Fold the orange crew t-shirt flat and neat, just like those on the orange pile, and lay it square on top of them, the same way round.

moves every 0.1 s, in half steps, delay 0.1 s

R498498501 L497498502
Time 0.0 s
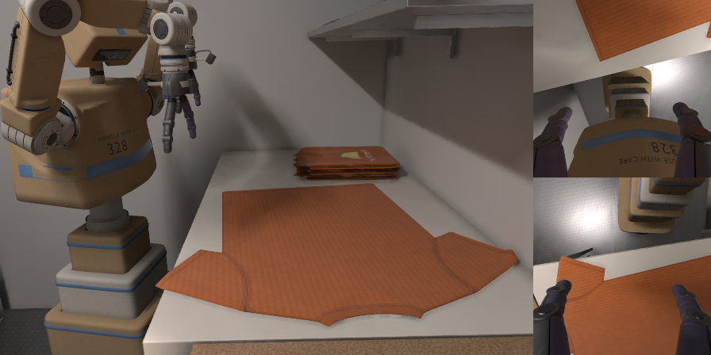C517 R452546483500600500519500598126t500426646i500574647e401475456 L446534547500600500481500402126t500575646i500426647e422470600

E510499
E534495
R498496504 L499498503 E568490
E600485
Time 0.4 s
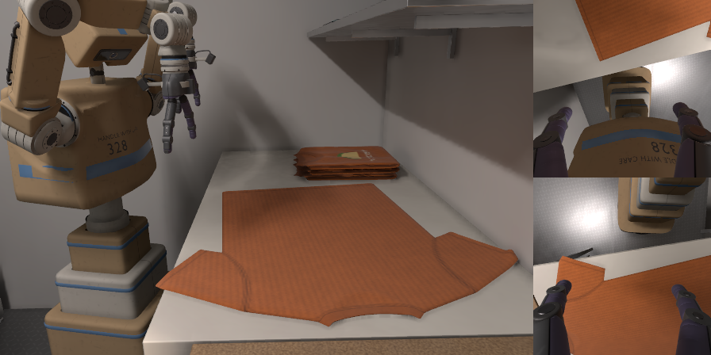C517 R452546482500600500519500598126t500426646i500574647e401475456 L446534547500600500481500402126t500575646i500426647e422470600

E622481
E628481
E616482
E585487
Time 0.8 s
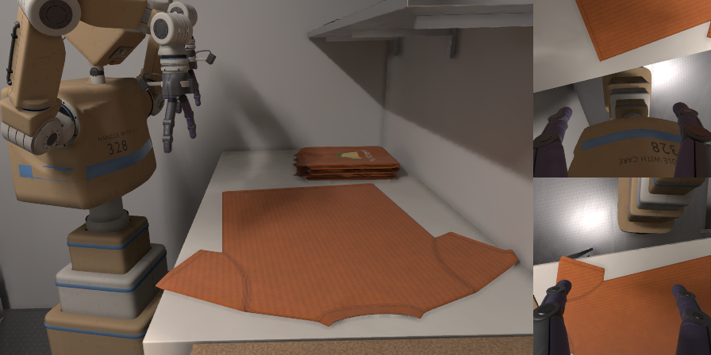C517 R452545483500600500519500598126t500426646i500574647e401475456 L446534547500600500481500402126t500575646i500426647e422470600

R498498502
hold
hold
hold
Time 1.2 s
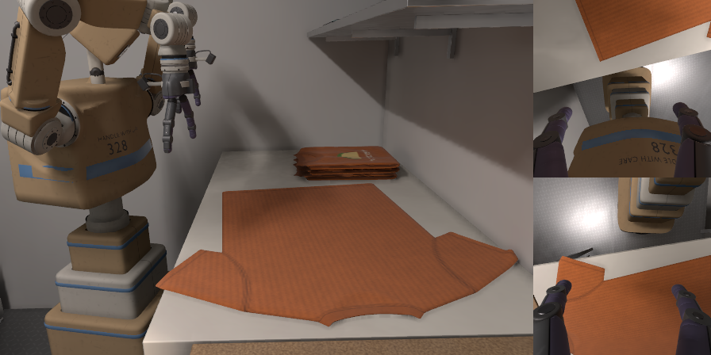C517 R452545483500600500519500598126t500426646i500574647e401475456 L446534547500600500481500402126t500575646i500426647e422470600

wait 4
R498498501
Re507496498 L498500501e510496502
R498500501e508492494 Le517490504
Re511490490 Le521488505
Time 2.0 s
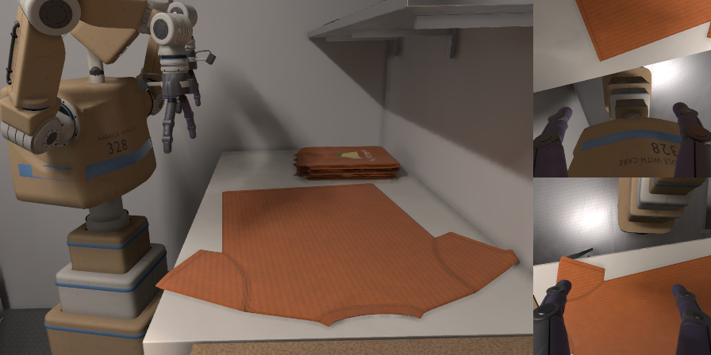C517 R452545482500600500519500598126t500426646i500574647e402475456 L446534547500600500481500402126t500575646i500426647e422470600

Re511488490 Le523486506
Re511486490 Le525484506
Re513484489 Le525482506
Re516482487 L499500504e528480505
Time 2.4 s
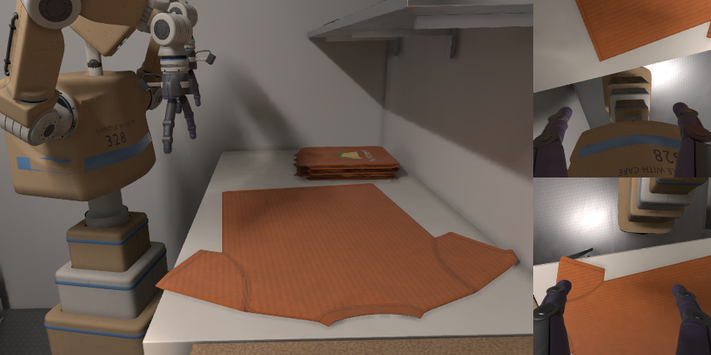C517 R452546482500600500519500598126t500426646i500574647e403472454 L446534547500600500481500402126t500575646i500426647e426466602

Re516480487 Le530478506
Re518478488 Le530476504
Re517476490 Le529474501
Re519476490 Le527474501
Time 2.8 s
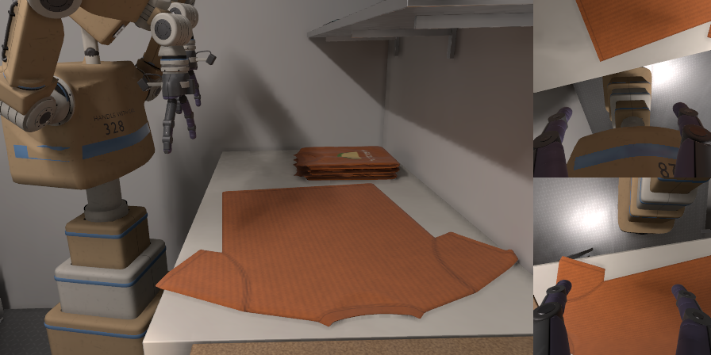C517 R452546482500600500519500598126t500426646i500574647e406467451 L446534547500600500481500402126t500575646i500426647e432461603

Re518478492 Le527476499
Re518476492 Le525476498
Re518476494 Le524476496
Re518478494 Le524476496
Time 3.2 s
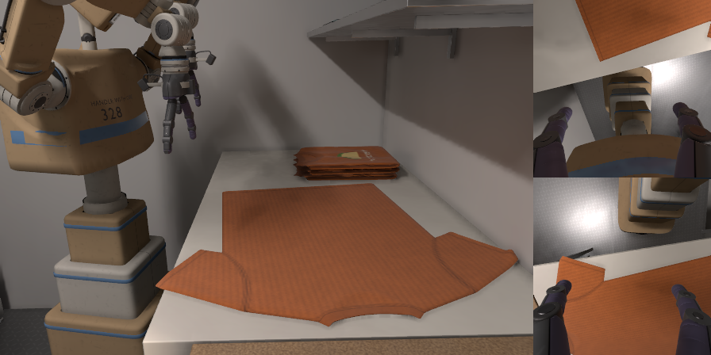C517 R452546482500600500519500598126t500426646i500574647e409462449 L446534547500600500481500402126t500575646i500426647e437456603

Re520480495 Le522478495
Re519478497 Le520478495
Re519478499 Le520478493
Re519480499 Le518478492
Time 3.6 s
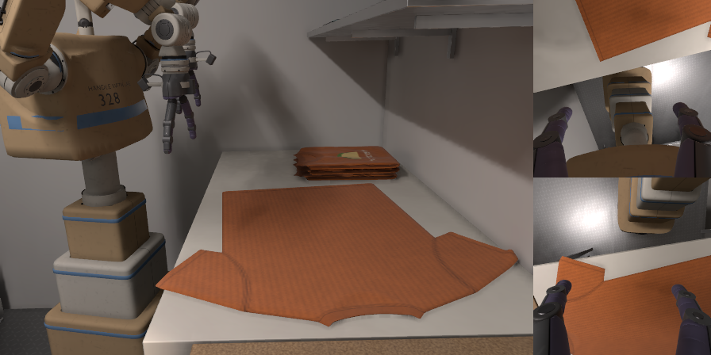C517 R452546482500600500519500598126t500426646i500574647e412457448 L446534547500600500481500402126t500575646i500426647e441451602

R497496503e519480499 L498496501e517478492
Re516484500 Le514482493
Re515488500 Le514488493
R498496501e510490501 Le512490495
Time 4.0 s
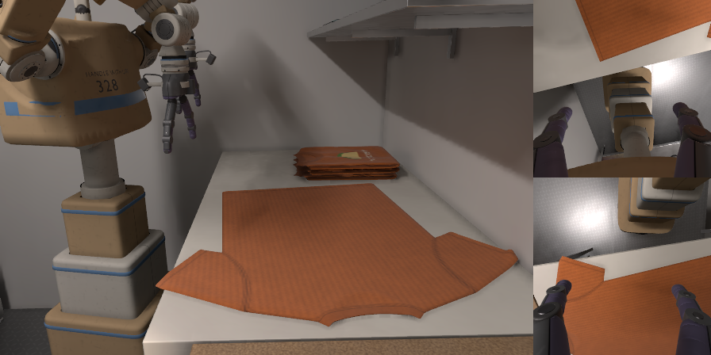C517 R452546483500600500519500598126t500426646i500574647e416452447 L446534547500600500481500402126t500575646i500426647e444446600

Re508490500 Le507490496
L497496503
Re506496501 Le504496499
hold
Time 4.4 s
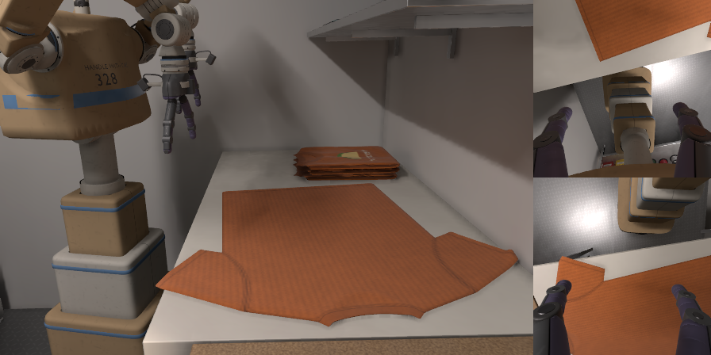C517 R452546483500600500519500598126t500426646i500574647e417450447 L446534547500600500481500402126t500575646i500426647e446444599

hold
hold
L498496501
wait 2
B500496503
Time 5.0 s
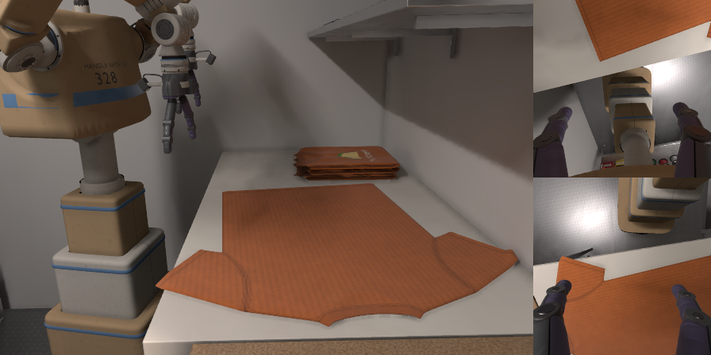C517 R452546483500600500519500598126t500426646i500574647e417450447 L446534547500600500481500402126t500575646i500426647e446444599

B499487510
B498475520
B497463529
B497452537
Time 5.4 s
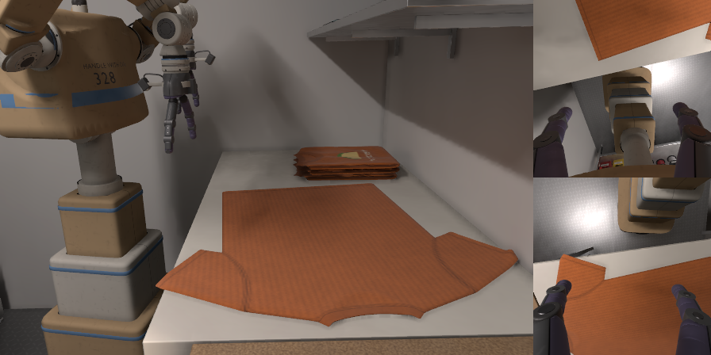C517 R453545481500600500516500599126t500426646i500574647e419450443 L445534545500600500484500401126t500575646i500426647e443444596

B497444542
B498440546
B498441545
B497444544
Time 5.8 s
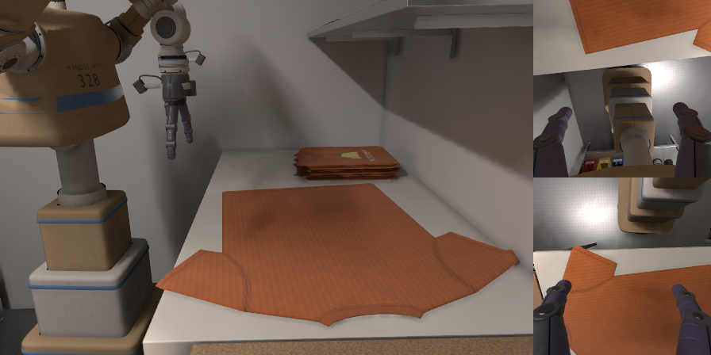C517 R455546468500600500505500600126t500426646i500574647e426450428 L440534530500600500495500400126t500575646i500426647e433444582

B497450539
B497458533
B498469524
B499482514
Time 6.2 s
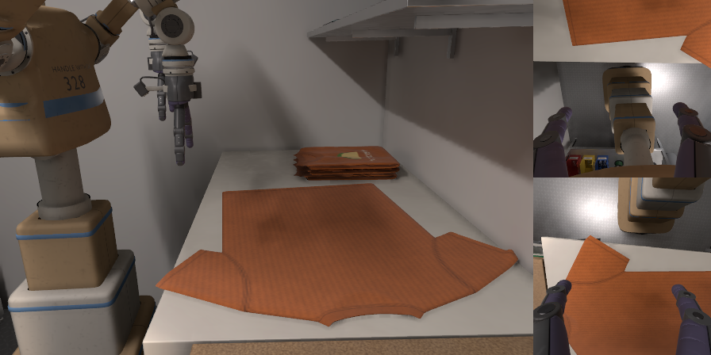C517 R459546457500600500493500600126t500426646i500574647e435450414 L437534517500600500507500400126t500575646i500426647e424444569

hold
hold
hold
hold
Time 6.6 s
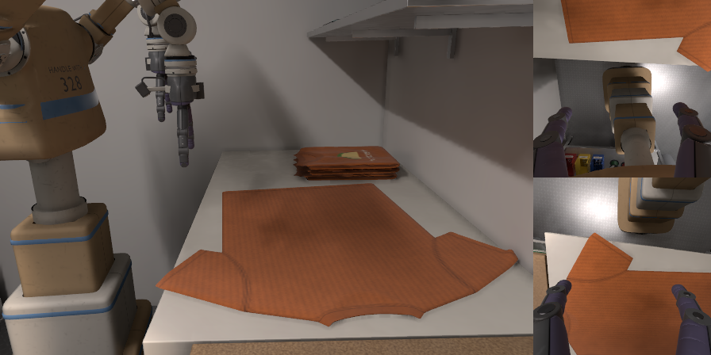C517 R461546455500600500491500600126t500426646i500574647e438450412 L437534515500600500509500400126t500575646i500426647e422444566

hold
hold
hold
hold
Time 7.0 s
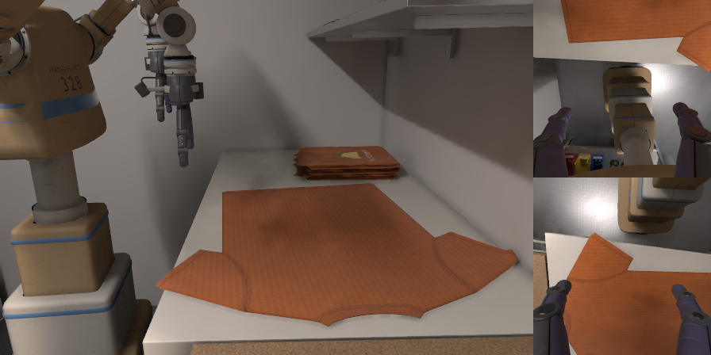C517 R461546454500600500491500600126t500426646i500574647e437450411 L437534514500600500509500400126t500575646i500426647e422444565

hold
E484500
E456500
E426500
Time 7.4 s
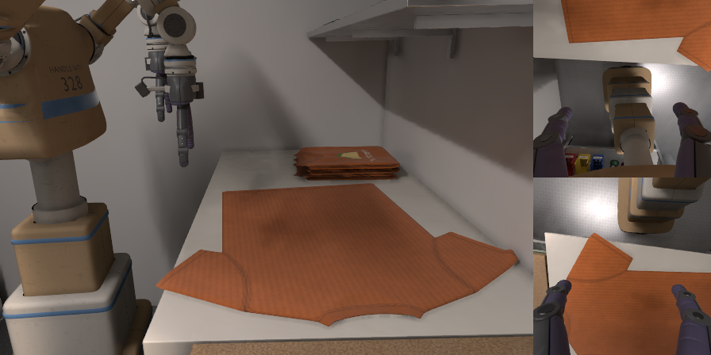C517 R461546455500600500491500600126t500426646i500574647e437450411 L437534515500600500509500400126t500575646i500426647e422444565

E409500
E414500
E440500
hold
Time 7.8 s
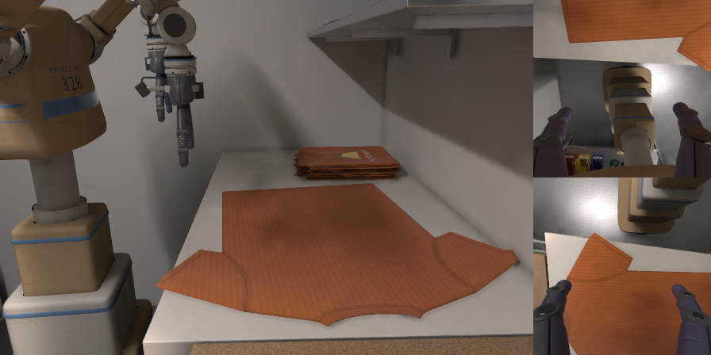C517 R461546455500600500491500600126t500426646i500574647e437450411 L437534515500600500509500400126t500575646i500426647e422444565

hold
hold
hold
hold
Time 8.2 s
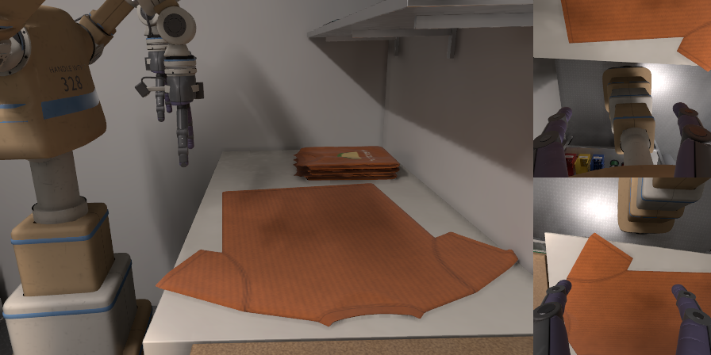C517 R461546455500600500491500600126t500426646i500574647e437450411 L437534515500600500509500400126t500575646i500426647e422444565

hold
R498498500500498500500t500504500i500496500 L498500502t500496500i500505500
R498500500500496500500t500512500i500488500 L498500504t500488500i500512500
R496502500500494500500 L499504506500500498500t500488500i500512500
R496504500500490500500t500510500i500489500 L501506508500500496500t500490500i500511500
R496506498500486500500t500507500i500490500 L503510508500500496500t500493500i500511500
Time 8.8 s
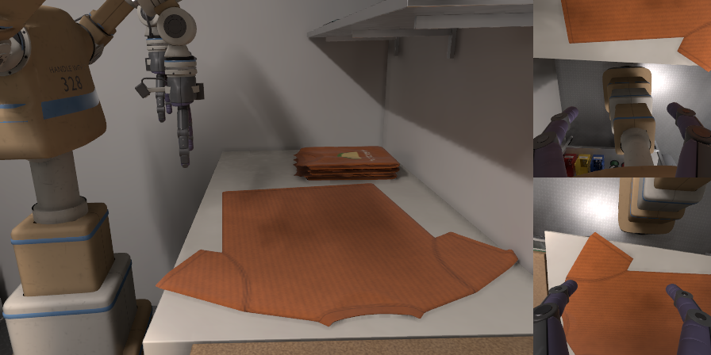C517 R461546454500600500488500599112t500435646i500564647e438450411 L437535515500600500509500400112t500565646i500436647e422444565

R496508498500482500500t500506500i500489500 L505512511500500496500t500494500i500511500
R496512496500478500500t500505500i500489500 L505516514501500494500t500495500i500511500
R496514496498474500500t500506500i500489500 L507518515499500494500t500494500i500511500
R495516493498470500500t500507500i500489500 L509520517499500494500t500493500i500511500
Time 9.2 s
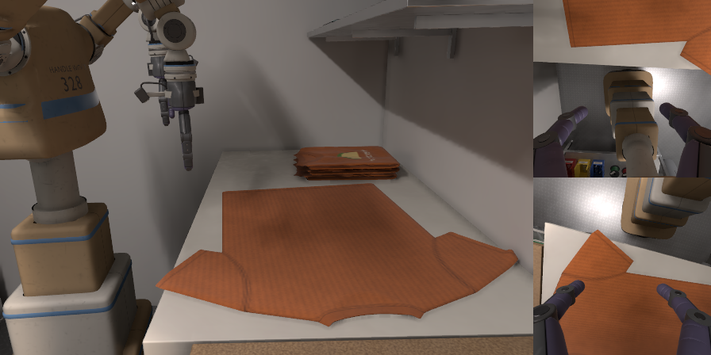C517 R460548454499600500476500597092t500444646i500552647e438451410 L438538517503600501509500400091t500556646i500448647e423445566

R495518493500468500500t500508500i500489500e513524493 L510524519501500492500t500492500i500511500
R497520492500466502500t500508500i500489500 L510526521501500492500t500492500i500512500
R497522492498464502500t500508500i500490500 L510526519501500492500t500492500i500505500
R497520492498464502500t500508500i500495500e512522501 L510526521501500492500t500492500i500505500
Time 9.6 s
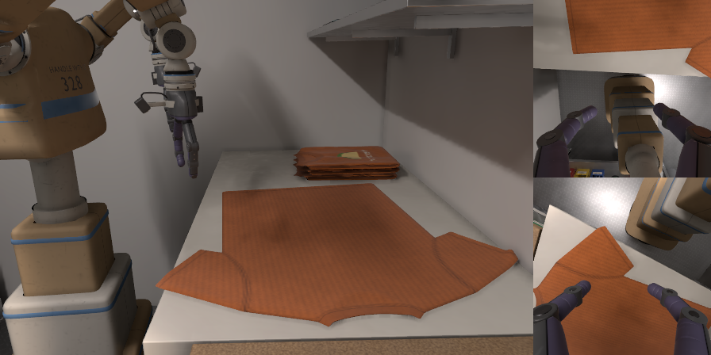C517 R460553452499600500454500589071t500452646i500540647e440455409 L441543521508600501509500400070t500548646i500461647e425447568

R495520493498464502500t500507500i500496500e514528495 L510528521501500490500t500492500i500503500
R495520491498464502500t500509500 L510528521501500490500t500491500
R495522491498464502500t500506499i500488498 L512526521501500490500t500494499i500512498
R495522493496464504500i500499500 L512526521501500492500t500496500i500501500
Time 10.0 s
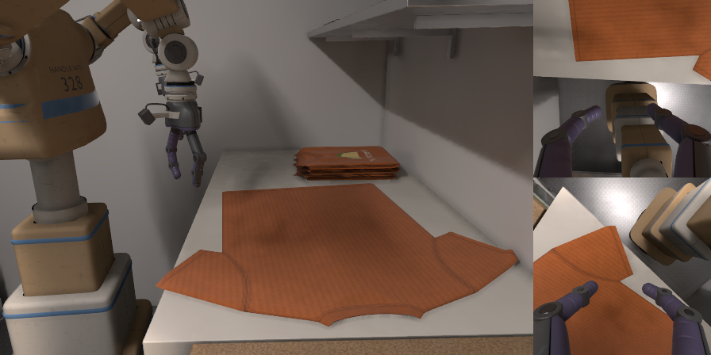C517 R460558450497600498432500573056t500461647i500534647e442459409 L444549525514599501509500400056t500538646i500466647e427450569

R495520493496462504500t500502500i500501500e511516511 L510528521501500492500t500493499i500510498
R497520494496462504500e513526507 L510528521501498492500t500499500i500496500
R497520492494464501500 L510526521501498490500
R495522491494464501500 L512526521501500490500i500494501
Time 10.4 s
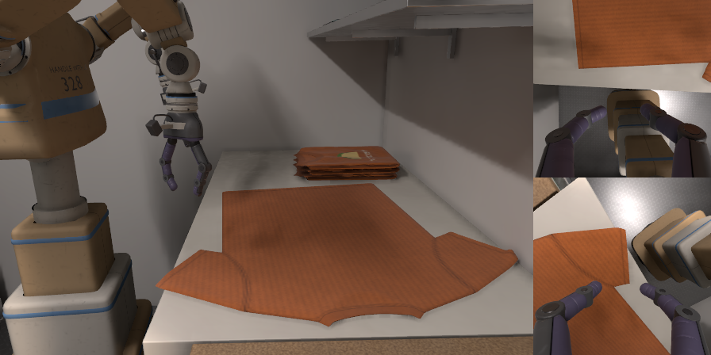C517 R459563448496600494415500553049t500466646i500532647e444463410 L447556529520598502510500400042t500531646i500473646e430454571

R495522491494464501500 L512526521501500492500
R495522493492464501500e512520517 L510528521501500492500
R495520493492464501500e513524513 L510528521501500490500
R495520493492464501500e512524517 L510528521501500490500
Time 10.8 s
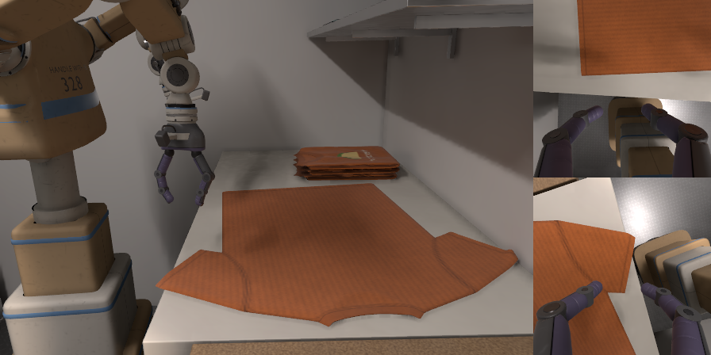C517 R459568446497599488404500529050t500466646i500532647e447466413 L450562533526597502510500401049t500533646i500467647e432458572

R495520491492464501500 L512526519501500492500
R495522491490464501500 L512526519501500492500
R495522493490462499500 L512528521501500490500
R495520493490464499500 L510528521501500490500
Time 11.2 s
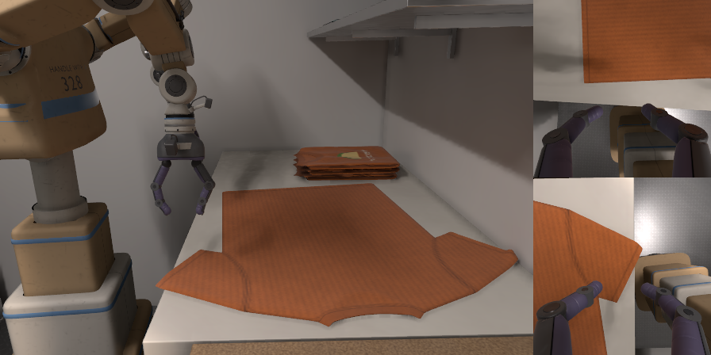C517 R458573444499598482400500502050t500466646i500532647e449470417 L453568537532595503510500400049t500533646i500467647e434463573

R495520491490464499500 L510528519501500492500
R495520491490464497500 L512526519501500492500
R495522491488464497500e509528517 L510526519501500492500e510542519
R493522491488462495500e509532517 L510528521501500490500e510544521
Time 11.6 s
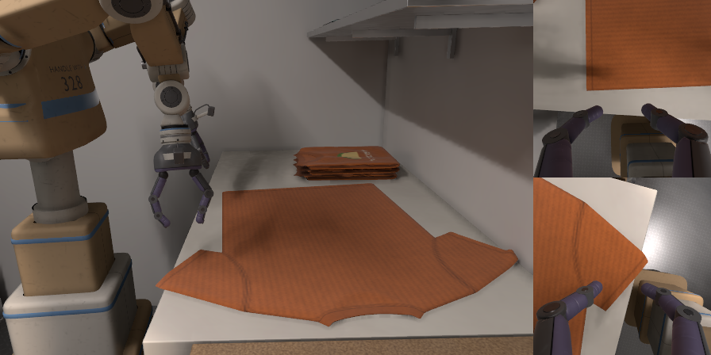C517 R458578442506597475403500476050t500466646i500533647e450472422 L457574541537593504510500400049t500533646i500467647e436469574

R493522493488464495500 L512528521501498490500e508544523
R495520493489464493500 L512526521501500490500e508552527
R493522491489464493500 L510528519501500492500e505558537
R495520491491464493500 L510526519501500492500e501552534
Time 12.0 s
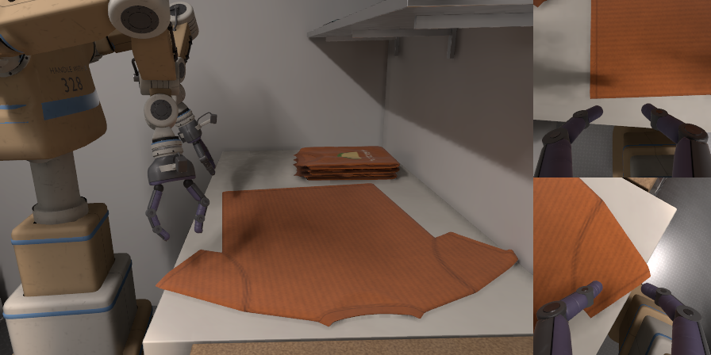C517 R457583440517594470413500451050t500466646i500533647e452478426 L460581545543590504510500401049t500533646i500467647e438478579

R493522491491464491500 L512528519501500492500e502544526
R493522489489464489500 L512526519501500490500e497544528
R493522489489466489500 L510526519501500490500e495548532
R495516493491470491500 L509522517501500492500e494538526
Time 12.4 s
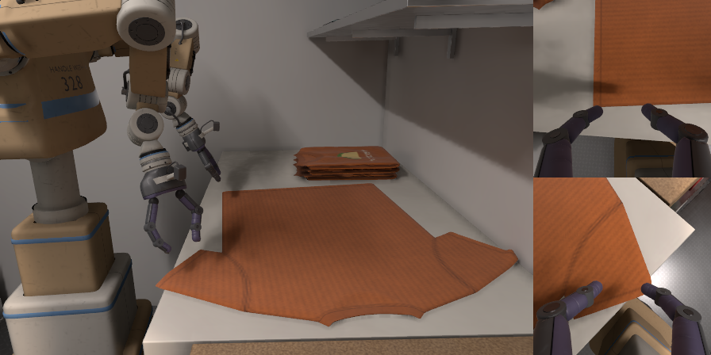C517 R457588438531590470429500429050t500466646i500533647e452483432 L463587550548588505510500401049t500533646i500467647e438488585

R495514493493472491500 L509520515501500494500e492528519
R495514493495476491500 L507516511501500494500e494524518
R495512493497480492500 L505512509501500494500e493524515
R494510495497484494500 L503510506e490526517
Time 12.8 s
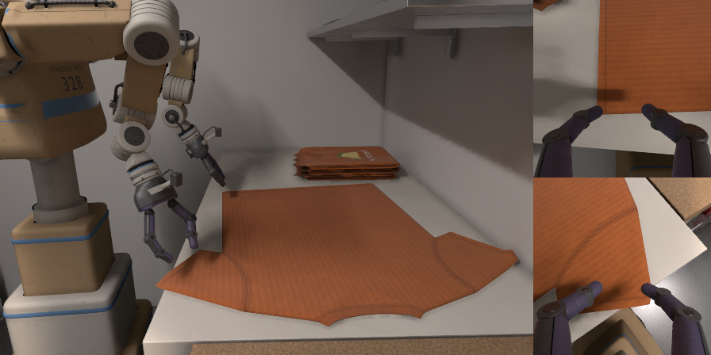C517 R457592437542586472445500417050t500466646i500533647e452489437 L465592553552585506510500401049t500533646i500467647e437495589

R496506496496488496500 L501506506500500498500e492520519
R496502498498492496500 L499504506500500498500e493514511
R496500498498494496500 Le496506502
L498500500
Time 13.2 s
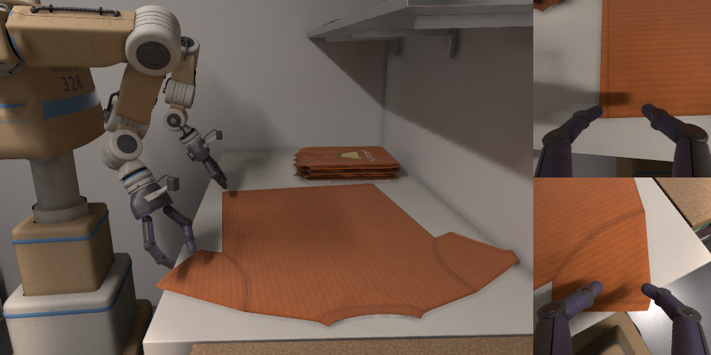C517 R456594436548584475453500412050t500466646i500533647e452493440 L466594554554584506510500401049t500533646i500467647e435499592

hold
hold
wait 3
R496496500 L496492498
hold
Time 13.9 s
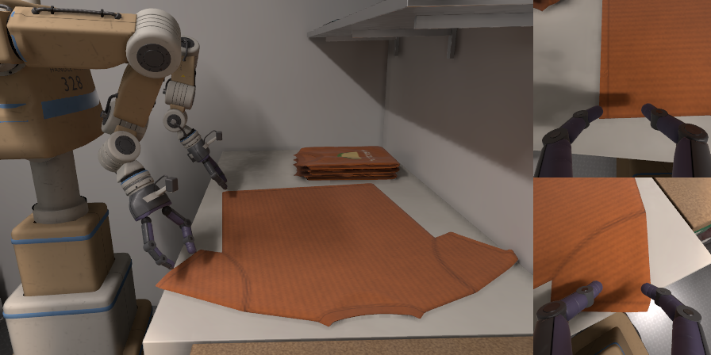C517 R456594436549584475454500411050t500466646i500533647e452494441 L466594554554584506510500401049t500533646i500467647e435499593

R496496500
hold
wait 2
R498502498 L498502498
R498506496 L498506500
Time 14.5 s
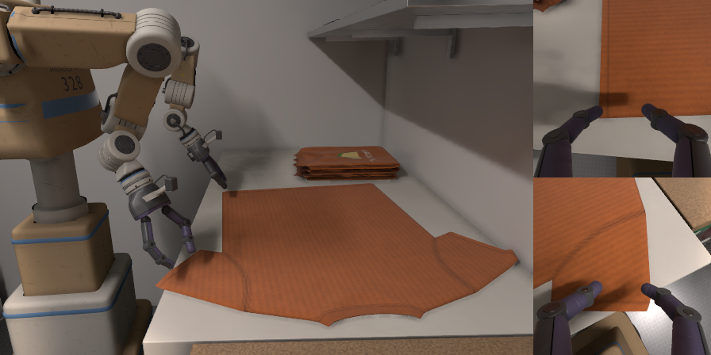C517 R456594436549584475454500411050t500466646i500533647e452494441 L466594554554584506511500401049t500533646i500467647e435499592

R498508496 L500508500
R500508496 L500508500
R500508496 L500508498500500498500
R498510496 L498508500
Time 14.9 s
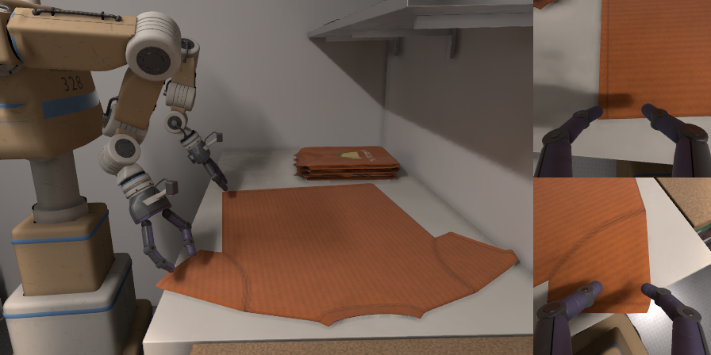C517 R457595435549584475454500411050t500466646i500533647e452495440 L466596554554584506511500401049t500533646i500467647e435500592

R498510496 L500508500
R500508496 L500508500
R500508496 L500508498
R498508496e502508478 L498508498e497516508
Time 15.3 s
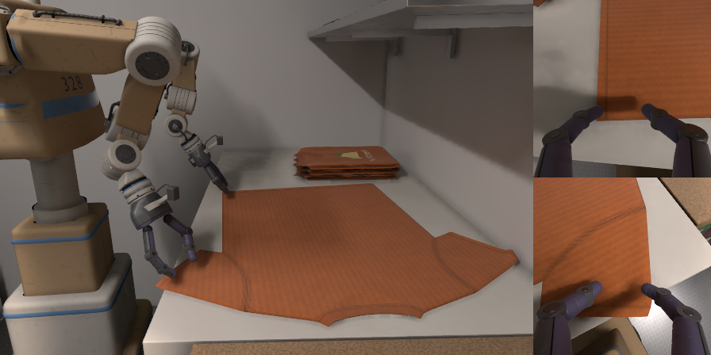C517 R457598435549584475454500411050t500466646i500533647e452497439 L467598554554584506511500401049t500533646i500467647e435502592

R498508496 L498510500e493520511
R498508496 L500508500e493518511
R498506500502500500500 L500506500
R498502500 L498502500
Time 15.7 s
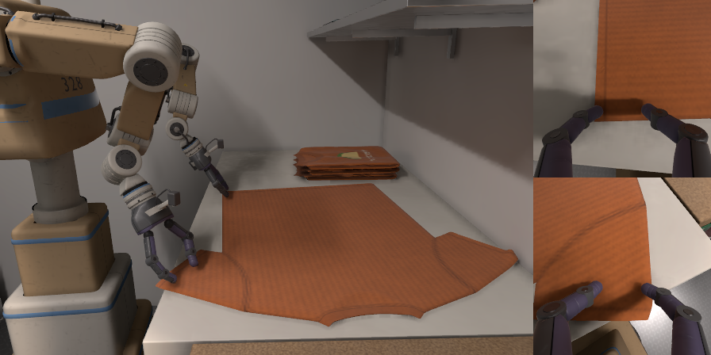C517 R457600434549584475454500411050t500466646i500533647e452500437 L467601554554584506511500401049t500533646i500467647e434506594

R498502500
R498502500 L498500498
R496502500 L498502500
L498502500
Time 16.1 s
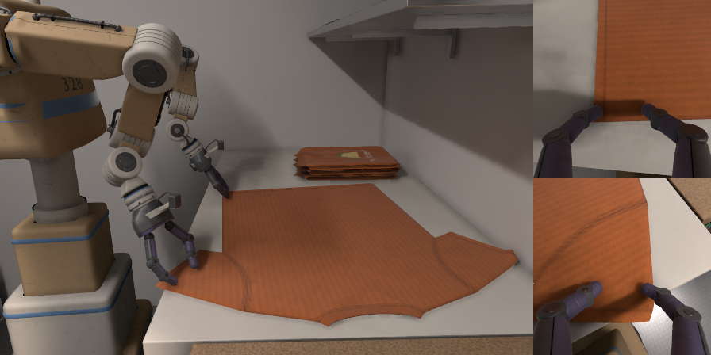C517 R458601434548584475454500411050t500466646i500533647e452500436 L467601554554584506511500401049t500533646i500467647e434506594

R498500500
R498500500 L498500498
R498502500
L496502500
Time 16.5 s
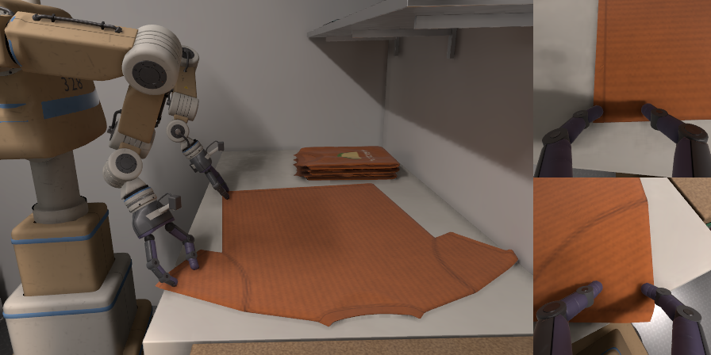C517 R457602434548584475454500411050t500466646i500533647e452501436 L467602554554584506511500401049t500533646i500467647e434507594

R498502500
L498500500
R496500498 L498500500
R498498500i500501500 L498496500
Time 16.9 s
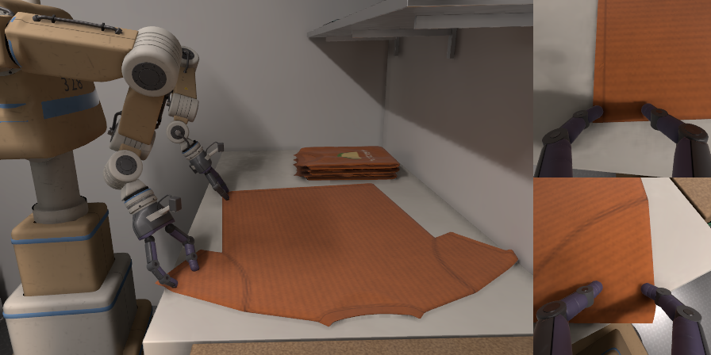C517 R457603434548584475454500411050t500466646i500532647e452501436 L467603554554584506511500401049t500533646i500467647e433507594

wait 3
Rt500500499i500501500
hold
L498498498i500499500
R498500498 L500500498
Ri500501500 L500502498
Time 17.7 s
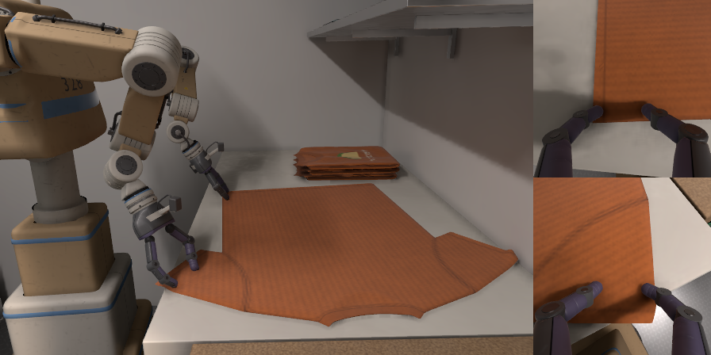C517 R458603434548584475454500411050t500466645i500533646e452501436 L467603554554584506511500401049t500534646i500467647e433507594

Rt500500501 L500502500
R498500498 L500502500
Ri500502501
R500502498 L500502500
hold
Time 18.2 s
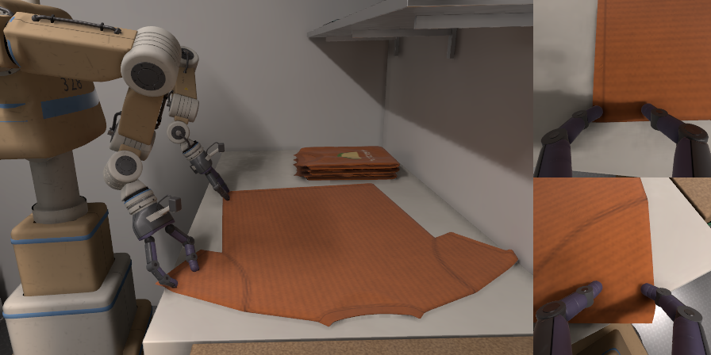C517 R458603434548584475454500411050t500466646i500532646e452501435 L468603554555584506511500401050t500533646i500467646e433507594

hold
R498502500i500503501
hold
Li500499501
L500502500
Rt500505500i500496501 Lt500496501i500504501
R500502500 L500502496
R500502502t500505500i500495500 L501502494t500495500i500505500
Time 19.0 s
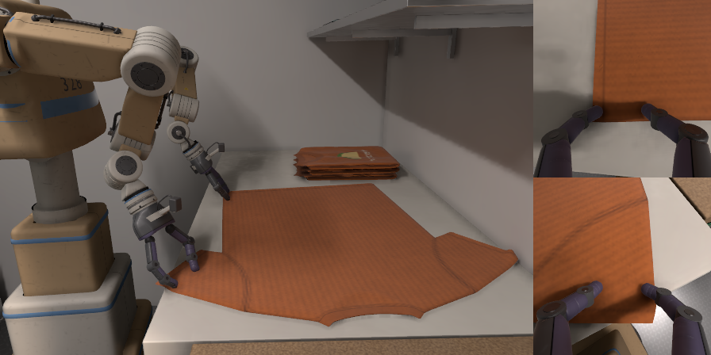C517 R458603434548584475454500411049t500467646i500533646e452501435 L468603554555584506511500401049t500533646i500467646e433507594

R500502504t500506500i500495500 L499504494t500494500i500505500
R500502504t500506500i500495500 L499504494t500494500i500505500
R500502504t500506500i500495500 L499502494i500505500
R500502504t500506500i500495500 L499504494t500494500i500505500
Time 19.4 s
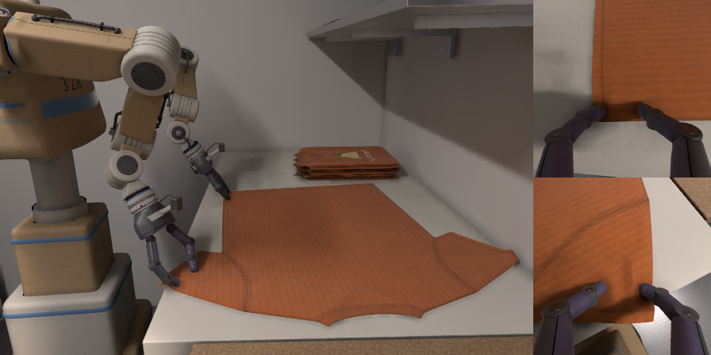C517 R458603434549584475454500411040t500473646i500529647e452501436 L468603553555583506511500401040t500527646i500471646e434508593

R500502504t500506500i500495500 L499504494t500494499i500505500
R500502504t500506500i500495500 L499504494t500494500
Rt500506499i500495500 L499502494t500495500i500505500
R498502502t500506499i500495500 L497502494t500495500
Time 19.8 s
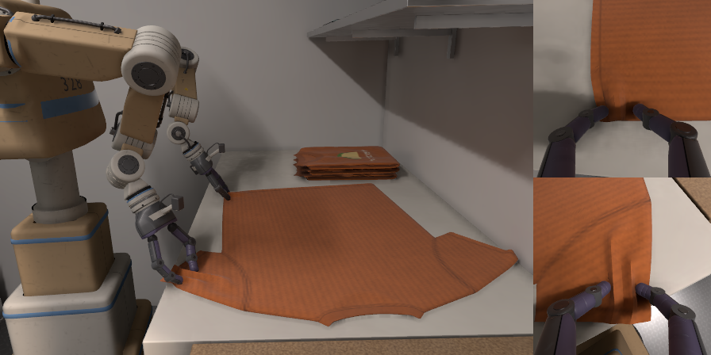C517 R459603435549584476454501411030t500478647i500524647e452501436 L468603552555583506511500401030t500522646i500475646e434508592

R500502502t500506499i500495500 L499504494t500495500i500504500
R500502504t500505500i500495500 L499504494t500495500i500504501
Rt500505500 L499504494t500495500i500504500
R498502504t500505500i500496500 L499504494t500495500i500504500
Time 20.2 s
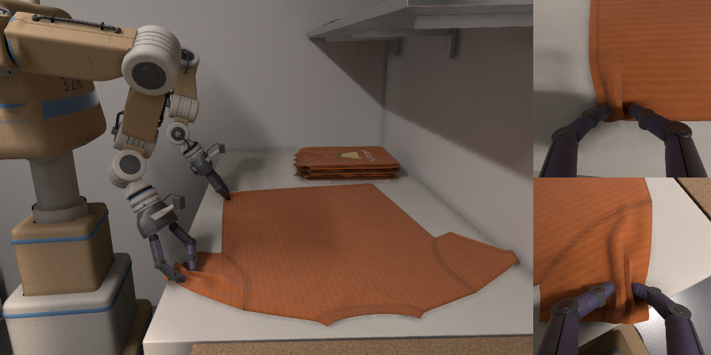C517 R459603436549584475454501411020t500483646i500519646e452501436 L468603550555583506510500401020t500516646i500479646e434508590

R500502504t500505500i500496500 L499504494t500495500i500505500
Rt500506500i500496500 L496504496t500495500
R498502502t500505500i500496500 L496504496t500495500i500504500
R498504502t500506499i500496500 L496504496t500495500i500504500
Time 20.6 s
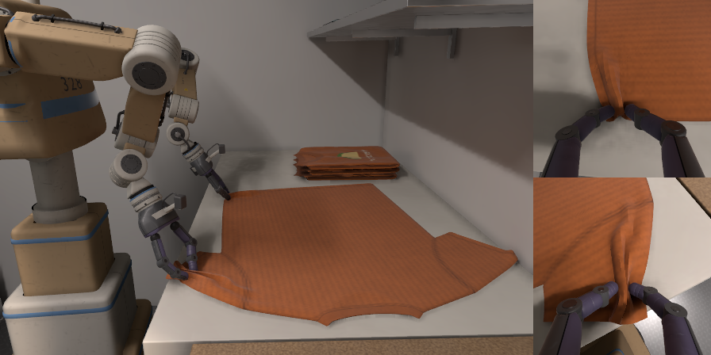C517 R460603437549584476454501411012t500487646i500515646e452501437 L469603549555583506511500401011t500511646i500483646e435509589

Rt500506499i500495500 Lt500495500i500504500
R496502500t500506499 L498504500t500495500i500504501
Ri500495500 Lt500494500i500504501
Rt500506500i500495500 Lt500494500i500505500
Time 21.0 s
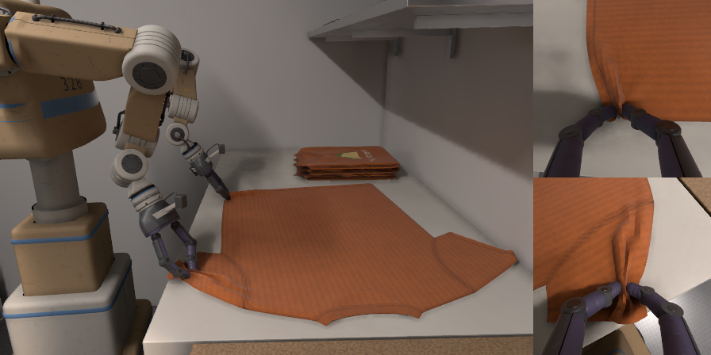C517 R460603437549584476454501411004t500491646i500512647e452501437 L469603548555583506511500401004t500507646i500486647e435509588

Rt500501500i500494500 Lt500499499i500506499
Rt500504498i500495498 Lt500490495i500514494
R498504498t500515492i500479490 Lt500480488i500529485
Rt500525486i500467480 L496504502t500471482i500539475
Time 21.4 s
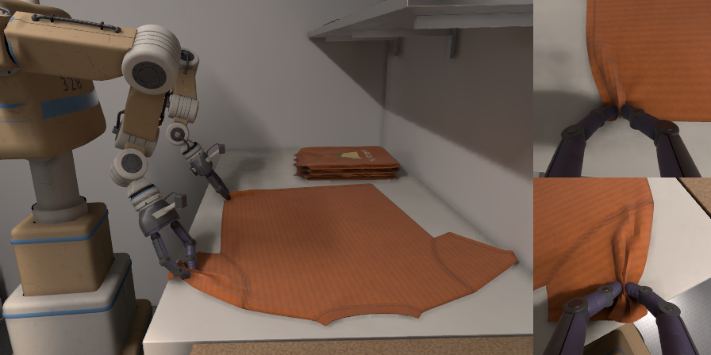C517 R460603437549584475454501411002t500492647i500510647e452501437 L469603548555583506511500401002t500506647i500487647e435509588

Rt500529483i500462475
Ri500462475
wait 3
R492502497498500502500 L494502503500498502500
R490500497498500504500e501506486 L491500507500498504500
R488496497499500506500e500504476 L491496507499500506500
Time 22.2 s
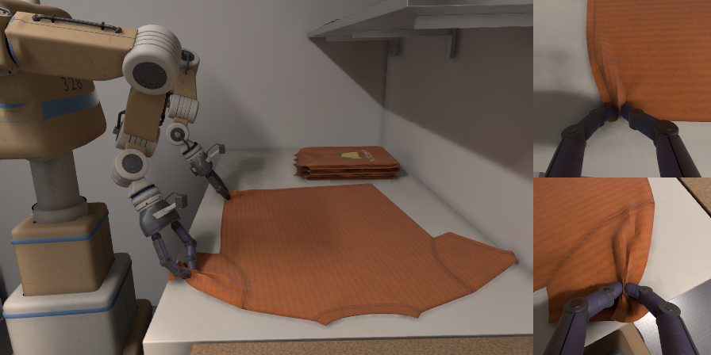C517 R460603437549584475454500411000t500493646i500510647e452501437 L469603549555584506511500401001t500505646i500488647e435509588

R486490499501500506500e503498472 L490494503499502506500
R484486501503500506500 L488488501499502506500
R482482500503502506500t500522488i500468482 L486484503499500508500t500477487i500532482
R480480502505502509500t500517492i500477489 L484482503499500510500t500483492i500524489
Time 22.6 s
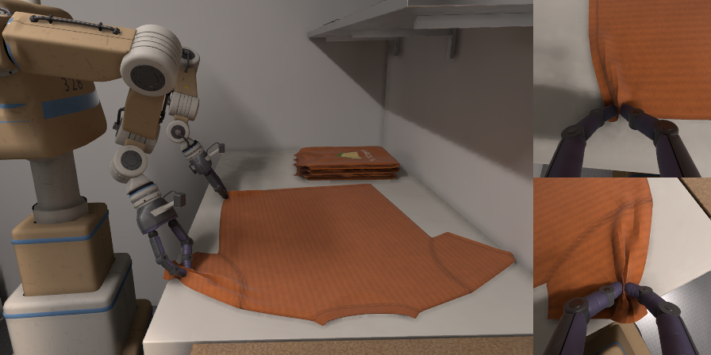C517 R458601437545586476454499411000t500494646i500510647e452501433 L467602549551586505510500401001t500505646i500487647e435507590

R476480502505502509500t500514494i500480491 L484482503499500510500t500485493i500520491
R476480502505502511500t500514493 L482484500499502512500
R476482504505500511500 L482484502501502512500
R478484502505500511500 L482486502501502512500
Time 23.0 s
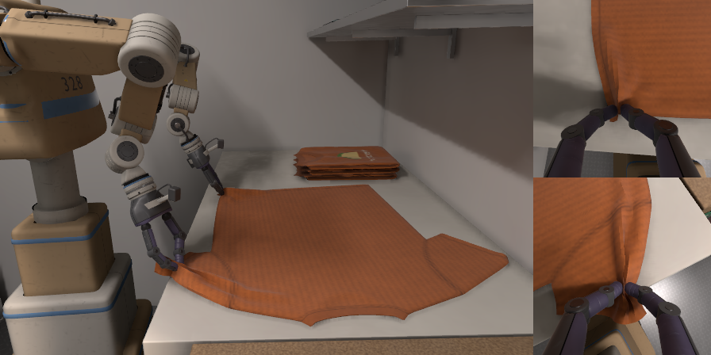C517 R453598437539589478453499412000t500493647i500510647e453496429 L464599550545589504510500401001t500505647i500487647e435504592

R476486502505502511500 L482488502499500512500
R476486502505502511500 L482488502499500512500
R476488504505502511500 L482488502499502512500
R474490502505502511500 L482490500499502510500
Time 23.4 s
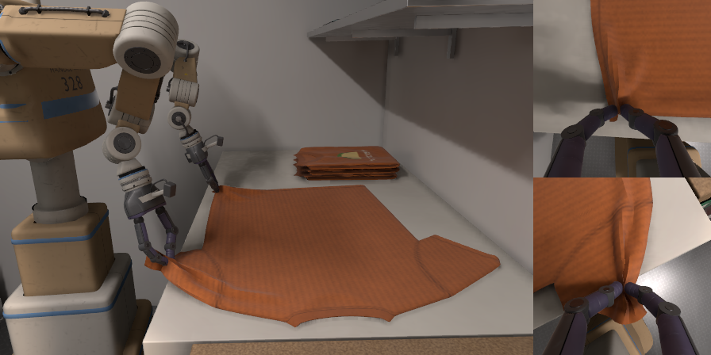C517 R449595438532593482452499412000t500493647i500510647e453493425 L460597550537593504509500400001t500505647i500487647e435501593

R474490502505502511500 L480492500499502510500
R476490502505502509500 L480492502499502512500
R476492502505502509500e499500470 L482492502499500512500
R476492502507502511500e495506461 L482494502499500512500
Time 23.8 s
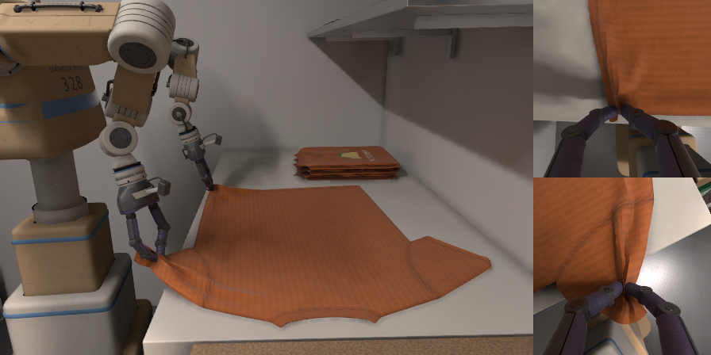C517 R444594439525596485451499413000t500493647i500510647e453491421 L456596551530596502508500400001t500505647i500487647e435500595

R474494502507502511500e492508459 L480494502499502512500
R474494502505500511500 L480494502501502512500
R476494502505500509500 L482492500501502510500
R474498502505502509500 L480500502499502510500
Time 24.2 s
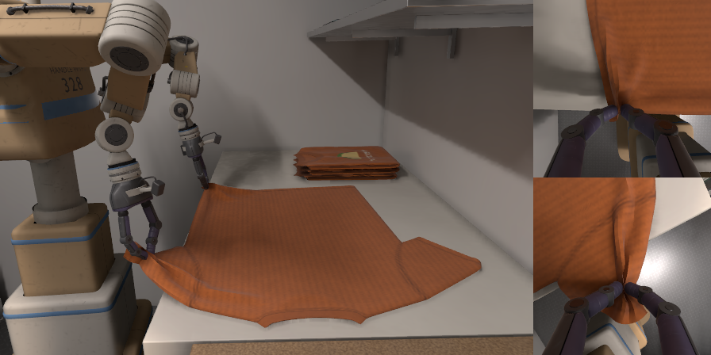C517 R439593439518598489451499413000t500493647i500510647e452491414 L453594551521598501507500400001t500505647i500487647e434498596

R474496502505502511500 L482496502499500510500
R476496502505502511500 L480496502499500512500
R476496502507502511500 L480496502499502512500
R476496502505502509500 L482496502499502510500
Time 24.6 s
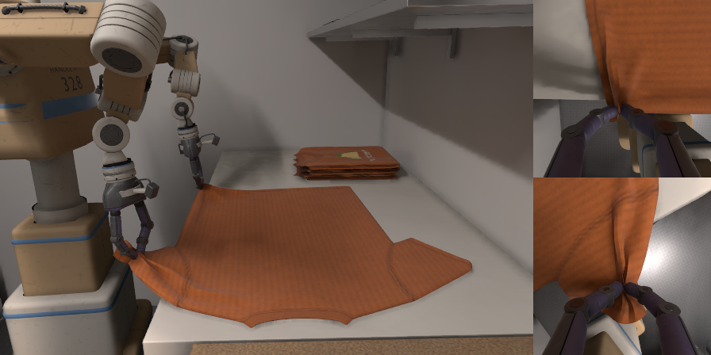C517 R434593439511599492450499414000t500493647i500510647e451492410 L448595551514599501506500400001t500505647i500487647e434498596

R478498502505500509500e490508477 L484498503499502508500
R482498502503500506500e492516473 L486498501499500508500
R486498501504500504500e490516475 L490498501499500506500
R490496499e493508487 L492498499500500504500
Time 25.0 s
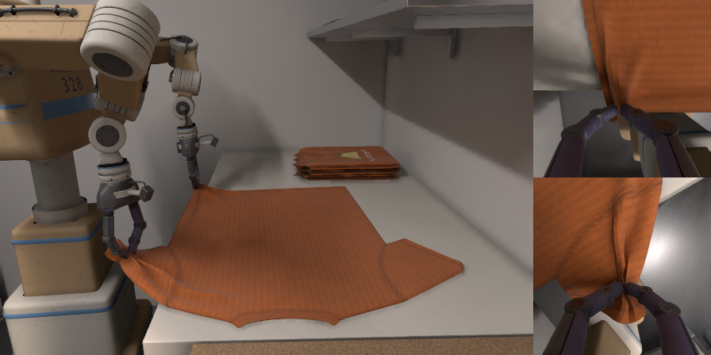C517 R430593440505600496449499414000t500493647i500510647e449494405 L445595552507600500505500400001t500505647i500487647e434498597

R492498501502502502500 L494498501
hold
hold
L498498500
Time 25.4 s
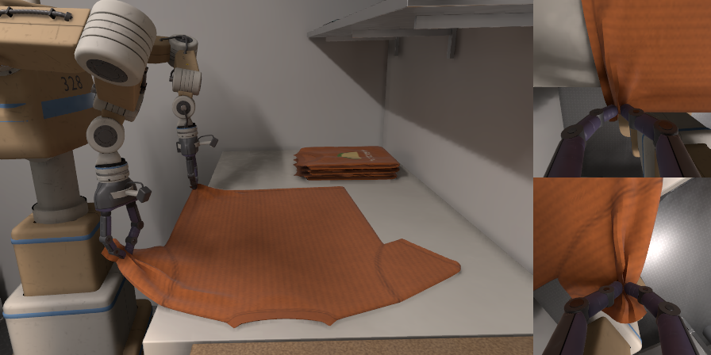C517 R428592440504600497448500414000t500493647i500510647e448495403 L444594552505600500505500400001t500505647i500487647e434498597

hold
hold
hold
hold
L498498502
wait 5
R498492500500496500500 L498496504502502502500
R502486498502494502500 L499496506502504504500
R508474499504490504500 L502494504499504508500
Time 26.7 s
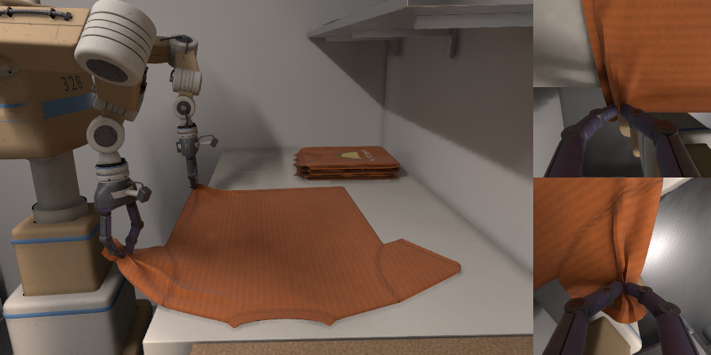C517 R428592440504600497449499414000t500493647i500510647e448494403 L444595552505600500505500400001t500505647i500487647e434498597

R514464499505488507500 L504490502499502510500
R520458500505486509500 L504488500499504510500
R522460500505486511500 L504488498501504510500
R526460500503486510500 L506488499501504510500
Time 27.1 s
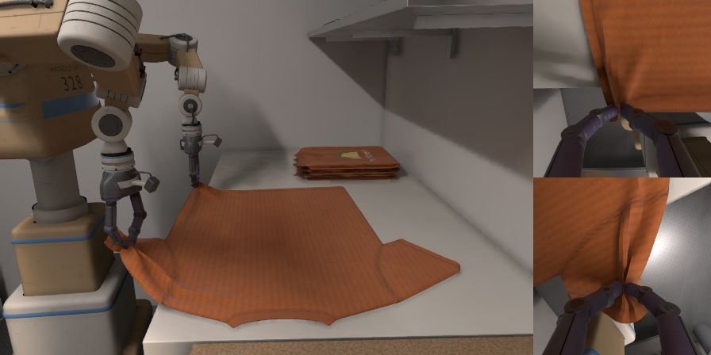C517 R431586440499600500456500410000t500493647i500510647e445488396 L445593553498600500502500400001t500505647i500487647e434496597

R528462501503486510500 L506488501501504512500
R530462501503486510500 L506488501499504512500
R528466501503486510500 L504488498499502510500
R530468503503486510500 L504488500501502510500
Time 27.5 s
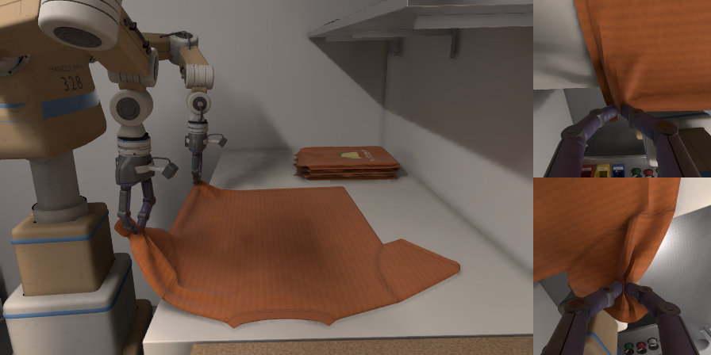C517 R437578440492600503466500406000t500493647i500510647e442482392 L447591553490600500499500400001t500505647i500487647e435495595

R530470503503486510500 L504490500501504510500
R522478502503490508500 L502492500499502508500
R516486501502494504500 L500494500500502504500
R506492501
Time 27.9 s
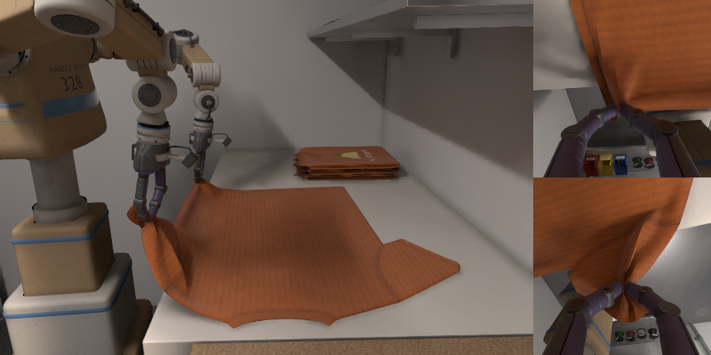C517 R443573440484599504475500403000t500493647i500510647e442479392 L448590552483599501498500400001t500505647i500487647e436494592

hold
hold
hold
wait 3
B503499502
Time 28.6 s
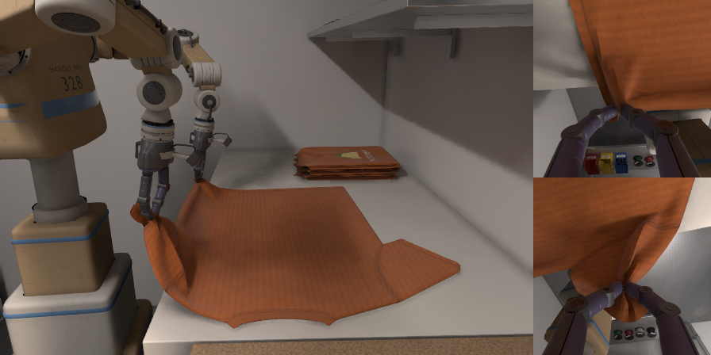C517 R445572440483599504476500403000t500493647i500510647e442478392 L448589552483599501497500400001t500505647i500487647e436494592

B510496505
L500498500500500502500 B519493509
B528490513
B533488516
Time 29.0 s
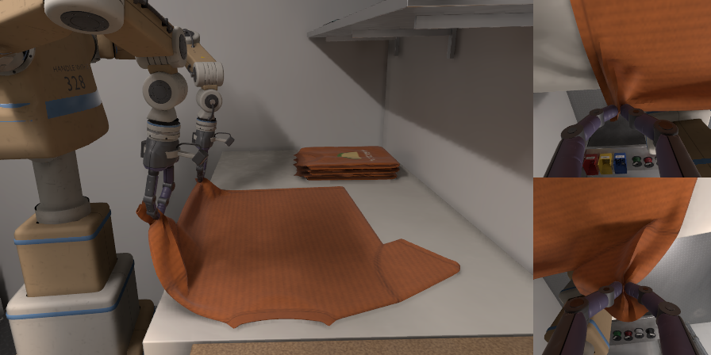C517 R449572440484599504477500403000t500493647i500510647e448478392 L451589553483598500499500400001t500505647i500487647e439494591

B538486518
R496496501500498500500 B540486519
B539486518
R496496501500500500500 B536487517
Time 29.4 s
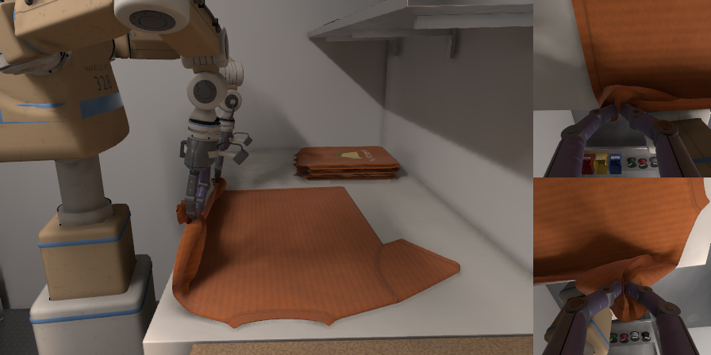C517 R468572440483599503483500402000t500493647i500510647e468478392 L464589552482598500503500400001t500505647i500487647e450494591

B533488516
B526491512
B517494508
B508497504
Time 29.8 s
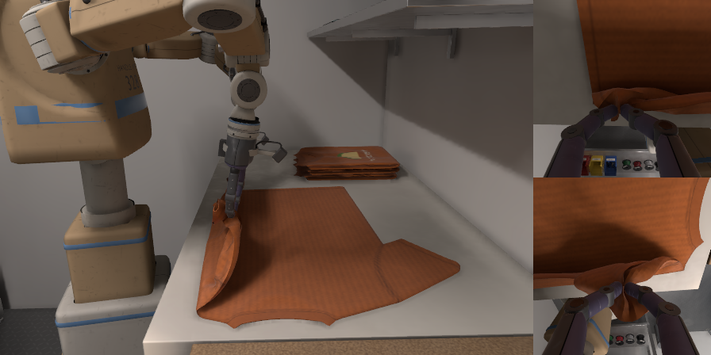C517 R485572441483598502487500401000t500493647i500510647e487478393 L476589553482598499508500400001t500505647i500487647e459494591

hold
hold
hold
hold
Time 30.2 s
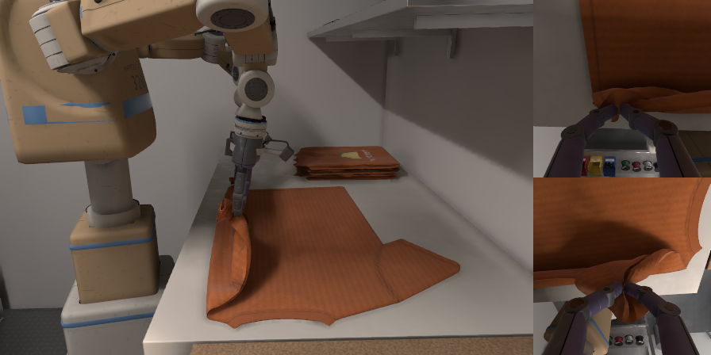C517 R486572442483599502488500401000t500493647i500510647e490478393 L477589553482598499509500400001t500505647i500487647e461494591

hold
hold
hold
hold
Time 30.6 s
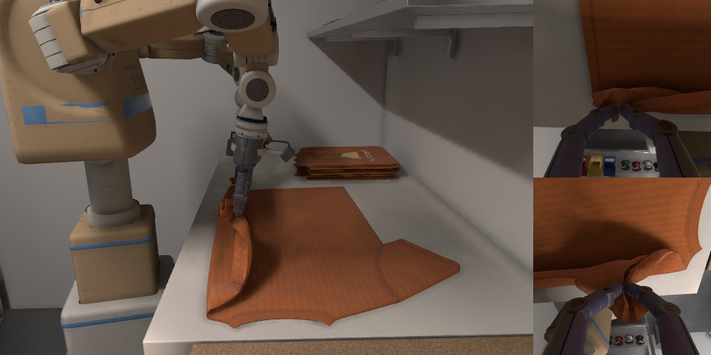C517 R487572442483598502488500401000t500493647i500510647e490478394 L477589553482598499509500400001t500505647i500487647e461494591

hold
hold
R500500498 L499498504
R505504497500498502500 L498500508
R511510498501496504500 L501502506500500502500
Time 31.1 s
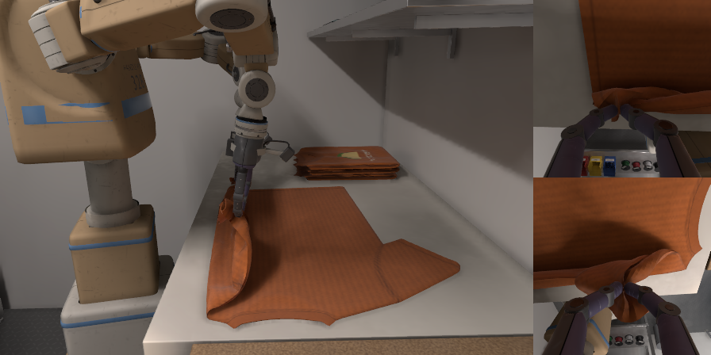C517 R487572442483598502488500401000t500493647i500510647e490478394 L477589554482598499509500400001t500505647i500487647e461494591

R516512501501492504500 L503506505499500504500
R524516503501490504500 L504508501499500506500
R526520503501488506500 L504508501499502506500
R526522501500486508500 L506508501498502508500
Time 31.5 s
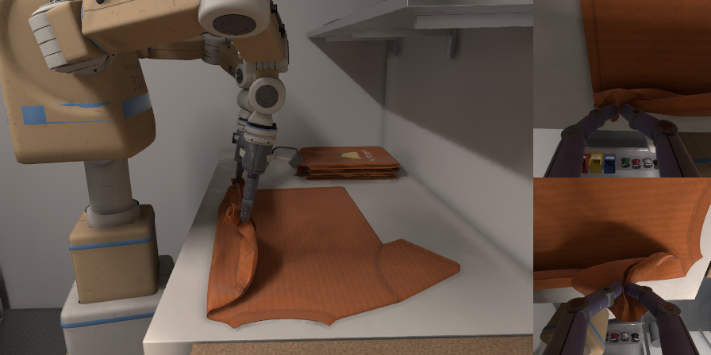C517 R491575441479598502493500400000t500493647i500510647e491480396 L478591555479598498509500400001t500505647i500487647e461495590

R528522504500486508500 L506508501500502508500
R526522503501488506500 L506508501500502508500
R526524501499488506500 L504508501500502508500
R524524501499486506500 L504508501501502506500
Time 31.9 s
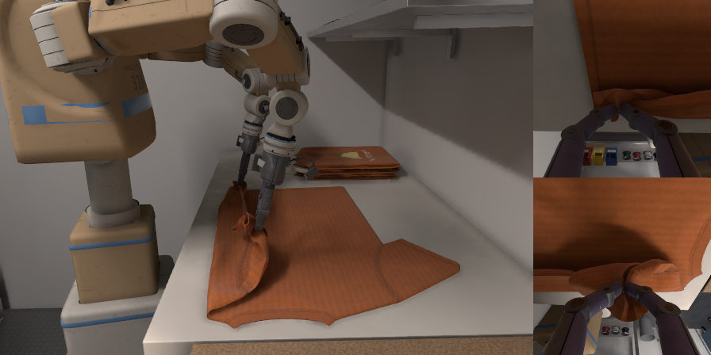C517 R497581442473596500502500400000t500493647i500510647e493484402 L480593555473596498507500400001t500505647i500487647e463497585

R524524503499486506500 L504510501501502506500
R522526505501488506500 L506510501498500508500
R522528503498488508500 L506508499498500508500
R522528503498486508500 L504508501500502508500
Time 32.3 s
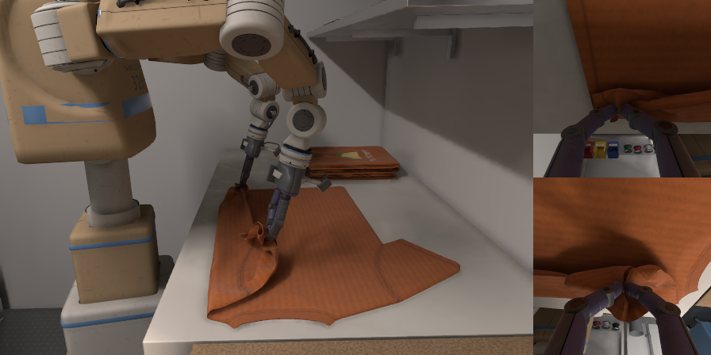C517 R502587442468595496512500401000t500493647i500510647e496488410 L481596555468595498506500400001t500505647i500487647e465499580

R522528503499486506500 L504508501500502508500
R518530502499488506500e504540560 L504508501500502508500
R516530501498488508500e496548567 L504508501501502506500
R514526501497488505500t500514493 L502508500499502506500
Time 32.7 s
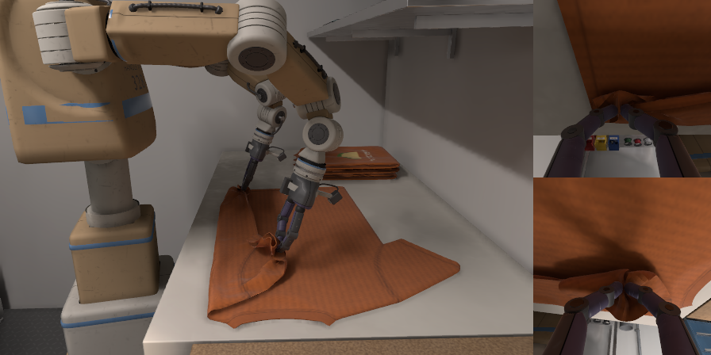C517 R507593442463592492521500402000t500493647i500510647e497494422 L483598555462592498505500400001t500505647i500487647e466502571

R512520502497490504500 L502506500
R508512502500492502500 L500502500500500502500
R502506500 L498498502502500502500e499504475
R498502500 L496498501
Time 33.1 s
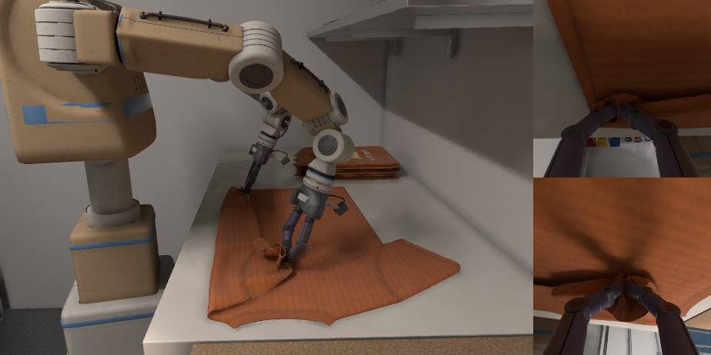C517 R510598443460591488528500404000t500493647i500510647e496501433 L484600555459591498505500400001t500505647i500487647e467505564

hold
hold
hold
hold
hold
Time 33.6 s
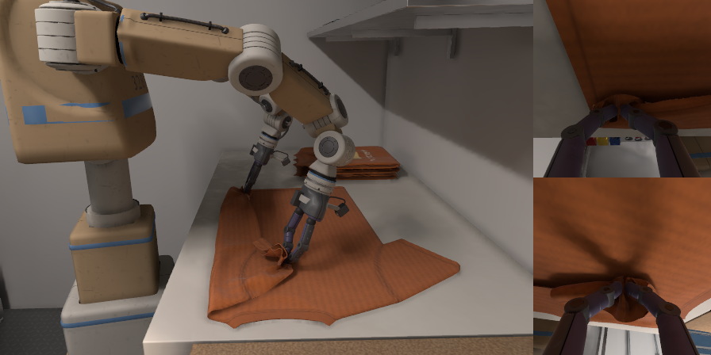C517 R510599443460591488528500404000t500493647i500510647e495502433 L484600555458591499504500400001t500505647i500487647e467505563

L489496502
R494494501
hold
R494496499
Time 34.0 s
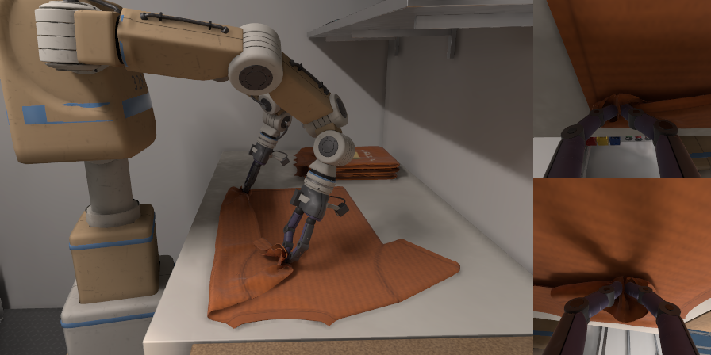C517 R510599443460591488528500404000t500493647i500510647e495502433 L484600555458591499504500400001t500505647i500487647e467505564

hold
hold
L491496502498500500500
L487496503
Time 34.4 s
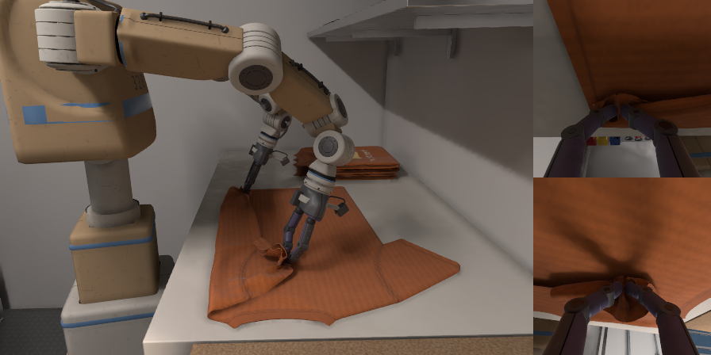C517 R510599443460591488528500404000t500493647i500510647e495501433 L484600555458591498504500400001t500505647i500487647e467504564

L487496505
L487498505
L487498505500500502500
L487498503
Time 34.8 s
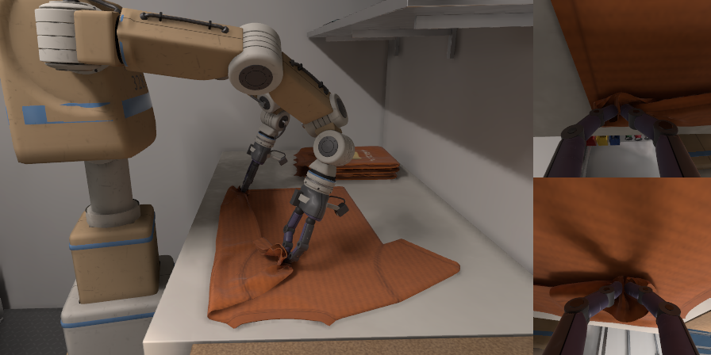C517 R510599443460591488528500404000t500493647i500510647e495501433 L482600556458591498505500400001t500505647i500487647e467504567

hold
L493496503
hold
hold
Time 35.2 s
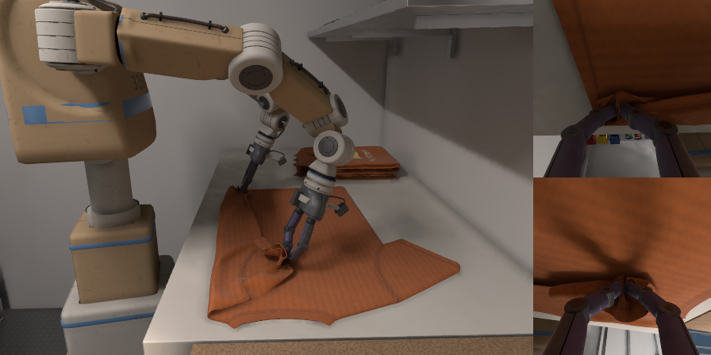C517 R510599443460591488528500404000t500493647i500510647e495501433 L481599556457590498505500400001t500505647i500487647e466504568

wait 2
Lt500486493
Rt500504496i500490494 Lt500496496i500511494
Rt500487500i500508499 Lt500514500i500494499
Rt500475500i500521500 Lt500521500i500481500
Rt500474500i500525501 Lt500526500i500477501
Ri500519501 Lt500519500i500482501
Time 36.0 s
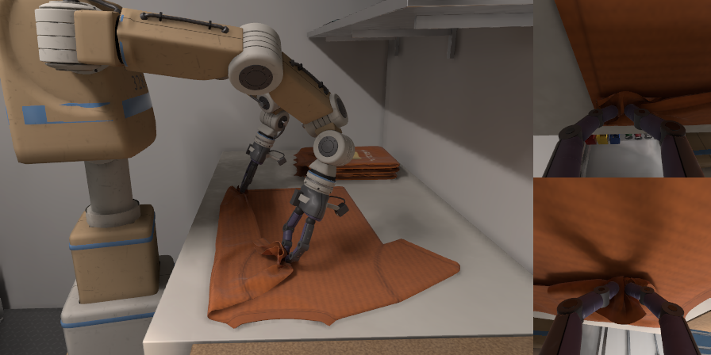C517 R510599443460591488528500404016t500483646i500515646e495501433 L481600556457590498505500400015t500515646i500484646e466504568

Rt500493500i500509500 Li500492500
Rt500499500 Lt500503500
hold
hold
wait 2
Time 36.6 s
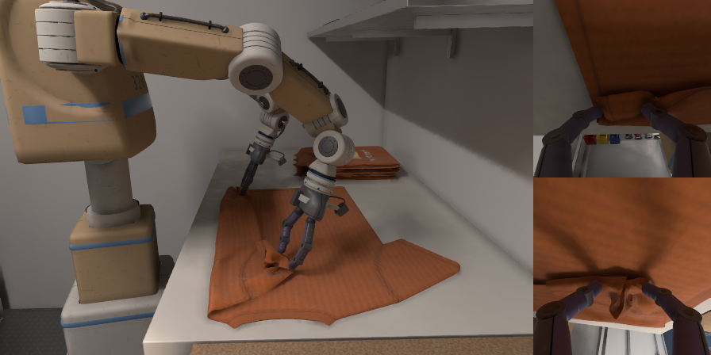C517 R510599443460591488528500404051t500466646i500533647e495501433 L481600556457590498505500400050t500534646i500467647e466504568

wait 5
R498492500 L496492499
R500486500 L496488499
R502484500 L496486501
R502484500 L496486501
R502484498 L498484500
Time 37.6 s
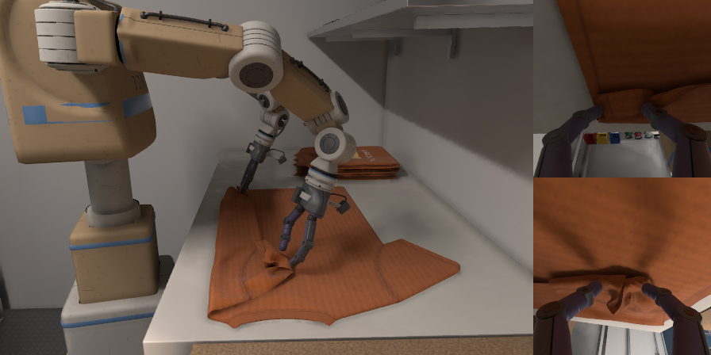C517 R511597443460591488528500404051t500466646i500533647e496501434 L482598556457590498504500400050t500534646i500467647e467502569

R500484498 L498482500500500498500
R503478496501498494500 L500478500500500492500
R507470497503498486500 L504472501501500486500
R510466500506498481500 L508466502502500482500
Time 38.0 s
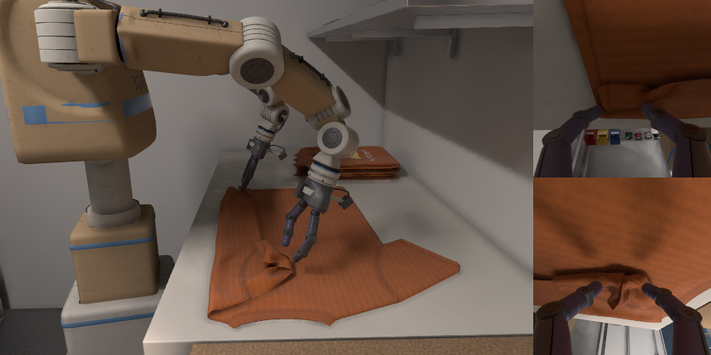C517 R513594443461591489529500404051t500466646i500533647e496498433 L482595556460591498504499400050t500534646i500467647e467499572

R510466500506496481500 L508466500500500480500
R511466498506496481500 L509466498500500480500
R510466500506498481500 L510466500500500480500
R512466501508498481500 L510466500500500480500
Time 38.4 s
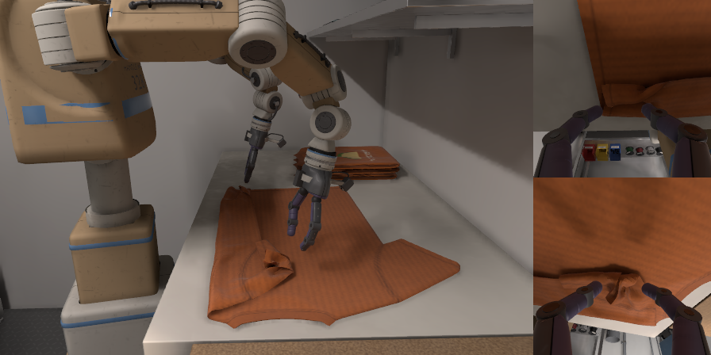C517 R516588443475596491531500405051t500466646i500533647e497489421 L485589556473596499504500400050t500534646i500467647e465492582

R512468501506498481500 L510468500500500480500
R510468500506498483500 L508468500502500480500
R511468498506496483500 L510468500502500480500
R513466499506496481500 L510468500500500480500
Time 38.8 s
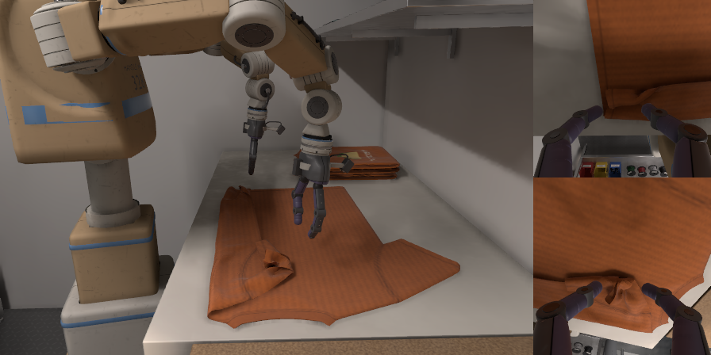C517 R519582443488599496533500405051t500466646i500533647e496483412 L488582556488599499504500400050t500534646i500467647e462487589

R512468501506498481500 L508470500500500482500
R506480499 L504480501501500488500
R500492500
hold
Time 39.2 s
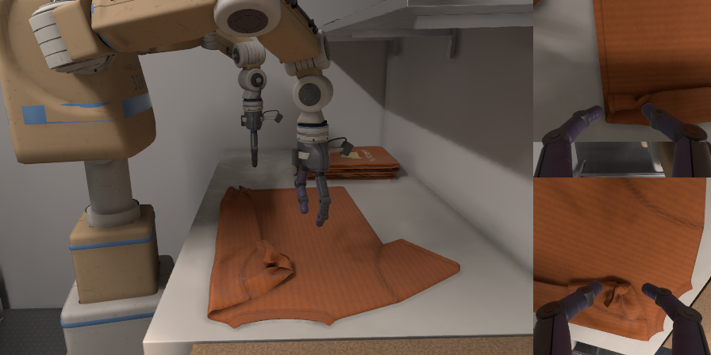C517 R522576443500600499534500406051t500466646i500533647e494479406 L491577556500600500504500400050t500534646i500467647e460483593

hold
L496496499
hold
hold
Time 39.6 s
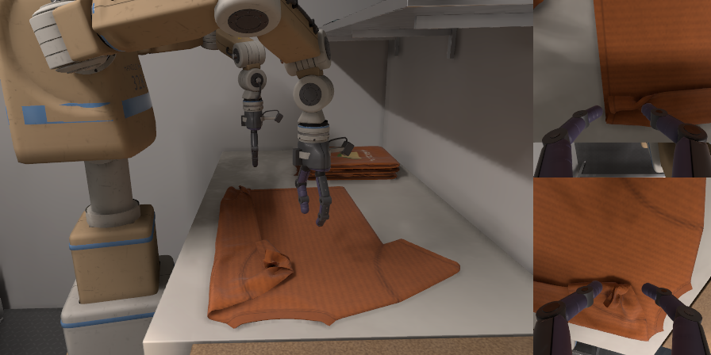C517 R523576443499600499534500406051t500466646i500533647e494479406 L491577556500600500504500400050t500534646i500467647e460483593

R498498500
hold
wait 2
R468506497503498495500t500510500i500490500 L479510502499500494500t500489500i500511500
R438514493504498489500t500507499i500489498 L461520502501500488500t500493498i500511498
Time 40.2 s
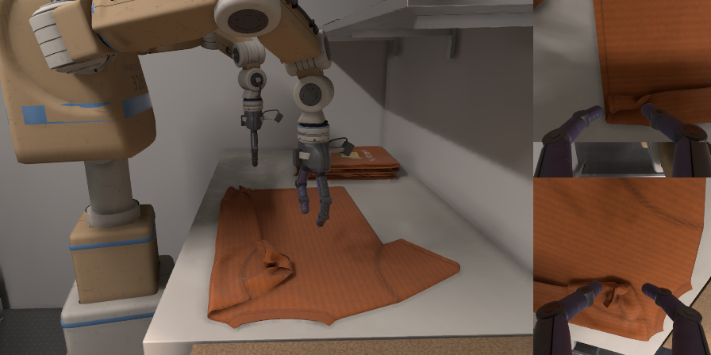C517 R523576443499600499534500406051t500466646i500533647e494479406 L491577556500600500504500400050t500534646i500467647e460483593

R424514492505498485500t500504500i500496500 L451524502501500486500t500496500i500504500
R422516490505498485500t500502500i500498500 L451524502501500486500t500498500i500503500
R424516490507496487500t500511497i500486496 L453524502501500486500t500488498i500514496
R426518491507498487500t500504500i500497500 L453524502499500485500t500496500i500504500
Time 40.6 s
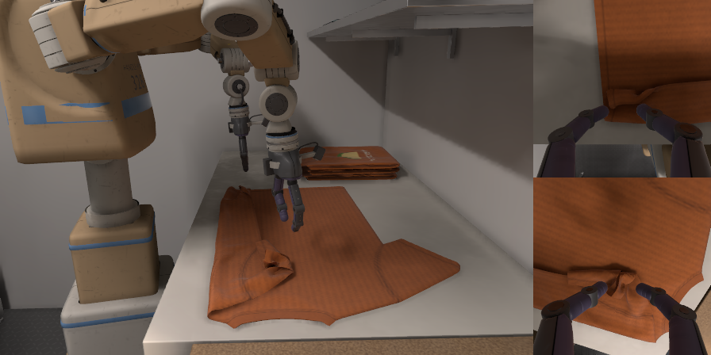C517 R509580441509600503536499407037t500473646i500526646e491481396 L483582556509600501504500400036t500527646i500474646e457487599

R428516493505498487500t500508498i500487497 L454524503499500485500t500492498i500511497
R428518493505498487500t500497502i500505502 L454524503501500486500t500503501i500495502
R446526493 L467528501
R467534493 L480532500
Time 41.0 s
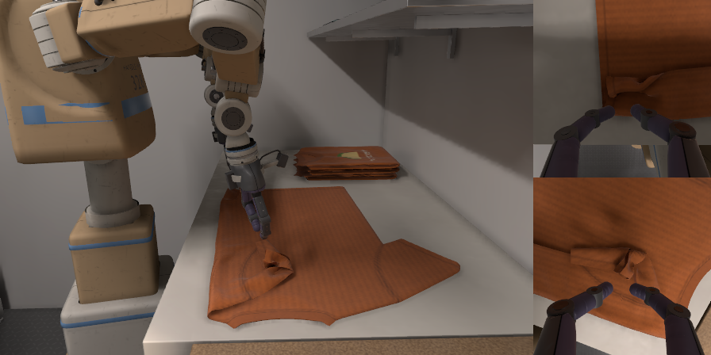C517 R495584440519598507537500407020t500480645i500517645e489486390 L474587557520598501504500400018t500519645i500484645e454492602

R481538494e496548491 L488534499
R483538494t500499500 L488532499
R488532498 L492522500
R494526499 L494516501
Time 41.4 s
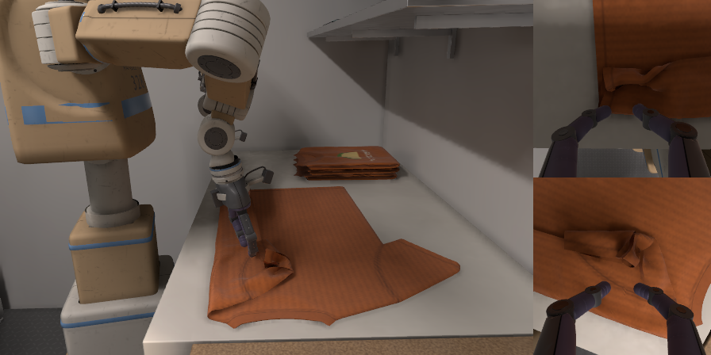C517 R490592438519598508537500407029t500477646i500523646e489495389 L471595557521598501504500400027t500522646i500478646e454498602

R496522499 L498514500
R498522500 L498514500
R498522502 L498512500
R500520502 L498510502
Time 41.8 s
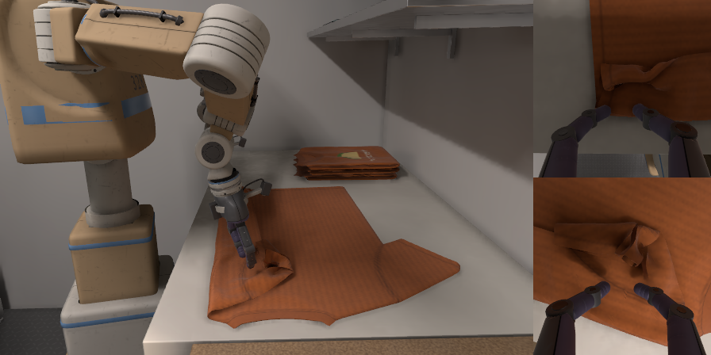C517 R489598438519598508537500407030t500476646i500523646e488499389 L470598557520598501504500400027t500522646i500478646e454501602

R498510500 L498506500
R498502500
hold
hold
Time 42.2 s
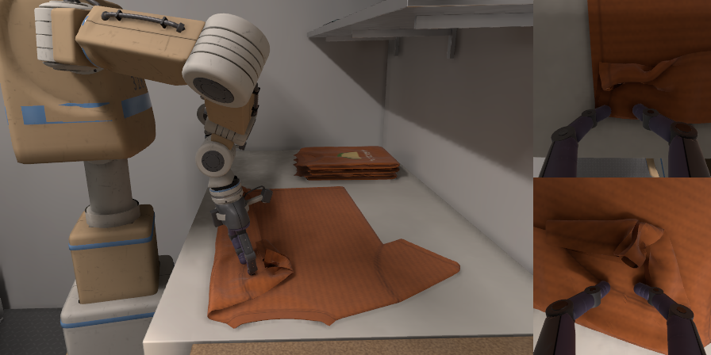C517 R489601438519598508538500407030t500476646i500523646e488501389 L470600557521598501504500400027t500522646i500478646e454502602

hold
hold
R500496502 L502498500
hold
hold
R498498502
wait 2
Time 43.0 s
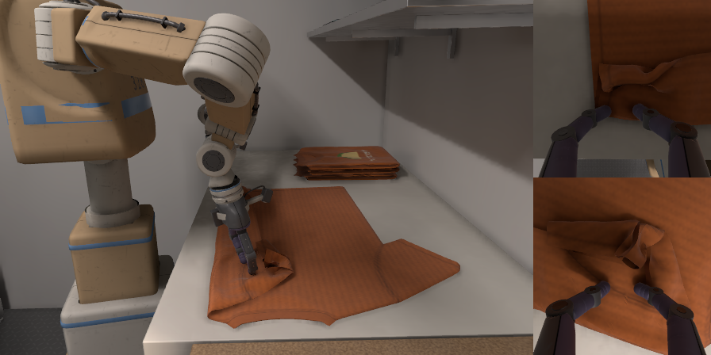C517 R489601438519598508538500407030t500476646i500523646e488501389 L471600557521598501504500400027t500522646i500478646e454502602

R505498503 L506498501
R517498508 L514498501
R524496511 L520498502
R526496512 L520498502
R524496511 L520500502
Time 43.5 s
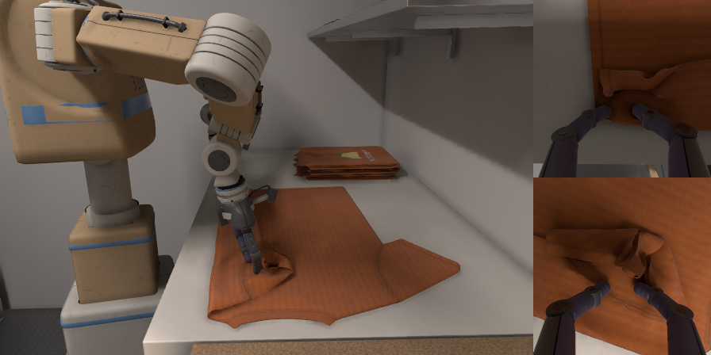C517 R493601440519598508538500407030t500476646i500523646e489501390 L473600557521598501504500400027t500522646i500478646e454502601

R522498511 L518500502498500498500
R524498511 L518498502
R528498512 L518498502
R528496512 L518498502
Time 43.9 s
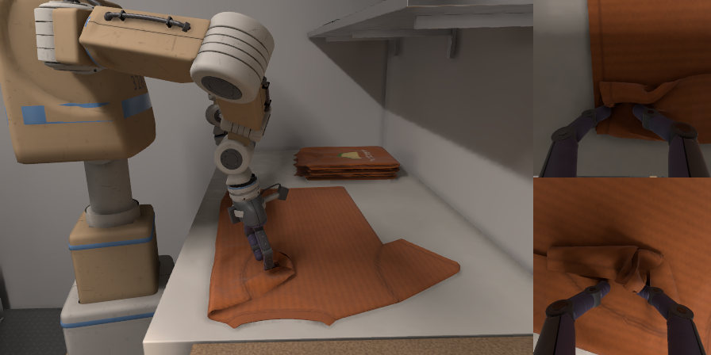C517 R498601442519598508538500407030t500476646i500523646e490500392 L478601557521598500504500400027t500522646i500478646e454502601

R529498510 L518498502
R527498510 L518498504
R526498512 L516498501
R528496512 L516498501
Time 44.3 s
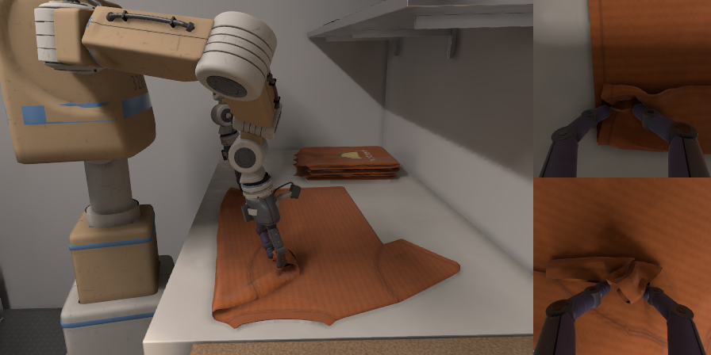C517 R504601444519598508537500407030t500476646i500523646e491500394 L482601558521598500504500400027t500522646i500478646e455502601

R528496512 L518498502
R526498512 L518498504
R526498512 L518498504
R529498510 L516498503
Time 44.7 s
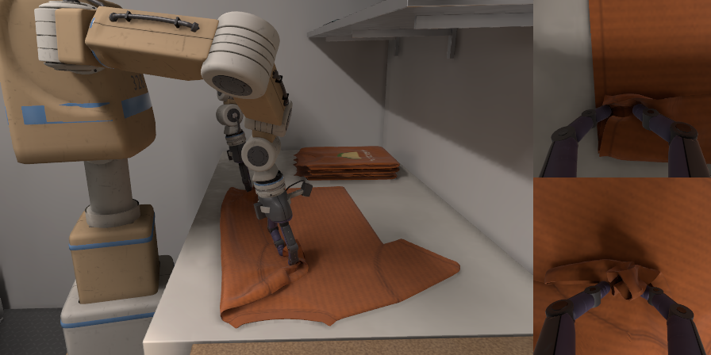C517 R510601447519598508538500407030t500476646i500523646e492500397 L486601558521598500504499400027t500522646i500478646e455502600

R527498510 L516498501
R526498512 L518498502
R528498512 L518498502
R528496512 L516498501
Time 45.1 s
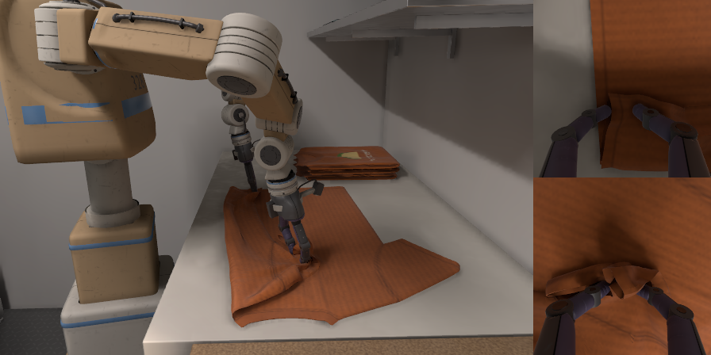C517 R516601449519598508537500407030t500476646i500523646e493500401 L490601559521598500504500400027t500522646i500478646e456501599

R528496512 L518496502
R527484510 L518484502
R527468506 L518468502
R526458503 L520458502
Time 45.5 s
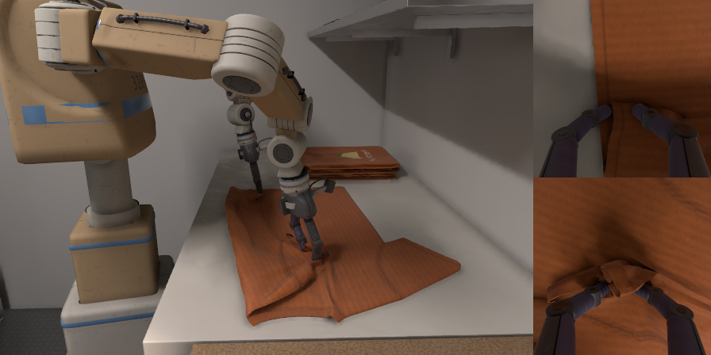C517 R523600451519598508538500407030t500476646i500523646e494500404 L494600559521598500504499400027t500522646i500478646e457501598

R526458503 L520456502
R518470504 L514468501
R506486501
hold
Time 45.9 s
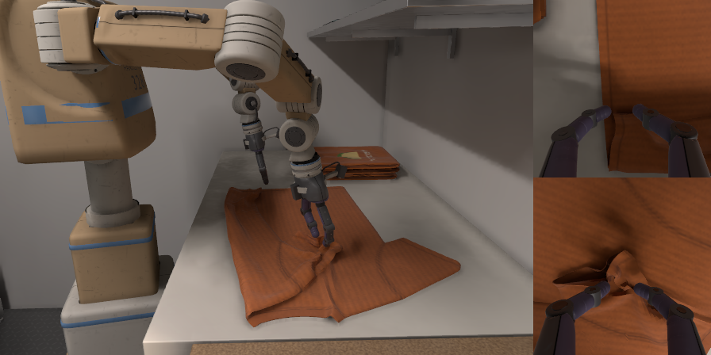C517 R528593452519598508537500407030t500476646i500523646e495495405 L499593559521598500504499400027t500522646i500478646e457496597

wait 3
R496498499
hold
hold
R501498504500490502500t500496500i500504500
R504500509497480504500t500493500i500507500
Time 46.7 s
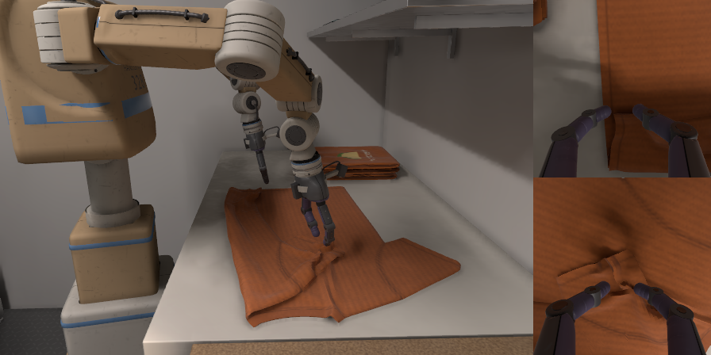C517 R528593452519598508538500407030t500476646i500523646e495495405 L499593559521598500504500400027t500522646i500478646e457496597

R505500513497474505500
R505500513495474505500
R505500513495474505500
R505502513497476505500
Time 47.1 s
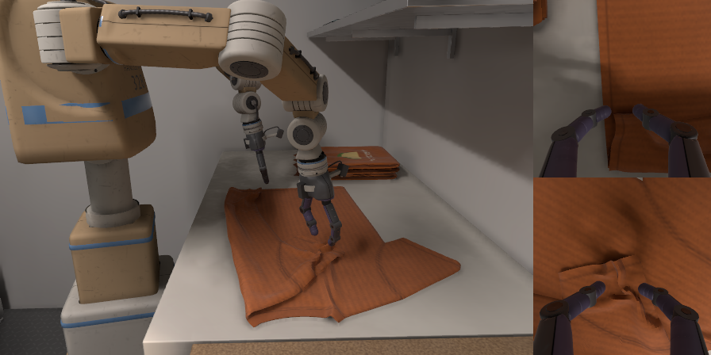C517 R530593455515599508552499415043t500470646i500529647e496495409 L499593559521598500504500400027t500522646i500478646e457496597

R505500513497476505500
R505500513495476505500
R505500513495476505500
R505502513497476504500
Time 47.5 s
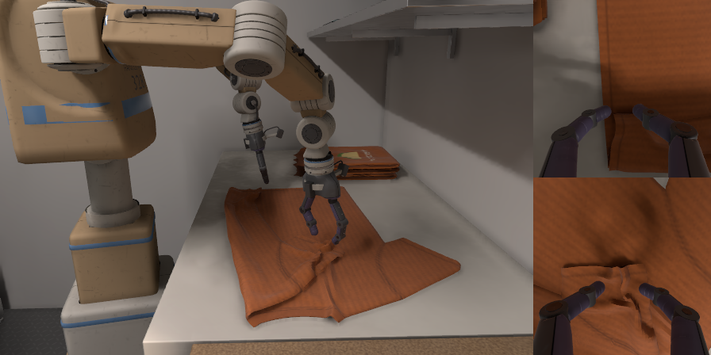C517 R531594457509599507567499425044t500470646i500530647e497495416 L499593559521598500504500400027t500522646i500478646e457496597

R502510509500484502500
R498518502
R496520499500500500500
R496520499
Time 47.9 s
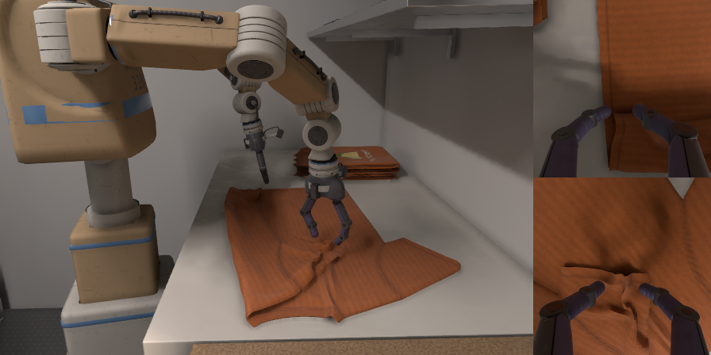C517 R532597459506600507575500434044t500470646i500530647e497496420 L499593559521598500504499400027t500522646i500478646e457496597

R498514500
R498508500
R498504500
R498504498
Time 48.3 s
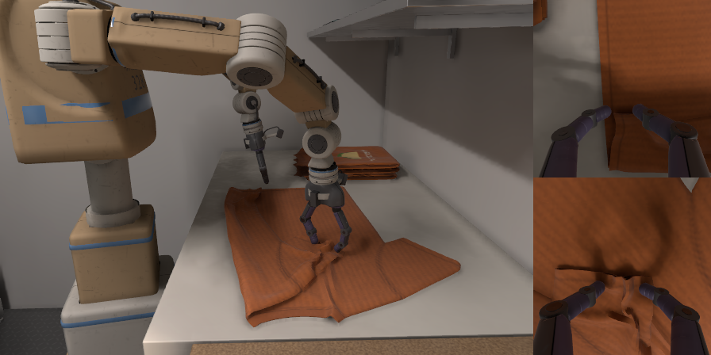C517 R532600459506600507575500433044t500470646i500530647e497499421 L499593559521598500504499400027t500522646i500478646e457496597

hold
R496498499
hold
hold
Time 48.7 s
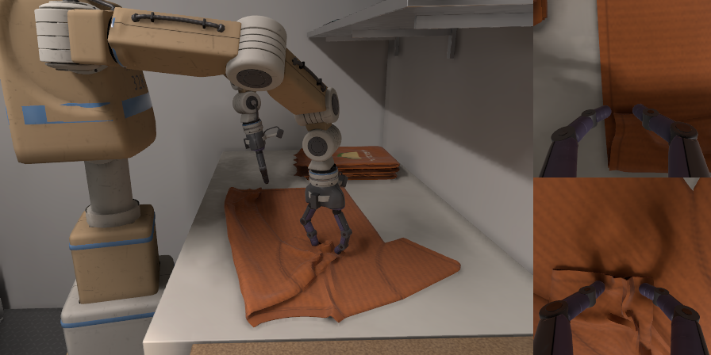C517 R532601459506600507575500433044t500470646i500530647e496499422 L499593559521598500504499400027t500522646i500478646e457496597

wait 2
Rt500505500i500495500
hold
Rt500505500
Rt500505500i500495500
Rt500505500i500495500
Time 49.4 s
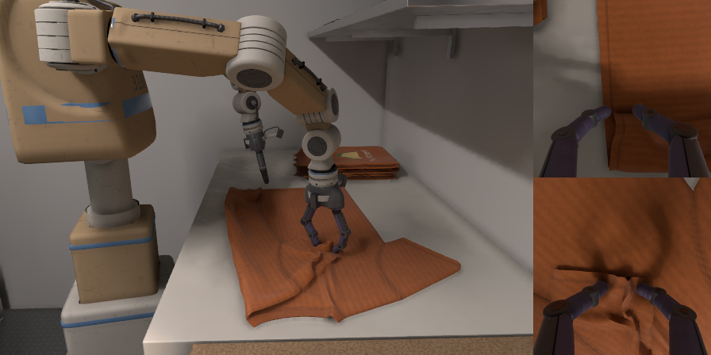C517 R532601459506600507575500433035t500474646i500526646e496499421 L499593559521598500504499400027t500522646i500478646e457496597

Rt500505500i500495500
Rt500505500i500495500
Rt500505500i500495500
Rt500505500i500495500
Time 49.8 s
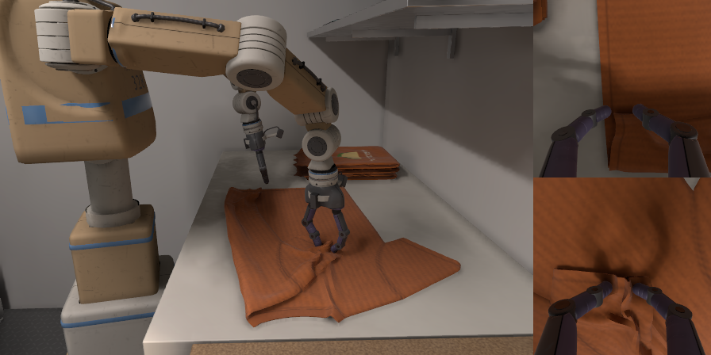C517 R532601459506600507575500433024t500480646i500521647e496499421 L499593559521598500504499400027t500522646i500478646e457496597

Rt500505500i500495500
Rt500505500i500495500
Rt500505500i500495500
Rt500505500i500495500
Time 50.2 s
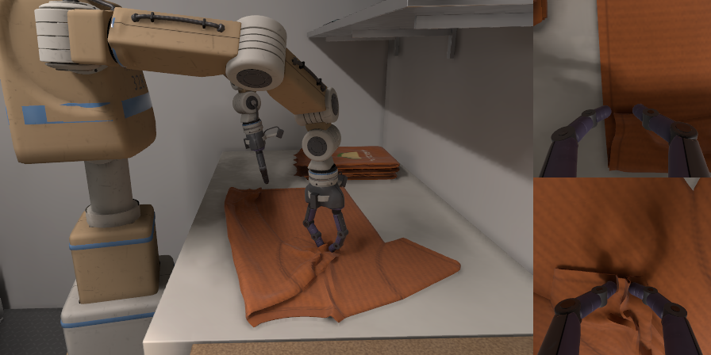C517 R532601459506600507575500433013t500486646i500515647e496499421 L499593559521598500504499400027t500522646i500478646e457496597

Rt500505500i500495500
Rt500506500i500494500
Rt500506500i500494500
Rt500506499i500493499
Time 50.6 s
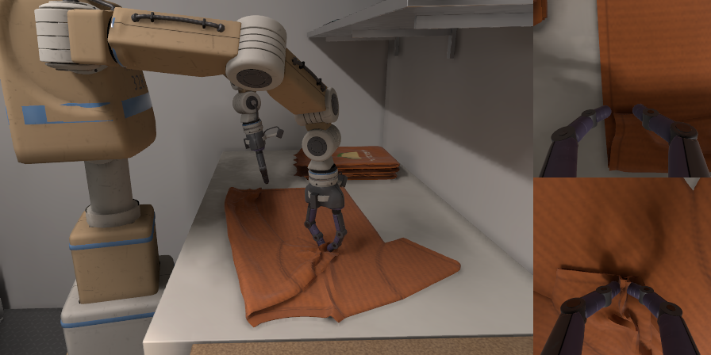C517 R532601459506600507575500433004t500491647i500511647e496499421 L499593559521598500504499400027t500522646i500478646e457496597

Rt500507499i500492499
Rt500503498i500495498
Rt500513494i500480491
Rt500524487i500466480
Rt500530481i500458471
hold
Rt500529482
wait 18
R496492497
R497486495498502500500
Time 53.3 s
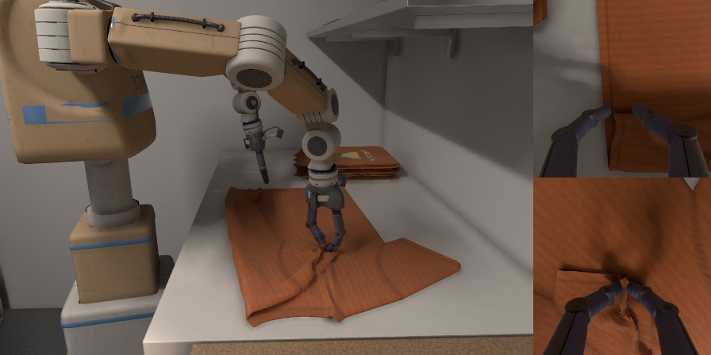C517 R532601459506600507575500433000t500494647i500510648e497499421 L499593559521598500504499400027t500522646i500478646e457496597

R493476494498504500500
R489470496
R489468496500504502500
R491468496
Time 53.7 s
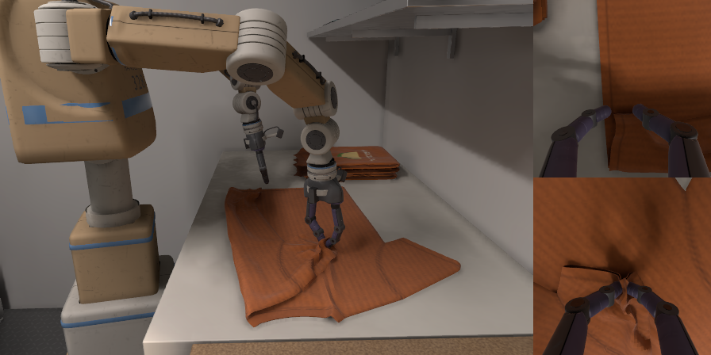C517 R531597458506600506574499432000t500494647i500510648e497496419 L499593559521598500504499400027t500522646i500478646e457496597

R491472496500502500500
R491478496
R495488497500502500500
R496494499
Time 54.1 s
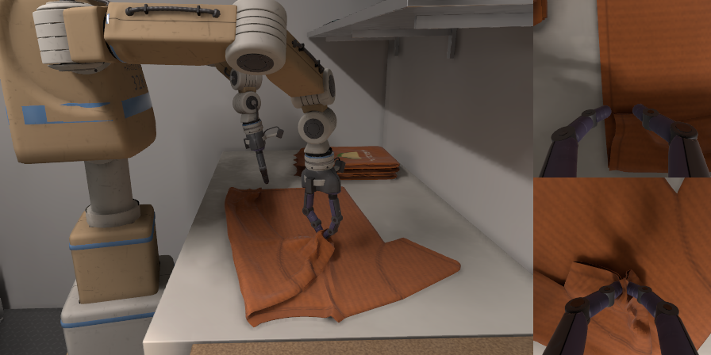C517 R530592458506600506572499431000t500494647i500510648e497493417 L499593559521598500504499400027t500522646i500478646e457496597

hold
hold
hold
R496494497
R495492495
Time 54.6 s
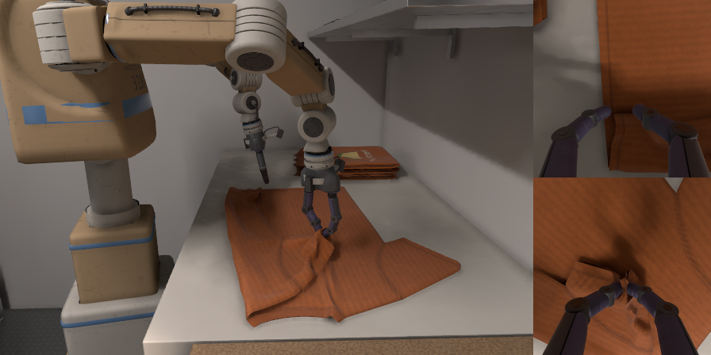C517 R529592458506600506572500431000t500494647i500510648e497493417 L499593559521598500504499400027t500522646i500478646e457496597

R487484495500502502500
R478476495
R471466494497504504500
R463458492495506505500e499468494
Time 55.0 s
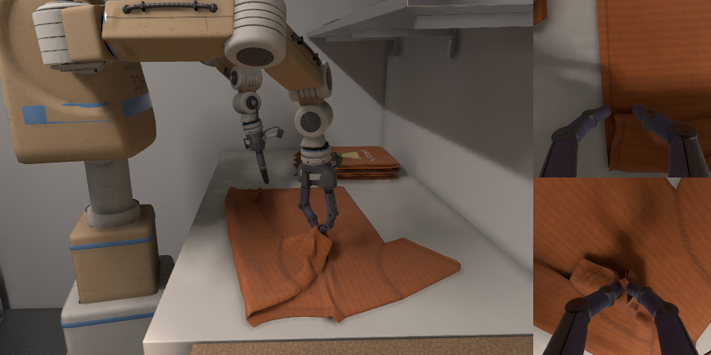C517 R527589457505600506571500430000t500494647i500510648e496491415 L499593559521598500504499400027t500522646i500478646e457496597

R459454491495506505500
R457454491495506505500
R455452491497506505500
R455452491497506505500
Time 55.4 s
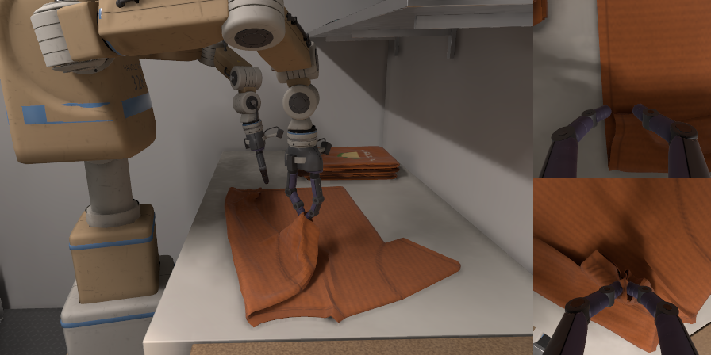C517 R519580455502600502568500427000t500494647i500510648e496484411 L499593559521598500504499400027t500522646i500478646e457496597

R455452489497506505500
R455454489495506505500
R451454488495506505500
R451456488495506505500e491464496
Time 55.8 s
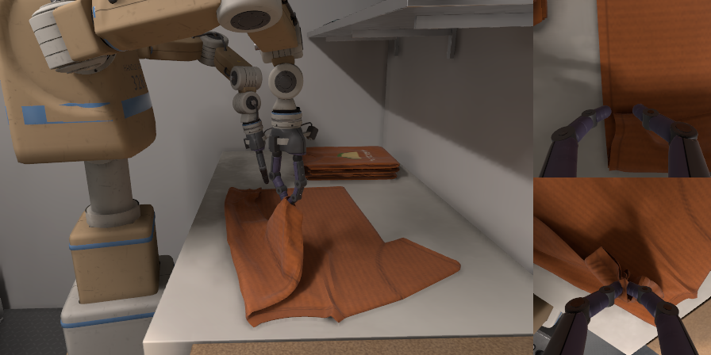C517 R510570452500600500565500424000t500494647i500510648e494478407 L499593559521598500504499400027t500522646i500478646e457496597

R450456487496506507500e488456499
R450458487496506507500
R448462487496506507500
R446466487495506505500e488468491
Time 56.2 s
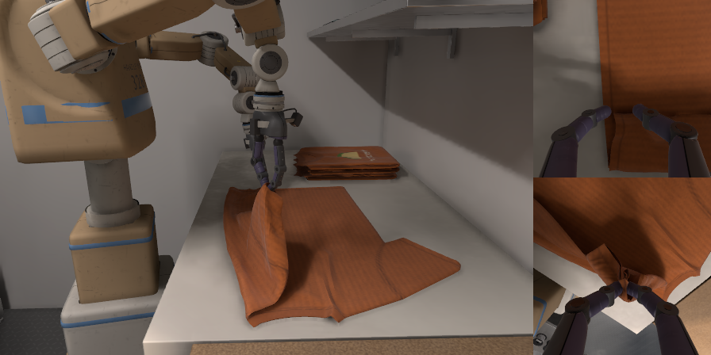C517 R499562450496600497561500421000t500494647i500510648e491470405 L499593559521598500504499400027t500522646i500478646e457496597

R446470487495506505500e486464499
R441474488495506505500e488472498
R439482487496506507500e491484494
R441488488496506507500
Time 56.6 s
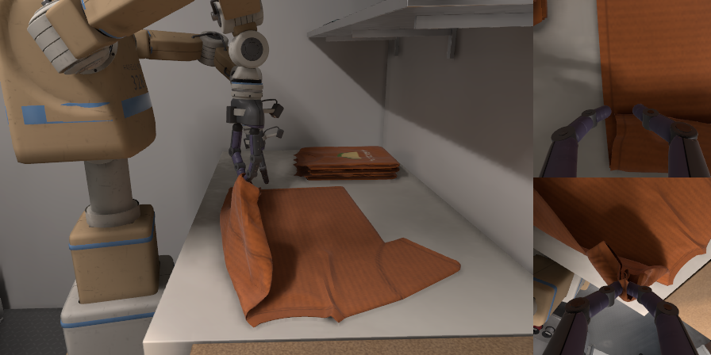C517 R488556447493600494558499419000t500494647i500510648e488463403 L499593559521598500504499400027t500522646i500478646e457496597

R441492488496506507500
R445494490497506505500
R453496492497504504500
R460498494497504504500
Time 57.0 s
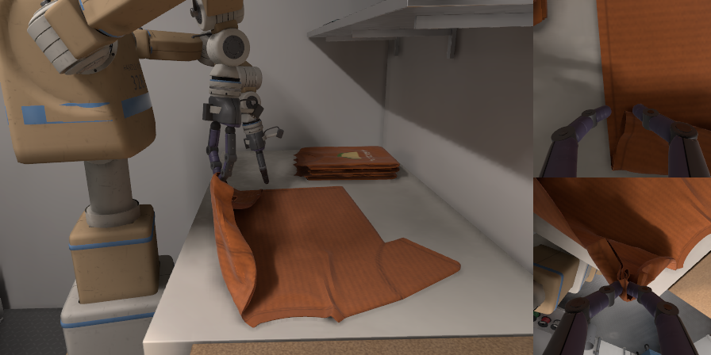C517 R476555445489599492555500416000t500494647i500510648e487462402 L499593559521598500504499400027t500522646i500478646e457496597

R472498496
R482498498
R490498498500500502500
hold
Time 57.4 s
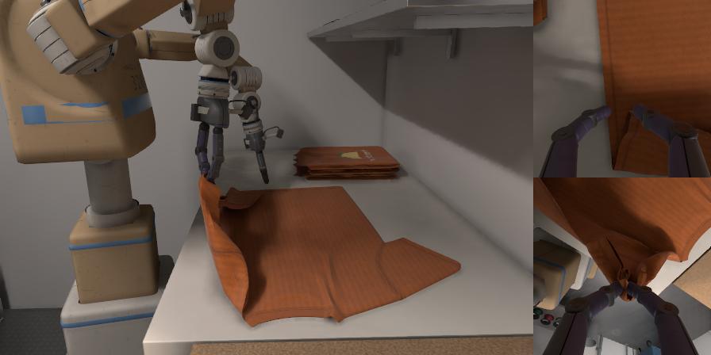C517 R472555444487599492554500416000t500494647i500510648e487462402 L499593559521598500504499400027t500522646i500478646e457496597

hold
hold
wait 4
R496504497
R495512495500502502500
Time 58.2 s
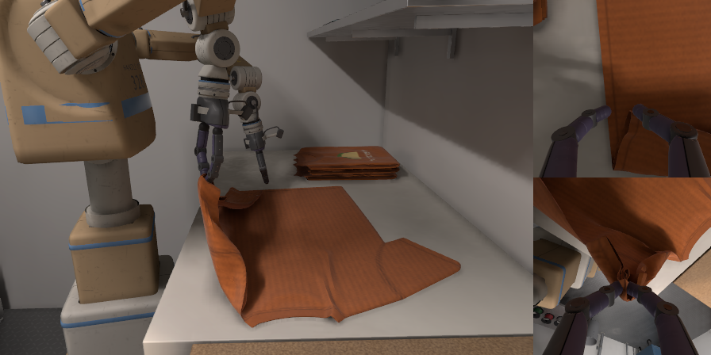C517 R471555444487599492553500415000t500494647i500510648e487462402 L499593559521598500504499400027t500522646i500478646e457496597

R491520492497502505500
R489522492497500505500
R487522493495500505500
R485522493497500505500
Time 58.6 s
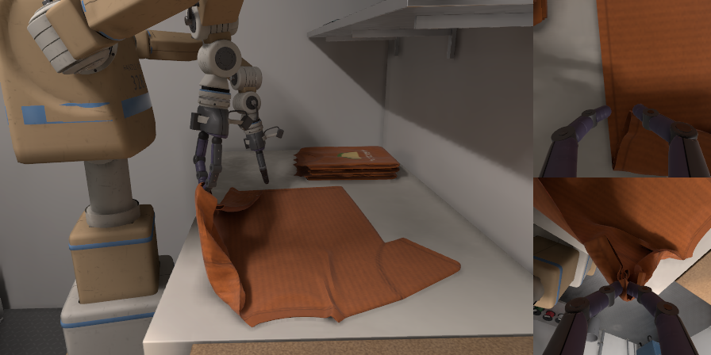C517 R470560442483598490553500415000t500494647i500510648e489465402 L499593559521598500504500400027t500522646i500478646e457496597

R489518496497500505500
R491514496
R496506497498500502500
R502500498
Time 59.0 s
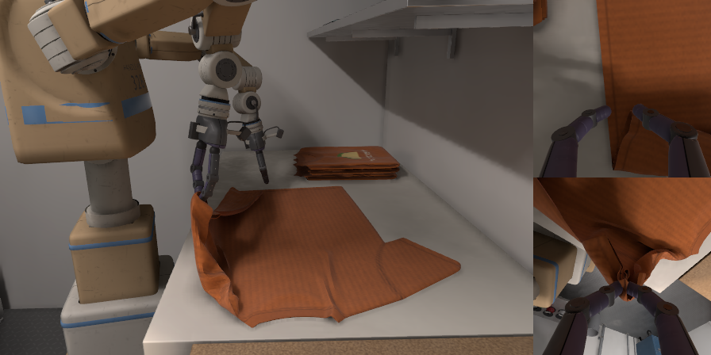C517 R468564441480597488553500415000t500494647i500510648e491469404 L499593559521598500504500400027t500522646i500478646e457496597

R512496501
R520496502502500498500
R528496502
R535496501503498496500
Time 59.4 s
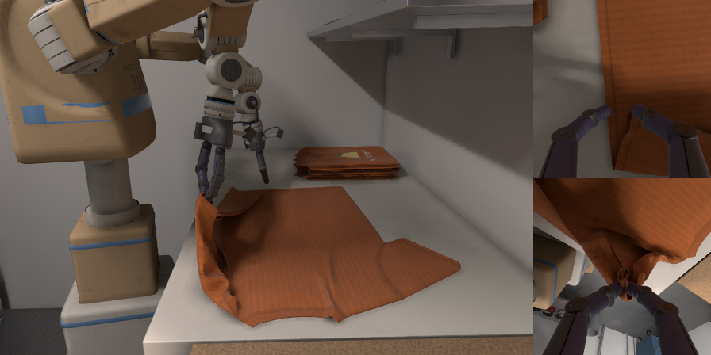C517 R472564441480597488553500415000t500494647i500510648e491469403 L499593559521598500504499400027t500522646i500478646e457496597

R540496502e497492504
R544498503501498496500
R544502503501498494500
R542506503
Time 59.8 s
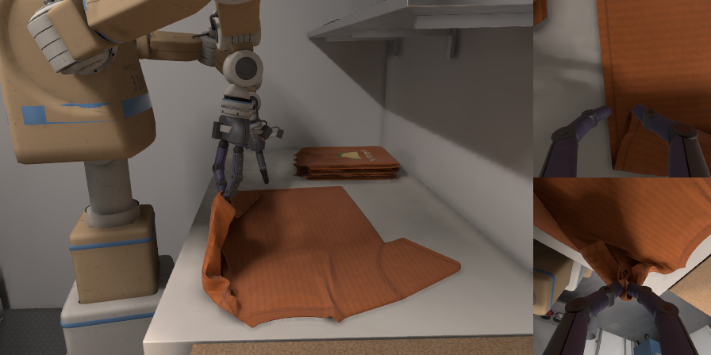C517 R481564442482598489554500416000t500494647i500510648e490468403 L499593559521598500504500400027t500522646i500478646e457496597

R542510503503498496500
R540514504503498496500
R538520504501498494500
R536524502501498494500
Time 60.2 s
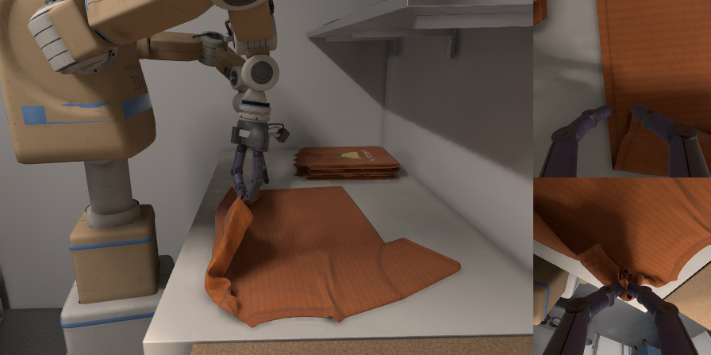C517 R490567443484598490555500417000t500494647i500510648e491470404 L499593559521598500504500400027t500522646i500478646e457496597

R534528503
R534528503503500496500
R534532503503500495500
R533534501503498495500
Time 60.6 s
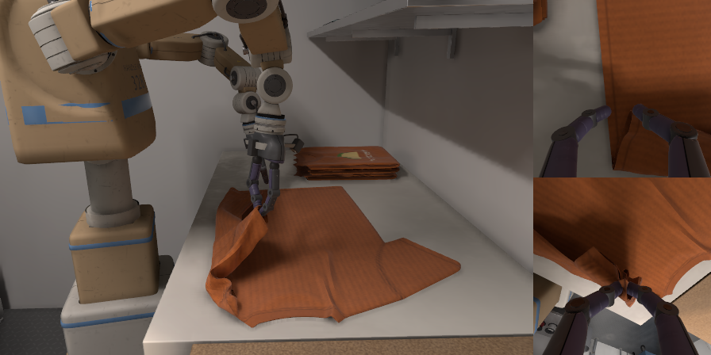C517 R498573443487599491556500417000t500494647i500510648e493474406 L499593559521598500504499400027t500522646i500478646e457496597

R530534502
R530534504503498496500
R530534502503498495500
R528534502
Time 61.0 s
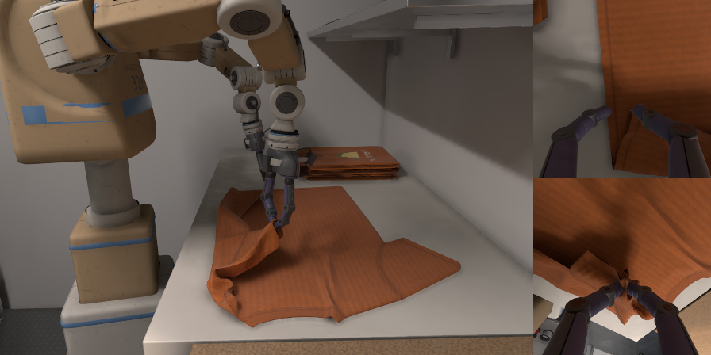C517 R505581444489599493557500418000t500494647i500510648e495480408 L499593559521598500504500400027t500522646i500478646e457496597

R528532502503500495500
R528532502503498495500
R530532502
R530532502503498496500
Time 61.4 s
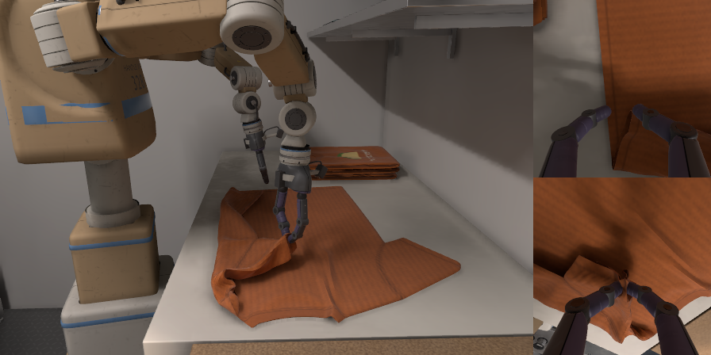C517 R512589444492599494558500418000t500494647i500510648e496485410 L499593559521598500504500400027t500522646i500478646e457496597

R526530501
R522526501501500496500
R518520502501500496500
R514514503503498496500
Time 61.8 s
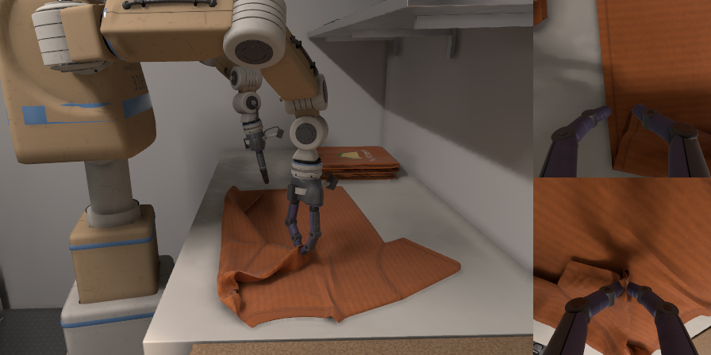C517 R518595445493600495558500419000t500494647i500510648e496490414 L499593559521598500504500400027t500522646i500478646e457496597

R508508502
R504504499
hold
hold
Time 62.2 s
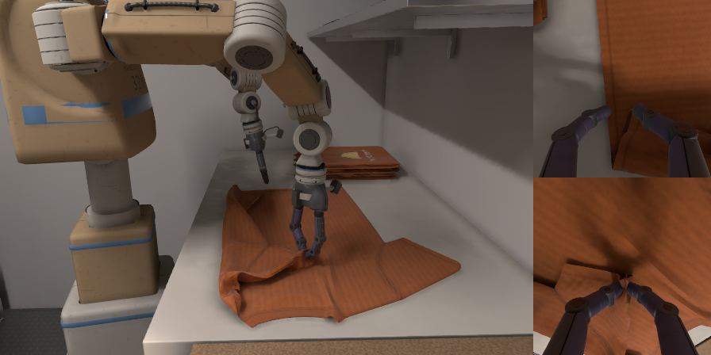C517 R520598445494600496559500419000t500494647i500510648e497492415 L499593559521598500504499400027t500522646i500478646e457496597

hold
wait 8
L493500494501510506500t500506500i500495500
L486506489501518513500
L483508484503522515500i500495500
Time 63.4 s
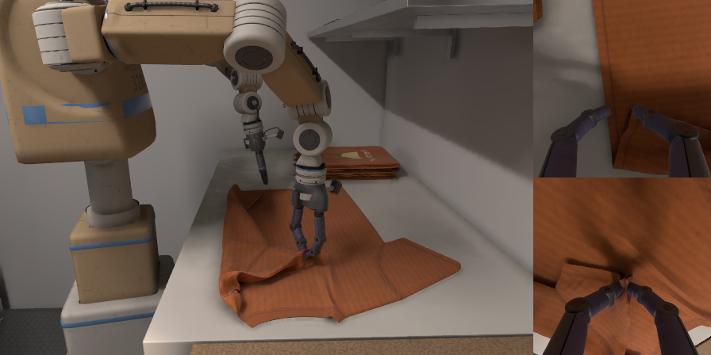C517 R520598445494600496559500419000t500494647i500510648e497492415 L498593559518598500500500400032t500525646i500476646e458496597

L481508484503524515500
L481506486503524515500
L480508488503522515500
L482508486501522515500
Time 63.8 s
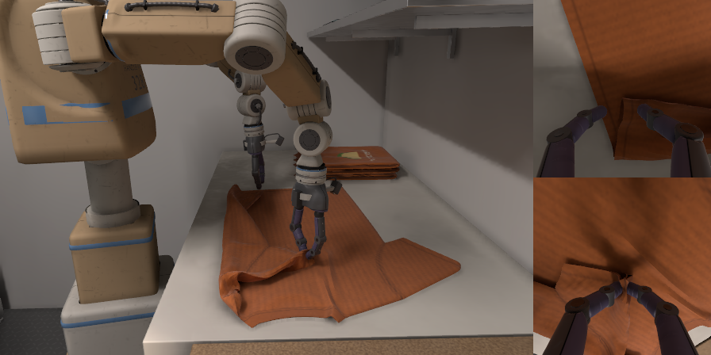C517 R520598445494600496559500419000t500494647i500510648e497492415 L494595556507600500483501401038t500528646i500473647e460496592

L482508486501522513500
L488510491502514509500
L495512497
L496514499
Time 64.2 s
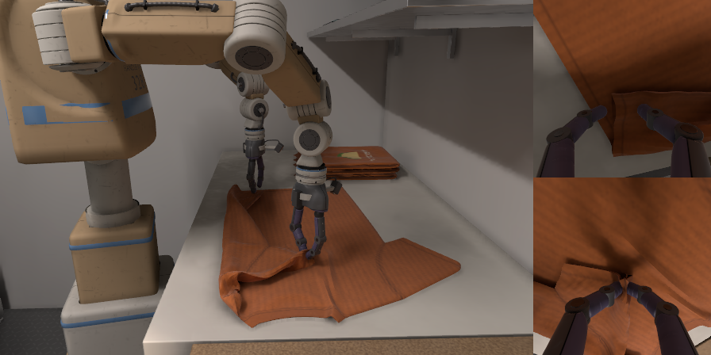C517 R520598445494600496559500419000t500494647i500510648e497492415 L492598553500600501471500404039t500528646i500472647e462497587

L496514501
L498510502
L498504500
L498502500
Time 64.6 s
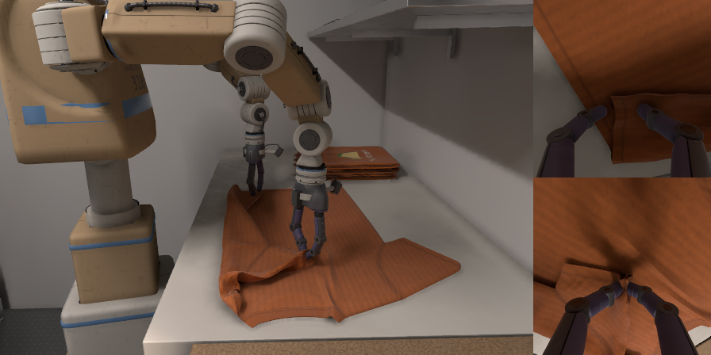C517 R520598445494600496559500419000t500494647i500510648e497492415 L491601553499600501471500404039t500528646i500472647e463499586

L498502500
hold
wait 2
L496496499t500496500i500505500
L496496497
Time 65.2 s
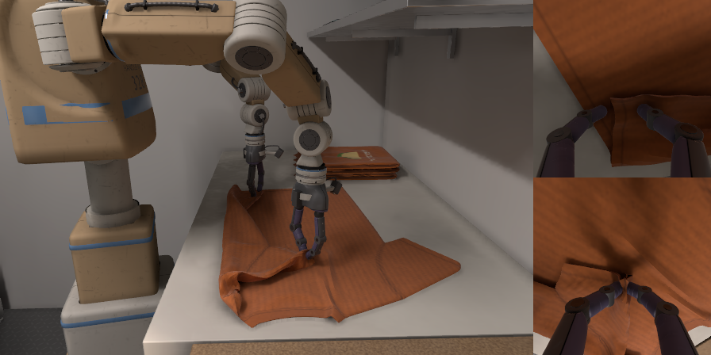C517 R520598445494600496559500419000t500494647i500510648e497492415 L491602553500600501471500404038t500528646i500472647e463500586

L497498495t500496500
L495498493t500496500i500505500
L495498495t500496500i500505500
L495498495t500496500i500505500
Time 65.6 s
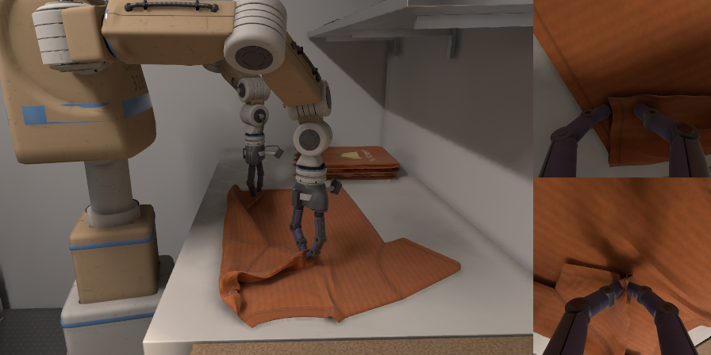C517 R520598445494600496559500419000t500494647i500510648e497492415 L491602552500600501471500404029t500523646i500477646e463500585

L495498495t500496500i500505500
L495496495t500496500i500505500
L497496495t500496500i500505500
L497498493t500496500i500505500
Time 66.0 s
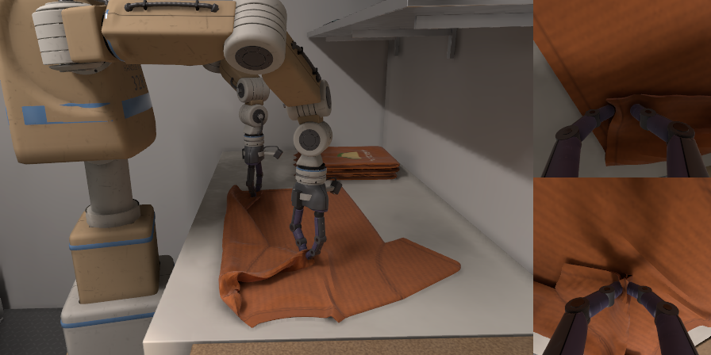C517 R520598445494600496559500419000t500494647i500510648e497492415 L491602551500600501471500404018t500518646i500483647e463500585

L495498493t500496500i500505500
Lt500496500i500505500
L497496495t500496501i500505500
L497498495t500496501i500505500
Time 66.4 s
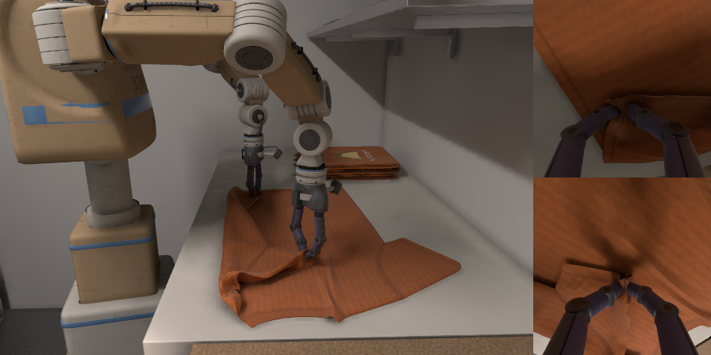C517 R520598445494600496559500419000t500494647i500510648e497492415 L490602550500600501471500404009t500513646i500488647e463500584

L496498497t500495500i500506500
L496498499t500494500i500506500
Lt500493499i500507499
Lt500493499i500508499
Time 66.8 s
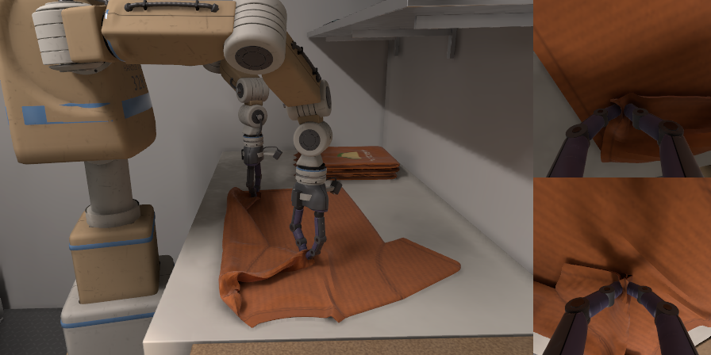C517 R520598445494600496559500419000t500494647i500510648e497492415 L490602549500600501471500404001t500510647i500492648e463500584

Lt500493497i500511495
Lt500482491i500527486
Lt500473484i500539474
Lt500470482i500542470
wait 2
L493490503
L489480506
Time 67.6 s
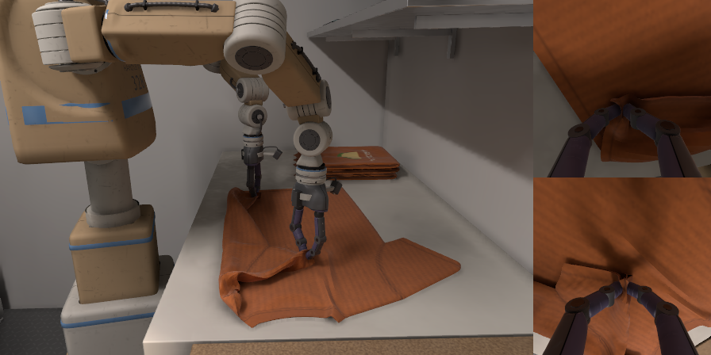C517 R520598445494600496559500419000t500494647i500510648e497492415 L490601549500600501471500404000t500508647i500492648e463500584

L488476508e498480510
L488476508
L488476508
L489480506
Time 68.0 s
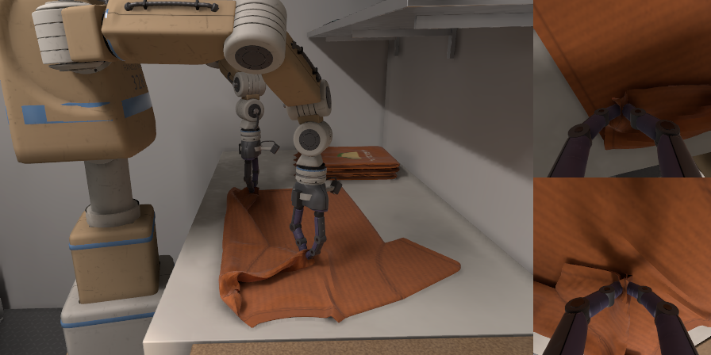C517 R520598445494600496559500419000t500494647i500510648e497492415 L488597551500600501471500404000t500508647i500492648e463497586

L491486504
hold
hold
hold
hold
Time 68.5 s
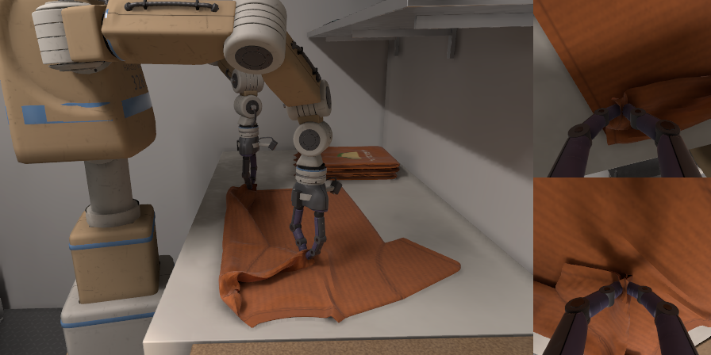C517 R520598445494600496559500419000t500494647i500510648e497492415 L487595551500600501471500404000t500508647i500492648e462495588

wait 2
R494488499 L496496501498500500500
R490478498498502500500 L494496501498498500500
R480458500 L489492504498492500500
R471440500500502500500 L485488505500488500500
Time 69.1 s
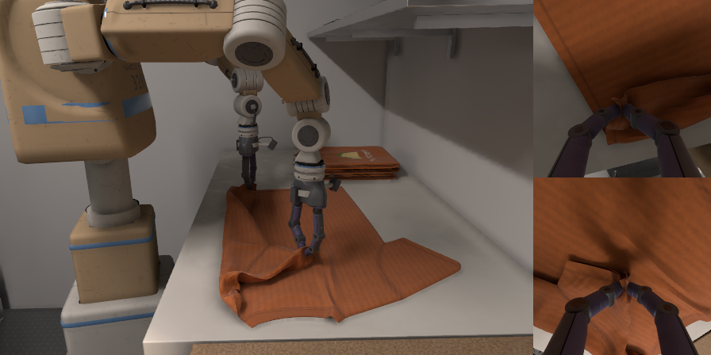C517 R519595445494600496558500419000t500494647i500510648e496491414 L487595551500600500472500404000t500508647i500492648e462495589

R461432500500502500500 L484486507500488500500
R453432498500504500500 L484486507500488500500
R447436499 L484484509500486500500
R445440499500504502500e488458479 L482484508500484500500
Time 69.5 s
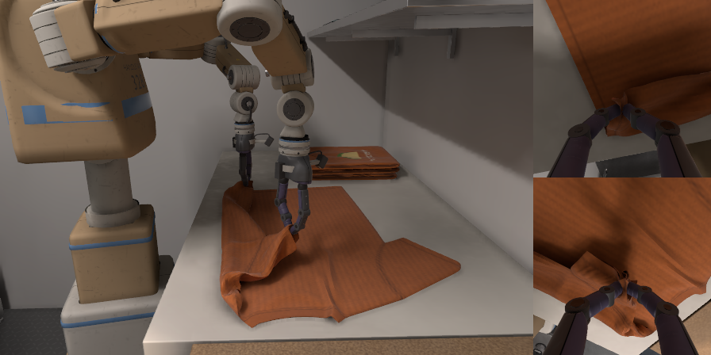C517 R511581444495600496557500418000t500494647i500510648e495482408 L484593553500600499481499402000t500508647i500492648e461494592

R441446498 L482484507500486500500
R439452499500504502500 L482486507500486500500
R437460499 L482486508500486500500
R435464499500504502500 L482486507500486500500
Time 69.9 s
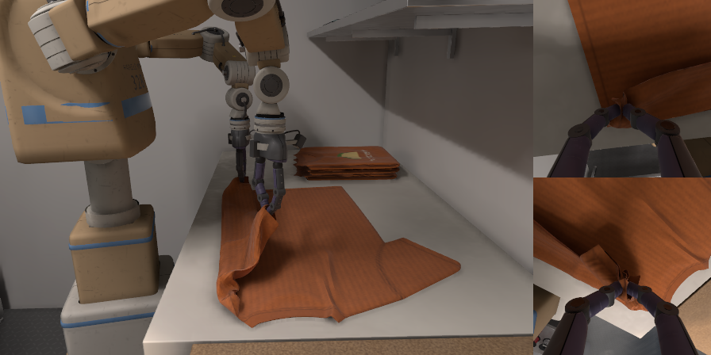C517 R499571444495600497555500416000t500494647i500510648e492474402 L480590554500600499492499400000t500508647i500492648e459493595

R437470499 L484486507500486500500
R441476500 L484486507500488500500
R453484500500502502500 L487488505500490500500
R471492500
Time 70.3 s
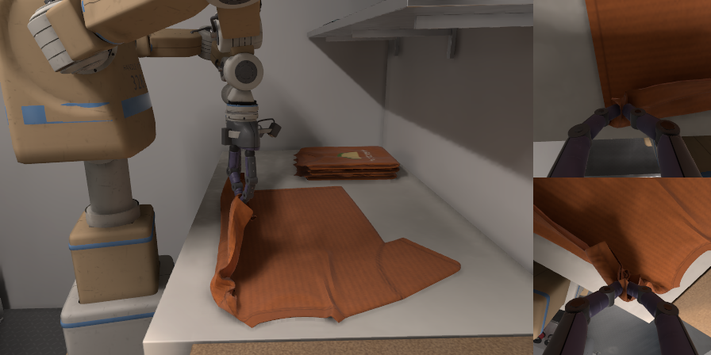C517 R486566444495600496554500416000t500494647i500510648e490470400 L477587556500600499501499400000t500508647i500492648e457491598

R486496499 L496496501
R494496499500500500500
hold
R498498502 L498498500500498500500
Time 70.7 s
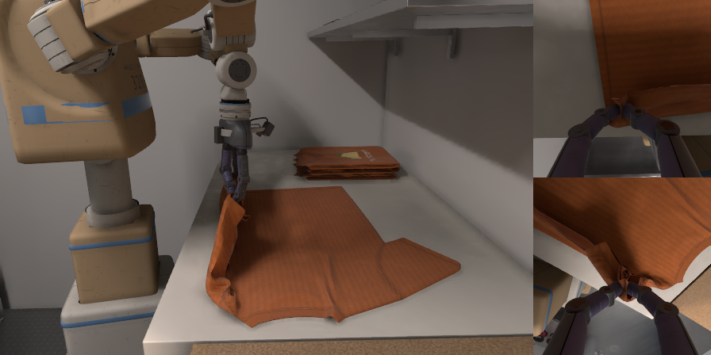C517 R484565444494600496553500415000t500494647i500510648e490470400 L477587556500600499503499400000t500508647i500492648e457491599

hold
hold
hold
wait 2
B493503496
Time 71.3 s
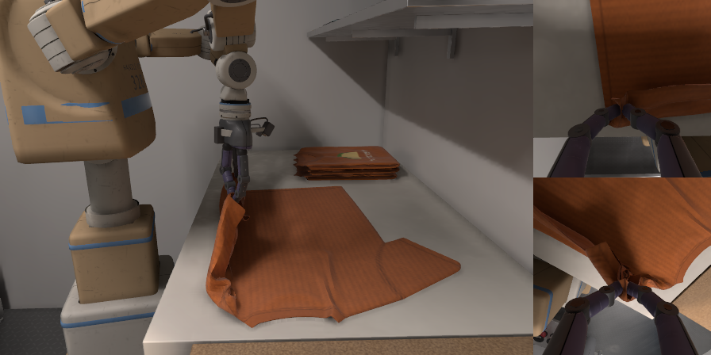C517 R484565444494600496553500415000t500494647i500510648e490470400 L477587556500600499504499400000t500508647i500492648e457491598

B480508489
B466514482
L489494502 B454519476
B448522472
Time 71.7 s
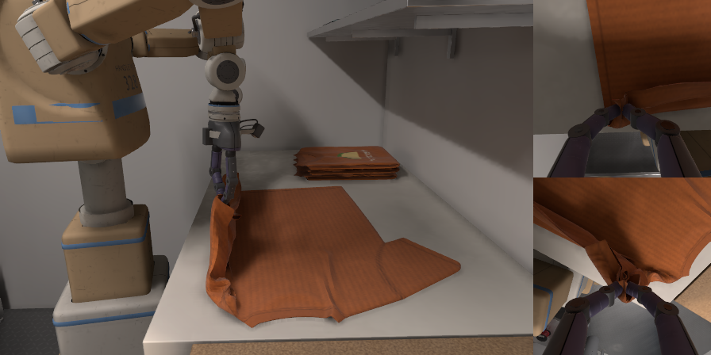C517 R476566443494600497550500414000t500494647i500510648e479469399 L472587555500600499501499400000t500508647i500492648e452491599

B448522472
B454520475
B465515481
B478509488
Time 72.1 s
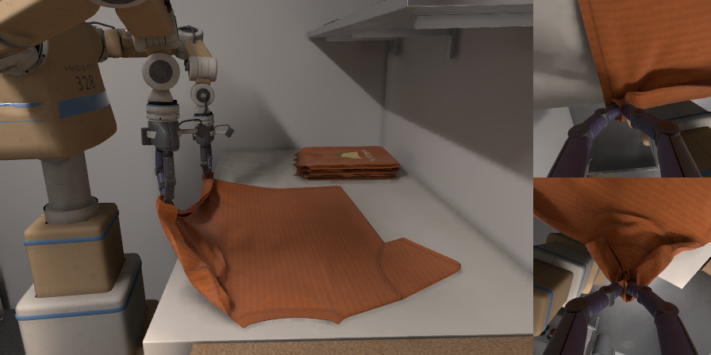C517 R448565443494600497544500410000t500494647i500510648e450470398 L453587555500600499493499400000t500508647i500492648e438491599

hold
hold
hold
hold
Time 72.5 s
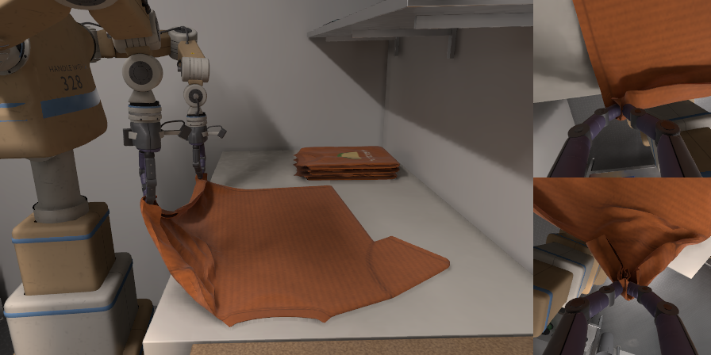C517 R443565443494600497542500409000t500494647i500510648e443470398 L450587555500600499491499400000t500508647i500492648e435491599

hold
hold
hold
hold
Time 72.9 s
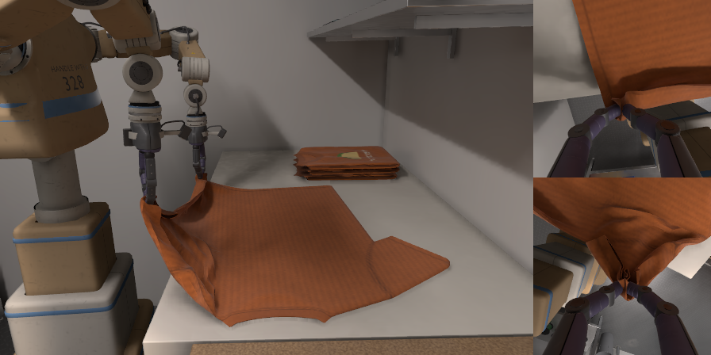C517 R442565443494600497542500409000t500494647i500510648e443470398 L449587555500600499491499400000t500508647i500492648e435491599

hold
hold
hold
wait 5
R494500500500500502500 L496500500
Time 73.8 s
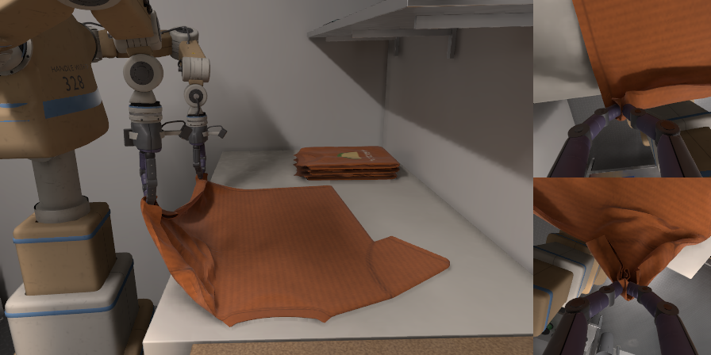C517 R443565443494600497542500409000t500494647i500510648e443470398 L449587555500600499491499400000t500508647i500492648e435491599

R490504497498502504500 L496500500502498498500
R482510497498504506500 L494502502
R474512498498506506500 L494502502500498498500
R466516499498508506500 L494504502498496498500
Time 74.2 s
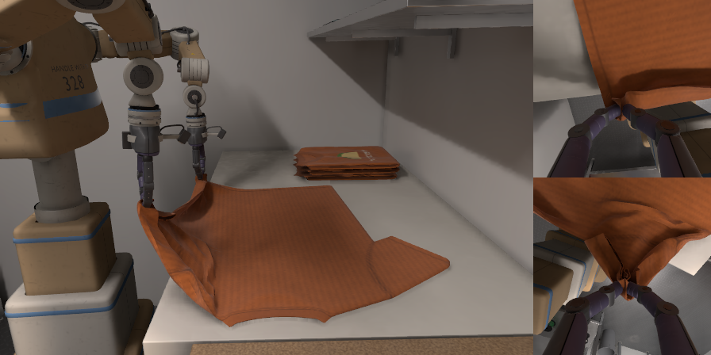C517 R440567442491599496540500408000t500494647i500510648e443471398 L449588555501600500492500400000t500508647i500492648e435492599

R464520499498508506500 L492504499498496496500
R464522499498508506500 L492506499500496496500
R464524499498508506500 L492506499500496498500
R464526497498510506500 L492504501500496498500
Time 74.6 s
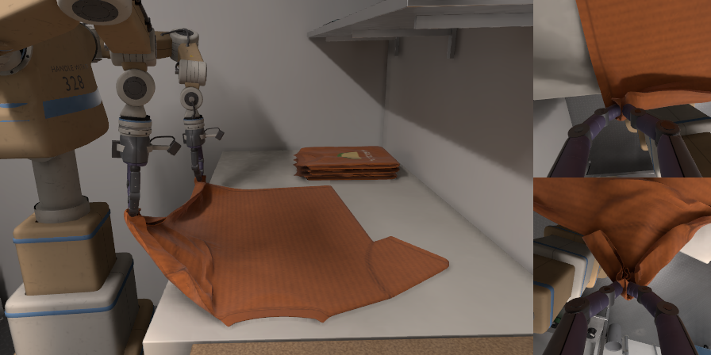C517 R433572442486599495535500406000t500494647i500510648e445474400 L448589555503600500495500400000t500508647i500492648e435493600

R466528497498510504500 L494504502500496496500
R468530499500508504500 L494504500500496496500
R468530499500508504500 L492504499500496498500
R470532498500510504500 L492504499500494498500
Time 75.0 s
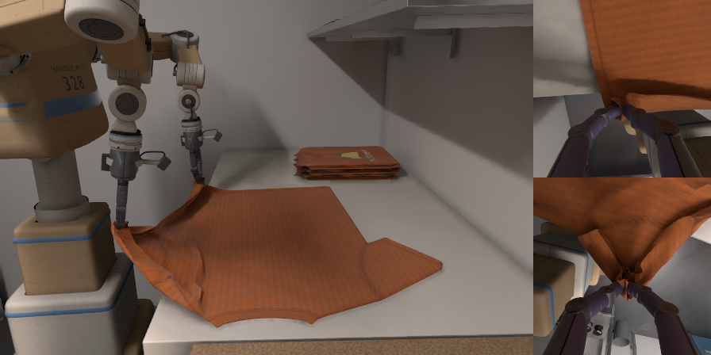C517 R427578441483598495529500404000t500494647i500510648e447480401 L447591555505600500498500400000t500508647i500492648e435494600

R472534498498510504500 L492506499500496496500
R474538498500510504500 L492506499500496496500
R476538498500508502500 L494504502500496496500
R480534498500508502500e502530504 L494502500498496498500
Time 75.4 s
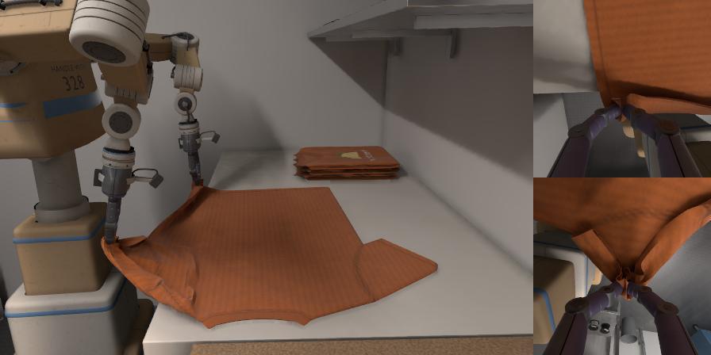C517 R421586441479598495522500402000t500494647i500510648e448488401 L446592555507600500501500400000t500508647i500492648e434496600

R484528499500506502500e502522506 L494502500498496498500
R488520499500506502500 L496502500500498498500
R494512500
R496504500 L498498500
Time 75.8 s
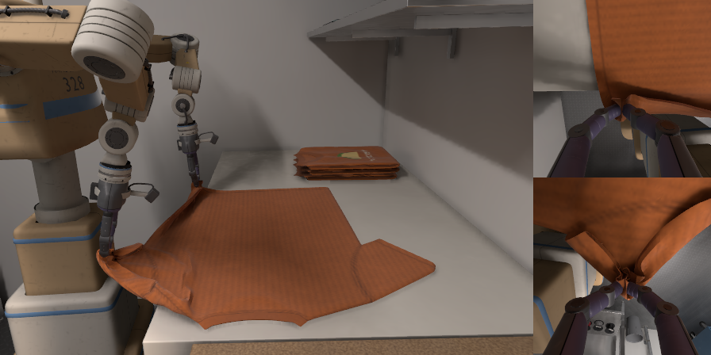C517 R419592441478597496518500402000t500494647i500510648e448494402 L446593554508600500503500400000t500508647i500492648e434497600

hold
hold
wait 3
R498498498 L498498500500498500500
R500496496
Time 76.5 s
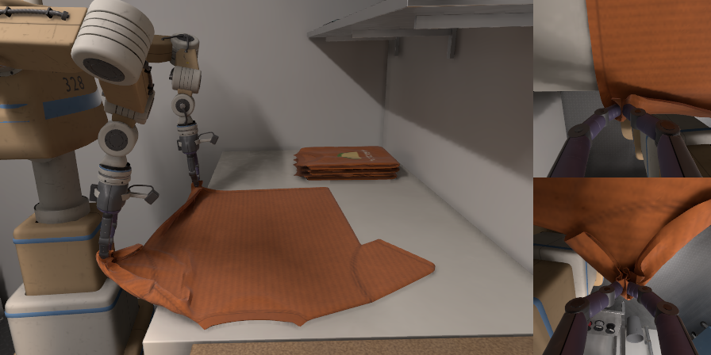C517 R418593441478597496518500402000t500494647i500510648e448494402 L445593555508600500503500400000t500508647i500492648e434497600

R502492498
R502486498
R506480498500498502500 L498496500
R508474499500496504500
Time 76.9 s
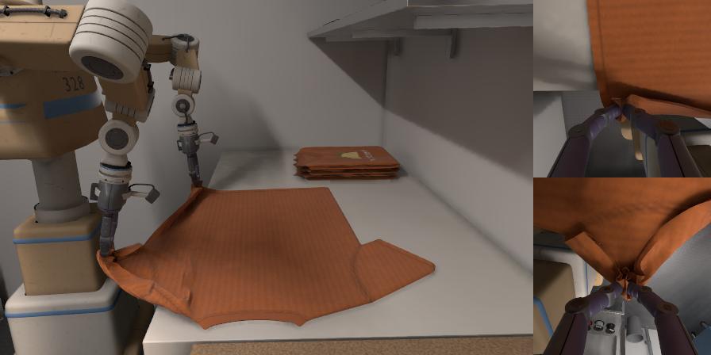C517 R419592440478597496518500402000t500494647i500510648e448493401 L446593554508600500504500400000t500508647i500492648e434497600

R512470501498496504500 L500494498
R514466501498496502500 L500494498500500502500
R516464501500496504500 L502492498
R520460500500494504500 L502492498500500502500
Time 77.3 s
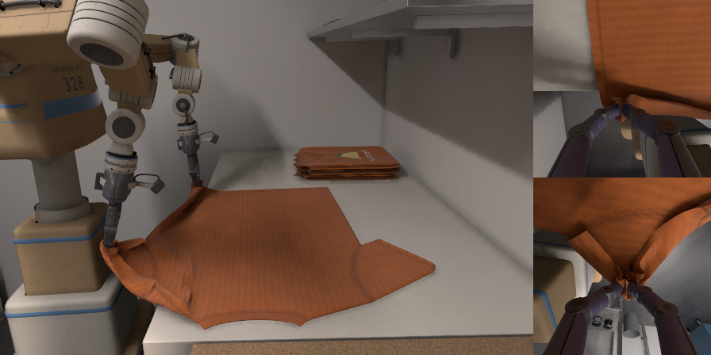C517 R422586440476597495520500402000t500494647i500510648e447488401 L446593554508600500504500400000t500507647i500492648e435496600

R526456500500492504500 L502490498500500502500
R528456500498492502500 L502490500500500504500
R532458501498494502500 L502490502
R536460503500494502500 L504490502500500504500
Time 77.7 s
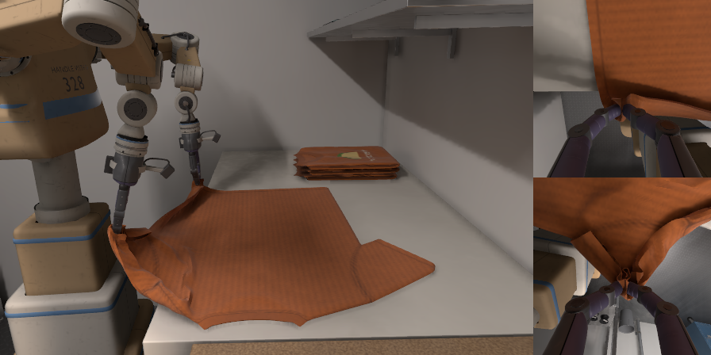C517 R427578440474596493525500403000t500494647i500510648e446481400 L447591554506600500504500400000t500507647i500492648e435495599

R540462503500492500500 L504490502
R540464503500492498500 L506490502500500504500
R542466505500492496500 L506490502500500504500
R544470504500492496500 L508488503500500504500
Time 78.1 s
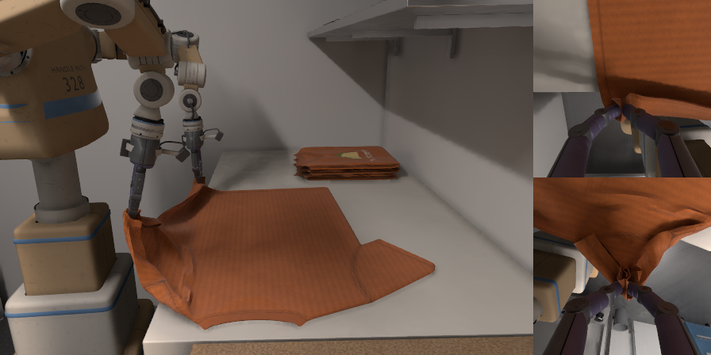C517 R436570440474596492530500405000t500494647i500510648e445475401 L448590554503600500504500400000t500507647i500492648e435494600

R544474504500490494500e501476516 L510488503500500504500
R544476504503490492500e499476514 L510488503500500504500
R544478504503492492500 L512490503500500504500
R544482502503492490500 L512490503500500504500
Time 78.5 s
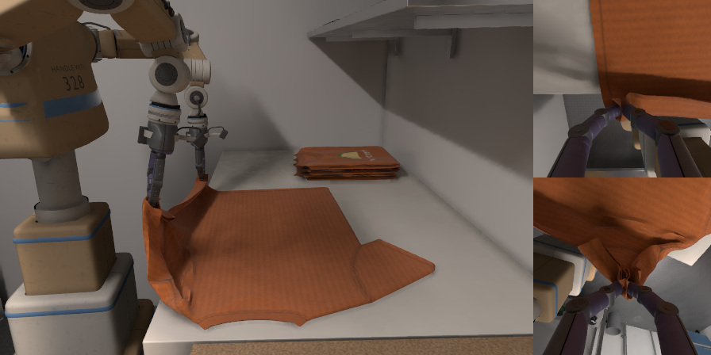C517 R446565441478597491537500407000t500494647i500510648e445470403 L450588555500600500504500400000t500507647i500492648e435492599

R544486502505492488500 L514490503500500504500
R544492502505492488500 L514492503500500504500
R544496502505492488500 L514494503500500504500
R544500502505492488500 L514494503
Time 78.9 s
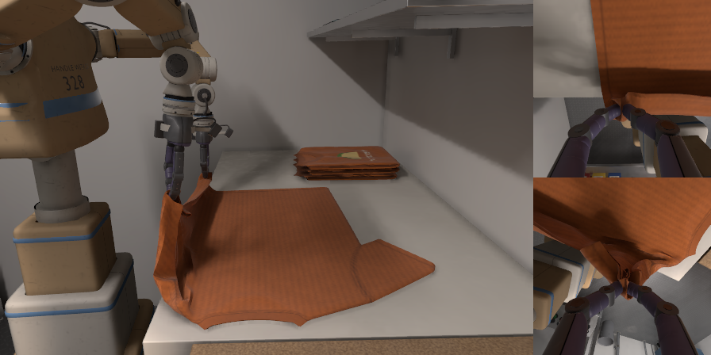C517 R456562442485599493542500409000t500494647i500510648e444468403 L453587555497600499504499400000t500507647i500492648e435491598

R544506502505492488500 L514496503502500502500
R544512502505492488500 L516500503502500502500
R542518501505492488500 L516502503
R542522501507492487500 L516504503
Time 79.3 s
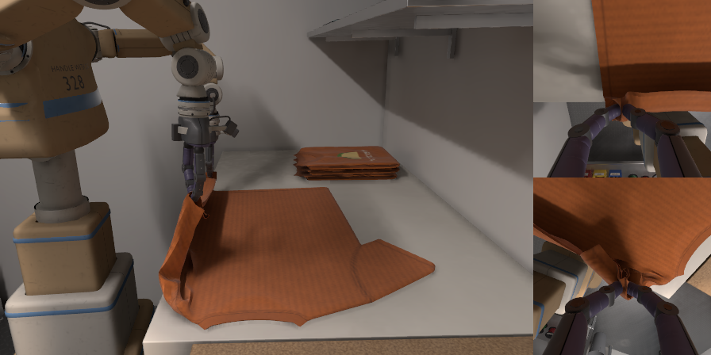C517 R466564442493600496547500412000t500494647i500510648e445469404 L457586556494600500504500400000t500507647i500492648e436491596

R544526502507494487500 L516506501
R544530502507494489500 L516508501
R544534502507494489500 L516510501500500498500
R542536501507494489500 L516510503500500496500
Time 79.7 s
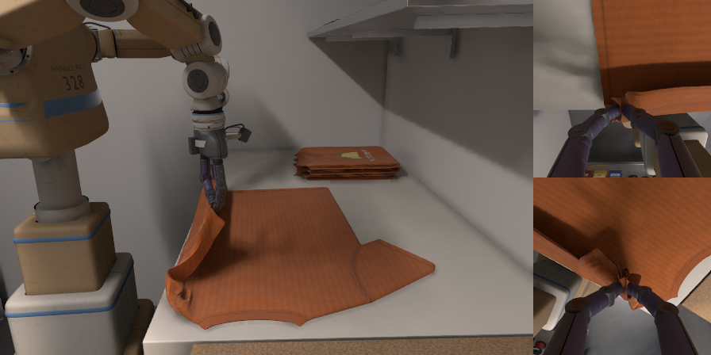C517 R476570443501600501551500414000t500494647i500510648e446473404 L461588556494600500504500400000t500507647i500492648e437492594

R540538501505494488500 L514510503500500494500
R540538501505494488500 L514512503498500494500
R538540501505496490500 L514514503
R538540501507496491500 L514514501500500496500
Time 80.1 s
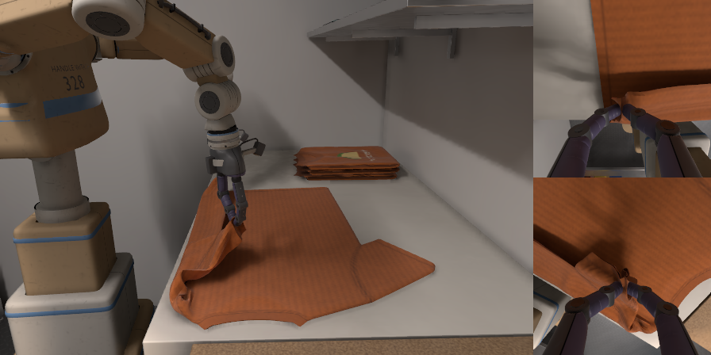C517 R485578443508600505555500416000t500494647i500510648e448480404 L464591557497600500504500400000t500507647i500492648e437494594

R536538503507496491500 L512512501500500494500
R532534501505498492500 L510510501500500494500
R528530500505498492500 L508510503
R526528500505498492500 L508510501500500498500
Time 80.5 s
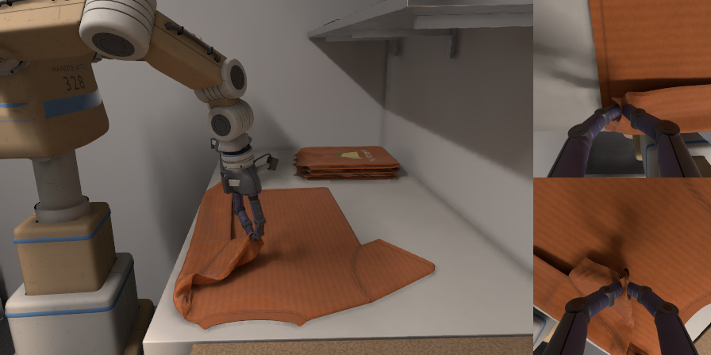C517 R493587443513599510557500418000t500494647i500510648e449487406 L468594557500600500504500400000t500507647i500492648e437496593

R522526500502498494500 L506508500
R520520502502498494500 L504506500
R516516501 L502506500
R512514501502500496500 L502504500
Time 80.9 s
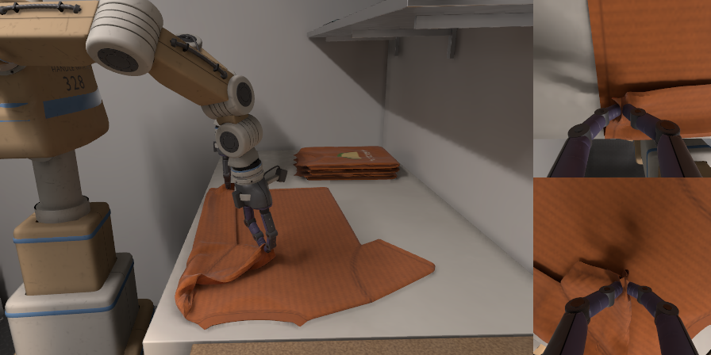C517 R499593443517598512558500419000t500494647i500510648e450492408 L470597557501600500504500400000t500507647i500492648e438497591

R510510501502500496500 L502502500
R508508501 L502500500
R504506500 L500500502
R504504502502500498500 L500500502
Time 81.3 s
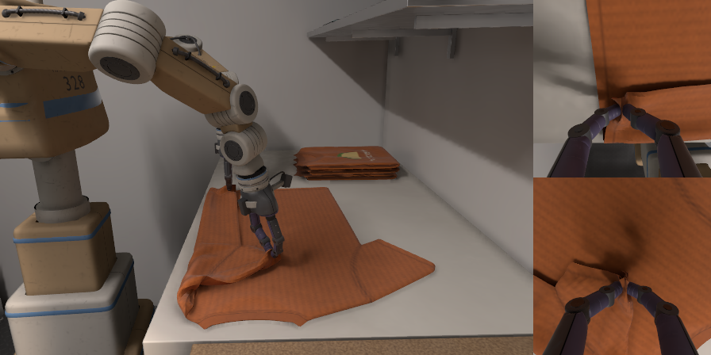C517 R502596444519597513558500419000t500494647i500510648e450495409 L471598557501600500504500400000t500507647i500492648e438498590

hold
R500498500500500498500 L498498500
hold
hold
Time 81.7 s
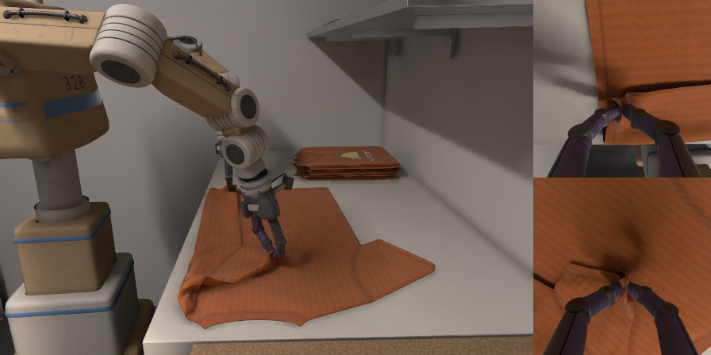C517 R503597444520597514558500419000t500494647i500510648e450496409 L471598557501600500504500400000t500507647i500492648e438498590

hold
L496498502500500502500
hold
R496496500 L498498500
hold
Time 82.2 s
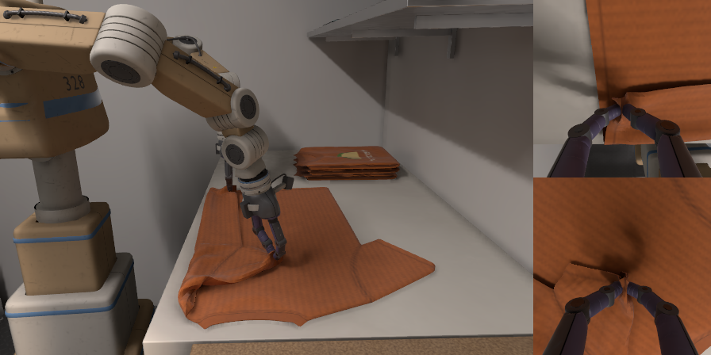C517 R503597444520597514558500419000t500494647i500510648e450496410 L471598557500600500504500400000t500507647i500492648e438499590

hold
hold
R500502498 L500500502
R504506496 L502504502
R508508497 L502504502
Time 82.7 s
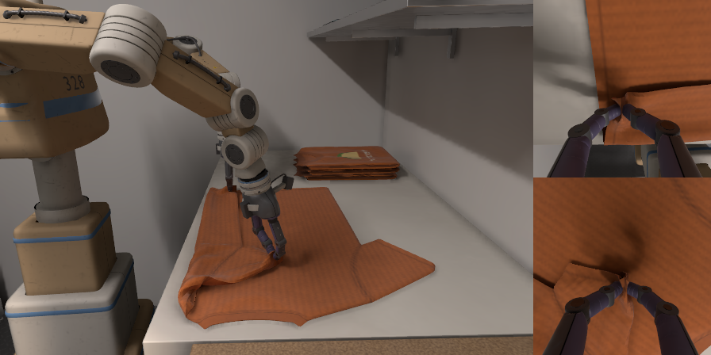C517 R503597444520597514558500419000t500494647i500510648e450496410 L471598557500600500504500400000t500507647i500492648e438499589

R508508499 L502504502
R506508498 L502506502500500498500
R506506498500498500500 L502506502
R502502498
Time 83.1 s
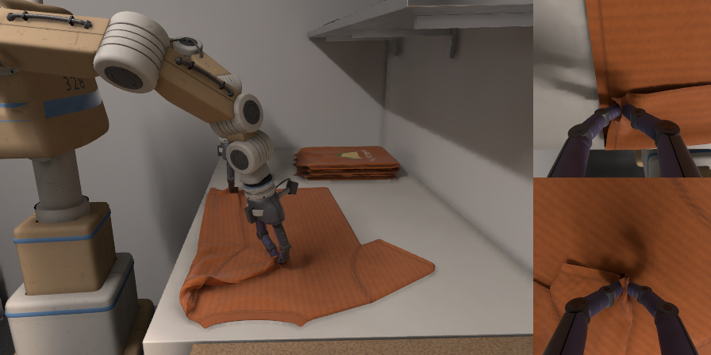C517 R505600443520597514558500419000t500494647i500510648e451498412 L472600558500600500504500400000t500507647i500492648e438500589

hold
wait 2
R498498500
hold
Rt500525485i500463476 Lt500475484i500538474
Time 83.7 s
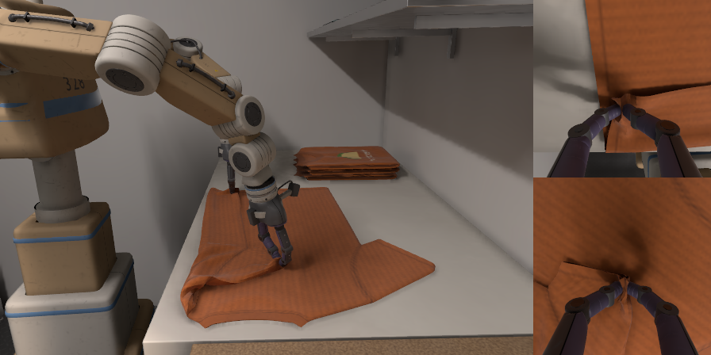C517 R506600443519597514559500419000t500494647i500510648e451499412 L472601558501600500504500400000t500507647i500492648e438500588

R498496498t500508493i500482489 L498498504t500492493i500518488
Rt500488498i500507497 Lt500512498i500492497
R500496498t500480499i500516499 L496496506t500518499i500482498
Rt500479500i500520500 L496496506t500520501i500478500
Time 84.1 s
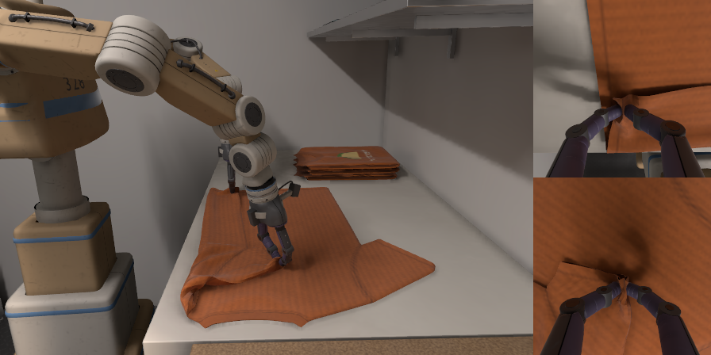C517 R506601442519597514559500419005t500489645i500510645e451499412 L473601558501600500504500400003t500512645i500492645e438500589

R498496498t500486501i500515501 L498496506t500512501i500483501
Rt500496500i500506500 L498498506t500504500i500493500
R498496498500502500500t500501500 L498498506t500499500i500499500
Rt500502500i500499500 L496498506
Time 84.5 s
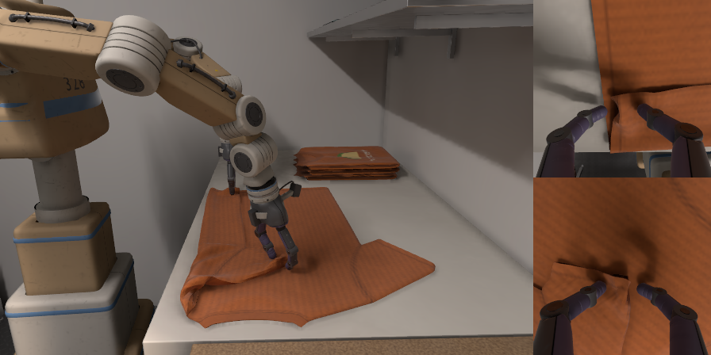C517 R506600442519597514559500419039t500472646i500527646e451499413 L473601559501600500504500400038t500528646i500473646e438500590

R498498500 L496498506500502502500
R498498498 L498496506
R498496498 L498496506
R498496498
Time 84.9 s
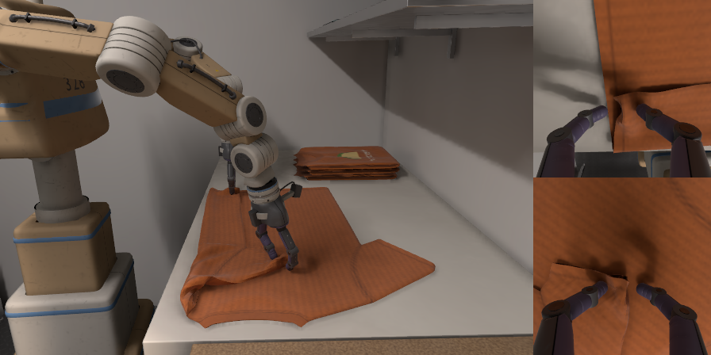C517 R507601442519597514558500419036t500473646i500526646e451499413 L472601561500600500503500400036t500526646i500474646e438500590

R500496498 L498498506
hold
hold
R498490500 L498490500
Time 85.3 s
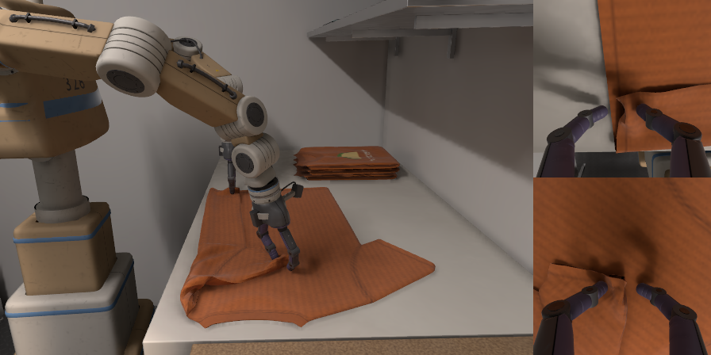C517 R507601441519597514558500419036t500473646i500526646e451499413 L472601561500600500503500400036t500526646i500474646e438500591

R502478500 L500478500
R504468500 L502468500
R506464500 L504464500
R512464501 L510464501
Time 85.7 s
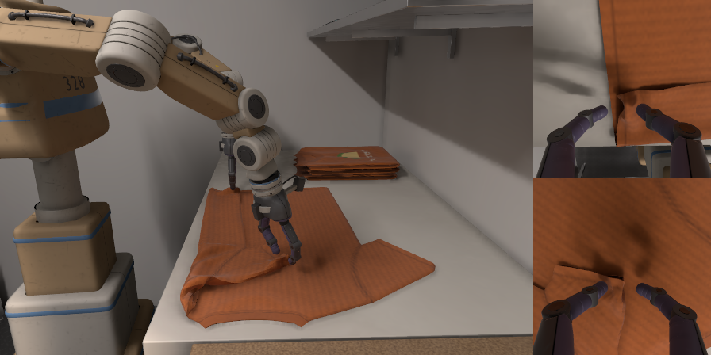C517 R508596441519597514558500419036t500473646i500526646e451497413 L473596561500600500503500400036t500526646i500474646e438498591

R520464500 L520464500
R526462500 L526462500
R528460500 L528460500
R528460500 L528460500
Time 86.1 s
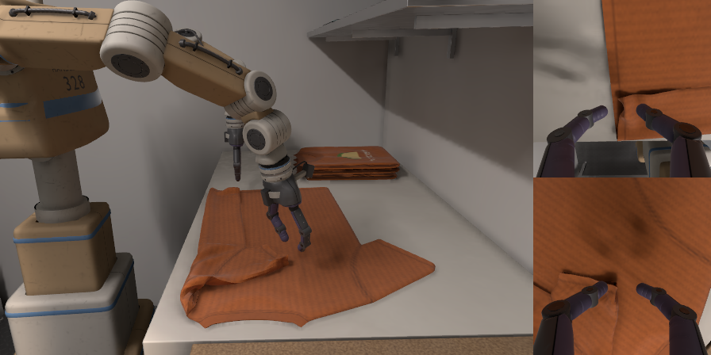C517 R513589441519597514558500419036t500473646i500526646e452494415 L478589561500600500503500400036t500526646i500474646e439493589

R528460500 L528462500
R520468500500500498500 L522470500
hold
hold
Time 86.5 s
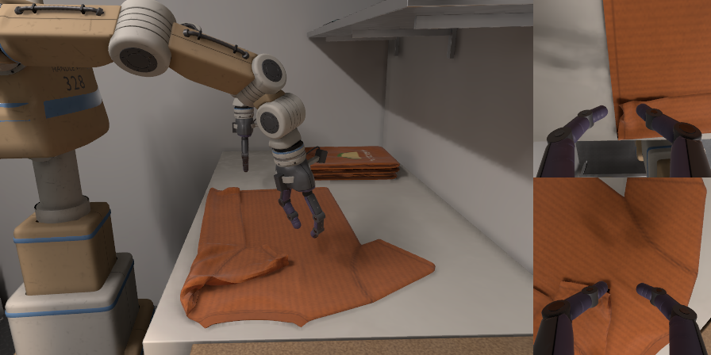C517 R519583441520597515558500419036t500473646i500526646e453492421 L484583561500600500503500400036t500526646i500474646e440490585

R494498500
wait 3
L494498502
R492496499
hold
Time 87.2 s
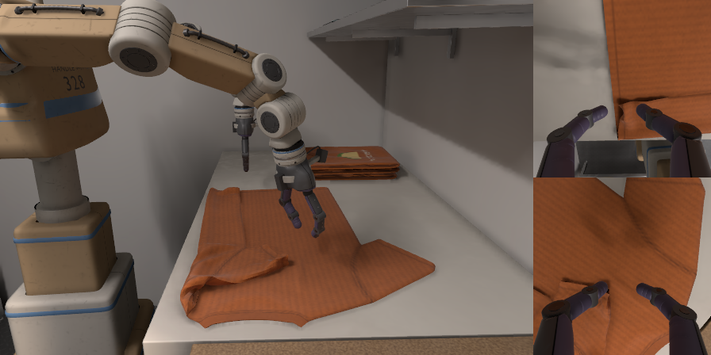C517 R519583441520597514558500419036t500473646i500526646e453492421 L484583561500600500503500400036t500526646i500474646e440489585

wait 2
L496496502
hold
Re501508508 Le500502494
Re502510506 Le500506494
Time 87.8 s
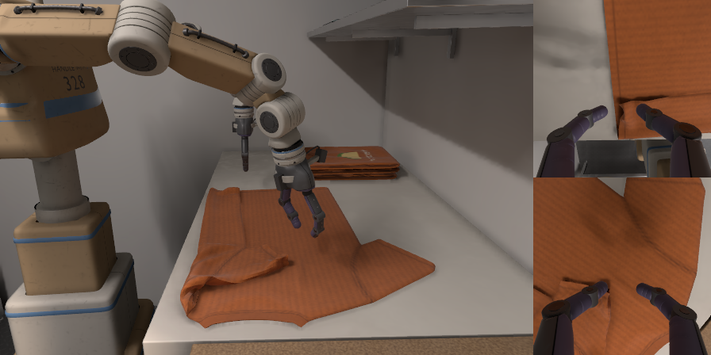C517 R519583441520597514558500419036t500473646i500526646e453492420 L484583561500600500503500400036t500526646i500474646e440489585

Re500510504 Le500510496
R496494502e502512504 Le500512498
Re502516502 L496496500e500514498
R496494500e500516502 Le500516496
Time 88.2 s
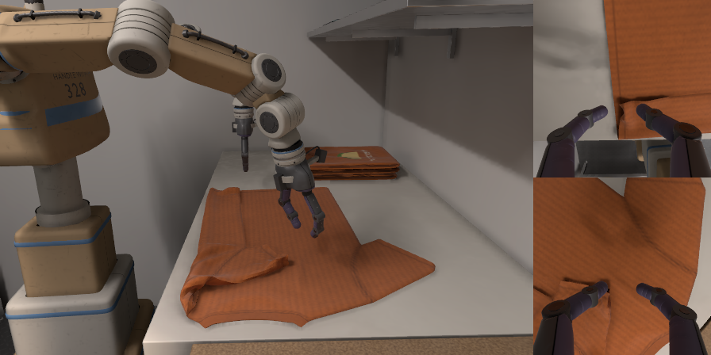C517 R519583441520597514558500419036t500473646i500526646e453493419 L484583561500600500503500400036t500526646i500474646e440490586

Re500516502 Le500516496
Re500516504 Le500518496
Re500518506 L496496502e500518496
Re500516506 Le500516494
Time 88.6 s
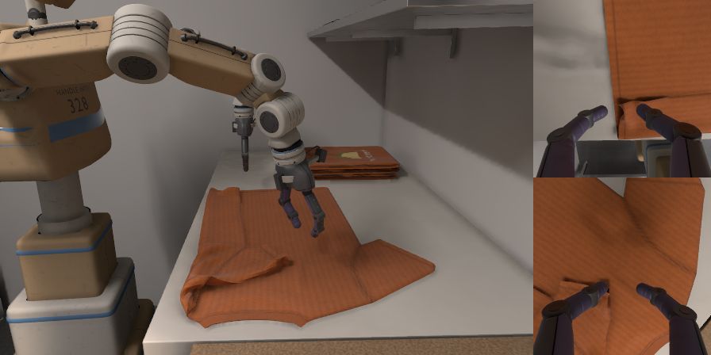C517 R519583441520597514558500419036t500473646i500526646e452495417 L484583561500600500503500400036t500526646i500474646e439493587

Re500518506 Le500518494
Re499520508 Le500520494
Re499522508 Le501520492
Re499522508 Le499520492
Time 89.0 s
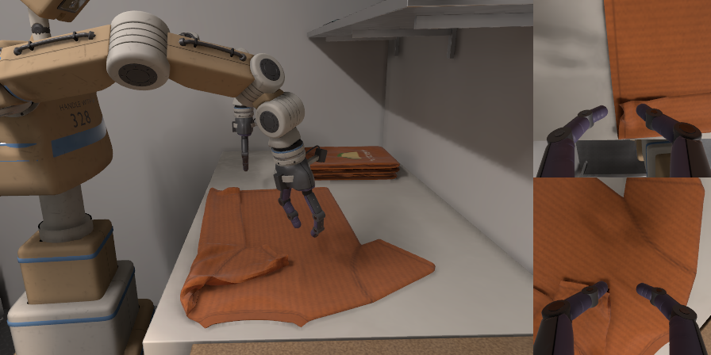C517 R519582441520597514558500419036t500473646i500526646e452497417 L484582562500600500503500400036t500526646i500474646e439496588

Re499522508 Le499520492
Re499524510 Le499522490
Re499524510 Le499522490
Re499526512 L496500500e499524488
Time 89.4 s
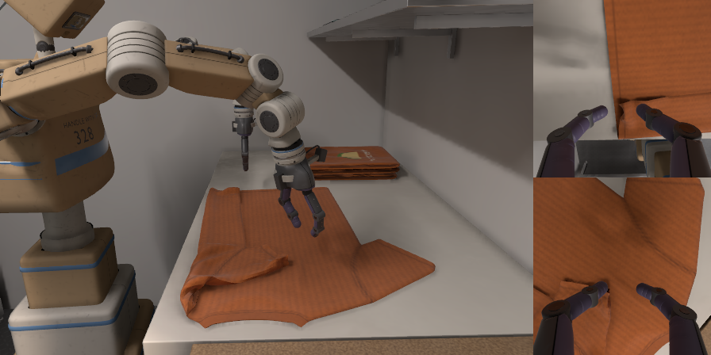C517 R519582441520597514558500419036t500473646i500526646e451501416 L484582562500600500503500400036t500526646i500474646e438500588

Re501524512 Le501520488
Re501520512 Le501518488
R496498502
Re503516512 Le503512490
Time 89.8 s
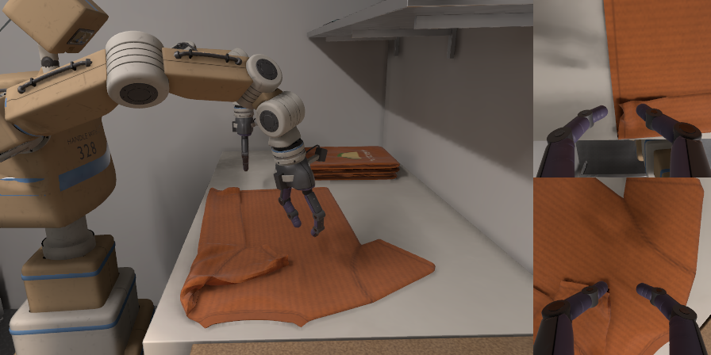C517 R519582441520597514558500419036t500473646i500526646e450504416 L484583561500600500503500400036t500526646i500474646e437503587

hold
L496502502
Re503508510 Le503506492
hold
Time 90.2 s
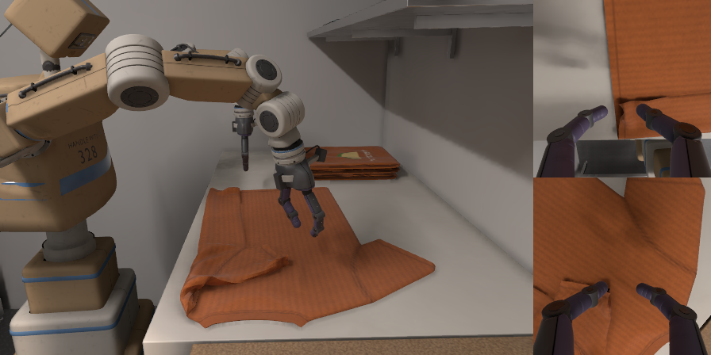C517 R519582441520597514558500419036t500473646i500526646e450505417 L484582562500600500503500400036t500526646i500474646e437504587

hold
hold
hold
hold
B504501502
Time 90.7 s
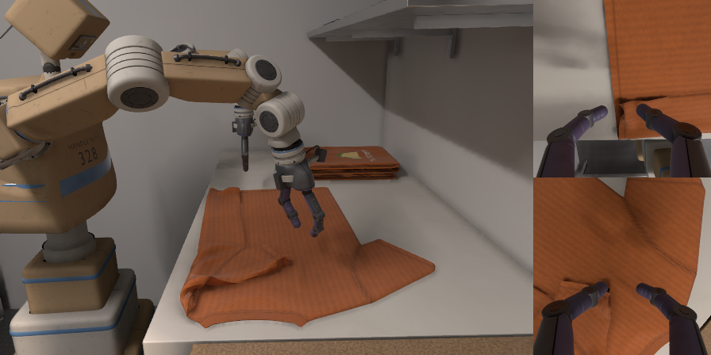C517 R519583441520597514558500419036t500473646i500526646e450506417 L484583562500600500503500400036t500526646i500474646e437505587

L496498500 B511501506
B518502509
B524503512
B530504515
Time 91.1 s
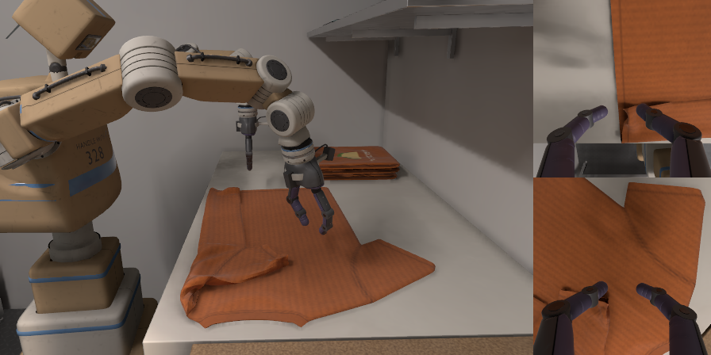C517 R525583445520597515560500420036t500473646i500526646e455506419 L487583565500600500505500400036t500526646i500474646e439505588

B534505517
B538505519
B539505520
B540506521
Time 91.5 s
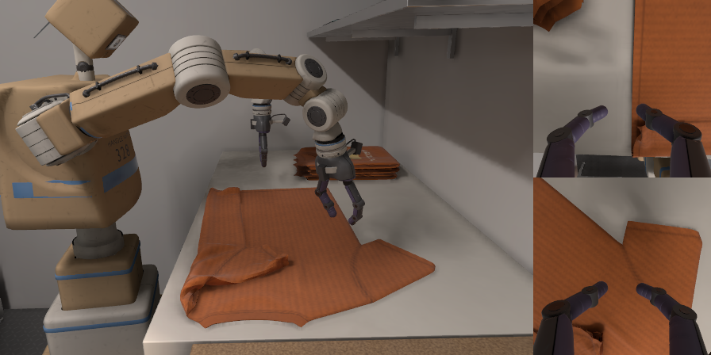C517 R542583457519597516564500423036t500473646i500526646e472506426 L499583574500600500510500400036t500526646i500474646e449505595

B541506521
B538505519
B534505517
B531505515
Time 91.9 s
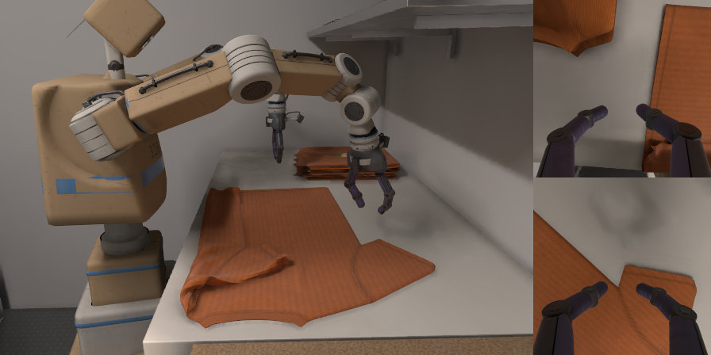C517 R560583471518597517568500427036t500473646i500526646e492506436 L510583585500600500516500401036t500526646i500474646e459505603

B525503512
B519502510
B512501507
hold
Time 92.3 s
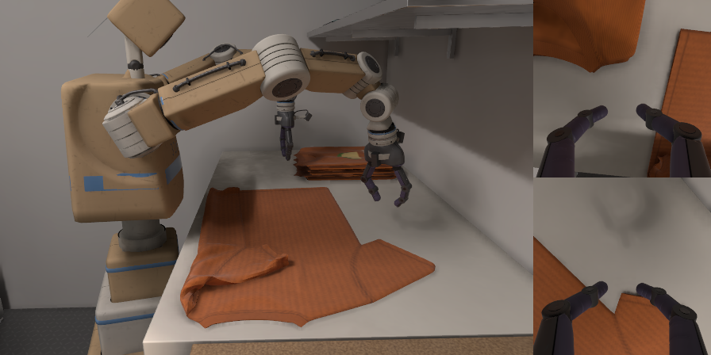C517 R571583479517597517571500429036t500473646i500526646e505506443 L516583592500600500519500402036t500526646i500474646e465505609

hold
hold
hold
hold
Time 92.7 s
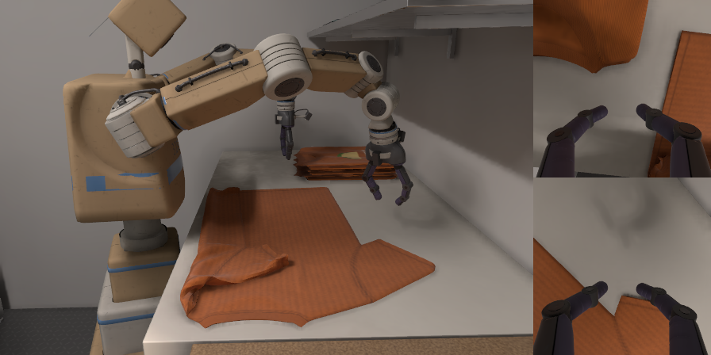C517 R571582480517597518571500430036t500473646i500526646e507506444 L516582593500600500519500402036t500526646i500474646e466505610

hold
hold
hold
R496498499500502500500t500502500i500497500 L498498500500498500500t500498500i500503500
R497498497500504500500t500510498i500485496 L499498498500496500500t500490497i500515496
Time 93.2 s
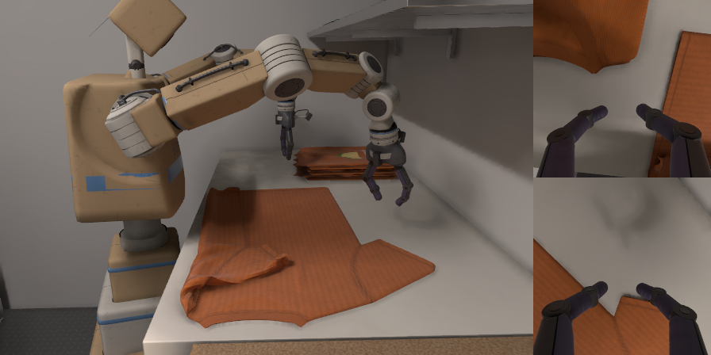C517 R571583480517597517571500429036t500473646i500526646e507506444 L517583593500600500519500402036t500526646i500474646e466505610

R498500493500510498500t500503499i500495499 L501498494498490501500t500496499i500505499e506500485
R497500489500514498500t500512496i500482494 L504498491498486501500t500488497i500516495
R498502485499520498500t500497501i500506502 L507498489498482501500t500504502i500495503e508496475
R498504483499526496500t500497502 L510500486498478501500t500504502e509498471
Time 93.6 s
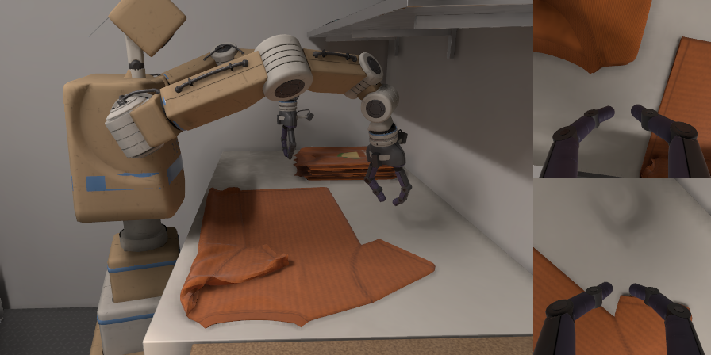C517 R571583478519597516565500424015t500482643i500514643e507506443 L518583591499600498527499404015t500517644i500485643e467505608

R499506479499530496500 L513498483496472501500i500491503e512500468
R498508477499534496500 L513498481493468502500e512504468
R500508477499536496500 L515500481493466502500e513506466
R500506477500534494500 L515502481495466503500e515512465
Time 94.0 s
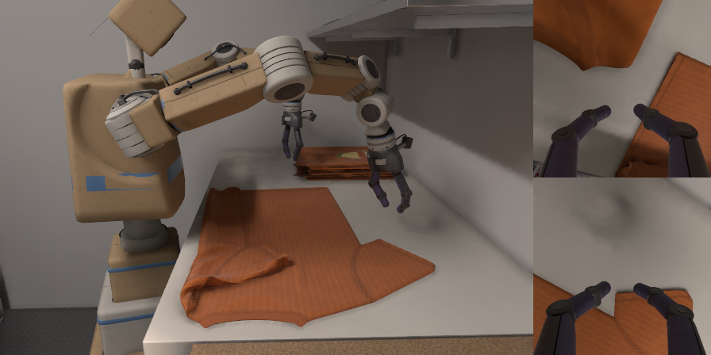C517 R572585474525596510546497411029t500477646i500523646e507506439 L521583587497600495546496411029t500523646i500478647e469504603

R500506475500534494500 L513502481495466503500
R500506475499536496500 L513502481495466503500
R500508477499536496500 L513504481495466503500e512516468
R500506477499536496500 L513504481493466502500e512518468
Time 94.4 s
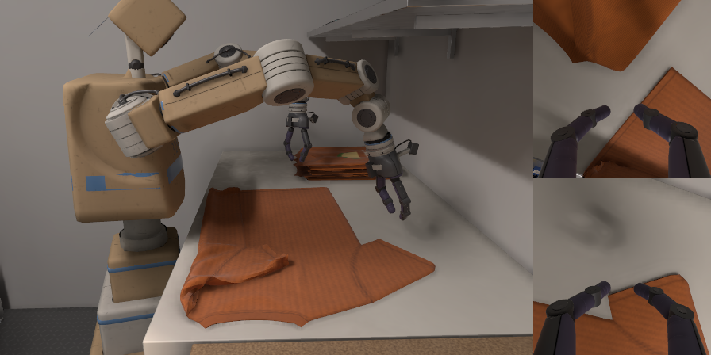C517 R573587468530595503522496403030t500477646i500523646e507508436 L525584583497599490567495426029t500523646i500477647e471506597

R500506477499536496500 L515504481493466502500e513522472
R500506477500536494500 L515504481493466502500
R500508477500536494500 L513506481495468503500
R500508475499536496500 L513508481496466501500
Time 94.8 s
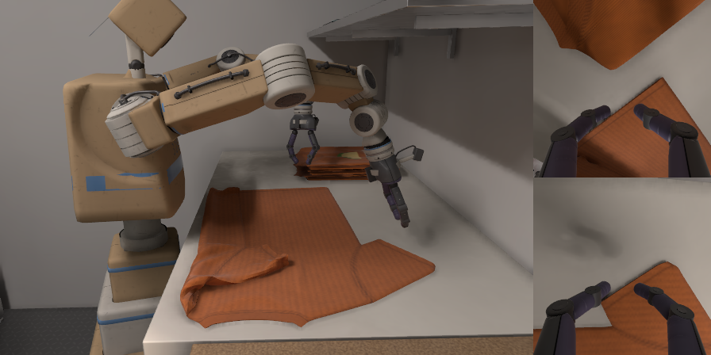C517 R574589463534594494496495400030t500477646i500523646e508509436 L529585579497599485583494445029t500523646i500477647e473509591

R502506476499536496500 L511510480496466501500
R501506480499534496500 L511510482495468503500
R500506477499536496500 L513510483493468502500e509524482
R500506477499536496500 L513510483493466502500e507522487
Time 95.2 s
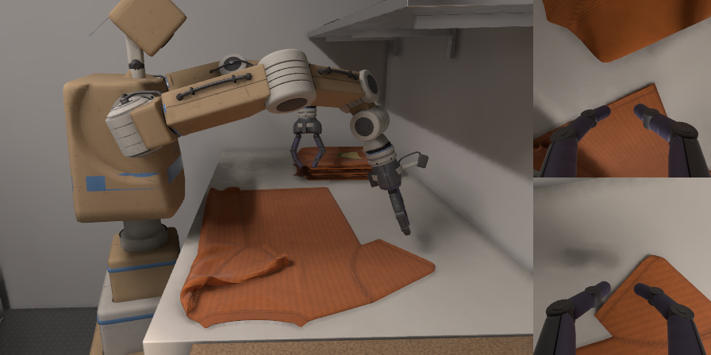C517 R575591458534593486471496404030t500477646i500523646e509511438 L533587575499598482594494466029t500523646i500477647e475514585

R500506477498536493500 L511512482495466503500e506524483
R501506478498536493500 L511514480495466503500e506524485
R500506477499536496500 L513514481494466500500e504522493
R501506478499536496500 L511514482493466502500e503520495
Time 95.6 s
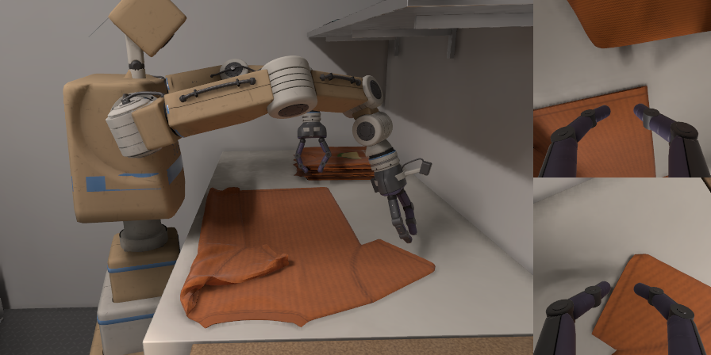C517 R576593453532592476446497416030t500477646i500523646e510514441 L537590570502598478599496491029t500523646i500477647e476518583

R500506477499536496500 L511514482495466503500e507520489
R500506477499534496500 L511512482495468503500e503520488
R499504479499530496500 L510512484496472501500e504518493
R500504484499526496500 L508512485496474501500
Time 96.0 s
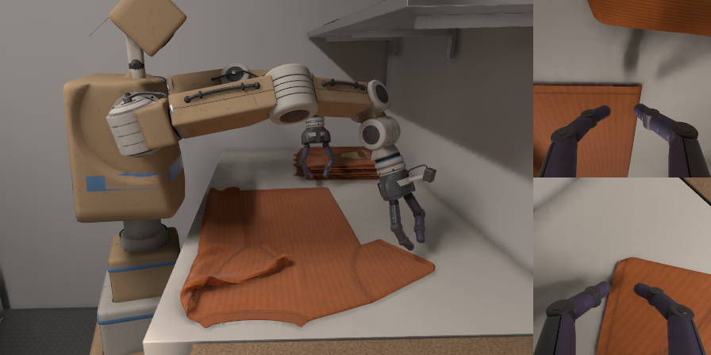C517 R577595447527591468427498432030t500477646i500523646e511518446 L541594566505597475599499515029t500523646i500477647e477521581

R497502487499522496500 L505508489496478501500
R497502489499518498500 L502506492496484501500e499514498
R496500491499512498500 L499504496498488500500e501506502
R495498497499506498500 L496500499
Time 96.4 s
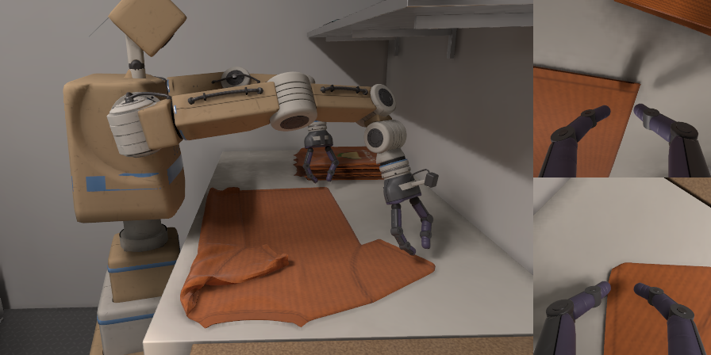C517 R577596445524590464417500444030t500477646i500523646e511522452 L543596564507596474596500528029t500523646i500477647e477524580

L494498499
hold
R492498500500500500500
hold
hold
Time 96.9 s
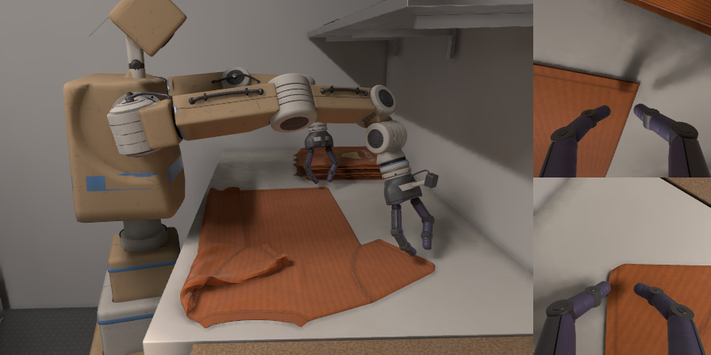C517 R577596444524590463416500445030t500477646i500523646e511523453 L544596563508596474595500530029t500523646i500477647e477524580

R494496500
hold
L491496502
hold
L491498502500498500500
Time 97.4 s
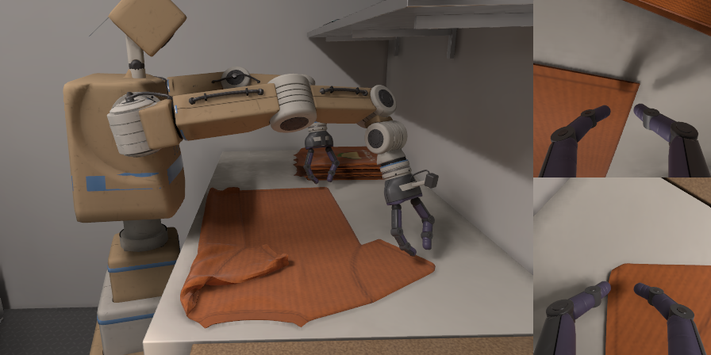C517 R578596444524590463416500445030t500477646i500523646e511523454 L543596563508596474595500530029t500523646i500477647e477524580

L491498502
hold
R492498498 L491500502
R490502498 L489504501
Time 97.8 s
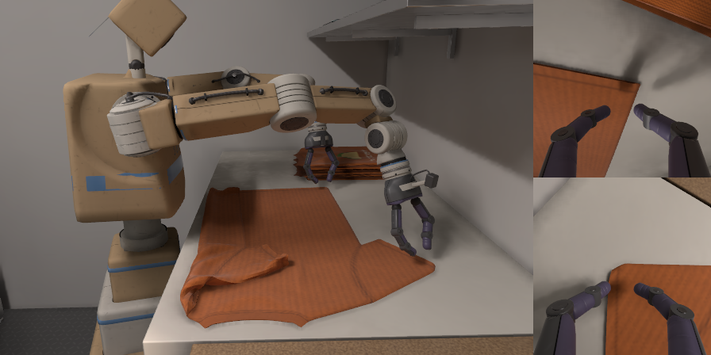C517 R578596444524590463416500445030t500477646i500523646e511523454 L543596564508596474595500531029t500523646i500477647e477523580

R488506497 L489508501
R488508499 L490508500
R490508498 L488508499498500500500
R490508498 L487510501
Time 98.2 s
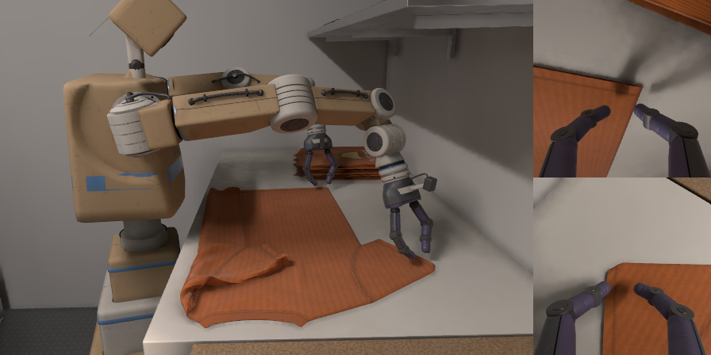C517 R577598444524590463416500445030t500477646i500523646e511523452 L543598563508596474595500531029t500523646i500477647e477524581

R488508499 L489510501
R488508499 L489508501
R490506498 L490506500
R492504498 L492506500
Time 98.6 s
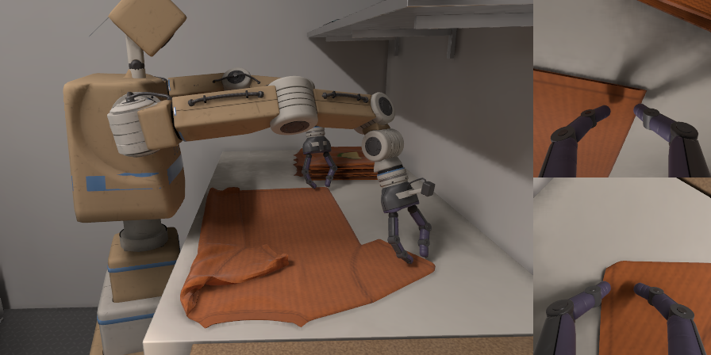C517 R576601443524590463416500445030t500477646i500523646e511524450 L542600563508596473595500531029t500523646i500477647e477525582

R494502500 L492504500
R494500500 L491502502
R494500500 L491502502
R494502500 L493502502
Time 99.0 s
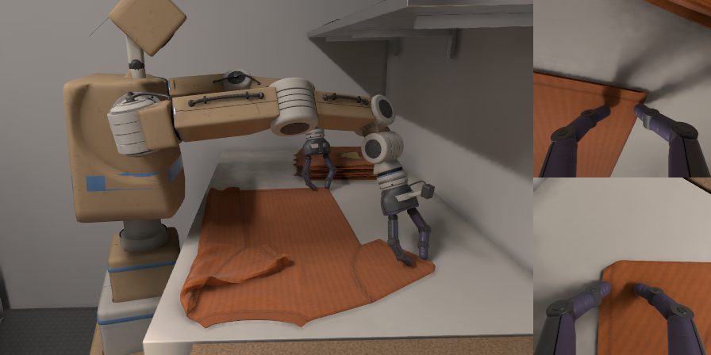C517 R576602443524590463416500445030t500477646i500523646e511524449 L542602563508596473595500531029t500523646i500477647e477525583

R494502500 L493502502
R494500500 L494502500
R494500500 L494502500
R494502500 L492502500
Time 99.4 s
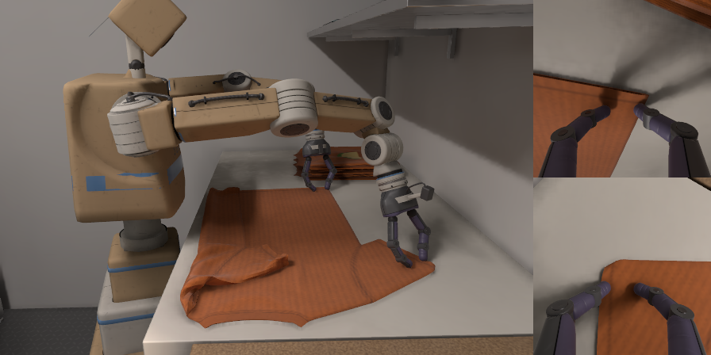C517 R576603444524590463416500445030t500477646i500523646e511525449 L542603563508596473595500531029t500523646i500477646e477526583

Rt500499500 L491502502
R496496501 L493496502
Ri500500501
Li500499501
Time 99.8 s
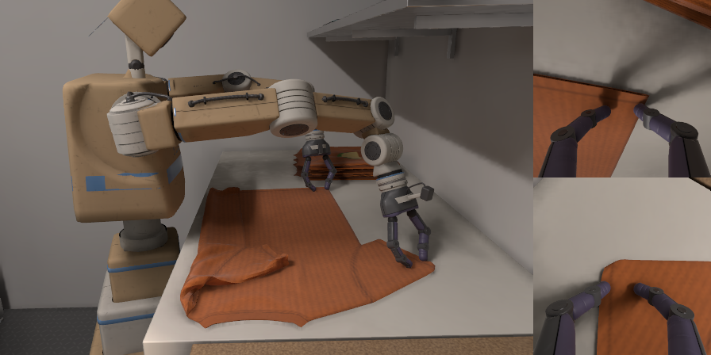C517 R576603444524590463416500445030t500477646i500523646e511525450 L542603563508596473595500531029t500523646i500477646e477526583

L494498500
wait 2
R494498499
L492500500
R494500499 L494502499
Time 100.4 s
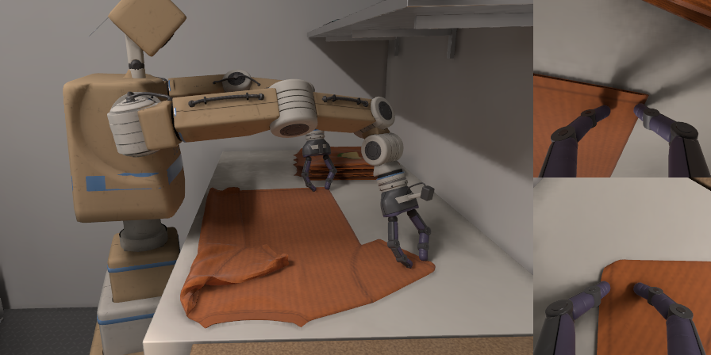C517 R576603444524590463416500445030t500476646i500523647e511525450 L542603563508596473595500531029t500523646i500477647e477526583

L494504499
R496502499
Ri500501500
Li500498501
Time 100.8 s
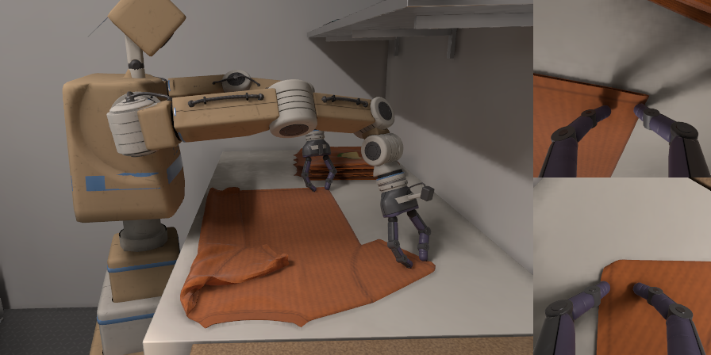C517 R576603443524590463416500445030t500476646i500522647e511525450 L542603563508596473595500531029t500523646i500478646e477526582

hold
R495502497 L494504500
hold
Li500497501
R496502499
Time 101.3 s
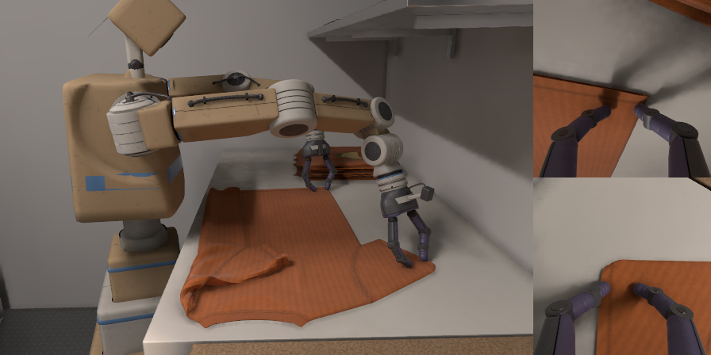C517 R576603443524590463416500445030t500476646i500522646e511525450 L542603563508596473595500531029t500523646i500478646e477526582

Ri500502501
Rt500500501
hold
Lt500500499
Rt500505500i500496500 Lt500495500i500503501
R493502496t500506500 L492504500i500504501
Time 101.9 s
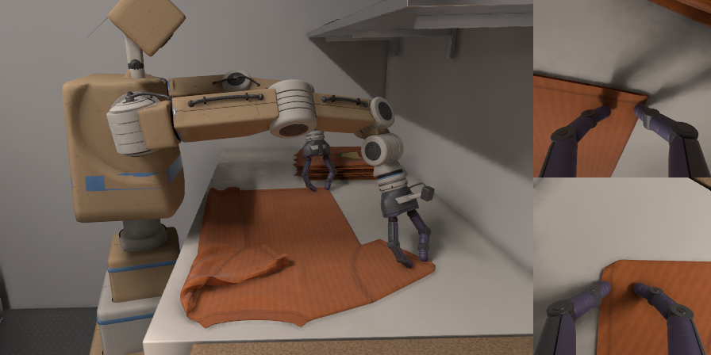C517 R576603443524590463416500445029t500477646i500523646e511525450 L542603563508596473595500531029t500523646i500478646e477526582

R489502495i500495500 L490504500
R489502495t500505500i500495500 L488504499t500495500i500504500
R489502495t500505500i500496500 L488504499t500495500i500504500
R489502495t500505500i500496500 L488504499t500495500i500504500
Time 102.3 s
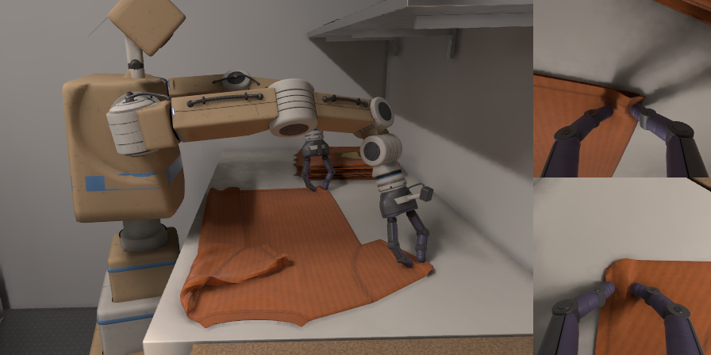C517 R575603443525590463416500445019t500483646i500518646e512525448 L541603563508596473595500531020t500519646i500482646e477526584

R489502495t500505500i500496500 L488504499t500495500i500504501
R489504495t500505500i500496500 L486504499t500495500i500504501
R489502495t500505500i500496500 L486504499t500495500i500504501
R487502495t500505500i500496500 L486504499t500495500i500504501
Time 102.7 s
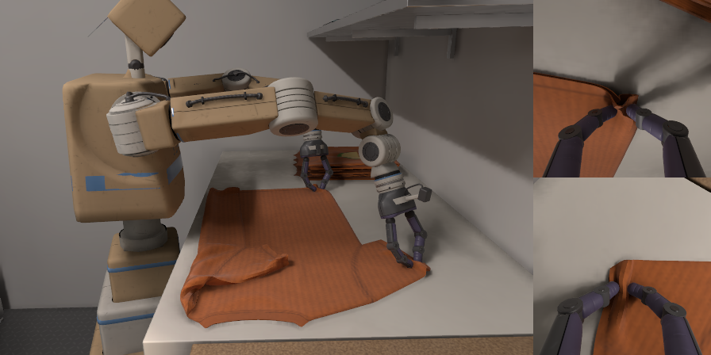C517 R574603442525590464416501445009t500489646i500514646e511524446 L540603562509596473595500531009t500513646i500487646e477525586

R489504493t500505500i500496501 L488504499t500495500i500504501
R491504496t500505500i500496500 L490504500t500495500i500504501
Rt500501500i500496500 Lt500494499i500505500
R492504498t500500499i500495500 L492504500t500493499i500506500
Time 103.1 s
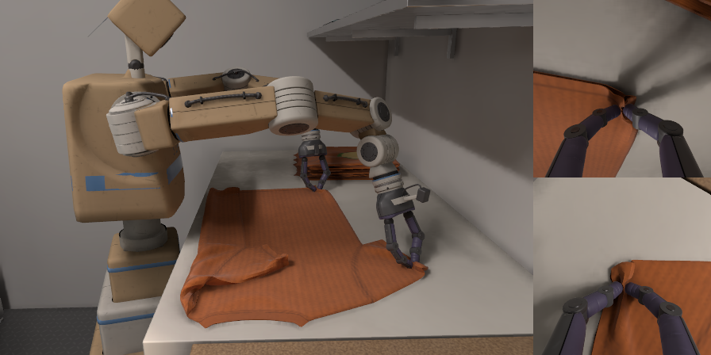C517 R573603442525590464416501445002t500493647i500511647e511523444 L539603562509596473595500531002t500510647i500491647e477524588

Ri500494500 Lt500493497i500508497
Ri500494500 Lt500483491i500522488
Rt500506498i500492497 Lt500473484i500535477
Rt500517492i500479488 Lt500470482i500539473
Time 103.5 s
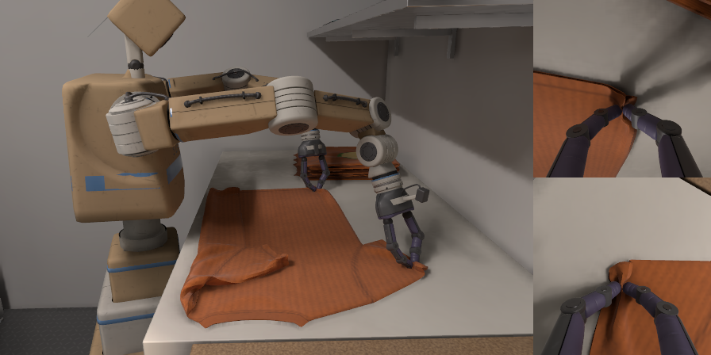C517 R573603441524590463416500445001t500490647i500508647e511523444 L538603562509596473595500531000t500508647i500492647e477524589

Rt500526486i500467478
Rt500528483i500463474
R496502499
Rt500527484
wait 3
R494498499 L494502500
R494494499 L493500502500500498500
R492484500500500498500 L491496502501500496500
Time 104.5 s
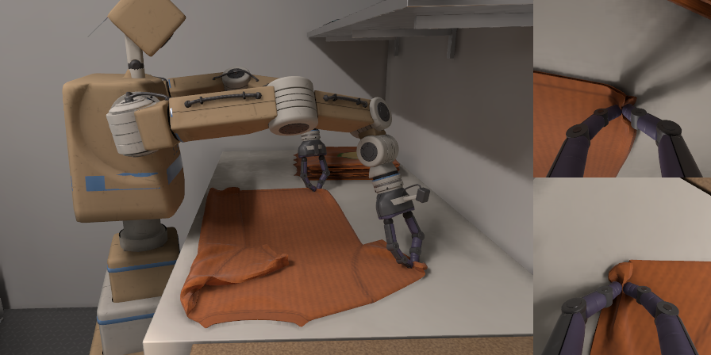C517 R573603441524590463416500445000t500492646i500508647e511523444 L538603562509596473595500531000t500508647i500492647e477524589

R490472500501500496500 L491492502501498494500
R488464499500500494500 L489488501501498494500
R485460500500500494500 L489484501500500492500t500476487i500532481
R483460502500500494500e493470488 L489484501500500492500t500482491i500524487
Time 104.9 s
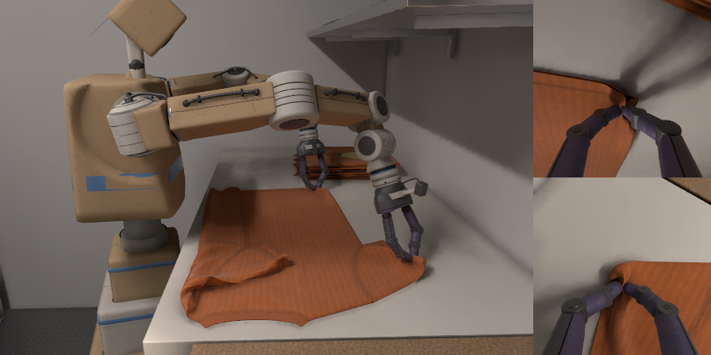C517 R572598441527589464417503445000t500492646i500508647e511520440 L538602562512596474595496531000t500508647i500492647e476522594

R481460501501502494500e490460491 L489484501500500492500t500484493i500520490
R480462499501502494500e488458491 L487484501500500492500
R478462499500500494500e490466491 L487484501500500492500
R478464499500500494500e488466491 L487484501500500490500
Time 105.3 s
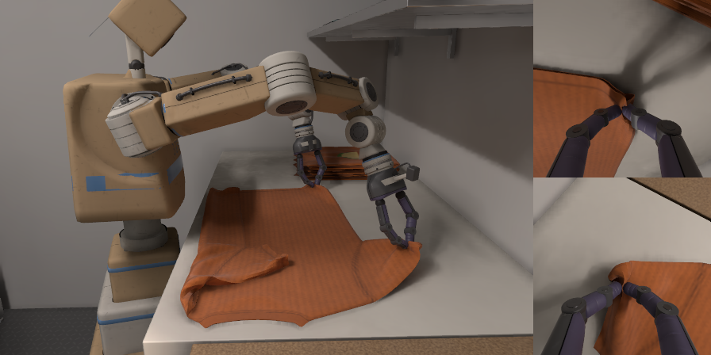C517 R569591441531588464416507446000t500492646i500508647e508511436 L536599562518595475595491531000t500508647i500492647e474520602

R475464500500500494500e488470491 L487484501499500489500i500521490
R475466500500500494500e486470490 L487486501498500491500
R473466499500500494500e485470492 L487488501500500492500
R473468499501500494500e485472492 L485488500500500492500
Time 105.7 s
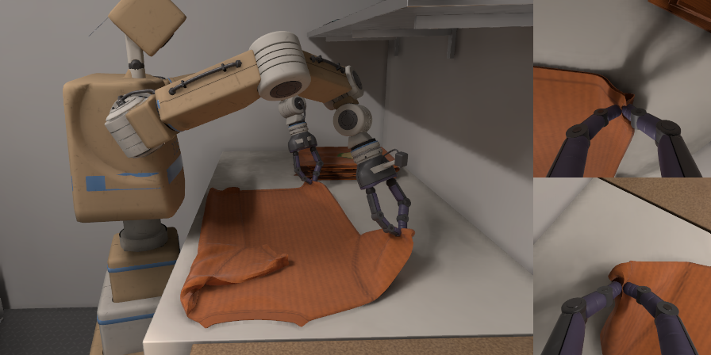C517 R565584441535586464417511445000t500492646i500508647e505504432 L535596562524594474594484531000t500508647i500492647e471519608

R471470499501500494500e485472494 L485488500500500492500
R469470500500500494500e483470496 L485488500500500492500
R469470500e484474496 L485488500500500492500
R473476499499502496500e486478497 L485490500500500492500
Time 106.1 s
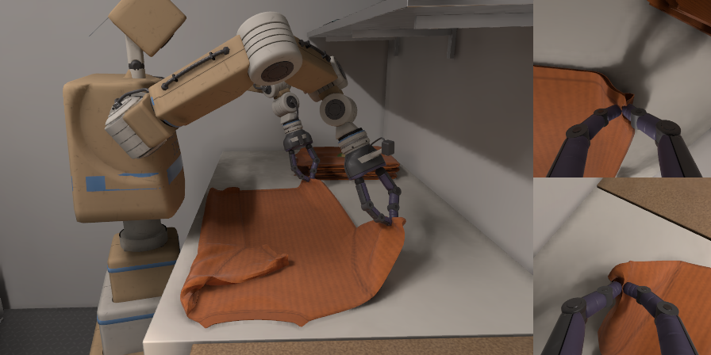C517 R560578441539585464418515445000t500492646i500508647e501497429 L532594562530592475593478531000t500508647i500492647e469518613

R478480499501502496500e488482497 L490490500500500494500
R482486499501500496500e491486502 L492492500501502496500
R487492501e495490505 L494494500500500498500
R494494500 L496496501500500498500
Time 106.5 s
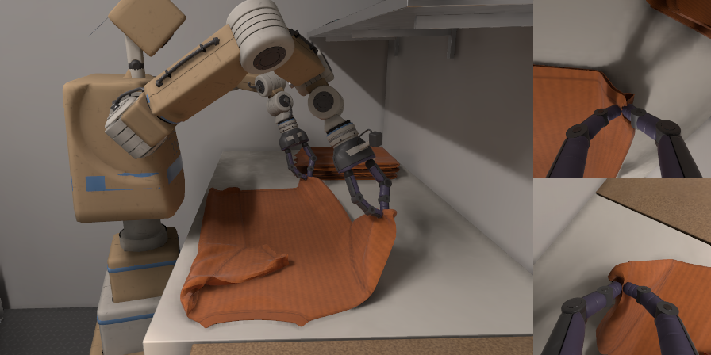C517 R555574440542584464418518446000t500492646i500508647e498492427 L531592562534591475592474531000t500508647i500492647e467518616

R496496501
L498498500
hold
hold
hold
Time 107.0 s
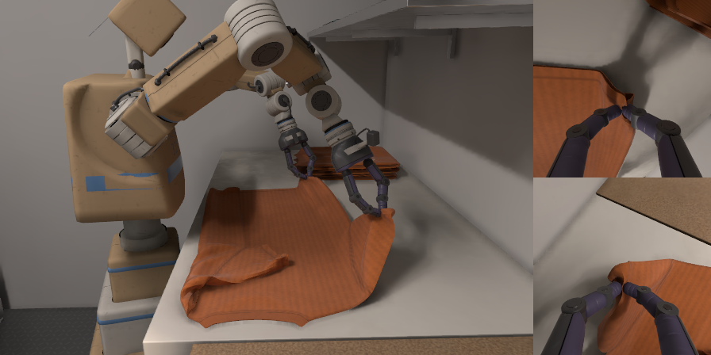C517 R555574440542584464418518445000t500492646i500508647e497491427 L530592562535590475591473531000t500508647i500492647e467518616

R500496502
L500498500
hold
L500498500
hold
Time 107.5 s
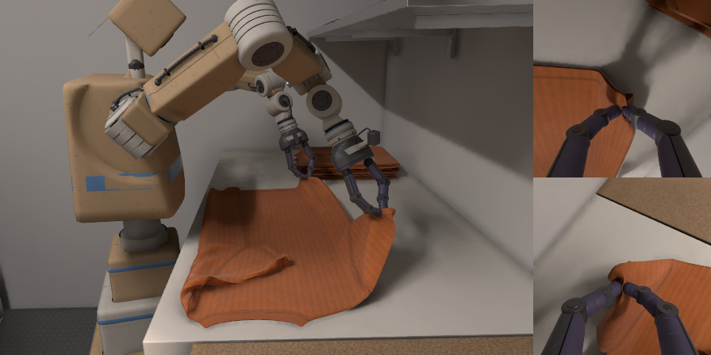C517 R555574441542584464418518445000t500492646i500508647e497491428 L531592562535590475591474531000t500508647i500492647e467518616

hold
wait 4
B498502497
B493511489
R498496501 B486523476
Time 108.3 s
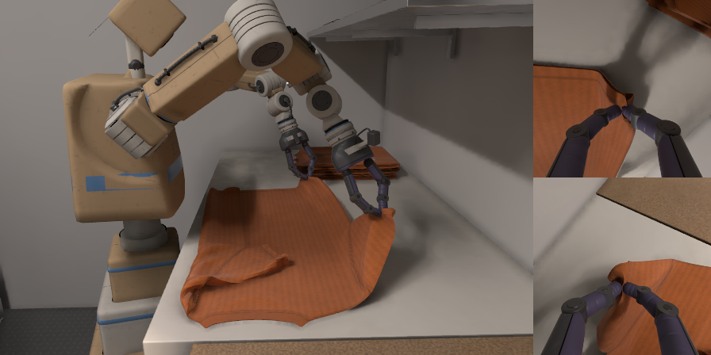C517 R555574440542584464418518446000t500492646i500508647e497491428 L531592562534590475592474530000t500508647i500492647e467518616

B479534464
B473544454
B471549449
B471550448
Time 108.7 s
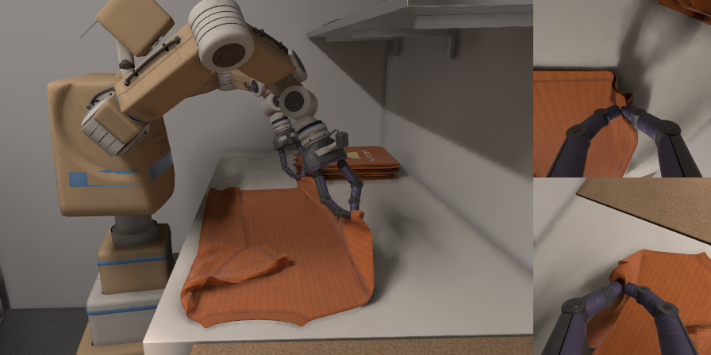C517 R536573438538584461413518454000t500492646i500508647e477491431 L524592561532590472594473522000t500508647i500492647e466518622

B472547450
B475540458
B482529470
B490517482
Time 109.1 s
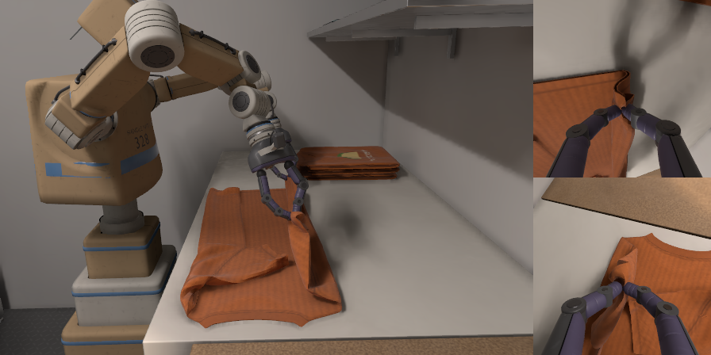C517 R509573438533583455408518466000t500492646i500508647e450491439 L515592562528590467596473508000t500508647i500492647e466518629

hold
hold
hold
hold
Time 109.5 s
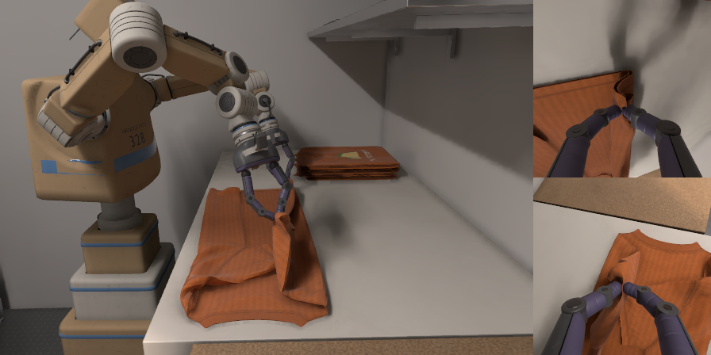C517 R504574438531584455406518469000t500492646i500508647e445492442 L513592561526591467596474505000t500508647i500492647e466518630

hold
R496496502
hold
hold
hold
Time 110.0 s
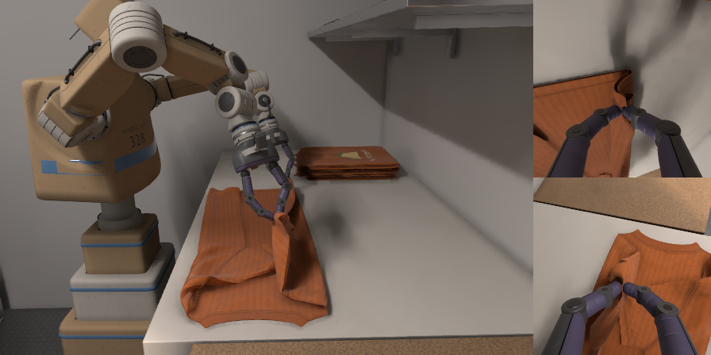C517 R504574438531584455407518469000t500492646i500508647e445491441 L513592562527590467596473505000t500508647i500492647e466518631

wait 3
E489501
E464504
E434508
E412510
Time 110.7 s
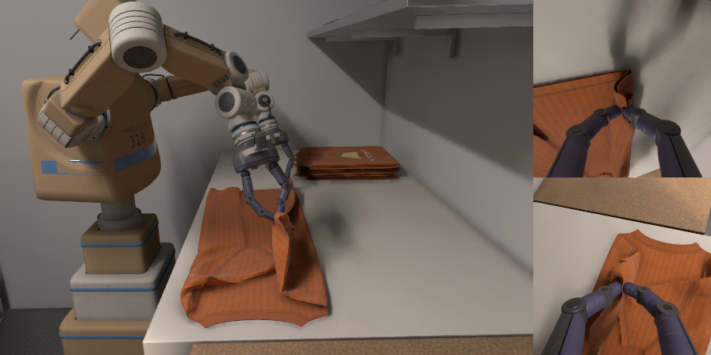C517 R504574438531584455407518469000t500492646i500508647e445491441 L513592562527590467596473505000t500508647i500492647e466518631

E410510
E432508
hold
hold
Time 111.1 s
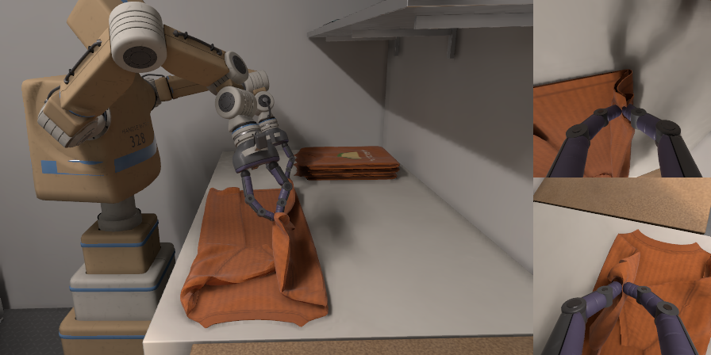C517 R504574438531584455407518469000t500492646i500508647e445491441 L513592562527590467596473505000t500508647i500492647e466518631

hold
hold
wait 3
R496498502 L498498501
R494498501503502496500 L498498501501500497500
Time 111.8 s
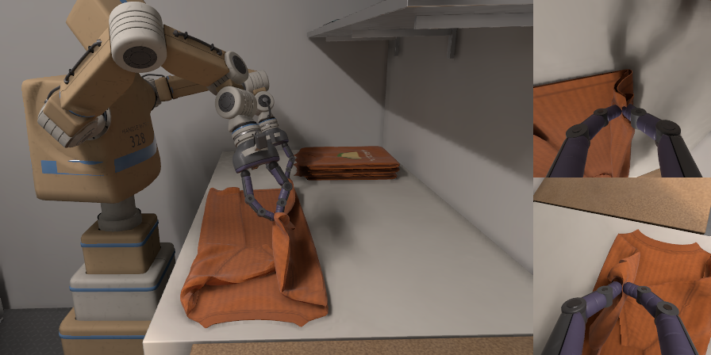C517 R504574438531584455407518469000t500492646i500508647e445491441 L513592562527590467596473505000t500508647i500492647e466518631

R488502499505502493500 L496498500501500493500
R484504499507504492500 L491496500502500490500
R478506500511506490500 L489496501503500487500
R476510501512506487500 L487498502502500486500
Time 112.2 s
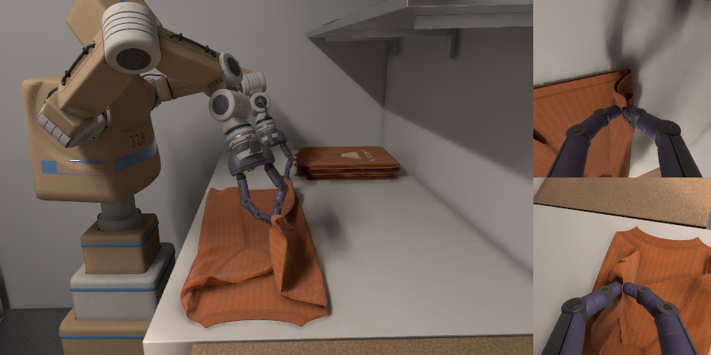C517 R502575438534584457407523472000t500492646i500508647e443492438 L512592561531589468595469505000t500508647i500492647e466518631

R473512500512508485500 L487498502503500483500
R473514500512508485500 L486498503503500483500
R473514500515508486500 L487498502503500483500
R473514500515508486500 L487500500503500483500
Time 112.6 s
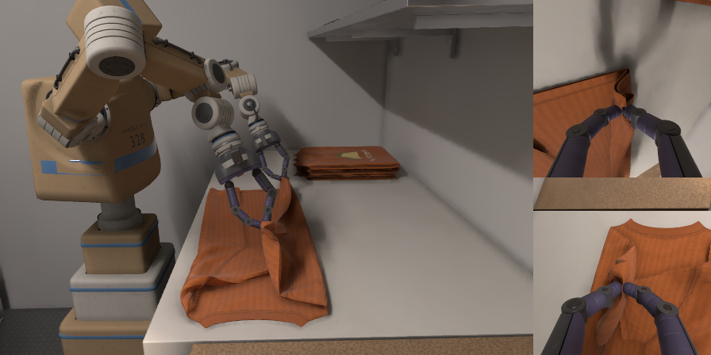C517 R497578438541584463409535480000t500492646i500508647e438494431 L510592562542586469590457504000t500508647i500492647e465518633

R475514499512508485500 L487500500503500483500
R475516499512508485500 L485500501503500485500
R475516499512508485500 L486502503503500485500
R475516499513508486500 L487502502503498483500
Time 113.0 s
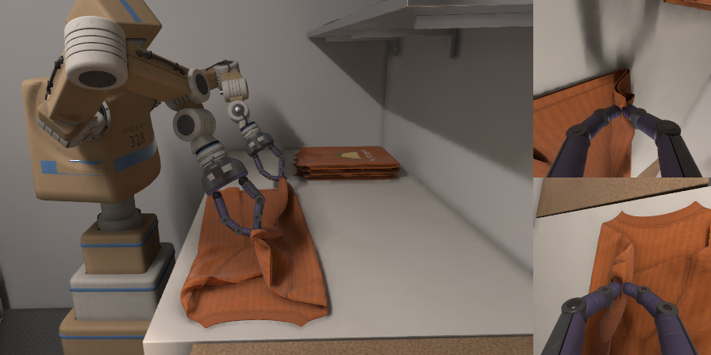C517 R492582438548582469412547489000t500492646i500508647e433498423 L508592561551581471585447503000t500508647i500492647e465518633

R476518501515506486500 L487504502503498483500
R476518501514506484500 L486504503503500483500
R476518501514508484500e476542467 L486506503503500483500
R476520501512508485500e476544467 L487506502504500482500
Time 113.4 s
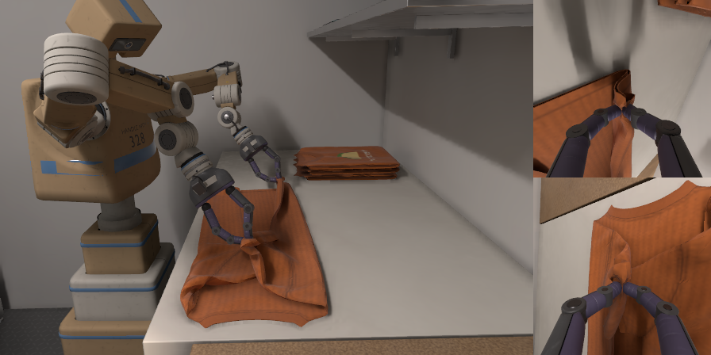C517 R488586438555579474418557499000t500492646i500508647e427504416 L506593562561574473578437503000t500508647i500492647e466519631

R478520500512508485500e476546470 L487506502504500482500
R478520500512508485500e475548473 L487506502503500483500
R478520500512508485500e467558470 L487506502503500483500
R480520501513506486500e463554472 L487506502503498483500
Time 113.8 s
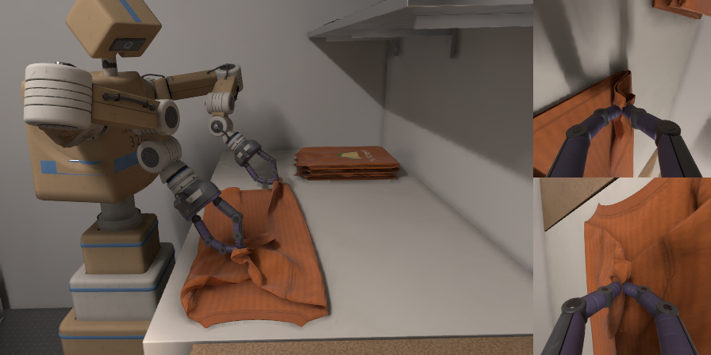C517 R483591437562575478425565509000t500492646i500508647e422513410 L504595562570567474569428501000t500508647i500492647e467521627

R483516502511504487500e462528479 L487504502503498487500
R487512500508504489500e469502489 L489504501502500490500
R489506501505504493500e477502494 L492502502501500493500
R495504503504502495500e483508493 L496500502500500496500
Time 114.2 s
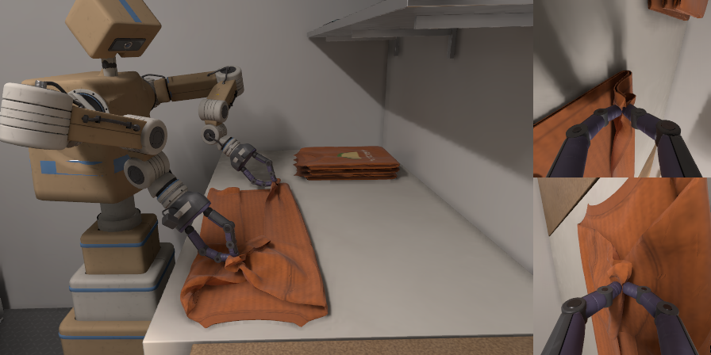C517 R481595437568571481431570517000t500492646i500508647e415520405 L502596562575561475563422500000t500508647i500492647e468523621

Re493508495 L498498501501500497500
R498496501
hold
hold
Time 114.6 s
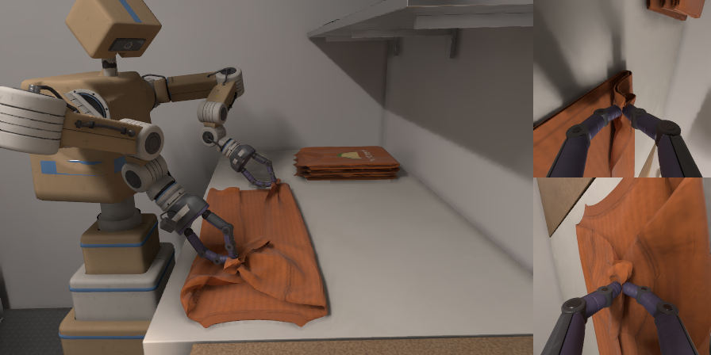C517 R480595437568571482432571518000t500492646i500508647e412521404 L503597562576560475562421500000t500508647i500492647e469524620

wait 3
Rt500524486i500467478 Lt500487493i500518491
Rt500509494i500484490 Lt500498497i500505496
Rt500492499i500506498 Lt500510499i500491499
Rt500486500i500514500 Lt500514499i500486500
Rt500484501i500516501 Lt500515500i500484501
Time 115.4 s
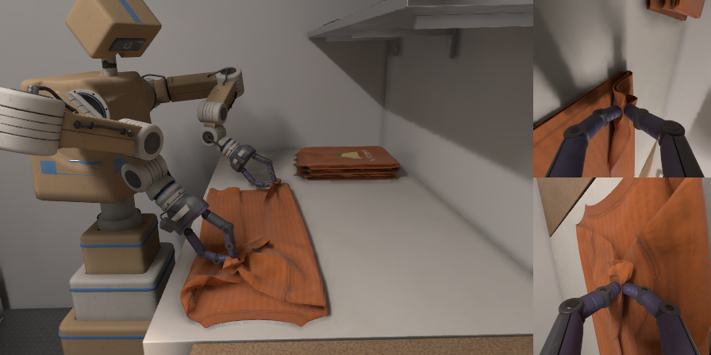C517 R480595437568571482432571518003t500489645i500509645e412521404 L503597562576560476562421500006t500513646i500490646e469524619

Rt500490501i500513502 Lt500508500i500490501
Rt500497501i500505501 Lt500502500i500496500
Rt500501500
hold
Ri500499500
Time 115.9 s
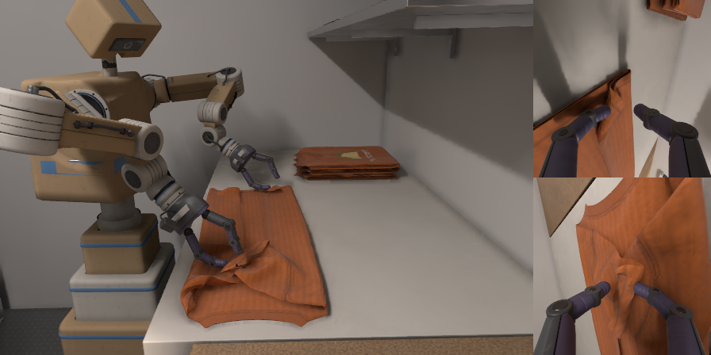C517 R480595437568571482432571518028t500477646i500522647e412521404 L503597562576560476562421500029t500523646i500478647e469524619

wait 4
R496494505501500506500 L494496501501498506500e497484495
R489488505505500518500 L488494499504496521500e495458491
R486484503507502528500e514472511 L486490498507494530500e492448493
R485484501507502530500e511482508 L483488497507494532500e493460499
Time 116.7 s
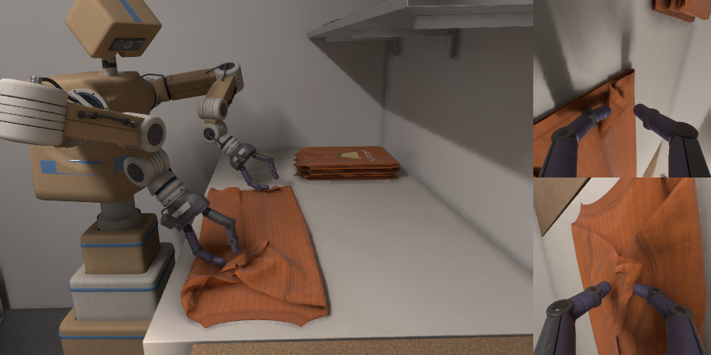C517 R479594438563576484426565520028t500477646i500522647e413518405 L501596561571567478568427500029t500523646i500478647e468520618

R489486501507502530500e513486507 L487488497507494532500e494470505
R499486503507500528500e519486511 L499490498507496532500
R506488504507500526500e523486510 L505490497507496532500
R509488504507500526500e526486511 L508488498507498532500
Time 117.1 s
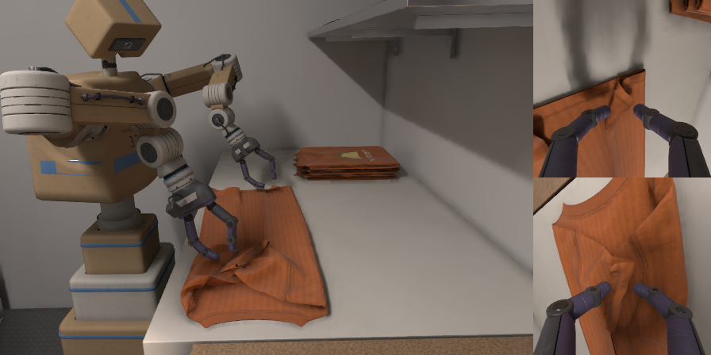C517 R478593438545588487415547523028t500477646i500522647e415515407 L500595561554582485583445499029t500523646i500478647e467513618

R509488504507500526500e531480518 L508488498507498532500
R508488503507500523500 L506488499508498529500
R508486503507500523500 L506488499508498529500
R508486503506500524500 L506490499508496529500e496488462
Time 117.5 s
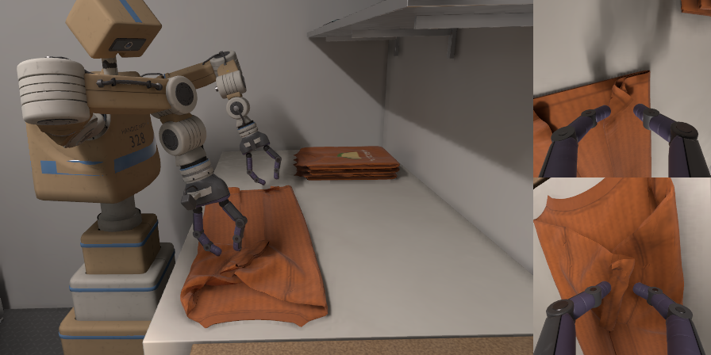C517 R480591438529596492408530525028t500477646i500522647e421511410 L501593560535593491594465498029t500523646i500478647e466511617

R509488504506500524500 L508490498507496530500e493484452
R508488503506500524500e540472534 L509490500507498530500
R508488503506500524500 L506490499508498529500
R508486503506500524500 L506492499508496529500e488504414
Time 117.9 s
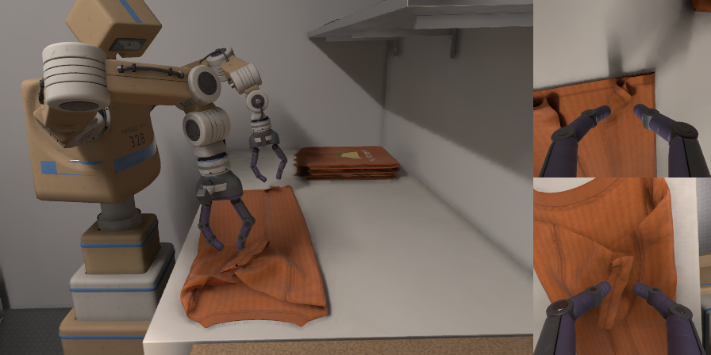C517 R481589438511599497404511526028t500477646i500522647e428506415 L503592560513599496599487498029t500523646i500478647e465508608

R505490502506500520500 L505492497505498522500e486504424
L502492499501500511500
hold
L496496505
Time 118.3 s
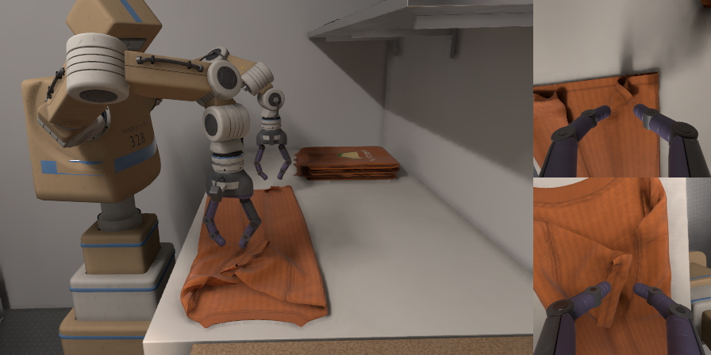C517 R482588439500600500403500526028t500477646i500522647e434504420 L504591559500600500600500499029t500523646i500478647e463509596

R497496504
hold
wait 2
L496500505
hold
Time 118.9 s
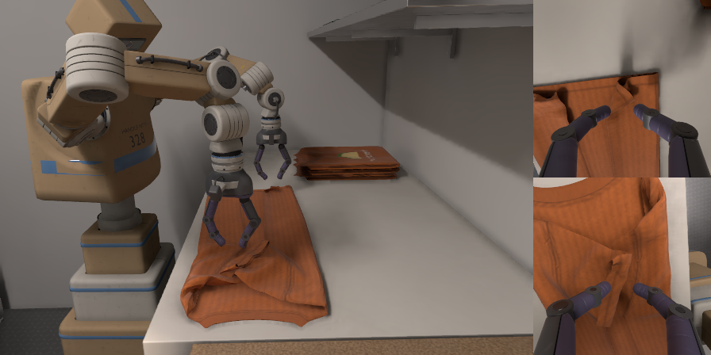C517 R482588439500600500403500526028t500477646i500522647e434503420 L504591559500600500600500499029t500523646i500478647e463508596

hold
hold
R502498504500486500500t500488500i500512500 L502498504499500498500t500495500i500505500
R508498507500472500500t500487500i500513500 L506498504495500496500
R509500509500464500500 L509500504493500495500t500495500i500505500
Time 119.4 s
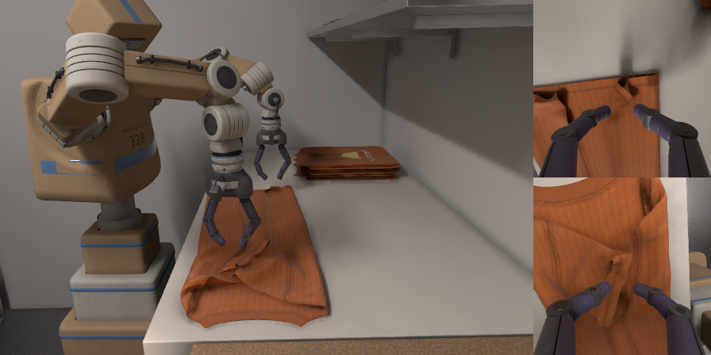C517 R483588439500600500403500523031t500476646i500523647e434503420 L504591559501600500600499499027t500522646i500478647e463509596

R509500509500464500500 L510500506493500495500t500495500i500505500
R509500509500464500500 L510500506493500495500t500495500i500505500
R510498506500464500500 L510498506495500494500t500495500i500505500
R508498507500464500500 L509498504495500494500t500495500i500505500
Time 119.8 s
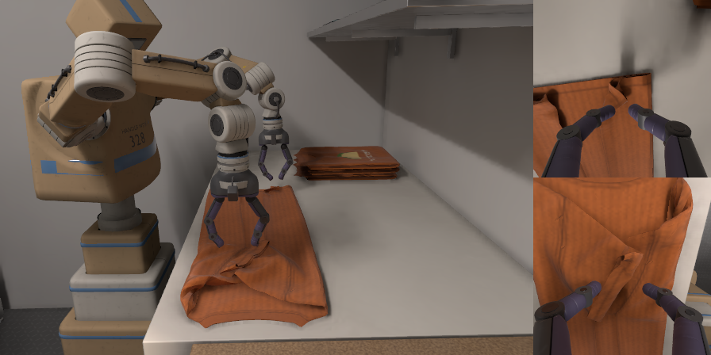C517 R485589440500600500400500497053t500465646i500535647e436503423 L507592560504600495600496499014t500515646i500484647e464509601

R509498509499464498500 L511498503493500495500t500498499i500504499
R509500509499464498500 L509500504493500495500t500490496i500515494
R508500507500464500500 L510500506493500495500t500496499i500505498
R508498507500466500500 L509500504493500495500t500491497i500513495
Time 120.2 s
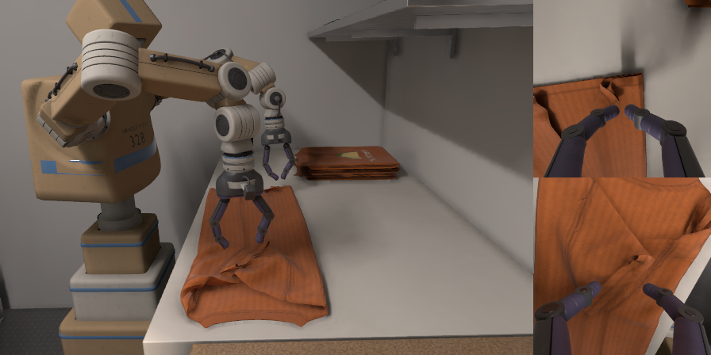C517 R488589442500600500404500471054t500465646i500535647e438502425 L510592560508599491600492500002t500510645i500491646e465509605

R511498508500464500500 L512498505493500495500t500504502i500496502
R511498508500464500500 L509498504493502495500t500503501
R509500509500464500500 L510500506495500494500
R509500509502464499500 L509500504495500494500i500498501
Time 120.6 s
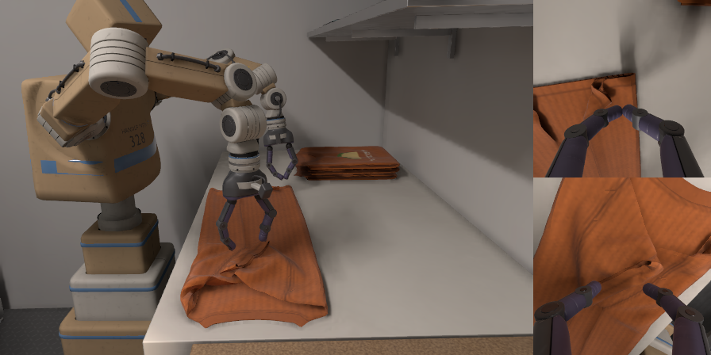C517 R490589443500600500415500447054t500465646i500535647e441502427 L513592561512598486599488499000t500509645i500492645e466510609

R508500507502464499500 L511498503493500495500
R508498507499466498500 L511498503493500495500
R509498509499464498500 L509500504493500495500
R509498509500464500500e517512511 L505506504
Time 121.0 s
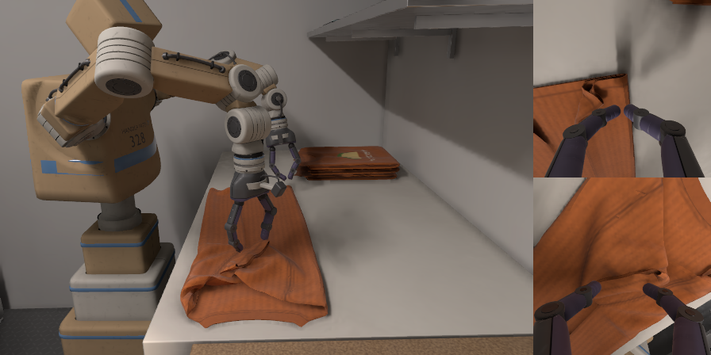C517 R492590444500600500432500427054t500465646i500535647e442502429 L515593561515597481599484500003t500510646i500490646e466511612

R508500507500466500500e518518509 L500512504
R505508504500480500500e513518504 L497516504
R501514502 L497514504
R497516504 L497514504
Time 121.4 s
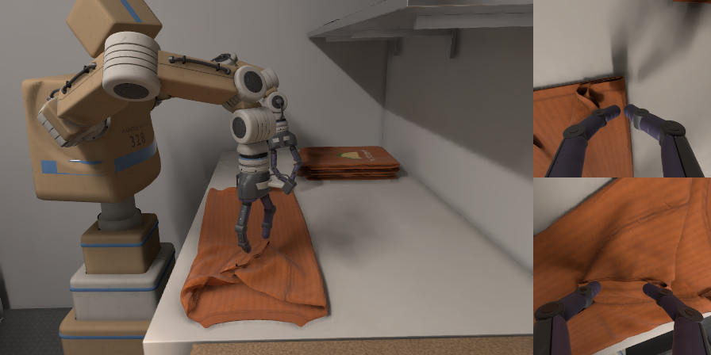C517 R494591445500600500449500414054t500465646i500535647e444504430 L516595561517596480599483500003t500510646i500490646e467513614

R497516504 L497514504
R496518502 L496516505
R498518501 L495514503
R498518501 L487508502
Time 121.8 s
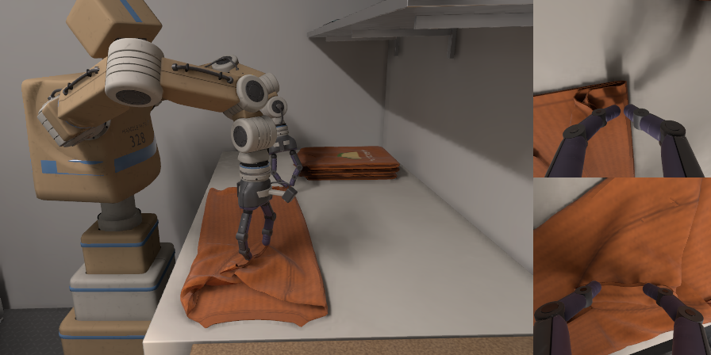C517 R495595445500600500450500414054t500465646i500535647e445506430 L516599562517596480599483500003t500510646i500490646e467515614

R497516504 L479500502
R489510505e502516495 L472498503
R484500508e497514490 L472498503
R480498510 L472498503
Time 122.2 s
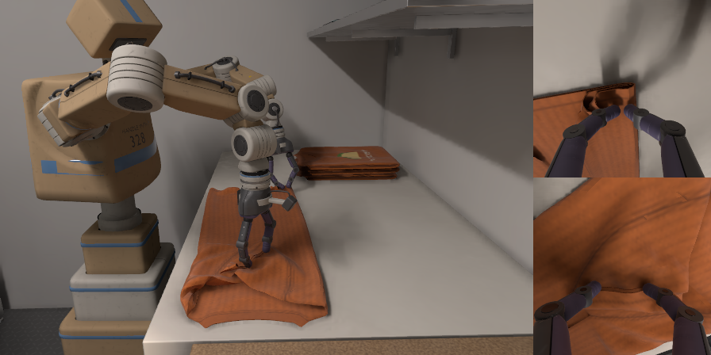C517 R494599446500600500450500414054t500465646i500535647e446509429 L513600562517596480599483501003t500510646i500490646e467515617

R480496510 L472498503
R481496512 L472498503
R481496512 L473498505
R481496512 L474498502
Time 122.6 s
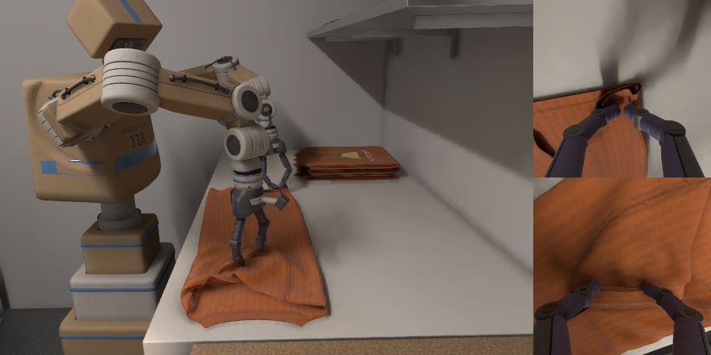C517 R491599447500600500449500414054t500465646i500535647e444509427 L508600562517596480599483501003t500510646i500490646e467515620

R479496511 L474498502
R479498511 L472498503
R482498509 L474498502
R490496507 L483498502
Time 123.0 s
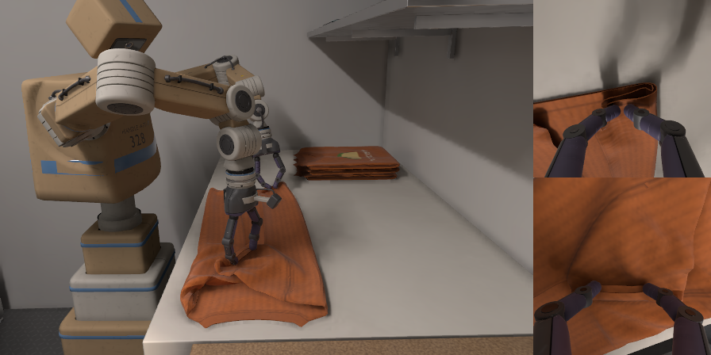C517 R487599449500600500449500414054t500465646i500535647e442509425 L503600562517596480599483501003t500510646i500490646e467514622

hold
hold
hold
hold
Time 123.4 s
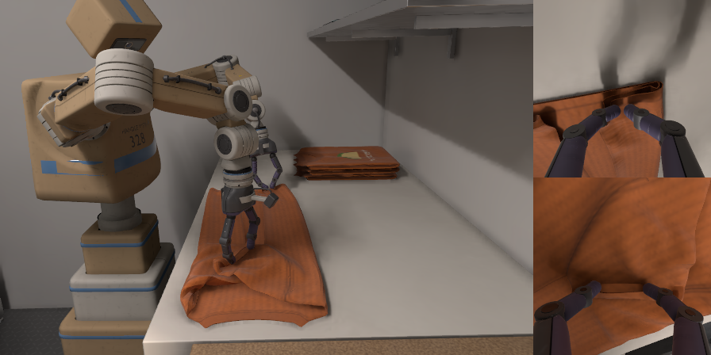C517 R486599450500600500449500414054t500465646i500535647e442509425 L501600562517596480599483501003t500510646i500490646e467514623

R496496502
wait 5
R491496505 L496490502
R486496507 L496484502
R482496509 L498478501
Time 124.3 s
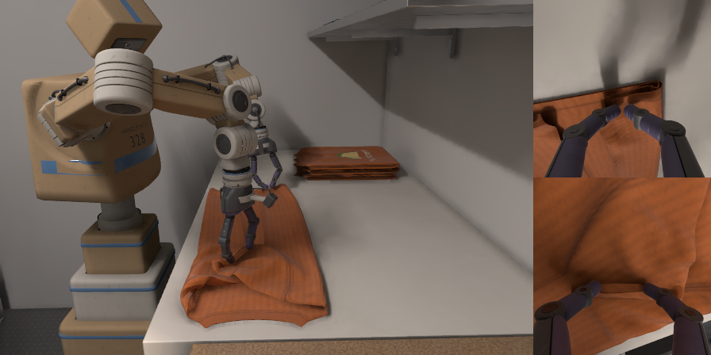C517 R485599450500600500449500414054t500465646i500535647e442509425 L501599562517596480599483500003t500510646i500490646e467514623

R483496511 L498480501
R485496510 L501480502
R484494508 L503480501
R484494508 L504478503
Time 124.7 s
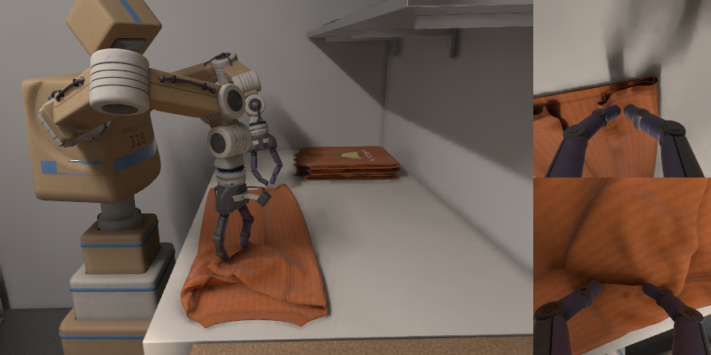C517 R482599452500600500450500414054t500465646i500535647e441509424 L501596562517596480599483501003t500510646i500490646e466512623

R483494511 L503478501
R483496511 L504480503
R485494510 L504480503
R488482506 L504480503
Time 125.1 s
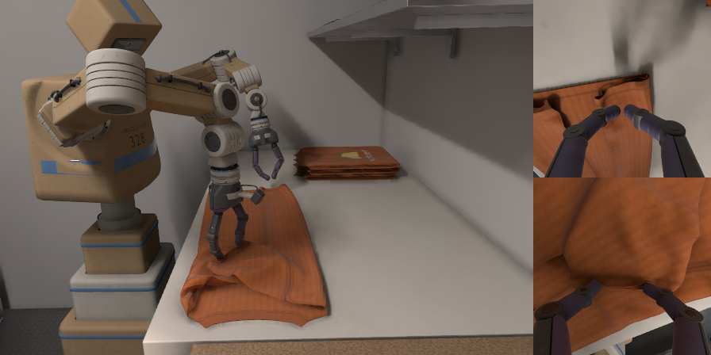C517 R479599453500600500449500414054t500465646i500535647e440509423 L502592562517596480599483500003t500510646i500490646e465510623

R489470505 L503480501
R489464505 L503480501
R490466507 L503480501
R492464506 L504480503
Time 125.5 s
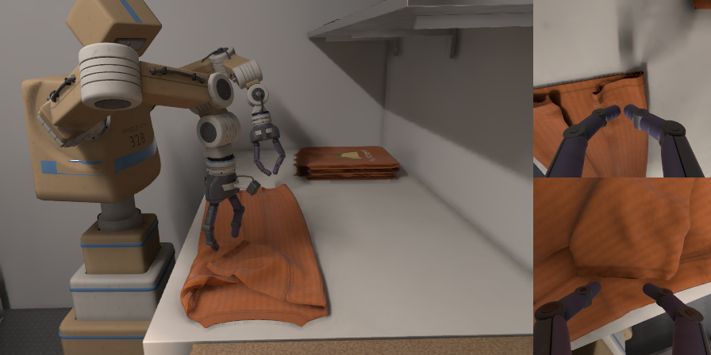C517 R477593454500600500449500414054t500465646i500535647e438507422 L504588562517596480599483500003t500510646i500490646e465508622

R492466506e496476509 L504480503
R493476504e496478509
L498494501e499496494
Le499496494
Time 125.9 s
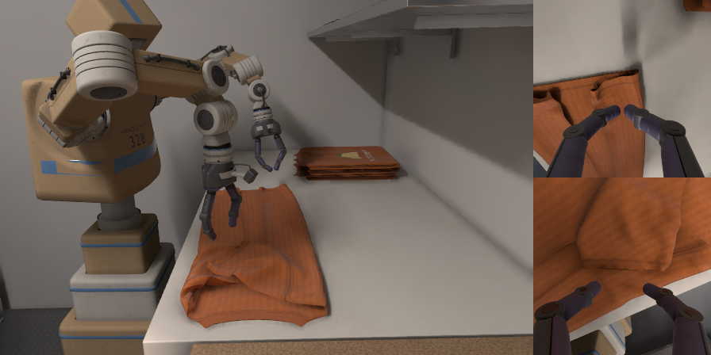C517 R476588455500600500449500414054t500465646i500535647e436503423 L504585562517596480599483500003t500510646i500490646e464506622

hold
hold
R497498504499500498500
hold
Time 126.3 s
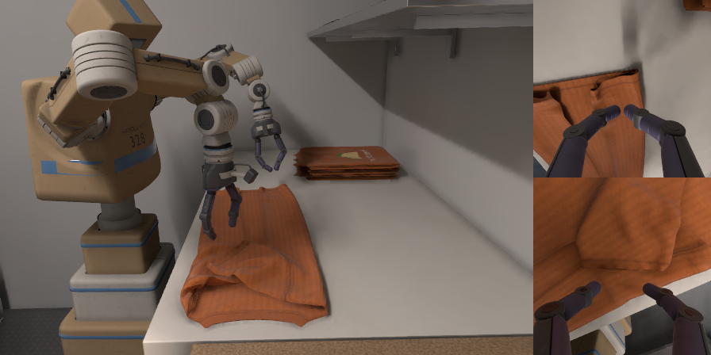C517 R476588455500600500449500414054t500465646i500535647e436503423 L504585562517596480599483500003t500510646i500490646e464505621

hold
R498496501 L499496503
hold
hold
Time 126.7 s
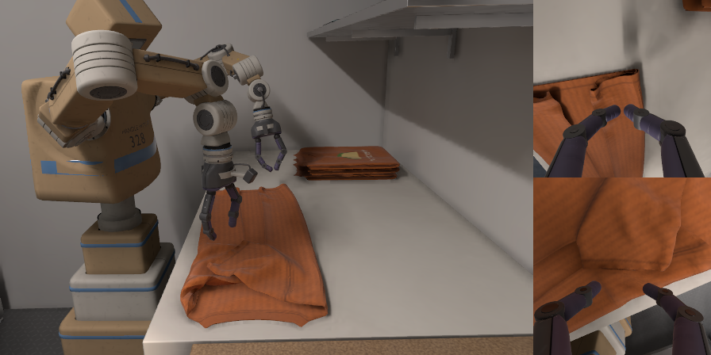C517 R476588455500600500449500414054t500465646i500535647e436503423 L505585562517596480599483500003t500510646i500490646e464505621

L498498501
hold
E508493
E531475
E564449
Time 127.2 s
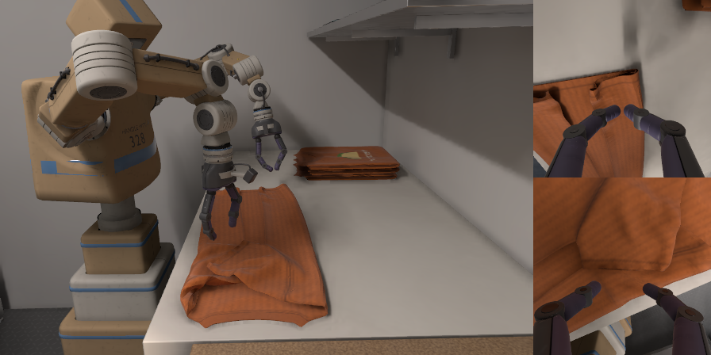C517 R476588455500600500449500414054t500465646i500535647e436503423 L505585562517596480599483500003t500510646i500490646e464505621

E596424
E616409
E618407
E601421
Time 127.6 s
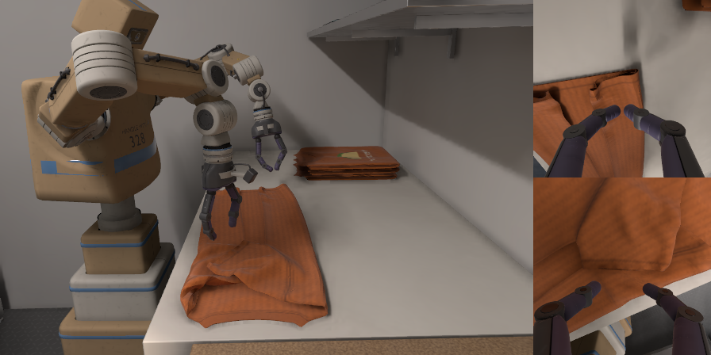C517 R476588455500600500449500414054t500465646i500535647e436503423 L505585562517596480599483500003t500510646i500490646e464505621

E567447
hold
hold
hold
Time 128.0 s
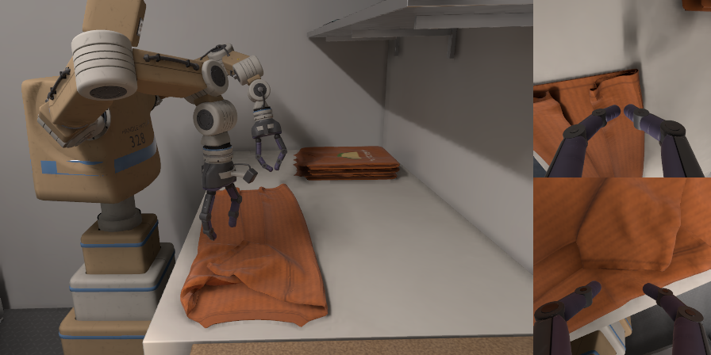C517 R476588455500600500449500414054t500465646i500535647e436503423 L505585562517596480599483500003t500510646i500490646e464505621

hold
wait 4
R498498502e507498504 Le502500498
Re509496504 L498500502
Re509492504 Le503494497
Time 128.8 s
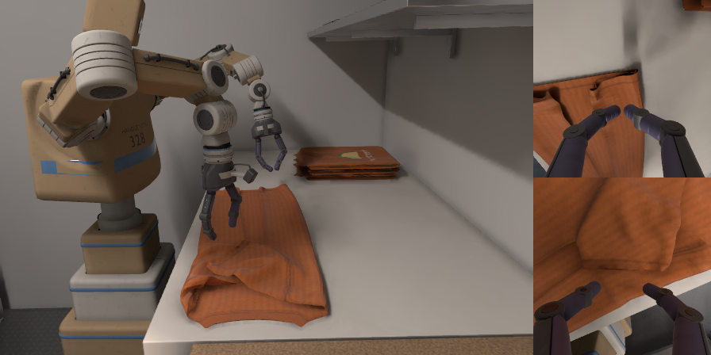C517 R476588455500600500449500414054t500465646i500535647e436502423 L505585562517596480599483500003t500510646i500490646e464505621

Re509490504 Le503494497
Re511488505 Le505492497
Re511486505 Le505490497
Re513484505 Le505486497
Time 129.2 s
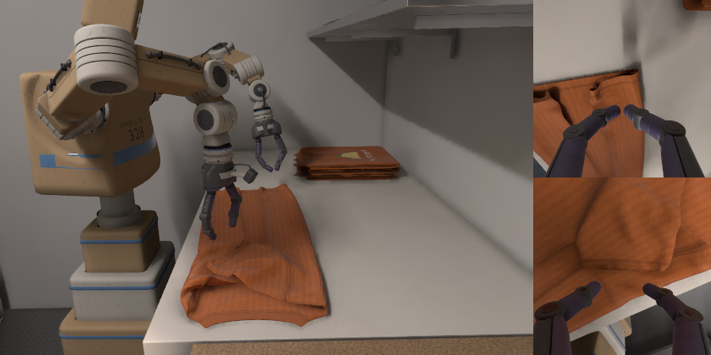C517 R476588455500600500449500414054t500465646i500535647e437500423 L505585562517596480599483500003t500510646i500490646e465503621

R498500502e513482505 Le505488495
Re513480505 Le505486495
Re513482505 Le505486495
R497496503500500500500e513480505 Le505486495
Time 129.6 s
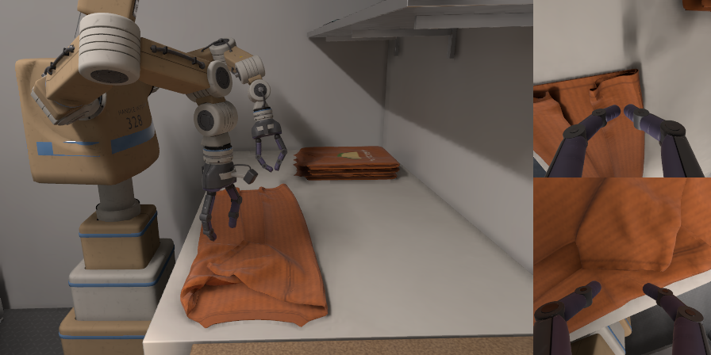C517 R476588455500600500450500414054t500465646i500535647e439496423 L505585562517596480599483500003t500510646i500490646e465500620

Re513480507 Le504486493
Re511484505 Le504488493
Re511484505 L497498503e503488495
R498496502e511482507 Le503488495
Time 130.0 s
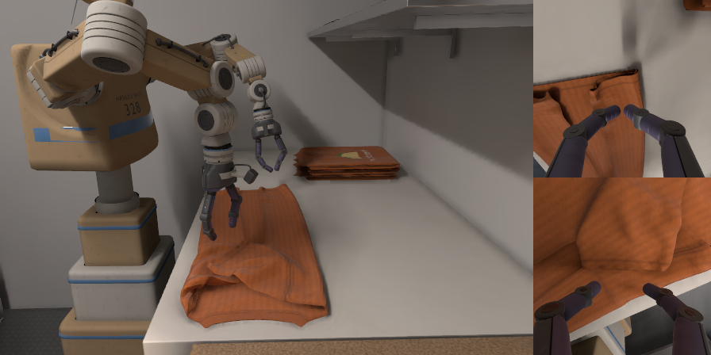C517 R476588455500600500450500414054t500465646i500535647e441492424 L505586562517597480599483500003t500510646i500490646e466497619

Re511484507 Le502490492
Re511486507 Le502490492
Re511484507 Le502488492
R498496502e512484509 Le502488490
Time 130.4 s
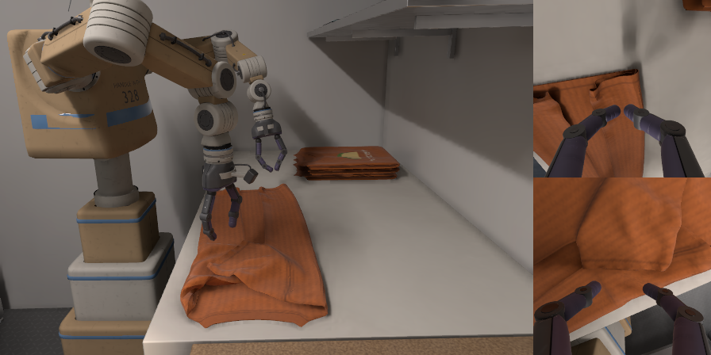C517 R476588455500600500450500414054t500465646i500535647e443488425 L505586562517597480599483500003t500510646i500490646e467494618

Re512484509 Le500488490
Re510486509 L498496502e500490492
R498496502e507492506 Le499494494
Re505494503 L497496503e501498496
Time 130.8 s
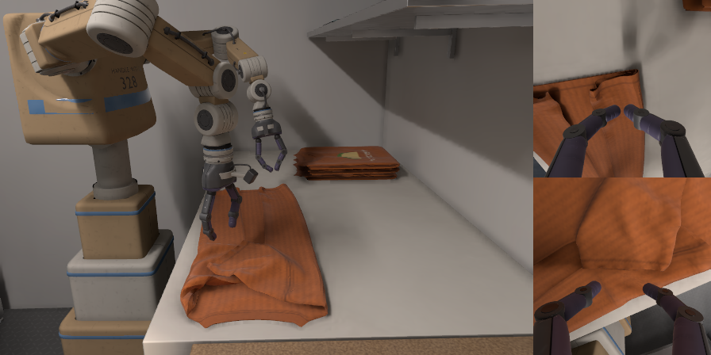C517 R476588455500600500450500414054t500465646i500535647e445485426 L505585562517596480599483500003t500510646i500490646e467491617

Le499496496
hold
hold
hold
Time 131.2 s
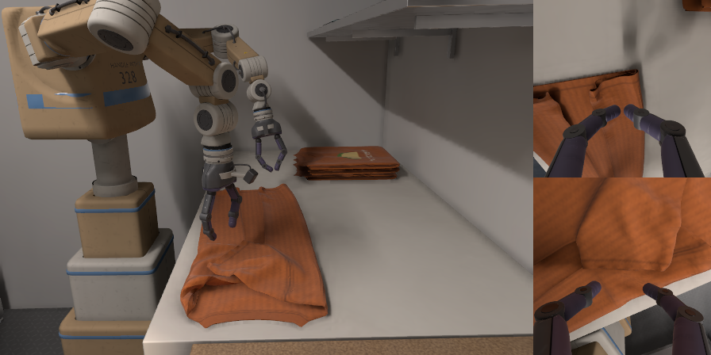C517 R476588455500600500450500414054t500465646i500535647e445484426 L505586562517596480599483500003t500510646i500490646e467490617

hold
hold
B500503495
B499508485
B498515473
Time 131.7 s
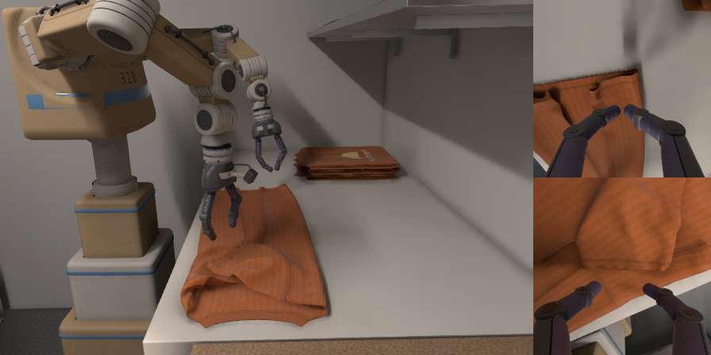C517 R476588455500600500449500414054t500465646i500535647e444484426 L505585562517596480599483500003t500510646i500490646e467490617

B497522461
B497528449
B497534439
B497538433
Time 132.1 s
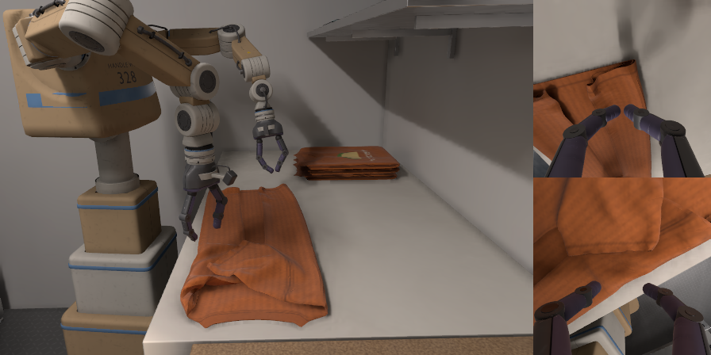C517 R465588454500600500440500420054t500465646i500535647e431484429 L505585557514596478598483489003t500510646i500490646e474490617

B497542425
B498543422
B497545419
B497543422
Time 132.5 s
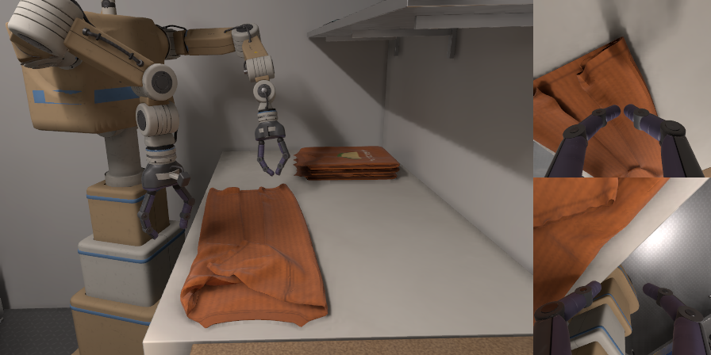C517 R444588457500600500425500434054t500465646i500535647e405484439 L505585549509596475594483469003t500510646i500490646e487490613

B497542424
B497539429
B497535436
B498531445
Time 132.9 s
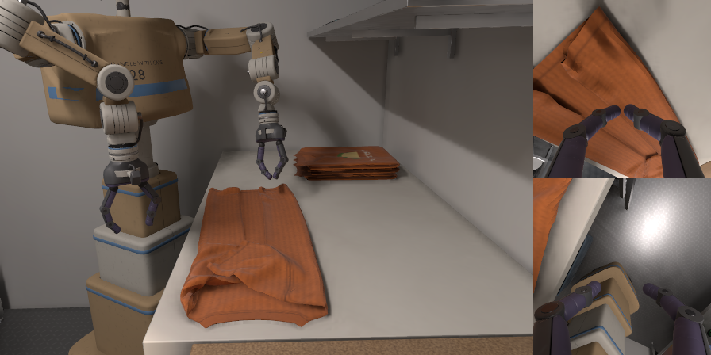C517 R423588464500600500412500452054t500465646i500535647e382484455 L503585541504596474584483449003t500510646i500490646e499490607

B498526454
B498518467
B498512479
B499505491
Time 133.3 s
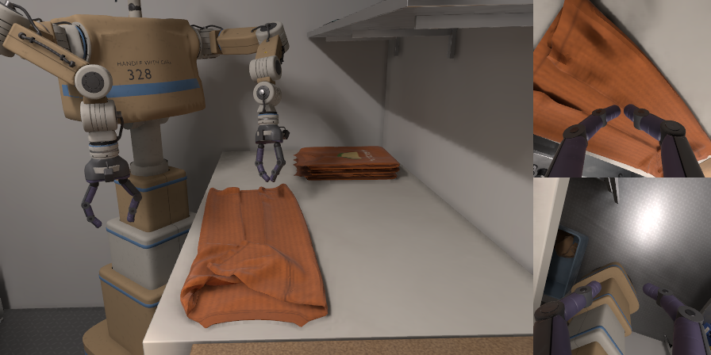C517 R412588471500600500406500465054t500465646i500535647e369484468 L502585536500596474577483438003t500510646i500490646e506490602

hold
hold
hold
hold
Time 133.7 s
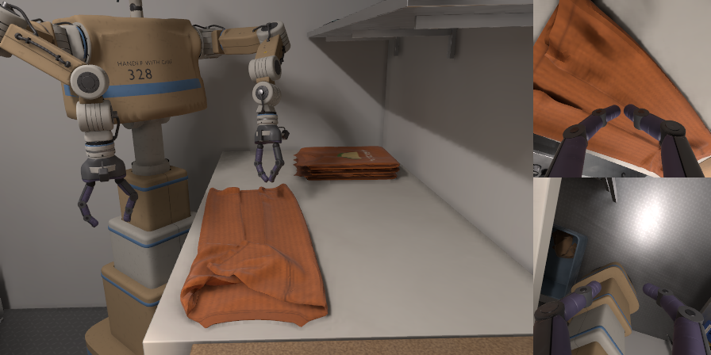C517 R410588471500600500406500466054t500465646i500535647e368484469 L501585535500596474576483437003t500510646i500490646e507490601

hold
E499510
E495535
E491568
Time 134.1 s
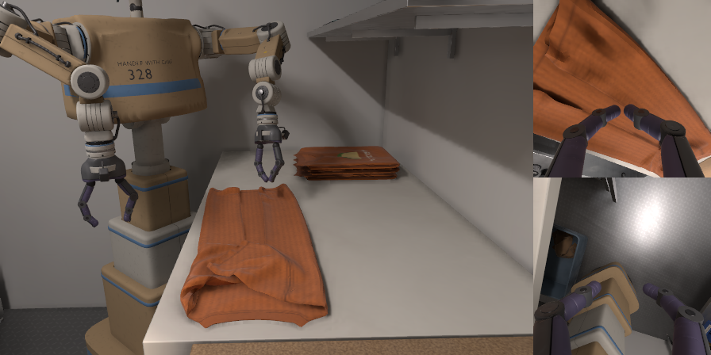C517 R410588472500600500406500466054t500465646i500535647e368484469 L501585535500596474576483437003t500510646i500490646e507490601

E486600
E483618
E483617
E486598
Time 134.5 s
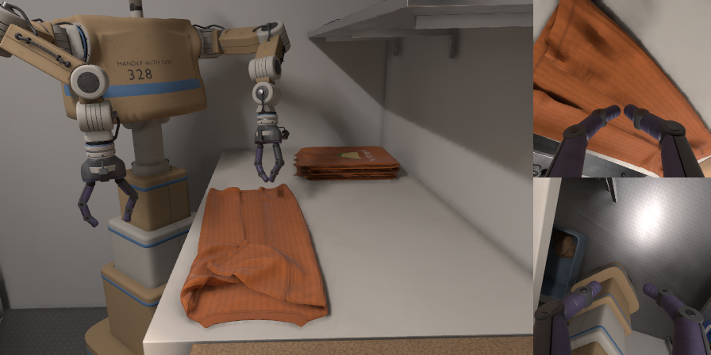C517 R410588471500600500406500466054t500465646i500535647e368484469 L501585535500596474576483437003t500510646i500490646e507490601

E491564
hold
hold
hold
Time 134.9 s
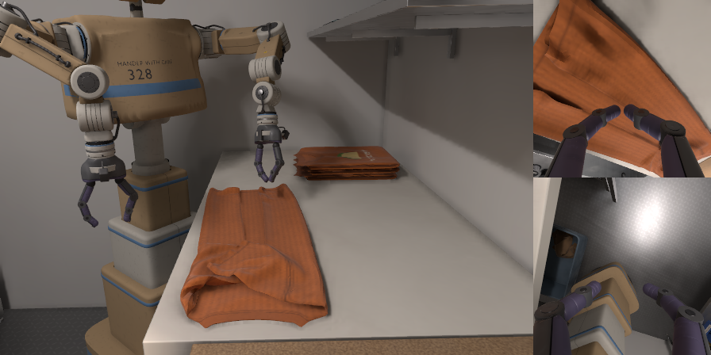C517 R410588471500600500406500466054t500465646i500535647e368484469 L501585535500596474576483437003t500510646i500490646e507490601

hold
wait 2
R502496506500502500500t500505500i500495500 Lt500505500i500494500
R507496510500504500500t500502500i500498500e507510500 L499498506500502500500t500514500i500486500
R514494517502508499500t500508499i500488498e503516498 L501498509502504499500
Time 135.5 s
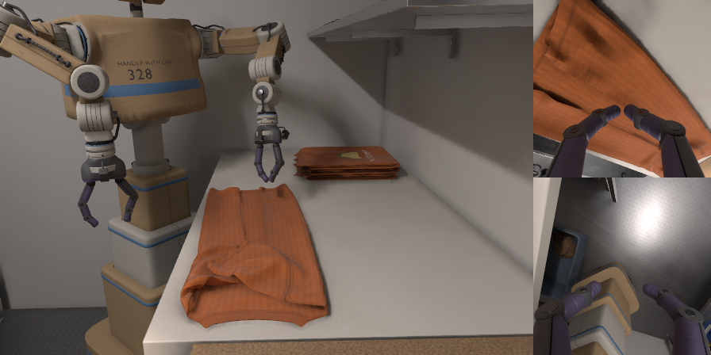C517 R410588472500600500406500467053t500465646i500534647e368484469 L501585535500596474576483437005t500511646i500490646e507490601

R521492525503514498500t500504500i500495500 L502496511502506499500
R529490534503518498500t500505500i500495500 L503496512502508499500
R534490542505522497500t500504501i500497501 L503498515502510499500i500498500
R544488550507528496500t500504499i500494499 L505498518503512498500
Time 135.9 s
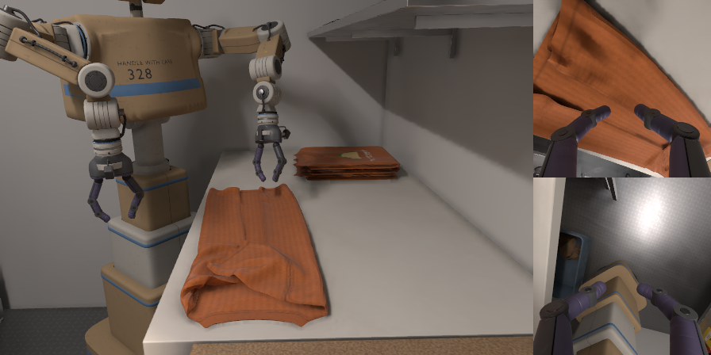C517 R414587476501600502403502475039t500472646i500527646e370486469 L501585536499597475573483434030t500524646i500477646e507489602

R548486555507532496500t500514496i500479493 L505498518503514498500
R550488558507534496500t500505499i500494499 L504498521506514498500
R551488560507534493500t500499501i500504501 L504498521506514498500
R548488559507534493500 L504498521503514498500
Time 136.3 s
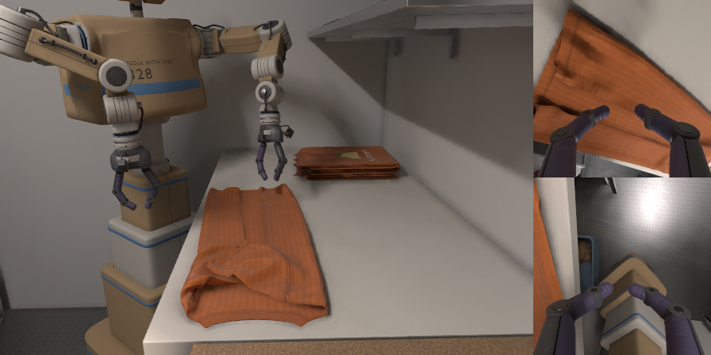C517 R424585487505600506400505498015t500482644i500513643e376487471 L502585540498598478566485427031t500524646i500476646e508488603

R546490561508534495500 L504500521503516498500
R547490562508534495500i500503501 L506500520506516498500
R545492562508534495500t500499500e540506514 L506500520506516498500
R542494561508534495500 L506500520505514497500
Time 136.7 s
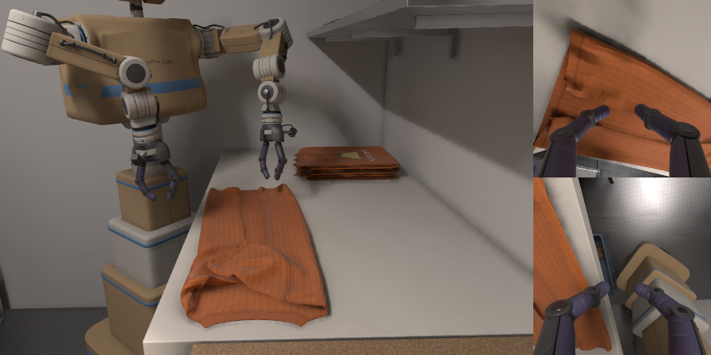C517 R435584499511599509403509522031t500476646i500524646e383489473 L504586544497598482557486419031t500524646i500476646e509487604

R541496559508534495500 L504500521503514498500
R537498562508536495500 L504502521503514498500
R535500561508536495500 L503502519506516498500
R532500560507536493500 L503502519506516498500
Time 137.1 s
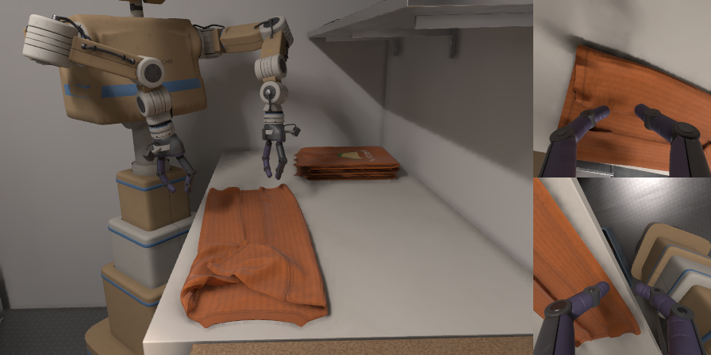C517 R444583511517598511412510546032t500476646i500524647e391492477 L505587548497599485548488413031t500524646i500476646e509486604

R531502559507534493500 L503502519505514497500
R527504561508534495500 L504504521505514497500
R527506561508534495500 L503504519503516498500
R525508560508534495500 L505506518504516500500e503508501
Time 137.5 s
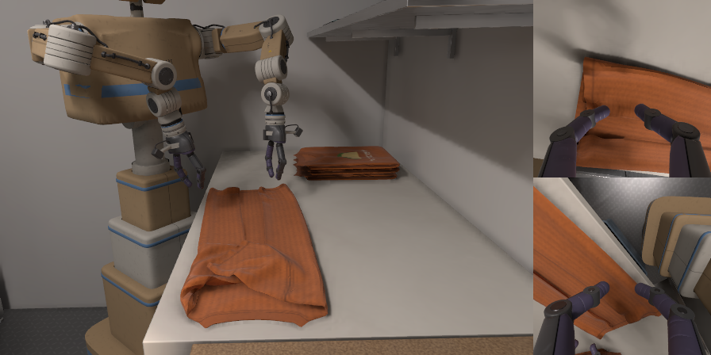C517 R451584524524596512427510568032t500476646i500524647e398496481 L506588551497599489538491408031t500524646i500476646e509485604

R523508561508536495500 L504506521506514498500e503512501
R519510562507536496500 L504506521505514497500e501512502
R516512558506534494500 L503506519505514497500
R516514561507534493500 L503508519505516497500
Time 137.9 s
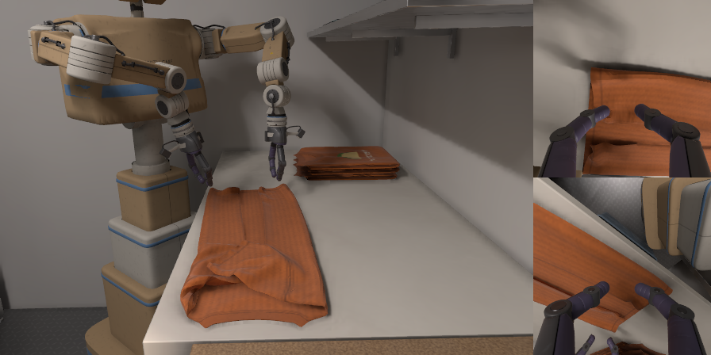C517 R456587536530595510447508584032t500476646i500524647e406501488 L507590555498600493528494404031t500524646i500476646e510487605

R515514560508534495500e534524545 L503506519505516497500
R514514558508534495500 L503506519503514498500e503512505
R513514556507532493500 L502506518504512500500e507518503
R509512551506530494500 L502508518504512500500
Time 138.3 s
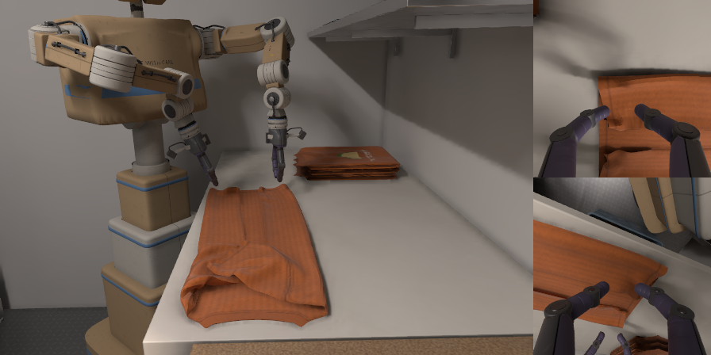C517 R460590548536593507469504595032t500476646i500524647e414507498 L508591559499600496517496402031t500524646i500476646e510487606

R508510545505526497500 L501504513503512498500
R504510536505520497500 L500504512503510498500
R503506527503516498500 L500502507503506498500
R500504519503512498500 L499500506502504499500
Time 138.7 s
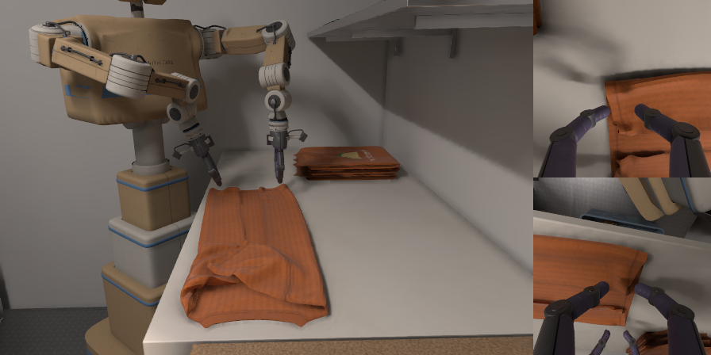C517 R462593558539592504488501599032t500476646i500524647e418512507 L509593562499600499509499400031t500524646i500476646e511489606

R499500513
hold
R498498501
hold
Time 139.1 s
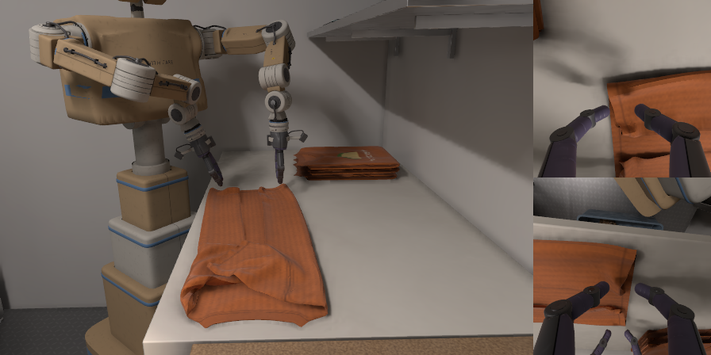C517 R463594561540592503493500600032t500476646i500524647e419513510 L509594563499600500507500400031t500524646i500476646e511489606

L498498501
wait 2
R496498498 L496496498
hold
L494496499
R497496499500502500500
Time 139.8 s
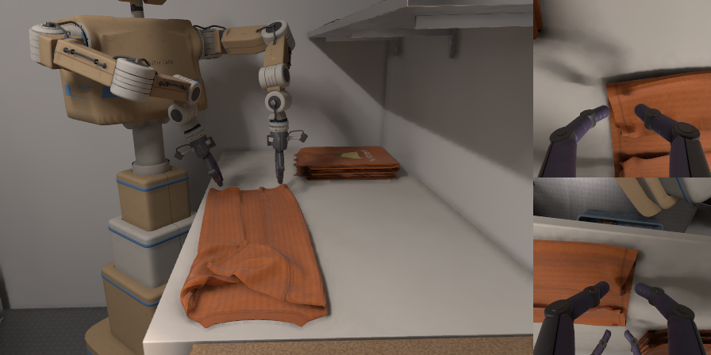C517 R463594560540591503493500600032t500476646i500524647e419514510 L509594563499600500507500400031t500524646i500476646e510489606

hold
hold
R497500499499500498500 L498500501
R496504498497500499500 L497504499
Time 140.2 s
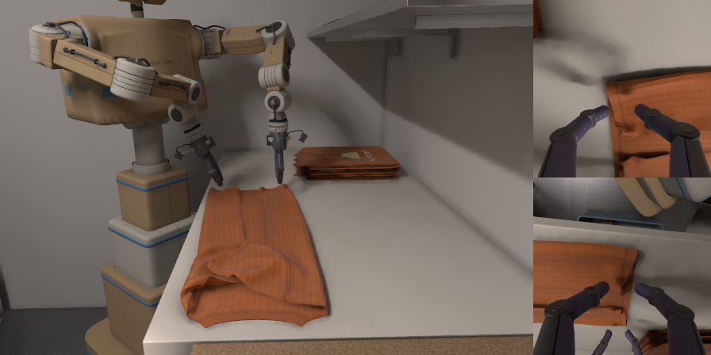C517 R463594560540592503494500600032t500476646i500524647e419514510 L509594563499600500507500400031t500524646i500476646e510489606

R496508498497500499500 L497508499499502498500
R496510498497500499500 L499508498
R496510498 L499508498
R497508499497500499500 L496508498
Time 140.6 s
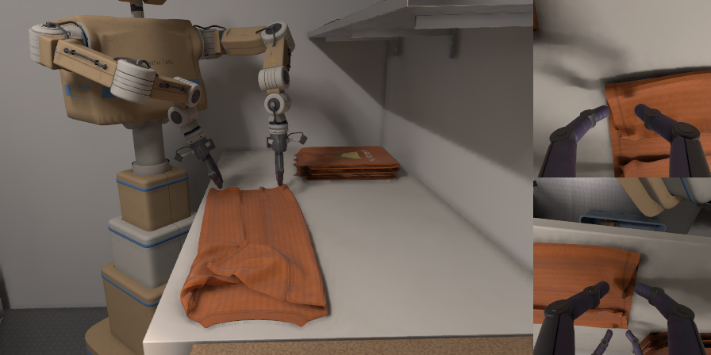C517 R463596560541591501494502600032t500476646i500524647e419515510 L509596562500600499506499400031t500524646i500476646e510490606

R498508497 L496508498497500499500e503522501
R496508498497500499500 L497508499
R496508498497500499500 L500510500
R497508499497500499500 L499510498
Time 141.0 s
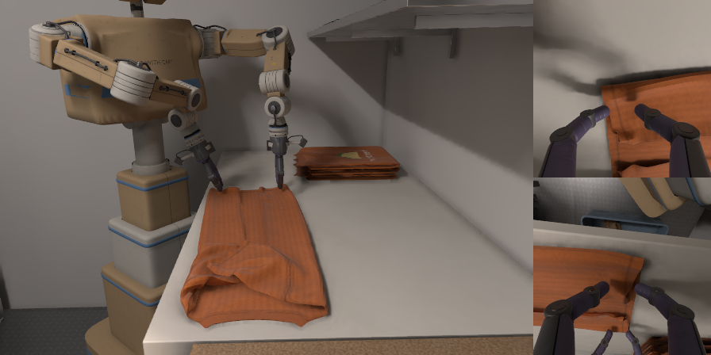C517 R462598559541591499494503600032t500476646i500524647e419516511 L509598562500600498506498400031t500524646i500476646e511493606

R498508497497500499500 L496508498
R498506497 L497506499
R497504499
R497502499 L498502501
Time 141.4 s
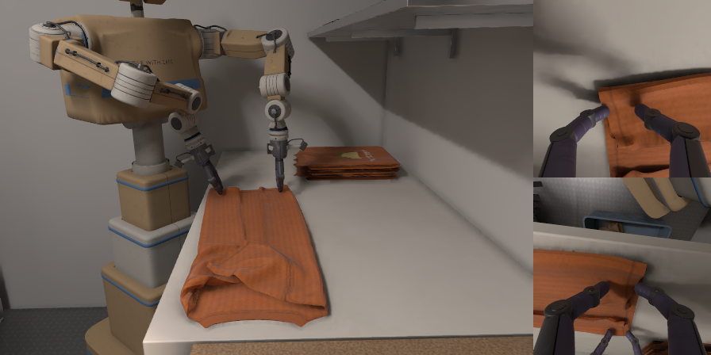C517 R462600558541591498494505600032t500476646i500524647e419517512 L509600561500600498506498400031t500524646i500476646e510495605

R497502499 L497502499
R497502499 L496502500
R498502501 L496502500
R497502502 L497502502
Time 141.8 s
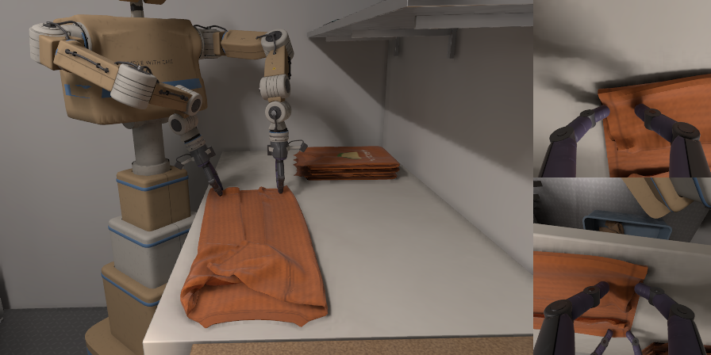C517 R462601558541591498494505600032t500476646i500524647e419518512 L509601561500600498506498400031t500524646i500476646e510496605

R496502500 L498502501
R497502499 L498502501
R498496501 L497496499i500499501
R497496499
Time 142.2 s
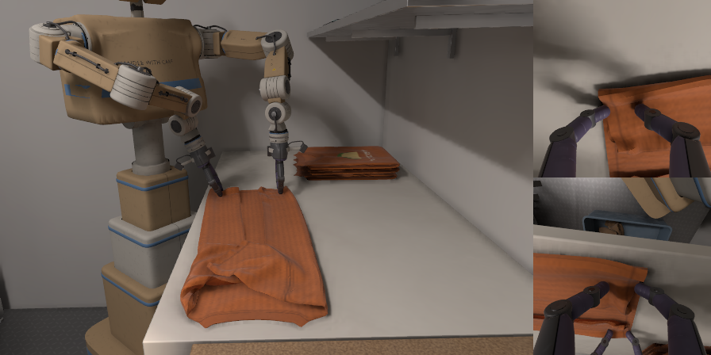C517 R462602558541591498494505600032t500476646i500524647e418518512 L509602561500600498506498400031t500524646i500477646e510497605

hold
hold
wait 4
R498500501 L498500501
L498502501
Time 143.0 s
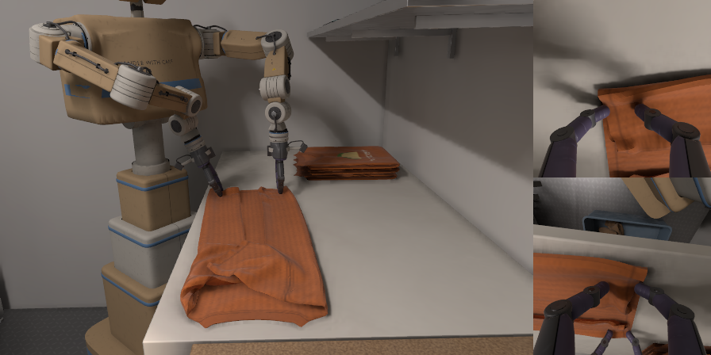C517 R462602558541591498494505600032t500476646i500524647e418518512 L509602561500600498506498400031t500524646i500476647e510496605

R500502500 Li500499500
R500502500
L497502499
R499502498
Rt500500501i500502501 L498502501
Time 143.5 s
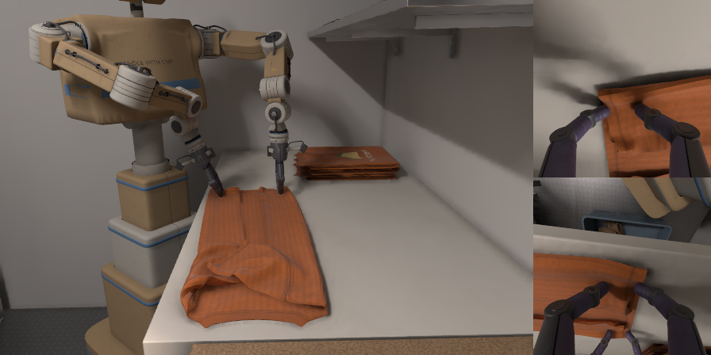C517 R463602559541591498494505600031t500475646i500523646e418518512 L509602561500600498506498400031t500524646i500476646e509497605

hold
Lt500501501i500499502
Lt500499500i500501500
Lt500495499i500507499
Ri500503501 Lt500494498i500508498
Rt500499500 L496502500t500496499i500505499
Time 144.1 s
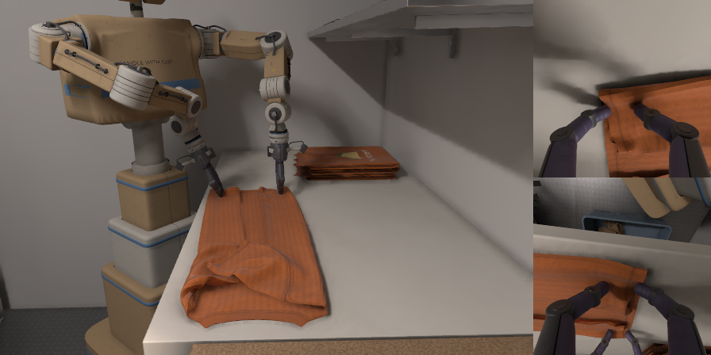C517 R463602558541591498494505600031t500476646i500523646e418518512 L510602561500600498506498400026t500522645i500479645e509497605

L496502500
Rt500505500i500497501 Lt500498500i500501500
R499504498i500496501 L497502499t500490497i500512496
R500502496t500505500 L498502497t500481492i500525489
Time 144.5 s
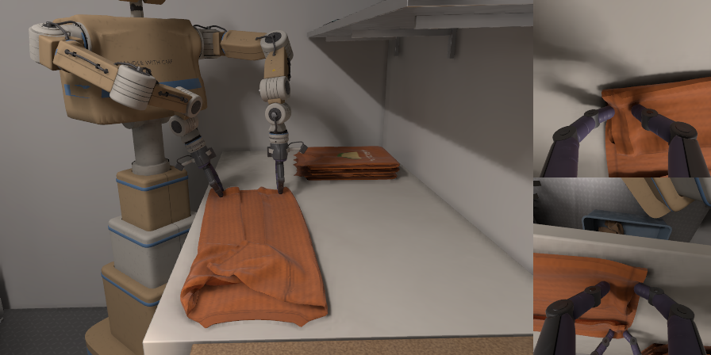C517 R463602558541591498494505600029t500477646i500523646e418518512 L510603561500600498506498400020t500520645i500483644e509497605

R497502492t500506499i500495500 L497502495t500477489i500531484
R497504492t500506500i500495500 L497500495t500481491i500525487
R496504493t500505500i500495500 L497498495
R496502493t500505500i500496500 L498500494
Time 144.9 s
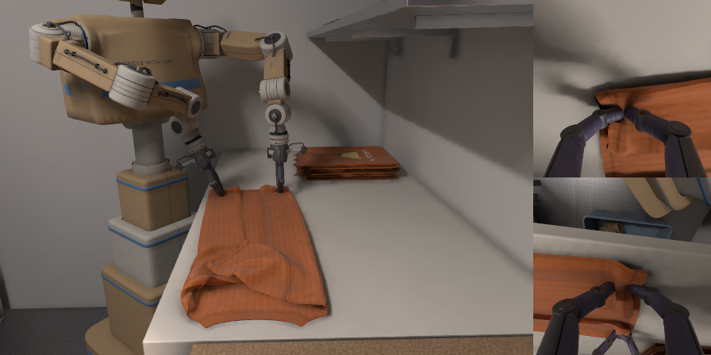C517 R463602557541591498494505600017t500484646i500517646e418518511 L509603560500600498506498400000t500510642i500494641e509498604

R497502492t500505500i500496501 L498502494t500482492i500524487
R497504492t500505500i500496500 L498502494
R497504492t500505500i500496500
Rt500505500i500495500 L497502495t500482491i500526486
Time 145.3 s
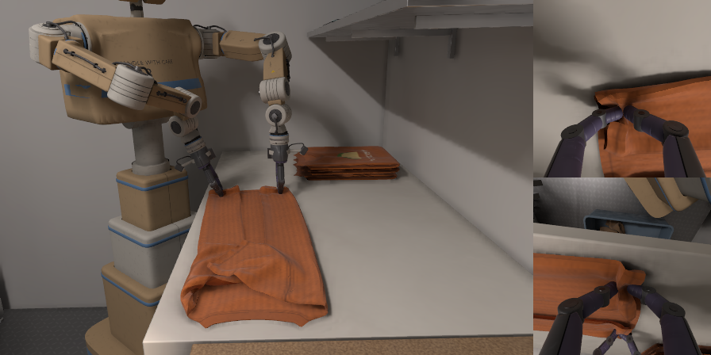C517 R463602556541591498494505600009t500488646i500514647e418518510 L510603559500600498506498400000t500509643i500493642e508498603

R497502492t500505500i500495500 L498502494i500526485
R497504492t500504498i500494498 L498504494
Rt500515493i500478490 Lt500481490i500527485
Rt500523486i500465479 L497502499
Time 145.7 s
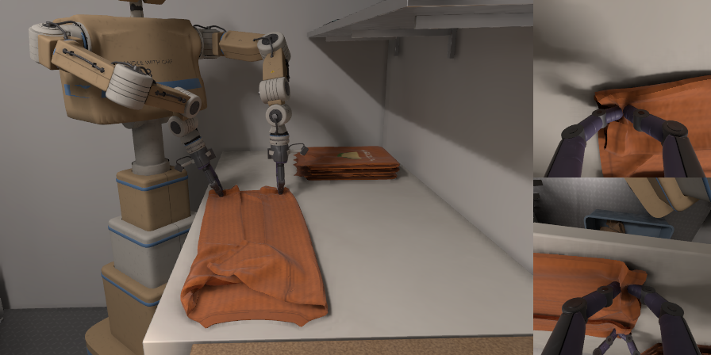C517 R463602555541591498494505600006t500492646i500514647e417517509 L510603558500600498506498400000t500509643i500493642e507498602

R496502498t500526484i500461475
R496502498t500525485
Ri500462476 Li500527484
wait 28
L498498501t500484491i500523487
L497498502t500499498i500505497
L497498502t500517502i500483503
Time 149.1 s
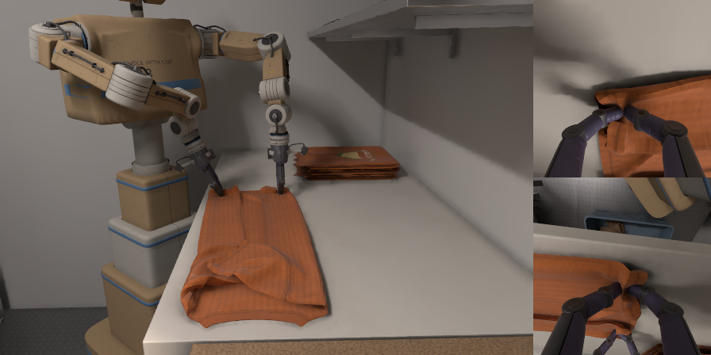C517 R463602555541591498494505600003t500493645i500513646e417518509 L510603557500600498506498400000t500509643i500494642e507498602

L497496502t500523503i500474505
R497504499 L497494502t500525503i500471505
L496494505t500521502i500477503
L498496508t500514501i500482502
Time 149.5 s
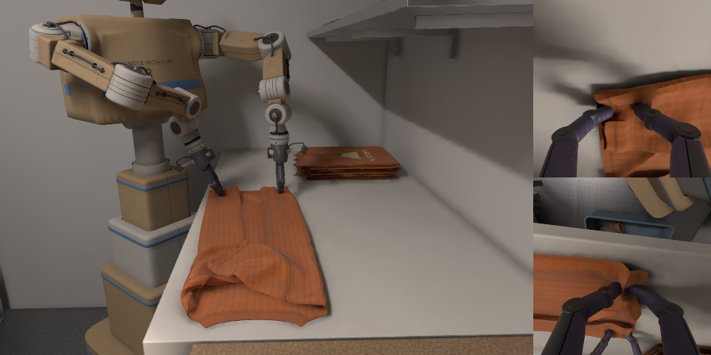C517 R463602555541591498494505600003t500493645i500513646e417518509 L510602558500600498506498400034t500528645i500477645e507498602

L498496508t500510501i500485501
L497496507t500503500i500497500
L497496507t500488498i500516497
L498496508497500499500t500476495i500534491
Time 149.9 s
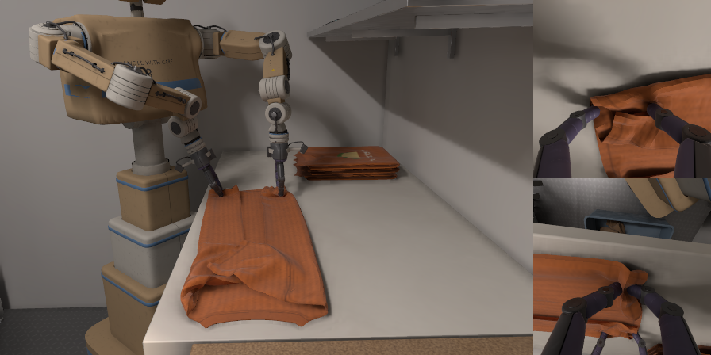C517 R463602555541591498494505600003t500493645i500513646e417518509 L509602559500600498506498400061t500541646i500463647e508497603

L498494508t500469492i500542484
L497494507i500530488
L496494505t500490498i500511498
L497496507t500499502i500498505
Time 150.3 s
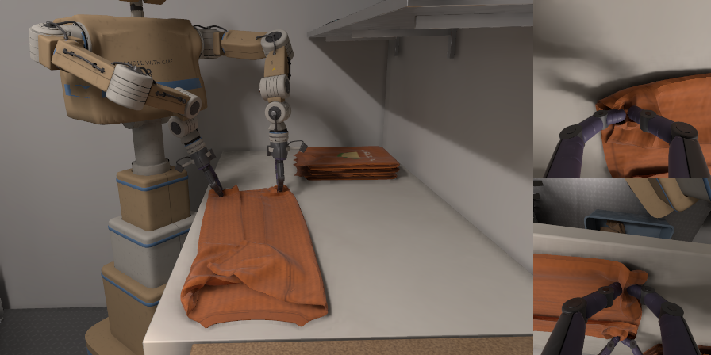C517 R463602555541591498494505600003t500493645i500512646e417518509 L509601560500600497506497400000t500513640i500499636e510496605

L497494507t500501503i500494506
L497490502t500503503i500494505
L498486497i500495504
L498484494t500502502i500496503
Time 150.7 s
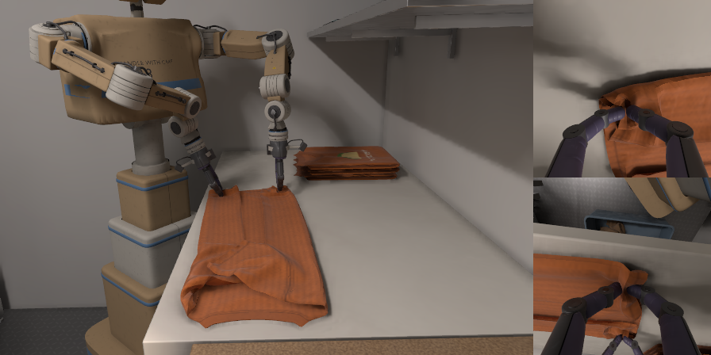C517 R463602555541591498494505600003t500493645i500512646e417518509 L509601561500600497506497400002t500514643i500495642e510496606

L498482494t500507502i500485503
L497482492t500517502i500475503
L497484492i500478502
L500488496
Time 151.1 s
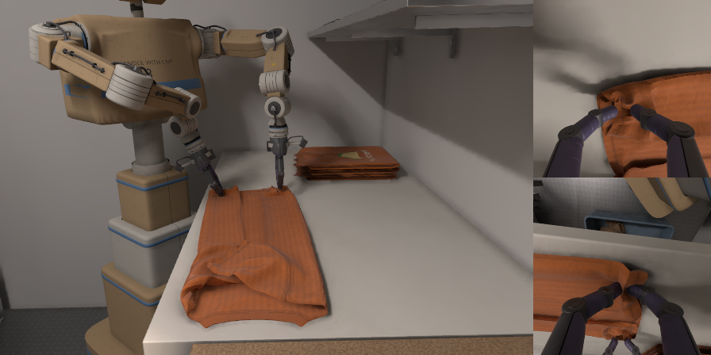C517 R463602555541591498494505600003t500493645i500512646e417518509 L509598560500600497506497400022t500522646i500482646e510494605

L499494498
hold
hold
hold
L494500502500498493500
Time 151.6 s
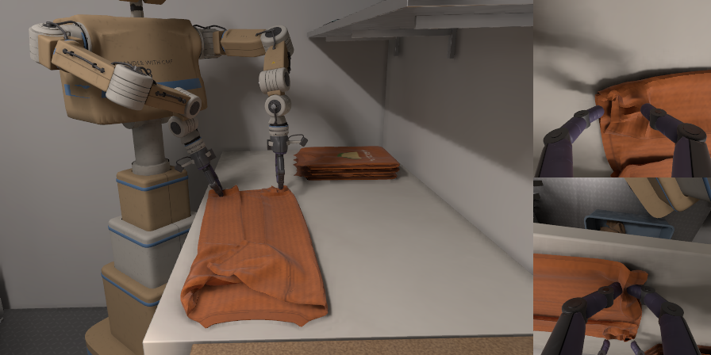C517 R463602555541591498494505600003t500493645i500513646e417518509 L510597559500600497506497400047t500532646i500468647e510493605

L491502501500498488500
L489502502499500487500
L489502502497500485500
L491502501497498485500
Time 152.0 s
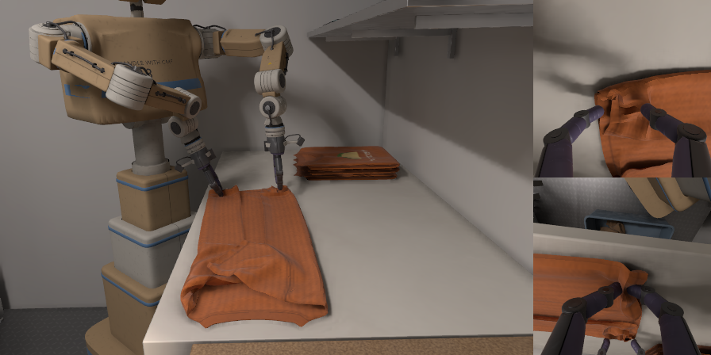C517 R463602555541591498494505600003t500493645i500513646e417518509 L509597559507600496507496400047t500532646i500468647e509493604

L491504501497498485500
L489504502497498485500e495514496
L489502502499500487500e496518498
L494500502499500491500
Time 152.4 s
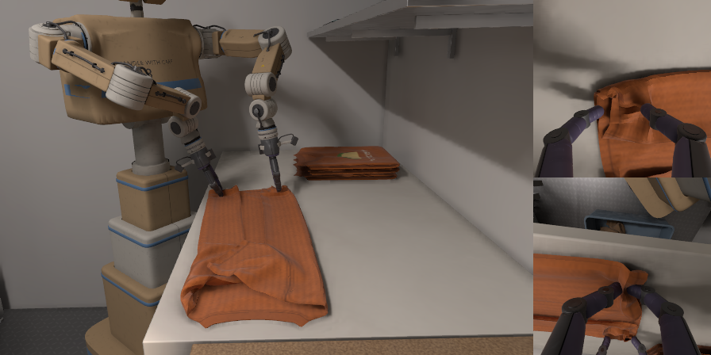C517 R463602555541591498494505600003t500493645i500513646e417518509 L507598559517598495507493400047t500532646i500468647e508495602

hold
hold
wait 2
L500500500
L500504500
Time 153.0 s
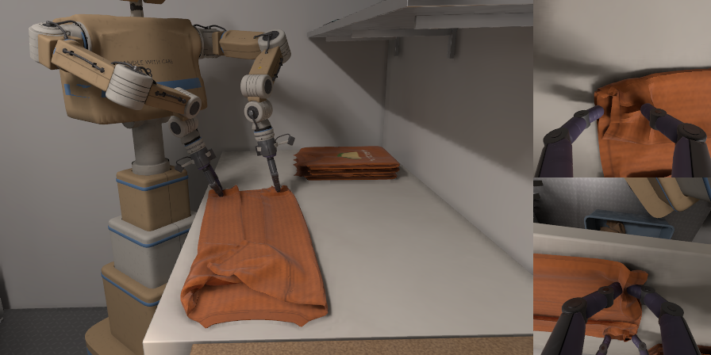C517 R463602555541591498494505600003t500493645i500513646e417517509 L507599559521598494507493401047t500532646i500468647e507496602

L498504501
L497504499
L497504499
L498504501
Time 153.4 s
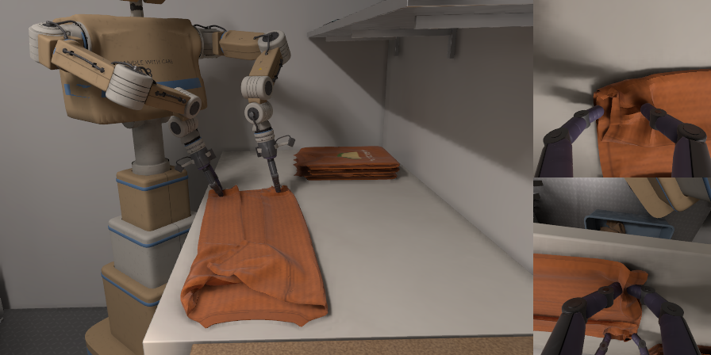C517 R463602555541591498494505600003t500493645i500513646e417517509 L507600559521598494507493401047t500532646i500468647e507497602

L498502501
L498502501499500498500
L498504501
L498504501
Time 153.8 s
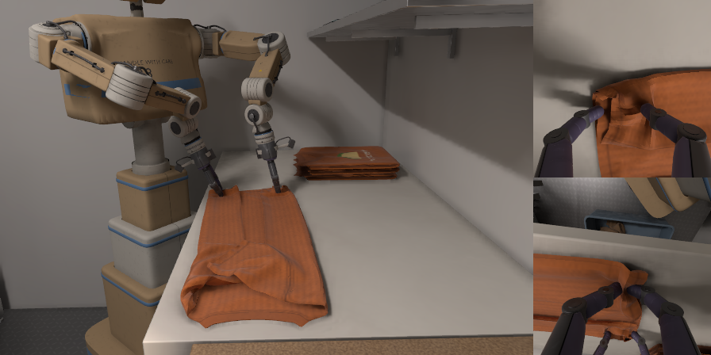C517 R463602555541591498494505600003t500493645i500513646e417517509 L507601559521598494507492401047t500532646i500468647e507498602

L500504500
R498498501500500500500 L498496501
hold
L498498501
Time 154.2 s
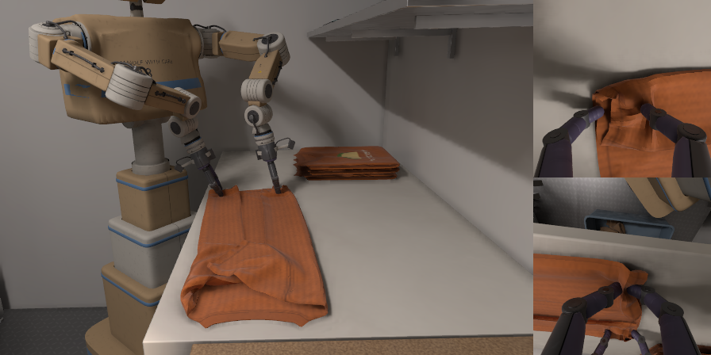C517 R463602555541591498494505600003t500493645i500512646e417517509 L507602559522597494507492401047t500532646i500469646e507498602

Li500499500
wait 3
L498500501
L498502501i500499501
hold
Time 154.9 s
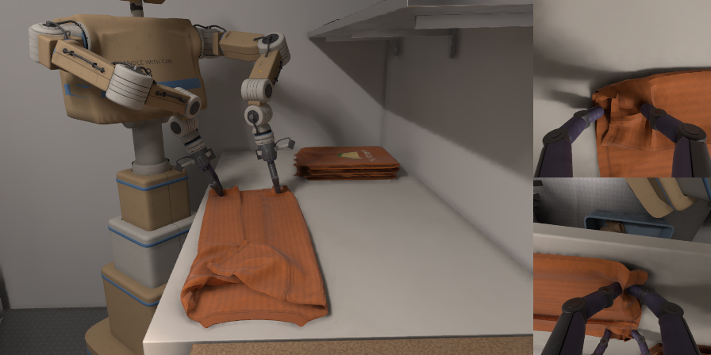C517 R463602555541591498494505600003t500493645i500512646e417517509 L507602559522597494507492401047t500532646i500469646e507498602

L498502501i500498501
L500502500
hold
Lt500501500
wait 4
Li500497501
Lt500495500i500504501
L499504498
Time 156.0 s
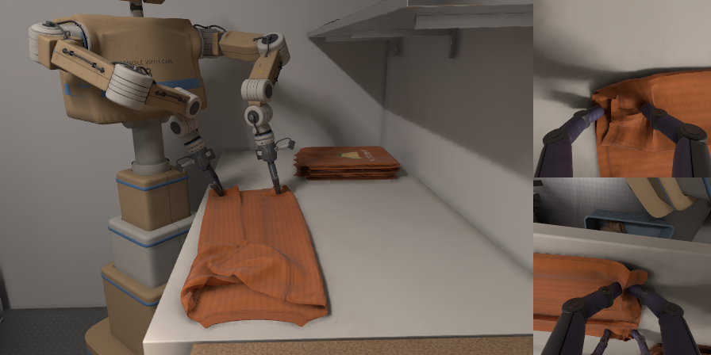C517 R463602555541591498494505600003t500493645i500512646e417517509 L507602559521598494507493401048t500533646i500468646e507498602

L500502496t500495500i500505500
L498502494t500495500i500505500
L498502494t500495500i500505500
L498502494t500495500
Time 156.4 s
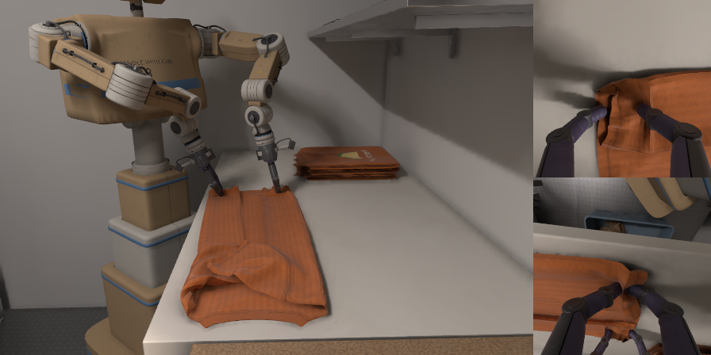C517 R463602555541591498494505600003t500493645i500512646e417517509 L507602558521598494507493400036t500526646i500473646e506499601

L498502494t500495500i500504501
L498500494t500495500i500504501
L498502494t500495500
L498502494t500495500i500504501
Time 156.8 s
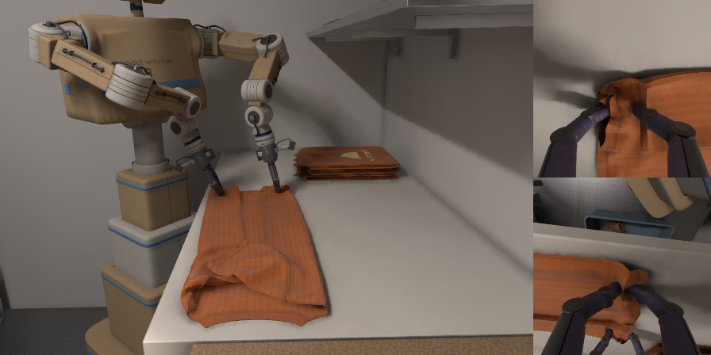C517 R463602555541591498494505600003t500493645i500512646e417517509 L508602557522597494507493401026t500521646i500478646e506499600

L497502495t500495500i500504501
L497502495t500495500i500504501
L497502495t500494500i500504501
L498502494t500494500i500504501
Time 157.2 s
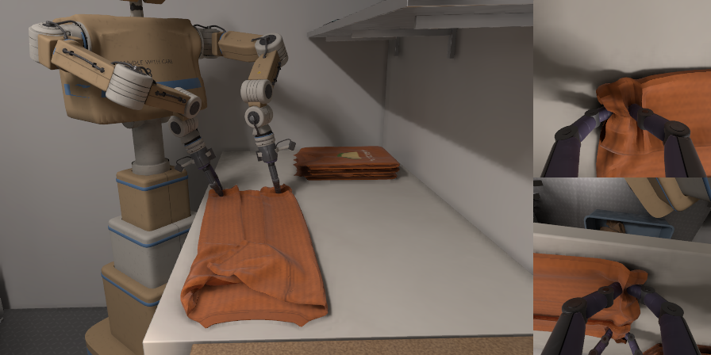C517 R463602555541591498494505600003t500493645i500512646e417517509 L508602556522597494507493401016t500515646i500482646e505499600

Lt500494499i500504500
L497502495t500494499i500505500
L497502495t500494499i500505500
L498502494t500494500
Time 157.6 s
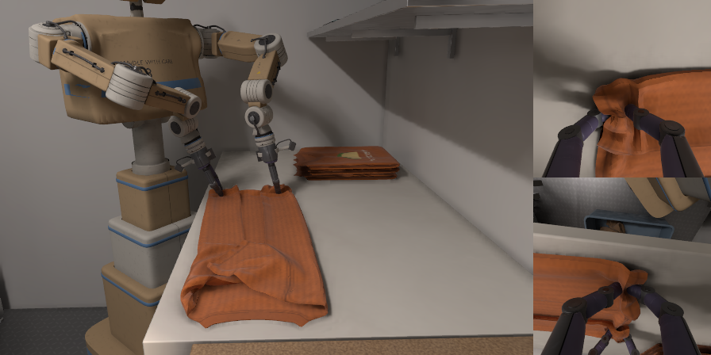C517 R463602555541591498494505600003t500493645i500512646e417517509 L508602555522597494507492401008t500510646i500485647e505499599

Lt500494500i500499500
Lt500494500i500499500
L497504499t500496498i500505498
Lt500487492i500521491
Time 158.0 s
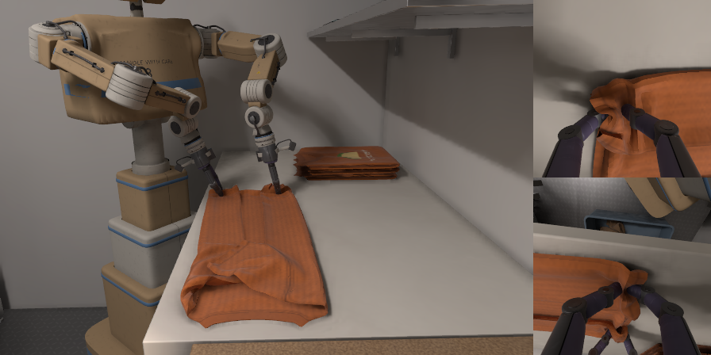C517 R463602555541591498494505600003t500493645i500513646e417517509 L508602554522597494507492401005t500506647i500484647e504499598

Lt500478486i500534482
Lt500474483i500538477
hold
L498500504
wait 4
R497496502 L497498507
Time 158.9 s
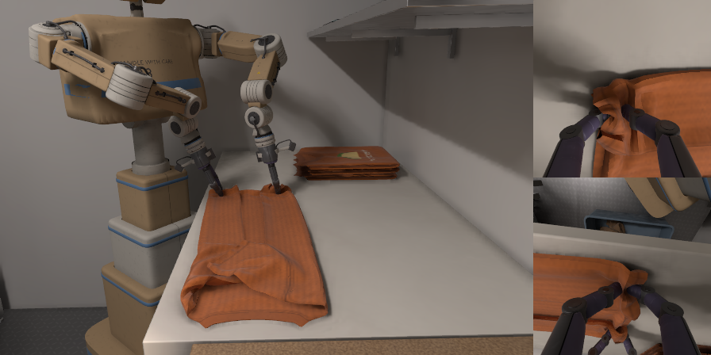C517 R463602555541591498494505600003t500493645i500512646e417517509 L508602554522597494507492401001t500505646i500487646e504499598

R498492504 L495492508
R499486503 L498486504498500501500
R497478499 L498480501499500503500
R498472497 L498472497
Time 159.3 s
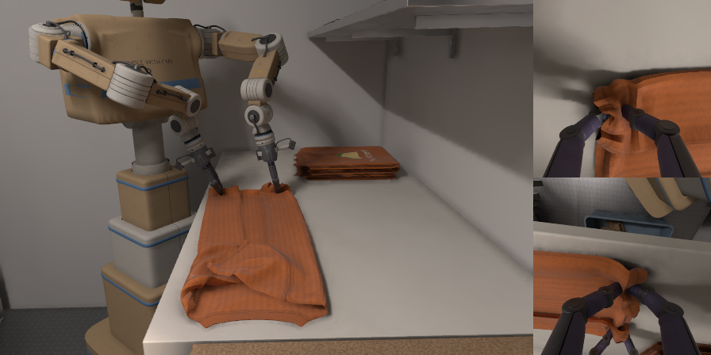C517 R463601555541591498494505600003t500493645i500512646e417517509 L507601555521598493507491401001t500505646i500487646e505499599

R498466494 L498466494499500503500
R497462492 L499462491
R498458489497500499500 L499458491499500503500
R498458489 L499460491499500503500
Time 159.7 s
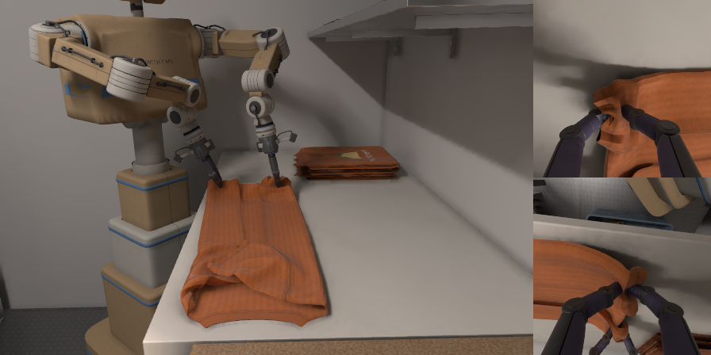C517 R463594554541591498494505600003t500493645i500512646e418513508 L508594553519598493507491401001t500505646i500487646e506494600

R500456488e508456490 L500458488499502503500
R499458487e508446490 L499458487499502503500
R497456485e503450491 L499458487498500504500
R499456484498500501500e501452487 L499458487498500504500
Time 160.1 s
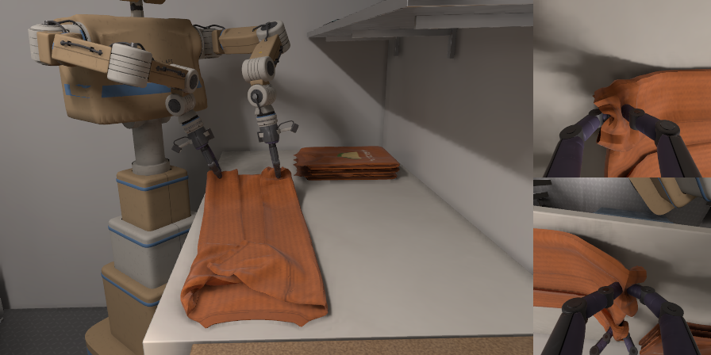C517 R463585551542591497494506600003t500493645i500512646e420505506 L508586550517598492506491401001t500505646i500487646e506489601

R499458484e501446487 L499460487499500503500
R498458482e496450491 L499458484499500503500
R497458481e494450483 L498458482499500503500
R500456481e493448485 L500458481499500503500
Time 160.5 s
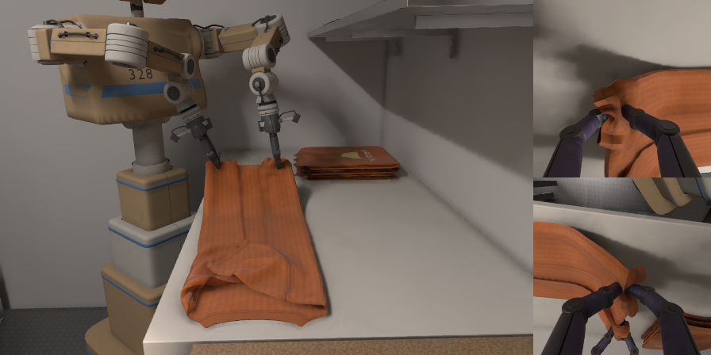C517 R464577547541591496494507600003t500493645i500512646e420494504 L508578547514599491506490401001t500505646i500487646e506484601

R499456479498500501500e489456486 L498460482499500503500
R499458479e487468484 L500460481498500504500
R499458477e483468480 L499458479
R501456476 L499456477499500503500
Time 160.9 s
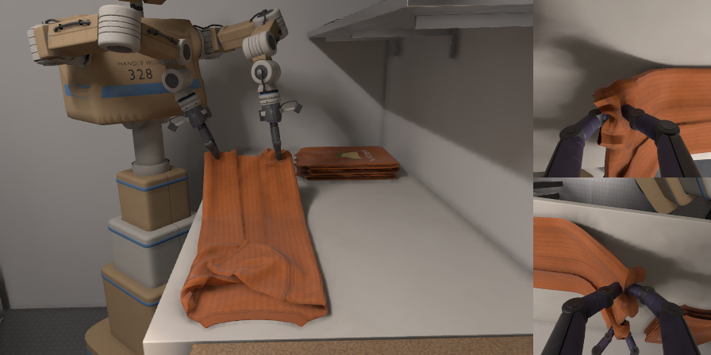C517 R464568543541591496494507600003t500493645i500512646e418485501 L508570543512599490507489401001t500505646i500487646e504480599

R498458475 L499460477499500503500
R500456474497500499500 L501456476498500504500
R498458475e480464484 L499460477
R498460475e477454486 L499462477499502503500
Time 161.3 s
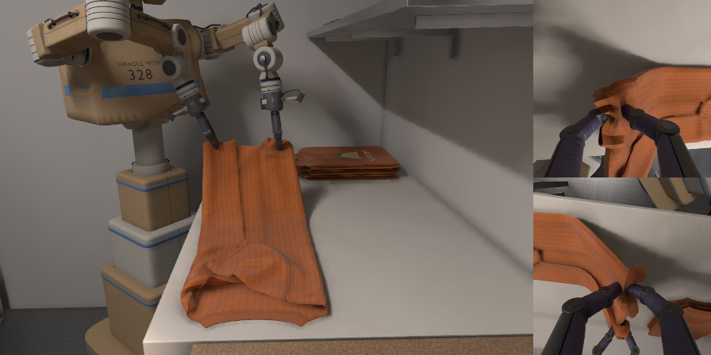C517 R464560537541591495494508599003t500493645i500512646e414478497 L509562537509599489507488401001t500505646i500487646e501476597

R498462475e476462485 L500464478
R499470479e480476487 L498470482498500501500
R500474486e485488488 L499476487
R499484491e490494492 L499484491498500501500
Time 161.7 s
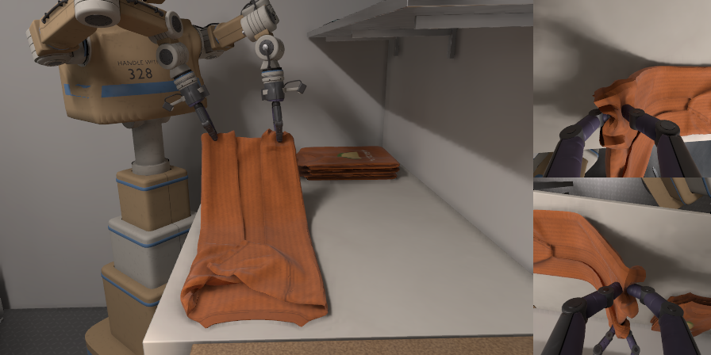C517 R464553532541591495494508599003t500493645i500512646e409470495 L509555533508599489506488401001t500505646i500487646e497473594

R498488494 L500488496
hold
R498496501
hold
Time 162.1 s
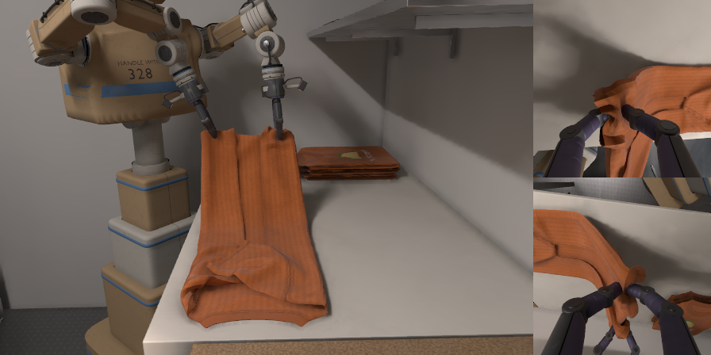C517 R464551531541591495494508599003t500493645i500512646e408469494 L509554531508599488506488401001t500505646i500487646e495472592

hold
hold
hold
R499498503 L499498506
R500498504
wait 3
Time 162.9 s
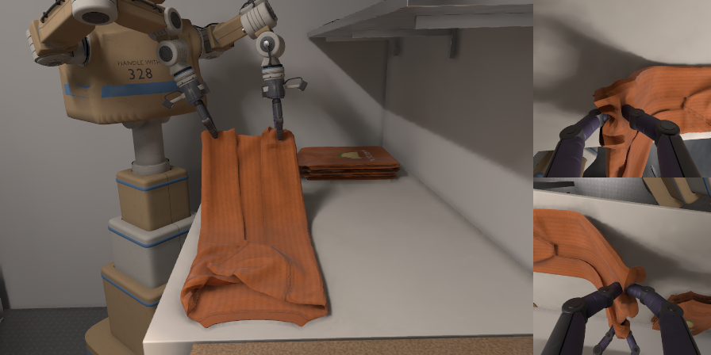C517 R465552531541591495494509599003t500493645i500512646e408469494 L509554532508599488506488401001t500505646i500487646e495472593

hold
hold
R497496502
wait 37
B502498500
B506494500
B512487500
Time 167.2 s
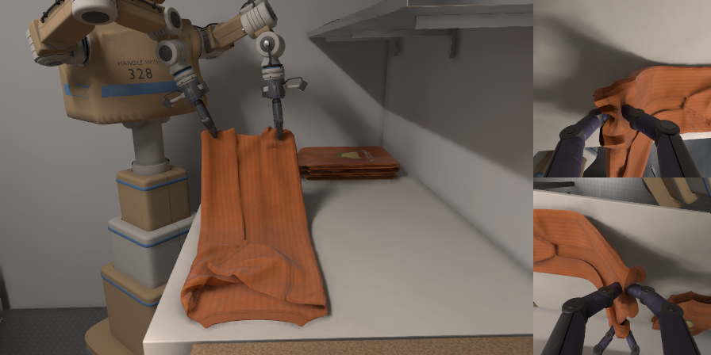C517 R464551531541591495494509599003t500493645i500512646e408469494 L509554531508599488506488401001t500505646i500487646e495472592

B520480500
B526473500
B531468500
B535463500
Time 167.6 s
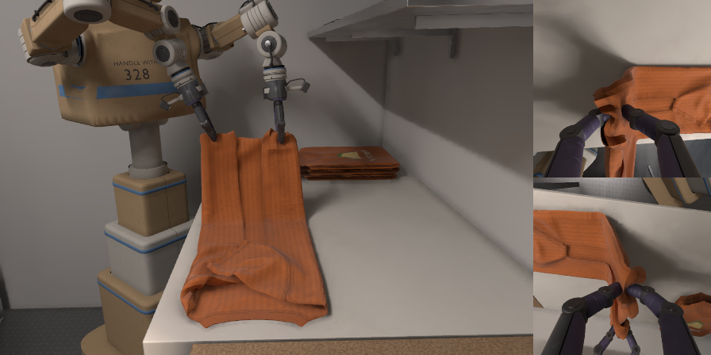C517 R465552518541591495494508599003t500493645i500512646e409469483 L510554519508599488506488401001t500505646i500487646e496473581

L495496503500500500500 B539459499
B541457499
B542457500
B542457500
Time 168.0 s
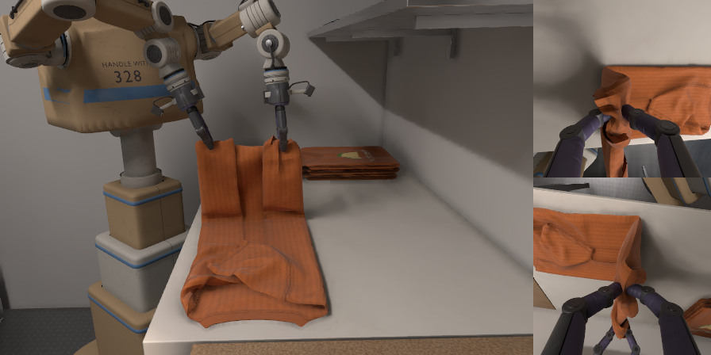C517 R466551494541591495494509599003t500493645i500512646e409469461 L510554495507599488506488401001t500505646i500487646e497472559

B540458500
B538461499
B533466500
B528471500
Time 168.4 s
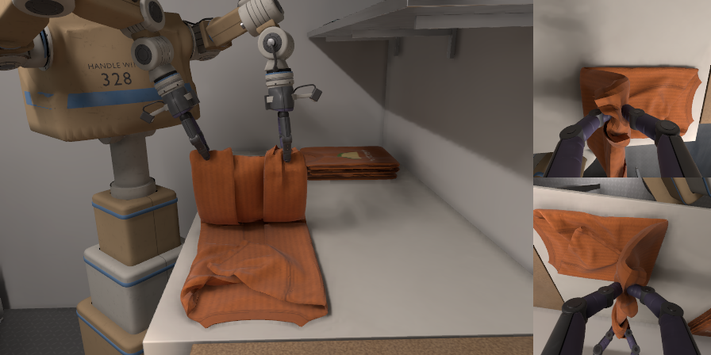C517 R467552470541591495494508599003t500493645i500512646e411469436 L511554470508599489506488401001t500505646i500487646e498472535

B522477500
B516483499
B509491500
hold
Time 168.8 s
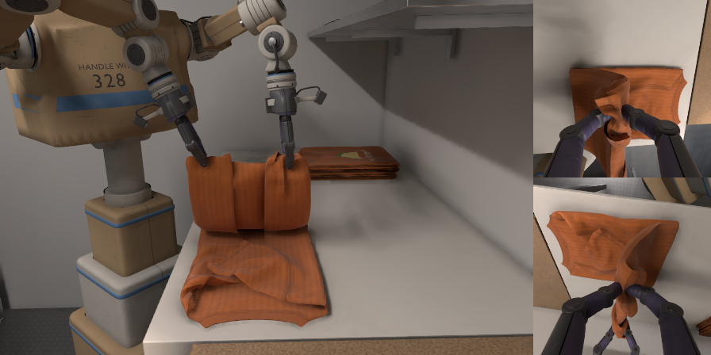C517 R467551458541591495494508599003t500493645i500512646e411469422 L512554458508599488506488401001t500505646i500487646e499472521

hold
hold
L498498501
hold
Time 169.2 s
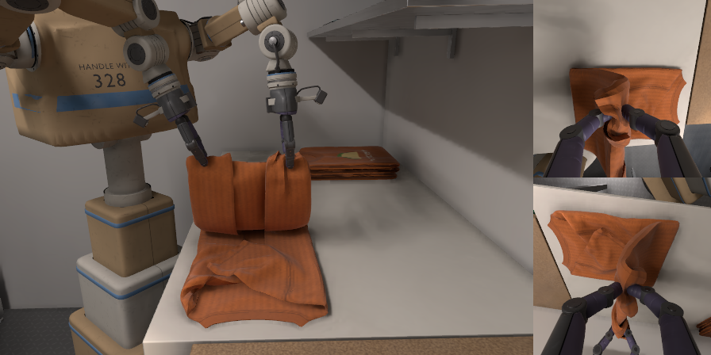C517 R468551458541591495494509599003t500493645i500512646e411469421 L512554459507599488506488401001t500505646i500487646e499472520

hold
hold
hold
hold
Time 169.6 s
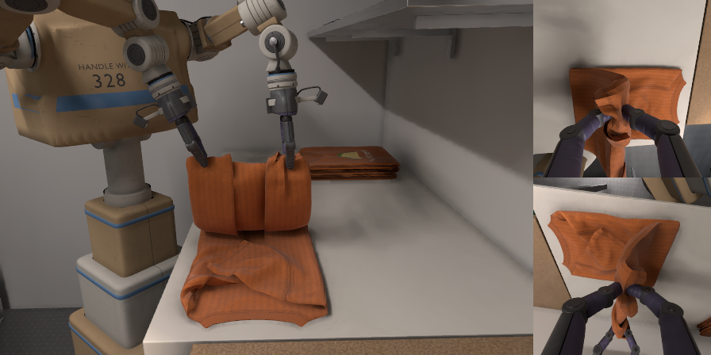C517 R468551458541591495494508599003t500493645i500512646e411469421 L512554458507599488506488401001t500505646i500487646e499472519

hold
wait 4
R498498504 L497498507 B501499500
R498498508 L498498511 B502498500
R499498513 L499498513 B503496500
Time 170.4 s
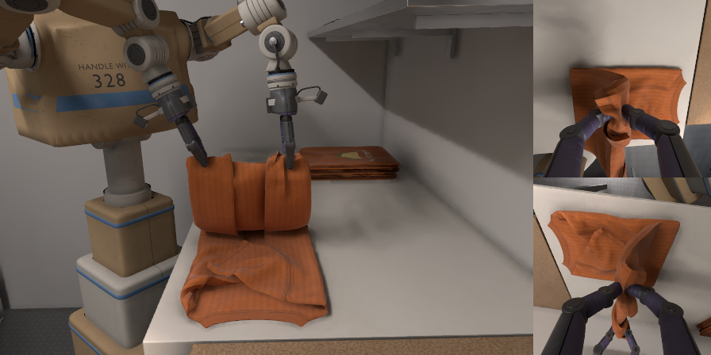C517 R468551458541591495494509599003t500493645i500512646e411469421 L512554459508599488506488401001t500505646i500487646e499472520

R499496517 L499496517 B504494500
R499496520 L497496521 B506492500
R498498523 L499498524 B507491500
R500498526 L499498527 B508490500
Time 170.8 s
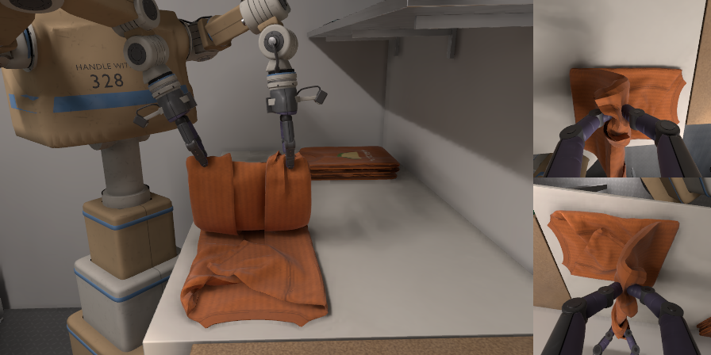C517 R468551458541591495494509599003t500493645i500512646e413469420 L512554459508599488506488401001t500505646i500487646e502471520

R500498529 L499498532 B509489500
R499496532 L498496534 B510488500
R499498532 L500498533 B510488500
R500498536 L498496534 B510487500
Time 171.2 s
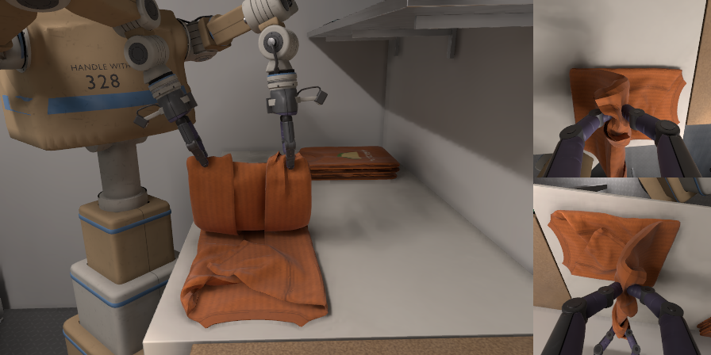C517 R468551458541591495494509599003t500493645i500512646e416468419 L512554459508599488506488401001t500505646i500487646e506471519

R500498536 L498496534 B510487501
R497496533 L498496534 B510487501
R498496530 L499498532 B510488500
R500498529 L500498529 B509489500
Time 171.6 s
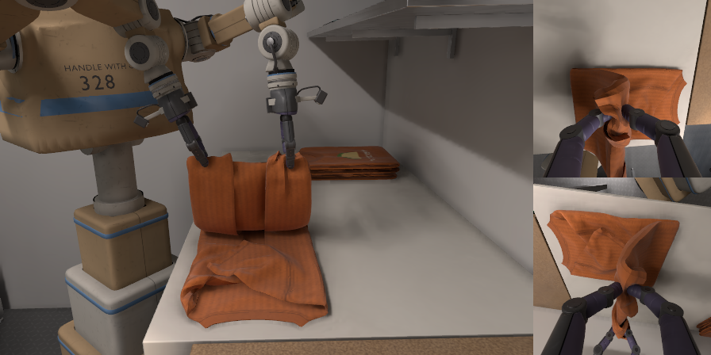C517 R468551458541591495494509599003t500493645i500512646e419468418 L512554459508599488506488401001t500505646i500487646e510470519

R500498526 L500498526 B508490500
R499498524 L499496524 B507491500
R497496521 L497496521 B506492500
R496496517 L496496517 B505494500
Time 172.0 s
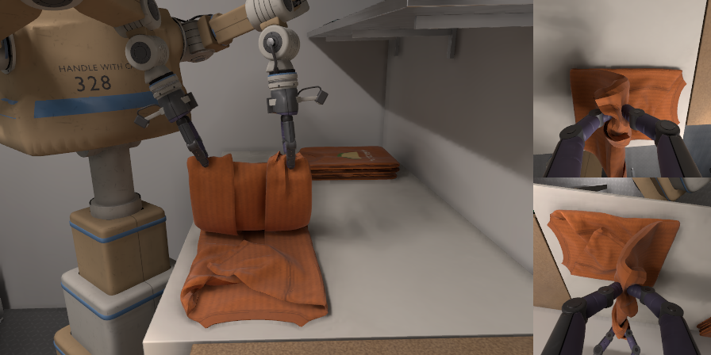C517 R468552458541591495494509599003t500493645i500512646e422468417 L512554459508599488506488401001t500505646i500487646e513470519

R498496511 L498498511 B504496500
L497498507 B503497500
L498498504
hold
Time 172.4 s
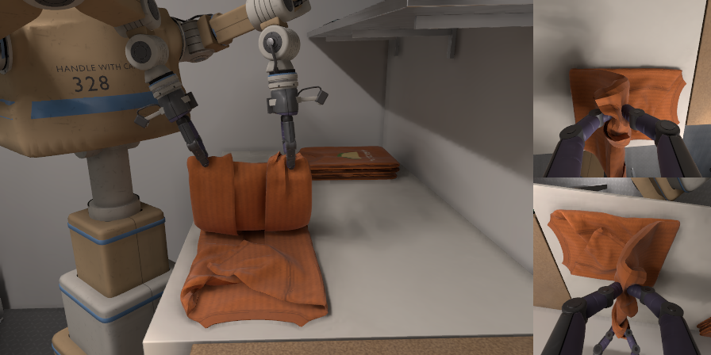C517 R468551458541591495494509599003t500493645i500512646e423468417 L513554459507599488506488401001t500505646i500487646e514469518

R497498502
hold
hold
hold
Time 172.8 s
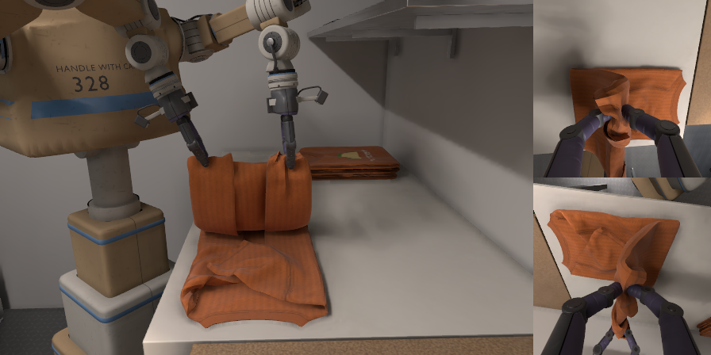C517 R468551458541591495494509599003t500493645i500512646e423468417 L513554459507599488506488401001t500505646i500487646e514469518

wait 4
R497500499
R497504495e497496495 L497502499e496496493
R496510486502500499500e493500485 L496508491502500499500e489494483
R498516478503500501500 L497514481e484500472
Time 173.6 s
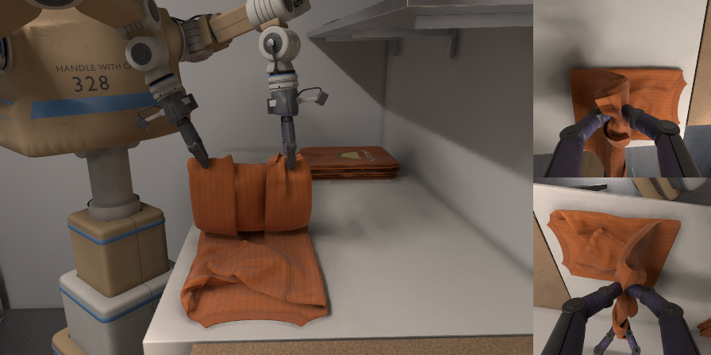C517 R468552457541591495494509599003t500493645i500512646e423468417 L513555459507599488506488401001t500505646i500487646e514469518

R498522471504500500500 L497518473502500499500
R497524466 L498522471503500501500
R495524467503500501500 L498522471503500501500
R495524467503500501500 L496522472
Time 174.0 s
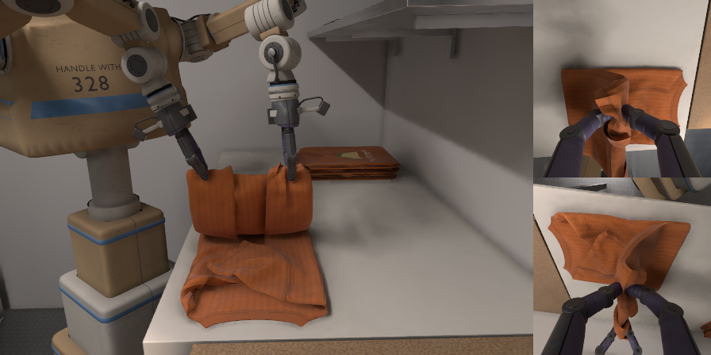C517 R468557451541591497494506600003t500493645i500512646e421471411 L513559453507599491506490401001t500505646i500487646e510470511

R498524468504500500500 L496522472502500499500
R497524469 L497522473
R497522466503500501500 L499522472502500499500
R495524467503500501500 L499522472502500499500
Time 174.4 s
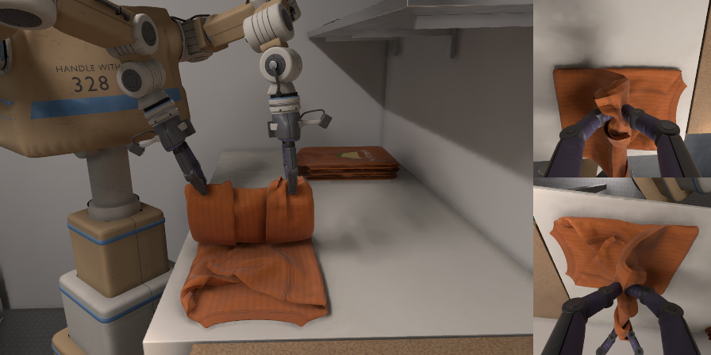C517 R468563444541591499494504600003t500493645i500512646e418476404 L513565447507599492506492401001t500505646i500487646e507475504

R497524469504500500500 L498522471502500499500
R497524469 L496522472502500499500
R499520469503500498500 L498520475502500499500
R498520475 L498518478502500499500
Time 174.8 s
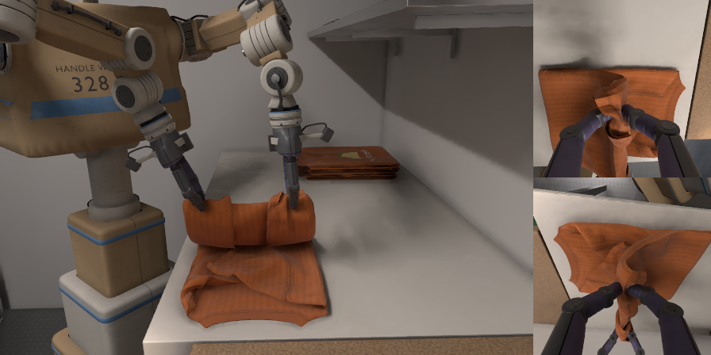C517 R468569437541591501494501600003t500493645i500512646e414480397 L513570441507600494506494400001t500505646i500487646e501480497

R498514482 L497512485
R498508489501500502500 L497506492500500500500
hold
hold
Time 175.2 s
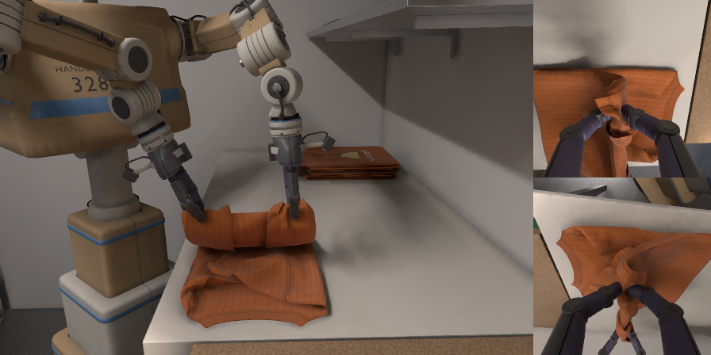C517 R468572434540591502494500600003t500493645i500512646e411484393 L513573437507600495506495400001t500505646i500487646e496483492

L498498504
hold
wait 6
R498498504 L497498507 B501499500
R498498508 L498498511 B502498500
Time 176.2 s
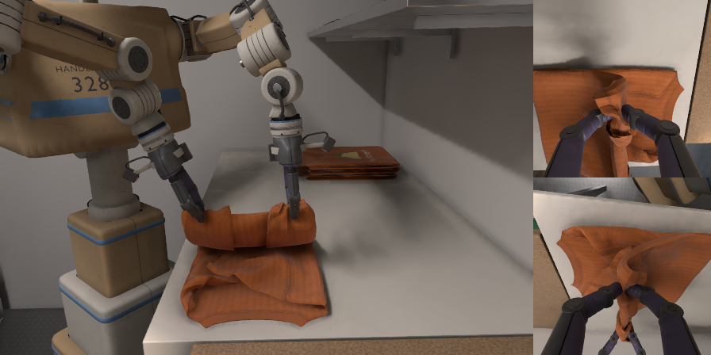C517 R468572434540591502494500600003t500493645i500512646e411484393 L513573437507600495506494400001t500505646i500487646e496484492

R499498510 L499498513 B503496500
R500496514 L501496516 B504495500
R498496518 L499496520 B505494500
R498496523 L498496523 B507492500
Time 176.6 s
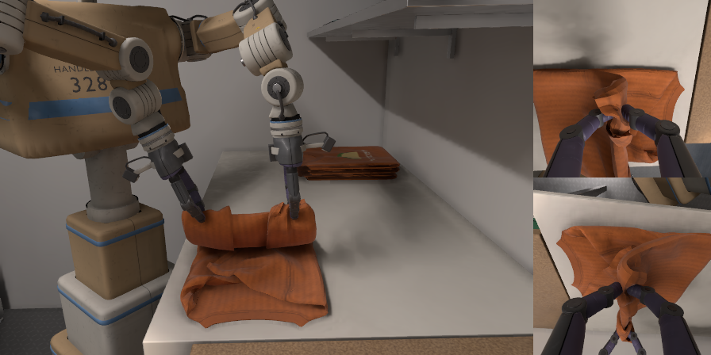C517 R468572434540591502494500600003t500493645i500512646e412484393 L513573437507600495506494400001t500505646i500487646e498483492

R499498524 L497498525 B508491500
R500498526 L500498529 B508490500
R500498529 L499498532503500501500 B509489500
R497496533 L497496533 B510488500
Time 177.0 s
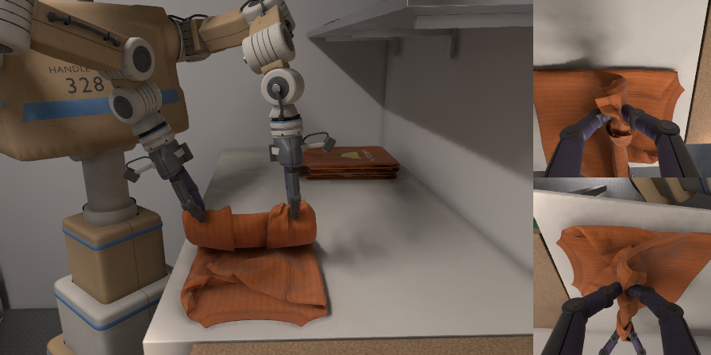C517 R469572434540591502494500600003t500493645i500512646e415484391 L513573437507600495506494400001t500505646i500487646e502481491

R498498534 L497496533 B510487500
R500498533e519498526 L498498534 B510487500
R498496534e515494524 L498498537 B511487500
R498496534 L500496536 B511487500
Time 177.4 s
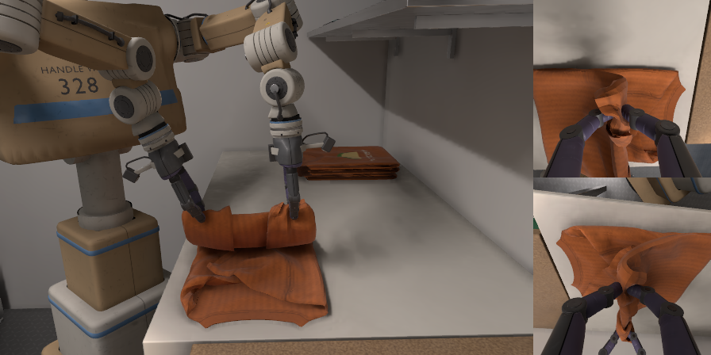C517 R468572434540591502494500600003t500493645i500512646e418484390 L513573437507600496506495400001t500505646i500487646e507480490

R500498533 L501496535 B511487500
R499498532 L499496532 B510488500
R499496532 L496498531 B510489499
R498496530 L498498530 B509489499
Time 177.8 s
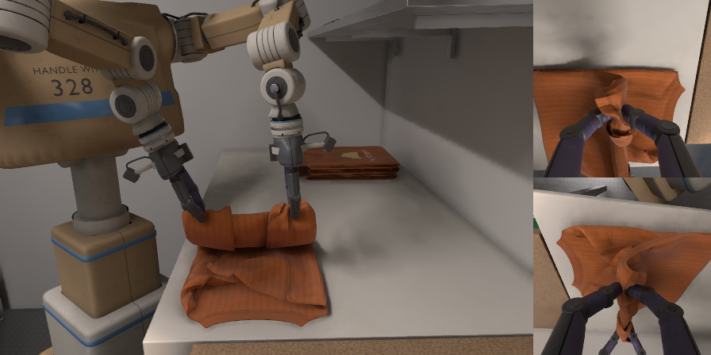C517 R469572434540592502494500600003t500493645i500512646e422484388 L513573437507600496506495400001t500505646i500487646e511479489

R499498527 L499498527 B508490500
R498498523 L499496524 B507491501
R499498520 L497496521 B507492500
R498498516 L498498518 B506493500
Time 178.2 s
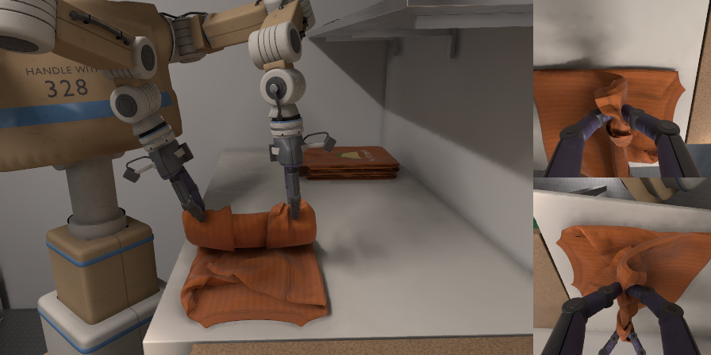C517 R469572434540591502494500600003t500493645i500512646e424484387 L513573437507600496506495400001t500505646i500487646e514478488

R496498512 L499498513 B504495500
R497496509 L498496508 B503496500
L497496507
hold
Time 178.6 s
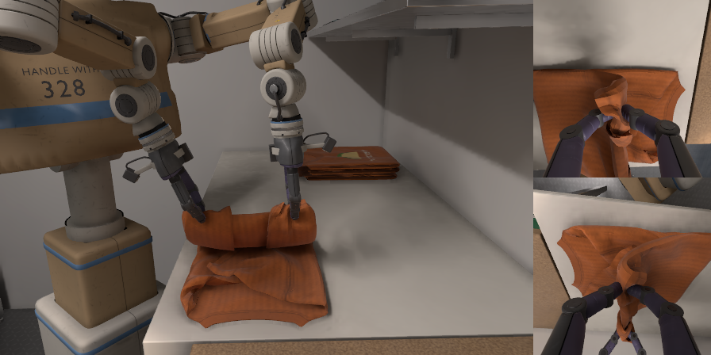C517 R469572433540592502494500600003t500493645i500512646e425484387 L513573437507600496506495400001t500505646i500487646e515478488

R498498501
hold
hold
hold
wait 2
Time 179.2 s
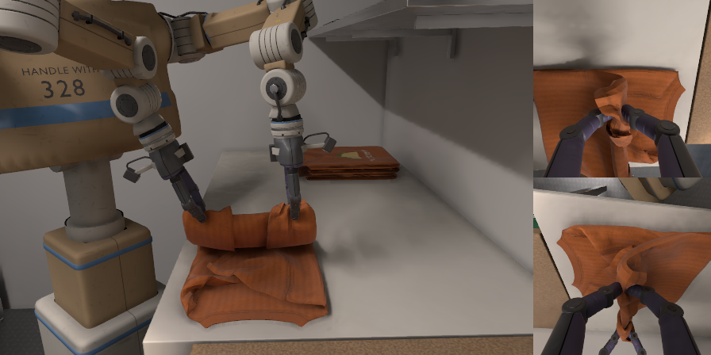C517 R469572433540592502494500600003t500493645i500512646e425484387 L513573437507600496506495400001t500505646i500487646e515478487

hold
Le495488496
Le491482489
Le491484489
R496500498502500499500
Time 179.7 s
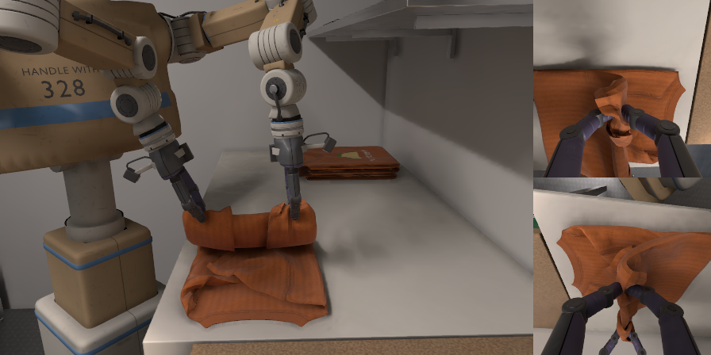C517 R469572433540592502494500600003t500493645i500512646e425484387 L513573437507600496506496400001t500505646i500487646e514476487

R497504495504500500500 L496502498502500499500
R499508487507500500500 L498508489
R499514477510500501500 L497514481504500500500
R498518471512500500500 L497516473504500500500
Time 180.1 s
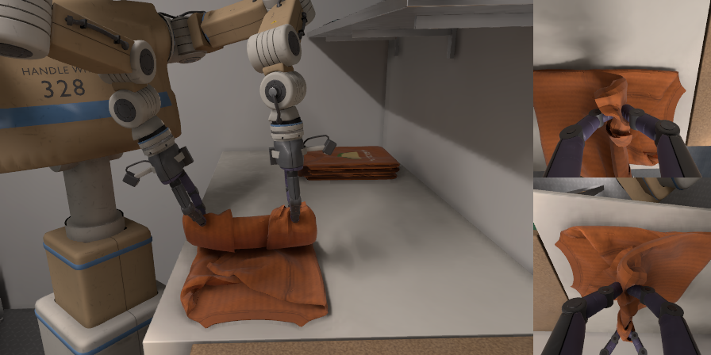C517 R469573432540591506494496600003t500493645i500512646e424486384 L513574436508600497506497400001t500505646i500487646e513476485

R497522469512500500500 L498518471503500498500
R497522469513500501500 L498520471503500498500
R499524469514500500500 L499522472503500498500
R499524469514500500500 L500524474503500498500
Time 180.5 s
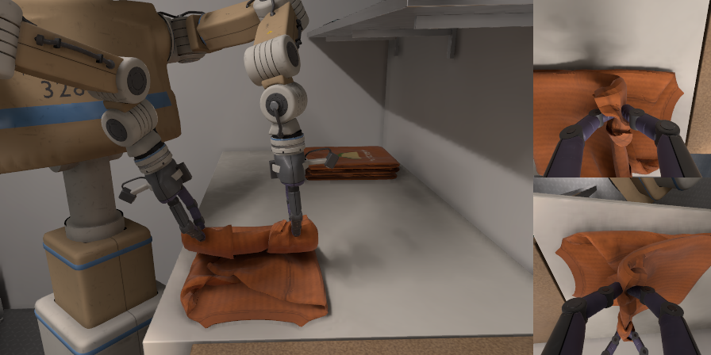C517 R469578425540591514494487599003t500493645i500512646e418491374 L513579430508600500506500400001t500505646i500487646e509480477

R499524472513500499500 L498524475503500498500
R500526474513500499500 L498524475503500498500t500475484
R500528474514500500500 L499526477504500500500
R500530474513500501500 L500528478504500500500
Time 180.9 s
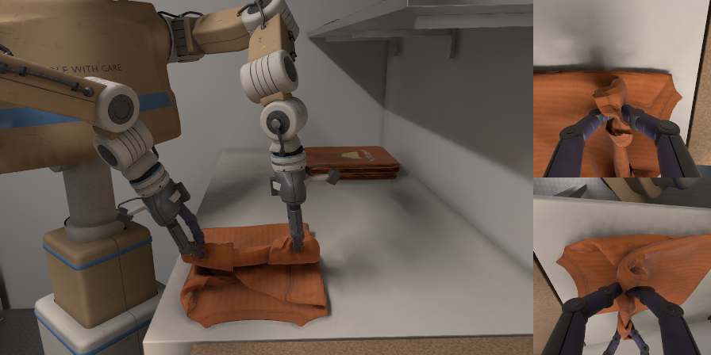C517 R469584420540589523494478597003t500493645i500512646e411497366 L514585424509600504506503400001t500505646i500487646e503486470

R499530477513500501500 L499530479505500497500
R499528479513500499500 L500528481505500497500
R499530479513500499500 L499530484
R498528482512500500500 L500526486503500498500
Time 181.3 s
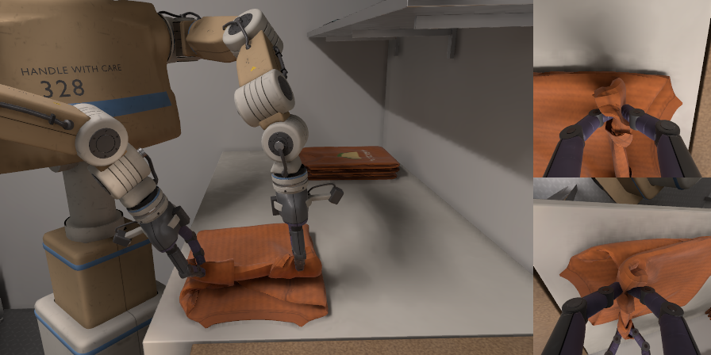C517 R470591415539586531494469595003t500494645i500513646e406504361 L514592420509599508506507400001t500505646i500487646e494494462

R500522486510500501500 L499520487
R499512491507500500500 L496510491
R500508496 L496506498
hold
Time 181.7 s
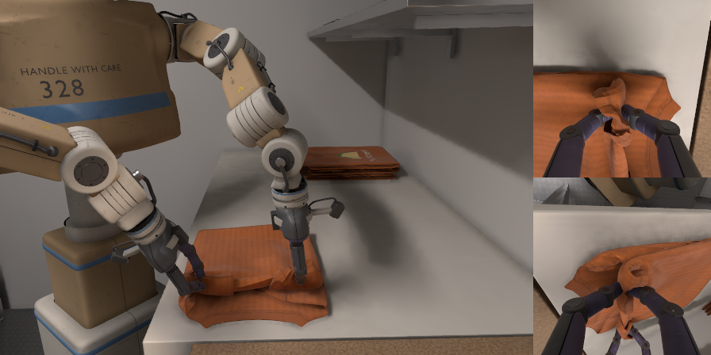C517 R470596412539584537494462593003t500494645i500513647e402508360 L514596416510599509506509401001t500505646i500487646e486502457

R499498503
hold
L499496506
hold
hold
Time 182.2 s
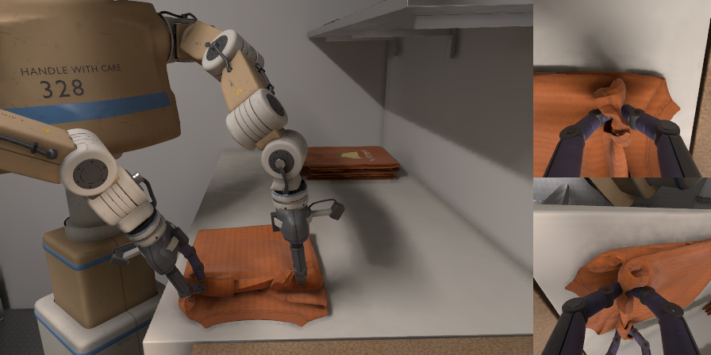C517 R470596412539584537494463593003t500494645i500513646e402509360 L514596416510599509506508401001t500505646i500487646e485503457

hold
hold
L498496508
L498494508
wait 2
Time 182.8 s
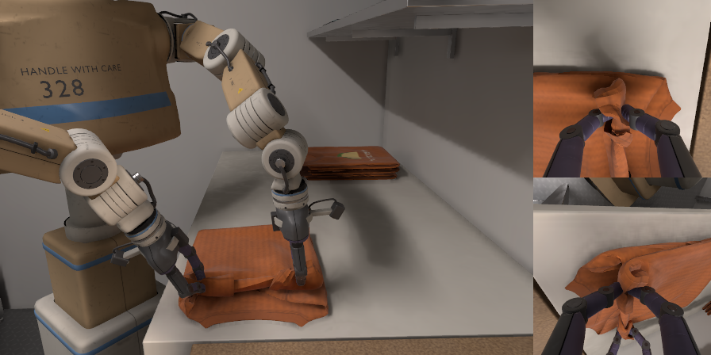C517 R470596412539584537494463593003t500494645i500513646e402509360 L514596416510599509506508401001t500505646i500487646e485502457

hold
R498496504497500499500t500522487i500464478 L497496509t500477486i500535480
R499496506493500500500t500507494i500480489 L498496511t500493494i500519491
R500496507490500499500t500485500i500506498 L498496511t500516500i500494499
R498496508490500499500t500475501i500519500 L498496511498500501500t500526501i500481501e509504506
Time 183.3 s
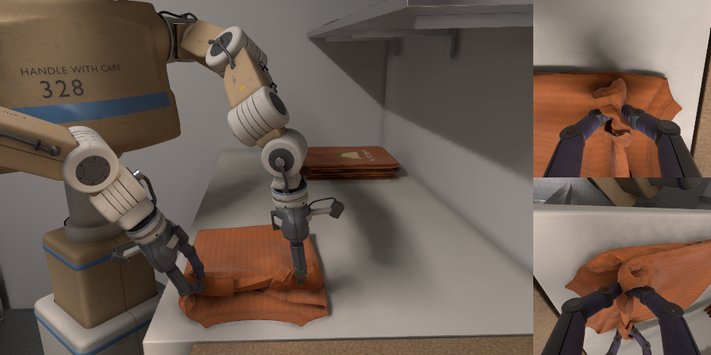C517 R470596412539585534494465594003t500492645i500512646e403508360 L514596417510599509506508401002t500507645i500488645e487502458

R498496508490500499500t500474501i500524501e517488511 L498496511t500527501i500476502e510504508
R498496508490500499500t500483501i500519502 L496496512497500499500t500517500i500481502e515502509
R500496507490500499500t500494500i500508500 L498494511t500506499i500492500
R498498508490500499500t500500501i500501500 L498496511t500499500i500499500
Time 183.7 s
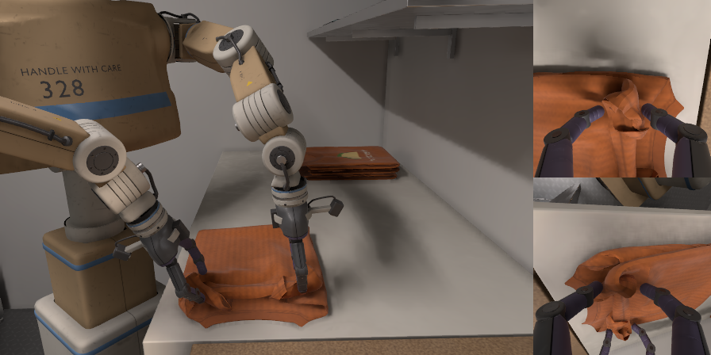C517 R470596413540587528494472596050t500466646i500532646e406506362 L514596418510599507506507400050t500534646i500468647e490501459

R498498508490500499500t500502500i500499500 L498496511498500501500
R498496508490500499500 L498496511
R498496508491500501500 L498496511
R499496506491500501500 L497494509497500499500
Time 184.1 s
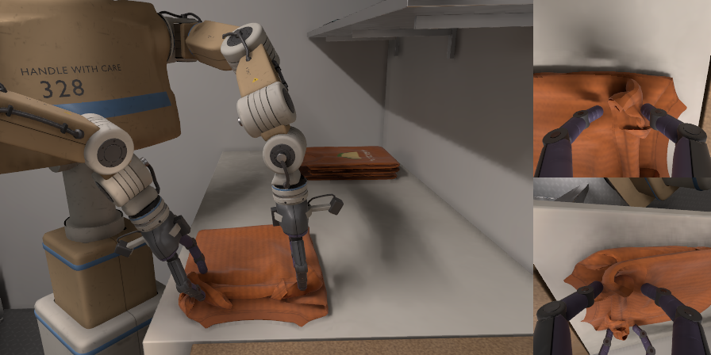C517 R470596414540589522494479598048t500467646i500532646e408505364 L514596420510599507506506400048t500532646i500468647e493500462

R500496507490500499500 L497494509
R500496507488500500500 L499496510e507506507
R498496508488500500500 L497496509
R497496507490500499500 L497496509498500501500
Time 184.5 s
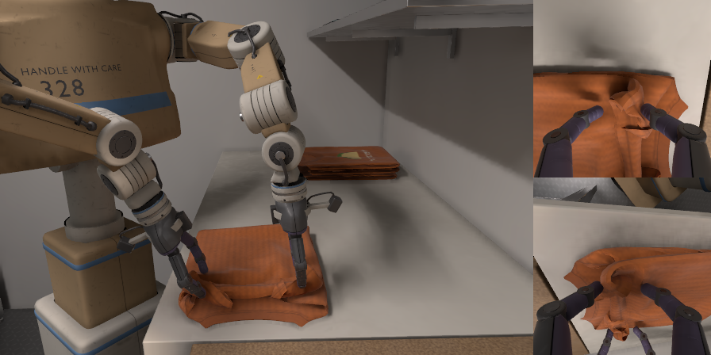C517 R470595415540590515494486599048t500468646i500532646e411504367 L514595421510599505506505400048t500532646i500468647e496499464

R497498507490500499500 L498496508497500499500
R497498507486500500500 L498496508494500499500
R499498506486500500500 L497496507494500499500
R499498506486500500500 L497496507496500500500
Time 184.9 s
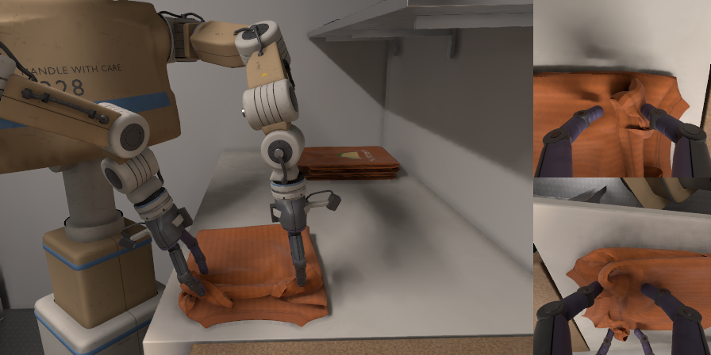C517 R470595416540591507494495600048t500468646i500532646e415503371 L514595422511599503506502400048t500532646i500468647e499498466

R498498504
hold
hold
hold
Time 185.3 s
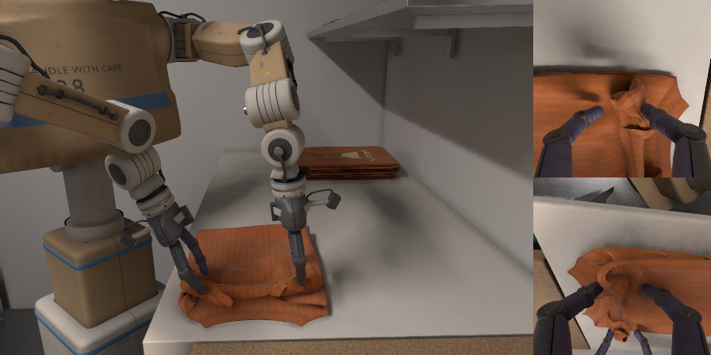C517 R470595417540591503494499600048t500468646i500532646e417503374 L514595422510599501506501400048t500532646i500468647e501498468

hold
R498496501 L498498501
L497498499
L497498499
hold
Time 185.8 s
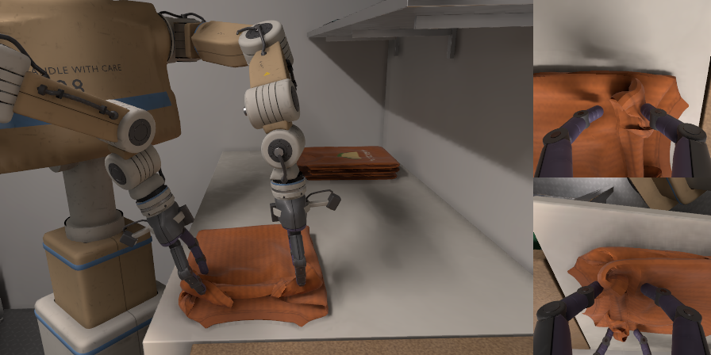C517 R470595417540591503494499600048t500468646i500532646e417503374 L514595422510599501506501400048t500532646i500468647e501498467

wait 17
R497502499499500498500 L498500501
R498504497 L497504499497500499500
R498506497 L496506498
R498506497 L495504496
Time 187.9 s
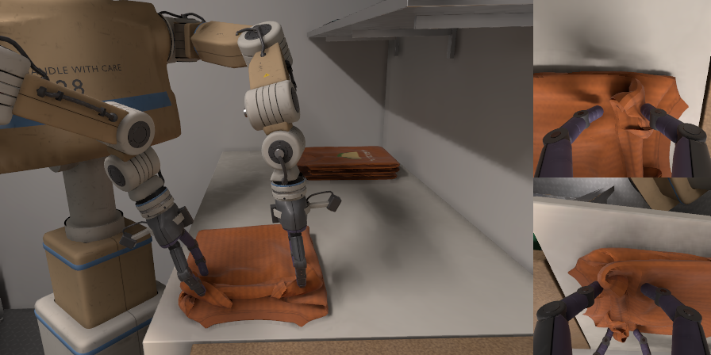C517 R470596416541591503494500600048t500468646i500532646e417503374 L514596421510599501506500400048t500532646i500468647e500499467

R497502492497502499500 L497500492497500499500
R499498487496502500500 L497498488
R500498486496500500500 L497498485497500499500
R500498486497500499500 L497498485497500499500
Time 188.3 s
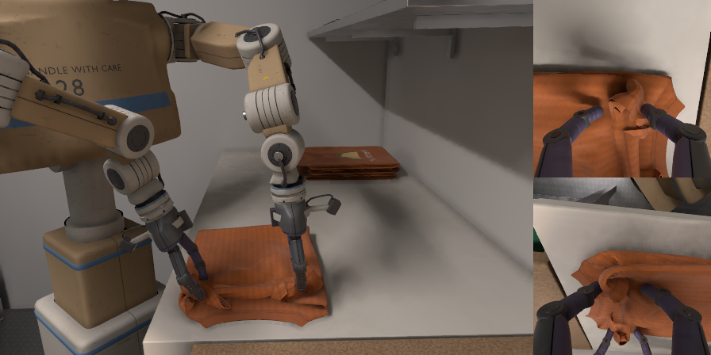C517 R470597414541591501495501600048t500468646i500532646e417504374 L514597419511599499506499400048t500532646i500468647e499500466

R497498485497500499500 L499496487496500500500
R497498485496500500500 L499496487494500499500
R499498487494500499500 L499496487
R499496487 L497496485497500499500
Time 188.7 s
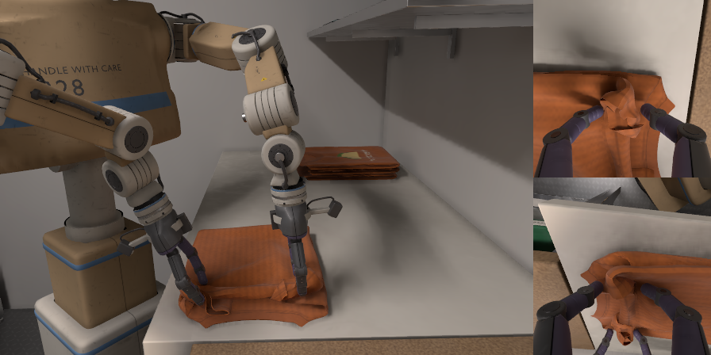C517 R470597411541591499495504600048t500468646i500532646e416503373 L514597416511599497506496400048t500532646i500468647e497500465

R499496487497500499500 L499496487497500499500
R499498487497500499500 L499498487496500500500
R500498486496500500500 L499498487494500499500
R500498486496500500500 L499496487
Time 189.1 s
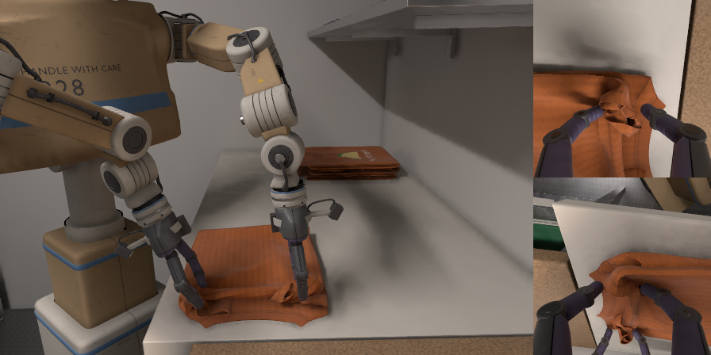C517 R470597408541591497494506600048t500468646i500532646e416503372 L514597412511599495506494400048t500532646i500468647e495501463

R499498487 L499496487497500499500
R499498487497500499500 L497496488497500499500
R499496491 L498496494497500499500
R499496498
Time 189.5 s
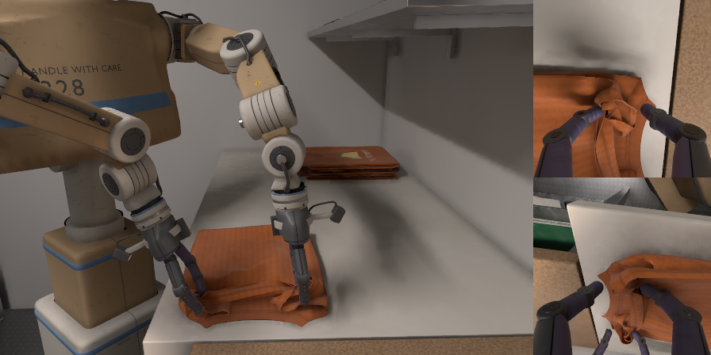C517 R470597405541591495494508599048t500468646i500532646e415503371 L514597409511599492506492401048t500532646i500468647e492503461

hold
hold
hold
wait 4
B503497500
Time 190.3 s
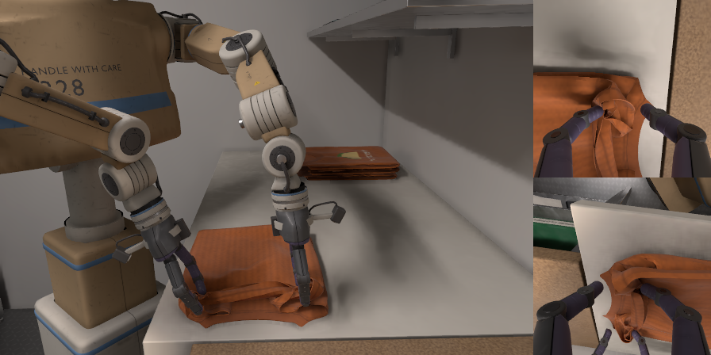C517 R470597404541591494494509599048t500468646i500532646e415503371 L514597408511599492506491401048t500532646i500468647e492503461

L496496505 B510489500
B517480501
B519477501
L496498498 B514483500
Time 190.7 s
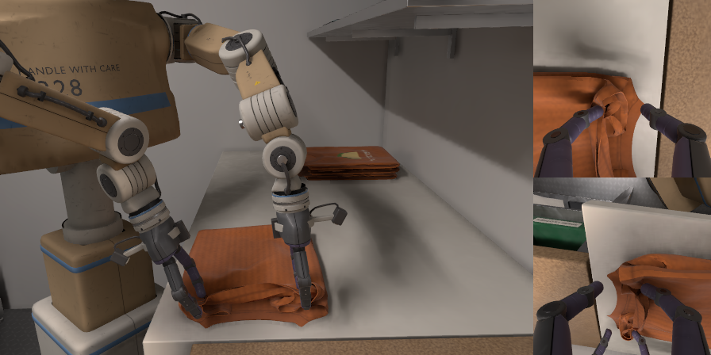C517 R471597400541591494494509599048t500468646i500532646e415503365 L514597404511599491506491401048t500532646i500468647e492503456

hold
hold
R499494513497500499500
hold
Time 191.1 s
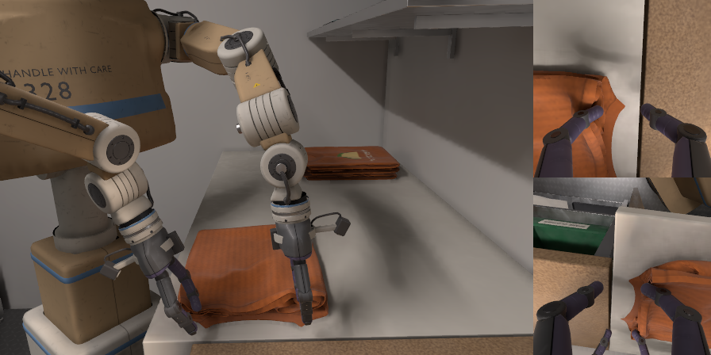C517 R470597393541591494494509599048t500468646i500532646e415502360 L514597397511599492506491401048t500532646i500468647e493502451

R498500494
hold
hold
hold
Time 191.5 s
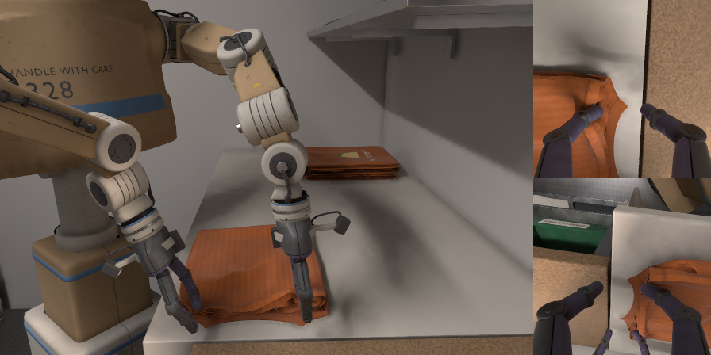C517 R470597393541591494494509599048t500468646i500532646e415503360 L514597397511599492506491401048t500532646i500468647e492502450

hold
hold
R498496501t500498500i500502500 L497496499497500499500t500502500i500498500
R498494501 L497496495494500499500
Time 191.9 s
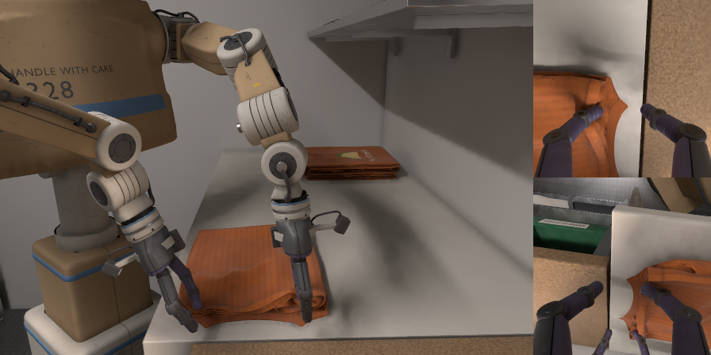C517 R470597393541591494494509599048t500468646i500532646e415503360 L514597397511599492506491401048t500532646i500468647e492502450

R498492501 L498496494493500500500t500502500
L498496494494500502500
R498494501 L498496494494500502500
R498492501 L498494494494500499500
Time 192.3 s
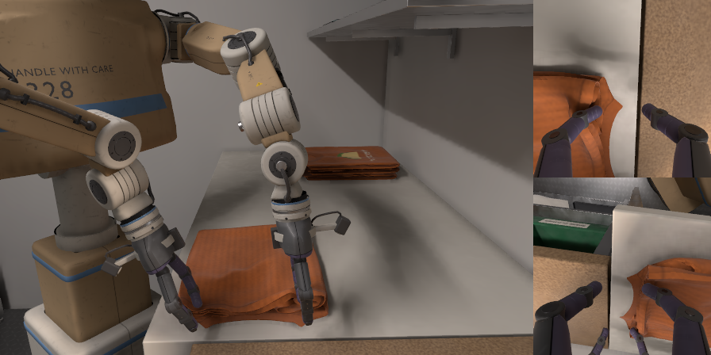C517 R470597393541591494494509599051t500466646i500534646e415502360 L514597395511599488506487401051t500534646i500466647e493502451

R498482501 L499484498498500497500
R498472501 L498470504502500496500
R498468501 L498464508504500495500
R498470504 L499464510504500495500
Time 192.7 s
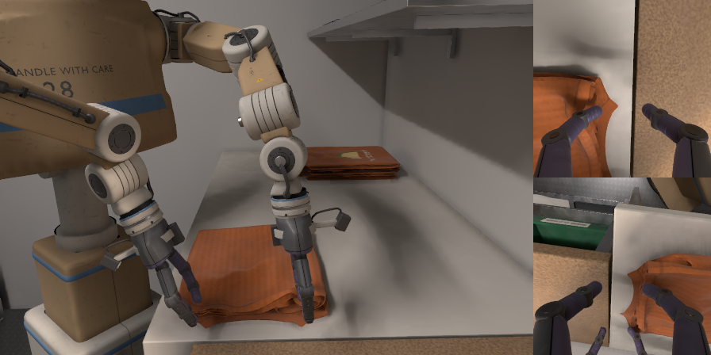C517 R470594393541591494494509599051t500466646i500534646e415500359 L514594394512598487506486401051t500534646i500466647e494500452

R498482511503500501500 L499478517507500496500
R498492518506500501500 L499490524508500497500
R498498523507500500500 L499498527511498498500
R499498524507500500500 L500498529509498496500
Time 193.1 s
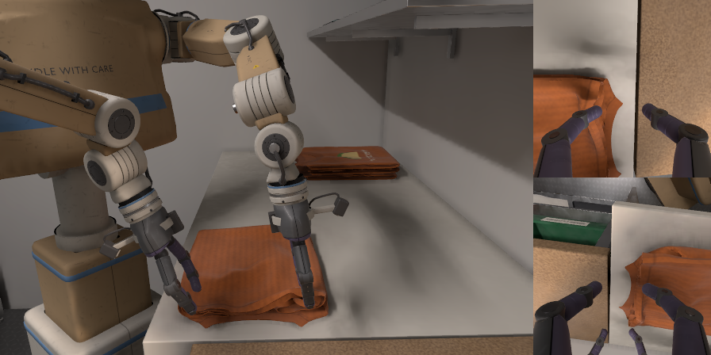C517 R470590395541591496494507600051t500466646i500534646e415498359 L515590397515598491505490401051t500534646i500466647e495497452

R499498524507500500500 L497498528509500496500
R499498524507500500500 L499498527509500496500
R498498523507500500500 L500498529509500496500
R498498523507500500500 L500498529509500496500
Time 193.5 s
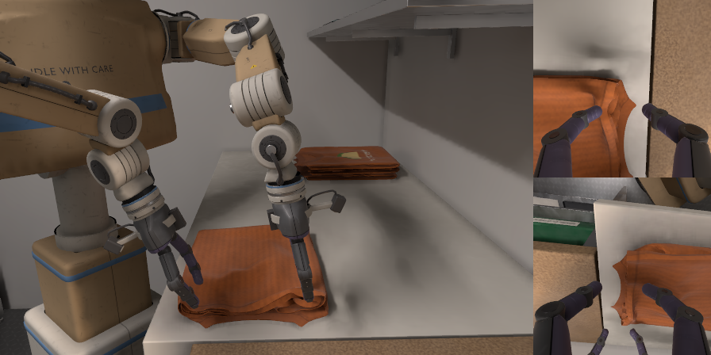C517 R470590400541591500494502600052t500466646i500534646e415499360 L515590402518598498506496400051t500534646i500466647e495496452

R499498524507500500500 L500498529509500496500
R501498523506500501500 L497498525508500497500
R500498514 L498496518
L498496508502500499500
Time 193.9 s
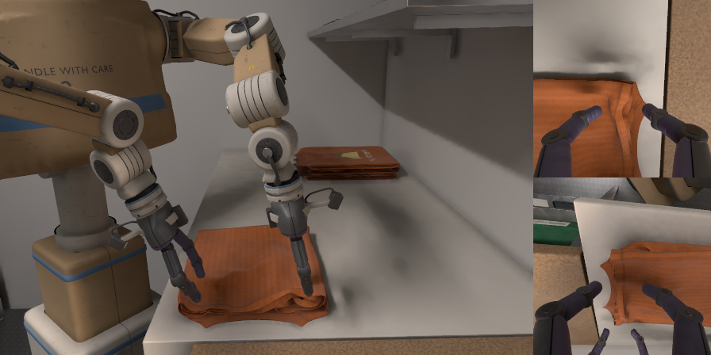C517 R470590405540591505495497600052t500466646i500534646e416501361 L515590407520598504505502400051t500534646i500466647e496496452

hold
L497498502
hold
hold
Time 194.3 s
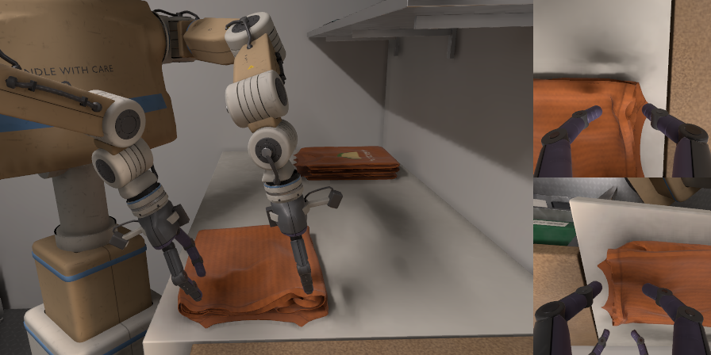C517 R470590405540591505495497600052t500466646i500534646e416501361 L515590408521598504505503400051t500534646i500466647e496495452

R499504503504500500500t500497500i500503500 L498504504503500501500t500503500i500497500
R500510504506500498500 L496510505506500501500
R502512503507500500500 L495512503507500500500t500503500
R503510505507500500500 L495510503506500498500
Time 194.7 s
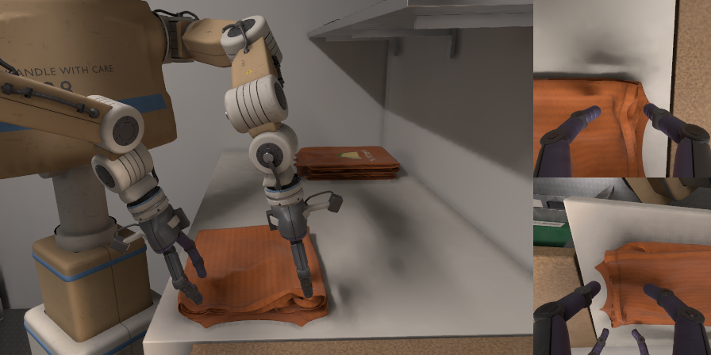C517 R471592406541591508494494600056t500464646i500536646e415502360 L515592409520598507505506400056t500536646i500464647e494497451

R503510508507500500500 L495512503504500500500
R502512506507500500500 L496512505504498500500
R503512505509500499500 L494512506507498500500
R502510506 L494510506
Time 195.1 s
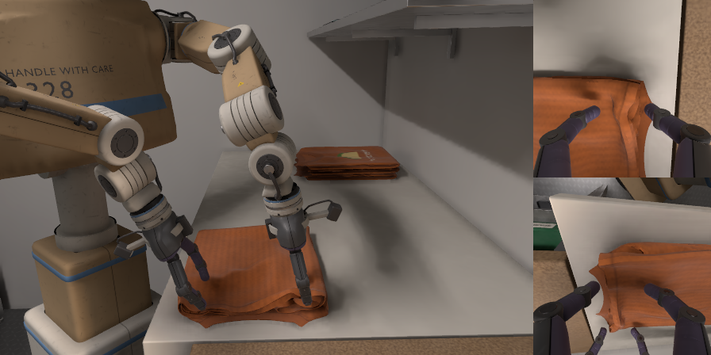C517 R472595407540591512495489599057t500463646i500536646e414505360 L515595409520597511506510401057t500537646i500463647e489501448

R500506504504498500500
R499500503
hold
hold
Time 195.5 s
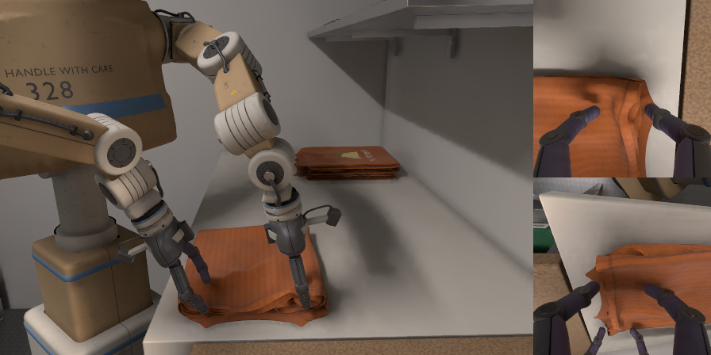C517 R472596407540590516494486599057t500463646i500536646e413507359 L514596409520597513506512401057t500537646i500463647e484504446

L498496504
hold
Le495502496
Le502492496
Le505484497
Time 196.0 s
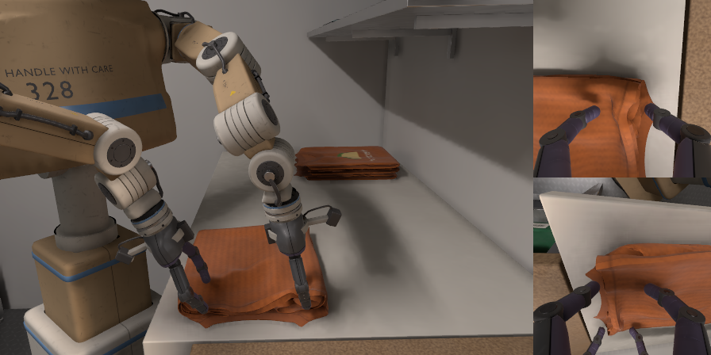C517 R472596407540590516494486599057t500463646i500536646e413507359 L514596408520597513506512401057t500537646i500463647e484504446

hold
R499500503 L499500506500500500500
R499504503 L497502507
R498504501 L496504505
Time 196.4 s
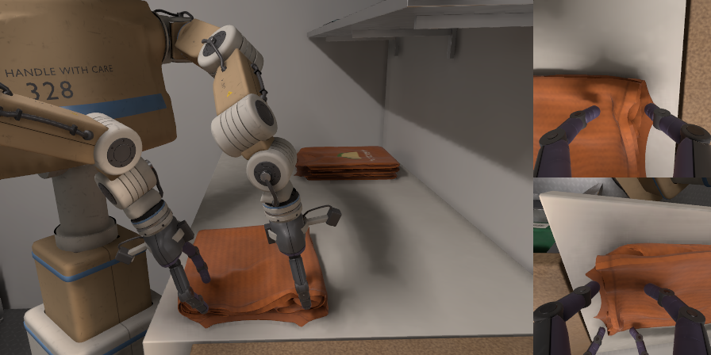C517 R472596407540590516494486599057t500463646i500536646e413507359 L515597409520597513506512401057t500537646i500463647e485502446

R498504501 L498502504
R498504501500502500500 L498502504500502500500
R498504501 L499502506
R498504501e506496506
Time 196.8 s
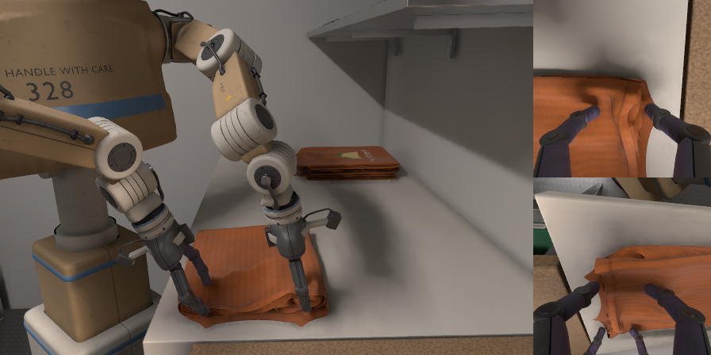C517 R472598407540590515494486599057t500463646i500536646e413508359 L514598409520597513506512401057t500537646i500463647e484503446

R498504501e506496506
R499502503e501502502
R497502502
R498504501 L496496505
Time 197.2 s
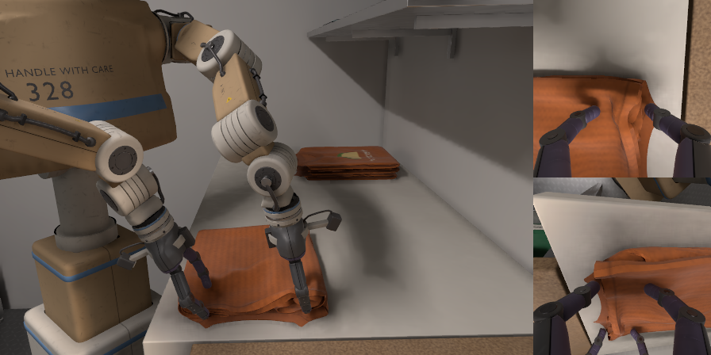C517 R472599407540590515494486599057t500463646i500536646e414508360 L515598409520597513505512401057t500537646i500463647e484503446

R498504501
R498504501
R498504501
R498504501
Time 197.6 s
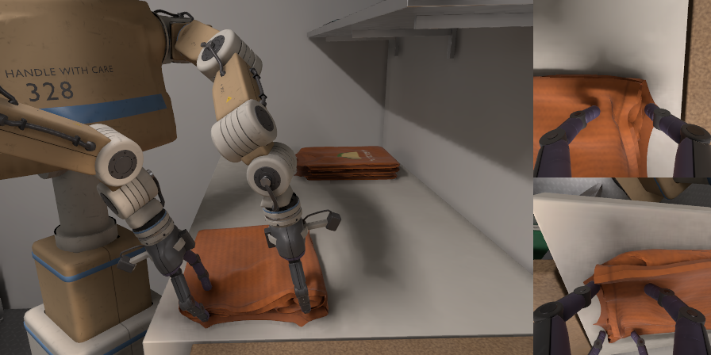C517 R472600407540590515494486599057t500463646i500537646e413509360 L514598409520597513505512401057t500537646i500463647e484503446

R499502503
R499502503
R498502501
R498498501t500499501
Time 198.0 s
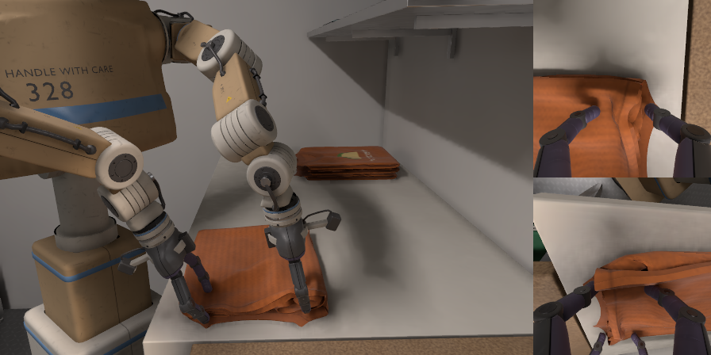C517 R472601407540590515495486599057t500463646i500537646e413509360 L514598409520597513505512401057t500537646i500463647e484503446

hold
Ri500501501 L498496504
R498498501
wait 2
Rt500498500
R498500501 L499498506
R499502503 L499502506
L499504506
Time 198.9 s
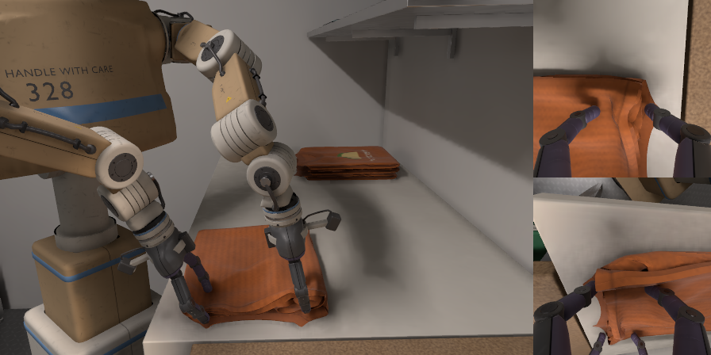C517 R472601407540590515494486599058t500463646i500537647e413509360 L514598409520597513505512401057t500537646i500463647e484503446

Ri500500499 L499504506
R500502500 L499502506
Ri500500499 L499502506
R499504503500500500500 L500502504
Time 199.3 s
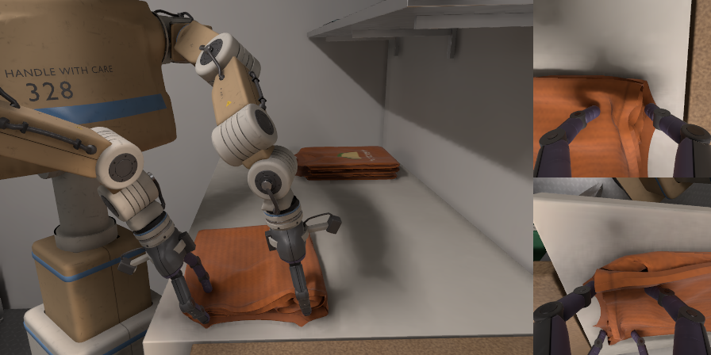C517 R472601407540590515495486599058t500463646i500537647e414510360 L515600409520597513505512401057t500537646i500463647e483505446

L500504504
L499504506
L499504506
Ri500499500
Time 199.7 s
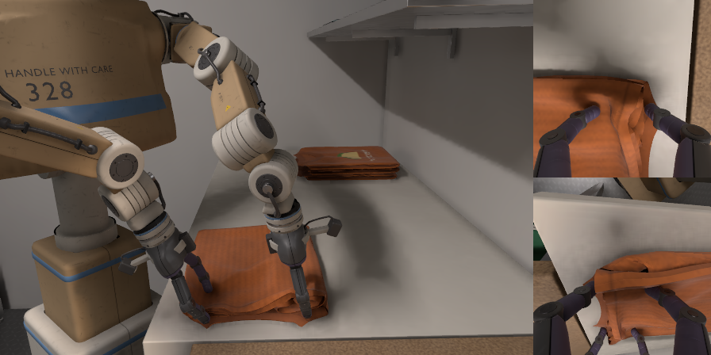C517 R472602407541590514495487599058t500463646i500537646e414510361 L515601409520597513505512401057t500537646i500463647e483506446

hold
Ri500499501
Rt500497501
Lt500501500
L499500506
L499502506i500499500
hold
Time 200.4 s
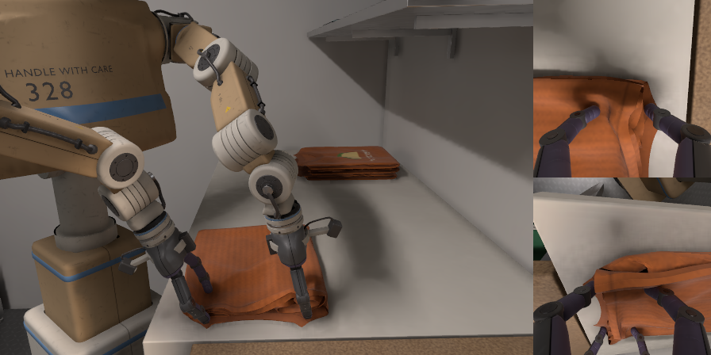C517 R472602407541590514495487599057t500463646i500537647e414510361 L515602409520597513505512401057t500537646i500463647e482507446

L500502507t500502501
hold
Ri500501499 Lt500503501
Rt500497500
hold
Lt500504501
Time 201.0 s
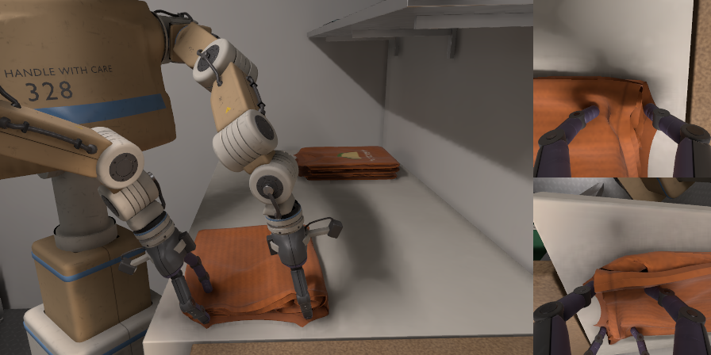C517 R472602407541590514495487599058t500463646i500537646e414510361 L515602409520597512505511401057t500536646i500462647e482507446

R499504503 Li500501500
hold
Ri500500501 Lt500504501
hold
Lt500505500
Rt500497501
hold
Li500501500
Lt500504501
Rt500497501
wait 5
Rt500497501
hold
Ri500500499
hold
Rt500497501
Lt500503501
hold
hold
Ri500501501
hold
Lt500504501
hold
Rt500500501i500498500 Lt500501501i500503500
Rt500504500i500495500 L497504509t500496500i500505500
R499504506t500505500 L498504511t500495500
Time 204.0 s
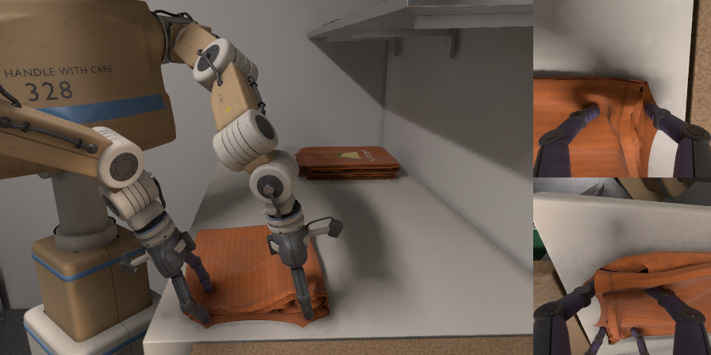C517 R472601407541590514495487599058t500463646i500537647e414510361 L515602409520597512506511401057t500537646i500463647e483507446

R498504508t500505500i500495500 L497502514503500501500t500495500i500505500
R498504511t500505500i500495500 L496502517t500495500i500505500
R498502511504500502500t500505500i500495500 L496502517t500495500i500505500
R498502511t500505500i500495500 L496502517503500501500t500495500i500505500
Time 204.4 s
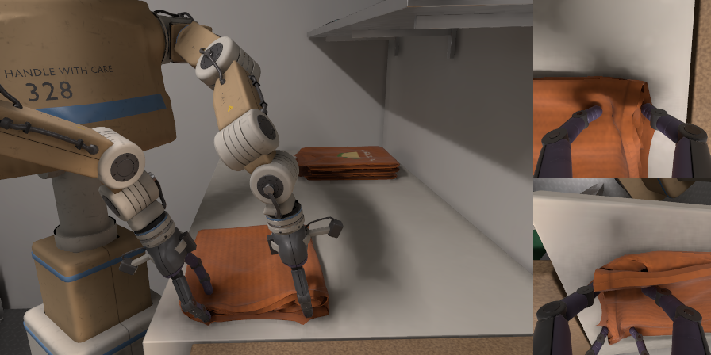C517 R473602408541590514495487599049t500467646i500533647e414510361 L515602409520597512505512401049t500532646i500467647e484506446

R498502511t500505500i500495500 L495500515t500495500i500505500
R498504511503498501500t500505500i500494500 L495502515503500501500t500495500i500505500
R497504509t500505500i500494500 L497502514503500501500t500495500i500505500
R497502509503500501500t500504500i500494500 L497502514503500501500t500495500i500505500
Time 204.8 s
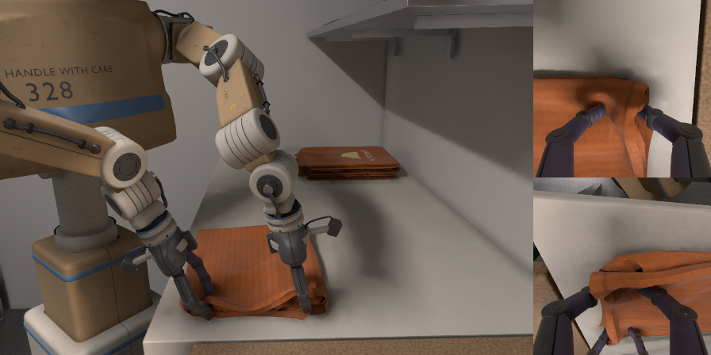C517 R473602409540590515495486599038t500473646i500527647e414510362 L515602411520597513505512401038t500527646i500472647e485505447

R497502509t500504501i500494500 L497502514503500501500t500496500i500505500
R499504510503500501500t500504501i500494500 L497502514t500496500i500505500
R498504508t500504500i500494499 Lt500496500i500505500
R497502509503500501500t500505500i500494500 L498502511503500501500t500496500i500502500
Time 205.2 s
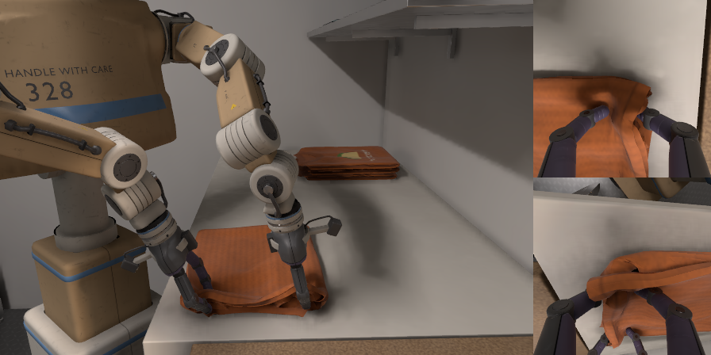C517 R473602410540590516495485599026t500479646i500521647e414511362 L515602412520597515505514401030t500523646i500476647e486505447

R497504509t500505500i500494500 L497502514t500496500i500499500
R498504508503500501500 L497502514t500496500i500499500
R497502509t500504500i500494499 L497502514t500496500
R498502511t500504500i500493499 L497502514t500499500i500502500
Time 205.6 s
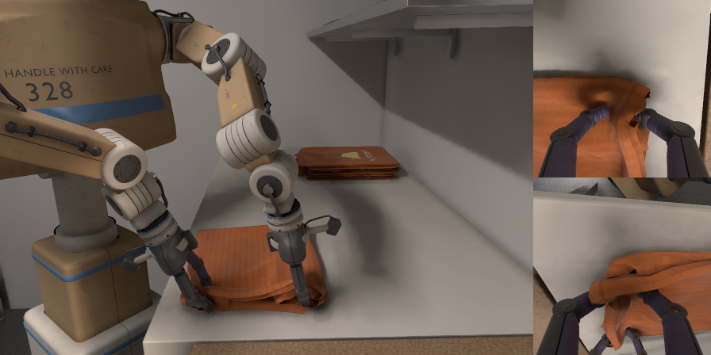C517 R473602412540590517495484598017t500484646i500517647e414511362 L515602413520597515505515401026t500519646i500476647e486505447

R498504511t500505500 L499502513503500501500t500490496i500518494
R498504508503500501500t500503500i500494500 L499502513t500480491i500532487
R498504508i500497499 L499502513t500475487i500538480
R497504509t500512495i500481492 L498500511t500479490i500531484
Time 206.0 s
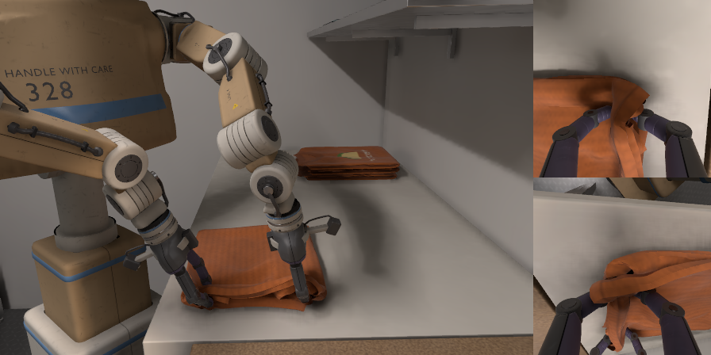C517 R473602413540590518495483598012t500486646i500514647e414511362 L515602415520597517505516401010t500512643i500485644e487505448

R497504509t500522489i500468482 L498500508
Rt500527485i500462476
L499502506t500481490
Lt500480489i500529484
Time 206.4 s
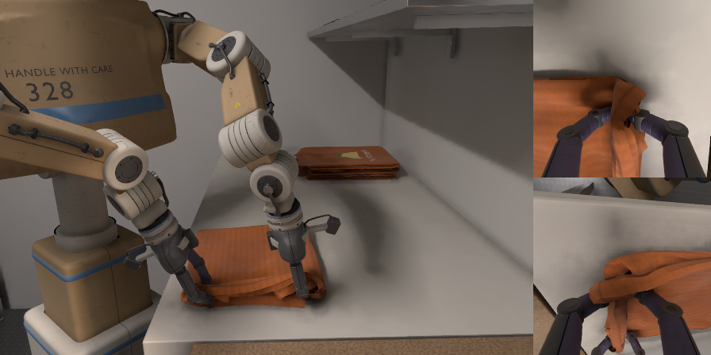C517 R473602414540590519495482598005t500489645i500511646e415512363 L515602416520597517505516401005t500510643i500488643e488504448

R498504501
L499504506
hold
R498504501
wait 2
R497498502 L498496508
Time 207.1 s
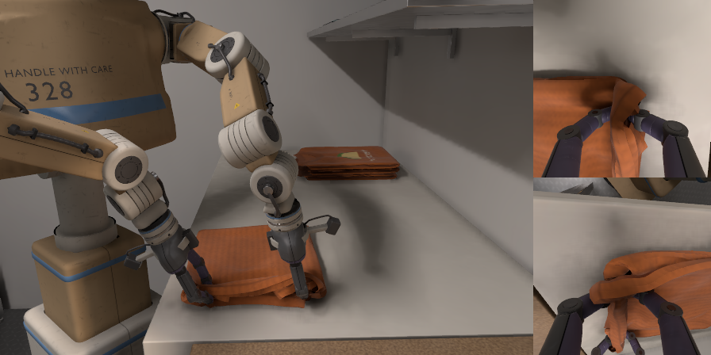C517 R473602414540589519495482598005t500490645i500511646e415512363 L515603416520597517505516401005t500509643i500488643e488504448

R497490502498500501500 L499486510
R498480504496500500500 L499476510498498501500
R497470507 L498468508496500500500
R498464508496500500500 L497462509496500500500
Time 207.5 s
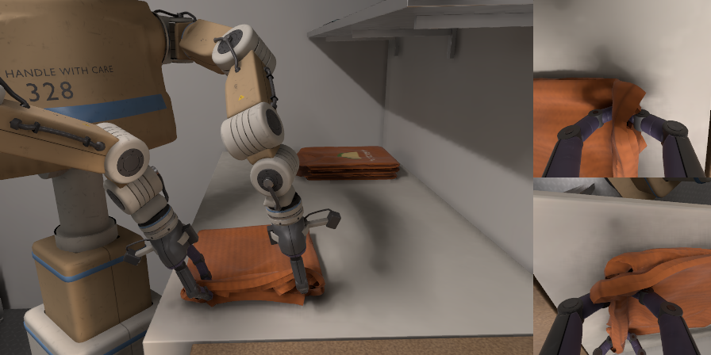C517 R472600414540590517495483598004t500490645i500511646e415511363 L515599417519597516506515401004t500509643i500489643e491501449

R498460508496500500500 L497460509496500500500
R499460506493500500500 L497458507496498500500
R498460504 L497460507494500502500
R499460506496500500500 L497460507
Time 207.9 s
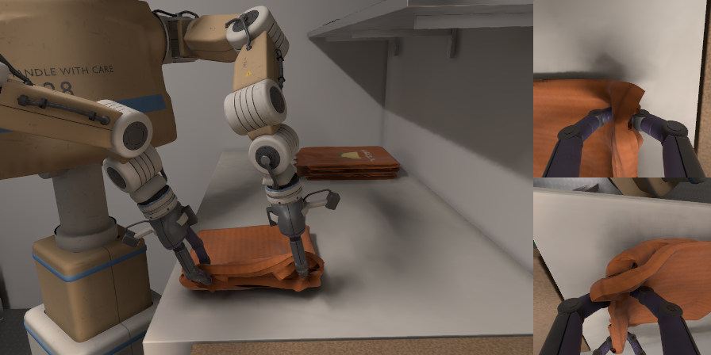C517 R472592415540590514495487599004t500490645i500511646e417506364 L515592418519597512506512401004t500509643i500489643e497493453

R497460507494498502500 L499460506497500502500
R497460507 L499460506497498502500
R499460506494500499500 L497460507497498502500
R499464506494500499500 L497462507496500500500
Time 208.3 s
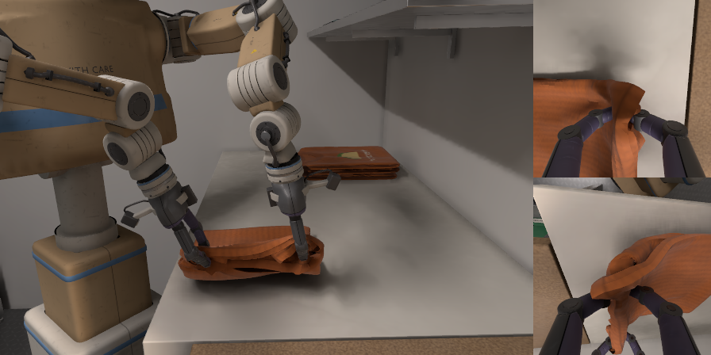C517 R472584416540591512494490599004t500490645i500511646e419500365 L515584419518598509506508401004t500509643i500489643e501486457

R496466505496500500500e508472509 L499464506496500500500
R498474504496500500500e507476507 L499474506497500502500
R497482502e504484507 L498482504
R498490501 L497490502
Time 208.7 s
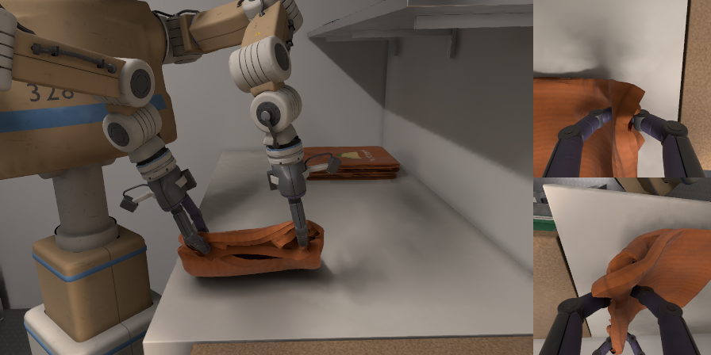C517 R472578417540591508494493600004t500490645i500511646e421494367 L515578419517598506506506400004t500509643i500489643e504481461

hold
hold
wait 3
L497498499
hold
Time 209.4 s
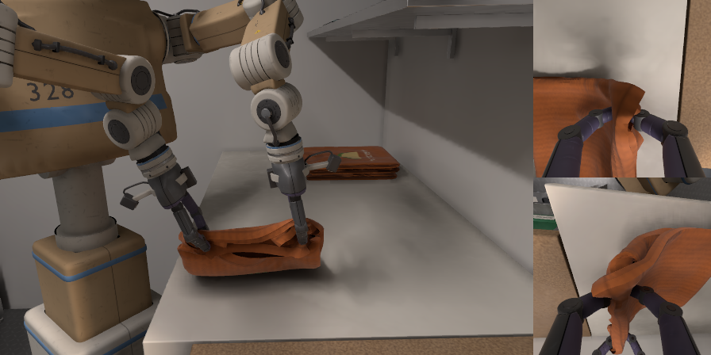C517 R473578417540591508494494600004t500490645i500511646e421493367 L515577419517598507506506400004t500509643i500489643e504480461

hold
L498496501
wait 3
R495492503500502500500 L497494502
R494488506499504498500 L497490502500502500500
R494484506 L497484502
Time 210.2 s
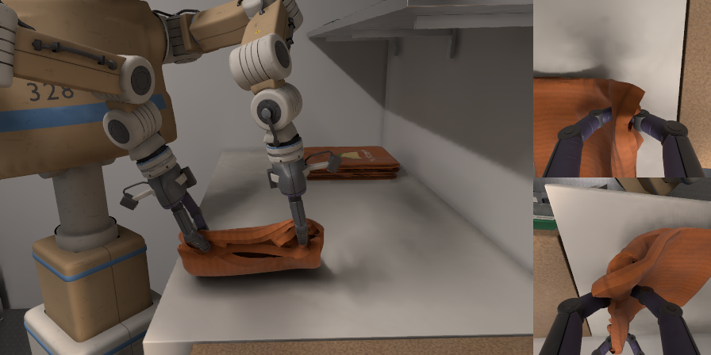C517 R472577417540591508494493600004t500490645i500511646e421493367 L515577419517598507506506400004t500509643i500489643e504480461

R495480503 L495480503
R496474500 L495474503
R496470500 L494468502
R494464502 L494462502
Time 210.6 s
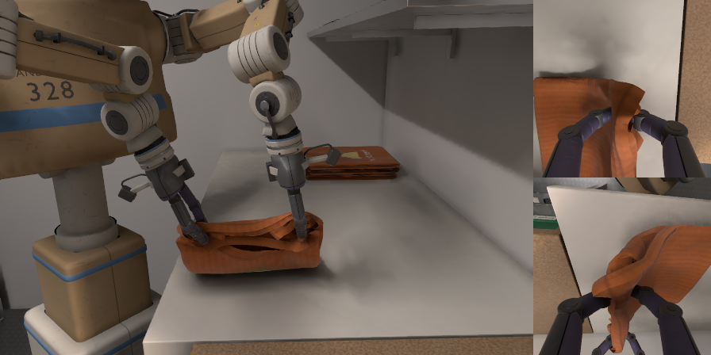C517 R472574418541591507496494600004t500490645i500511646e421491368 L515574419517598507505506400004t500509643i500489643e504478462

R492458503 L493460504501500502500
R492452503 L493452504499500503500
R492448503 L491448504499500503500
R491446501498498501500 L491444504499498503500e492466505
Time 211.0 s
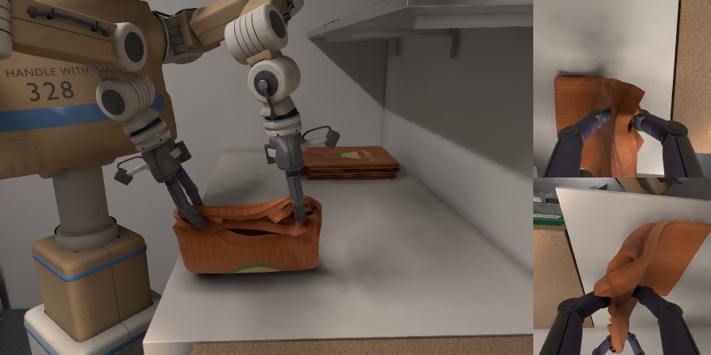C517 R471566418541591507496494600004t500490645i500511646e421485367 L514566420516599506505505400004t500509643i500489643e504473464

R491444501 L492444503499498503500e490464507
R491444501 L491444504499498503500e490466507
R492446498 L491446504499498503500e487464506
R491448497498498501500e484450498 L489448502499498503500e483460506
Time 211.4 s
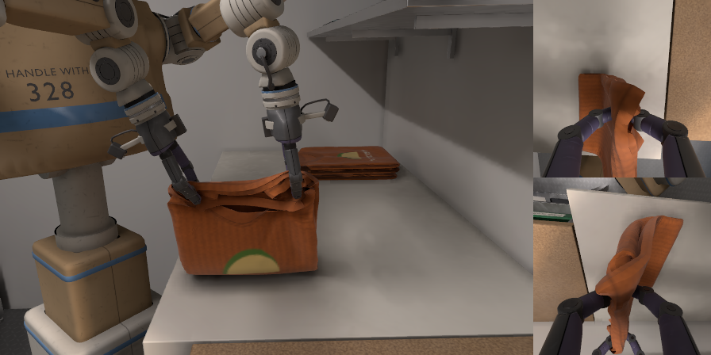C517 R470555418540591507495494600004t500490645i500511646e420478367 L513555420514599506506505400004t500509643i500489643e503465466

R491450497497496499500e481442500 L491450501498498504500e485466507
R491450497497496499500e482452498 L491450501498496504500
R491452497498494501500e482466495 L492452503498494504500
R490456492498494501500 L489454502498494504500e488474508
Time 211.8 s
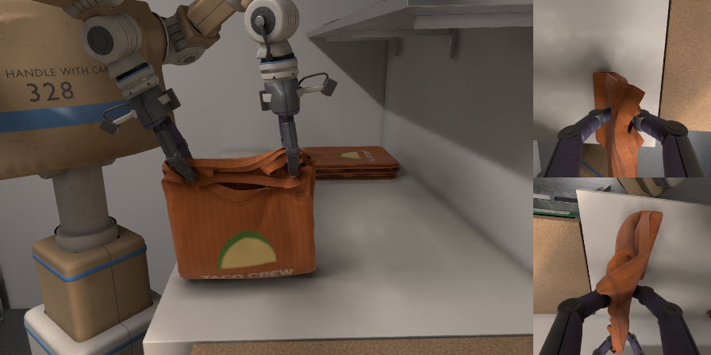C517 R468545417541591507493496600004t500490645i500511646e416467368 L511545420512599504508504400004t500509643i500489643e501457469

R491456489497494499500 L489456502498494504500e484470508
R490458488496492500500e477464494 L488458500496494505500
R490462488496492500500e473460496 L488460500496492505500
R489462486494490499500e473466491 L488462500495490503500
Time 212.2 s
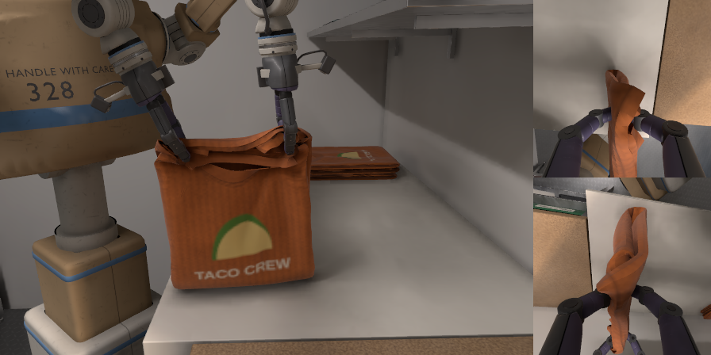C517 R467536415540591507488498599004t500490645i500511646e412460366 L509536420509600503512502401003t500509643i500489643e499451472

R489464483494488499500e474478486 L488464500495488503500
R490468480494488499500e476484485 L488468500493488504500
R490470478494486499500 L486470500493486504500e497486514
R490472478494484499500 L486472500493484504500e495482515
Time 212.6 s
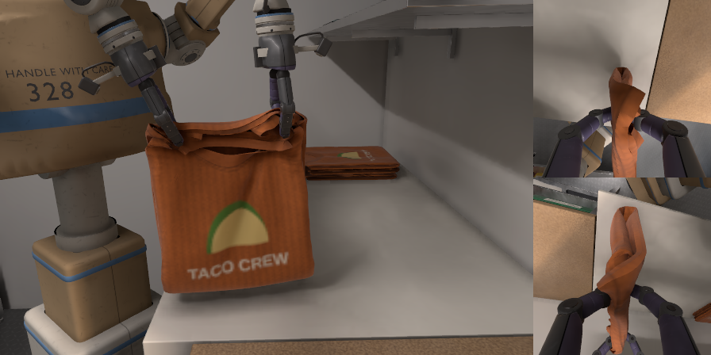C517 R465529411540591507480501598004t500490645i500511646e407454365 L507529420506600499520498402003t500509643i500489643e498448475

R491474475493484497500 L486474500493484504500e498486516
R491478475492484498500 L484478501491484504500e504492517
R491480475492482498500 L484480501491484504500
R493480474492482498500 L484480501491482504500
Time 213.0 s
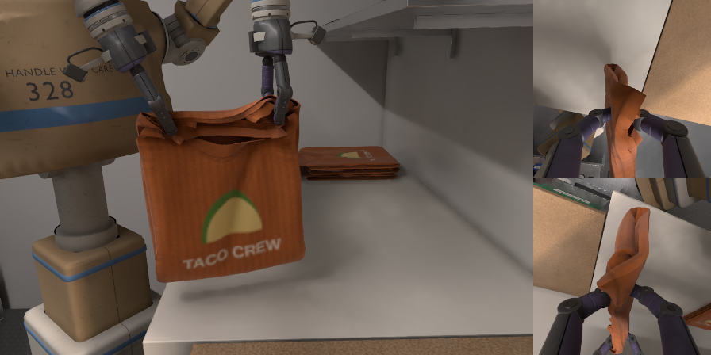C517 R464524406541591507469506595004t500490645i500511646e402452361 L505524419504600494531493405004t500509643i500489643e498445479

R493482474491482497500 L484482501489482502500
R494484473491480497500 L482484502488482500500
R495486474492480495500 L481486503488480500500
R495488474492480495500t500523487 L482488502488480500500
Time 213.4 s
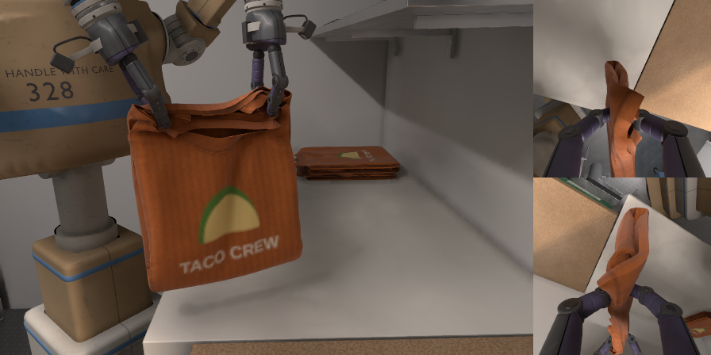C517 R463521400541591507457513589004t500490645i500511646e397451357 L502521419503599487543487411003t500509643i500489643e500444484

R496490476491480494500 L482490502490482499500
R498490475491480494500 L483490504490482499500
R499492477490480495500 L482492505489480498500
R500494481491482494500 L483492504489482498500
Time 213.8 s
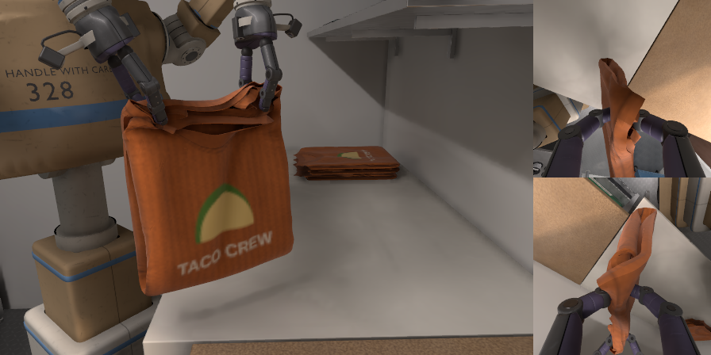C517 R463519395544589508445520581004t500490645i500510646e392452353 L498519419506598480555480419003t500509643i500489643e502444488

R501494483490482492500 L483494504489482498500
R502494484490484492500 L486494504491484497500
R501494487493486493500 L487496506492486495500
R501496490494488494500 L490496507492490495500
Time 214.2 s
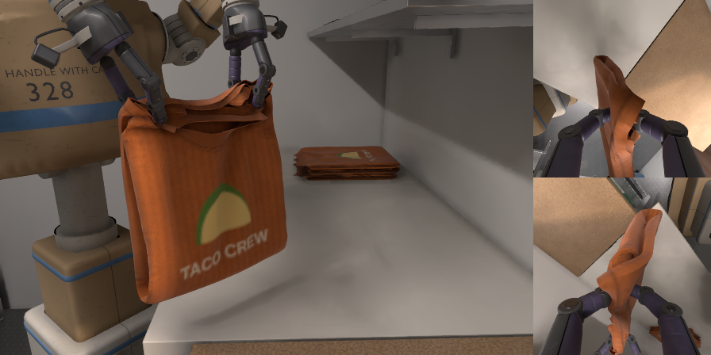C517 R464518391547588508436528572004t500490645i500510646e389452351 L496518419511596473564472429003t500509643i500489643e503444490

R501498494495490496500 L491496504494492494500
R501498497495492496500 L493496504495492496500
R501498497497494495500 L493498504496494498500
L495498503497496499500
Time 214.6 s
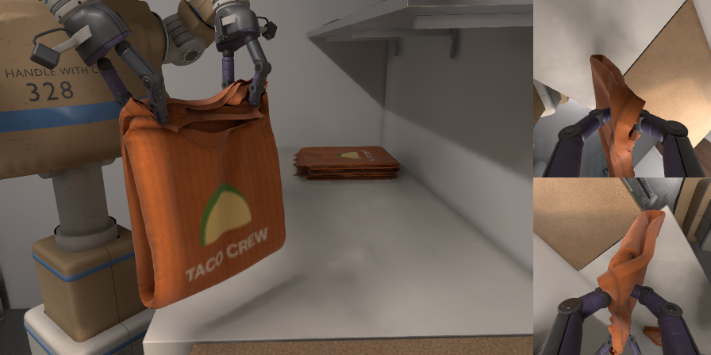C517 R464518389549586509432532566004t500490645i500510646e388453349 L494518420517594470568467435003t500509643i500489643e502443491

R497496499499498498500
R498496501
hold
L498498504
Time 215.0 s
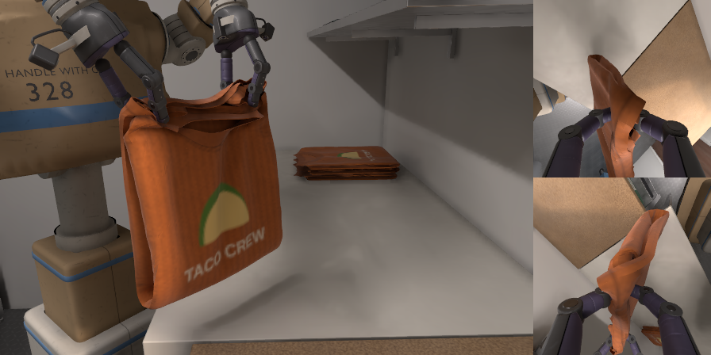C517 R465518388551586509431534564004t500490645i500510646e387454349 L494518420518593469569466436003t500509643i500489643e502443491

hold
L497498502499498498500
L498496501
hold
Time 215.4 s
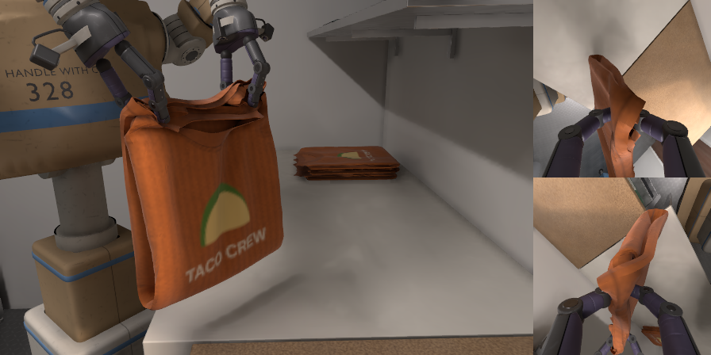C517 R465518388551586509431534564004t500490645i500510646e387454349 L494518420518593469569465437003t500509643i500489643e502443491

hold
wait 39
E506492
E522472
E540451
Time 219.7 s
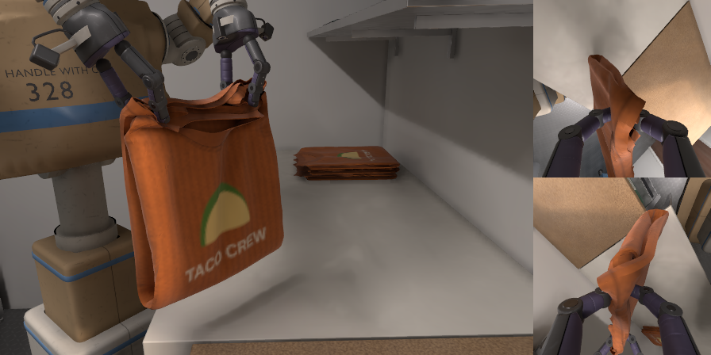C517 R465518388551586509431534564004t500490645i500510646e387454349 L494518420518593469569465437003t500509643i500489643e502443491

E548441
E538453
hold
hold
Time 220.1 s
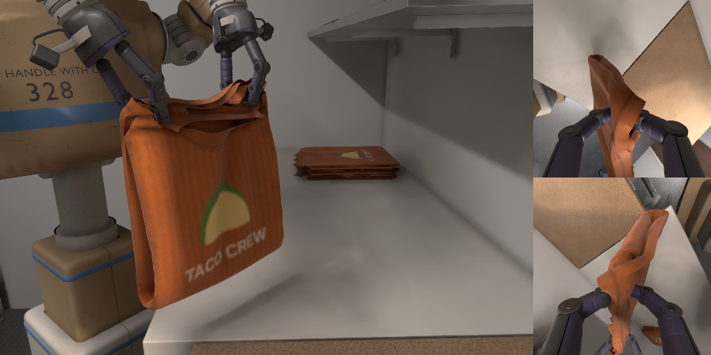C517 R465518388551586509431534564004t500490645i500510646e387454349 L494518420518593469569465437003t500509643i500489643e502443491

hold
hold
hold
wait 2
B497503504
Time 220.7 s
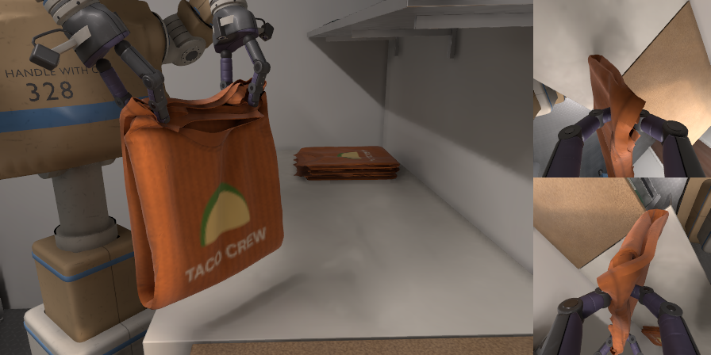C517 R465518388551586509431534564004t500490645i500510646e387454349 L494518420518593469569465437003t500509643i500489643e502443491

B491510514
L498498505500500500500 B484519525
B477527536
B470534544
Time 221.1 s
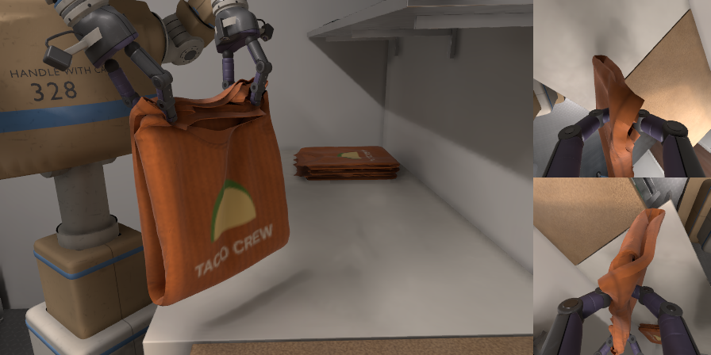C517 R467518395550586511429534562004t500490645i500510646e392454354 L495518428520593470572466439003t500509643i500489643e501443500

B465539551
B461543557
B461543558
B461543558
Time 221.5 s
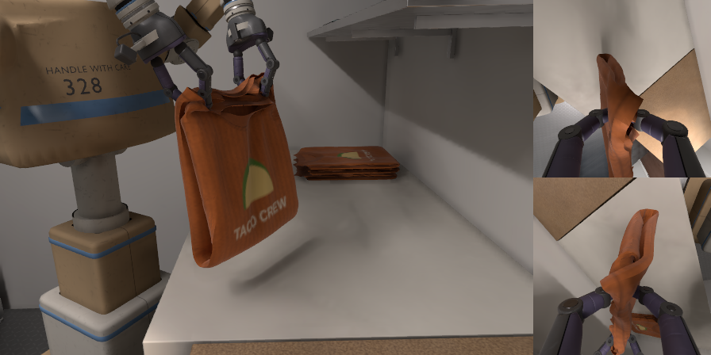C517 R475518427548586518421534551004t500490644i500511646e406454374 L498518464524593473579465450003t500509643i500489643e493443534

B464540554
B467537550
B472531542
B479524532
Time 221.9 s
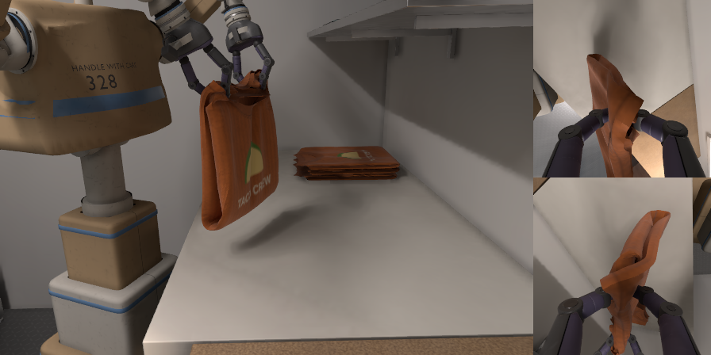C517 R479518463545586525414534538004t500491644i500511646e419454399 L496518502527593477586465463003t500509643i500489643e480443571

B487515520
B494508510
B499509509
B501519519
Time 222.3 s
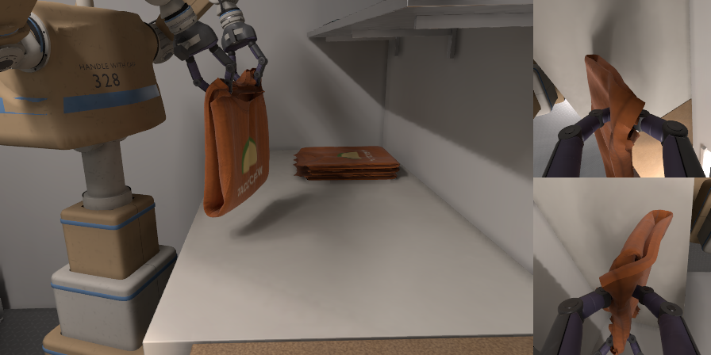C517 R478518477543586528412534532004t500491644i500511646e423454410 L493518518529593479589465469003t500509643i500489643e472443585

Lt500480489 B501532534
B500545548
B500555558
B500561565
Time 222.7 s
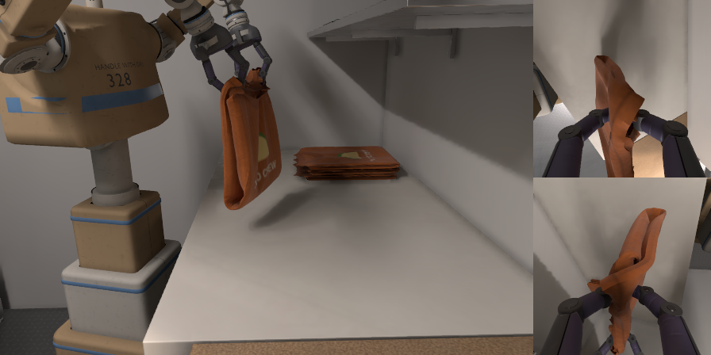C517 R486518496540586532409534524004t500491644i500511646e437454426 L496518538531593482591466477003t500509643i500489643e470443605

B499563567
L495496495 B499562566
B499560563
B500551554
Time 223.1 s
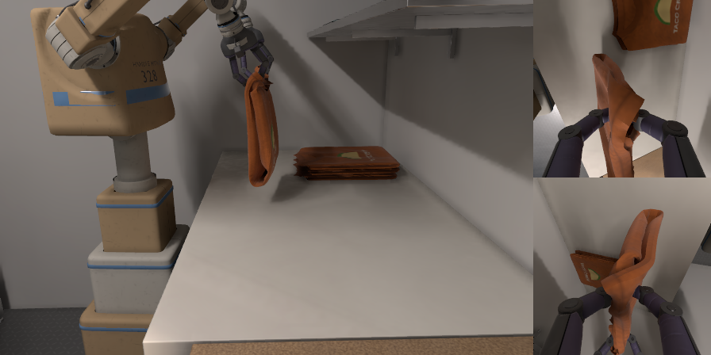C517 R495518540533586539406534506004t500491644i500511646e460454461 L497518584534593488594465495003t500509643i500489643e458443643

B500541543
B500528529
B500513514
hold
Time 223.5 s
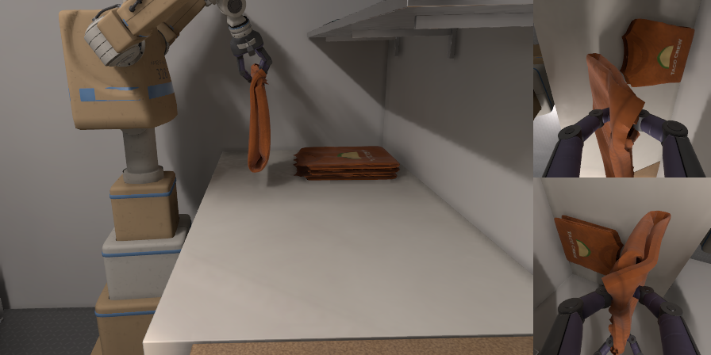C517 R496518572528586543406534493003t500491644i500511646e472454486 L493518615535593492594465507003t500509643i500489643e447443667

hold
hold
hold
hold
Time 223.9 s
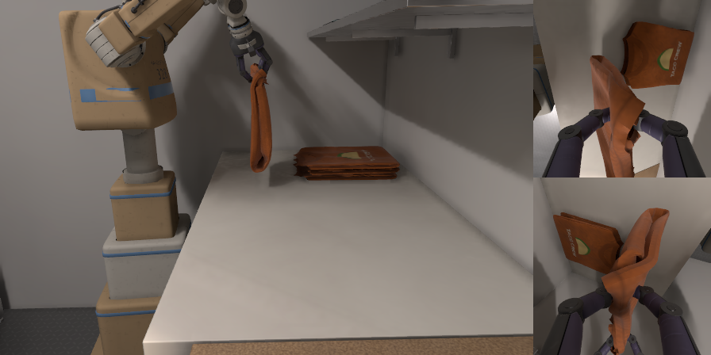C517 R496518571528586544406534493003t500491644i500511646e473454488 L492518614535593493594465508003t500509643i500489643e446443669

hold
hold
hold
hold
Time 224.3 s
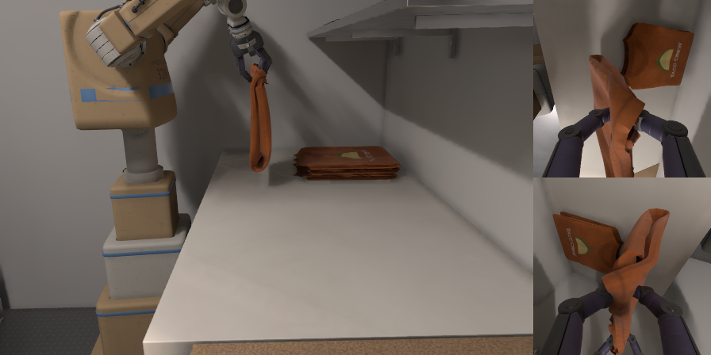C517 R496518572528586543406534493003t500491644i500511646e473454488 L492518615535593492594465508003t500509643i500489643e446443669

hold
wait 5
R497496501 L497496501
R497494501499500497500
R499494502498500495500 L501494503500502496500
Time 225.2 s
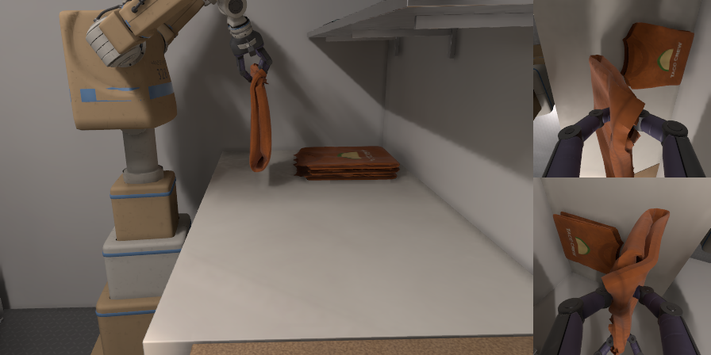C517 R496518572528586543406534493003t500491644i500511646e473454488 L492518615535593493594465508003t500509643i500489643e446443669

R503494504499500493500 L503492504501502494500
R506492505500500491500 L506492505500500491500
R510490507501500489500 L511490505501500489500
R514490507502500487500 L514490507502500487500
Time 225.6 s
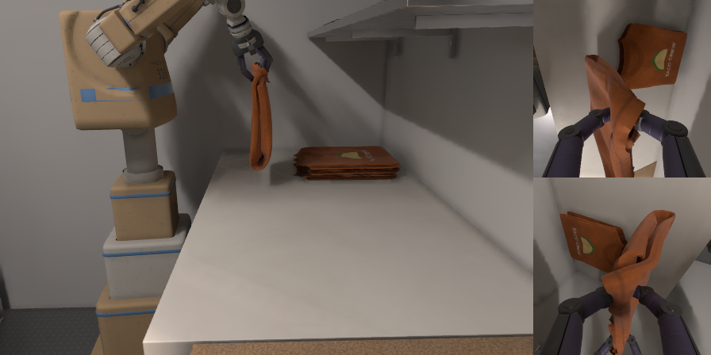C517 R497517573533584543408539493003t500491644i500511646e472453490 L494517616539592492592461507003t500509643i500489643e445443670

R518490509501500485500 L519488511501500485500
R522490510502500483500 L523490513500500482500
R526490515501500480500 L526490515501500480500
R529490514501500480500 L531490515501500480500
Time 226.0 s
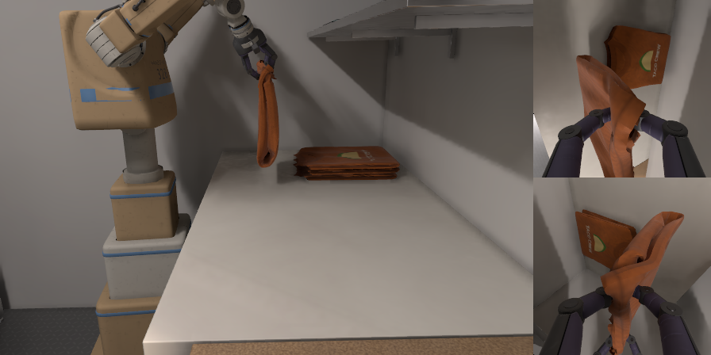C517 R502515575542580544413549494004t500491644i500511646e472452492 L499515618549587493587451506003t500509643i500489643e445443671

R531490515502502479500 L533490514501500480500t500479489
R533492514502502479500 L533492514502500479500
R533494514502500479500 L535494515502502479500
R535494515502500479500 L537494516502502479500i500529484
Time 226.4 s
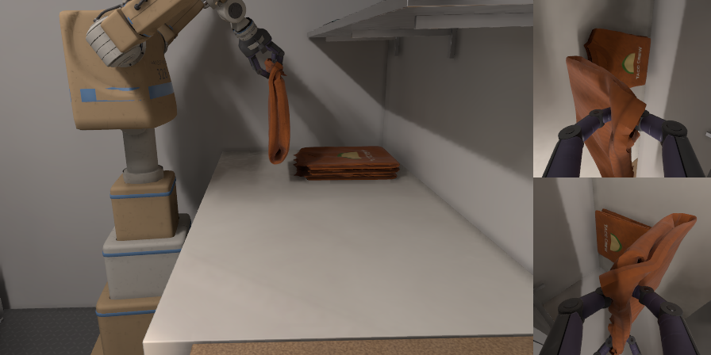C517 R510514579553573544421561495004t500491644i500511646e473453495 L507514622561579493579439505003t500509644i500489643e445444674

R535494515502502479500 L540494515502500479500
R538496514503502479500 L540496515502500479500
R538496514502500477500 L540496515502500477500t500478488e510516507
R540496513502500477500 L541498516502500477500e510516507
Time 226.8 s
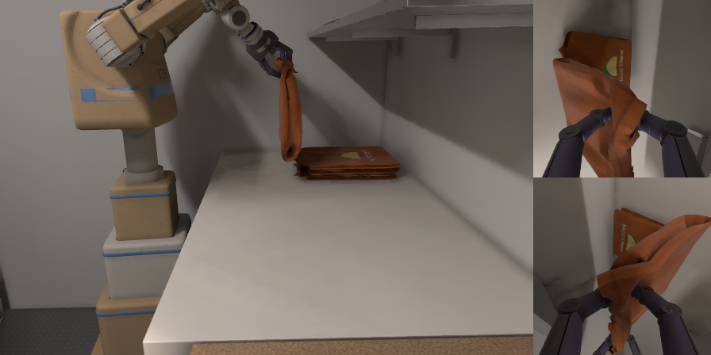C517 R518514582563564544430572496004t500491644i500511646e475455499 L516513625572569494569428504003t500510644i500490643e446448676

R540496513502502479500 L542498514503500479500
R542500514502502479500 L545498513502500479500
R542498514502500479500e509520513 L547498514502500479500
R544500515503500479500e510522512 L546500516502500479500
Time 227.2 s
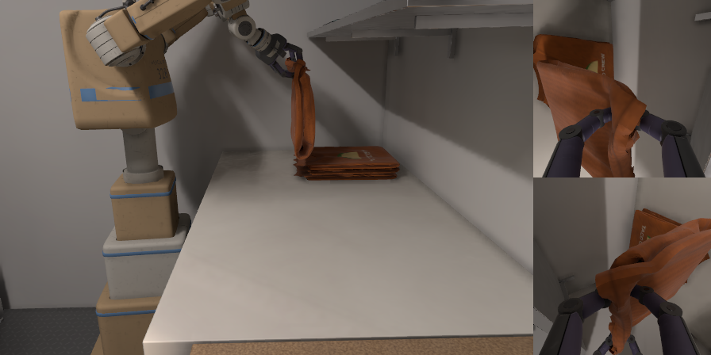C517 R528513585572553544442582497004t500491644i500511646e477458502 L526513628582558495558418503003t500510644i500490643e449451678

R544498515503502479500 L547500514502500479500
R545498513502502479500 L547500514501500480500
R545500513501500480500 L548500512501500480500
R546500511502500481500 L548498512501500480500
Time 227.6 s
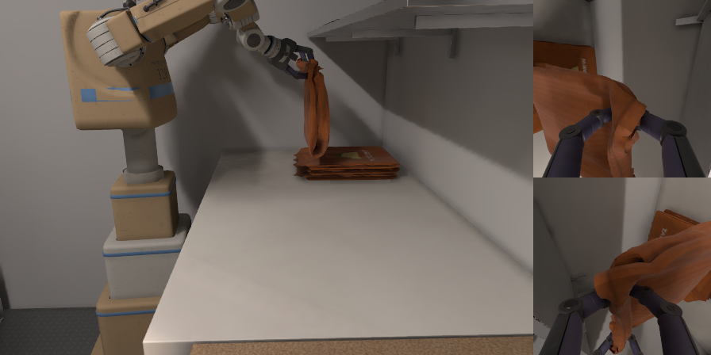C517 R539513589580541544455589498004t500490645i500510646e479462505 L537514632589546495546411502003t500510644i500490643e451458680

R546500511502500481500 L548500512501500480500
R547502509502500481500 L550500511502500481500
R547500509501500480500 L550500511502500481500t500477487
R547500509500500482500 L549500508501502480500e512526497
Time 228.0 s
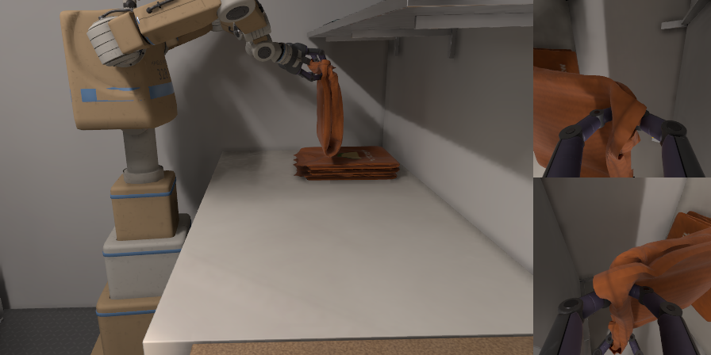C517 R549514592584531544466594499004t500490645i500510645e481468508 L548514635594534496534406500003t500510645i500490643e454466683

R548500510502500483500 L549500508500502482500
R547500508502500483500 L549498508500500482500
R548500506502500483500i500465478 L548500506501500485500e522540486
R547500505503500486500 L547498503501500485500e520542485
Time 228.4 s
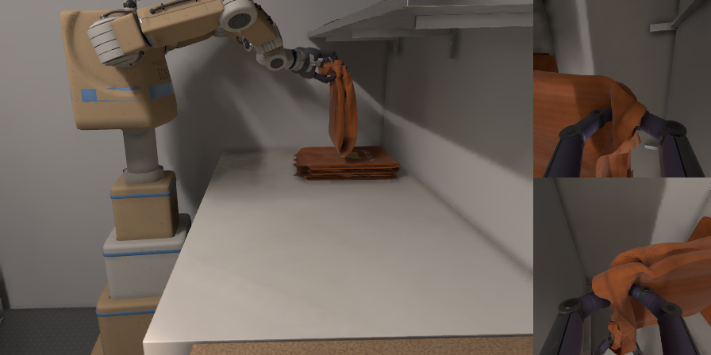C517 R560515594588520544478597499004t500490645i500510645e482472512 L559515637597523497523403500003t500510645i500490643e457471681

R546500507502500487500 L547500503500500487500e521538479
R540500504501500489500 L544498501500502487500e521532475
R536498504501500489500e502540523 L539496501499502488500e520536477
R530498501500500491500 L531496500500500491500e516536481
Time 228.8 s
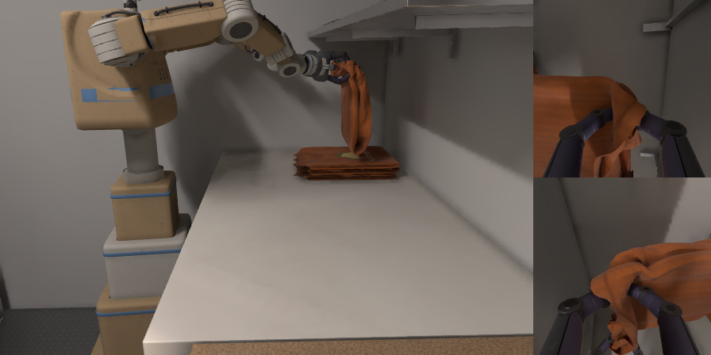C517 R570515596589513543486599500004t500490645i500510645e482478518 L570515639599514496514401500003t500510645i500490643e460478678

R527498500499500493500 L527498500499500493500e514530480
R518496500501498494500 L521498499501500494500e511524481
R512496497e501526512 L513496500500500496500
R508496497e503528508 L508496497
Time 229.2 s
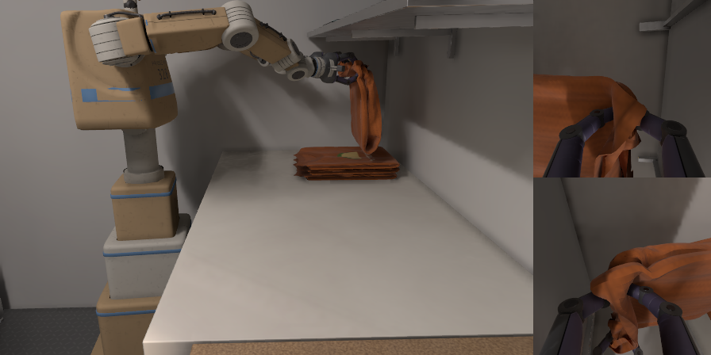C517 R576515596589509544491600500004t500490645i500510645e483483521 L576515639599510496510400500003t500510645i500490643e463483675

R504496495501500498500e501524503 L504496497499500497500
hold
hold
hold
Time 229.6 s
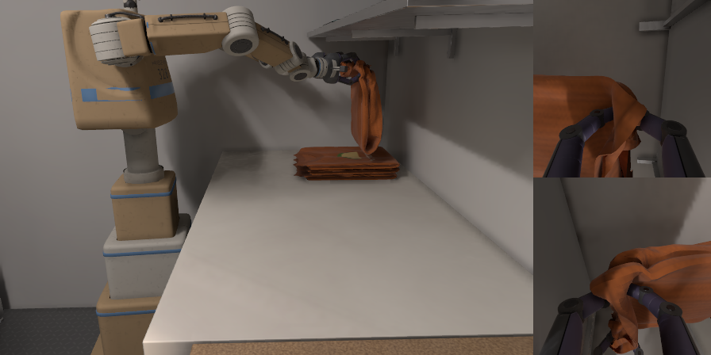C517 R577515596589508544491600500004t500490645i500510645e483486521 L577515639600509496509400500003t500510645i500490643e464484674

hold
hold
R495496496
hold
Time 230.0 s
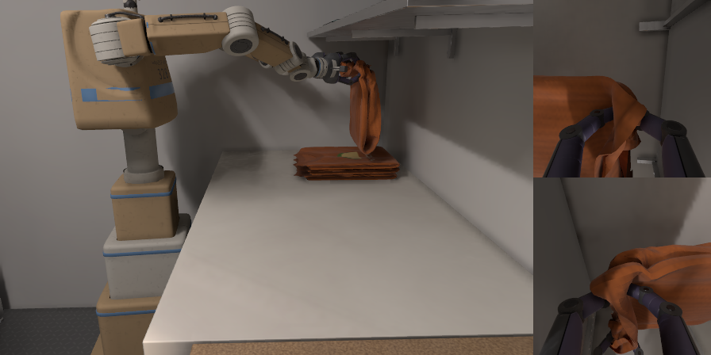C517 R577515596589508544491600500004t500490645i500510645e483486521 L577515639600509496509400500003t500510645i500490643e464484674

hold
R495496496
hold
hold
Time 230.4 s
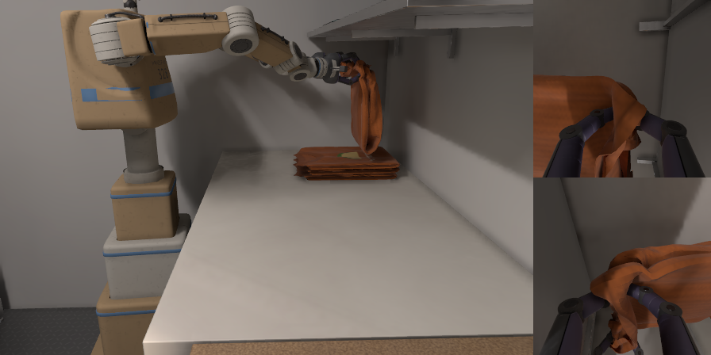C517 R577515596589508544491600500004t500490645i500510645e483486521 L577515639600509496509400500003t500510645i500490643e464484674

hold
hold
hold
hold
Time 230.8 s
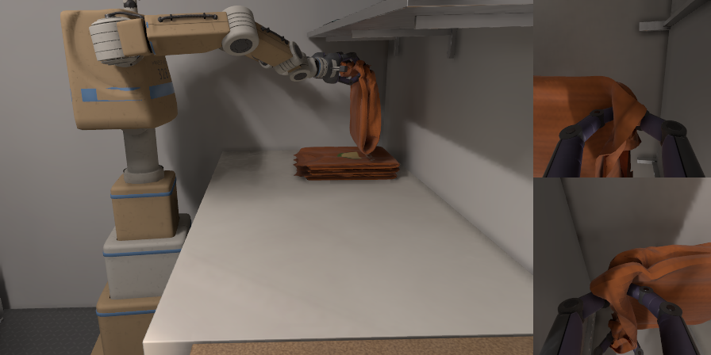C517 R577515596589508544491600500004t500490645i500510645e483486521 L577515639600509496509400500003t500510645i500490643e464484674

hold
hold
hold
hold
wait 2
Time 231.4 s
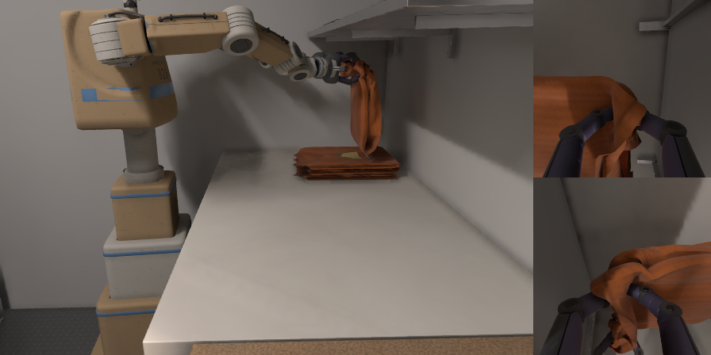C517 R577515596589508544491600500004t500490645i500510645e483486521 L577515639600509496509400500003t500510645i500490643e464484674

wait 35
B505503501
B513508502
B522513503
B527517504
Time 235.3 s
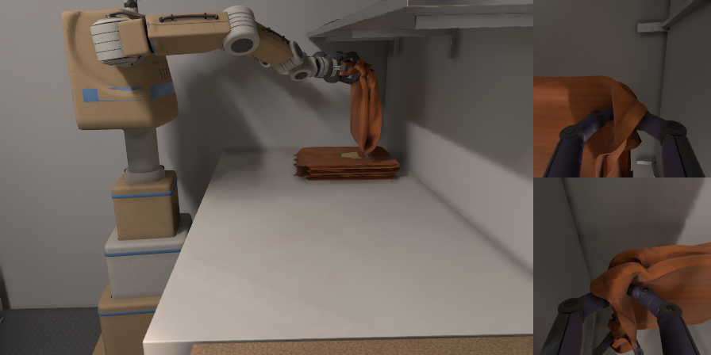C517 R578515597589508544491600500004t500490645i500510645e485486523 L578515641600508497508400500003t500510645i500491643e466484676

L501498503 B529518505
B528517505
B521512503
B512507502
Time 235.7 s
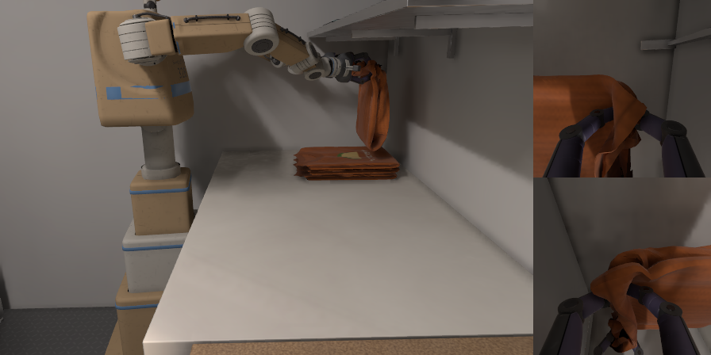C517 R590516609589508545491600500004t500490645i500510645e496486532 L590516652600509498509400501003t500510645i500491643e475484684

hold
hold
hold
hold
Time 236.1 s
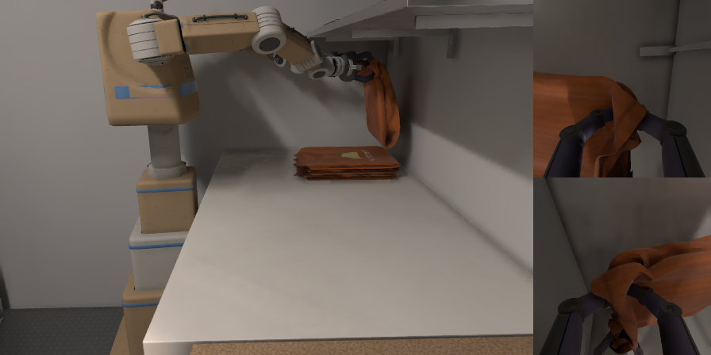C517 R592515611589508546491600500004t500490645i500510645e500486534 L591515654600508498508400500003t500510645i500491643e477484687

L500500500
R497498496
hold
hold
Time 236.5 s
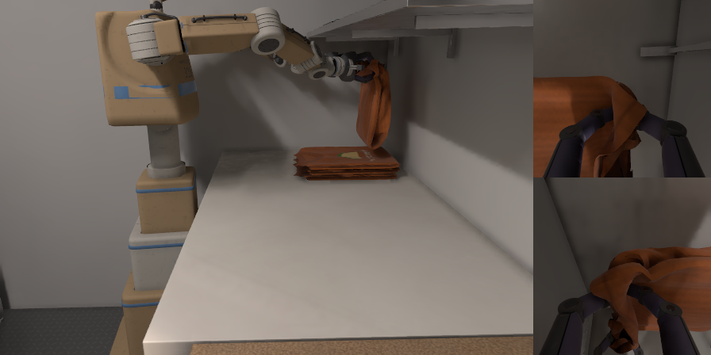C517 R592515612589508546491600500004t500490645i500510645e499486534 L591516655600509498509400500003t500510645i500491643e477484687

hold
hold
hold
hold
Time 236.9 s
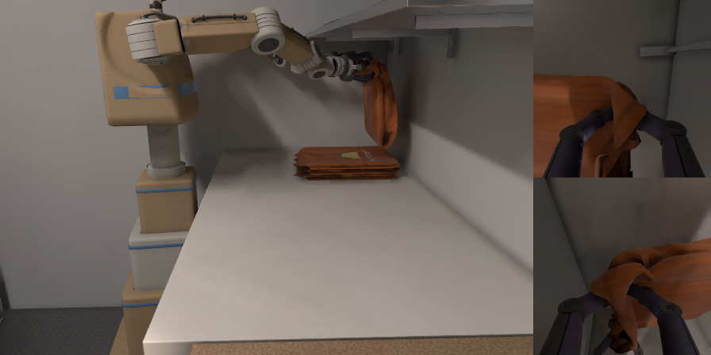C517 R592515611589508546491600500004t500490645i500510645e499486534 L591515654600509498509400500003t500510645i500491643e477484687

hold
hold
hold
hold
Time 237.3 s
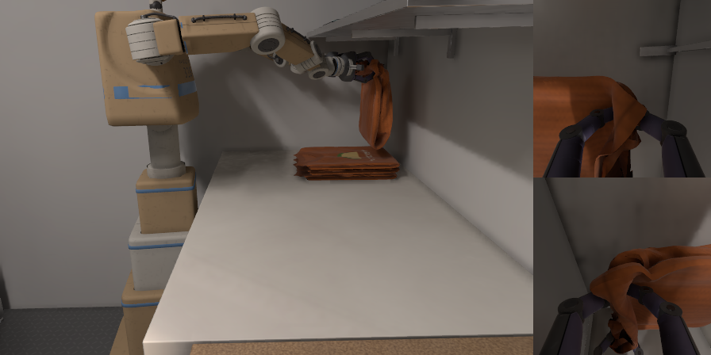C517 R592515611589508546491600500004t500490645i500510645e499486534 L591515654600509498509400500003t500510645i500491643e477484687

hold
hold
hold
hold
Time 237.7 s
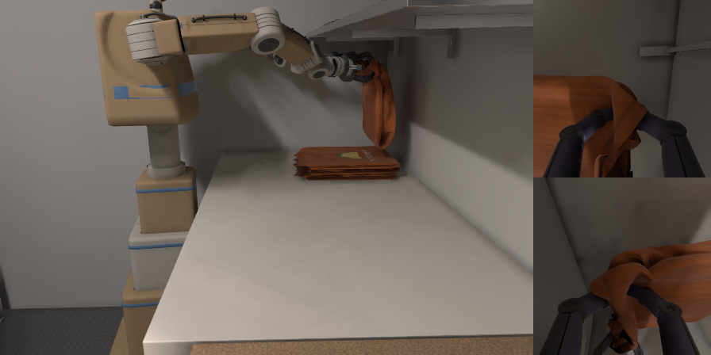C517 R592515611589508546491600500004t500490645i500510645e499486534 L591515654600509498509400500003t500510645i500491643e477484687

hold
hold
hold
hold
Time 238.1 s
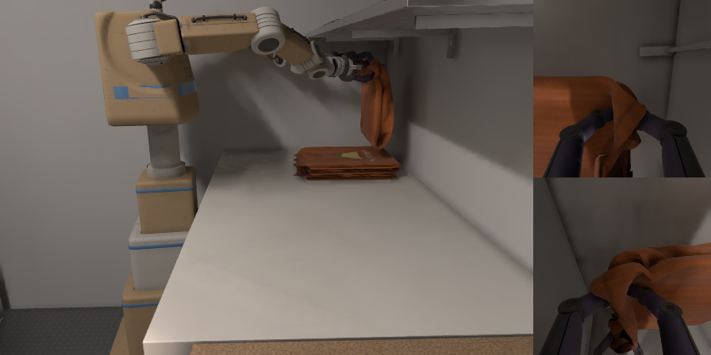C517 R592515611589508546491600500004t500490645i500510645e499486534 L591515654600509498509400500003t500510645i500491643e477484687

R498496495 L499496497
R502496492 L504496493
R508496488 L510496489
R514498485 L516498486500498500500
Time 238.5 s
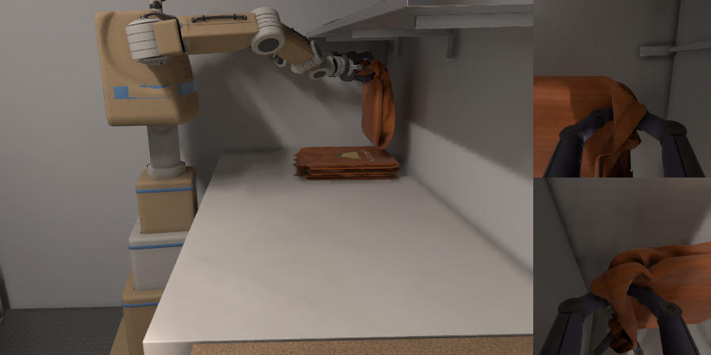C517 R593515611589508546491600500004t500490645i500510645e499486534 L592515654600509498509400500003t500510645i500491643e478484686

R518498482499502497500 L520498483
R519498480 L522498482501498498500
R518496482 L522496482
R518498482 L521498481
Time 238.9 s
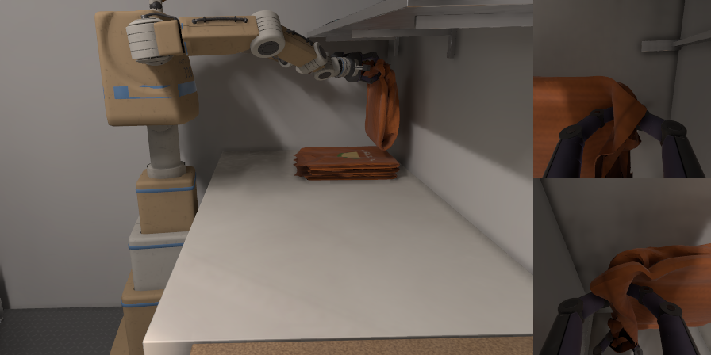C517 R597516608589507545492600500004t500490645i500510645e499488535 L597516651600508499508400500003t500510645i500491643e480487681

R519498480501502498500 L521496481501498498500
R519498480 L520498483
R518498482 L522498484
R516500481 L522498484501498498500
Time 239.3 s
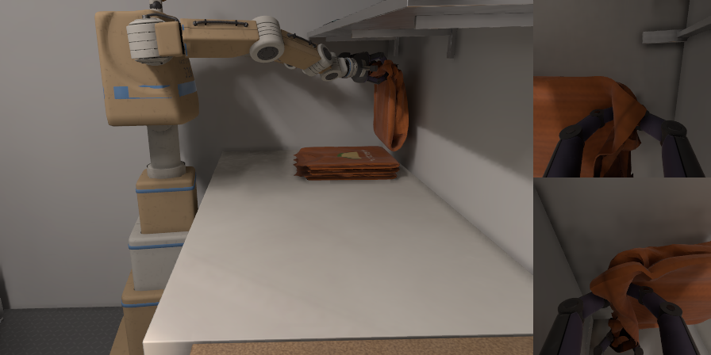C517 R602516605589507544492600500004t500490645i500510645e499492536 L602516648600508500508400500003t500510645i500491643e483490673

R516498481 L520498483
R514496482501502498500 L517496484
R506494488 L510496489
R498496490 L501496494
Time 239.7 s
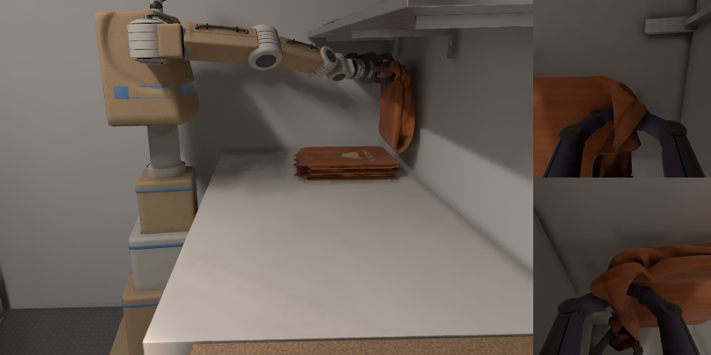C517 R607516602590507544493600500004t500490645i500510645e498497540 L608516645600507501507400500003t500510645i500491643e484496661

R493496492
hold
hold
hold
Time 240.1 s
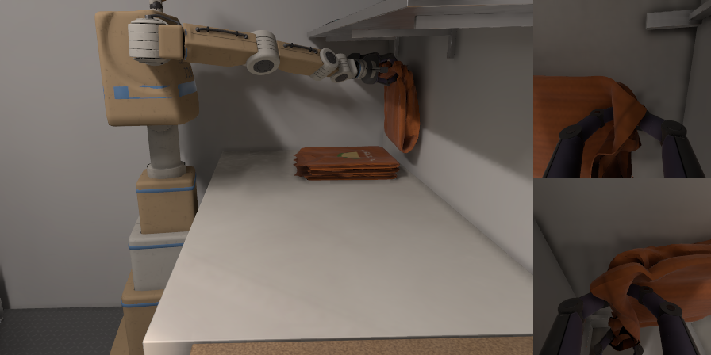C517 R609517601590506544493600500004t500490645i500510645e497499543 L610517644600507501507400500003t500510645i500491643e484498656

hold
hold
hold
R491498495 L488498501
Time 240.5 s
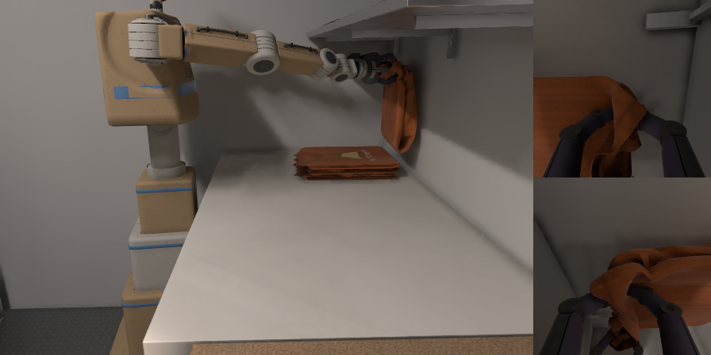C517 R609517601590506544493600500004t500490645i500510645e497499543 L610517644600507501507400500003t500510645i500491643e484498656

R491510495e495530509 L489510499e499528488
R488528496e503538495 L489528499e499546493
R490536493e507544486 L491540500e500556500
R492532494e504546493 L490532502e501550503
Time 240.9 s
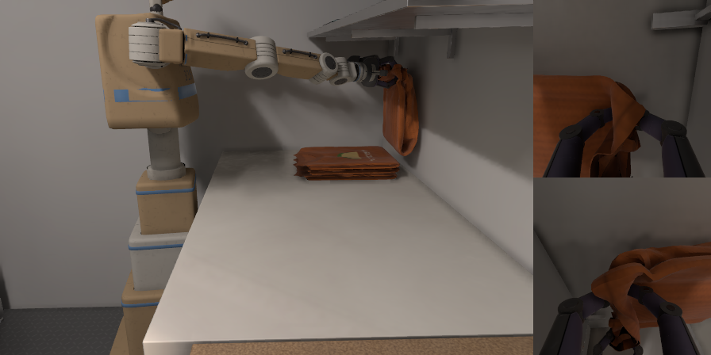C517 R609520602590506544493600500004t500490645i500510645e496504543 L610520644600507501507400500003t500510645i500491643e484503656

R489520495e502536496 L488520501e501538503
R489502495e500518500 Le500518496
Re498508504
hold
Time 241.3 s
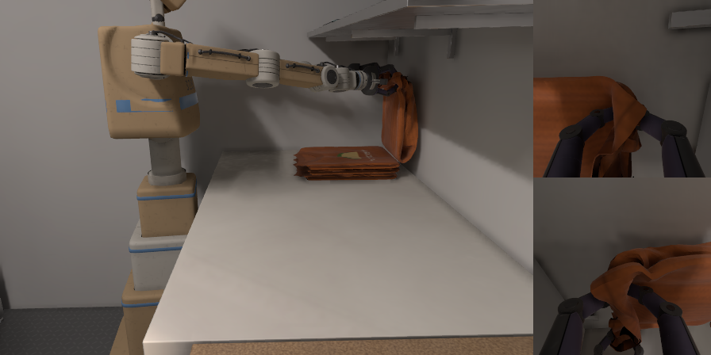C517 R609525601590506544493600500004t500490645i500510645e497510541 L610525644600507501507400500003t500510645i500491643e484509658

hold
hold
hold
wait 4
R487496495498500499500 L487496500501498498500
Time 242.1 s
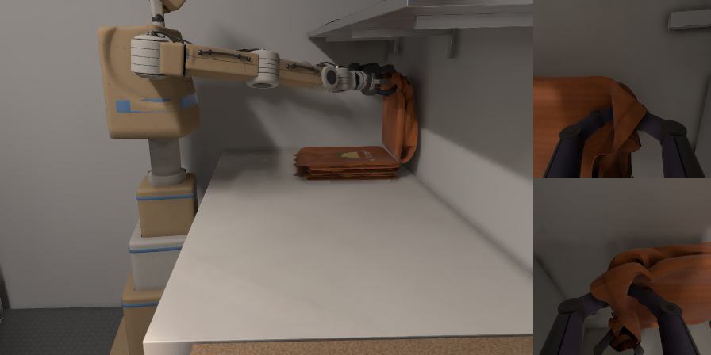C517 R609526601590506544493600500004t500490645i500510645e497510541 L610526644600507501507400500003t500510645i500491643e484509658

R483496494 L482496500
R479498494 L479498501498498499500
R474500494 L476500499
R471504494 L472504497500498500500
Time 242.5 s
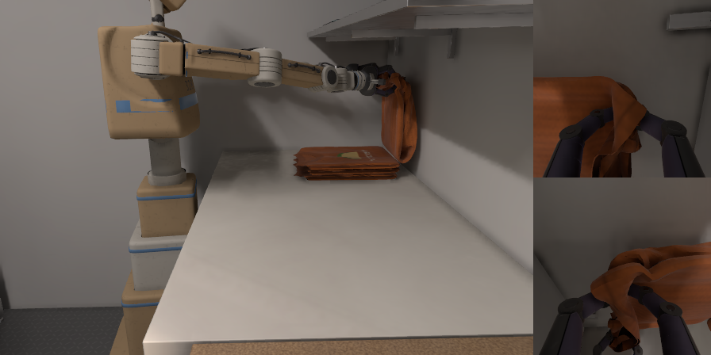C517 R607526601590506543493600500004t500490645i500510645e499509536 L608526644600507502507400500003t500510645i500491643e484509662

R470506494 L468506497
R469510495500500500500 L468510497
R469512495 L469512500500498500500
R471514496499500502500 L471514499
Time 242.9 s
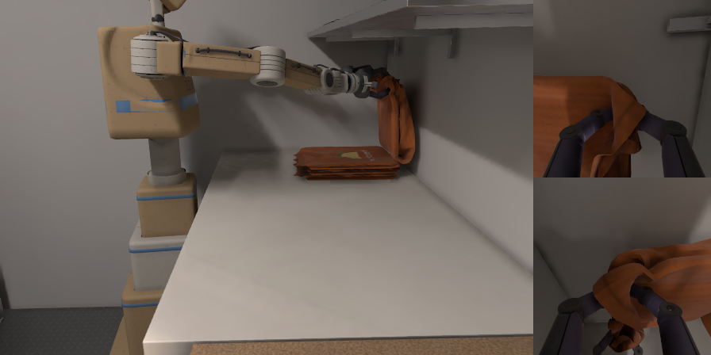C517 R602528600590506543493600500004t500490645i500510645e501508528 L603528643600507503507400500003t500510645i500491643e483508670

R472516497501500503500e498516486 L473516500501498503500
R474516498501500503500 L473516500
R474516498 L473516500499498502500
R473516500499500502500 L475518501499498502500
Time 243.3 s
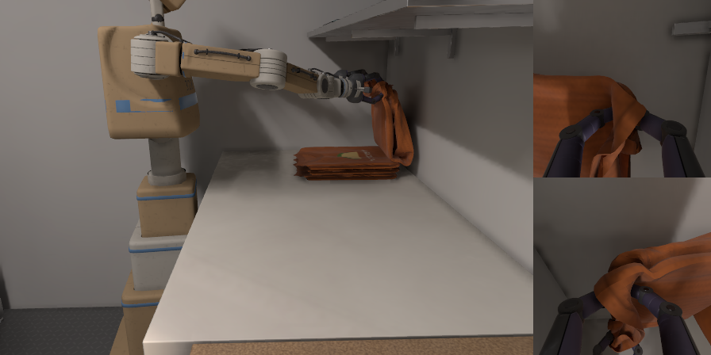C517 R597532600590508543491600500004t500490645i500510645e501510524 L598532643600508504508400500003t500510645i500491643e482509675

R472518502 L475518501501498503500
R473518500501502503500 L473518500501498503500
R474518498501502503500 L473518500501498503500
R474516498 L473516500501498503500
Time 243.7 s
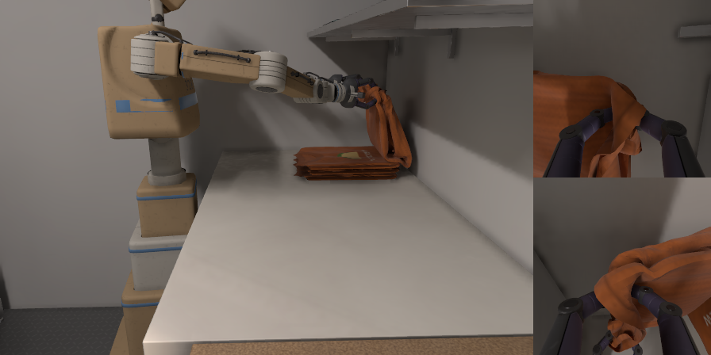C517 R592536600590510543489599500004t500490645i500510645e501512521 L593536644599510506510401500003t500510645i500491643e481510678

R473516500499500502500 L473516500
R473516500 L475516501499498502500
R473516500499500502500 L475516501499498502500
R474516498 L474514498
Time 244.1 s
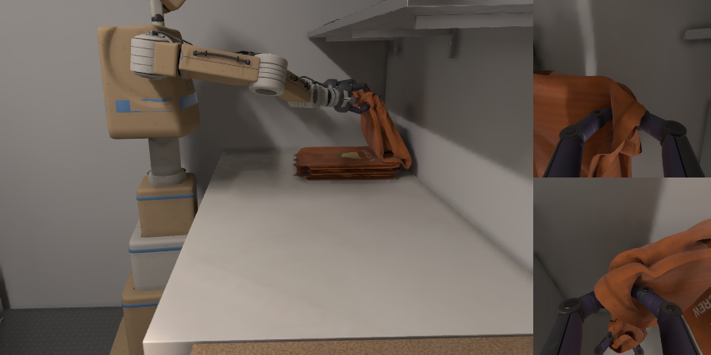C517 R587540601590511542488599500004t500490645i500510645e501513520 L588541644599512507512401500003t500510645i500490643e480511681

R474514498501500503500 L474514498502498501500
R479510498 L478512500
R483508498 L482508500500498500500
R487506498 L487504498500498500500
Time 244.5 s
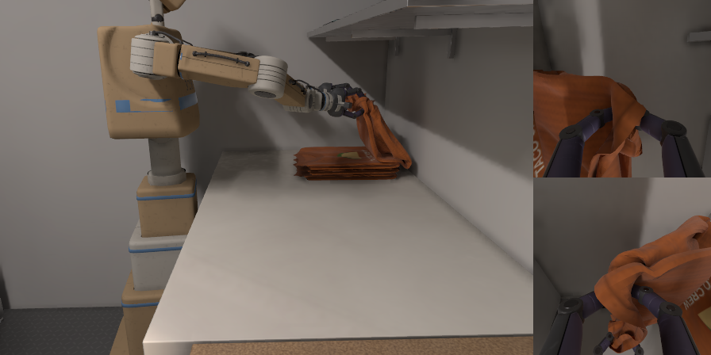C517 R582544600590513542486599500004t500490645i500510645e501515518 L583544644599513508513401500003t500510645i500490643e479512683

R490502497 L494500499
hold
L496498500
hold
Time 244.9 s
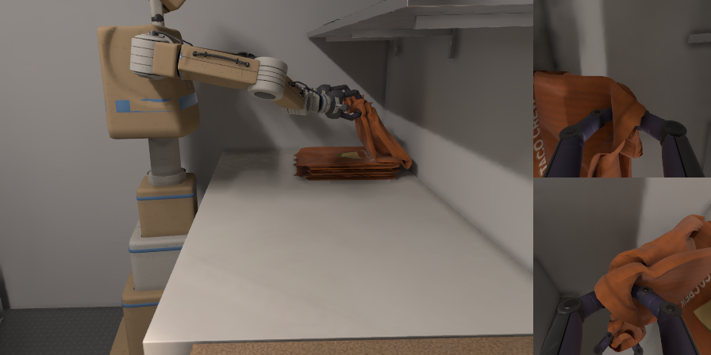C517 R581545600590513542486599500004t500490645i500510645e501515518 L582545644599513509513401500003t500510645i500490643e479512683

hold
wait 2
R497496501
hold
hold
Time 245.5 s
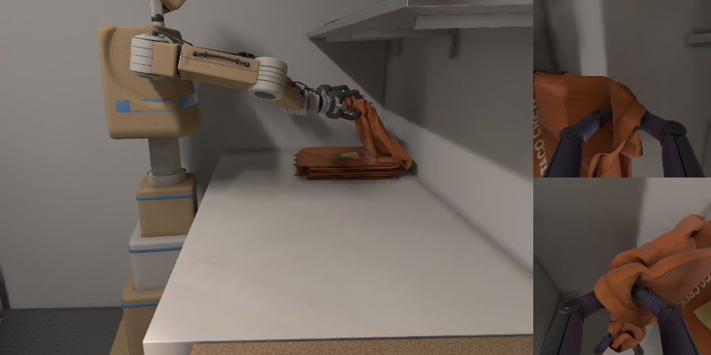C517 R581545601590513542486599500004t500490645i500510645e501515518 L582545644599513509513401500003t500510645i500490643e479512683

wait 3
R494498499500502500500 L495498497499500502500
R491502500 L492500498
R487506500 L487504500
R483508498499500502500 L482508500501498503500
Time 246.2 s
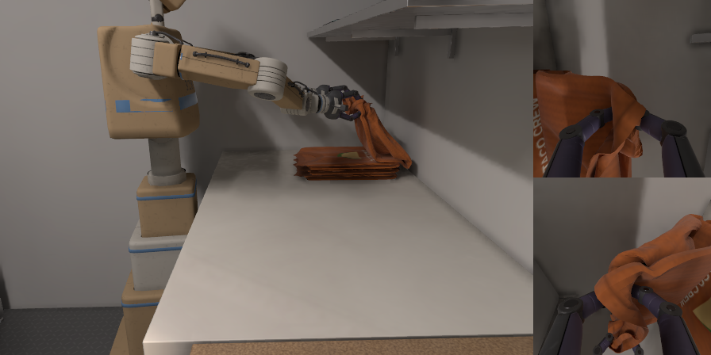C517 R580546601590513541486599500004t500490645i500510645e501515518 L581546644599514509514401500003t500510645i500490643e478512684

R479512498501500503500 L478510500
R476514499501502503500 L475514501501498503500
R470518501500502504500 L472518502501498503500
R469520500 L469520500500498504500
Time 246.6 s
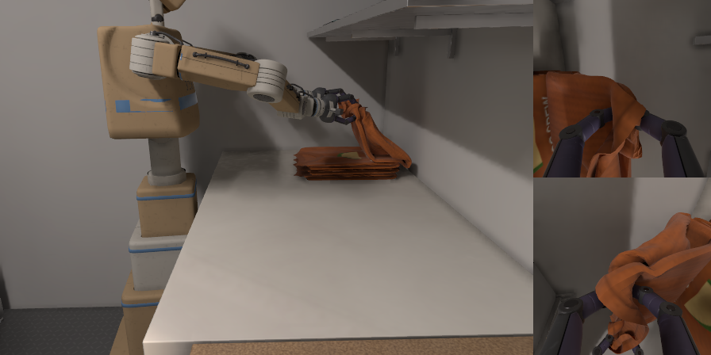C517 R576549601590515541484599500004t500490645i500510645e500517518 L577549644598516510517401500003t500510645i500490643e478513685

R469520500501500503500 L469518500500498504500
R470520501500500504500 L470520501501498503500
R469520500 L470520501501498503500
R470520498498502504500 L470520498501498503500
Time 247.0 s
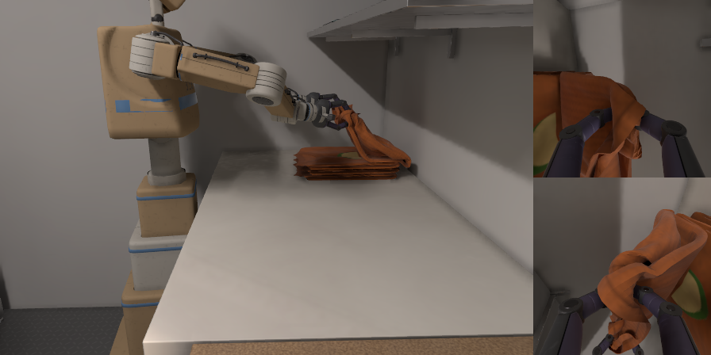C517 R570554601590518541480598500004t500490645i500510645e500519517 L571554644598519511519402500003t500510645i500490643e477514687

R469520500 L469520500500498504500
R469520500500502504500 L469520500500498504500
R470520501 L470520501500498504500
R469520500500502504500 L470520501501498503500
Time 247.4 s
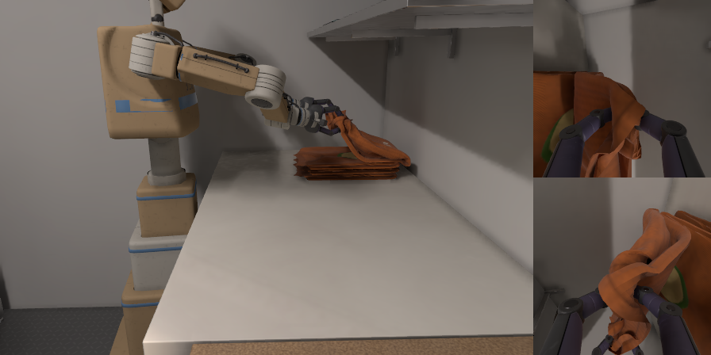C517 R564559601590520540478597500004t500490645i500510645e499520518 L565559644597522512522403500003t500510645i500490643e476514687

R469520500 L469520500501498503500
R470520501500502504500 L471520499500498504500
R469522500 L470522498502500505500
R470520498500500504500 L470520501502498505500i500529484
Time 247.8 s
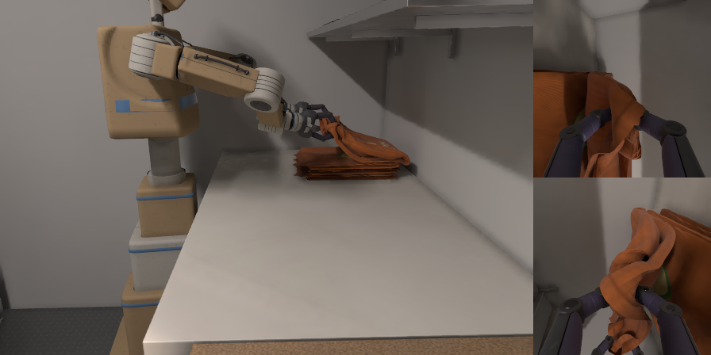C517 R558564602589523539475597500004t500490645i500510646e499522519 L559564644596525513525403500003t500510645i500490643e476515687

R471522499500500504500 L470520498500498504500
R471522499501500507500 L471522499500498504500
R471520499 L473522500502498505500
R474518498500500504500 L473520500501498507500
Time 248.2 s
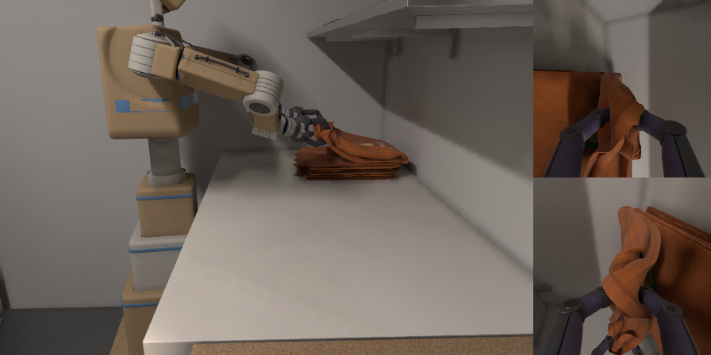C517 R553570602588527539471596501004t500490645i500510646e498524520 L553569644595528514529404500003t500510645i500490643e476515687

R478516500500500504500 L478516500
R482512500500500504500 L482512500500498504500
R487508498 L487506498
R492504498501500503500 L489504499
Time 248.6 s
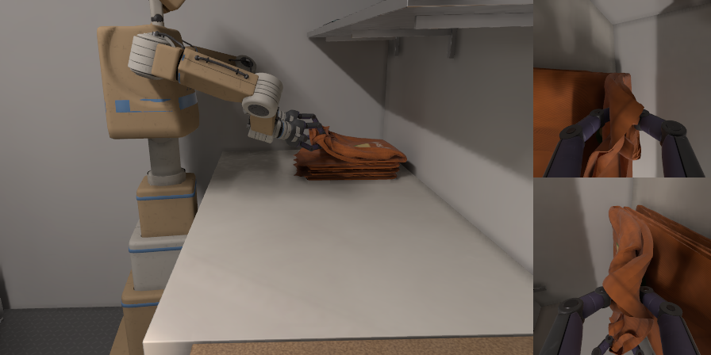C517 R549573602587529539468595501004t500490645i500510646e497526521 L550573645593532515533405500003t500510645i500490643e476517687

hold
hold
R496496498
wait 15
R493498496 L494498499502500501500
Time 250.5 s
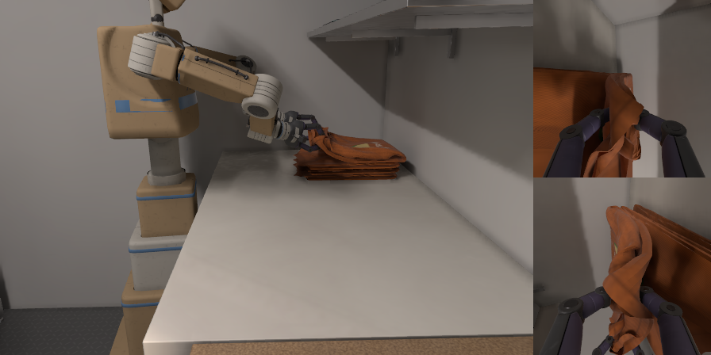C517 R548574602587530539467594501004t500490645i500510646e497526520 L549574645593532516533406500003t500510645i500490643e476517687

R488502496500502500500 L491502500502502501500
R485506499499502502500 L488506501501502503500
R482508500498502504500 L487508503500502504500
R482510500500504504500 L486510502500502504500
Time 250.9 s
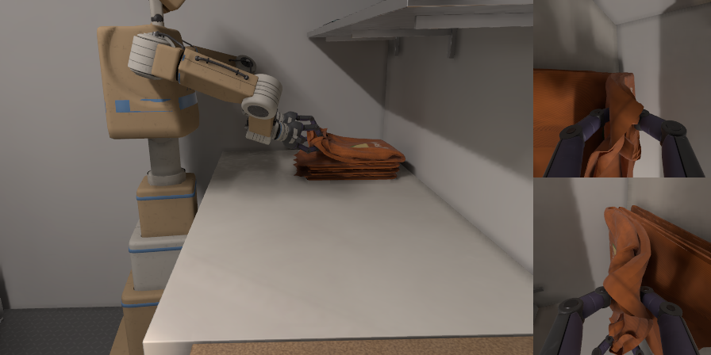C517 R546575602587531538466594501004t500490645i500510646e497527521 L548575645593534515534406499003t500510645i500490643e476517687

R484512501500504504500 L487512500500504504500i500529483
R485514499502502505500 L489514499500502504500
R487514498500502504500 L491514500502502505500
R489514499500502504500 L493514501502502505500
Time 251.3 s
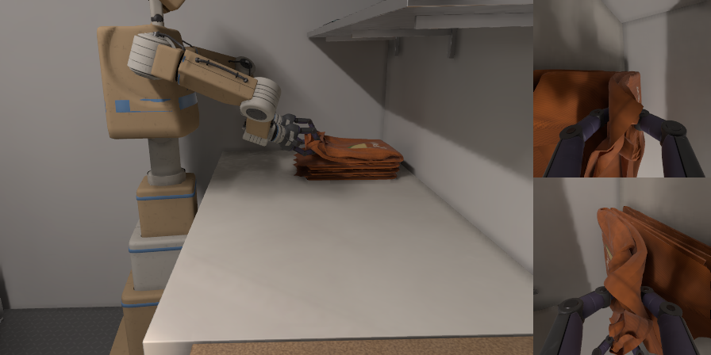C517 R544578602587534536463593502004t500490645i500510646e496529522 L546578645592537513537407498003t500510645i500490643e475518689

R489514499500502504500 L493514501500502504500
R492512498 L494512499
R495506497501500503500 L495506497501500503500
R496502498 L496502498
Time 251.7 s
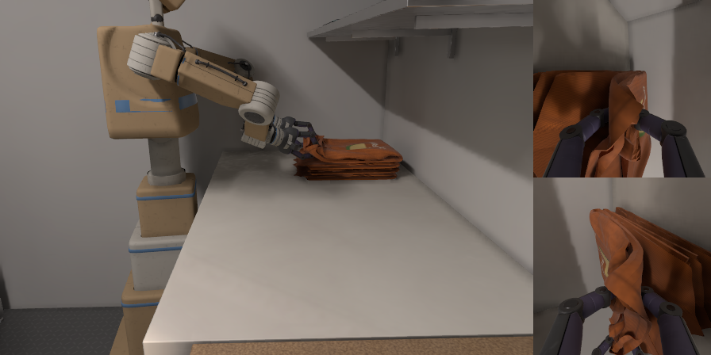C517 R543582602586536535461592502004t500490645i500510646e495531523 L545582645591539512540408497003t500510645i500490643e474520690

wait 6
Rt500521488i500467479 Lt500478488i500528485
Rt500512494i500479489 Lt500489494i500516493
Rt500497500i500499498 Lt500504500i500498501
Rt500490501i500509500 Lt500512501i500489503
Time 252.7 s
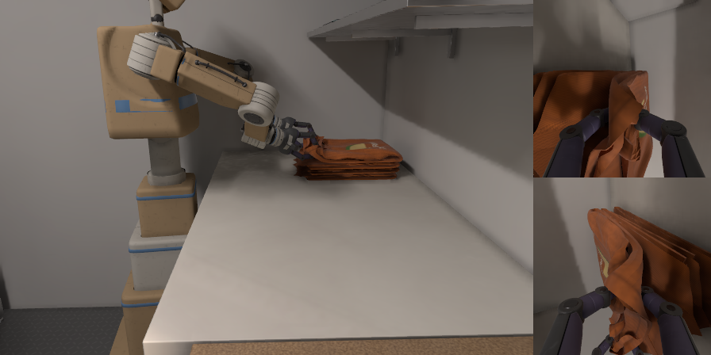C517 R542582602586537535460592502004t500490645i500510646e495532522 L545582645591540512541409497004t500511645i500490643e473521690

Rt500490501i500510501 Lt500512501i500487503
Rt500491501i500510501 Lt500511501i500487503
Rt500497501i500505501 Lt500504500i500495501
Ri500501500 Lt500499500i500499500
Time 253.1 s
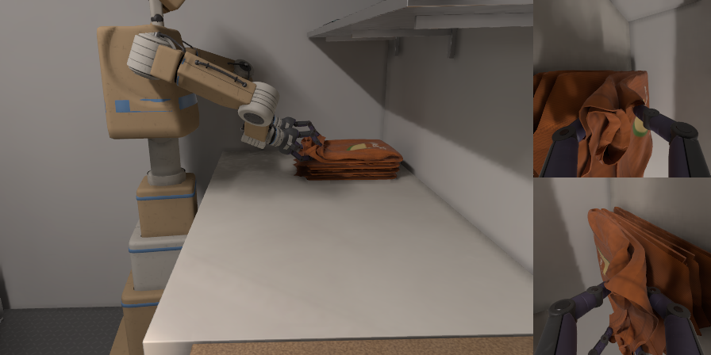C517 R542582602586537535460592502025t500479646i500520647e495532522 L545582645591540513541409497029t500524646i500477647e473521690

Rt500501500 Li500504499
Rt500504498i500494498 Lt500494498i500510497
Rt500508497i500489496 Lt500491497i500515495
Rt500507498i500490497 Li500512497
Rt500504499i500494498 Lt500497500i500505499
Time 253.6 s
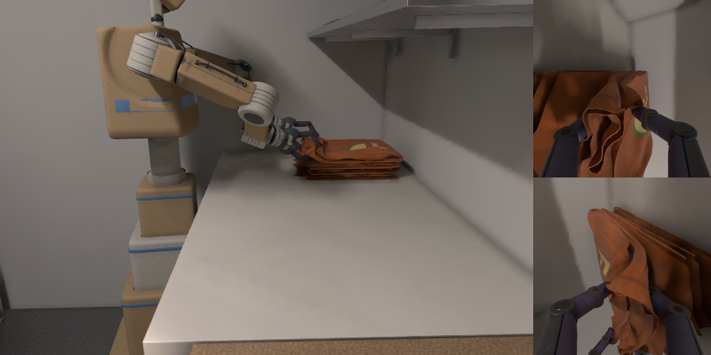C517 R542582602586537535460592502018t500482645i500517645e495532522 L545582645591540513541409497017t500519644i500484645e473521690

Rt500500501i500499501 Li500500501
Ri500501501 Li500498502
Rt500499501i500502502 Lt500501501i500498501
Li500498501
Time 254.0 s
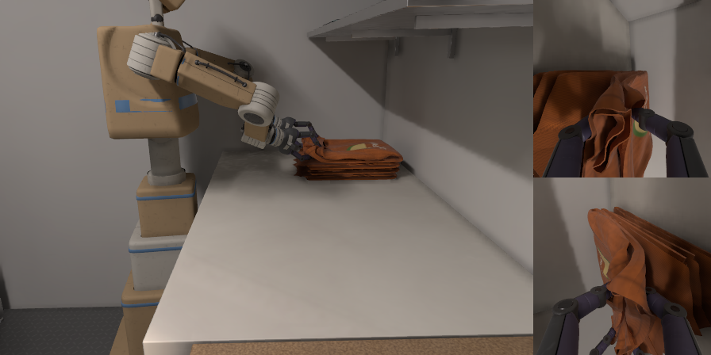C517 R542582602586537535460592502012t500485645i500513645e495532522 L545582645591540512541409497011t500516644i500488644e473521690

hold
Li500499501
Li500499501
Lt500500501
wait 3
Lt500499500
Ri500501500 Li500501500
hold
hold
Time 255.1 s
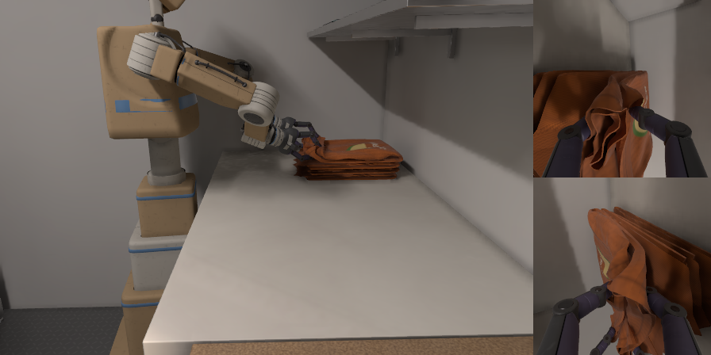C517 R542582602586537535460592502015t500484645i500516646e495532522 L545582645591540512541409497015t500516646i500485646e473521690

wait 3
B499500500
B491501500
B478503500
B469504500
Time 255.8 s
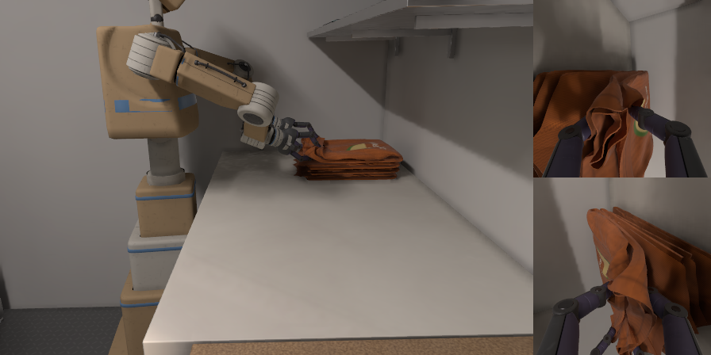C517 R541582602586537535459591502015t500484645i500516646e494531522 L543582645591541513541409497014t500516646i500485647e472521690

B472503500
B485502500
Rt500496501i500503501 Lt500506500i500493500
hold
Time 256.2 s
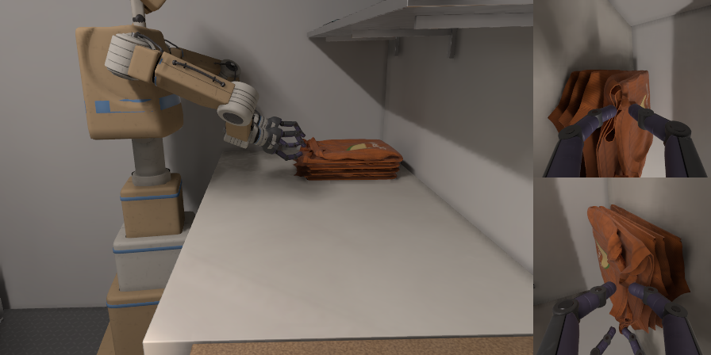C517 R530581602586536535460592502015t500484645i500516646e483532522 L532581645591540512540409497014t500516646i500485646e462521690

Ri500503500
hold
hold
hold
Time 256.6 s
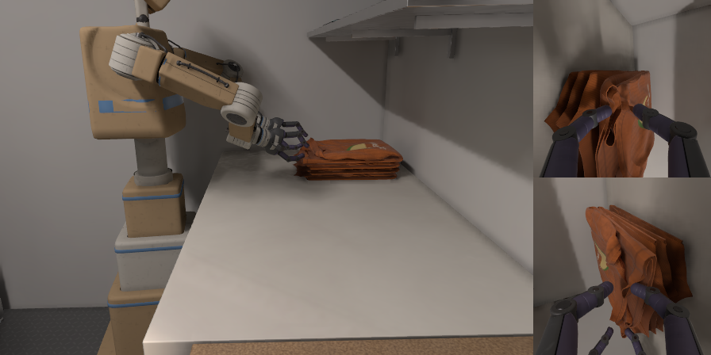C517 R531582602586537535460592502022t500481646i500519646e484531522 L534582645591540513541409497027t500522646i500479647e462521690

hold
L498496499
R496488498e500488500 L496488498e500488500
R496470498e504466502 L496472498e504466497
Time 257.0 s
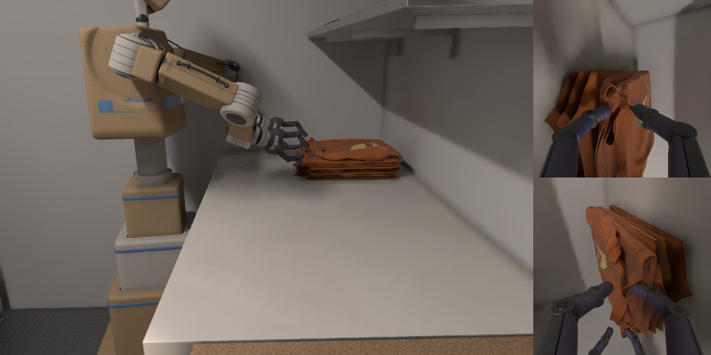C517 R531582602586537535460592502022t500481646i500519646e484532522 L534582645591540512541409497027t500522646i500478647e462521690

R498454499e504450502 L498454499e504450497
R499446497e504444500 L498446499e503446499
R496446498e504444500 L496446498e500448500
R496452498e504446502 L496452498e502450496
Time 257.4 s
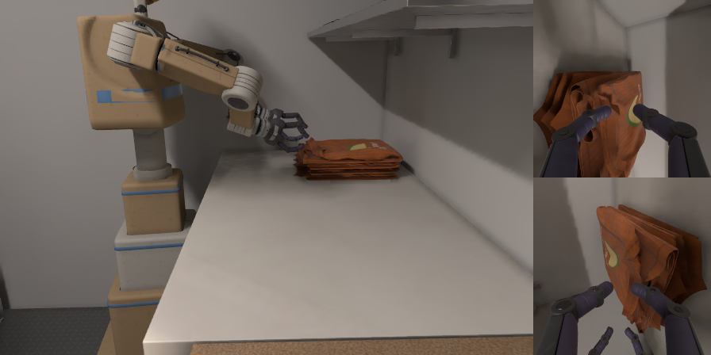C517 R531573602586537535460592502022t500481646i500519646e485522523 L534573645591540512541409497027t500522646i500478647e463510690

R496464498e500452504 L498464499e505452491
R499482497e499468506 L498482499e506468488
Re500486504 Le504488493
hold
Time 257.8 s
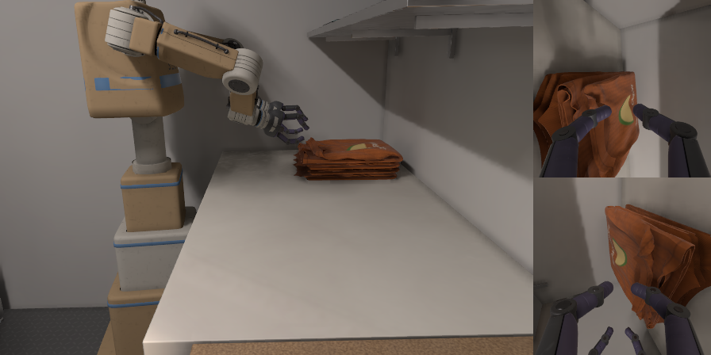C517 R531567602586537535460592502022t500481646i500519646e485511524 L534567645591540512541409497027t500522646i500478647e464500688

hold
hold
R496496498
B501492496
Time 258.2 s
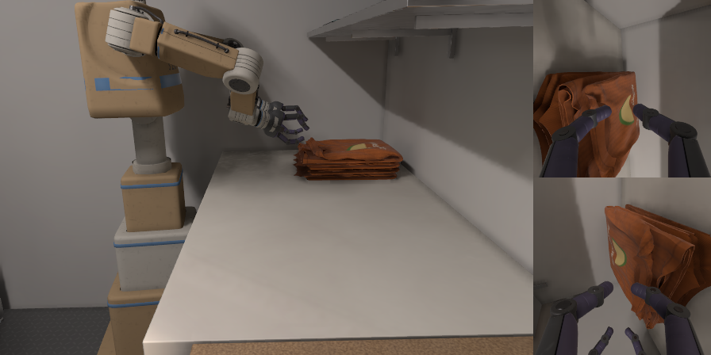C517 R531567602586537535460592502022t500481646i500519646e485511524 L534567645591540512541409497027t500522646i500478647e464500688

B503477489
B505462481
B506452477
B506451476
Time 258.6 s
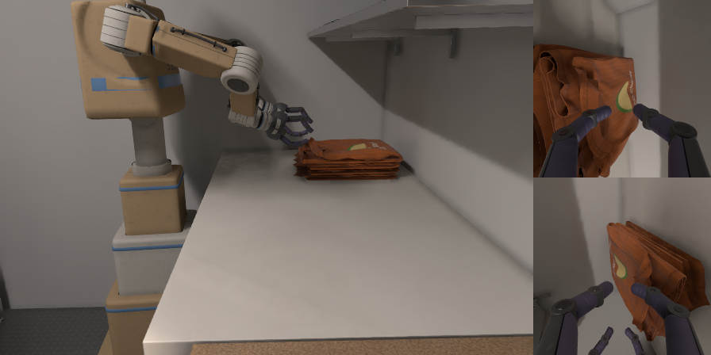C517 R534567587587537532460592504022t500481646i500519646e486510513 L538567630591540509541409495027t500522646i500478647e469500677

B505457479
B503472486
hold
hold
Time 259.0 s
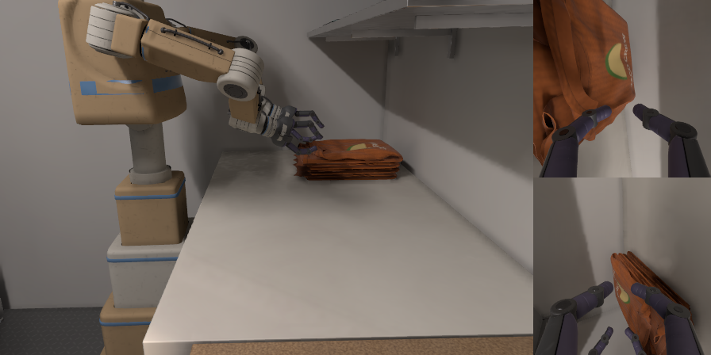C517 R538567564589537528460592506022t500480646i500519646e485510493 L544567607591540505540409493027t500522646i500478647e478500657

L497498507
hold
hold
hold
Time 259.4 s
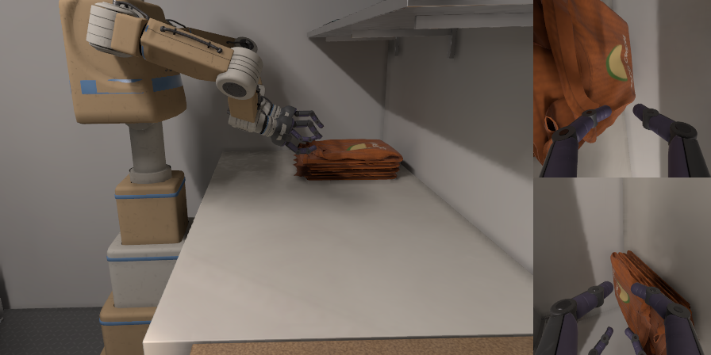C517 R537567566589537528460592506022t500481646i500519646e485511492 L544567609591540504540409494027t500522646i500478647e478500657

hold
hold
L497496501t500502500i500498500
L497494501502502501500t500514500i500486500
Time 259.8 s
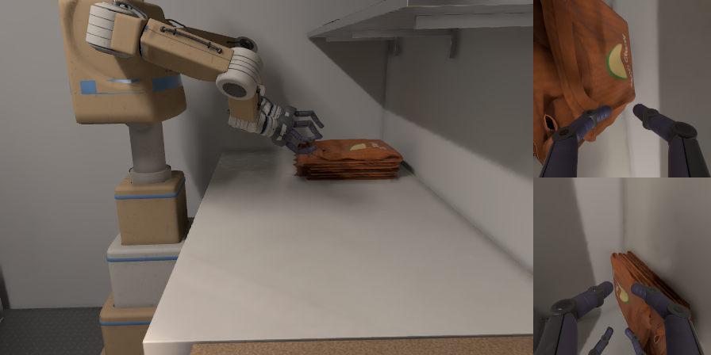C517 R537567566589537528460592506022t500480646i500519646e485511492 L544567608591540504540409493027t500522646i500478647e478500656

L499492502504504501500t500526500i500474500
L499490502505506504500t500534500i500465500
L500488504507508505500t500538500i500460500
L500486506509510506500t500526500i500469499
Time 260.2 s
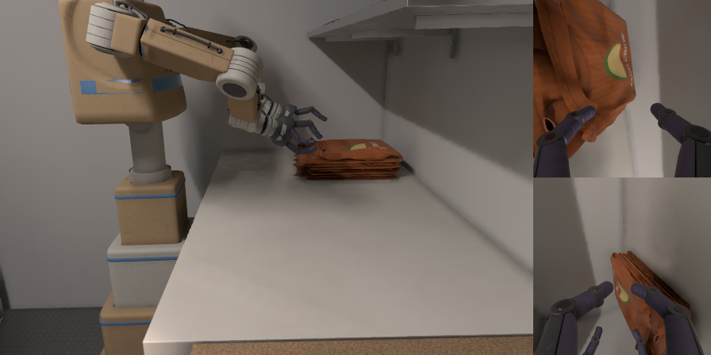C517 R538567566589537528460592506022t500481646i500519646e485511492 L544566609591542503542410490083t500551647i500451648e478499658

L502484505512514507500
L503482508513516510500t500507499
L504480510513516510500t500505499
L504478510515518510500t500503499
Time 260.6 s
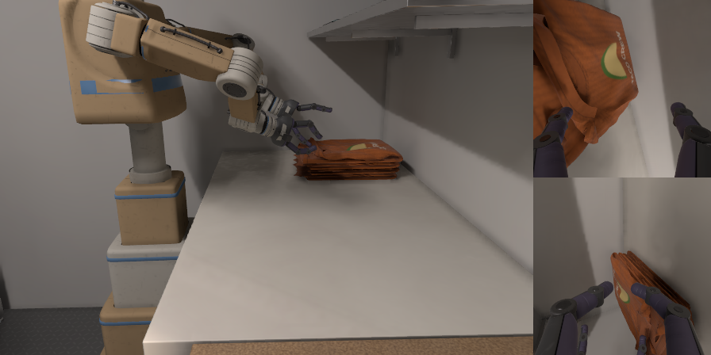C517 R537567566589537528460592506022t500481646i500519646e485511492 L545563610588547497545414478126t500573646i500427647e476496664

L505480509517520511500
L505482509517518511500t500499500
L505482509517518511500
L505482509517518511500
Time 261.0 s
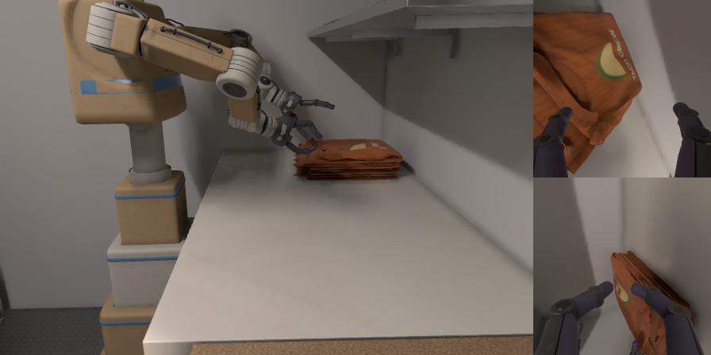C517 R538567566589537528460592506022t500481646i500519646e485511492 L546560613584554492548421462126t500575646i500427647e474492668

L506484511516520513500
L506486511517520511500
L507486509517520511500
L506490507517518511500
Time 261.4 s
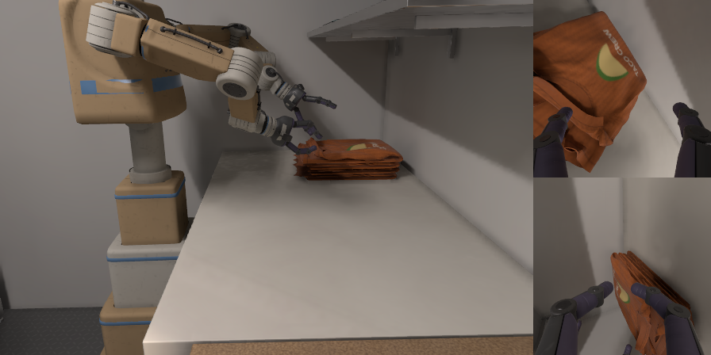C517 R537567566589537528460592506022t500480646i500519646e485511492 L548558615577562487547431446126t500574646i500426647e473486670

L508490507516520513500
L508492507517520511500
L508494507517520511500
L508496507519520512500
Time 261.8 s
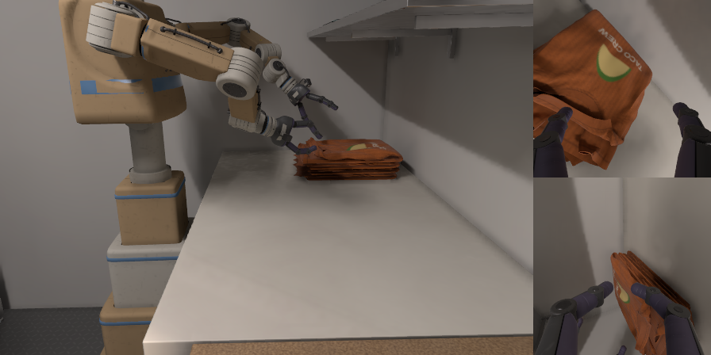C517 R538567566589537528460592506022t500481646i500519646e485511492 L550557617570570485544442431126t500574646i500426647e473481670

L510496508519520512500
L510496508518520514500
L510498508516520513500
L511498509519522512500
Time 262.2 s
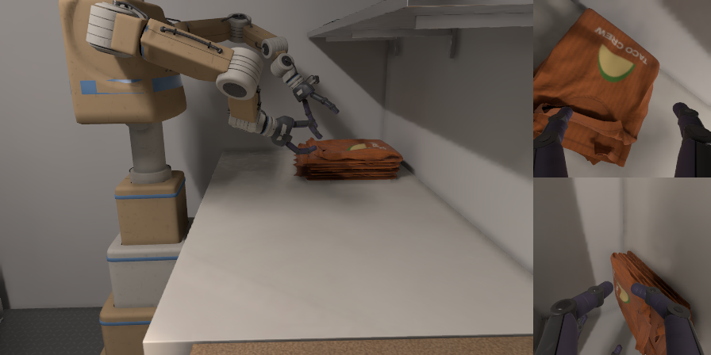C517 R538567566589537528460592506022t500481646i500519646e485511492 L552557619561578485537455419126t500574646i500426647e475477666

L511500509519522512500
L512500507519520512500
L510500506519520512500
L510502506519520512500
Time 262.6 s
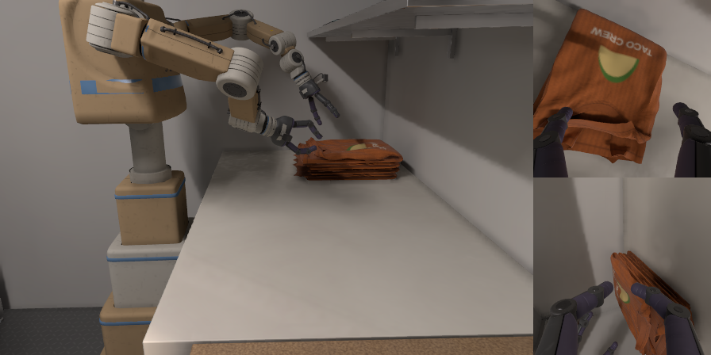C517 R538567566589537528460592506022t500481646i500519646e485511492 L555558621551585487527470409126t500574646i500426647e477475661

L509502506517520511500
L509504506519520512500
L509504504519520512500
L509506504517520511500
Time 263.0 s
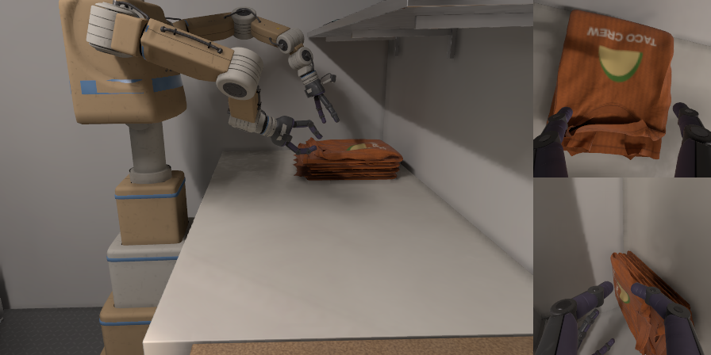C517 R537567566589537528460592506022t500481646i500519646e485511492 L557559623542590492515484402126t500574646i500426647e480474652

L507508503514516508500
L503514503510512506500
L503518503509510506500e511532461
L503520503509508506500e512540460
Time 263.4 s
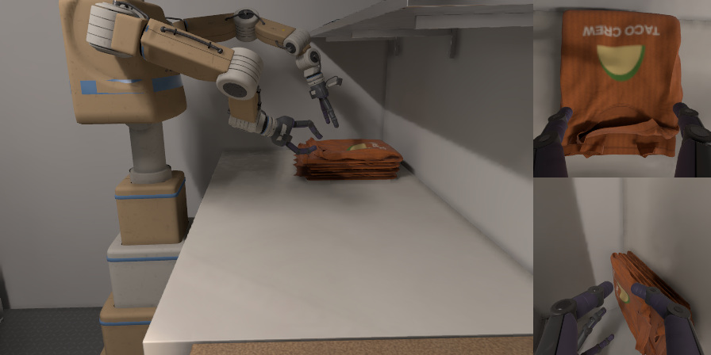C517 R538567566589537528460592506022t500481646i500519646e485510492 L559563624535593495505493400126t500574646i500426647e483476643

L501520503507506503500e509540463
Re499504497 L497518501507506503500e506534464
L497512501506506502500
L496512499504504501500
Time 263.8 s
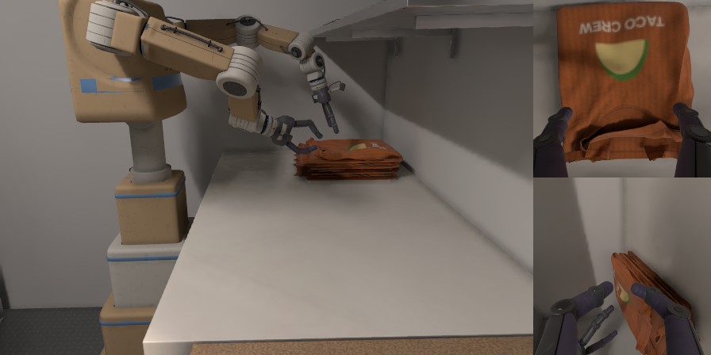C517 R537567566589537528460592506022t500480646i500519646e485510492 L560567624532595498499499400126t500574646i500427647e484482637

L498502499502502501500
L496502500
hold
hold
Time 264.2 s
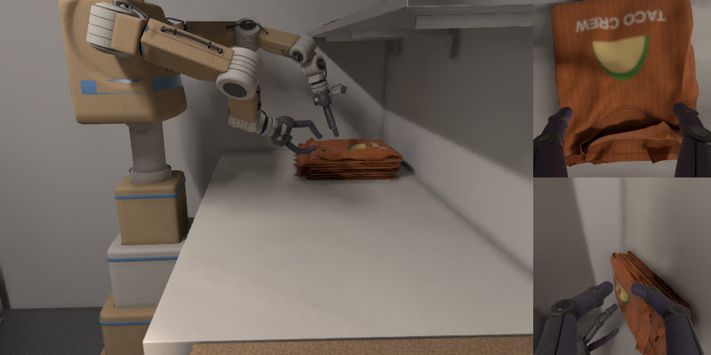C517 R538567566589537528460592506022t500480646i500519646e485510492 L560569624531595499498500400126t500574646i500427647e485485634

hold
hold
L491496501
hold
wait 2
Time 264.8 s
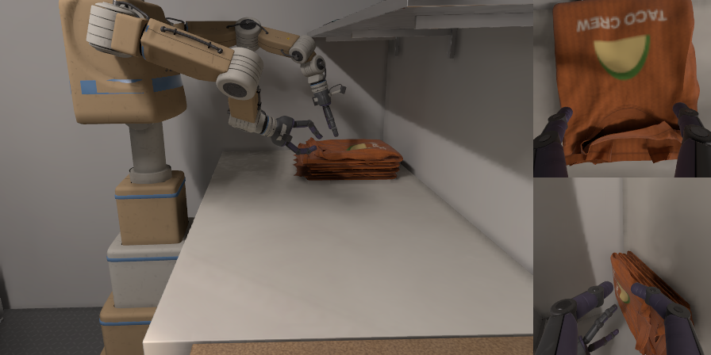C517 R538567566589537528460592506022t500480646i500519646e485510492 L560569625531595499498500400126t500574646i500427647e485485634

hold
L492498499
L492502499
L494504500
L494508500
L494508500
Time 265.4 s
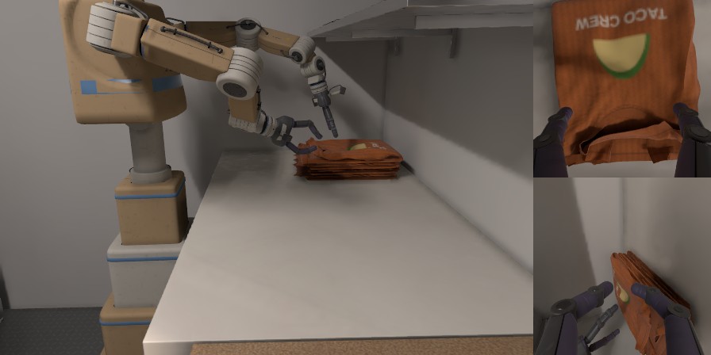C517 R537567566589537528460592506022t500480646i500519646e485510492 L560570625531595499498500400126t500574646i500427647e485485634

L494508500
L494508500
L494508500
L494508500502500501500
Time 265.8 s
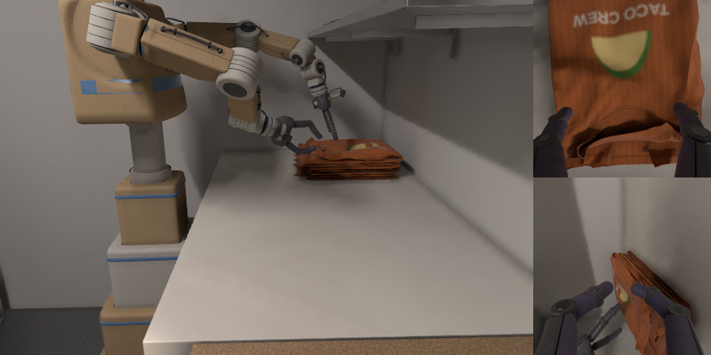C517 R538567566589537528460592506022t500480646i500519646e485510492 L560572625531595499498500400126t500574646i500427647e485487634

L494508500
L492508499
L492508499
L494508500
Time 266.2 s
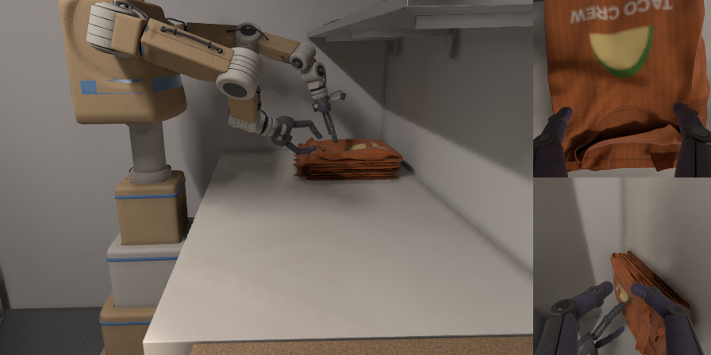C517 R538567566589537528460592506022t500480646i500519646e485510492 L560575624531595500498500400126t500574646i500426647e485489632

L494508500
L492508499
L492508499
L492508499
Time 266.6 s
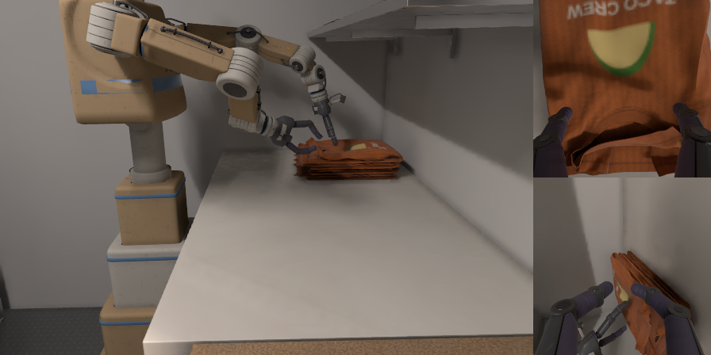C517 R538567566589537528460592506022t500480646i500519646e485510492 L560577624531595500498500400126t500574646i500426647e485491631

L491508501
L491508501
L491508501
L489508500
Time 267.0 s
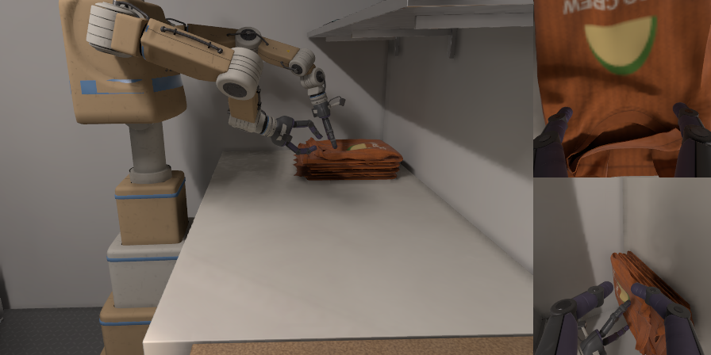C517 R538567566589537528460592506022t500480646i500519646e485510492 L559580624531595500498500400126t500574646i500426647e484493631

L487508499
L487506499
L487506501
L487504501
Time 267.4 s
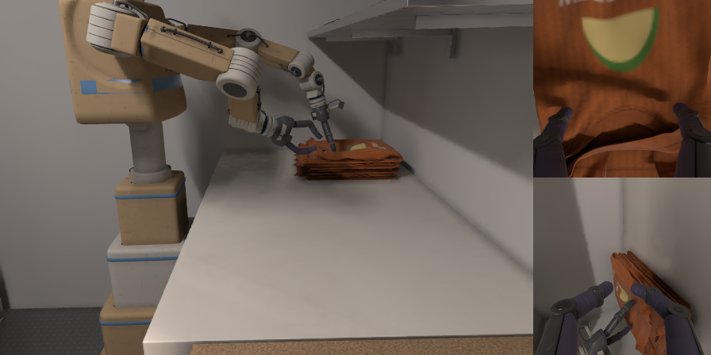C517 R538567566589537528460592506022t500480646i500519646e485510492 L558582624531595500498500400126t500574646i500427647e484494632

L485504500
L483502500
L481500499e500508511
L483498500
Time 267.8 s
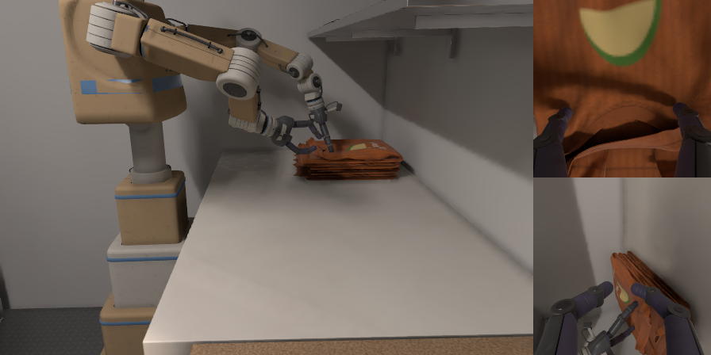C517 R538567566589537528460592506022t500480646i500519646e485510492 L557584625531595500498500400126t500574646i500427647e484493635

L482498501
L483496500
L483496500
L484496498
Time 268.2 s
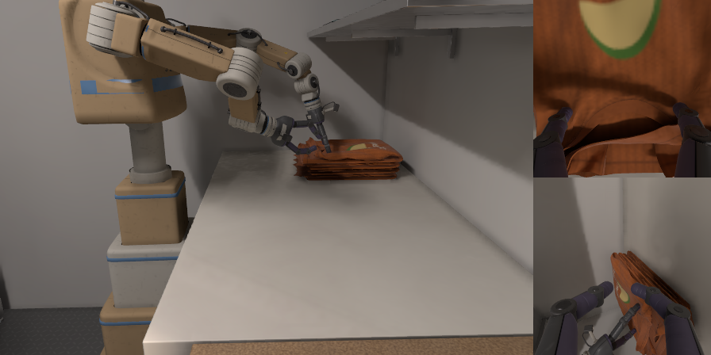C517 R538567566589537528460592506022t500480646i500519646e485510492 L554584625531595500498500400126t500574646i500426647e484493639

L483496500
L483498500
L483498500
L483496500
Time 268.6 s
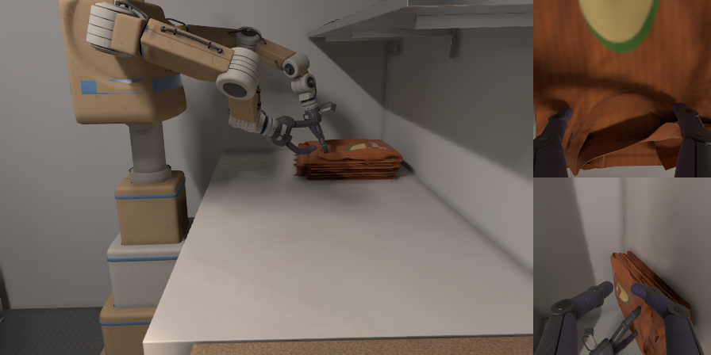C517 R538567566589537528460592506022t500480646i500519646e485510492 L551584625531595500498500400126t500574646i500426647e484491643

L483496500
L485496500
L486496498
L486496498
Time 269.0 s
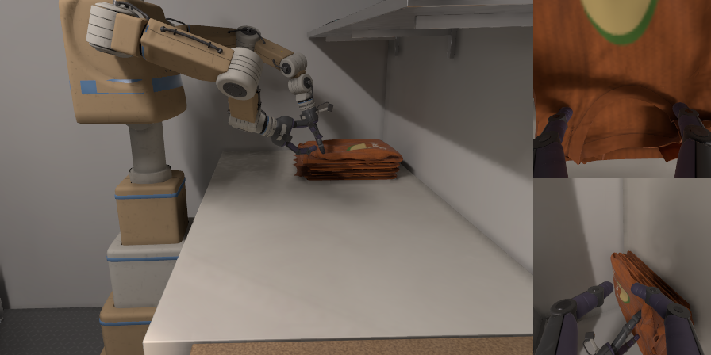C517 R538567566589537528460592506022t500480646i500519646e485510492 L549584625531595500498500400126t500574646i500426647e483490646

L485496500
L485496500
L486496498
L484498498
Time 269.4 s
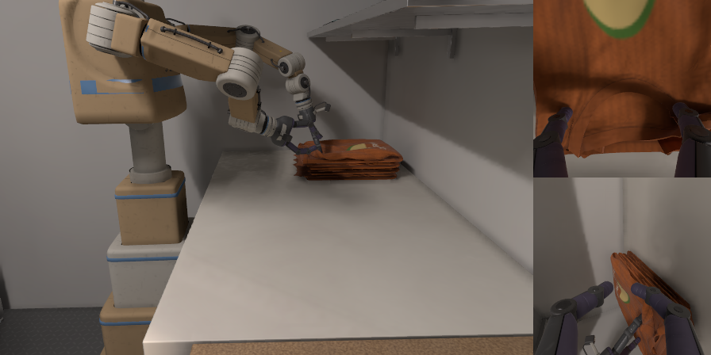C517 R538567566589537528460592506022t500480646i500519646e485510492 L546584625531595500498500400126t500574646i500426647e482489648

L485498500
L485496500
L486496498
L486496498
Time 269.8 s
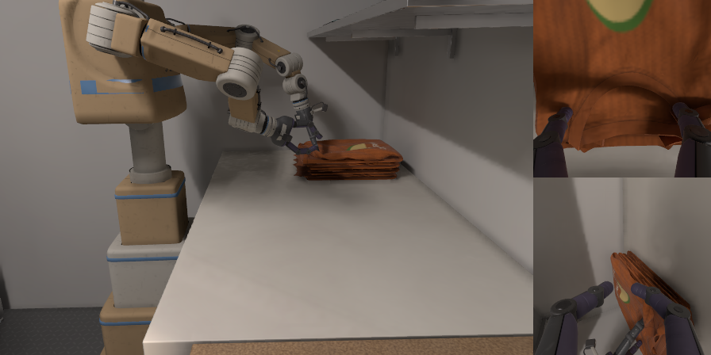C517 R538567566589537528460592506022t500480646i500519646e485511492 L544584625531595500498500400126t500574646i500426647e482489650

L486496498
L486496498
L484496498
L486496498
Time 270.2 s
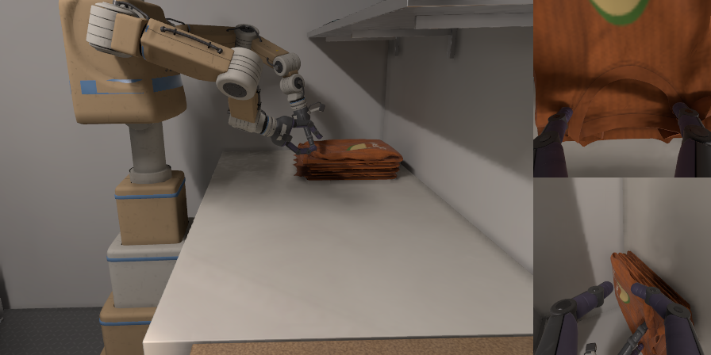C517 R538567566589537528460592506022t500480646i500519646e485511492 L541584625531595500498500400126t500574646i500426647e481488652

L489498500
L492498499
hold
hold
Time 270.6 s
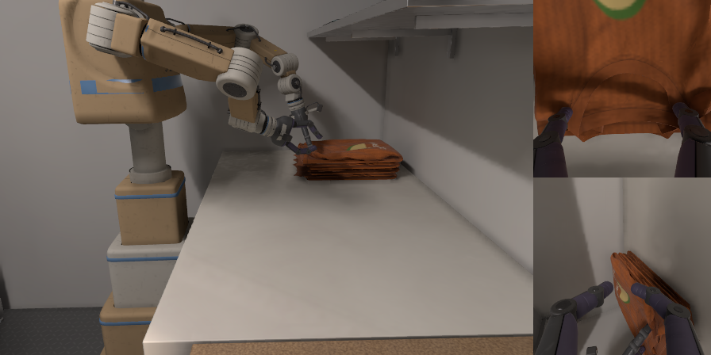C517 R537567566589537528460592506022t500480646i500519646e485511492 L539584625531595500498500400126t500574646i500426647e481488654

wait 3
L499496497
L501496498
hold
hold
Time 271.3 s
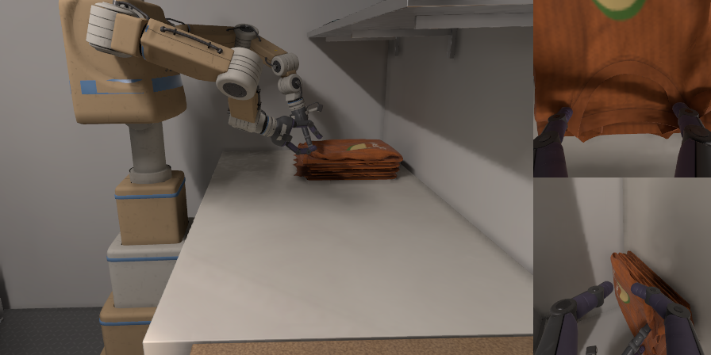C517 R538567566589537528460592506022t500480646i500519646e485511492 L540584625531595500498500400126t500574646i500427647e481488654

hold
L494496498
L493496497
L490496498
L489496500
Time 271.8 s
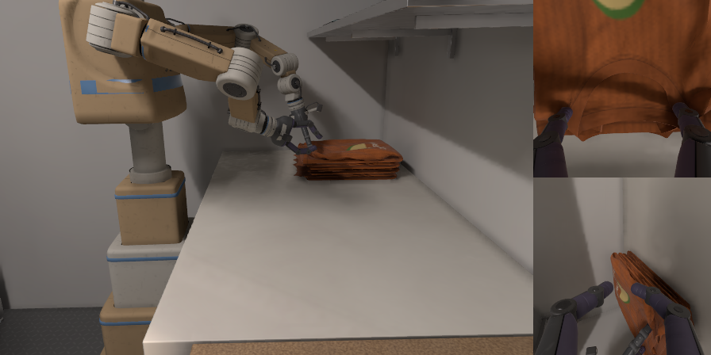C517 R538567566589537528460592506022t500480646i500519646e485511492 L539584624531595500498500400126t500574646i500426647e481488654

L487496501
L485496500
L486496498
L486498498
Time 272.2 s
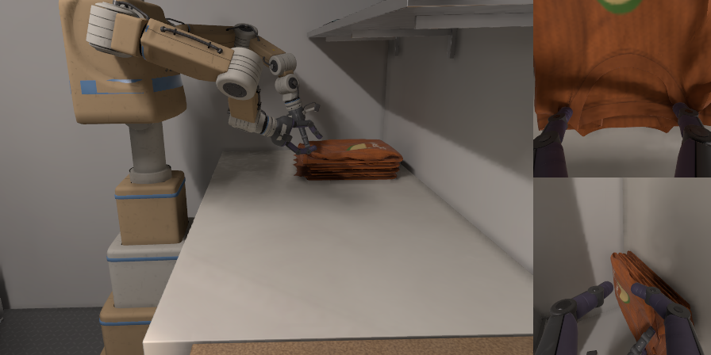C517 R537567566589537528460592506022t500480646i500519646e485511492 L537584625531595500498500400126t500574646i500426647e480487655

L486498498
L485496500
L486496498
L486496498
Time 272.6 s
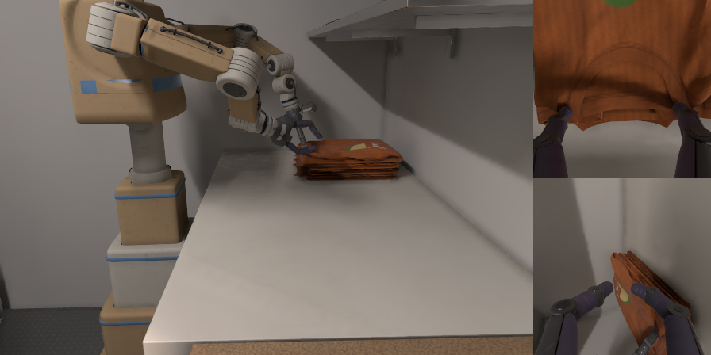C517 R538567566589537528460592506022t500480646i500519646e485511492 L535584625531595500498500400126t500574646i500426647e480487657

L486496498
L485496500
L485498500
L486496498
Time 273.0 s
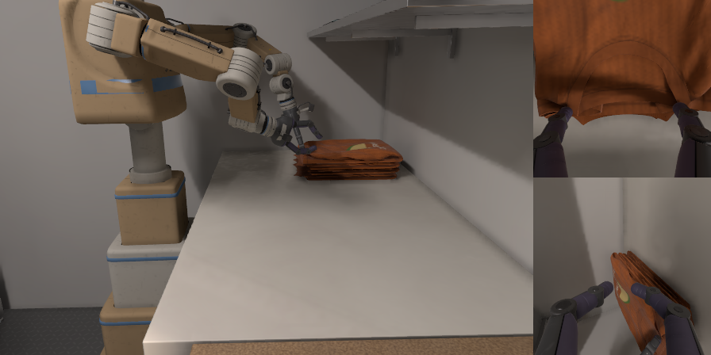C517 R538567566589537528460592506022t500480646i500519646e485511492 L532584625531595500498500400126t500574646i500426647e479487659

L486496498
L486496498
L486496498
L486494498
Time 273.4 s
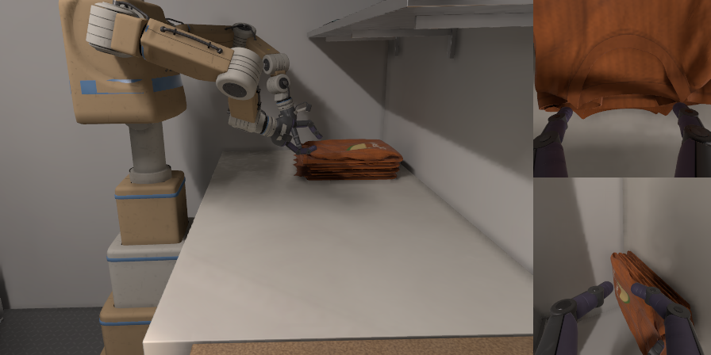C517 R538567566589537528460592506022t500480646i500519646e485511492 L529583625531595500498500400126t500574646i500426647e478487660

L486494498
L486492497
L488490497
L488490497
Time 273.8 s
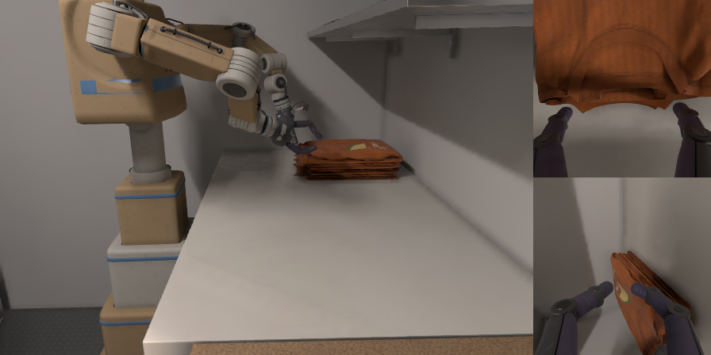C517 R537567566589537528460592506022t500480646i500519646e485511492 L527583625531595500498500400126t500574646i500426647e478486661

L491490496
L493488495
L493486495
L491486494
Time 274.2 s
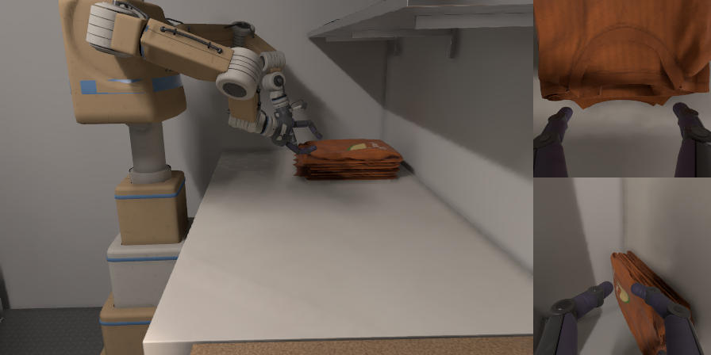C517 R538567566589537528460592506022t500480646i500519646e485511492 L526581624531595500498500400126t500574646i500426647e478485662

L493486495
L495486496
L498486495
L499484493
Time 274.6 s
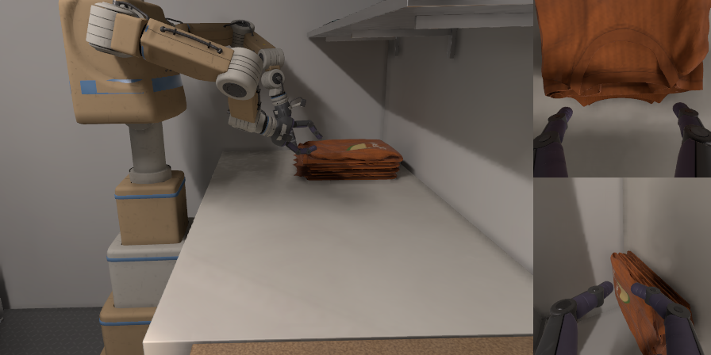C517 R537567566589537528460592506022t500480646i500519646e485511492 L525579624531595500498500400126t500574646i500427647e477483662

L500484494
L502486494
L502488494
L502488494
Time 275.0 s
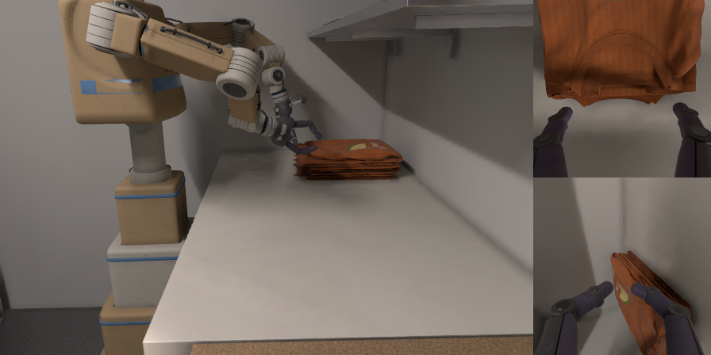C517 R537567566589537528460592506022t500480646i500519646e485511492 L526576623531595500498500400126t500574646i500426647e478482662

L504488495
L504488495
L506488496
L506488496
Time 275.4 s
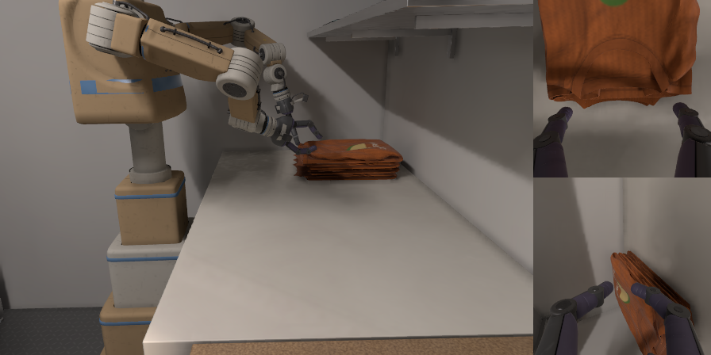C517 R538567566589537528460592506022t500480646i500519646e485511492 L527575622531595500498500400126t500574646i500427647e478481661

L506488496
L504490495
L504492495
L502494494
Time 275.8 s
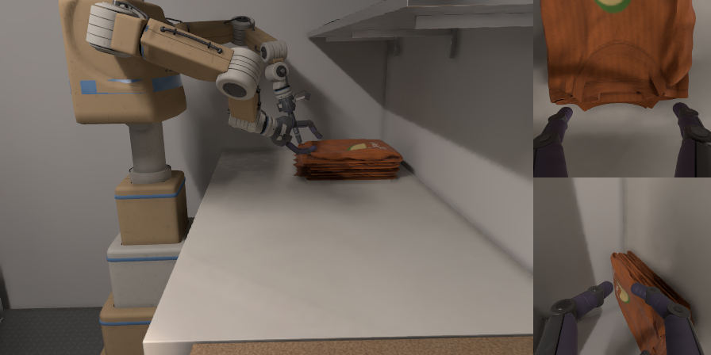C517 R537567566589537528460592506022t500480646i500519646e485511492 L529573622531595500498500400126t500574646i500426647e478480660

hold
L498496499
hold
Lt500498500i500503500
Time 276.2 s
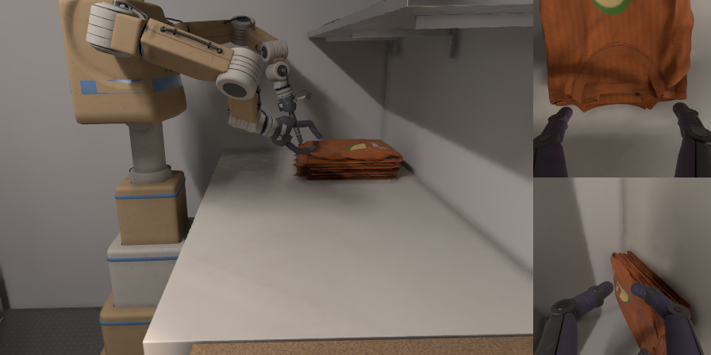C517 R538567566589537528460592506022t500480646i500519646e485511492 L529573621531595500498500400126t500574646i500426647e479480659

L499496497t500487500i500512500
Li500512500
L502496494t500489500i500511500
L505494493499502497500t500493500i500511500
L508494490t500495500i500511500
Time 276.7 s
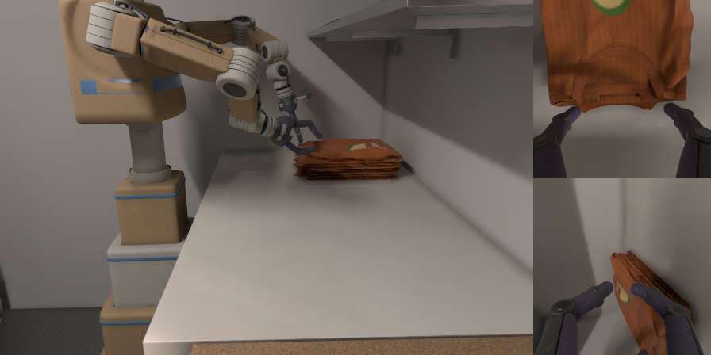C517 R537567566589537528460592506022t500480646i500519646e485511492 L530572621531595500498500400106t500562646i500439647e479480659

L512494487t500495500i500511500
L515494484499500497500t500494500i500511500
L517492483500502496500t500493500i500511500
L518492481t500492500i500512500
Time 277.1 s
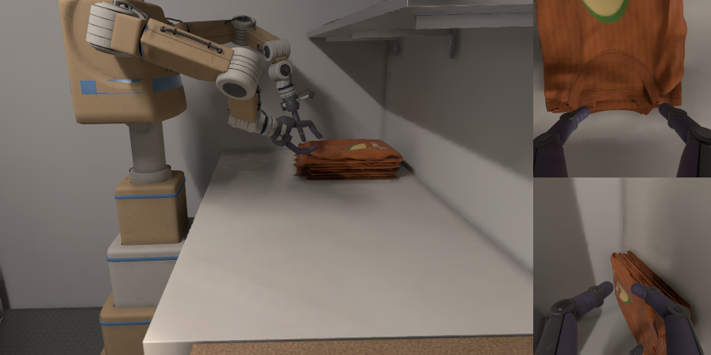C517 R538567566589537528460592506022t500480646i500519646e485511492 L532572619532595499497500400087t500555646i500451647e480480657

L521492480500502496500t500492500i500512500
L521494480500502496500t500492500i500512500
L522494483500502496500t500492500i500512500
L522494483500502496500t500492500i500512500
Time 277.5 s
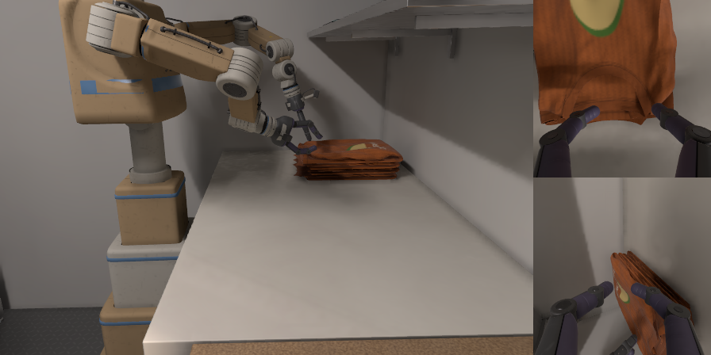C517 R538567566589537528460592506022t500480646i500519646e485511492 L537571615535594498495499400064t500545646i500465647e481480653

L522496483500502496500t500489500i500513500
L523496481500502496500t500488500i500507500
L523496481500502496500t500488500i500506500
L522496483500502496500t500488500i500504500
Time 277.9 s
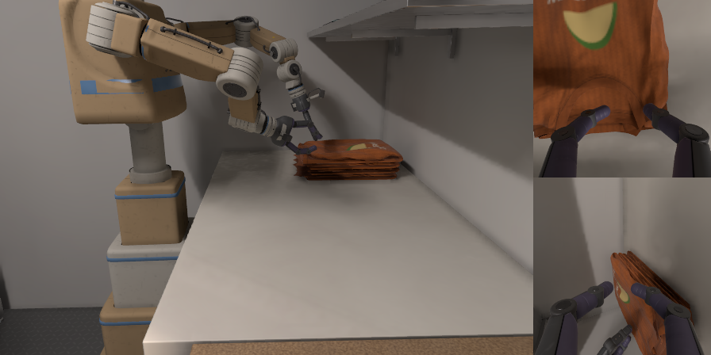C517 R537567566589537528460592506022t500480646i500519646e485511492 L543571612537593497494499400039t500533646i500478647e482481649

L521496485500504496500t500496499i500503499
L524496484500502496500t500492497i500515495
L524496484500502496500t500495500i500501500
L524498484500502496500t500491498i500511496
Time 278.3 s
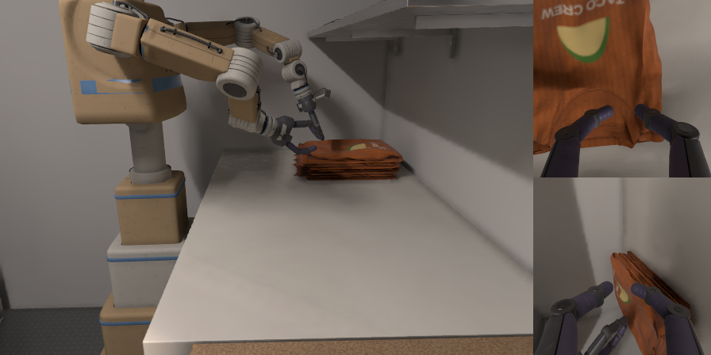C517 R537567566589537528460592506022t500480646i500519646e485511492 L548570608539592496492499400024t500524645i500483646e483482644

L526498484500502496500t500502501i500494502
L528498485500502496500t500500501
L529500486500502496500
L529500486500502496500
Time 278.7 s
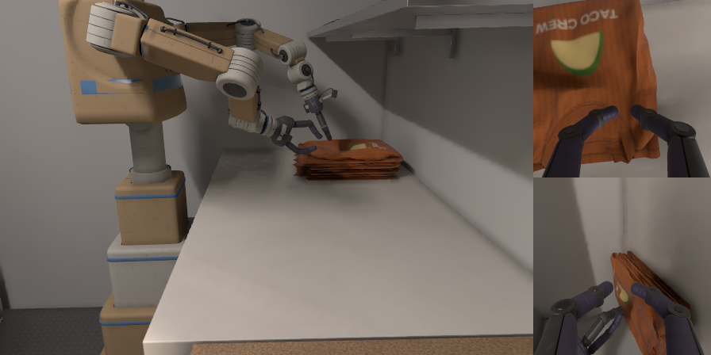C517 R538567566589537528460592506022t500480646i500519646e485511492 L554571605541591495491499400017t500520645i500486645e484484638

L530500484500502496500
L528502485501502496500
L527506487501502496500
L524506488500502496500
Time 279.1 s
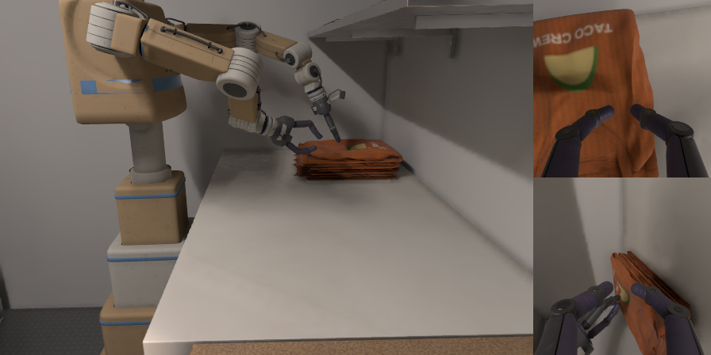C517 R538567566589537528460592506022t500480646i500519646e485511492 L561572602543590495489499401019t500519646i500482646e485488629

L518506488500502496500
L513506490500502496500
L507506492500502496500
L503512497
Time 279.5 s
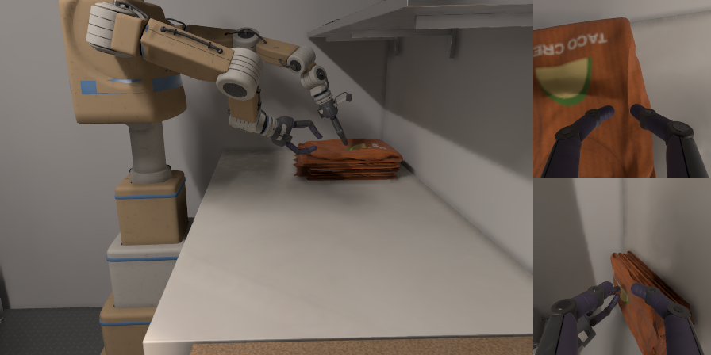C517 R538567565589537528460592506022t500480646i500519646e485511492 L567574600545589494488499401020t500519646i500482646e483494619

L498516499
L495514496
L494512498
L494508500
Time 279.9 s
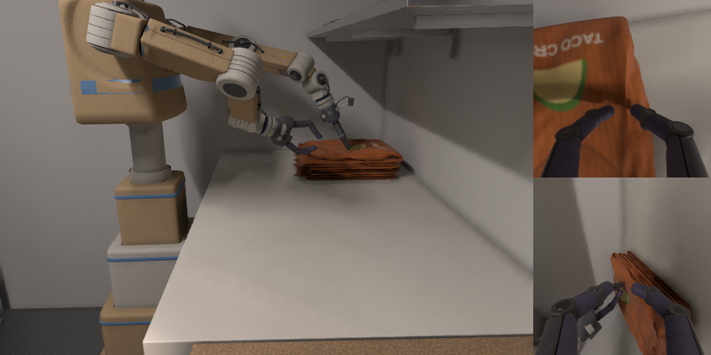C517 R538567565589537528460592506022t500480646i500519646e485511492 L568577598546589493487499401020t500519646i500482646e481501612

L491506501
hold
hold
hold
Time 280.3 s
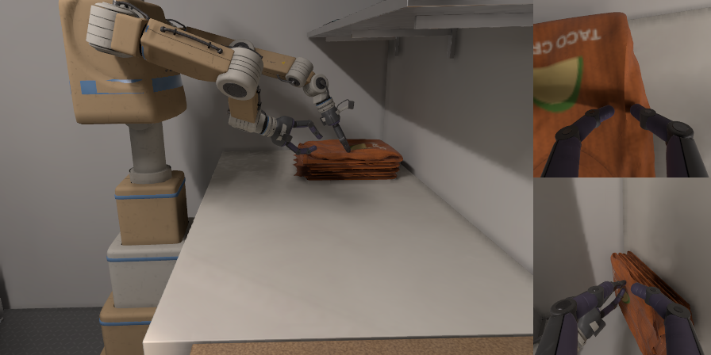C517 R538567565589537528460592506022t500480646i500519646e485510492 L569580598546589493487499401020t500519646i500482646e480503612

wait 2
L492498503
L491500505
L489504506
L487506506
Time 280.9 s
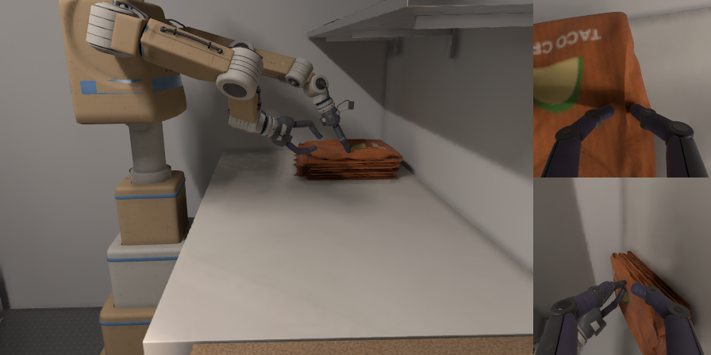C517 R538567565589537528460592506022t500480646i500519646e485510492 L569580598546588494487500401020t500519646i500482646e480503612

L485506505501498498500
L485506505
L485506505
L485506505
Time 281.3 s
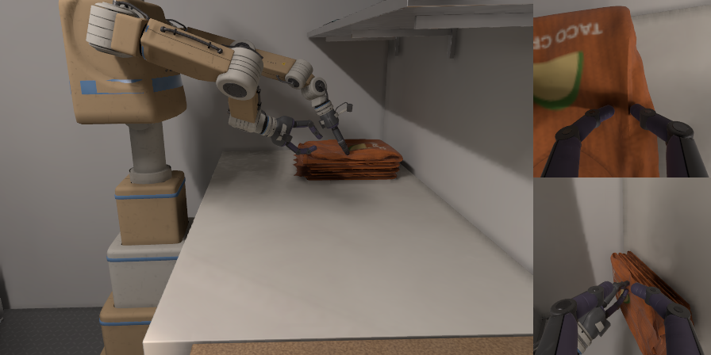C517 R538567565589537528460592506022t500480646i500519646e485510492 L568582599547588494488500401020t500519646i500482646e480503613

L481502503e504494517
L479500504e509490525
L477500504e509492532
L477502504
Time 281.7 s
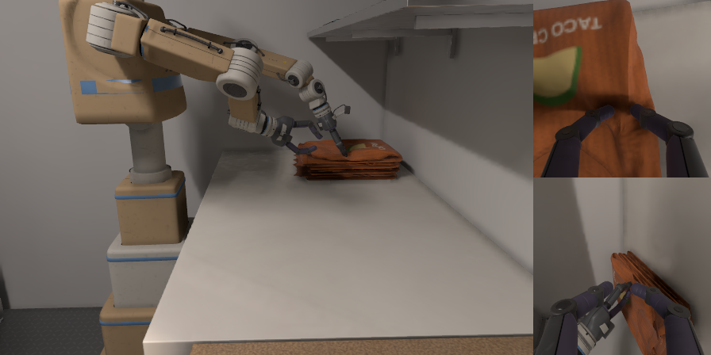C517 R538567565589537528460592506022t500480646i500519646e485511492 L566584599547588494488500401020t500519646i500482646e482502617

L480498503
L483492500
L483490500
L482494501
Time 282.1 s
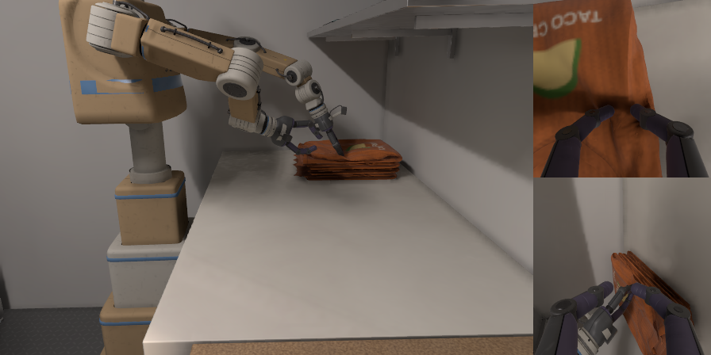C517 R538567566589537528460592506022t500480646i500519646e485510492 L563584600547588494488500401020t500519646i500482646e483500624

L482498501
L483498500
L483496500e499506513
L483496500
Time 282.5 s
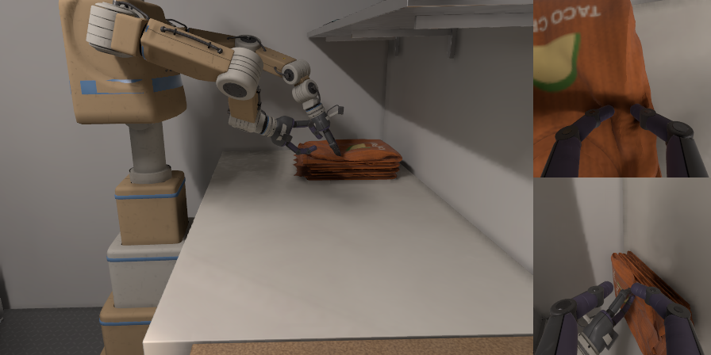C517 R538567565589537528460592506022t500480646i500519646e485510492 L561584600547588494488500401020t500519646i500482646e484498628

L483498500
L483496500
L483496500
L485498500
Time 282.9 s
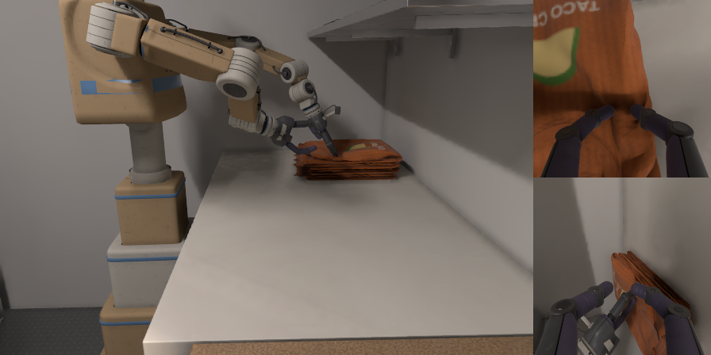C517 R538567566589537528460592506022t500480646i500519646e485511492 L558584599547588494488500401020t500519646i500482646e484498632

L485498500
L485498500
L485496500
L485496500
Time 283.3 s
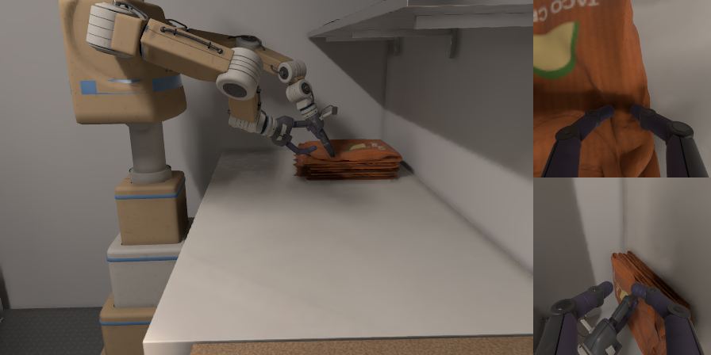C517 R538567565589537528460592506022t500480646i500519646e485511492 L555584599547588494488500401020t500519646i500482646e484498635

L483496500
L483498500
L485498500
L485496500
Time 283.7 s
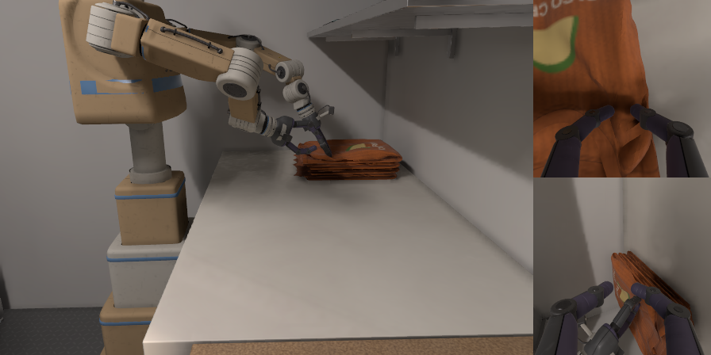C517 R538567566589537528460592506022t500480646i500519646e485511492 L553584599547588494488500401020t500519646i500482646e483497638

L487496499
L489498500
hold
hold
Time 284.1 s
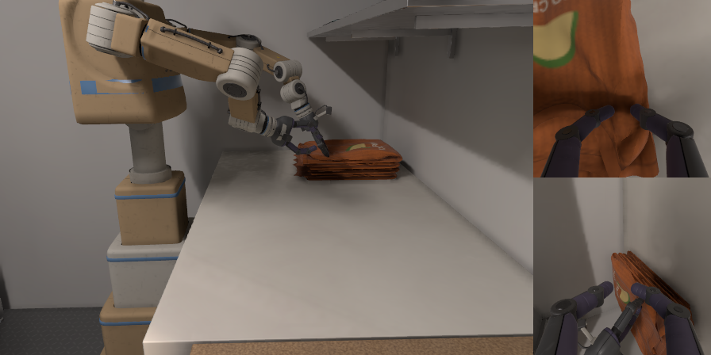C517 R538567566589537528460592506022t500480646i500519646e485511492 L551584600547588494488500401020t500519646i500482646e483497639

L496496499
hold
L494496498
L492496499
L487496499
L485498500
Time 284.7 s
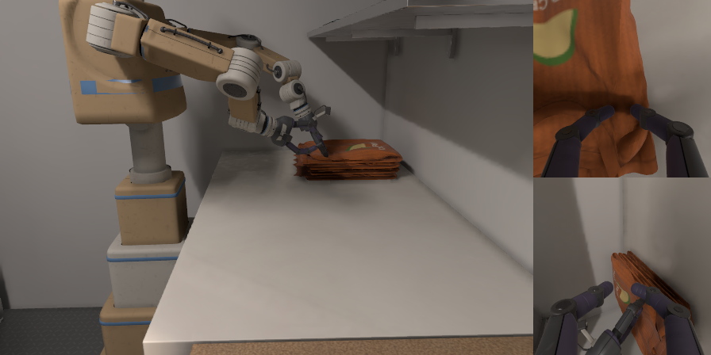C517 R538567566589537528460592506022t500480646i500519646e485511492 L550584599547588494488500401020t500519646i500482646e483497640

L485498500
L485496500
L486496498500502500500
L486498498
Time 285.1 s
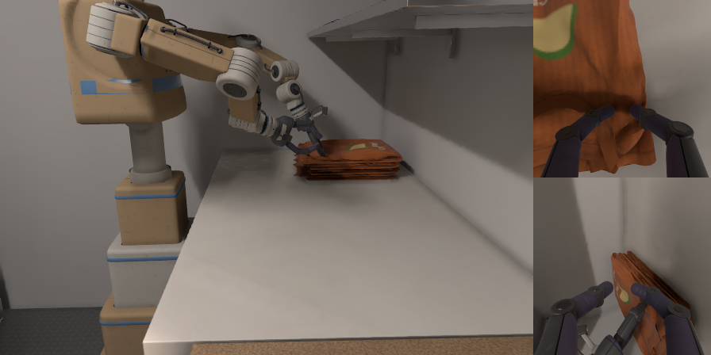C517 R538567566589537528460592506022t500480646i500519646e485511492 L547584599547588494488500401020t500519646i500482646e483497642

L486498498
L485496500
L485496500
L485498500
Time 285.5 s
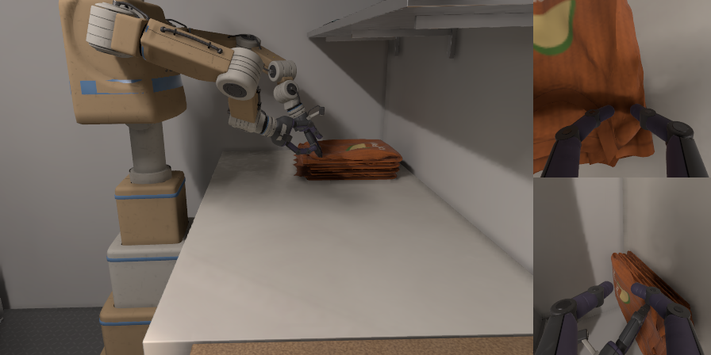C517 R538567566589537528460592506022t500480646i500519646e485511492 L545584599547588494487500401020t500519646i500482646e483497643

L486498498
L486498498
L486498498
L486498498
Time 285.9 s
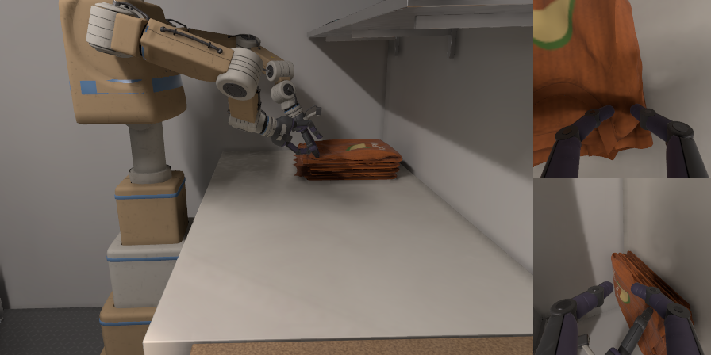C517 R538567566589537528460592506022t500480646i500519646e485511492 L542584599547588494487500401020t500519646i500482646e482497645

L486498498
L487496499
L487498499
L491498501
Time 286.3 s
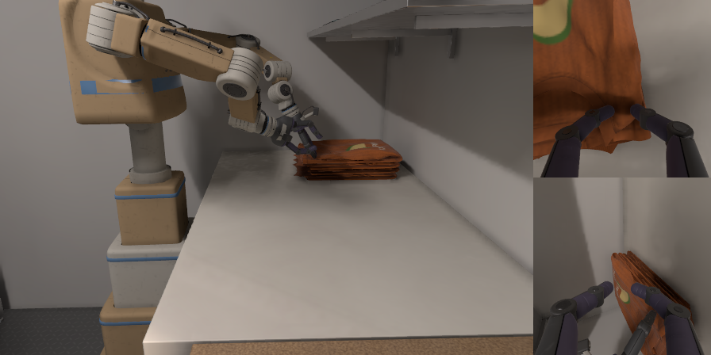C517 R538567566589537528460592506022t500480646i500519646e485511492 L540584599547588494487500401020t500519646i500482646e482497646

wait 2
L496496499
hold
L494496498
L490496498
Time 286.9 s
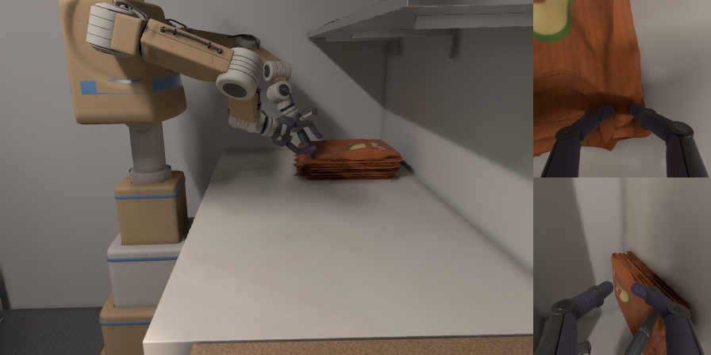C517 R538567566589537528460592506022t500480646i500519646e485511492 L539584599547588494487500401020t500519646i500482646e482497646

L487496499
L487496501
L486498498
L486496498
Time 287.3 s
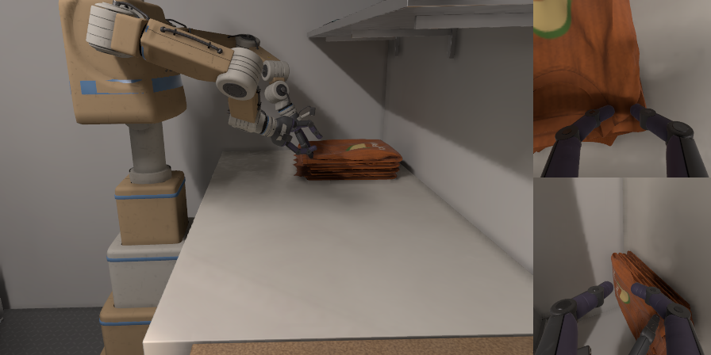C517 R537567566589537528460592506022t500480646i500519646e485511492 L537584599547588494487500401020t500519646i500482646e482497647

L486496498501498503500
L486494498
L487494499500500500500
L487494499
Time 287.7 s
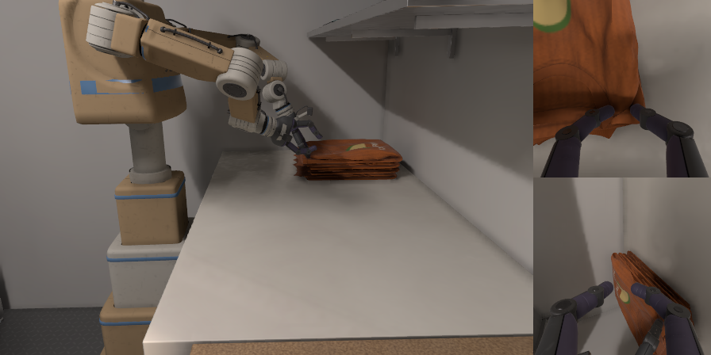C517 R538567566589537528460592506022t500480646i500519646e485511492 L534584599546589494488500401020t500519646i500482646e482496647

L485494500
L487492501
L487490499
L489490500
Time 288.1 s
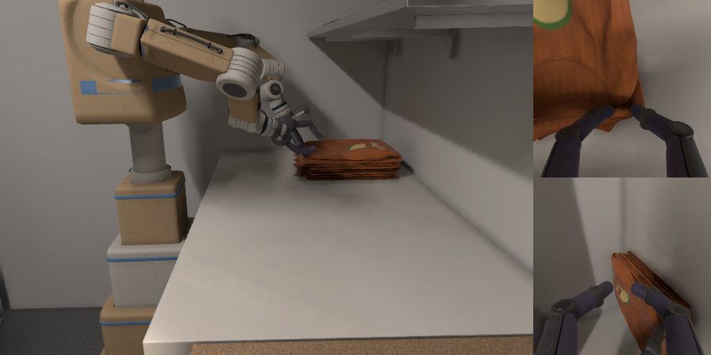C517 R537567566589537528460592506022t500480646i500519646e485511492 L532583599547588494488500401020t500519646i500482646e482496649

L489490500
L489490500
L487490499
L489488500
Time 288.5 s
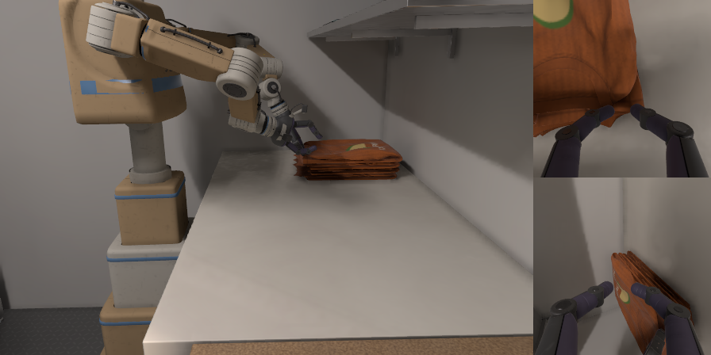C517 R538567566589537528460592506022t500480646i500519646e485511492 L530581599546588494487500401020t500519646i500482646e481495650

L491488501
L491488501
L488488502
L488488502
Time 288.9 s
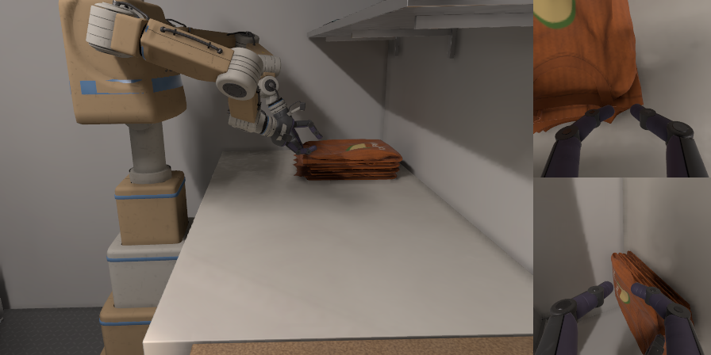C517 R538567566589537528460592506022t500480646i500519646e485511492 L529580600547588494487500401020t500519646i500482646e481494651

L491488501
L494488500
L492486499
L491486501
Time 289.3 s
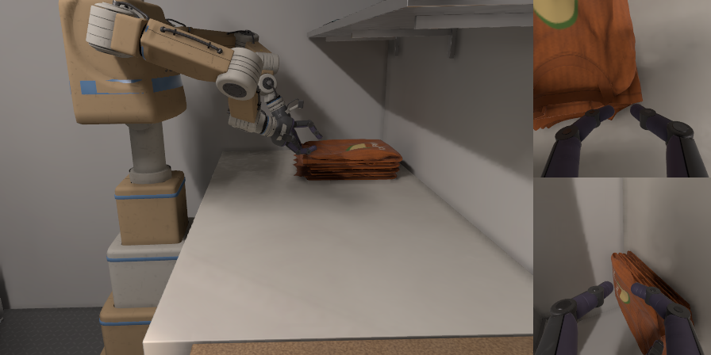C517 R538567566589537528460592506022t500480646i500519646e485511492 L527578600546588494487500401020t500519646i500482646e481493652

L493486501
L494488500
L494488500
hold
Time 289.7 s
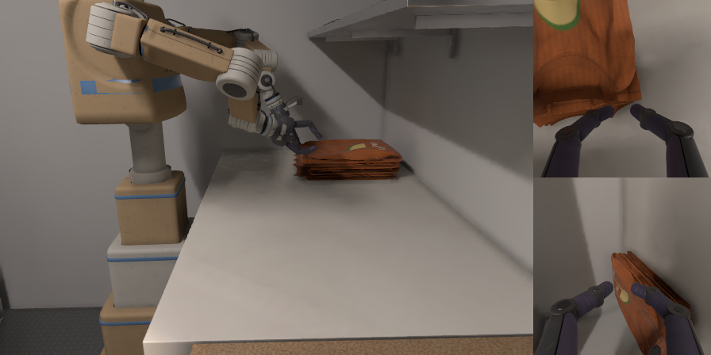C517 R537567566589537528460592506022t500480646i500519646e485511492 L526576600546588494487500401020t500519646i500482646e481491652

hold
hold
Rt500490500i500509500 L496496499t500510500i500490500
R495496496t500479500i500521500 L496494500t500521500i500478500
R493496495t500468499i500532500 L495492502t500532500i500468500
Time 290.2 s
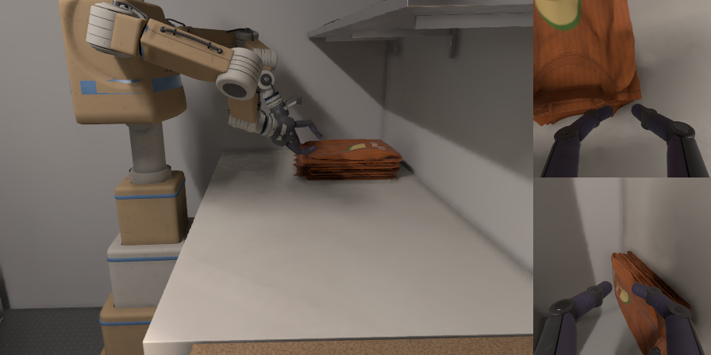C517 R537567566589537528460592506030t500476646i500522646e485511492 L526575600546588494487500401028t500523646i500479647e481491652

R491494494t500462499i500538500 L492490503t500537500i500462500
R488492493t500466500i500538500 L490488504501498503500t500537499i500464500
R487492490 L488486508t500524500
R486492488i500514499 L485484509i500484499
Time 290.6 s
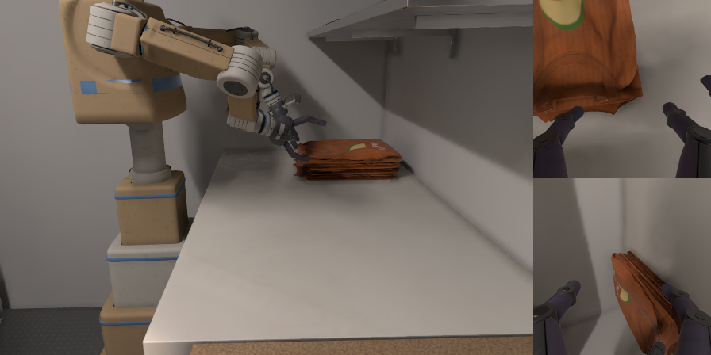C517 R536566564589537528460592506116t500433647i500566648e486510491 L525573601546589495488500401114t500567647i500437648e481490653

R484490487t500494499 L483484510t500504499i500493499
R481488488 L482482512501498503500t500502499
R479488487t500498500 L481480514t500501499
R480488485 L481480514501498503500
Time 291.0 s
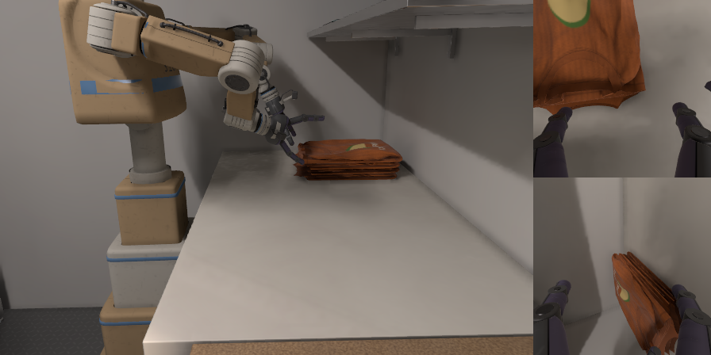C517 R533565562589537528460592506126t500424646i500574647e486507490 L522570604545589495489500401126t500575646i500426647e480488656

R480490485 L481482514
R480488485t500501500 L483480515499496502500
R480490485 L481480514e493482512
R480490485 L481482514501498503500e497476507
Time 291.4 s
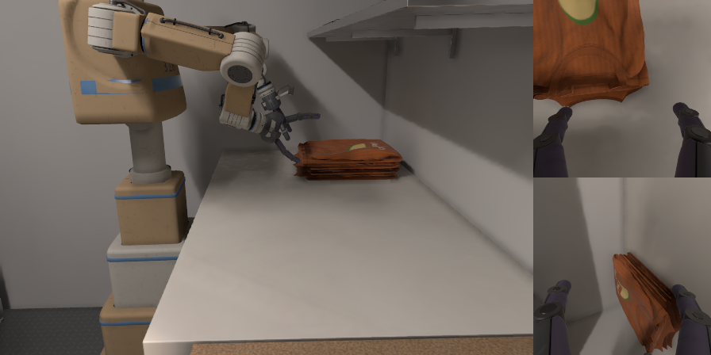C517 R529563559589537528460592506126t500425646i500574647e488503490 L518567607544590496491500400126t500575646i500426647e479485659

R480490485 L481484516e497476507
R480488485 L481486516501498503500
R480490485 L481486516
R478490485 L481486516501498503500
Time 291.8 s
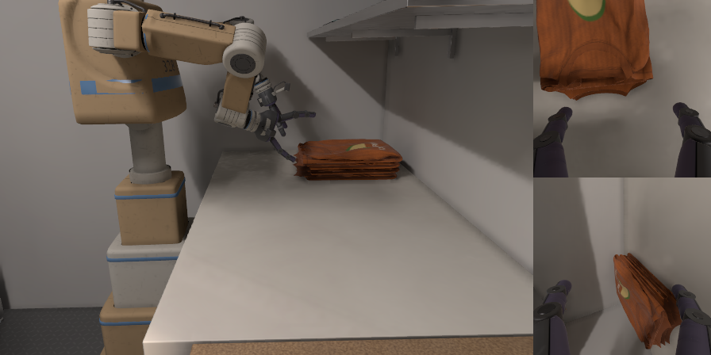C517 R525561556589537528460592506126t500426646i500574647e489498492 L515564611543590496492500400126t500575646i500426647e478481661

R480490485 L483486517e494482509
R480490485 L483486517499498502500e491474511
R478490485 L481488516499498502500e491478511
R478490485 L481488516501498503500
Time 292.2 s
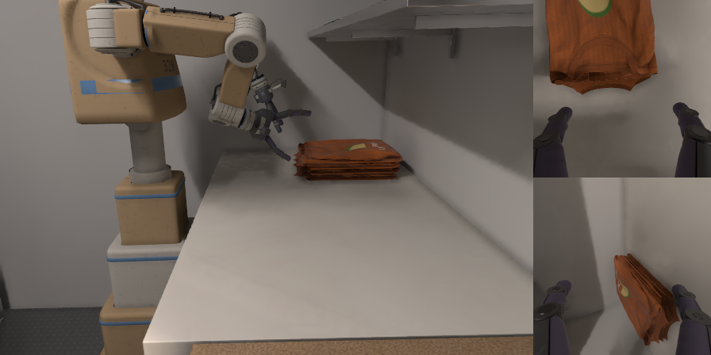C517 R522559554589537528460592506126t500426646i500574647e489493495 L511562615542591497493500400126t500575646i500426647e476477664

R481490484 L481486516501498503500
R481492484 L480488518
R478490485 L482488519501498503500
R478490485 L482490519
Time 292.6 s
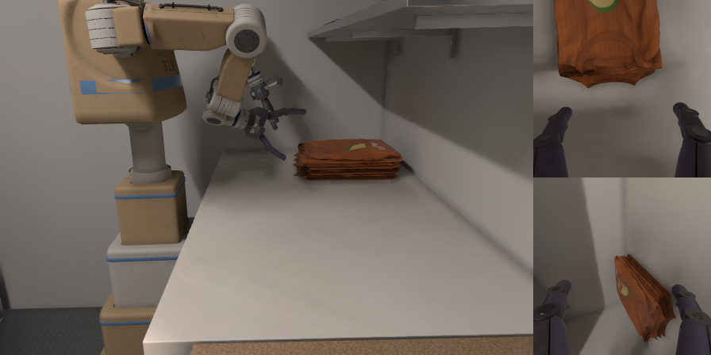C517 R518558551589537528460592506126t500426646i500574647e489487497 L508560618540591498494500400126t500575646i500426647e474474667

R479490483 L482490519499498502500e487488516
R481490484e502496484 L480490518499498502500e487480512
R481490484e502498486 L482488519e487480512
R481492484e500498489 L482490519501498503500
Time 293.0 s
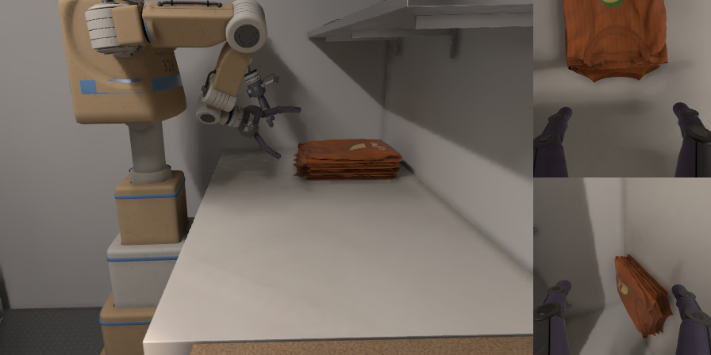C517 R514556548589537528460592506126t500426646i500574647e489485496 L504558623539592498495500400126t500575646i500426647e471471671

R481490484e502496490 L481490520
R483492484e503496493 L482492519502498501500
R482492486e500498494 L483492517502498501500
R484492487e500498494 L486492514
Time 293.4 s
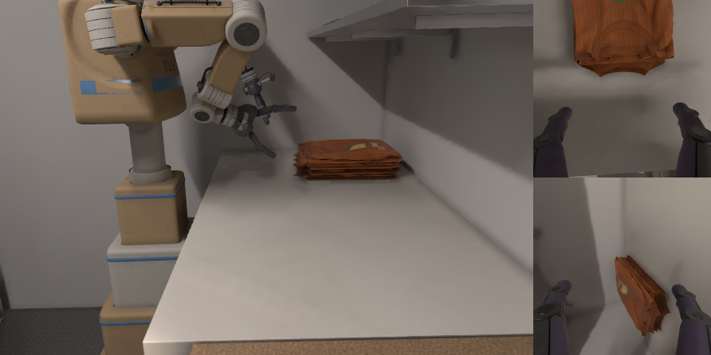C517 R511555545589537528460592506126t500426646i500574647e489484495 L501557627538592499497500400126t500575646i500426647e468469674

R486494488e502502490 L486494514499498502500
R489494489e503502488 L489494511
R490496492e502506486 L491496507
Re501506487 L492496503
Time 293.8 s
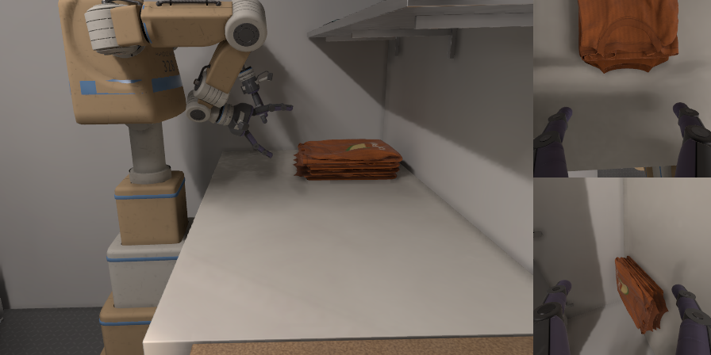C517 R508554543589537528460592506126t500426646i500574647e490484494 L499556630538593499498500400126t500575646i500426647e465469677

R495498496 L495498502
hold
hold
hold
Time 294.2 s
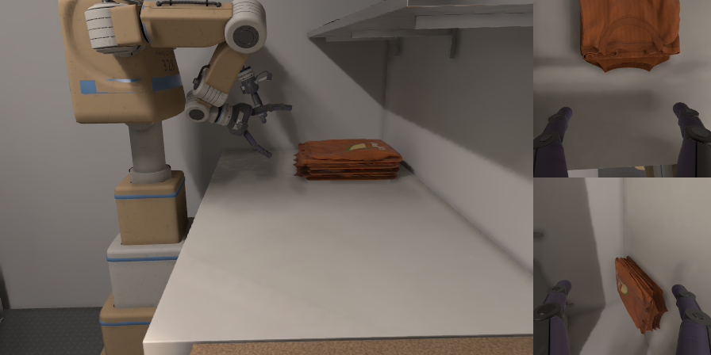C517 R508554543589537528460592506126t500426646i500574647e490485492 L498556631537593499498500400126t500575646i500426647e464469678

hold
L497496497
hold
hold
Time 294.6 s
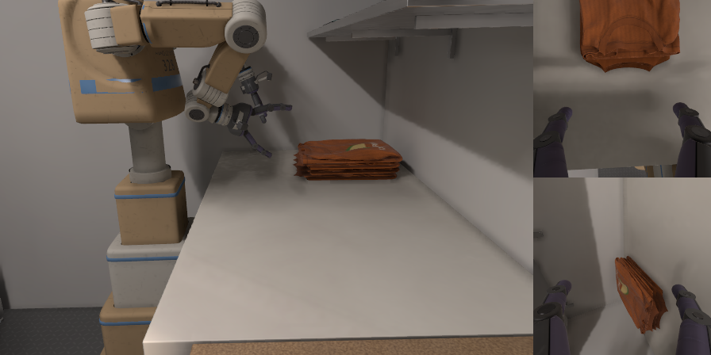C517 R508554543589537528460592506126t500426646i500574647e490485492 L498556631537593499498500400126t500575646i500426647e464469678

hold
hold
hold
hold
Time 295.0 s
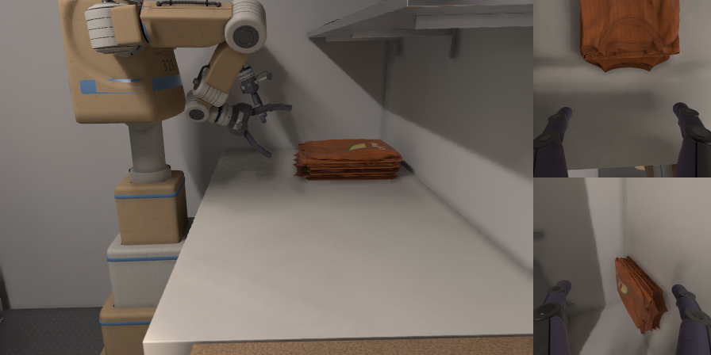C517 R508554543589537528460592506126t500426646i500574647e490485492 L498556631538593499498500400126t500575646i500426647e465469678

done
